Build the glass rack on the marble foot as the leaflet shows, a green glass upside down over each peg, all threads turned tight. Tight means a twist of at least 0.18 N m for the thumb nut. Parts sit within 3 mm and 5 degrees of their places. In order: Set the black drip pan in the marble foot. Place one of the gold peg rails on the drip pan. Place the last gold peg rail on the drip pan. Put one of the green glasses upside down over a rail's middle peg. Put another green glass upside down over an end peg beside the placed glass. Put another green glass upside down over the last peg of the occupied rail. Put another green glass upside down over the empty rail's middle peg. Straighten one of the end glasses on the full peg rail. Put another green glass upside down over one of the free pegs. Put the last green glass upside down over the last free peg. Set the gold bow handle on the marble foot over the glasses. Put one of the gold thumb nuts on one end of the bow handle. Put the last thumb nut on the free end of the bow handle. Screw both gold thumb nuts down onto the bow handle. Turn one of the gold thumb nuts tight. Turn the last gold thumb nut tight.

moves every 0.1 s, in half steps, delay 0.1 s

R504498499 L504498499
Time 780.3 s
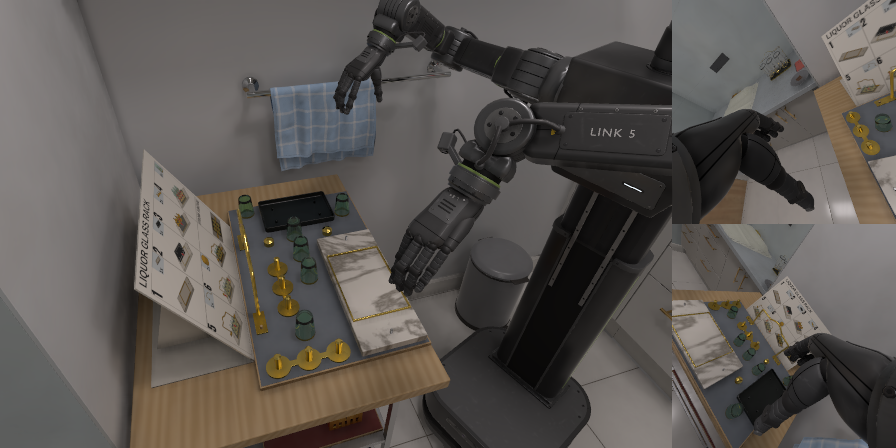C541 R515600471500600500420500440081t513490603i518589604m503590605r489590602l476588586e578590534 L528603349500600500580500560081t513510603i518411604m503410605r489410602l476412586e616548331

hold
R504502497
R503506495498502498500
R503512493495504497500e495514495
R502516489491504494500e495522495
R501522484488506492500e493530493
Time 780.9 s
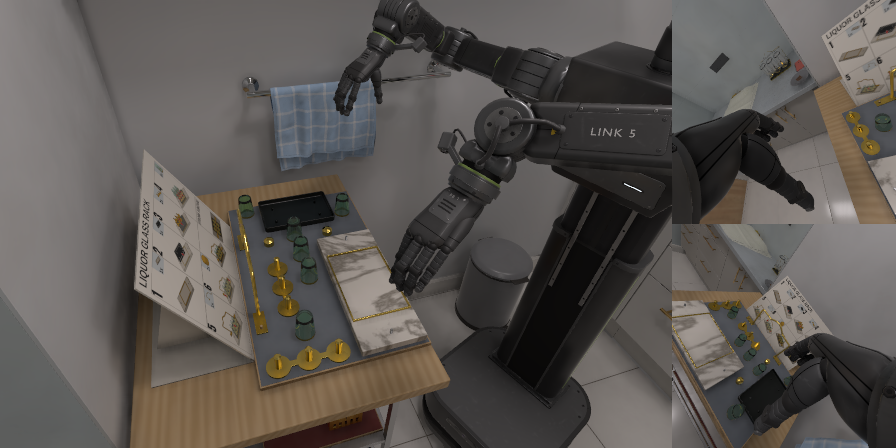C541 R515601470501600499420500440081t513490603i518589604m503590605r489590602l476588586e578590534 L528603349500600500580500560081t513510603i518411604m503410605r489410602l476412586e616548331

R500528478486506491500e487534488
R500534471484506491500e487540486
R503538463484506489500e484546483
R503540453481506485500e482548481
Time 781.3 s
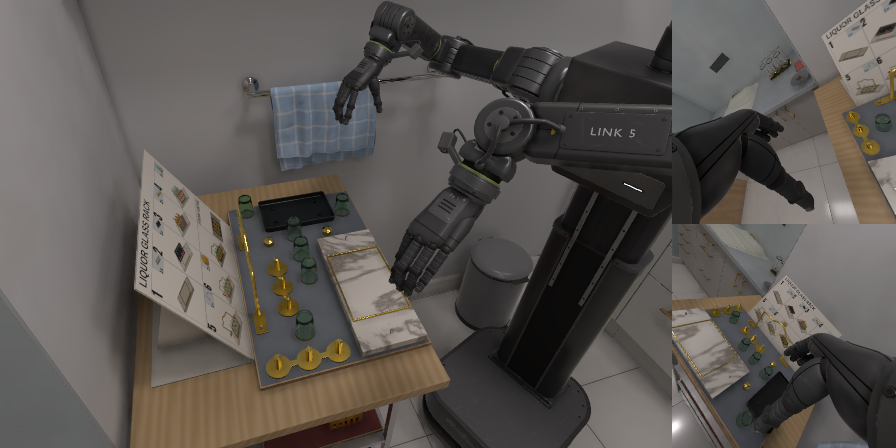C541 R514605467506599492418500443081t513490603i518589604m503590605r489590602l476588586e577595532 L528603349500600500580500560081t513510603i518411604m503410605r489410602l476412586e616548331

R504540440478504484500e475550474
R506542427476504484500e471552469
R508540415476502484500e464556460
R512538404478498482500e458556455
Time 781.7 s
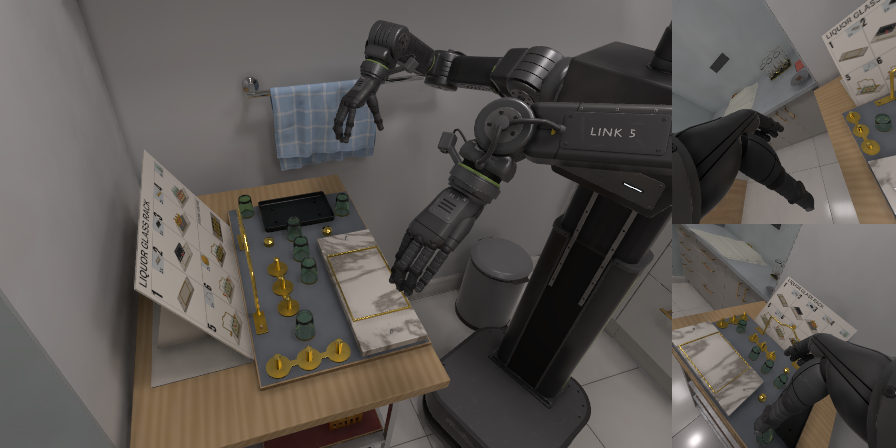C541 R515612458514597480416501445081t513490603i518589604m503590605r489590602l476588586e574604529 L528603349500600500580500560081t513510603i518411604m503410605r489410602l476412586e616548331

R517534391478496482500e451554447
R523528379478492482500e446548441
R529520370480490483500e440542434
R536512362483488485500e435534427
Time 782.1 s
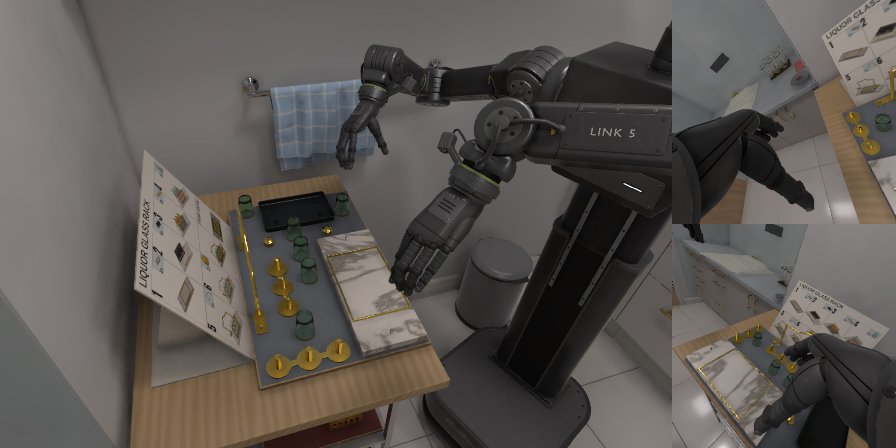C541 R517618441524592469417503444081t513490603i518589604m503590605r489590602l476588586e566612521 L528603349500600500580500560081t513510603i518411604m503410605r489410602l476412586e616548331

R545504357486486489500e431526422
R553498357488482490500
R560492360493480493500e426502415
R565490365495480497500e426488415
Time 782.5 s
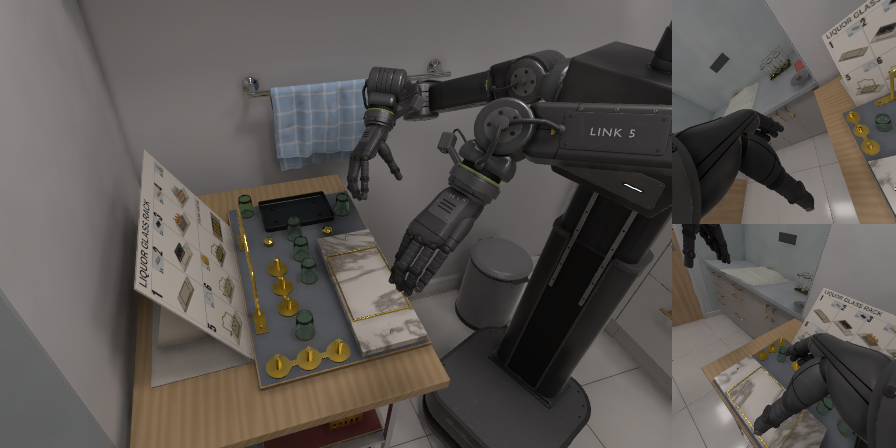C541 R523620418534587464422504437081t513490603i518589604m503590605r489590602l476588586e555616509 L528603349500600500580500560081t513510603i518411604m503410605r489410602l476412586e616547331

R571490374500480500500e428474414
R571490386503482504500e431462418
R570492400508484509500e433448421
R566496413511486512500e439438427
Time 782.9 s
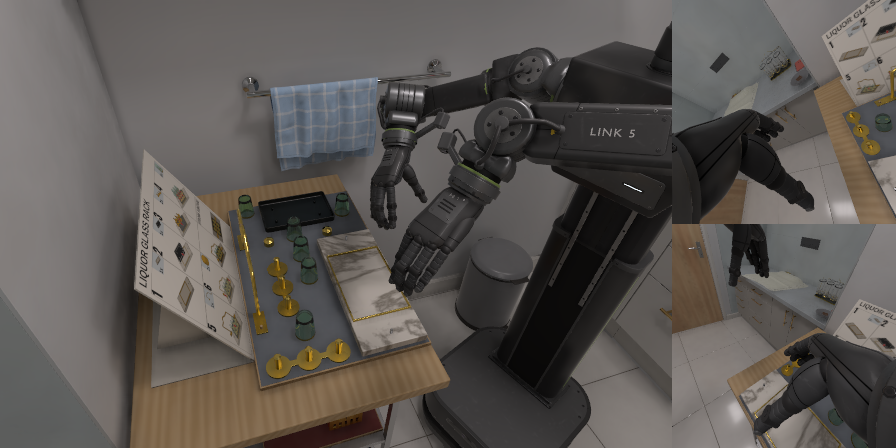C541 R533619397539587468430505429081t513490603i518589604m503590605r489590602l476588586e543613495 L528603349500600500580500560081t513510603i518411604m503410605r489410602l476412586e616547331

R559502429513488514500e446428433
R548506444516490517500e453420438
R537512458518494519500e459414449
R525514473518496521500e467412458
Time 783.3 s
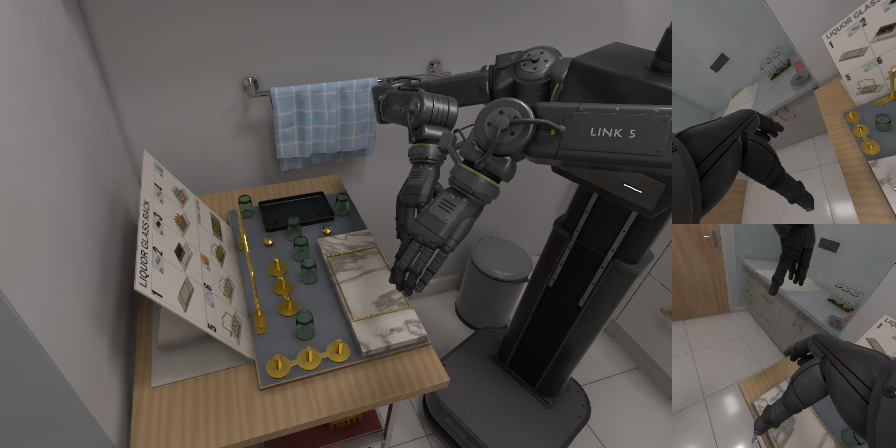C541 R543619385534591477435506424081t513490603i518589604m503590605r489590602l476588586e534603484 L528603349500600500580500560081t513510603i518411604m503410605r489410602l476412586e616547331

R513516485519500523500e475410464
R501516496517504523500e483412467
R490514502517506523500e487414476
R482514510517508523500e494420481 Le498502500
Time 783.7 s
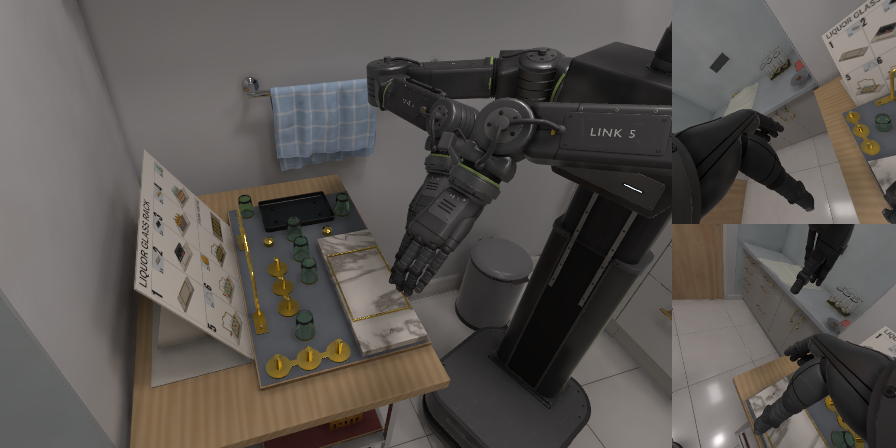C541 R545622381523596487435506424081t513490603i518589604m503590605r489590602l476588586e529588477 L528603349500600500580500560081t513510603i518411604m503410605r489410602l476412586e616547331

R474510515514508522500e499424484
R471508520512510520500e502430491
R471506520512510518500e503436495
R473504520509510516500e505450493
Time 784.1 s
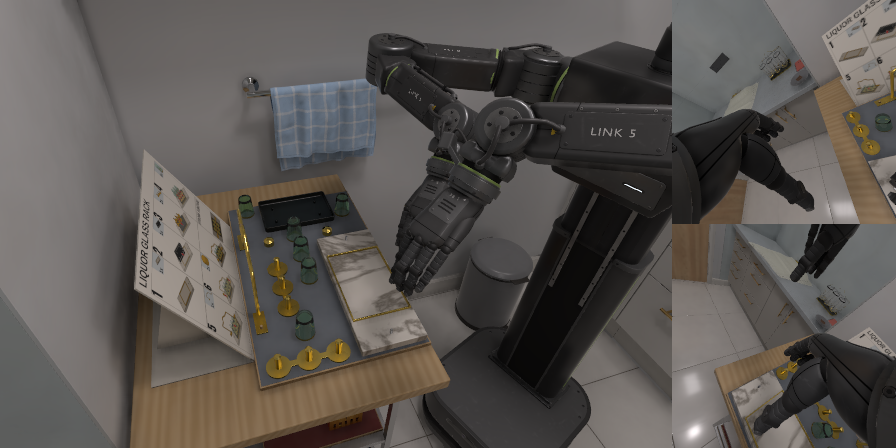C541 R540624383511599494431503428081t513490603i518589604m503590605r489590602l476588586e528576475 L528603349500600500580500560081t513510603i518411604m503410605r489410602l476412586e616547331

R475500519509508515500e505458495
R479498516506508511500e505464497
R484498513504506507500e504474501
R491498508503504505500e503482495
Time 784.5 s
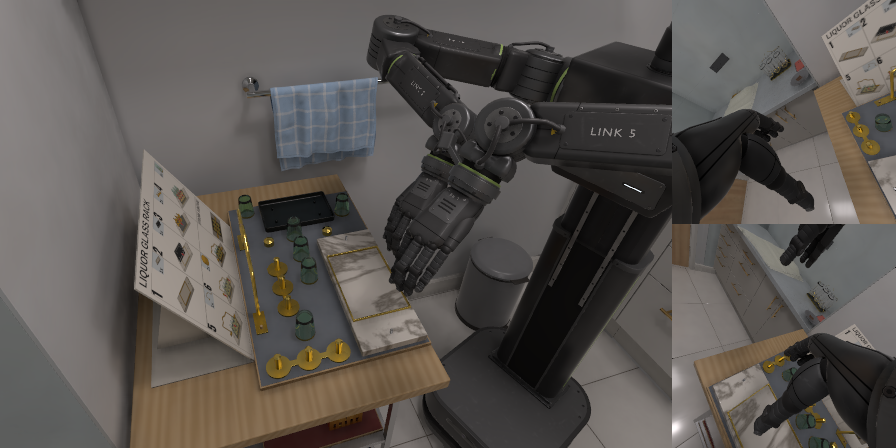C541 R535625387503600499427501432081t513490603i518589604m503590605r489590602l476588586e529568475 L528603349500600500580500560081t513510603i518411604m503410605r489410602l476412586e616547331

hold
hold
hold
hold
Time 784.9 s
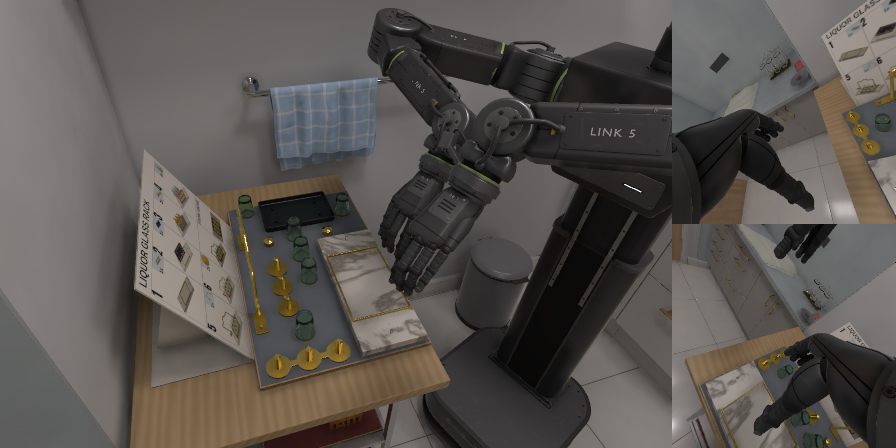C541 R534625388500600500426500433081t513490603i518589604m503590605r489590602l476588586e530566475 L528603349500600500580500560081t513510603i518411604m503410605r489410602l476412586e616547331

hold
hold
R506498501
hold
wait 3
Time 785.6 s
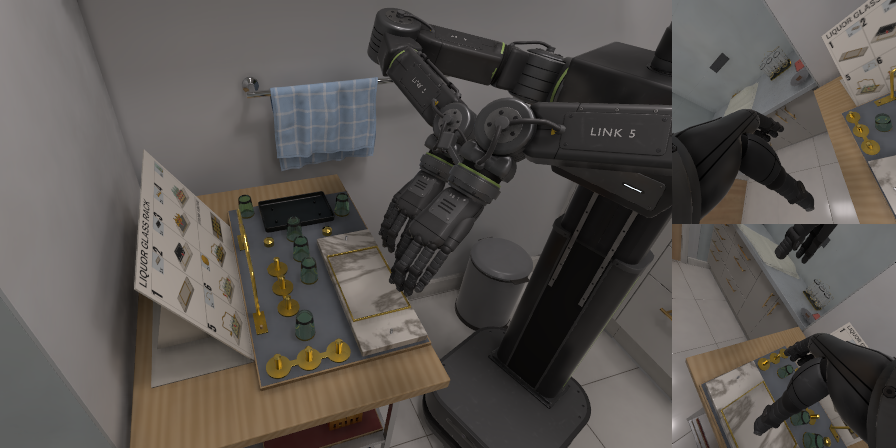C541 R534625388500600500426500433081t513490603i518589604m503590605r489590602l476588586e530566475 L528603349500600500580500560081t513510603i518411604m503410605r489410602l476412586e616547331

hold
Ri501500500r500493501l500499501
Rm501500500r500468497l501483506
Ri502500500m502500500r501447476l505456499
Rr502454458l506447476
Rr501476461l504464460
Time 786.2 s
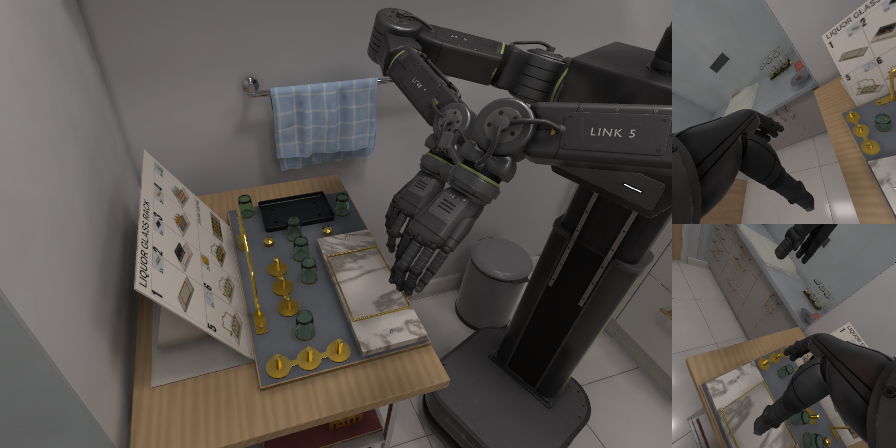C541 R534625388500600500426500433081t513490603i519589604m505590605r491546591l479557591e530566475 L528603349500600500580500560081t513510603i518411604m503410605r489410602l476412586e616547331

Rr500496477l501487466
Rr500499494l500501485
Rr501500498l500500496
R498502509500504500500t500505501i500492501m500494500r501500496l501500498
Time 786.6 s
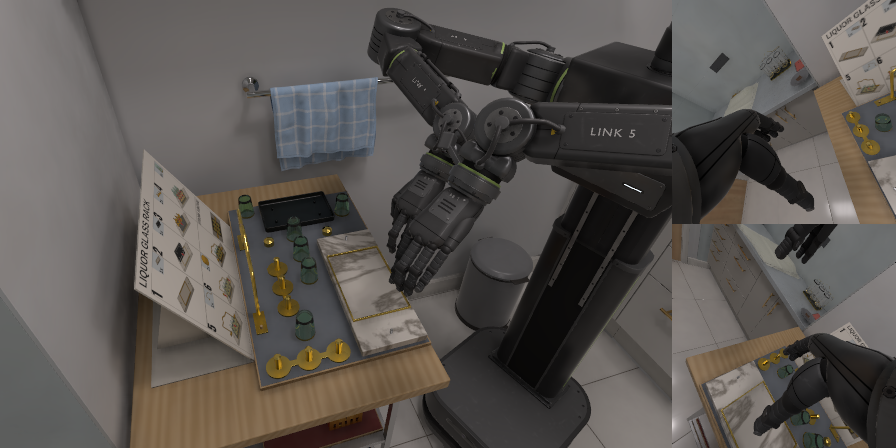C541 R534625388500600500426500433081t513489603i520589604m505590605r491534559l482533552e530566475 L528603349500600500580500560081t513510603i518411604m503410605r489410602l476412586e616547331

R488508523500512498500t500511501i500486501m500489500
R474518544500524498500t500511501i500486501m500488500
R459530569499538496500t500513500i500489500m500488500
R446540588499548496500t500512500i500489500m500488500
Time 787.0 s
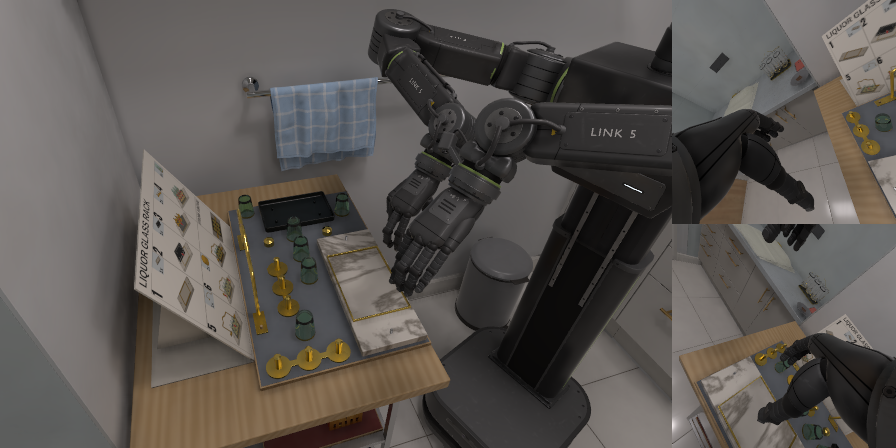C541 R532627392501600500421501439064t513500605i520575606m505578605r492534555l482533550e530567478 L528603349500600500580500560081t513510603i518411604m503410605r489410602l476412586e616547331

R438544600499556494500t500512500i500489500m500488500e518528572
R434548607499558494500t500513500i500489500m500488500
R434548607499560494500t500511500m500488500
R434548609499560494500t500509500i500494500m500495500
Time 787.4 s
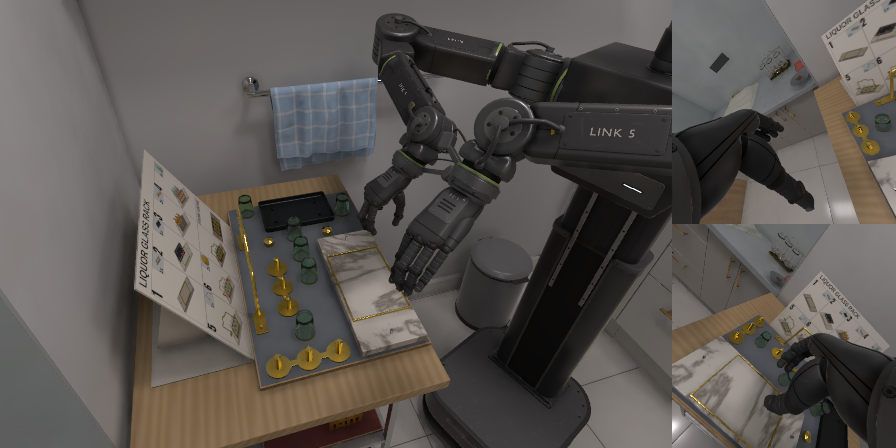C541 R521634408505600498406504466036t513515605i520562606m505564605r492534555l482533550e533572490 L528603349500600500580500560081t513510603i518411604m503410605r489410602l476412586e616548331

R434548609499560494500t500503500i500496500m500495500
R434548609499560494500t500503500
R432548609501560494500t500507499i500495499m500495499l500500499e525520546
R432548609501560496500t500502500i500499500m500499500e526512538
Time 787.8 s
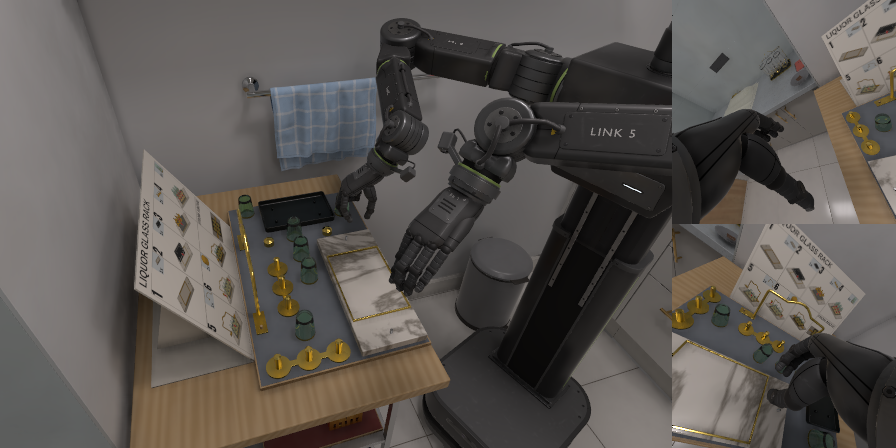C541 R510642425508600494400508499024t513521605i520557606m505557605r492534555l482533550e538577501 L528603349500600500580500560081t513510603i518411604m503410605r489410602l476412586e616548331

R432548609501560496500
R434548609499560496500i500502500
R434548609499560494500
R434548609499560494500l500500501
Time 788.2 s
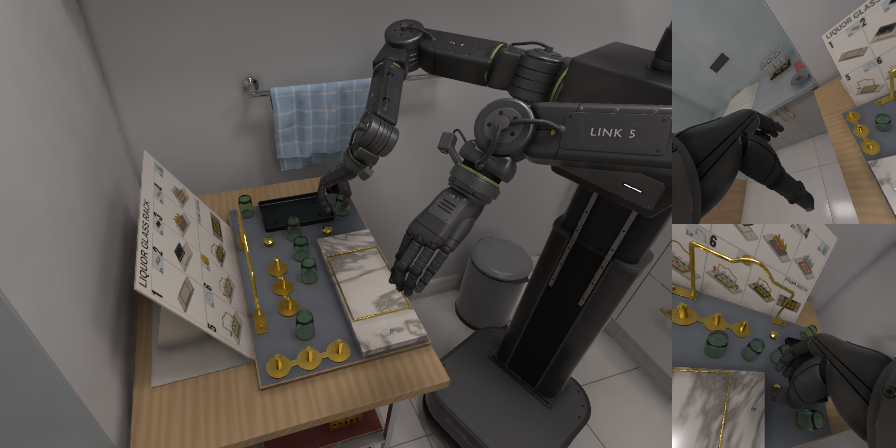C541 R499651443509599491406511532021t513523605i520556605m505557605r492534555l482533550e542580507 L528603349500600500580500560081t513510603i518411604m503410605r489410602l476412586e616547331

R434548609499560494500
R434546609499560494500
R434546609501560494500
R434546609501560494500e484506479
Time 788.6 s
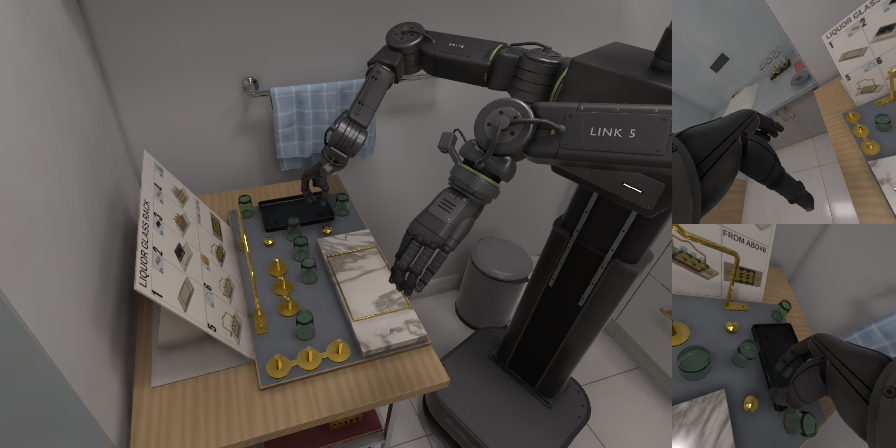C541 R488659461509599487422515561022t513522605i520557605m505557605r492534555l482533550e543582509 L528603349500600500580500560081t513510603i518411604m503410605r489410602l476412586e616547331

R434546609501560496500e478506470
R433546605499560496500
R437544602499558496500
R444536589499550496500
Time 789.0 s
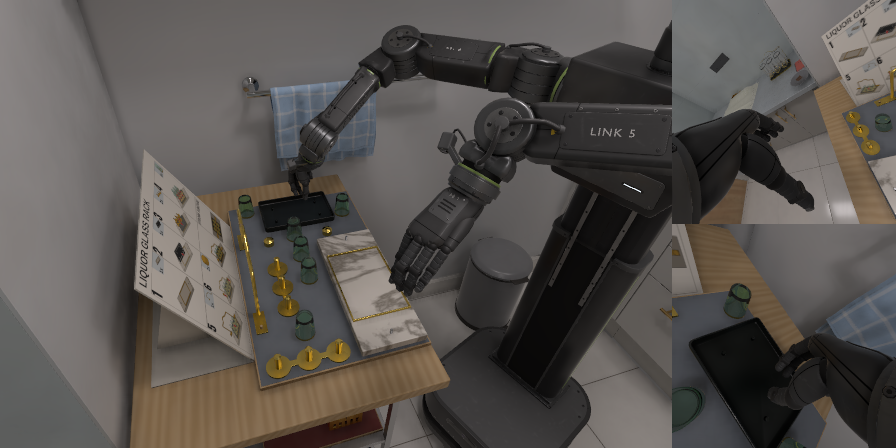C541 R476667479508598484447518583022t513522605i520557605m505557605r492534555l482533550e541583506 L528603349500600500580500560081t513510603i518411604m503410605r489410602l476412586e616547331

R456528568500538498500
R472518544500526500500
R486508521
hold
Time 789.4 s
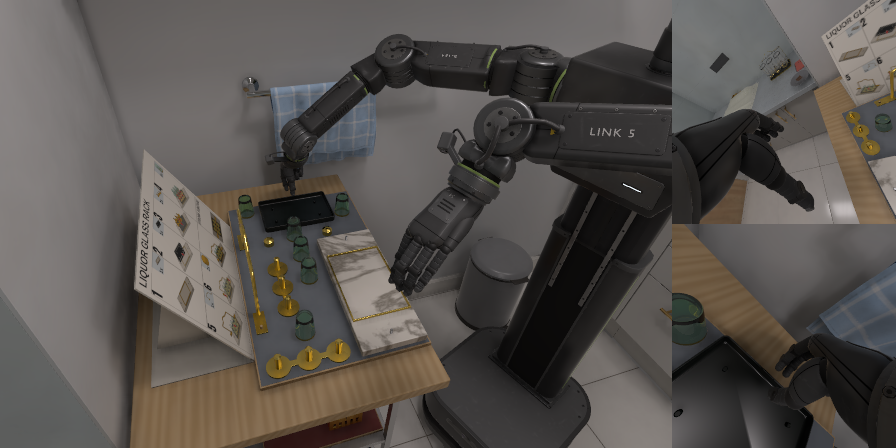C541 R469672490507598482467520592022t513522605i520557605m505557605r492534555l482533550e537586500 L528603349500600500580500560081t513510603i518411604m503410605r489410602l476412586e616547331

hold
R502498500
hold
R504500499
R506510501
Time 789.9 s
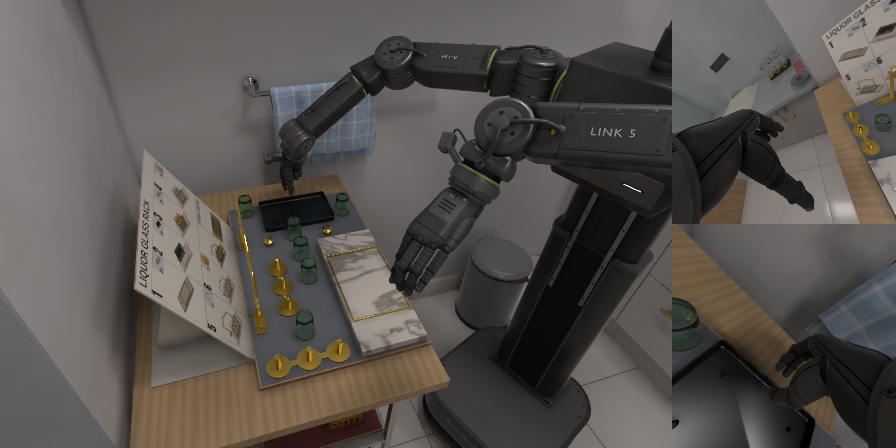C541 R469672490506598482468519593022t513522605i520557605m505557605r492534555l482533550e537587499 L528603349500600500580500560081t513510603i518411604m503410605r489410602l476412586e616547331

R509522502500502500500
R509530502
R506532501
R504522501
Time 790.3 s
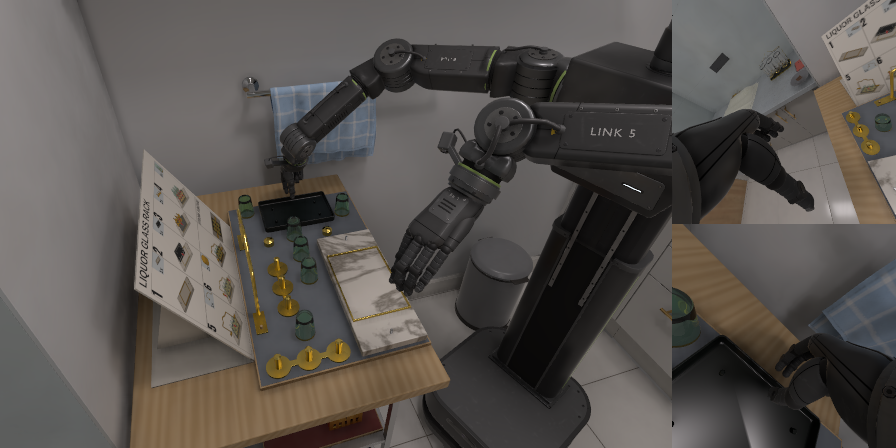C541 R469676491506598482468519593022t513522605i520557605m505557605r492534555l482533550e536588498 L528603349500600500580500560081t513510603i518411604m503410605r489410602l476412586e616547331

hold
R504502499
hold
hold
Rt500505500i500496500m500495500
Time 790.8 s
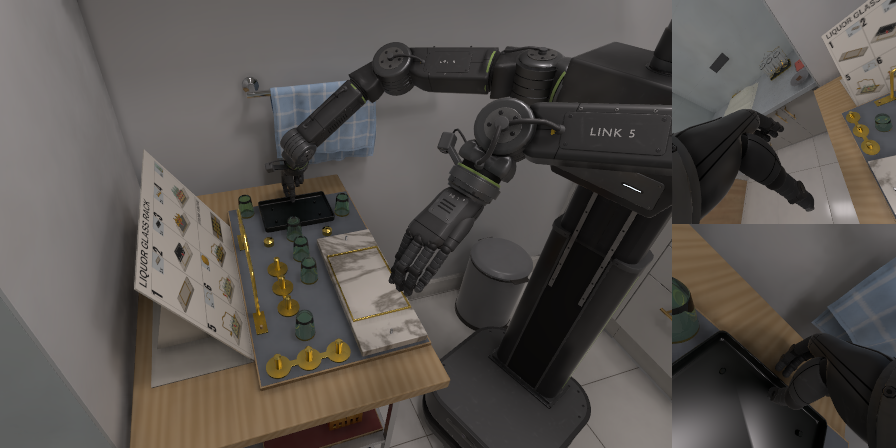C541 R469678491506598482469519593022t513522605i520557605m505557605r492534555l482533550e536590497 L528603349500600500580500560081t513510603i518411604m503410605r489410602l476412586e616547331

R502500500
R502498500t500505500i500495500m500495500
Rt500505500i500495500m500494500
Rt500505500i500495500m500495500
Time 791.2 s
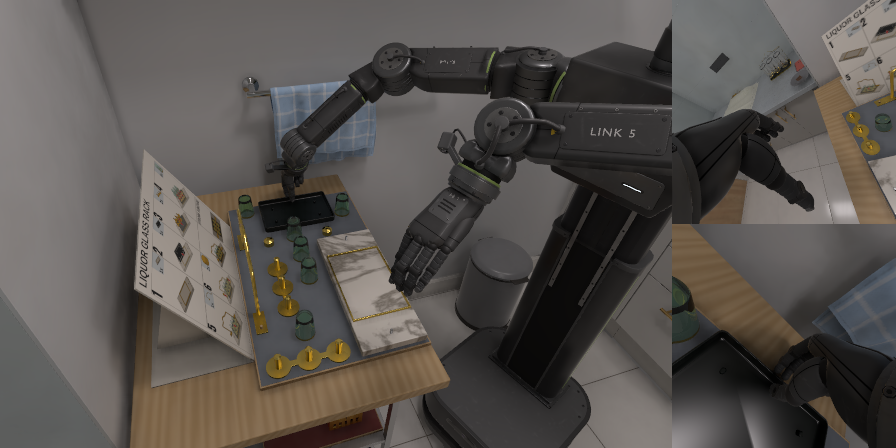C541 R469679491506598482469519593012t513527605i520552605m505552605r492534555l482533550e536590496 L528603349500600500580500560081t513510603i518411604m503410605r489410602l476412586e616547331

Rt500505500i500495500m500494500
Rt500505500i500495500m500494500
Rt500505500i500495500m500494500
Rt500501500i500495500m500499500
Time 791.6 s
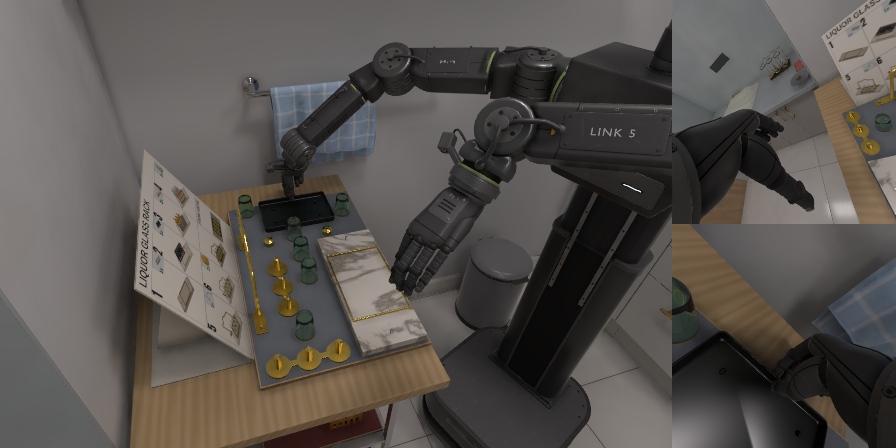C541 R469678491506598482469519593001t513532605i520547606m505545606r492534555l482533550e536590497 L528603349500600500580500560081t513510603i518411604m503410605r489410602l476412586e616547331

R504498499t501514494i499494497m499493496r500500499l500500499
Rt503528486i497489494m499487492r500500497l500500498
Rt505537476i496484490m498483488l501500498
R504494499t505535478l501500498
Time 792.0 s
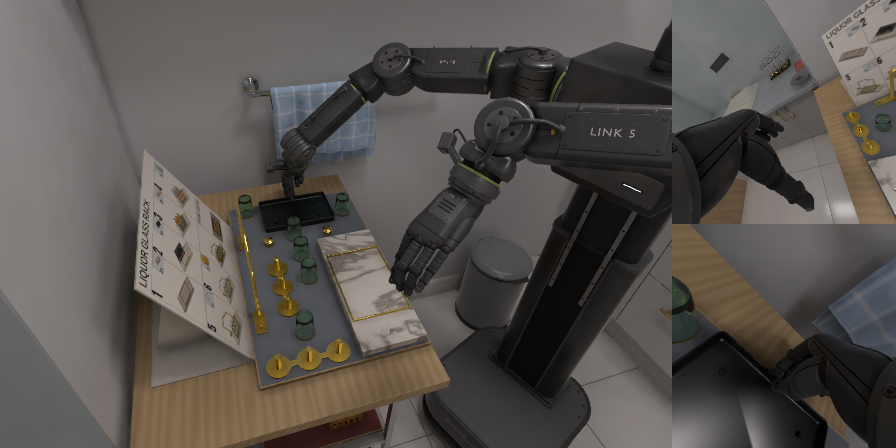C541 R469679491506598482469519593000t513534604i520544605m504544605r492534554l482533549e536590496 L528603349500600500580500560081t513510603i518411604m503410605r489410602l476412586e616547331

R504490501m500483489r500500498l501501498
R504484499r500500498
R504476499i498483492r500500498l500500498
R504456499
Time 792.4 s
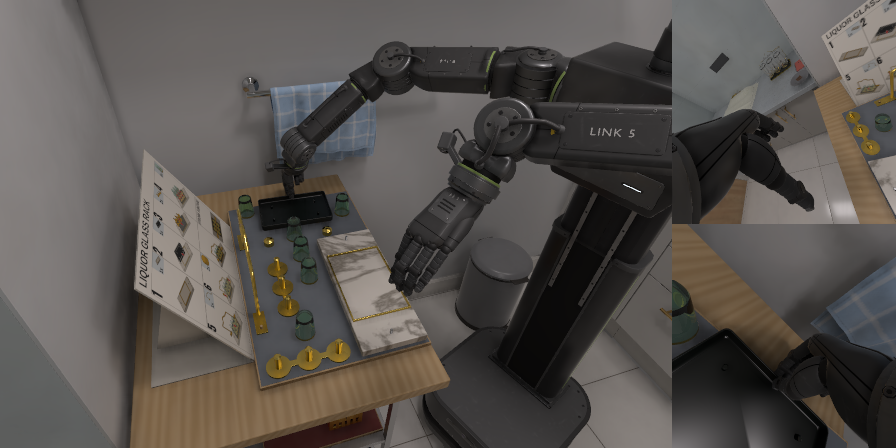C541 R469677491506598482469519593000t513535604i518545605m505544605r492534551l483533547e536589497 L528603349500600500580500560081t513510603i518411604m503410605r489410602l476412586e616547331

R504430499r500500498l500500498e509470523
R504400499e514458532
R507380493500496500500
R518382466500482500500r500501498l500501498
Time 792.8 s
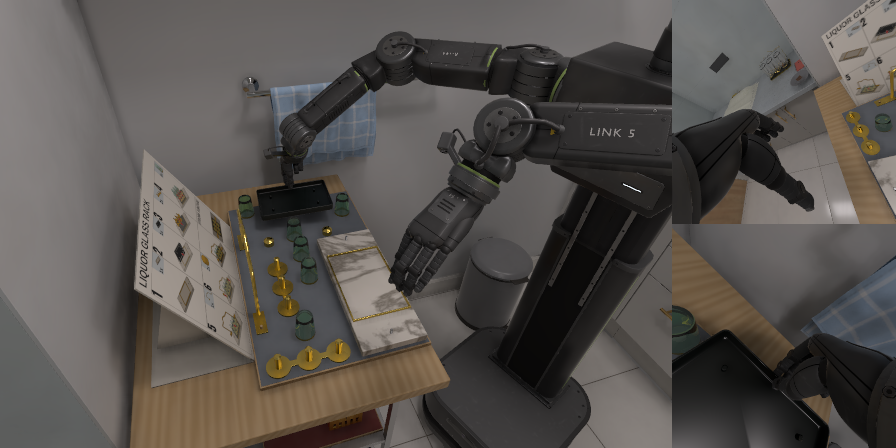C541 R469666491506598482469519593000t513535604i519545605m505544605r492534549l482533545e538585501 L528603349500600500580500560081t513510603i518411604m503410605r489410602l476412586e616547331

R530402435500466500500
R540442402500450500500
R546478383500438498500
R552504371500432498500t504534479r499501499l500501499
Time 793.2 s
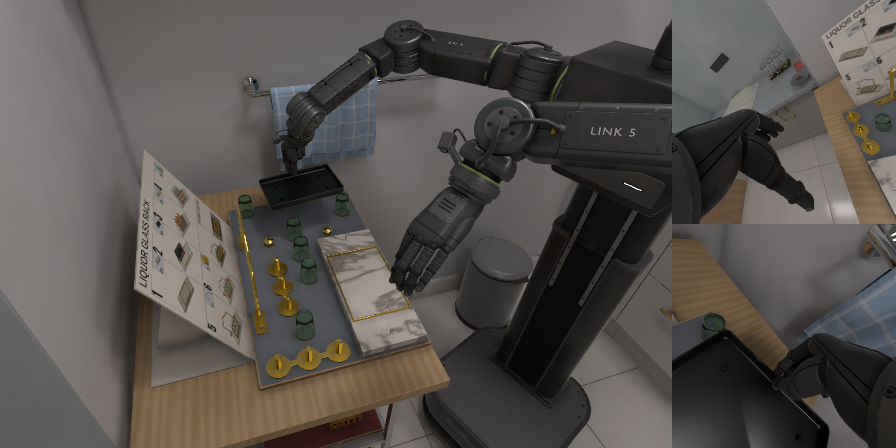C541 R474652480509598484451518585000t513535604i519545605m505544605r492535548l482534543e542580507 L528603349500600500580500560081t513510603i518411604m503410605r489410602l476412586e616547331

R553516367498430498500
R555522365498430498500e480498469 Le496504503
R555524365498430500500e474496460
R557524364498430500500
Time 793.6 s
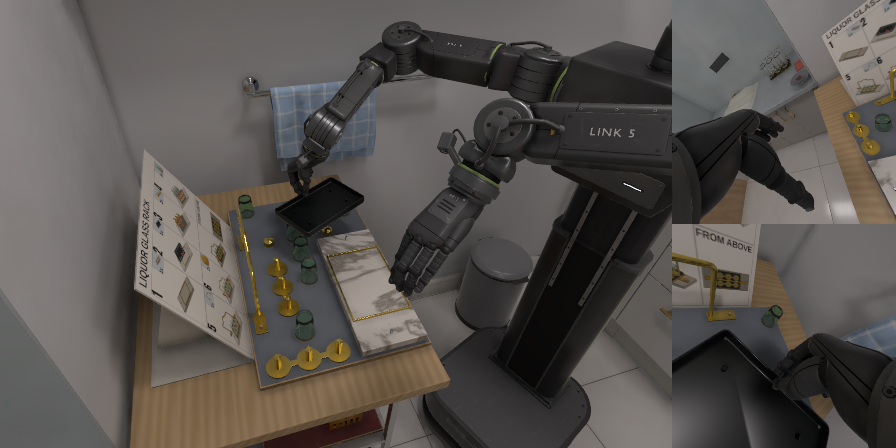C541 R481655459515598489423519561000t513535604i519545605m505544605r491536547l482535542e540580505 L528603349500600500580500560081t513510603i518411604m503410605r489410602l476412586e616547331

R557524364500428498500
R557524364500428498500
R557524364500428498500
R557524364498430498500e465502425
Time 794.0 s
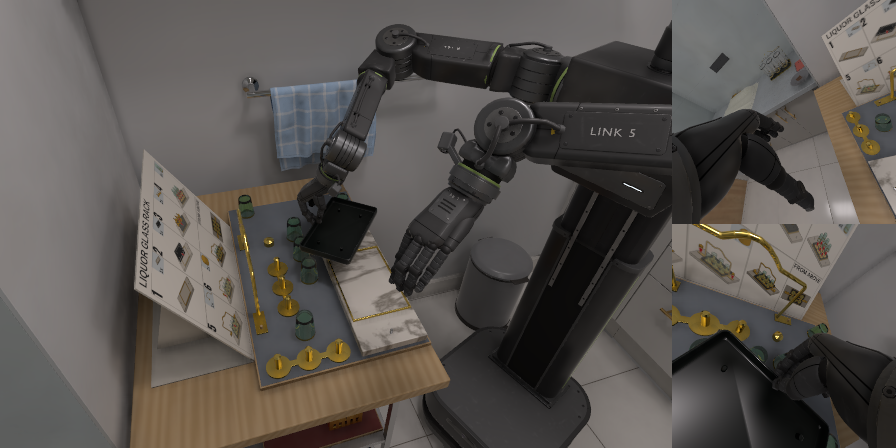C541 R490659438518598496405518526000t513535604i519545605m505544605r491536547l482535542e536580497 L528603349500600500580500560081t513510603i518411604m503410605r489410602l476412586e616547331

R557524364498430498500
R554524369498432498500
R551526376498436500500
R544528402498448500500
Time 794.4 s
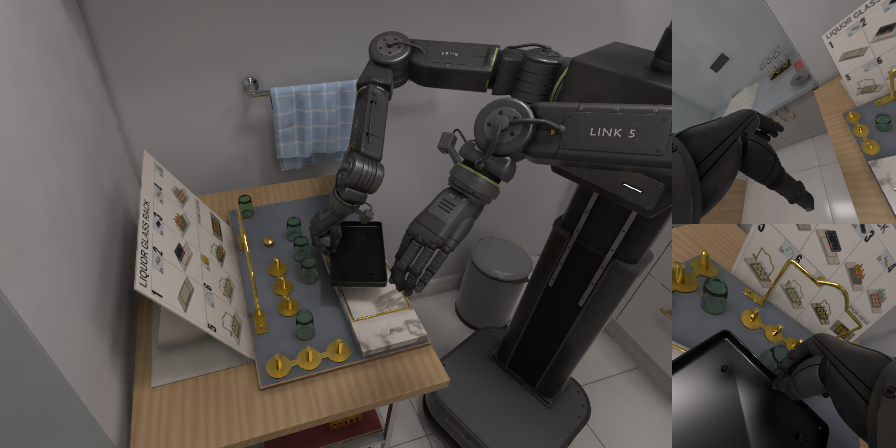C541 R498663416519598503402519489000t513535604i519545605m505544605r491536547l482535542e531581486 L528603349500600500580500560081t513510603i518411604m503410605r489410602l476412586e616547331

R533530428498462500500
R520520459
R511510482500490498500
R505502495
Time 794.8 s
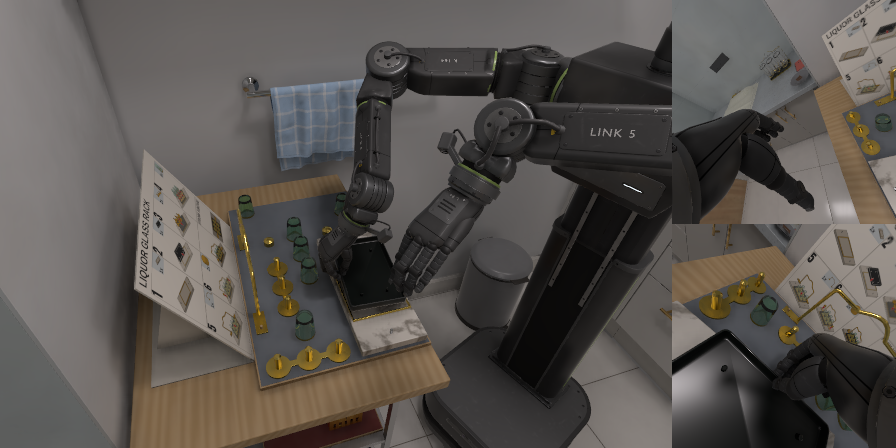C541 R502667405517598506407518469000t513535604i519545605m505544605r491536547l482535542e529583476 L528603349500600500580500560081t513510603i518411604m503410605r489410602l476412586e616547331

hold
hold
hold
R504502497498498500500e499498496
R504504497494496499500e500500498
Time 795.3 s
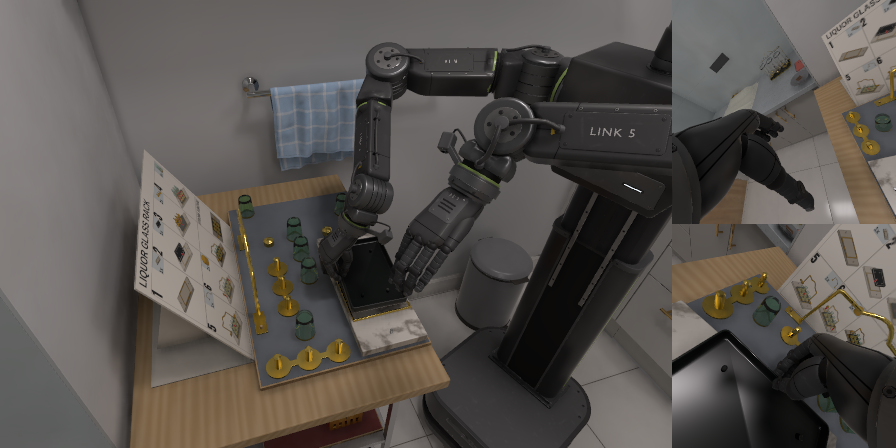C541 R502668405518598506407519468000t513535604i519545605m505544605r491536547l482535542e528583476 L528603349500600500580500560081t513510603i518411604m503410605r489410602l476412586e616547331

R504506499492494500500
R504508499492494500500
R506508501492494500500
R504508499492494500500t503534479i497483491m499483490r500501500
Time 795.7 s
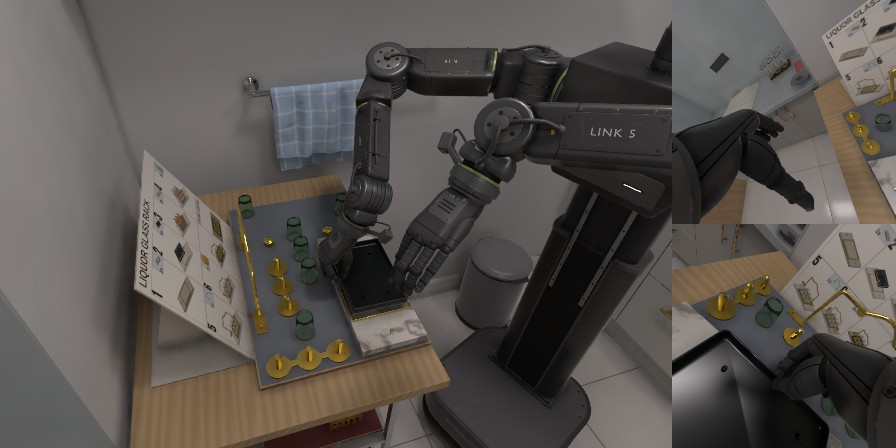C541 R503669404518598503408518465000t513535604i519545605m505544605r491536547l482535542e529584477 L528603349500600500580500560081t513510603i518411604m503410605r489410602l476412586e616547331

hold
hold
R504498499
R504498499
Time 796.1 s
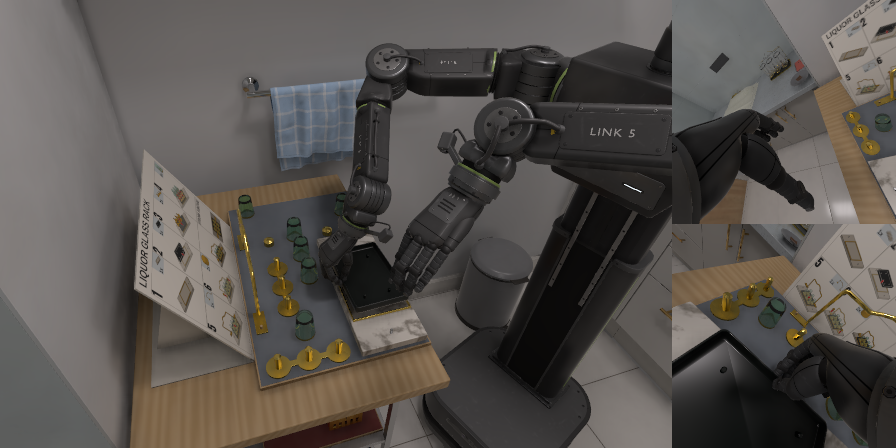C541 R503670404518598500409517462000t512535604i519545605m505544605r491536547l482535542e529585478 L528603349500600500580500560081t513510603i518411604m503410605r489410602l476412586e616547331

hold
hold
R504498499502502502500
R504498501507502503500
R504498501509504504500
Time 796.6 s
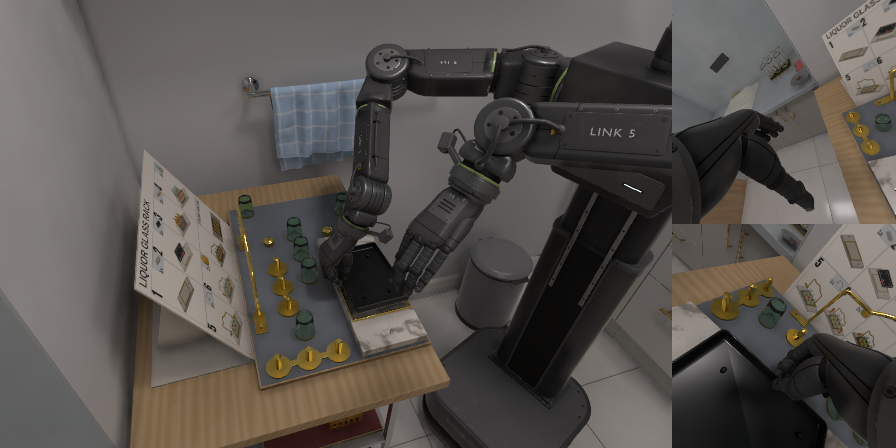C541 R503670404518598500409517463000t512535604i519545605m505544605r491536547l482535542e529585478 L528603349500600500580500560081t513510603i518411604m503410605r489410602l476412586e616547331

R504498501509504504500
R504498499509504504500
hold
R504498499507502503500
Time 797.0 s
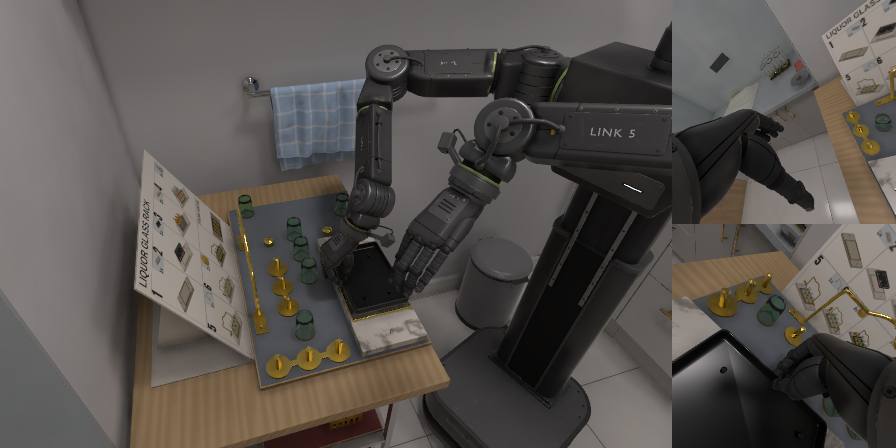C541 R503671404515599505408516465000t512535604i519545605m505544605r491536547l482535542e528585476 L528603349500600500580500560081t513510603i518411604m503410605r489410602l476412586e616547331

hold
hold
hold
R502498500500500500500
hold
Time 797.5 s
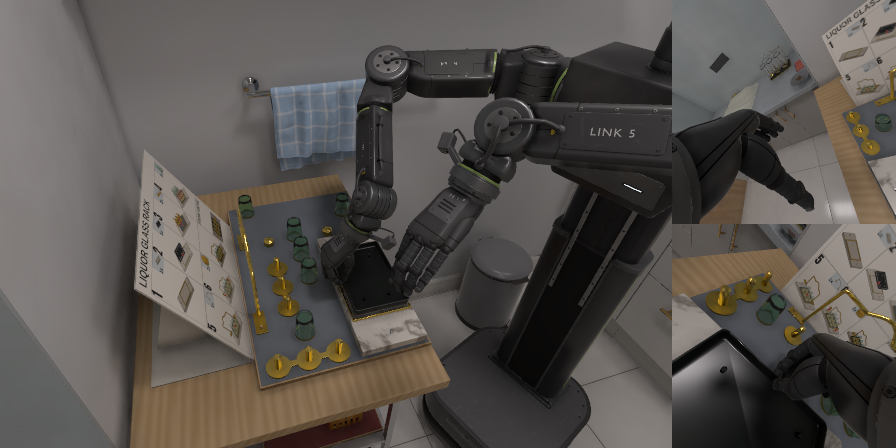C541 R503671404514599507407516466000t512535604i519545605m505544605r491536547l482535542e528585474 L528603349500600500580500560081t513510603i518411604m503410605r489410602l476412586e616547331

R502498502
hold
R502500502
R502504502
R502506502
R504508499
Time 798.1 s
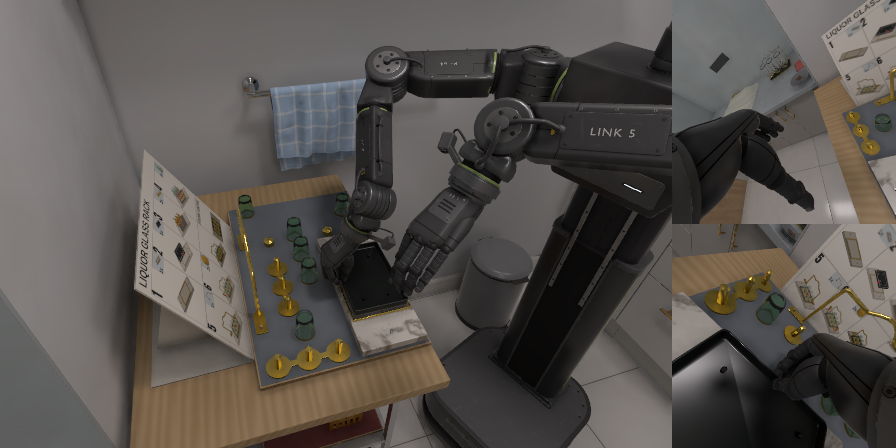C541 R503671405514599507407516466000t512535604i519545605m505544605r491536547l482535542e528585475 L528603349500600500580500560081t513510603i518411604m503410605r489410602l476412586e616547331

R504508499
R504508499
R504508499
R504508499
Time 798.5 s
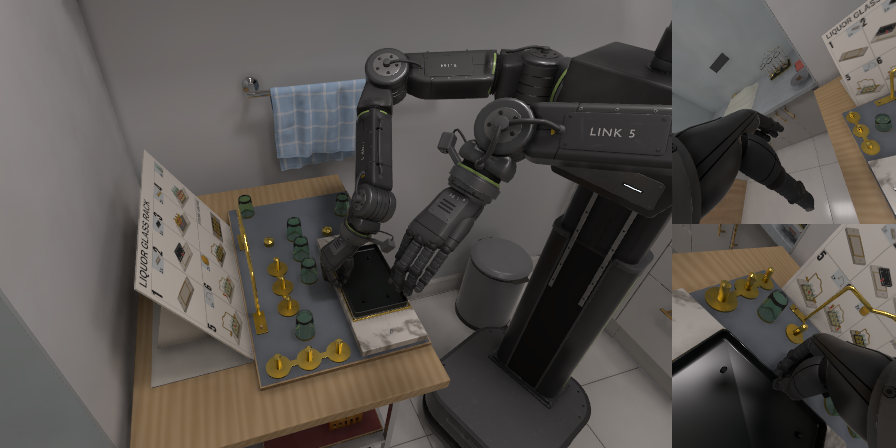C541 R503673405514599507407516466000t512535604i519545605m505544605r491536547l482535542e528586474 L528603349500600500580500560081t513510603i518411604m503410605r489410602l476412586e616547331

R504508499
R502498500
hold
R502496500
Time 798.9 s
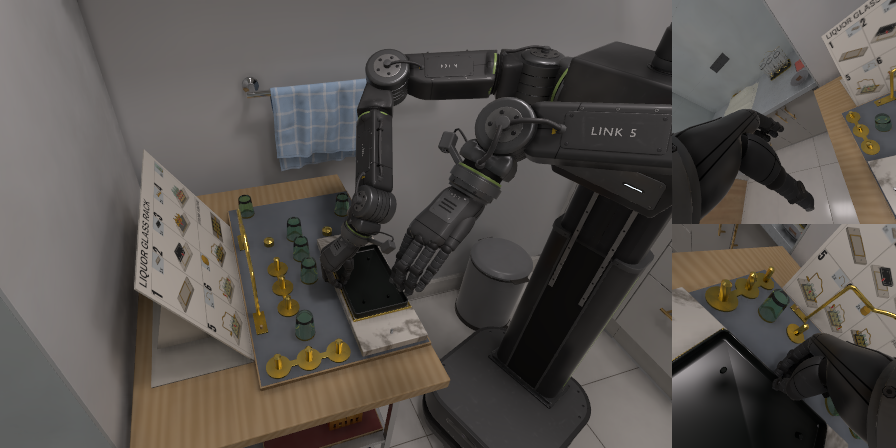C541 R503673405514599507407516466000t512534604i519544605m505544605r491536547l482535542e528586474 L528603349500600500580500560081t513510603i518411604m503410605r489410602l476412586e616547331

hold
hold
hold
R504496501t502528485i498487494m499486492
Rt500512496i499495498m500494497
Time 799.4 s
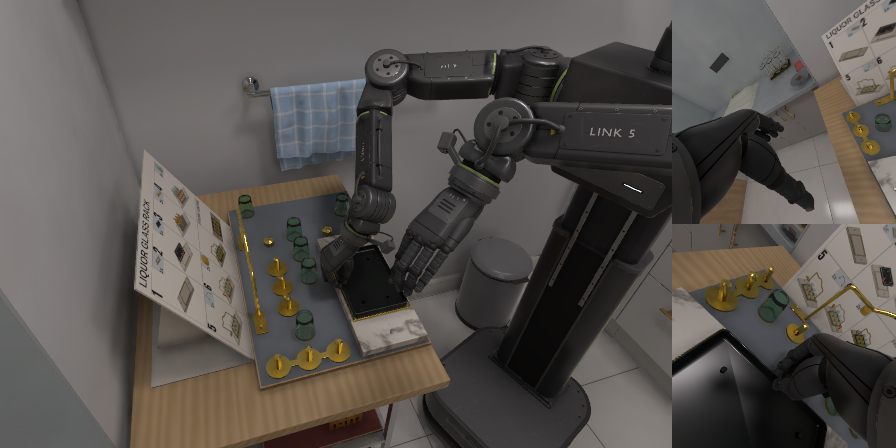C541 R503673405514599507407516466000t512534604i519544605m505544605r491536547l482535542e528586474 L528603349500600500580500560081t513510603i518411604m503410605r489410602l476412586e616547331

Rt500499500i499500500m500501500
R504494499i498501500
R502490500t500499500i499502500m500502500
R502484500t500499500i500502500m500502500
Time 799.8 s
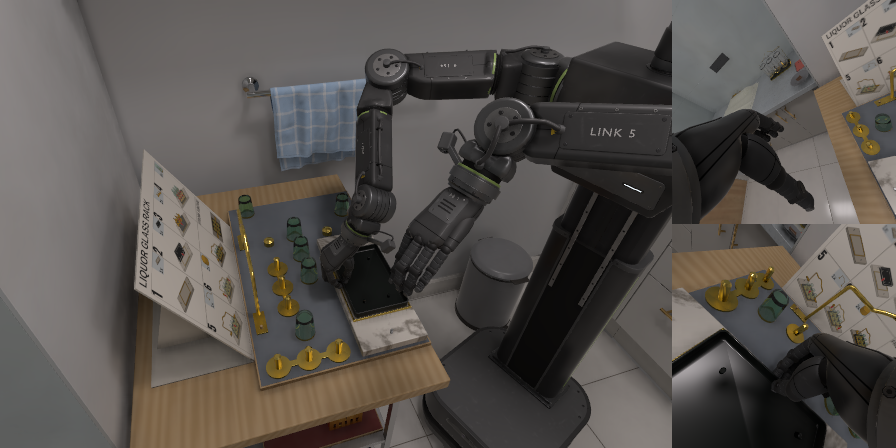C541 R503673405515599507407516466001t513531605i519546605m505545606r491536547l482535542e528586474 L528603349500600500580500560081t513510603i518411604m503410605r489410602l476412586e616547331

R502476500t500496500i500505500m500506500r500500501l500500501
R504464501t500491499i500509500m500510499r500499504l500499503
R504436501t500492500m500508500r500499503l501497503
R504414499t500495500i501505500m500505500r500499504l500499503
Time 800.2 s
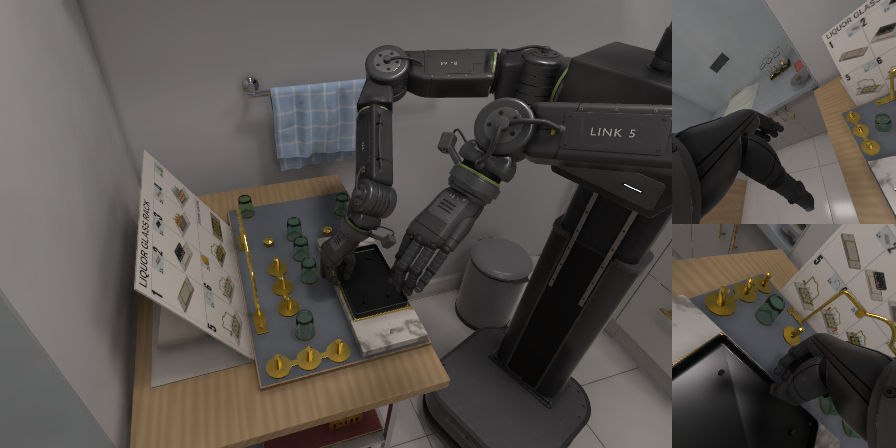C541 R503669405514599507407516466014t513526604i519552605m505553605r492536549l482535544e528585475 L528603349500600500580500560081t513510603i518411604m503410605r489410602l476412586e616547331

R504426499
Rr500498503l500500502
Rr500498503
R502494500r500499503
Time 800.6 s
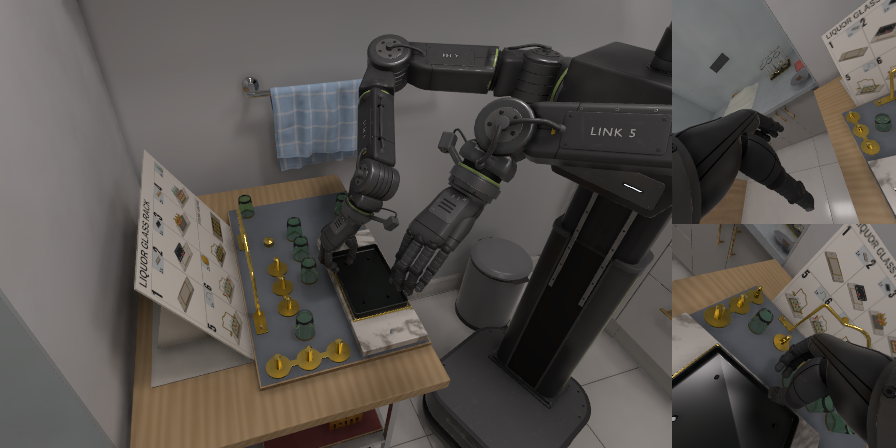C541 R503659405514599507407516466020t513523605i520555605m505556605r492534552l482533547e529580479 L528603349500600500580500560081t513510603i518411604m503410605r489410602l476412586e616547331

Rl500500501
Rl500500501
Rr500500501l500500501
R504498497500498500500l501500501
R503494483498496502500l501500501e497496484
R503492465497492505500e494494471
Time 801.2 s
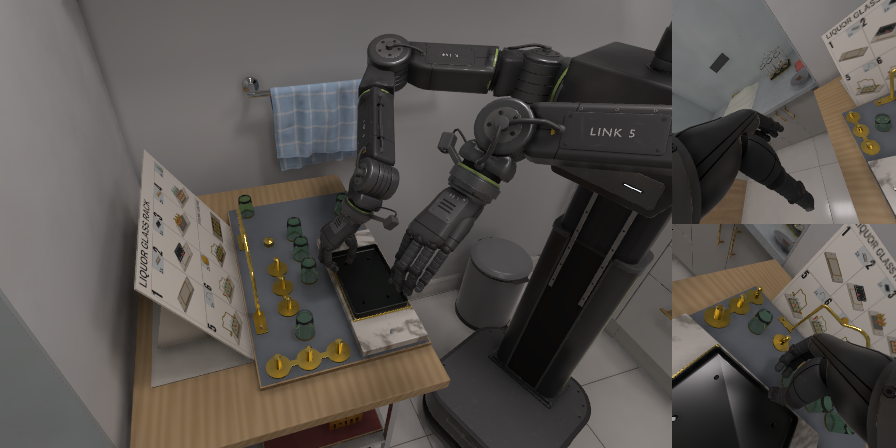C541 R503658405515599507407516466020t513523605i520555605m505556605r492533555l482533549e529580479 L528603349500600500580500560081t513510603i518411604m503410605r489410602l476412586e616547331

R502486438495484507500l500500501e492490449
R501482414495478507500e491494434 Le498506500
R502476396494474509500
R503474383494472509500
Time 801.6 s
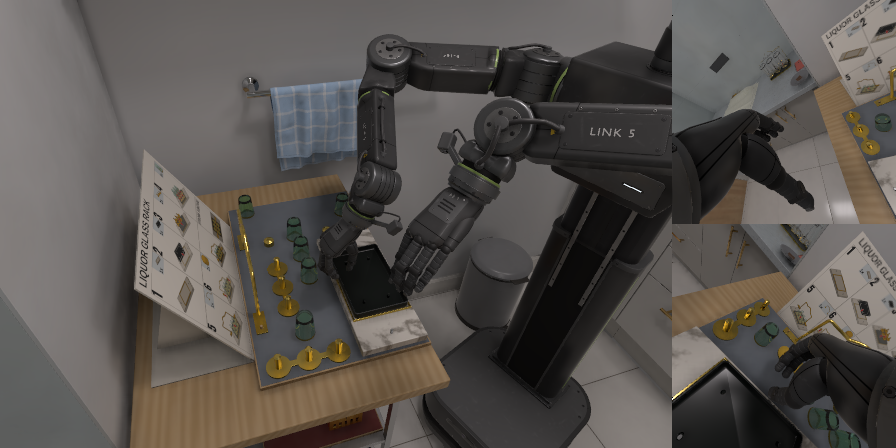C541 R503657397511599506410513459020t513523605i520555605m505556605r492533556l482533550e528579473 L528603349500600500580500560081t513510603i518411604m503410605r489410602l476412586e616548331

R503474379492470510500
R503474379492470510500
R503474383492472510500e506502415
R503476393492474510500e509502421
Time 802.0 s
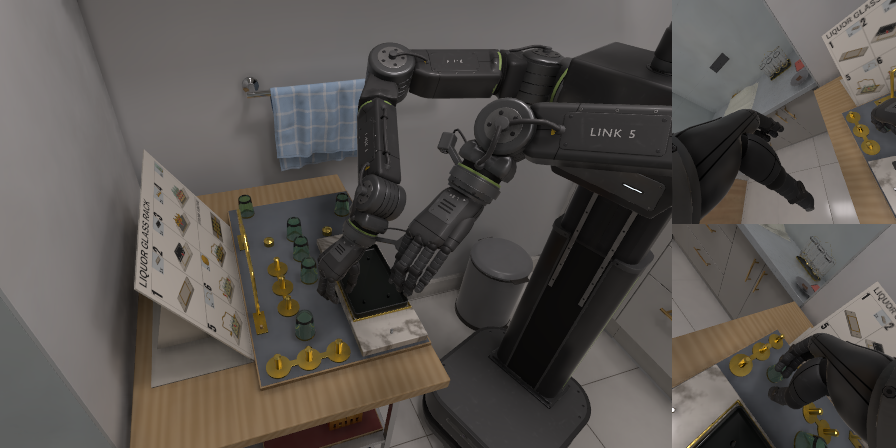C541 R502653377506600504417507445020t513523605i520555605m505556605r492533556l482533550e527579459 L528603349500600500580500560081t513510603i518411604m503410605r489410602l476412586e616548331

R503480414494478509500e509502433
R504486436493484507500e508502449
R503490463
hold
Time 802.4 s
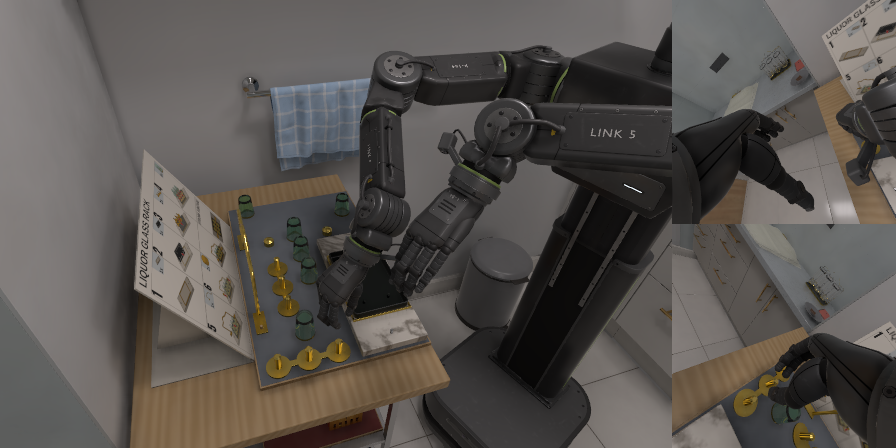C541 R502650362501600501425501434020t513523605i520555605m505556605r492533556l482533550e528579448 L528603349500600500580500560081t513510603i518411604m503410605r489410602l476412586e616547331

hold
hold
hold
B500500499
B502499492
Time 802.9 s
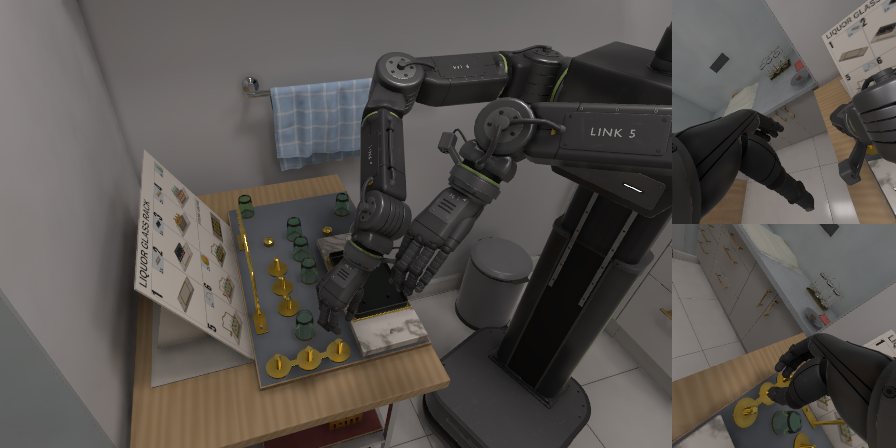C541 R502650360500600500426500433020t513523605i520555605m505556605r492533556l482533550e529579447 L528603349500600500580500560081t513510603i518411604m503410605r489410602l476412586e616547331

B505498480
B508496465
B511494452
B513492441
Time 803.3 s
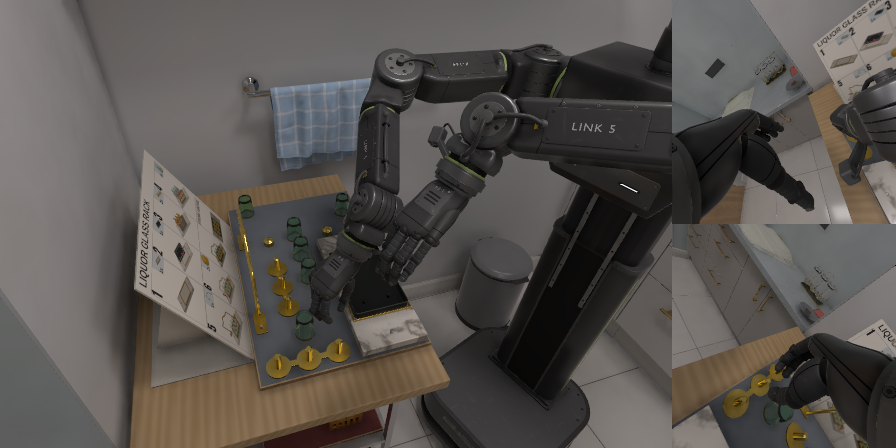C541 R497649367500600500422500437020t513523605i520555605m505556605r492533556l482533550e528579453 L522602355500600500583500556081t513510603i518411604m503410605r489410602l476412586e608547333

B515491434
B516491429
B517491426
B516491427
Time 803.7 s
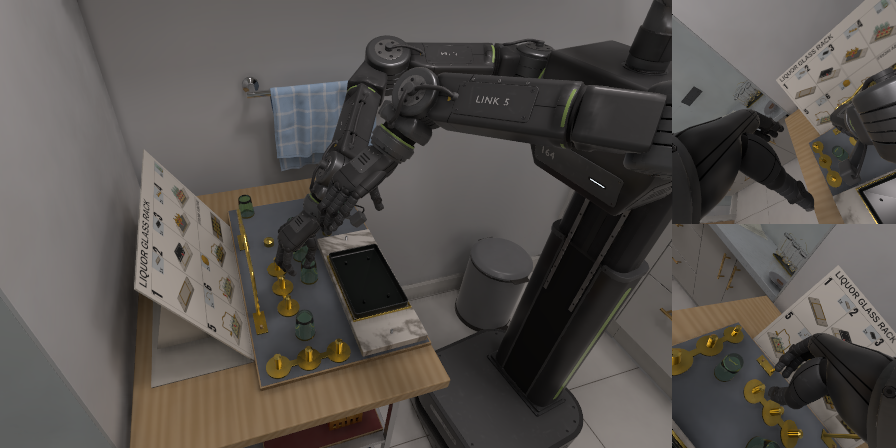C541 R479650398500600500412500453020t513523605i520555605m505556605r492533556l482533550e527579475 L502603381500600500592500539081t513510603i518411604m503410605r489410602l476412586e583547342

R504498499 B515491432
B513492440
B511494450
B509496462
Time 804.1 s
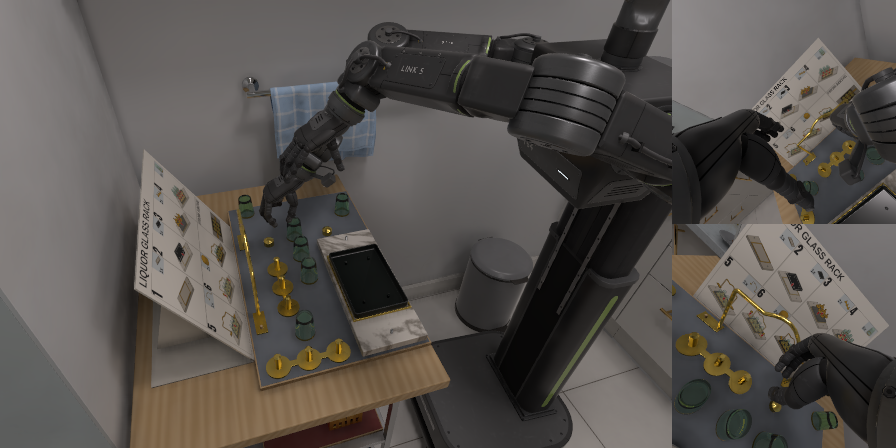C541 R469650433500600499404500472020t513523605i520555605m505556605r492533556l482533550e531579499 L488603412500600500598500519081t513510603i518411604m503410605r489410602l476412586e559547357

B506497475
hold
hold
hold
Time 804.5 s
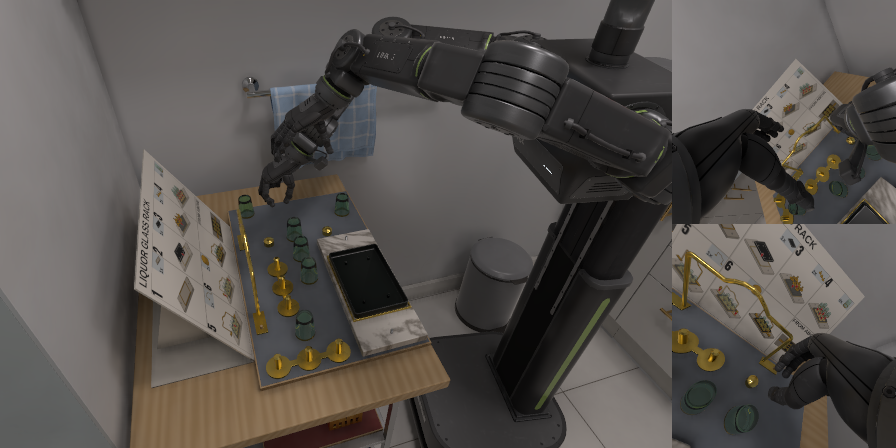C541 R467650447500600499402500480020t513523605i520555605m505556605r492533556l482533550e534579508 L484603424500600500599500511081t513510603i518411604m503410605r489410602l476412586e550547364

hold
hold
hold
R502494500500490500500
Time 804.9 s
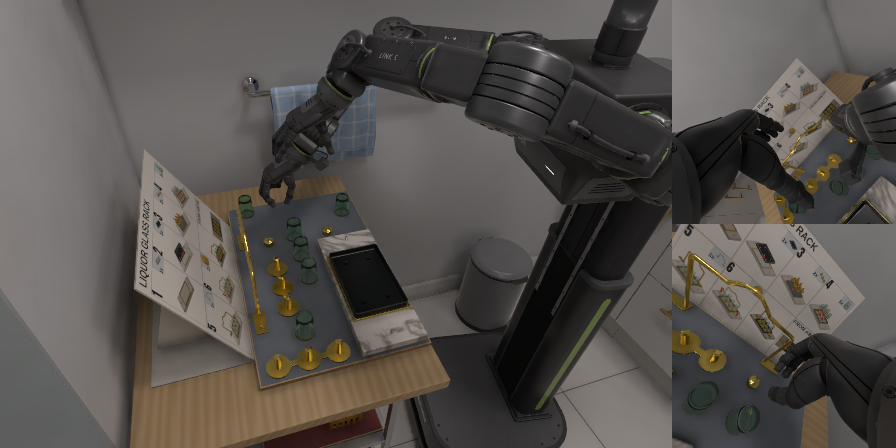C541 R467649446500600500402500480020t513523605i520555605m505556605r492533556l482533550e534579507 L484603424500600500599500511081t513510603i518411604m503410605r489410602l476412586e551547364

R504486499500480500500
R504476497500464500500
R502468498500452500500
R500464500500442500500
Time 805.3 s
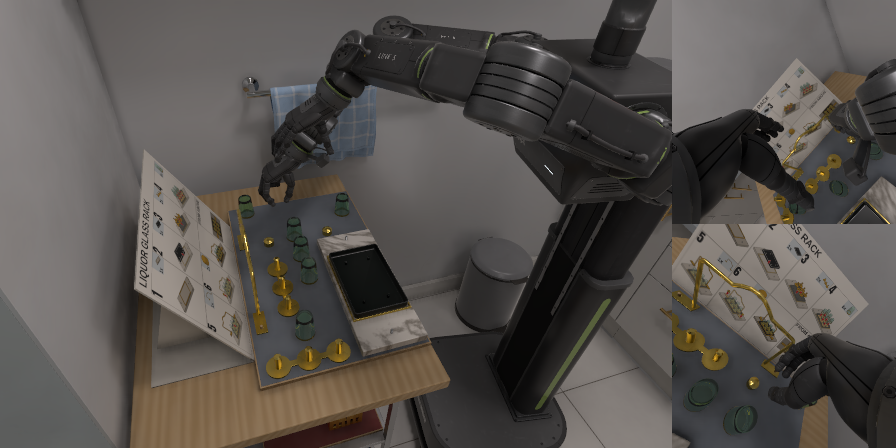C541 R467648446500600500404500471020t513523605i520555605m505556605r492533556l482533550e535578509 L484603424500600500599500511081t513510603i518411604m503410605r489410602l476412586e551547364

R500460500500436502500
R502458500500434502500
R502458500500434502500
R502460498500434500500
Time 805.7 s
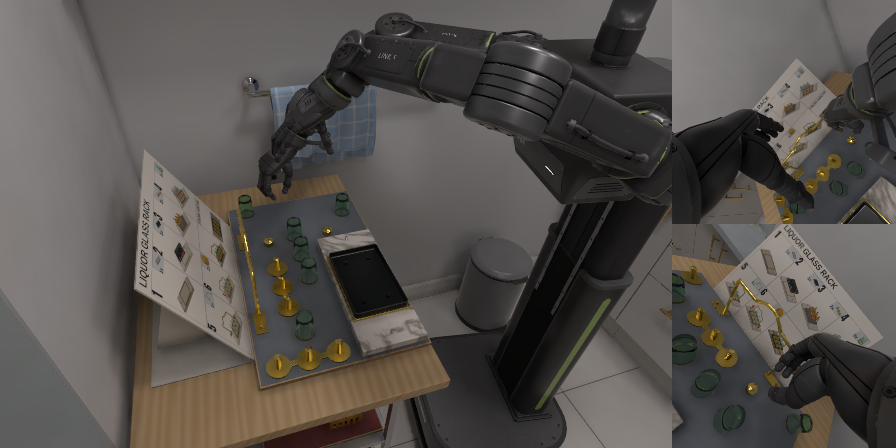C541 R467642447500600500419500441020t513523605i520555605m505556605r492533556l482533550e536577512 L484603424500600500599500511081t513510603i518411604m503410605r489410602l476412586e551547364

R502462498498438500500
R502470498498448500500
R504478497498462500500
R504486497500476500500
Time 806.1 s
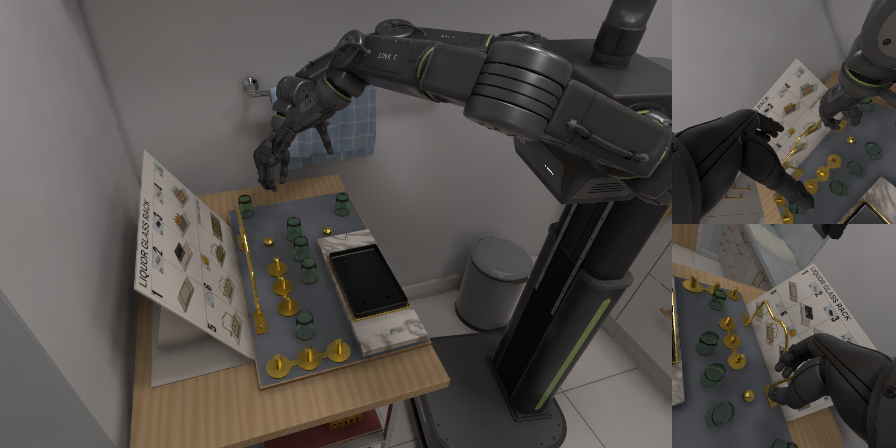C541 R466636446500600500443500418020t513523605i520555605m505556605r492533556l482533550e536581512 L484603424500600500599500511081t513510603i518411604m503410605r489410602l476412586e551547364

hold
hold
hold
R504498499
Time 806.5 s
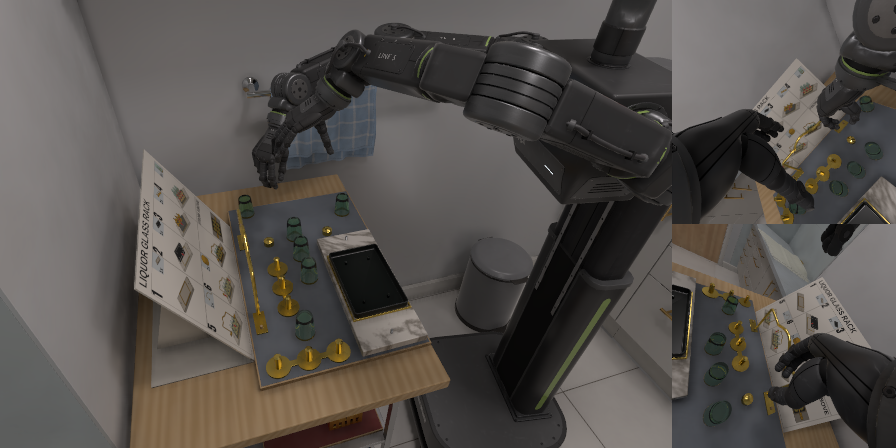C541 R466635446500600500452500412020t513523605i520555605m505556605r492533556l482533550e536582511 L484603424500600500599500511081t513510603i518411604m503410605r489410602l476412586e551547364

hold
R504502499 L504502497
R504514499e497510495 L504514497e498518502
R504530499e497528495 L504532497e498536502
R502548498e497546495 L502550500e496554503
R502562498e497560495 L502564500e494564501
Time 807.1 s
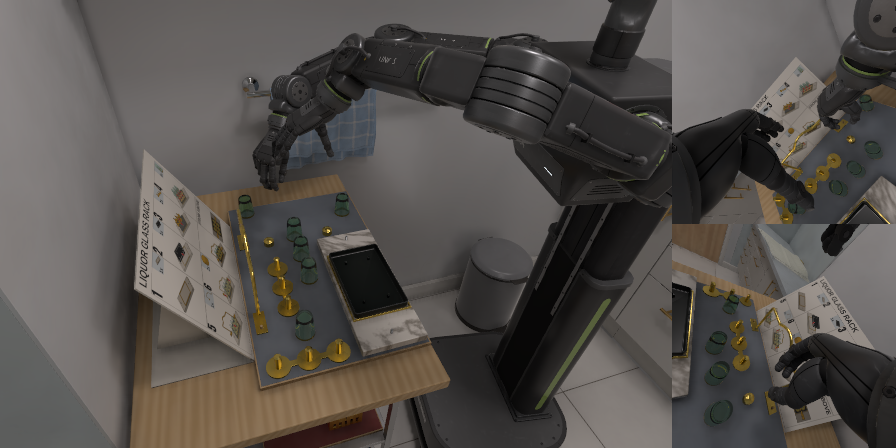C541 R467637446500600500452500412020t513523605i520555605m505556605r492533556l482533550e536583511 L484605424500600500599500511081t513510603i518411604m503410605r489410602l476412586e551549364

R502562500e499562494 L502562500e496562501
R504560499e499560496 L504558499e496560501
R504552499e499554496 L504550497e498556502
R504550499e499556496 L504550497e498556502
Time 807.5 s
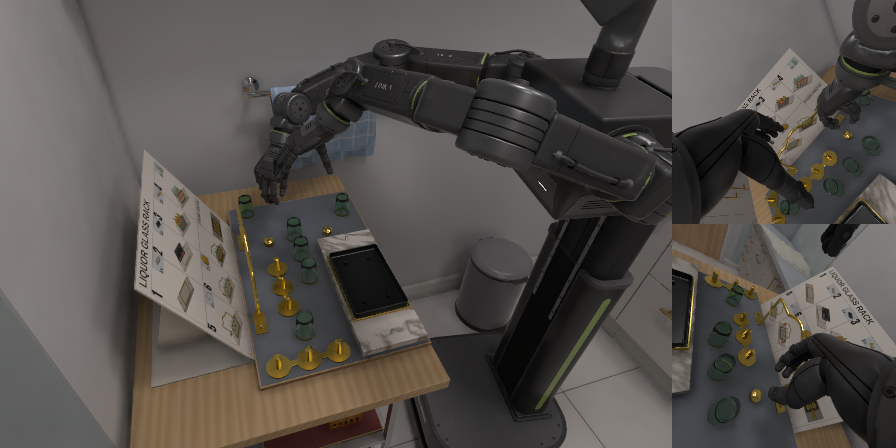C541 R466647446500600500452500412020t513523605i520555605m505556605r492533556l482533550e535592511 L484615424500600500599500511081t513510603i518411604m503410605r489410602l476412586e550559364

R504550499e499556494 L504552497e498558502
R502546498e499554496 L502546500e500556502
R502532498e499542496 L502534500e500546502
hold
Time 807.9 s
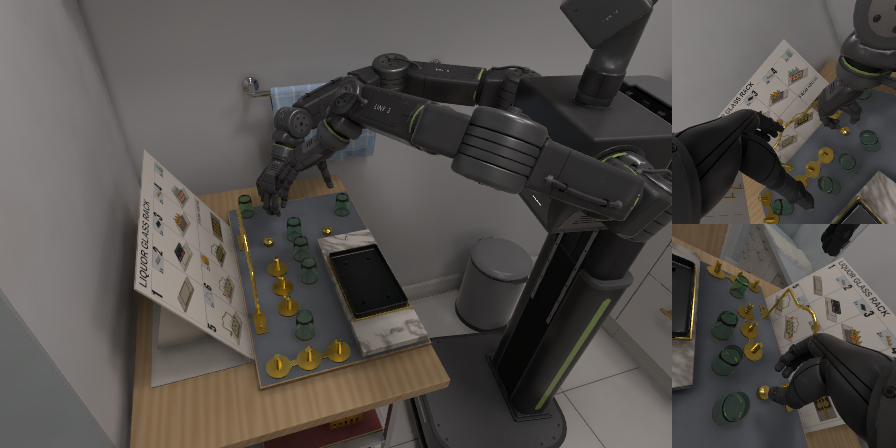C541 R467656446500600500452500412020t513523605i520555605m505556605r492533556l482533550e536601511 L484624424500600500599500511081t513510603i518411604m503410605r489410602l476412586e550567364

R504504499
hold
hold
hold
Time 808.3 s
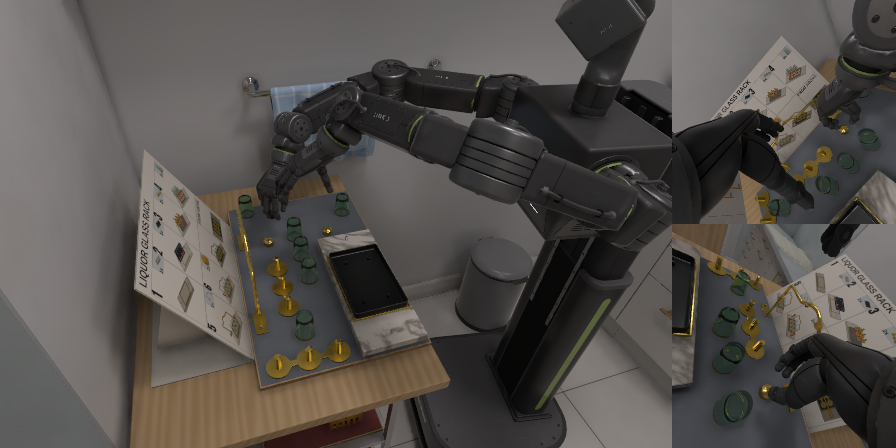C541 R467658446500600500452500412020t513523605i520555605m505556605r492533556l482533550e536604511 L484626424500600500599500511081t513510603i518411604m503410605r489410602l476412586e551570364

hold
Lm500501500
L504498497i498500500m500513500r500507501l500501501
Li497500500m500540488r500532497l501517506
Li496500500m501547471r501553476l505544499
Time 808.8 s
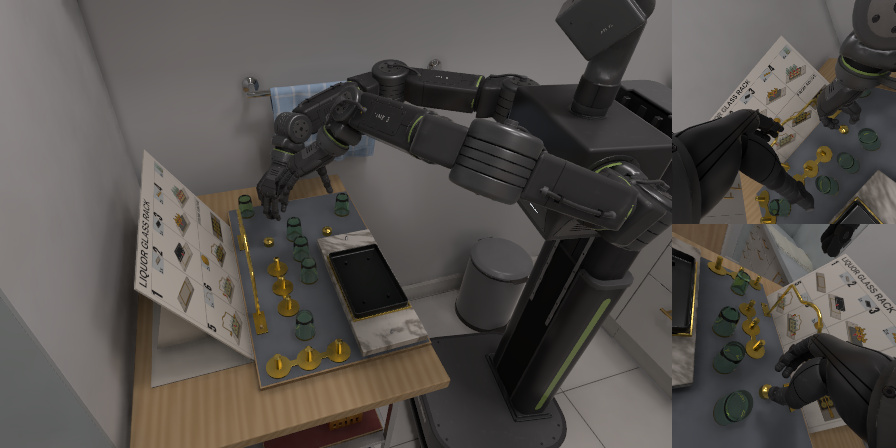C541 R467658446500600500452500412020t513523605i520555605m505556605r492533556l482533550e536604511 L484626424500600500599500511081t513510603i517411604m503413605r489411602l476412586e550570364

Li497500500m502536460r502547460l506553476
Lm502516468r501524458l504536460
Li499500500l501513466
Lr500500493l500499485
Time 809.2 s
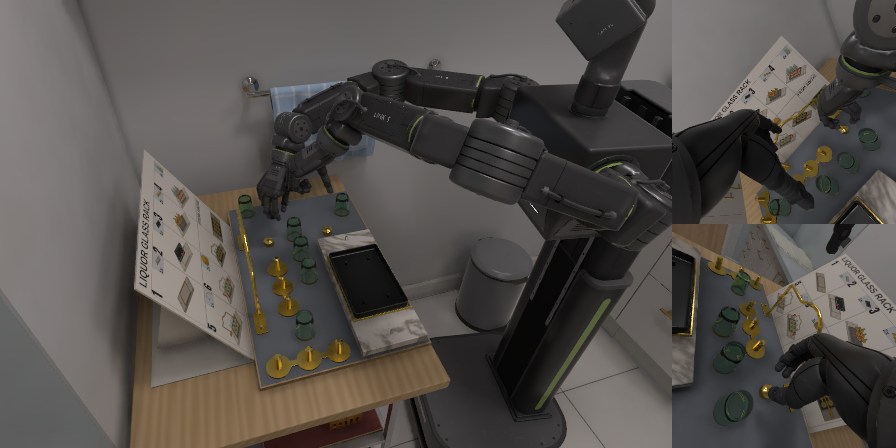C541 R467658446500600500452500412020t513523605i520555605m505556605r492533556l482533550e536604511 L484626424500600500599500511061t513510603i513411604m505462568r491467566l482467567e551570364

Lr501500498l500500496
L501504496500506500500t500497501i500503501r501500498l501500498
L498516490500516500500t500487503i500513503m500500498l501500498
L494532481500532500500t500497501i500503501m499500500
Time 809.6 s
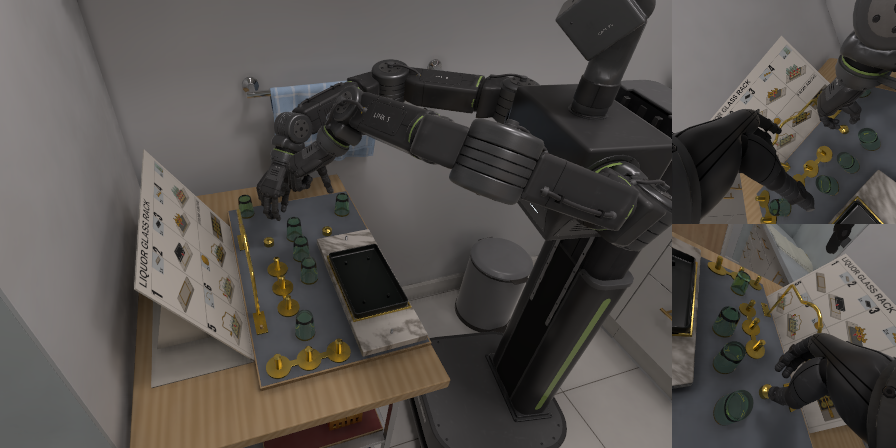C541 R467658446500600500452500412020t513523605i520555605m505556605r492533556l482533550e536604511 L484626424500600500599500511060t513510603i513412604m505463563r492466557l482467551e551570363

L488548472500548500500t500501499i500498499m500500501
L484562462500560500500m500500501
L482570459500568502500t500503499e498562439
L481574457502572502500
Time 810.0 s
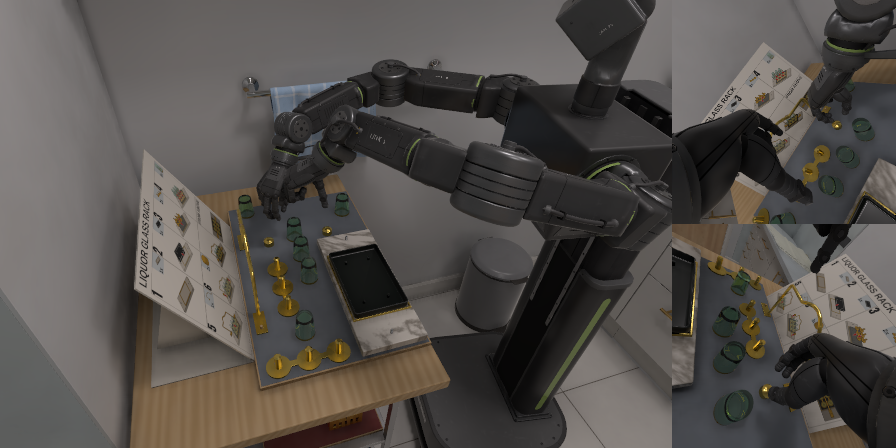C541 R467658446500600500452500412020t513523605i520555605m505556605r492533556l482533550e536604511 L482633420501600499599499488055t513507604i513415605m505463563r492466556l483467550e550576356

L481574457502572502500
L481574457502572502500
L481574455500574502500
L479574457500574502500
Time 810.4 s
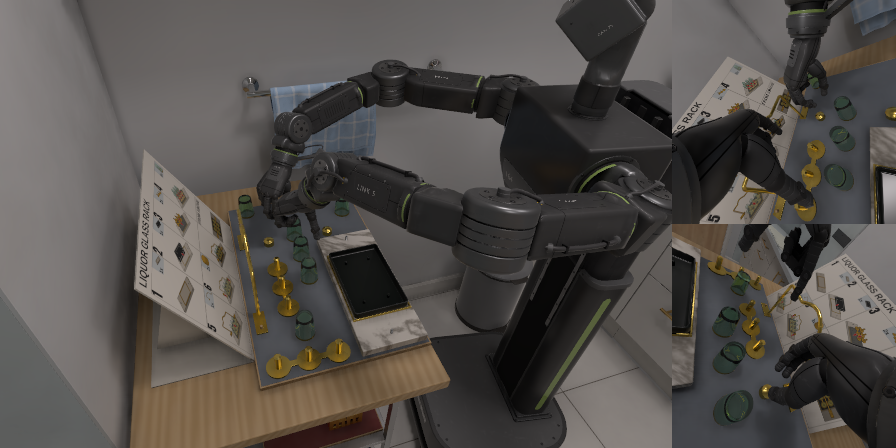C541 R467658446500600500452500412020t513523605i520555605m505556605r492533556l482533550e536604511 L479645413501600500587499450057t513508604i513413604m505463563r492466556l483467550e550588347

L479574455500574502500
L479574457500574502500
L482572459500572502500
L487564466500564502500
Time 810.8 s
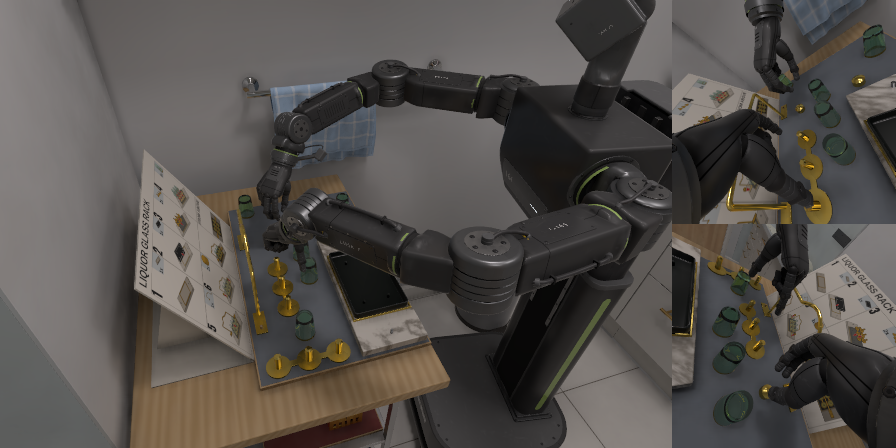C541 R467658446500600500452500412020t513523605i520555605m505556605r492533556l482533550e536604511 L475657406501600500560499420057t513508604i513413604m505463563r492466556l483467550e549604346

L491552473500552502500
L495534483500536502500
L498518490
hold
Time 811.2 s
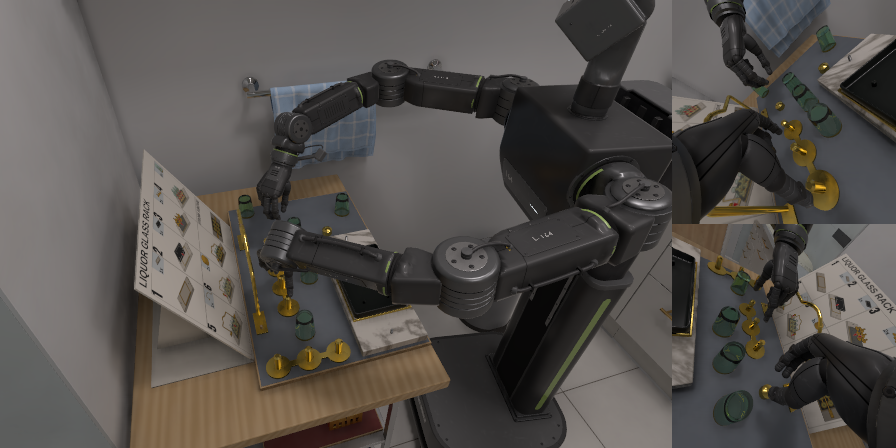C541 R467658446500600500452500412020t513523605i520555605m505556605r492533556l482533550e536604511 L472666401500600500532500405057t513508604i513413604m505463563r492466556l483467550e546613353

hold
hold
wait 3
L506496499
L508496498
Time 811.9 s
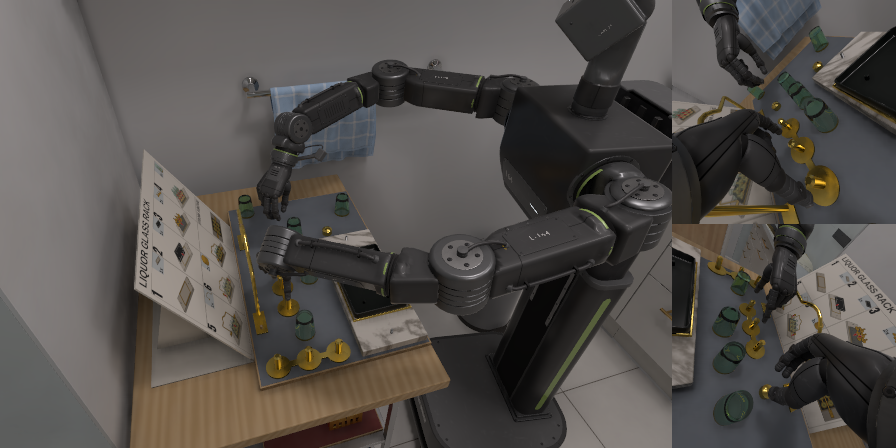C541 R467658446500600500452500412020t513523605i520555605m505556605r492533556l482533550e536604511 L472667401500600500528500404057t513508604i513413604m505463563r492466556l483467550e546614355

hold
hold
hold
hold
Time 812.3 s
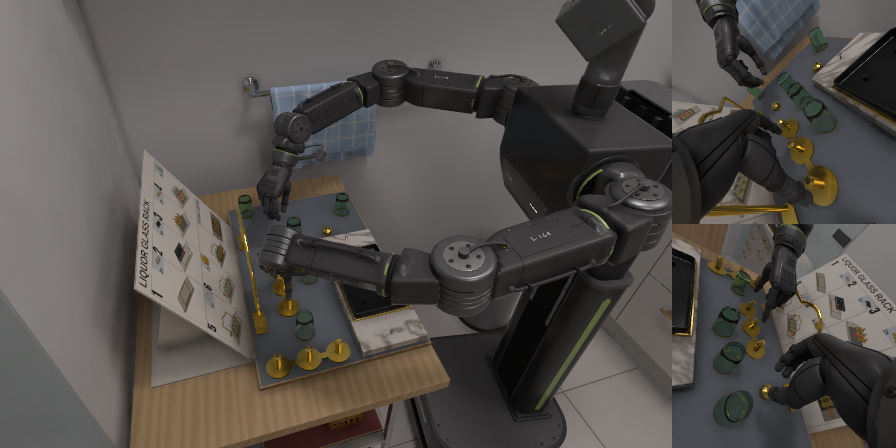C541 R467658446500600500452500412020t513523605i520555605m505556605r492533556l482533550e536604511 L472667401500600500528500404057t513508604i513413604m505463563r492466556l483467550e546614354

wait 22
L504512501
L504528501
L504538501
L504540499
L504528499
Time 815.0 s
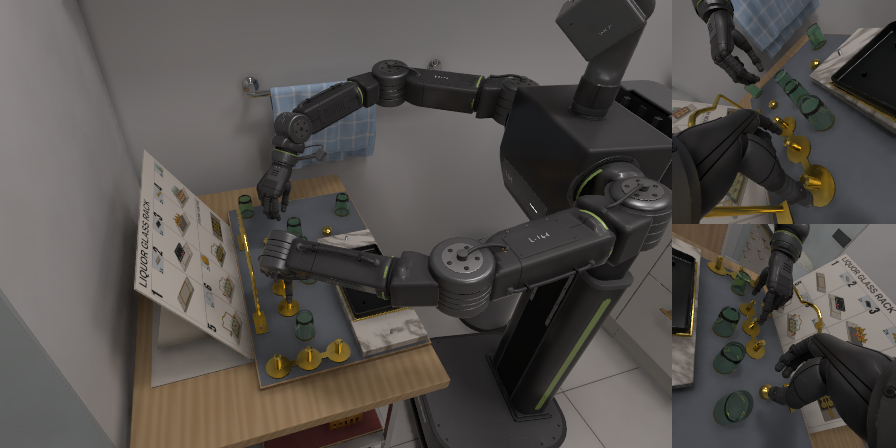C541 R467658446500600500452500412020t513523605i520555605m505556605r492533556l482533550e536604511 L472671401500600500529500404057t513508604i513413604m505463563r492466556l483467550e546617356

hold
hold
hold
hold
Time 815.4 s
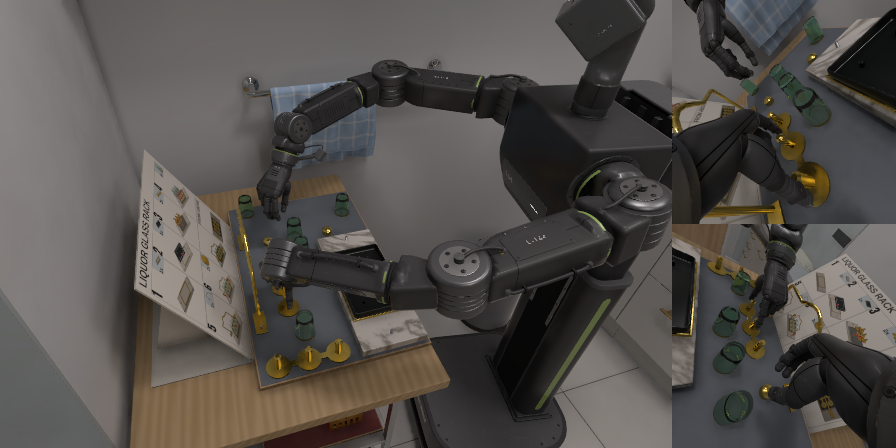C541 R467658446500600500452500412020t513523605i520555605m505556605r492533556l482533550e536604511 L472674401500600500528500404057t513508604i513413604m505463563r492466556l483467550e546618356

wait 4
Lt500499501i500501501
Lt500491501i500510501
L504500501t500486501i500515501
Lt500490500e496494509
L504498499t500499500i500503501
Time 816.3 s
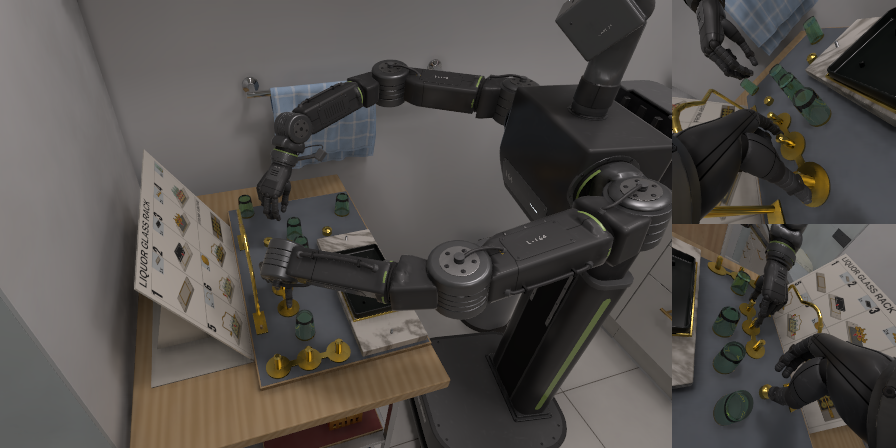C541 R467658446500600500452500412020t513523605i520555605m505556605r492533556l482533550e536604511 L472674401500600500528500404050t513503605i513419605m505463563r492466556l483467550e546618356

L502494500t500495501i500510502m500500498r500500498l500500498
Lt500487503i501517502m500500497
L504490499t500483503r500500497l500500498
L504480499t500480502i501518500m500500497l500500498
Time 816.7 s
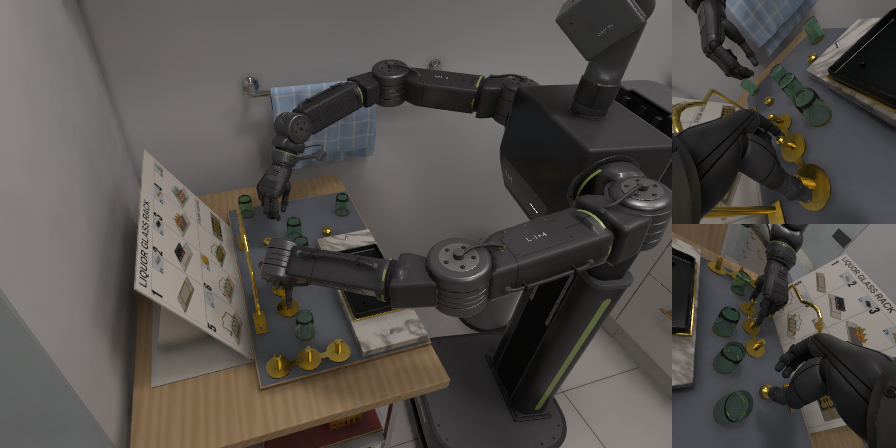C541 R467658446500600500452500412020t513523605i520555605m505556605r492533556l482533550e536604511 L472674401500600500528500404049t513504605i513422606m505463560r492466554l482467548e546617356

L504460499m500500497r500500498
L506438499r499500498l501500498
L514412499t501483502m500500497r499500498
L527398501
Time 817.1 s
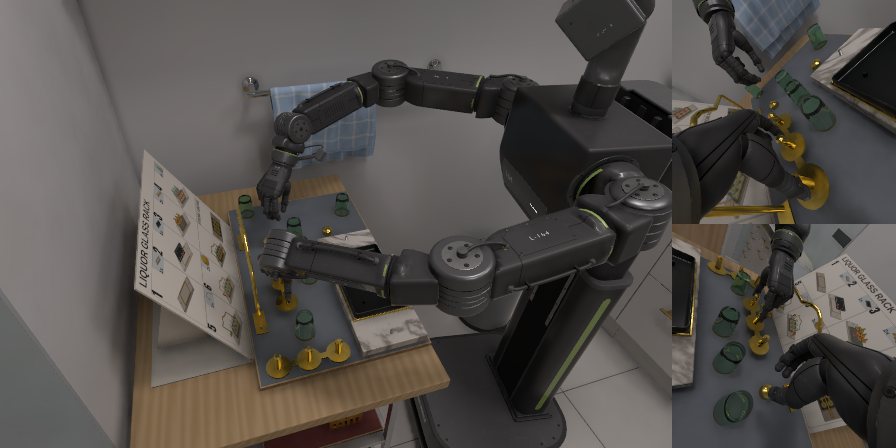C541 R467658446500600500452500412020t513523605i520555605m505556605r492533556l482533550e536604511 L472667401500600500529500404048t512502605i513421606m505463557r492466551l483467546e546614355

L558408503i501520500m500500498r500500498l500500498e520450435
L589434505t501482502m500500498e538454413
L617466505
L632492506i500519500m500499498r500499498l500499499
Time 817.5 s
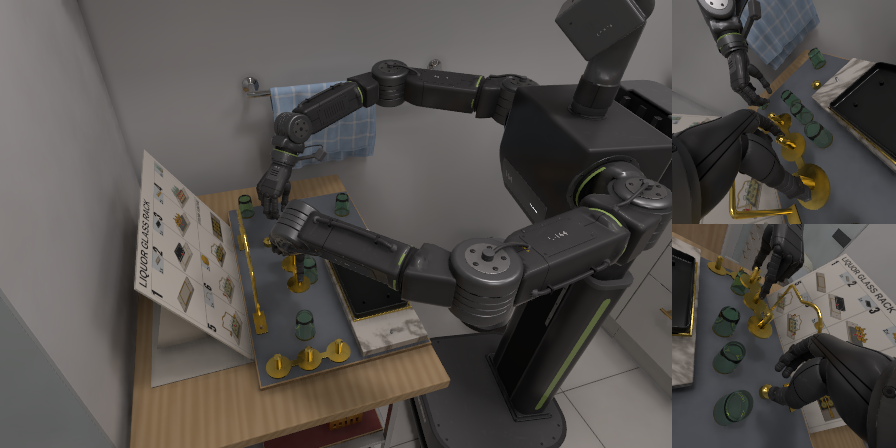C541 R467658446500600500452500412020t513523605i520555605m505556605r492533556l482533550e536604511 L481654402499600499529500404048t513503605i514422606m505463554r492467549l482467545e550606344

L636508506
L636514508
L636514508e552492435
L634516508e550492445
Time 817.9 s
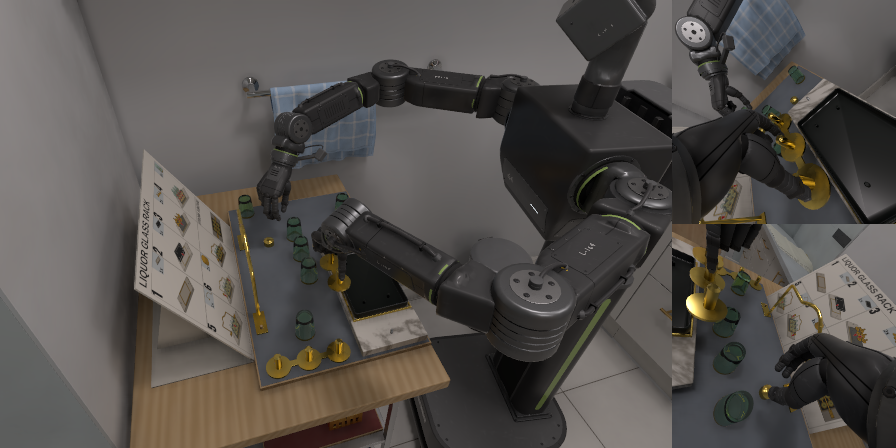C541 R467658446500600500452500412020t513523605i520555605m505556605r492533556l482533550e536604511 L502655402499600499529500404049t513503605i513422606m505462553r492466548l482466544e559604329

L628524509e546498452
L616534508e539504462
L585542506e526508477
L554542504e512512489
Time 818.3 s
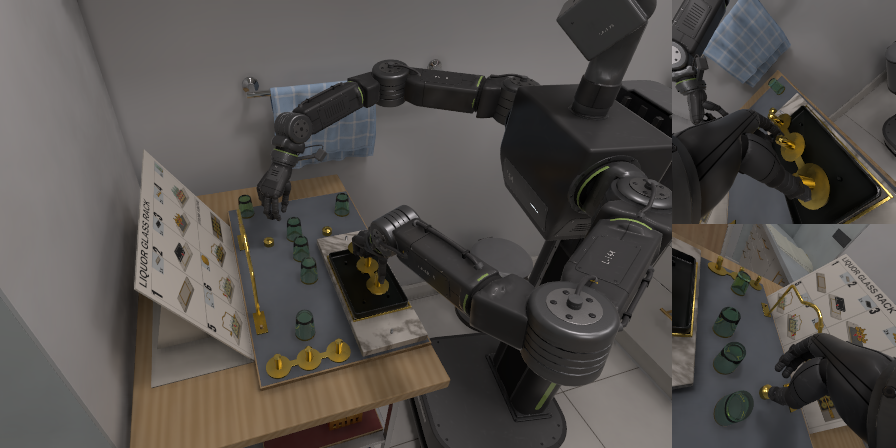C541 R467658446500600500452500412020t513523605i520555605m505556605r492533556l482533550e536604511 L522659404499600500529500404049t513503605i513422606m505462553r492466548l482466544e567603321

L529530502e505514497
L515516501
hold
hold
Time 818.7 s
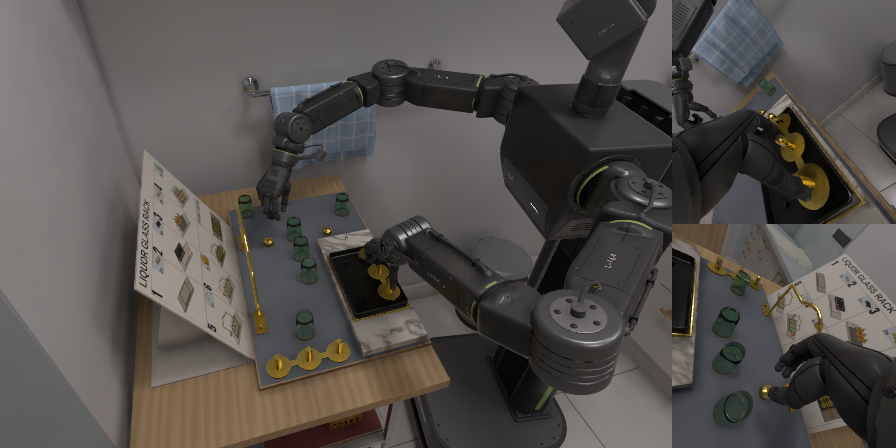C541 R467658446500600500452500412020t513523605i520555605m505556605r492533556l482533550e535604511 L526664404500600500529500404049t513503605i513422606m505462553r492466548l482466544e569604319

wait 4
L500500502
hold
hold
hold
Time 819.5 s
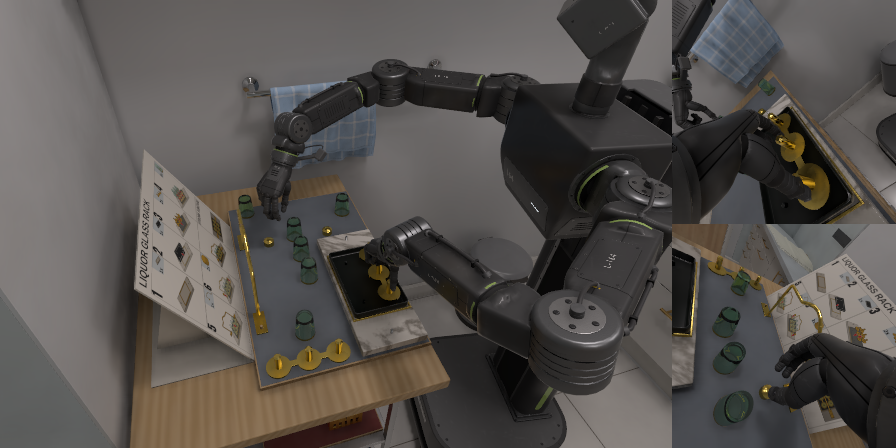C541 R467658446500600500452500412020t513523605i520555605m505556605r492533556l482533550e535603511 L526664404500600500528500404049t513503605i513422606m505462553r492466548l482466544e569605319

hold
L500502502
L501506504
L501508504
L501510504
L502510502t500482502r500499499l500499499
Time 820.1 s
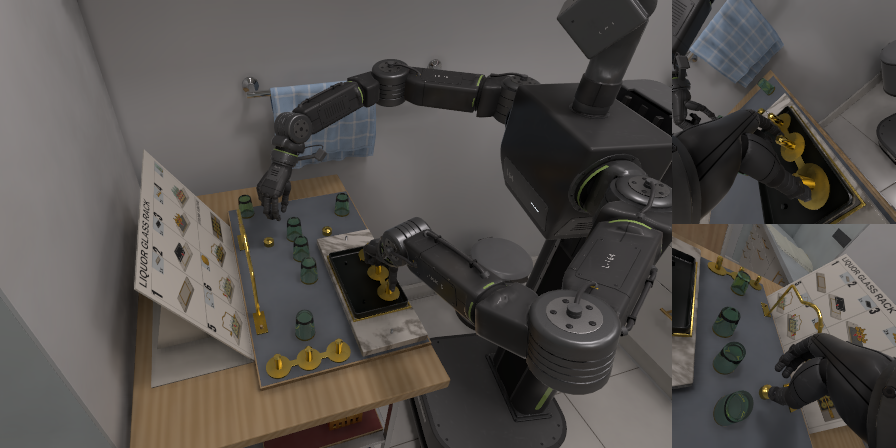C541 R467658446500600500452500412020t513523605i520555605m505556605r492533556l482533550e535603511 L526665404500600500528500404049t513503605i513422606m505462553r492466548l482466544e568605320

L502510502
L502508502
L502508502
L502508500
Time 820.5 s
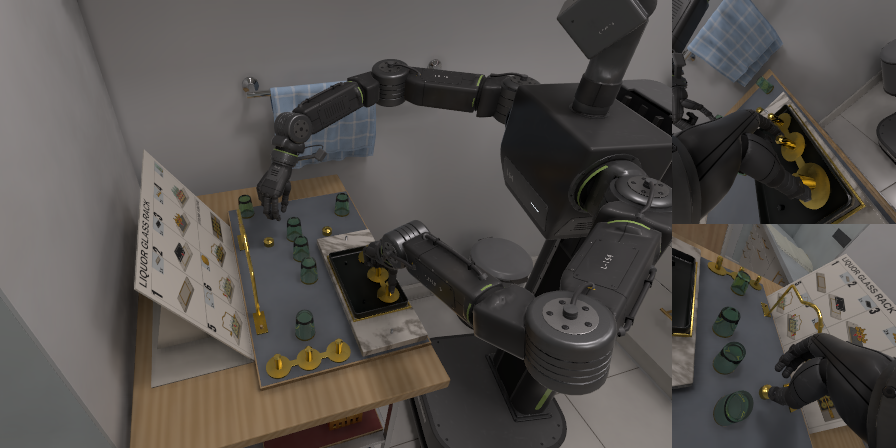C541 R467658446500600500452500412020t513523605i520555605m505556605r492533556l482533550e535603511 L526667405500600500528500404049t513503605i513422606m505462553r492465547l482465543e568606320

L502508500
hold
hold
hold
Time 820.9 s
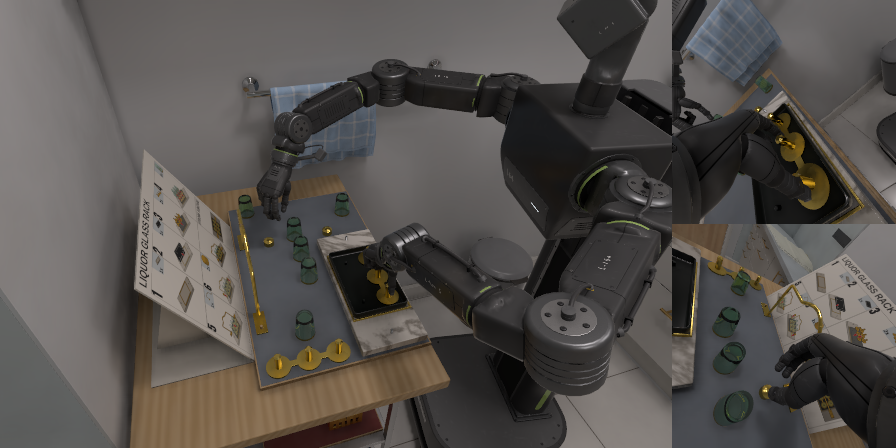C541 R467658446500600500452500412020t513523605i520555605m505556605r492533556l482533550e535603511 L526668405500600500528500404049t513503605i513422606m505462553r492465547l482465543e568607320

Lt499487502i501515501r500499500
Lt500496501i500505501
L502498500t500501500i500499500r500501500
L502496502i500499500r500501500
L502492502t500501500i500499500
L502486502t500501499i500498500
L502474500t500502499i500498500
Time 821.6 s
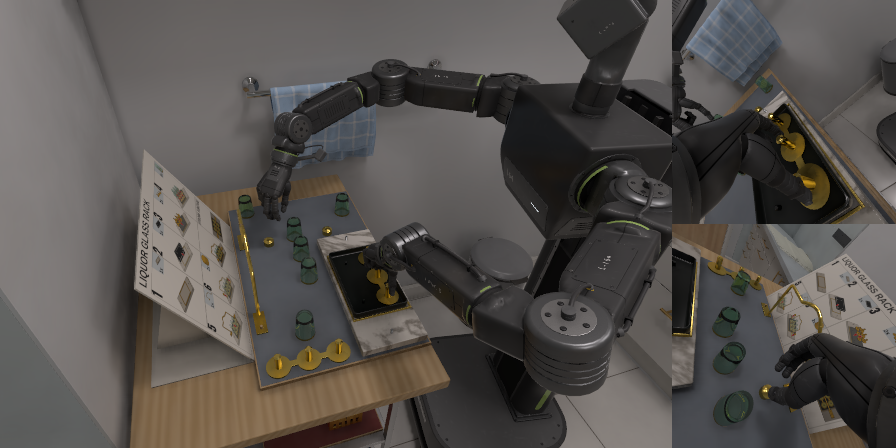C541 R467658446500600500452500412020t513523605i520555605m505556605r492533556l482533550e535603511 L526668405500600500528500404053t513506605i513419606m505462553r492465547l482465543e568607320

L500464498500496500500
L491464487500484500500i500497499m500501504r500501502l500501503
L482470473500470500500i500497499m500500505r500501505
L469482457500452500500i500497499m500500505l500502505e521484482
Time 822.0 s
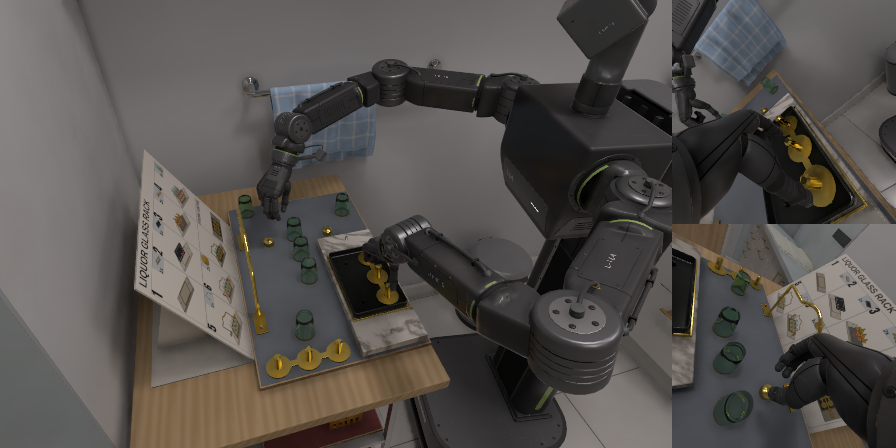C541 R467658446500600500452500412020t513523605i520555605m505556605r492533556l482533550e535603511 L525663404500600500533500406056t513508604i513416605m505463555r492466548l482466544e569605319

L461492447500440500500m500500505l500500503e523488481
L455498440500434500500i500499500m500501504r500500502l500500502e521494484
L453500438500432500500m500501503r500500502l500500501e521498484
L453502438500430502500m500500502l500500501e516502487
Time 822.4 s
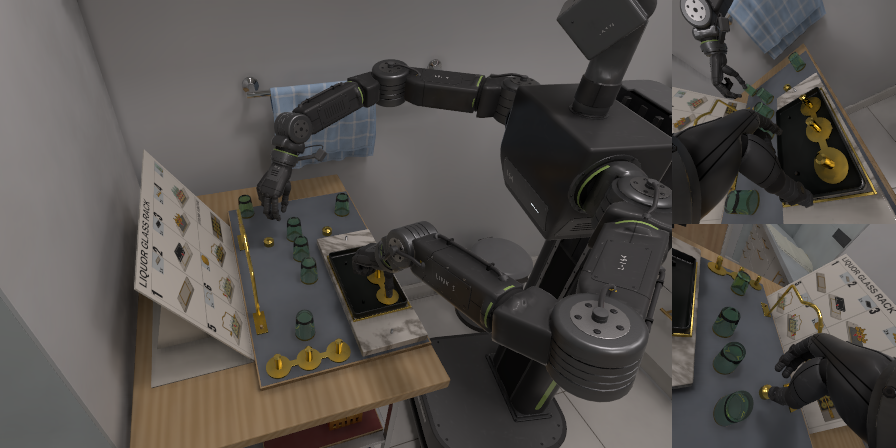C541 R467658446500600500452500412020t513523605i520555605m505556605r492533556l482533550e535604511 L518661395500600500561500421057t513508604i513413604m505463561r492466553l482466548e573602316

L453502438500430502500m500500501r500500503l501501502
L451502436500428502500
L451504436498428500500
L451504436498428500500
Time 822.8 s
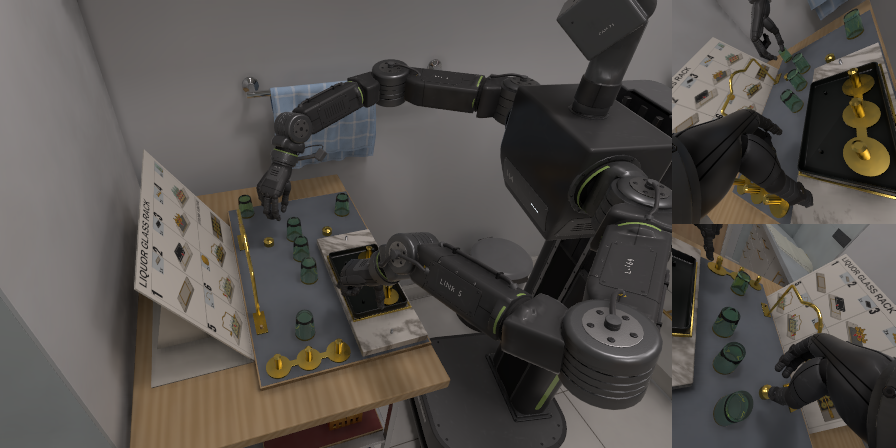C541 R467658446500600500452500412020t513523605i520555605m505556605r492533556l482533550e535604511 L510662385500600500587500451057t513508604i513413605m505463562r492466555l482467550e576603314

L453502438498430500500
L453502438500430502500
L453502438500430502500e480502514
L453506440498432500500
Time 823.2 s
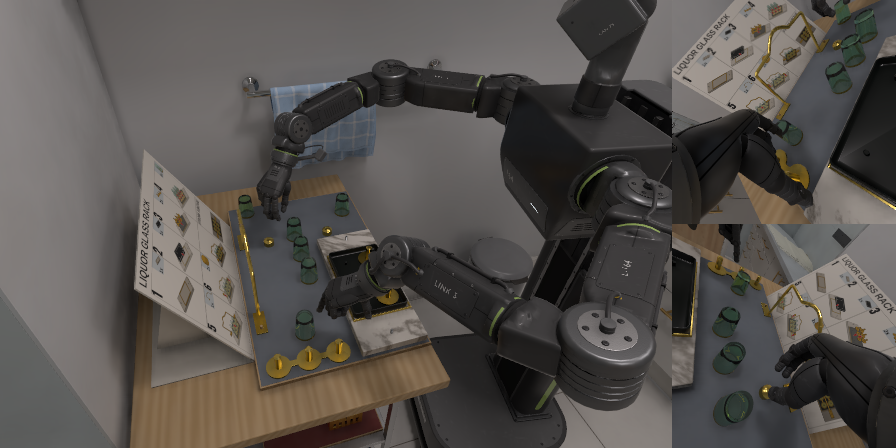C541 R467658446500600500452500412020t513523605i520555605m505556605r492533556l482533550e535604511 L502663374500600501599500488057t513508604i513413605m505463562r492466556l482467550e575605315

L456510443498436500500
L467518456498448500500
L477524468498462500500
L488520482
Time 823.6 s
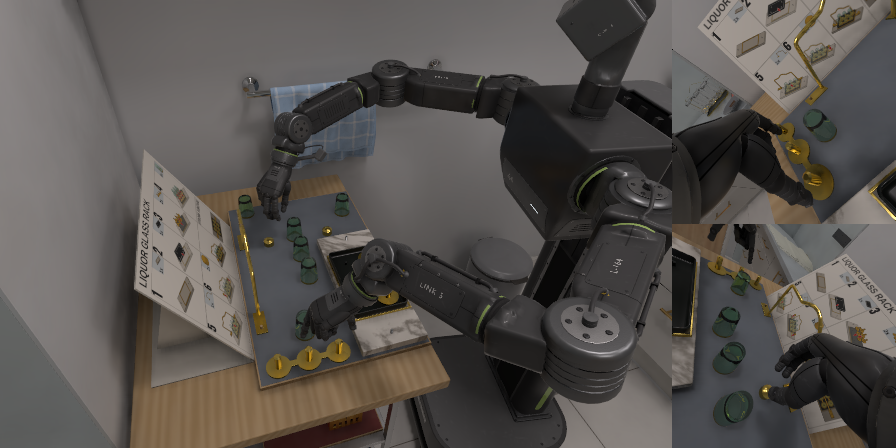C541 R467658446500600500452500412020t513523605i520555605m505556605r492533556l482533550e535604511 L495665366500600500598500522057t513508604i513413605m505463562r492466556l482467550e572605317

L496512493
hold
hold
hold
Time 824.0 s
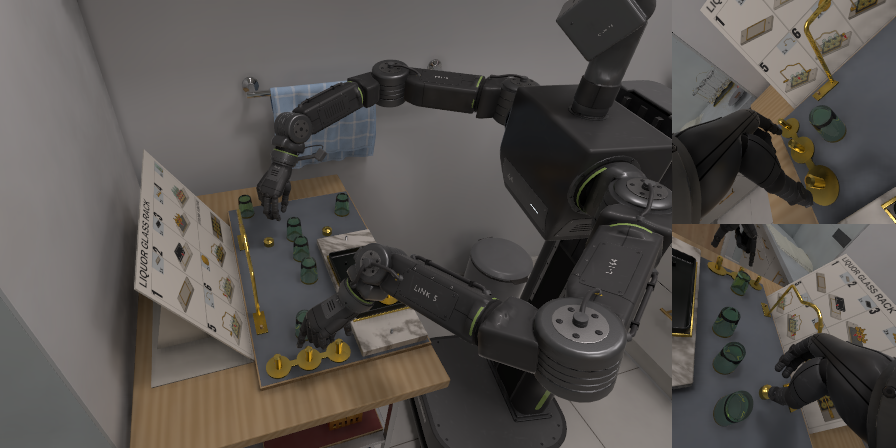C541 R467658446500600500452500412020t513523605i520555605m505556605r492533556l482533550e536604511 L494667364500600500596500528057t513508604i513413605m505463562r492466556l482467550e570607318

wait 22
L502514502
L500528502
L500540502
L500540502
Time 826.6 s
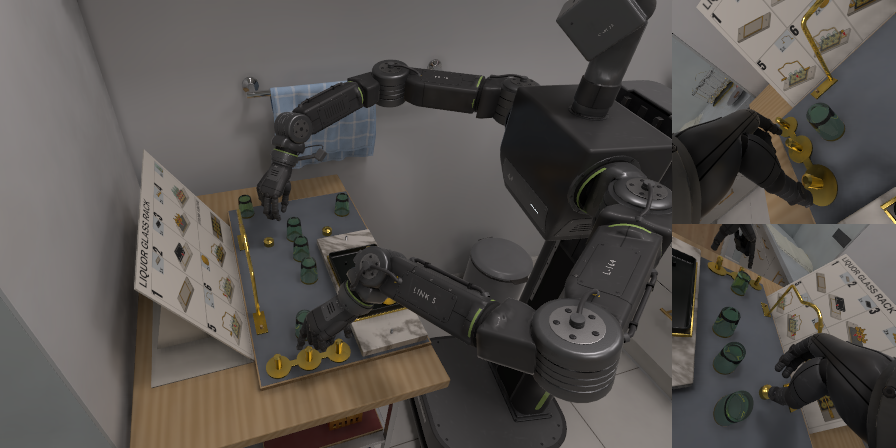C541 R467658446500600500452500412020t513523605i520555605m505556605r492533556l482533550e536604511 L494670364500600500596500528057t513508604i513413605m505463562r492466556l482467550e570608318

L502528502
hold
hold
hold
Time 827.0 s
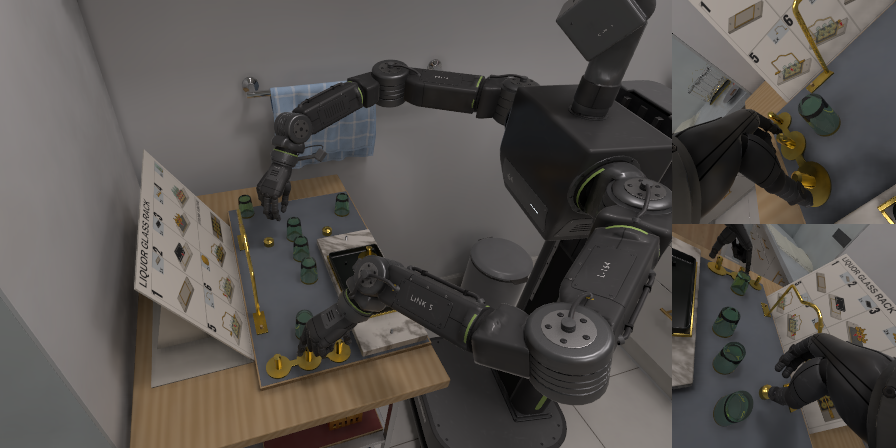C541 R467658446500600500452500412020t513523605i520555605m505556605r492533556l482533550e536604511 L494674364500600500596500528057t513508604i513413605m505463562r492466556l482467550e569610319

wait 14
Lt500498501i500502501
L502500502t500490501i500509501
Lt500486501i500514501
L502498502t500488500i500506501
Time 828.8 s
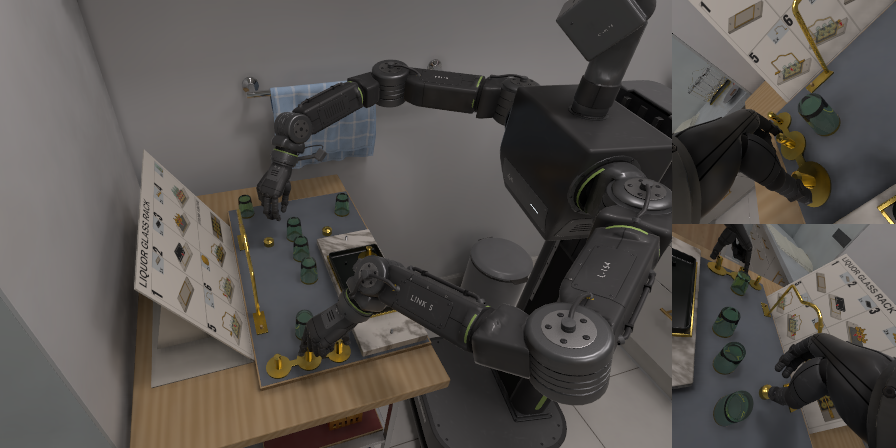C541 R467658446500600500452500412020t513523605i520555605m505556605r492533556l482533550e536604511 L494674364500600500596500528051t513504605i513417606m505463562r492466556l482467550e569610319

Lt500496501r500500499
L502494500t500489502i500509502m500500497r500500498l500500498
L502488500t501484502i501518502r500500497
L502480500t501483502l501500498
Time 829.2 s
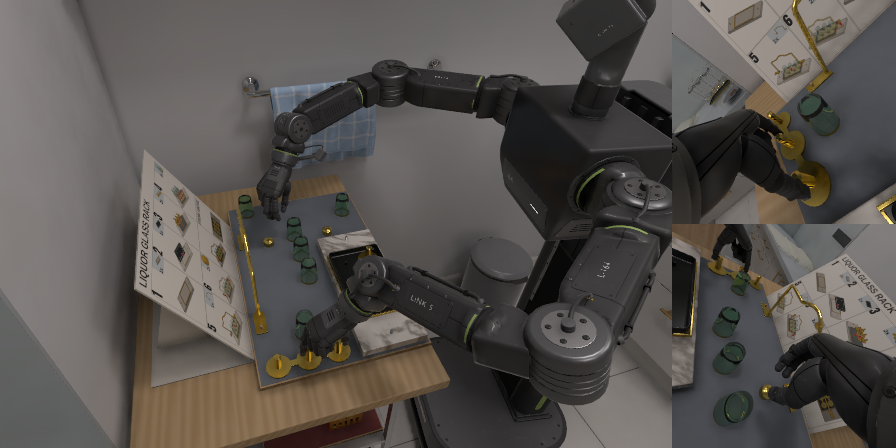C541 R467658446500600500452500412020t513523605i520555605m505556605r492533556l482533550e536604511 L494674364500600500596500528048t513502605i513419606m505463561r492466554l482467549e569610319

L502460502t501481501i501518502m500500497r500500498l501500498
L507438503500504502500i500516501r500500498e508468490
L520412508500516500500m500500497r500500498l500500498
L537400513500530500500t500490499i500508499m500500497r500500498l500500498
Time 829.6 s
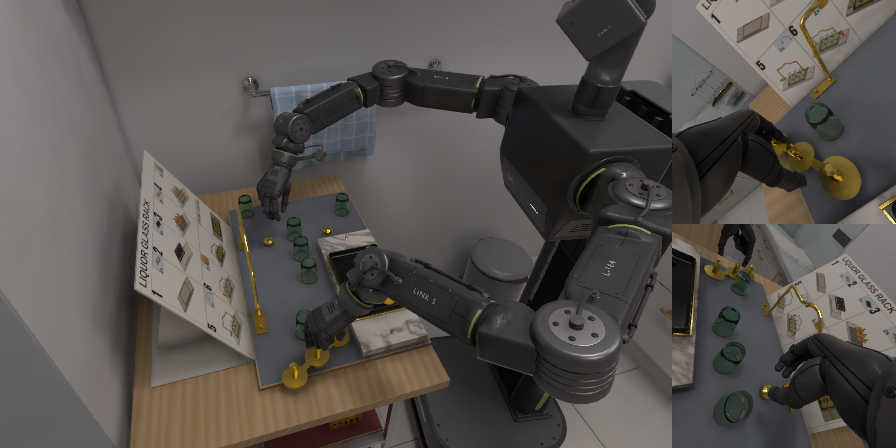C541 R467658446500600500452500412020t513523605i520555605m505556605r492533556l482533550e536604511 L494667364500600500596500526027t513488606i513434608m505463557r492467552l483467547e570608318

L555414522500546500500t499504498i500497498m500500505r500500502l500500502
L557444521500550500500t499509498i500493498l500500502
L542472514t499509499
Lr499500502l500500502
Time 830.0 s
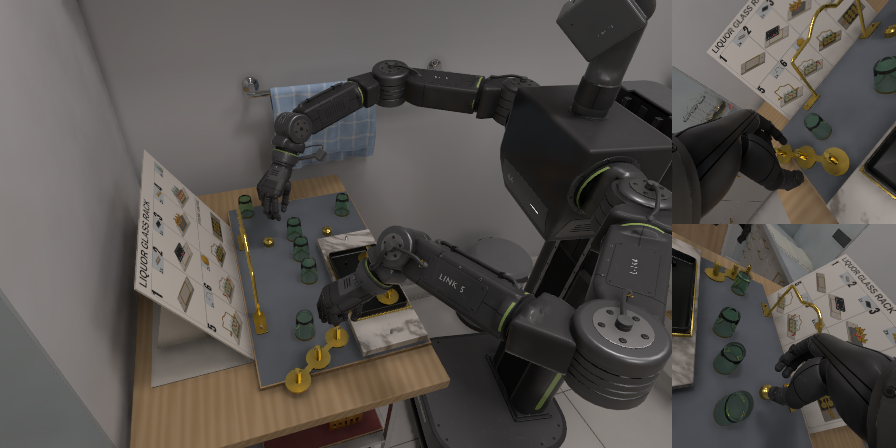C541 R467658446500600500452500412020t513523605i520555605m505556605r492533556l482533550e536604511 L502655367499600500600501504029t513489604i513432606m505464561r492467553l483467548e577602313

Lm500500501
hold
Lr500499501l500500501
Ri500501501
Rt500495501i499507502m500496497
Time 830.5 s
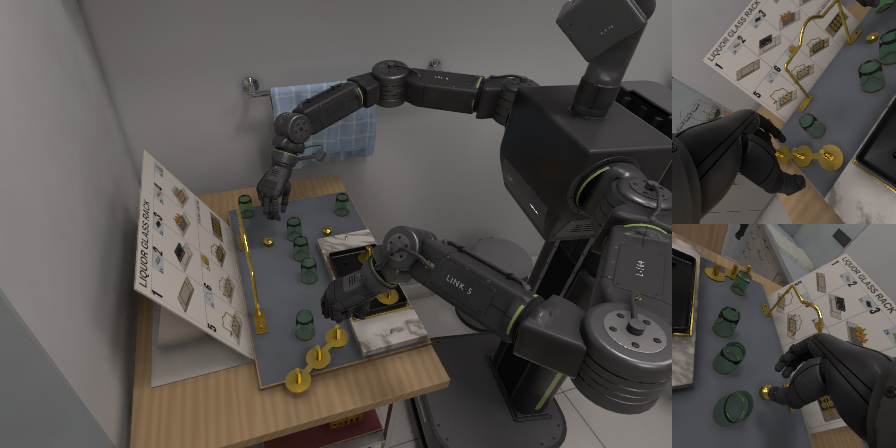C541 R467658446500600500452500412020t513523605i520555605m505556605r492533556l482533550e535604511 L503654368500600500600500499033t512492604i513430605m505463562r492466555l482467550e579602312

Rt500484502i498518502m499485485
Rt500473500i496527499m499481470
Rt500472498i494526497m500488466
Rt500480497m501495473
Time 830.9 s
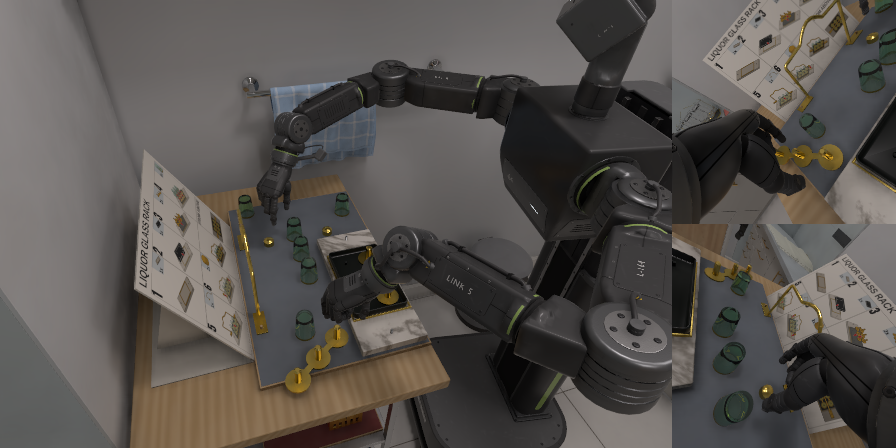C541 R467658446500600500452500412041t512504606i517577607m504538583r492533556l482533550e535604511 L503654368500600500600500499033t512492604i513430605m505463562r492466555l482467550e579602312

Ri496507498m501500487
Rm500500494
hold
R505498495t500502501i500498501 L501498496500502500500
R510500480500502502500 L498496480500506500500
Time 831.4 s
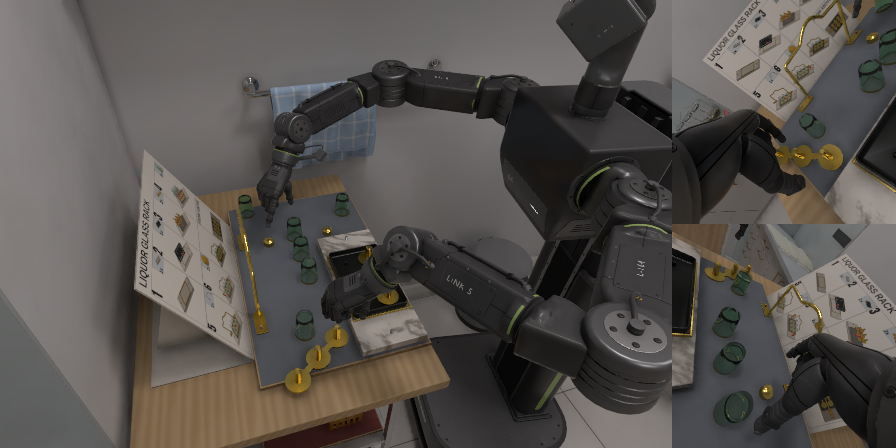C541 R467658446500600500452500412061t512490603i513589604m505537563r492533556l482533550e535604511 L503654368500600500600500499033t512492604i513430605m505463562r492466555l482467550e579602312

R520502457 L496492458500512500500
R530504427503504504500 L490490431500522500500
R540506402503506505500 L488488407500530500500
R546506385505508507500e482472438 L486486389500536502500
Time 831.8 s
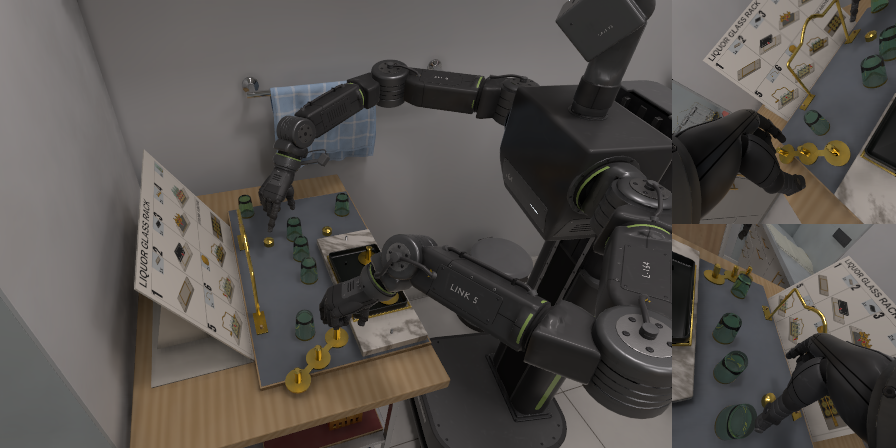C541 R469659441500600500451500413058t512492604i513587605m505537563r492533556l482533550e535603509 L502654362500600500600500493033t512492604i513430605m505463562r492466555l482467550e582602310

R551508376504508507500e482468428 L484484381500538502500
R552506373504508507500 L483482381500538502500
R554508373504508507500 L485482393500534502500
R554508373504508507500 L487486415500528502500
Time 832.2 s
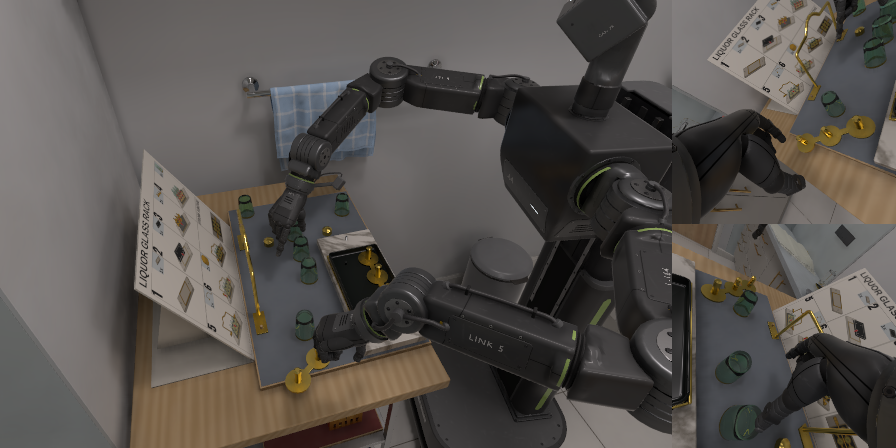C541 R476660421496600503447501415057t512492604i513587605m505537563r492533556l482533550e532598499 L499652344500600500596500473033t512492604i513430605m505463562r492466555l482467550e590602306

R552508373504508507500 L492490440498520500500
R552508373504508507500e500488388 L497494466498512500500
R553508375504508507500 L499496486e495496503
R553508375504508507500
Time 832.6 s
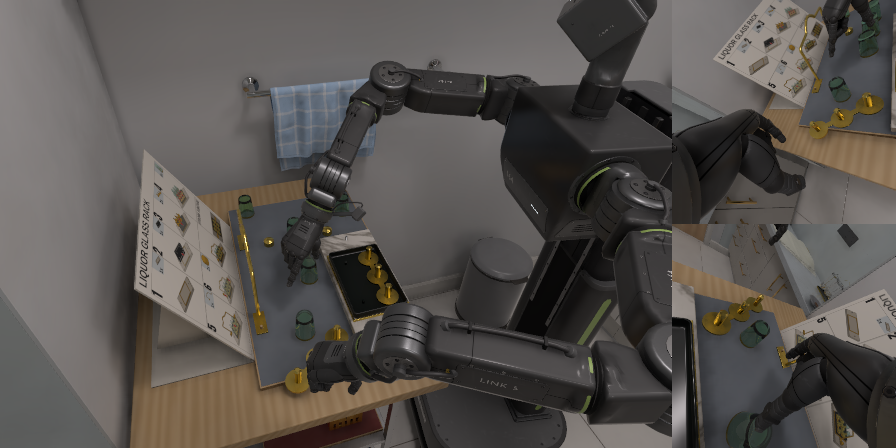C541 R484661400492599506444501417057t512492604i513587605m505537563r492533556l482533550e530596482 L498650332500600500592500461033t512492604i513430605m505463562r492466555l482467550e591602306

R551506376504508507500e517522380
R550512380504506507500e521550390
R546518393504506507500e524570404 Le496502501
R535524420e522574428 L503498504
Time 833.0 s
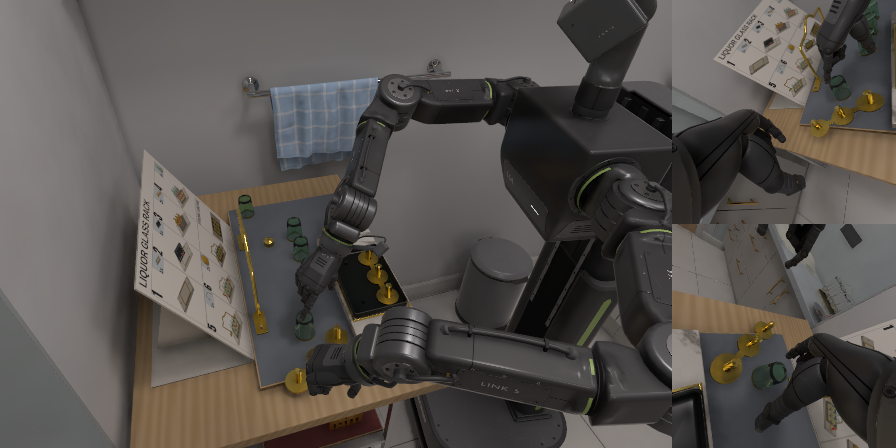C541 R491663380489599509440501420057t512492604i513587605m505537563r492533556l482533550e533598463 L497650331500600500592500460033t512492604i513430605m505463562r492466555l482467550e591602306

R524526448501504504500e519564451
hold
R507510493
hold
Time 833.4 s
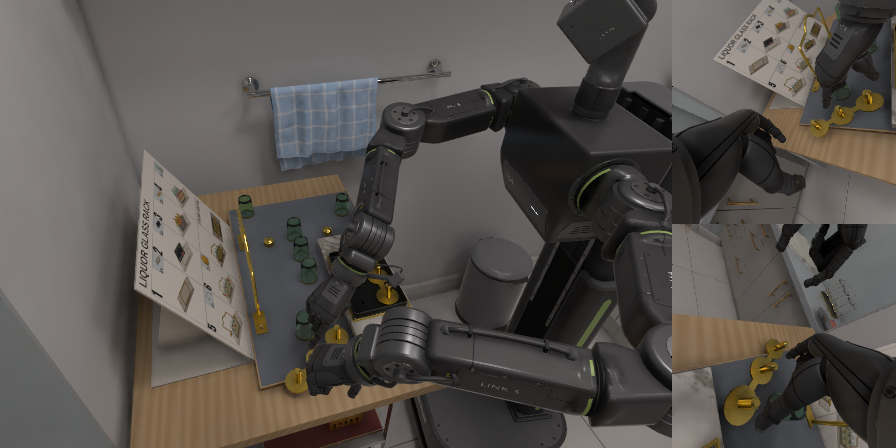C541 R496667369487599511438501421057t512492604i513587605m505537563r492533556l482533550e535608454 L497650331500600500592500460033t512492604i513430605m505463562r492466555l482467550e591602306

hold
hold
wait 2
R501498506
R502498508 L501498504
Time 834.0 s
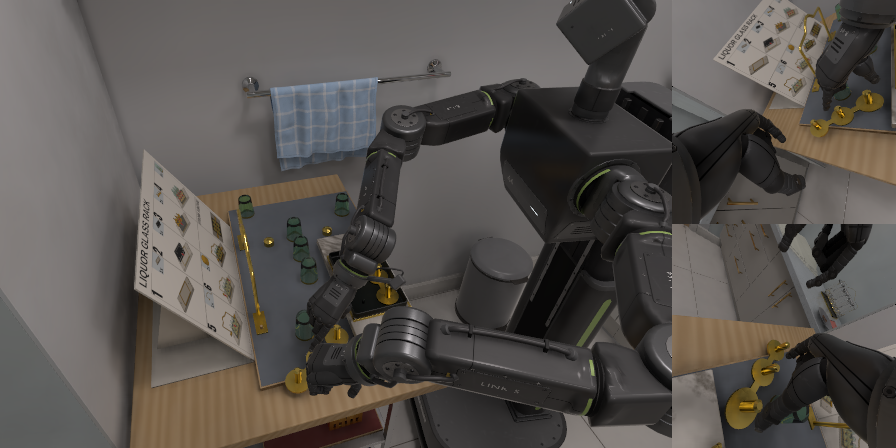C541 R496668368487598511438500421057t512492604i513587605m505537563r492533556l482533550e536608454 L497650331500600500592500460033t512492604i513430605m505463562r492466555l482467550e591602306

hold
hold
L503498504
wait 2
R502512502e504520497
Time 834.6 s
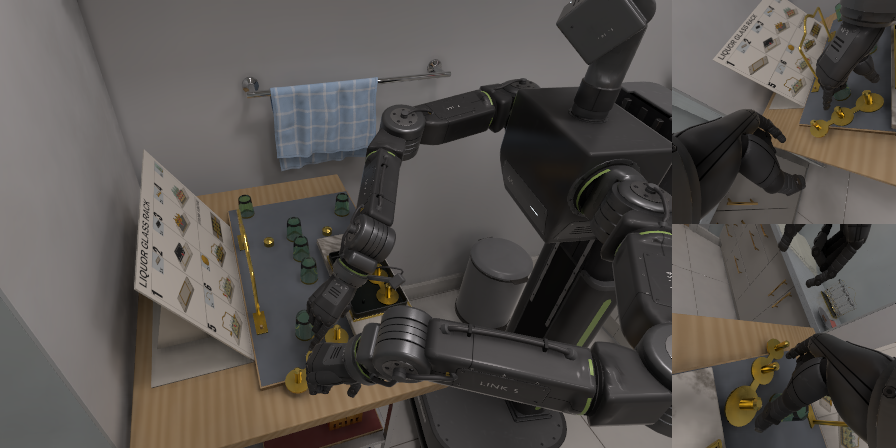C541 R496667369487598511438500421057t512492604i513587605m505537563r492533556l482533550e535608454 L497650331500600500592500460033t512492604i513430605m505463562r492466555l482467550e591602306

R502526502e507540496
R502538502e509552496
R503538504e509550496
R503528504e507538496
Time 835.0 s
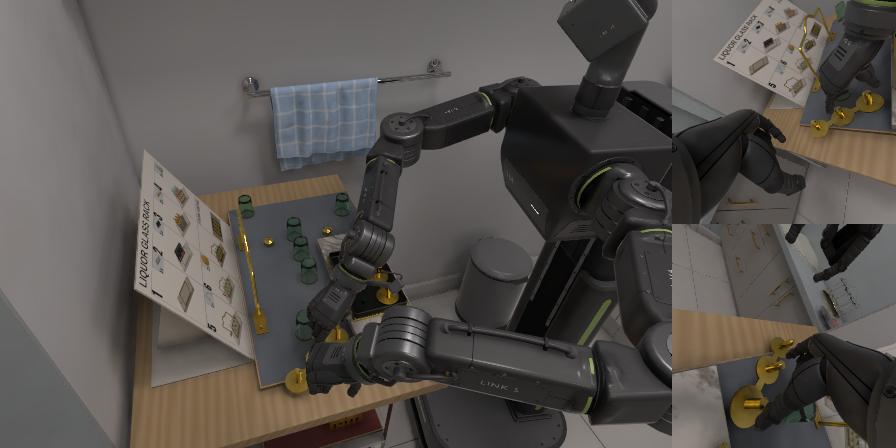C541 R496672369487599511438501421057t512492604i513587605m505537563r492533556l482533550e536613454 L497650331500600500592500460033t512492604i513430605m505463562r492466555l482467550e591602306

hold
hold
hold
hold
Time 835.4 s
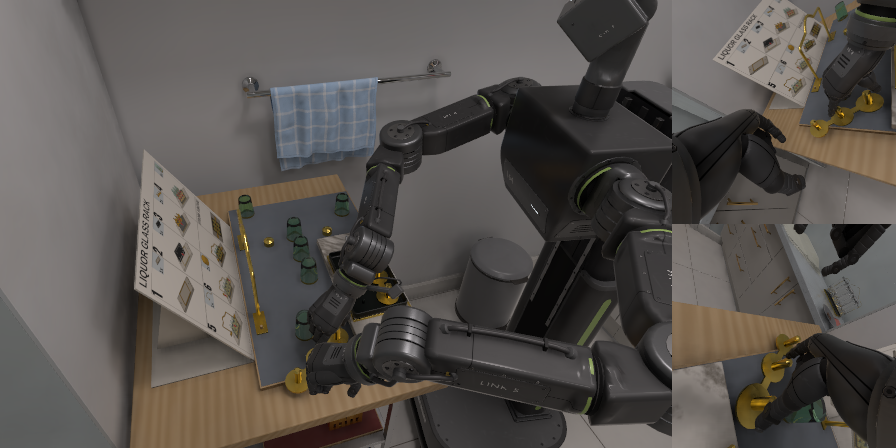C541 R496674369487598511438500421057t512492604i513587605m505537563r492533556l482533550e537617454 L497650331500600500592500460033t512492604i513430605m505463562r492466555l482467550e591602306

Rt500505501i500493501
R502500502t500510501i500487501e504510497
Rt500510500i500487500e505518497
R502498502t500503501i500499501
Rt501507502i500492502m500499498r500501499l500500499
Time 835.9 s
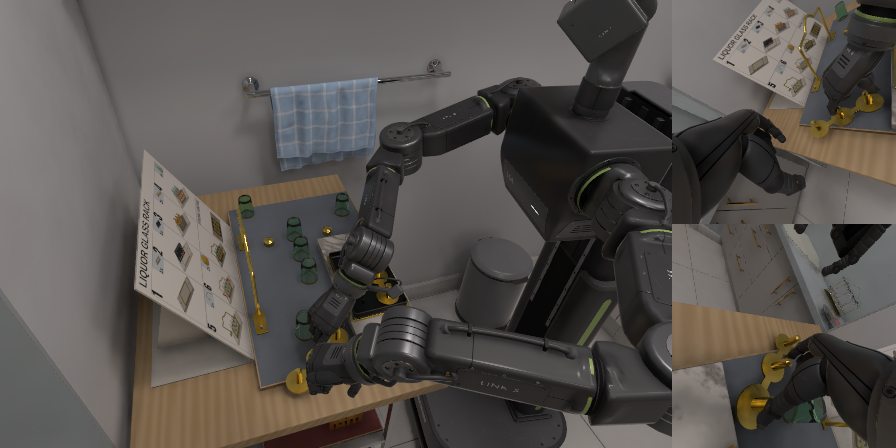C541 R496675369487599511438501421050t512496605i513580605m505537563r492533556l482533550e537618454 L497650331500600500592500460033t512492604i513430605m505463562r492466555l482467550e591602306

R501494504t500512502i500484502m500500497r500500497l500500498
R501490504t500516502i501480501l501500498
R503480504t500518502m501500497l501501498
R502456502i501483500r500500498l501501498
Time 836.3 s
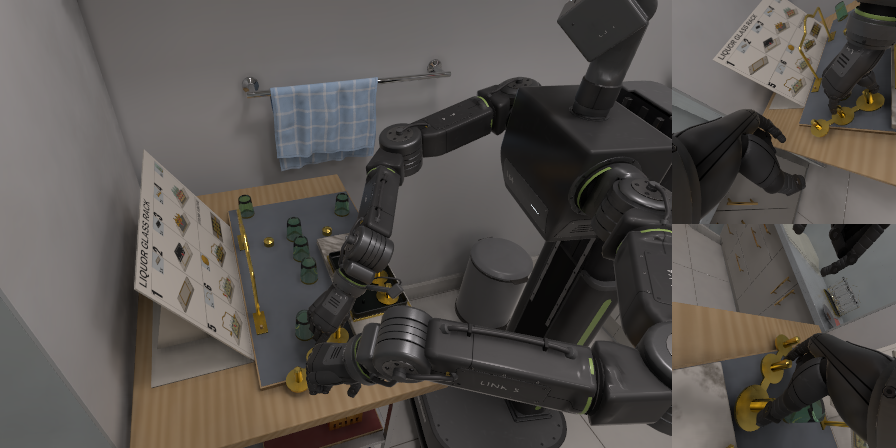C541 R496674369487598511438500421048t513497605i513577606m505537560r492533553l482533548e537619455 L497650331500600500592500460033t512492604i513430605m505463562r492466555l482467550e591602306

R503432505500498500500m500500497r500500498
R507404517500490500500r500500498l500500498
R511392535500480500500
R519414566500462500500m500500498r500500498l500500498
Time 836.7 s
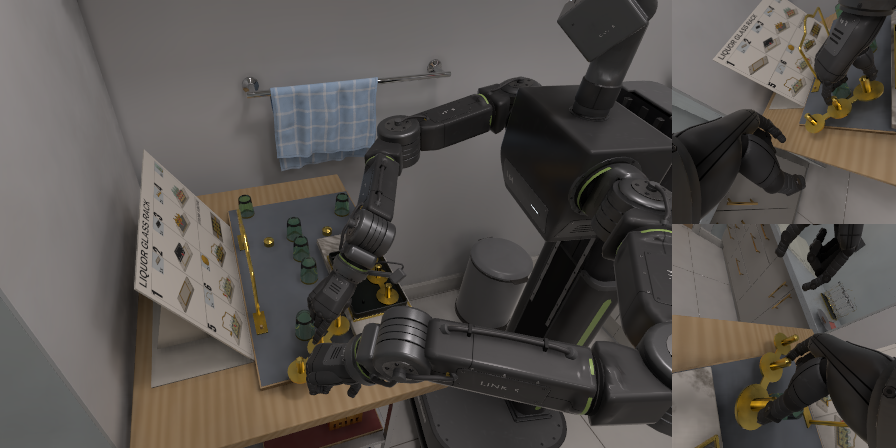C541 R496663370486598511441500420047t512498605i513578606m505537557r492533551l482534546e535615456 L497650331500600500592500460033t512492604i513430605m505463562r492466555l482467550e591602306

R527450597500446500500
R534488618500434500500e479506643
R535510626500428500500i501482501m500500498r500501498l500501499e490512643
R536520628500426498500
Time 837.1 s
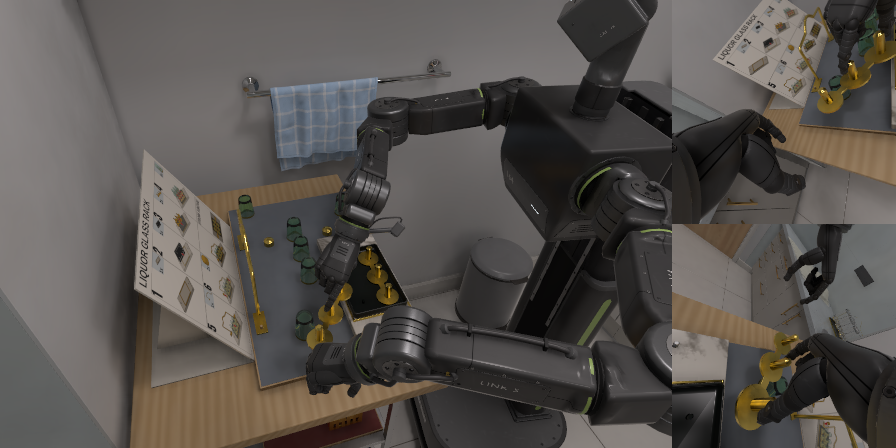C541 R500655384483598506466500406048t512498605i513579606m505537555r492533549l482534544e531611474 L497650332500600500592500460033t512492604i513430605m505463562r492466555l482467550e591602306

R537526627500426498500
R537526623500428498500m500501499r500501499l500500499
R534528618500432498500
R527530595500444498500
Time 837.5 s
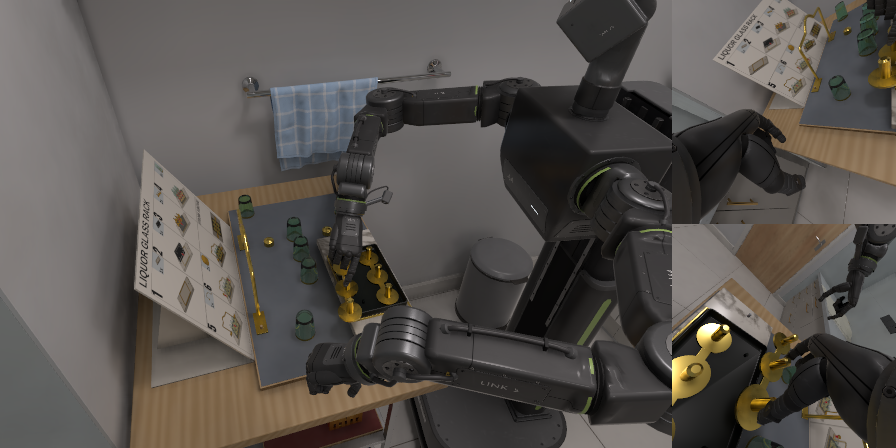C541 R505659404482598499506500400048t512497605i513579606m505538553r492535548l482535543e532615496 L497650331500600500592500460033t512492604i513430605m505463562r492466555l482467550e591602306

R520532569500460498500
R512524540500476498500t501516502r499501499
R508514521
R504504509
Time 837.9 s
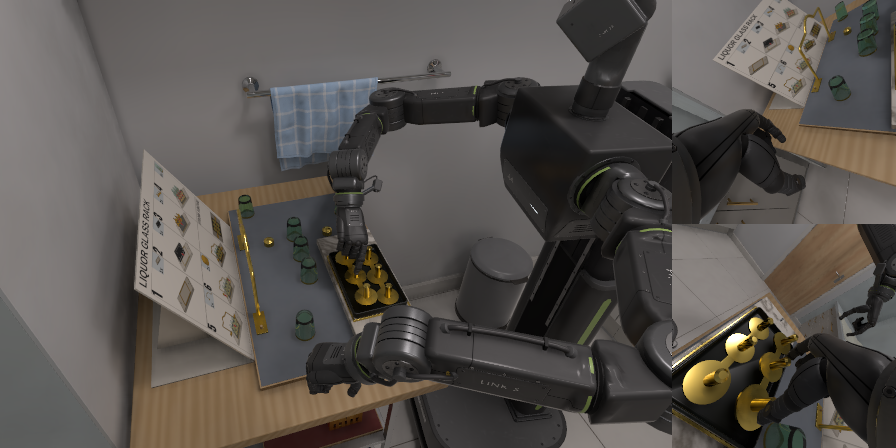C541 R508664414483598495528500404049t512497605i513579606m505538553r492535547l482535543e535619506 L497650332500600500592500460033t512492604i513430605m505463562r492466555l482467550e591602306

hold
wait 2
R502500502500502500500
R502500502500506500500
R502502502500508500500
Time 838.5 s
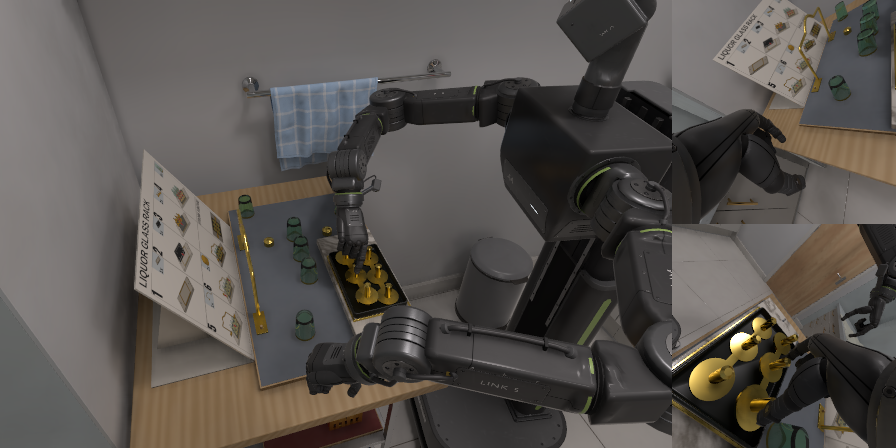C541 R508664415484599495528500404049t513497605i513578606m505538553r491536547l482535543e536620506 L497650331500600500592500460033t512492604i513430605m505463562r492466555l482467550e591602306

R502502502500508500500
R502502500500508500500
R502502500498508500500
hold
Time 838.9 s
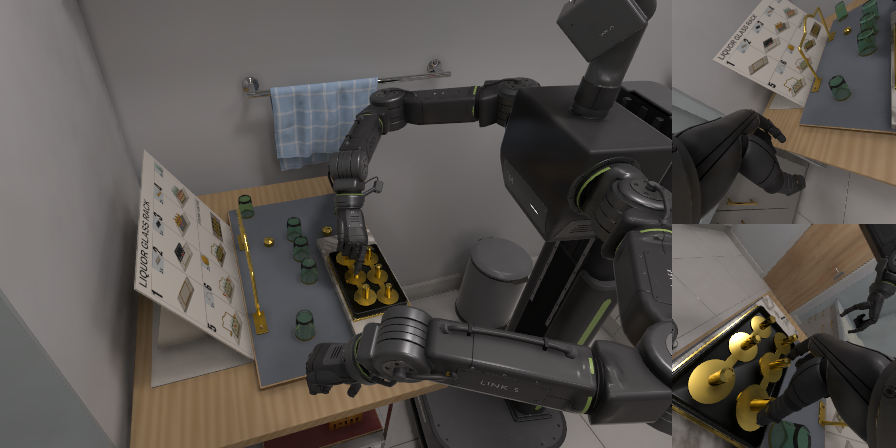C541 R508665415484599496524500403049t513497605i513578606m505538553r491536547l482535543e536620507 L497650331500600500592500460033t512492604i513430605m505463562r492466555l482467550e591602306

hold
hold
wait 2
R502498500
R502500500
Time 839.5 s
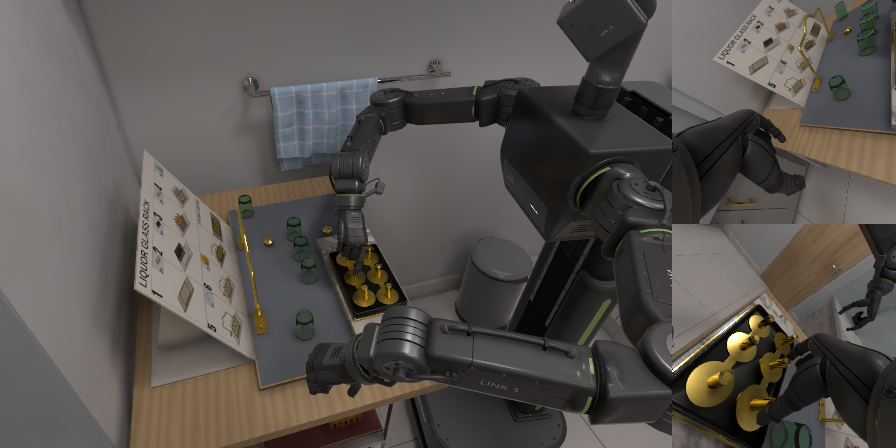C541 R508665414483599496522500402049t513497605i513578606m505538553r491536547l482535543e536620507 L497650331500600500592500460033t512492604i513430605m505463562r492466555l482467550e591602306

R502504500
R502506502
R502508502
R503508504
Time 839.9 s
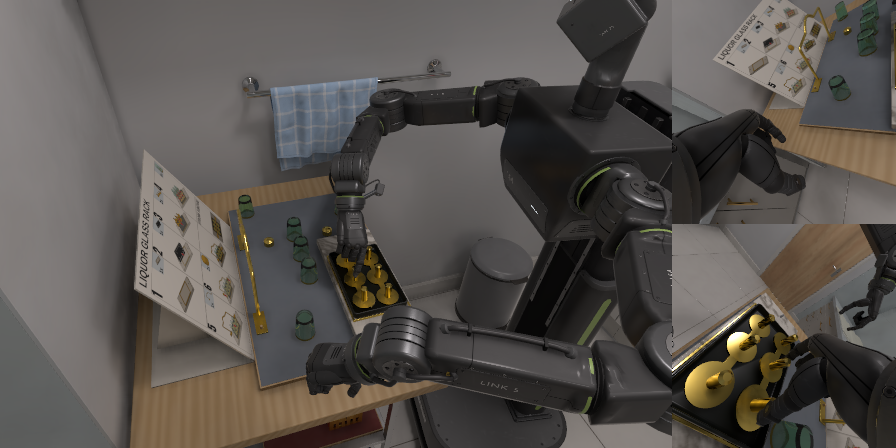C541 R508666414483599496522500402049t513497605i513578606m505538553r491536547l482535543e536620507 L497650331500600500592500460033t512492604i513430605m505463562r492466555l482467550e591602306

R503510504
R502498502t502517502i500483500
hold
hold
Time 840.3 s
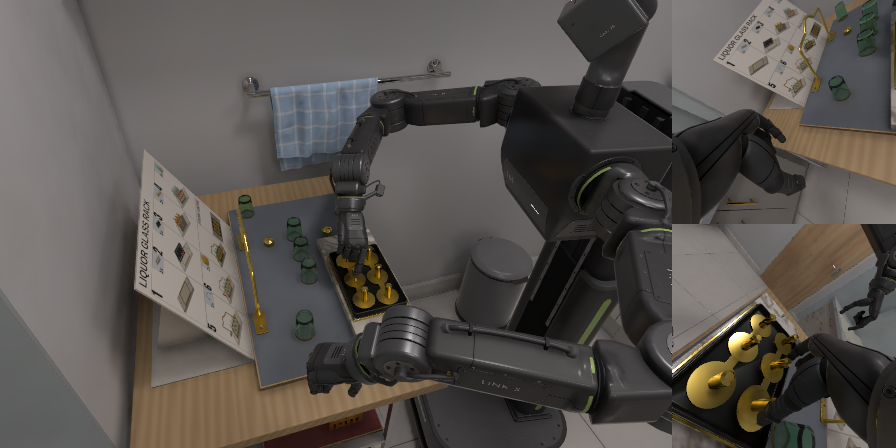C541 R509666414483599496522500402049t513497605i513578606m505538553r491536547l482535543e536621507 L498650332500600500592500460033t512492604i513430605m505463562r492466555l482467550e591602306

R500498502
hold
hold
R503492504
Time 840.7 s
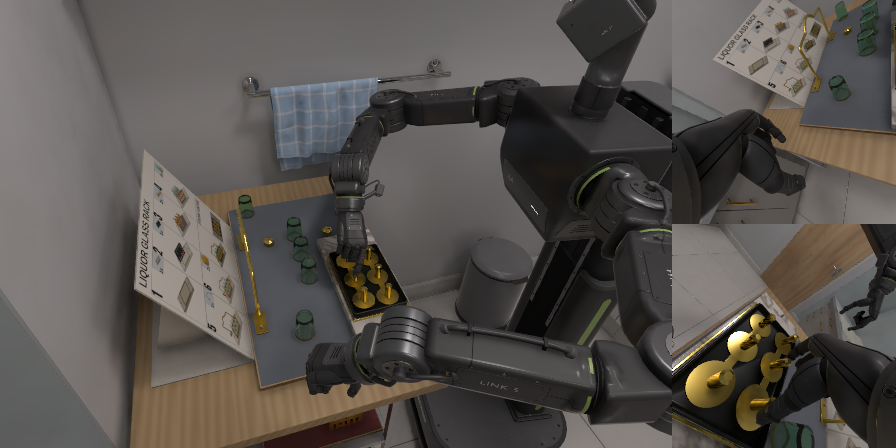C541 R508666414483599496522500402046t514498606i512576606m505538553r491536547l482535543e536621507 L497650331500600500592500460033t512492604i513430605m505463562r492466555l482467550e591602306

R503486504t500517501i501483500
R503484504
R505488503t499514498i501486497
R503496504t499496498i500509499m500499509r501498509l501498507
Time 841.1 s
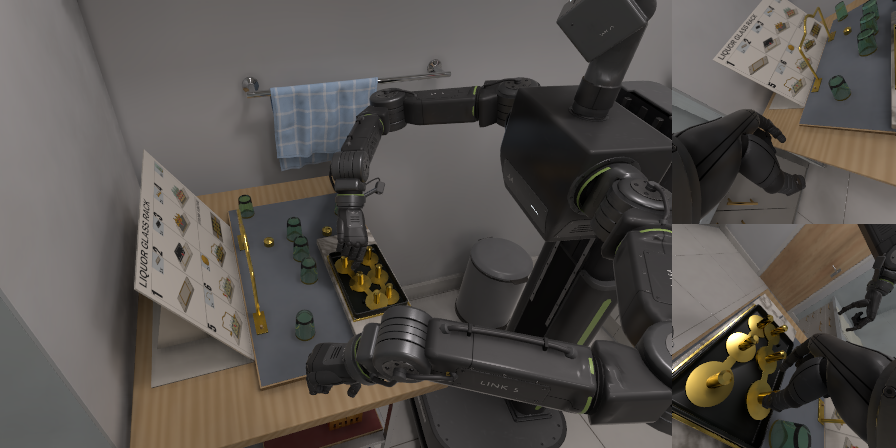C541 R509665414483599496522500402023t514514607i513560606m505538553r491536547l482535543e536620507 L497650331500600500592500460033t512492604i513430605m505463562r492466555l482467550e591602306

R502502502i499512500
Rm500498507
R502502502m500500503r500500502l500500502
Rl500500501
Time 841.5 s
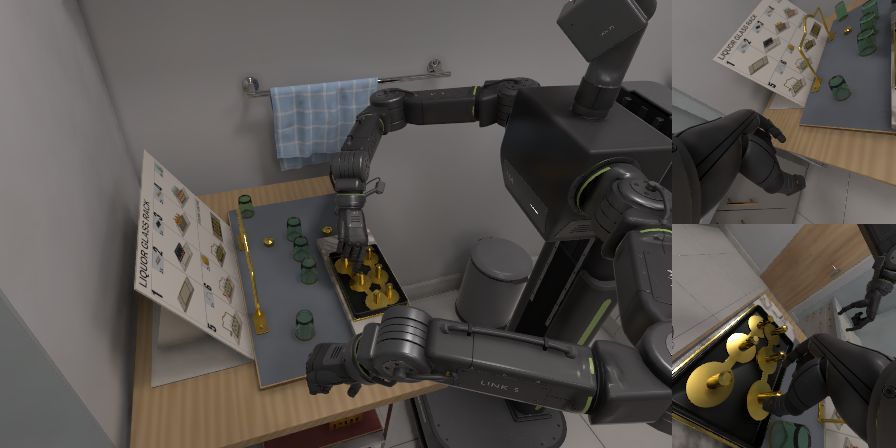C541 R509665414483599496522500402031t513509605i513570606m505536562r492534555l482533549e536620507 L497650331500600500592500460033t512492604i513430605m505463562r492466555l482467550e591602306

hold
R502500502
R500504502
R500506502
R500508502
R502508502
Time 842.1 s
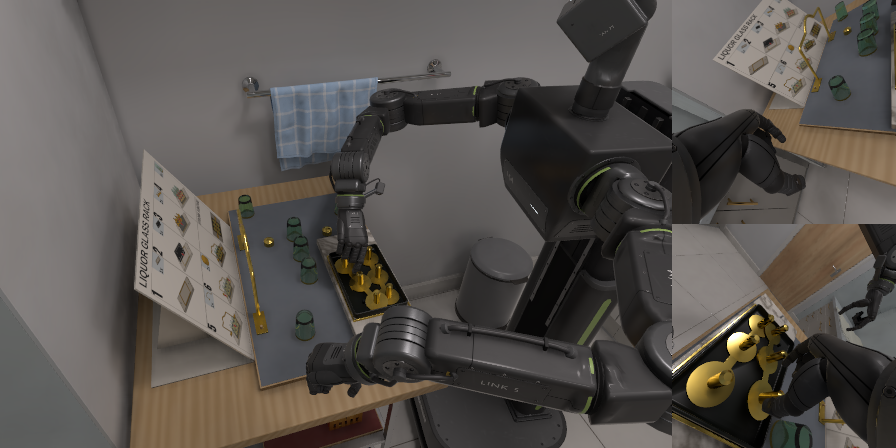C541 R509665414483599496522500402033t513508605i512570606m505537562r492534555l482533550e536620507 L497650331500600500592500460033t512492604i513430605m505463562r492466555l482467550e591602306

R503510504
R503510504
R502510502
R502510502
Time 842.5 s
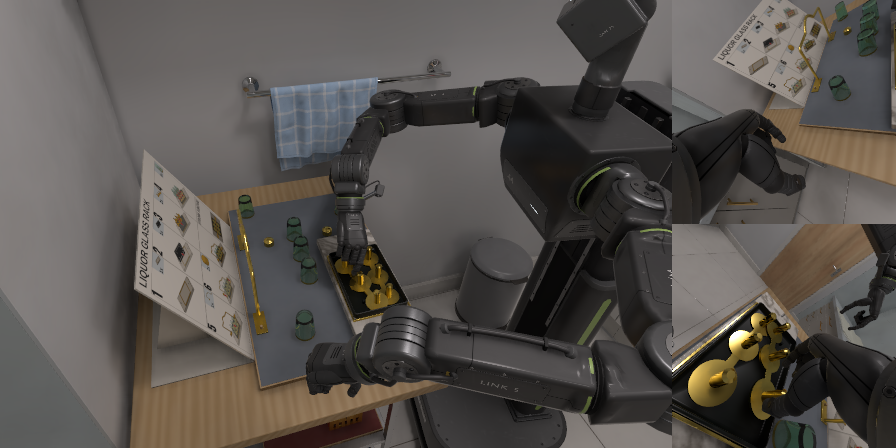C541 R508667414484599496522499402032t513508605i512570606m505537562r492534555l482533550e536621507 L497650331500600500592500460033t512492604i513430605m505463562r492466555l482467550e591602306

R502510502i501501500
R502498502
Ri501502500
Ri501503500
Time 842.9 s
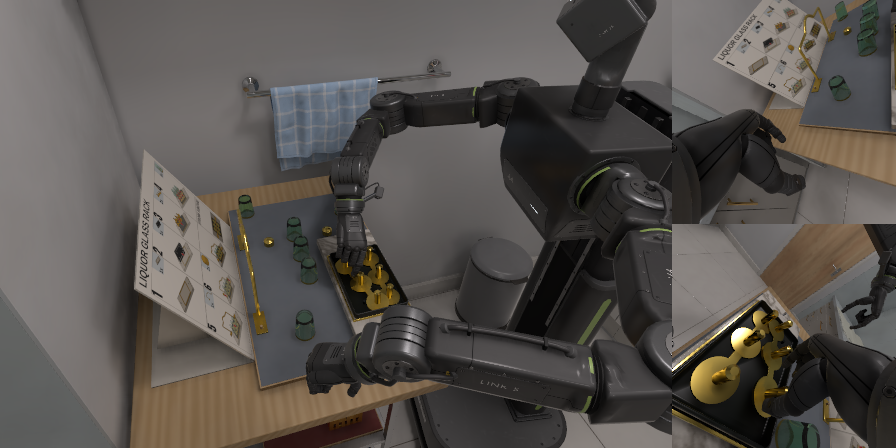C541 R508668414484599496522499402032t513508605i512569605m505537562r492534555l482533550e536622507 L497650332500600500592500460033t512492604i513430605m505463562r492466555l482467550e591602306

hold
hold
hold
R502492502
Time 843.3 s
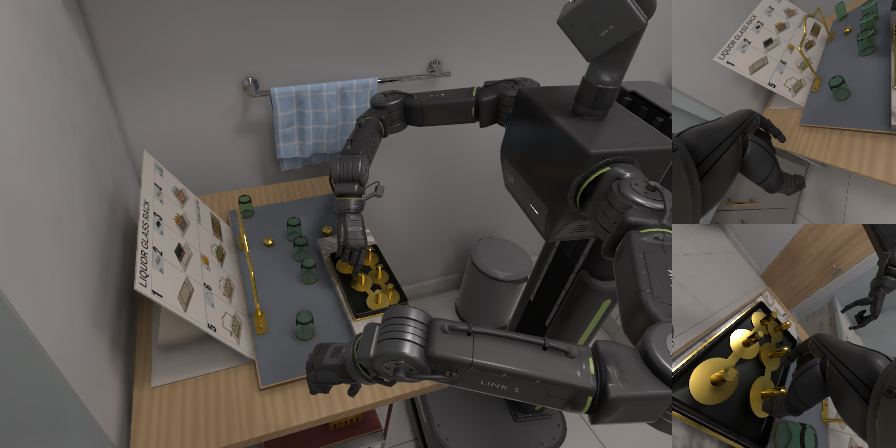C541 R508667414483599496522500402033t513508605i513571606m505537562r492534555l482533550e536621507 L497650331500600500592500460033t512492604i513430605m505463562r492466555l482467550e591602306

R504484501
R504474501
R502466502i500499500
R500460502
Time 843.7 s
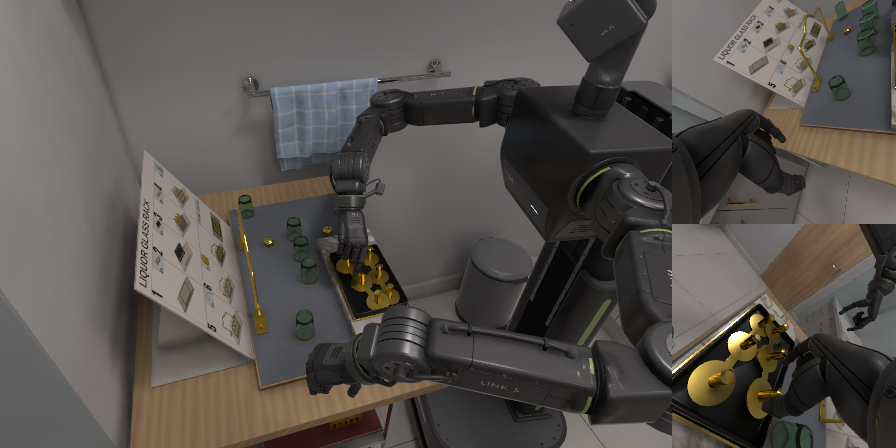C541 R509665414483599496522500402033t513508605i513572605m505537562r492534555l482533550e536621507 L497650331500600500592500460033t512492604i513430605m505463562r492466555l482467550e591602306

R500460502
R502470502
hold
hold
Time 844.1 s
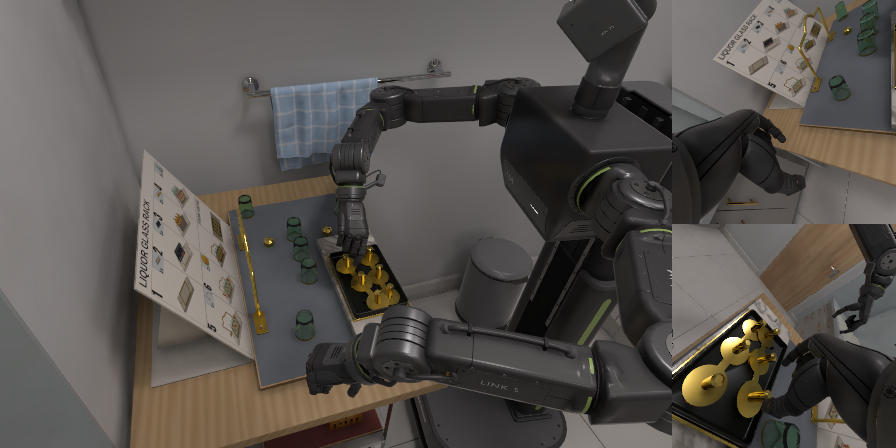C541 R509659414483599496522500402033t513508605i513571605m505537562r492534555l482533550e536618507 L497650331500600500592500460033t512492604i513430605m505463562r492466555l482467550e591602306

hold
hold
R502496500503492495500t500496500i500503500
R502494498506486489500t500491500i500509500
R502490491513476481500t500486500i500514500
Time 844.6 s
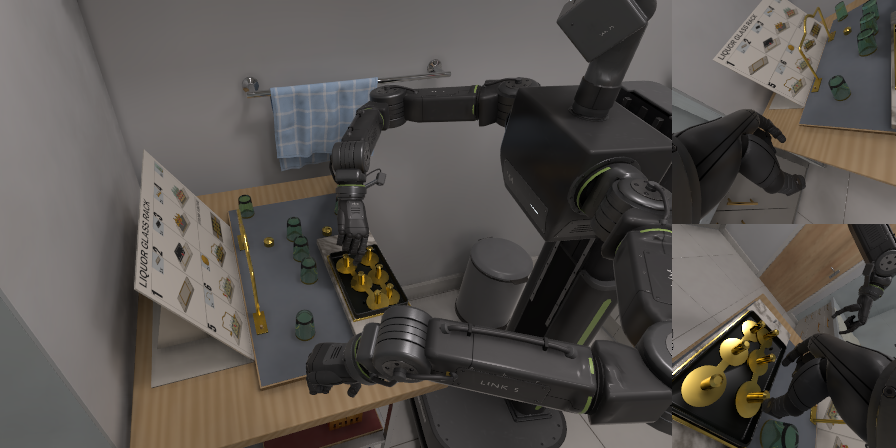C541 R509659414484599496523500403034t513508605i513571606m505537562r492534555l482533550e535618507 L497650331500600500592500460033t512492604i513430605m505463562r492466555l482467550e591602306

R504490487517468474500t500487499i500513499
R503492485518462470500e477474417
R505494485518460468500e478464409
R504502487515466475500e484468418
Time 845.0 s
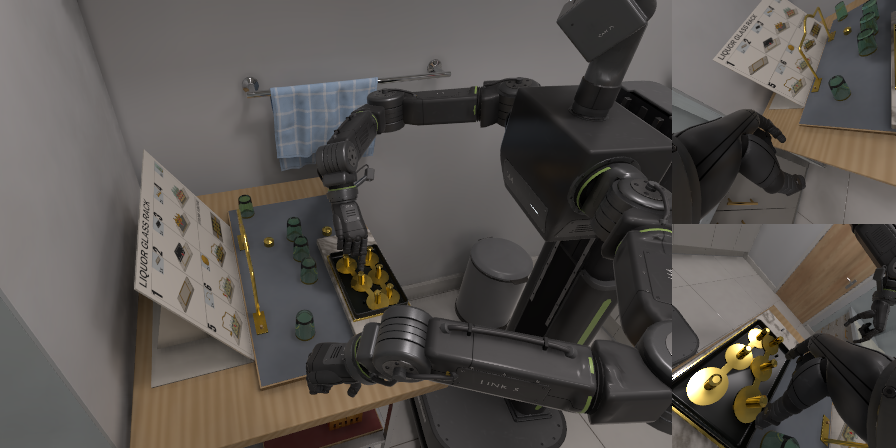C541 R509658412497600503538504408056t513493604i513586605m505537562r492534555l482533550e533616498 L497650331500600500592500460033t512492604i513430605m505463562r492466555l482467550e591602306

R504506491511476482500e489476435
R503508495506486491500e496490460
R502504500503494495500
hold
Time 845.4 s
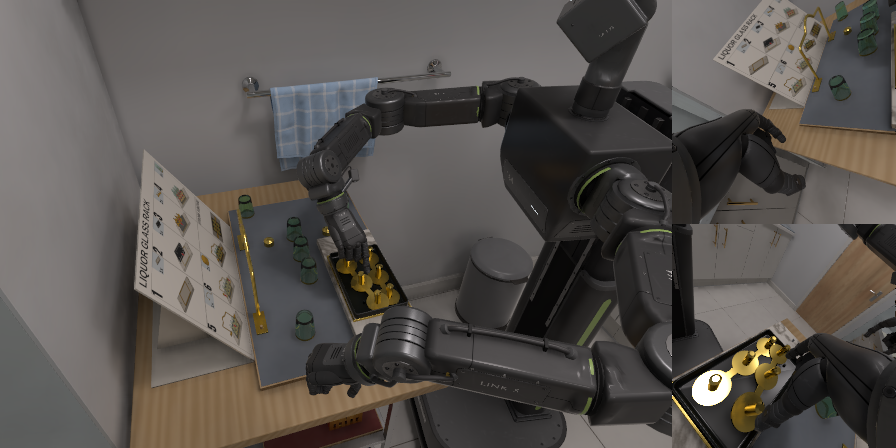C541 R510659410508599510553504415057t513492604i513587605m505537562r492534555l482533550e531612487 L497650331500600500592500460033t512492604i513430605m505463562r492466555l482467550e591602306

hold
hold
R503514504e499500496
R501530504e499498494
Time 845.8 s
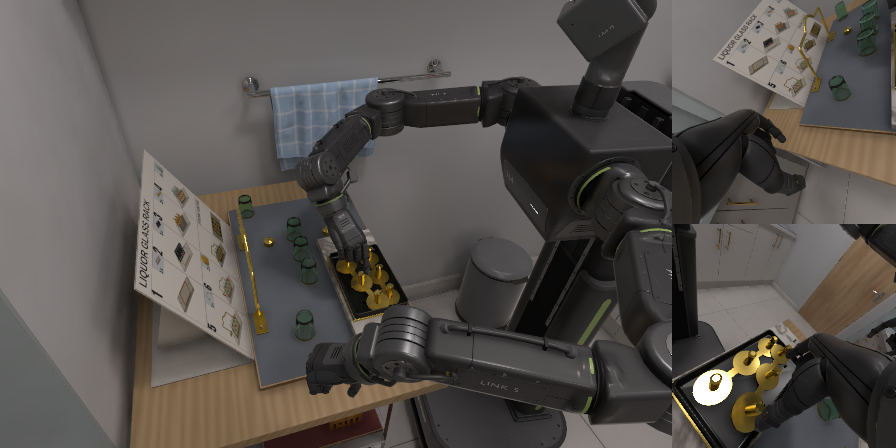C541 R510659410509599511554505416057t513492604i513587605m505537562r492534555l482533550e531612486 L497650331500600500592500460033t512492604i513430605m505463562r492466555l482467550e591602306

R501540504e498498490
R501540504e498494490
R501528504
hold
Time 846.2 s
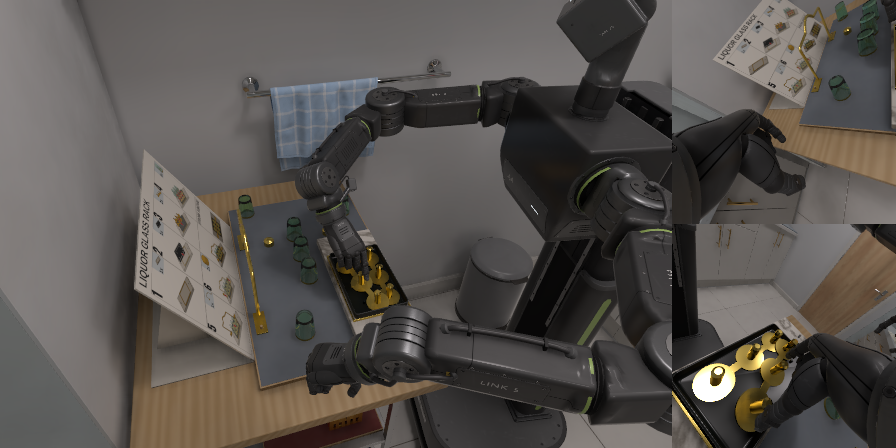C541 R510665410509599511554505416057t513492604i513587605m505537562r492534555l482533550e530611486 L497650331500600500592500460033t512492604i513430605m505463562r492466555l482467550e591602306

hold
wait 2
R503500504t500508501i500495501
Rt500513501i500489501
Rt500513500i500488500
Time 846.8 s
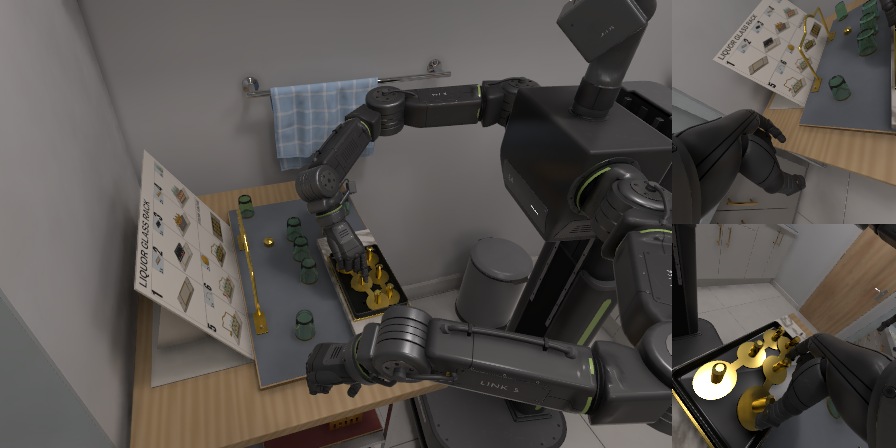C541 R509667411509599511554505416049t513498605i513582606m505537562r492534555l482533550e530611486 L497650331500600500592500460033t512492604i513430605m505463562r492466555l482467550e591602306

R502498502t500502500i500497500
Rt500506501i500494502m500500499l500500499
R502494502t500514502i500486503m500500497r500500498l500500498
R502488502t501519501i501482502l501500498
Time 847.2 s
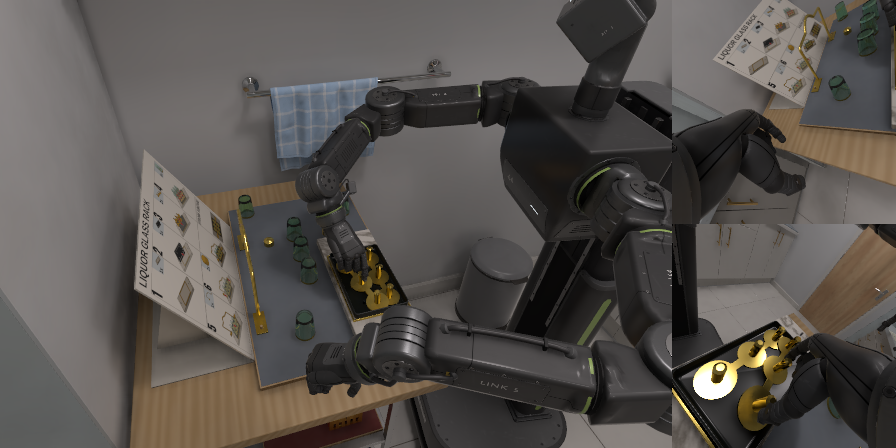C541 R510667411509599511554505416048t513498604i513581606m505537562r492534555l482533550e530611486 L497650331500600500592500460033t512492604i513430605m505463562r492466555l482467550e591602306

R502482502t501519501i500482501m500500497r500500497l501500498
R502474502m500500497l501500498
R502468502t501519501i500482501r500500498e497478495
R502464502m500500497r500500498l500500498e497474495
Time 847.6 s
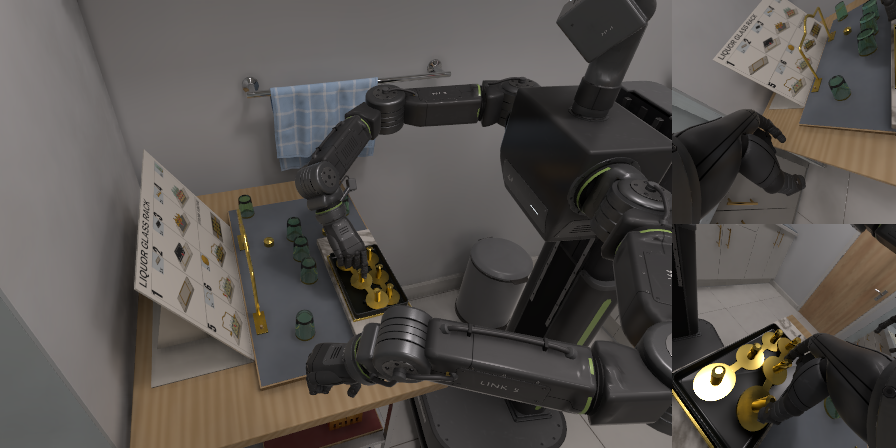C541 R510664411509599511554505416047t513499605i512580606m505537558r492534552l483533547e530610486 L497650331500600500592500460033t512492604i513430605m505463562r492466555l482467550e591602306

R503464504r500500498l500500498
R502472508495508503500
R501484514491520508500m500500498r499500498l500501498
R498502521488532513500
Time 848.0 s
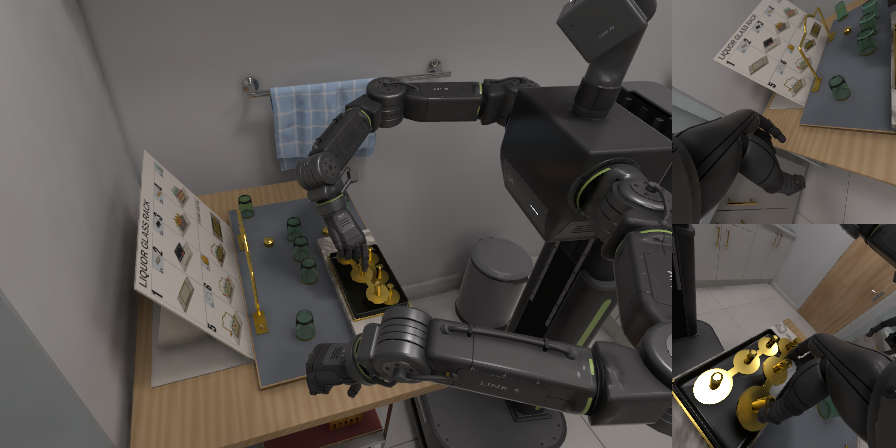C541 R510659411508599510552504415047t513499605i512580606m505537556r492533550l483533545e530606487 L497650331500600500592500460033t512492604i513430605m505463562r492466555l482467550e591602306

R499518525487538515500
R498528523486534513500t500519500m500501498r500501499l500501499
R499530516490526510500
R500522510493516505500
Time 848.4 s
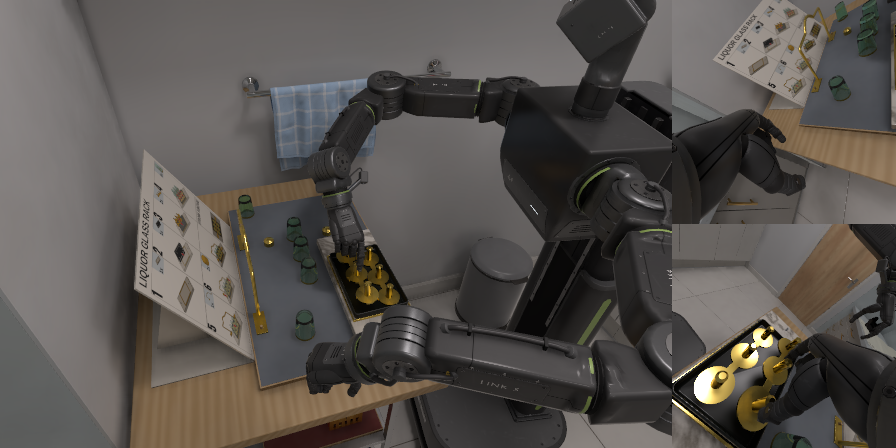C541 R509662414502600502534502406047t513499605i512580606m505537553r492534548l482534543e532606498 L497650332500600500592500460033t512492604i513430605m505463562r492466555l482467550e591602306

hold
Rr500501499l500501499
hold
hold
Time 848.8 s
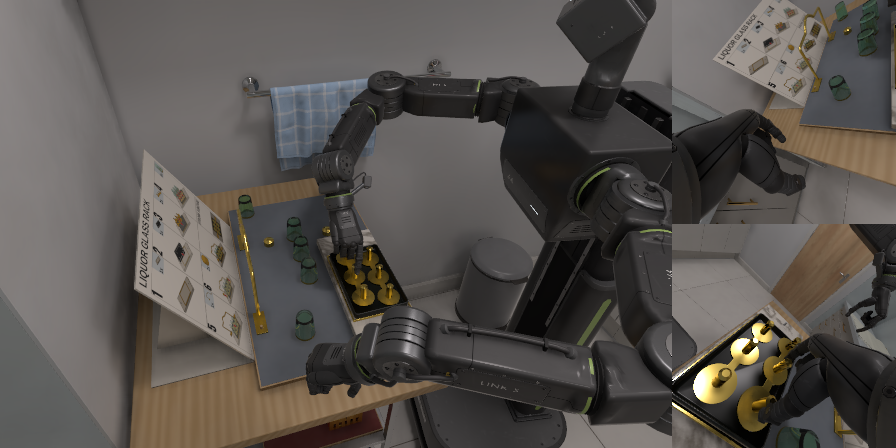C541 R508664414500600500530500404047t512499605i512580606m505538553r492535547l482535542e532607501 L497650331500600500592500460033t512492604i513430605m505463562r492466555l482467550e591602306

R502500502
R502502502500498500500
R504506501500496500500e499500494
R504508501
R502510502
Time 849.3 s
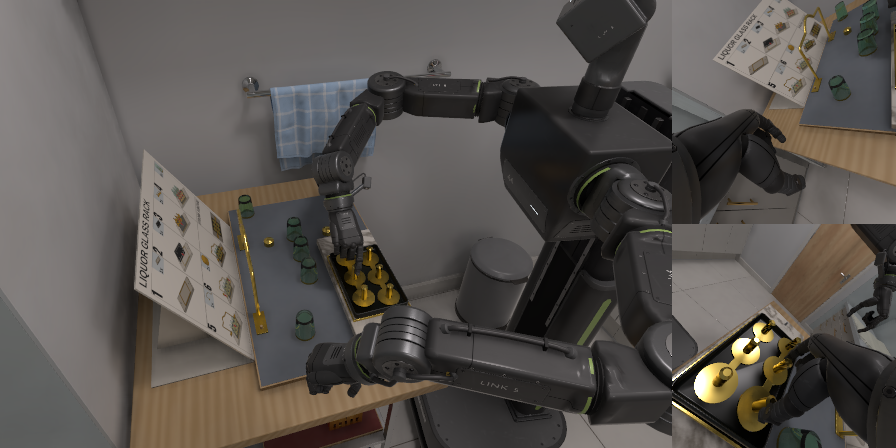C541 R509665414500600500531500405047t512499605i512580606m505538553r492535547l482535542e532607501 L497650331500600500592500460033t512492604i513430605m505463562r492466555l482467550e591602306

R502510502
R502510502
R503508504
R501508504
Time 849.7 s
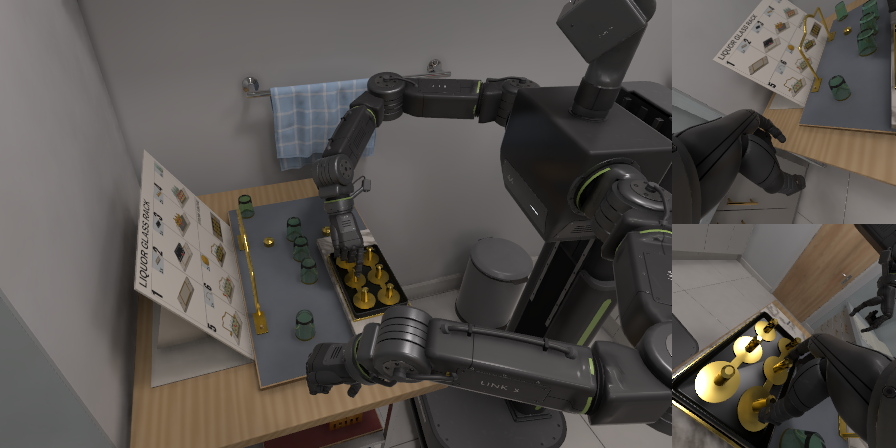C541 R509667414500600500531500405047t512499605i512580606m505538553r492535547l482535542e532608500 L497650331500600500592500460033t512492604i513430605m505463562r492466555l482467550e591602306

R501508504
R502508502
R502506502
hold
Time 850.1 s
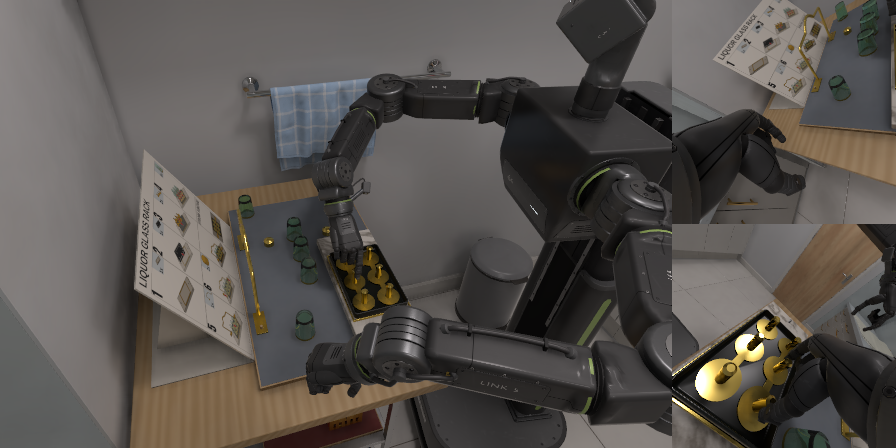C541 R509668414500600500531500405047t512499605i512580606m505538553r492535547l482535542e532609500 L497650331500600500592500460033t512492604i513430605m505463562r492466555l482467550e591602306

hold
Rt500515501i501487501r500501500 L496504519500506500500t501501500i500498500
R502500502t500505501i500496501 L491510538500514500500
Rt500499500i500501500r500499500 L483518569500524500500t500501500
R502496502t500499500i500501500r500499500 L476524593500534500500
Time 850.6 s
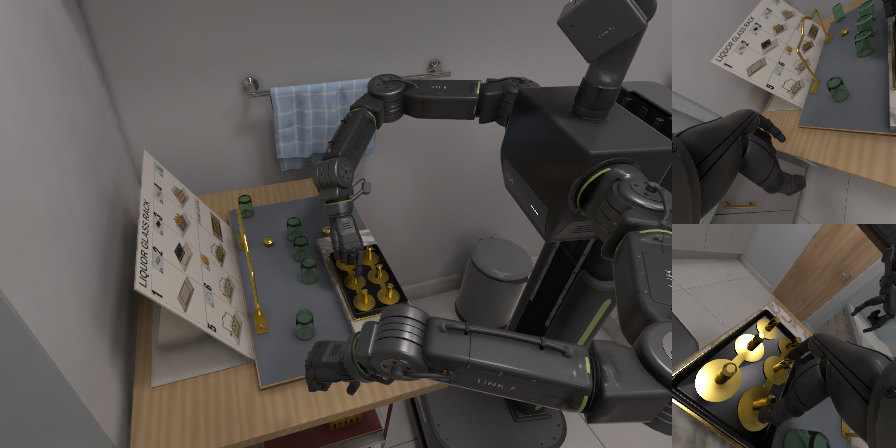C541 R509668414500600500531500405048t512499605i512581606m505538553r492536547l482535542e532609500 L497651333500600500591500458034t513493604i513428605m505463562r492466555l482467550e590602306

R501492504t500498500i500501500 L471530612500540500500
R501486504t500498500i500501500 L467534621500544500500e421512544
R502474502t500497500i500502500 L468534627500546500500
R499464504500502500500 L468532627500548500500
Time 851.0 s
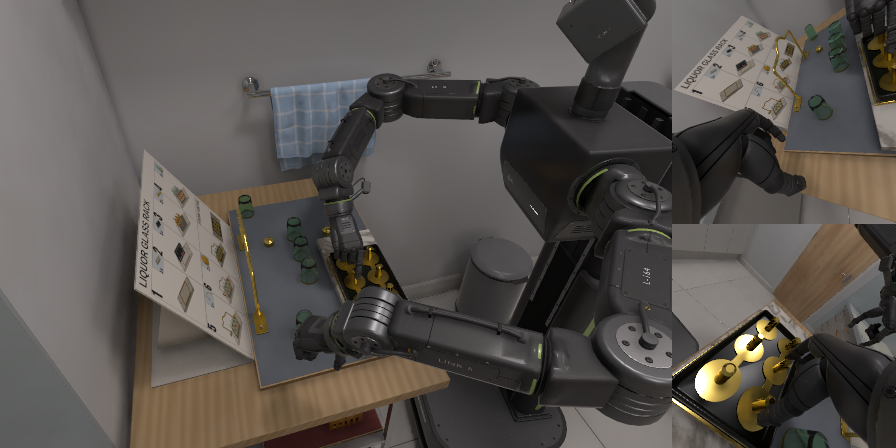C541 R508668414500600500531500405052t512496604i512583606m505538553r492535547l482535542e532609500 L492655349500600500580500440035t513493604i513428605m505463562r492466555l482467550e580605311

R483460518500512500500t500498500m500499503r500500502l500500502 L469532622500546502500
R460460534500524500500i500501500m500499506r500499503l500499503 L472530614500542502500
R433462554500538500500m500499507r500499506l501498505 L476526594500534502500
R414464568500548502500t501499500i501502500m500500506l500499503 L484518573500526500500
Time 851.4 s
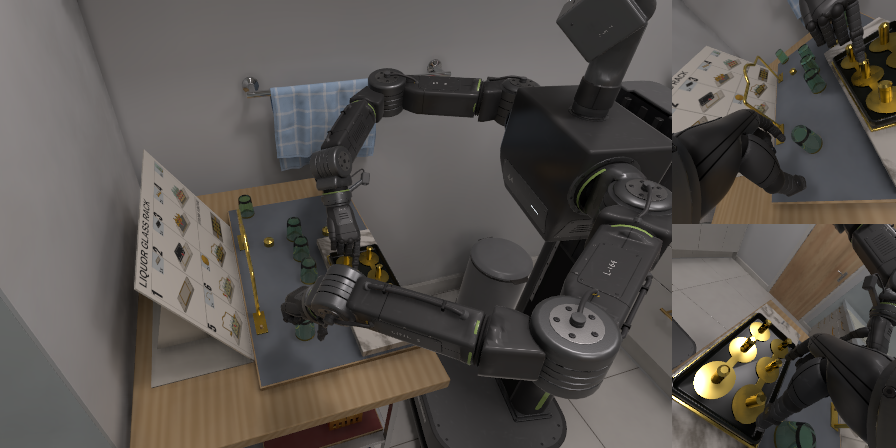C541 R506662416500600500526500403055t512493604i512584605m505537555r492535549l482535544e533606502 L487661369500600500562500421035t513493604i513428605m505463562r492466555l482467550e567608321

R403466576500554502500m500500504l501498503e514474538 L491510545
R399468579500558502500i500501500r500500502l500499502e510476531
R398468579498560500500r500500502l501499502e509478525 L502500508500502502500
R398470579500560500500m500500501e507482517
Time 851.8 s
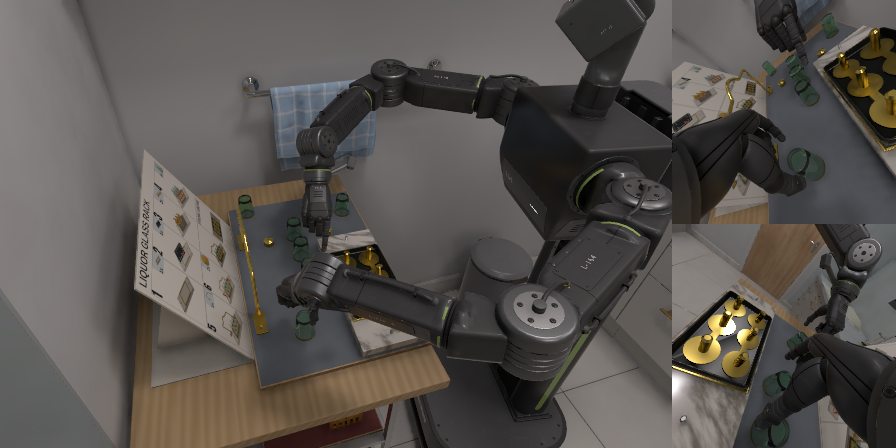C541 R491656428500600500498500400056t513492604i513585605m505536561r492534553l482533548e535602508 L484663378501600499553499415035t513493604i513428605m505463562r492466555l482467550e561610327

R401470575500556502500l500500501e504484507
R408474571500552502500l500500501e500484500 L502498500
R424478560500544502500
R443484544500532502500
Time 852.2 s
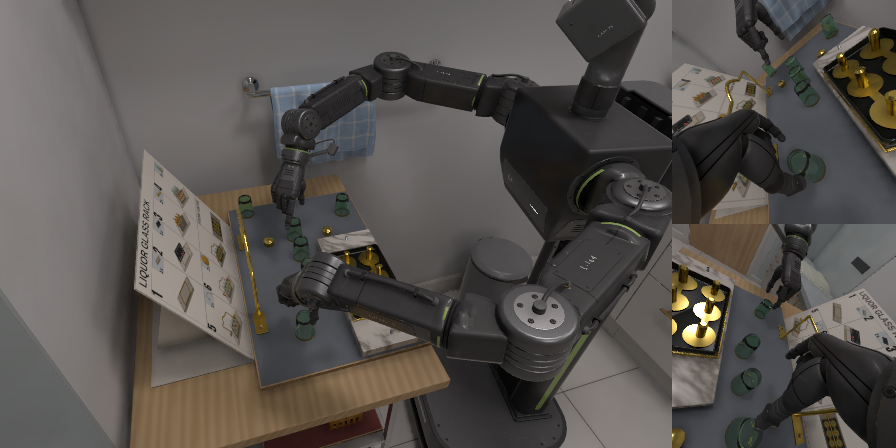C541 R474652440501600500466500406057t513492604i513586605m505536562r492534555l482533549e536599511 L484664378500600500552500415035t513493604i513428605m505463562r492466555l482467550e562610327

R469490527500520502500 L502498500
hold
R497496505
hold
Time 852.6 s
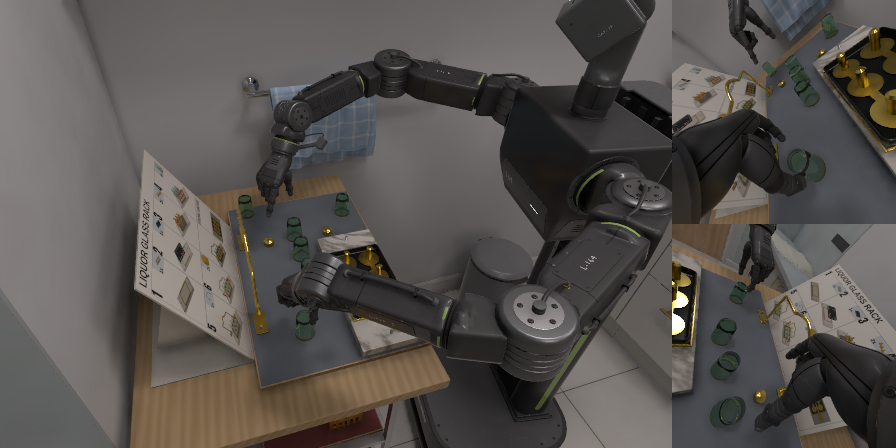C541 R467650446500600500453500412057t513492604i513586605m505536562r492534555l482532550e536598511 L484664378500600500552500415035t513493604i513428605m505463562r492466555l482467550e562611327

hold
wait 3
R504498497 L504498499
hold
hold
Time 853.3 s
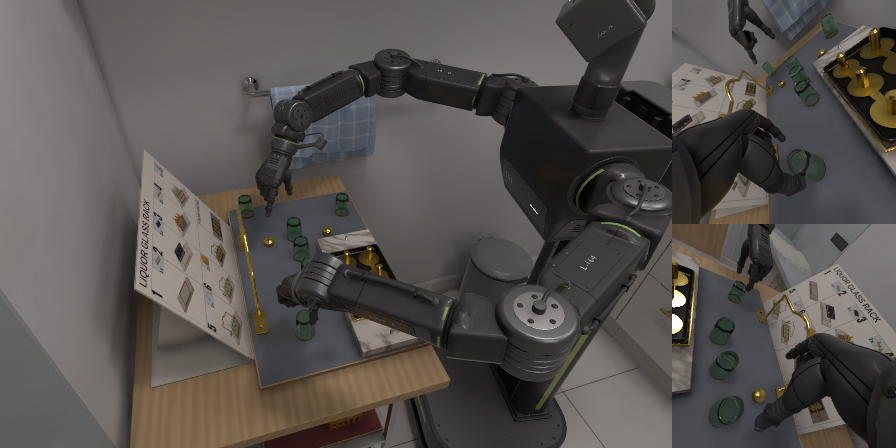C541 R467650446500600500453500412057t513492604i513586605m505536562r492534555l482532550e536597511 L484664378500600500552500415035t513493604i513428605m505463562r492466555l482467550e562611327

L502498500
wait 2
L502514500e497502505
L502530500
L502540500
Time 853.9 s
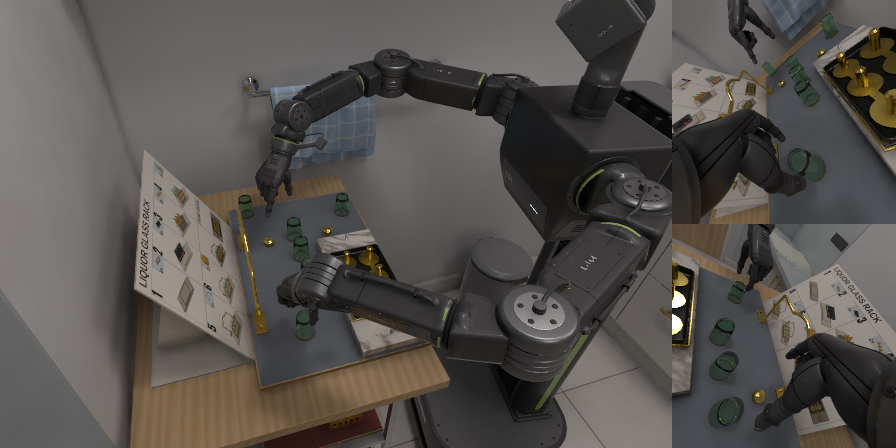C541 R467650445500600500453500412057t513492604i513586605m505536562r492534555l482533550e536597511 L484664378500600500552500415035t513493604i513428605m505463562r492466555l482467550e562611327

L502540500
L502528500
hold
L502504502
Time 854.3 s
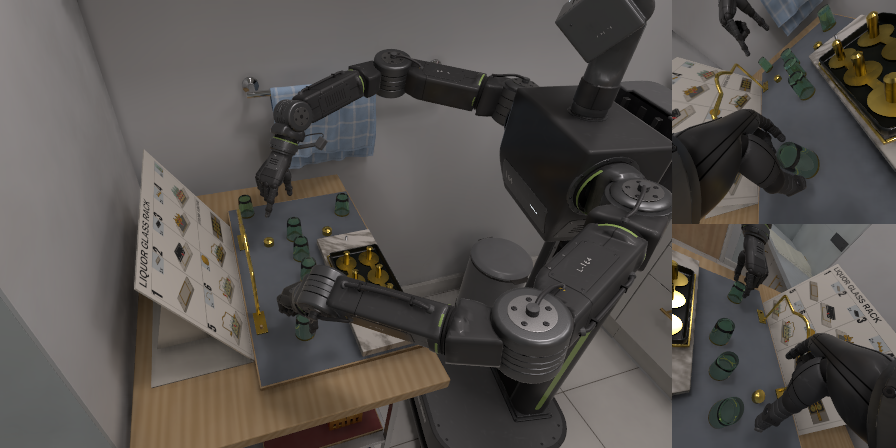C541 R467650445500600500453500412057t513492604i513586605m505536562r492534555l482533550e536597511 L484670378500600500552500415035t513493604i513428605m505463562r492466555l482467550e561613327

hold
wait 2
Lt500494500i500506500
L504500501t500488500i500512500
Lt500488500i500512500
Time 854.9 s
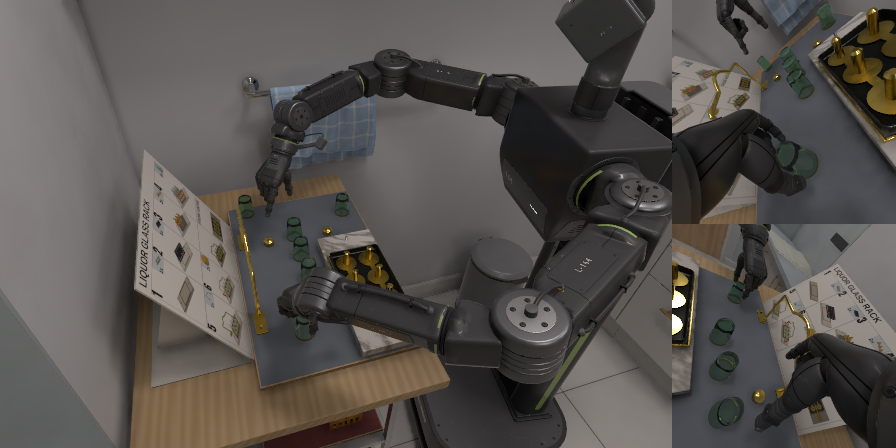C541 R467650445500600500453500412057t513492604i513586605m505536562r492534555l482533550e536597511 L484671378500600500552500415034t512492604i513429605m505463562r492466555l482467550e561613328

L502498500t500489500i500511500
L502496500t500497500i500502500
L502494500i500504499
L502490502t501493498i501509498m500500498r500500498l500500498
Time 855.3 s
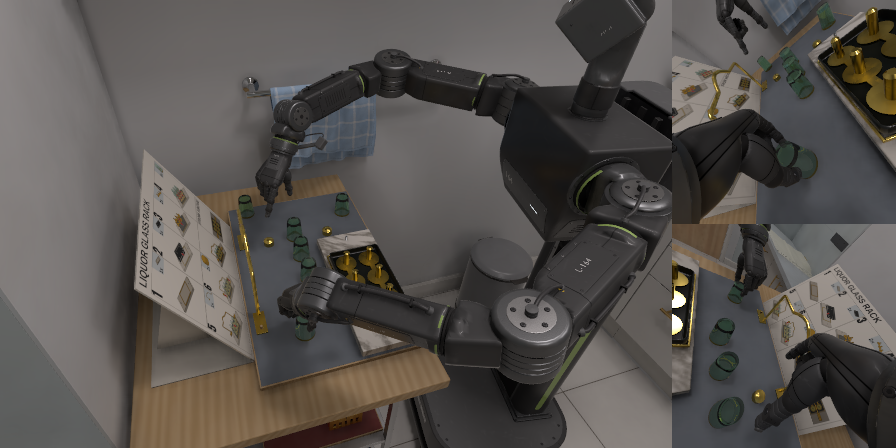C541 R467650445500600500453500412057t513492604i513586605m505536562r492534555l482533550e536597511 L484671378500600500552500415019t512483605i513438606m505463562r492466555l482467550e561613328

L504482501t501488497i501514497m500500497l501500498
L509464506500498500500i501512497r500500498
L519448515t501486497i502514497m500500497r500500498l501500498
L539436533500494500500m500500497r500500498
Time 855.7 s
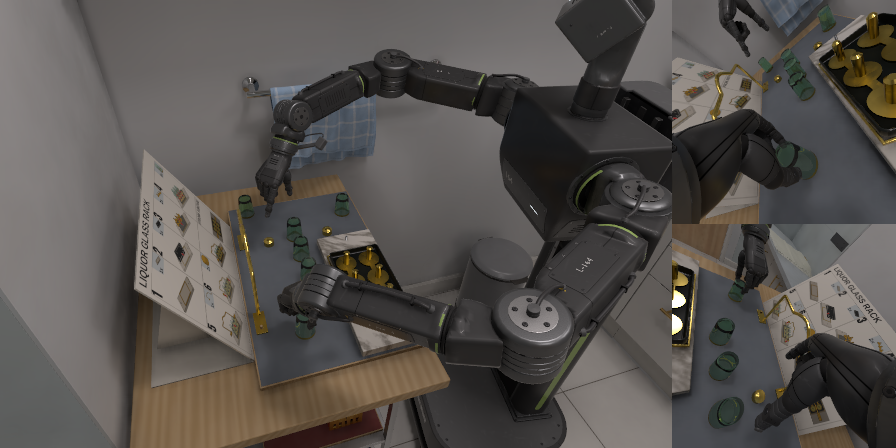C541 R467650445500600500453500412057t513492604i513586605m505536562r492534555l482533550e536597511 L484669378500600500553500415018t513483604i512440605m505463560r492466553l483467548e562612327

L561434549500490500500r500500498l500500498e518450476
L578438564500486500500m500500497r500500498l500500498e523448473
L590446572500484500500
L595454577502482500500m500500498r500500498l500500498
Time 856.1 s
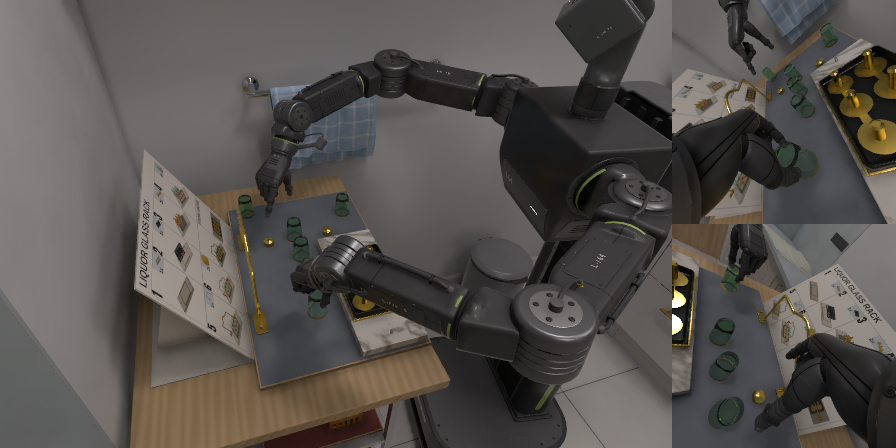C541 R467650445500600500453500412057t513492604i513586605m505536562r492534555l482533550e536598511 L492659385499600499557500418018t512483604i513440605m505463557r492466551l482467546e565605323

L598462581502482500500m500500498r500500498l500499498
L600468580502482498500
L600474580502482498500
L595482577502482500500m500499499r500499499l500499499
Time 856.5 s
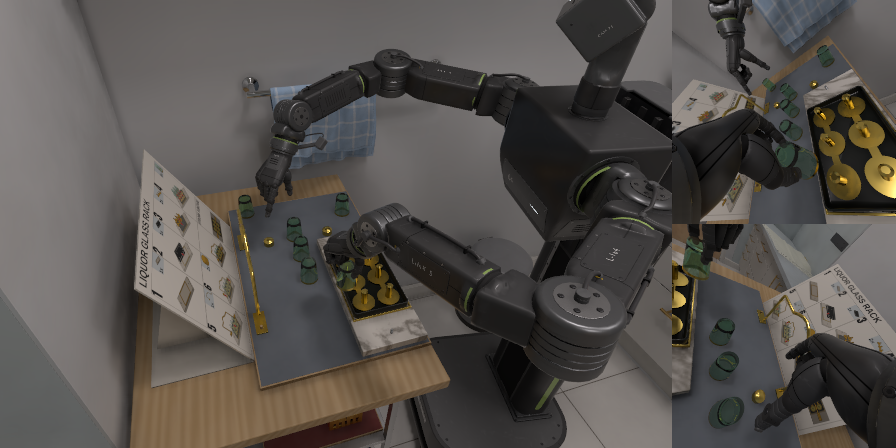C541 R467650445500600500453500412057t513492604i513586605m505536562r492534555l482533550e536597511 L507652397499600499565500424018t512483604i513440605m505463554r492466549l482466544e567599321

L588492572500484500500e481486518
L568506556500488500500e478494523
L546516538
L526518519502496498500t502486497r499499499l500499500
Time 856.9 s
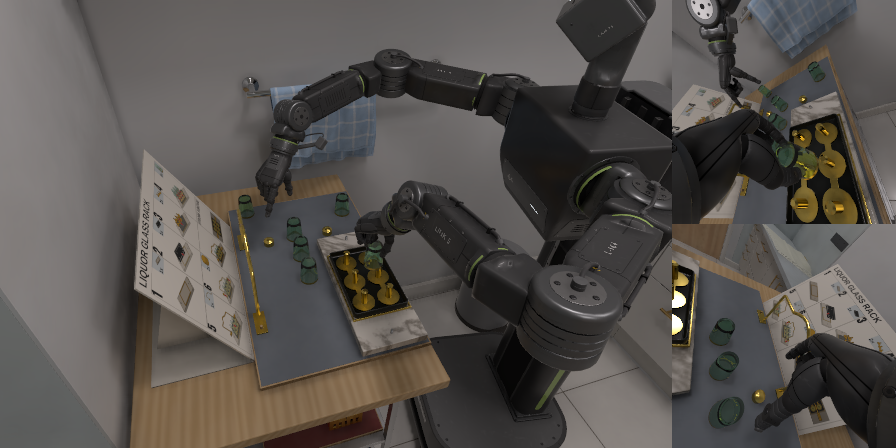C541 R467650446500600500453500412057t513492604i513586605m505536562r492534555l482533550e536597511 L521650409499600499571500430019t512483604i513440605m505462553r492465548l482466543e565597323

hold
hold
R504498499
L502498502
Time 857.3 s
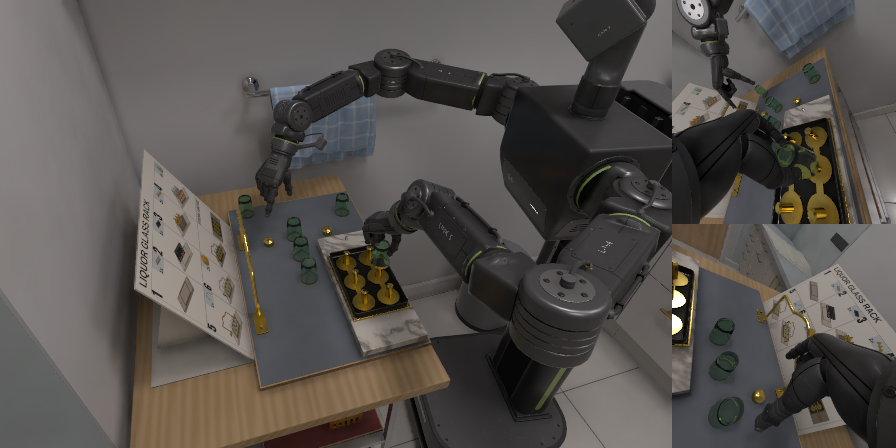C541 R467650445500600500453500412057t513492604i513586605m505536562r492534555l482533550e536597511 L524653411500600500573500431019t513483604i513440605m505462553r491465547l482465543e564598324

hold
L502506502
L502518502
L502532502
L502540500
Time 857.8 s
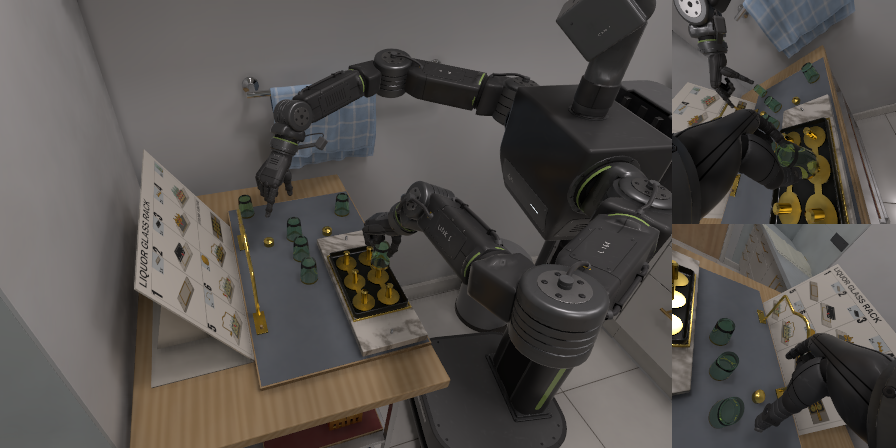C541 R467650445500600500453500412057t513492604i513586605m505536562r492534555l482532550e536597511 L524654411500600500573500431019t513483604i513440605m505462553r491465547l482465543e564599324

L502542500
L502538500
L502532500
L502526500
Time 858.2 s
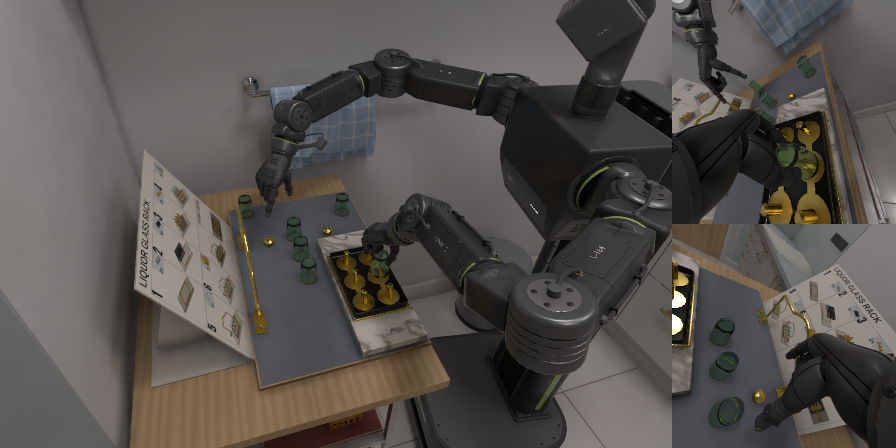C541 R467650445500600500453500412057t513492604i513586605m505536562r492534555l482533550e536597511 L524661411500600500573500431019t513483604i513440605m505462553r491465547l482465543e563603324

L502516500
hold
hold
hold
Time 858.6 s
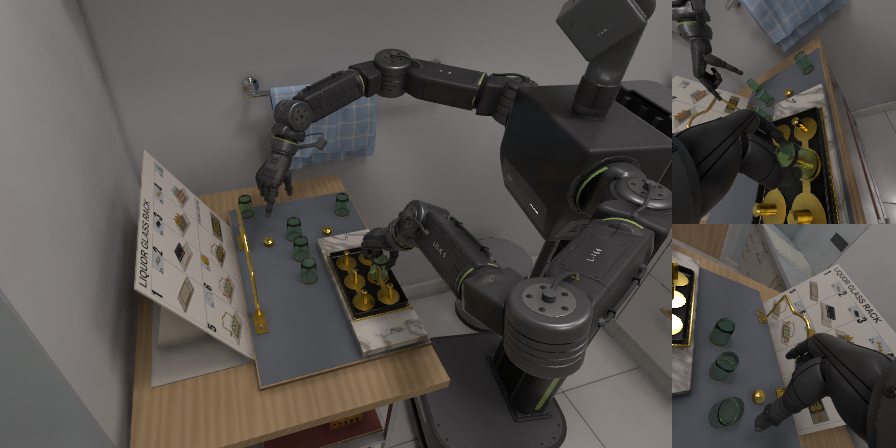C541 R467650445500600500453500412057t513492604i513586605m505536562r492534555l482533550e536597511 L524664411500600500573500431019t513483604i513440605m505462553r491465547l482465543e563605325

hold
Lt501493499i500507499
Lt501500500i500501500
L502496500t500501500i500499500
L502494500t500502500i501499500
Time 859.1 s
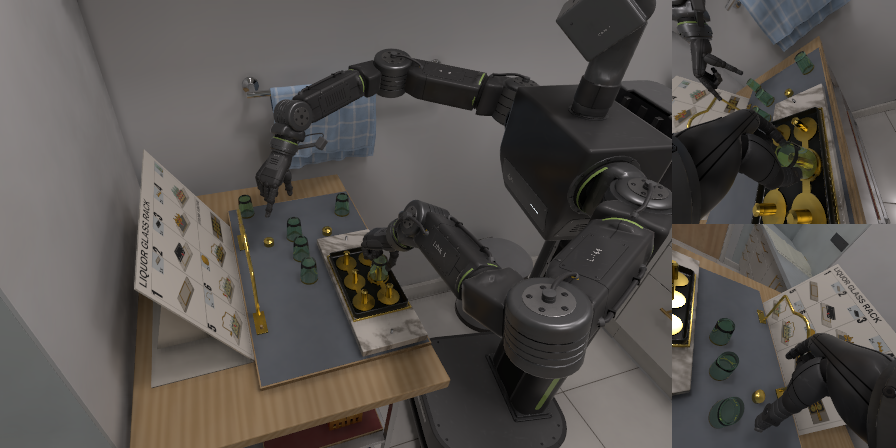C541 R467650445500600500453500412057t513492604i513586605m505536562r492534555l482533550e536597511 L524664411500600500573500431020t513484604i513439606m505462553r491465547l482465543e563605325

L502490502t499502500i500498500
L502484502t499503500i500497500
L502474502t500508500i500491500m500501503r500500502l500502502
L500464500t500508500i500491500m500501506r500501503l500501502
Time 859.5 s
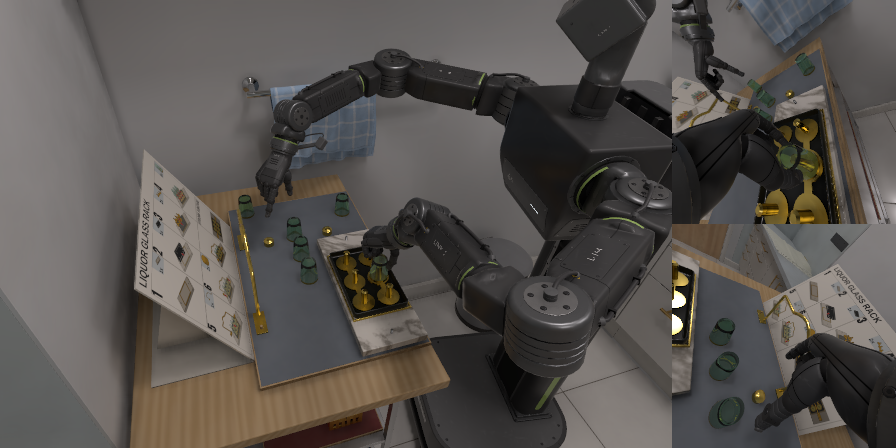C541 R467650445500600500453500412057t513492604i513586605m505536562r492534555l482533550e536597511 L524662411500600500573500431025t513486605i513436606m505462553r491465547l482465543e563604325

L484454501500496500500m500501506r501502504l501502505e494468509
L460452504500492500500i499497500m500500505r500501504l501501503
L426468509500484500500m500500504r500500503l500500501
L399492514500480500500r500500503l500501502
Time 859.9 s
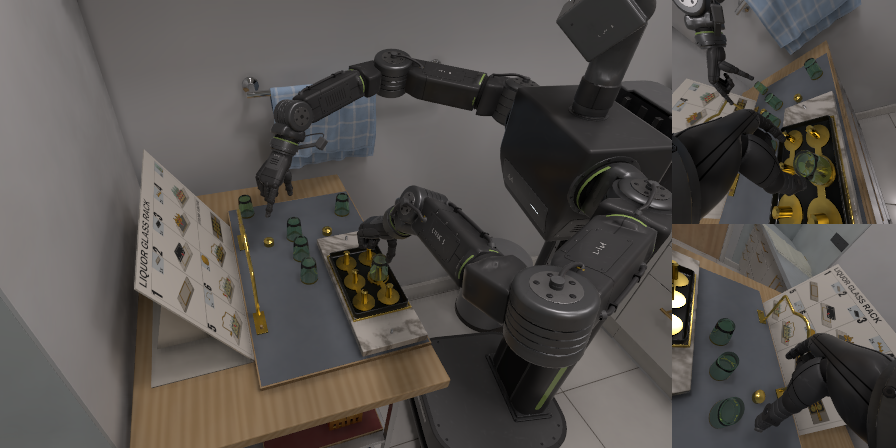C541 R467650445500600500453500412057t513492604i513586605m505536562r492534555l482533550e536597511 L520656412500600500574500433035t513493605i513428606m505464560r492466552l482467547e563600325

L381514516500476502500
L376530514500476502500e450518567
L378538514498476502500r500500502l501500501
L388540512498478502500r500500501
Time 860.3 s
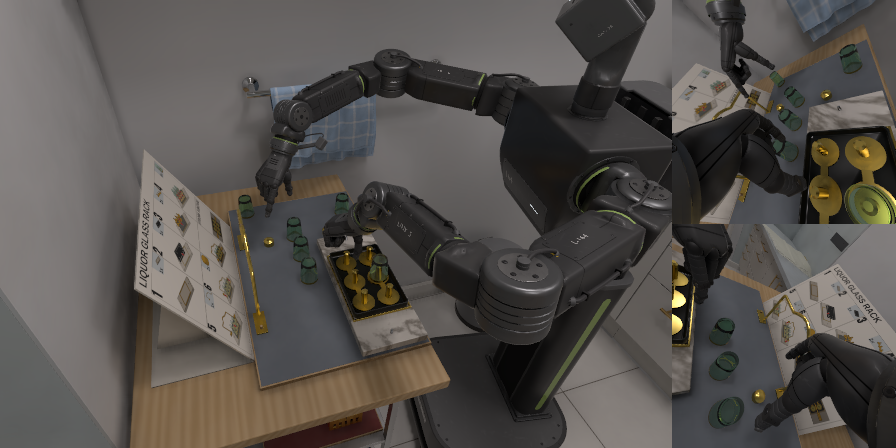C541 R467650445500600500453500412057t513492604i513586605m505536562r492534555l482533550e536597511 L501658414501600500582499443036t513494604i512428606m505464562r492466554l482468549e556601333

L408534510498482502500l500499501
L432526507500486502500
L460516504
hold
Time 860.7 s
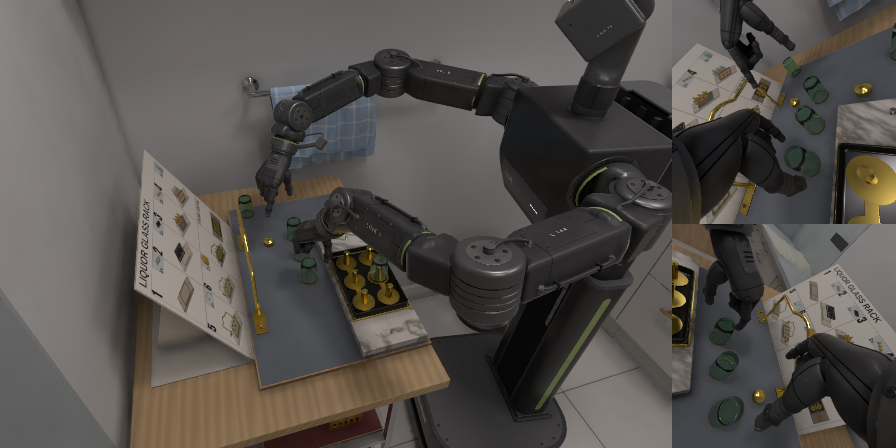C541 R467650446500600500453500412057t513492604i513586605m505536562r492534555l482533550e536597511 L486663416501600500587499451036t513494604i512428606m505464562r492466555l482467550e550604343

hold
L502500500500498502500
hold
hold
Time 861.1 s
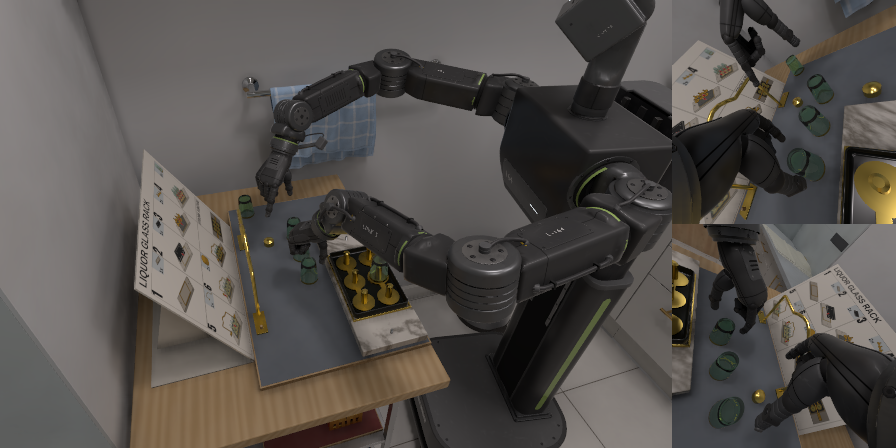C541 R467650446500600500453500412057t513492604i513586605m505536562r492534555l482533550e536597511 L485664416500600500588500452036t513494604i512428606m505464562r492466555l482467550e549605345

hold
L502514498
L502528498
L502540498
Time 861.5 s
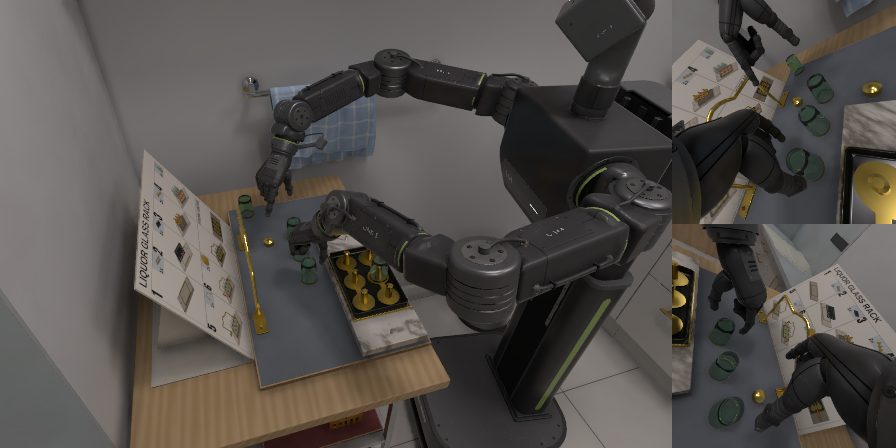C541 R467650446500600500453500412057t513492604i513586605m505536562r492534555l482533550e536597511 L485665416500600500588500453036t513494604i512428606m505464562r492466555l482467550e549605345

L502540500
L502528500
hold
hold
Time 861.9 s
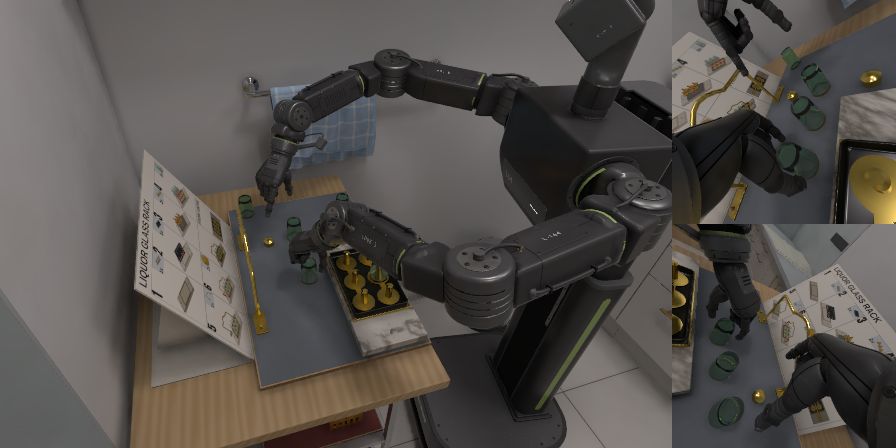C541 R467650446500600500453500412057t513492604i513586605m505536562r492534555l482533550e536597511 L485671416500600500588500453036t513494604i512428606m505464562r492466555l482467550e549609345

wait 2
L504500499t500495500i500503500
Lt500489500i500509500
Lt500488500i500510500
L502498500t500489500i500511500
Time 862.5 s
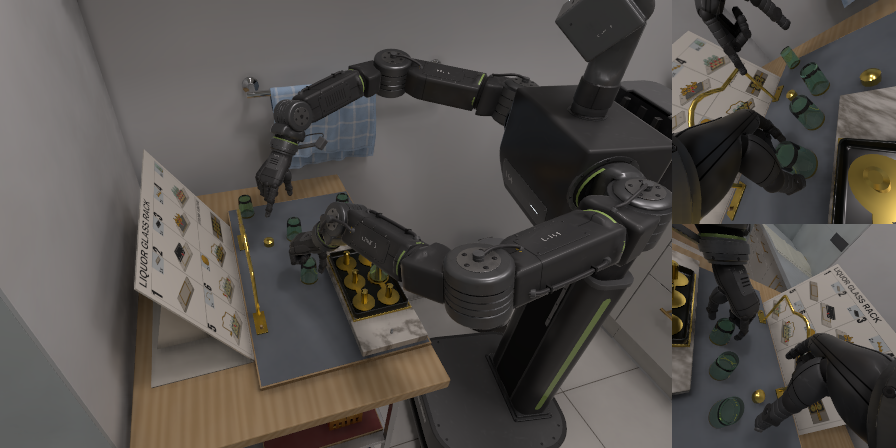C541 R467650446500600500453500412057t513492604i513586605m505536562r492534555l482533550e536597511 L485671416500600500588500453030t513490605i512431606m505464562r492466555l482467550e549609345

L502496500t500492500
L502494500t500502500i500503500
L502490500t500497499i501508498
L502482500t501491498i502513497m500500498r500500498l501500498e500484500
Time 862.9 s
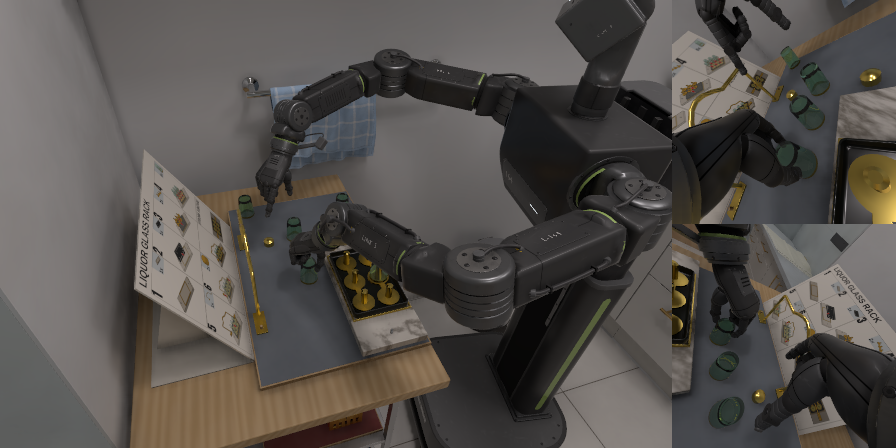C541 R467650446500600500453500412057t513492604i513586605m505536562r492534555l482533550e536597511 L485671416500600500588500453019t513482605i512438606m505464562r492466555l482467550e549609345

L504462501t501486497i502514497m500500497
L509442502i501512497r500500497
L521418504t501484497i501513497m500500497l500500498
L538404509m500500497r500500498
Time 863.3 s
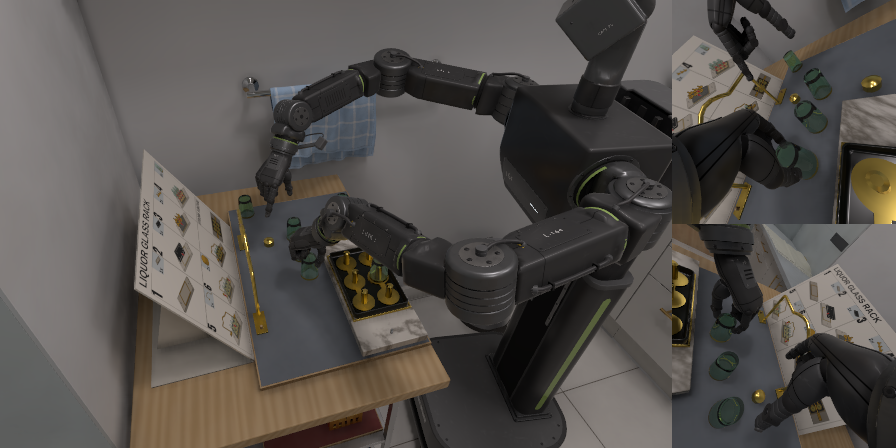C541 R467650446500600500453500412057t513492604i513586605m505536562r492534555l482533550e536597511 L485666416500600500588500453018t513483605i513441605m505464559r492466553l482467548e549606345

L564408516r500500498l500500498
L591426525t501486497i502514497m500500497r500500498l501499498e514452479
L610456529
L618480532m500500498r500500498l500500498
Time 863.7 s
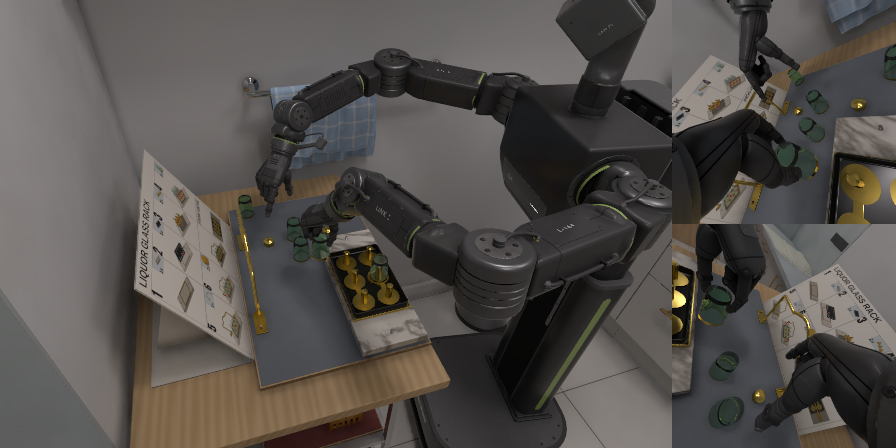C541 R467650446500600500453500412057t513492604i513586605m505536562r492534555l482532550e536597511 L493652418500600500588500453018t513482605i512440606m505463556r492466551l482467546e551599341

L618498532
L612508529m500499498r500499498l500500498
L591516525
L567518517e497504505
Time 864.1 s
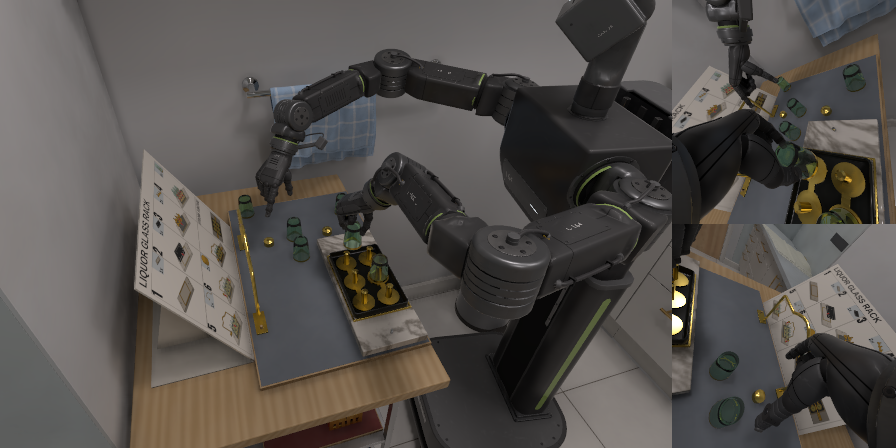C541 R467650446500600500453500412057t513492604i513586605m505536562r492534555l482533550e536597511 L511650423499600500588500453018t513482605i512440606m505463554r492466549l482466544e552596339

L539514511
L519508504r499499499l500499500
hold
hold
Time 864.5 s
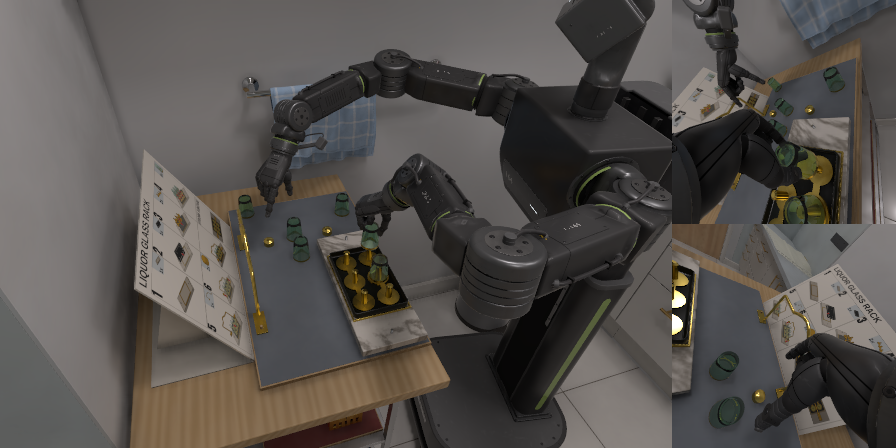C541 R467650446500600500453500412057t513492604i513586605m505536562r492534555l482532550e536598511 L520653426500600500588500453018t513482605i512440606m505462553r492465548l482466543e552597340

hold
L504512499
L504526499
L502538500
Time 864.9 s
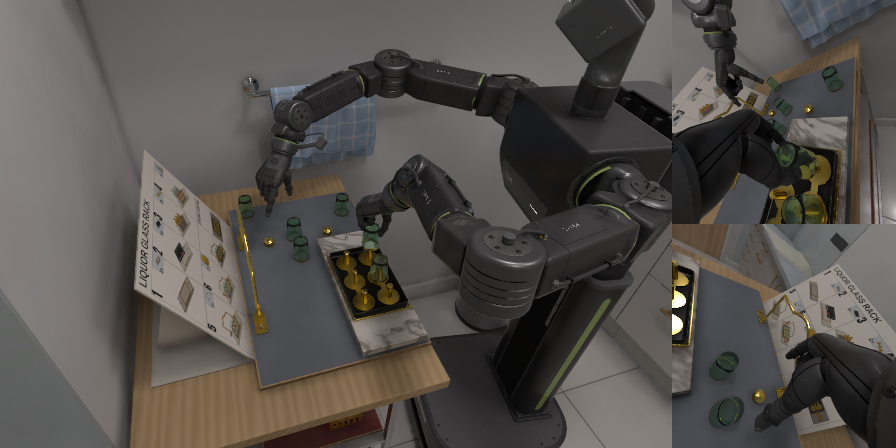C541 R467650446500600500453500412057t513492604i513586605m505536562r492534555l482533550e536598511 L520654426500600500588500453018t513482605i512440606m505462553r491465547l482465543e552597340

L502542500
L502540500
L504536499
L504528499
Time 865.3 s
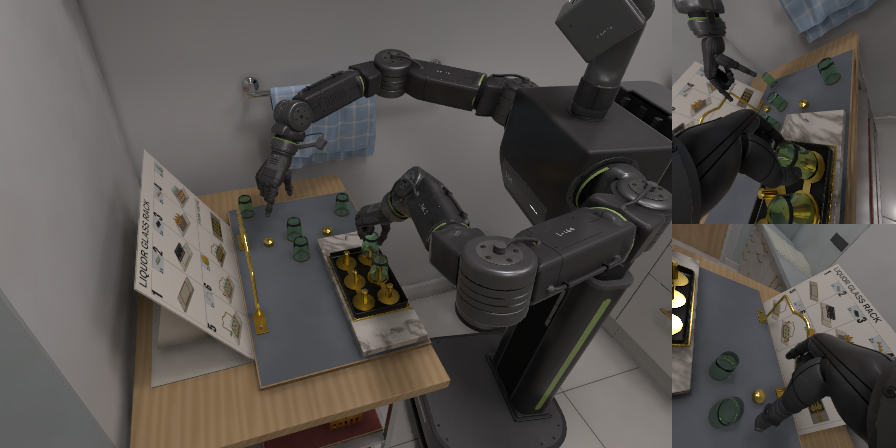C541 R467650446500600500453500412057t513492604i513586605m505536562r492534555l482533550e536598511 L520660426500600500588500453018t513482605i512440606m505462553r491465547l482465543e551601341

L504522499
hold
L502506500
hold
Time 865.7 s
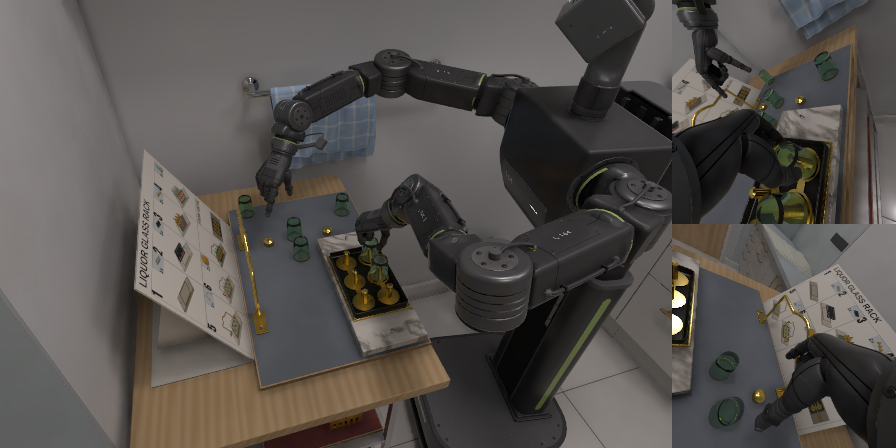C541 R467650446500600500453500412057t513492604i513586605m505536562r492534555l482533550e536598511 L520664426500600500588500453018t513482605i512440606m505462553r491465547l482465543e551604341

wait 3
L502500498
hold
hold
R511508492500496500500t500507500i500493500 Lt500493499i501507499
R521518484500490500500t500512501i500488501 L502498500t501500500i500501500
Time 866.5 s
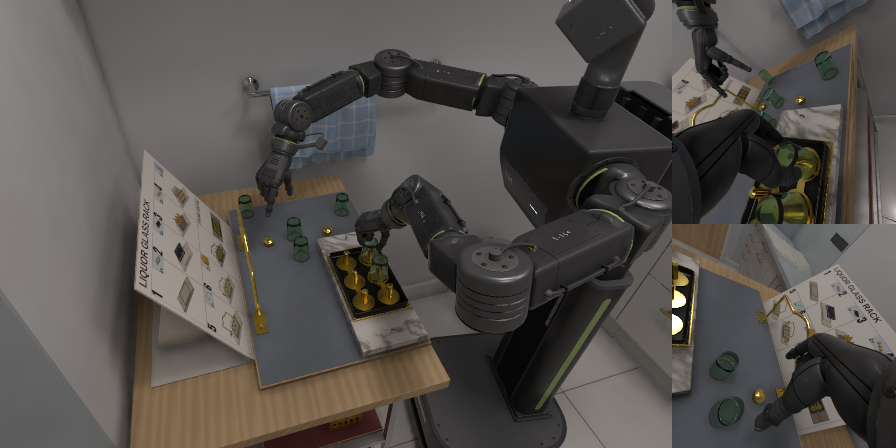C541 R467650446500600500453500412056t513492604i513586605m505536562r492534555l482533550e536598511 L520664425500600500588500453018t513482605i512440606m505462553r491465547l482465543e551604341

R535534469500480500500t500513500i500488500 Lt500501500i500499500
R547546458500474500500t500503500i500497500 L502496500t500502500i500498500
R553554451500470500500t500508500i500492500m500500498r500500499l500501499 L502492500t500502500i500498500
R553552451500470500500t500502500i500498500m500501500r500500501l500501500 L502484500t500503500i500497500
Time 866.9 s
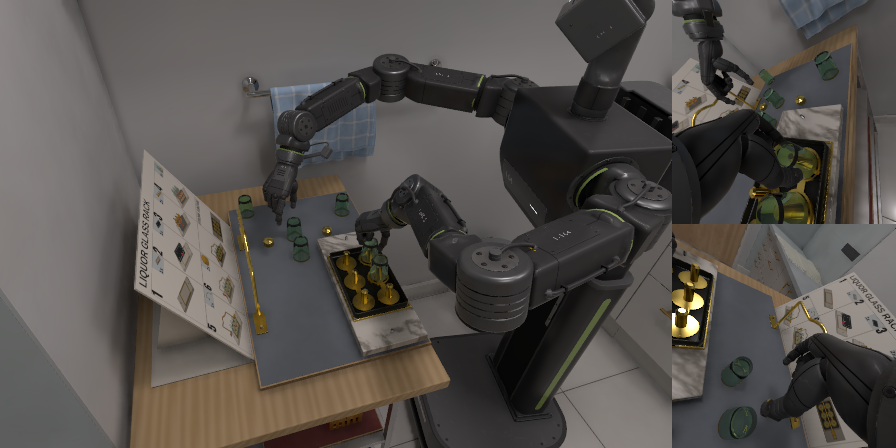C541 R472656441500600500462500407039t513504605i513574605m505536562r492534555l482533550e535600510 L520664426500600500588500453022t513485605i512438606m505462553r491465547l482465543e551604341

R547544458500474500500t500506500i500494500m500500499r499500500e492522481 L502474500t500507500i500492500m500501503r500501502l500501501
R537532468500480500500t500499500i500502500m500500501r500500501l500500501 L502460500m500501506r500501505l500502505
R523518481500488500500t500499500 L504440497t500504500m500501506
L505418493500502500500m500500505l500501502e510450488
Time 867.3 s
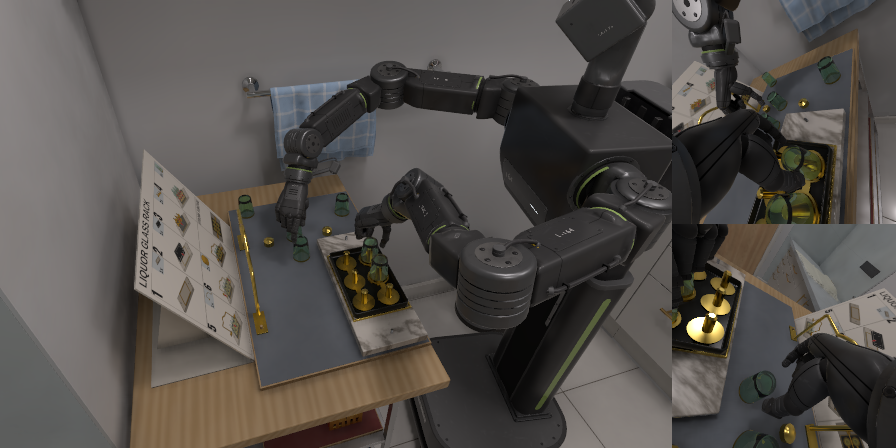C541 R479663434500600500476500403033t513508605i513571606m505537562r492534555l482533550e534604508 L520659425500600500588500453031t513490605i512431606m505464557r491466551l482467546e552602340

Ri500501500 L505394483500506500500m500500504r500500502l501500501e520434478
R504500499 L507378472500508500500l501500501e531426469
L510368459500512500500r500500502l501501502
L513366451500514500500l500500501
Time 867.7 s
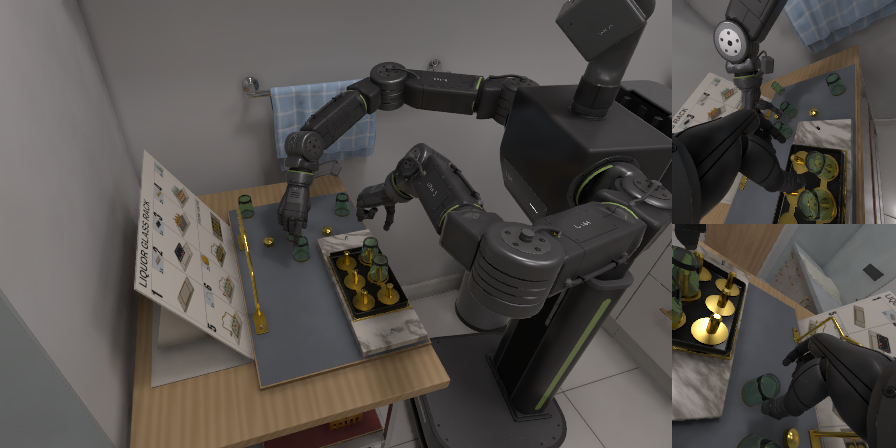C541 R479664433500600500477500403035t513507605i513572606m505537562r492534556l482533550e534604508 L520643423500600500587500450032t513491605i512430606m505464562r491466553l482467548e554593337

L514370438500516500500r500500502l500500501
L515374432500518500500l500500501
L515376424500520500500l500500501
L515380420500522500500
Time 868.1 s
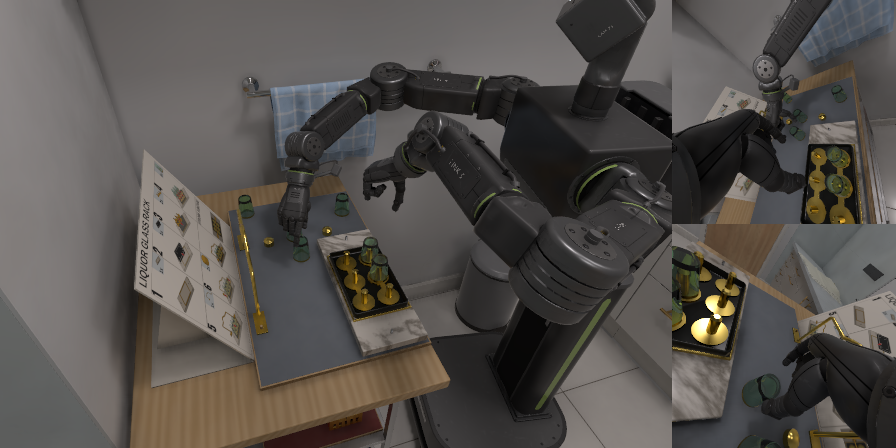C541 R480664433500600500477500403035t513507605i513572606m505537562r492534556l482533550e534605508 L522622413500600500582500443032t513491605i512430606m505464562r491466555l482468549e563584328

L516382415500524500500e562480453
L518384415500524498500e563472459
L518386415500524498500e565460469
L517392421500522500500e565452477
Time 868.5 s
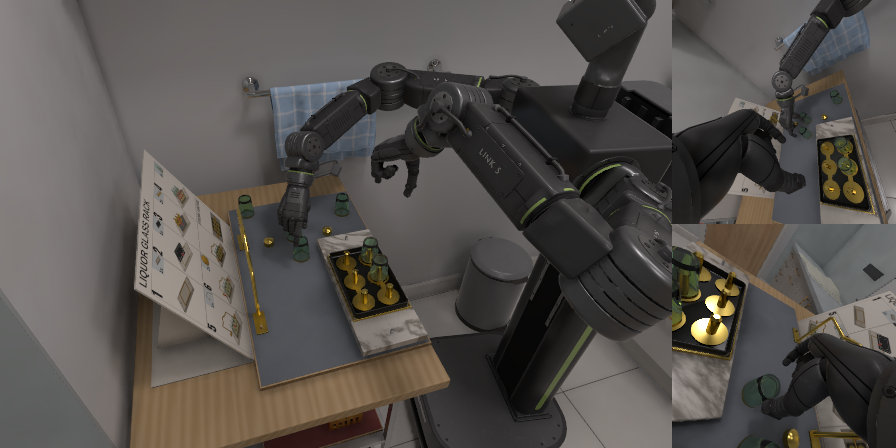C541 R480664433500600500477500403035t513507605i513572606m505537562r492534556l482533550e534605508 L524603399500600500574500433032t513491605i512430606m505464562r491466555l482468550e574580320

L514410436500518500500e554456485
L511432453500514500500e540464494
L507460472e522478498
L503480485
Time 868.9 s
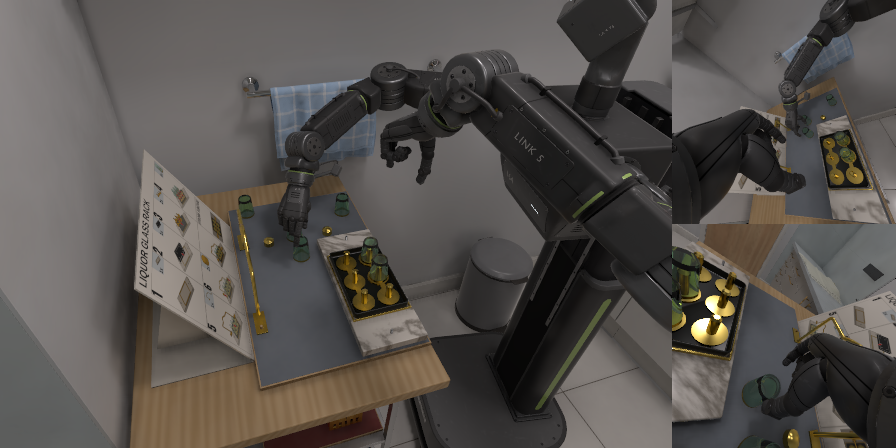C541 R480664433500600500477500403035t513507605i513572606m505537562r492534556l482533550e534605508 L526589389500600500567500426032t513491605i512430606m505464562r491466555l482468550e583573317

hold
hold
hold
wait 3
L503498504
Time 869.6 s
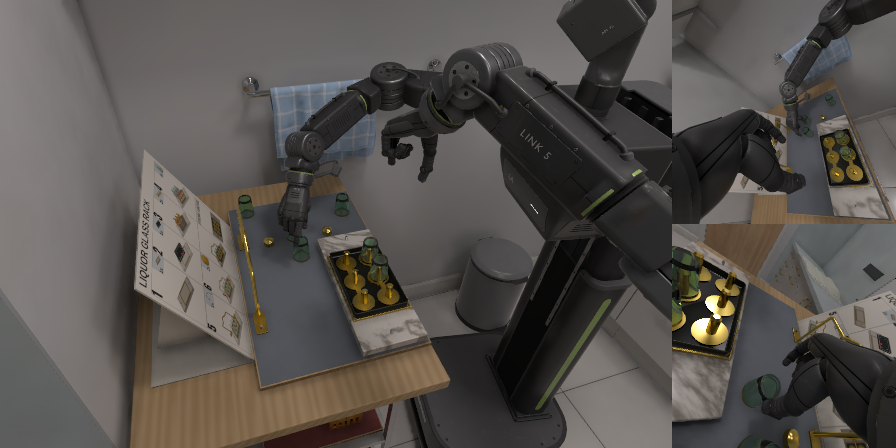C541 R480664433500600500477500403035t513507605i513572606m505537562r492534556l482533550e534605508 L526588388500600500566500425032t513491605i512430606m505464562r491466555l482468550e585572316

hold
L503498504
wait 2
R502514502
R503528504
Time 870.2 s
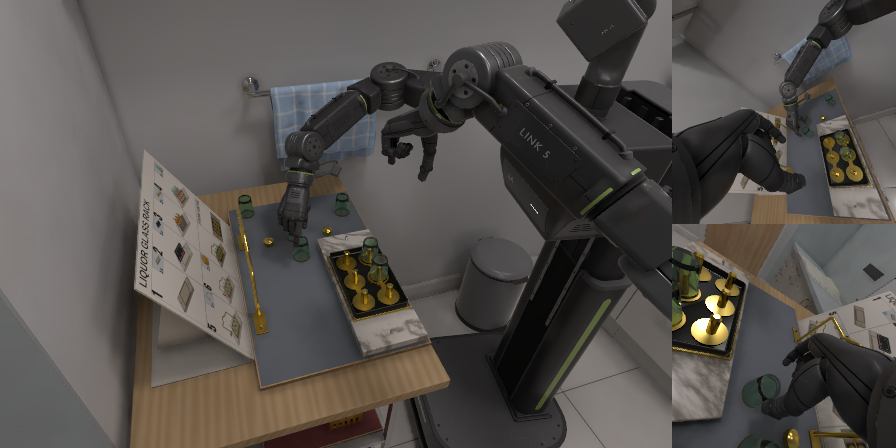C541 R480664433500600500477500403035t513507605i513572606m505537562r492534556l482533550e534605508 L526588388500600500566500425032t513491605i512430606m505464562r491466555l482468550e585571316

R501540504
R501540504
R502528502
hold
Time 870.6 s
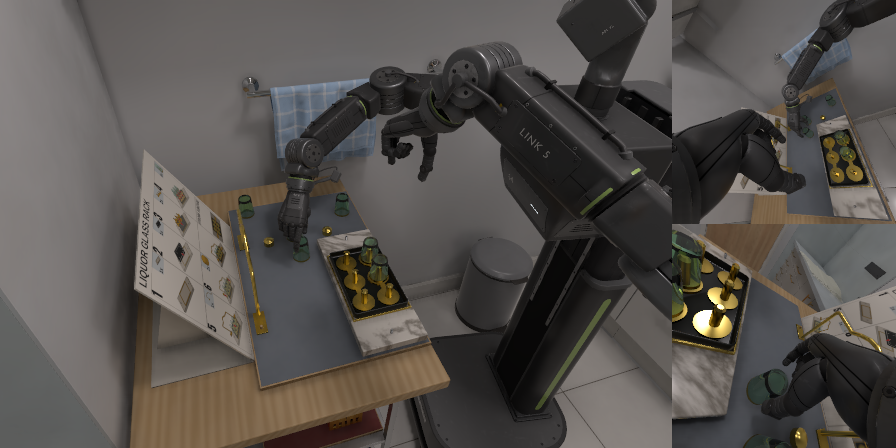C541 R479669434500600500477500403035t513507605i513572606m505537562r492534556l482533550e534608507 L526588388500600500566500425032t513491605i512430606m505464562r491466555l482468550e585571316

hold
hold
R502500502
hold
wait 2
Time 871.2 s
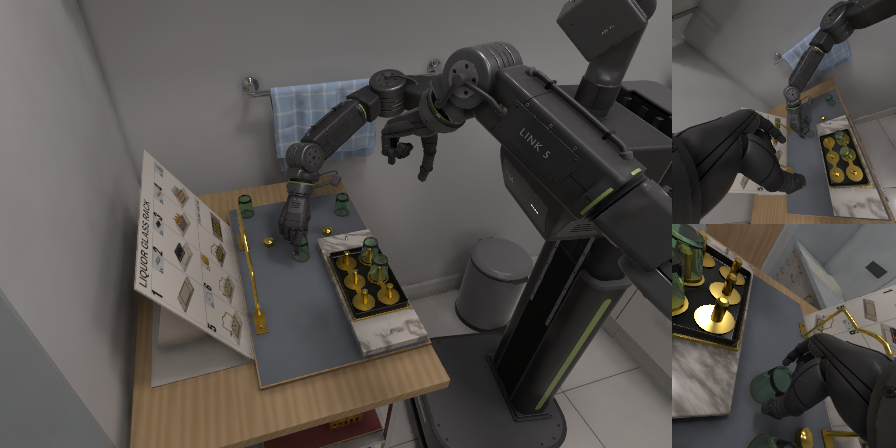C541 R479671434500600500477500403035t513507605i513572606m505537562r492534556l482533550e534609507 L526588388500600500566500425032t513491605i512430606m505464562r491466555l482468550e585571316

hold
R500498502
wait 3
R502500502t500501500i500498500
Rt500507500i500493500
Rt500510500i500489500
R502498500t500510500i500489500
R504496499t500510500i500492500
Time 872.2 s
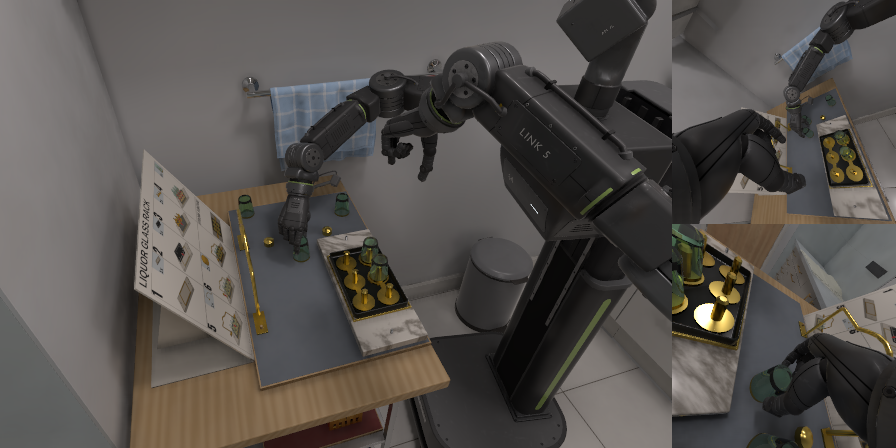C541 R479671434500600500477500403027t513512605i513566606m505537562r492534556l482533550e534609507 L526588388500600500566500425032t513491605i512430606m505464562r491466555l482468550e585571316

R504494499t500505500i500494500
R502490502t500502499i500495499
R504482501t500506498i501490497m500500498r500500498l500500498
R511464496500502500500t501512497i502486496m500500497
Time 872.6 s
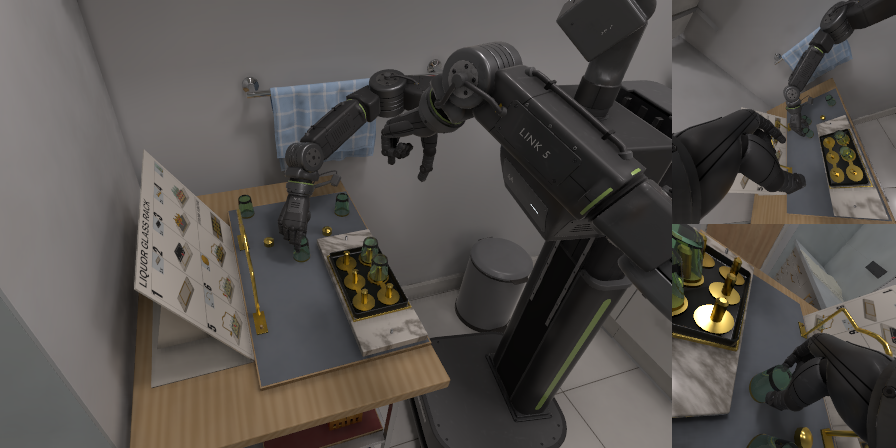C541 R479671434500600500477500403020t513516605i512561606m505537562r492534556l482533550e534609507 L526588388500600500566500425032t513491605i512430606m505464562r491466555l482468550e585571316

R522444486500506500500t501514497r500500497l501500498
R543430469500512500500t501515497i502487497m500500497l501500498e504440509
R566424454500518500500m500500497r500500498
R586428440500524500500r500500498l500500498
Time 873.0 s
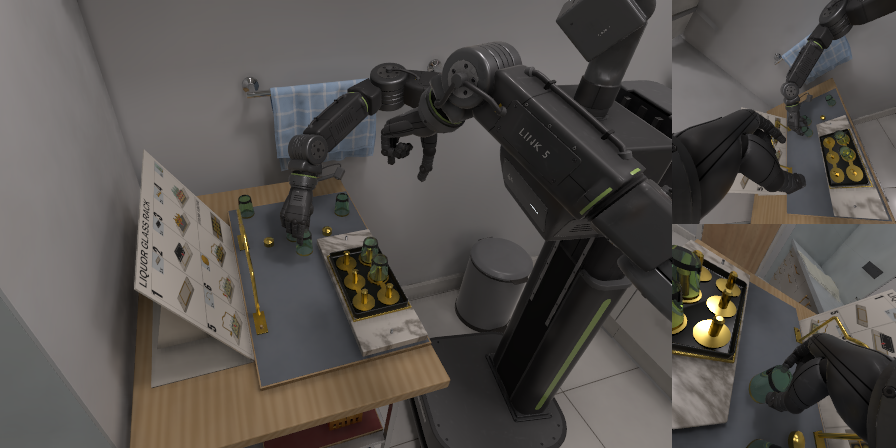C541 R482663432500600500474500403019t513516604i513559605m505537559r492534553l483533548e535604509 L526588388500600500566500425032t513491605i512430606m505464562r491466555l482468550e585572316

R597434432500528500500m500500497r500500498l500500498
R602442429500530498500
R604448428498530498500m500500498r500500498l500500498
R606452426498532498500m500500498r500500498e508414447
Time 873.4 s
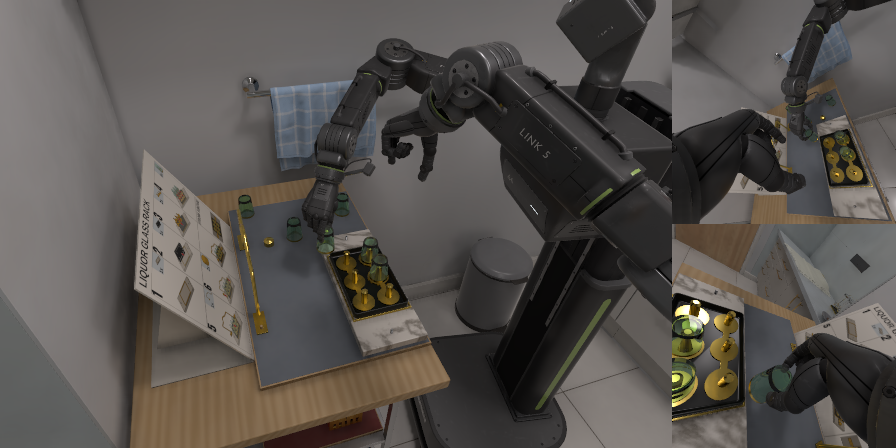C541 R496653421499600501461500408019t513517604i513559605m505537555r492534551l482533546e536589508 L526588388500600500566500425032t513491605i512430606m505464562r491466555l482468550e585572317

R608458426498532498500
R609466423500532498500
R607478424500532498500m500501499r499501499l500501499
R600504429500530498500
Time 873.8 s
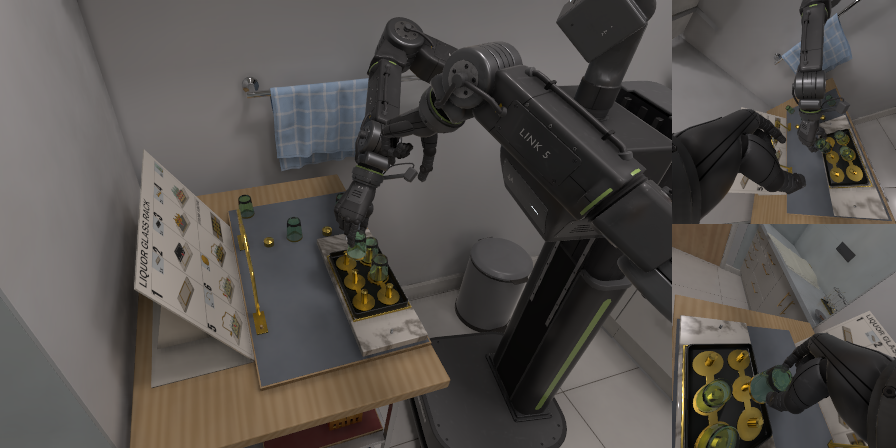C541 R513646409500600500445500416019t513517604i513559605m505537554r492533549l482533544e537576499 L526588388500600500566500425032t513491605i512430606m505464562r491466555l482468550e585572317

R588530438498526498500
R561544457498518500500
R536546477498512500500t502514497r500501499l500501499
R517532493
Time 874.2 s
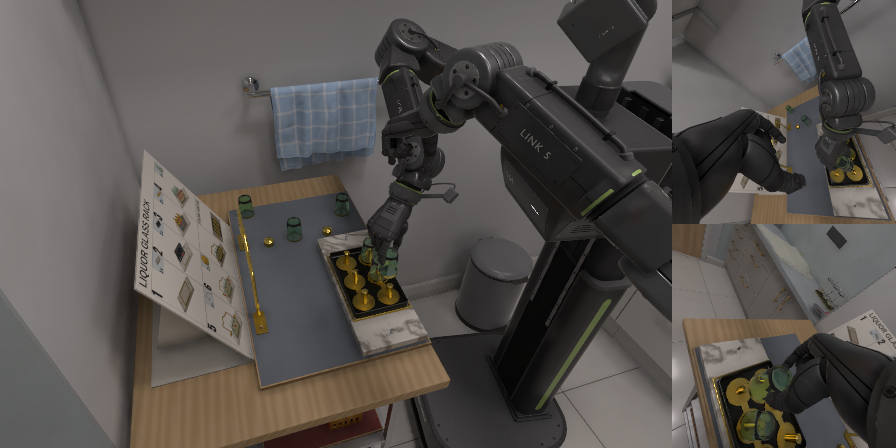C541 R527649398500600501434500425019t513517604i513559605m505538553r491534548l482534543e536575486 L526588388500600500566500425032t513491605i512430606m505464562r491466555l482468550e585572317

hold
hold
R502502502
hold
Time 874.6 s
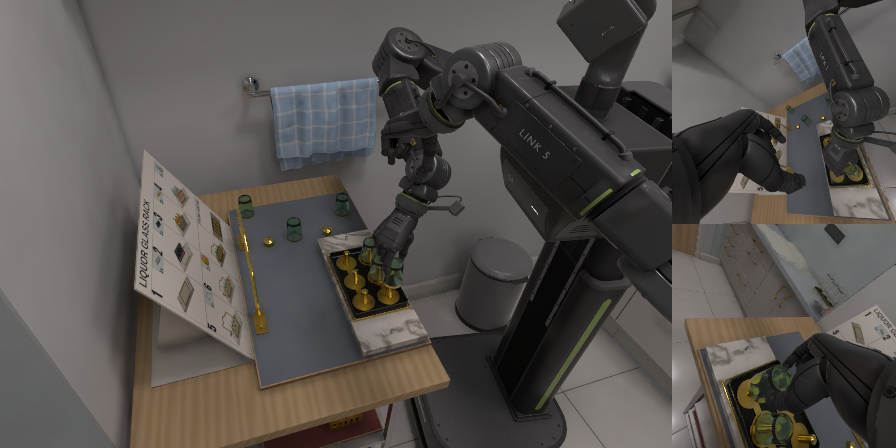C541 R529653397500600500432500427019t513517604i513559605m505538553r492535547l482535543e534578483 L526588388500600500566500425032t513491605i512430606m505464562r491466555l482468550e585572317

hold
R498512502
R496526503e495514493
R495538503
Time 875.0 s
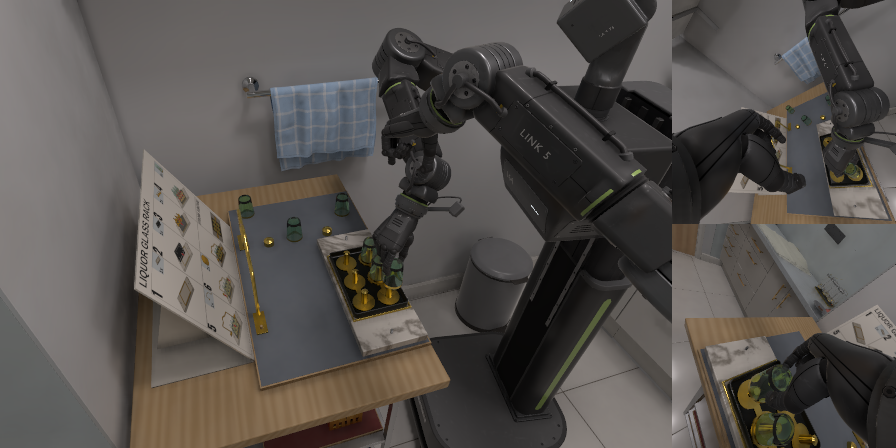C541 R529653397500600500432500427019t513517604i513559605m505538553r492535547l482535543e534578483 L526588388500600500566500425032t513491605i512430606m505464562r491466555l482468550e585572317

R496544503
R500544502
R502538502
R502530502
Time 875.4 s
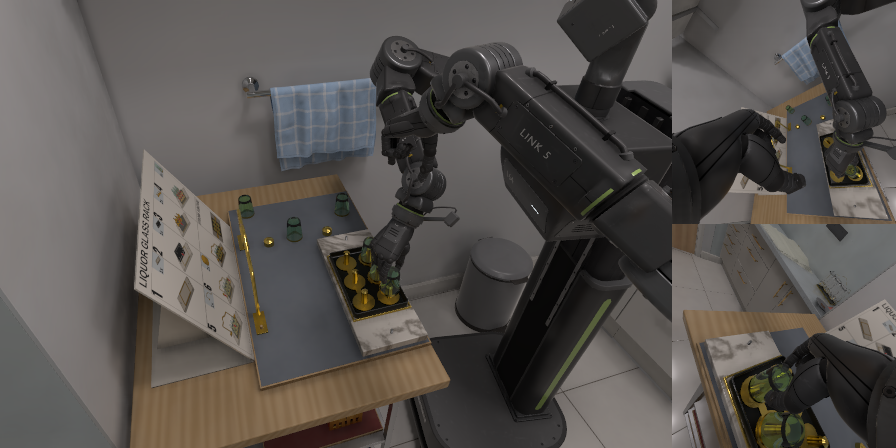C541 R528660397500600500432500427019t513517604i513559605m505538553r492535547l482535543e533583482 L526588388500600500566500425032t513491605i512430606m505464562r491466555l482468550e585572316

R500522502
hold
hold
hold
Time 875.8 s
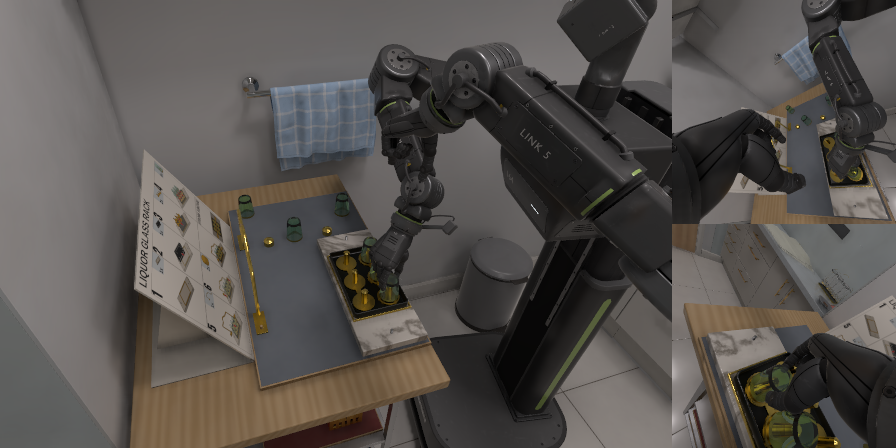C541 R528664397500600500432500427019t513517604i513559605m505538553r492535547l482535543e532586481 L526588388500600500566500425032t513491605i512430606m505464562r491466555l482468550e585572316

R503500504t500510498i501490498r500501500
Rt500503500i500497500e498512502
R503498504t500499500i500501500r500499500
R500496502t500499500i500501500r500499500e496518511
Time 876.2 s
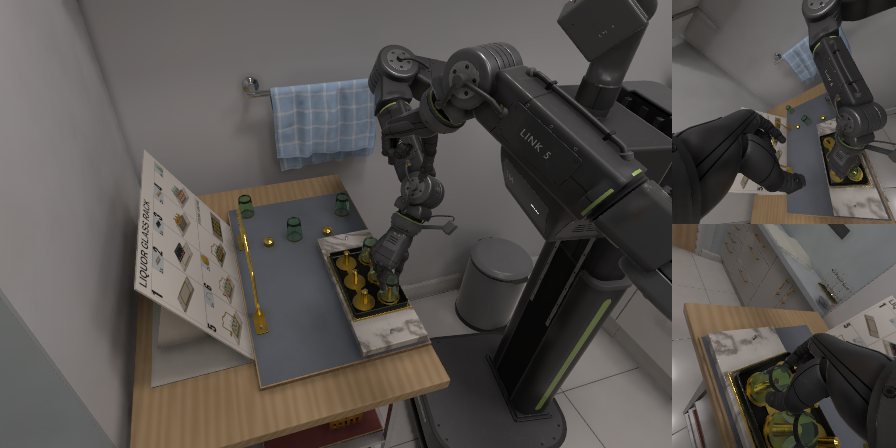C541 R528664397500600500432500427020t513516604i513560605m505538553r492536547l482535543e532587481 L526588388500600500566500425032t513491605i512430606m505464562r491466555l482468550e585572316

R502492502t500498500i500502500e498512509
R502486502t500498500i500502500
R502474502t500495500i500506500m500500501r500500501l500500501
R502464502t500492500i500510500m500499505r500500503l500499501
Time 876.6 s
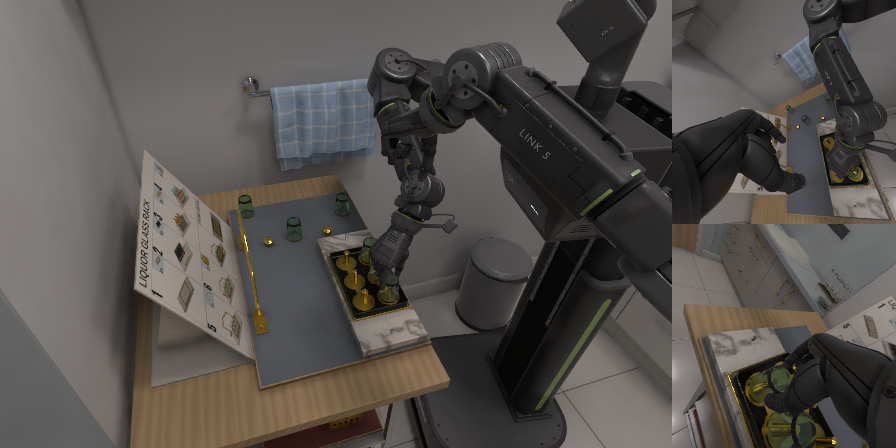C541 R528663397500600500432500427024t513514604i513562605m505538553r492535547l482535543e532588482 L526588388500600500566500425032t513491605i512430606m505464562r491466555l482468550e585572317

R504460499m500500505r500499503l500499503
R505464497m500500505r500499506l501498505
R505476497m500500505
R506486499l500500503
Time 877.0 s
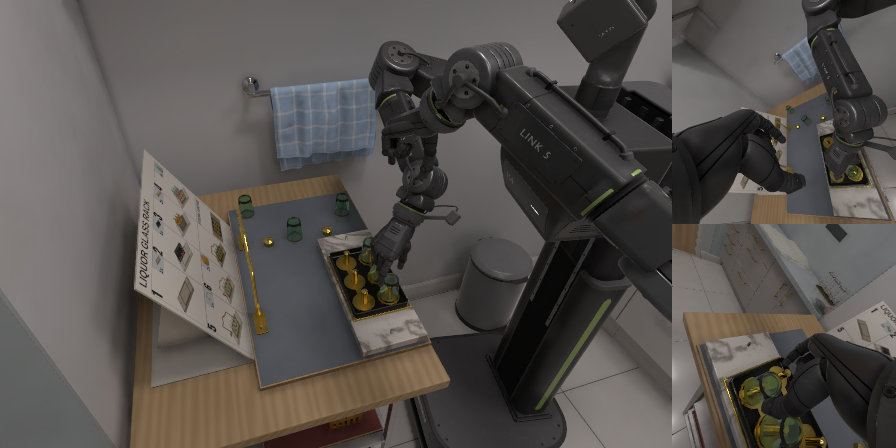C541 R528657397500600500432500427035t513507604i512572605m505537558r492534552l482533547e532585483 L526588388500600500566500425032t513491605i512430606m505464562r491466555l482468550e585572317

Rr500500502l500500501
Rm500500501l500500501
Rr500500501l500500501
Rl500500501
R503508504m500500501
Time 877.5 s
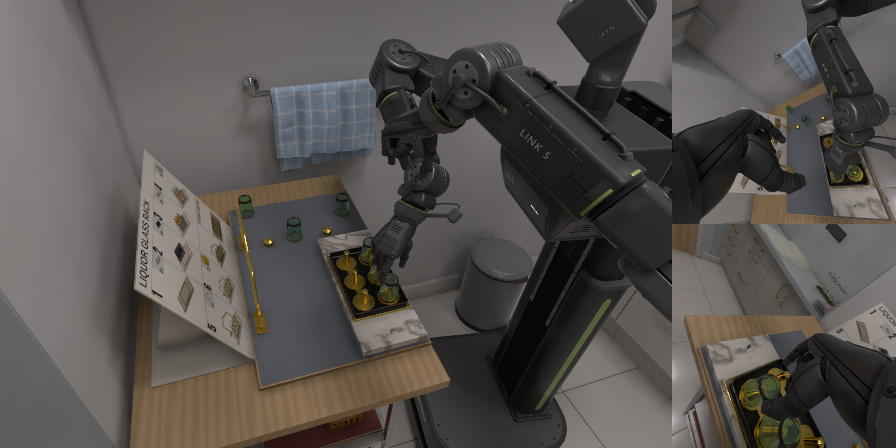C541 R529656396500600500432500427036t513506604i512572605m505537562r492534555l482533549e533584483 L526588388500600500566500425032t513491605i512430606m505464562r491466555l482468550e585572317

R507522505
R509534506
R509540504
R505534503
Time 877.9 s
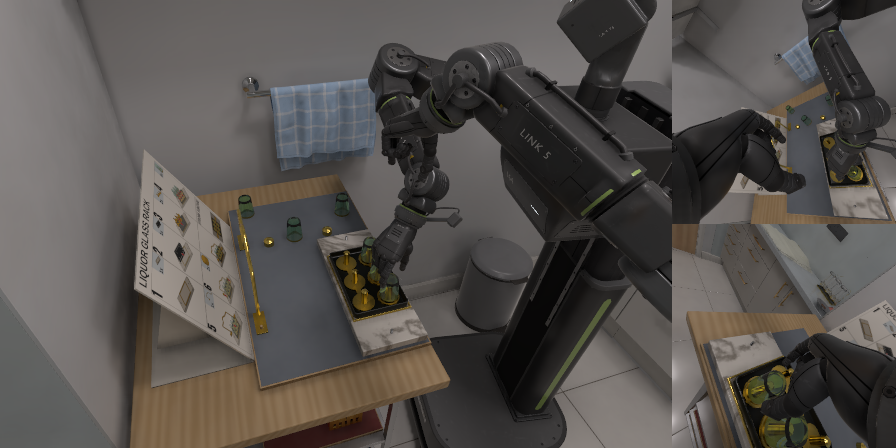C541 R529660397500600500432500427036t513506604i512572605m505537563r492534555l482533549e532586483 L526588388500600500566500425032t513491605i512430606m505464562r491466555l482468550e585572317

R503522504
hold
hold
R502500502
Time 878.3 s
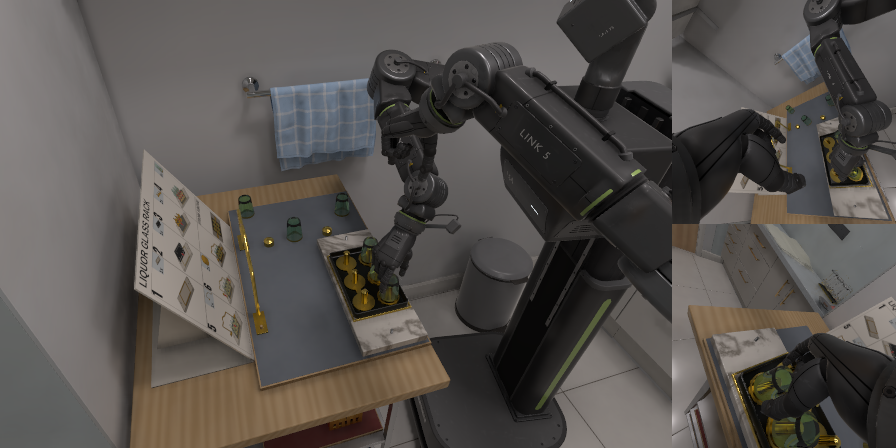C541 R529664397500600500432500427036t513506604i512572605m505537563r492534555l482533549e531589482 L526588388500600500566500425032t513491605i512430606m505464562r491466555l482468550e585572317

hold
Rt499503500i500497500
R502500502t499509500i500492500
Rt500512500i500488500
Rt500511500i500488500
Rt500510500i500495500
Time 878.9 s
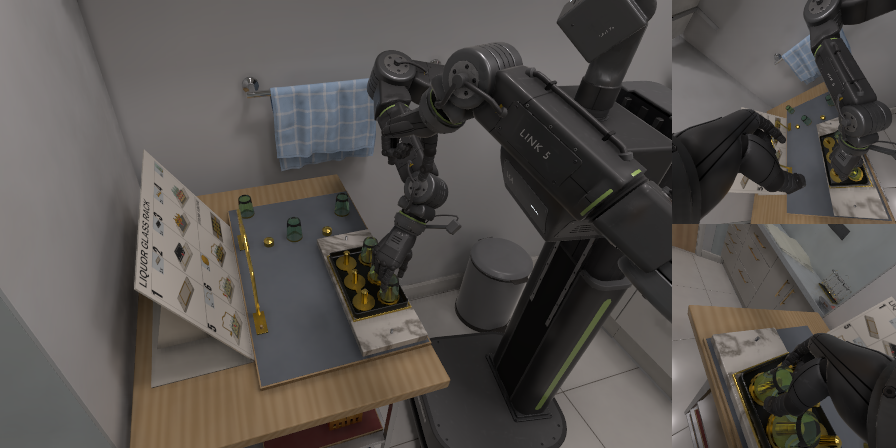C541 R530664397500600500432500427025t512513605i512565605m505537563r492534555l482533549e531590482 L526588388500600500566500425032t513491605i512430606m505464562r491466555l482468550e585572317

R502496502t500498500
Rt501502499i501494499m500500499
R500494502t501507498i502488497m500500497r500500498l501500498
R500492502t501513497i502486496e502488500
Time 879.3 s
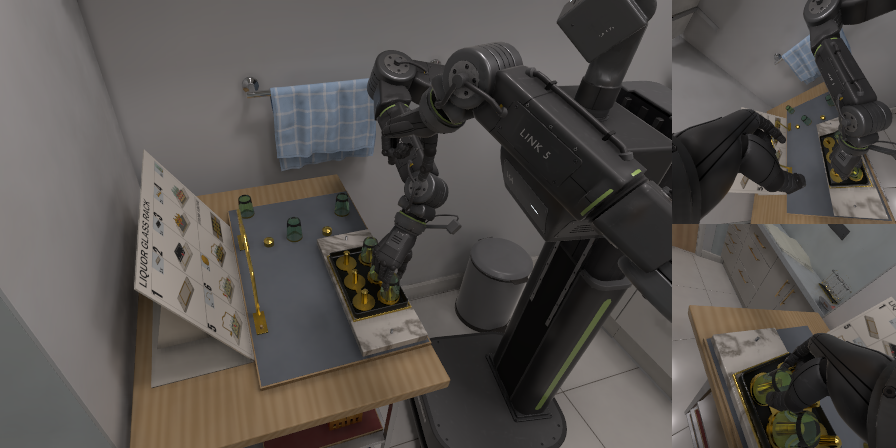C541 R530664397500600500432500427020t513516605i513561606m505537562r492534555l482533549e531590482 L526588388500600500566500425032t513491605i512430606m505464562r491466555l482468550e585572317

R498492502i501488497m500500497r500500497
R496494503t501515497i501488497m500500497l500500498
R496496503r500500498
Rt501514497m500500497r500500498l500500498
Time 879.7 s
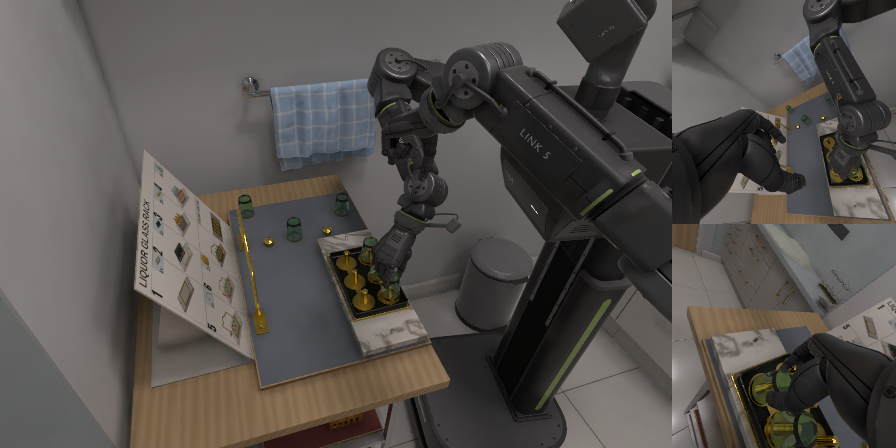C541 R529663397500600500432500427018t513517604i513558605m505537559r492534553l482533547e532588482 L526588388500600500566500425032t513491605i512430606m505464562r491466555l482468550e585572317

Rr500500498
hold
Rm500500498r500500498l500501498
hold
R500500502
R500506500m500501498r500501499l500501499
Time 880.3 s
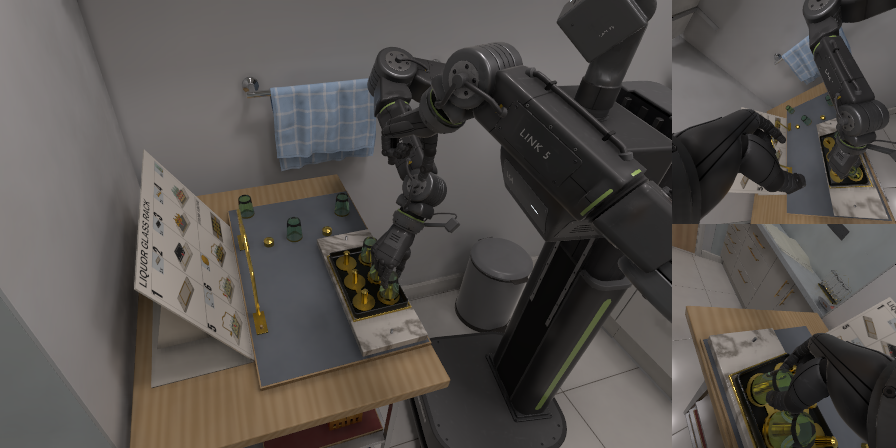C541 R529663397500600500432500427018t513517604i513558605m505537555r492533549l482534544e532588482 L526588388500600500566500425032t513491605i512430606m505464562r491466555l482468550e585572317

R502508498
hold
hold
Rr499501499
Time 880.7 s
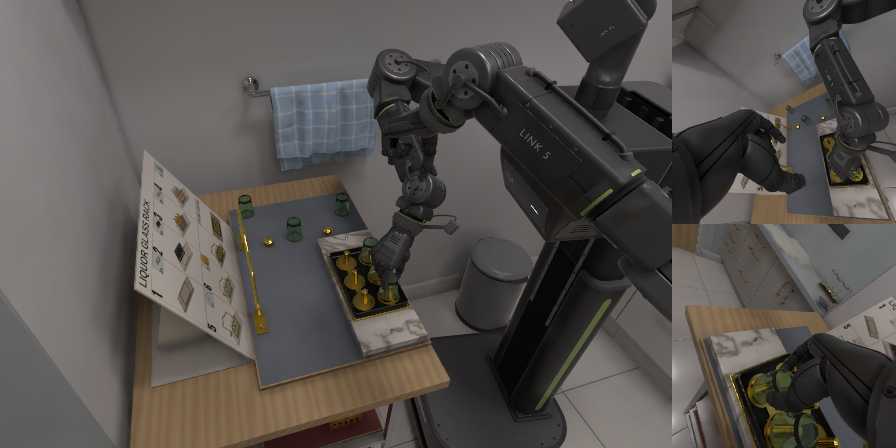C541 R528664396500600500432500427018t513517604i513558605m505538553r492534548l482535543e531589482 L526588388500600500566500425032t513491605i512430606m505464562r491466555l482468550e585572317

hold
hold
Rt500507499i500493499
R501496504t500499500i500499500r501499500
Ri500501500
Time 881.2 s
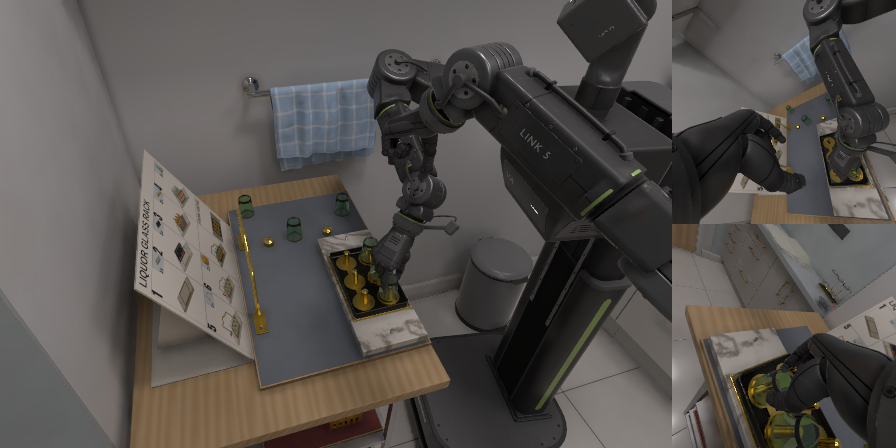C541 R529664396500600500432500427019t513517604i512559605m505538553r491535548l482535543e531589482 L526588388500600500566500425032t513491605i512430606m505464562r491466555l482468550e585572317

R500494502t500498500i501501500
R502490502t500499500i500502500
R502484502t500498500i500503500
R502474502t500492500i500509500m500499503r500500503l500499502
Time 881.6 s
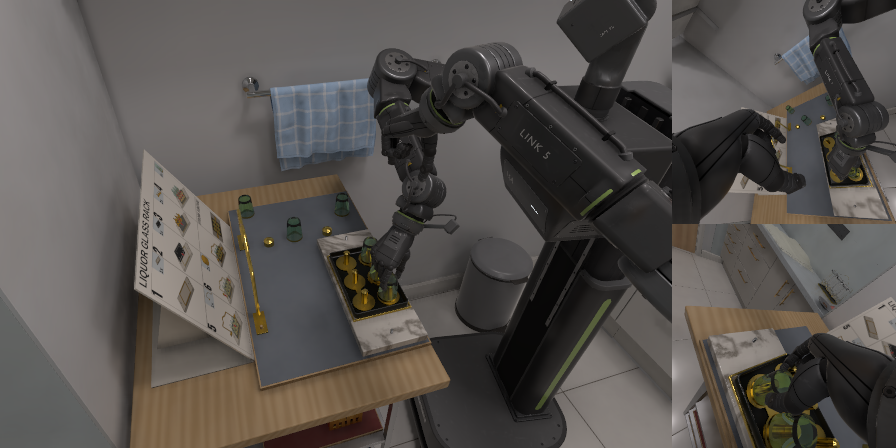C541 R528663396500600500432500427022t513515604i513561605m505538553r492534548l482535543e531589482 L526588388500600500566500425032t513491605i512430606m505464562r491466555l482468550e585572317

R499464504500498500500t500492500i500510500m500498506r500499503l501498503
R485456519500494500500i500508500m500498506r499500506l500498505
R469454537500486500500m500500506l500500503
R445468562500476500500l500500502e513472577
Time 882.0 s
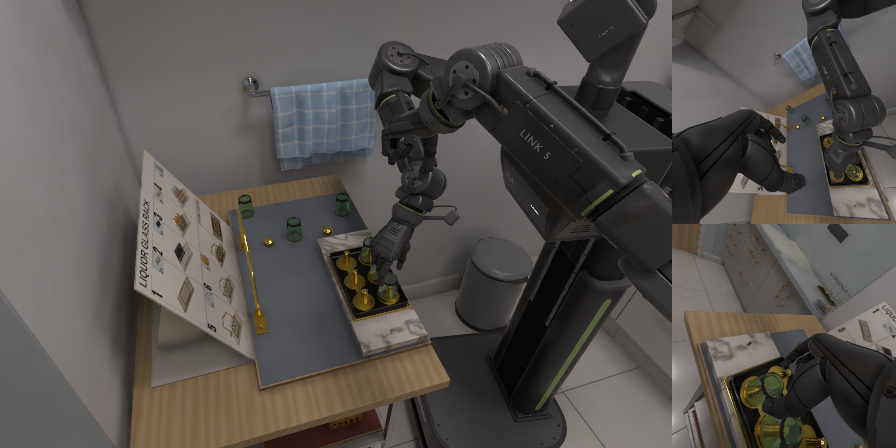C541 R527657397500600500433500426033t513507604i513571605m505536559r492533552l482533547e532585484 L526588388500600500566500425032t513491605i512430606m505464562r491466555l482468550e585572317

R425486582500468500500m500501503r500500502l500500501e516482591
R411504595500462500500l500500501e518490592
R403512599498460500500l500500501e517506584
R402516601498460500500r500500501l500500501e513526577
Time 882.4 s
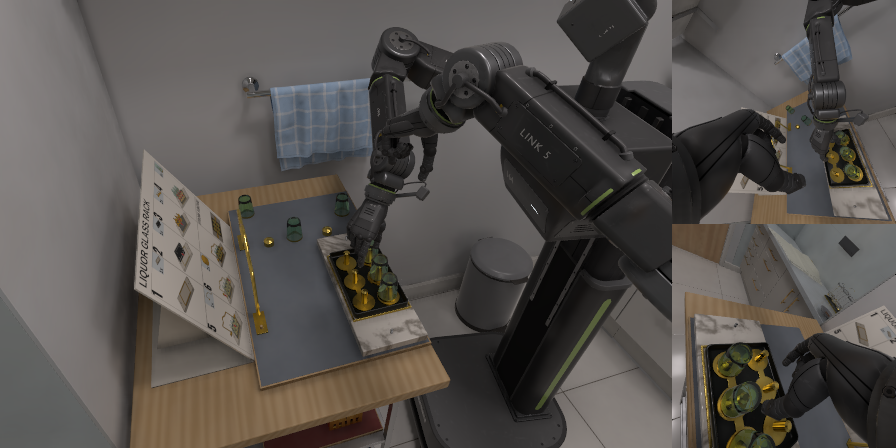C541 R515656410501600501447501415035t513507604i513572605m505537562r492534555l482533549e535582497 L526588388500600500566500425032t513491605i512430606m505464562r491466555l482468550e585572317

R402516601498460502500
R402518601500458502500
R402518601500458502500l501500501
R404520603500458500500
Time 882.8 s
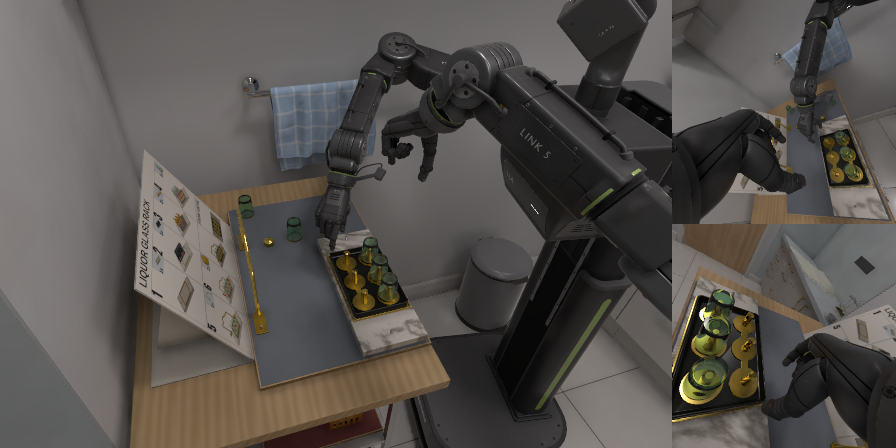C541 R499658426500600501467501406035t513507604i513572605m505537562r492534556l482533549e537588510 L526588388500600500566500425032t513491605i512430606m505464562r491466555l482468550e585572316

R406520602498458500500
R410520600498458502500
R414518592498460502500
R429514575500468502500
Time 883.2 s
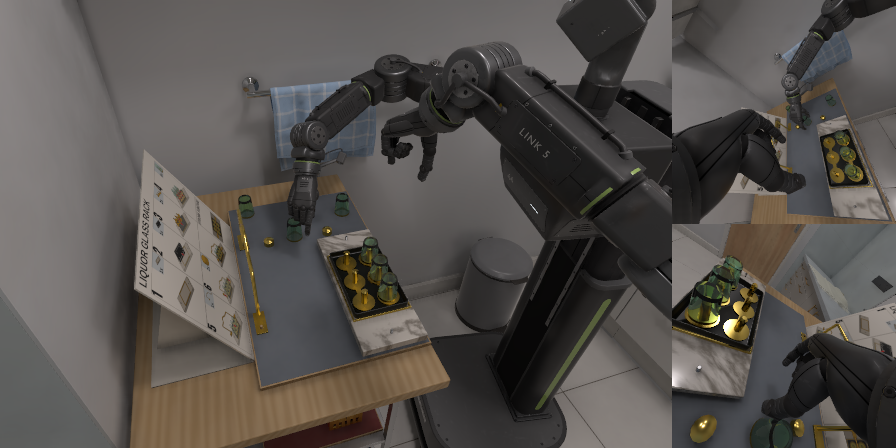C541 R483662442500600500490500401035t513507604i513572605m505537562r492534556l482533550e537602515 L526588388500600500566500425032t513491605i512430606m505464562r491466555l482468550e585572316

R448510555500476502500
R472506532500484502500
hold
hold
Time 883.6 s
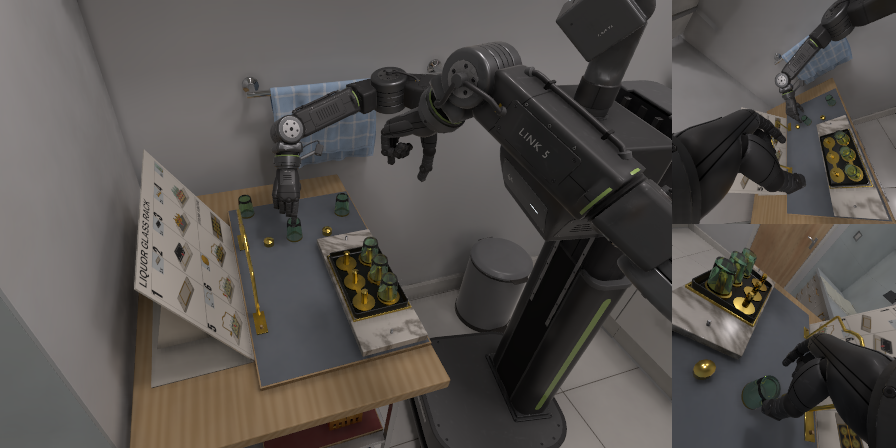C541 R474664451500600499503499400035t513507604i513572605m505537562r492534556l482533550e535608510 L526588388500600500566500425032t513491605i512430606m505464562r491466555l482468550e585572316

hold
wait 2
R500514502e498502492
R500528502
R500540502
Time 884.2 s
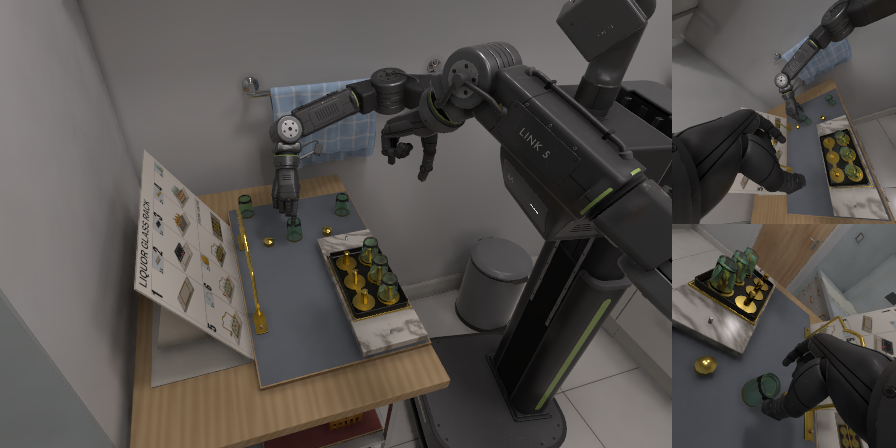C541 R474664452500600500504500400035t513507604i513572605m505537562r492534556l482533550e535608509 L526588388500600500566500425032t513491605i512430606m505464562r491466555l482468550e585572316

R500540502
R502528502
R502514502
hold
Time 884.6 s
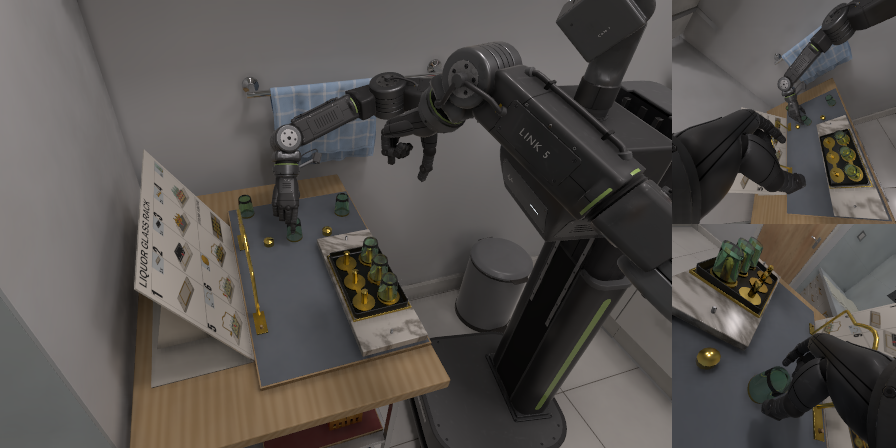C541 R474670452500600500504500400035t513507604i513572605m505537562r492534556l482533550e535611508 L526588388500600500566500425032t513491605i512430606m505464562r491466555l482468550e585572317

hold
hold
Rt500506500i500495500
R502500500t500512500i500489500
Rt500512500i500488500
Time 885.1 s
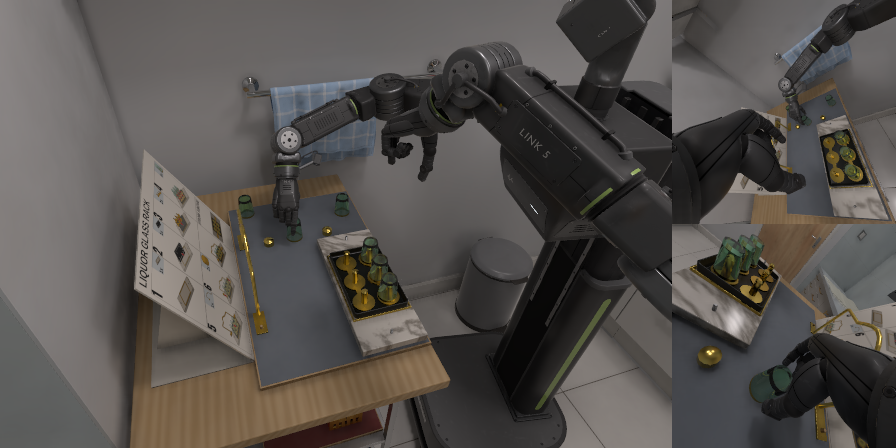C541 R474671452500600500504500400034t513507604i513571605m505537562r492534556l482533550e535612508 L526588388500600500566500425032t513491605i512430606m505464562r491466555l482468550e585572317

R502498500t500511500i500489500
R502496502t500503500i500494500
R502494502t500501499i501496499
R502490502t500506499i501491498m500500498r500500498l500500498
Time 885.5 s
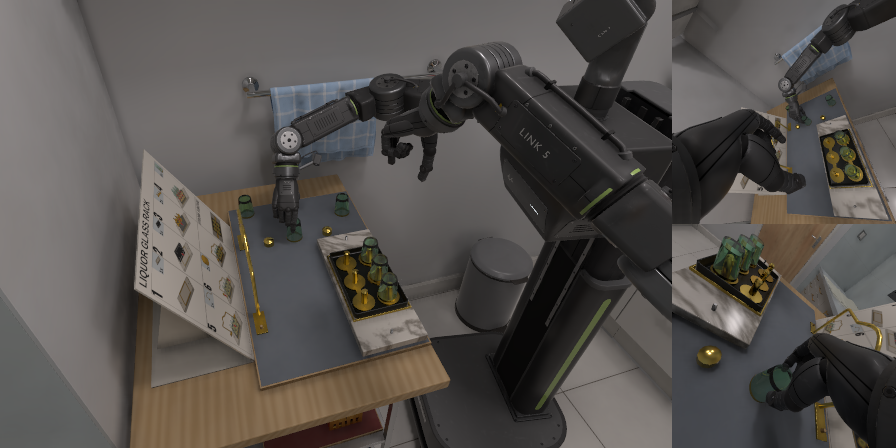C541 R474671452500600500504500400019t513517605i512561606m505537562r492534556l482533550e535612508 L526588388500600500566500425032t513491605i512430606m505464562r491466555l482468550e585572317

R504480499t501513497i502487496m500500497
R511462492500502500500i501488497r500500497
R520446480500504500500t501515497i501487497m500500497l501500498
R540436457500508500500r500500498e504456520
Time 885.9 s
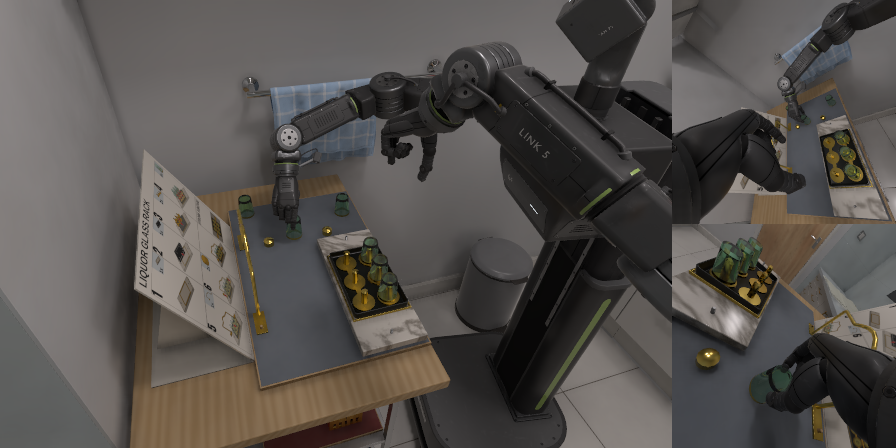C541 R474669452500600500504500400019t513517604i513559605m505537560r492534554l482533548e535610509 L526588388500600500566500425032t513491605i512430606m505464562r491466555l482468550e585572317

R558432433500512500500i502487497m500500497r500500498l501500498e505448517
R575438416500514500500r500500498l500500498e505446513
R583446406500516500500e503448504
R588456401500516498500m500500498r500500498l500500498e500448492
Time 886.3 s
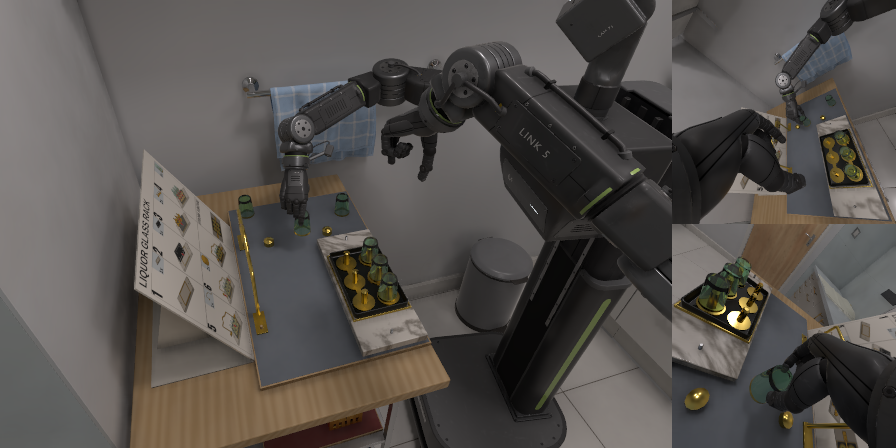C541 R481658443499600500498500400018t513517604i513559605m506537557r492533551l483533546e536602512 L526588388500600500566500425032t513491605i512430606m505464562r491466555l482468550e585572317

R588464399498518498500e496448478
R590470399498518498500
R590474399498518500500m500500498r500501498l500501499
R588482401500516500500
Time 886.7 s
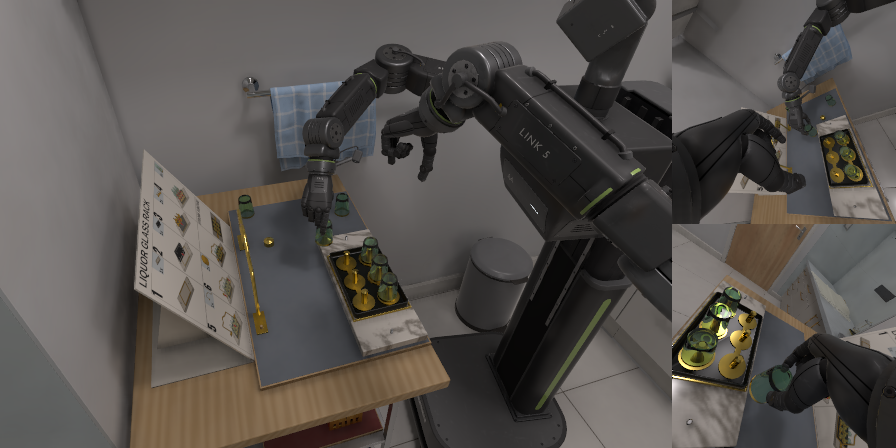C541 R495652426500600500488500401018t513517604i513559605m506537555r492533550l482533544e536593510 L526588388500600500566500425032t513491605i512430606m505464562r491466555l482468550e585572317

R584490408500516500500e493444434
R565506428498512498500e494458440
R545516450498508498500e495476454
R526516475
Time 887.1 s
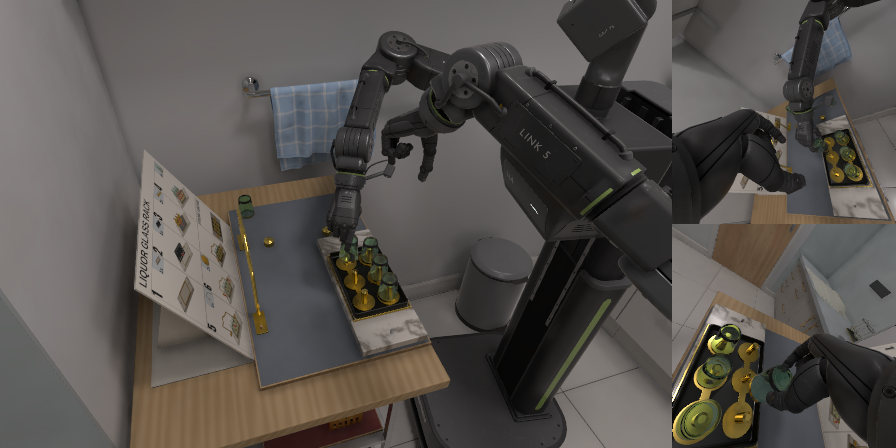C541 R508651411499600501479501402018t513517604i513559605m506537553r492534548l482534544e535584501 L526588388500600500566500425032t513491605i512430606m505464562r491466555l482468550e585572317

hold
hold
hold
hold
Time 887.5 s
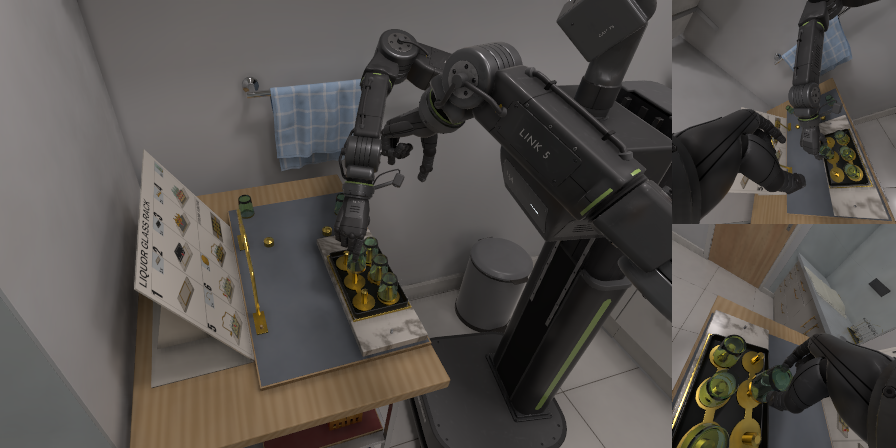C541 R511653407500600500478500402018t513517604i513559605m506537553r492534548l482534544e534583497 L526588388500600500566500425032t513491605i512430606m505464562r491466555l482468550e585572317

R502512500
R500526500
R500538500
R502544500
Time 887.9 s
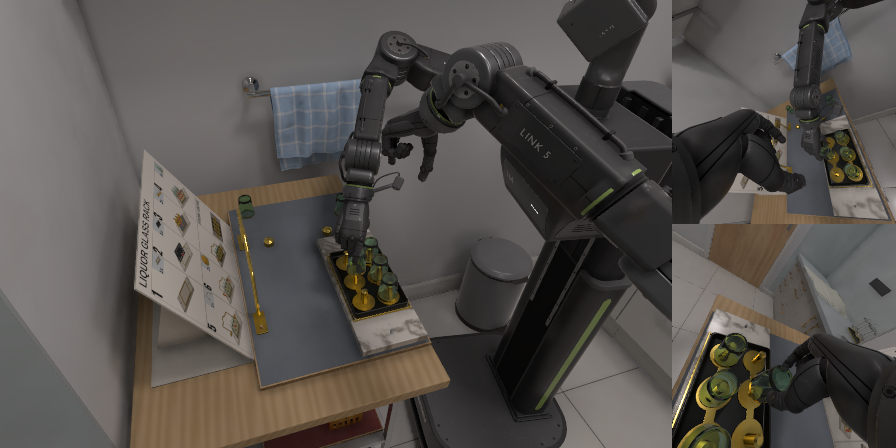C541 R511655407500600500478500402018t513517604i513559605m506537553r492534548l482534544e534584497 L526588388500600500566500425032t513491605i512430606m505464562r491466555l482468550e585572316

R502542500
R502538500
R502528502
R503520504
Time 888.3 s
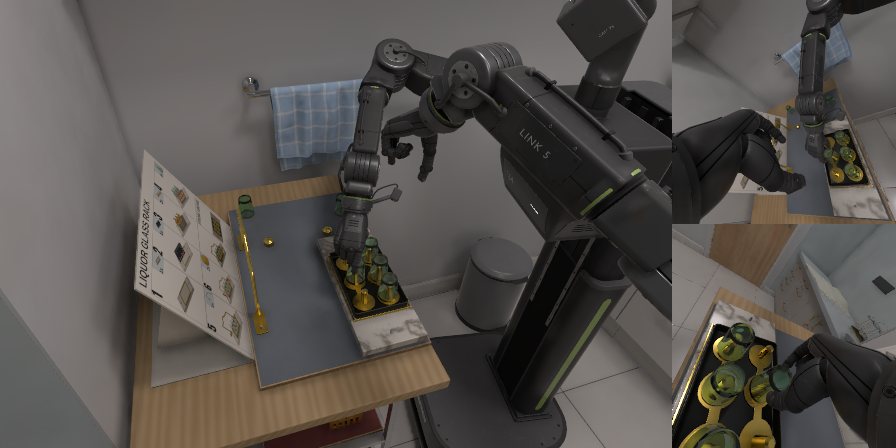C541 R511662407500600500478500402018t513517604i513559605m506537553r492534548l482534544e533587496 L526588388500600500566500425032t513491605i512430606m505464562r491466555l482468550e585572316

R503512504
R502506502
Rt502514497m500501499r500501499l500501499
hold
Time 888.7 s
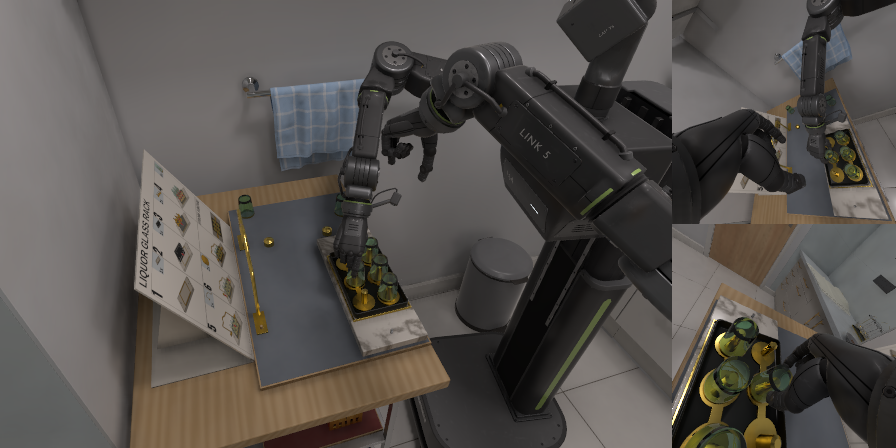C541 R511664407500600500478500402018t513517604i513559605m506537553r492534548l482534544e532589495 L526588388500600500566500425032t513491605i512430606m505464562r491466555l482468550e585572316

hold
R502498502t501507499i501493499
Rt499500500i500499500m500499501r500499501l500499501e501492496
R502496502t499499500i500501500
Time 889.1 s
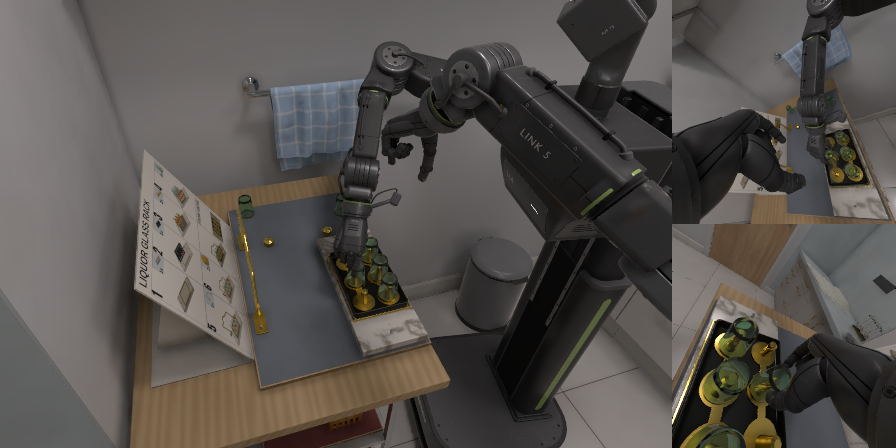C541 R511664407500600500478500402019t513517604i513560606m506538552r492535547l482535543e532589495 L526588388500600500566500425032t513491605i512430606m505464562r491466555l482468550e585572316

R502494502t499498500i500501500
R502490502t500498500i500502500
R502484502t500497500i500503500
R502474502t500492500i500509500m500500503r500500502l500500501
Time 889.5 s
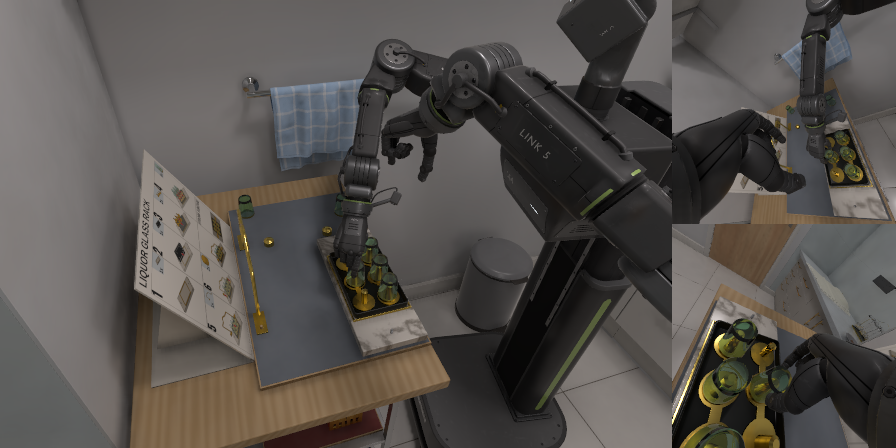C541 R511663407500600500478500402022t512515605i513562606m506537553r492534548l482534544e533587495 L526588388500600500566500425032t513491605i512430606m505464562r491466555l482468550e585572317

R506464501500502500500t500492500i500510500m500500505r500501504l500500503
R523456491500510500500m500500507r500500504l500499502
R543454479500518500500l501498503
R570470464500528500500m500500504l501499503
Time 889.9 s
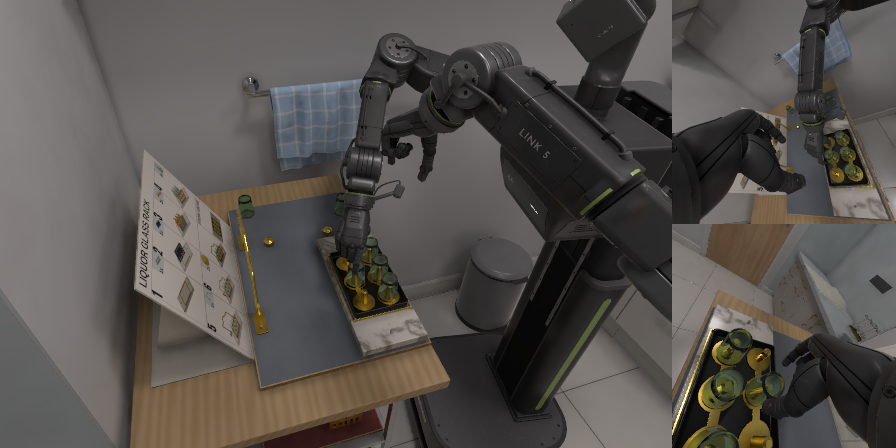C541 R512658406500600500475500403035t512507605i513572606m506537559r492534552l481534546e534584495 L526588388500600500566500425032t513491605i512430606m505464562r491466555l482468550e585572317

R589490454502536500500r500500502l501499502
R585504457500534500500
R568508464498528500500m500500501l500500502e493512465
R543506479498518500500r499500502l500500501e491524484
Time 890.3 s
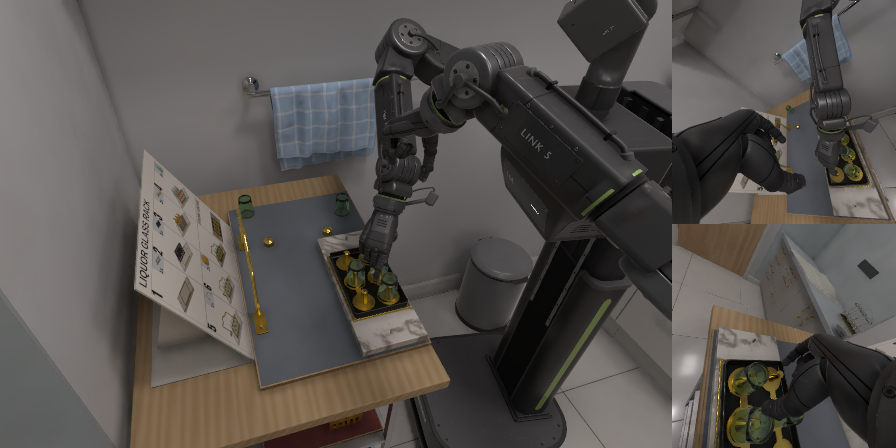C541 R525656399500600501459501409036t512506604i513572606m506537562r492534554l482532548e536574486 L527588388500600500566500425032t513491605i512430606m505464562r491466555l482468550e585572317

Rl500500501e493518493
Rr500500501
hold
hold
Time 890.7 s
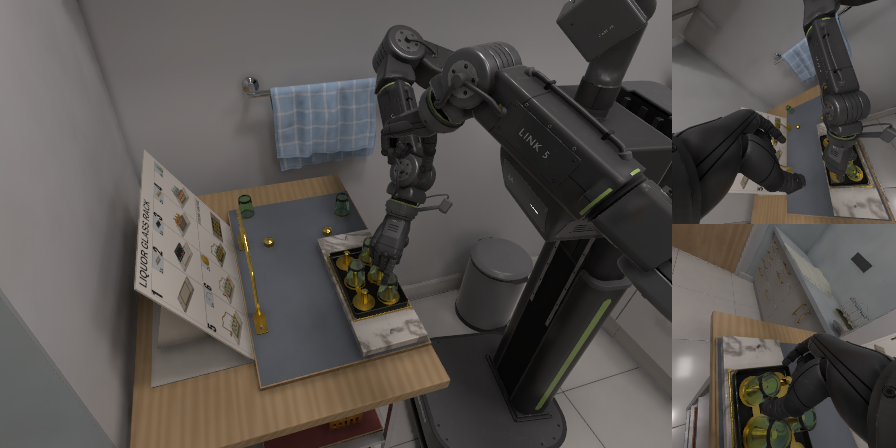C541 R528657397500600500453500412036t512506604i513572606m506537562r492534555l482532550e535577484 L526588388500600500566500425032t513491605i512430606m505464562r491466555l482468550e585572317

hold
R500514502
R500530502
R500540502e486546501
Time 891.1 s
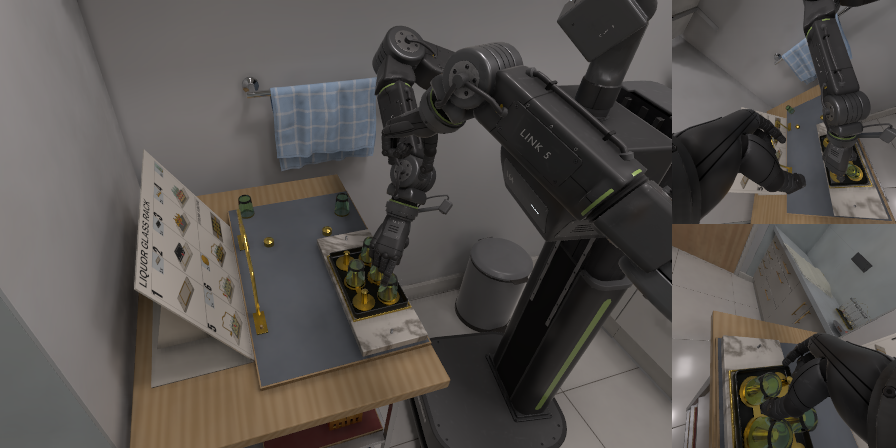C541 R528658397500600500453500412036t512506604i513572606m506537562r492534555l482532550e534578484 L526588388500600500566500425032t513491605i512430606m505464562r491466555l482468550e585572317

R502540502e484558509
R502528502
hold
hold
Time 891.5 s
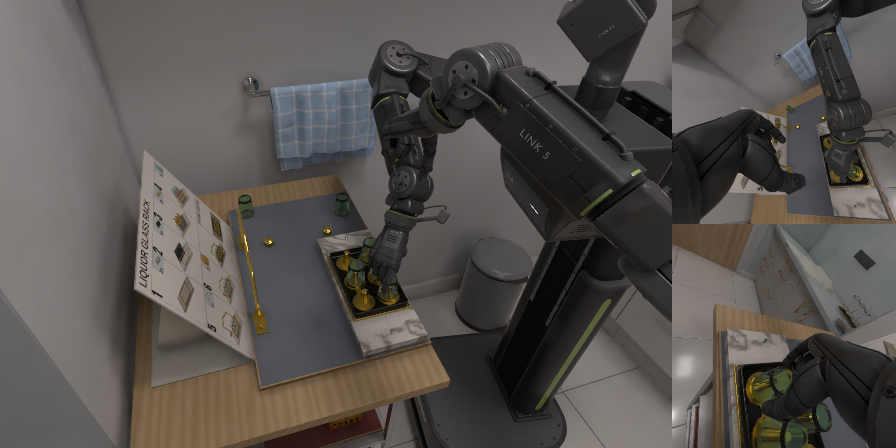C541 R528664397500600501453500412036t512506604i513572606m506537562r492534555l482532550e532585485 L526588388500600500566500425032t513491605i512430606m505464562r491466555l482468550e585572317

hold
hold
R500500502t500503500i500498500
Rt500508500i500493500
Rt500512500i500489500
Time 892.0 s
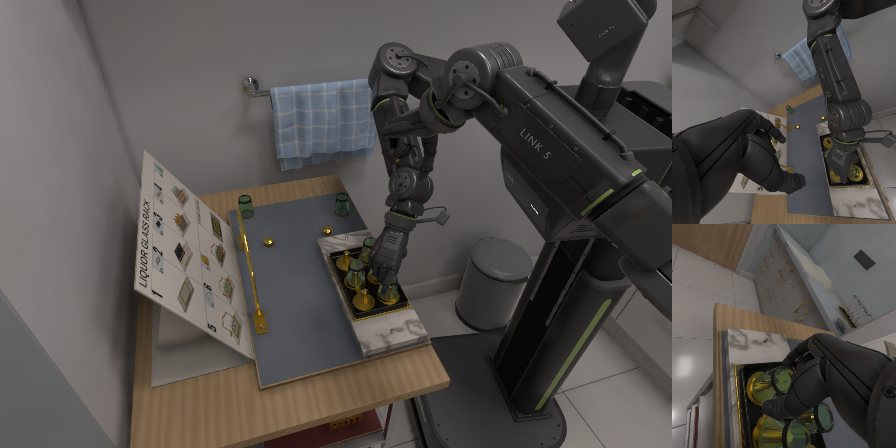C541 R528664397500600500453500412034t512507605i513571606m506537562r492534555l482532550e532586485 L526588388500600500566500425032t513491605i512430606m505464562r491466555l482468550e585572317

Rt500511500i500489500
R503496504t500510500i500492500
Rt500503500i500494500
R502494502i500494499
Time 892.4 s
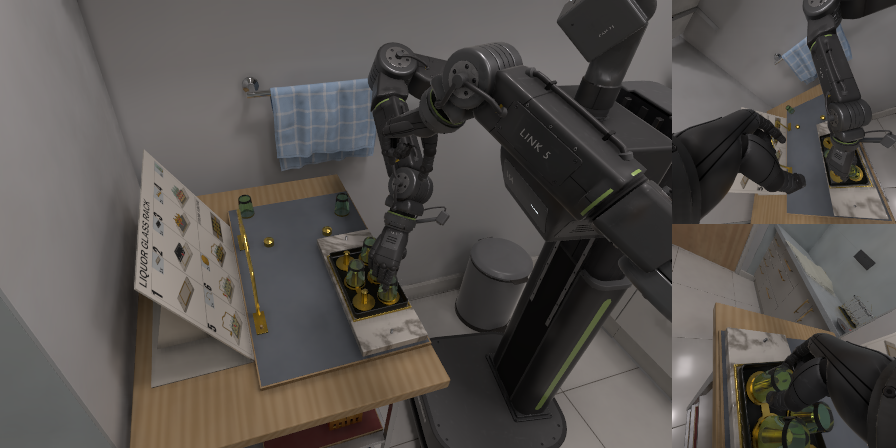C541 R528664397500600500453500412019t512518605i513562606m506537562r492534555l482532550e532586485 L526588388500600500566500425032t513491605i512430606m505464562r491466555l482468550e585572317

R502492502t501507498i501489497m500500498r500500498l500501499
R504492499t502513497i502486496m500500497l501500498
R506492499i502488497r500500497
Rt501516497i502487497m500500497l501500498
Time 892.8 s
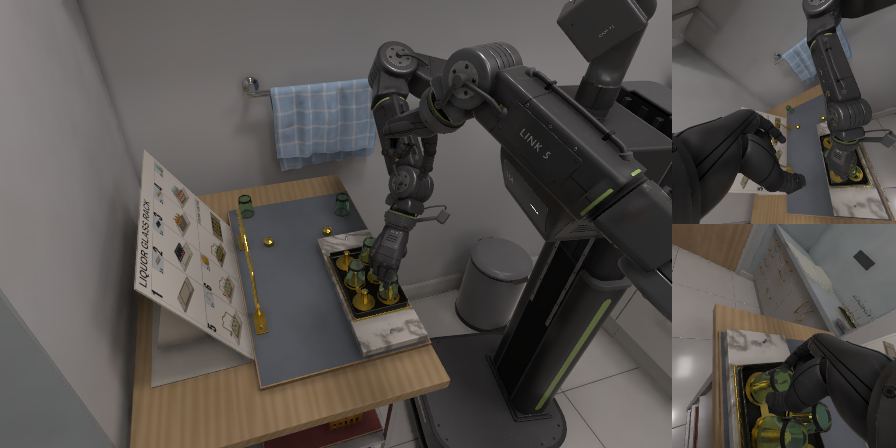C541 R528663397500600500453500412019t513517605i513559605m506537560r492534554l482533548e532586485 L526588388500600500566500425032t513491605i512430606m505464562r491466555l482468550e585572317

Rm500500497r500500498l500500498
Ri501486497r500500498l500500498
Rm500500497r500500498l500500498
hold
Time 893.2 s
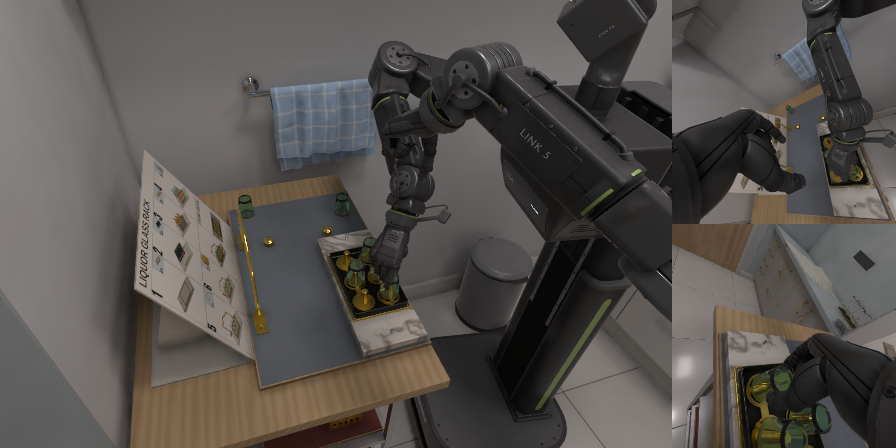C541 R529663397500600500453500412018t513518605i513559606m506537557r492534551l483533546e532586485 L526588388500600500566500425032t513491605i512430606m505464562r491466555l482468550e585572317

Ri502485496m500500498r500500498l500501498
R502502502m500500498r500500498
R502508502
R502510502
Rt501514496m500501499r499501499l500501499
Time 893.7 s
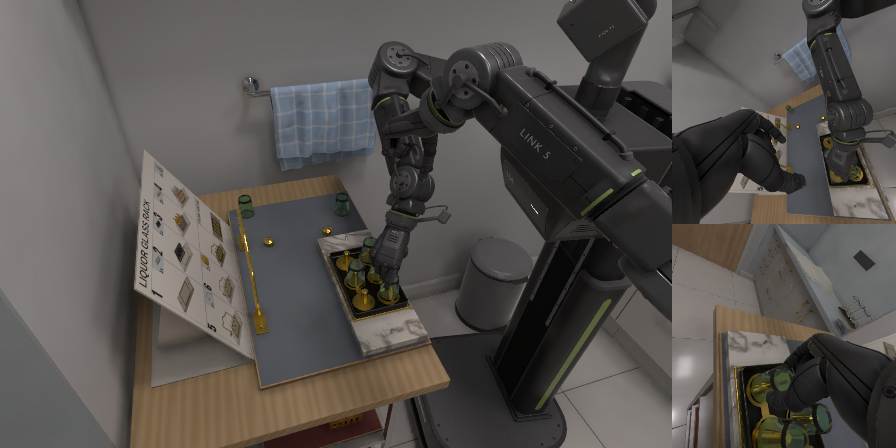C541 R529663397500600500453500412018t513517605i513559606m506537554r492534549l482534544e532586485 L526588388500600500566500425032t513491605i512430606m505464562r491466555l482468550e585572317

hold
hold
hold
Rt501514497r500501499
Rt500511498i501490497 Lt500502500i500498500
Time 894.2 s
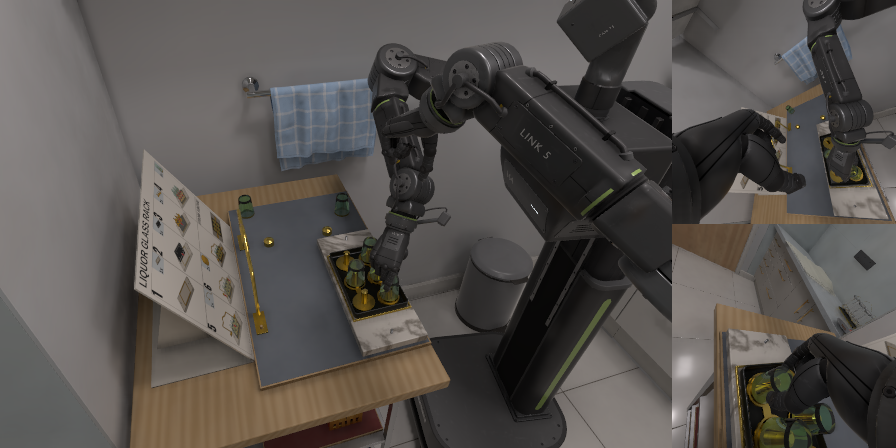C541 R529664397500600500453500412019t512517604i513559605m506538553r491535547l482535543e532587485 L526588388500600500566500425032t513491605i512430606m505464562r491466555l482468550e585572317

Rt500504500i500496500
R501498504t500499500i500501500r500499501
R501496504t500499500i500501500
R500494502t500498500i500502500
R502490502t500498500i500502500
R502484502t500495500i500507500m500500501r500500501l500500501 L502496502
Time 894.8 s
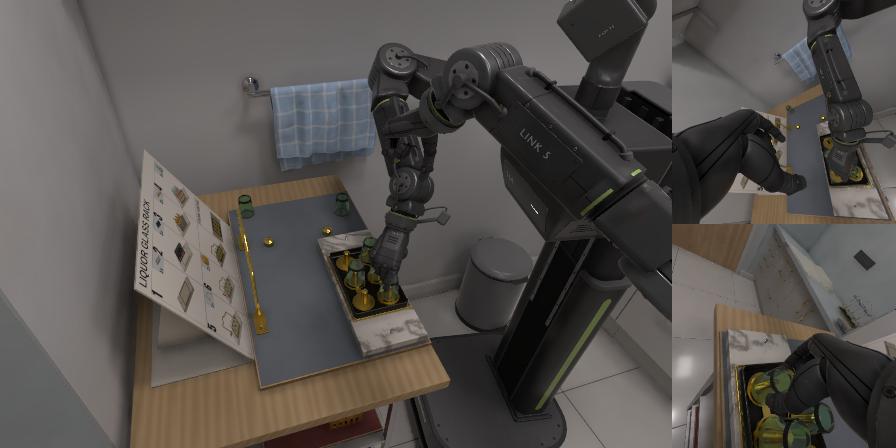C541 R528664397500600500453500412022t512515604i512561606m506538553r492534548l482535543e532587485 L526588388500600500566500425034t513493605i512428606m505464562r491466555l482468550e585572317

R502474502t500493500i500508500m500499505r500500503l501498502 L502498502
R499464504t500496500m500498506l500499504
R483454518m500499506l500499503
R463446532m500500505r500501503e515456536 L503498504
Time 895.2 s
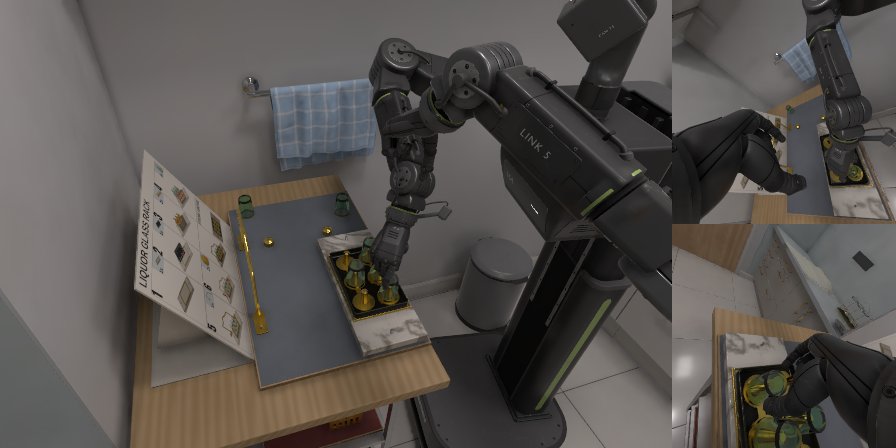C541 R528660397500600501453500412031t512509604i512569606m506536558r492534551l482533546e533584485 L526588388500600500566500425034t513493605i512428606m505464562r491466555l482468550e585572317

R441438551r500500503l500500501e521452553
R423434564r500500503l500500501e523458565 L501502506
R412432572l500500501e522472571 L500512518
R407432576l500500501e520484571 L494526534
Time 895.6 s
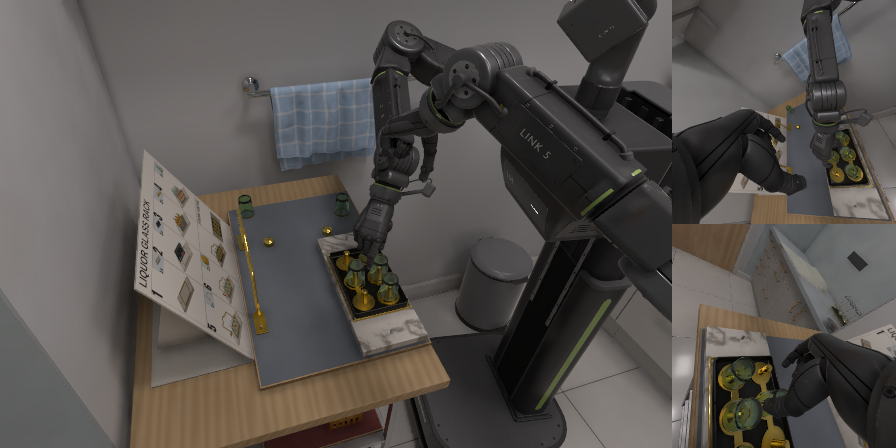C541 R518650405500600501453500412031t512509604i512569606m506537562r492534554l482533547e535577493 L526588388500600500566500425034t513493605i512428606m505464562r491466555l482468550e585572317

R405432578r500500501l501500501 L489546557500502500500
R405434578l501500501 L485564578500504500500
R406434580r500499501l500500501 L482576593500506500500
R408434579500500500500l500500501 L479582602500506500500e436498549
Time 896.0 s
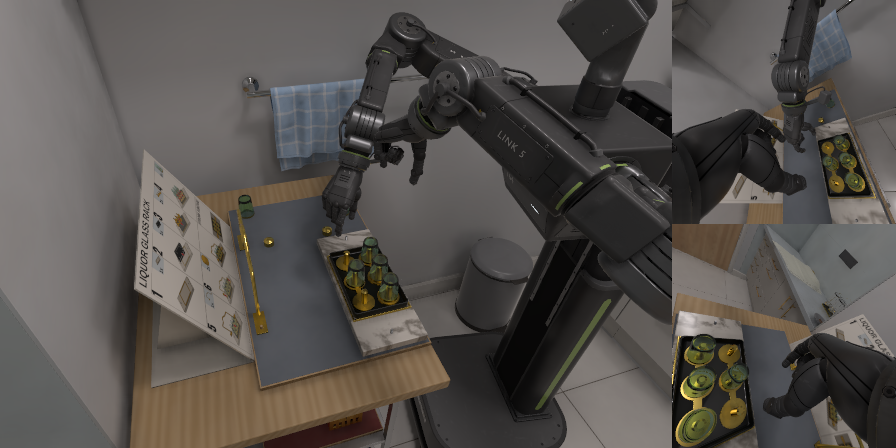C541 R503639417500600500453500412031t512509604i512569606m506537562r492534555l482533549e539576504 L524596397500600500565500424035t513493605i512428606m505464562r491466555l482468550e580571319

R407434578l500500501 L478586606500506502500e432498558
R407434578 L478588606500506502500e431502565
R407434578 L480588606500506502500e429508571
R407434576 L480588604500506502500e429512575
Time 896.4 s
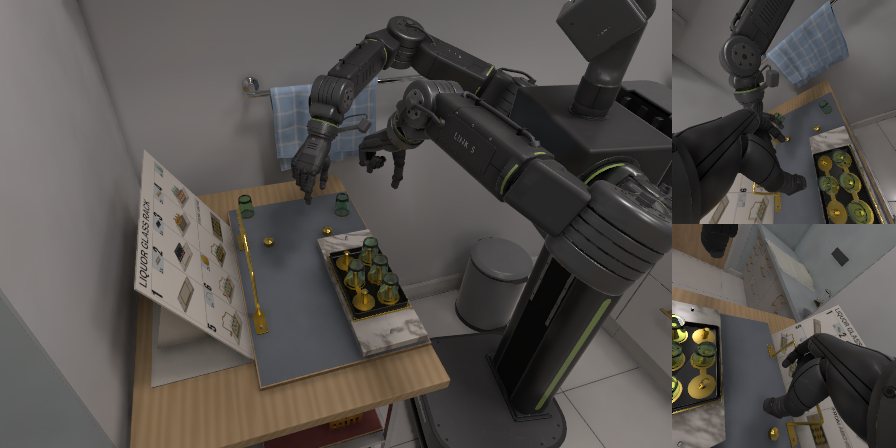C541 R487629430500600500453500412031t512509604i512569606m506537562r492533556l482533550e540579511 L520610414500600499563499422035t513493605i512428606m505464562r491466555l482468550e570571328

R411436575 L478588604502506500500e429518581
R416442570 L478588604502506500500e432522587
R432452556 L478588606502506502500
R451464540 L478588606500506502500
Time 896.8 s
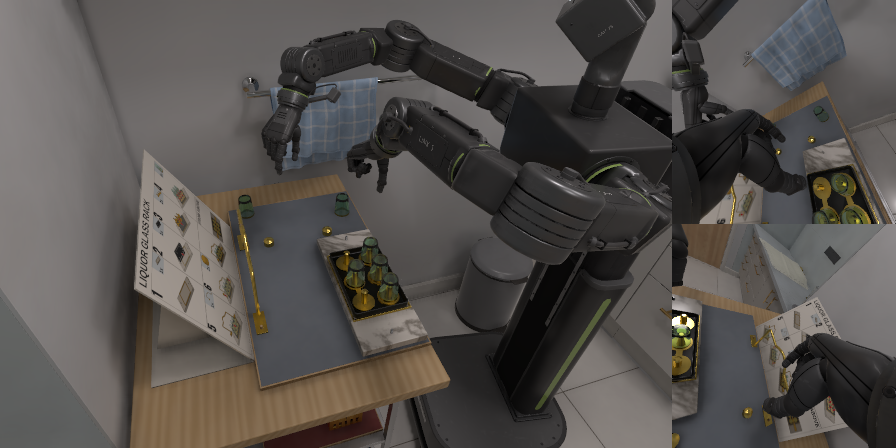C541 R472619442501600500453500412031t512509604i512569606m506537562r492533556l482533550e539581510 L516624431501600499560499420035t513493605i512428606m505464562r491466555l482468550e559573341

R472476524 L480586604500506502500
L480588604500506502500
L480588604e455550603
L478588604502504502500e462554605
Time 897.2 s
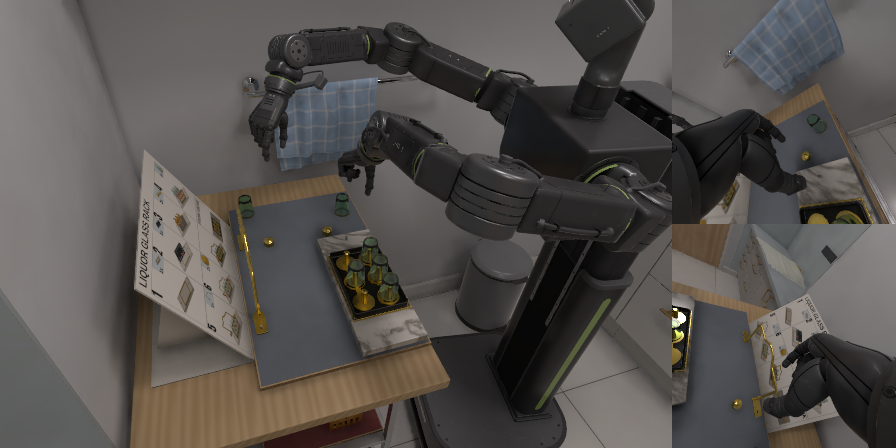C541 R467615446500600500453500412031t512509604i512569606m506537562r492533556l482533550e538581507 L512638448501600499557499418035t513493605i512428606m505464562r491466555l482468550e549579356

L478588604502506502500e468560608
L478586604e474580605
L477584600500506502500e481604600
L480578594e489622590
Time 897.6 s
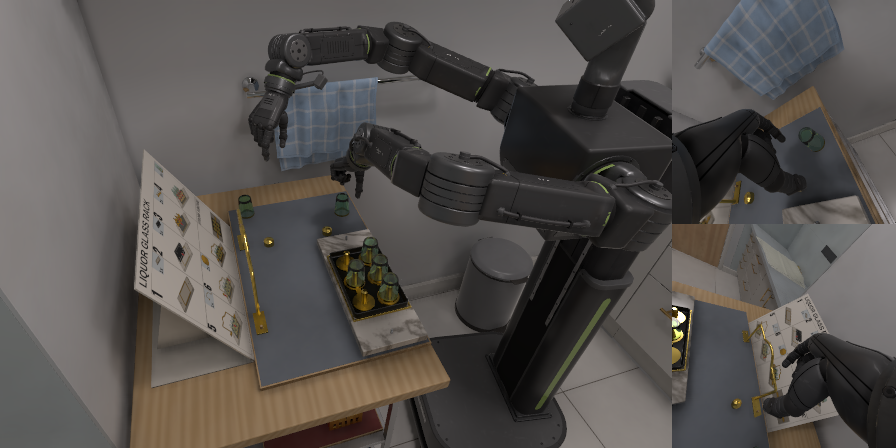C541 R467615446500600500453500412031t512509604i512569606m506537562r492533556l482533550e538581507 L509653465501600499555499416035t513493605i512428606m505464562r491466555l482468550e543588374

L485564576500504502500e499614576
L489548555e505590556
L494528532
hold
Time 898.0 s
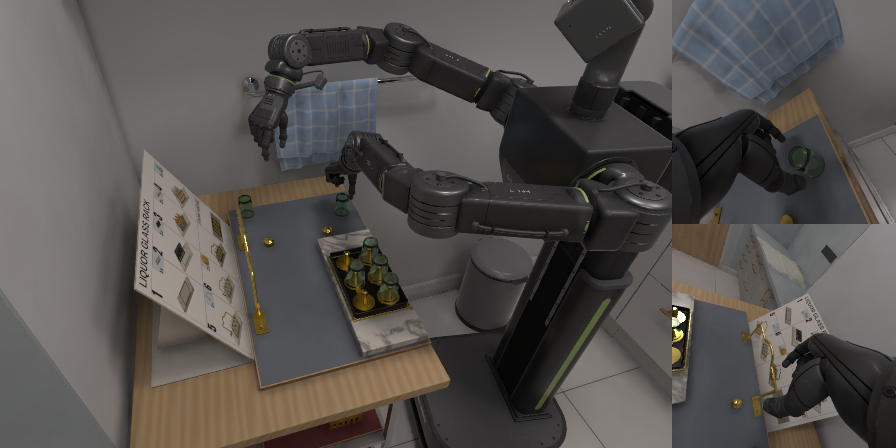C541 R467615446500600500453500412031t512509604i512569606m506537562r492533556l482533550e538581507 L506663477501600499552499415035t513493605i512428606m505464562r491466555l482468550e542606387

L501504504502500502500
hold
L502500498
hold
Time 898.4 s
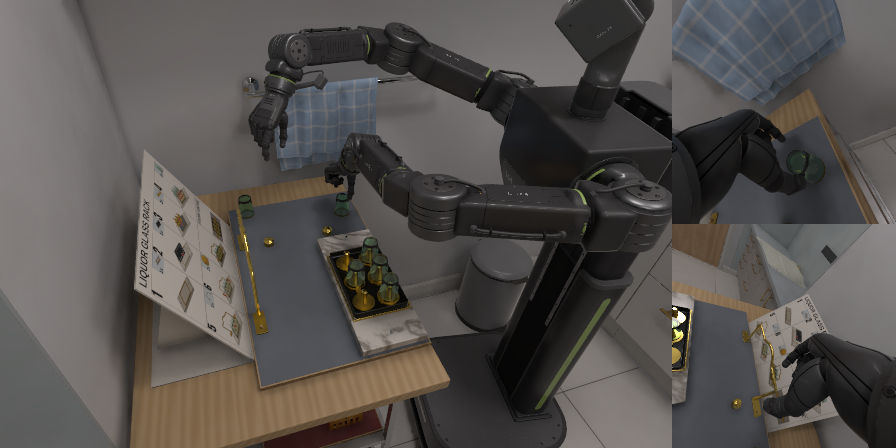C541 R467615446500600500453500412031t512509604i512569606m506537562r492533556l482533550e538581507 L505664478500600500553500415035t513493605i512428606m505464562r491466555l482468550e543609389

hold
hold
R503498495 L503498495
hold
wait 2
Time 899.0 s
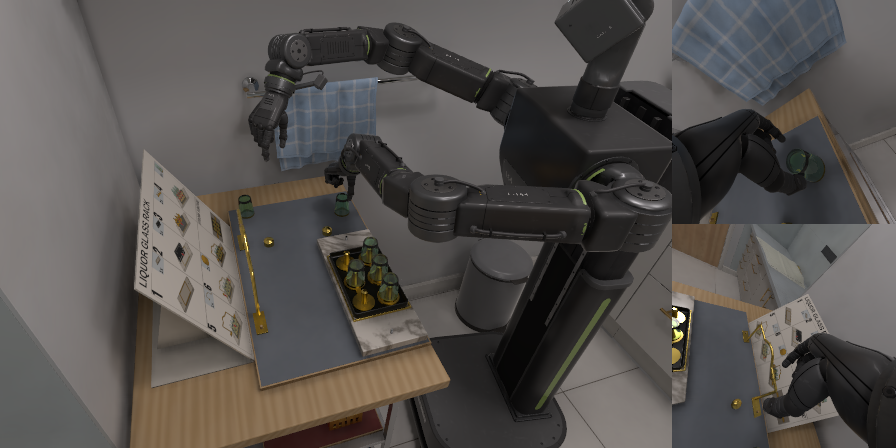C541 R467615446500600500453500412031t512509604i512569606m506537562r492533556l482533550e538581507 L505664478500600500553500415035t513493605i512428606m505464562r491466555l482468550e543609388

L504498497
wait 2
L502512498e502520502
L502526498e505540503
L504538497e507556503
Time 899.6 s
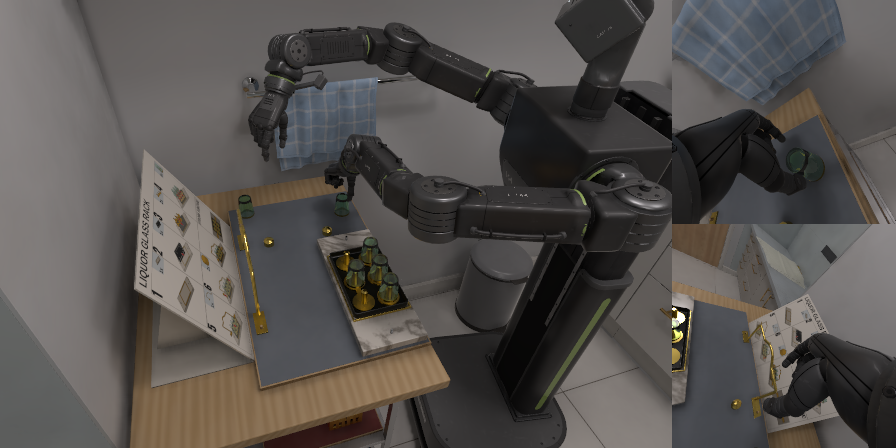C541 R467615446500600500453500412031t512509604i512569606m506537562r492533556l482533550e538581507 L505665478500600500553500415035t513493605i512428606m505464562r491466555l482468550e543609388

L504538497e509556502
L504528497e507542503
hold
hold
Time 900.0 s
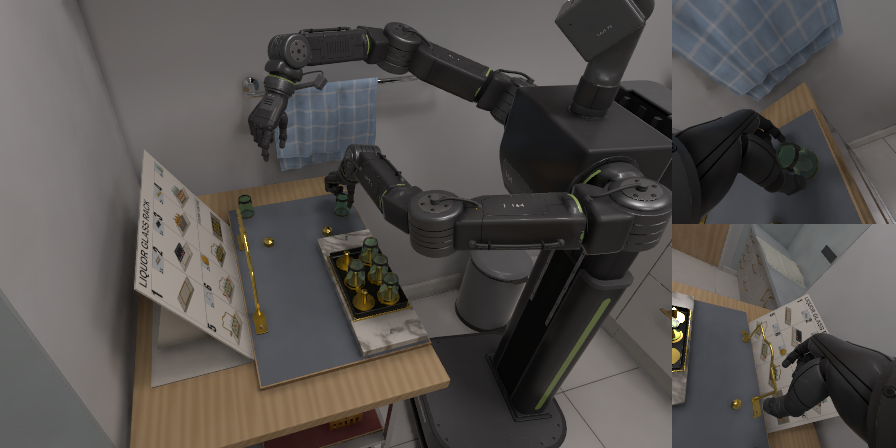C541 R467615446500600500453500412031t512509604i512569606m506537562r492533556l482533550e538581507 L505671478500600500553500415035t513493605i512428606m505464562r491466555l482468550e544617388

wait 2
Lt500498500
L502500498t500493500i500505500
Lt500489500i500509500
L502498498t500489500
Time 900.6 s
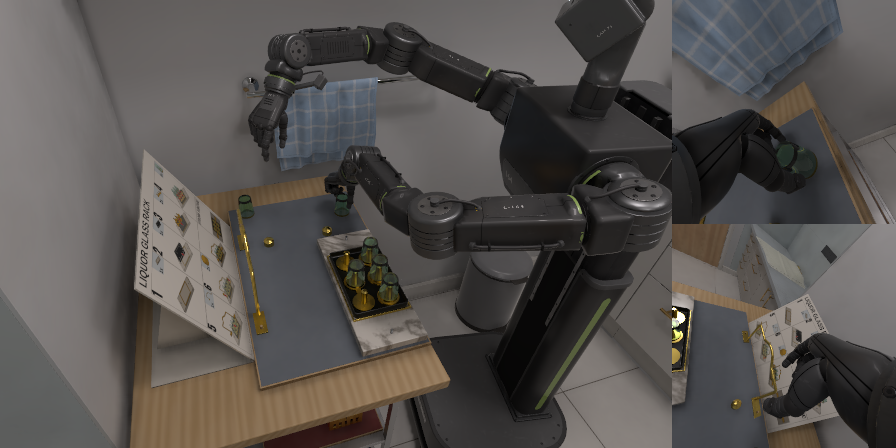C541 R467615446500600500453500412031t512509604i512569606m506537562r492533556l482533550e538581507 L505671478500600500553500415030t513489605i512430606m505464562r491466555l482468550e544618388

Lt500490499i501510499
L504494499t500497499
L504488499t500500499i500504499
L503482495t500495499i500508499r500500499
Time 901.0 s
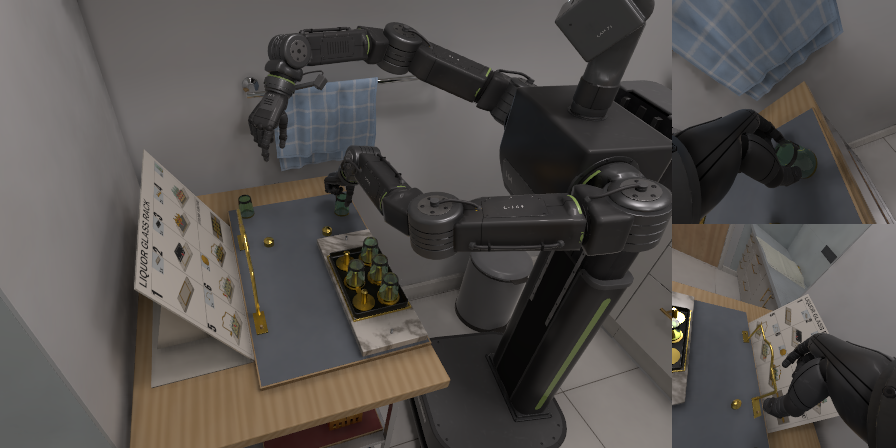C541 R467615446500600500453500412031t512509604i512569606m506537562r492533556l482533550e538581507 L505671478500600500553500415019t513482604i513438606m505464562r491466555l482468550e544618388

L504472477500494500500t501488498i501512498m500500498r500500497l501500498
L503466455500488500500t501485497i502514497m500500497
L504458426500480500500i502513497
L505452403500476500500t501485497i502514497m500500497r500500498l501500498
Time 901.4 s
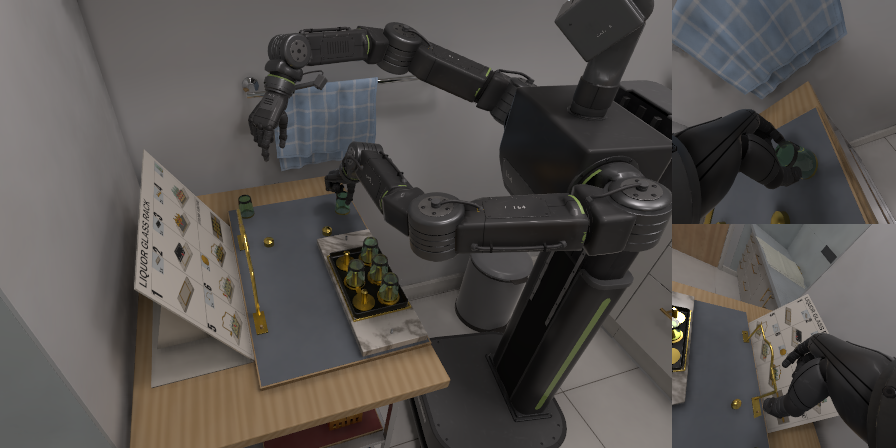C541 R467615446500600500453500412031t512509604i512569606m506537562r492533556l482533550e538581507 L505667474500600500556500417018t513482604i513440605m506464560r491466553l482468548e543617385

L506450387500472500500m500500497r500500498
L506450378500468500500r500500498l501500498e507470391
L506452376500468500500m500500497r500500498l500500498e513468391
L506454376500466500500e520470394
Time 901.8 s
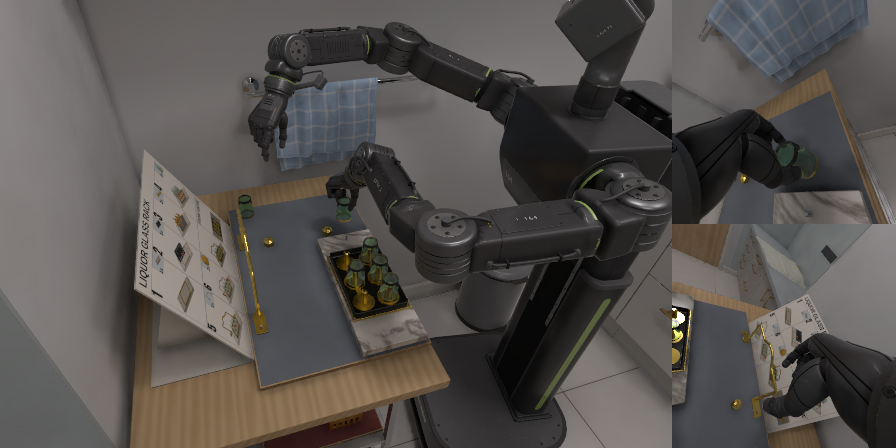C541 R467615446500600500453500412031t512509604i512569606m506537562r492533556l482533550e538581507 L506659456499600500568501427017t513481604i513439606m506464556r492466551l483468546e543613369

L506456374500466498500m500500498r500500498l500500498e525470399
L506460374498466498500
L504466377498468498500m500499498r500499498l500499499
L506478385498470500500
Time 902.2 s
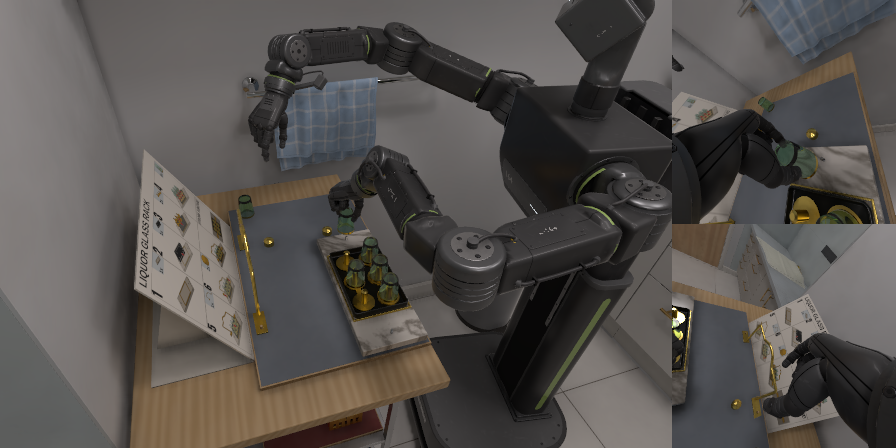C541 R467615446500600500453500412031t512509604i512569606m506537562r492533556l482533550e538581507 L506653437500600500581501441017t513481604i513439606m506464554r492466549l482467544e546608352

R504498499 L504494409500476500500
L504508436500484500500
L503512465
L503508483498496498500
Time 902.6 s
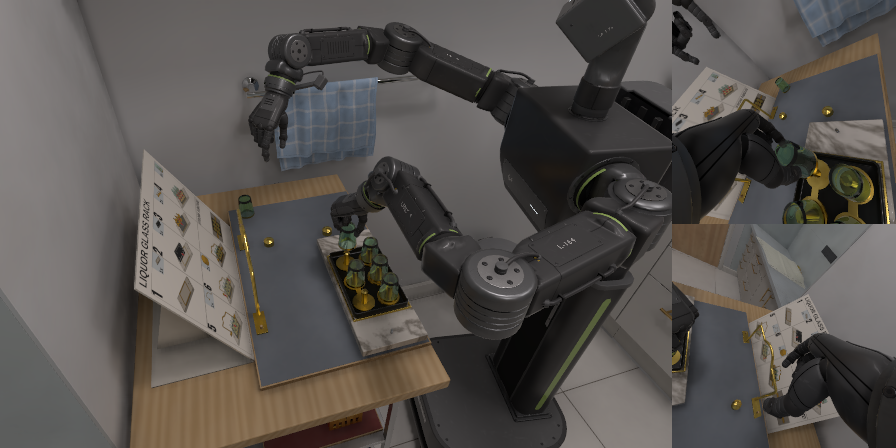C541 R467615445500600500453500412031t512509604i512569606m506537562r492533556l482533550e538581507 L507652422499600500587501451018t513481604i513439606m506463553r492465548l482467544e552607340

L503504495
hold
hold
hold
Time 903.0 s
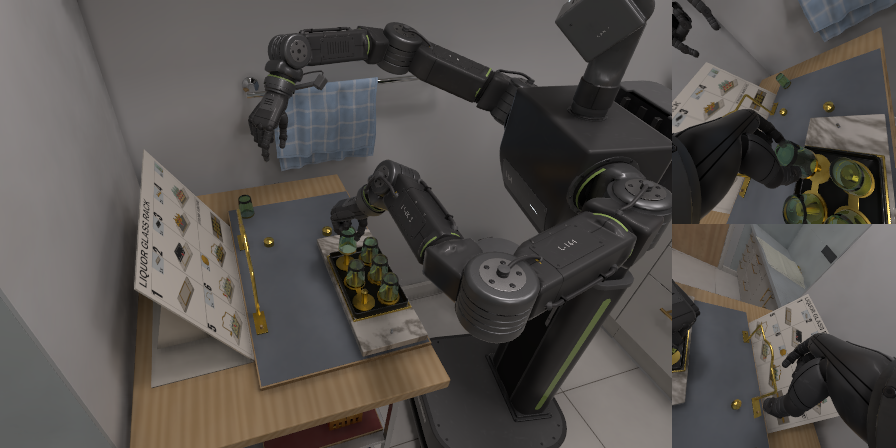C541 R467615445500600500453500412031t512509604i512569606m506537562r492533556l482533550e538581507 L507653421500600499588500452018t513481604i513439606m506463553r492465548l482467544e553607339

hold
L502498500
L500498502
hold
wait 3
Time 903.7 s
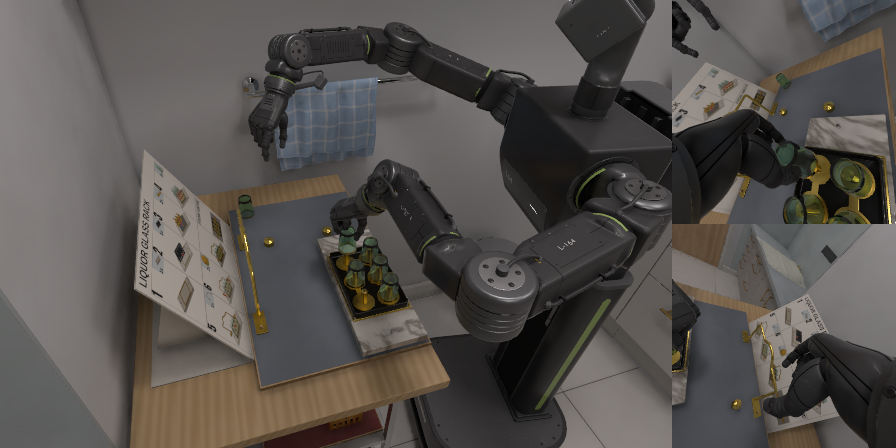C541 R467615445500600500453500412031t512509604i512569606m506537562r492533556l482533550e538581507 L506653422500600499588500452018t513481604i513439606m506463553r492465548l482467544e552607339

L502512500
L502526500
L502538500
L502544500
L502542500
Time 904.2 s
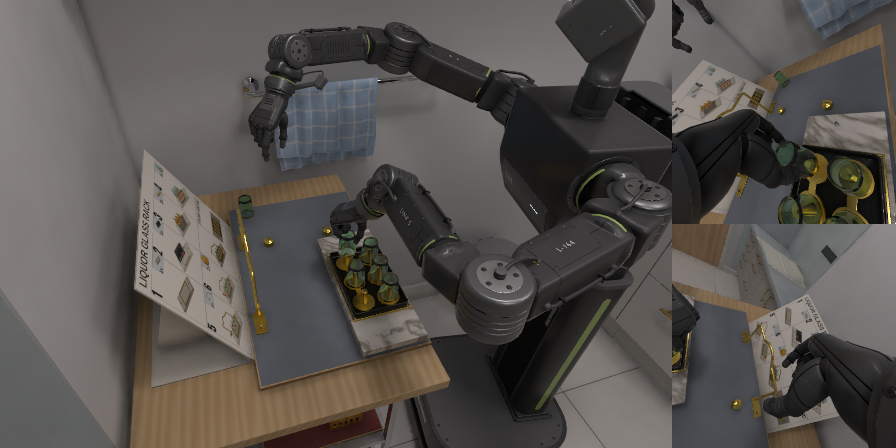C541 R467615445500600500453500412031t512509604i512569606m506537562r492533556l482533550e538581507 L506656422500600499588500452018t513481604i513439606m506463553r492465548l482467544e553609339

L502538500
L502530500e500512502
L502522500
Lt502486497r500499499l500499499
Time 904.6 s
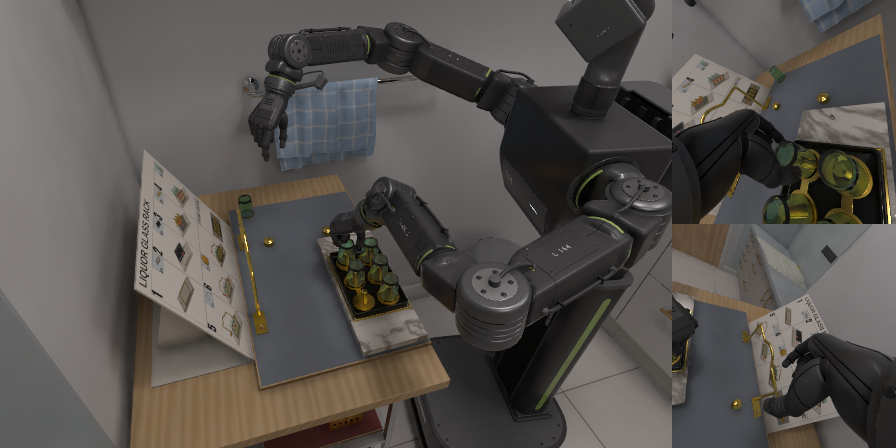C541 R467615445500600500453500412031t512509604i512569606m506537562r492533556l482533550e538581507 L506663422500600499588500452018t513481604i513439606m506463553r492465548l482467544e553613339

L502504500
hold
hold
R495514507500510500500t500497500i500503500 Lt501489498i501511498
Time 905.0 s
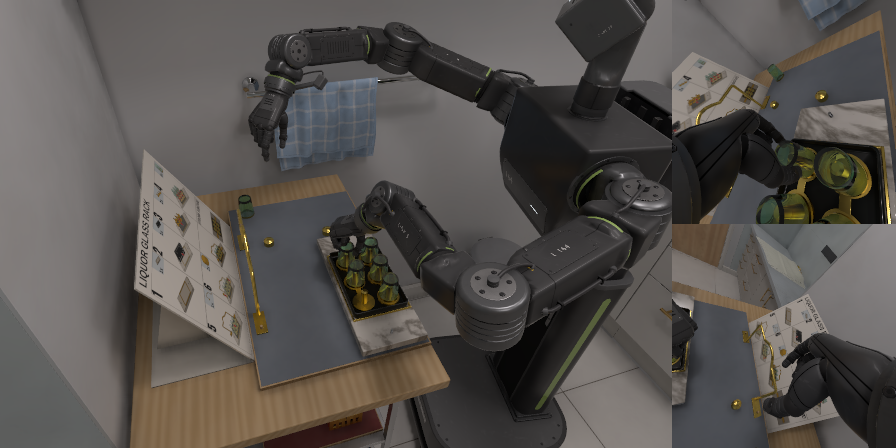C541 R467615445500600500453500412031t512509604i512569606m506537562r492533556l482533550e538581507 L506664422500600499588500452018t514482604i513439606m506463553r492464547l482466543e553613339

R485530517500520500500 L502496500t500496499i500504499
R472556534500536500500 Lt500501500i500499500
R460576547500548500500e499520515 L502494500t500501500i500499500
R450592557500558500500e500520512 L502490500t500502500i500498500
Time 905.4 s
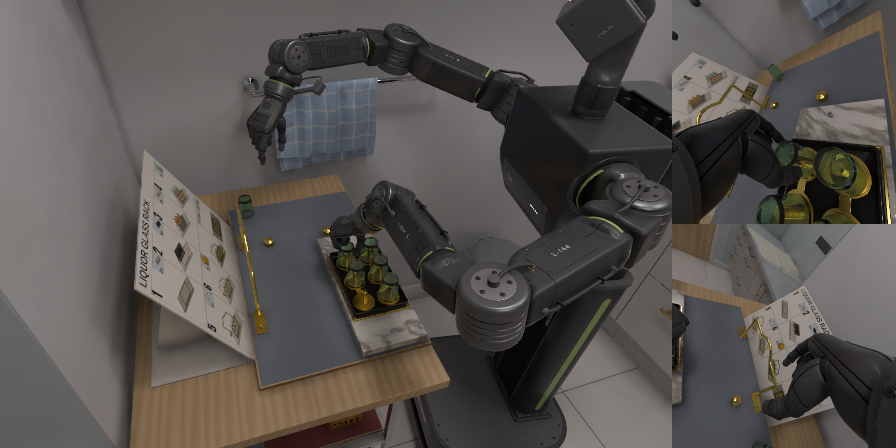C541 R465619448500600500445500416035t512507604i512572606m506537562r492533556l482533550e538582508 L506664422500600499588500452019t514482604i512438606m506463553r492464547l482466543e553613339

R447598560500562502500e495522503 L502484500t500502500i500498500
R445602562500564502500e491526496 L504474499t500505500i501495500m500500501r500501501l500500501
R443604562500566502500e487530484 L502464498t499507500i500493500m500501505r500502503l501502502
R443604562500566502500e482534473 L491450484500494500500m500500505r500501505l500501504
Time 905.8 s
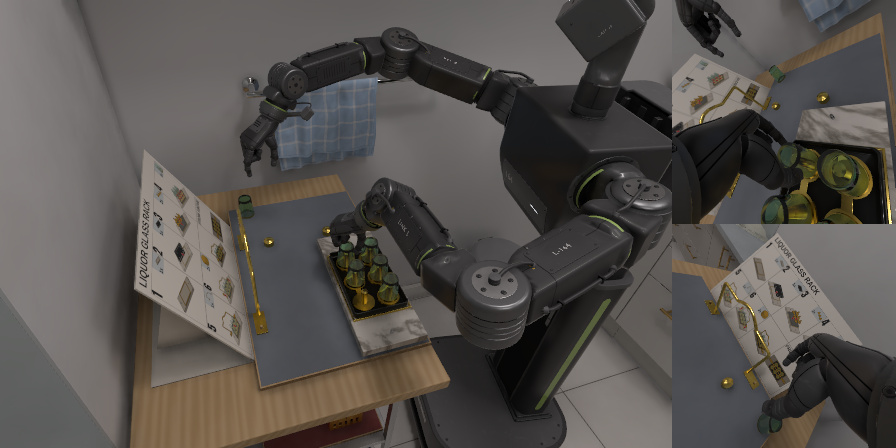C541 R456635457501600500421501439035t512506604i512572606m506537562r492533556l482533550e537586510 L506662422500600499588500452024t514485605i513436606m506463553r492465547l482466543e553612339

R443604562500566502500e478540462 L475438468500488500500i500497500m500500505
R445600560500564502500e477554458 L459426447500480500500m500500505r500500502l500500502
R448594555500560502500e476566452 L448416431500474500500r500500502l500500503
R458576545500550502500 L440412422500470500500m500500503
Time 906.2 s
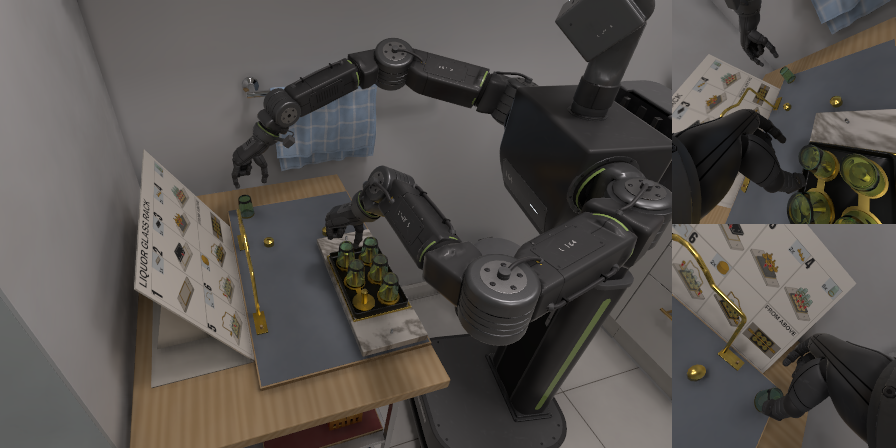C541 R446652467501600500404501471035t512506604i512572606m506537562r492533556l482533550e535592506 L503653418500600499590500457032t513491605i513430606m506463559r492466552l482467547e553607337

R470558534500538502500 L439410416500468500500r500500502
R484534522502524502500 L437410417500468502500r500500502
L437410417500468502500l501500501e511440492
L436410415500468502500e508436498
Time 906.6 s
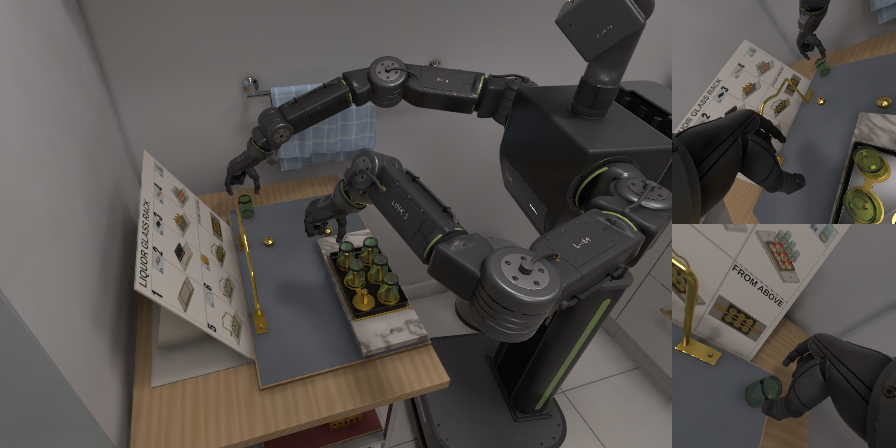C541 R440663474501600499400501495035t512506604i512572606m506537562r492533556l482533550e532600500 L492639405500600500596500473032t513491605i513430606m506463562r492466554l482467549e555600334

R502500502500502502500 L436410415500470500500r500500501e509424504
L437414419500470500500e506434511
L442418424500472500500e504430520
L453432438498476502500
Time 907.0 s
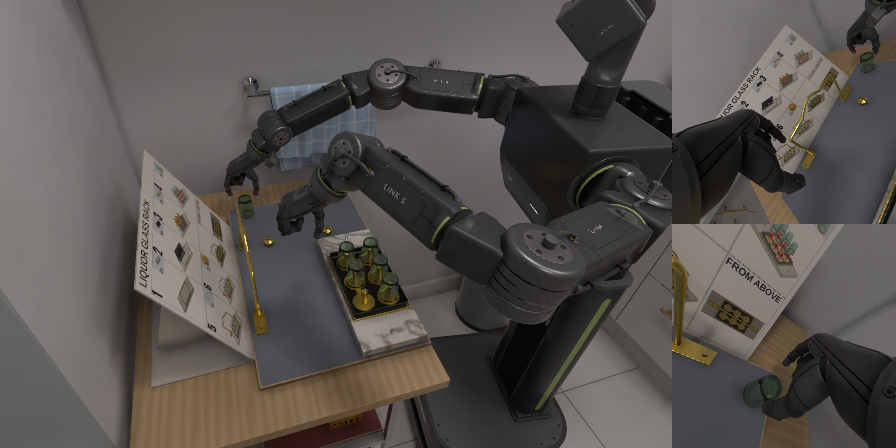C541 R439664474500600500400500497035t512506604i512572606m506537562r492533556l482533550e532600499 L481625391501600500600499490032t513491605i513430606m506463562r492466555l482467550e557589334

L466448452498482502500
L480468471
hold
hold
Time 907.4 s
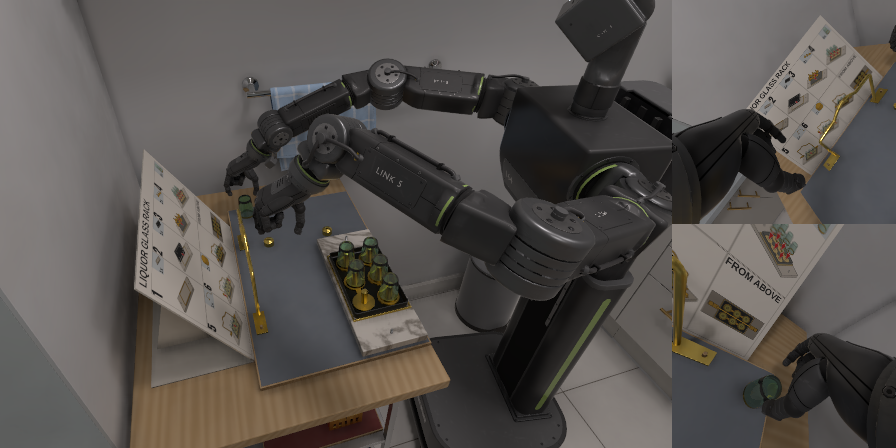C541 R439664474500600500400500497035t512506604i512572606m506537562r492533556l482533550e532600499 L475616382500600500600500501032t513491605i513430606m506463562r492466556l482467550e558582336

L502498500500498500500
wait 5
R504498501
hold
hold
R506512501
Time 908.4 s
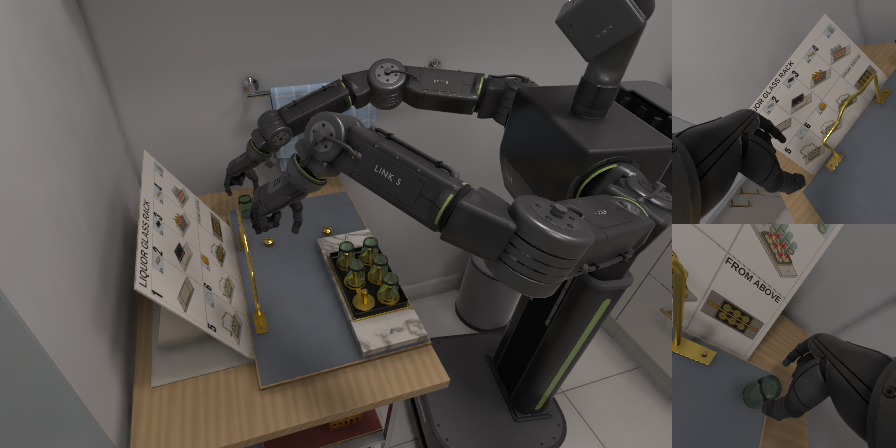C541 R439664474500600500400500497035t512506604i512572606m506537562r492533556l482533550e532600500 L474615382500600500600500503032t513491605i513430606m506463562r492466556l482467550e557582337

R506528501
R507538503
R504540501
R504528501
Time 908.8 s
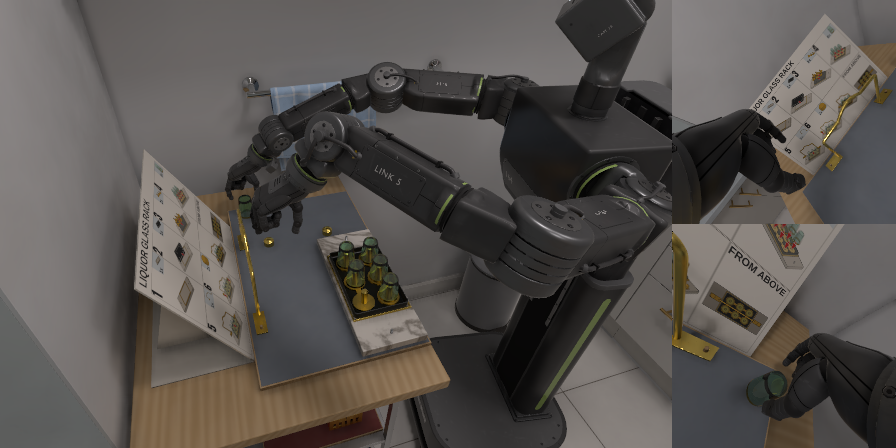C541 R440668475500600500400500497035t512506604i512572606m506537562r492533556l482533550e532602499 L474615382500600500600500503032t513491605i513430606m506463562r492466556l482467550e557582337

hold
hold
hold
hold
Rt500506500i500496500
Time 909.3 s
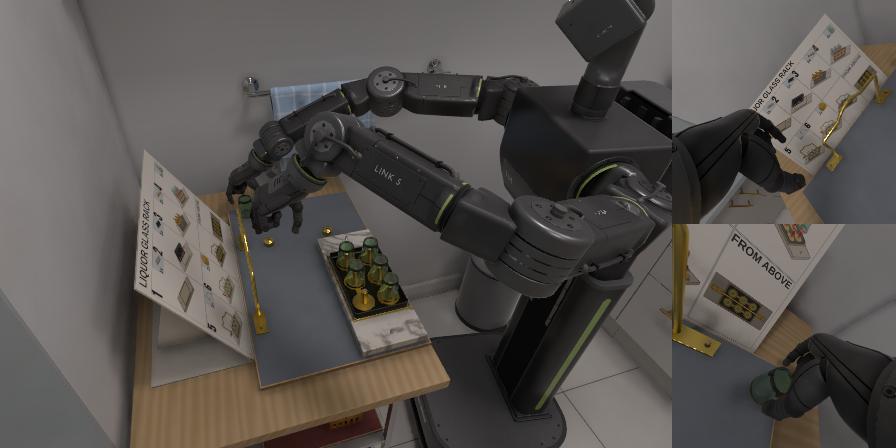C541 R440671475500600500400500497035t512506604i512572606m506537562r492533556l482533550e532605499 L474615382500600500600500503032t513491605i513430606m506463562r492466556l482467550e557582337

R504500499t500512500i500491500
Rt500512500i500489500
R506498499t500511500i500489500
R506496499t501500500i501497500
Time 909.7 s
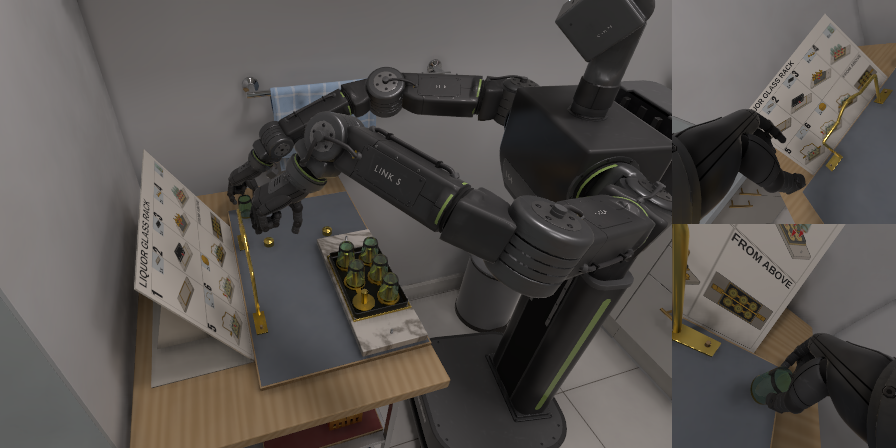C541 R440671475500600500400500497021t512517605i512563606m506537562r492533556l482533550e532605499 L474615382500600500600500503032t513491605i513430606m506463562r492466556l482467550e557582337

R504494501t501503499i501495499m500500499r500501499l500500499
R504488501t501509498i501490497m500500497r500500497l500500498
R506480499500498500500t501512497i501489497l501500498
R521474484500494500500t501515497i502487497m500500497l501501498
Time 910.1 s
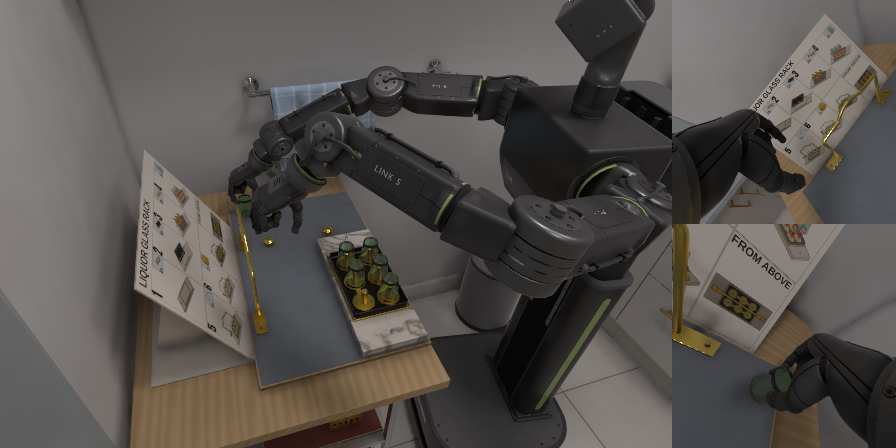C541 R440670475500600500400500497018t513517604i512560605m506537560r492534553l482533548e532604499 L474615382500600500600500503032t513491605i513430606m506463562r492466556l482467550e557582337

R538466464500486500500m500500497r500500498l501501498
R560462441500478500500r500500498
R576458422500472500500t501513497i501487497m500500497r500500498l500500498
R586458411500468500500r500500498l500500498
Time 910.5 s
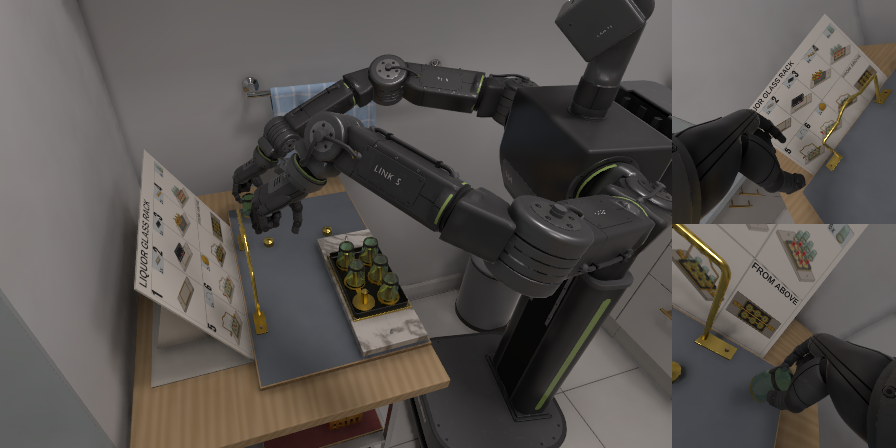C541 R445665469500600500401500489018t513518604i514561605m506537557r492534552l483534546e533599503 L474615382500600500600500503032t513491605i513430606m506463562r492466556l482467550e557582336

R593460404500466500500
R595462402500464498500m500500498r500500498l500500498
R595462402500462498500
R595462402500462498500
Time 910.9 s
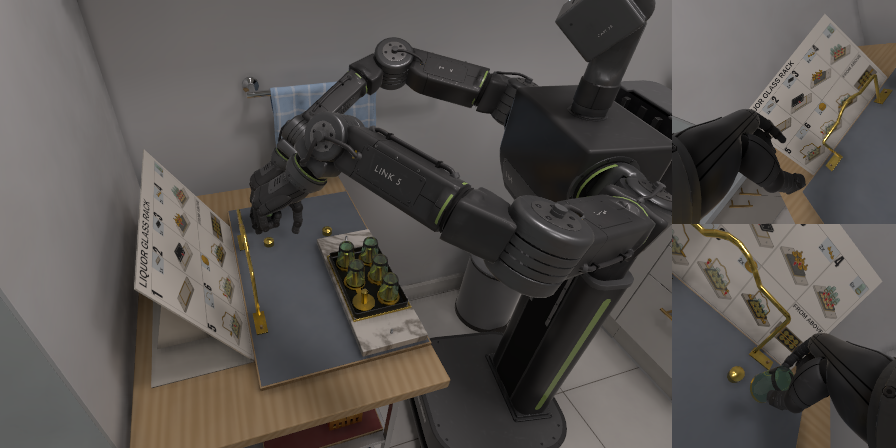C541 R459659453499600500404499470018t513518604i513560605m506537554r492533549l482534544e535590507 L474615382500600500600500503032t513491605i513430606m506463562r492466556l482467550e557582337

R595462402500464498500m500501499r500501499l500501499
R595464402500464498500e503470485
R595464402500464498500e502468479
R595464402500462500500
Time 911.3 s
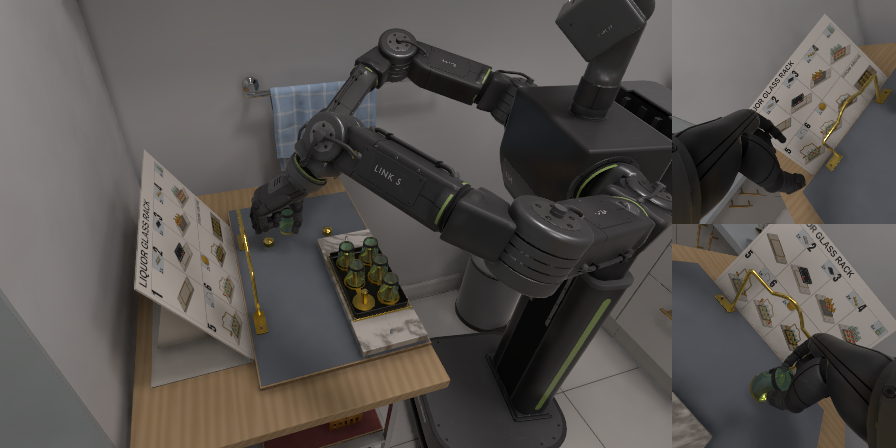C541 R474654438500600501412500452018t513518604i513560605m506538553r492534548l482535543e536585507 L474615382500600500600500503032t513491605i513430606m506463562r492466556l482467550e557582337

R595464402500462500500r499501499
R595464402500462498500
R595464402500464498500e496478460
R595466402498464498500e497476454
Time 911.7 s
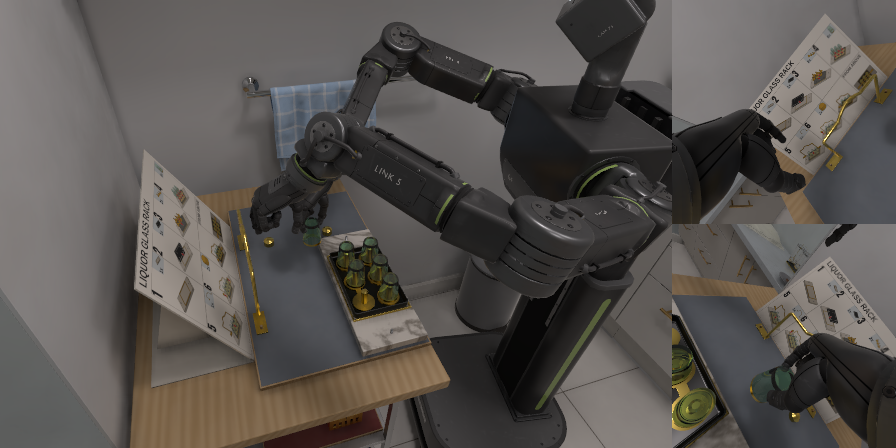C541 R489648422500600501424500435018t513518604i513560605m506538553r491535547l482535543e536580503 L474615382500600500600500503032t513491605i513430606m506463562r492466556l482467550e557582337

R595468402498464500500
R595476402500464500500
R593490404500464500500
R586516411500466498500
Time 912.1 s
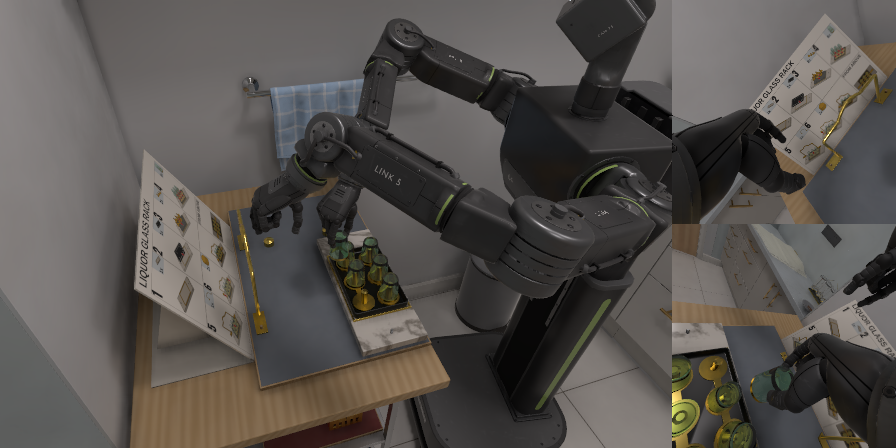C541 R503643406499600500439500421018t513518604i513560605m506538553r491535547l482535543e536577495 L474615382500600500600500503032t513491605i513430606m506463562r492466556l482467550e557582337

R575538424500470498500
R553550449498480498500e488526451
R531550471498488500500
R516534489
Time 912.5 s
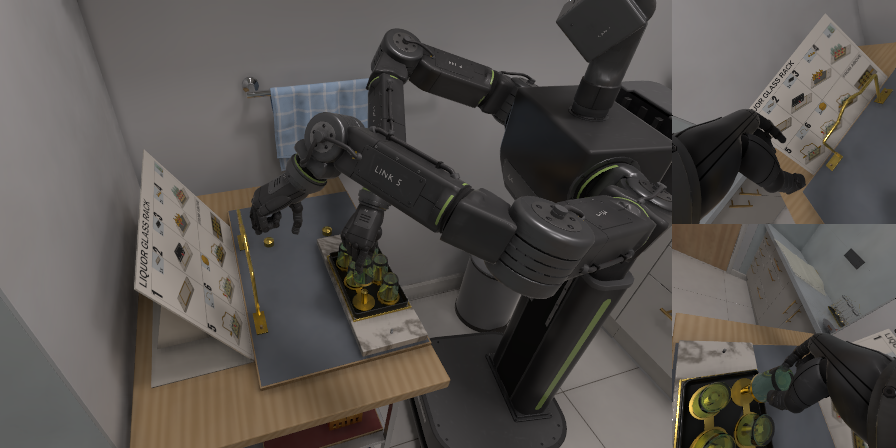C541 R514649394500600500452500412018t513518604i513560605m506538553r491535547l482535543e534579485 L474615382500600500600500503032t513491605i513430606m506463562r492466556l482467550e557582337

R507518496
hold
hold
hold
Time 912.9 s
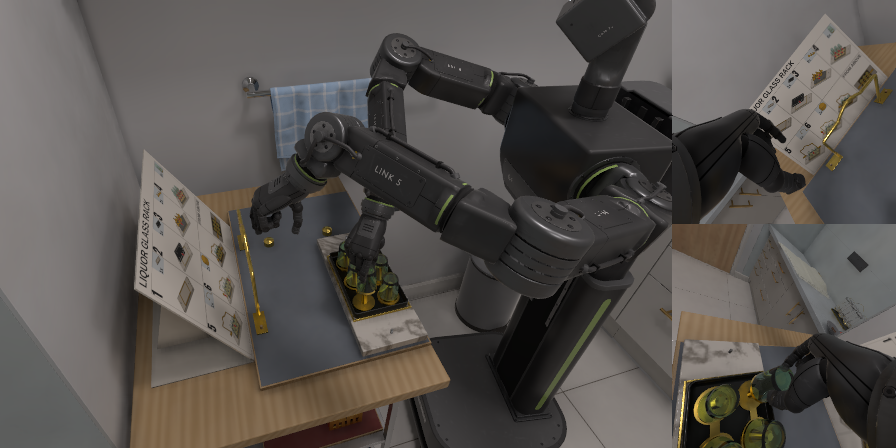C541 R515653393500600500453500412018t513518604i513560605m506538553r491535547l482535543e533581483 L474615382500600500600500503032t513491605i513430606m506463562r492466556l482467550e557582337

hold
hold
R501498504
hold
R501500504
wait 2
R501512504
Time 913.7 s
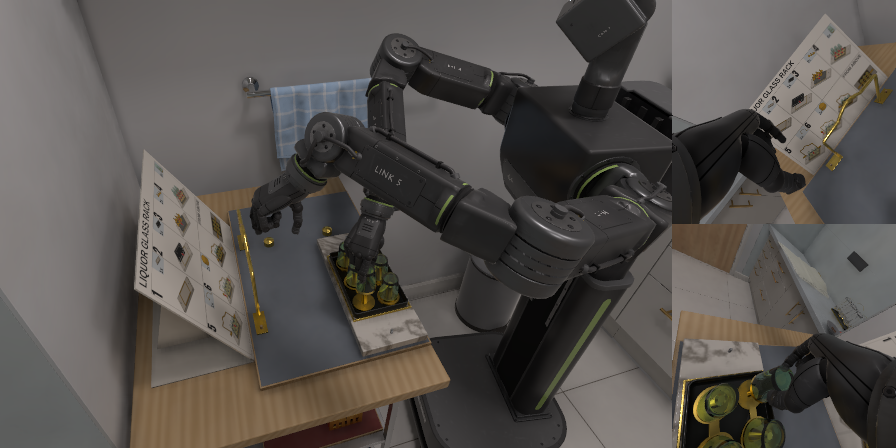C541 R515653393500600500453500412018t513518604i513560605m506538553r491535547l482535543e533581483 L474615382500600500600500503032t513491605i513430606m506463562r492466556l482467550e557582337

R499524504
R499538504
R501542504
R502542502
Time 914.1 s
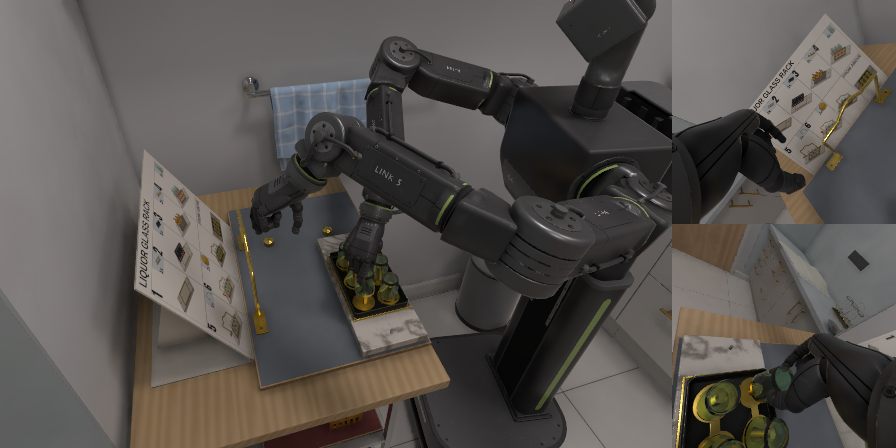C541 R515656393500600500453500412018t513518604i513560605m506538553r491535547l482535543e533583483 L474615382500600500600500503032t513491605i513430606m506463562r492466556l482467550e557582337

R504536501e491538498
R504530501e492538502
R502520502e493536505
R500512502
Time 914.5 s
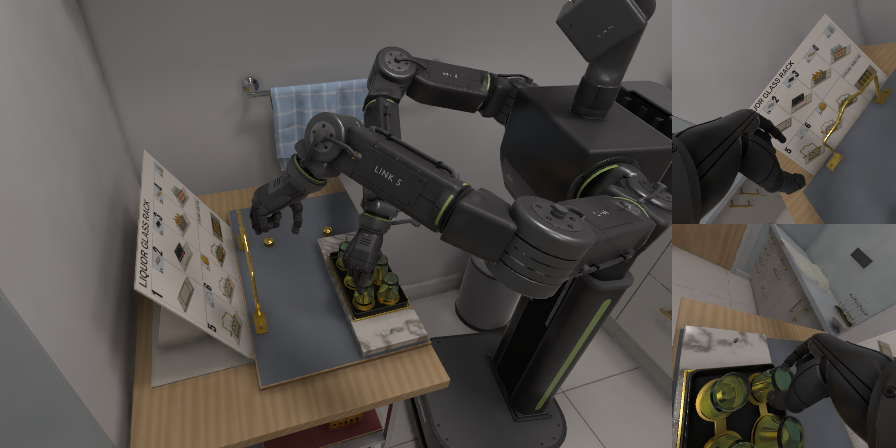C541 R515663393500600500453500412018t513518604i513560605m506538553r491535547l482535543e531589483 L474615382500600500600500503032t513491605i513430606m506463562r492466556l482467550e557582337

hold
hold
hold
Rt501510498i501490498r500501500
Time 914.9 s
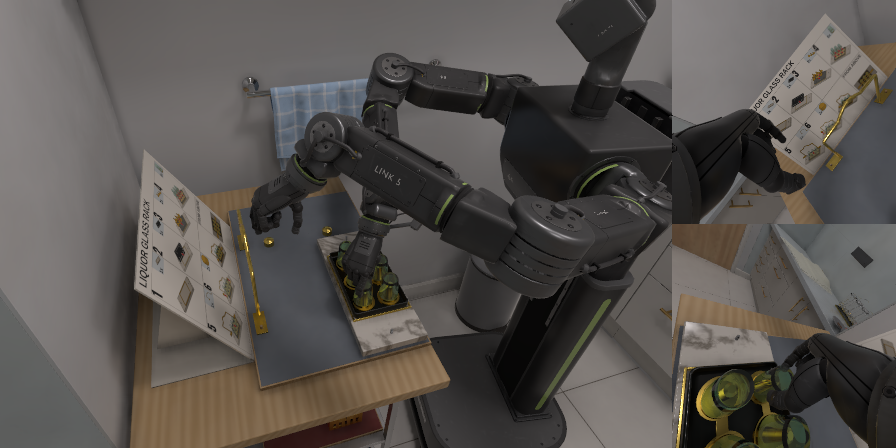C541 R515664393500600500453500412018t513519604i513560605m506538553r491535547l482535543e531591483 L474615382500600500600500503032t513491605i513430606m506463562r492466556l482467550e557582337

R502496502t500503500i500497500
Rt500499500i500501500r500499500
R502494502t500499500i500501500r500499500
R502490502t500498500i500502500
R504484501t500498500i500502500
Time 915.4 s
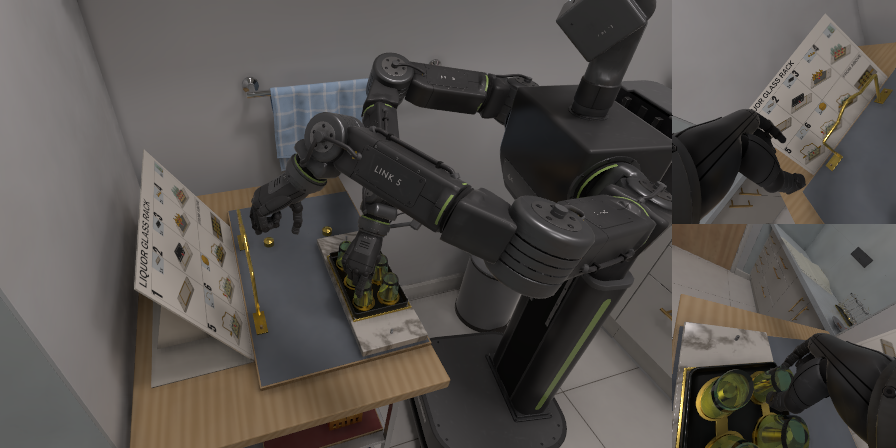C541 R515664393500600500453500412021t512517604i513562605m506538553r491535547l482535543e531591484 L474615382500600500600500503032t513491605i513430606m506463562r492466556l482467550e557582337

R504474501t500494500i500505500m500500501r500500501l500500501
R502460502t500493500i500506500m500499505l501498502
R502436502m500500505r500499505l500498504
R502418502m500500505r500499504l500499503
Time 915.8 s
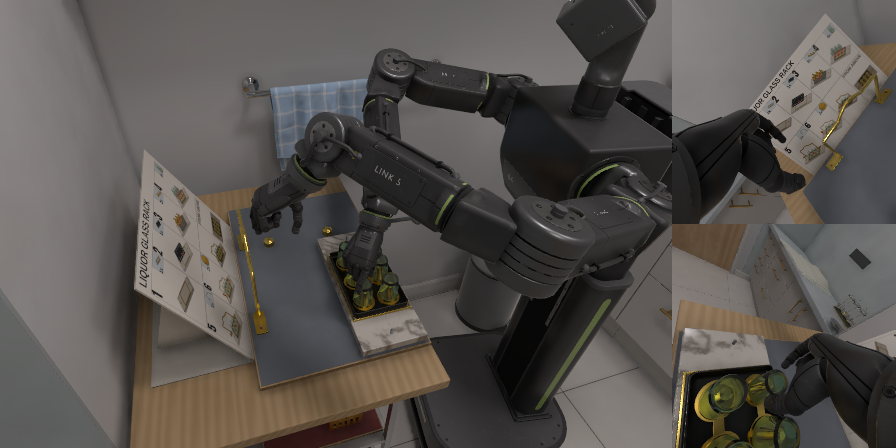C541 R515659393500600500453500412029t512511604i513568605m506537556r491535548l482534544e531589484 L474615382500600500600500503032t513491605i513430606m506463562r492466556l482467550e557582337

R504430501m500500505e510462508
Rr500500502l500500501e507474503
Rl500500501
Rr500500502
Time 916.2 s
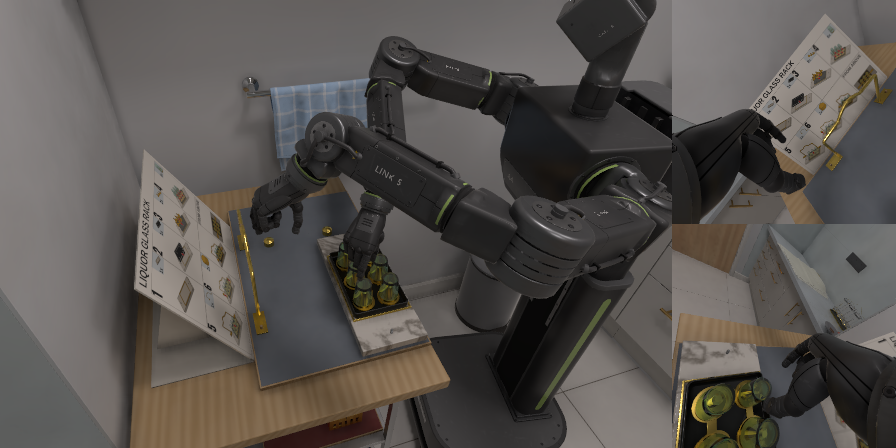C541 R515650393500600500453500412031t512509604i513569605m506537561r492534553l481533547e533583486 L474615382500600500600500503032t513491605i513430606m506463562r492466556l482467550e557582337

R500498502r500500502l501500501
Rl501500501
Rr500500502l501500501 B499504500
Rr500500501l500500501 B497514501
Rl500500501 B494524501
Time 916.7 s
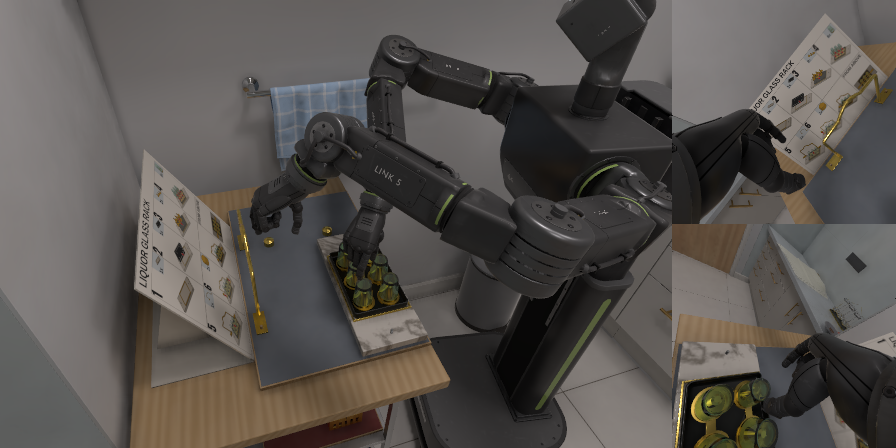C541 R515649393500600500453500412032t512509604i513569605m506537562r492534555l482533548e533582485 L474615382500600500600500503032t513491605i513430606m506463562r492466556l482467550e558582336

Rl500500501 B493526501
B496517501
hold
Rl500500501 L495500517498500500500
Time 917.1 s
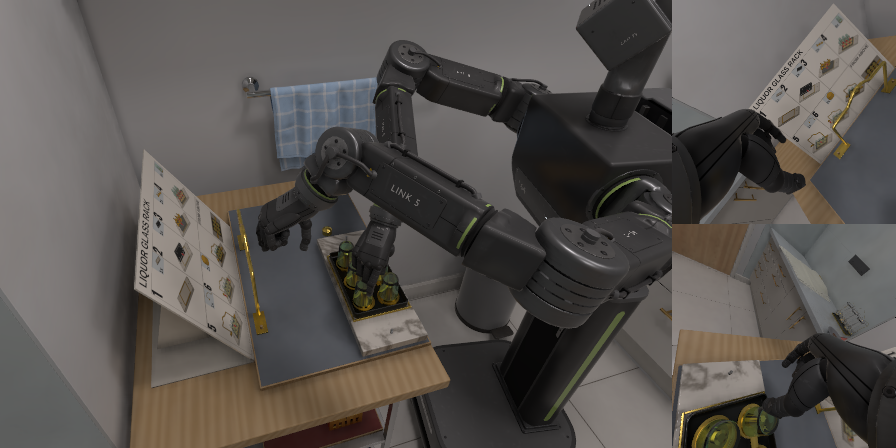C541 R519649382499600501453500411032t512509604i513569605m506537562r492534555l482533549e536582476 L479615370500600501600500503032t513491605i513430606m506463562r492466556l482467550e561582327

hold
hold
hold
hold
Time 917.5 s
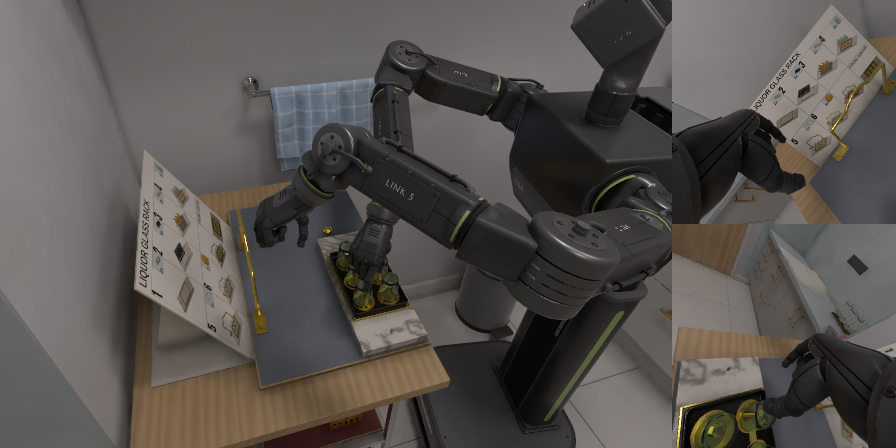C541 R518649385500600499453499412032t512509604i513569605m506537562r492534555l482533550e536582476 L477615374500600499600500503032t513491605i513430606m506463562r492466556l482467550e561582327

hold
hold
hold
hold
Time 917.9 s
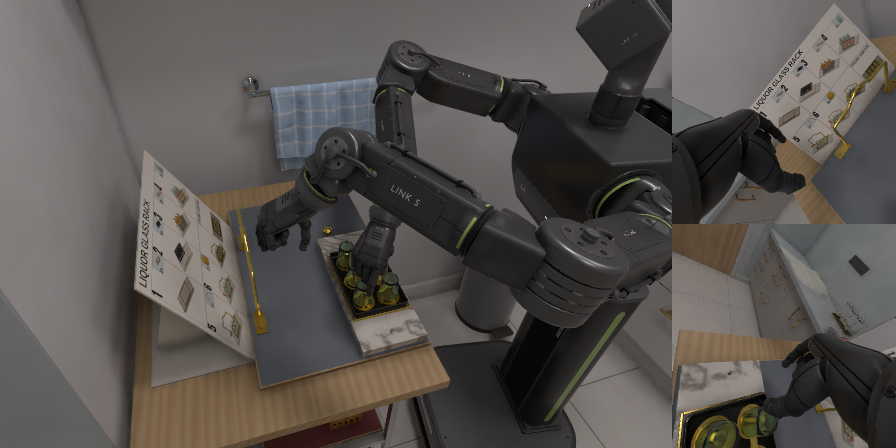C541 R518649383500600500453500412032t512509604i513569605m506537562r492534555l482533550e536582476 L478615372500600500600500503032t513491605i513430606m506463562r492466556l482467550e561582327

hold
hold
hold
R484496513500506500500t500504500i500497500 L493512514t500497500i500502500
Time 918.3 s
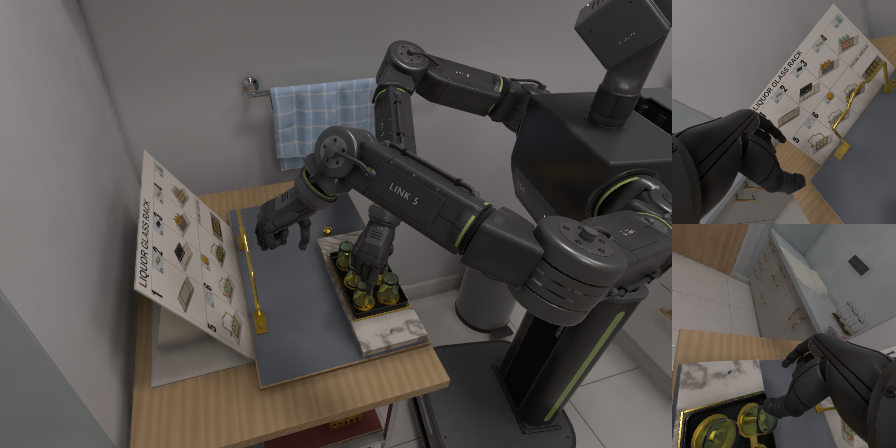C541 R518649384500600500453500412032t512509604i513569605m506537562r492534555l482533550e536582476 L478615372500600500600500503032t513491605i513430606m506463562r492466556l482467550e561582327

R465492527500512500500t500505500i500495500 L481528526500502500500t500491500i500508500
R436488547500520500500t500505500i500495500 L464552546500506500500t500498500i500501500
R413484564500528500500t500504500i500495500 L449572563500508500500t500493499i500507499m500500499r500500499l500500499
R395482576500534500500t500504500i500495500e504500542 L441586573500508500500t500498500i500504500m500500501r499500500l500501500
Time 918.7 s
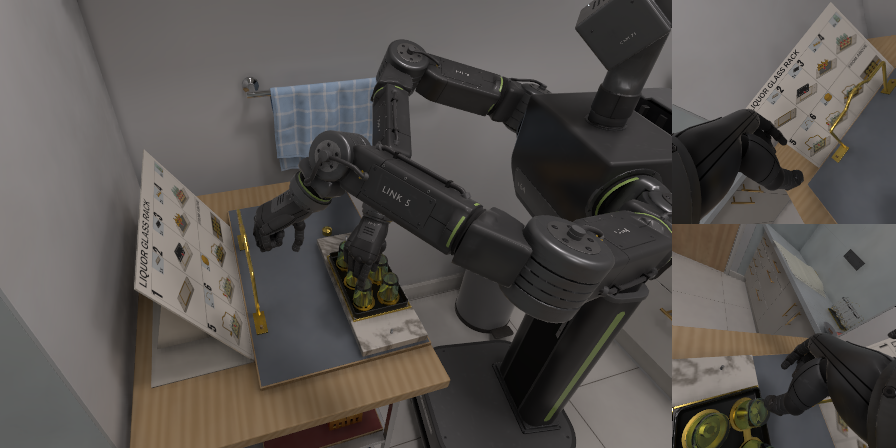C541 R513648387500600500449500414025t512513604i513565605m506537562r492534555l482533550e536583478 L475619375500600500600500502024t513486605i513435606m506463562r492466556l482467550e559584330

R388480581500536500500t500504500e505500538 L436592578500508502500t500496500i500506500
R386478584500536500500t500504500e504502532 L436592580500508502500t500500501i500501500m500500501l500500501
R386478584500538502500t500503499i500496499e503506526 L439588575500508502500t500494499i500507499m500500499r500500499l500500499
R384476582500538502500t500501500i500499500e500512518 L451574563t500499500i500501500m499500500r501500500l500499500
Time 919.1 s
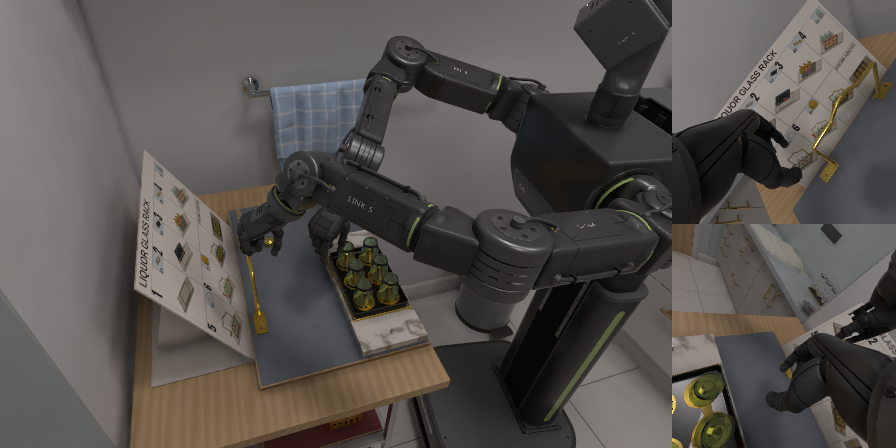C541 R495646399500600500433500425019t512517605i513560605m506537562r492534555l482533550e537583485 L464633387501600500600499497019t513483605i513439606m506463563r491466555l482468550e551592343

R384478582500538502500t500503500i500496500e498512509 L464556546500506502500t500496499i500504499
R384478582500538500500t501507499i501492499m500500499r500500498l501500498e496514499 L481532526t500501500i500498500l500500501
R384478582500538502500t500500501i500501500m500500501r500501500l501500500 L492514512
R384480582500538502500t500498500r500500501
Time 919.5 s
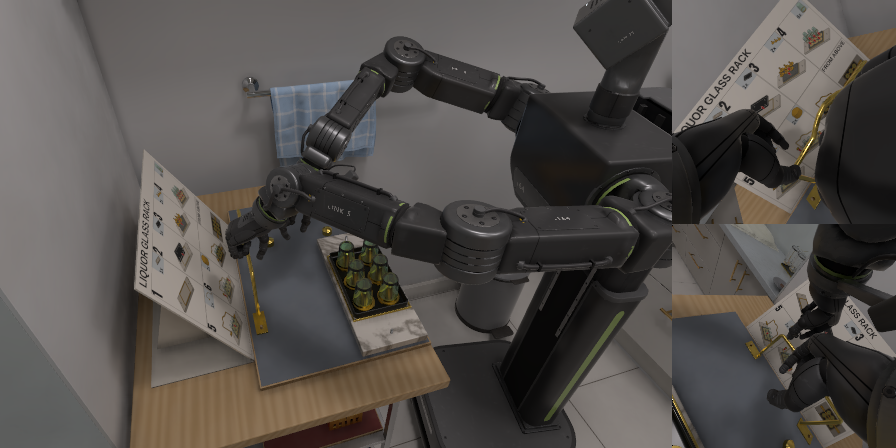C541 R476642413500600500419500441013t513521604i513556605m506537562r492534555l482533550e537584488 L457644395501600500600499494014t513480604i513443605m505463563r492466555l482467550e546598356

R386484582500536502500r500500501
R387496579500536502500
R394506574500534502500
R420520557500528502500
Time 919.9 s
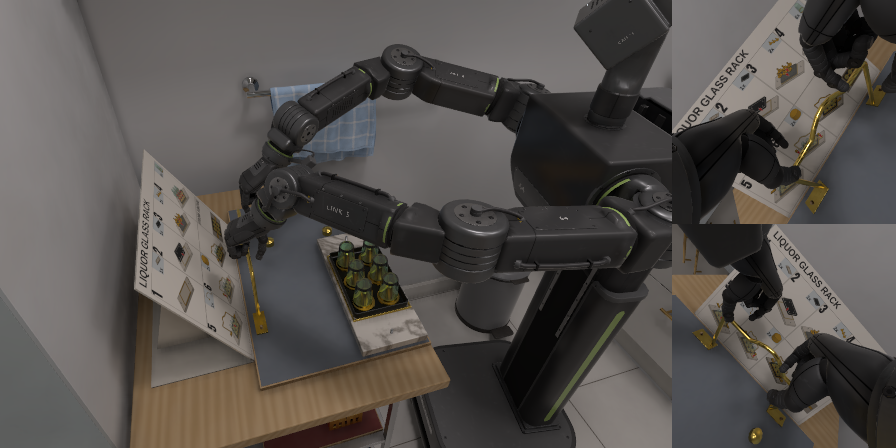C541 R457640426500600499409500459016t513519604i513559605m506537563r492534556l482533550e536588485 L457644396500600500600500494017t513481604i513441605m505463563r492466555l482467550e546599357

R447530539502518502500
R475526519502510502500
R491514508
R500504502500502502500
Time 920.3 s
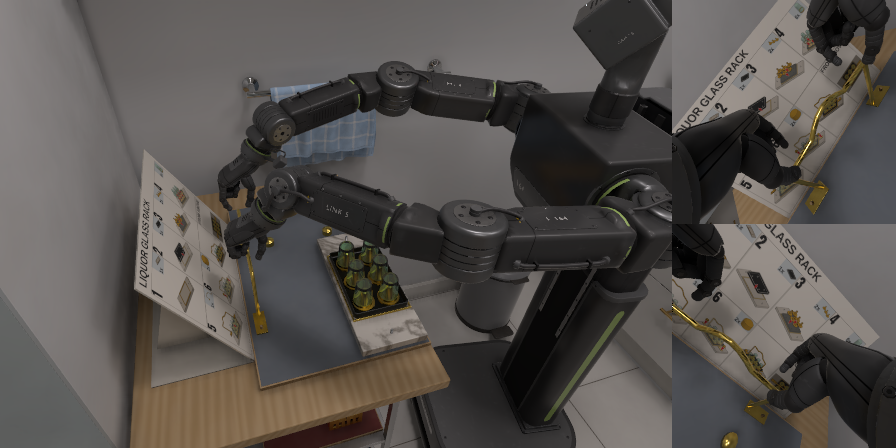C541 R446644434501600500404501471017t513519604i513559605m506537563r492534556l482533550e534594478 L456644396500600500600500494017t513481604i513441605m505463563r492466555l482467550e546599357

hold
hold
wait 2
R505498497
hold
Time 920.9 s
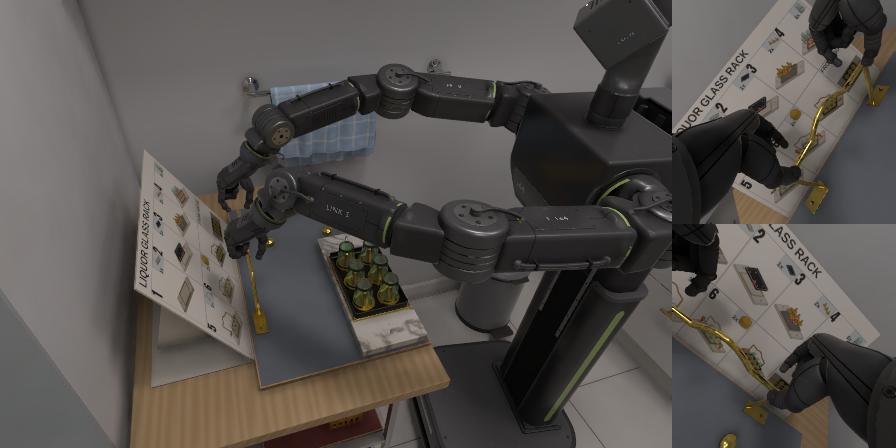C541 R445644434500600500404500471017t513519604i513559605m506537563r492534556l482533550e534595477 L456644396500600500600500494017t513481604i513441605m505463563r492466555l482467550e546599357

hold
hold
R506498499
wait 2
L518492498500502500500t500506500i500493500
L536486499500506500500t500512500i500488500
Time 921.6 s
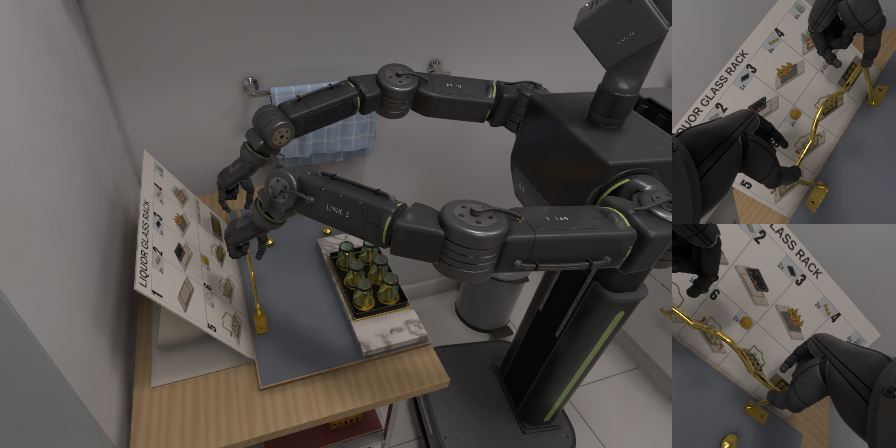C541 R445644434500600500404500471017t513519604i513559605m506537563r492534556l482533550e534595477 L456644396500600500600500494017t513481604i513441605m505463563r492466555l482467550e546599357

L567492497500514500500i500489500
L595504493500520500500m501500500e526488405
L617518493500524500500e534492395
L627526493500526500500e543496396
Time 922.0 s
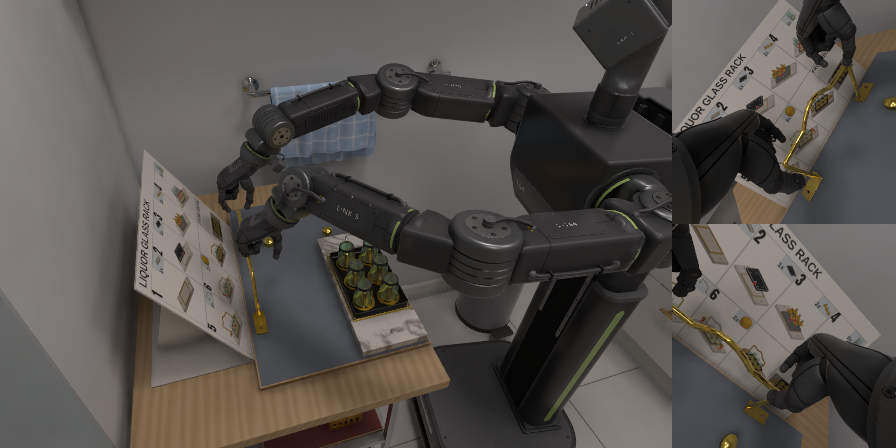C541 R445644434500600500404500471017t513519604i513559605m506537563r492534556l482533550e534595477 L464644396500600500599500488033t513492604i513429605m505463563r492466555l482467550e549597347

L633532494500528498500e546502403
L633534494500528498500e546508413
L633536494502528498500e548510421
L633536494502528498500
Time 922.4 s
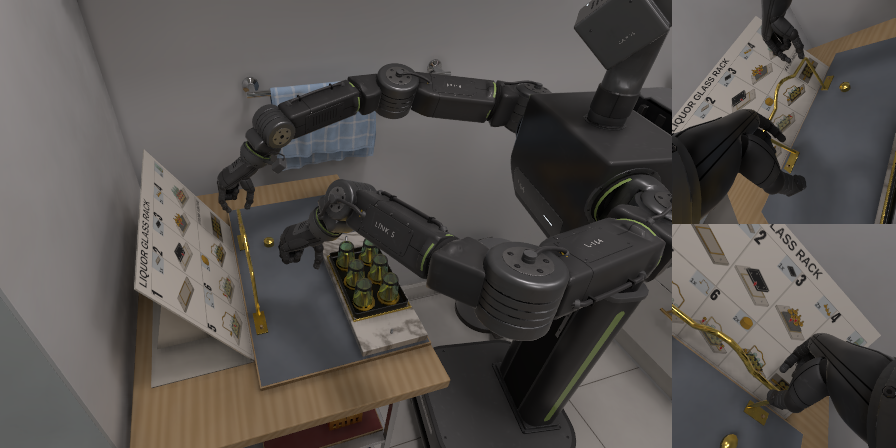C541 R445644434500600500404500471017t513519604i513559605m506537563r492534556l482533550e534595477 L485648395499600499596501473035t513493604i513429605m506463563r492466555l482467550e556596330

L629534495502528498500
L621532494500526498500
L599526497500522498500
L575520499499516496500
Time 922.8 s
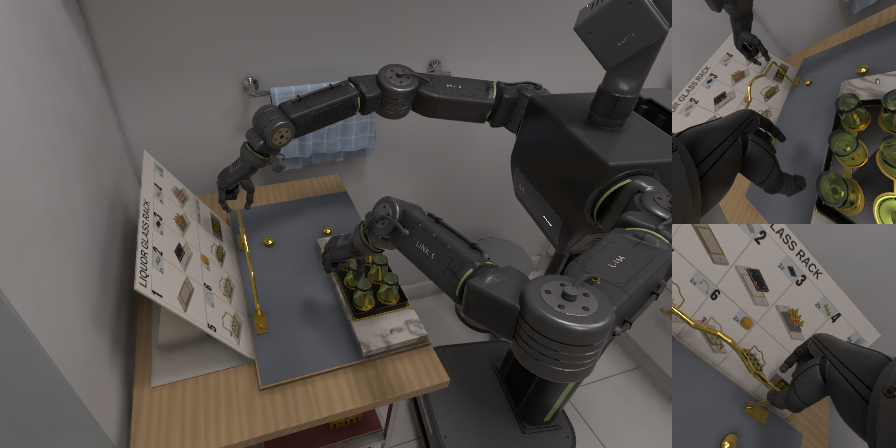C541 R445644434500600500404500471017t513519604i513559605m506537563r492534556l482533550e534595477 L505654394499600500591501459035t513493604i513429605m506463563r492466555l482467550e564599319

L545510499
L523504502500506498500
hold
L504500501
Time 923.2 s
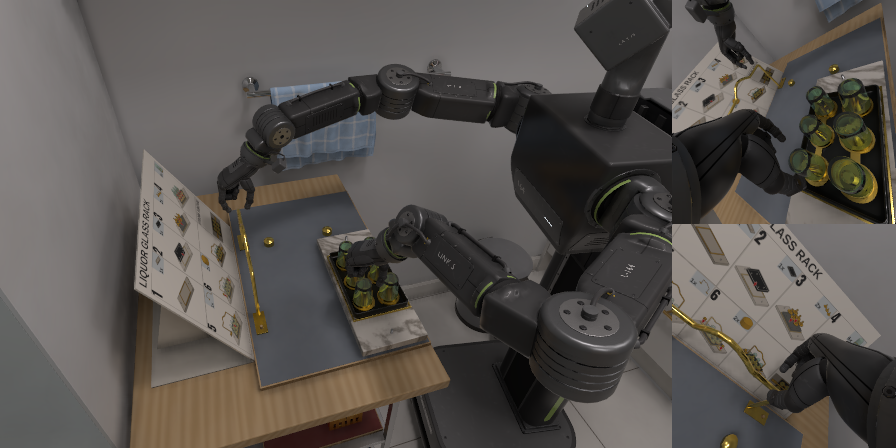C541 R445644434500600500404500471017t513519604i513559605m506537563r492534556l482533550e534595477 L514656393500600500588500453035t513493604i513429605m506463563r492466555l482467550e567600315

hold
hold
L502514502
L502528502
L502540502
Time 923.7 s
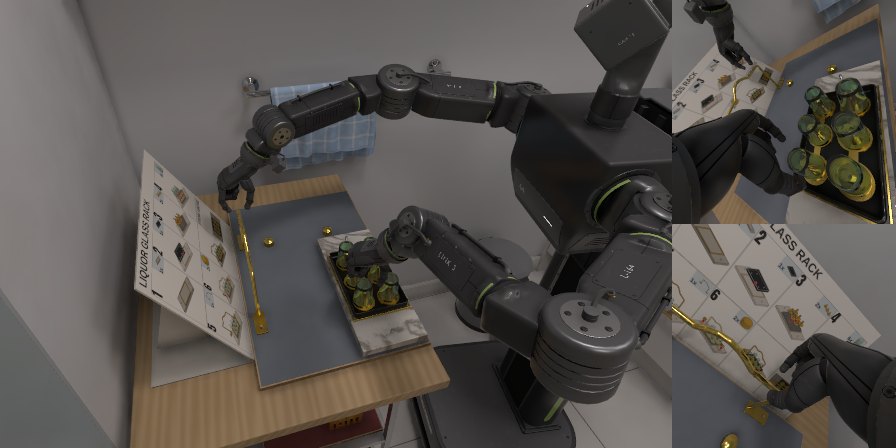C541 R445644434500600500404500471017t513519604i513559605m506537563r492534556l482533550e534595477 L514657393500600500588500452035t513493604i513429605m506463563r492466555l482467550e568600315

L502540502e493516505
L502530500
hold
hold
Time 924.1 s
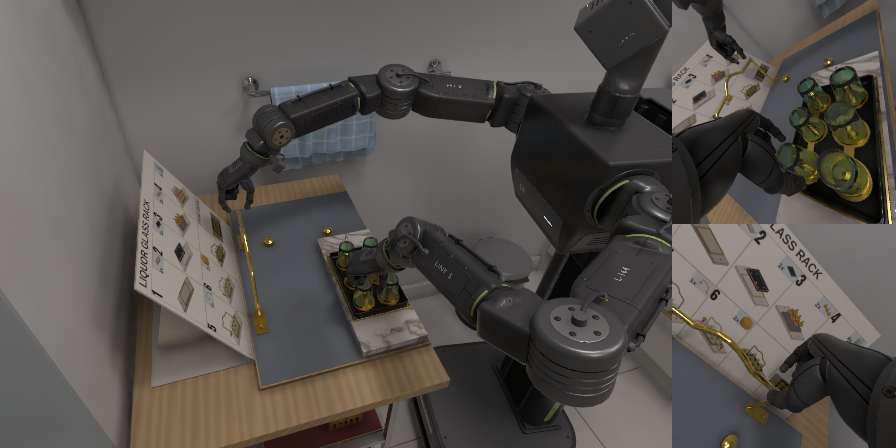C541 R445644434500600500404500471017t513519604i513559605m506537563r492534556l482533550e534595477 L514663393500600500588500452035t513493604i513429605m506463563r492466555l482467550e567603315

hold
hold
Lt500496500i500503500
L502500502t500490500i500509500
Lt500487500i500513500
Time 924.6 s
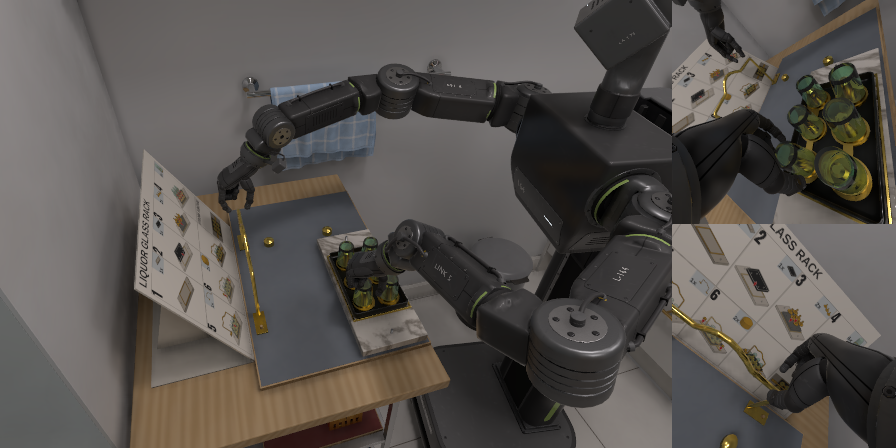C541 R445644434500600500404500471017t513519604i513559605m506537563r492534556l482533550e534595477 L514664393500600500588500452032t513491604i513430605m506463563r492466555l482467550e567603315

L502498502t500489500i500512500
L502496502t500499500i500502500
L502494502t500496499i500505499m500500499r500500499l500500499
L502494500t501490498i501510498m500500497r500500497l501500498
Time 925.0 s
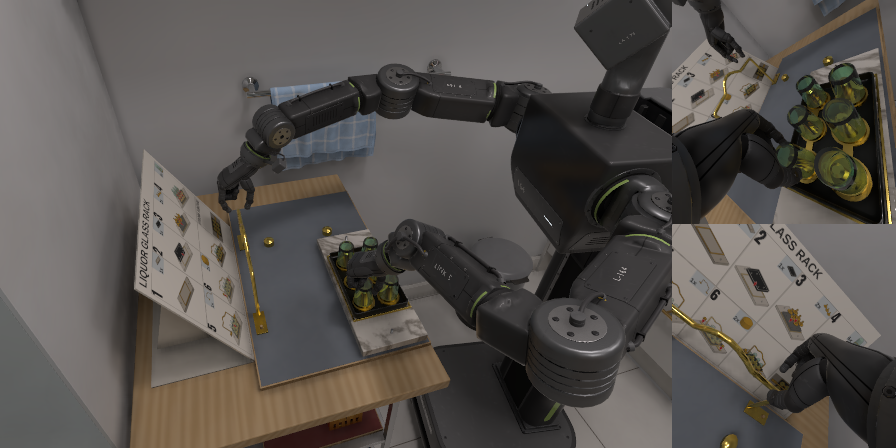C541 R445644434500600500404500471017t513519604i513559605m506537563r492534556l482533550e534595477 L514664393500600500588500452020t513484605i513439606m506463563r492466555l482467550e567603315

L502492500t501488497i501512497
L504492497t501486497i502513497m500500497l501500498
L505494497i502513497m500500497r500500498l501500498
L505496497r500500498
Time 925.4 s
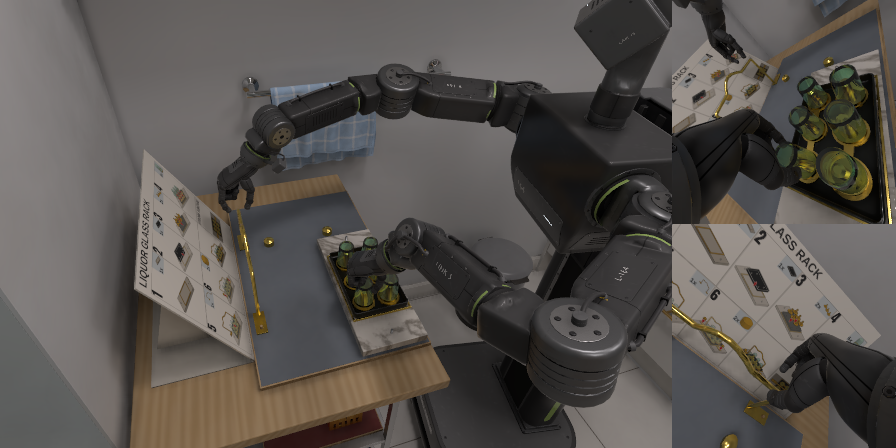C541 R445644434500600500404500471017t513519604i513559605m506537563r492534556l482533550e534595477 L515663393500600500588500452018t513482604i513440605m506463559r492466553l483467548e567603315

Li501513497m500500497r500500498l500500498
L504498501
Lm500500497r499500498l500500498
hold
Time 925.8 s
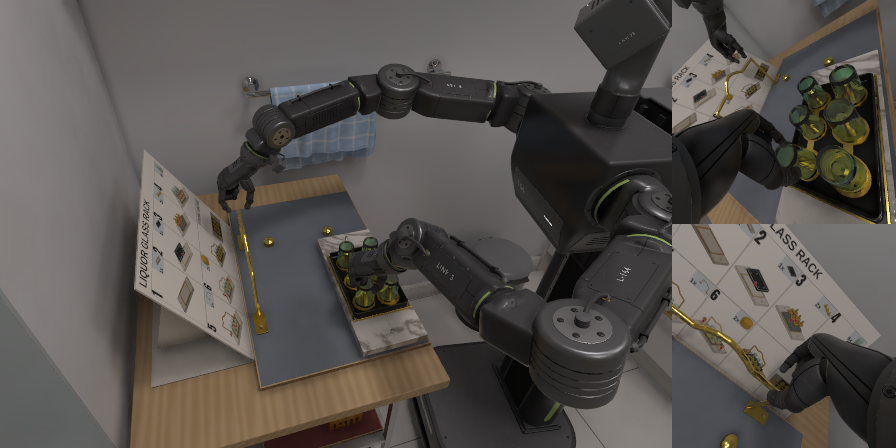C541 R445644434500600500404500471017t513519604i513559605m506537563r492534556l482533550e534595477 L515663393500600500588500452018t513482604i513440605m506463556r492466550l483467546e567603315

hold
Lm500499498r500499498l500499498
hold
L500504502
L500508502
L500508502
hold
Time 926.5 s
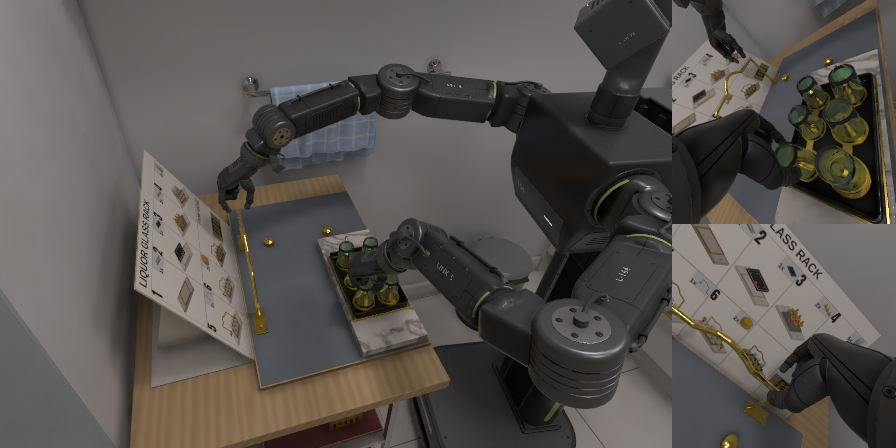C541 R445644434500600500404500471017t513519604i513559605m506537563r492534556l482533550e534595477 L515663393500600500588500452019t513482604i513440605m506462553r492466548l482466543e567603315

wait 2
Lt501490498i501510498r500499500l500499500
L502498500t500497500i500503500
L502496500t500501500i500499500r500501500l500501500
L502494500t500501500i500499500r500501500l500501500
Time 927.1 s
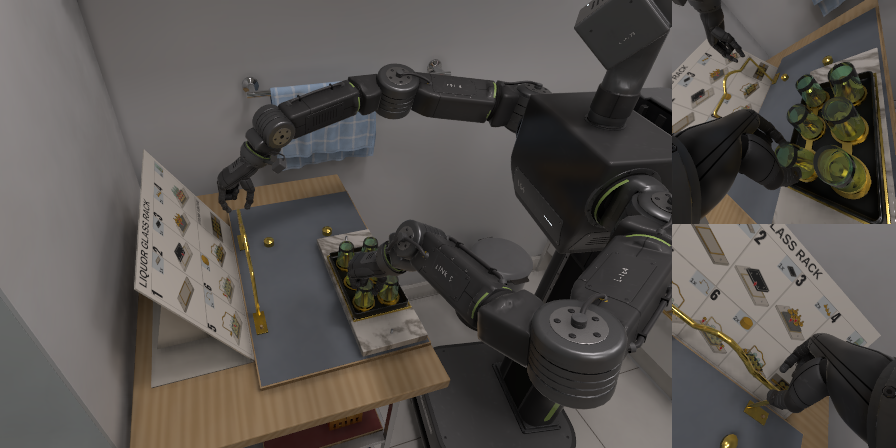C541 R445644434500600500404500471017t513519604i513559605m506537563r492534556l482533550e534595477 L515664393500600500588500452019t513482604i513440605m506462553r492465548l482465543e567604315

L502490502t500502500i500498500
L502484502t500502500i500498500
L502474502t500506500i500494500m500500501r500500501l500500501
L502464502t500506500i500494500m500501505r500500503
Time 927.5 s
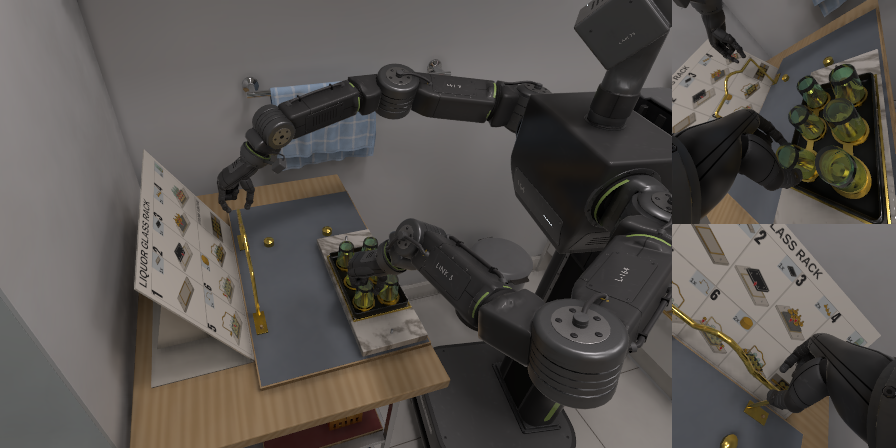C541 R445644434500600500404500471017t513519604i513559605m506537563r492534556l482533550e534595477 L515663393500600500588500452023t512485604i513437605m506462553r492466548l482467543e567603315

L502458502i500495500m500502506r500501503l501501504
L502456502i500497500m500501506r500500505
L502468502m500500505
hold
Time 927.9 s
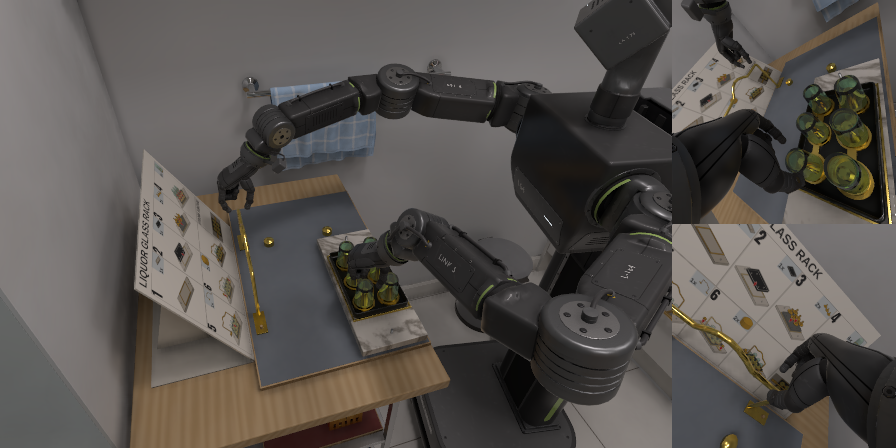C541 R445644434500600500404500471017t513519604i513559605m506537563r492534556l482533550e534595477 L515657393500600500588500452030t512490604i513431605m506464559r492467551l482467546e568600314

L502492500r500500502l500500501
Ll500500502
Lr500500502
hold
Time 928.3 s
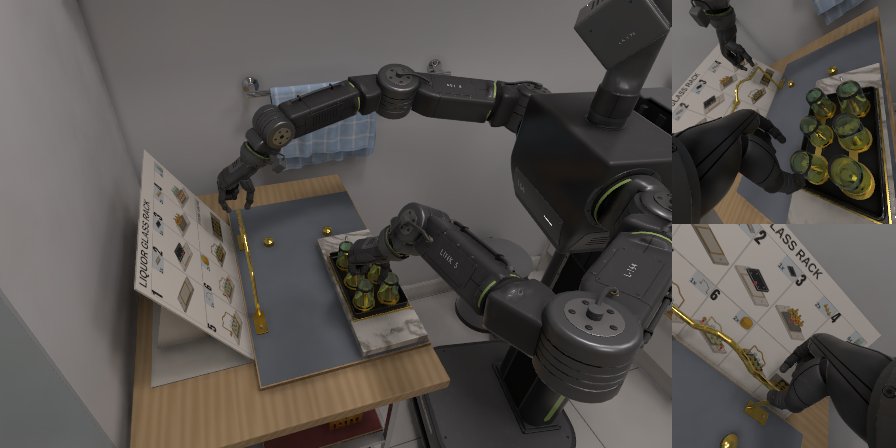C541 R445644434500600500404500471017t513519604i513559605m506537563r492534556l482533550e534595477 L515655393500600500588500452031t512491604i513431605m506463562r492466555l482468549e568599314

L492496502500498500500t500495500i500505500m500500501l500500501
L476492503500494500500
L450486504500488500500t500495500i500505500
L424480505500482500500t500496500i500505500e465490540
L399474506500478500500t500496500i500505500e457486551
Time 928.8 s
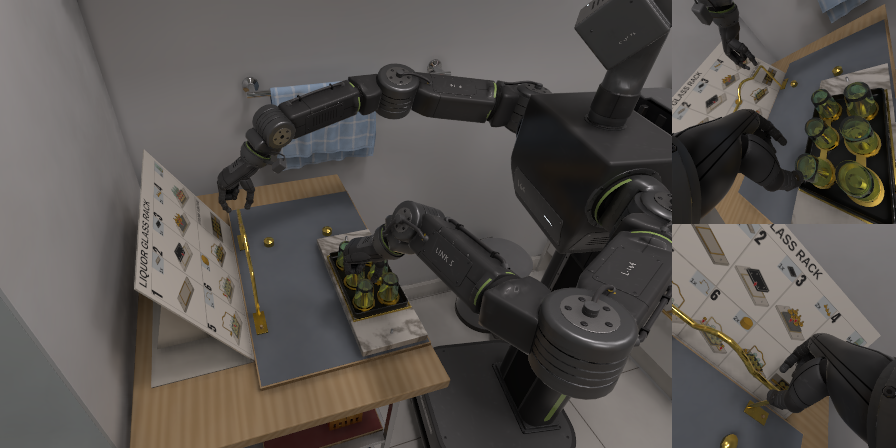C541 R445644434500600500404500471017t513519604i513559605m506537563r492534556l482533550e534595477 L511654393500600500589500455025t513486604i513435605m506463563r492466556l482468550e566599316

L385470507500474502500e451486563
L377468508500474502500t500499500e451486571
L375468508500472502500t501495499i501506499m500500499r500500499l500499499
L373466507500472502500t500499500i500501500m499500500r499500500l500499500
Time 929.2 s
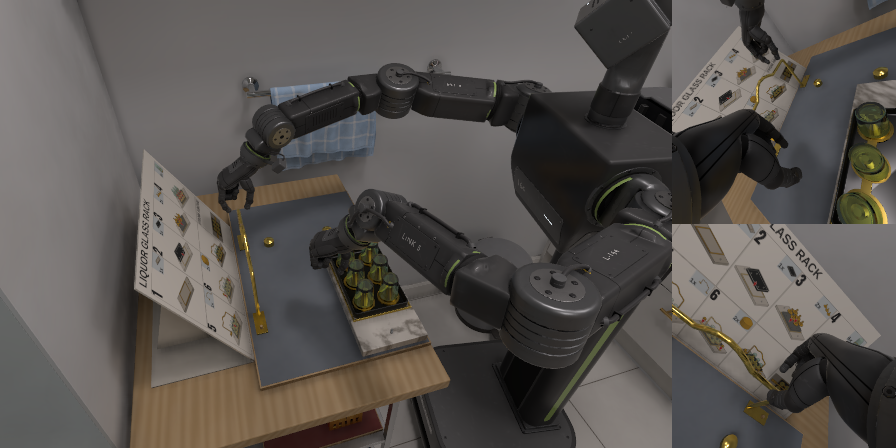C541 R445644434500600500404500471017t513519604i513559605m506537563r492534556l482533550e534595477 L494650394501600500594499467019t513483604i513440605m506463563r492466556l482468550e559596325

L373468507498472502500t500498500i500503500
L375472506498472502500i499498500l500500501
L381478507498472502500
L397486506501476504500i500498500r501500500
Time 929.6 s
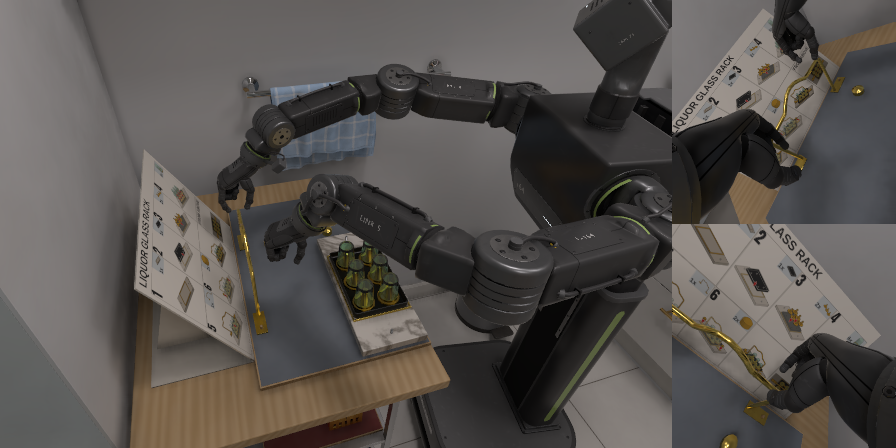C541 R445644434500600500404500471017t513519604i513559605m506537563r492534556l482533550e534595477 L473645395501600500598499481015t513481604i513442605m505463562r491466555l482467550e551596339

L424498505501482504500
L451506502500488502500
hold
L492502500498496502500
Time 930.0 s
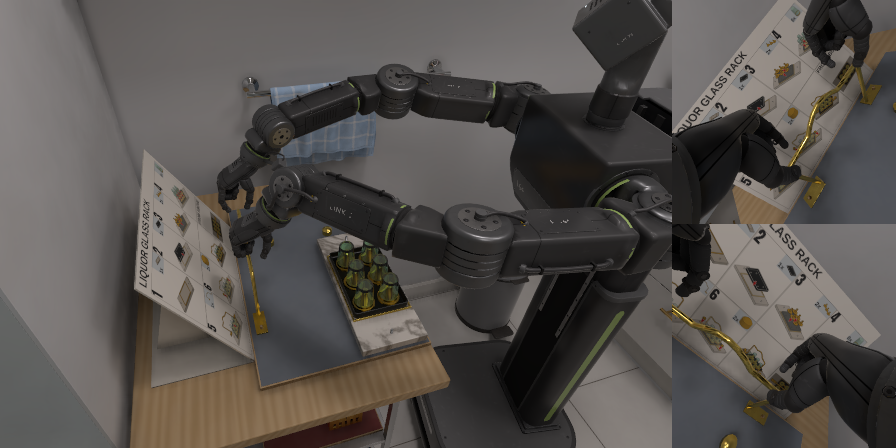C541 R445644434500600500404500471017t513519604i513559605m506537563r492534556l482533550e534595477 L457644396501600500600499493016t513481604i513441605m505463562r492466556l482467550e546599357

hold
hold
hold
R504516501e496508489 L504516499
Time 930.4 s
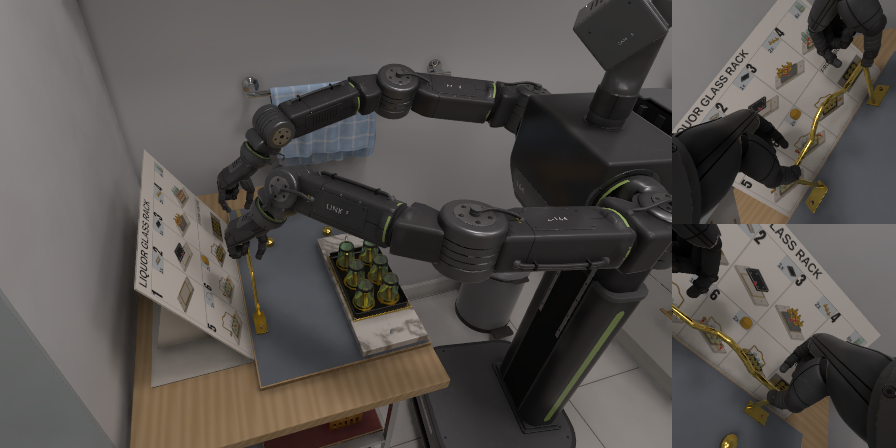C541 R445644434500600500404500471017t513519604i513559605m506537563r492534556l482533550e534595477 L457644396500600500600500494016t513481604i513441605m505463562r492466555l482467550e546599357

R504534501 L504534499
R504546501 L504548497
R502548502 L504548497
R504534501 L504534499
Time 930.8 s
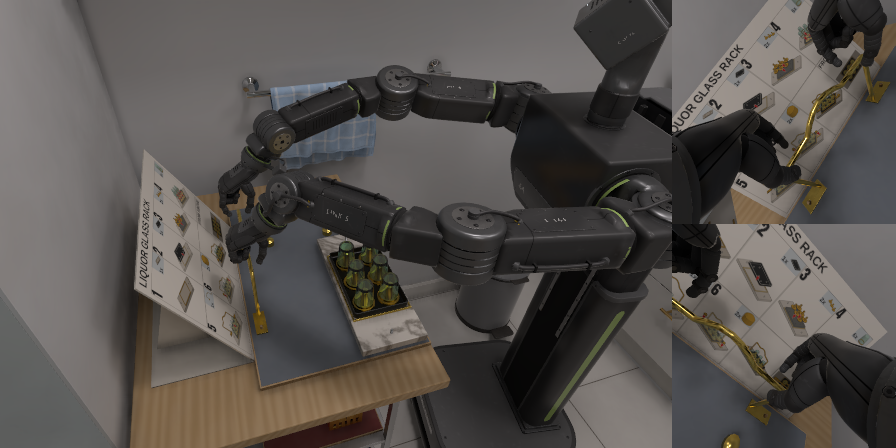C541 R445650434500600500404500471017t513519604i513559605m506537563r492534556l482533550e533597477 L456650396500600500600500494016t513481604i513441605m505463562r492466555l482467550e546602357

R504518499 L506518499
hold
L506500499
hold
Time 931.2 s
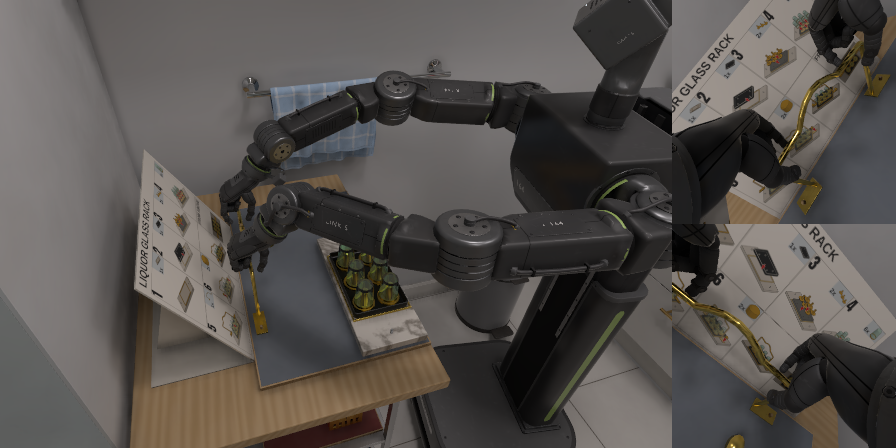C541 R445653434500600500404500471017t513519604i513559605m506537563r492534556l482533550e533599477 L457653396500600500600500494016t513481604i513441605m505463562r492466555l482467550e546603357

hold
R504500501t500505500i500495500 L504500499t500496500i500505500
L504500499
Lt500496500
Rt500504500i500495500 L504498499t500496500i500505500
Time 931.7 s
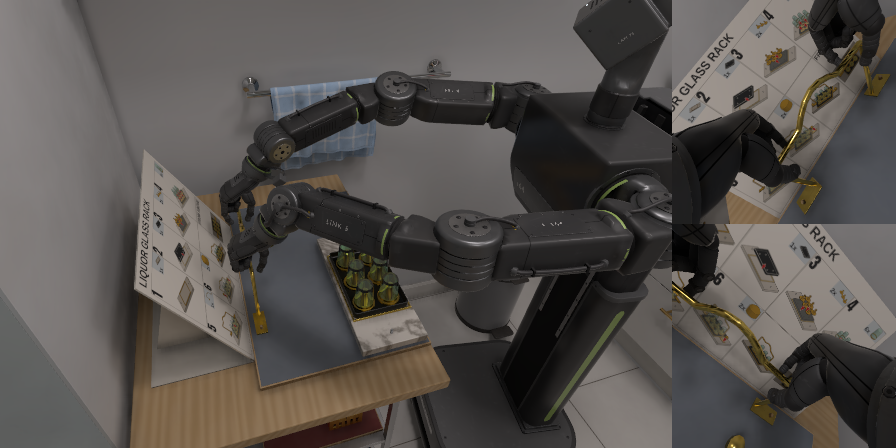C541 R445653434500600500404500471012t513522604i513556605m506537563r492534556l482533550e533599477 L457653396500600500600500494012t513478604i513444605m505463562r492466555l482467550e546603357

Ri500495500 Li500505500
Rt500503500 Lt500497500i500505500
Rt500503500i501495500 Lt499497500i500505500
R506496499t500504500i501495500 Lt499496500i500505500
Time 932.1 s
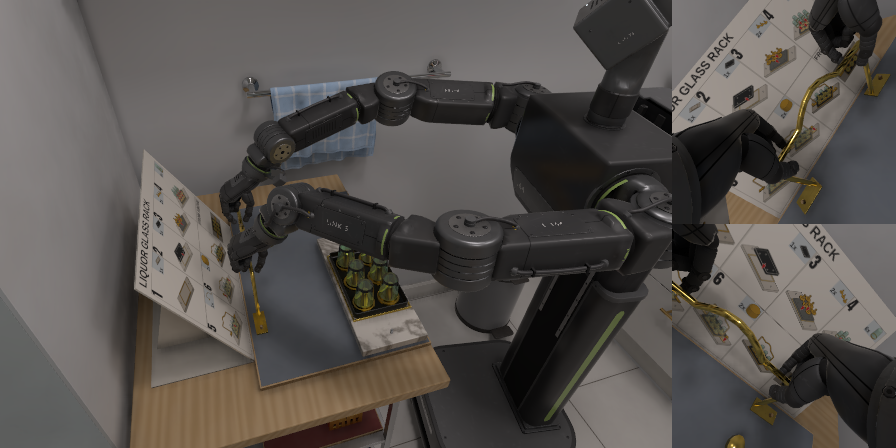C541 R445653434500600500404500471005t513526604i513551605m506537563r492534556l482533550e533599477 L457653396500600500600500494006t513474604i513449605m505463562r492466555l482467550e546603357

R506494499i501495500 L504496499t500496500i501505500
R504492499t500504500i501495500 L504492499t500496500i501506499
R504490501t499504500i500495499 L504490499t500496500
R504488501t500504500 L504488499t500496500
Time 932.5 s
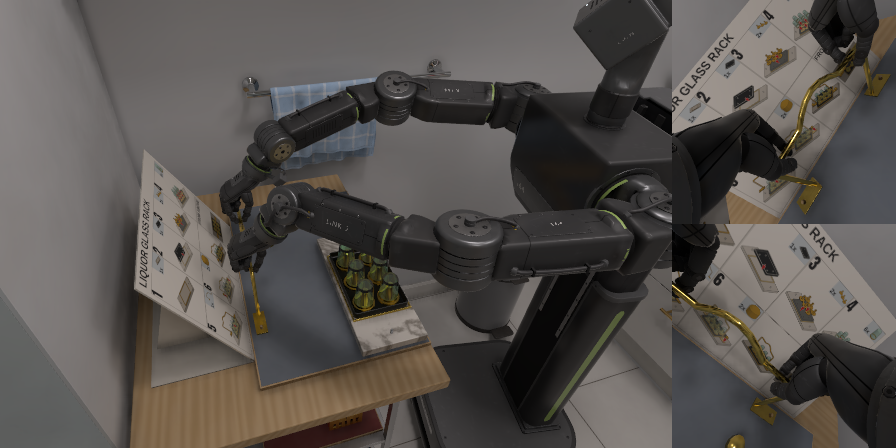C541 R445653434500600500404500471000t513530604i514546606m506537563r492534556l482533550e533599477 L457653396500600500600500494000t513470604i514455606m505463562r492466555l482467550e546603357

R504482501 L504482499t500496500i500499500
R506476499t501504499i501496499m499500499 L504476499t500497499i500503499
R506470499t501507497i502492497m500500497r500500498l500500498 L504470499t500493497i501508497m501500498r500500498l501500498e500482508
R510466498t501511495i502488495 L508466498t501491496i502513495m501500497
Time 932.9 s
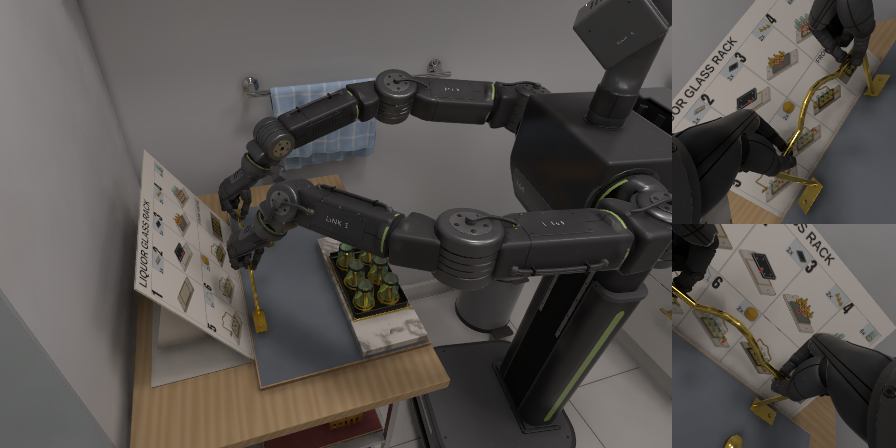C541 R445651434500600500404500471000t513532605i514543605m506537563r492534556l482533550e533598477 L456651396500600500600500494000t513467605i514455605m505463562r492466555l482467550e546602357

R524464487t501510496m500500497r500500497 L522464489r500500497
R542468475t501510496m500500497l501500498 L542468475t501490496i502510496m500500497l500500498
R564474463r500500498e510456529 L564472461m500500497r500500498
R578478452m500500497r500500498l500500498e511450524 L578480452r500500498l500500498
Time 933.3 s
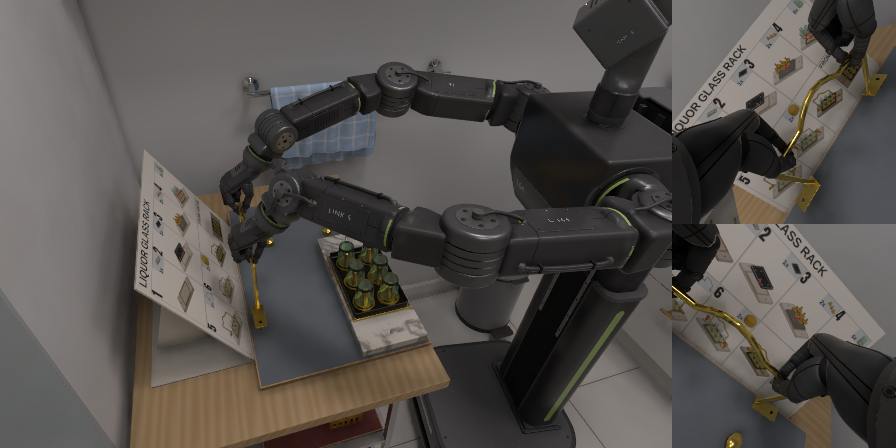C541 R447646433500600500404500471000t513533604i514541604m505537559r492534553l482533548e534594479 L459646395500600500600500494000t513467604i514458604m506463559r492466553l483467548e547598353

R588482448r500500498l500500498 L587482446m500500497r499500498l500500498
R590486448 L590486448r499500498
R593488453m500500498r500500498l500500498 L592488451m500500498r500500498l500499498
R594488459 L593490457m500500498r500499498e549484419
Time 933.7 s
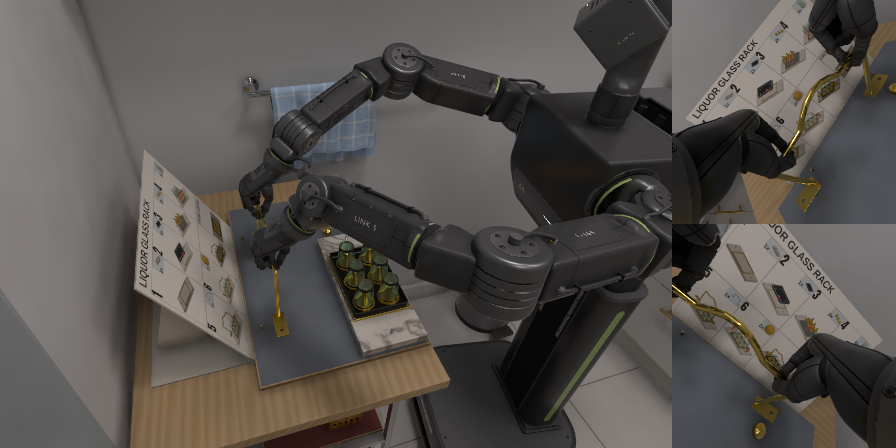C541 R460643425499600500404499471000t513533603i514541604m505537556r492533551l482533546e536585484 L471643386499600500600501494000t513467604i515458605m506463556r492466550l482467546e553594336

R596488469 L597488466m500500498r500499498l500499498e551480427
R600488478m500501498r500501498l500501499 L600488478m500499498
R602488492e520462527 L602488490r500499499
R602488502e523462532 L602488502r500499499l500499499
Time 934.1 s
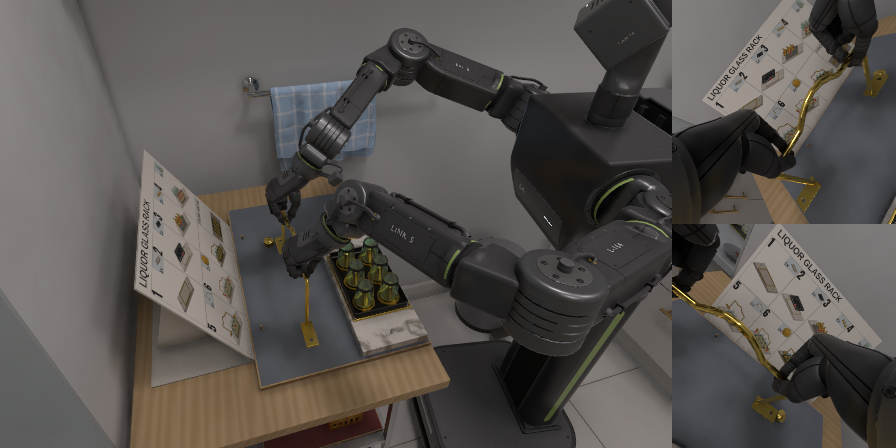C541 R475641419499600500404499471000t513533603i514541604m505537554r492534549l482533544e539578487 L486641380499600500600501494000t513467604i515458605m506463553r492466548l482466544e561592323

R601488515e524466538 L601488515
R598488523e525470544 L598488523r500499499
R596490534r500501499l500501499e526476550 L598490532t501490497
R595494538e527480552 L597494536e515468495
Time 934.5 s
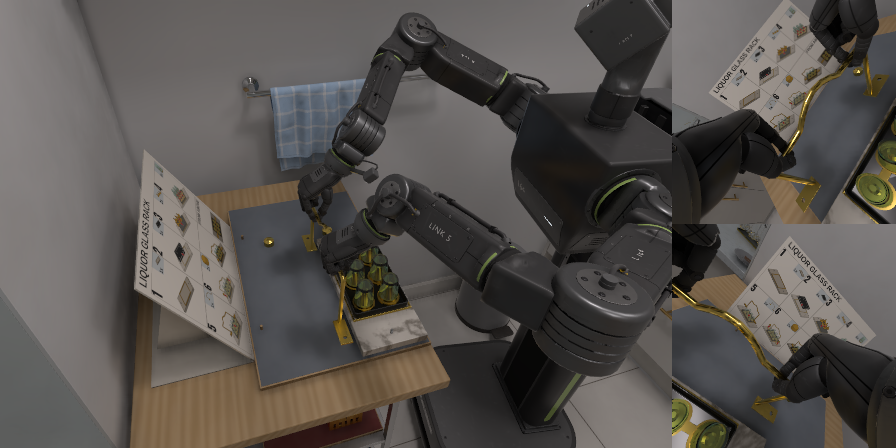C541 R491640420499600500404499471000t513533603i514541604m505538553r492534548l482534544e543572493 L502639381499600500600501494000t513467604i515458605m506462553r492465547l482465543e567590316

R593502539e526488550 L595502538e509452506
R589510537e523494544 L589510537e504454511
R571520531 L571522531e498476511
R549528521 L549528521e493496507
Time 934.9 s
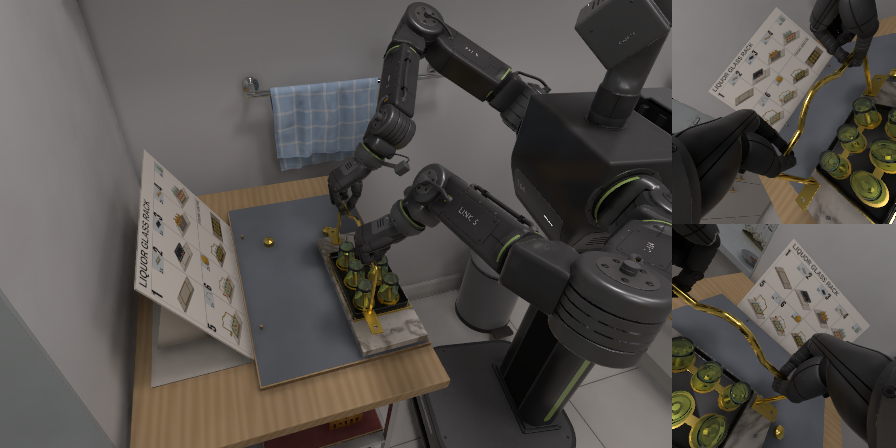C541 R506640426499600500404499471000t513533603i514541604m505538553r492535547l482535543e547570502 L517639387499600500600501494000t513467604i515458605m506462553r492464547l482465543e569584316

R527524511 L527524511
hold
L506504501
hold
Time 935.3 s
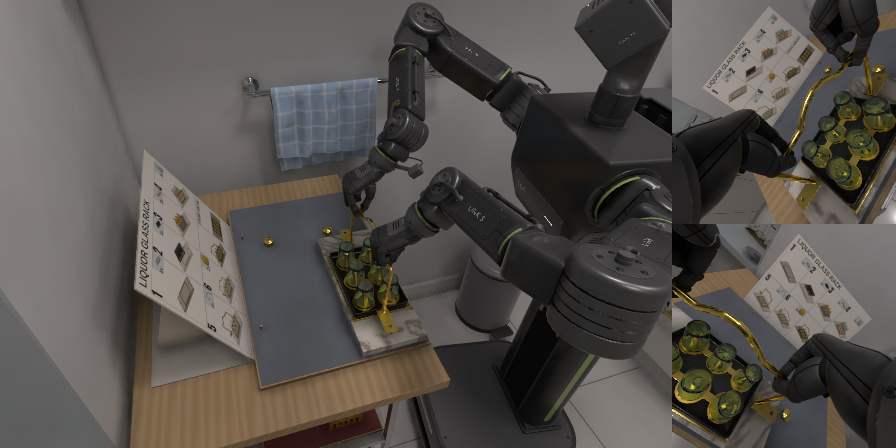C541 R512643428500600500404500471000t513533603i514541604m505538553r492535547l482535543e548571504 L523643390500600500600500494000t513467604i515458605m506462553r492464547l482465543e569583317

hold
Lt501490496
hold
hold
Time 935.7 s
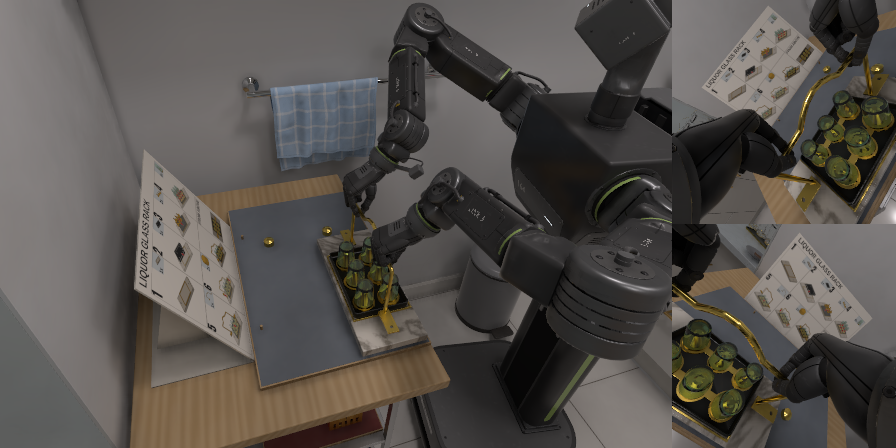C541 R512644428500600500404500471000t513533603i514541604m505538553r492535547l482535543e548571504 L523643390500600500600500494000t513467604i515458605m506462553r492464547l482465543e569583317

R500500500
hold
R500498502
R500498502
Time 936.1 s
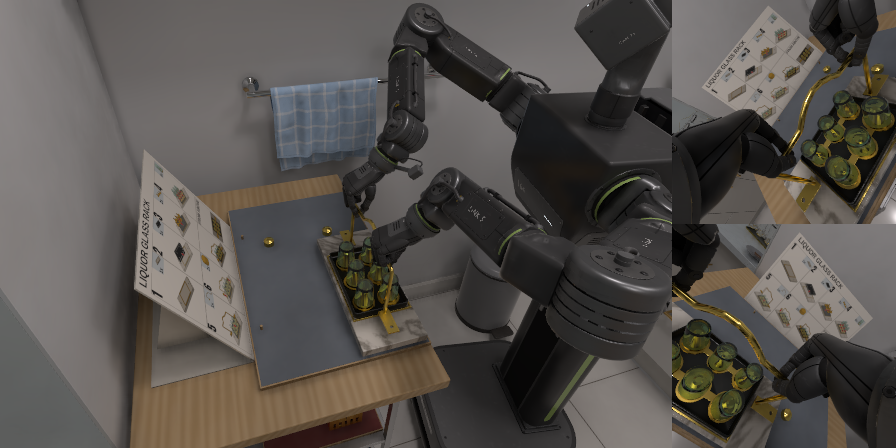C541 R512644428500600500404500471000t513533603i514541604m505538553r492535547l482535543e548571504 L523643390500600500600500494000t513467604i515458605m506462553r492464547l482465543e569583317

hold
hold
R502500502 L504500501
R504502501 L504502501e500494500
R505506503 L506506501e499488506
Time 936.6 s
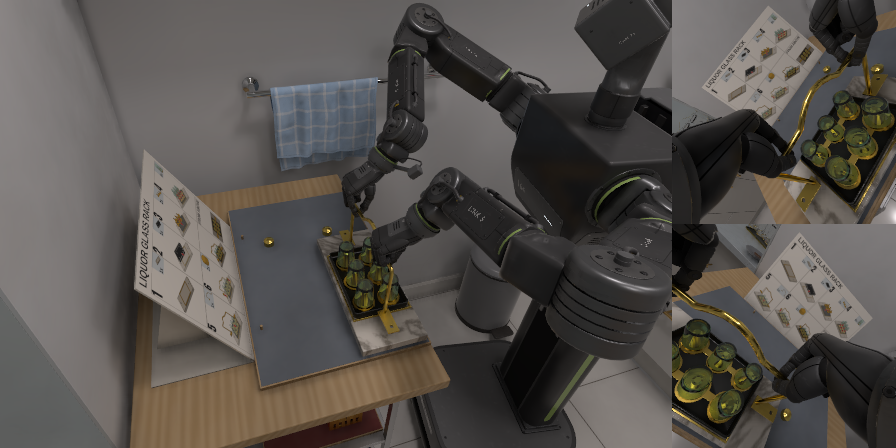C541 R512644428500600500404500471000t513533603i514541604m505538553r492535547l482535543e548571504 L523643390500600500600500494000t513467604i515458605m506462553r492464547l482465543e569583317

R505508503 L504508501e499484506
R504510501 L504510501e499488504
R502508502 L502510502
R502510500 L502510500
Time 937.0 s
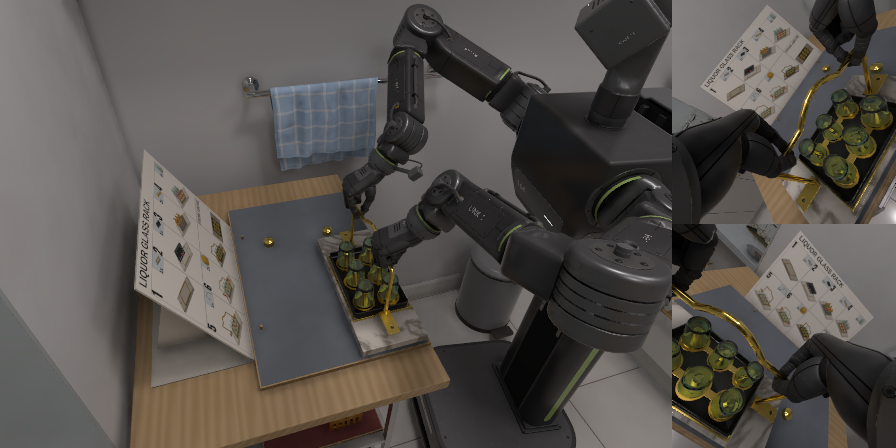C541 R512645429500600500404500471000t513533603i514541604m505538553r492535547l482535543e547572505 L524645390500600500600500494000t514467604i515458605m506462553r492464547l482465543e568581318

R502508500 L502508500
R502510500 L502508500
R502510502 L502510502
R502510502 L502510502
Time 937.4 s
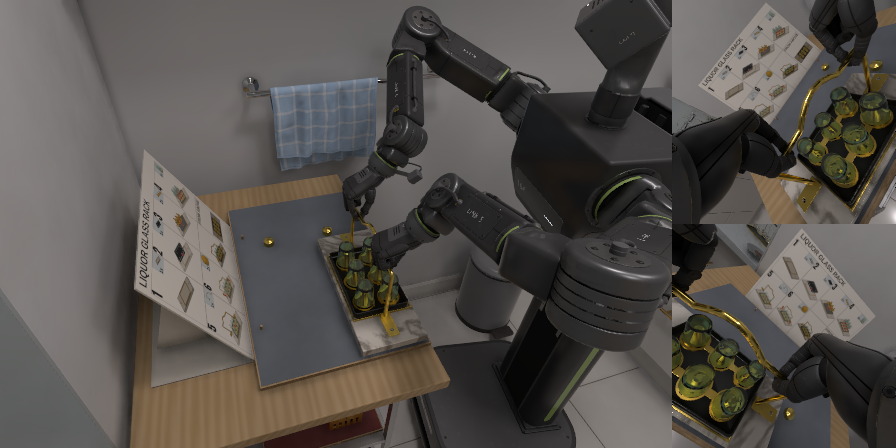C541 R512647428500600500404500471000t513533603i514541604m505538553r492535547l482535543e547572504 L524647390500600500600500494000t514467604i515458605m506462553r492464547l482465543e568582318

R502510502r499501500 L502510500
L504508499
R502504500
hold
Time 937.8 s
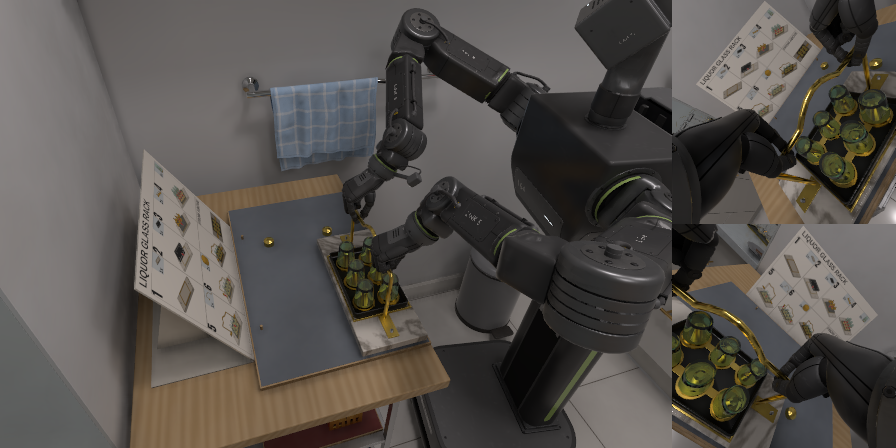C541 R512649429500600500404500471000t513533603i514541604m505538553r491536547l482535543e546574504 L524648390500600500600500494000t514466604i515458605m506462553r492464547l482465543e568583318

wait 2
Rt501509497 Lt501493497i501507497
R502496500t501504499i501497499m500499502r500500501l500500501 L502496500t500498499i500502499
Rt500494501i499509501m500498506r500499503l501499503 Lt500501500i500499500
R502494502t500487501i498517501m500499506r500498507l501498506 L502494502t500501500i500499500
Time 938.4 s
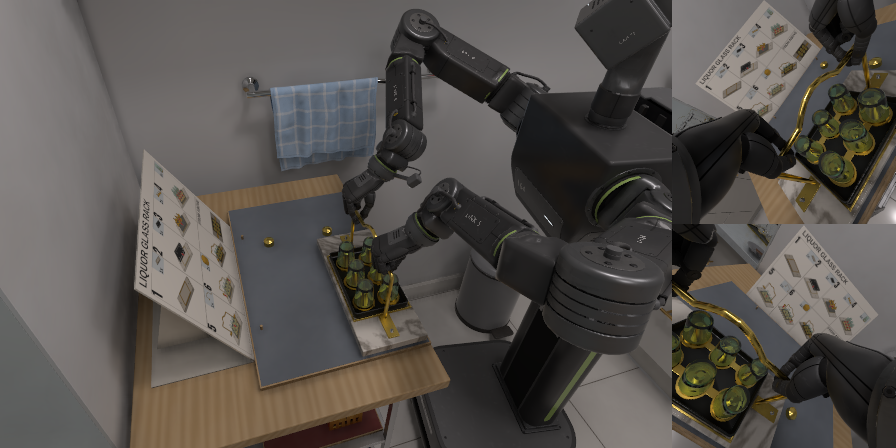C541 R512649429500600500404500471000t512533604i515542605m505537554r491536548l481535543e546574504 L524649390500600500600500494000t513467603i515458605m506462553r492464547l482465543e568583318

R504490501t500487501i498517501m500499507l500499503 L502490502t500502500i500498500
R504484501i499512500m500500502 L502484502t500502500i500498500
R502468500m500500502l500500501 L502468502t500506500i499493500m500500501r500501501l500501501
R502450500m500500502r500500502 L502450500t500512501i498486500m500501505r500502503
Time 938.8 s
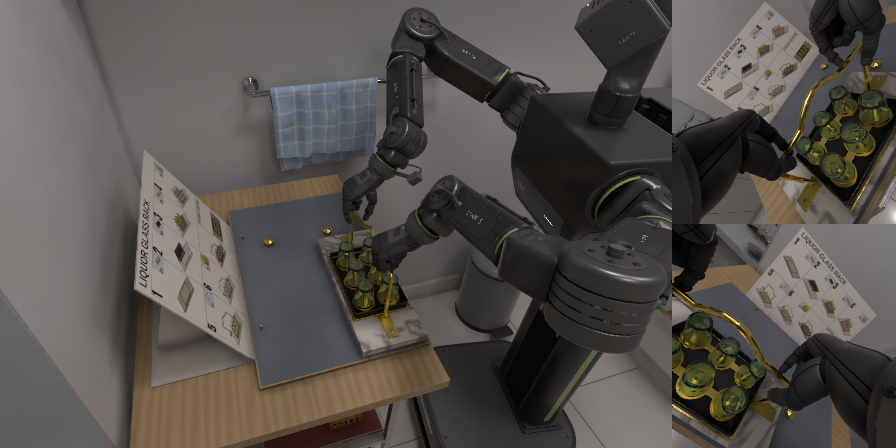C541 R512647429500600500404500471015t512520605i513559605m506536560r491534554l481534547e547573504 L524647390500600500600500494000t513469604i515455605m506462553r492464547l482465543e568582318

R502430500e524464507 L502430500t500514501i498484500m500502506r500501505l500502504e518460498
R504422501l500500501e526460507 L502422500i498488500m500501506r500501504l500501503
R504438501l500500501 L502438502t500503500i499496500m500500505l501501505
Li500501500r500500502
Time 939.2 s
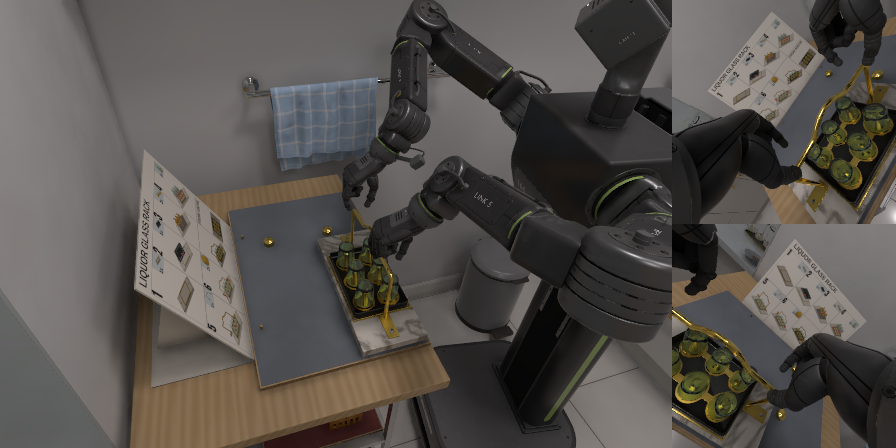C541 R512637429500600500404500471016t513519605i513560605m506536562r491534556l482533549e550568506 L524637390500600500600500494019t513483605i513439605m506464559r492466552l481467546e570577318

L502486500r500500502l501501503
Rl501500501 Ll500500502
Lr500500502
hold
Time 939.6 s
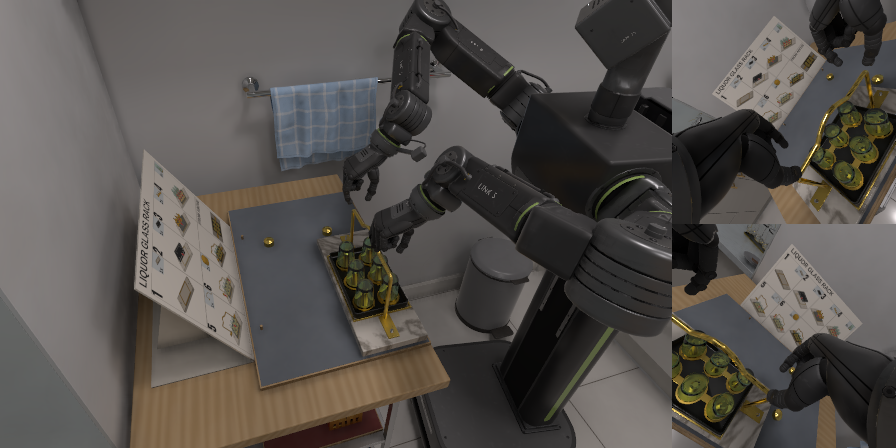C541 R512634429500600500404500471016t513519605i513560605m506536562r491534556l482533550e551566506 L524634390500600500600500494017t513482604i513440605m506463562r492466554l482467550e572575318

R498498500l500499500
R480500504 Lr500500501
R455500509500502500500
R423502515500504500500
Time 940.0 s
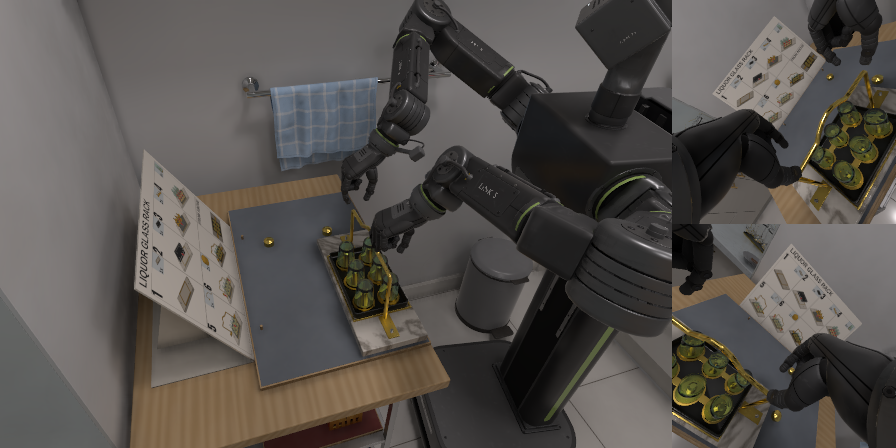C541 R510634429500600500404500471016t513519605i513560605m506536562r491534556l482533550e551566506 L524634390500600500600500494017t513482604i513440605m506463562r492466555l482467550e572575318

R396502521500508500500e483520487
R378504524500508502500e477524478
R368504524500508502500e472526471
R368502524500508502500e469530465
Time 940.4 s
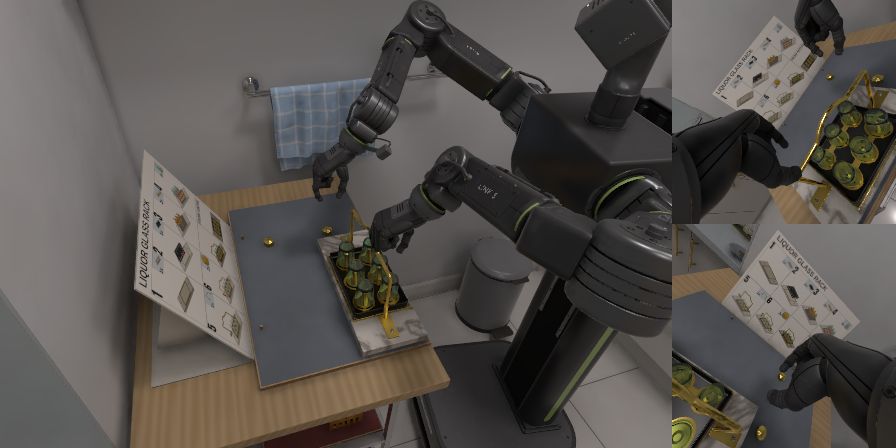C541 R494635432501600500403501475016t513519605i513560605m506536562r491534556l482532550e549569505 L524634390500600500600500494017t513482604i513440605m506463562r492466555l482467550e572575318

R374502523498508502500e468532463
R398502520
R425500515498504502500
R457498511
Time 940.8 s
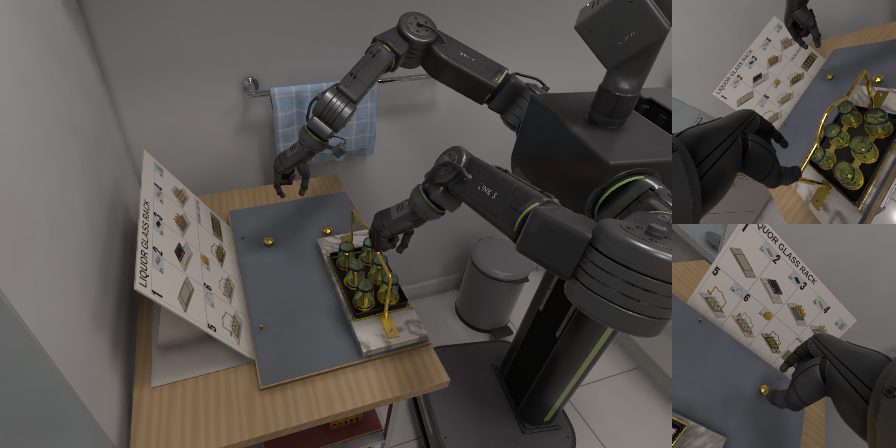C541 R474635436501600500402501479016t513519605i513560605m506536563r491534556l482532550e544574499 L524634390500600500600500494017t513482604i513440605m506463562r492466555l482467550e572575318

R480498504500502502500
hold
hold
hold
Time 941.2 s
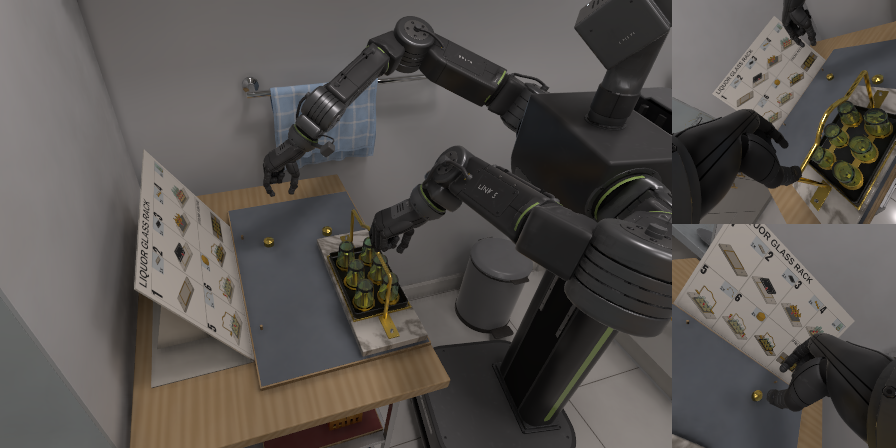C541 R470635436500600500402500480016t513519605i513560605m506536562r491534556l482532550e542576497 L524634390500600500600500494017t513482604i513440605m506463562r492466555l482467550e572575318

B499501500
B492507500
B482517499
B476523499
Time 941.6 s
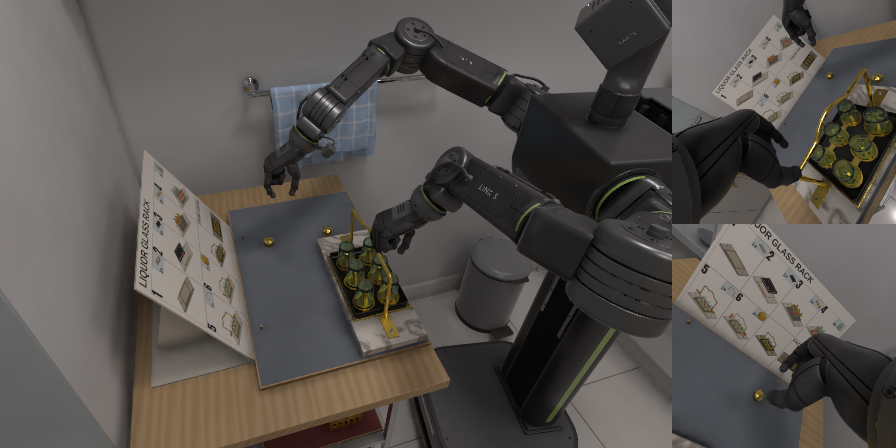C541 R471636435501600499402500480016t513519605i513560605m506536563r491534556l482532550e544576496 L525634389501600499600499494017t513482604i513440605m506463562r492466555l482467550e573575317

R515490491 B478521500
B487512500
hold
hold
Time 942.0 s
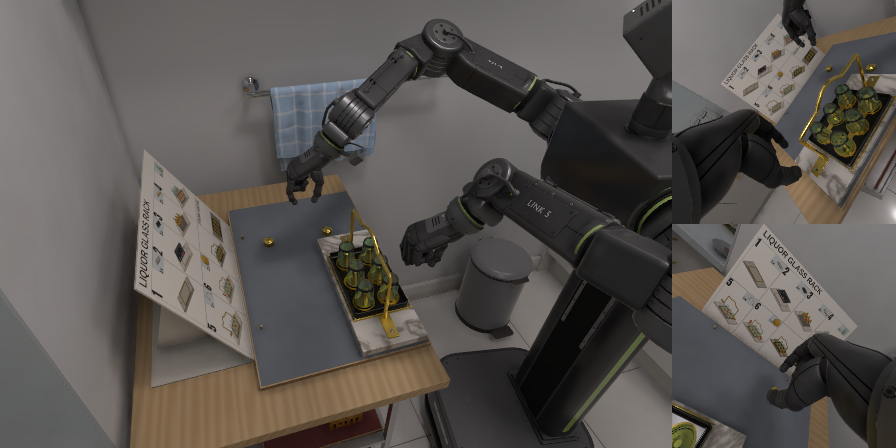C541 R483634427499600501402499480016t513519605i513560605m506536562r491534556l482532550e553576490 L537633380499600500600501494017t513482604i513440605m506463562r492466555l482467550e582575310

hold
hold
hold
hold
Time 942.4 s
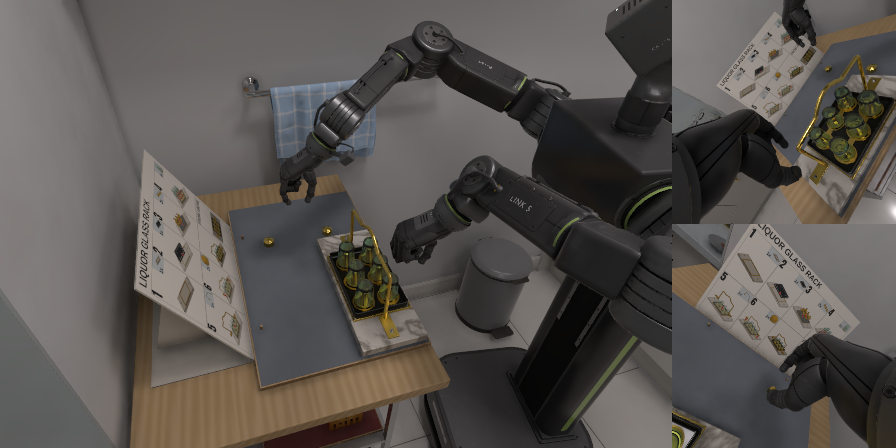C541 R480636430500600500402500480016t513519605i513560605m506536563r491534556l482532550e553576490 L533634383500600499600500494017t513482604i513440605m506463562r492466555l482467550e582575310

hold
hold
hold
hold
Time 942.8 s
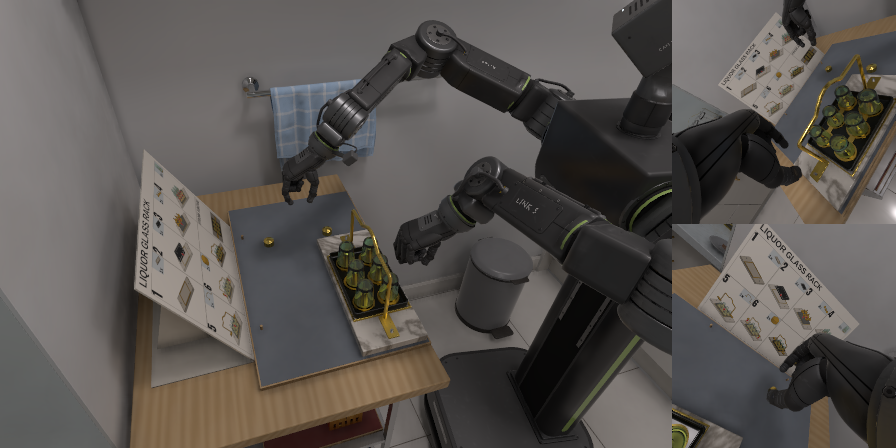C541 R480635429500600500402500480016t513519605i513560605m506536563r491534556l482532550e553576490 L534634382500600500600500494017t513482604i513440605m506463562r492466555l482467550e582575310

hold
hold
hold
B499497500
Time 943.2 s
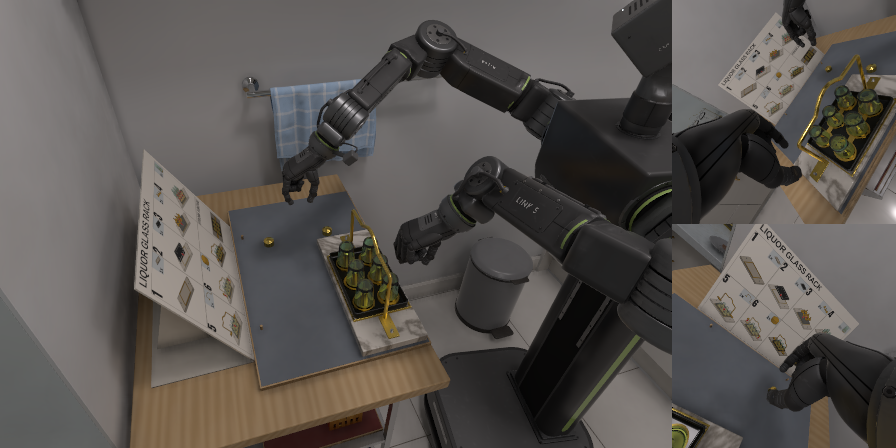C541 R481635429500600500402500480016t513519605i513560605m506536562r491534556l482532550e553576490 L534634382500600500600500494017t513482604i513440605m506463562r492466555l482467550e582575310

B496487500
B491472500
B487460501
B485456501
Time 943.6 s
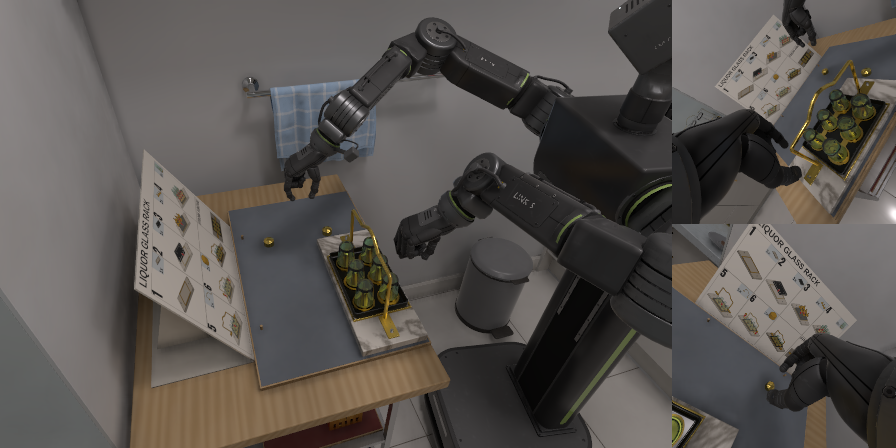C541 R482635435500600501402500480016t513519605i513560605m506536563r491534556l482532550e554576496 L535634389500600500600500494017t513482604i513440605m506463562r492466555l482467550e583575316

B487461500
B491474500
hold
hold
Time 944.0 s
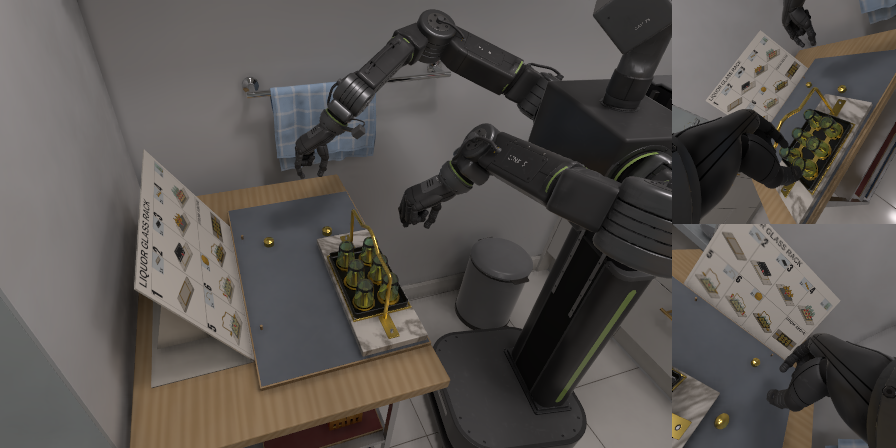C541 R486635454500600499402500480016t513519605i513560605m506536563r491534556l482532550e558576512 L539633408500600499600500494017t513482604i513440605m506463562r492466555l482467550e587575333

hold
hold
hold
hold
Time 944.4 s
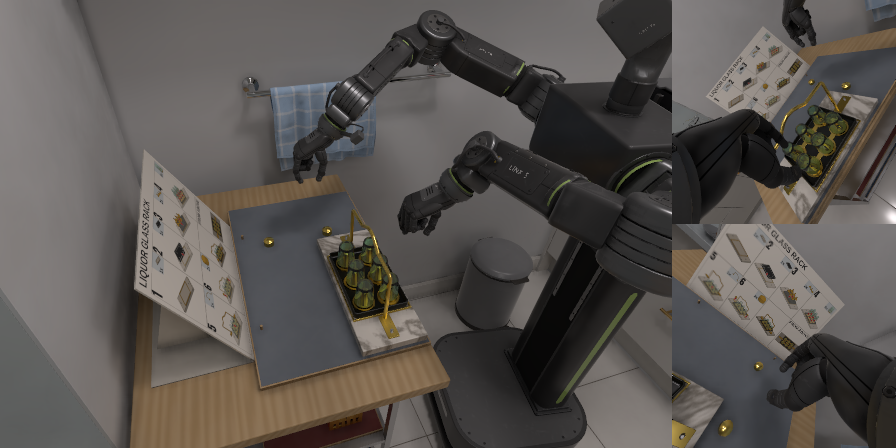C541 R485635450500600500402500480016t513519605i513560605m506536563r491534556l482532550e557576512 L539634403500600500600500494017t513482604i513440605m506463562r492466555l482467550e587575332

hold
hold
hold
hold
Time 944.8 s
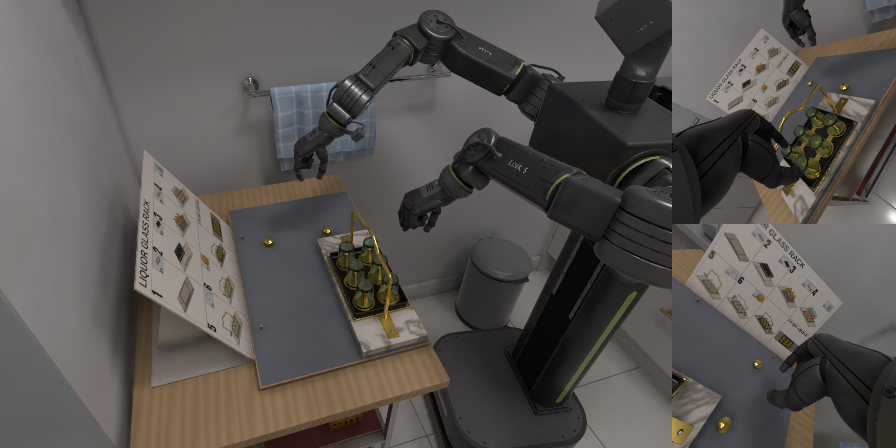C541 R485635451500600500402500480016t513519605i513560605m506536562r491534556l482532550e558576512 L539634405500600500600500494017t513482604i513440605m506463562r492466555l482467550e587575333

hold
hold
hold
R502492500500490500500 L489502514t500502500i500498500
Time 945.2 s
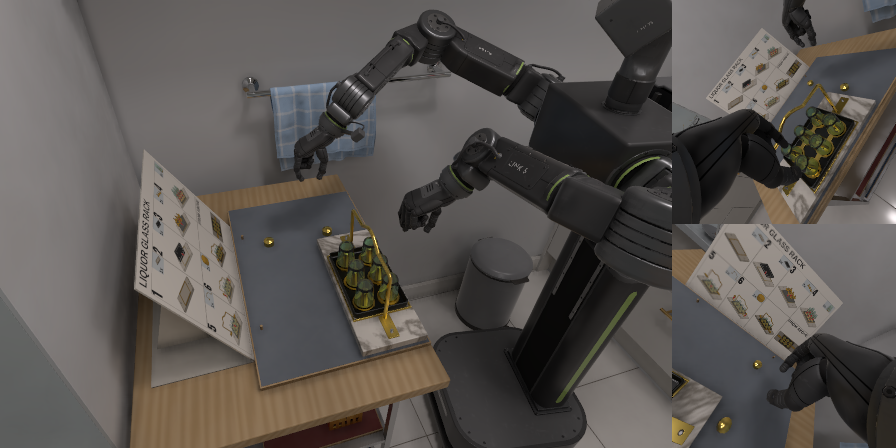C541 R485635451500600500402500480016t513519605i513560605m506536563r491534556l482532550e558576512 L539634405500600500600500494017t513482604i513440605m506463562r492466555l482467550e587575332

R502482500500480500500 L474504534502498500500t500506500i500493500
R502470502500464500500 L451506561504496501500
R503460504500452500500 L433508583506496501500t500505500
R503454504500442500500 L417510598508496500500e429510596
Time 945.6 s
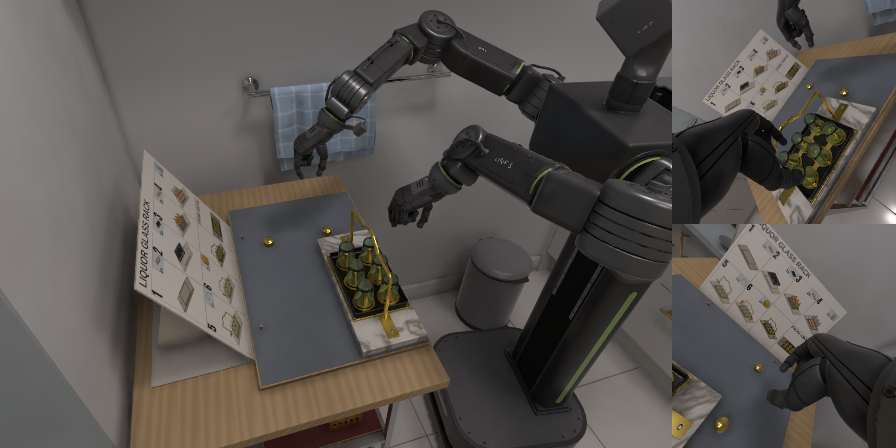C541 R485632451500600500405500467016t513519605i513560605m506536562r491534556l482532550e558576514 L534634410500600501600500495025t513486604i513434605m506463562r492466555l482467550e583575337

R502448502500436500500 L413512605508496500500e431514605
R502444500498434500500 L409512608509494502500e436520611
R502444500498434500500 L409514608509494502500e441528616
R502446500498436502500 L409520608509494502500e448536616
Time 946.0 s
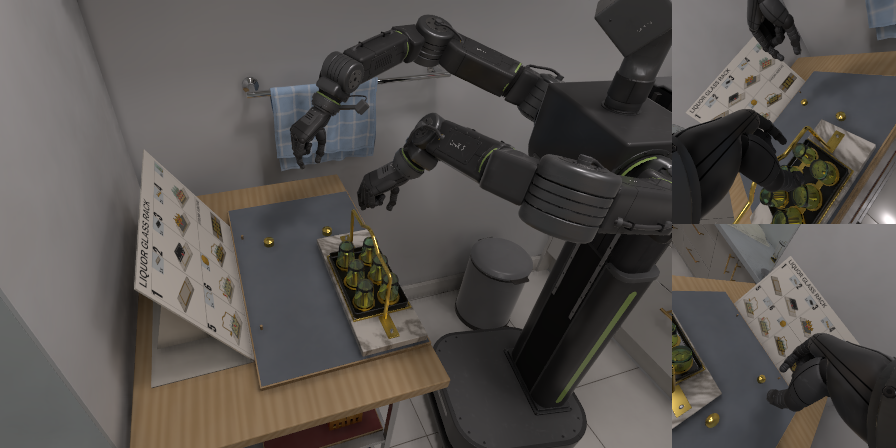C541 R485624451501600500422500437016t513519605i513560605m506536562r491534556l482532550e558579517 L519637427501600505600499498027t513488604i513433605m506463562r492466555l482467550e572577353

R502452500500438502500 L411530607509496502500e454546619
R502460500500450502500 L416548600509496502500e460558618
R504470499500462500500 L423566593509496502500
R504480499500476500500 L434588578507496503500e477590598
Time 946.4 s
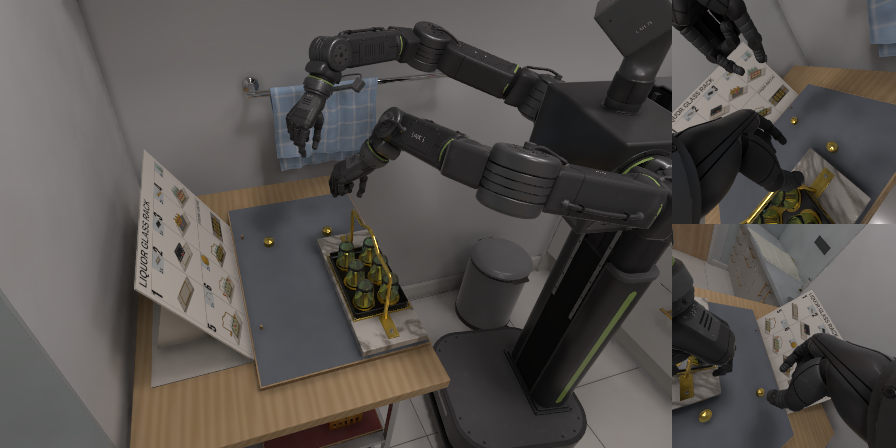C541 R485617451500600500446500416016t513519605i513560605m506536563r491534556l482532550e557582515 L505642445501600509600499501027t513488604i513433605m506463562r492466555l482467550e564583372

L447606563505496503500e482618585
Re496502491 L464620544505498503500e492634561
R504498497 L479624527e499636545
L490608512e507616525
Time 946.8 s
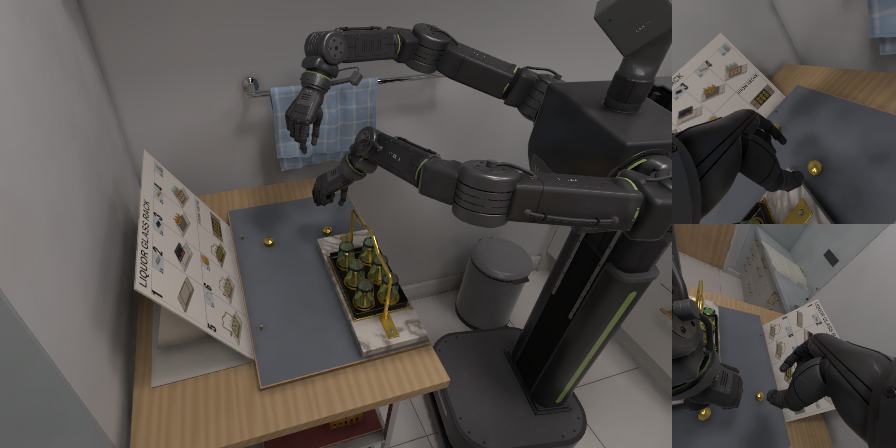C541 R485615452500600500453500412016t513519605i513560605m506536563r491534556l482532550e556583513 L496659455501599511600499502027t513488604i513433605m506463562r492466555l482467550e561599386

L498584502e509592516
L502552500
hold
hold
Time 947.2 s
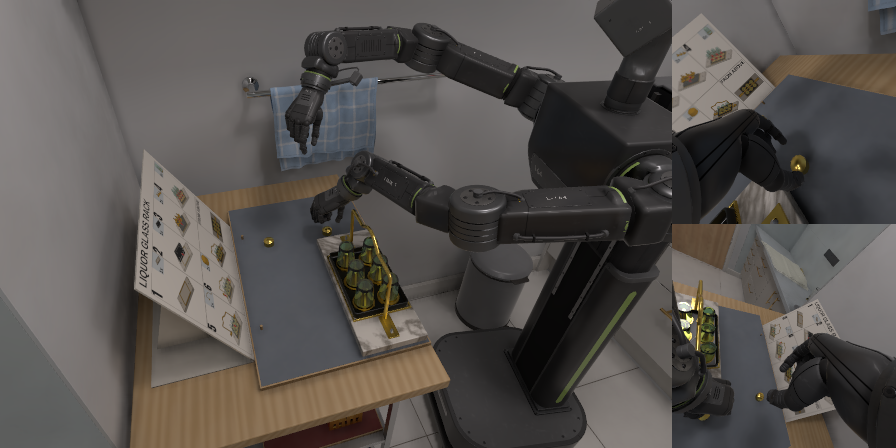C541 R485615451500600500453500412016t513519605i513560605m506536563r491534556l482532550e556582513 L495672456500599512600499502027t513488604i513433605m506463562r492466555l482467550e562615389

hold
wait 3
R505498497 L503498495
R505498495
hold
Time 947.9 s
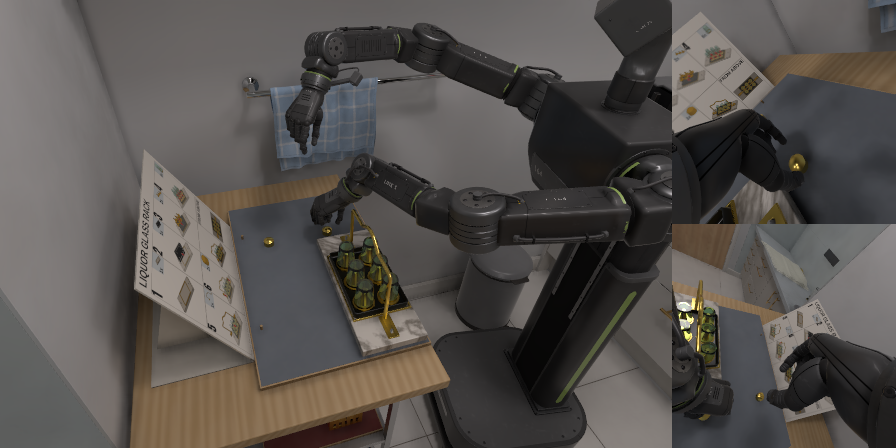C541 R485615451500600500453500412016t513519605i513560605m506536563r491534556l482532550e556582513 L495673456500599512600500502027t513488604i513433605m506463562r492466555l482467550e562616389

hold
hold
hold
L504512497e503518505
L504526497e507534507
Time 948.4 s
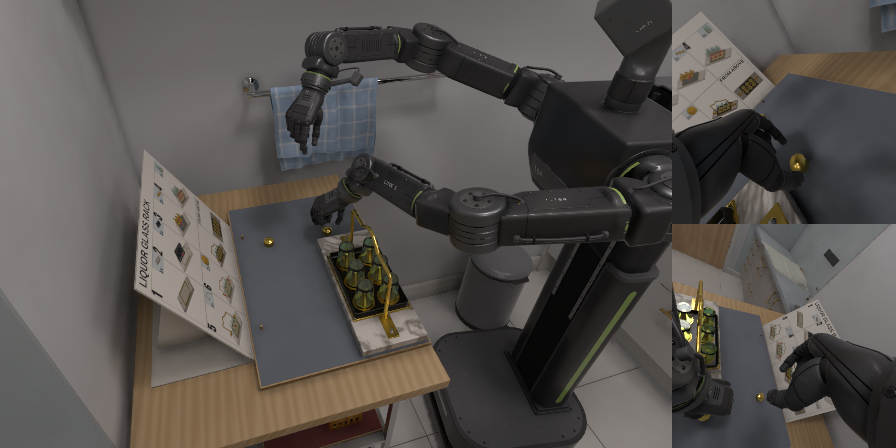C541 R485615451500600500453500412016t513519605i513560605m506536563r491534556l482532550e556582513 L495673456500599512600500502027t513488604i513433605m506463562r492466555l482467550e562617389

L504536497
L504538497
L504528497
hold
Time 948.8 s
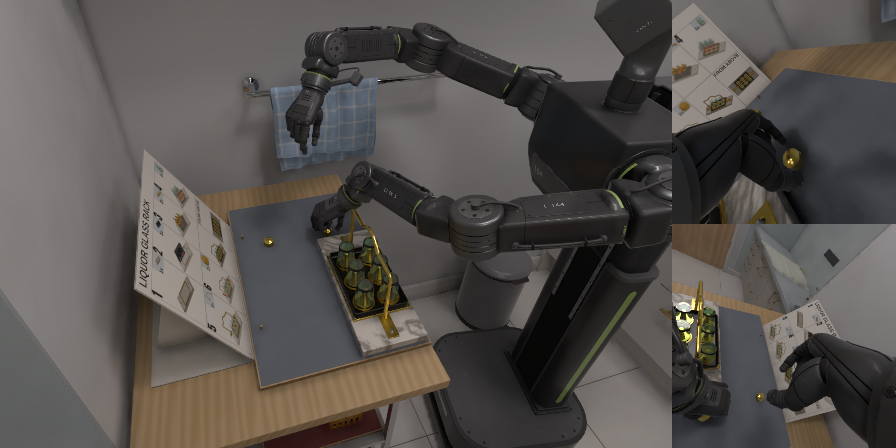C541 R485615451500600500453500412016t513519605i513560605m506536563r491534556l482532550e556582513 L495678456500599512600500502027t513488604i513433605m506463562r492466555l482467550e563621390

hold
hold
L502498500
hold
hold
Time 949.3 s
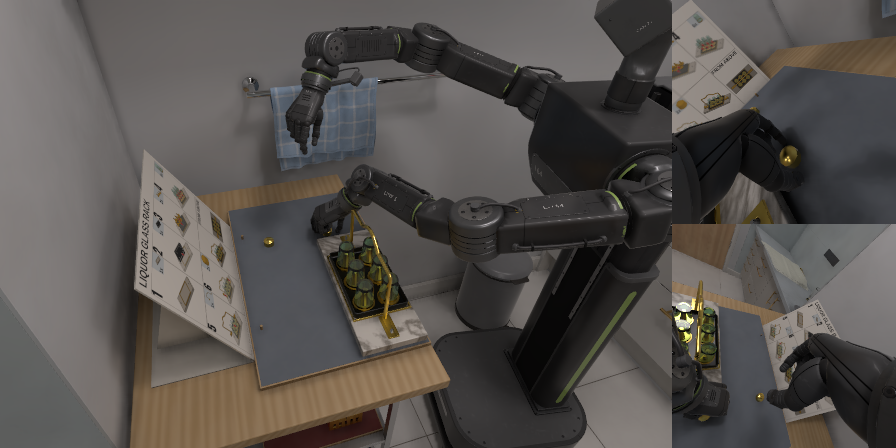C541 R485615451500600500453500412016t513519605i513560605m506536563r491534556l482532550e556582513 L495680456500599512600500502027t513488604i513433605m506463562r492466555l482467550e563622390

hold
Lt500494500i500505500
L504500497t500488500i500511500
Lt500488500i500512500
L504498497
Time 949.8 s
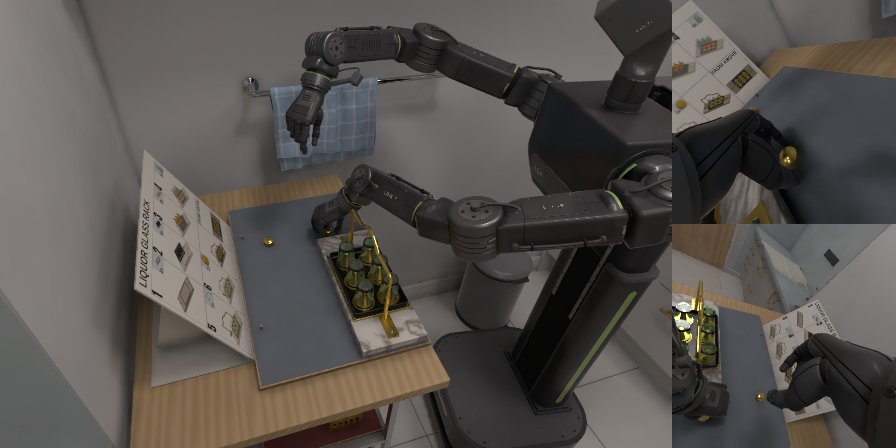C541 R485615451500600500453500412016t513519605i513560605m506536563r491534556l482532550e556582513 L495680456500599512600500502020t513483605i513438605m506463562r492466555l482467550e563622390

Lt500496499i500504499r500500499l500500499
L502494498t500491498i501508498m500500498r500500498l500500498
L502488498t501487496i502512496m500500497l501500498
L504478497r500500497l501500498
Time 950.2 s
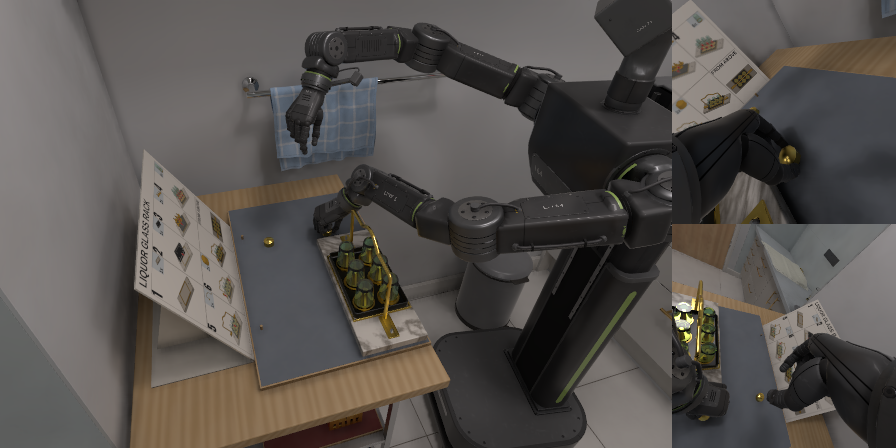C541 R485615451500600500453500412016t513519605i513560605m506536563r491534556l482532550e556582513 L495680456500599512600500502011t513477604i513444605m506463561r492466555l482467549e563622390

L504458499t501487496i502513496m500500497l501500498
L504434497t501488497m500500497r500500498
L502404498r500500498l500500498
L503382493m500500497r500500498l500500498
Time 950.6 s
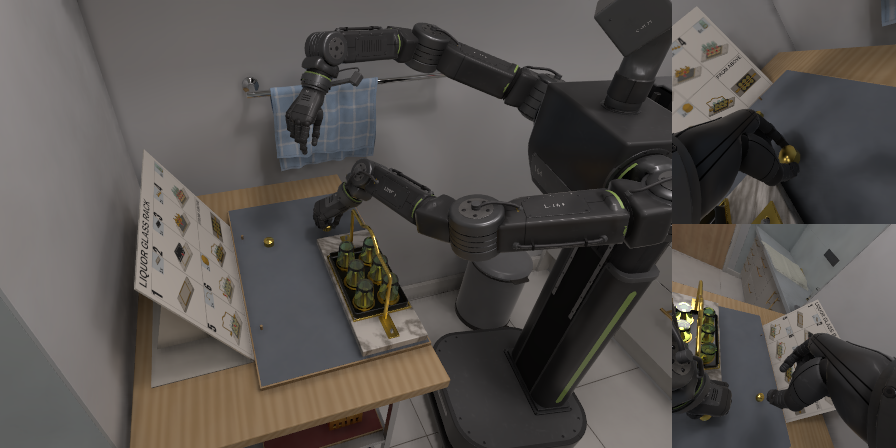C541 R485615451500600500453500412016t513519605i513560605m506536563r491534556l482532550e556582513 L495674456500599512600500502010t513476604i513445605m506463558r492466552l483467547e563620389

L503376473e491436463
L503382444m500500498r500500498l500500498e491438445
L505408411e498454417
L504434385m500499498r499499498l500499498e508468394
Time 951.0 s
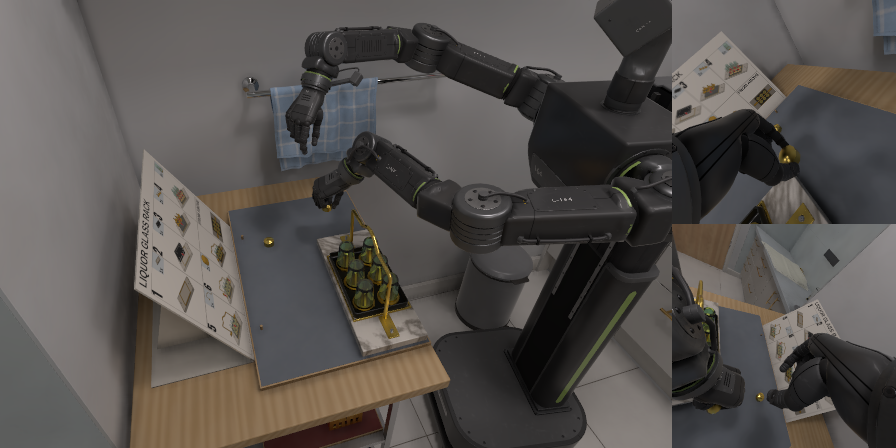C541 R485615451500600500453500412016t513519605i513560605m506536563r491534556l482532550e556582513 L495656453500599512600500502010t513477604i513445605m506463555r492466550l482467545e561611383

R504498497 L504456367
L503466361
L506472358
L509474360r500499499l500499500
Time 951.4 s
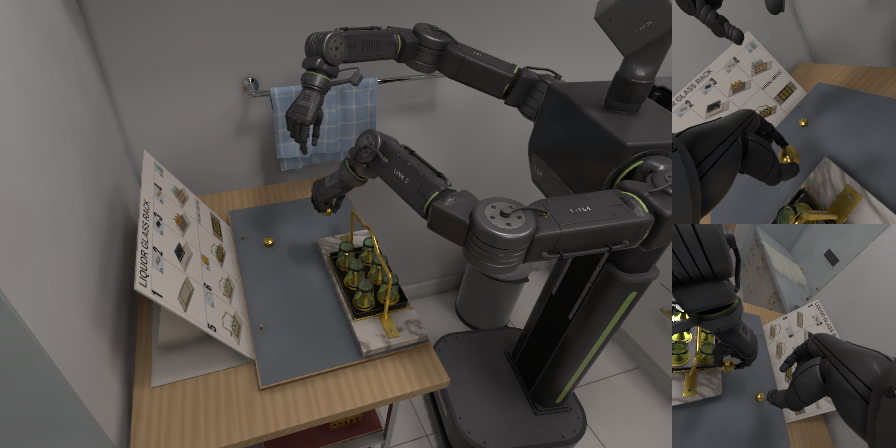C541 R485615451500600500453500412016t513519605i513560605m506536563r491534556l482532550e556582513 L495647433499599512600500502011t513477604i513445605m506462553r491466548l482466543e563606366

L521474361e544488391
L537476366
L559474374
L577476383
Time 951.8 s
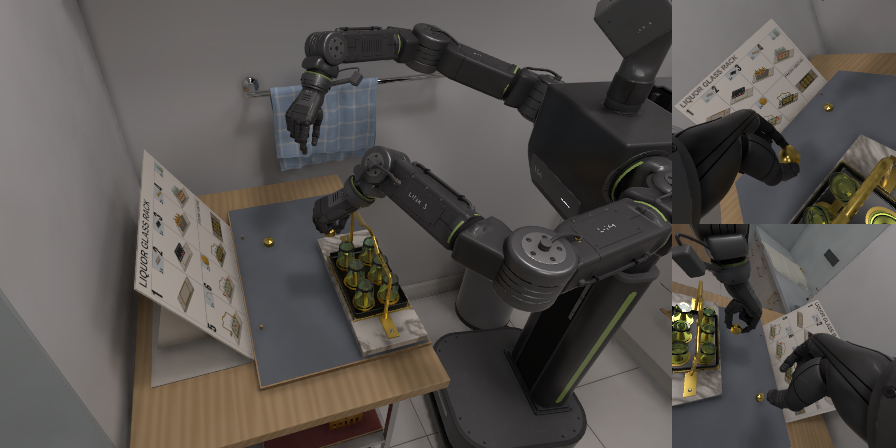C541 R485615451500600500453500412016t513519605i513560605m506536563r491534556l482532550e556583513 L497643411499599512600501502011t513477604i513445605m506462553r491465547l482465543e570605347

L588474391e581488396
Re497498495 L595476395e590472400
L598478399e600468407
L599486401
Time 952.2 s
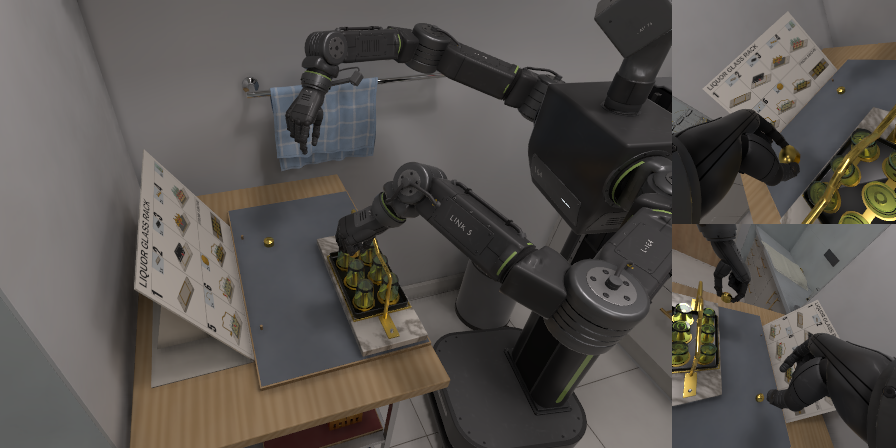C541 R485615451500600500453500412016t513519605i513560605m506536563r491534556l482532550e556582513 L510638393499599512600501502011t513477604i513445605m506462553r491465547l482465543e583603329

L590514411
L579550423
L555590448
L531616471
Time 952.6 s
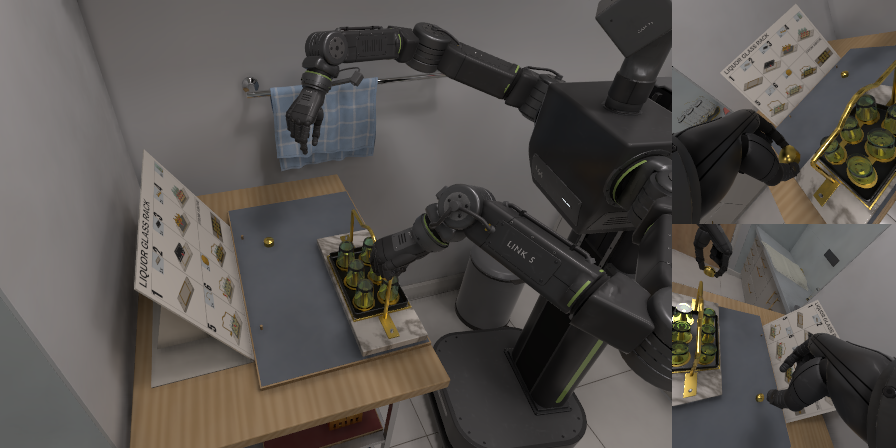C541 R486615451500600500453500412016t513519605i513560605m506536563r491534556l482532550e556582513 L524640378499599512600501502011t513477604i513445605m506462553r491465547l482465543e599602316

L514628489
L505624497t502487497r500499500
L504604501
L504578501
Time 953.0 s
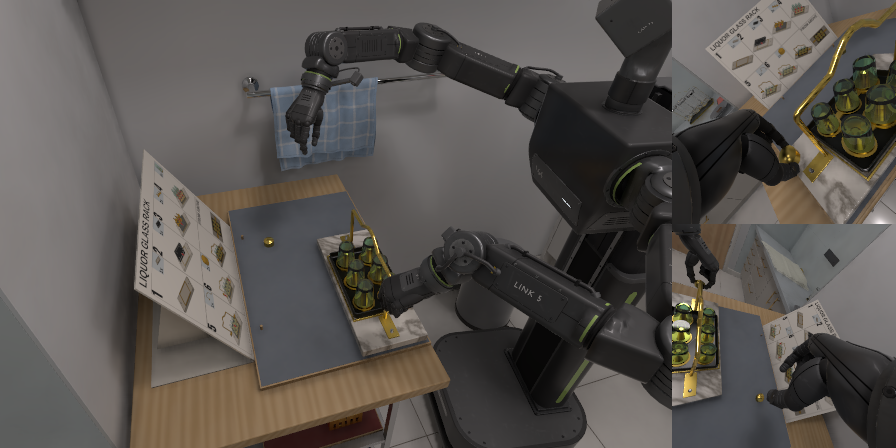C541 R485615451500600500453500412016t513519605i513560605m506536563r491534556l482532550e556582513 L528659374500599512600500502010t513476604i513445605m506462553r491465547l482465543e604609314

L504546501500498500500
hold
hold
hold
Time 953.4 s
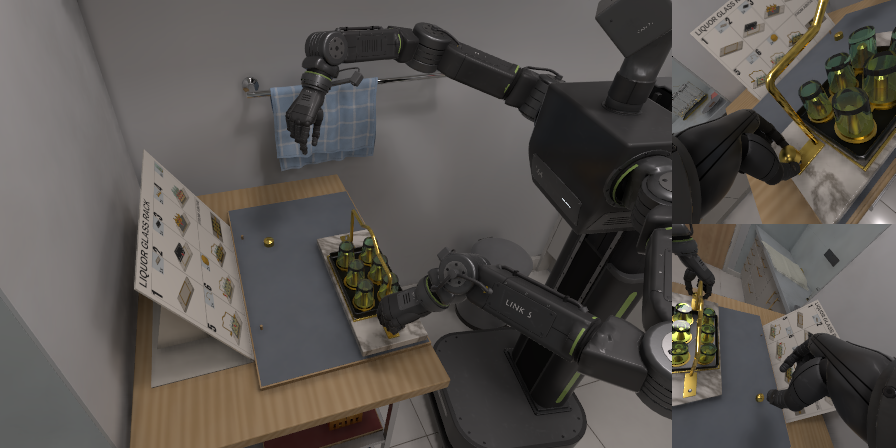C541 R485615451500600500453500412016t513519605i513560605m506536563r491534556l482532550e556582513 L528669374500599512600500503010t513476605i513445605m506462553r492464547l482465543e604613315

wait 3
L503498504
L501498504
hold
hold
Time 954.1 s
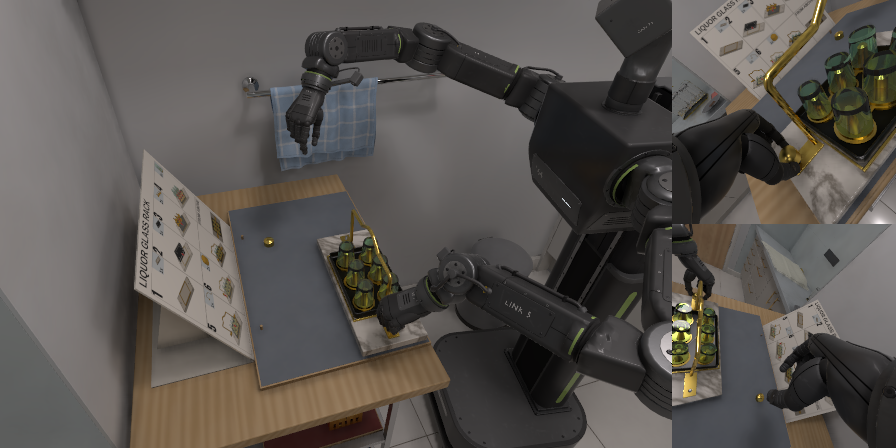C541 R485615451500600500453500412016t513519605i513560605m506536563r491534556l482532550e556582513 L528669374500599512600500503010t513476605i513445605m506462553r492464547l482465543e603614315

hold
L502500502
L502502502
L500506502
L500508502
L500510502
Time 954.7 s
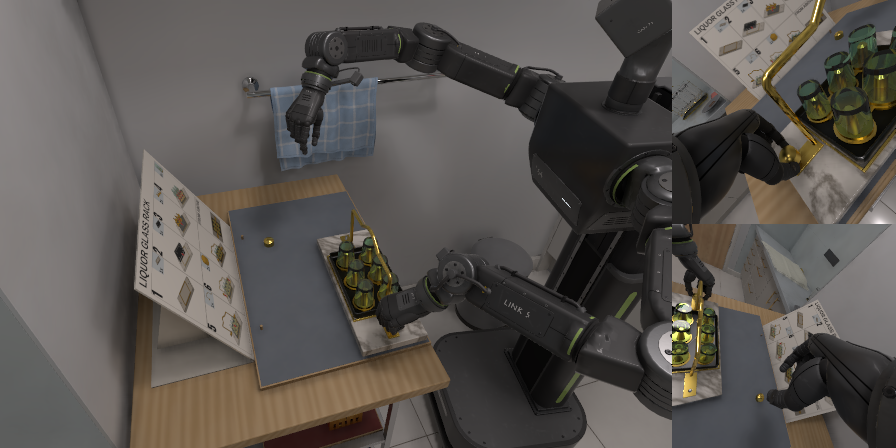C541 R485615451500600500453500412016t513519605i513560605m506536562r491534556l482532550e556582513 L528670374500599512600500503010t513476605i513445605m506462553r492464547l482465543e603614315

L502510502
L502510502
L502510502
L502510502
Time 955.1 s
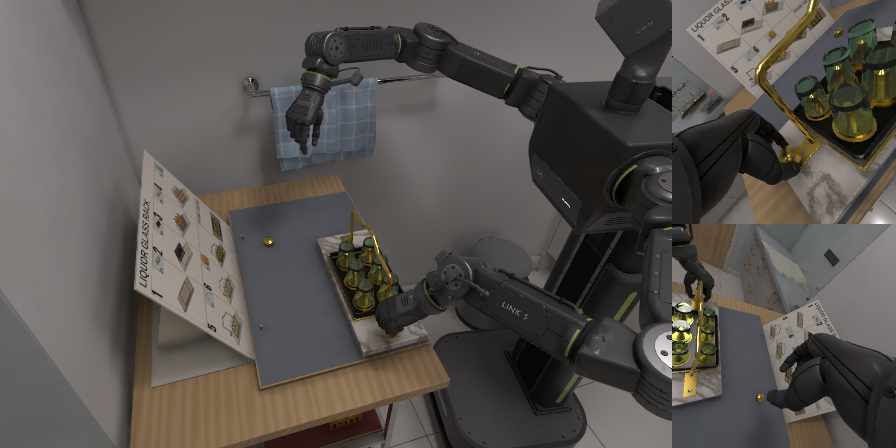C541 R485615451500600500453500412016t513519605i513560605m506536563r491534556l482532550e556582513 L528672374500599512600500503010t513476605i513445605m506462553r492464547l482465543e603615315

L502508502
Lt500491497i501508498
Lt500493498i500506499
Lt500492498i500507499
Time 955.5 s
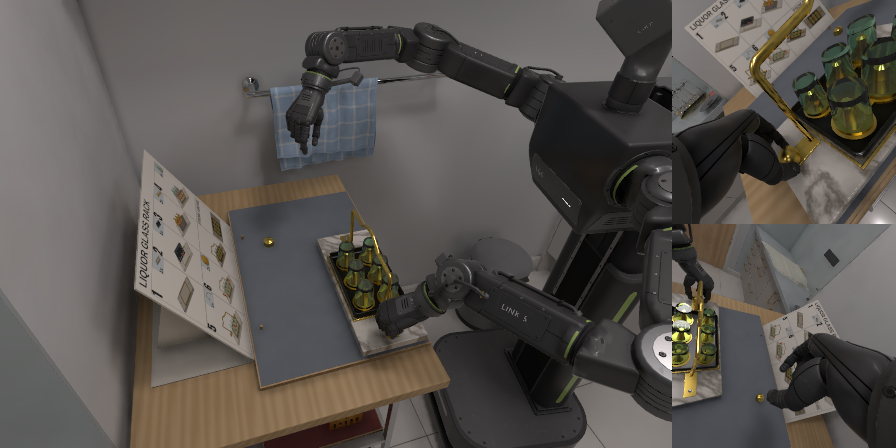C541 R485615451500600500453500412016t513519605i513560605m506536563r491534556l482532550e556582513 L528673374500599512600500503011t513477604i513445605m506462553r492464547l482465543e603615315

Lt501490498i501509498
Lt501488497i502510497
Lt501494499i501505499
Lt500500499i500499500
L502498502t500501500
Lt500502500i500498500
L502494502t500502500i500498500
L502488500t500503500i500497500
L502480500t500505500i500495500m500501504r500500501l500500501
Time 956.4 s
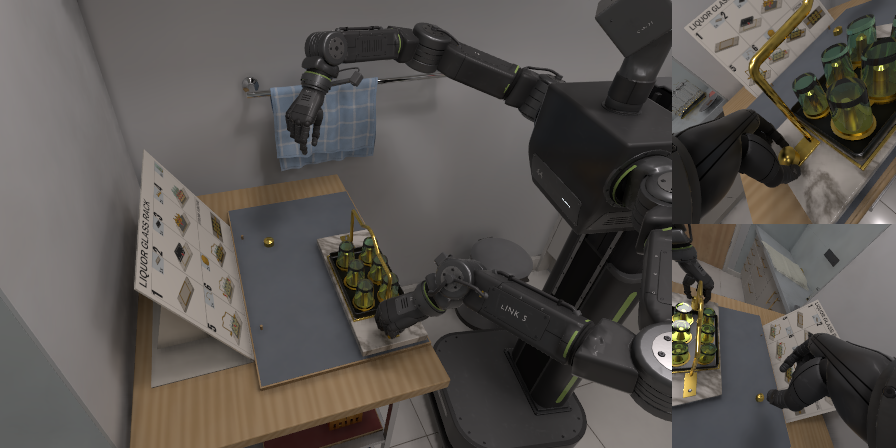C541 R485615451500600500453500412016t513519605i513560605m506536563r491534556l482532550e556582513 L528673375500599512600500503015t513480604i513442605m506462553r492464547l482465543e603615315

L502472500t500504500m500500505r500503503l501502503
L502452502m500500506r500502505l501502504
L500422502m500500505r500501503l500501502
L502418502m499501504r500500502l500500501
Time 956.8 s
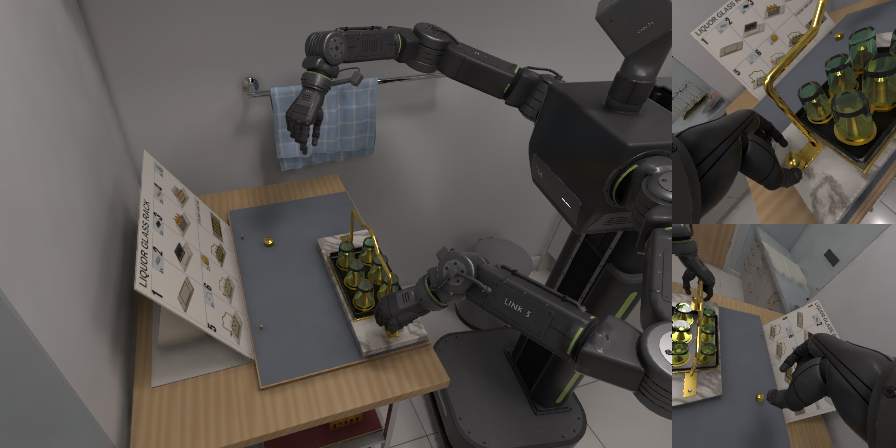C541 R485615451500600500453500412016t513519605i513560605m506536563r491534556l482532550e556582513 L528668374500599512600500503021t513484604i513438605m506463558r492466551l482467546e603614315

L502440502m499501503r500500502l500500501
hold
Lm500500501l500500501
Lr500500502l500500501
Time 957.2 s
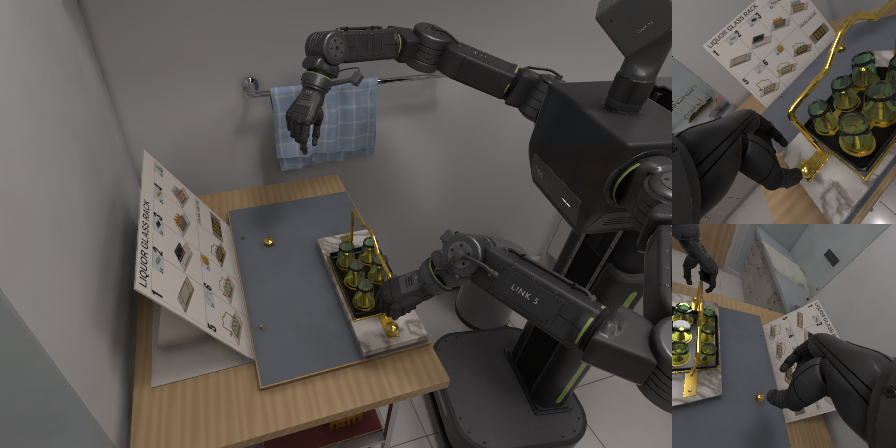C541 R485615451500600500453500412016t513519605i513560605m506536563r491534556l482532550e556582513 L528659375500599512600500503021t513484604i513438605m505464562r492466553l482467547e604610314

Ll500500501
Lr500500502l500500501 B500501500
L502498502l500500501 B503509500
B508523500
Ll501500501 B512537500
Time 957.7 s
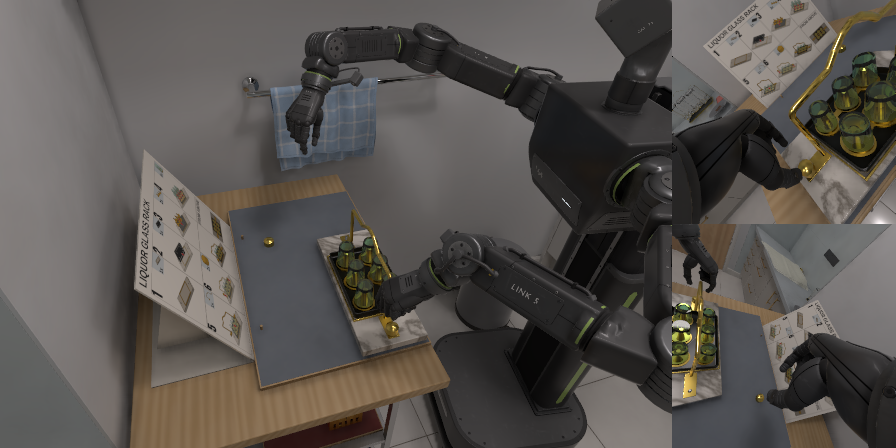C541 R485615450500600500453500412016t513519605i513560605m506536563r491534556l482532550e555582512 L528658374500599512600500503021t513484604i513438605m505464562r492466555l482467549e603610313

B513543500
B512540500
B509529500
B504513500
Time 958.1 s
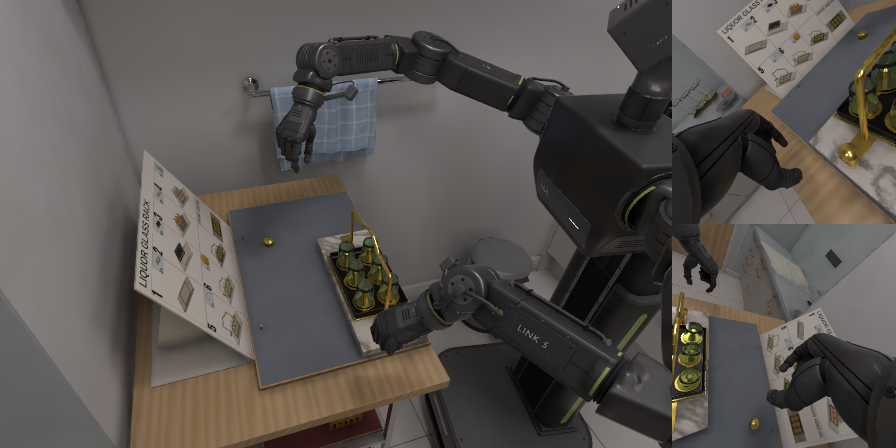C541 R481615430500600501453501412016t513519605i513560605m506536563r491534556l482532550e552582494 L524659355500599513600499503021t513484604i513438605m505464562r492466556l482467550e600610296

hold
hold
hold
hold
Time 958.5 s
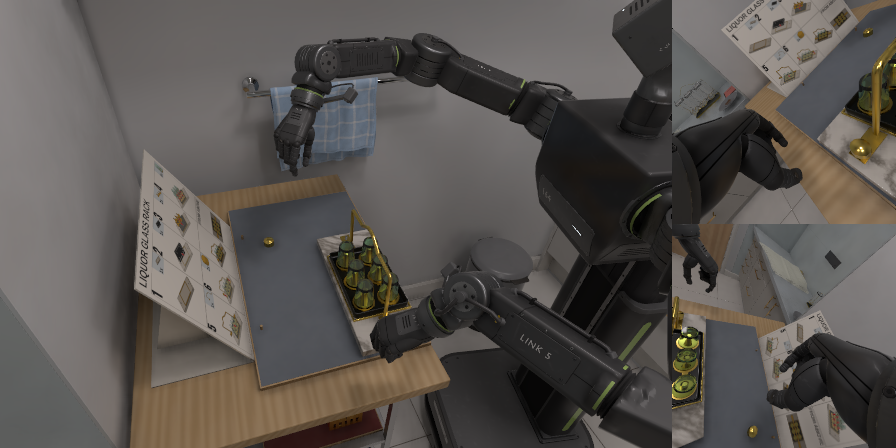C541 R482615430500600500453500412016t513519605i513560605m506536563r491534556l482532550e552582492 L524658354500599512600500503021t513484604i513438605m505464562r492466556l482467550e599610293

hold
hold
hold
hold
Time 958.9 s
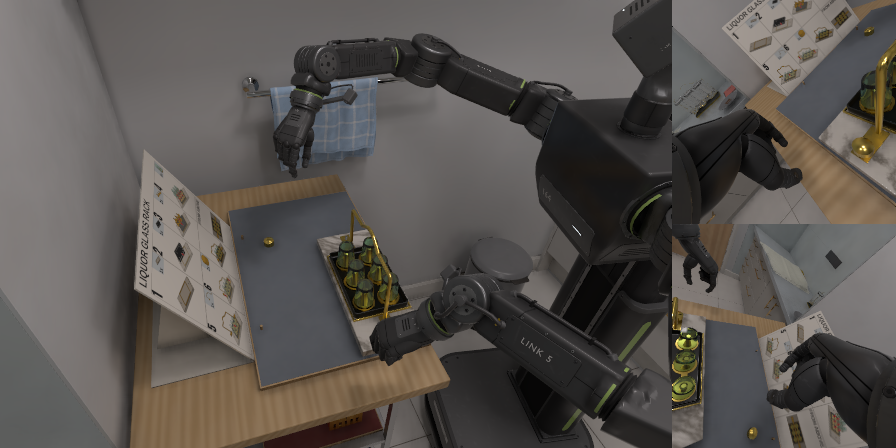C541 R481615428500600500453500412016t513519605i513560605m506536563r491534556l482532550e552582491 L523659352500599512600500503021t513484604i513438605m505464562r492466556l482467550e599610293

hold
hold
hold
R495516505500510500500t500494500i500505500
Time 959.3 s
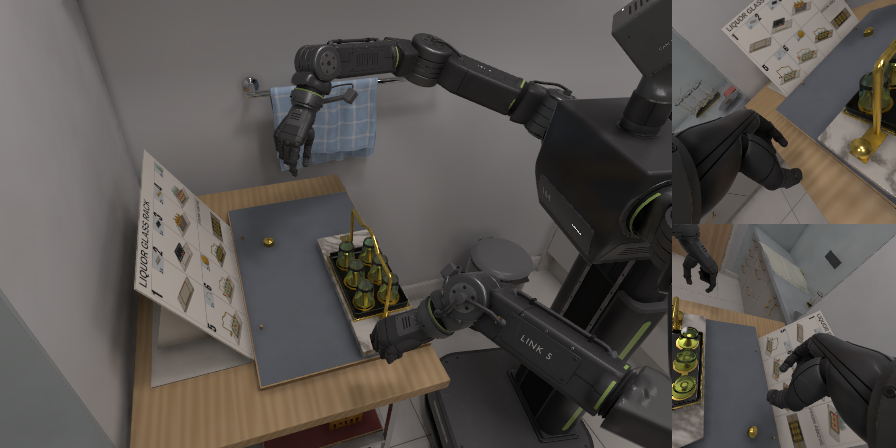C541 R481615429500600500453500412016t513519605i513560605m506536563r491534556l482532550e552582491 L523658353500599512600500503021t513484604i513438605m505464562r492466556l482467550e599610293

R486536513498522498500t500493500i500507500
R474566523496538499500
R463590530493550497500
R456608535493560497500e494534509
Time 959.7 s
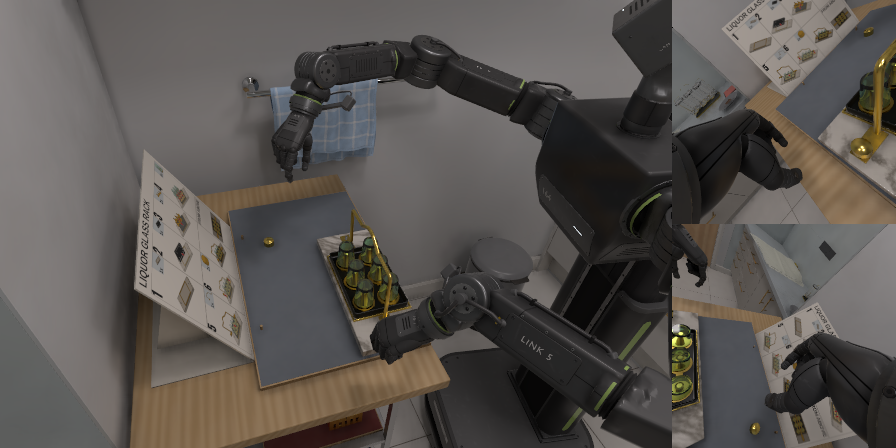C541 R479620430501600499444500417025t512514605i513566605m506536563r491534556l482532550e552584492 L524658353500599512600500503021t513484604i513438605m505464562r492466556l482467550e599610293

R452618536493566497500e492532500
R449620539493568497500e492530491
R451622538493570497500e486532478
R451622538493568497500e481538467
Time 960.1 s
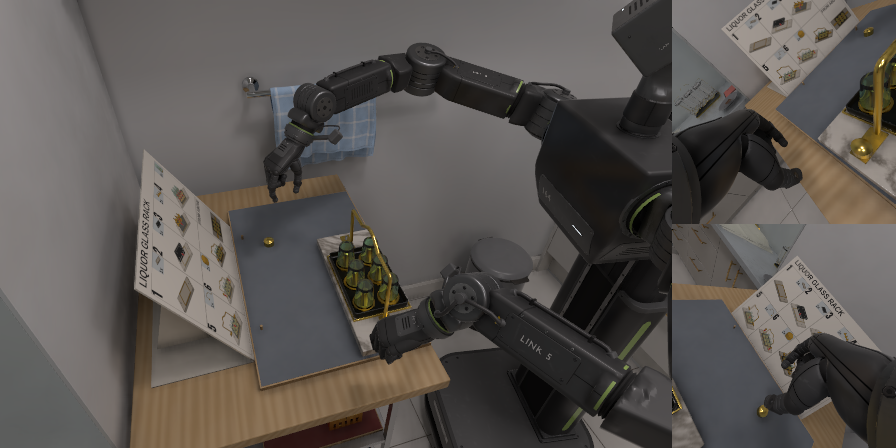C541 R471638436502600495419499441026t512512605i513567605m506536563r491534556l482532550e551589494 L523658353500599512600500503021t513484604i513438605m505464562r492466556l482467550e599610293

R450624536493568497500e479546455
R452622536493564497500e480554449
R457614531494558499500
R468594525496546501500
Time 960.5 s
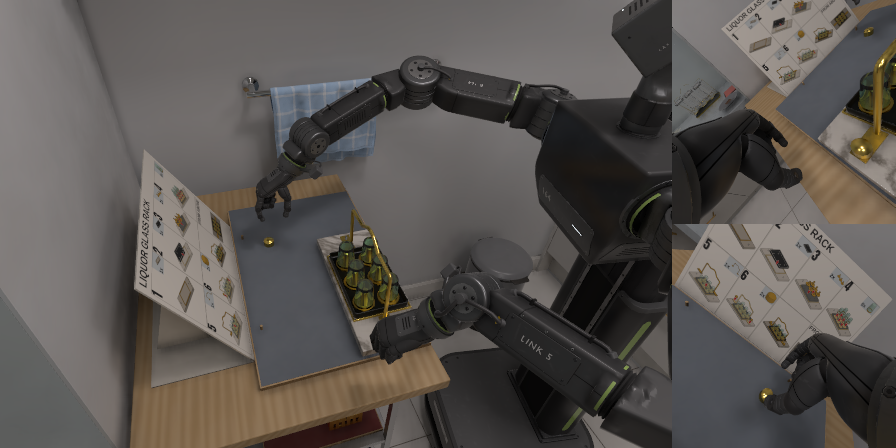C541 R463658442502599490403500475026t512512605i513567605m506536563r491534556l482532550e548596488 L523658353500599512600500503021t513484604i513438605m505464562r492466556l482467550e599610293

R481572516498532500500
R490542510
R497520507
hold
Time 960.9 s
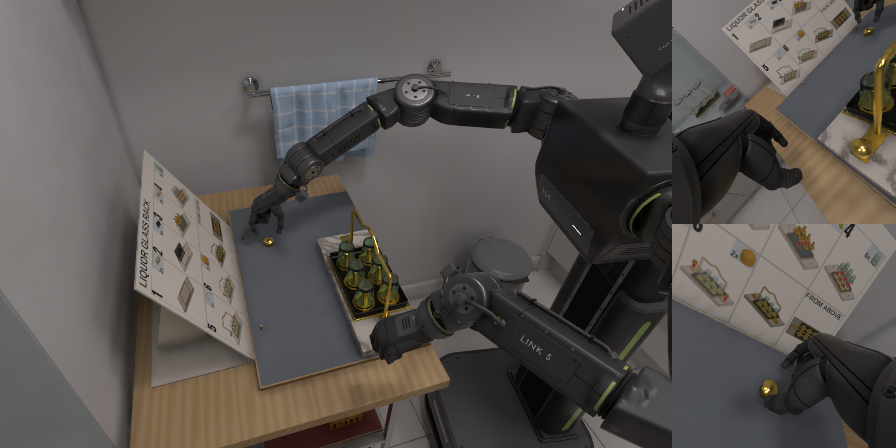C541 R458672445501599488400500496026t512512605i513567605m506536563r491534556l482532550e546603482 L523658353500599512600500503021t513484604i513438605m505464562r492466556l482467550e599610293

hold
hold
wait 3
R503498504
hold
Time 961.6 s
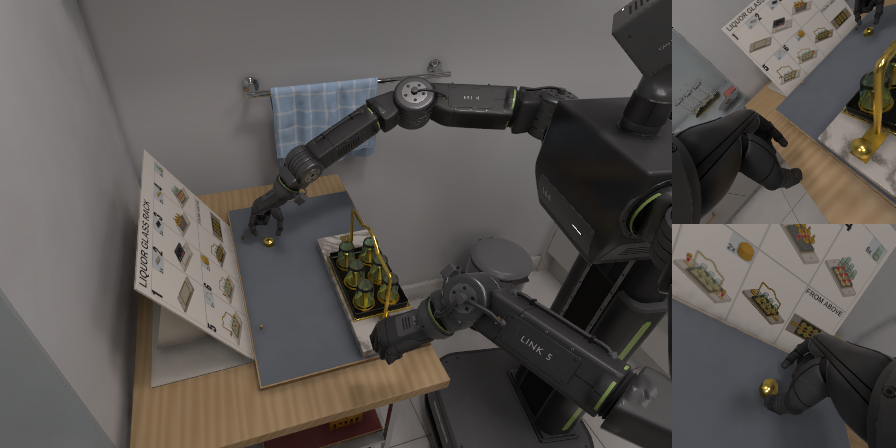C541 R458673445500599488400500497026t512512605i513567605m506536563r491534556l482532550e546604482 L523658353500599512600500503021t513484604i513438605m505464562r492466556l482467550e599610293

hold
hold
hold
R504512501
R506528501
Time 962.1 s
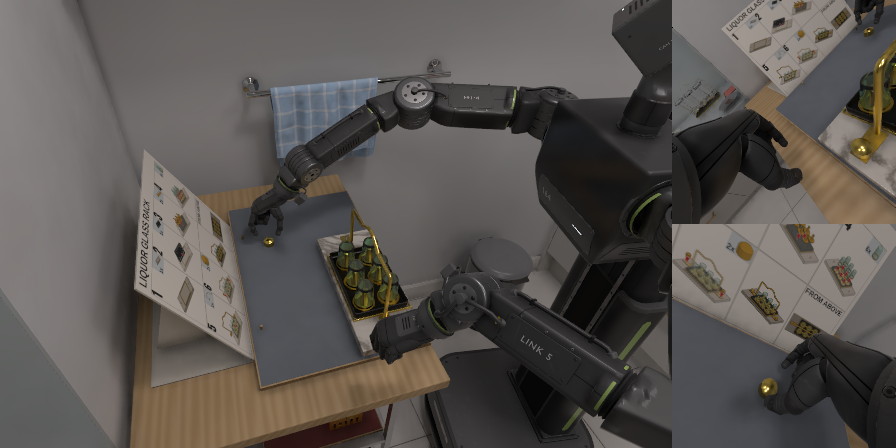C541 R458673445500599488400500497026t512512605i513567605m506536563r491534556l482532550e546604482 L523658353500599512600500503021t513484604i513438605m505464562r492466556l482467550e599610293

R506538501
R504538501
R504526501
hold
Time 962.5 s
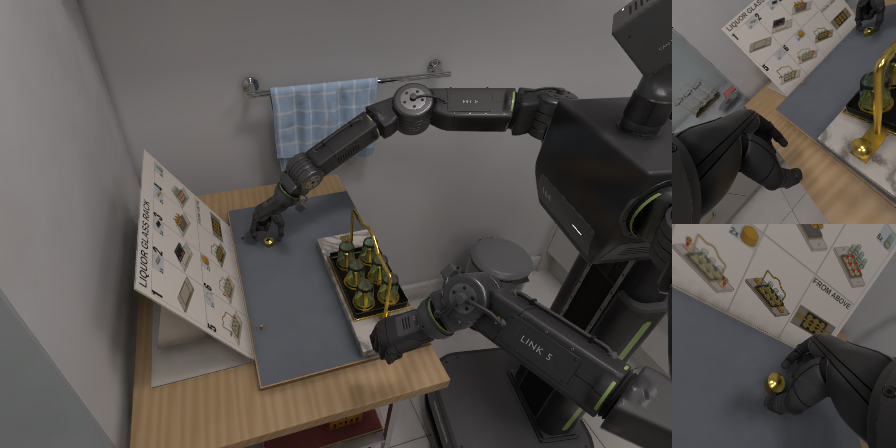C541 R458679445501599488400500497026t512512605i513567605m506536563r491534556l482532550e546607481 L523658353500599512600500503021t513484604i513438605m505464562r492466556l482467550e599610293

hold
hold
hold
R502500500t500507500i500495500
Rt500512500i500489500
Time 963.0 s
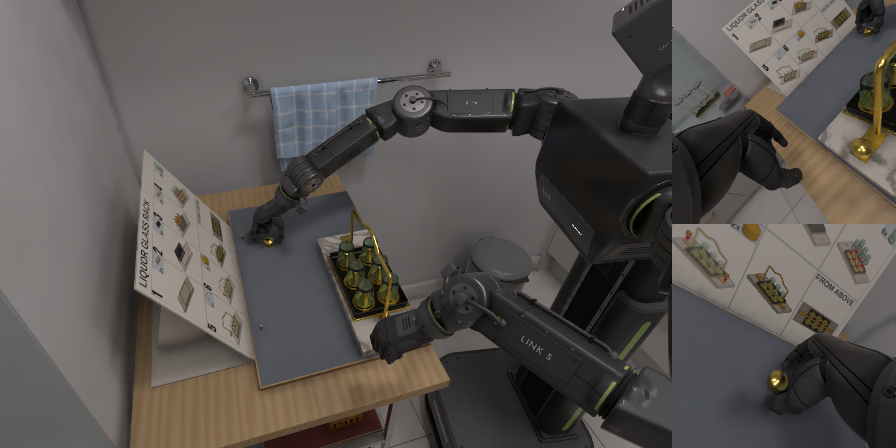C541 R458680445500599488400500497026t512513605i513567605m506536563r491534556l482532550e546609480 L523658353500599512600500503021t513484604i513438605m505464562r492466556l482467550e599610293

Rt500513500i500488500
R504498501t500505500i500491500
R504496501t500504498i500498499m500500499r500500499
R504494501t501508497i501494498m500500498r500500497l501501498
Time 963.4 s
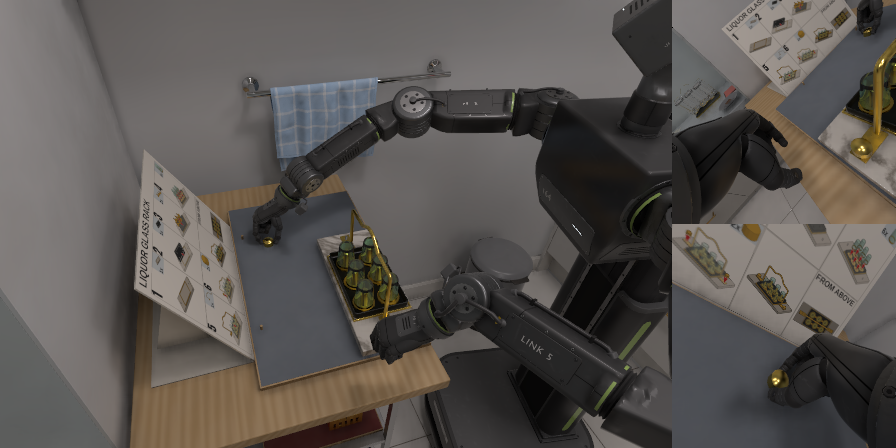C541 R458680445500599488400500497012t512522605i513556606m506536563r491534556l482532550e546609480 L524658353500599512600500503021t513484604i513438605m505464562r492466556l482467550e599610293

R504490501t501513496i501490497m500500497
R508482500t501511497
R525474501500494500500t501512497i502488496m500500497r500500498l500500498
R547468501500486500500m500500497r500500498
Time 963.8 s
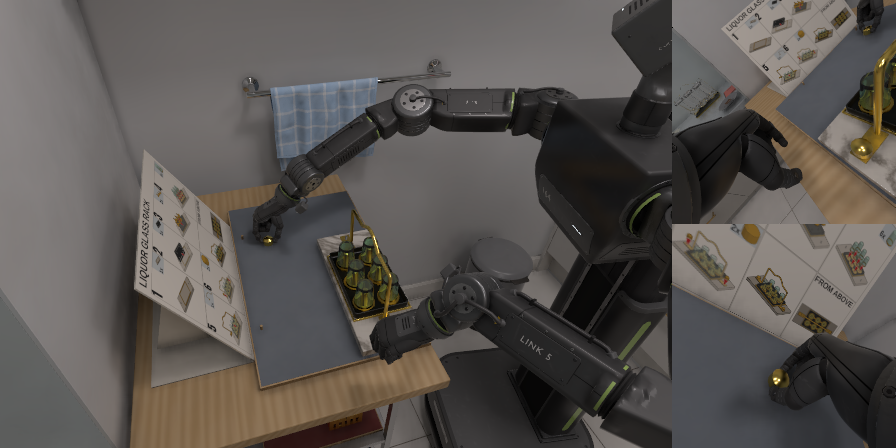C541 R458678445500599488400500497010t513524604i512556605m506536560r491534553l482533548e546608481 L523658353500599512600500503021t513484604i513438605m505464562r492466556l482467550e599610293

R578468501500476500500r500500498l500500498
R604470500500470500500m500500497r500500498l500501498
R622472498498464500500e541472606
R632474498500462498500i501489497m500500497r500500498l500501498
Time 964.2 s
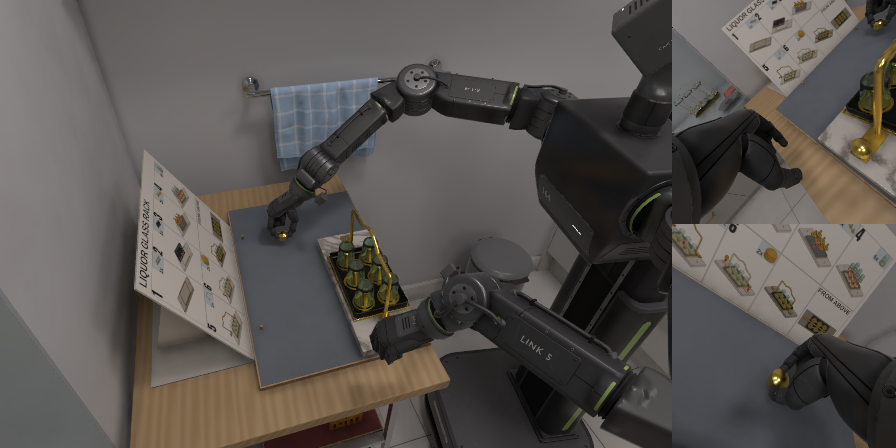C541 R470674445501599489401499484010t513524604i513556604m506536556r492534551l482534545e549600491 L523658353500599512600500503021t513484604i513438605m505464562r492466556l482467550e599610293

R634472498500460498500
R632472496500458498500m500501498r500501498l500501498
R627476495500460498500
R620484497500462498500e547488562
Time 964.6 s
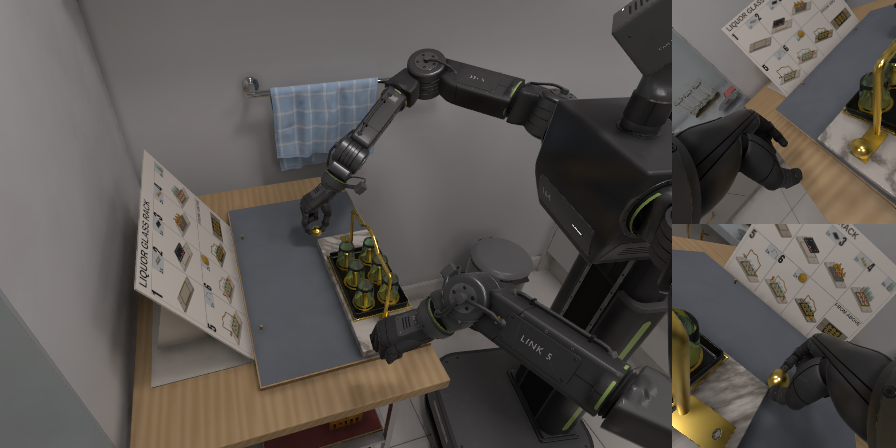C541 R491670445504599489407500463010t513524604i513556605m506537554r492534549l482535543e557597508 L523658353500599512600500503021t513484604i513438605m505464562r492466556l482467550e599610293

R597494497500470498500e535494544
R571504498500478498500i502488497m500501499r500501499e524494528
R542506498
hold
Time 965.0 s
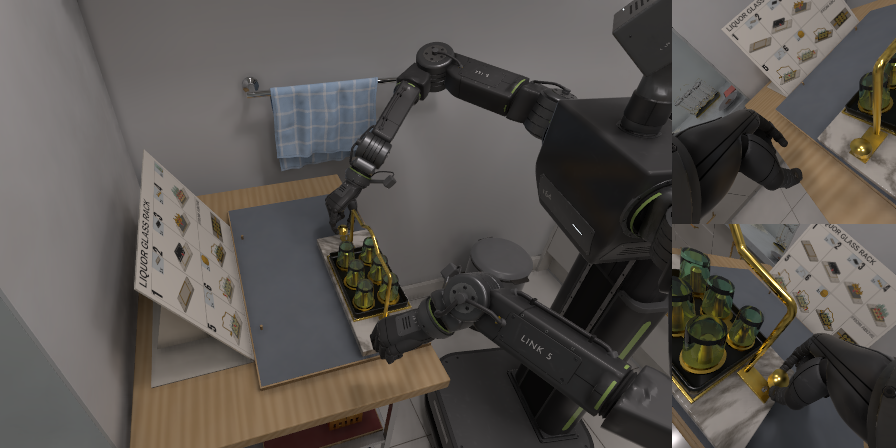C541 R506669444506599490414500449010t513524604i513556605m506538553r492535548l482535543e564595516 L524658353500599512600500503021t513484604i513438605m505464562r492466556l482467550e599610293

hold
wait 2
R502500502
R502504502
R502508502
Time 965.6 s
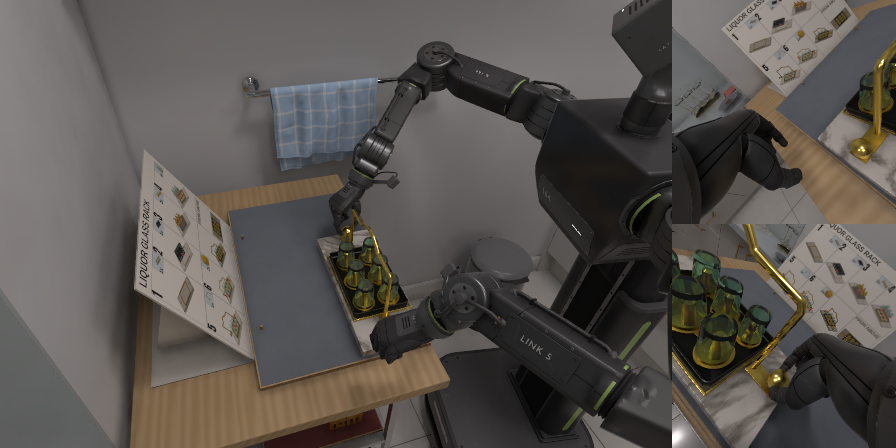C541 R507669444507599490415500448010t513524604i513556605m506538552r492535547l481535543e564595517 L523658353500599512600500503021t513484604i513438605m505464562r492466556l482467550e599610293

R502510502
R502512502
R502512500
R502512500
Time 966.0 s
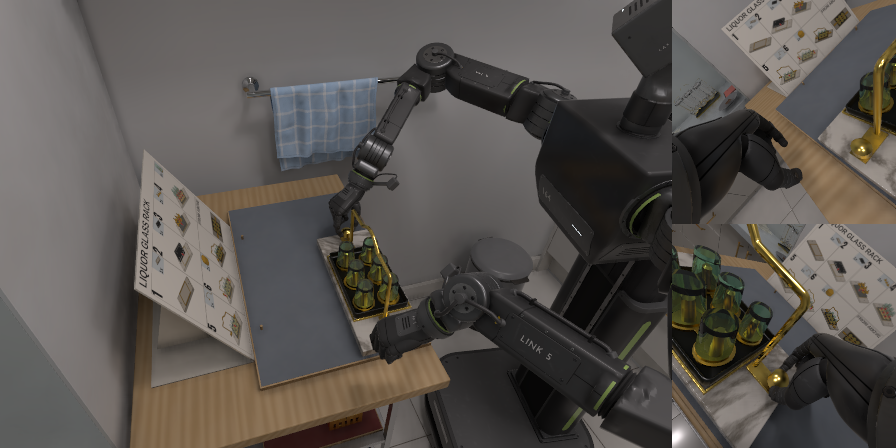C541 R507671444507599490415500448010t513524604i513556605m506538552r492535547l481535543e564596517 L523658353500599512600500503021t513484604i513438605m505464562r492466556l482467550e599610293

R502510500
R502508500
hold
hold
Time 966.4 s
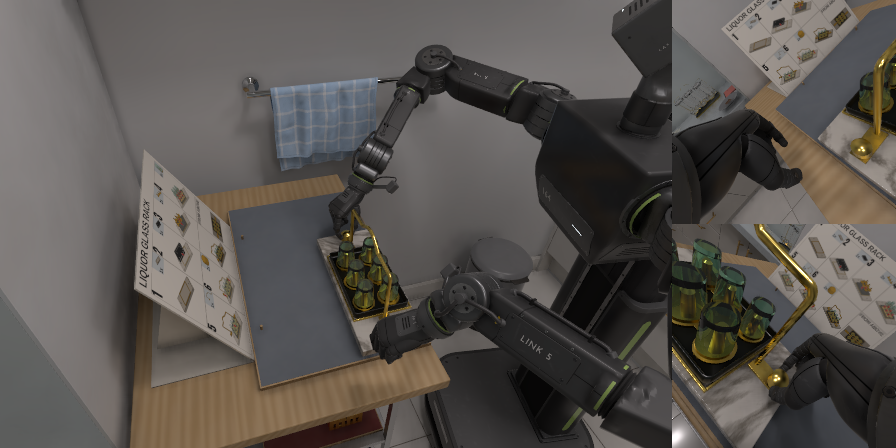C541 R507673444507599490415500448010t513524604i513556605m506538552r492535547l481535543e564597516 L523658353500599512600500503021t513484604i513438605m505464562r492466556l482467550e599610293

hold
hold
R504502501500512500500
R504502501500528500500
R504502501500550500500
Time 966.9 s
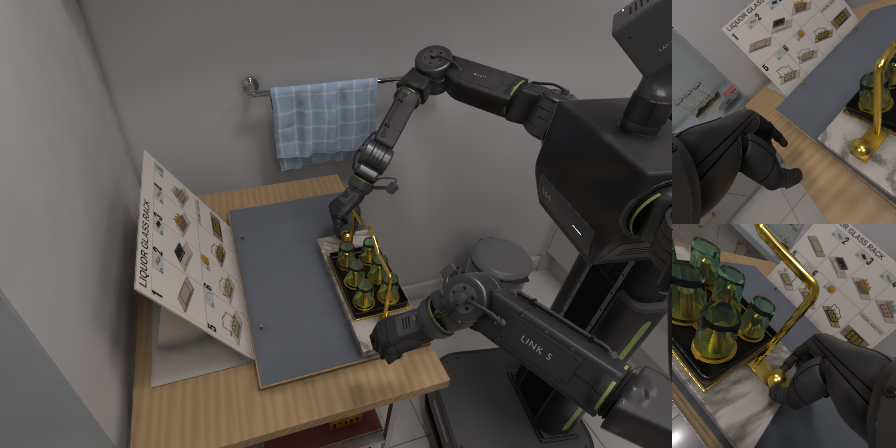C541 R507673444506599490413500450010t512524604i513556605m506538552r492535547l481535543e564597517 L523658353500599512600500503021t513484604i513438605m505464562r492466556l482467550e599610293

R502500502500566500500
R502500502498576502500
R502500502498578502500e478518474
R502500502500570502500
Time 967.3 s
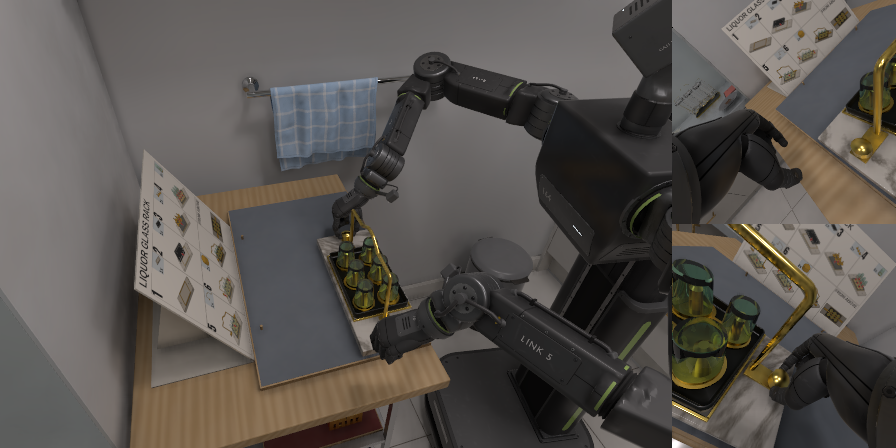C541 R507673444502599488401500483010t512524604i514556605m506538552r492535547l481535543e563601516 L524658353500599512600500503021t513484604i513438605m505464562r492466556l482467550e599610293

R502500502500556502500
R502500502500538500500
R502500502500520500500
hold
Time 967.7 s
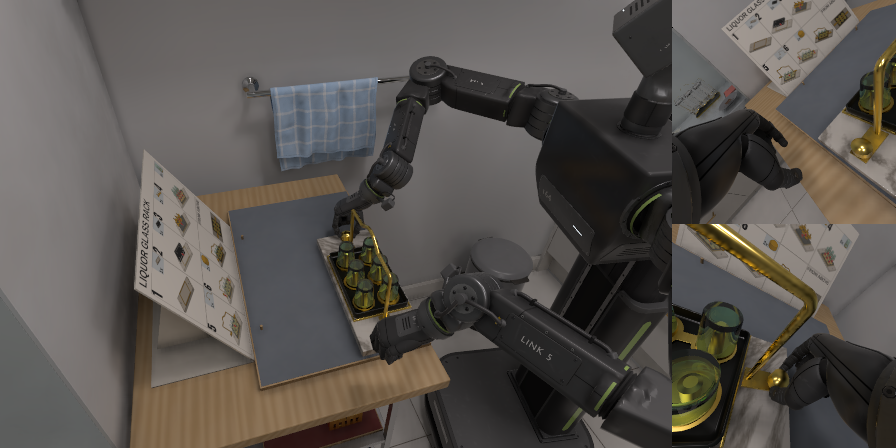C541 R507673444498599488401500513010t512524604i514556605m506538552r492535547l481535543e560603513 L523658353500599512600500503021t513484604i513438605m505464562r492466556l482467550e599610293

hold
hold
Rt503512497r500501499 L505504515t500502500i500498500
L508510531502500500500
L513518555504500501500
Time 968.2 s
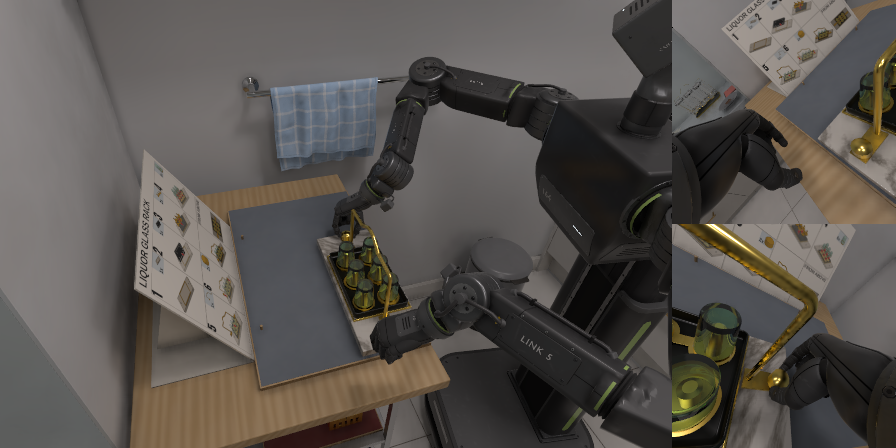C541 R507673444498599488401500515010t512524604i514556605m506538552r492536547l481535543e560603512 L524659353500599512600500503021t513484604i513437605m505464562r492466556l482467550e599610293

L517526574506500501500
L519530586506500501500
L519530586506500501500
L517526574
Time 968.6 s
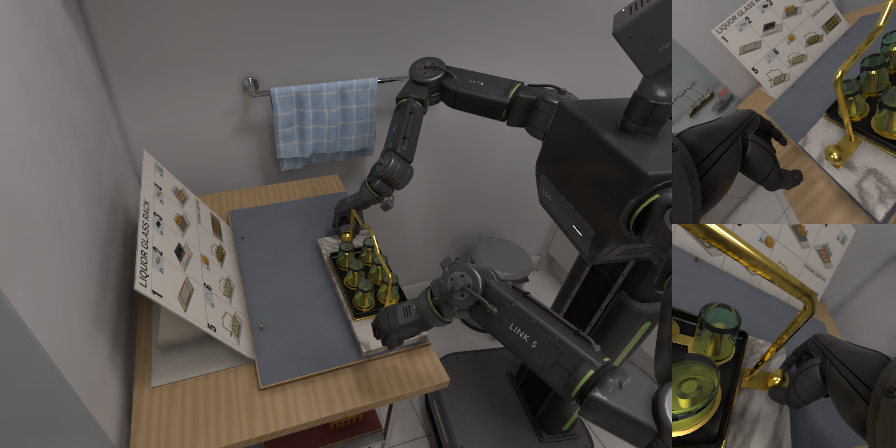C541 R507673444498599488401500515010t513524604i514556605m506538552r492536547l481535543e560603512 L526662363500599515600500503024t512486604i513436605m505464562r492466556l482467550e594614296

L513520556504502501500
L509512533
hold
L503500505
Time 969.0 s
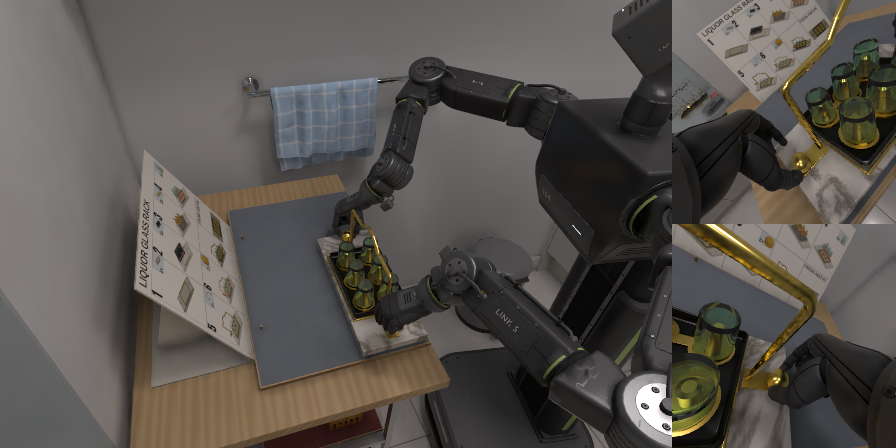C541 R507673444498599488401500514010t513524604i514556605m506538552r492536547l481535543e560603512 L528666374499599517600500503024t512486604i513436605m505464562r492466556l482467550e589618300

hold
hold
Rt501509498i501491498 L502504500t500498500i500502500
R502498500500496500500t500503499i500497499 L502510500t500495500i500504500e496496503
R500498500498478500500t500499500i500501500 L502518500t500498500i500501500e498502502
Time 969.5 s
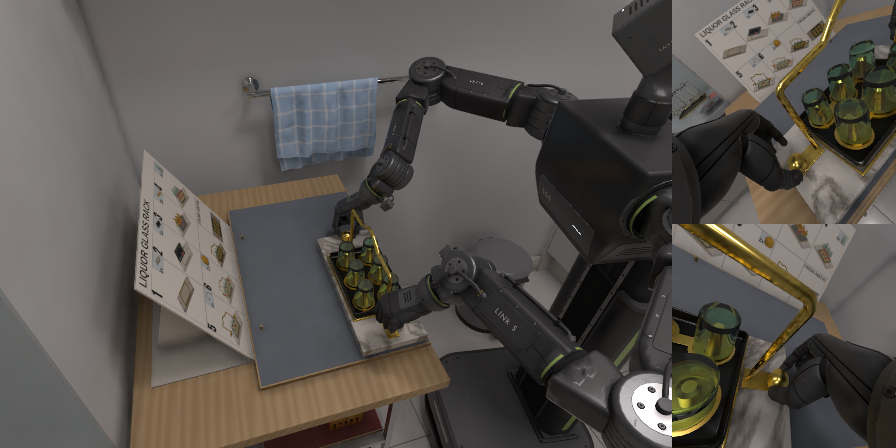C541 R507673444498599488401500514011t513524604i514556605m506538552r492536547l481535543e560603512 L528667374499598518600500502023t512485604i513437605m505464562r492466556l482467550e589618300

R500498500496456499500t500499500i500501500 L502522500t500496500i500504500
R500498502496432499500t500498500i500502500 L502526500t500501500i500499500
R500498502496418499500t500498500i500502500 L502524502
R500498502494412499500t500496500i500504500e515472515 L502520502
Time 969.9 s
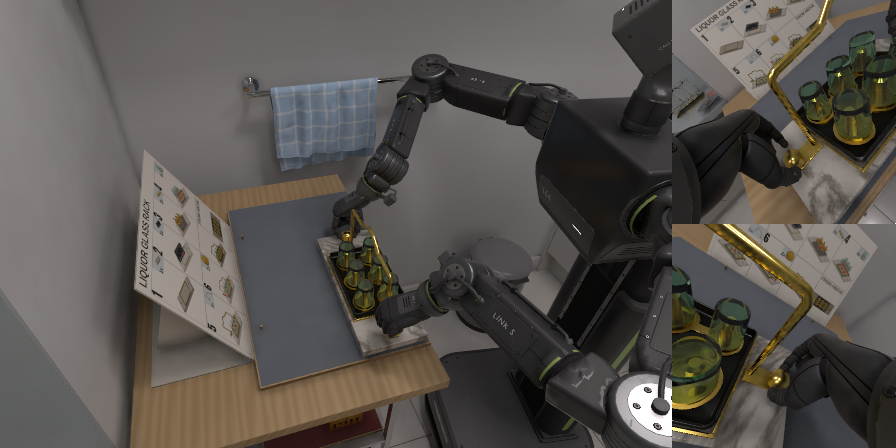C541 R507673444503599487401501489014t513522604i513558605m506538552r492536547l481535543e562602515 L528670374499598517600500502019t513482604i513439605m505464562r492466556l482467550e589619301

R498494500492416500500i500504500e507476507 L502514502
R496492501492432502500
R496492499495452503500t500498500i500501500m500499502r500499501l500500501e500498500
R498496500496472503500t500498500m500499505r500497503 L502500500
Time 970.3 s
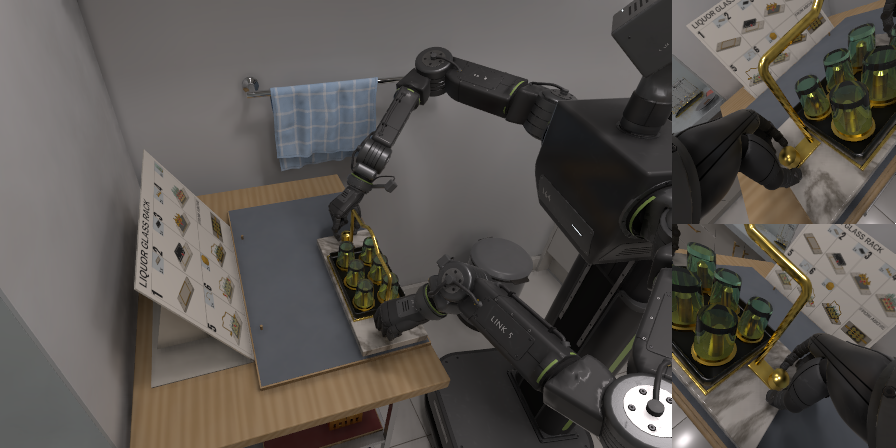C541 R507673444510599486415501447019t513518604i513562605m506538552r492536547l481535543e564599517 L528673374499598517600500502021t512484604i513437605m505464562r492466556l482467550e589620301

R502498500m500498506r500499504l501498504
Rt499499500i499500500m500499506r500499503l501498505
Rm500500505r500500505
hold
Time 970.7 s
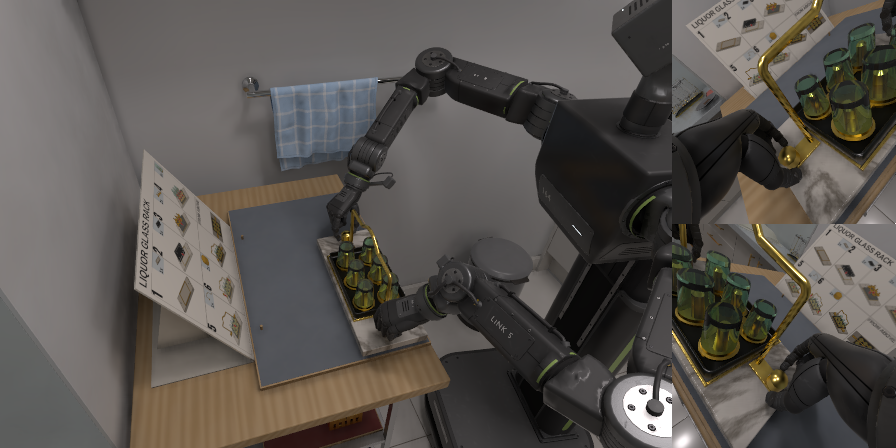C541 R507673444510598486420500440020t513517604i513562605m506536559r492534551l482533547e564599518 L528673374499598517600500502021t512484604i513437605m505464562r492466556l482467550e589620301

Rm500500502r500500504l500500501
Rr500500502l500500501
R504498499l500500501 L504498497
R511498492r500500501l500500501 L506498489
R520498488l500500501 L511498482
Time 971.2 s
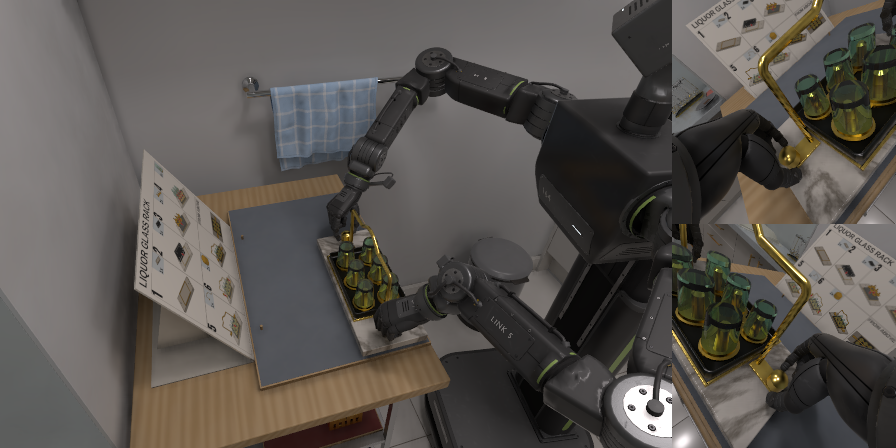C541 R507673444510598486420500440020t512517604i512562605m506536562r492534555l482533549e564599518 L528673374499598517600500502021t512484604i513437605m505464562r492466556l482467550e589620301

R531498494 L523498481
R534498507m500500501 L533498489
R512498530 L529498521
R487500545 L516500548
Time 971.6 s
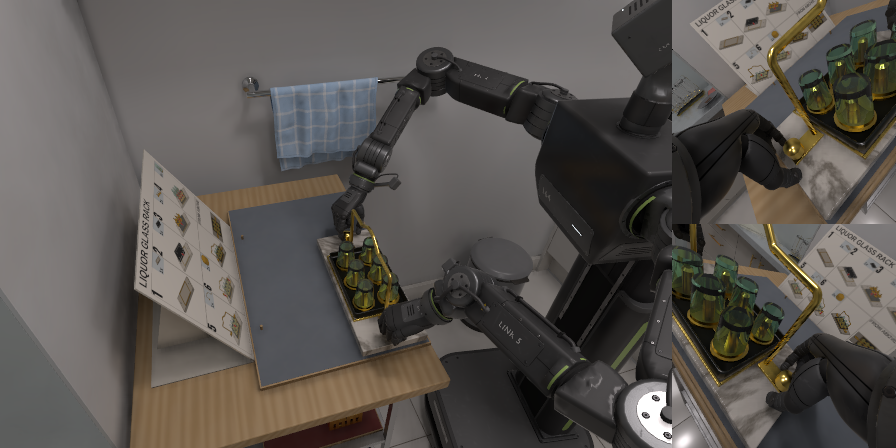C541 R510673443510599486420500440020t512517604i512563605m506536562r492534556l482533550e566599519 L530673372499598518600500502021t512484604i513437605m505464562r492466556l482467550e592620299

R466500533 L491500549i500505500e458506533
R460500512i499492500 L471500536i502509500
R460498485i500492500 L456498515i502511500
R465498466i500497500 L452496495500500500500i501504500
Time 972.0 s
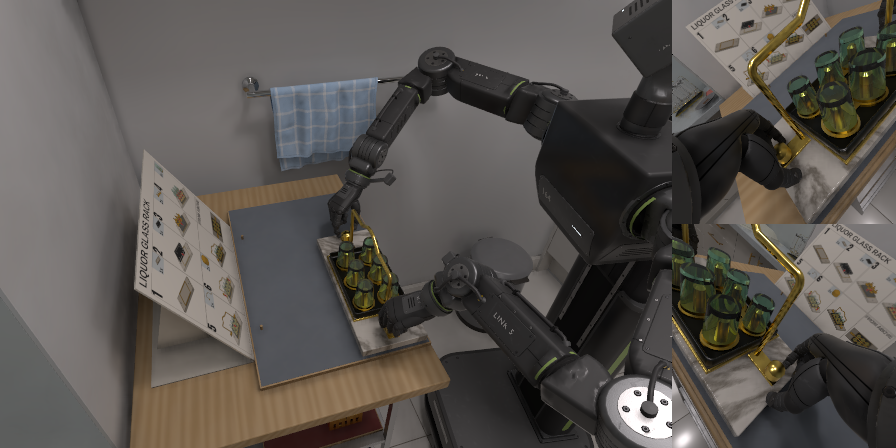C541 R507673448510598486420500440021t512517604i512564605m506536563r492534556l482533550e566599520 L530673377499598517600500503022t512484604i512435605m505464562r492466556l482467550e587621302

R490498449i500501500e468490462 L464498464i499500500
R517498444e476490470 L485500444i499498500
R540498464i500501500e495492493 L512498449
R547498489t507505501e511496512 L534498465t494494500i500499500
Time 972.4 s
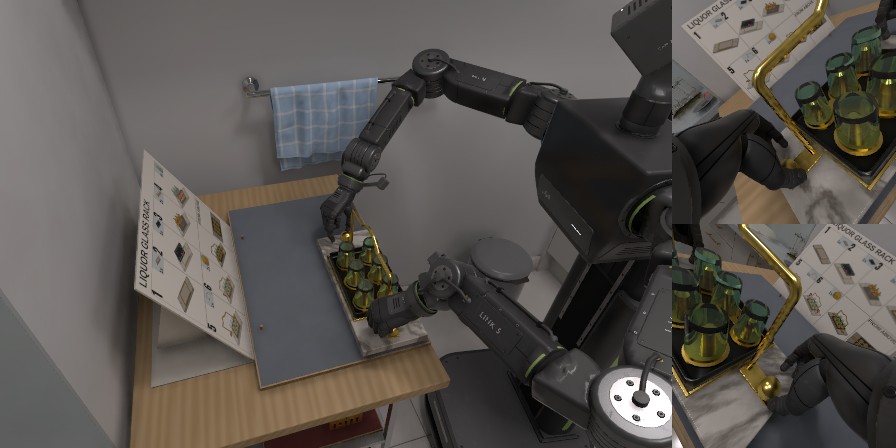C541 R504673442510598486420500440025t506511604i512562605m506536563r492534556l482533550e562599515 L524673375500598517600500502026t519489605i512438605m505464562r492466556l482467550e587620303

R545498513t507507500 L548500484t494491499
R539498533t503503500 L552500504
R514498550t500501500 L539498533t499499500
R487498556t499499500 L519498555t500501500
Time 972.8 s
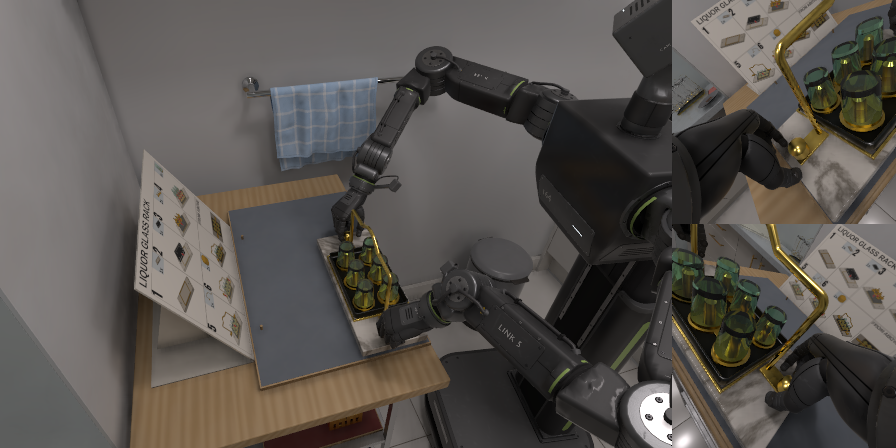C541 R510673442510599486420500440020t514517604i512562605m506536563r492534556l482533550e565598518 L530673370499598518600500503020t512483604i513437605m505464562r492466556l482467550e592620298

R466500535 L492500551
R457500511i499493499 L471500536i502509500
R460500485i500492499 L458498516i502510499
R465498466i500498500 L454498495i501504499e480492514
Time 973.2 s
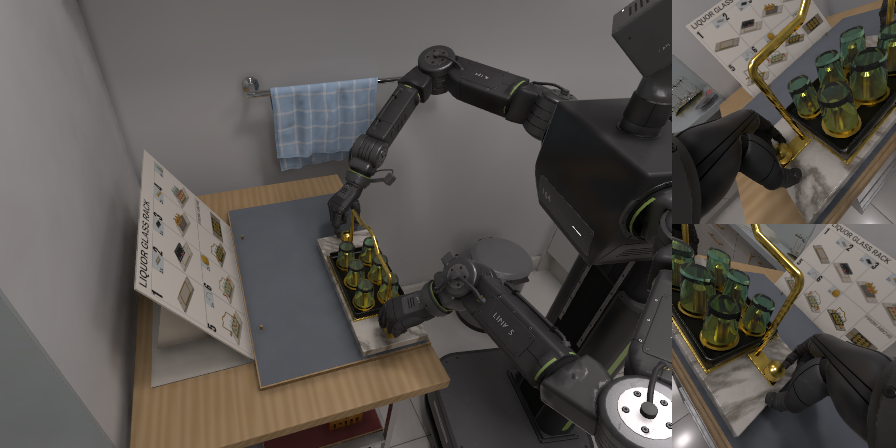C541 R507673448510598486420500440022t513516605i513564605m506536563r492534556l482533550e566598519 L530673377500598517600500503022t512484604i512435606m505464562r492466556l482467550e588622302

R490498449 L465498466i501500500e503486493
R517498444i500501500 L484498442i499498500e524482477
R540498464t501502500e494488491 L512498449i499498500
R547498491t506506500 L534498465t495494500
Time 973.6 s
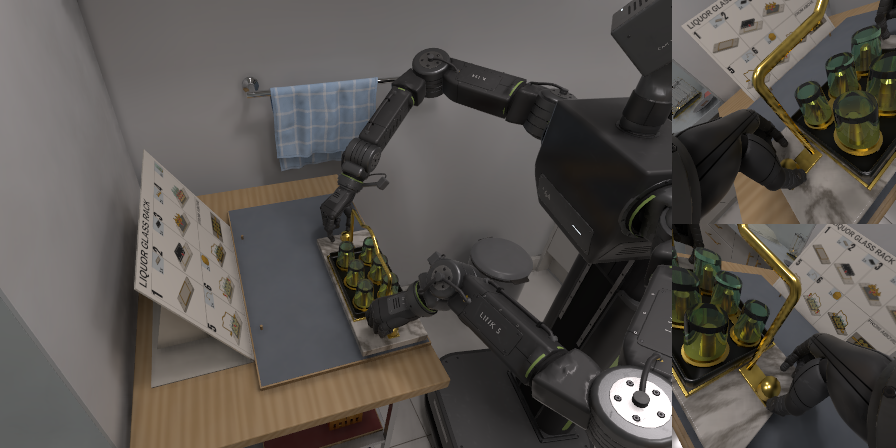C541 R505673442510598486420500440027t507510604i513562605m506536563r492534556l482533550e561598514 L524673374500598517600500502028t519491605i513438605m505464562r492466556l482467550e588619301

R545498513t506508500 L546498485t494491499
R539498531t502503500e532506537 L552500504t498496500
R514500550t500501500e532518537 L540500535t499499500
R487500556t499499500 L520498557
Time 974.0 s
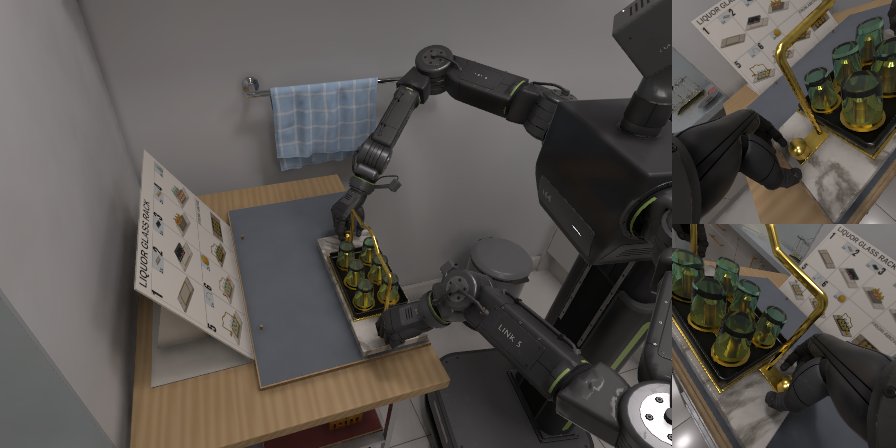C541 R510673442510599486420500440020t514517604i513562605m506536563r492534556l482533550e564597517 L530673370499598518600500503020t512483604i512437605m505464562r492466556l482467550e592619298

R466500535 L492498551t501501500
R459500510i499493500 L471498536i502509500
R460498485i499493500 L458498514i502510500
R465498468i500498500 L454498495i501504500
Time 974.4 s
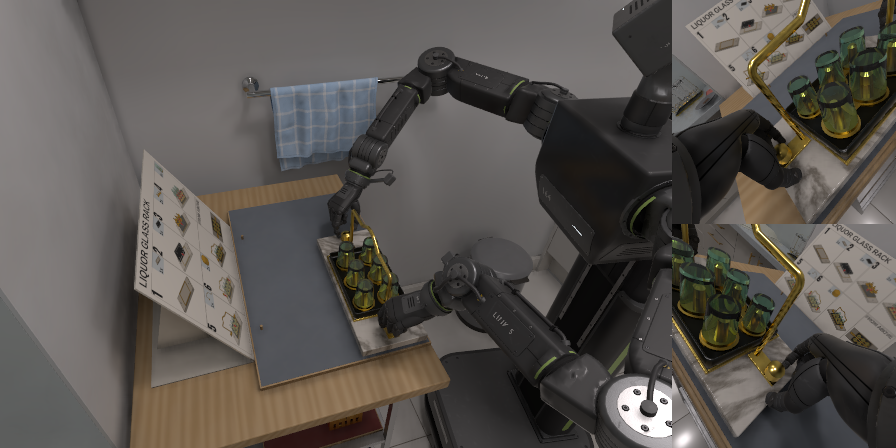C541 R507673448510598486420500440021t513516604i513564605m506536563r492534556l482533550e566599520 L530673377500598517600500503022t512484604i512435605m505464562r492466556l482467550e587621302

R490498451 L464500464i500500501
R517498444i500501500 L485500444i500499500
R540498464e495492493 L512498449i500499500
R547498489t506506500e511494512 L534498465t495494500
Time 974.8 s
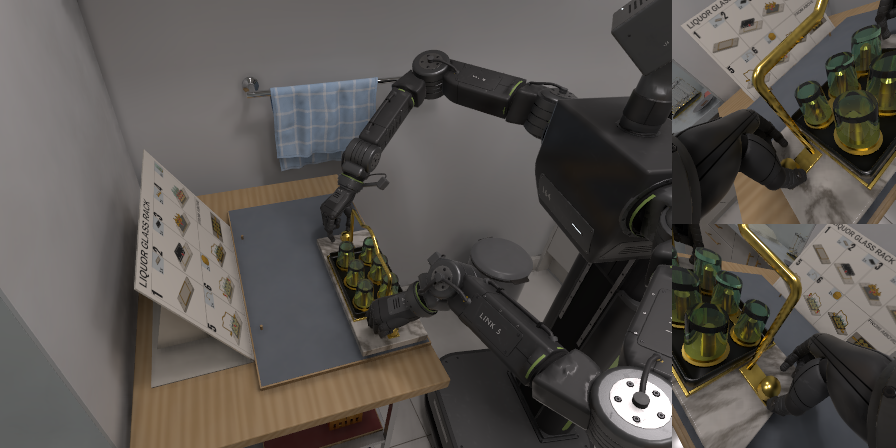C541 R504673442510598486420500440026t507511604i513562605m506536563r492534556l482533550e562600515 L524673375500598517600500502026t519489605i513438606m505464562r492466556l482467550e587620303

R545498513t506508500e523492526 L546498485t494491499
R539498531t502503500e531498533 L552500504t497496499e516498489
R514498548 L540498535t499499500
R487498556t499499500 L520498557t500501500
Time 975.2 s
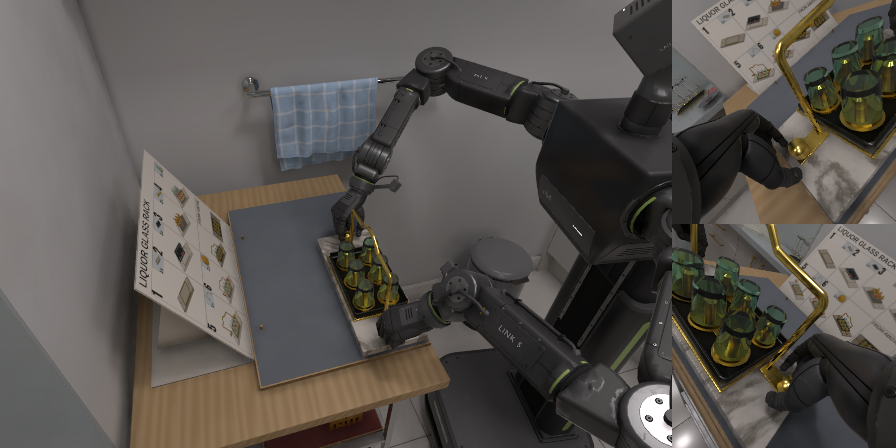C541 R510673442510599486420500440020t513517604i513563605m506536563r492534556l482533550e565599518 L530673370499598518600500503020t512483604i513437605m505464562r492466556l482467550e592620299

R466500535 L492500551
R458500512i499493499 L472500536i502509500
R461498487i500492499 L458498514i502510500
R467498466i500498500 L454498495i500504500
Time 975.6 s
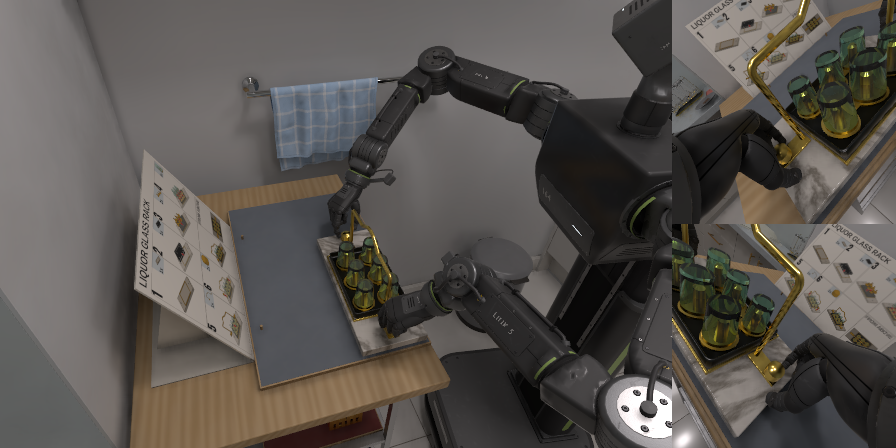C541 R507673448510598486420500440021t513516604i513564605m506536563r492534556l482533550e566599520 L530673377500598517600500503022t512484604i512435605m505464562r492466556l482467550e587621302

R490498449 L465498466i500501500
R517498444i500501500e475488468 L485498444i499498500
R538498464e494488491 L510496449i500498500e535486469
R547498489t507506500 L532498465i500499500e531488473
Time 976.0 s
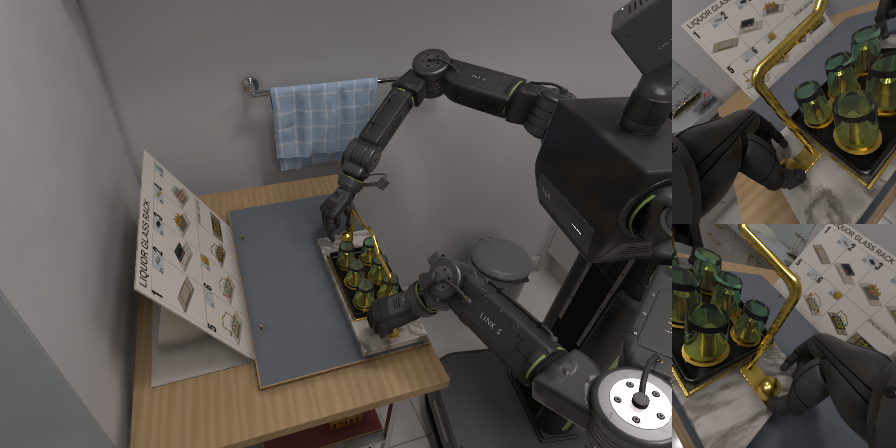C541 R504673442510598486420500440026t507511604i513562605m506536563r492534556l482533550e562599515 L524673375500598517600499502025t518489605i513439605m505464562r492466556l482467550e587621303

R545498513t507508500 L546498485t494491500
R539498531t502503500 L552500504t498496500
R514498550e531512535 L539498533t500499500
R487500556t499499500e523516526 L519498555
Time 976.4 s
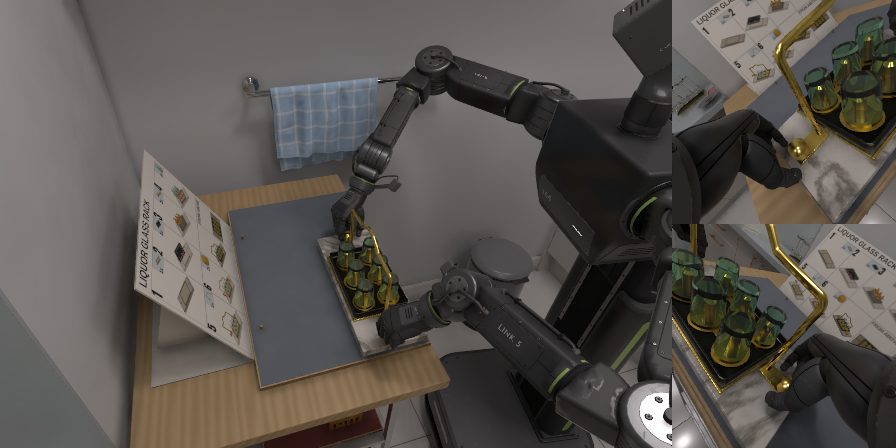C541 R510673442510599486420500440020t514517604i513562605m506536563r492534556l482533550e564598518 L530673371499598518600500503020t512483605i513437605m505464562r492466556l482467550e592619299

R466500535 L492498551t501501500
R459500510i499493500 L472498536i502508500
R461498487i499493500 L458498516i502510499
R467498468i500498500 L454498495i501504500
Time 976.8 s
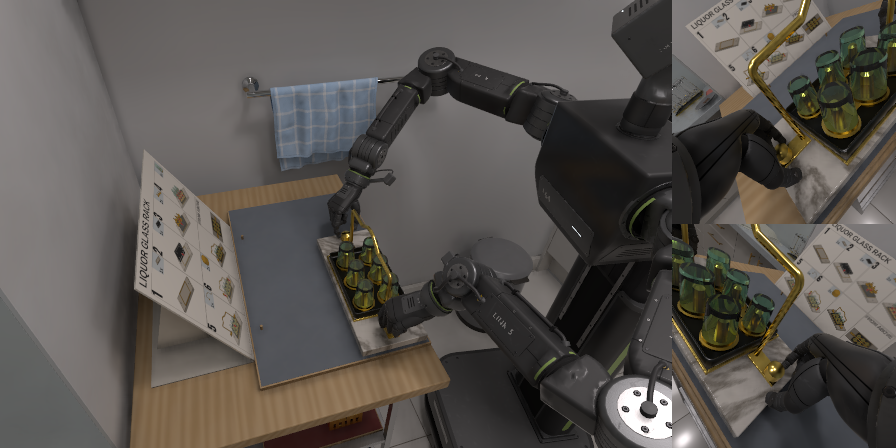C541 R507673448510598486420500440021t513516604i513564605m506536563r492534556l482533550e566600520 L530673377500598517600500503022t513483605i512435606m505464562r492466556l482467550e587621302

R490498451 L465500466i500501500
R515498444i500501500 L483500444i500498500
R528498468 L506498458
R528498497t506506500 L523498481
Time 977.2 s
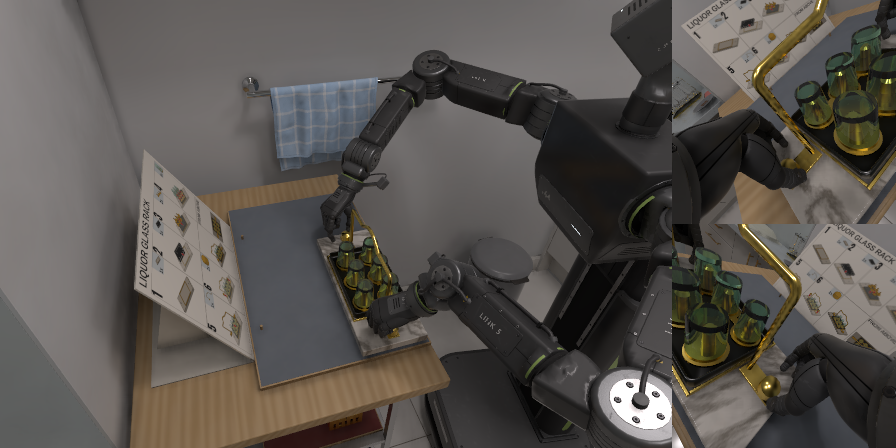C541 R504673442510598486420500440027t507510604i513562605m506536563r492534556l482533550e562600515 L524673374500598517600500503027t519491605i513438605m505464562r492466556l482467550e588621301

R517498515t506508500 L525498501t494491499e504496497
R509500523t503506500 L521500514t495492499
R506500519t501502500 L515498515t498498499
Rt499500500 Lt500501500
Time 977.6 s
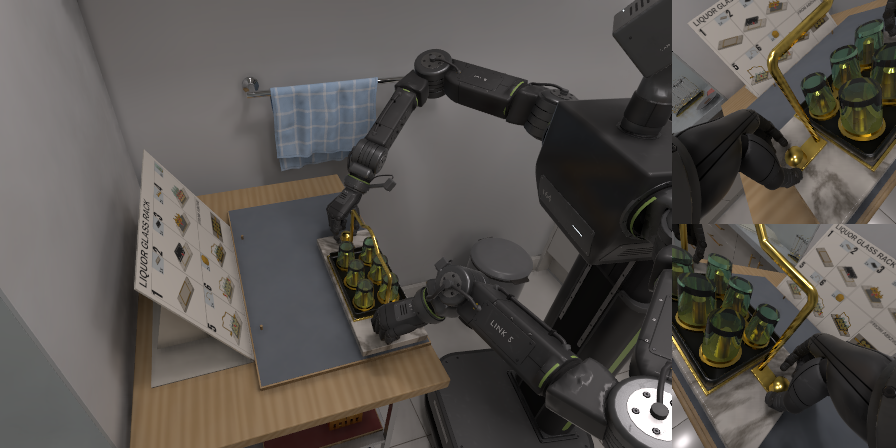C541 R507673442510599486420500440020t514517604i513563605m506536563r492534556l482533550e564600517 L527673373499598518600500503020t512483604i513437605m505464562r492466556l482467550e589620301

Rt499498500
hold
hold
L502500500
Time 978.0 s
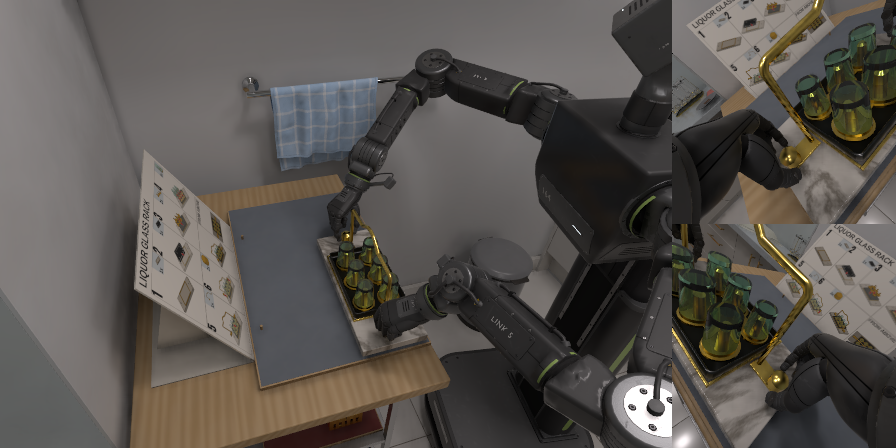C541 R507673444510598486420500440020t513516604i513563605m506536563r492534556l482533550e564600518 L528673374499598517600500503021t512484604i513437605m505464562r492466556l482467550e589620301

hold
hold
R502498500 L502500500
hold
L502500500
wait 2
R511498494 L506500491
R520498490 L511500482
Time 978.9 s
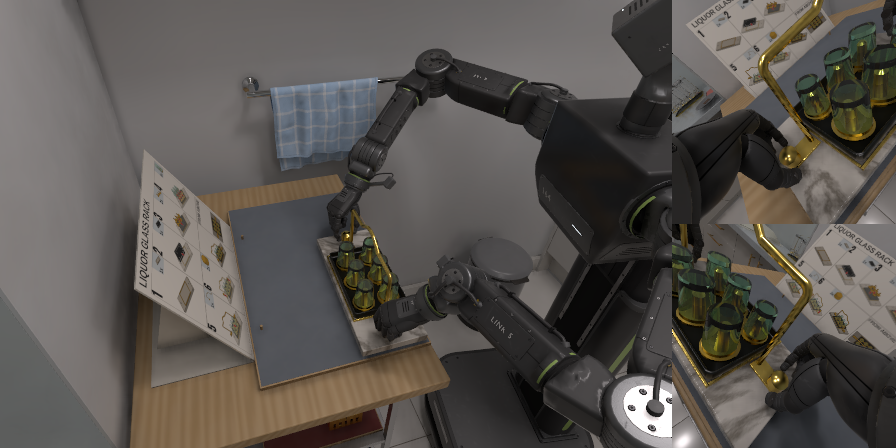C541 R507673444510598486420500440021t513516604i513563605m506536563r492534556l482533550e564600518 L528673374500598517600500503021t512484604i513437605m505464562r492466556l482467550e589620301

R532498496 L522500479
R534498507 L533498489
R512500530e515494515 L529498521
R485500546 L516498548
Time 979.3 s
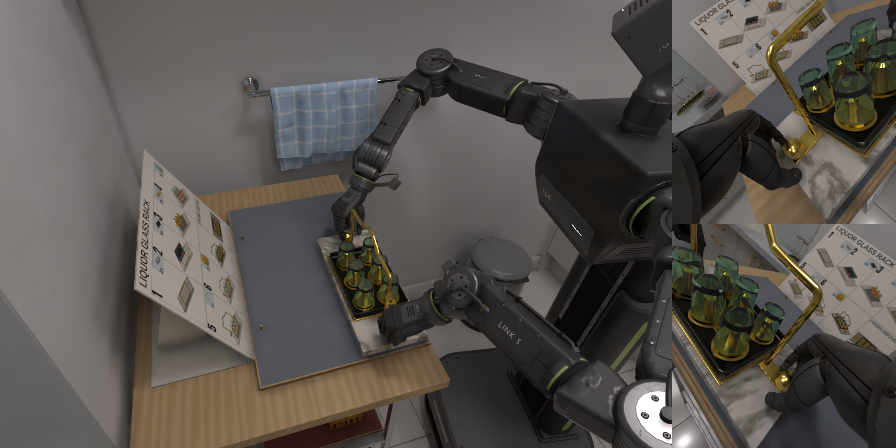C541 R511673443510599486420500440021t513516604i513563606m506536563r492534556l482533550e566600519 L530673372499598517600500503021t512484604i513437605m505464562r492466556l482467550e592620299

R466500533i500496499 L491500549i500505500
R458500512i499492499 L472500534i502510500
R461498487i499492499 L458498514i501511500
R465498466i500498500 L452496495i501505500
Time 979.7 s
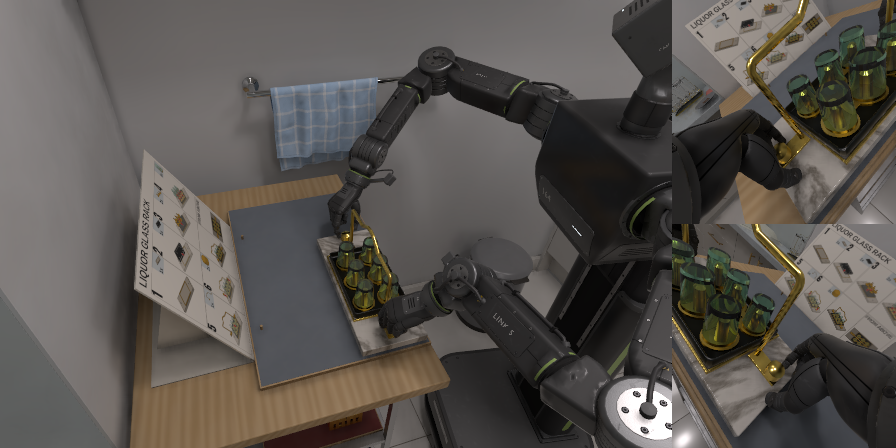C541 R507673448510598486420500440022t513516604i513564605m506536563r492534556l482533550e566599520 L530673377500598517600500503022t512484604i512435605m505464562r492466556l482467550e588622302

R490498449 L465498466i500499500e501486496
R517498444i500501500 L485500444
R540498464t501502500 L512498449
R547498489t506507500i500501500 L532498465t495494500
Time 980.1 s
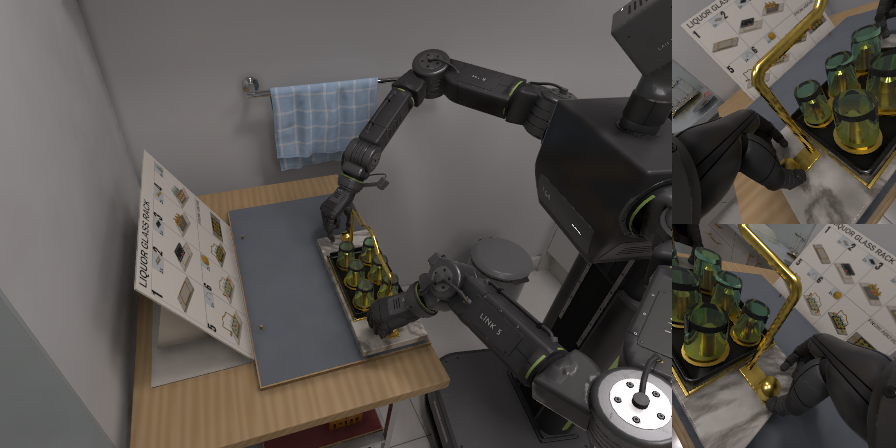C541 R504673442510598486420500440026t508510604i513562605m506536563r492534556l482533550e562599515 L524673375500598517600500502026t518489605i513438605m505464562r492466556l482467550e587620303

R545498513t505508500 L546498485t495491499
R539498533t501503500 L552500504t498496500
R514498550t499500500 L540498535t500499500
R487500556t499499500e515496515 L520498557t501501500
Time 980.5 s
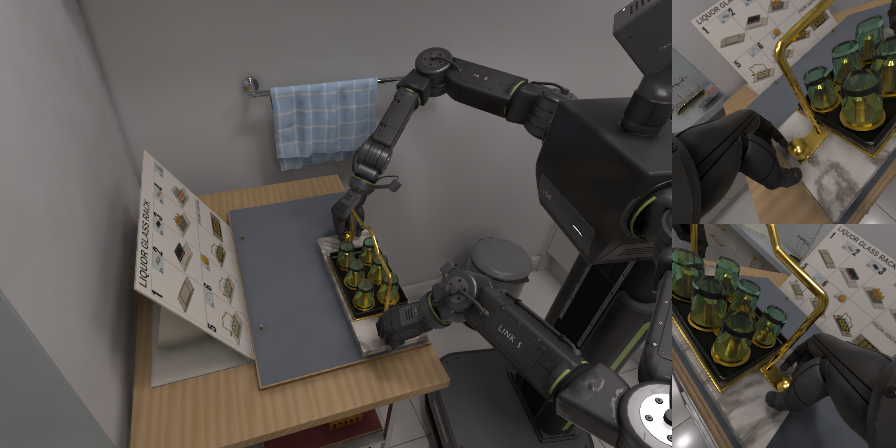C541 R510673442510599486420500440020t513517604i513563605m506536563r492534556l482533550e565599518 L530673370499598518600500503020t512483604i513437605m505464562r492466556l482467550e592620299

R466500535 L492498553t501501500
R457500511i499492500 L471500536t500501500i502509500
R458498486i499492500 L458498514i502510500
R465498466i500497500 L454498495i501504500e480490512
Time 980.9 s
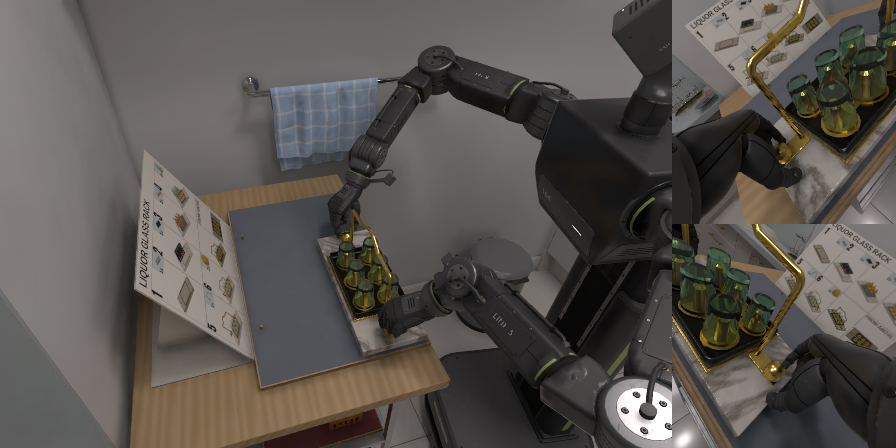C541 R507673448510598486420500440021t512516604i513564605m506536563r492534556l482533550e566598519 L530673377500598517600500503022t513484604i512435605m505464562r492466556l482467550e588622302

R490498449i500500499 L465498466i500501500
R517498444i500501500 L485500444i500499500
R540498464e494488491 L512498449
R549498488t507506500 L534498465
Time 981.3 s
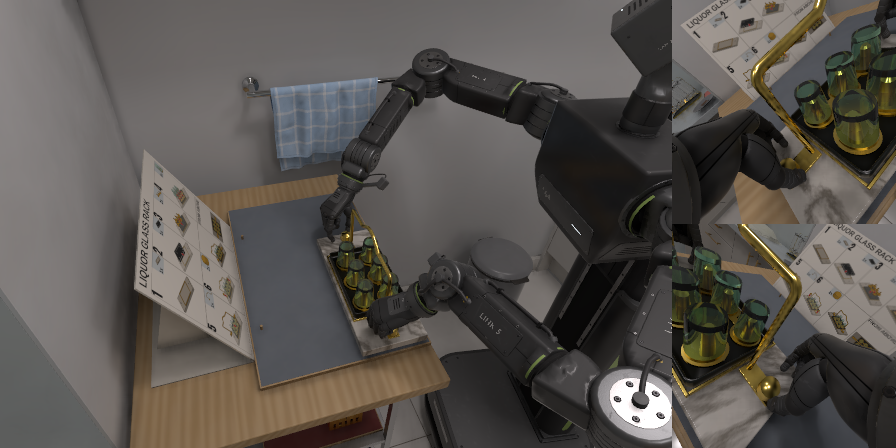C541 R504673442510598486420500440025t506511604i513562605m506536563r492534556l482533550e562598514 L524673375500598517600500502026t518489605i513438605m505464562r492466556l482467550e587620303

R547498513t508508500 L548498484t494491499
R539498531t503503500e532508537 L552500504t498496500
R514500550t500501500e532518537 L539498533t500499500
R487500556t499499500 L520498557
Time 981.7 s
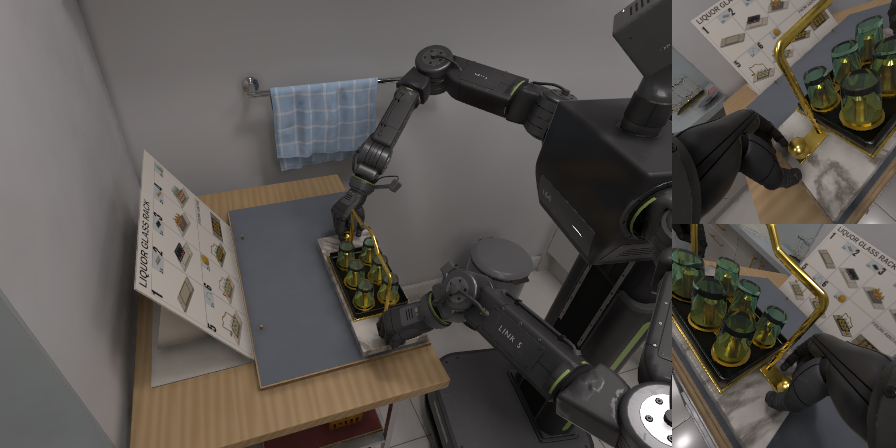C541 R510673442510599486420500440020t514517604i512563605m506536563r492534556l482533550e564598518 L530673370499598518600500503020t512483604i513438605m505464562r492466556l482467550e592620298

R466500535 L492498553t501501500i500502500
R458500512i499493499 L471500536i502508500
R461498487i500492499 L458498514i502510500
R465496468i500498500 L454498495i501504500
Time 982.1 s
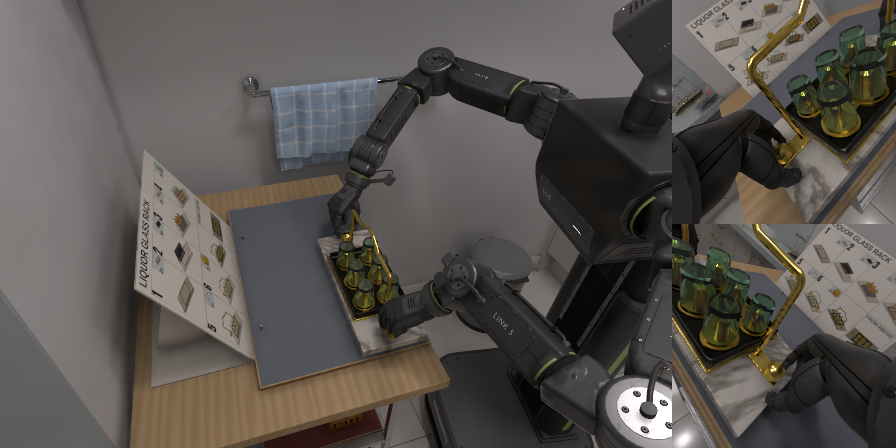C541 R507673448510598486420500440021t513516604i512564605m506536563r492534556l482533550e566600520 L530673377500598517600500503022t512484605i512435606m505464562r492466556l482467550e588622302

R490498449 L465498466i500501500
R517498444i500501500 L485500444i500499500
R540498464t501502500 L512498449
R547498489t506506500e511494512 L534498465
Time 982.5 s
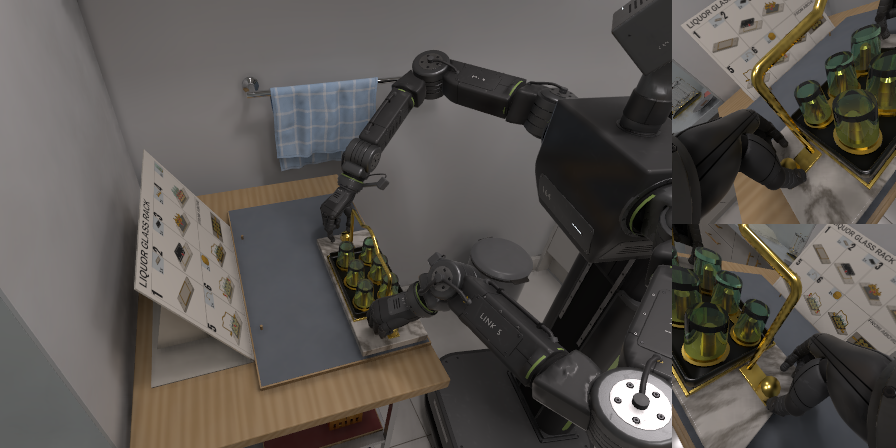C541 R504673442510598486420500440026t507511604i513562605m506536563r492534556l482533550e562600515 L524673375500598518600500502026t518489605i513438606m505464562r492466556l482467550e587621303

R545498511t506508500e523496526 L546498485t494491499
R539498531t502503500e529496533 L552500504t498496500e514496489
R514498550t500501500 L539500533t500499500
R487498556t499499500 L519498555
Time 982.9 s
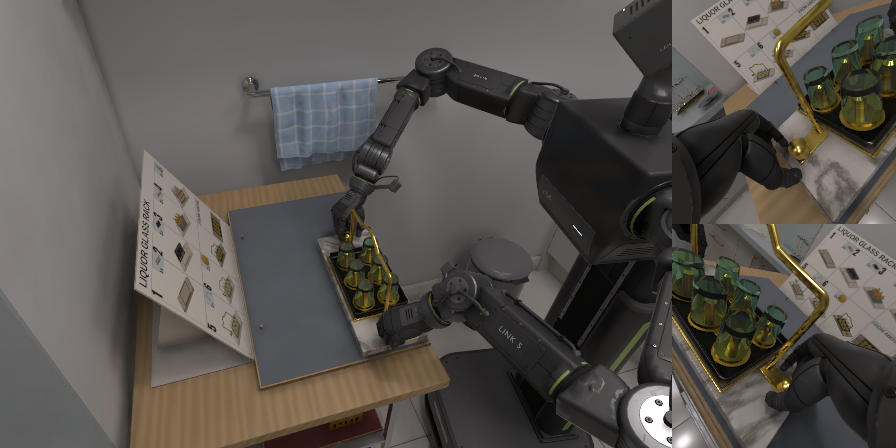C541 R510673442510599486420500440020t514517604i513562605m506536563r492534556l482533550e565599518 L530673370499598518600500503020t512483604i513438606m505464562r492466556l482467550e593621299

R466500535 L492500553
R457500511 L472500536i502508500
R461500487i499492499 L458498516i502510499
R467498468i500498500 L454498495i500504499
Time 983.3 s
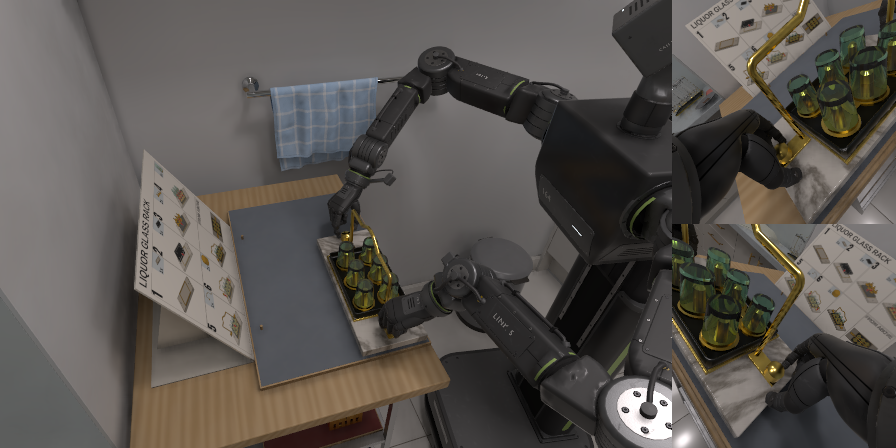C541 R507673448510598486420500440021t513516604i513564605m506536563r492534556l482533550e566599520 L530673377500598517600500503022t513483605i513435606m505464562r492466556l482467550e588622302

R490498449 L465498466i500501500
R517498444i500501500e476492470 L485498444i500498500
R538498464i500501500e495490493 L512498449
R547498489t506506500e511492512 L534498465i500499500
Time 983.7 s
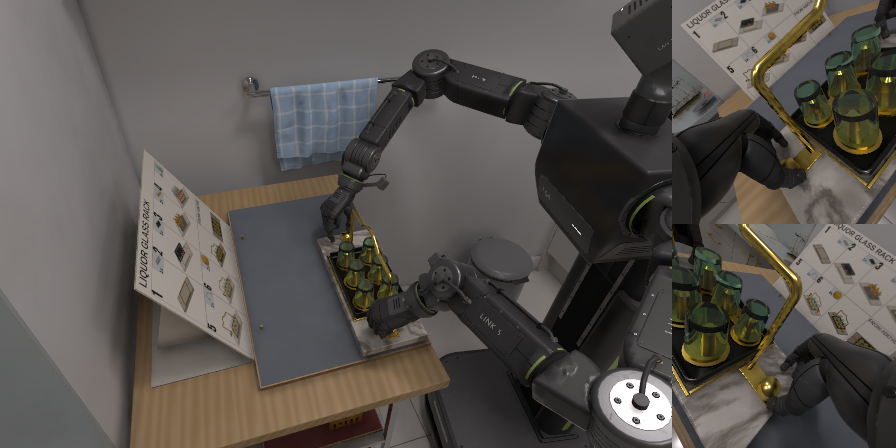C541 R504673442510598486420500440026t507511604i513562605m506536563r492534556l482533550e562599515 L524673375500598517600500502025t519489605i513438605m505464562r492466556l482467550e587621303

R545498513t506508500e524496528 L546500485t494492499
R539498531t502503500 L550500504
R514498550t500501500 L539498533t499499500
R487498556t499499500e521514522 L519498555
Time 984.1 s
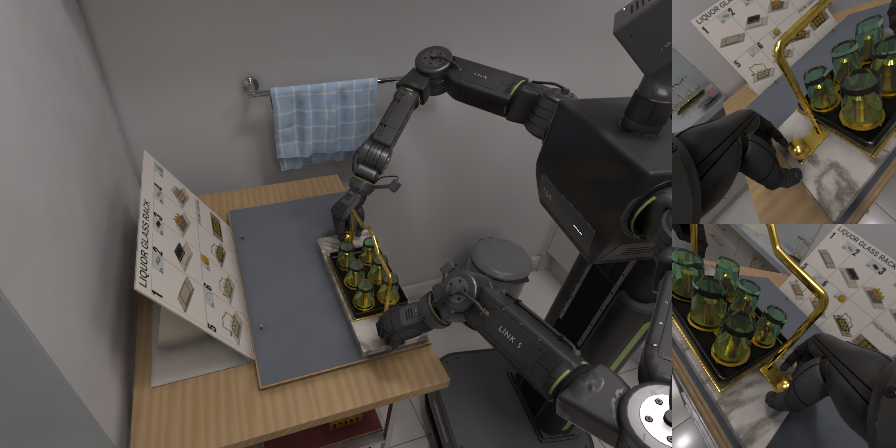C541 R510673442510599486420500440020t514517604i513563605m506536563r492534556l482533550e564598518 L530673370499598518600500503021t512483604i513437605m505464562r492466556l482467550e592620299

R466500535e503516505 L492498551e457508531
R459500510i499492499 L471498536i502509500
R460498485i500492500 L458496516i502510500
R467498466i500498500 L454498495t501500500i501504500
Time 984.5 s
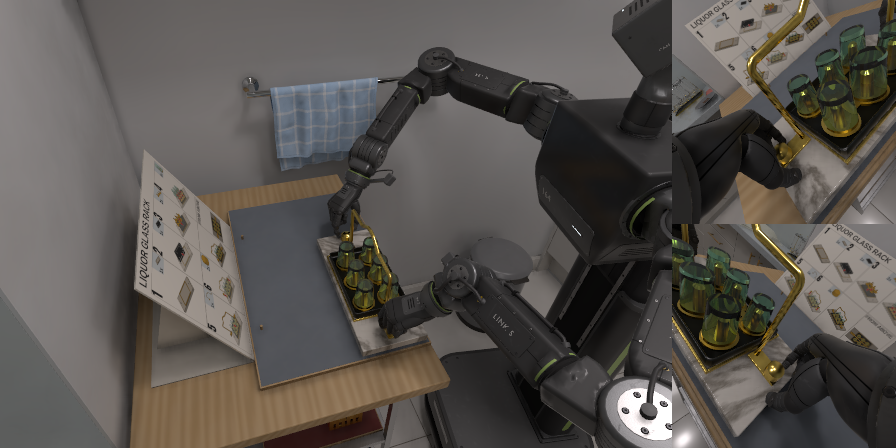C541 R507673448510598486420500440021t513516604i513564605m506536563r492534556l482533550e566600520 L530673377500598517600500503022t512484605i512435605m505464562r492466556l482467550e588622302

R490498449 L467500466i500501500
R515498444i500501500 L483500444i499499500
R530498467i500501500 L506498458t499499500
R528498497t507507500 L521498482
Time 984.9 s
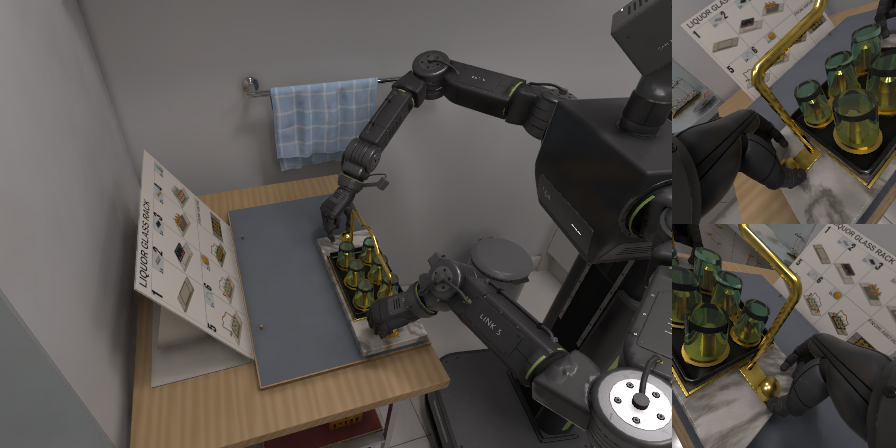C541 R504673442510598486420500440026t507510604i513562605m506536563r492534556l482533550e562600515 L524673375500598517600500502025t519489605i513439605m505464562r492466556l482467550e587621303

R518498517t507509500 L525498503t494491499i500499500
R509500525t504507500 L523500514t496493499
R506500521 L515498515t499498500
Rt499500500 Lt500501500
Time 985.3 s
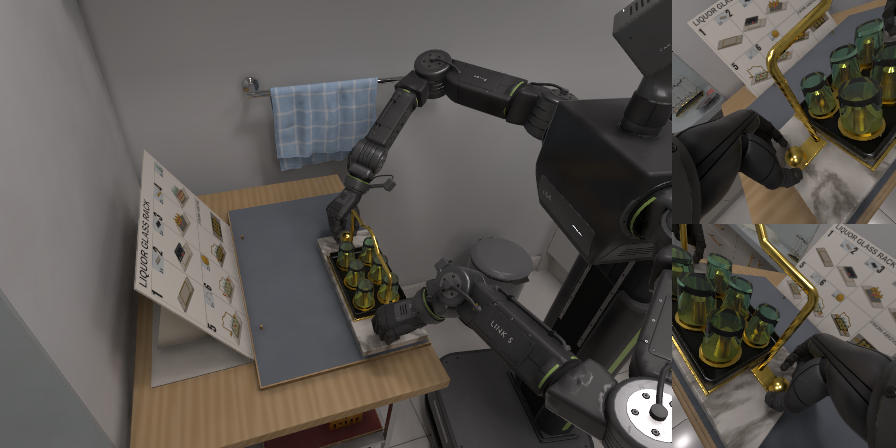C541 R507673442510599486420500440020t514517604i513562605m506536563r492534556l482533550e564600517 L527673373499598518600500503020t512483604i513437605m505464562r492466556l482467550e589621301

Rt498498500
R502498500
hold
hold
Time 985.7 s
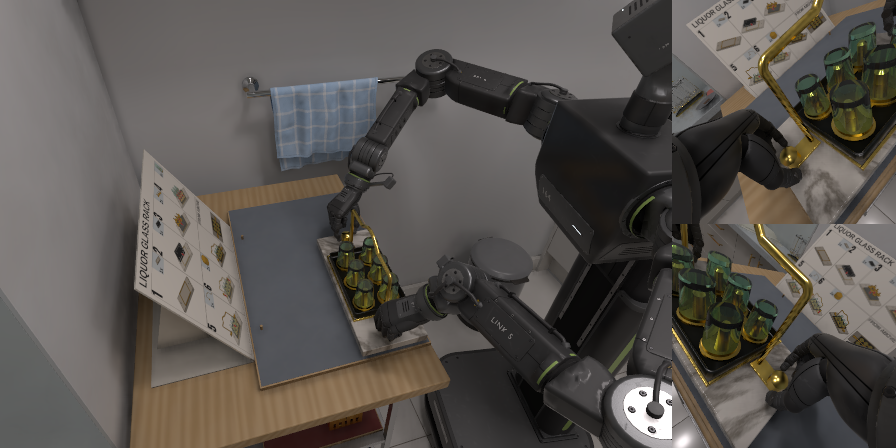C541 R507673444510598486420500440020t513517604i513562605m506536563r492534556l482533550e565600518 L528673374499598517600500503021t512484604i513437605m505464562r492466556l482467550e589621301

hold
R511498494 L506500491
R520500488 L511500482
R531500494e505494505 L524500479
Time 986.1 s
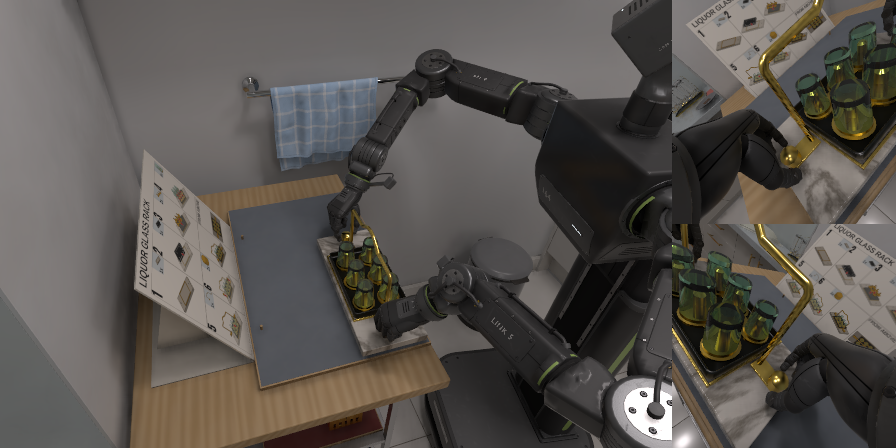C541 R508673443510598486420500440020t513517604i513562605m506536563r492534556l482533550e565600518 L528673373500598517600500503021t512484604i513437605m505464562r492466556l482467550e590621300

R534500507 L533500489
R512498530 L528500519
R485498546 L514498548e468508525
R466500533 L491498549i500505500e458506533
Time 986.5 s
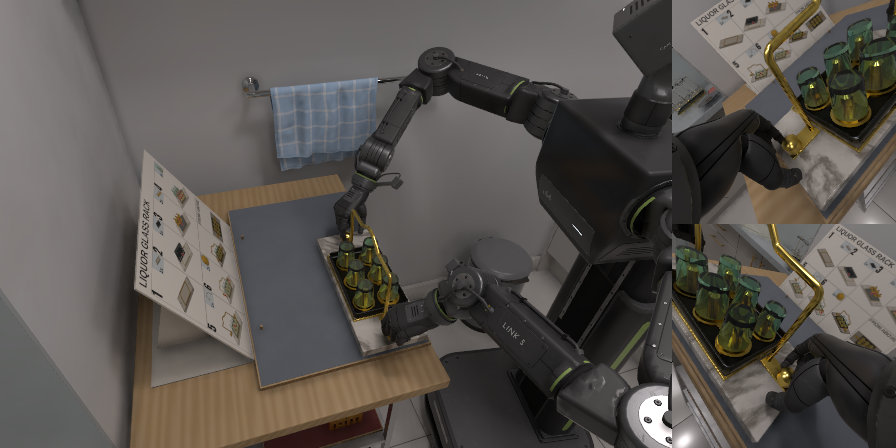C541 R511673445510598486420500440023t513517604i514568606m506536563r492534556l482533550e566599520 L532673372499598517600500503024t512484604i511432605m505464562r492466556l482467550e592621299

R458500512i499492499 L471498536i502509500e461500528
R461498487i499492499 L458498514i502511499
R465496466i500498500 L454498495i501505499
R490498449 L465498466i500501500
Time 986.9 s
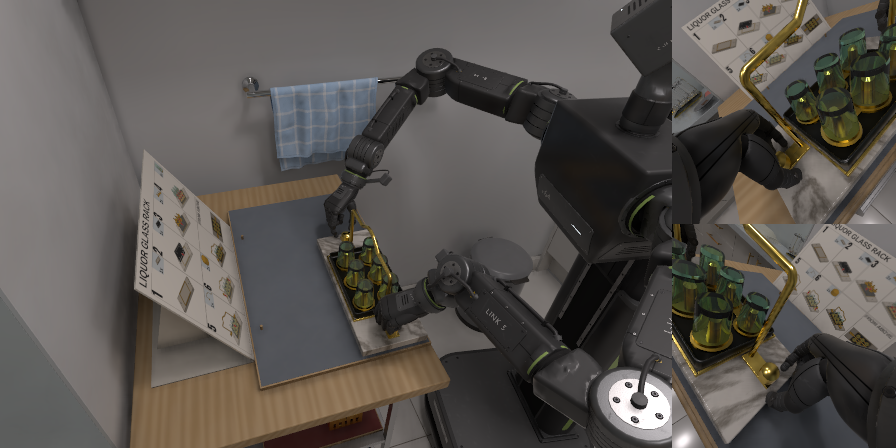C541 R504673447510598486420500440020t513516604i512561605m506536563r492534556l482533550e565600518 L527673378500599517600500503020t512484604i513439605m505464562r492466556l482467550e587622303

R517498444i500501500 L483498444i500498500
R540498464i500501500 L510498449
R547498489t507506500e511492512 L534498465t495494499i500499500
R545498511t507508500 L548498484t494491499
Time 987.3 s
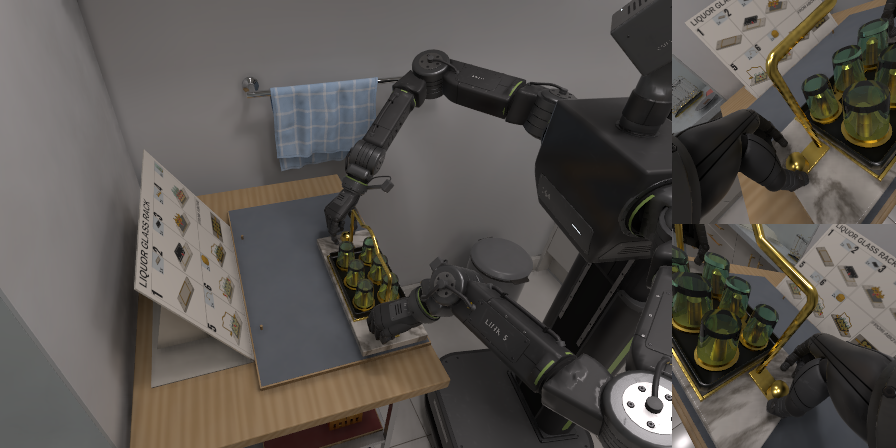C541 R506673441510598486420500440024t510512604i513562605m506536563r492534556l482533550e562599515 L525673372500598517600500503026t515489605i513438605m505464562r492466556l482467550e589621301

R539498531t502503500 L552500504t498496500
R514500550t499500500 L539500533t500499500
R487500558 L520498557
R466500535t499499500 L492498553t501501500
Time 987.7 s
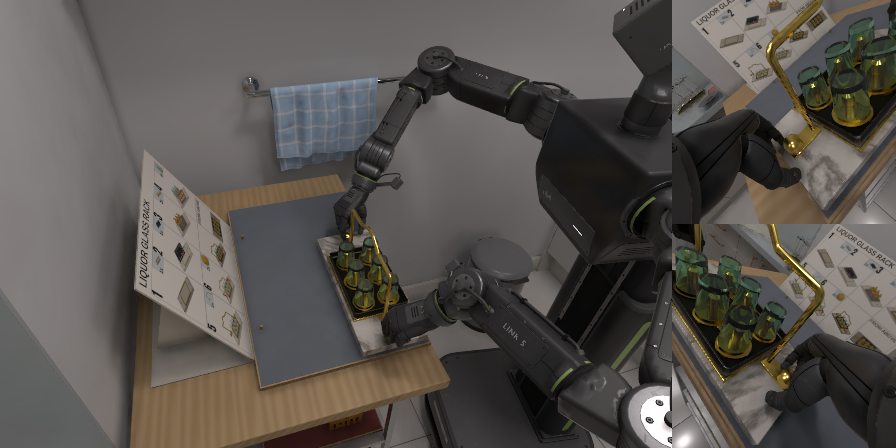C541 R511673445510598486420499440022t513517604i514567606m506536563r492534556l482533550e566599519 L532673372499599517600500503022t512483604i511433605m505464562r492466556l482467550e593621299

R457500511i499492500 L471498536i502509500e461502530
R460498485i499492500 L458498514i502510500e471494520
R467498468i500498500 L454498495i501504500
R490498451 L465498466i500501500
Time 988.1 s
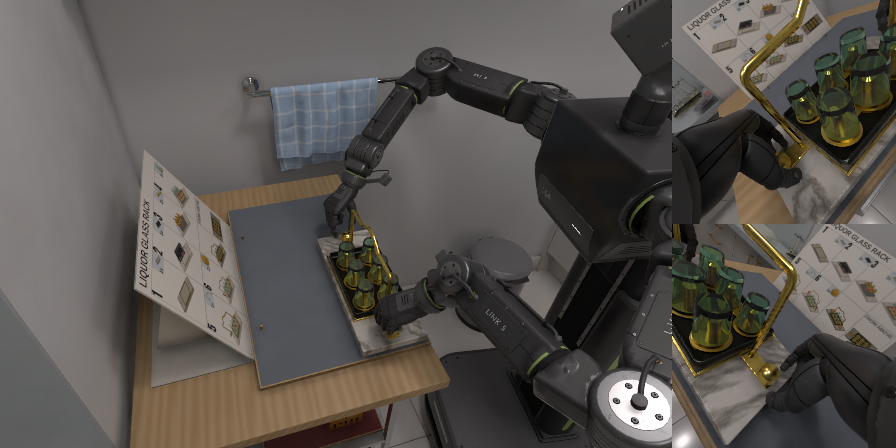C541 R504673447510598486420500440020t513516604i512561606m506536563r492534556l482533550e565599518 L527673378500599517600500503020t513484604i513438605m505464562r492466556l482467550e587622303

R517498444i500501500e475486468 L485498444i500499500
R538496464e494486491 L512498449
R547498489t506506500 L534498465t495494500
R545498513t506508500 L546498485t494491499
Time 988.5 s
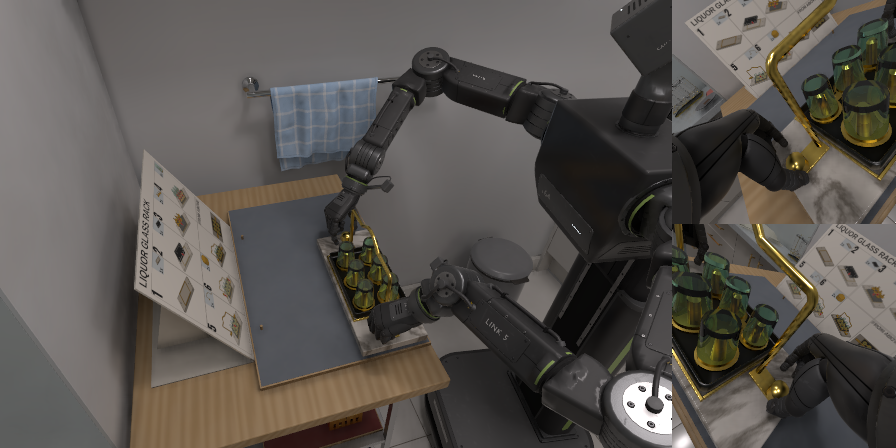C541 R506673441510598486420500440025t510512604i512562605m506536563r492534556l482533550e561598514 L525673372500598517600500503025t516489605i513438605m505464562r492466556l482467550e589620301

R539500531t502503500 L550498504t498496500
R514498550e529512533 L540498535t499499500
R487498556t499499500e521518524 L520498557t500501500
R466500535 L492500553i500502500
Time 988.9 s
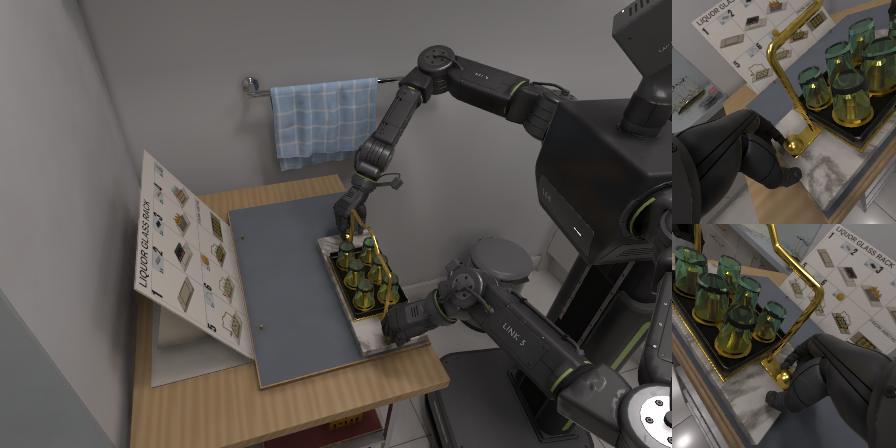C541 R511673445510598486420499440022t513517604i513567606m506536563r492534556l482533550e566598519 L532673372499598517600500503022t512483605i511432605m505464562r492466556l482467550e592621299

R460500512i499493499 L471500536i502509500
R461498487i500493499 L458498514i502510500
R467498466i500498500 L454498495i501504500
R490498449 L464498464i500501500
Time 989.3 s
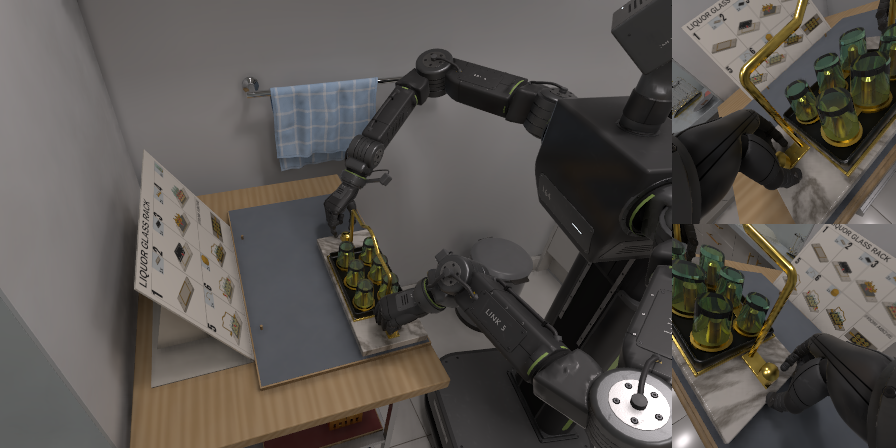C541 R504673447510598486420500440020t512516604i513562605m506536563r492534556l482533550e565600519 L527673378500599517600500503020t512484604i513438605m505464562r492466556l482467550e587622303

R517498444i500501500 L485500444i499499500
R538498464e495492493 L512498449
R547498489t507506500e511494512 L534498465t495494500i500499500
R545498511t507508500e523492526 L548498484t494491500
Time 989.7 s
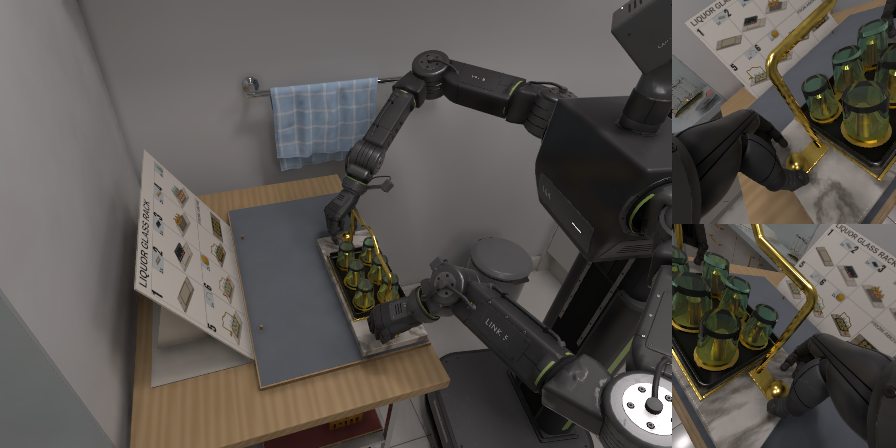C541 R506673441510598486420500440025t510512604i513562605m506536563r492534556l482533550e562600515 L525673372500598517600500503026t515489605i512438605m505464562r492466556l482467550e589621301

R541498531t503503500e531498535 L552500504t497496500e516496487
R516498550t500501500 L539500533t499499500
R487498556t499499500 L519498555t500501500
R466500535 L492500553
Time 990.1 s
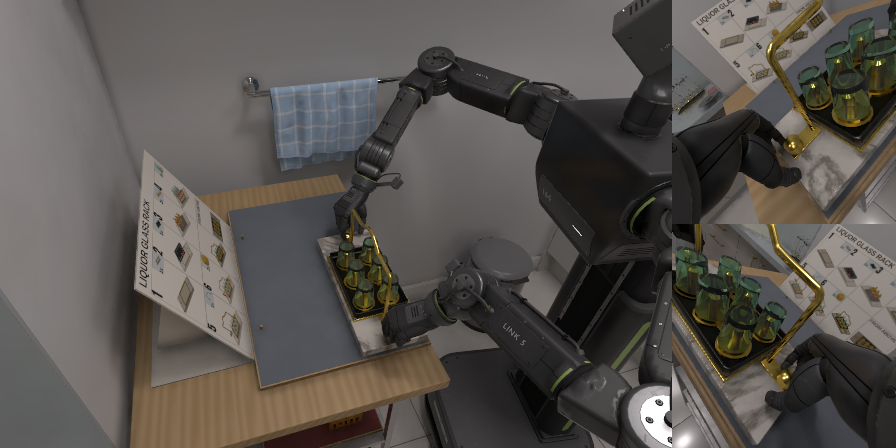C541 R511673445510598486420499440022t514517604i513567606m506536563r492534556l482533550e566599519 L532673372499598517600500503022t512483605i511433606m505464562r492466556l482467550e592621299

R457502511i499492499 L471500536i502509500
R461500487i499492499 L458498516i502510500
R465498468i500498500 L454496495
R490498451 L465498466i500501500
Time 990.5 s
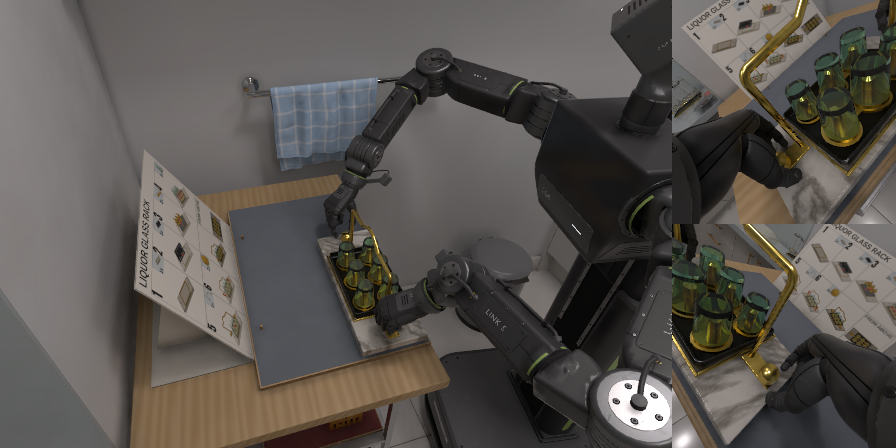C541 R504673447510598486420500440020t513516604i512561605m506536563r492534556l482533550e565599518 L527673378500599517600500503020t512484605i513438606m505464562r492466556l482467550e587622303

R517498444e476492470 L485500444i499499500
R540498464i500501500e495490493 L512498449
R547498489t506506500e511494512 L534500465i500499500
R545498511t506508500e524498528 L548500484t494491499
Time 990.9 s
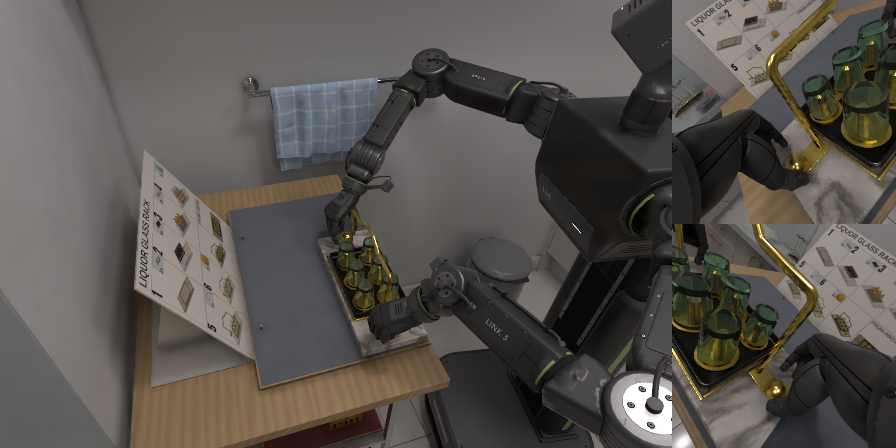C541 R507673441510598486420500440024t511512604i513562605m506536563r492534556l482533550e562599514 L525673372499598517600500503026t515489605i512438606m505464562r492466556l482467550e589621301

R539498531t501503500e529496531 L552500504t498496499
R514498550t500501500e526498527 L539498533t500499500
R487498556t499499500 L519498555
R466500535i500498500 L492498553
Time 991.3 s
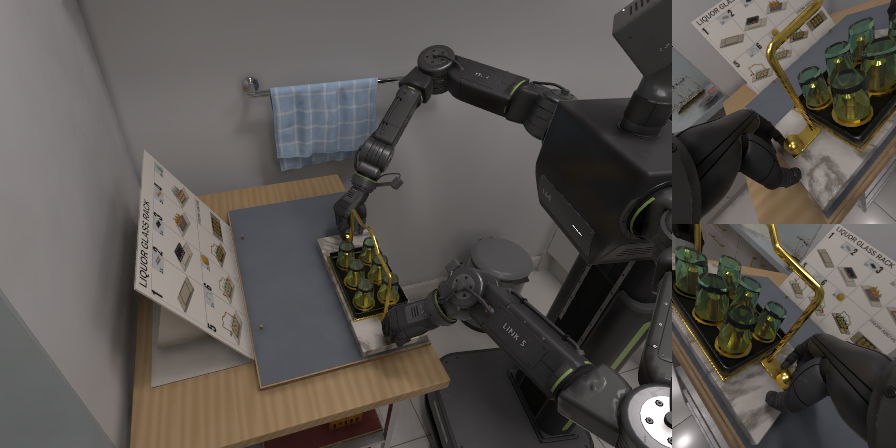C541 R511673445510598486420499440022t513517604i513567605m506536563r492534556l482533550e566598519 L532673372499599517600500503023t512483604i511432606m505464562r492466556l482467550e593621299

R459502510i499492500 L471500536i502509500
R460500485i500492500 L458498516i502510499e470496522
R467498468i500498500 L454498495e480490512
R490496449 L465498466i500500499
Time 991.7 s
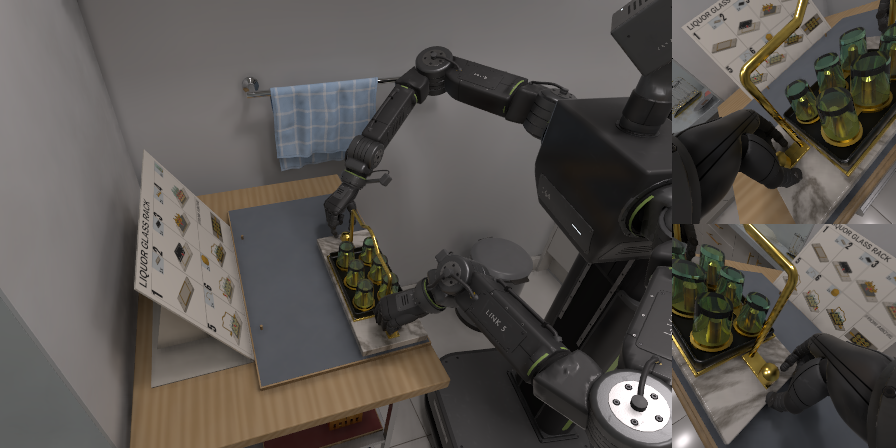C541 R504673447510598486420500440020t513516604i513561605m506536563r492534556l482533550e565598518 L527673378500599517600500503020t512484605i513439605m505464562r492466556l482467550e587623303

R515498444i500501500 L483500444i499498501
R530498467i500501500 L506498458
R528498497t507506501e505490505 L523498481i500499500
R518498517t507509500e513494516 L525498501t494491499
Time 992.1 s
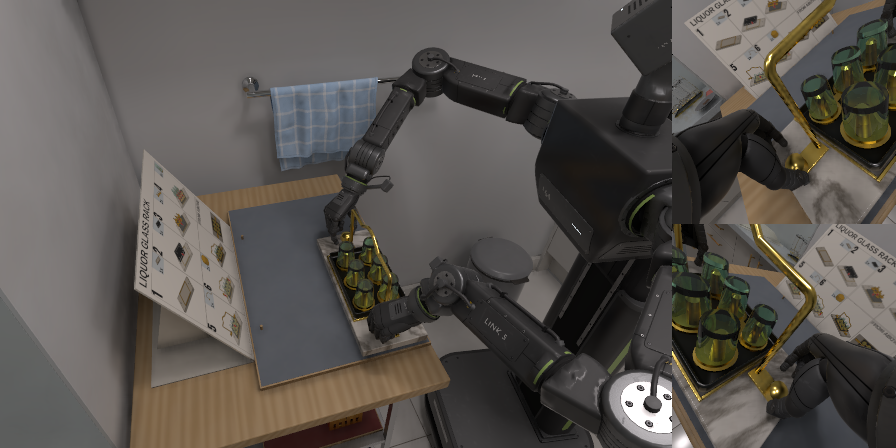C541 R506673441510598486420500440026t510511604i513562605m506536563r492534556l482533550e561598514 L525673373500598517600500503027t516490605i512437606m505464562r492466556l482467550e588621301

R509498525t504507500 L521498514t496493499
Rt501503500 L515498515t499498499
R505498513t499500500 Lt501501500
Rt498498500 Lt501502500
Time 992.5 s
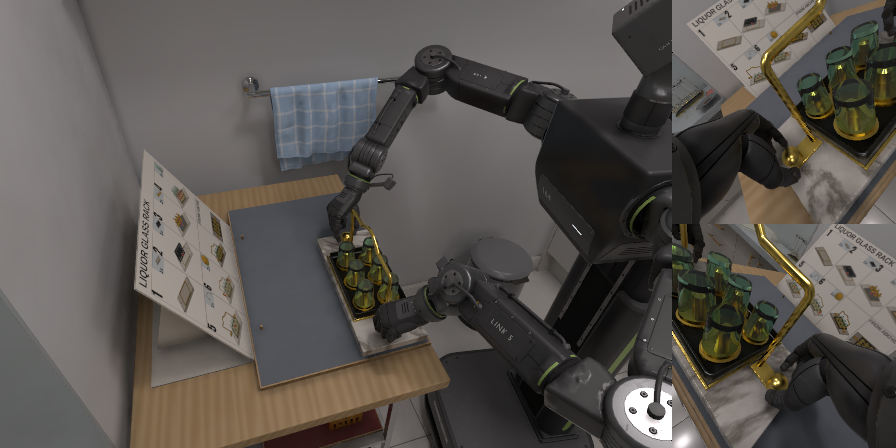C541 R507673444510598486420500440018t514518605i513562605m506536563r492534556l482533550e563597516 L528673374499598517600500503019t511482604i513437605m505464562r492466556l482467550e589621301

R502498500
hold
hold
hold
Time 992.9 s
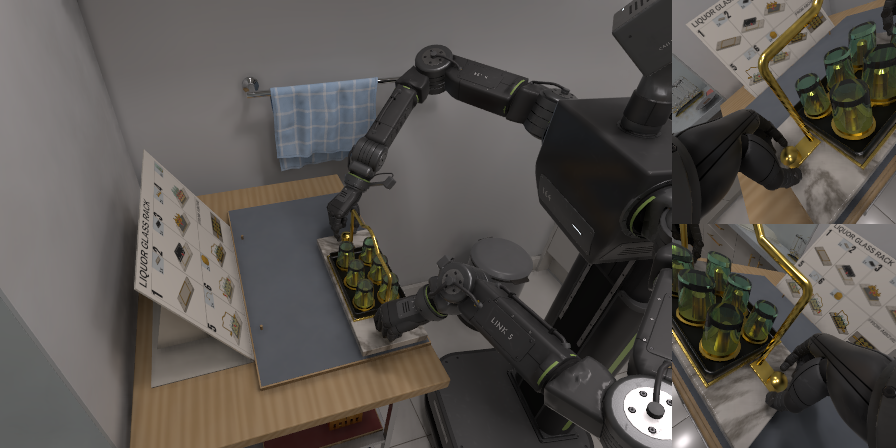C541 R507673444510598486420500440020t513516605i513562605m506536563r492534556l482533550e564597517 L528673374500598517600500503021t512484604i513437605m505464562r492466556l482467550e589621301

L506500491
L511500482
L522500479
L533500489
L528500519
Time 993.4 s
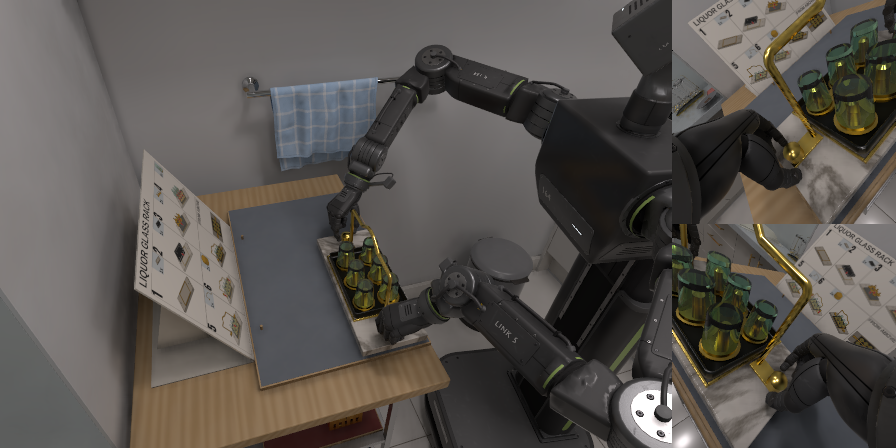C541 R507673444510598486420500440020t513516605i513562605m506536563r492534556l482533550e564597517 L529673372500598517600500503021t512484604i513437605m505464562r492466556l482467550e591621299

L513498546
L491498549i500506500
L472498534i502510500
R505498503500500500500 L458498512i502511500e470496522
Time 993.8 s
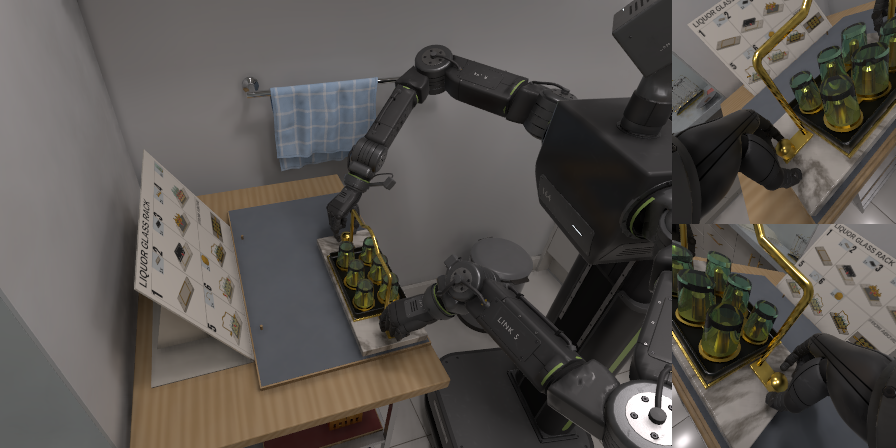C541 R507673444510598486420500440020t513516605i513562605m506536563r492534556l482533550e564597517 L531673376499598517600500503025t512484604i511430605m505464562r492466556l482467550e589622301

L452498495i501504500e478492514
L465498466i500499500e501486496
L485500446
L512498449
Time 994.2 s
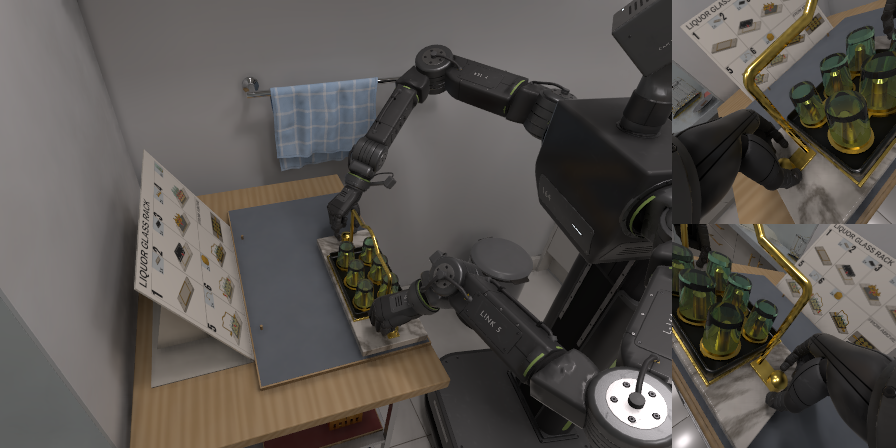C541 R507673444510598486420500440020t513516605i513562605m506536563r492534556l482533550e564597517 L524673377500598517600500503022t514486604i513439605m505464562r492466556l482467550e586622304

L532498467t495493500
L546500487t495491499
L552500504t499497500
L539498533
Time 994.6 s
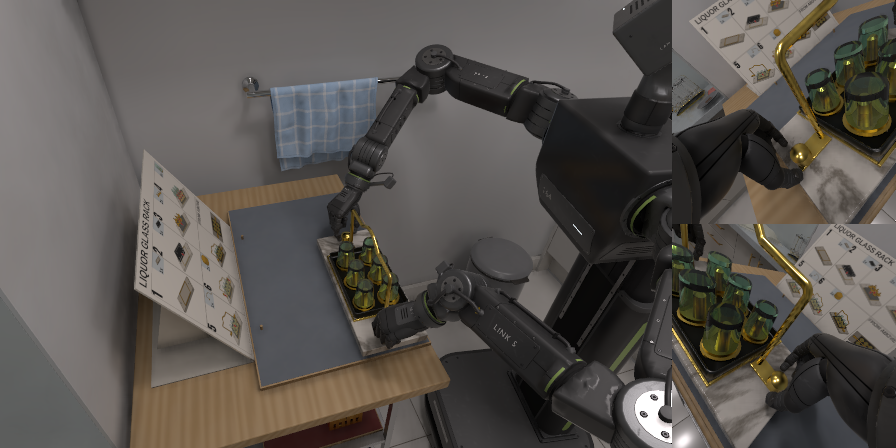C541 R507673444510598486420500440020t513516605i513562605m506536563r492534556l482533550e564597517 L528673371499598518600500503021t513484605i513437605m505464562r492466556l482467550e592620299

L519498555
L492498553
L472498536t500501500i502508500e463504528
L458498514i502510500e471496520
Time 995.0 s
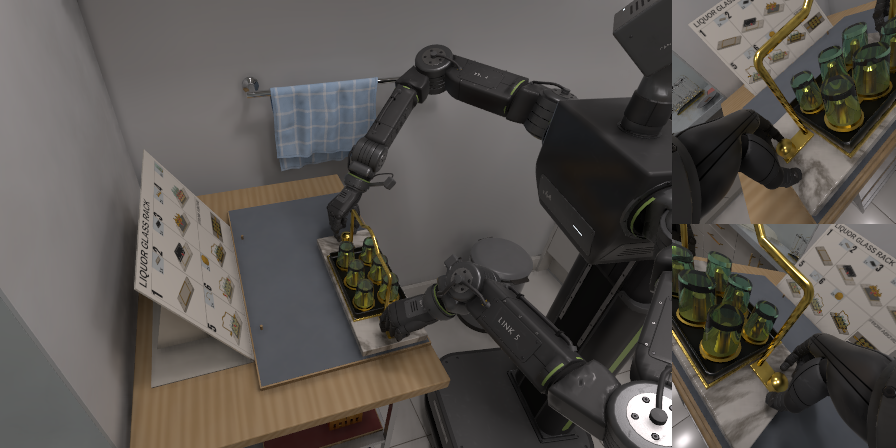C541 R507673444510599486420500440020t513516605i513562605m506536563r492534556l482533550e564597517 L531673376499598517600500503024t512483605i511430605m505464562r492466556l482467550e589623301

L454498495i501504500e480490512
R502498498 L465498466i500501500
L485500444i500499500
L510498449
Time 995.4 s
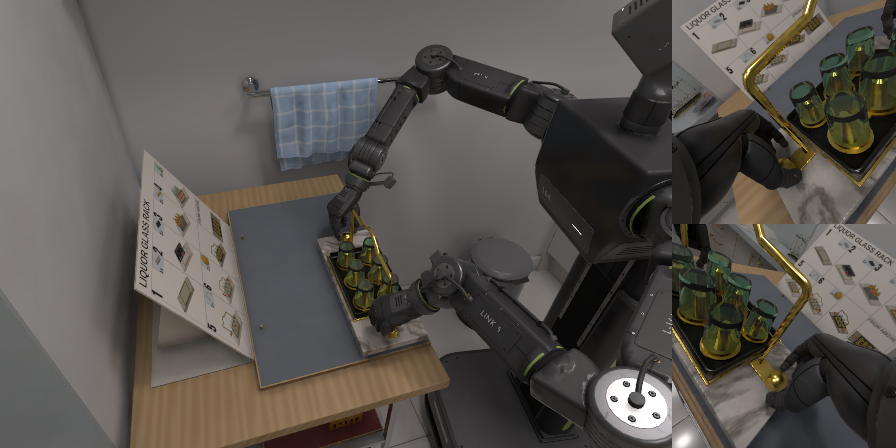C541 R507673444510598486420500440020t513516605i513562605m506536563r492534556l482533550e564597517 L525673377500598517600500503022t513486605i513439605m505464562r492466556l482467550e586621304

L532498467t495494500
L546498487t494491499
L552500504t498496499
L539500533t499499500
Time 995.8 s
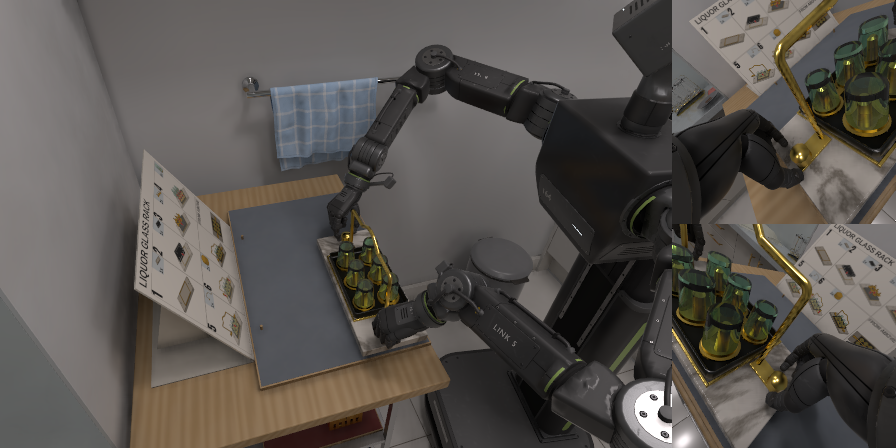C541 R507673444510598486420500440020t513516605i513562605m506536563r492534556l482533550e564597517 L528673371499598518600500503021t513484605i513438605m505464562r492466556l482467550e592621299

L519498555
L492498553t501501500
L472498536i502508500e463502528
L460498512i502509500
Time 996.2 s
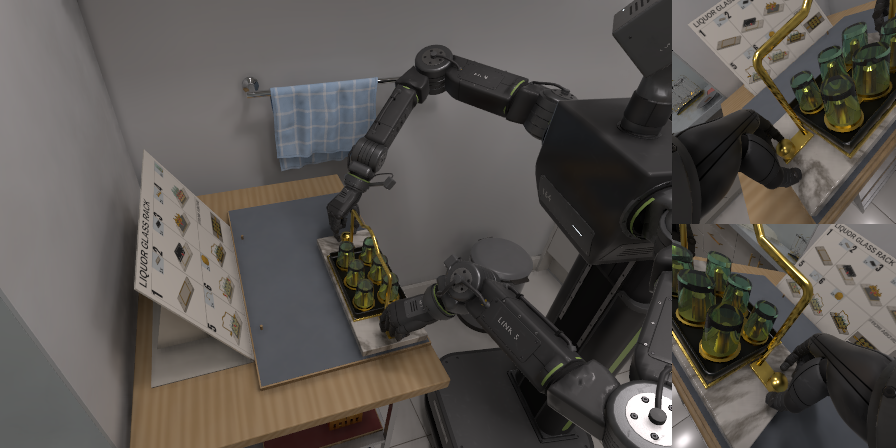C541 R507673444510599486420500440020t513516605i513562605m506536563r492534556l482533550e564597517 L531673376499598518600500503024t512483605i511431606m505464562r492466556l482467550e589623301

L454498493i500503500
L465498466i500501500
L485500446i500499500
L512500449i500499500
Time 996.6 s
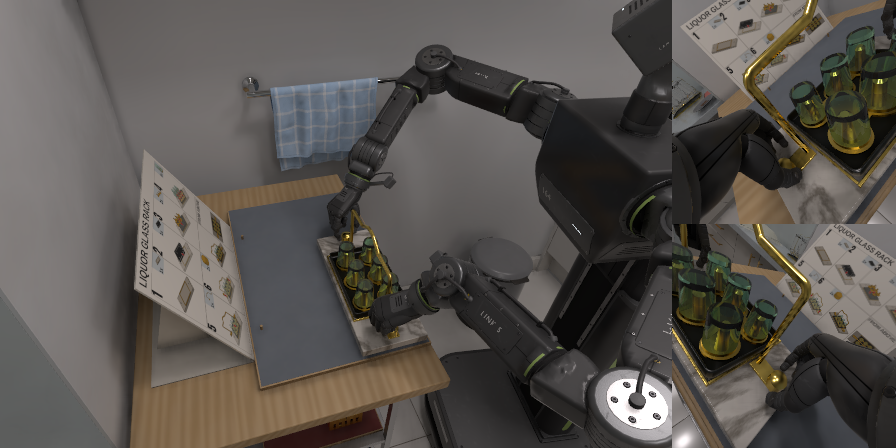C541 R507673444510598486420500440020t513516605i513562605m506536563r492534556l482533550e564597517 L525673377500598517600500503022t514485604i513439606m505464562r492466556l482467550e586622304

L534500465t495495500
L546500485t494492500
L550500504t496496500
L539498533t498499500e491506508
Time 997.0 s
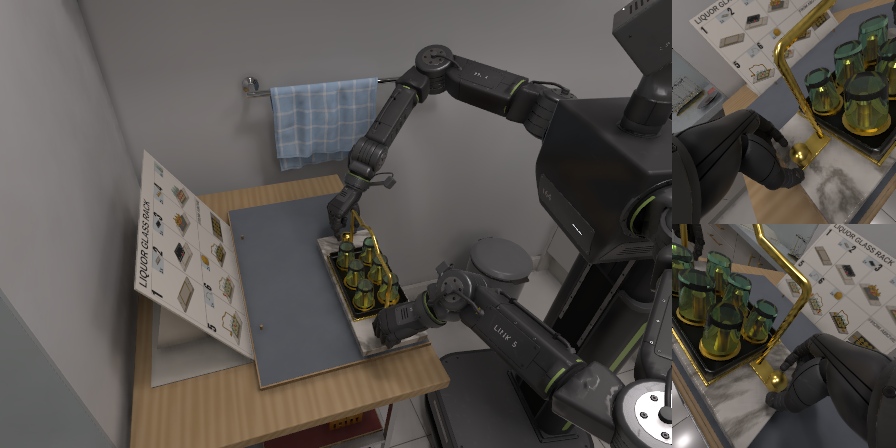C541 R507673444510598486420500440020t513516605i513562605m506536563r492534556l482533550e564597517 L528673370499598518600500503021t515484605i513438606m505464562r492466556l482467550e592621299

L519498555t499501500e466508525
L494498552
L473498538i502508500
L458498514i502510499
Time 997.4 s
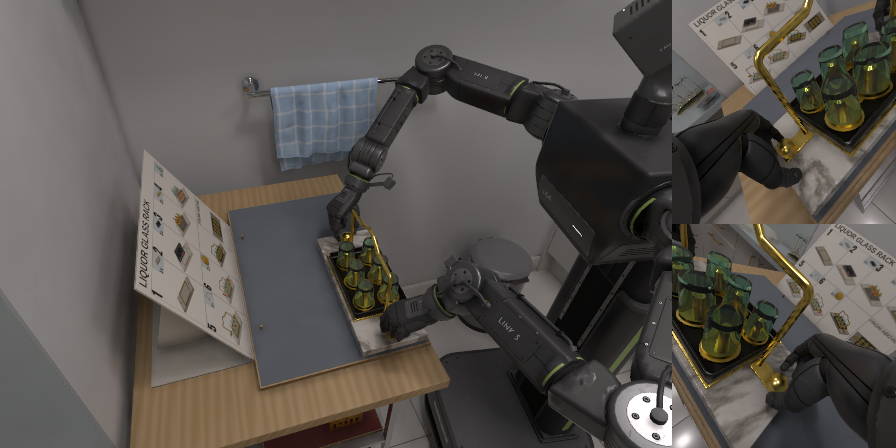C541 R507673443510599486420500440020t513516605i513562605m506536563r492534556l482533550e564597517 L531673376499598517600500503024t512484605i511430606m505464562r492466556l482467550e589622301

L452496495i500504500
L465498466i500501500
L483500446i500499500
L506500458i500499500
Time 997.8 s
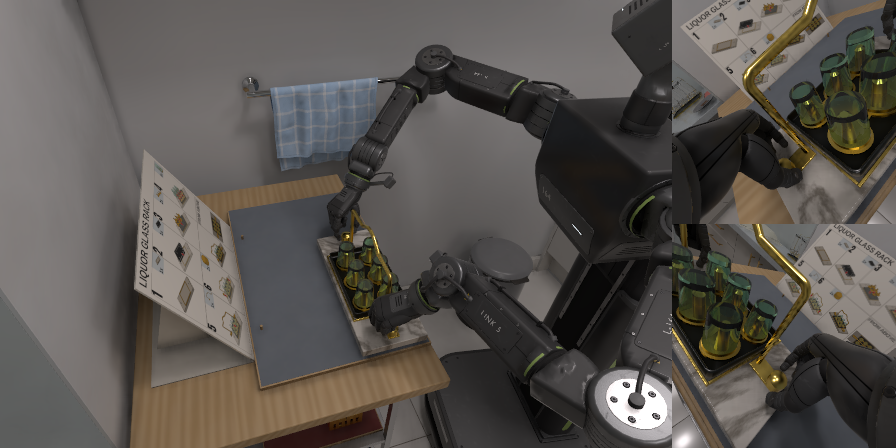C541 R507673444510598486420500440020t513516605i513562605m506536563r492534556l482533550e564597517 L524673377500598517600500503022t514486605i513439605m505464562r492466556l482467550e586622304

L523500481t495495500
L525498501t490492499
L523498514t494492499
Lt498498499
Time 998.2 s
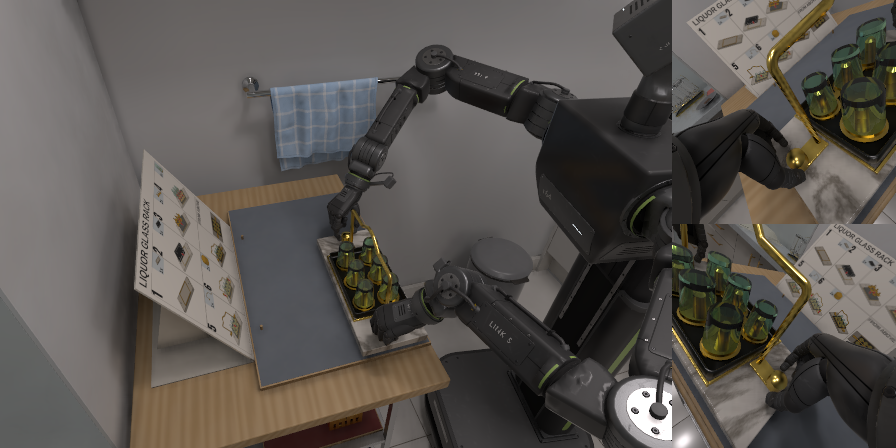C541 R507673444510598486420500440020t513516605i513562605m506536563r492534556l482533550e564597517 L526673372500598518600500503022t514485605i513438605m505464562r492466556l482467550e590621301

hold
Lt501502500
hold
hold
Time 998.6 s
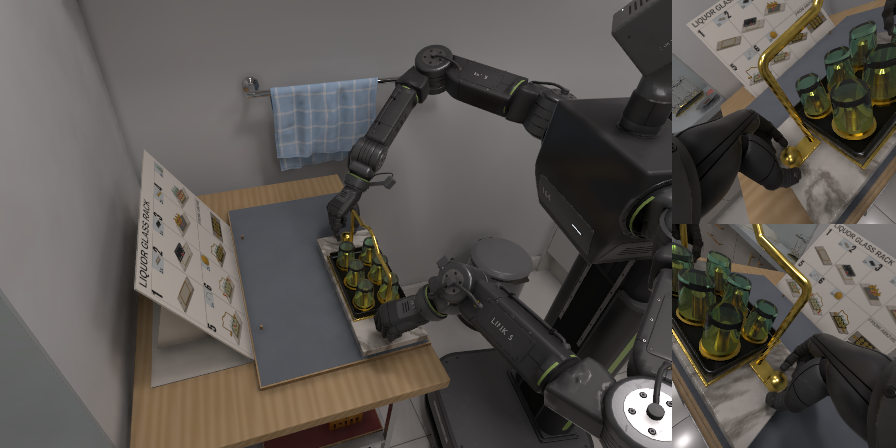C541 R507673444510598486420500440020t513516605i513562605m506536563r492534556l482533550e564597517 L528673374499598517600500503020t512483604i513438605m505464562r492466556l482467550e590622301

R502500498502490502500t500501500i500499500 L502500502498478500500t501499500i500501500
R502502500503480504500 L502502502496456499500t501496500i500505499e470506524
R502504500505472503500 L505502505493436497500t501499500i500501500e447488539
R504504499505468505500 L505504507493428497500t500496499i500505499e415420556
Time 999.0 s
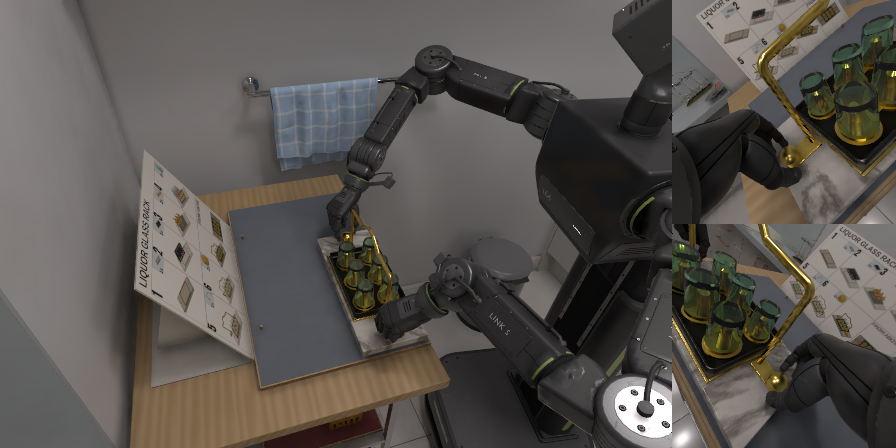C541 R507673444510599488424500435019t513517605i513562605m506536563r492534556l482533550e563597516 L528673374498599516599499516018t513482604i513440605m505464562r492466556l482467550e588623302

R502502498505470505500 L503502504494434499500t500501500i500499500e409382565
R504502497503476504500 L499500496492446500500e419370565
R504500499502484502500 L500498490494464499500e449408549
R504498499500492502500 Li500499500e474446532
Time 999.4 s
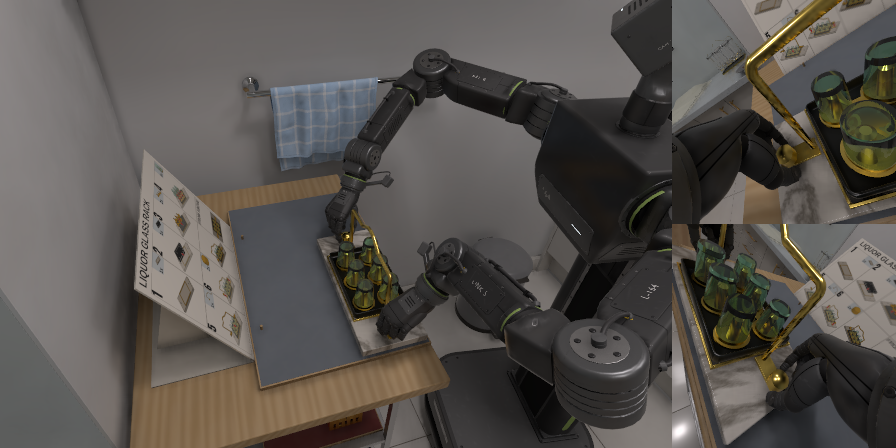C541 R507674444510599492435500424019t513517605i513562605m506536563r492534556l482533550e563599516 L528674375494599512587499549018t513482604i513439605m505464562r492466556l482467550e575609311

L503498493498492500500
hold
L502498500
hold
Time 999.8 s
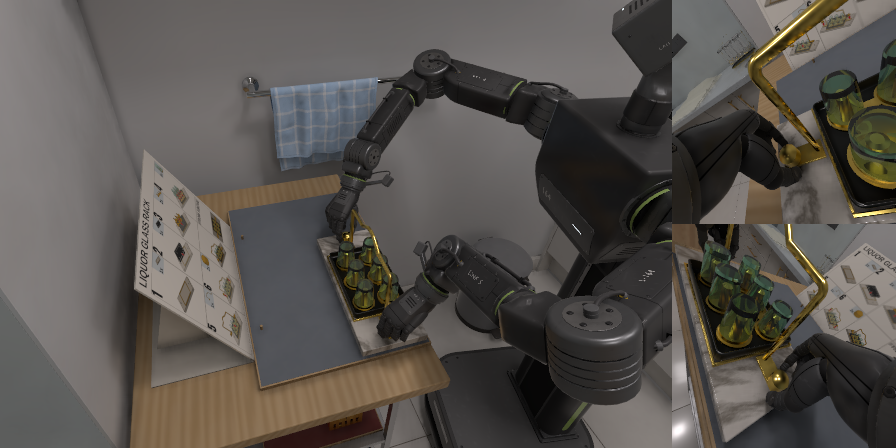C541 R507674444509599492436500423019t513517605i513562605m506536563r492534556l482533550e563600516 L528674374493599510584500554019t513482604i513438605m505464562r492466556l482467550e572602315

hold
L500498500500502500500t500498500i500501500
L500496500500504500500t500496500i500507500e498486502
L500496500500506500500i500510500
L502498500500508500500t500496500i500504500
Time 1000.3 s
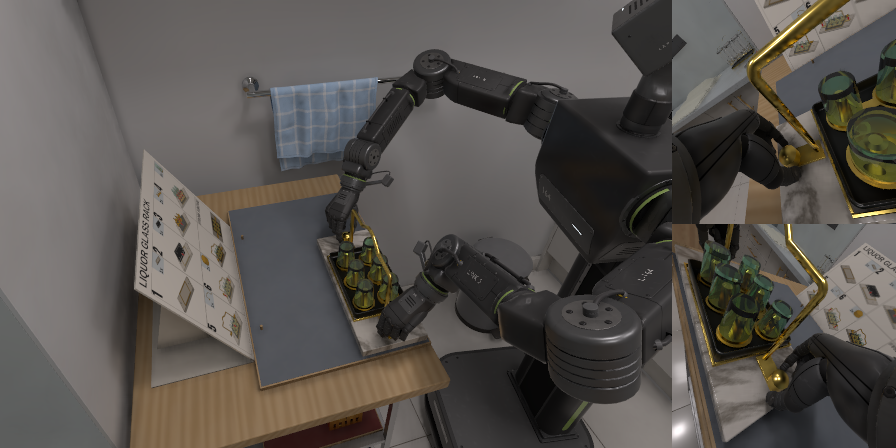C541 R507674444509599492436500423019t513517605i513562605m506536563r492534556l482533550e563600516 L528674374494599510585500553017t513481604i513440605m505464562r492466556l482467550e572602315

L502498500500508500500t500497500i500499500
L504498499500508500500t501488497i502513496m500500499r500500499
L502498500500510500500t502475491i504527489m500500497r500500497l500500498
L502498500500514500500t502474489i504529487
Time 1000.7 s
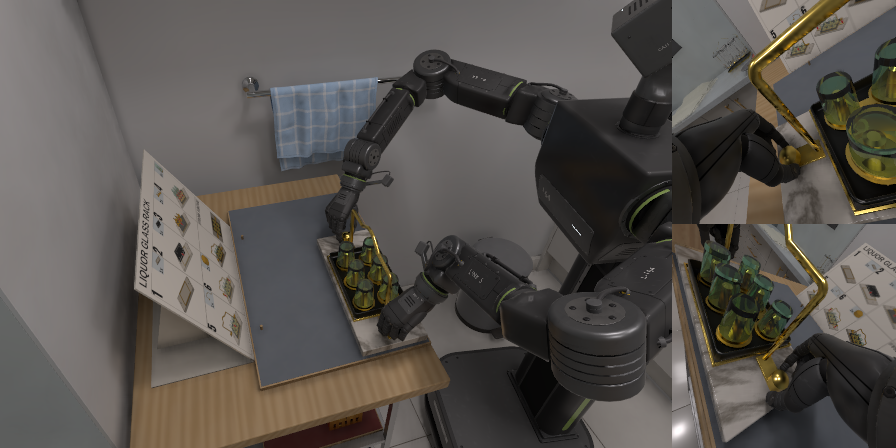C541 R507674444509599492436500423019t513517605i513562605m506536563r492534556l482533550e563600516 L528674374494599510587500549012t513478604i513443605m505464562r492466555l482467550e572600315

L502498500500524500500t501480493i503522491m500500497
L502498500500534500500t501477491i503525489m500500497r500500498l501500498
L502498498500542500500t502474489i504528487r500500498
L504498497500546500500t502470487i506531485m500500497r500500498l500500498e525486471
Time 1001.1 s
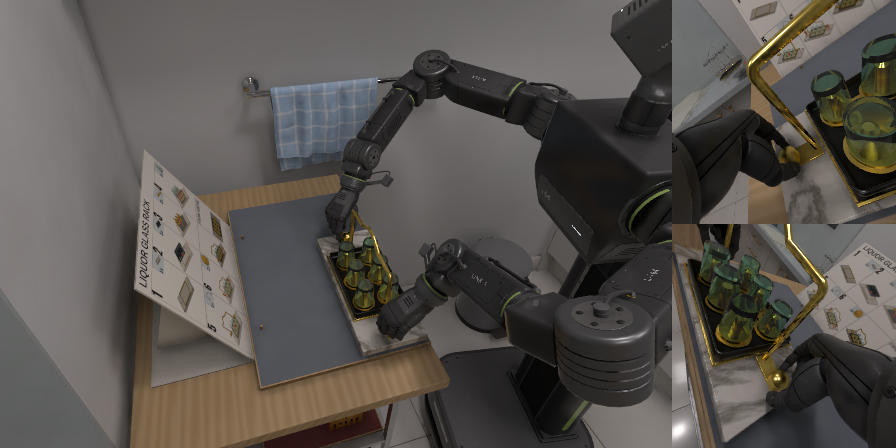C541 R507674444509599492436500423019t513517605i513562605m506536563r492534556l482533550e563600516 L528674375496599511593500536010t514477604i513445605m505464558r492466552l483467547e575600312

L504498497502548500500t502467484i507533482r500500498l500500498
L502498498502548500500t500468484m500500498r500500498
L502498498502548500500i507533482m500500498r500500498l500499498
L502496498500548502500r500499498
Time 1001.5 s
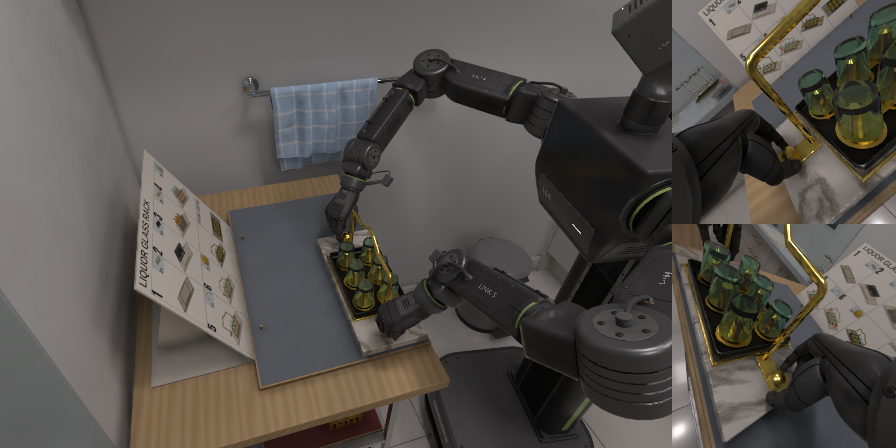C541 R507674444509599492436500423019t513517605i513562605m506536563r492534556l482533550e563599516 L528674375499599512599500514008t518475604i513446605m505464555r492466550l482467545e578598308

L502496498500548502500
L502496498500550500500t496469485m500499499l500499499
L502498498500550500500e516492487
L502498498500548500500t494470485i507533481m500499499r499499499e516500487
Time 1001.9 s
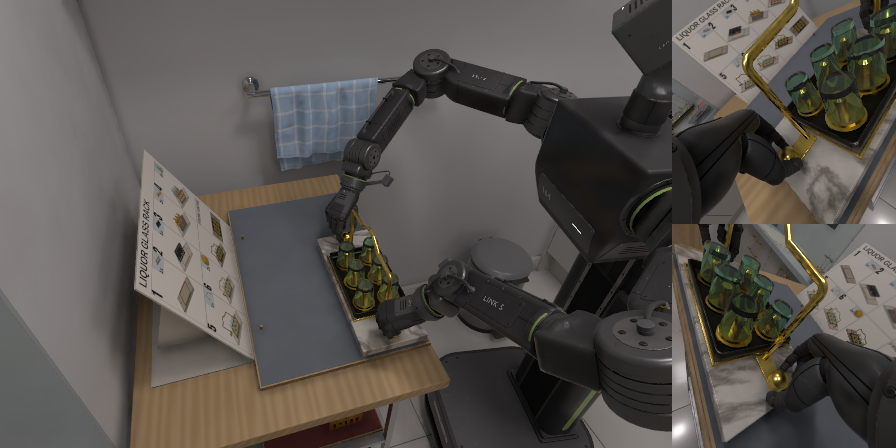C541 R507674444509599492436500423019t513517605i513562605m506536563r492534556l482533550e563599516 L528674375501599512599500488007t520475603i513446605m505463554r492466548l482466544e581597305

L502496498500538500500
L501496496502530500500e507502495
L501496496502522500500t492470485r500499499
L503498495502518500500e504500497
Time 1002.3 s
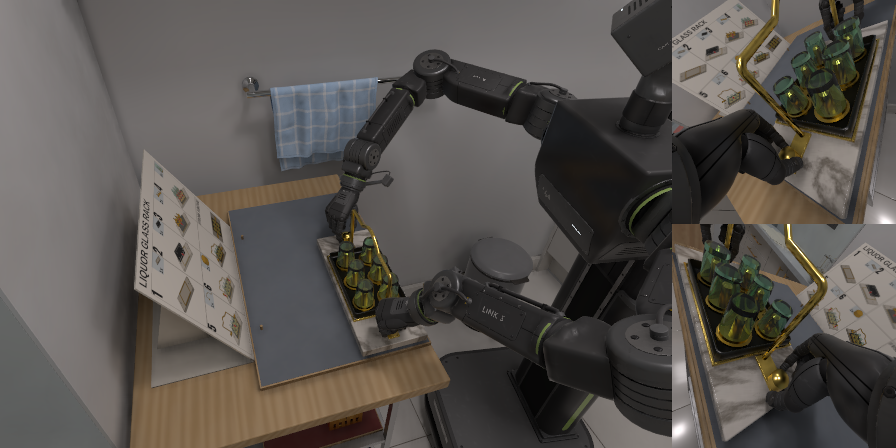C541 R507674444509599492436500423019t513517605i513562605m506536563r492534556l482533550e563600516 L528674375504599511594500466008t520474603i513446605m505462553r491465547l482465543e583597304

L503498495500518500500
L501496496500516500500e504498497
L501496496500512500500t490470485i506534481
L504500497500496500500e495500505
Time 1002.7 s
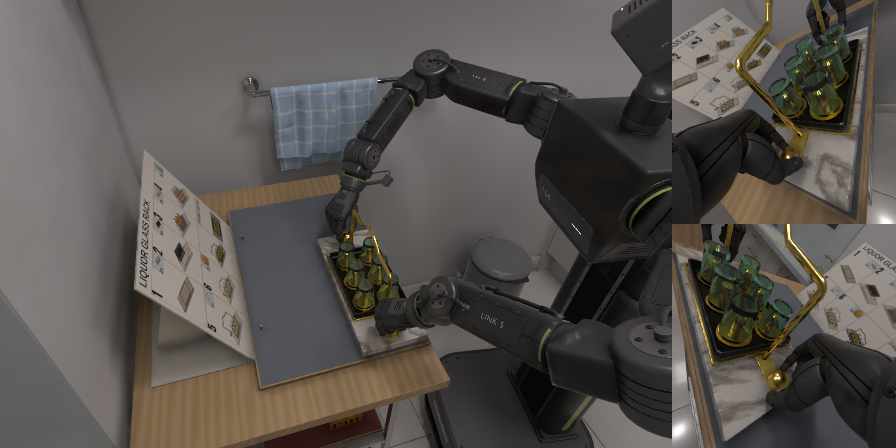C541 R507674444509599492436500423019t513517605i513562605m506536563r492534556l482533550e563600516 L528674375505599511590500457007t520474603i513446605m505462553r491464547l482465543e584597303

L504500497e498498500
Lt489470484i506534480e496498503
hold
hold
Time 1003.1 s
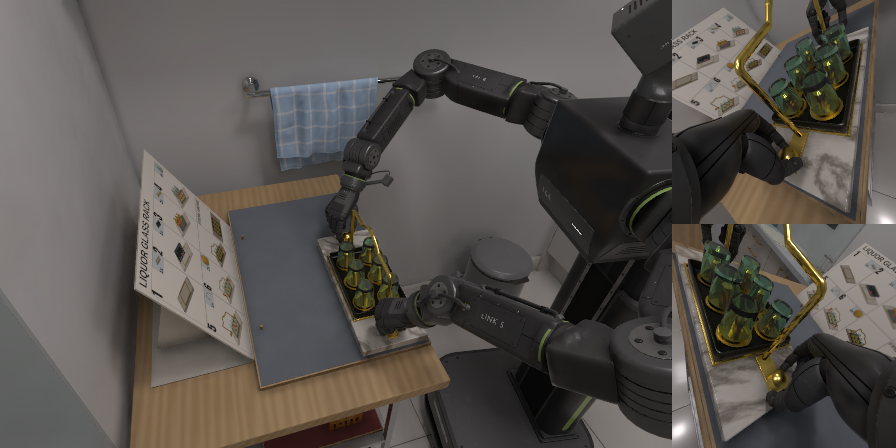C541 R507674444509599492436500423019t513517605i513562605m506536563r492534556l482533550e563600516 L528674375505599511591500459007t519474603i513446605m505462553r491464547l482465543e584597303

R502498498500502500500t500505500i500495500 L501498496t494481493i504522491
R502498498500504500500 L501496496t499497499i501504499
R502498498500508500500t500505500i500495500 Lt500501500i500499500
R504498497500508500500t500505500i500495500 L504496497t499501500i500499500
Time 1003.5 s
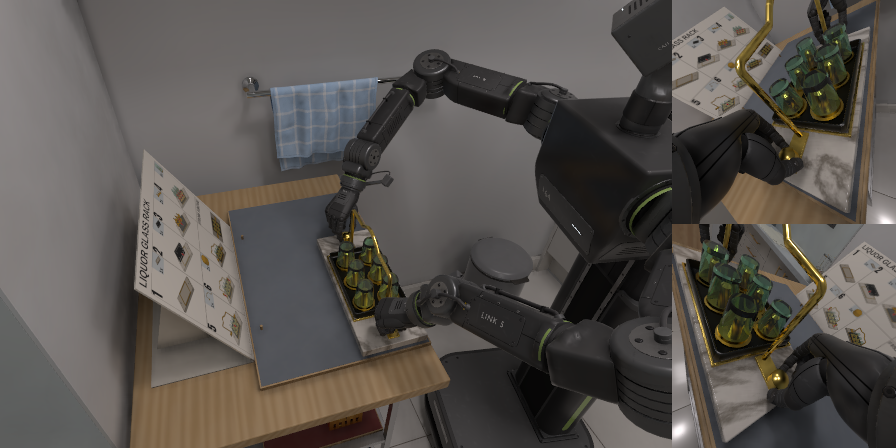C541 R507674444509599492435500424013t513521605i513558605m506536563r492534556l482533550e563600516 L528674375505599511591500459010t520476604i513445605m505462553r491464547l482465543e584597303

R504498497500508500500t500502500i500495500 Lt499501500i500499500
R502498500500508500500t501513496i502487496m500500499r500500499 Lt499501500i501498500
R502498500500510500500t503527489i504474488m500500497r500500497l500500498 L502498500t497505500i500496500m500501503r500501502l500501502
R502498500500514500500t505535483i507468482l501500498e500498500 Lt494506500i500495500m500500505r500501503l501502503
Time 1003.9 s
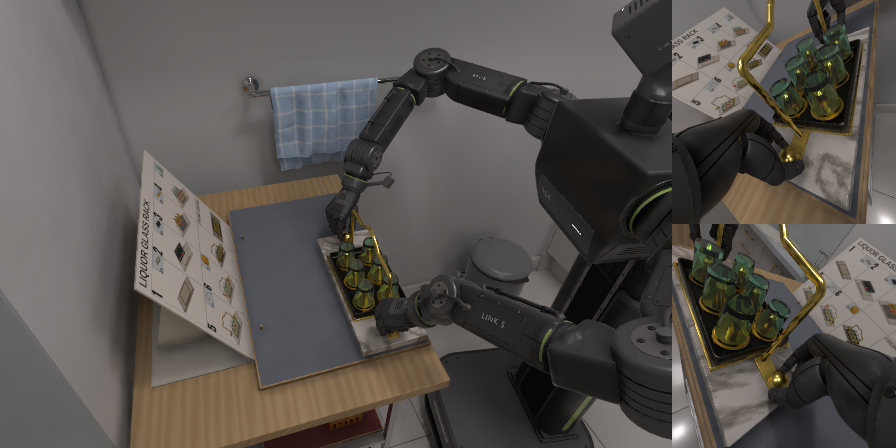C541 R507674444509599491432500427010t512523605i513555605m506536562r492534555l482533550e563599516 L528674375505599511591500459013t520478604i513442605m505462553r491464547l482465543e584596303

R504498499500524500500t505535483i505468482m500500497e503500504 L502498500i500497500m500500505r500503504l500502504
R504498499500534500500t506536482i504467481m500500497r500500498l501501498 Lt496502500m500500505r500501505l500501502
R504498499500542500500r500500498l500500498 Lm500500504l500500501
R504498499500546500500t507535482i506467482m500500497r500500498l500500498 Lm500501504l501500501
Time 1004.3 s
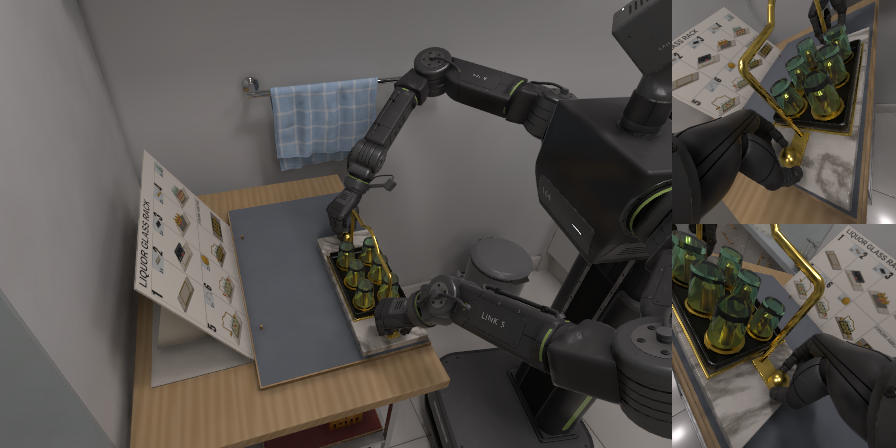C541 R507674444508599490422500437008t511524604i513554605m506536558r492534552l483534547e563598516 L528673374505599511591500458020t514483604i513439605m505463559r492466552l482467547e584596303

R502498502500548502500t507533484i506469484r500500498l500500498 Lr500500502
R502498502500548502500t507531485i506470485m500500497r500500498 Ll500500501
R502498500500548502500t506530486i505472486r500500498l500500498 Lt499500500r500500502l500500501
R502498500500548500500t504528488i505473488m500500498r500501498 Ll500500501
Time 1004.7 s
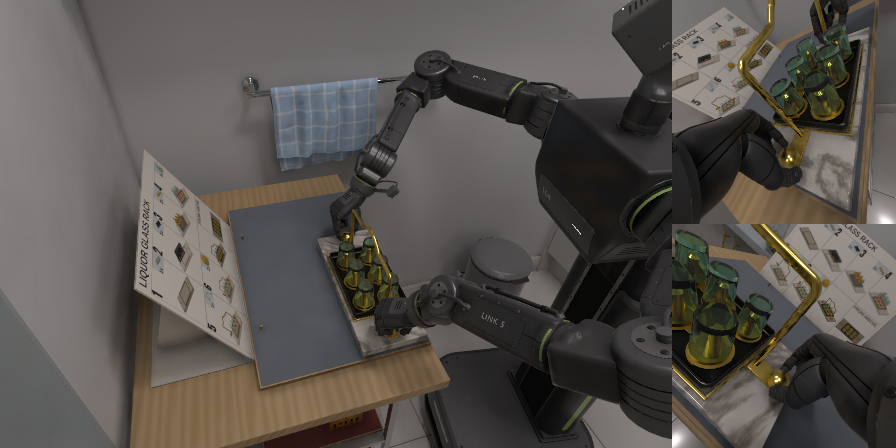C541 R507674444505599489409500459008t513524604i513554605m506536555r492534550l482534545e564601517 L528673374505599511591500458019t514483604i513439605m505464562r492466554l482467548e584596303

R502496500498548500500t504527489i505474489m500501498l500501498 Ll500500501
R502496500498548500500t504526489i505475489 Ll500500501
R502496500500548500500i504475489r499501499 Ll500500502
R504496499500548500500t503525490i504476490e481508475
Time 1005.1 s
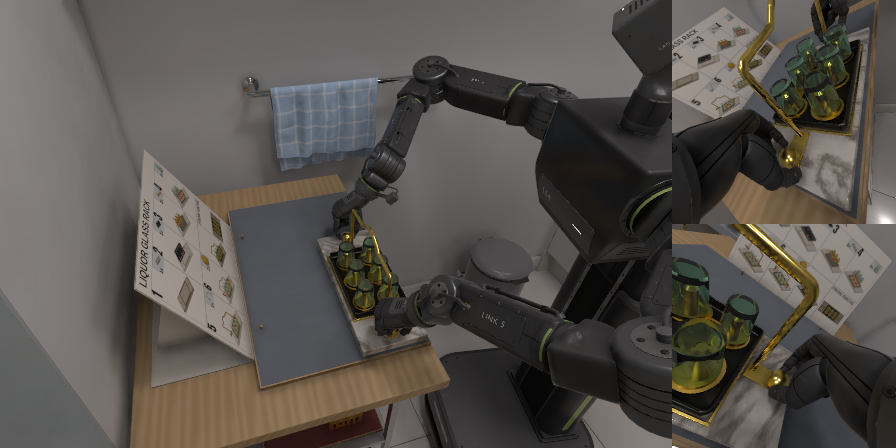C541 R507674444502599488401500485009t513524604i513554605m506537553r492535548l482535543e563604516 L528673375505599511591500458019t513483604i513439605m505464562r492466556l482467549e584596303

R504498499500548500500
R504496499500546500500t504526490i503475489r500501499
R502496498500534500500t505529487i501471485
Rt507532484i502468482
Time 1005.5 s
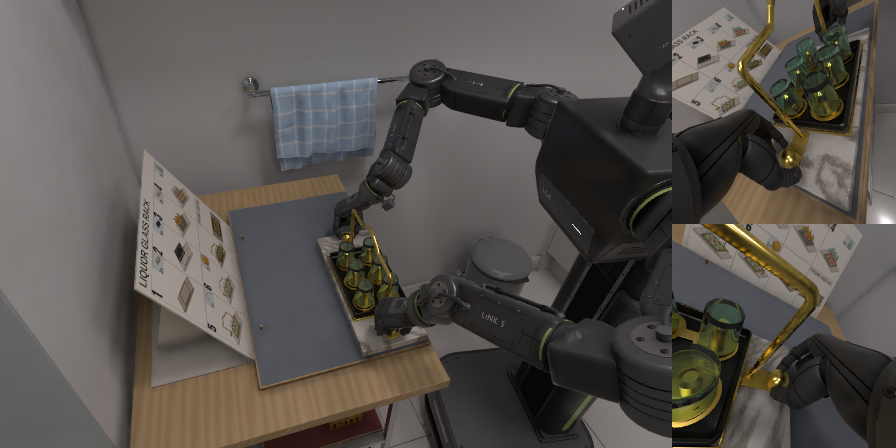C541 R507674444499599487401500511009t511524604i516555606m506537553r491536547l482535543e561605513 L528673375505599511591500458019t513483604i513439605m505464562r492466556l482467550e584596303

Rt508532485i505469484
Rt508531485i505471485
Rt507531486i505471486
Rt505530487i505473487
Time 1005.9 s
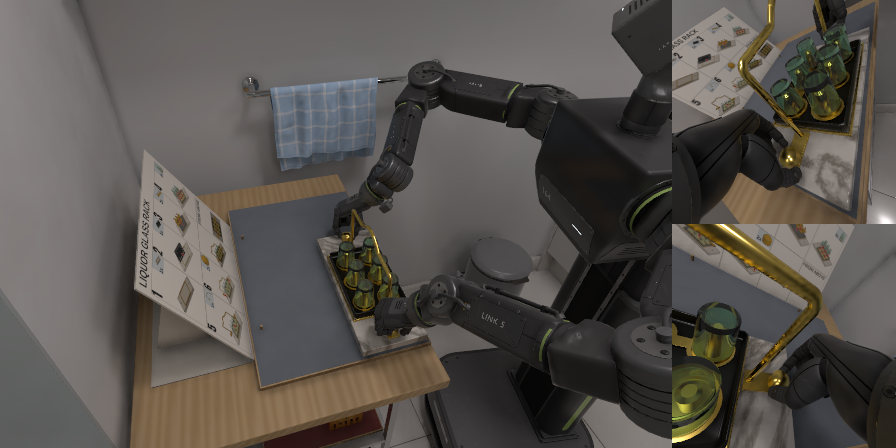C541 R507674444498599488401500517009t514524604i513554605m506537553r492536547l482535543e560606512 L528673375505599511591500458019t513483604i513439605m505464562r492466556l482467550e584596303

Rt504529487
Rt504528488i505474488
R502496498
hold
hold
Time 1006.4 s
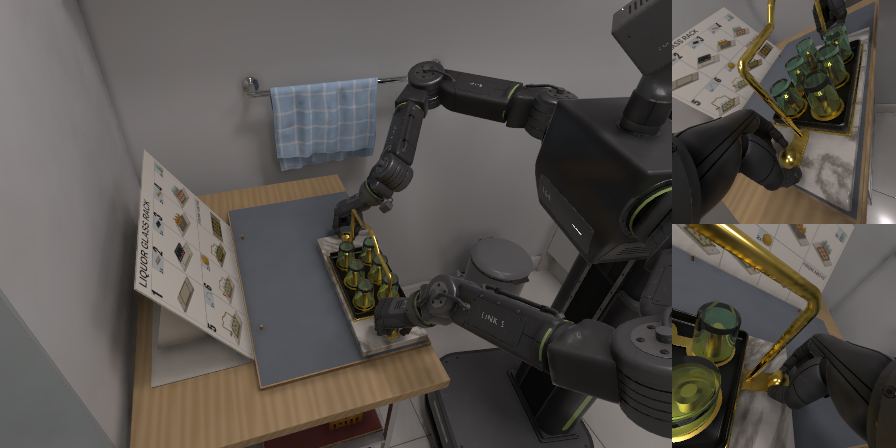C541 R507674444498599488401500517009t514524604i513554605m506537553r492536547l482535543e560606512 L528673375505599511591500458019t513483604i513439605m505464562r492466556l482467550e584596303

R502496498500496500500t501515496i502486496
R502496498500484500500t501500500i500499500
R502496498500450500500t500499500i500501500e514484520
R502498498502414500500t500499500i500501500
R502498500500392500500t500499500i500502500
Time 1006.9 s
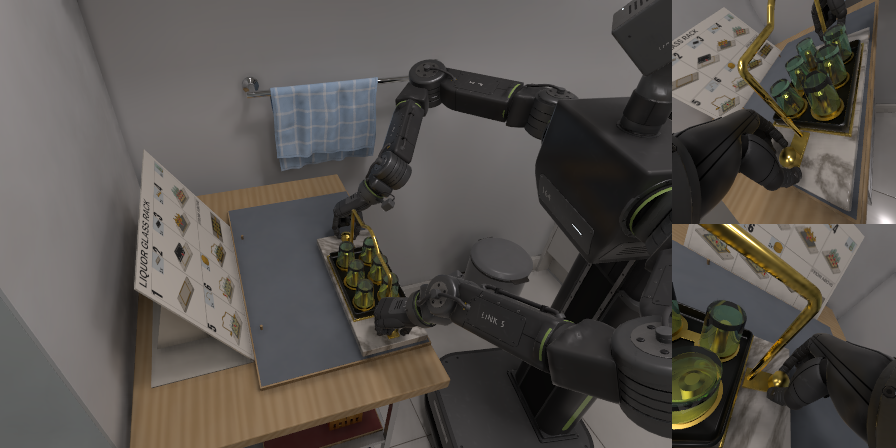C541 R507674444500599488400500501013t514522605i512556605m506537553r492536547l482535543e560605513 L528673375505599511591500458019t513483604i513439605m505464562r492466556l482467550e584596303

R502498500500388500500t500498500i500502500
R500496502498394500500t500495500i501505500m500499504r500499503l500500502
R496494501496406503500t499496500m500499506l500499503e497490496
R494494501496424503500i500503500m500499506r500498506l500498505
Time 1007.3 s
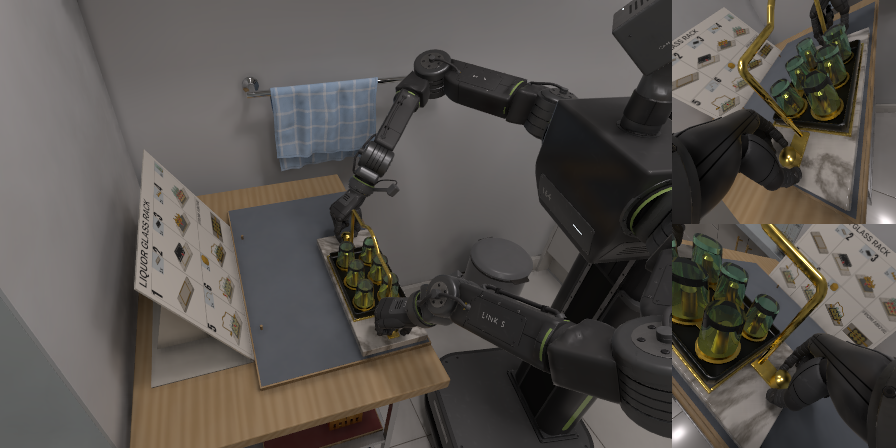C541 R508674444508599491417502444017t514519605i513560606m506537555r492535548l482535544e563600516 L528673375505599511591500459019t513483604i513439605m505464562r492466556l482467550e584596303

R498494498496450503500i499500500m499500505l500499503
Rm499500504r500500503l500500503
Ri500499500r500500502l500500502
Rr500500502
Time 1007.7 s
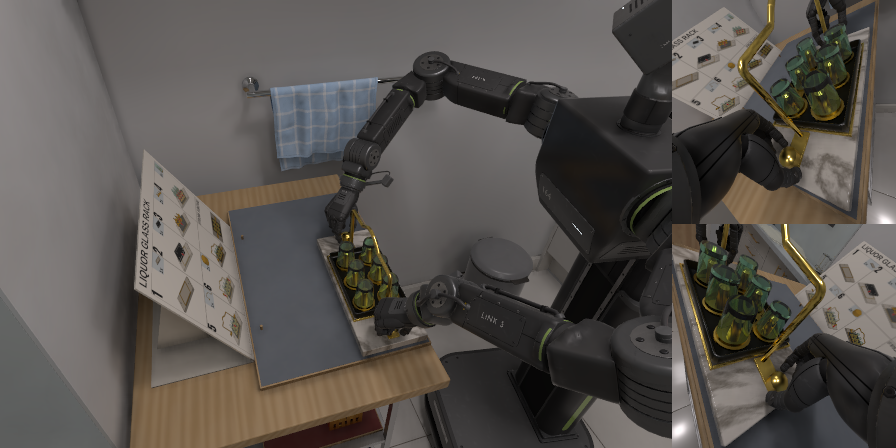C541 R507673444509599492436500423019t513517605i512562606m505536561r492534553l482533548e563601516 L528674375505599511591500459019t513483604i513439605m505464562r492466556l482467550e584596303

hold
R502500500l501500501
Rt499502500i500498500r500500501
R502500502t499506500i500494500
R502500502500504500500
R503502504500506500500t500505500i500494500
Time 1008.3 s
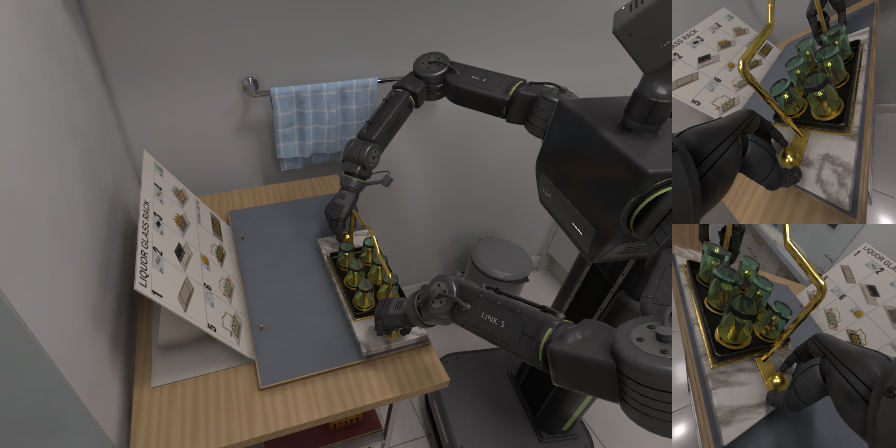C541 R507674444510599492436500423016t512519605i513560606m505536562r492534555l482533550e563601516 L528673375505599511591500459019t513483604i513439605m505464562r492466556l482467550e584596303

R502500502500508502500t500502499i500497499
R502500500500508502500t501514496i502486495m500501499r500500499l500500499
R502500500500508500500t503527489i505473488m500500498r500500497l500500498
R502498500500510500500t505536482i507466481m500500497
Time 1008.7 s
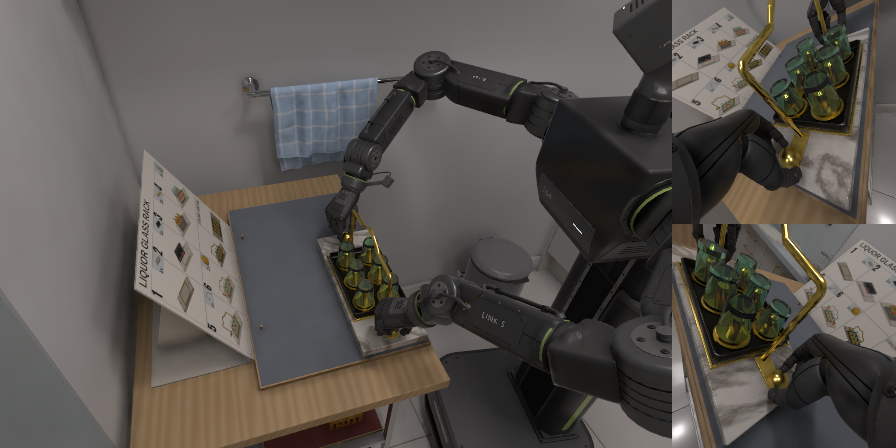C541 R507674444509599492433500425011t513522604i513556605m505536562r492534555l482533550e563601517 L528673374505599511591500459019t513483604i513439605m505464562r492466556l482467550e584596303

R502498500500512500500t504535483i507467482l501500498
R502498500500520500500m500500497r500500498l501500498
R504498499500530500500i507467482r500500498e497482495
R504498499500540500500m500500497r500500498l500500498
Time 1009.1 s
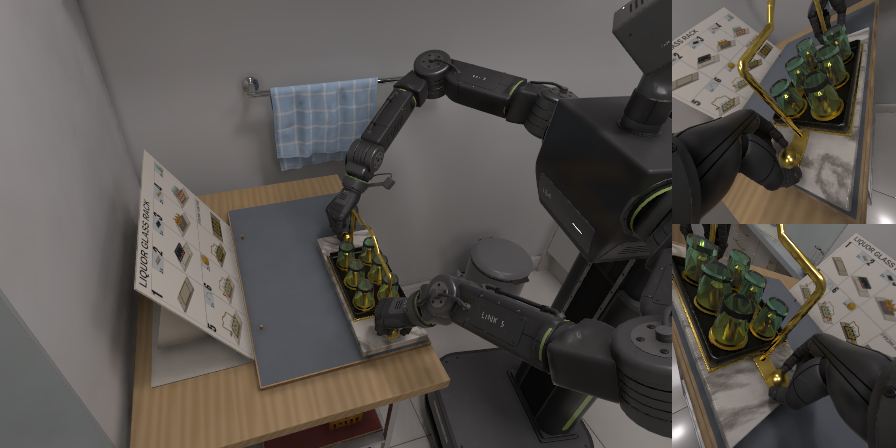C541 R507674444508599491428500430009t513524604i513554605m505536559r492534552l483533547e563600517 L528673375505599511591500458019t513483604i513439605m505464562r492466556l482467550e583596303

R504498499500544500500
R502498502500548500500m500500497r500500498l500500498
R502498502500548500500
R502498502500548500500
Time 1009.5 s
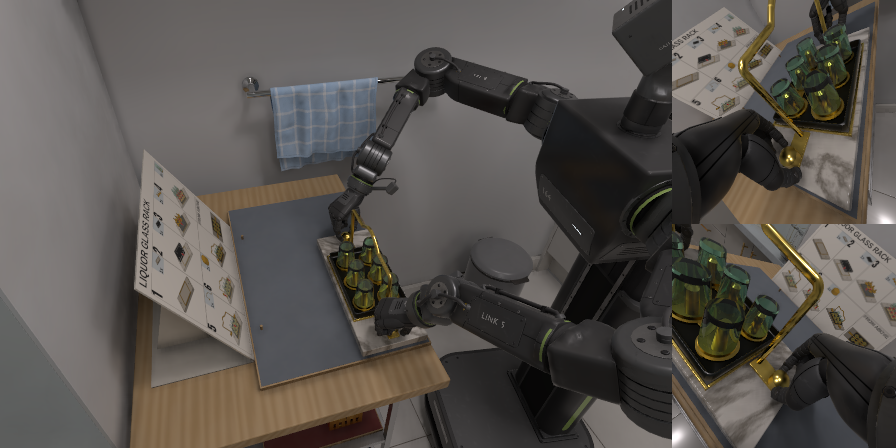C541 R507674444507599490414500448008t510524604i513554605m505536555r492534550l482533545e563599517 L528673374505599511591500458019t513483604i513439605m505464562r492466556l482467550e584596303

R502498502500548502500t509534483m500501499r500501498l500501499
R502498502498550502500
R502498502498550502500
R502498500498550500500
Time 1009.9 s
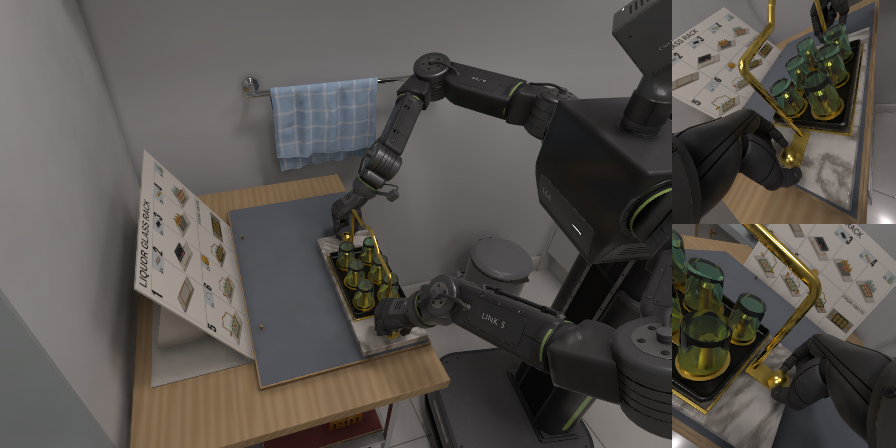C541 R507674444503599488404500473008t510525604i513554605m505537553r492534548l482534544e563602517 L528673374505599511591500459019t513483604i513439605m505464562r492466556l482467550e584596303

R502498500500548500500e481506477
R502498500500548500500
R502498502500548500500t509533483i506468483m500501499r499501499l500501499
R502498502500538500500
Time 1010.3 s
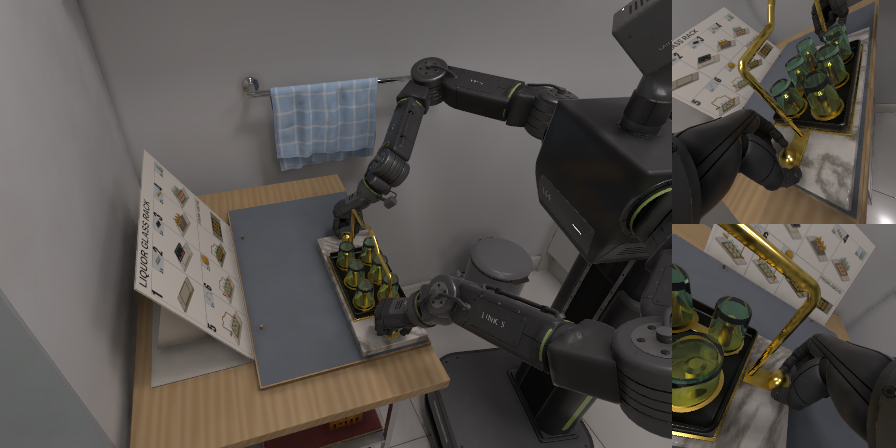C541 R507674444500599487400500500009t509524604i513554605m505537553r492535548l482534543e561604514 L528673374505599511591500458019t513483604i513439605m505464562r492466556l482467550e584596303

Rt511533484i506469484
hold
hold
hold
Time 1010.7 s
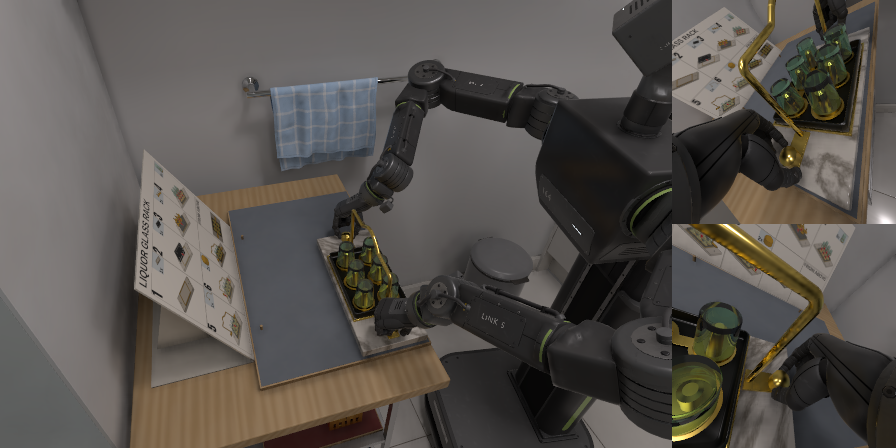C541 R507674444498599487401500516009t509524604i513554605m505538552r491535547l482535543e560605512 L528674374505599511591500458019t513483604i513439605m505464562r492466556l482467550e584596303

R502498500500496500500t510530487i505472487r500501500
R502498500500486500500t505514496i502487496
R500498502502450500500t500499500i500501500r500499500
R500498502502414500500r500499500e523480532
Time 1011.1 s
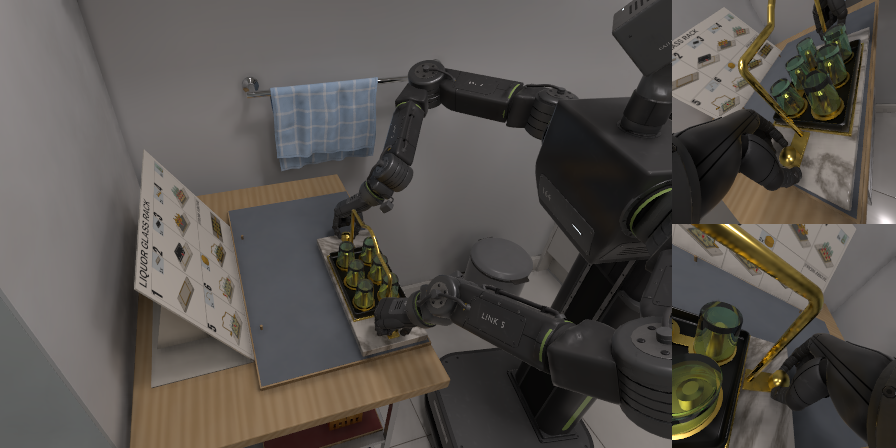C541 R507674444498599488401500514010t510524604i513554605m505538552r491536547l482535543e560605512 L528673374505599511591500458019t513483604i513439605m505464562r492466556l482467550e584596303

R500500502500394500500t500499500i500501500
R502500500498390500500t499499500i500501500
R500498500498396500500t499497500i500502500
R498494500498406502500t501495500i500504500m500499504r500500503l500499503e497480495
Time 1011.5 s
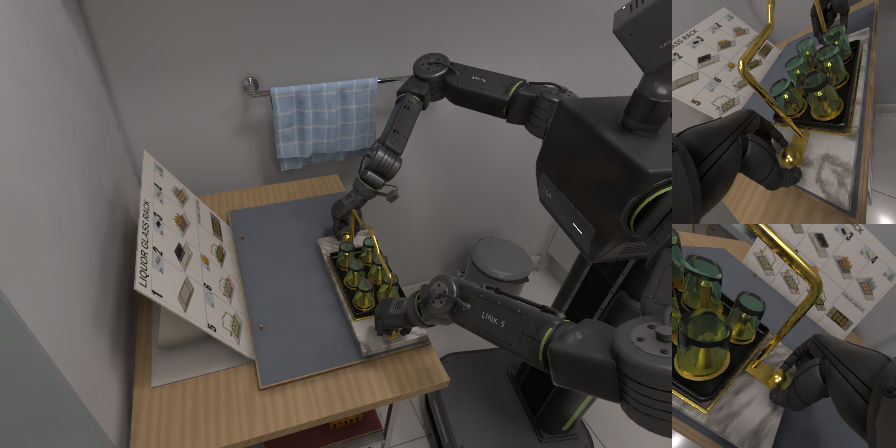C541 R507675444506599490407502464014t510522604i513559605m505538552r491535547l482535543e563601517 L528673375505599511591500459019t513483604i513439605m505464562r492466556l482467550e583596303

R496492499497422505500t502496500i500504500m500500505r500499503
R498492498497448505500m500500505r500499506l501498505
R500494498496472503500i500499500m500500505l500499502
Rm500499504
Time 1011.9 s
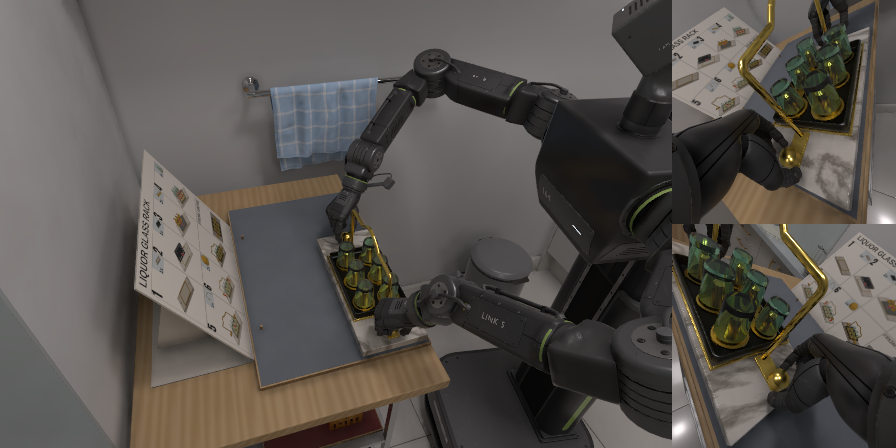C541 R507674444509599492433500426020t512517604i513563605m505538557r491534551l482534546e563600516 L528673374505599511591500458019t513483604i513439605m505464562r492466556l482467550e584596303

Rt501500500m500499504r500500502l500500501
Rr500500502
hold
Rl501500501
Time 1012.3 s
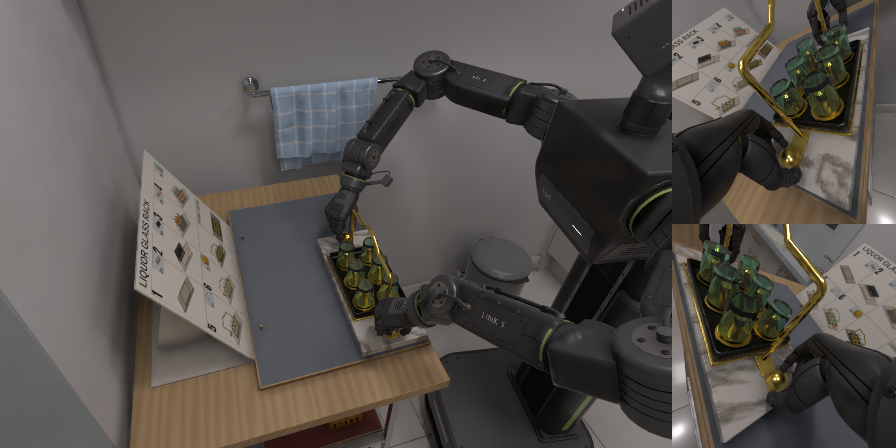C541 R507674444509599492436499423019t513517604i513561605m505537562r491534555l482533549e563600516 L528673375505599511591500458019t513483604i513439605m505464562r492466556l482467550e584596303

Rl500500501
Rl500500501
R504502499l500500501
hold
Rl501500501
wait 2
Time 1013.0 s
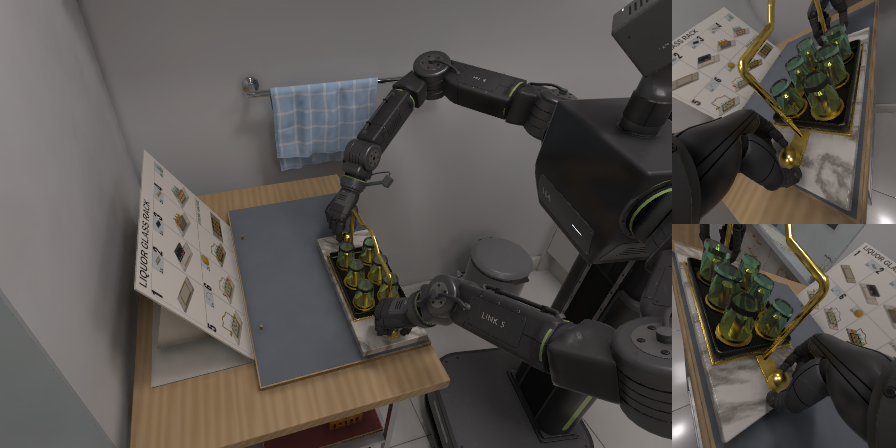C541 R507674444509599492436500423019t513517604i513561605m505537562r491534555l482533550e563601516 L528673375505599511591500458019t513483604i513439605m505464562r492466556l482467550e584596303

R502496500500502500500t500502500i500497500
R502494500500504500500t500508500i500495500
R502494500500506500500t500509500
R502496500500508500500t500503500i500495500
R502498500500508500500t500498500i500495500
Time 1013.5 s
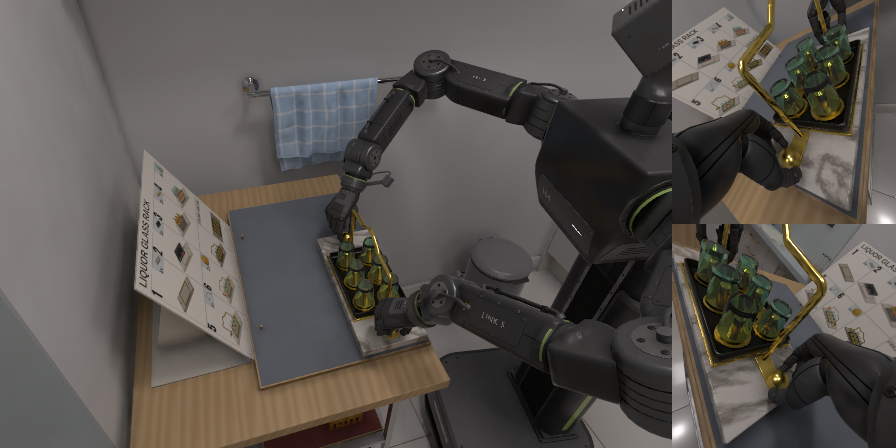C541 R507674444509599492435500424012t512522604i513557606m505537562r491534555l482533550e563600516 L528673375505599511591500458019t513483604i513439605m505464562r492466556l482467550e584596303

R502498500500510500500t501512496i501487496m500500499r500500499l500500499
R502498500500510500500t503527490i504475489m500500497r500500497l500500498
R502498502500512500500t505536483i507466481
R504498501500522500500m500500497l501500498e500496500
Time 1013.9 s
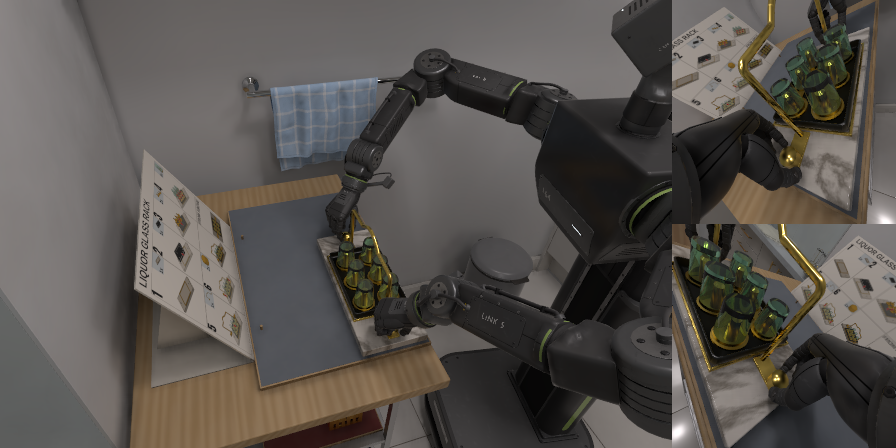C541 R507674444509599491431500428010t513523604i513554605m505537560r491534554l482533548e563599516 L528674374505599511591500459019t513483604i513439605m505464562r492466556l482467550e584596303

R504498501500534500500t505535483i507467482m500500497r500500498l501500498e503502504
R504498501500542500500t505535483r500500498
R504498501500546500500m500500497r500500498l500500498
R502498502500548500500
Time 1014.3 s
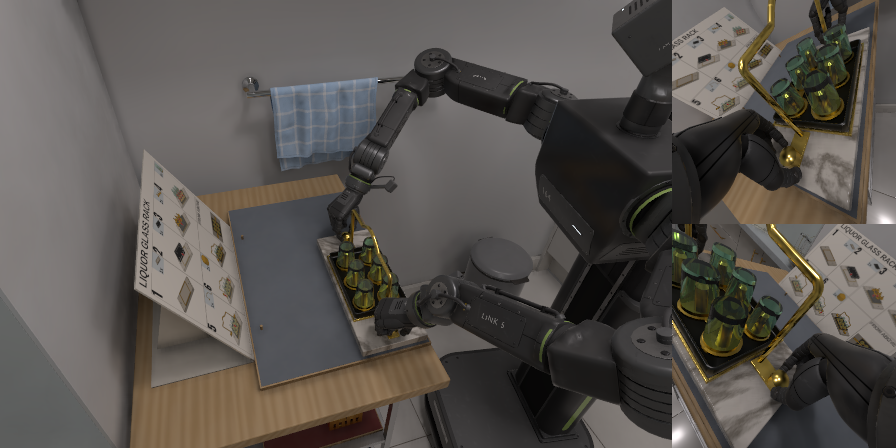C541 R507674444507599490419500441008t510524604i513554605m505537557r492534551l483533546e564599517 L528674374505599511591500459019t513483604i513439605m505464562r492466556l482467550e584596303

R502498502500550500500t509534484i506468483m500500498r500500498l500500498
R502498502500550500500t510533484m500500498r500500498
R503496504500550502500t512532485i505469484r500501498l500501498
R501496504500550502500t513531486i505470485m500501498
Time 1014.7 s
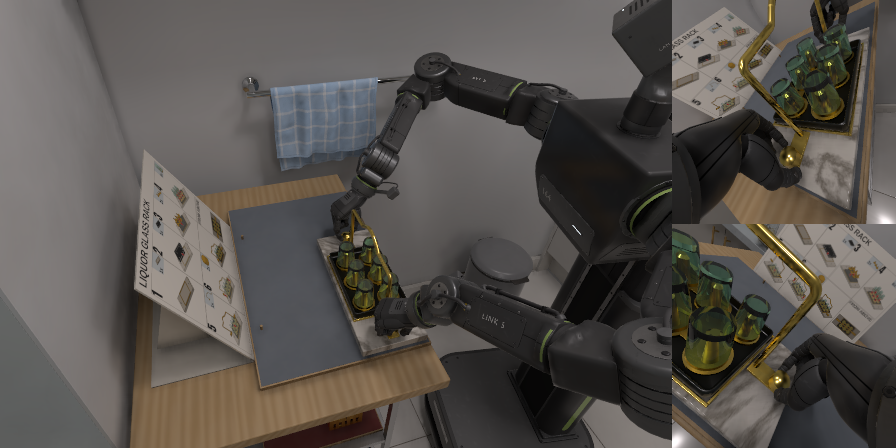C541 R507674444505599488406500465007t506525603i514554605m505537554r492534549l482533544e564602517 L528673374505599511591500459019t513483604i513439605m505464562r492466556l482467550e584596303

R501496504500548502500t514530486i504471485r500501499
R501496504500540500500r500501499l500501499
R503496504500530500500t515530486i504472486
R503496504500522500500
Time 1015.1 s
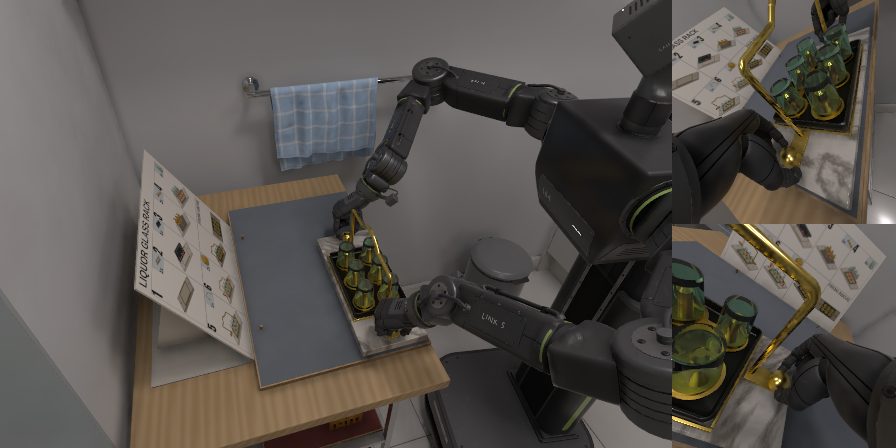C541 R507674444501599488401500488008t506525603i515554605m505538553r492535548l482534543e563605516 L528673374505599511591500458019t513483604i513439605m505464562r492466556l482467550e584596303

R502496502500518500500
R502496502500518500500t516530486r500501499
R503496504500518500500
R503496504500518500500t518530486
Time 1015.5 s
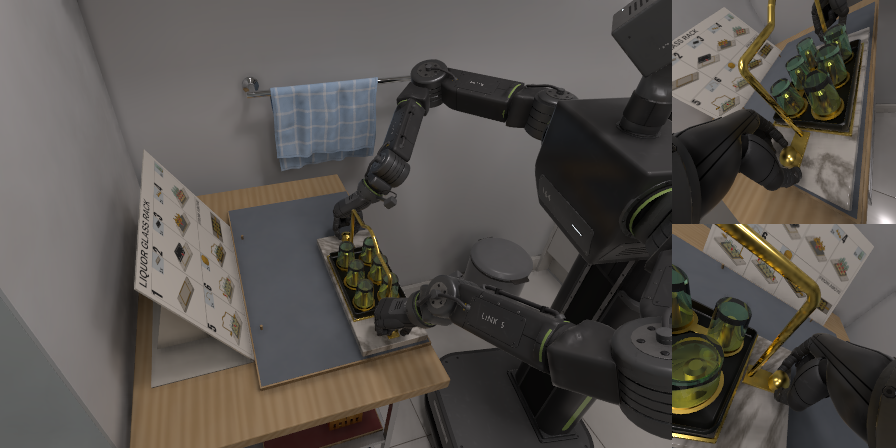C541 R507674444500599487400499499008t506525603i515554605m505538553r492536547l482535543e562606515 L528673374505599511591500458019t513483604i513439605m505464562r492466556l482467550e584596303

R502496502500518500500
R502498502500500500500
hold
Rt519531485i504473487
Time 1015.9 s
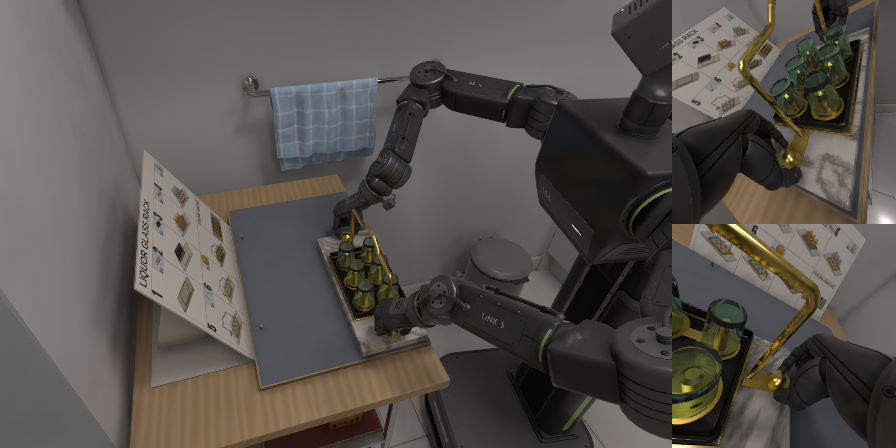C541 R507674444499599487400499503008t507525603i515554605m505538553r492536547l482535542e561606514 L528673374505599511591500458019t513483604i513439605m505464562r492466556l482467550e584596303

hold
hold
Rt516531486i505474488 Lt500502500i500498500
Rt509515496i502487496
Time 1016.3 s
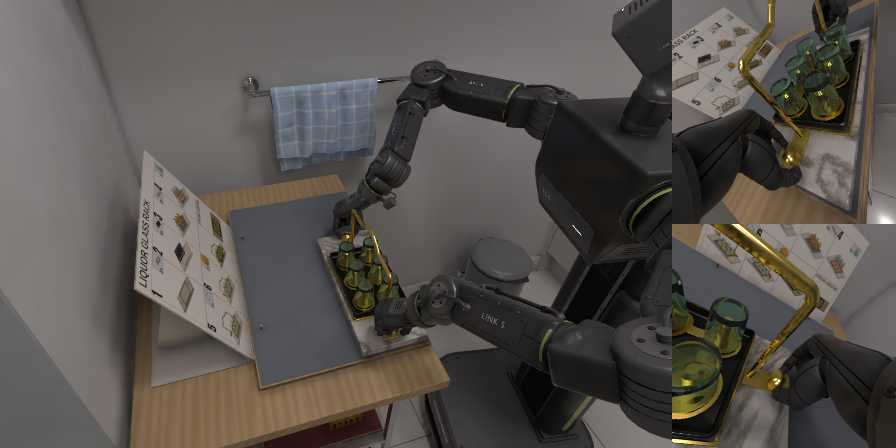C541 R507674444499599487400499501009t509524604i513554605m505538553r492536547l482535542e562606515 L528674374505599511591500458019t513483604i513439605m505464562r492466556l482467550e584596303

R502496500t499500500i501500500 L502496500
Rt500499500i501501500
R504494499t501499500i500501500 L502494500
R502490500t502498500i500501500 L502490502
R502484500t501497500i499503500 L502484502
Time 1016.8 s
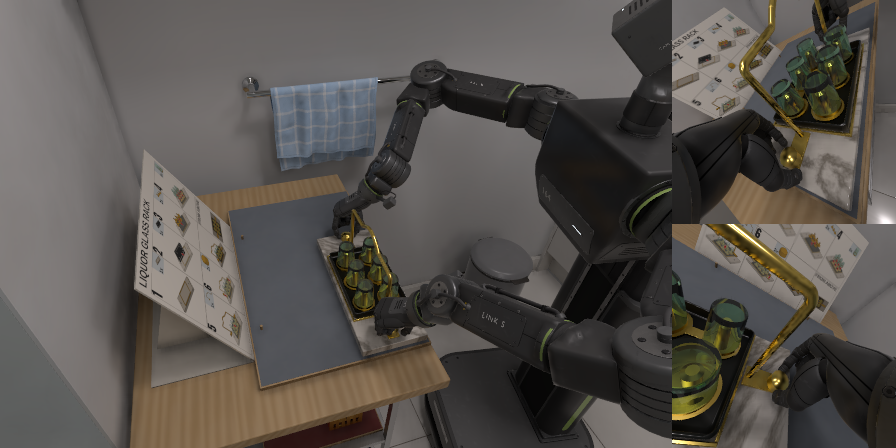C541 R507674444499599487400499502012t507522604i514556605m505538553r492536547l482535542e562606515 L528673374505599511591500459022t513485604i513437605m505464562r492466556l482467550e584596303

R502476500t503491500i499508500m500499504r500499501l500499501 L502476502
R500468502500498500500t504492500i499508500m500498506r500498505l500498504 L504468497
R484458511502488502500t504496500i500504500m500499507r500499504l500499503 L503460485498494500500
R463450522506476501500m500500505r500499503l501499505 L504452467494486501500
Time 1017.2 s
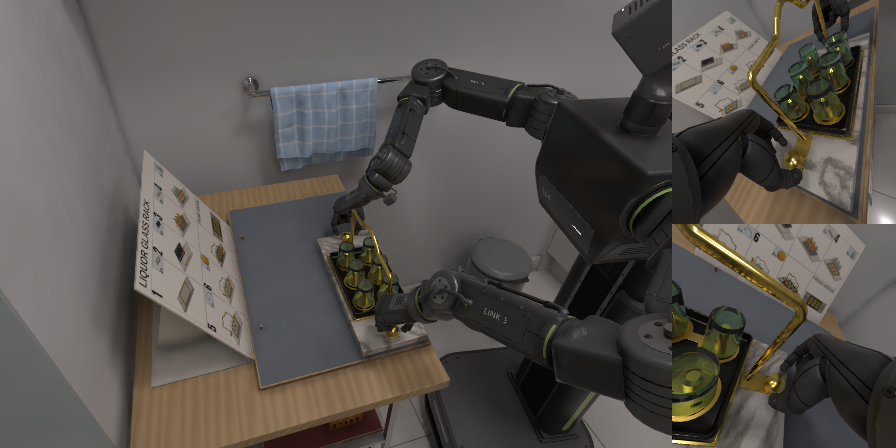C541 R507671444499599487400499502022t510515604i513563605m505537556r492535548l482534544e562605515 L528670375505599511591500459022t513485604i513437605m505464562r492466556l482467550e584594303

R440440534511462502500i500499500m500501504r500500502 L504444446490478502500
R425436543513452504500e505460503 L505438432487472505500
R418434549515448503500r500500502e502458498 L506438425487468505500
R418438549513448504500l500500501 L506442427486468503500
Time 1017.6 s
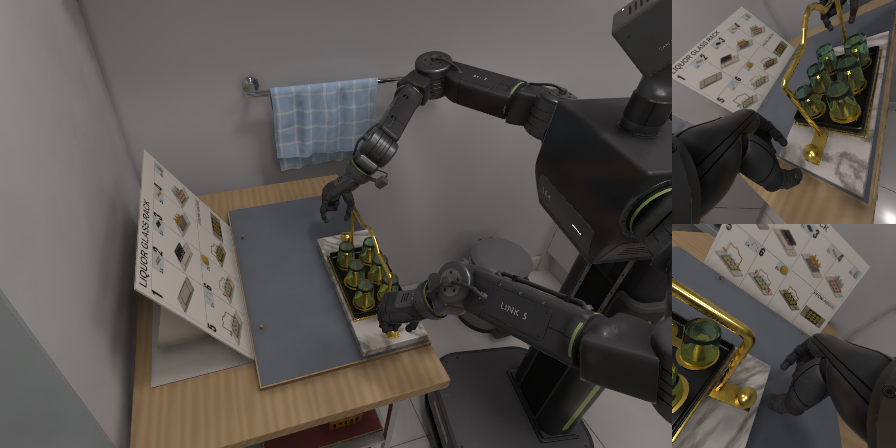C541 R499662449501600492401500484023t512514604i513564605m505537562r492534552l482533548e564600517 L528662367503600507595500468022t513485604i513437605m505464562r492466556l482467550e590590299

R431448540511456504500r500500502l500500501 L506452440488474502500
R449460529507466505500l500500501 L505464454492482502500e526500487
R471476516505480503500r500500502l500500501 L503478473494490501500e515504491
R487486509
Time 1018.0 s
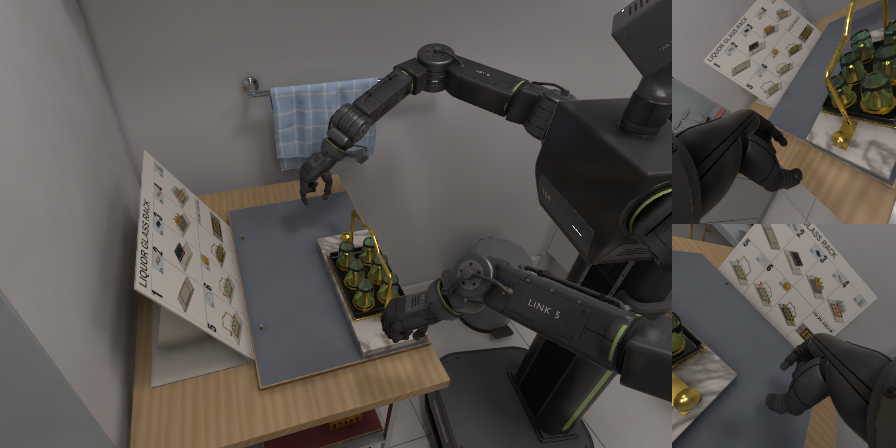C541 R487654456501600498409500460023t512515604i513564605m505537562r492534554l482533549e563595516 L528653357500600501599500483022t513485604i513437605m505464562r492466556l482467550e597588295

L503496495
hold
hold
hold
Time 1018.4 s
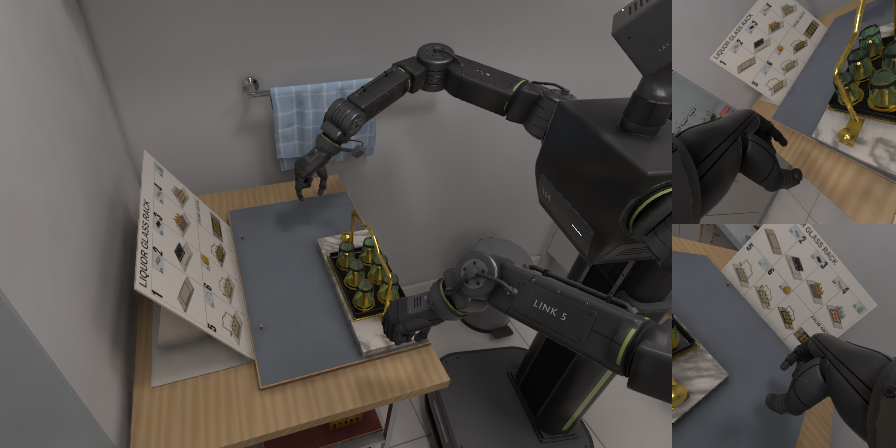C541 R485652457500600500410500456023t512515604i513564605m505537562r492534555l482533550e563595515 L528652355500600500599500485022t513485604i513437605m505464562r492466556l482467550e598589295

hold
hold
hold
hold
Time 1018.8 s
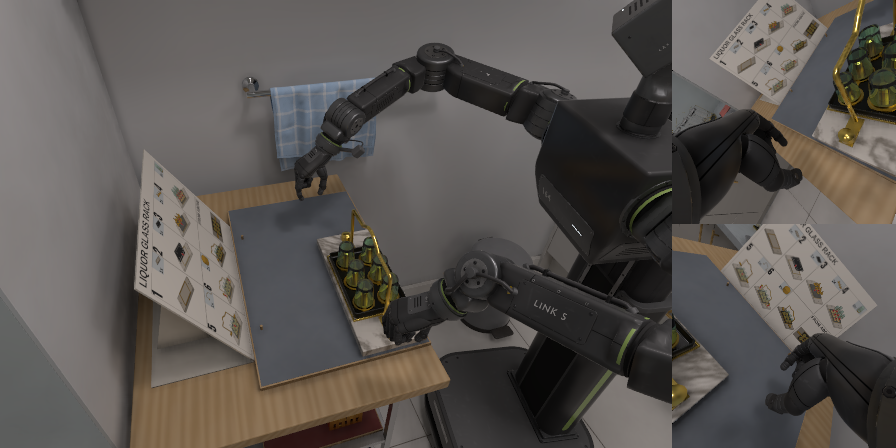C541 R485652457500600500410500456023t512515604i513564605m505537562r492534555l482533550e563595515 L528652355500600500599500485022t513485604i513437605m505464562r492466556l482467550e598589295

hold
hold
hold
hold
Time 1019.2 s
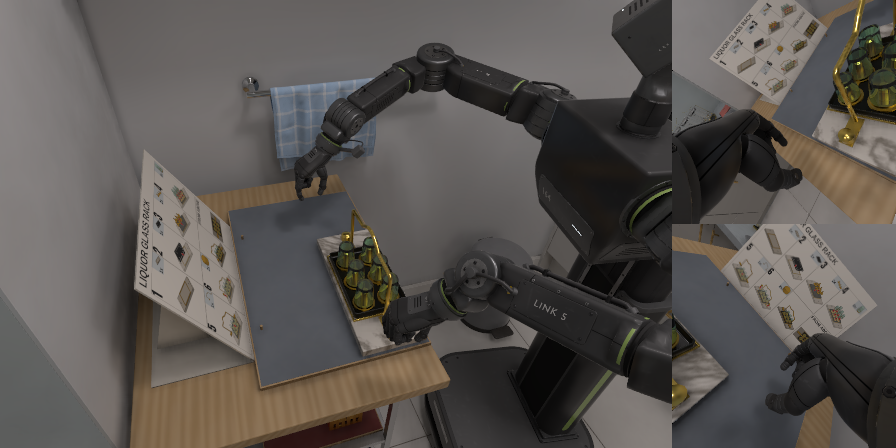C541 R485652457500600500410500456023t512515604i513564605m505537562r492534555l482533550e563595515 L528652355500600500599500485022t513485604i513437605m505464562r492466556l482467550e598589295

done
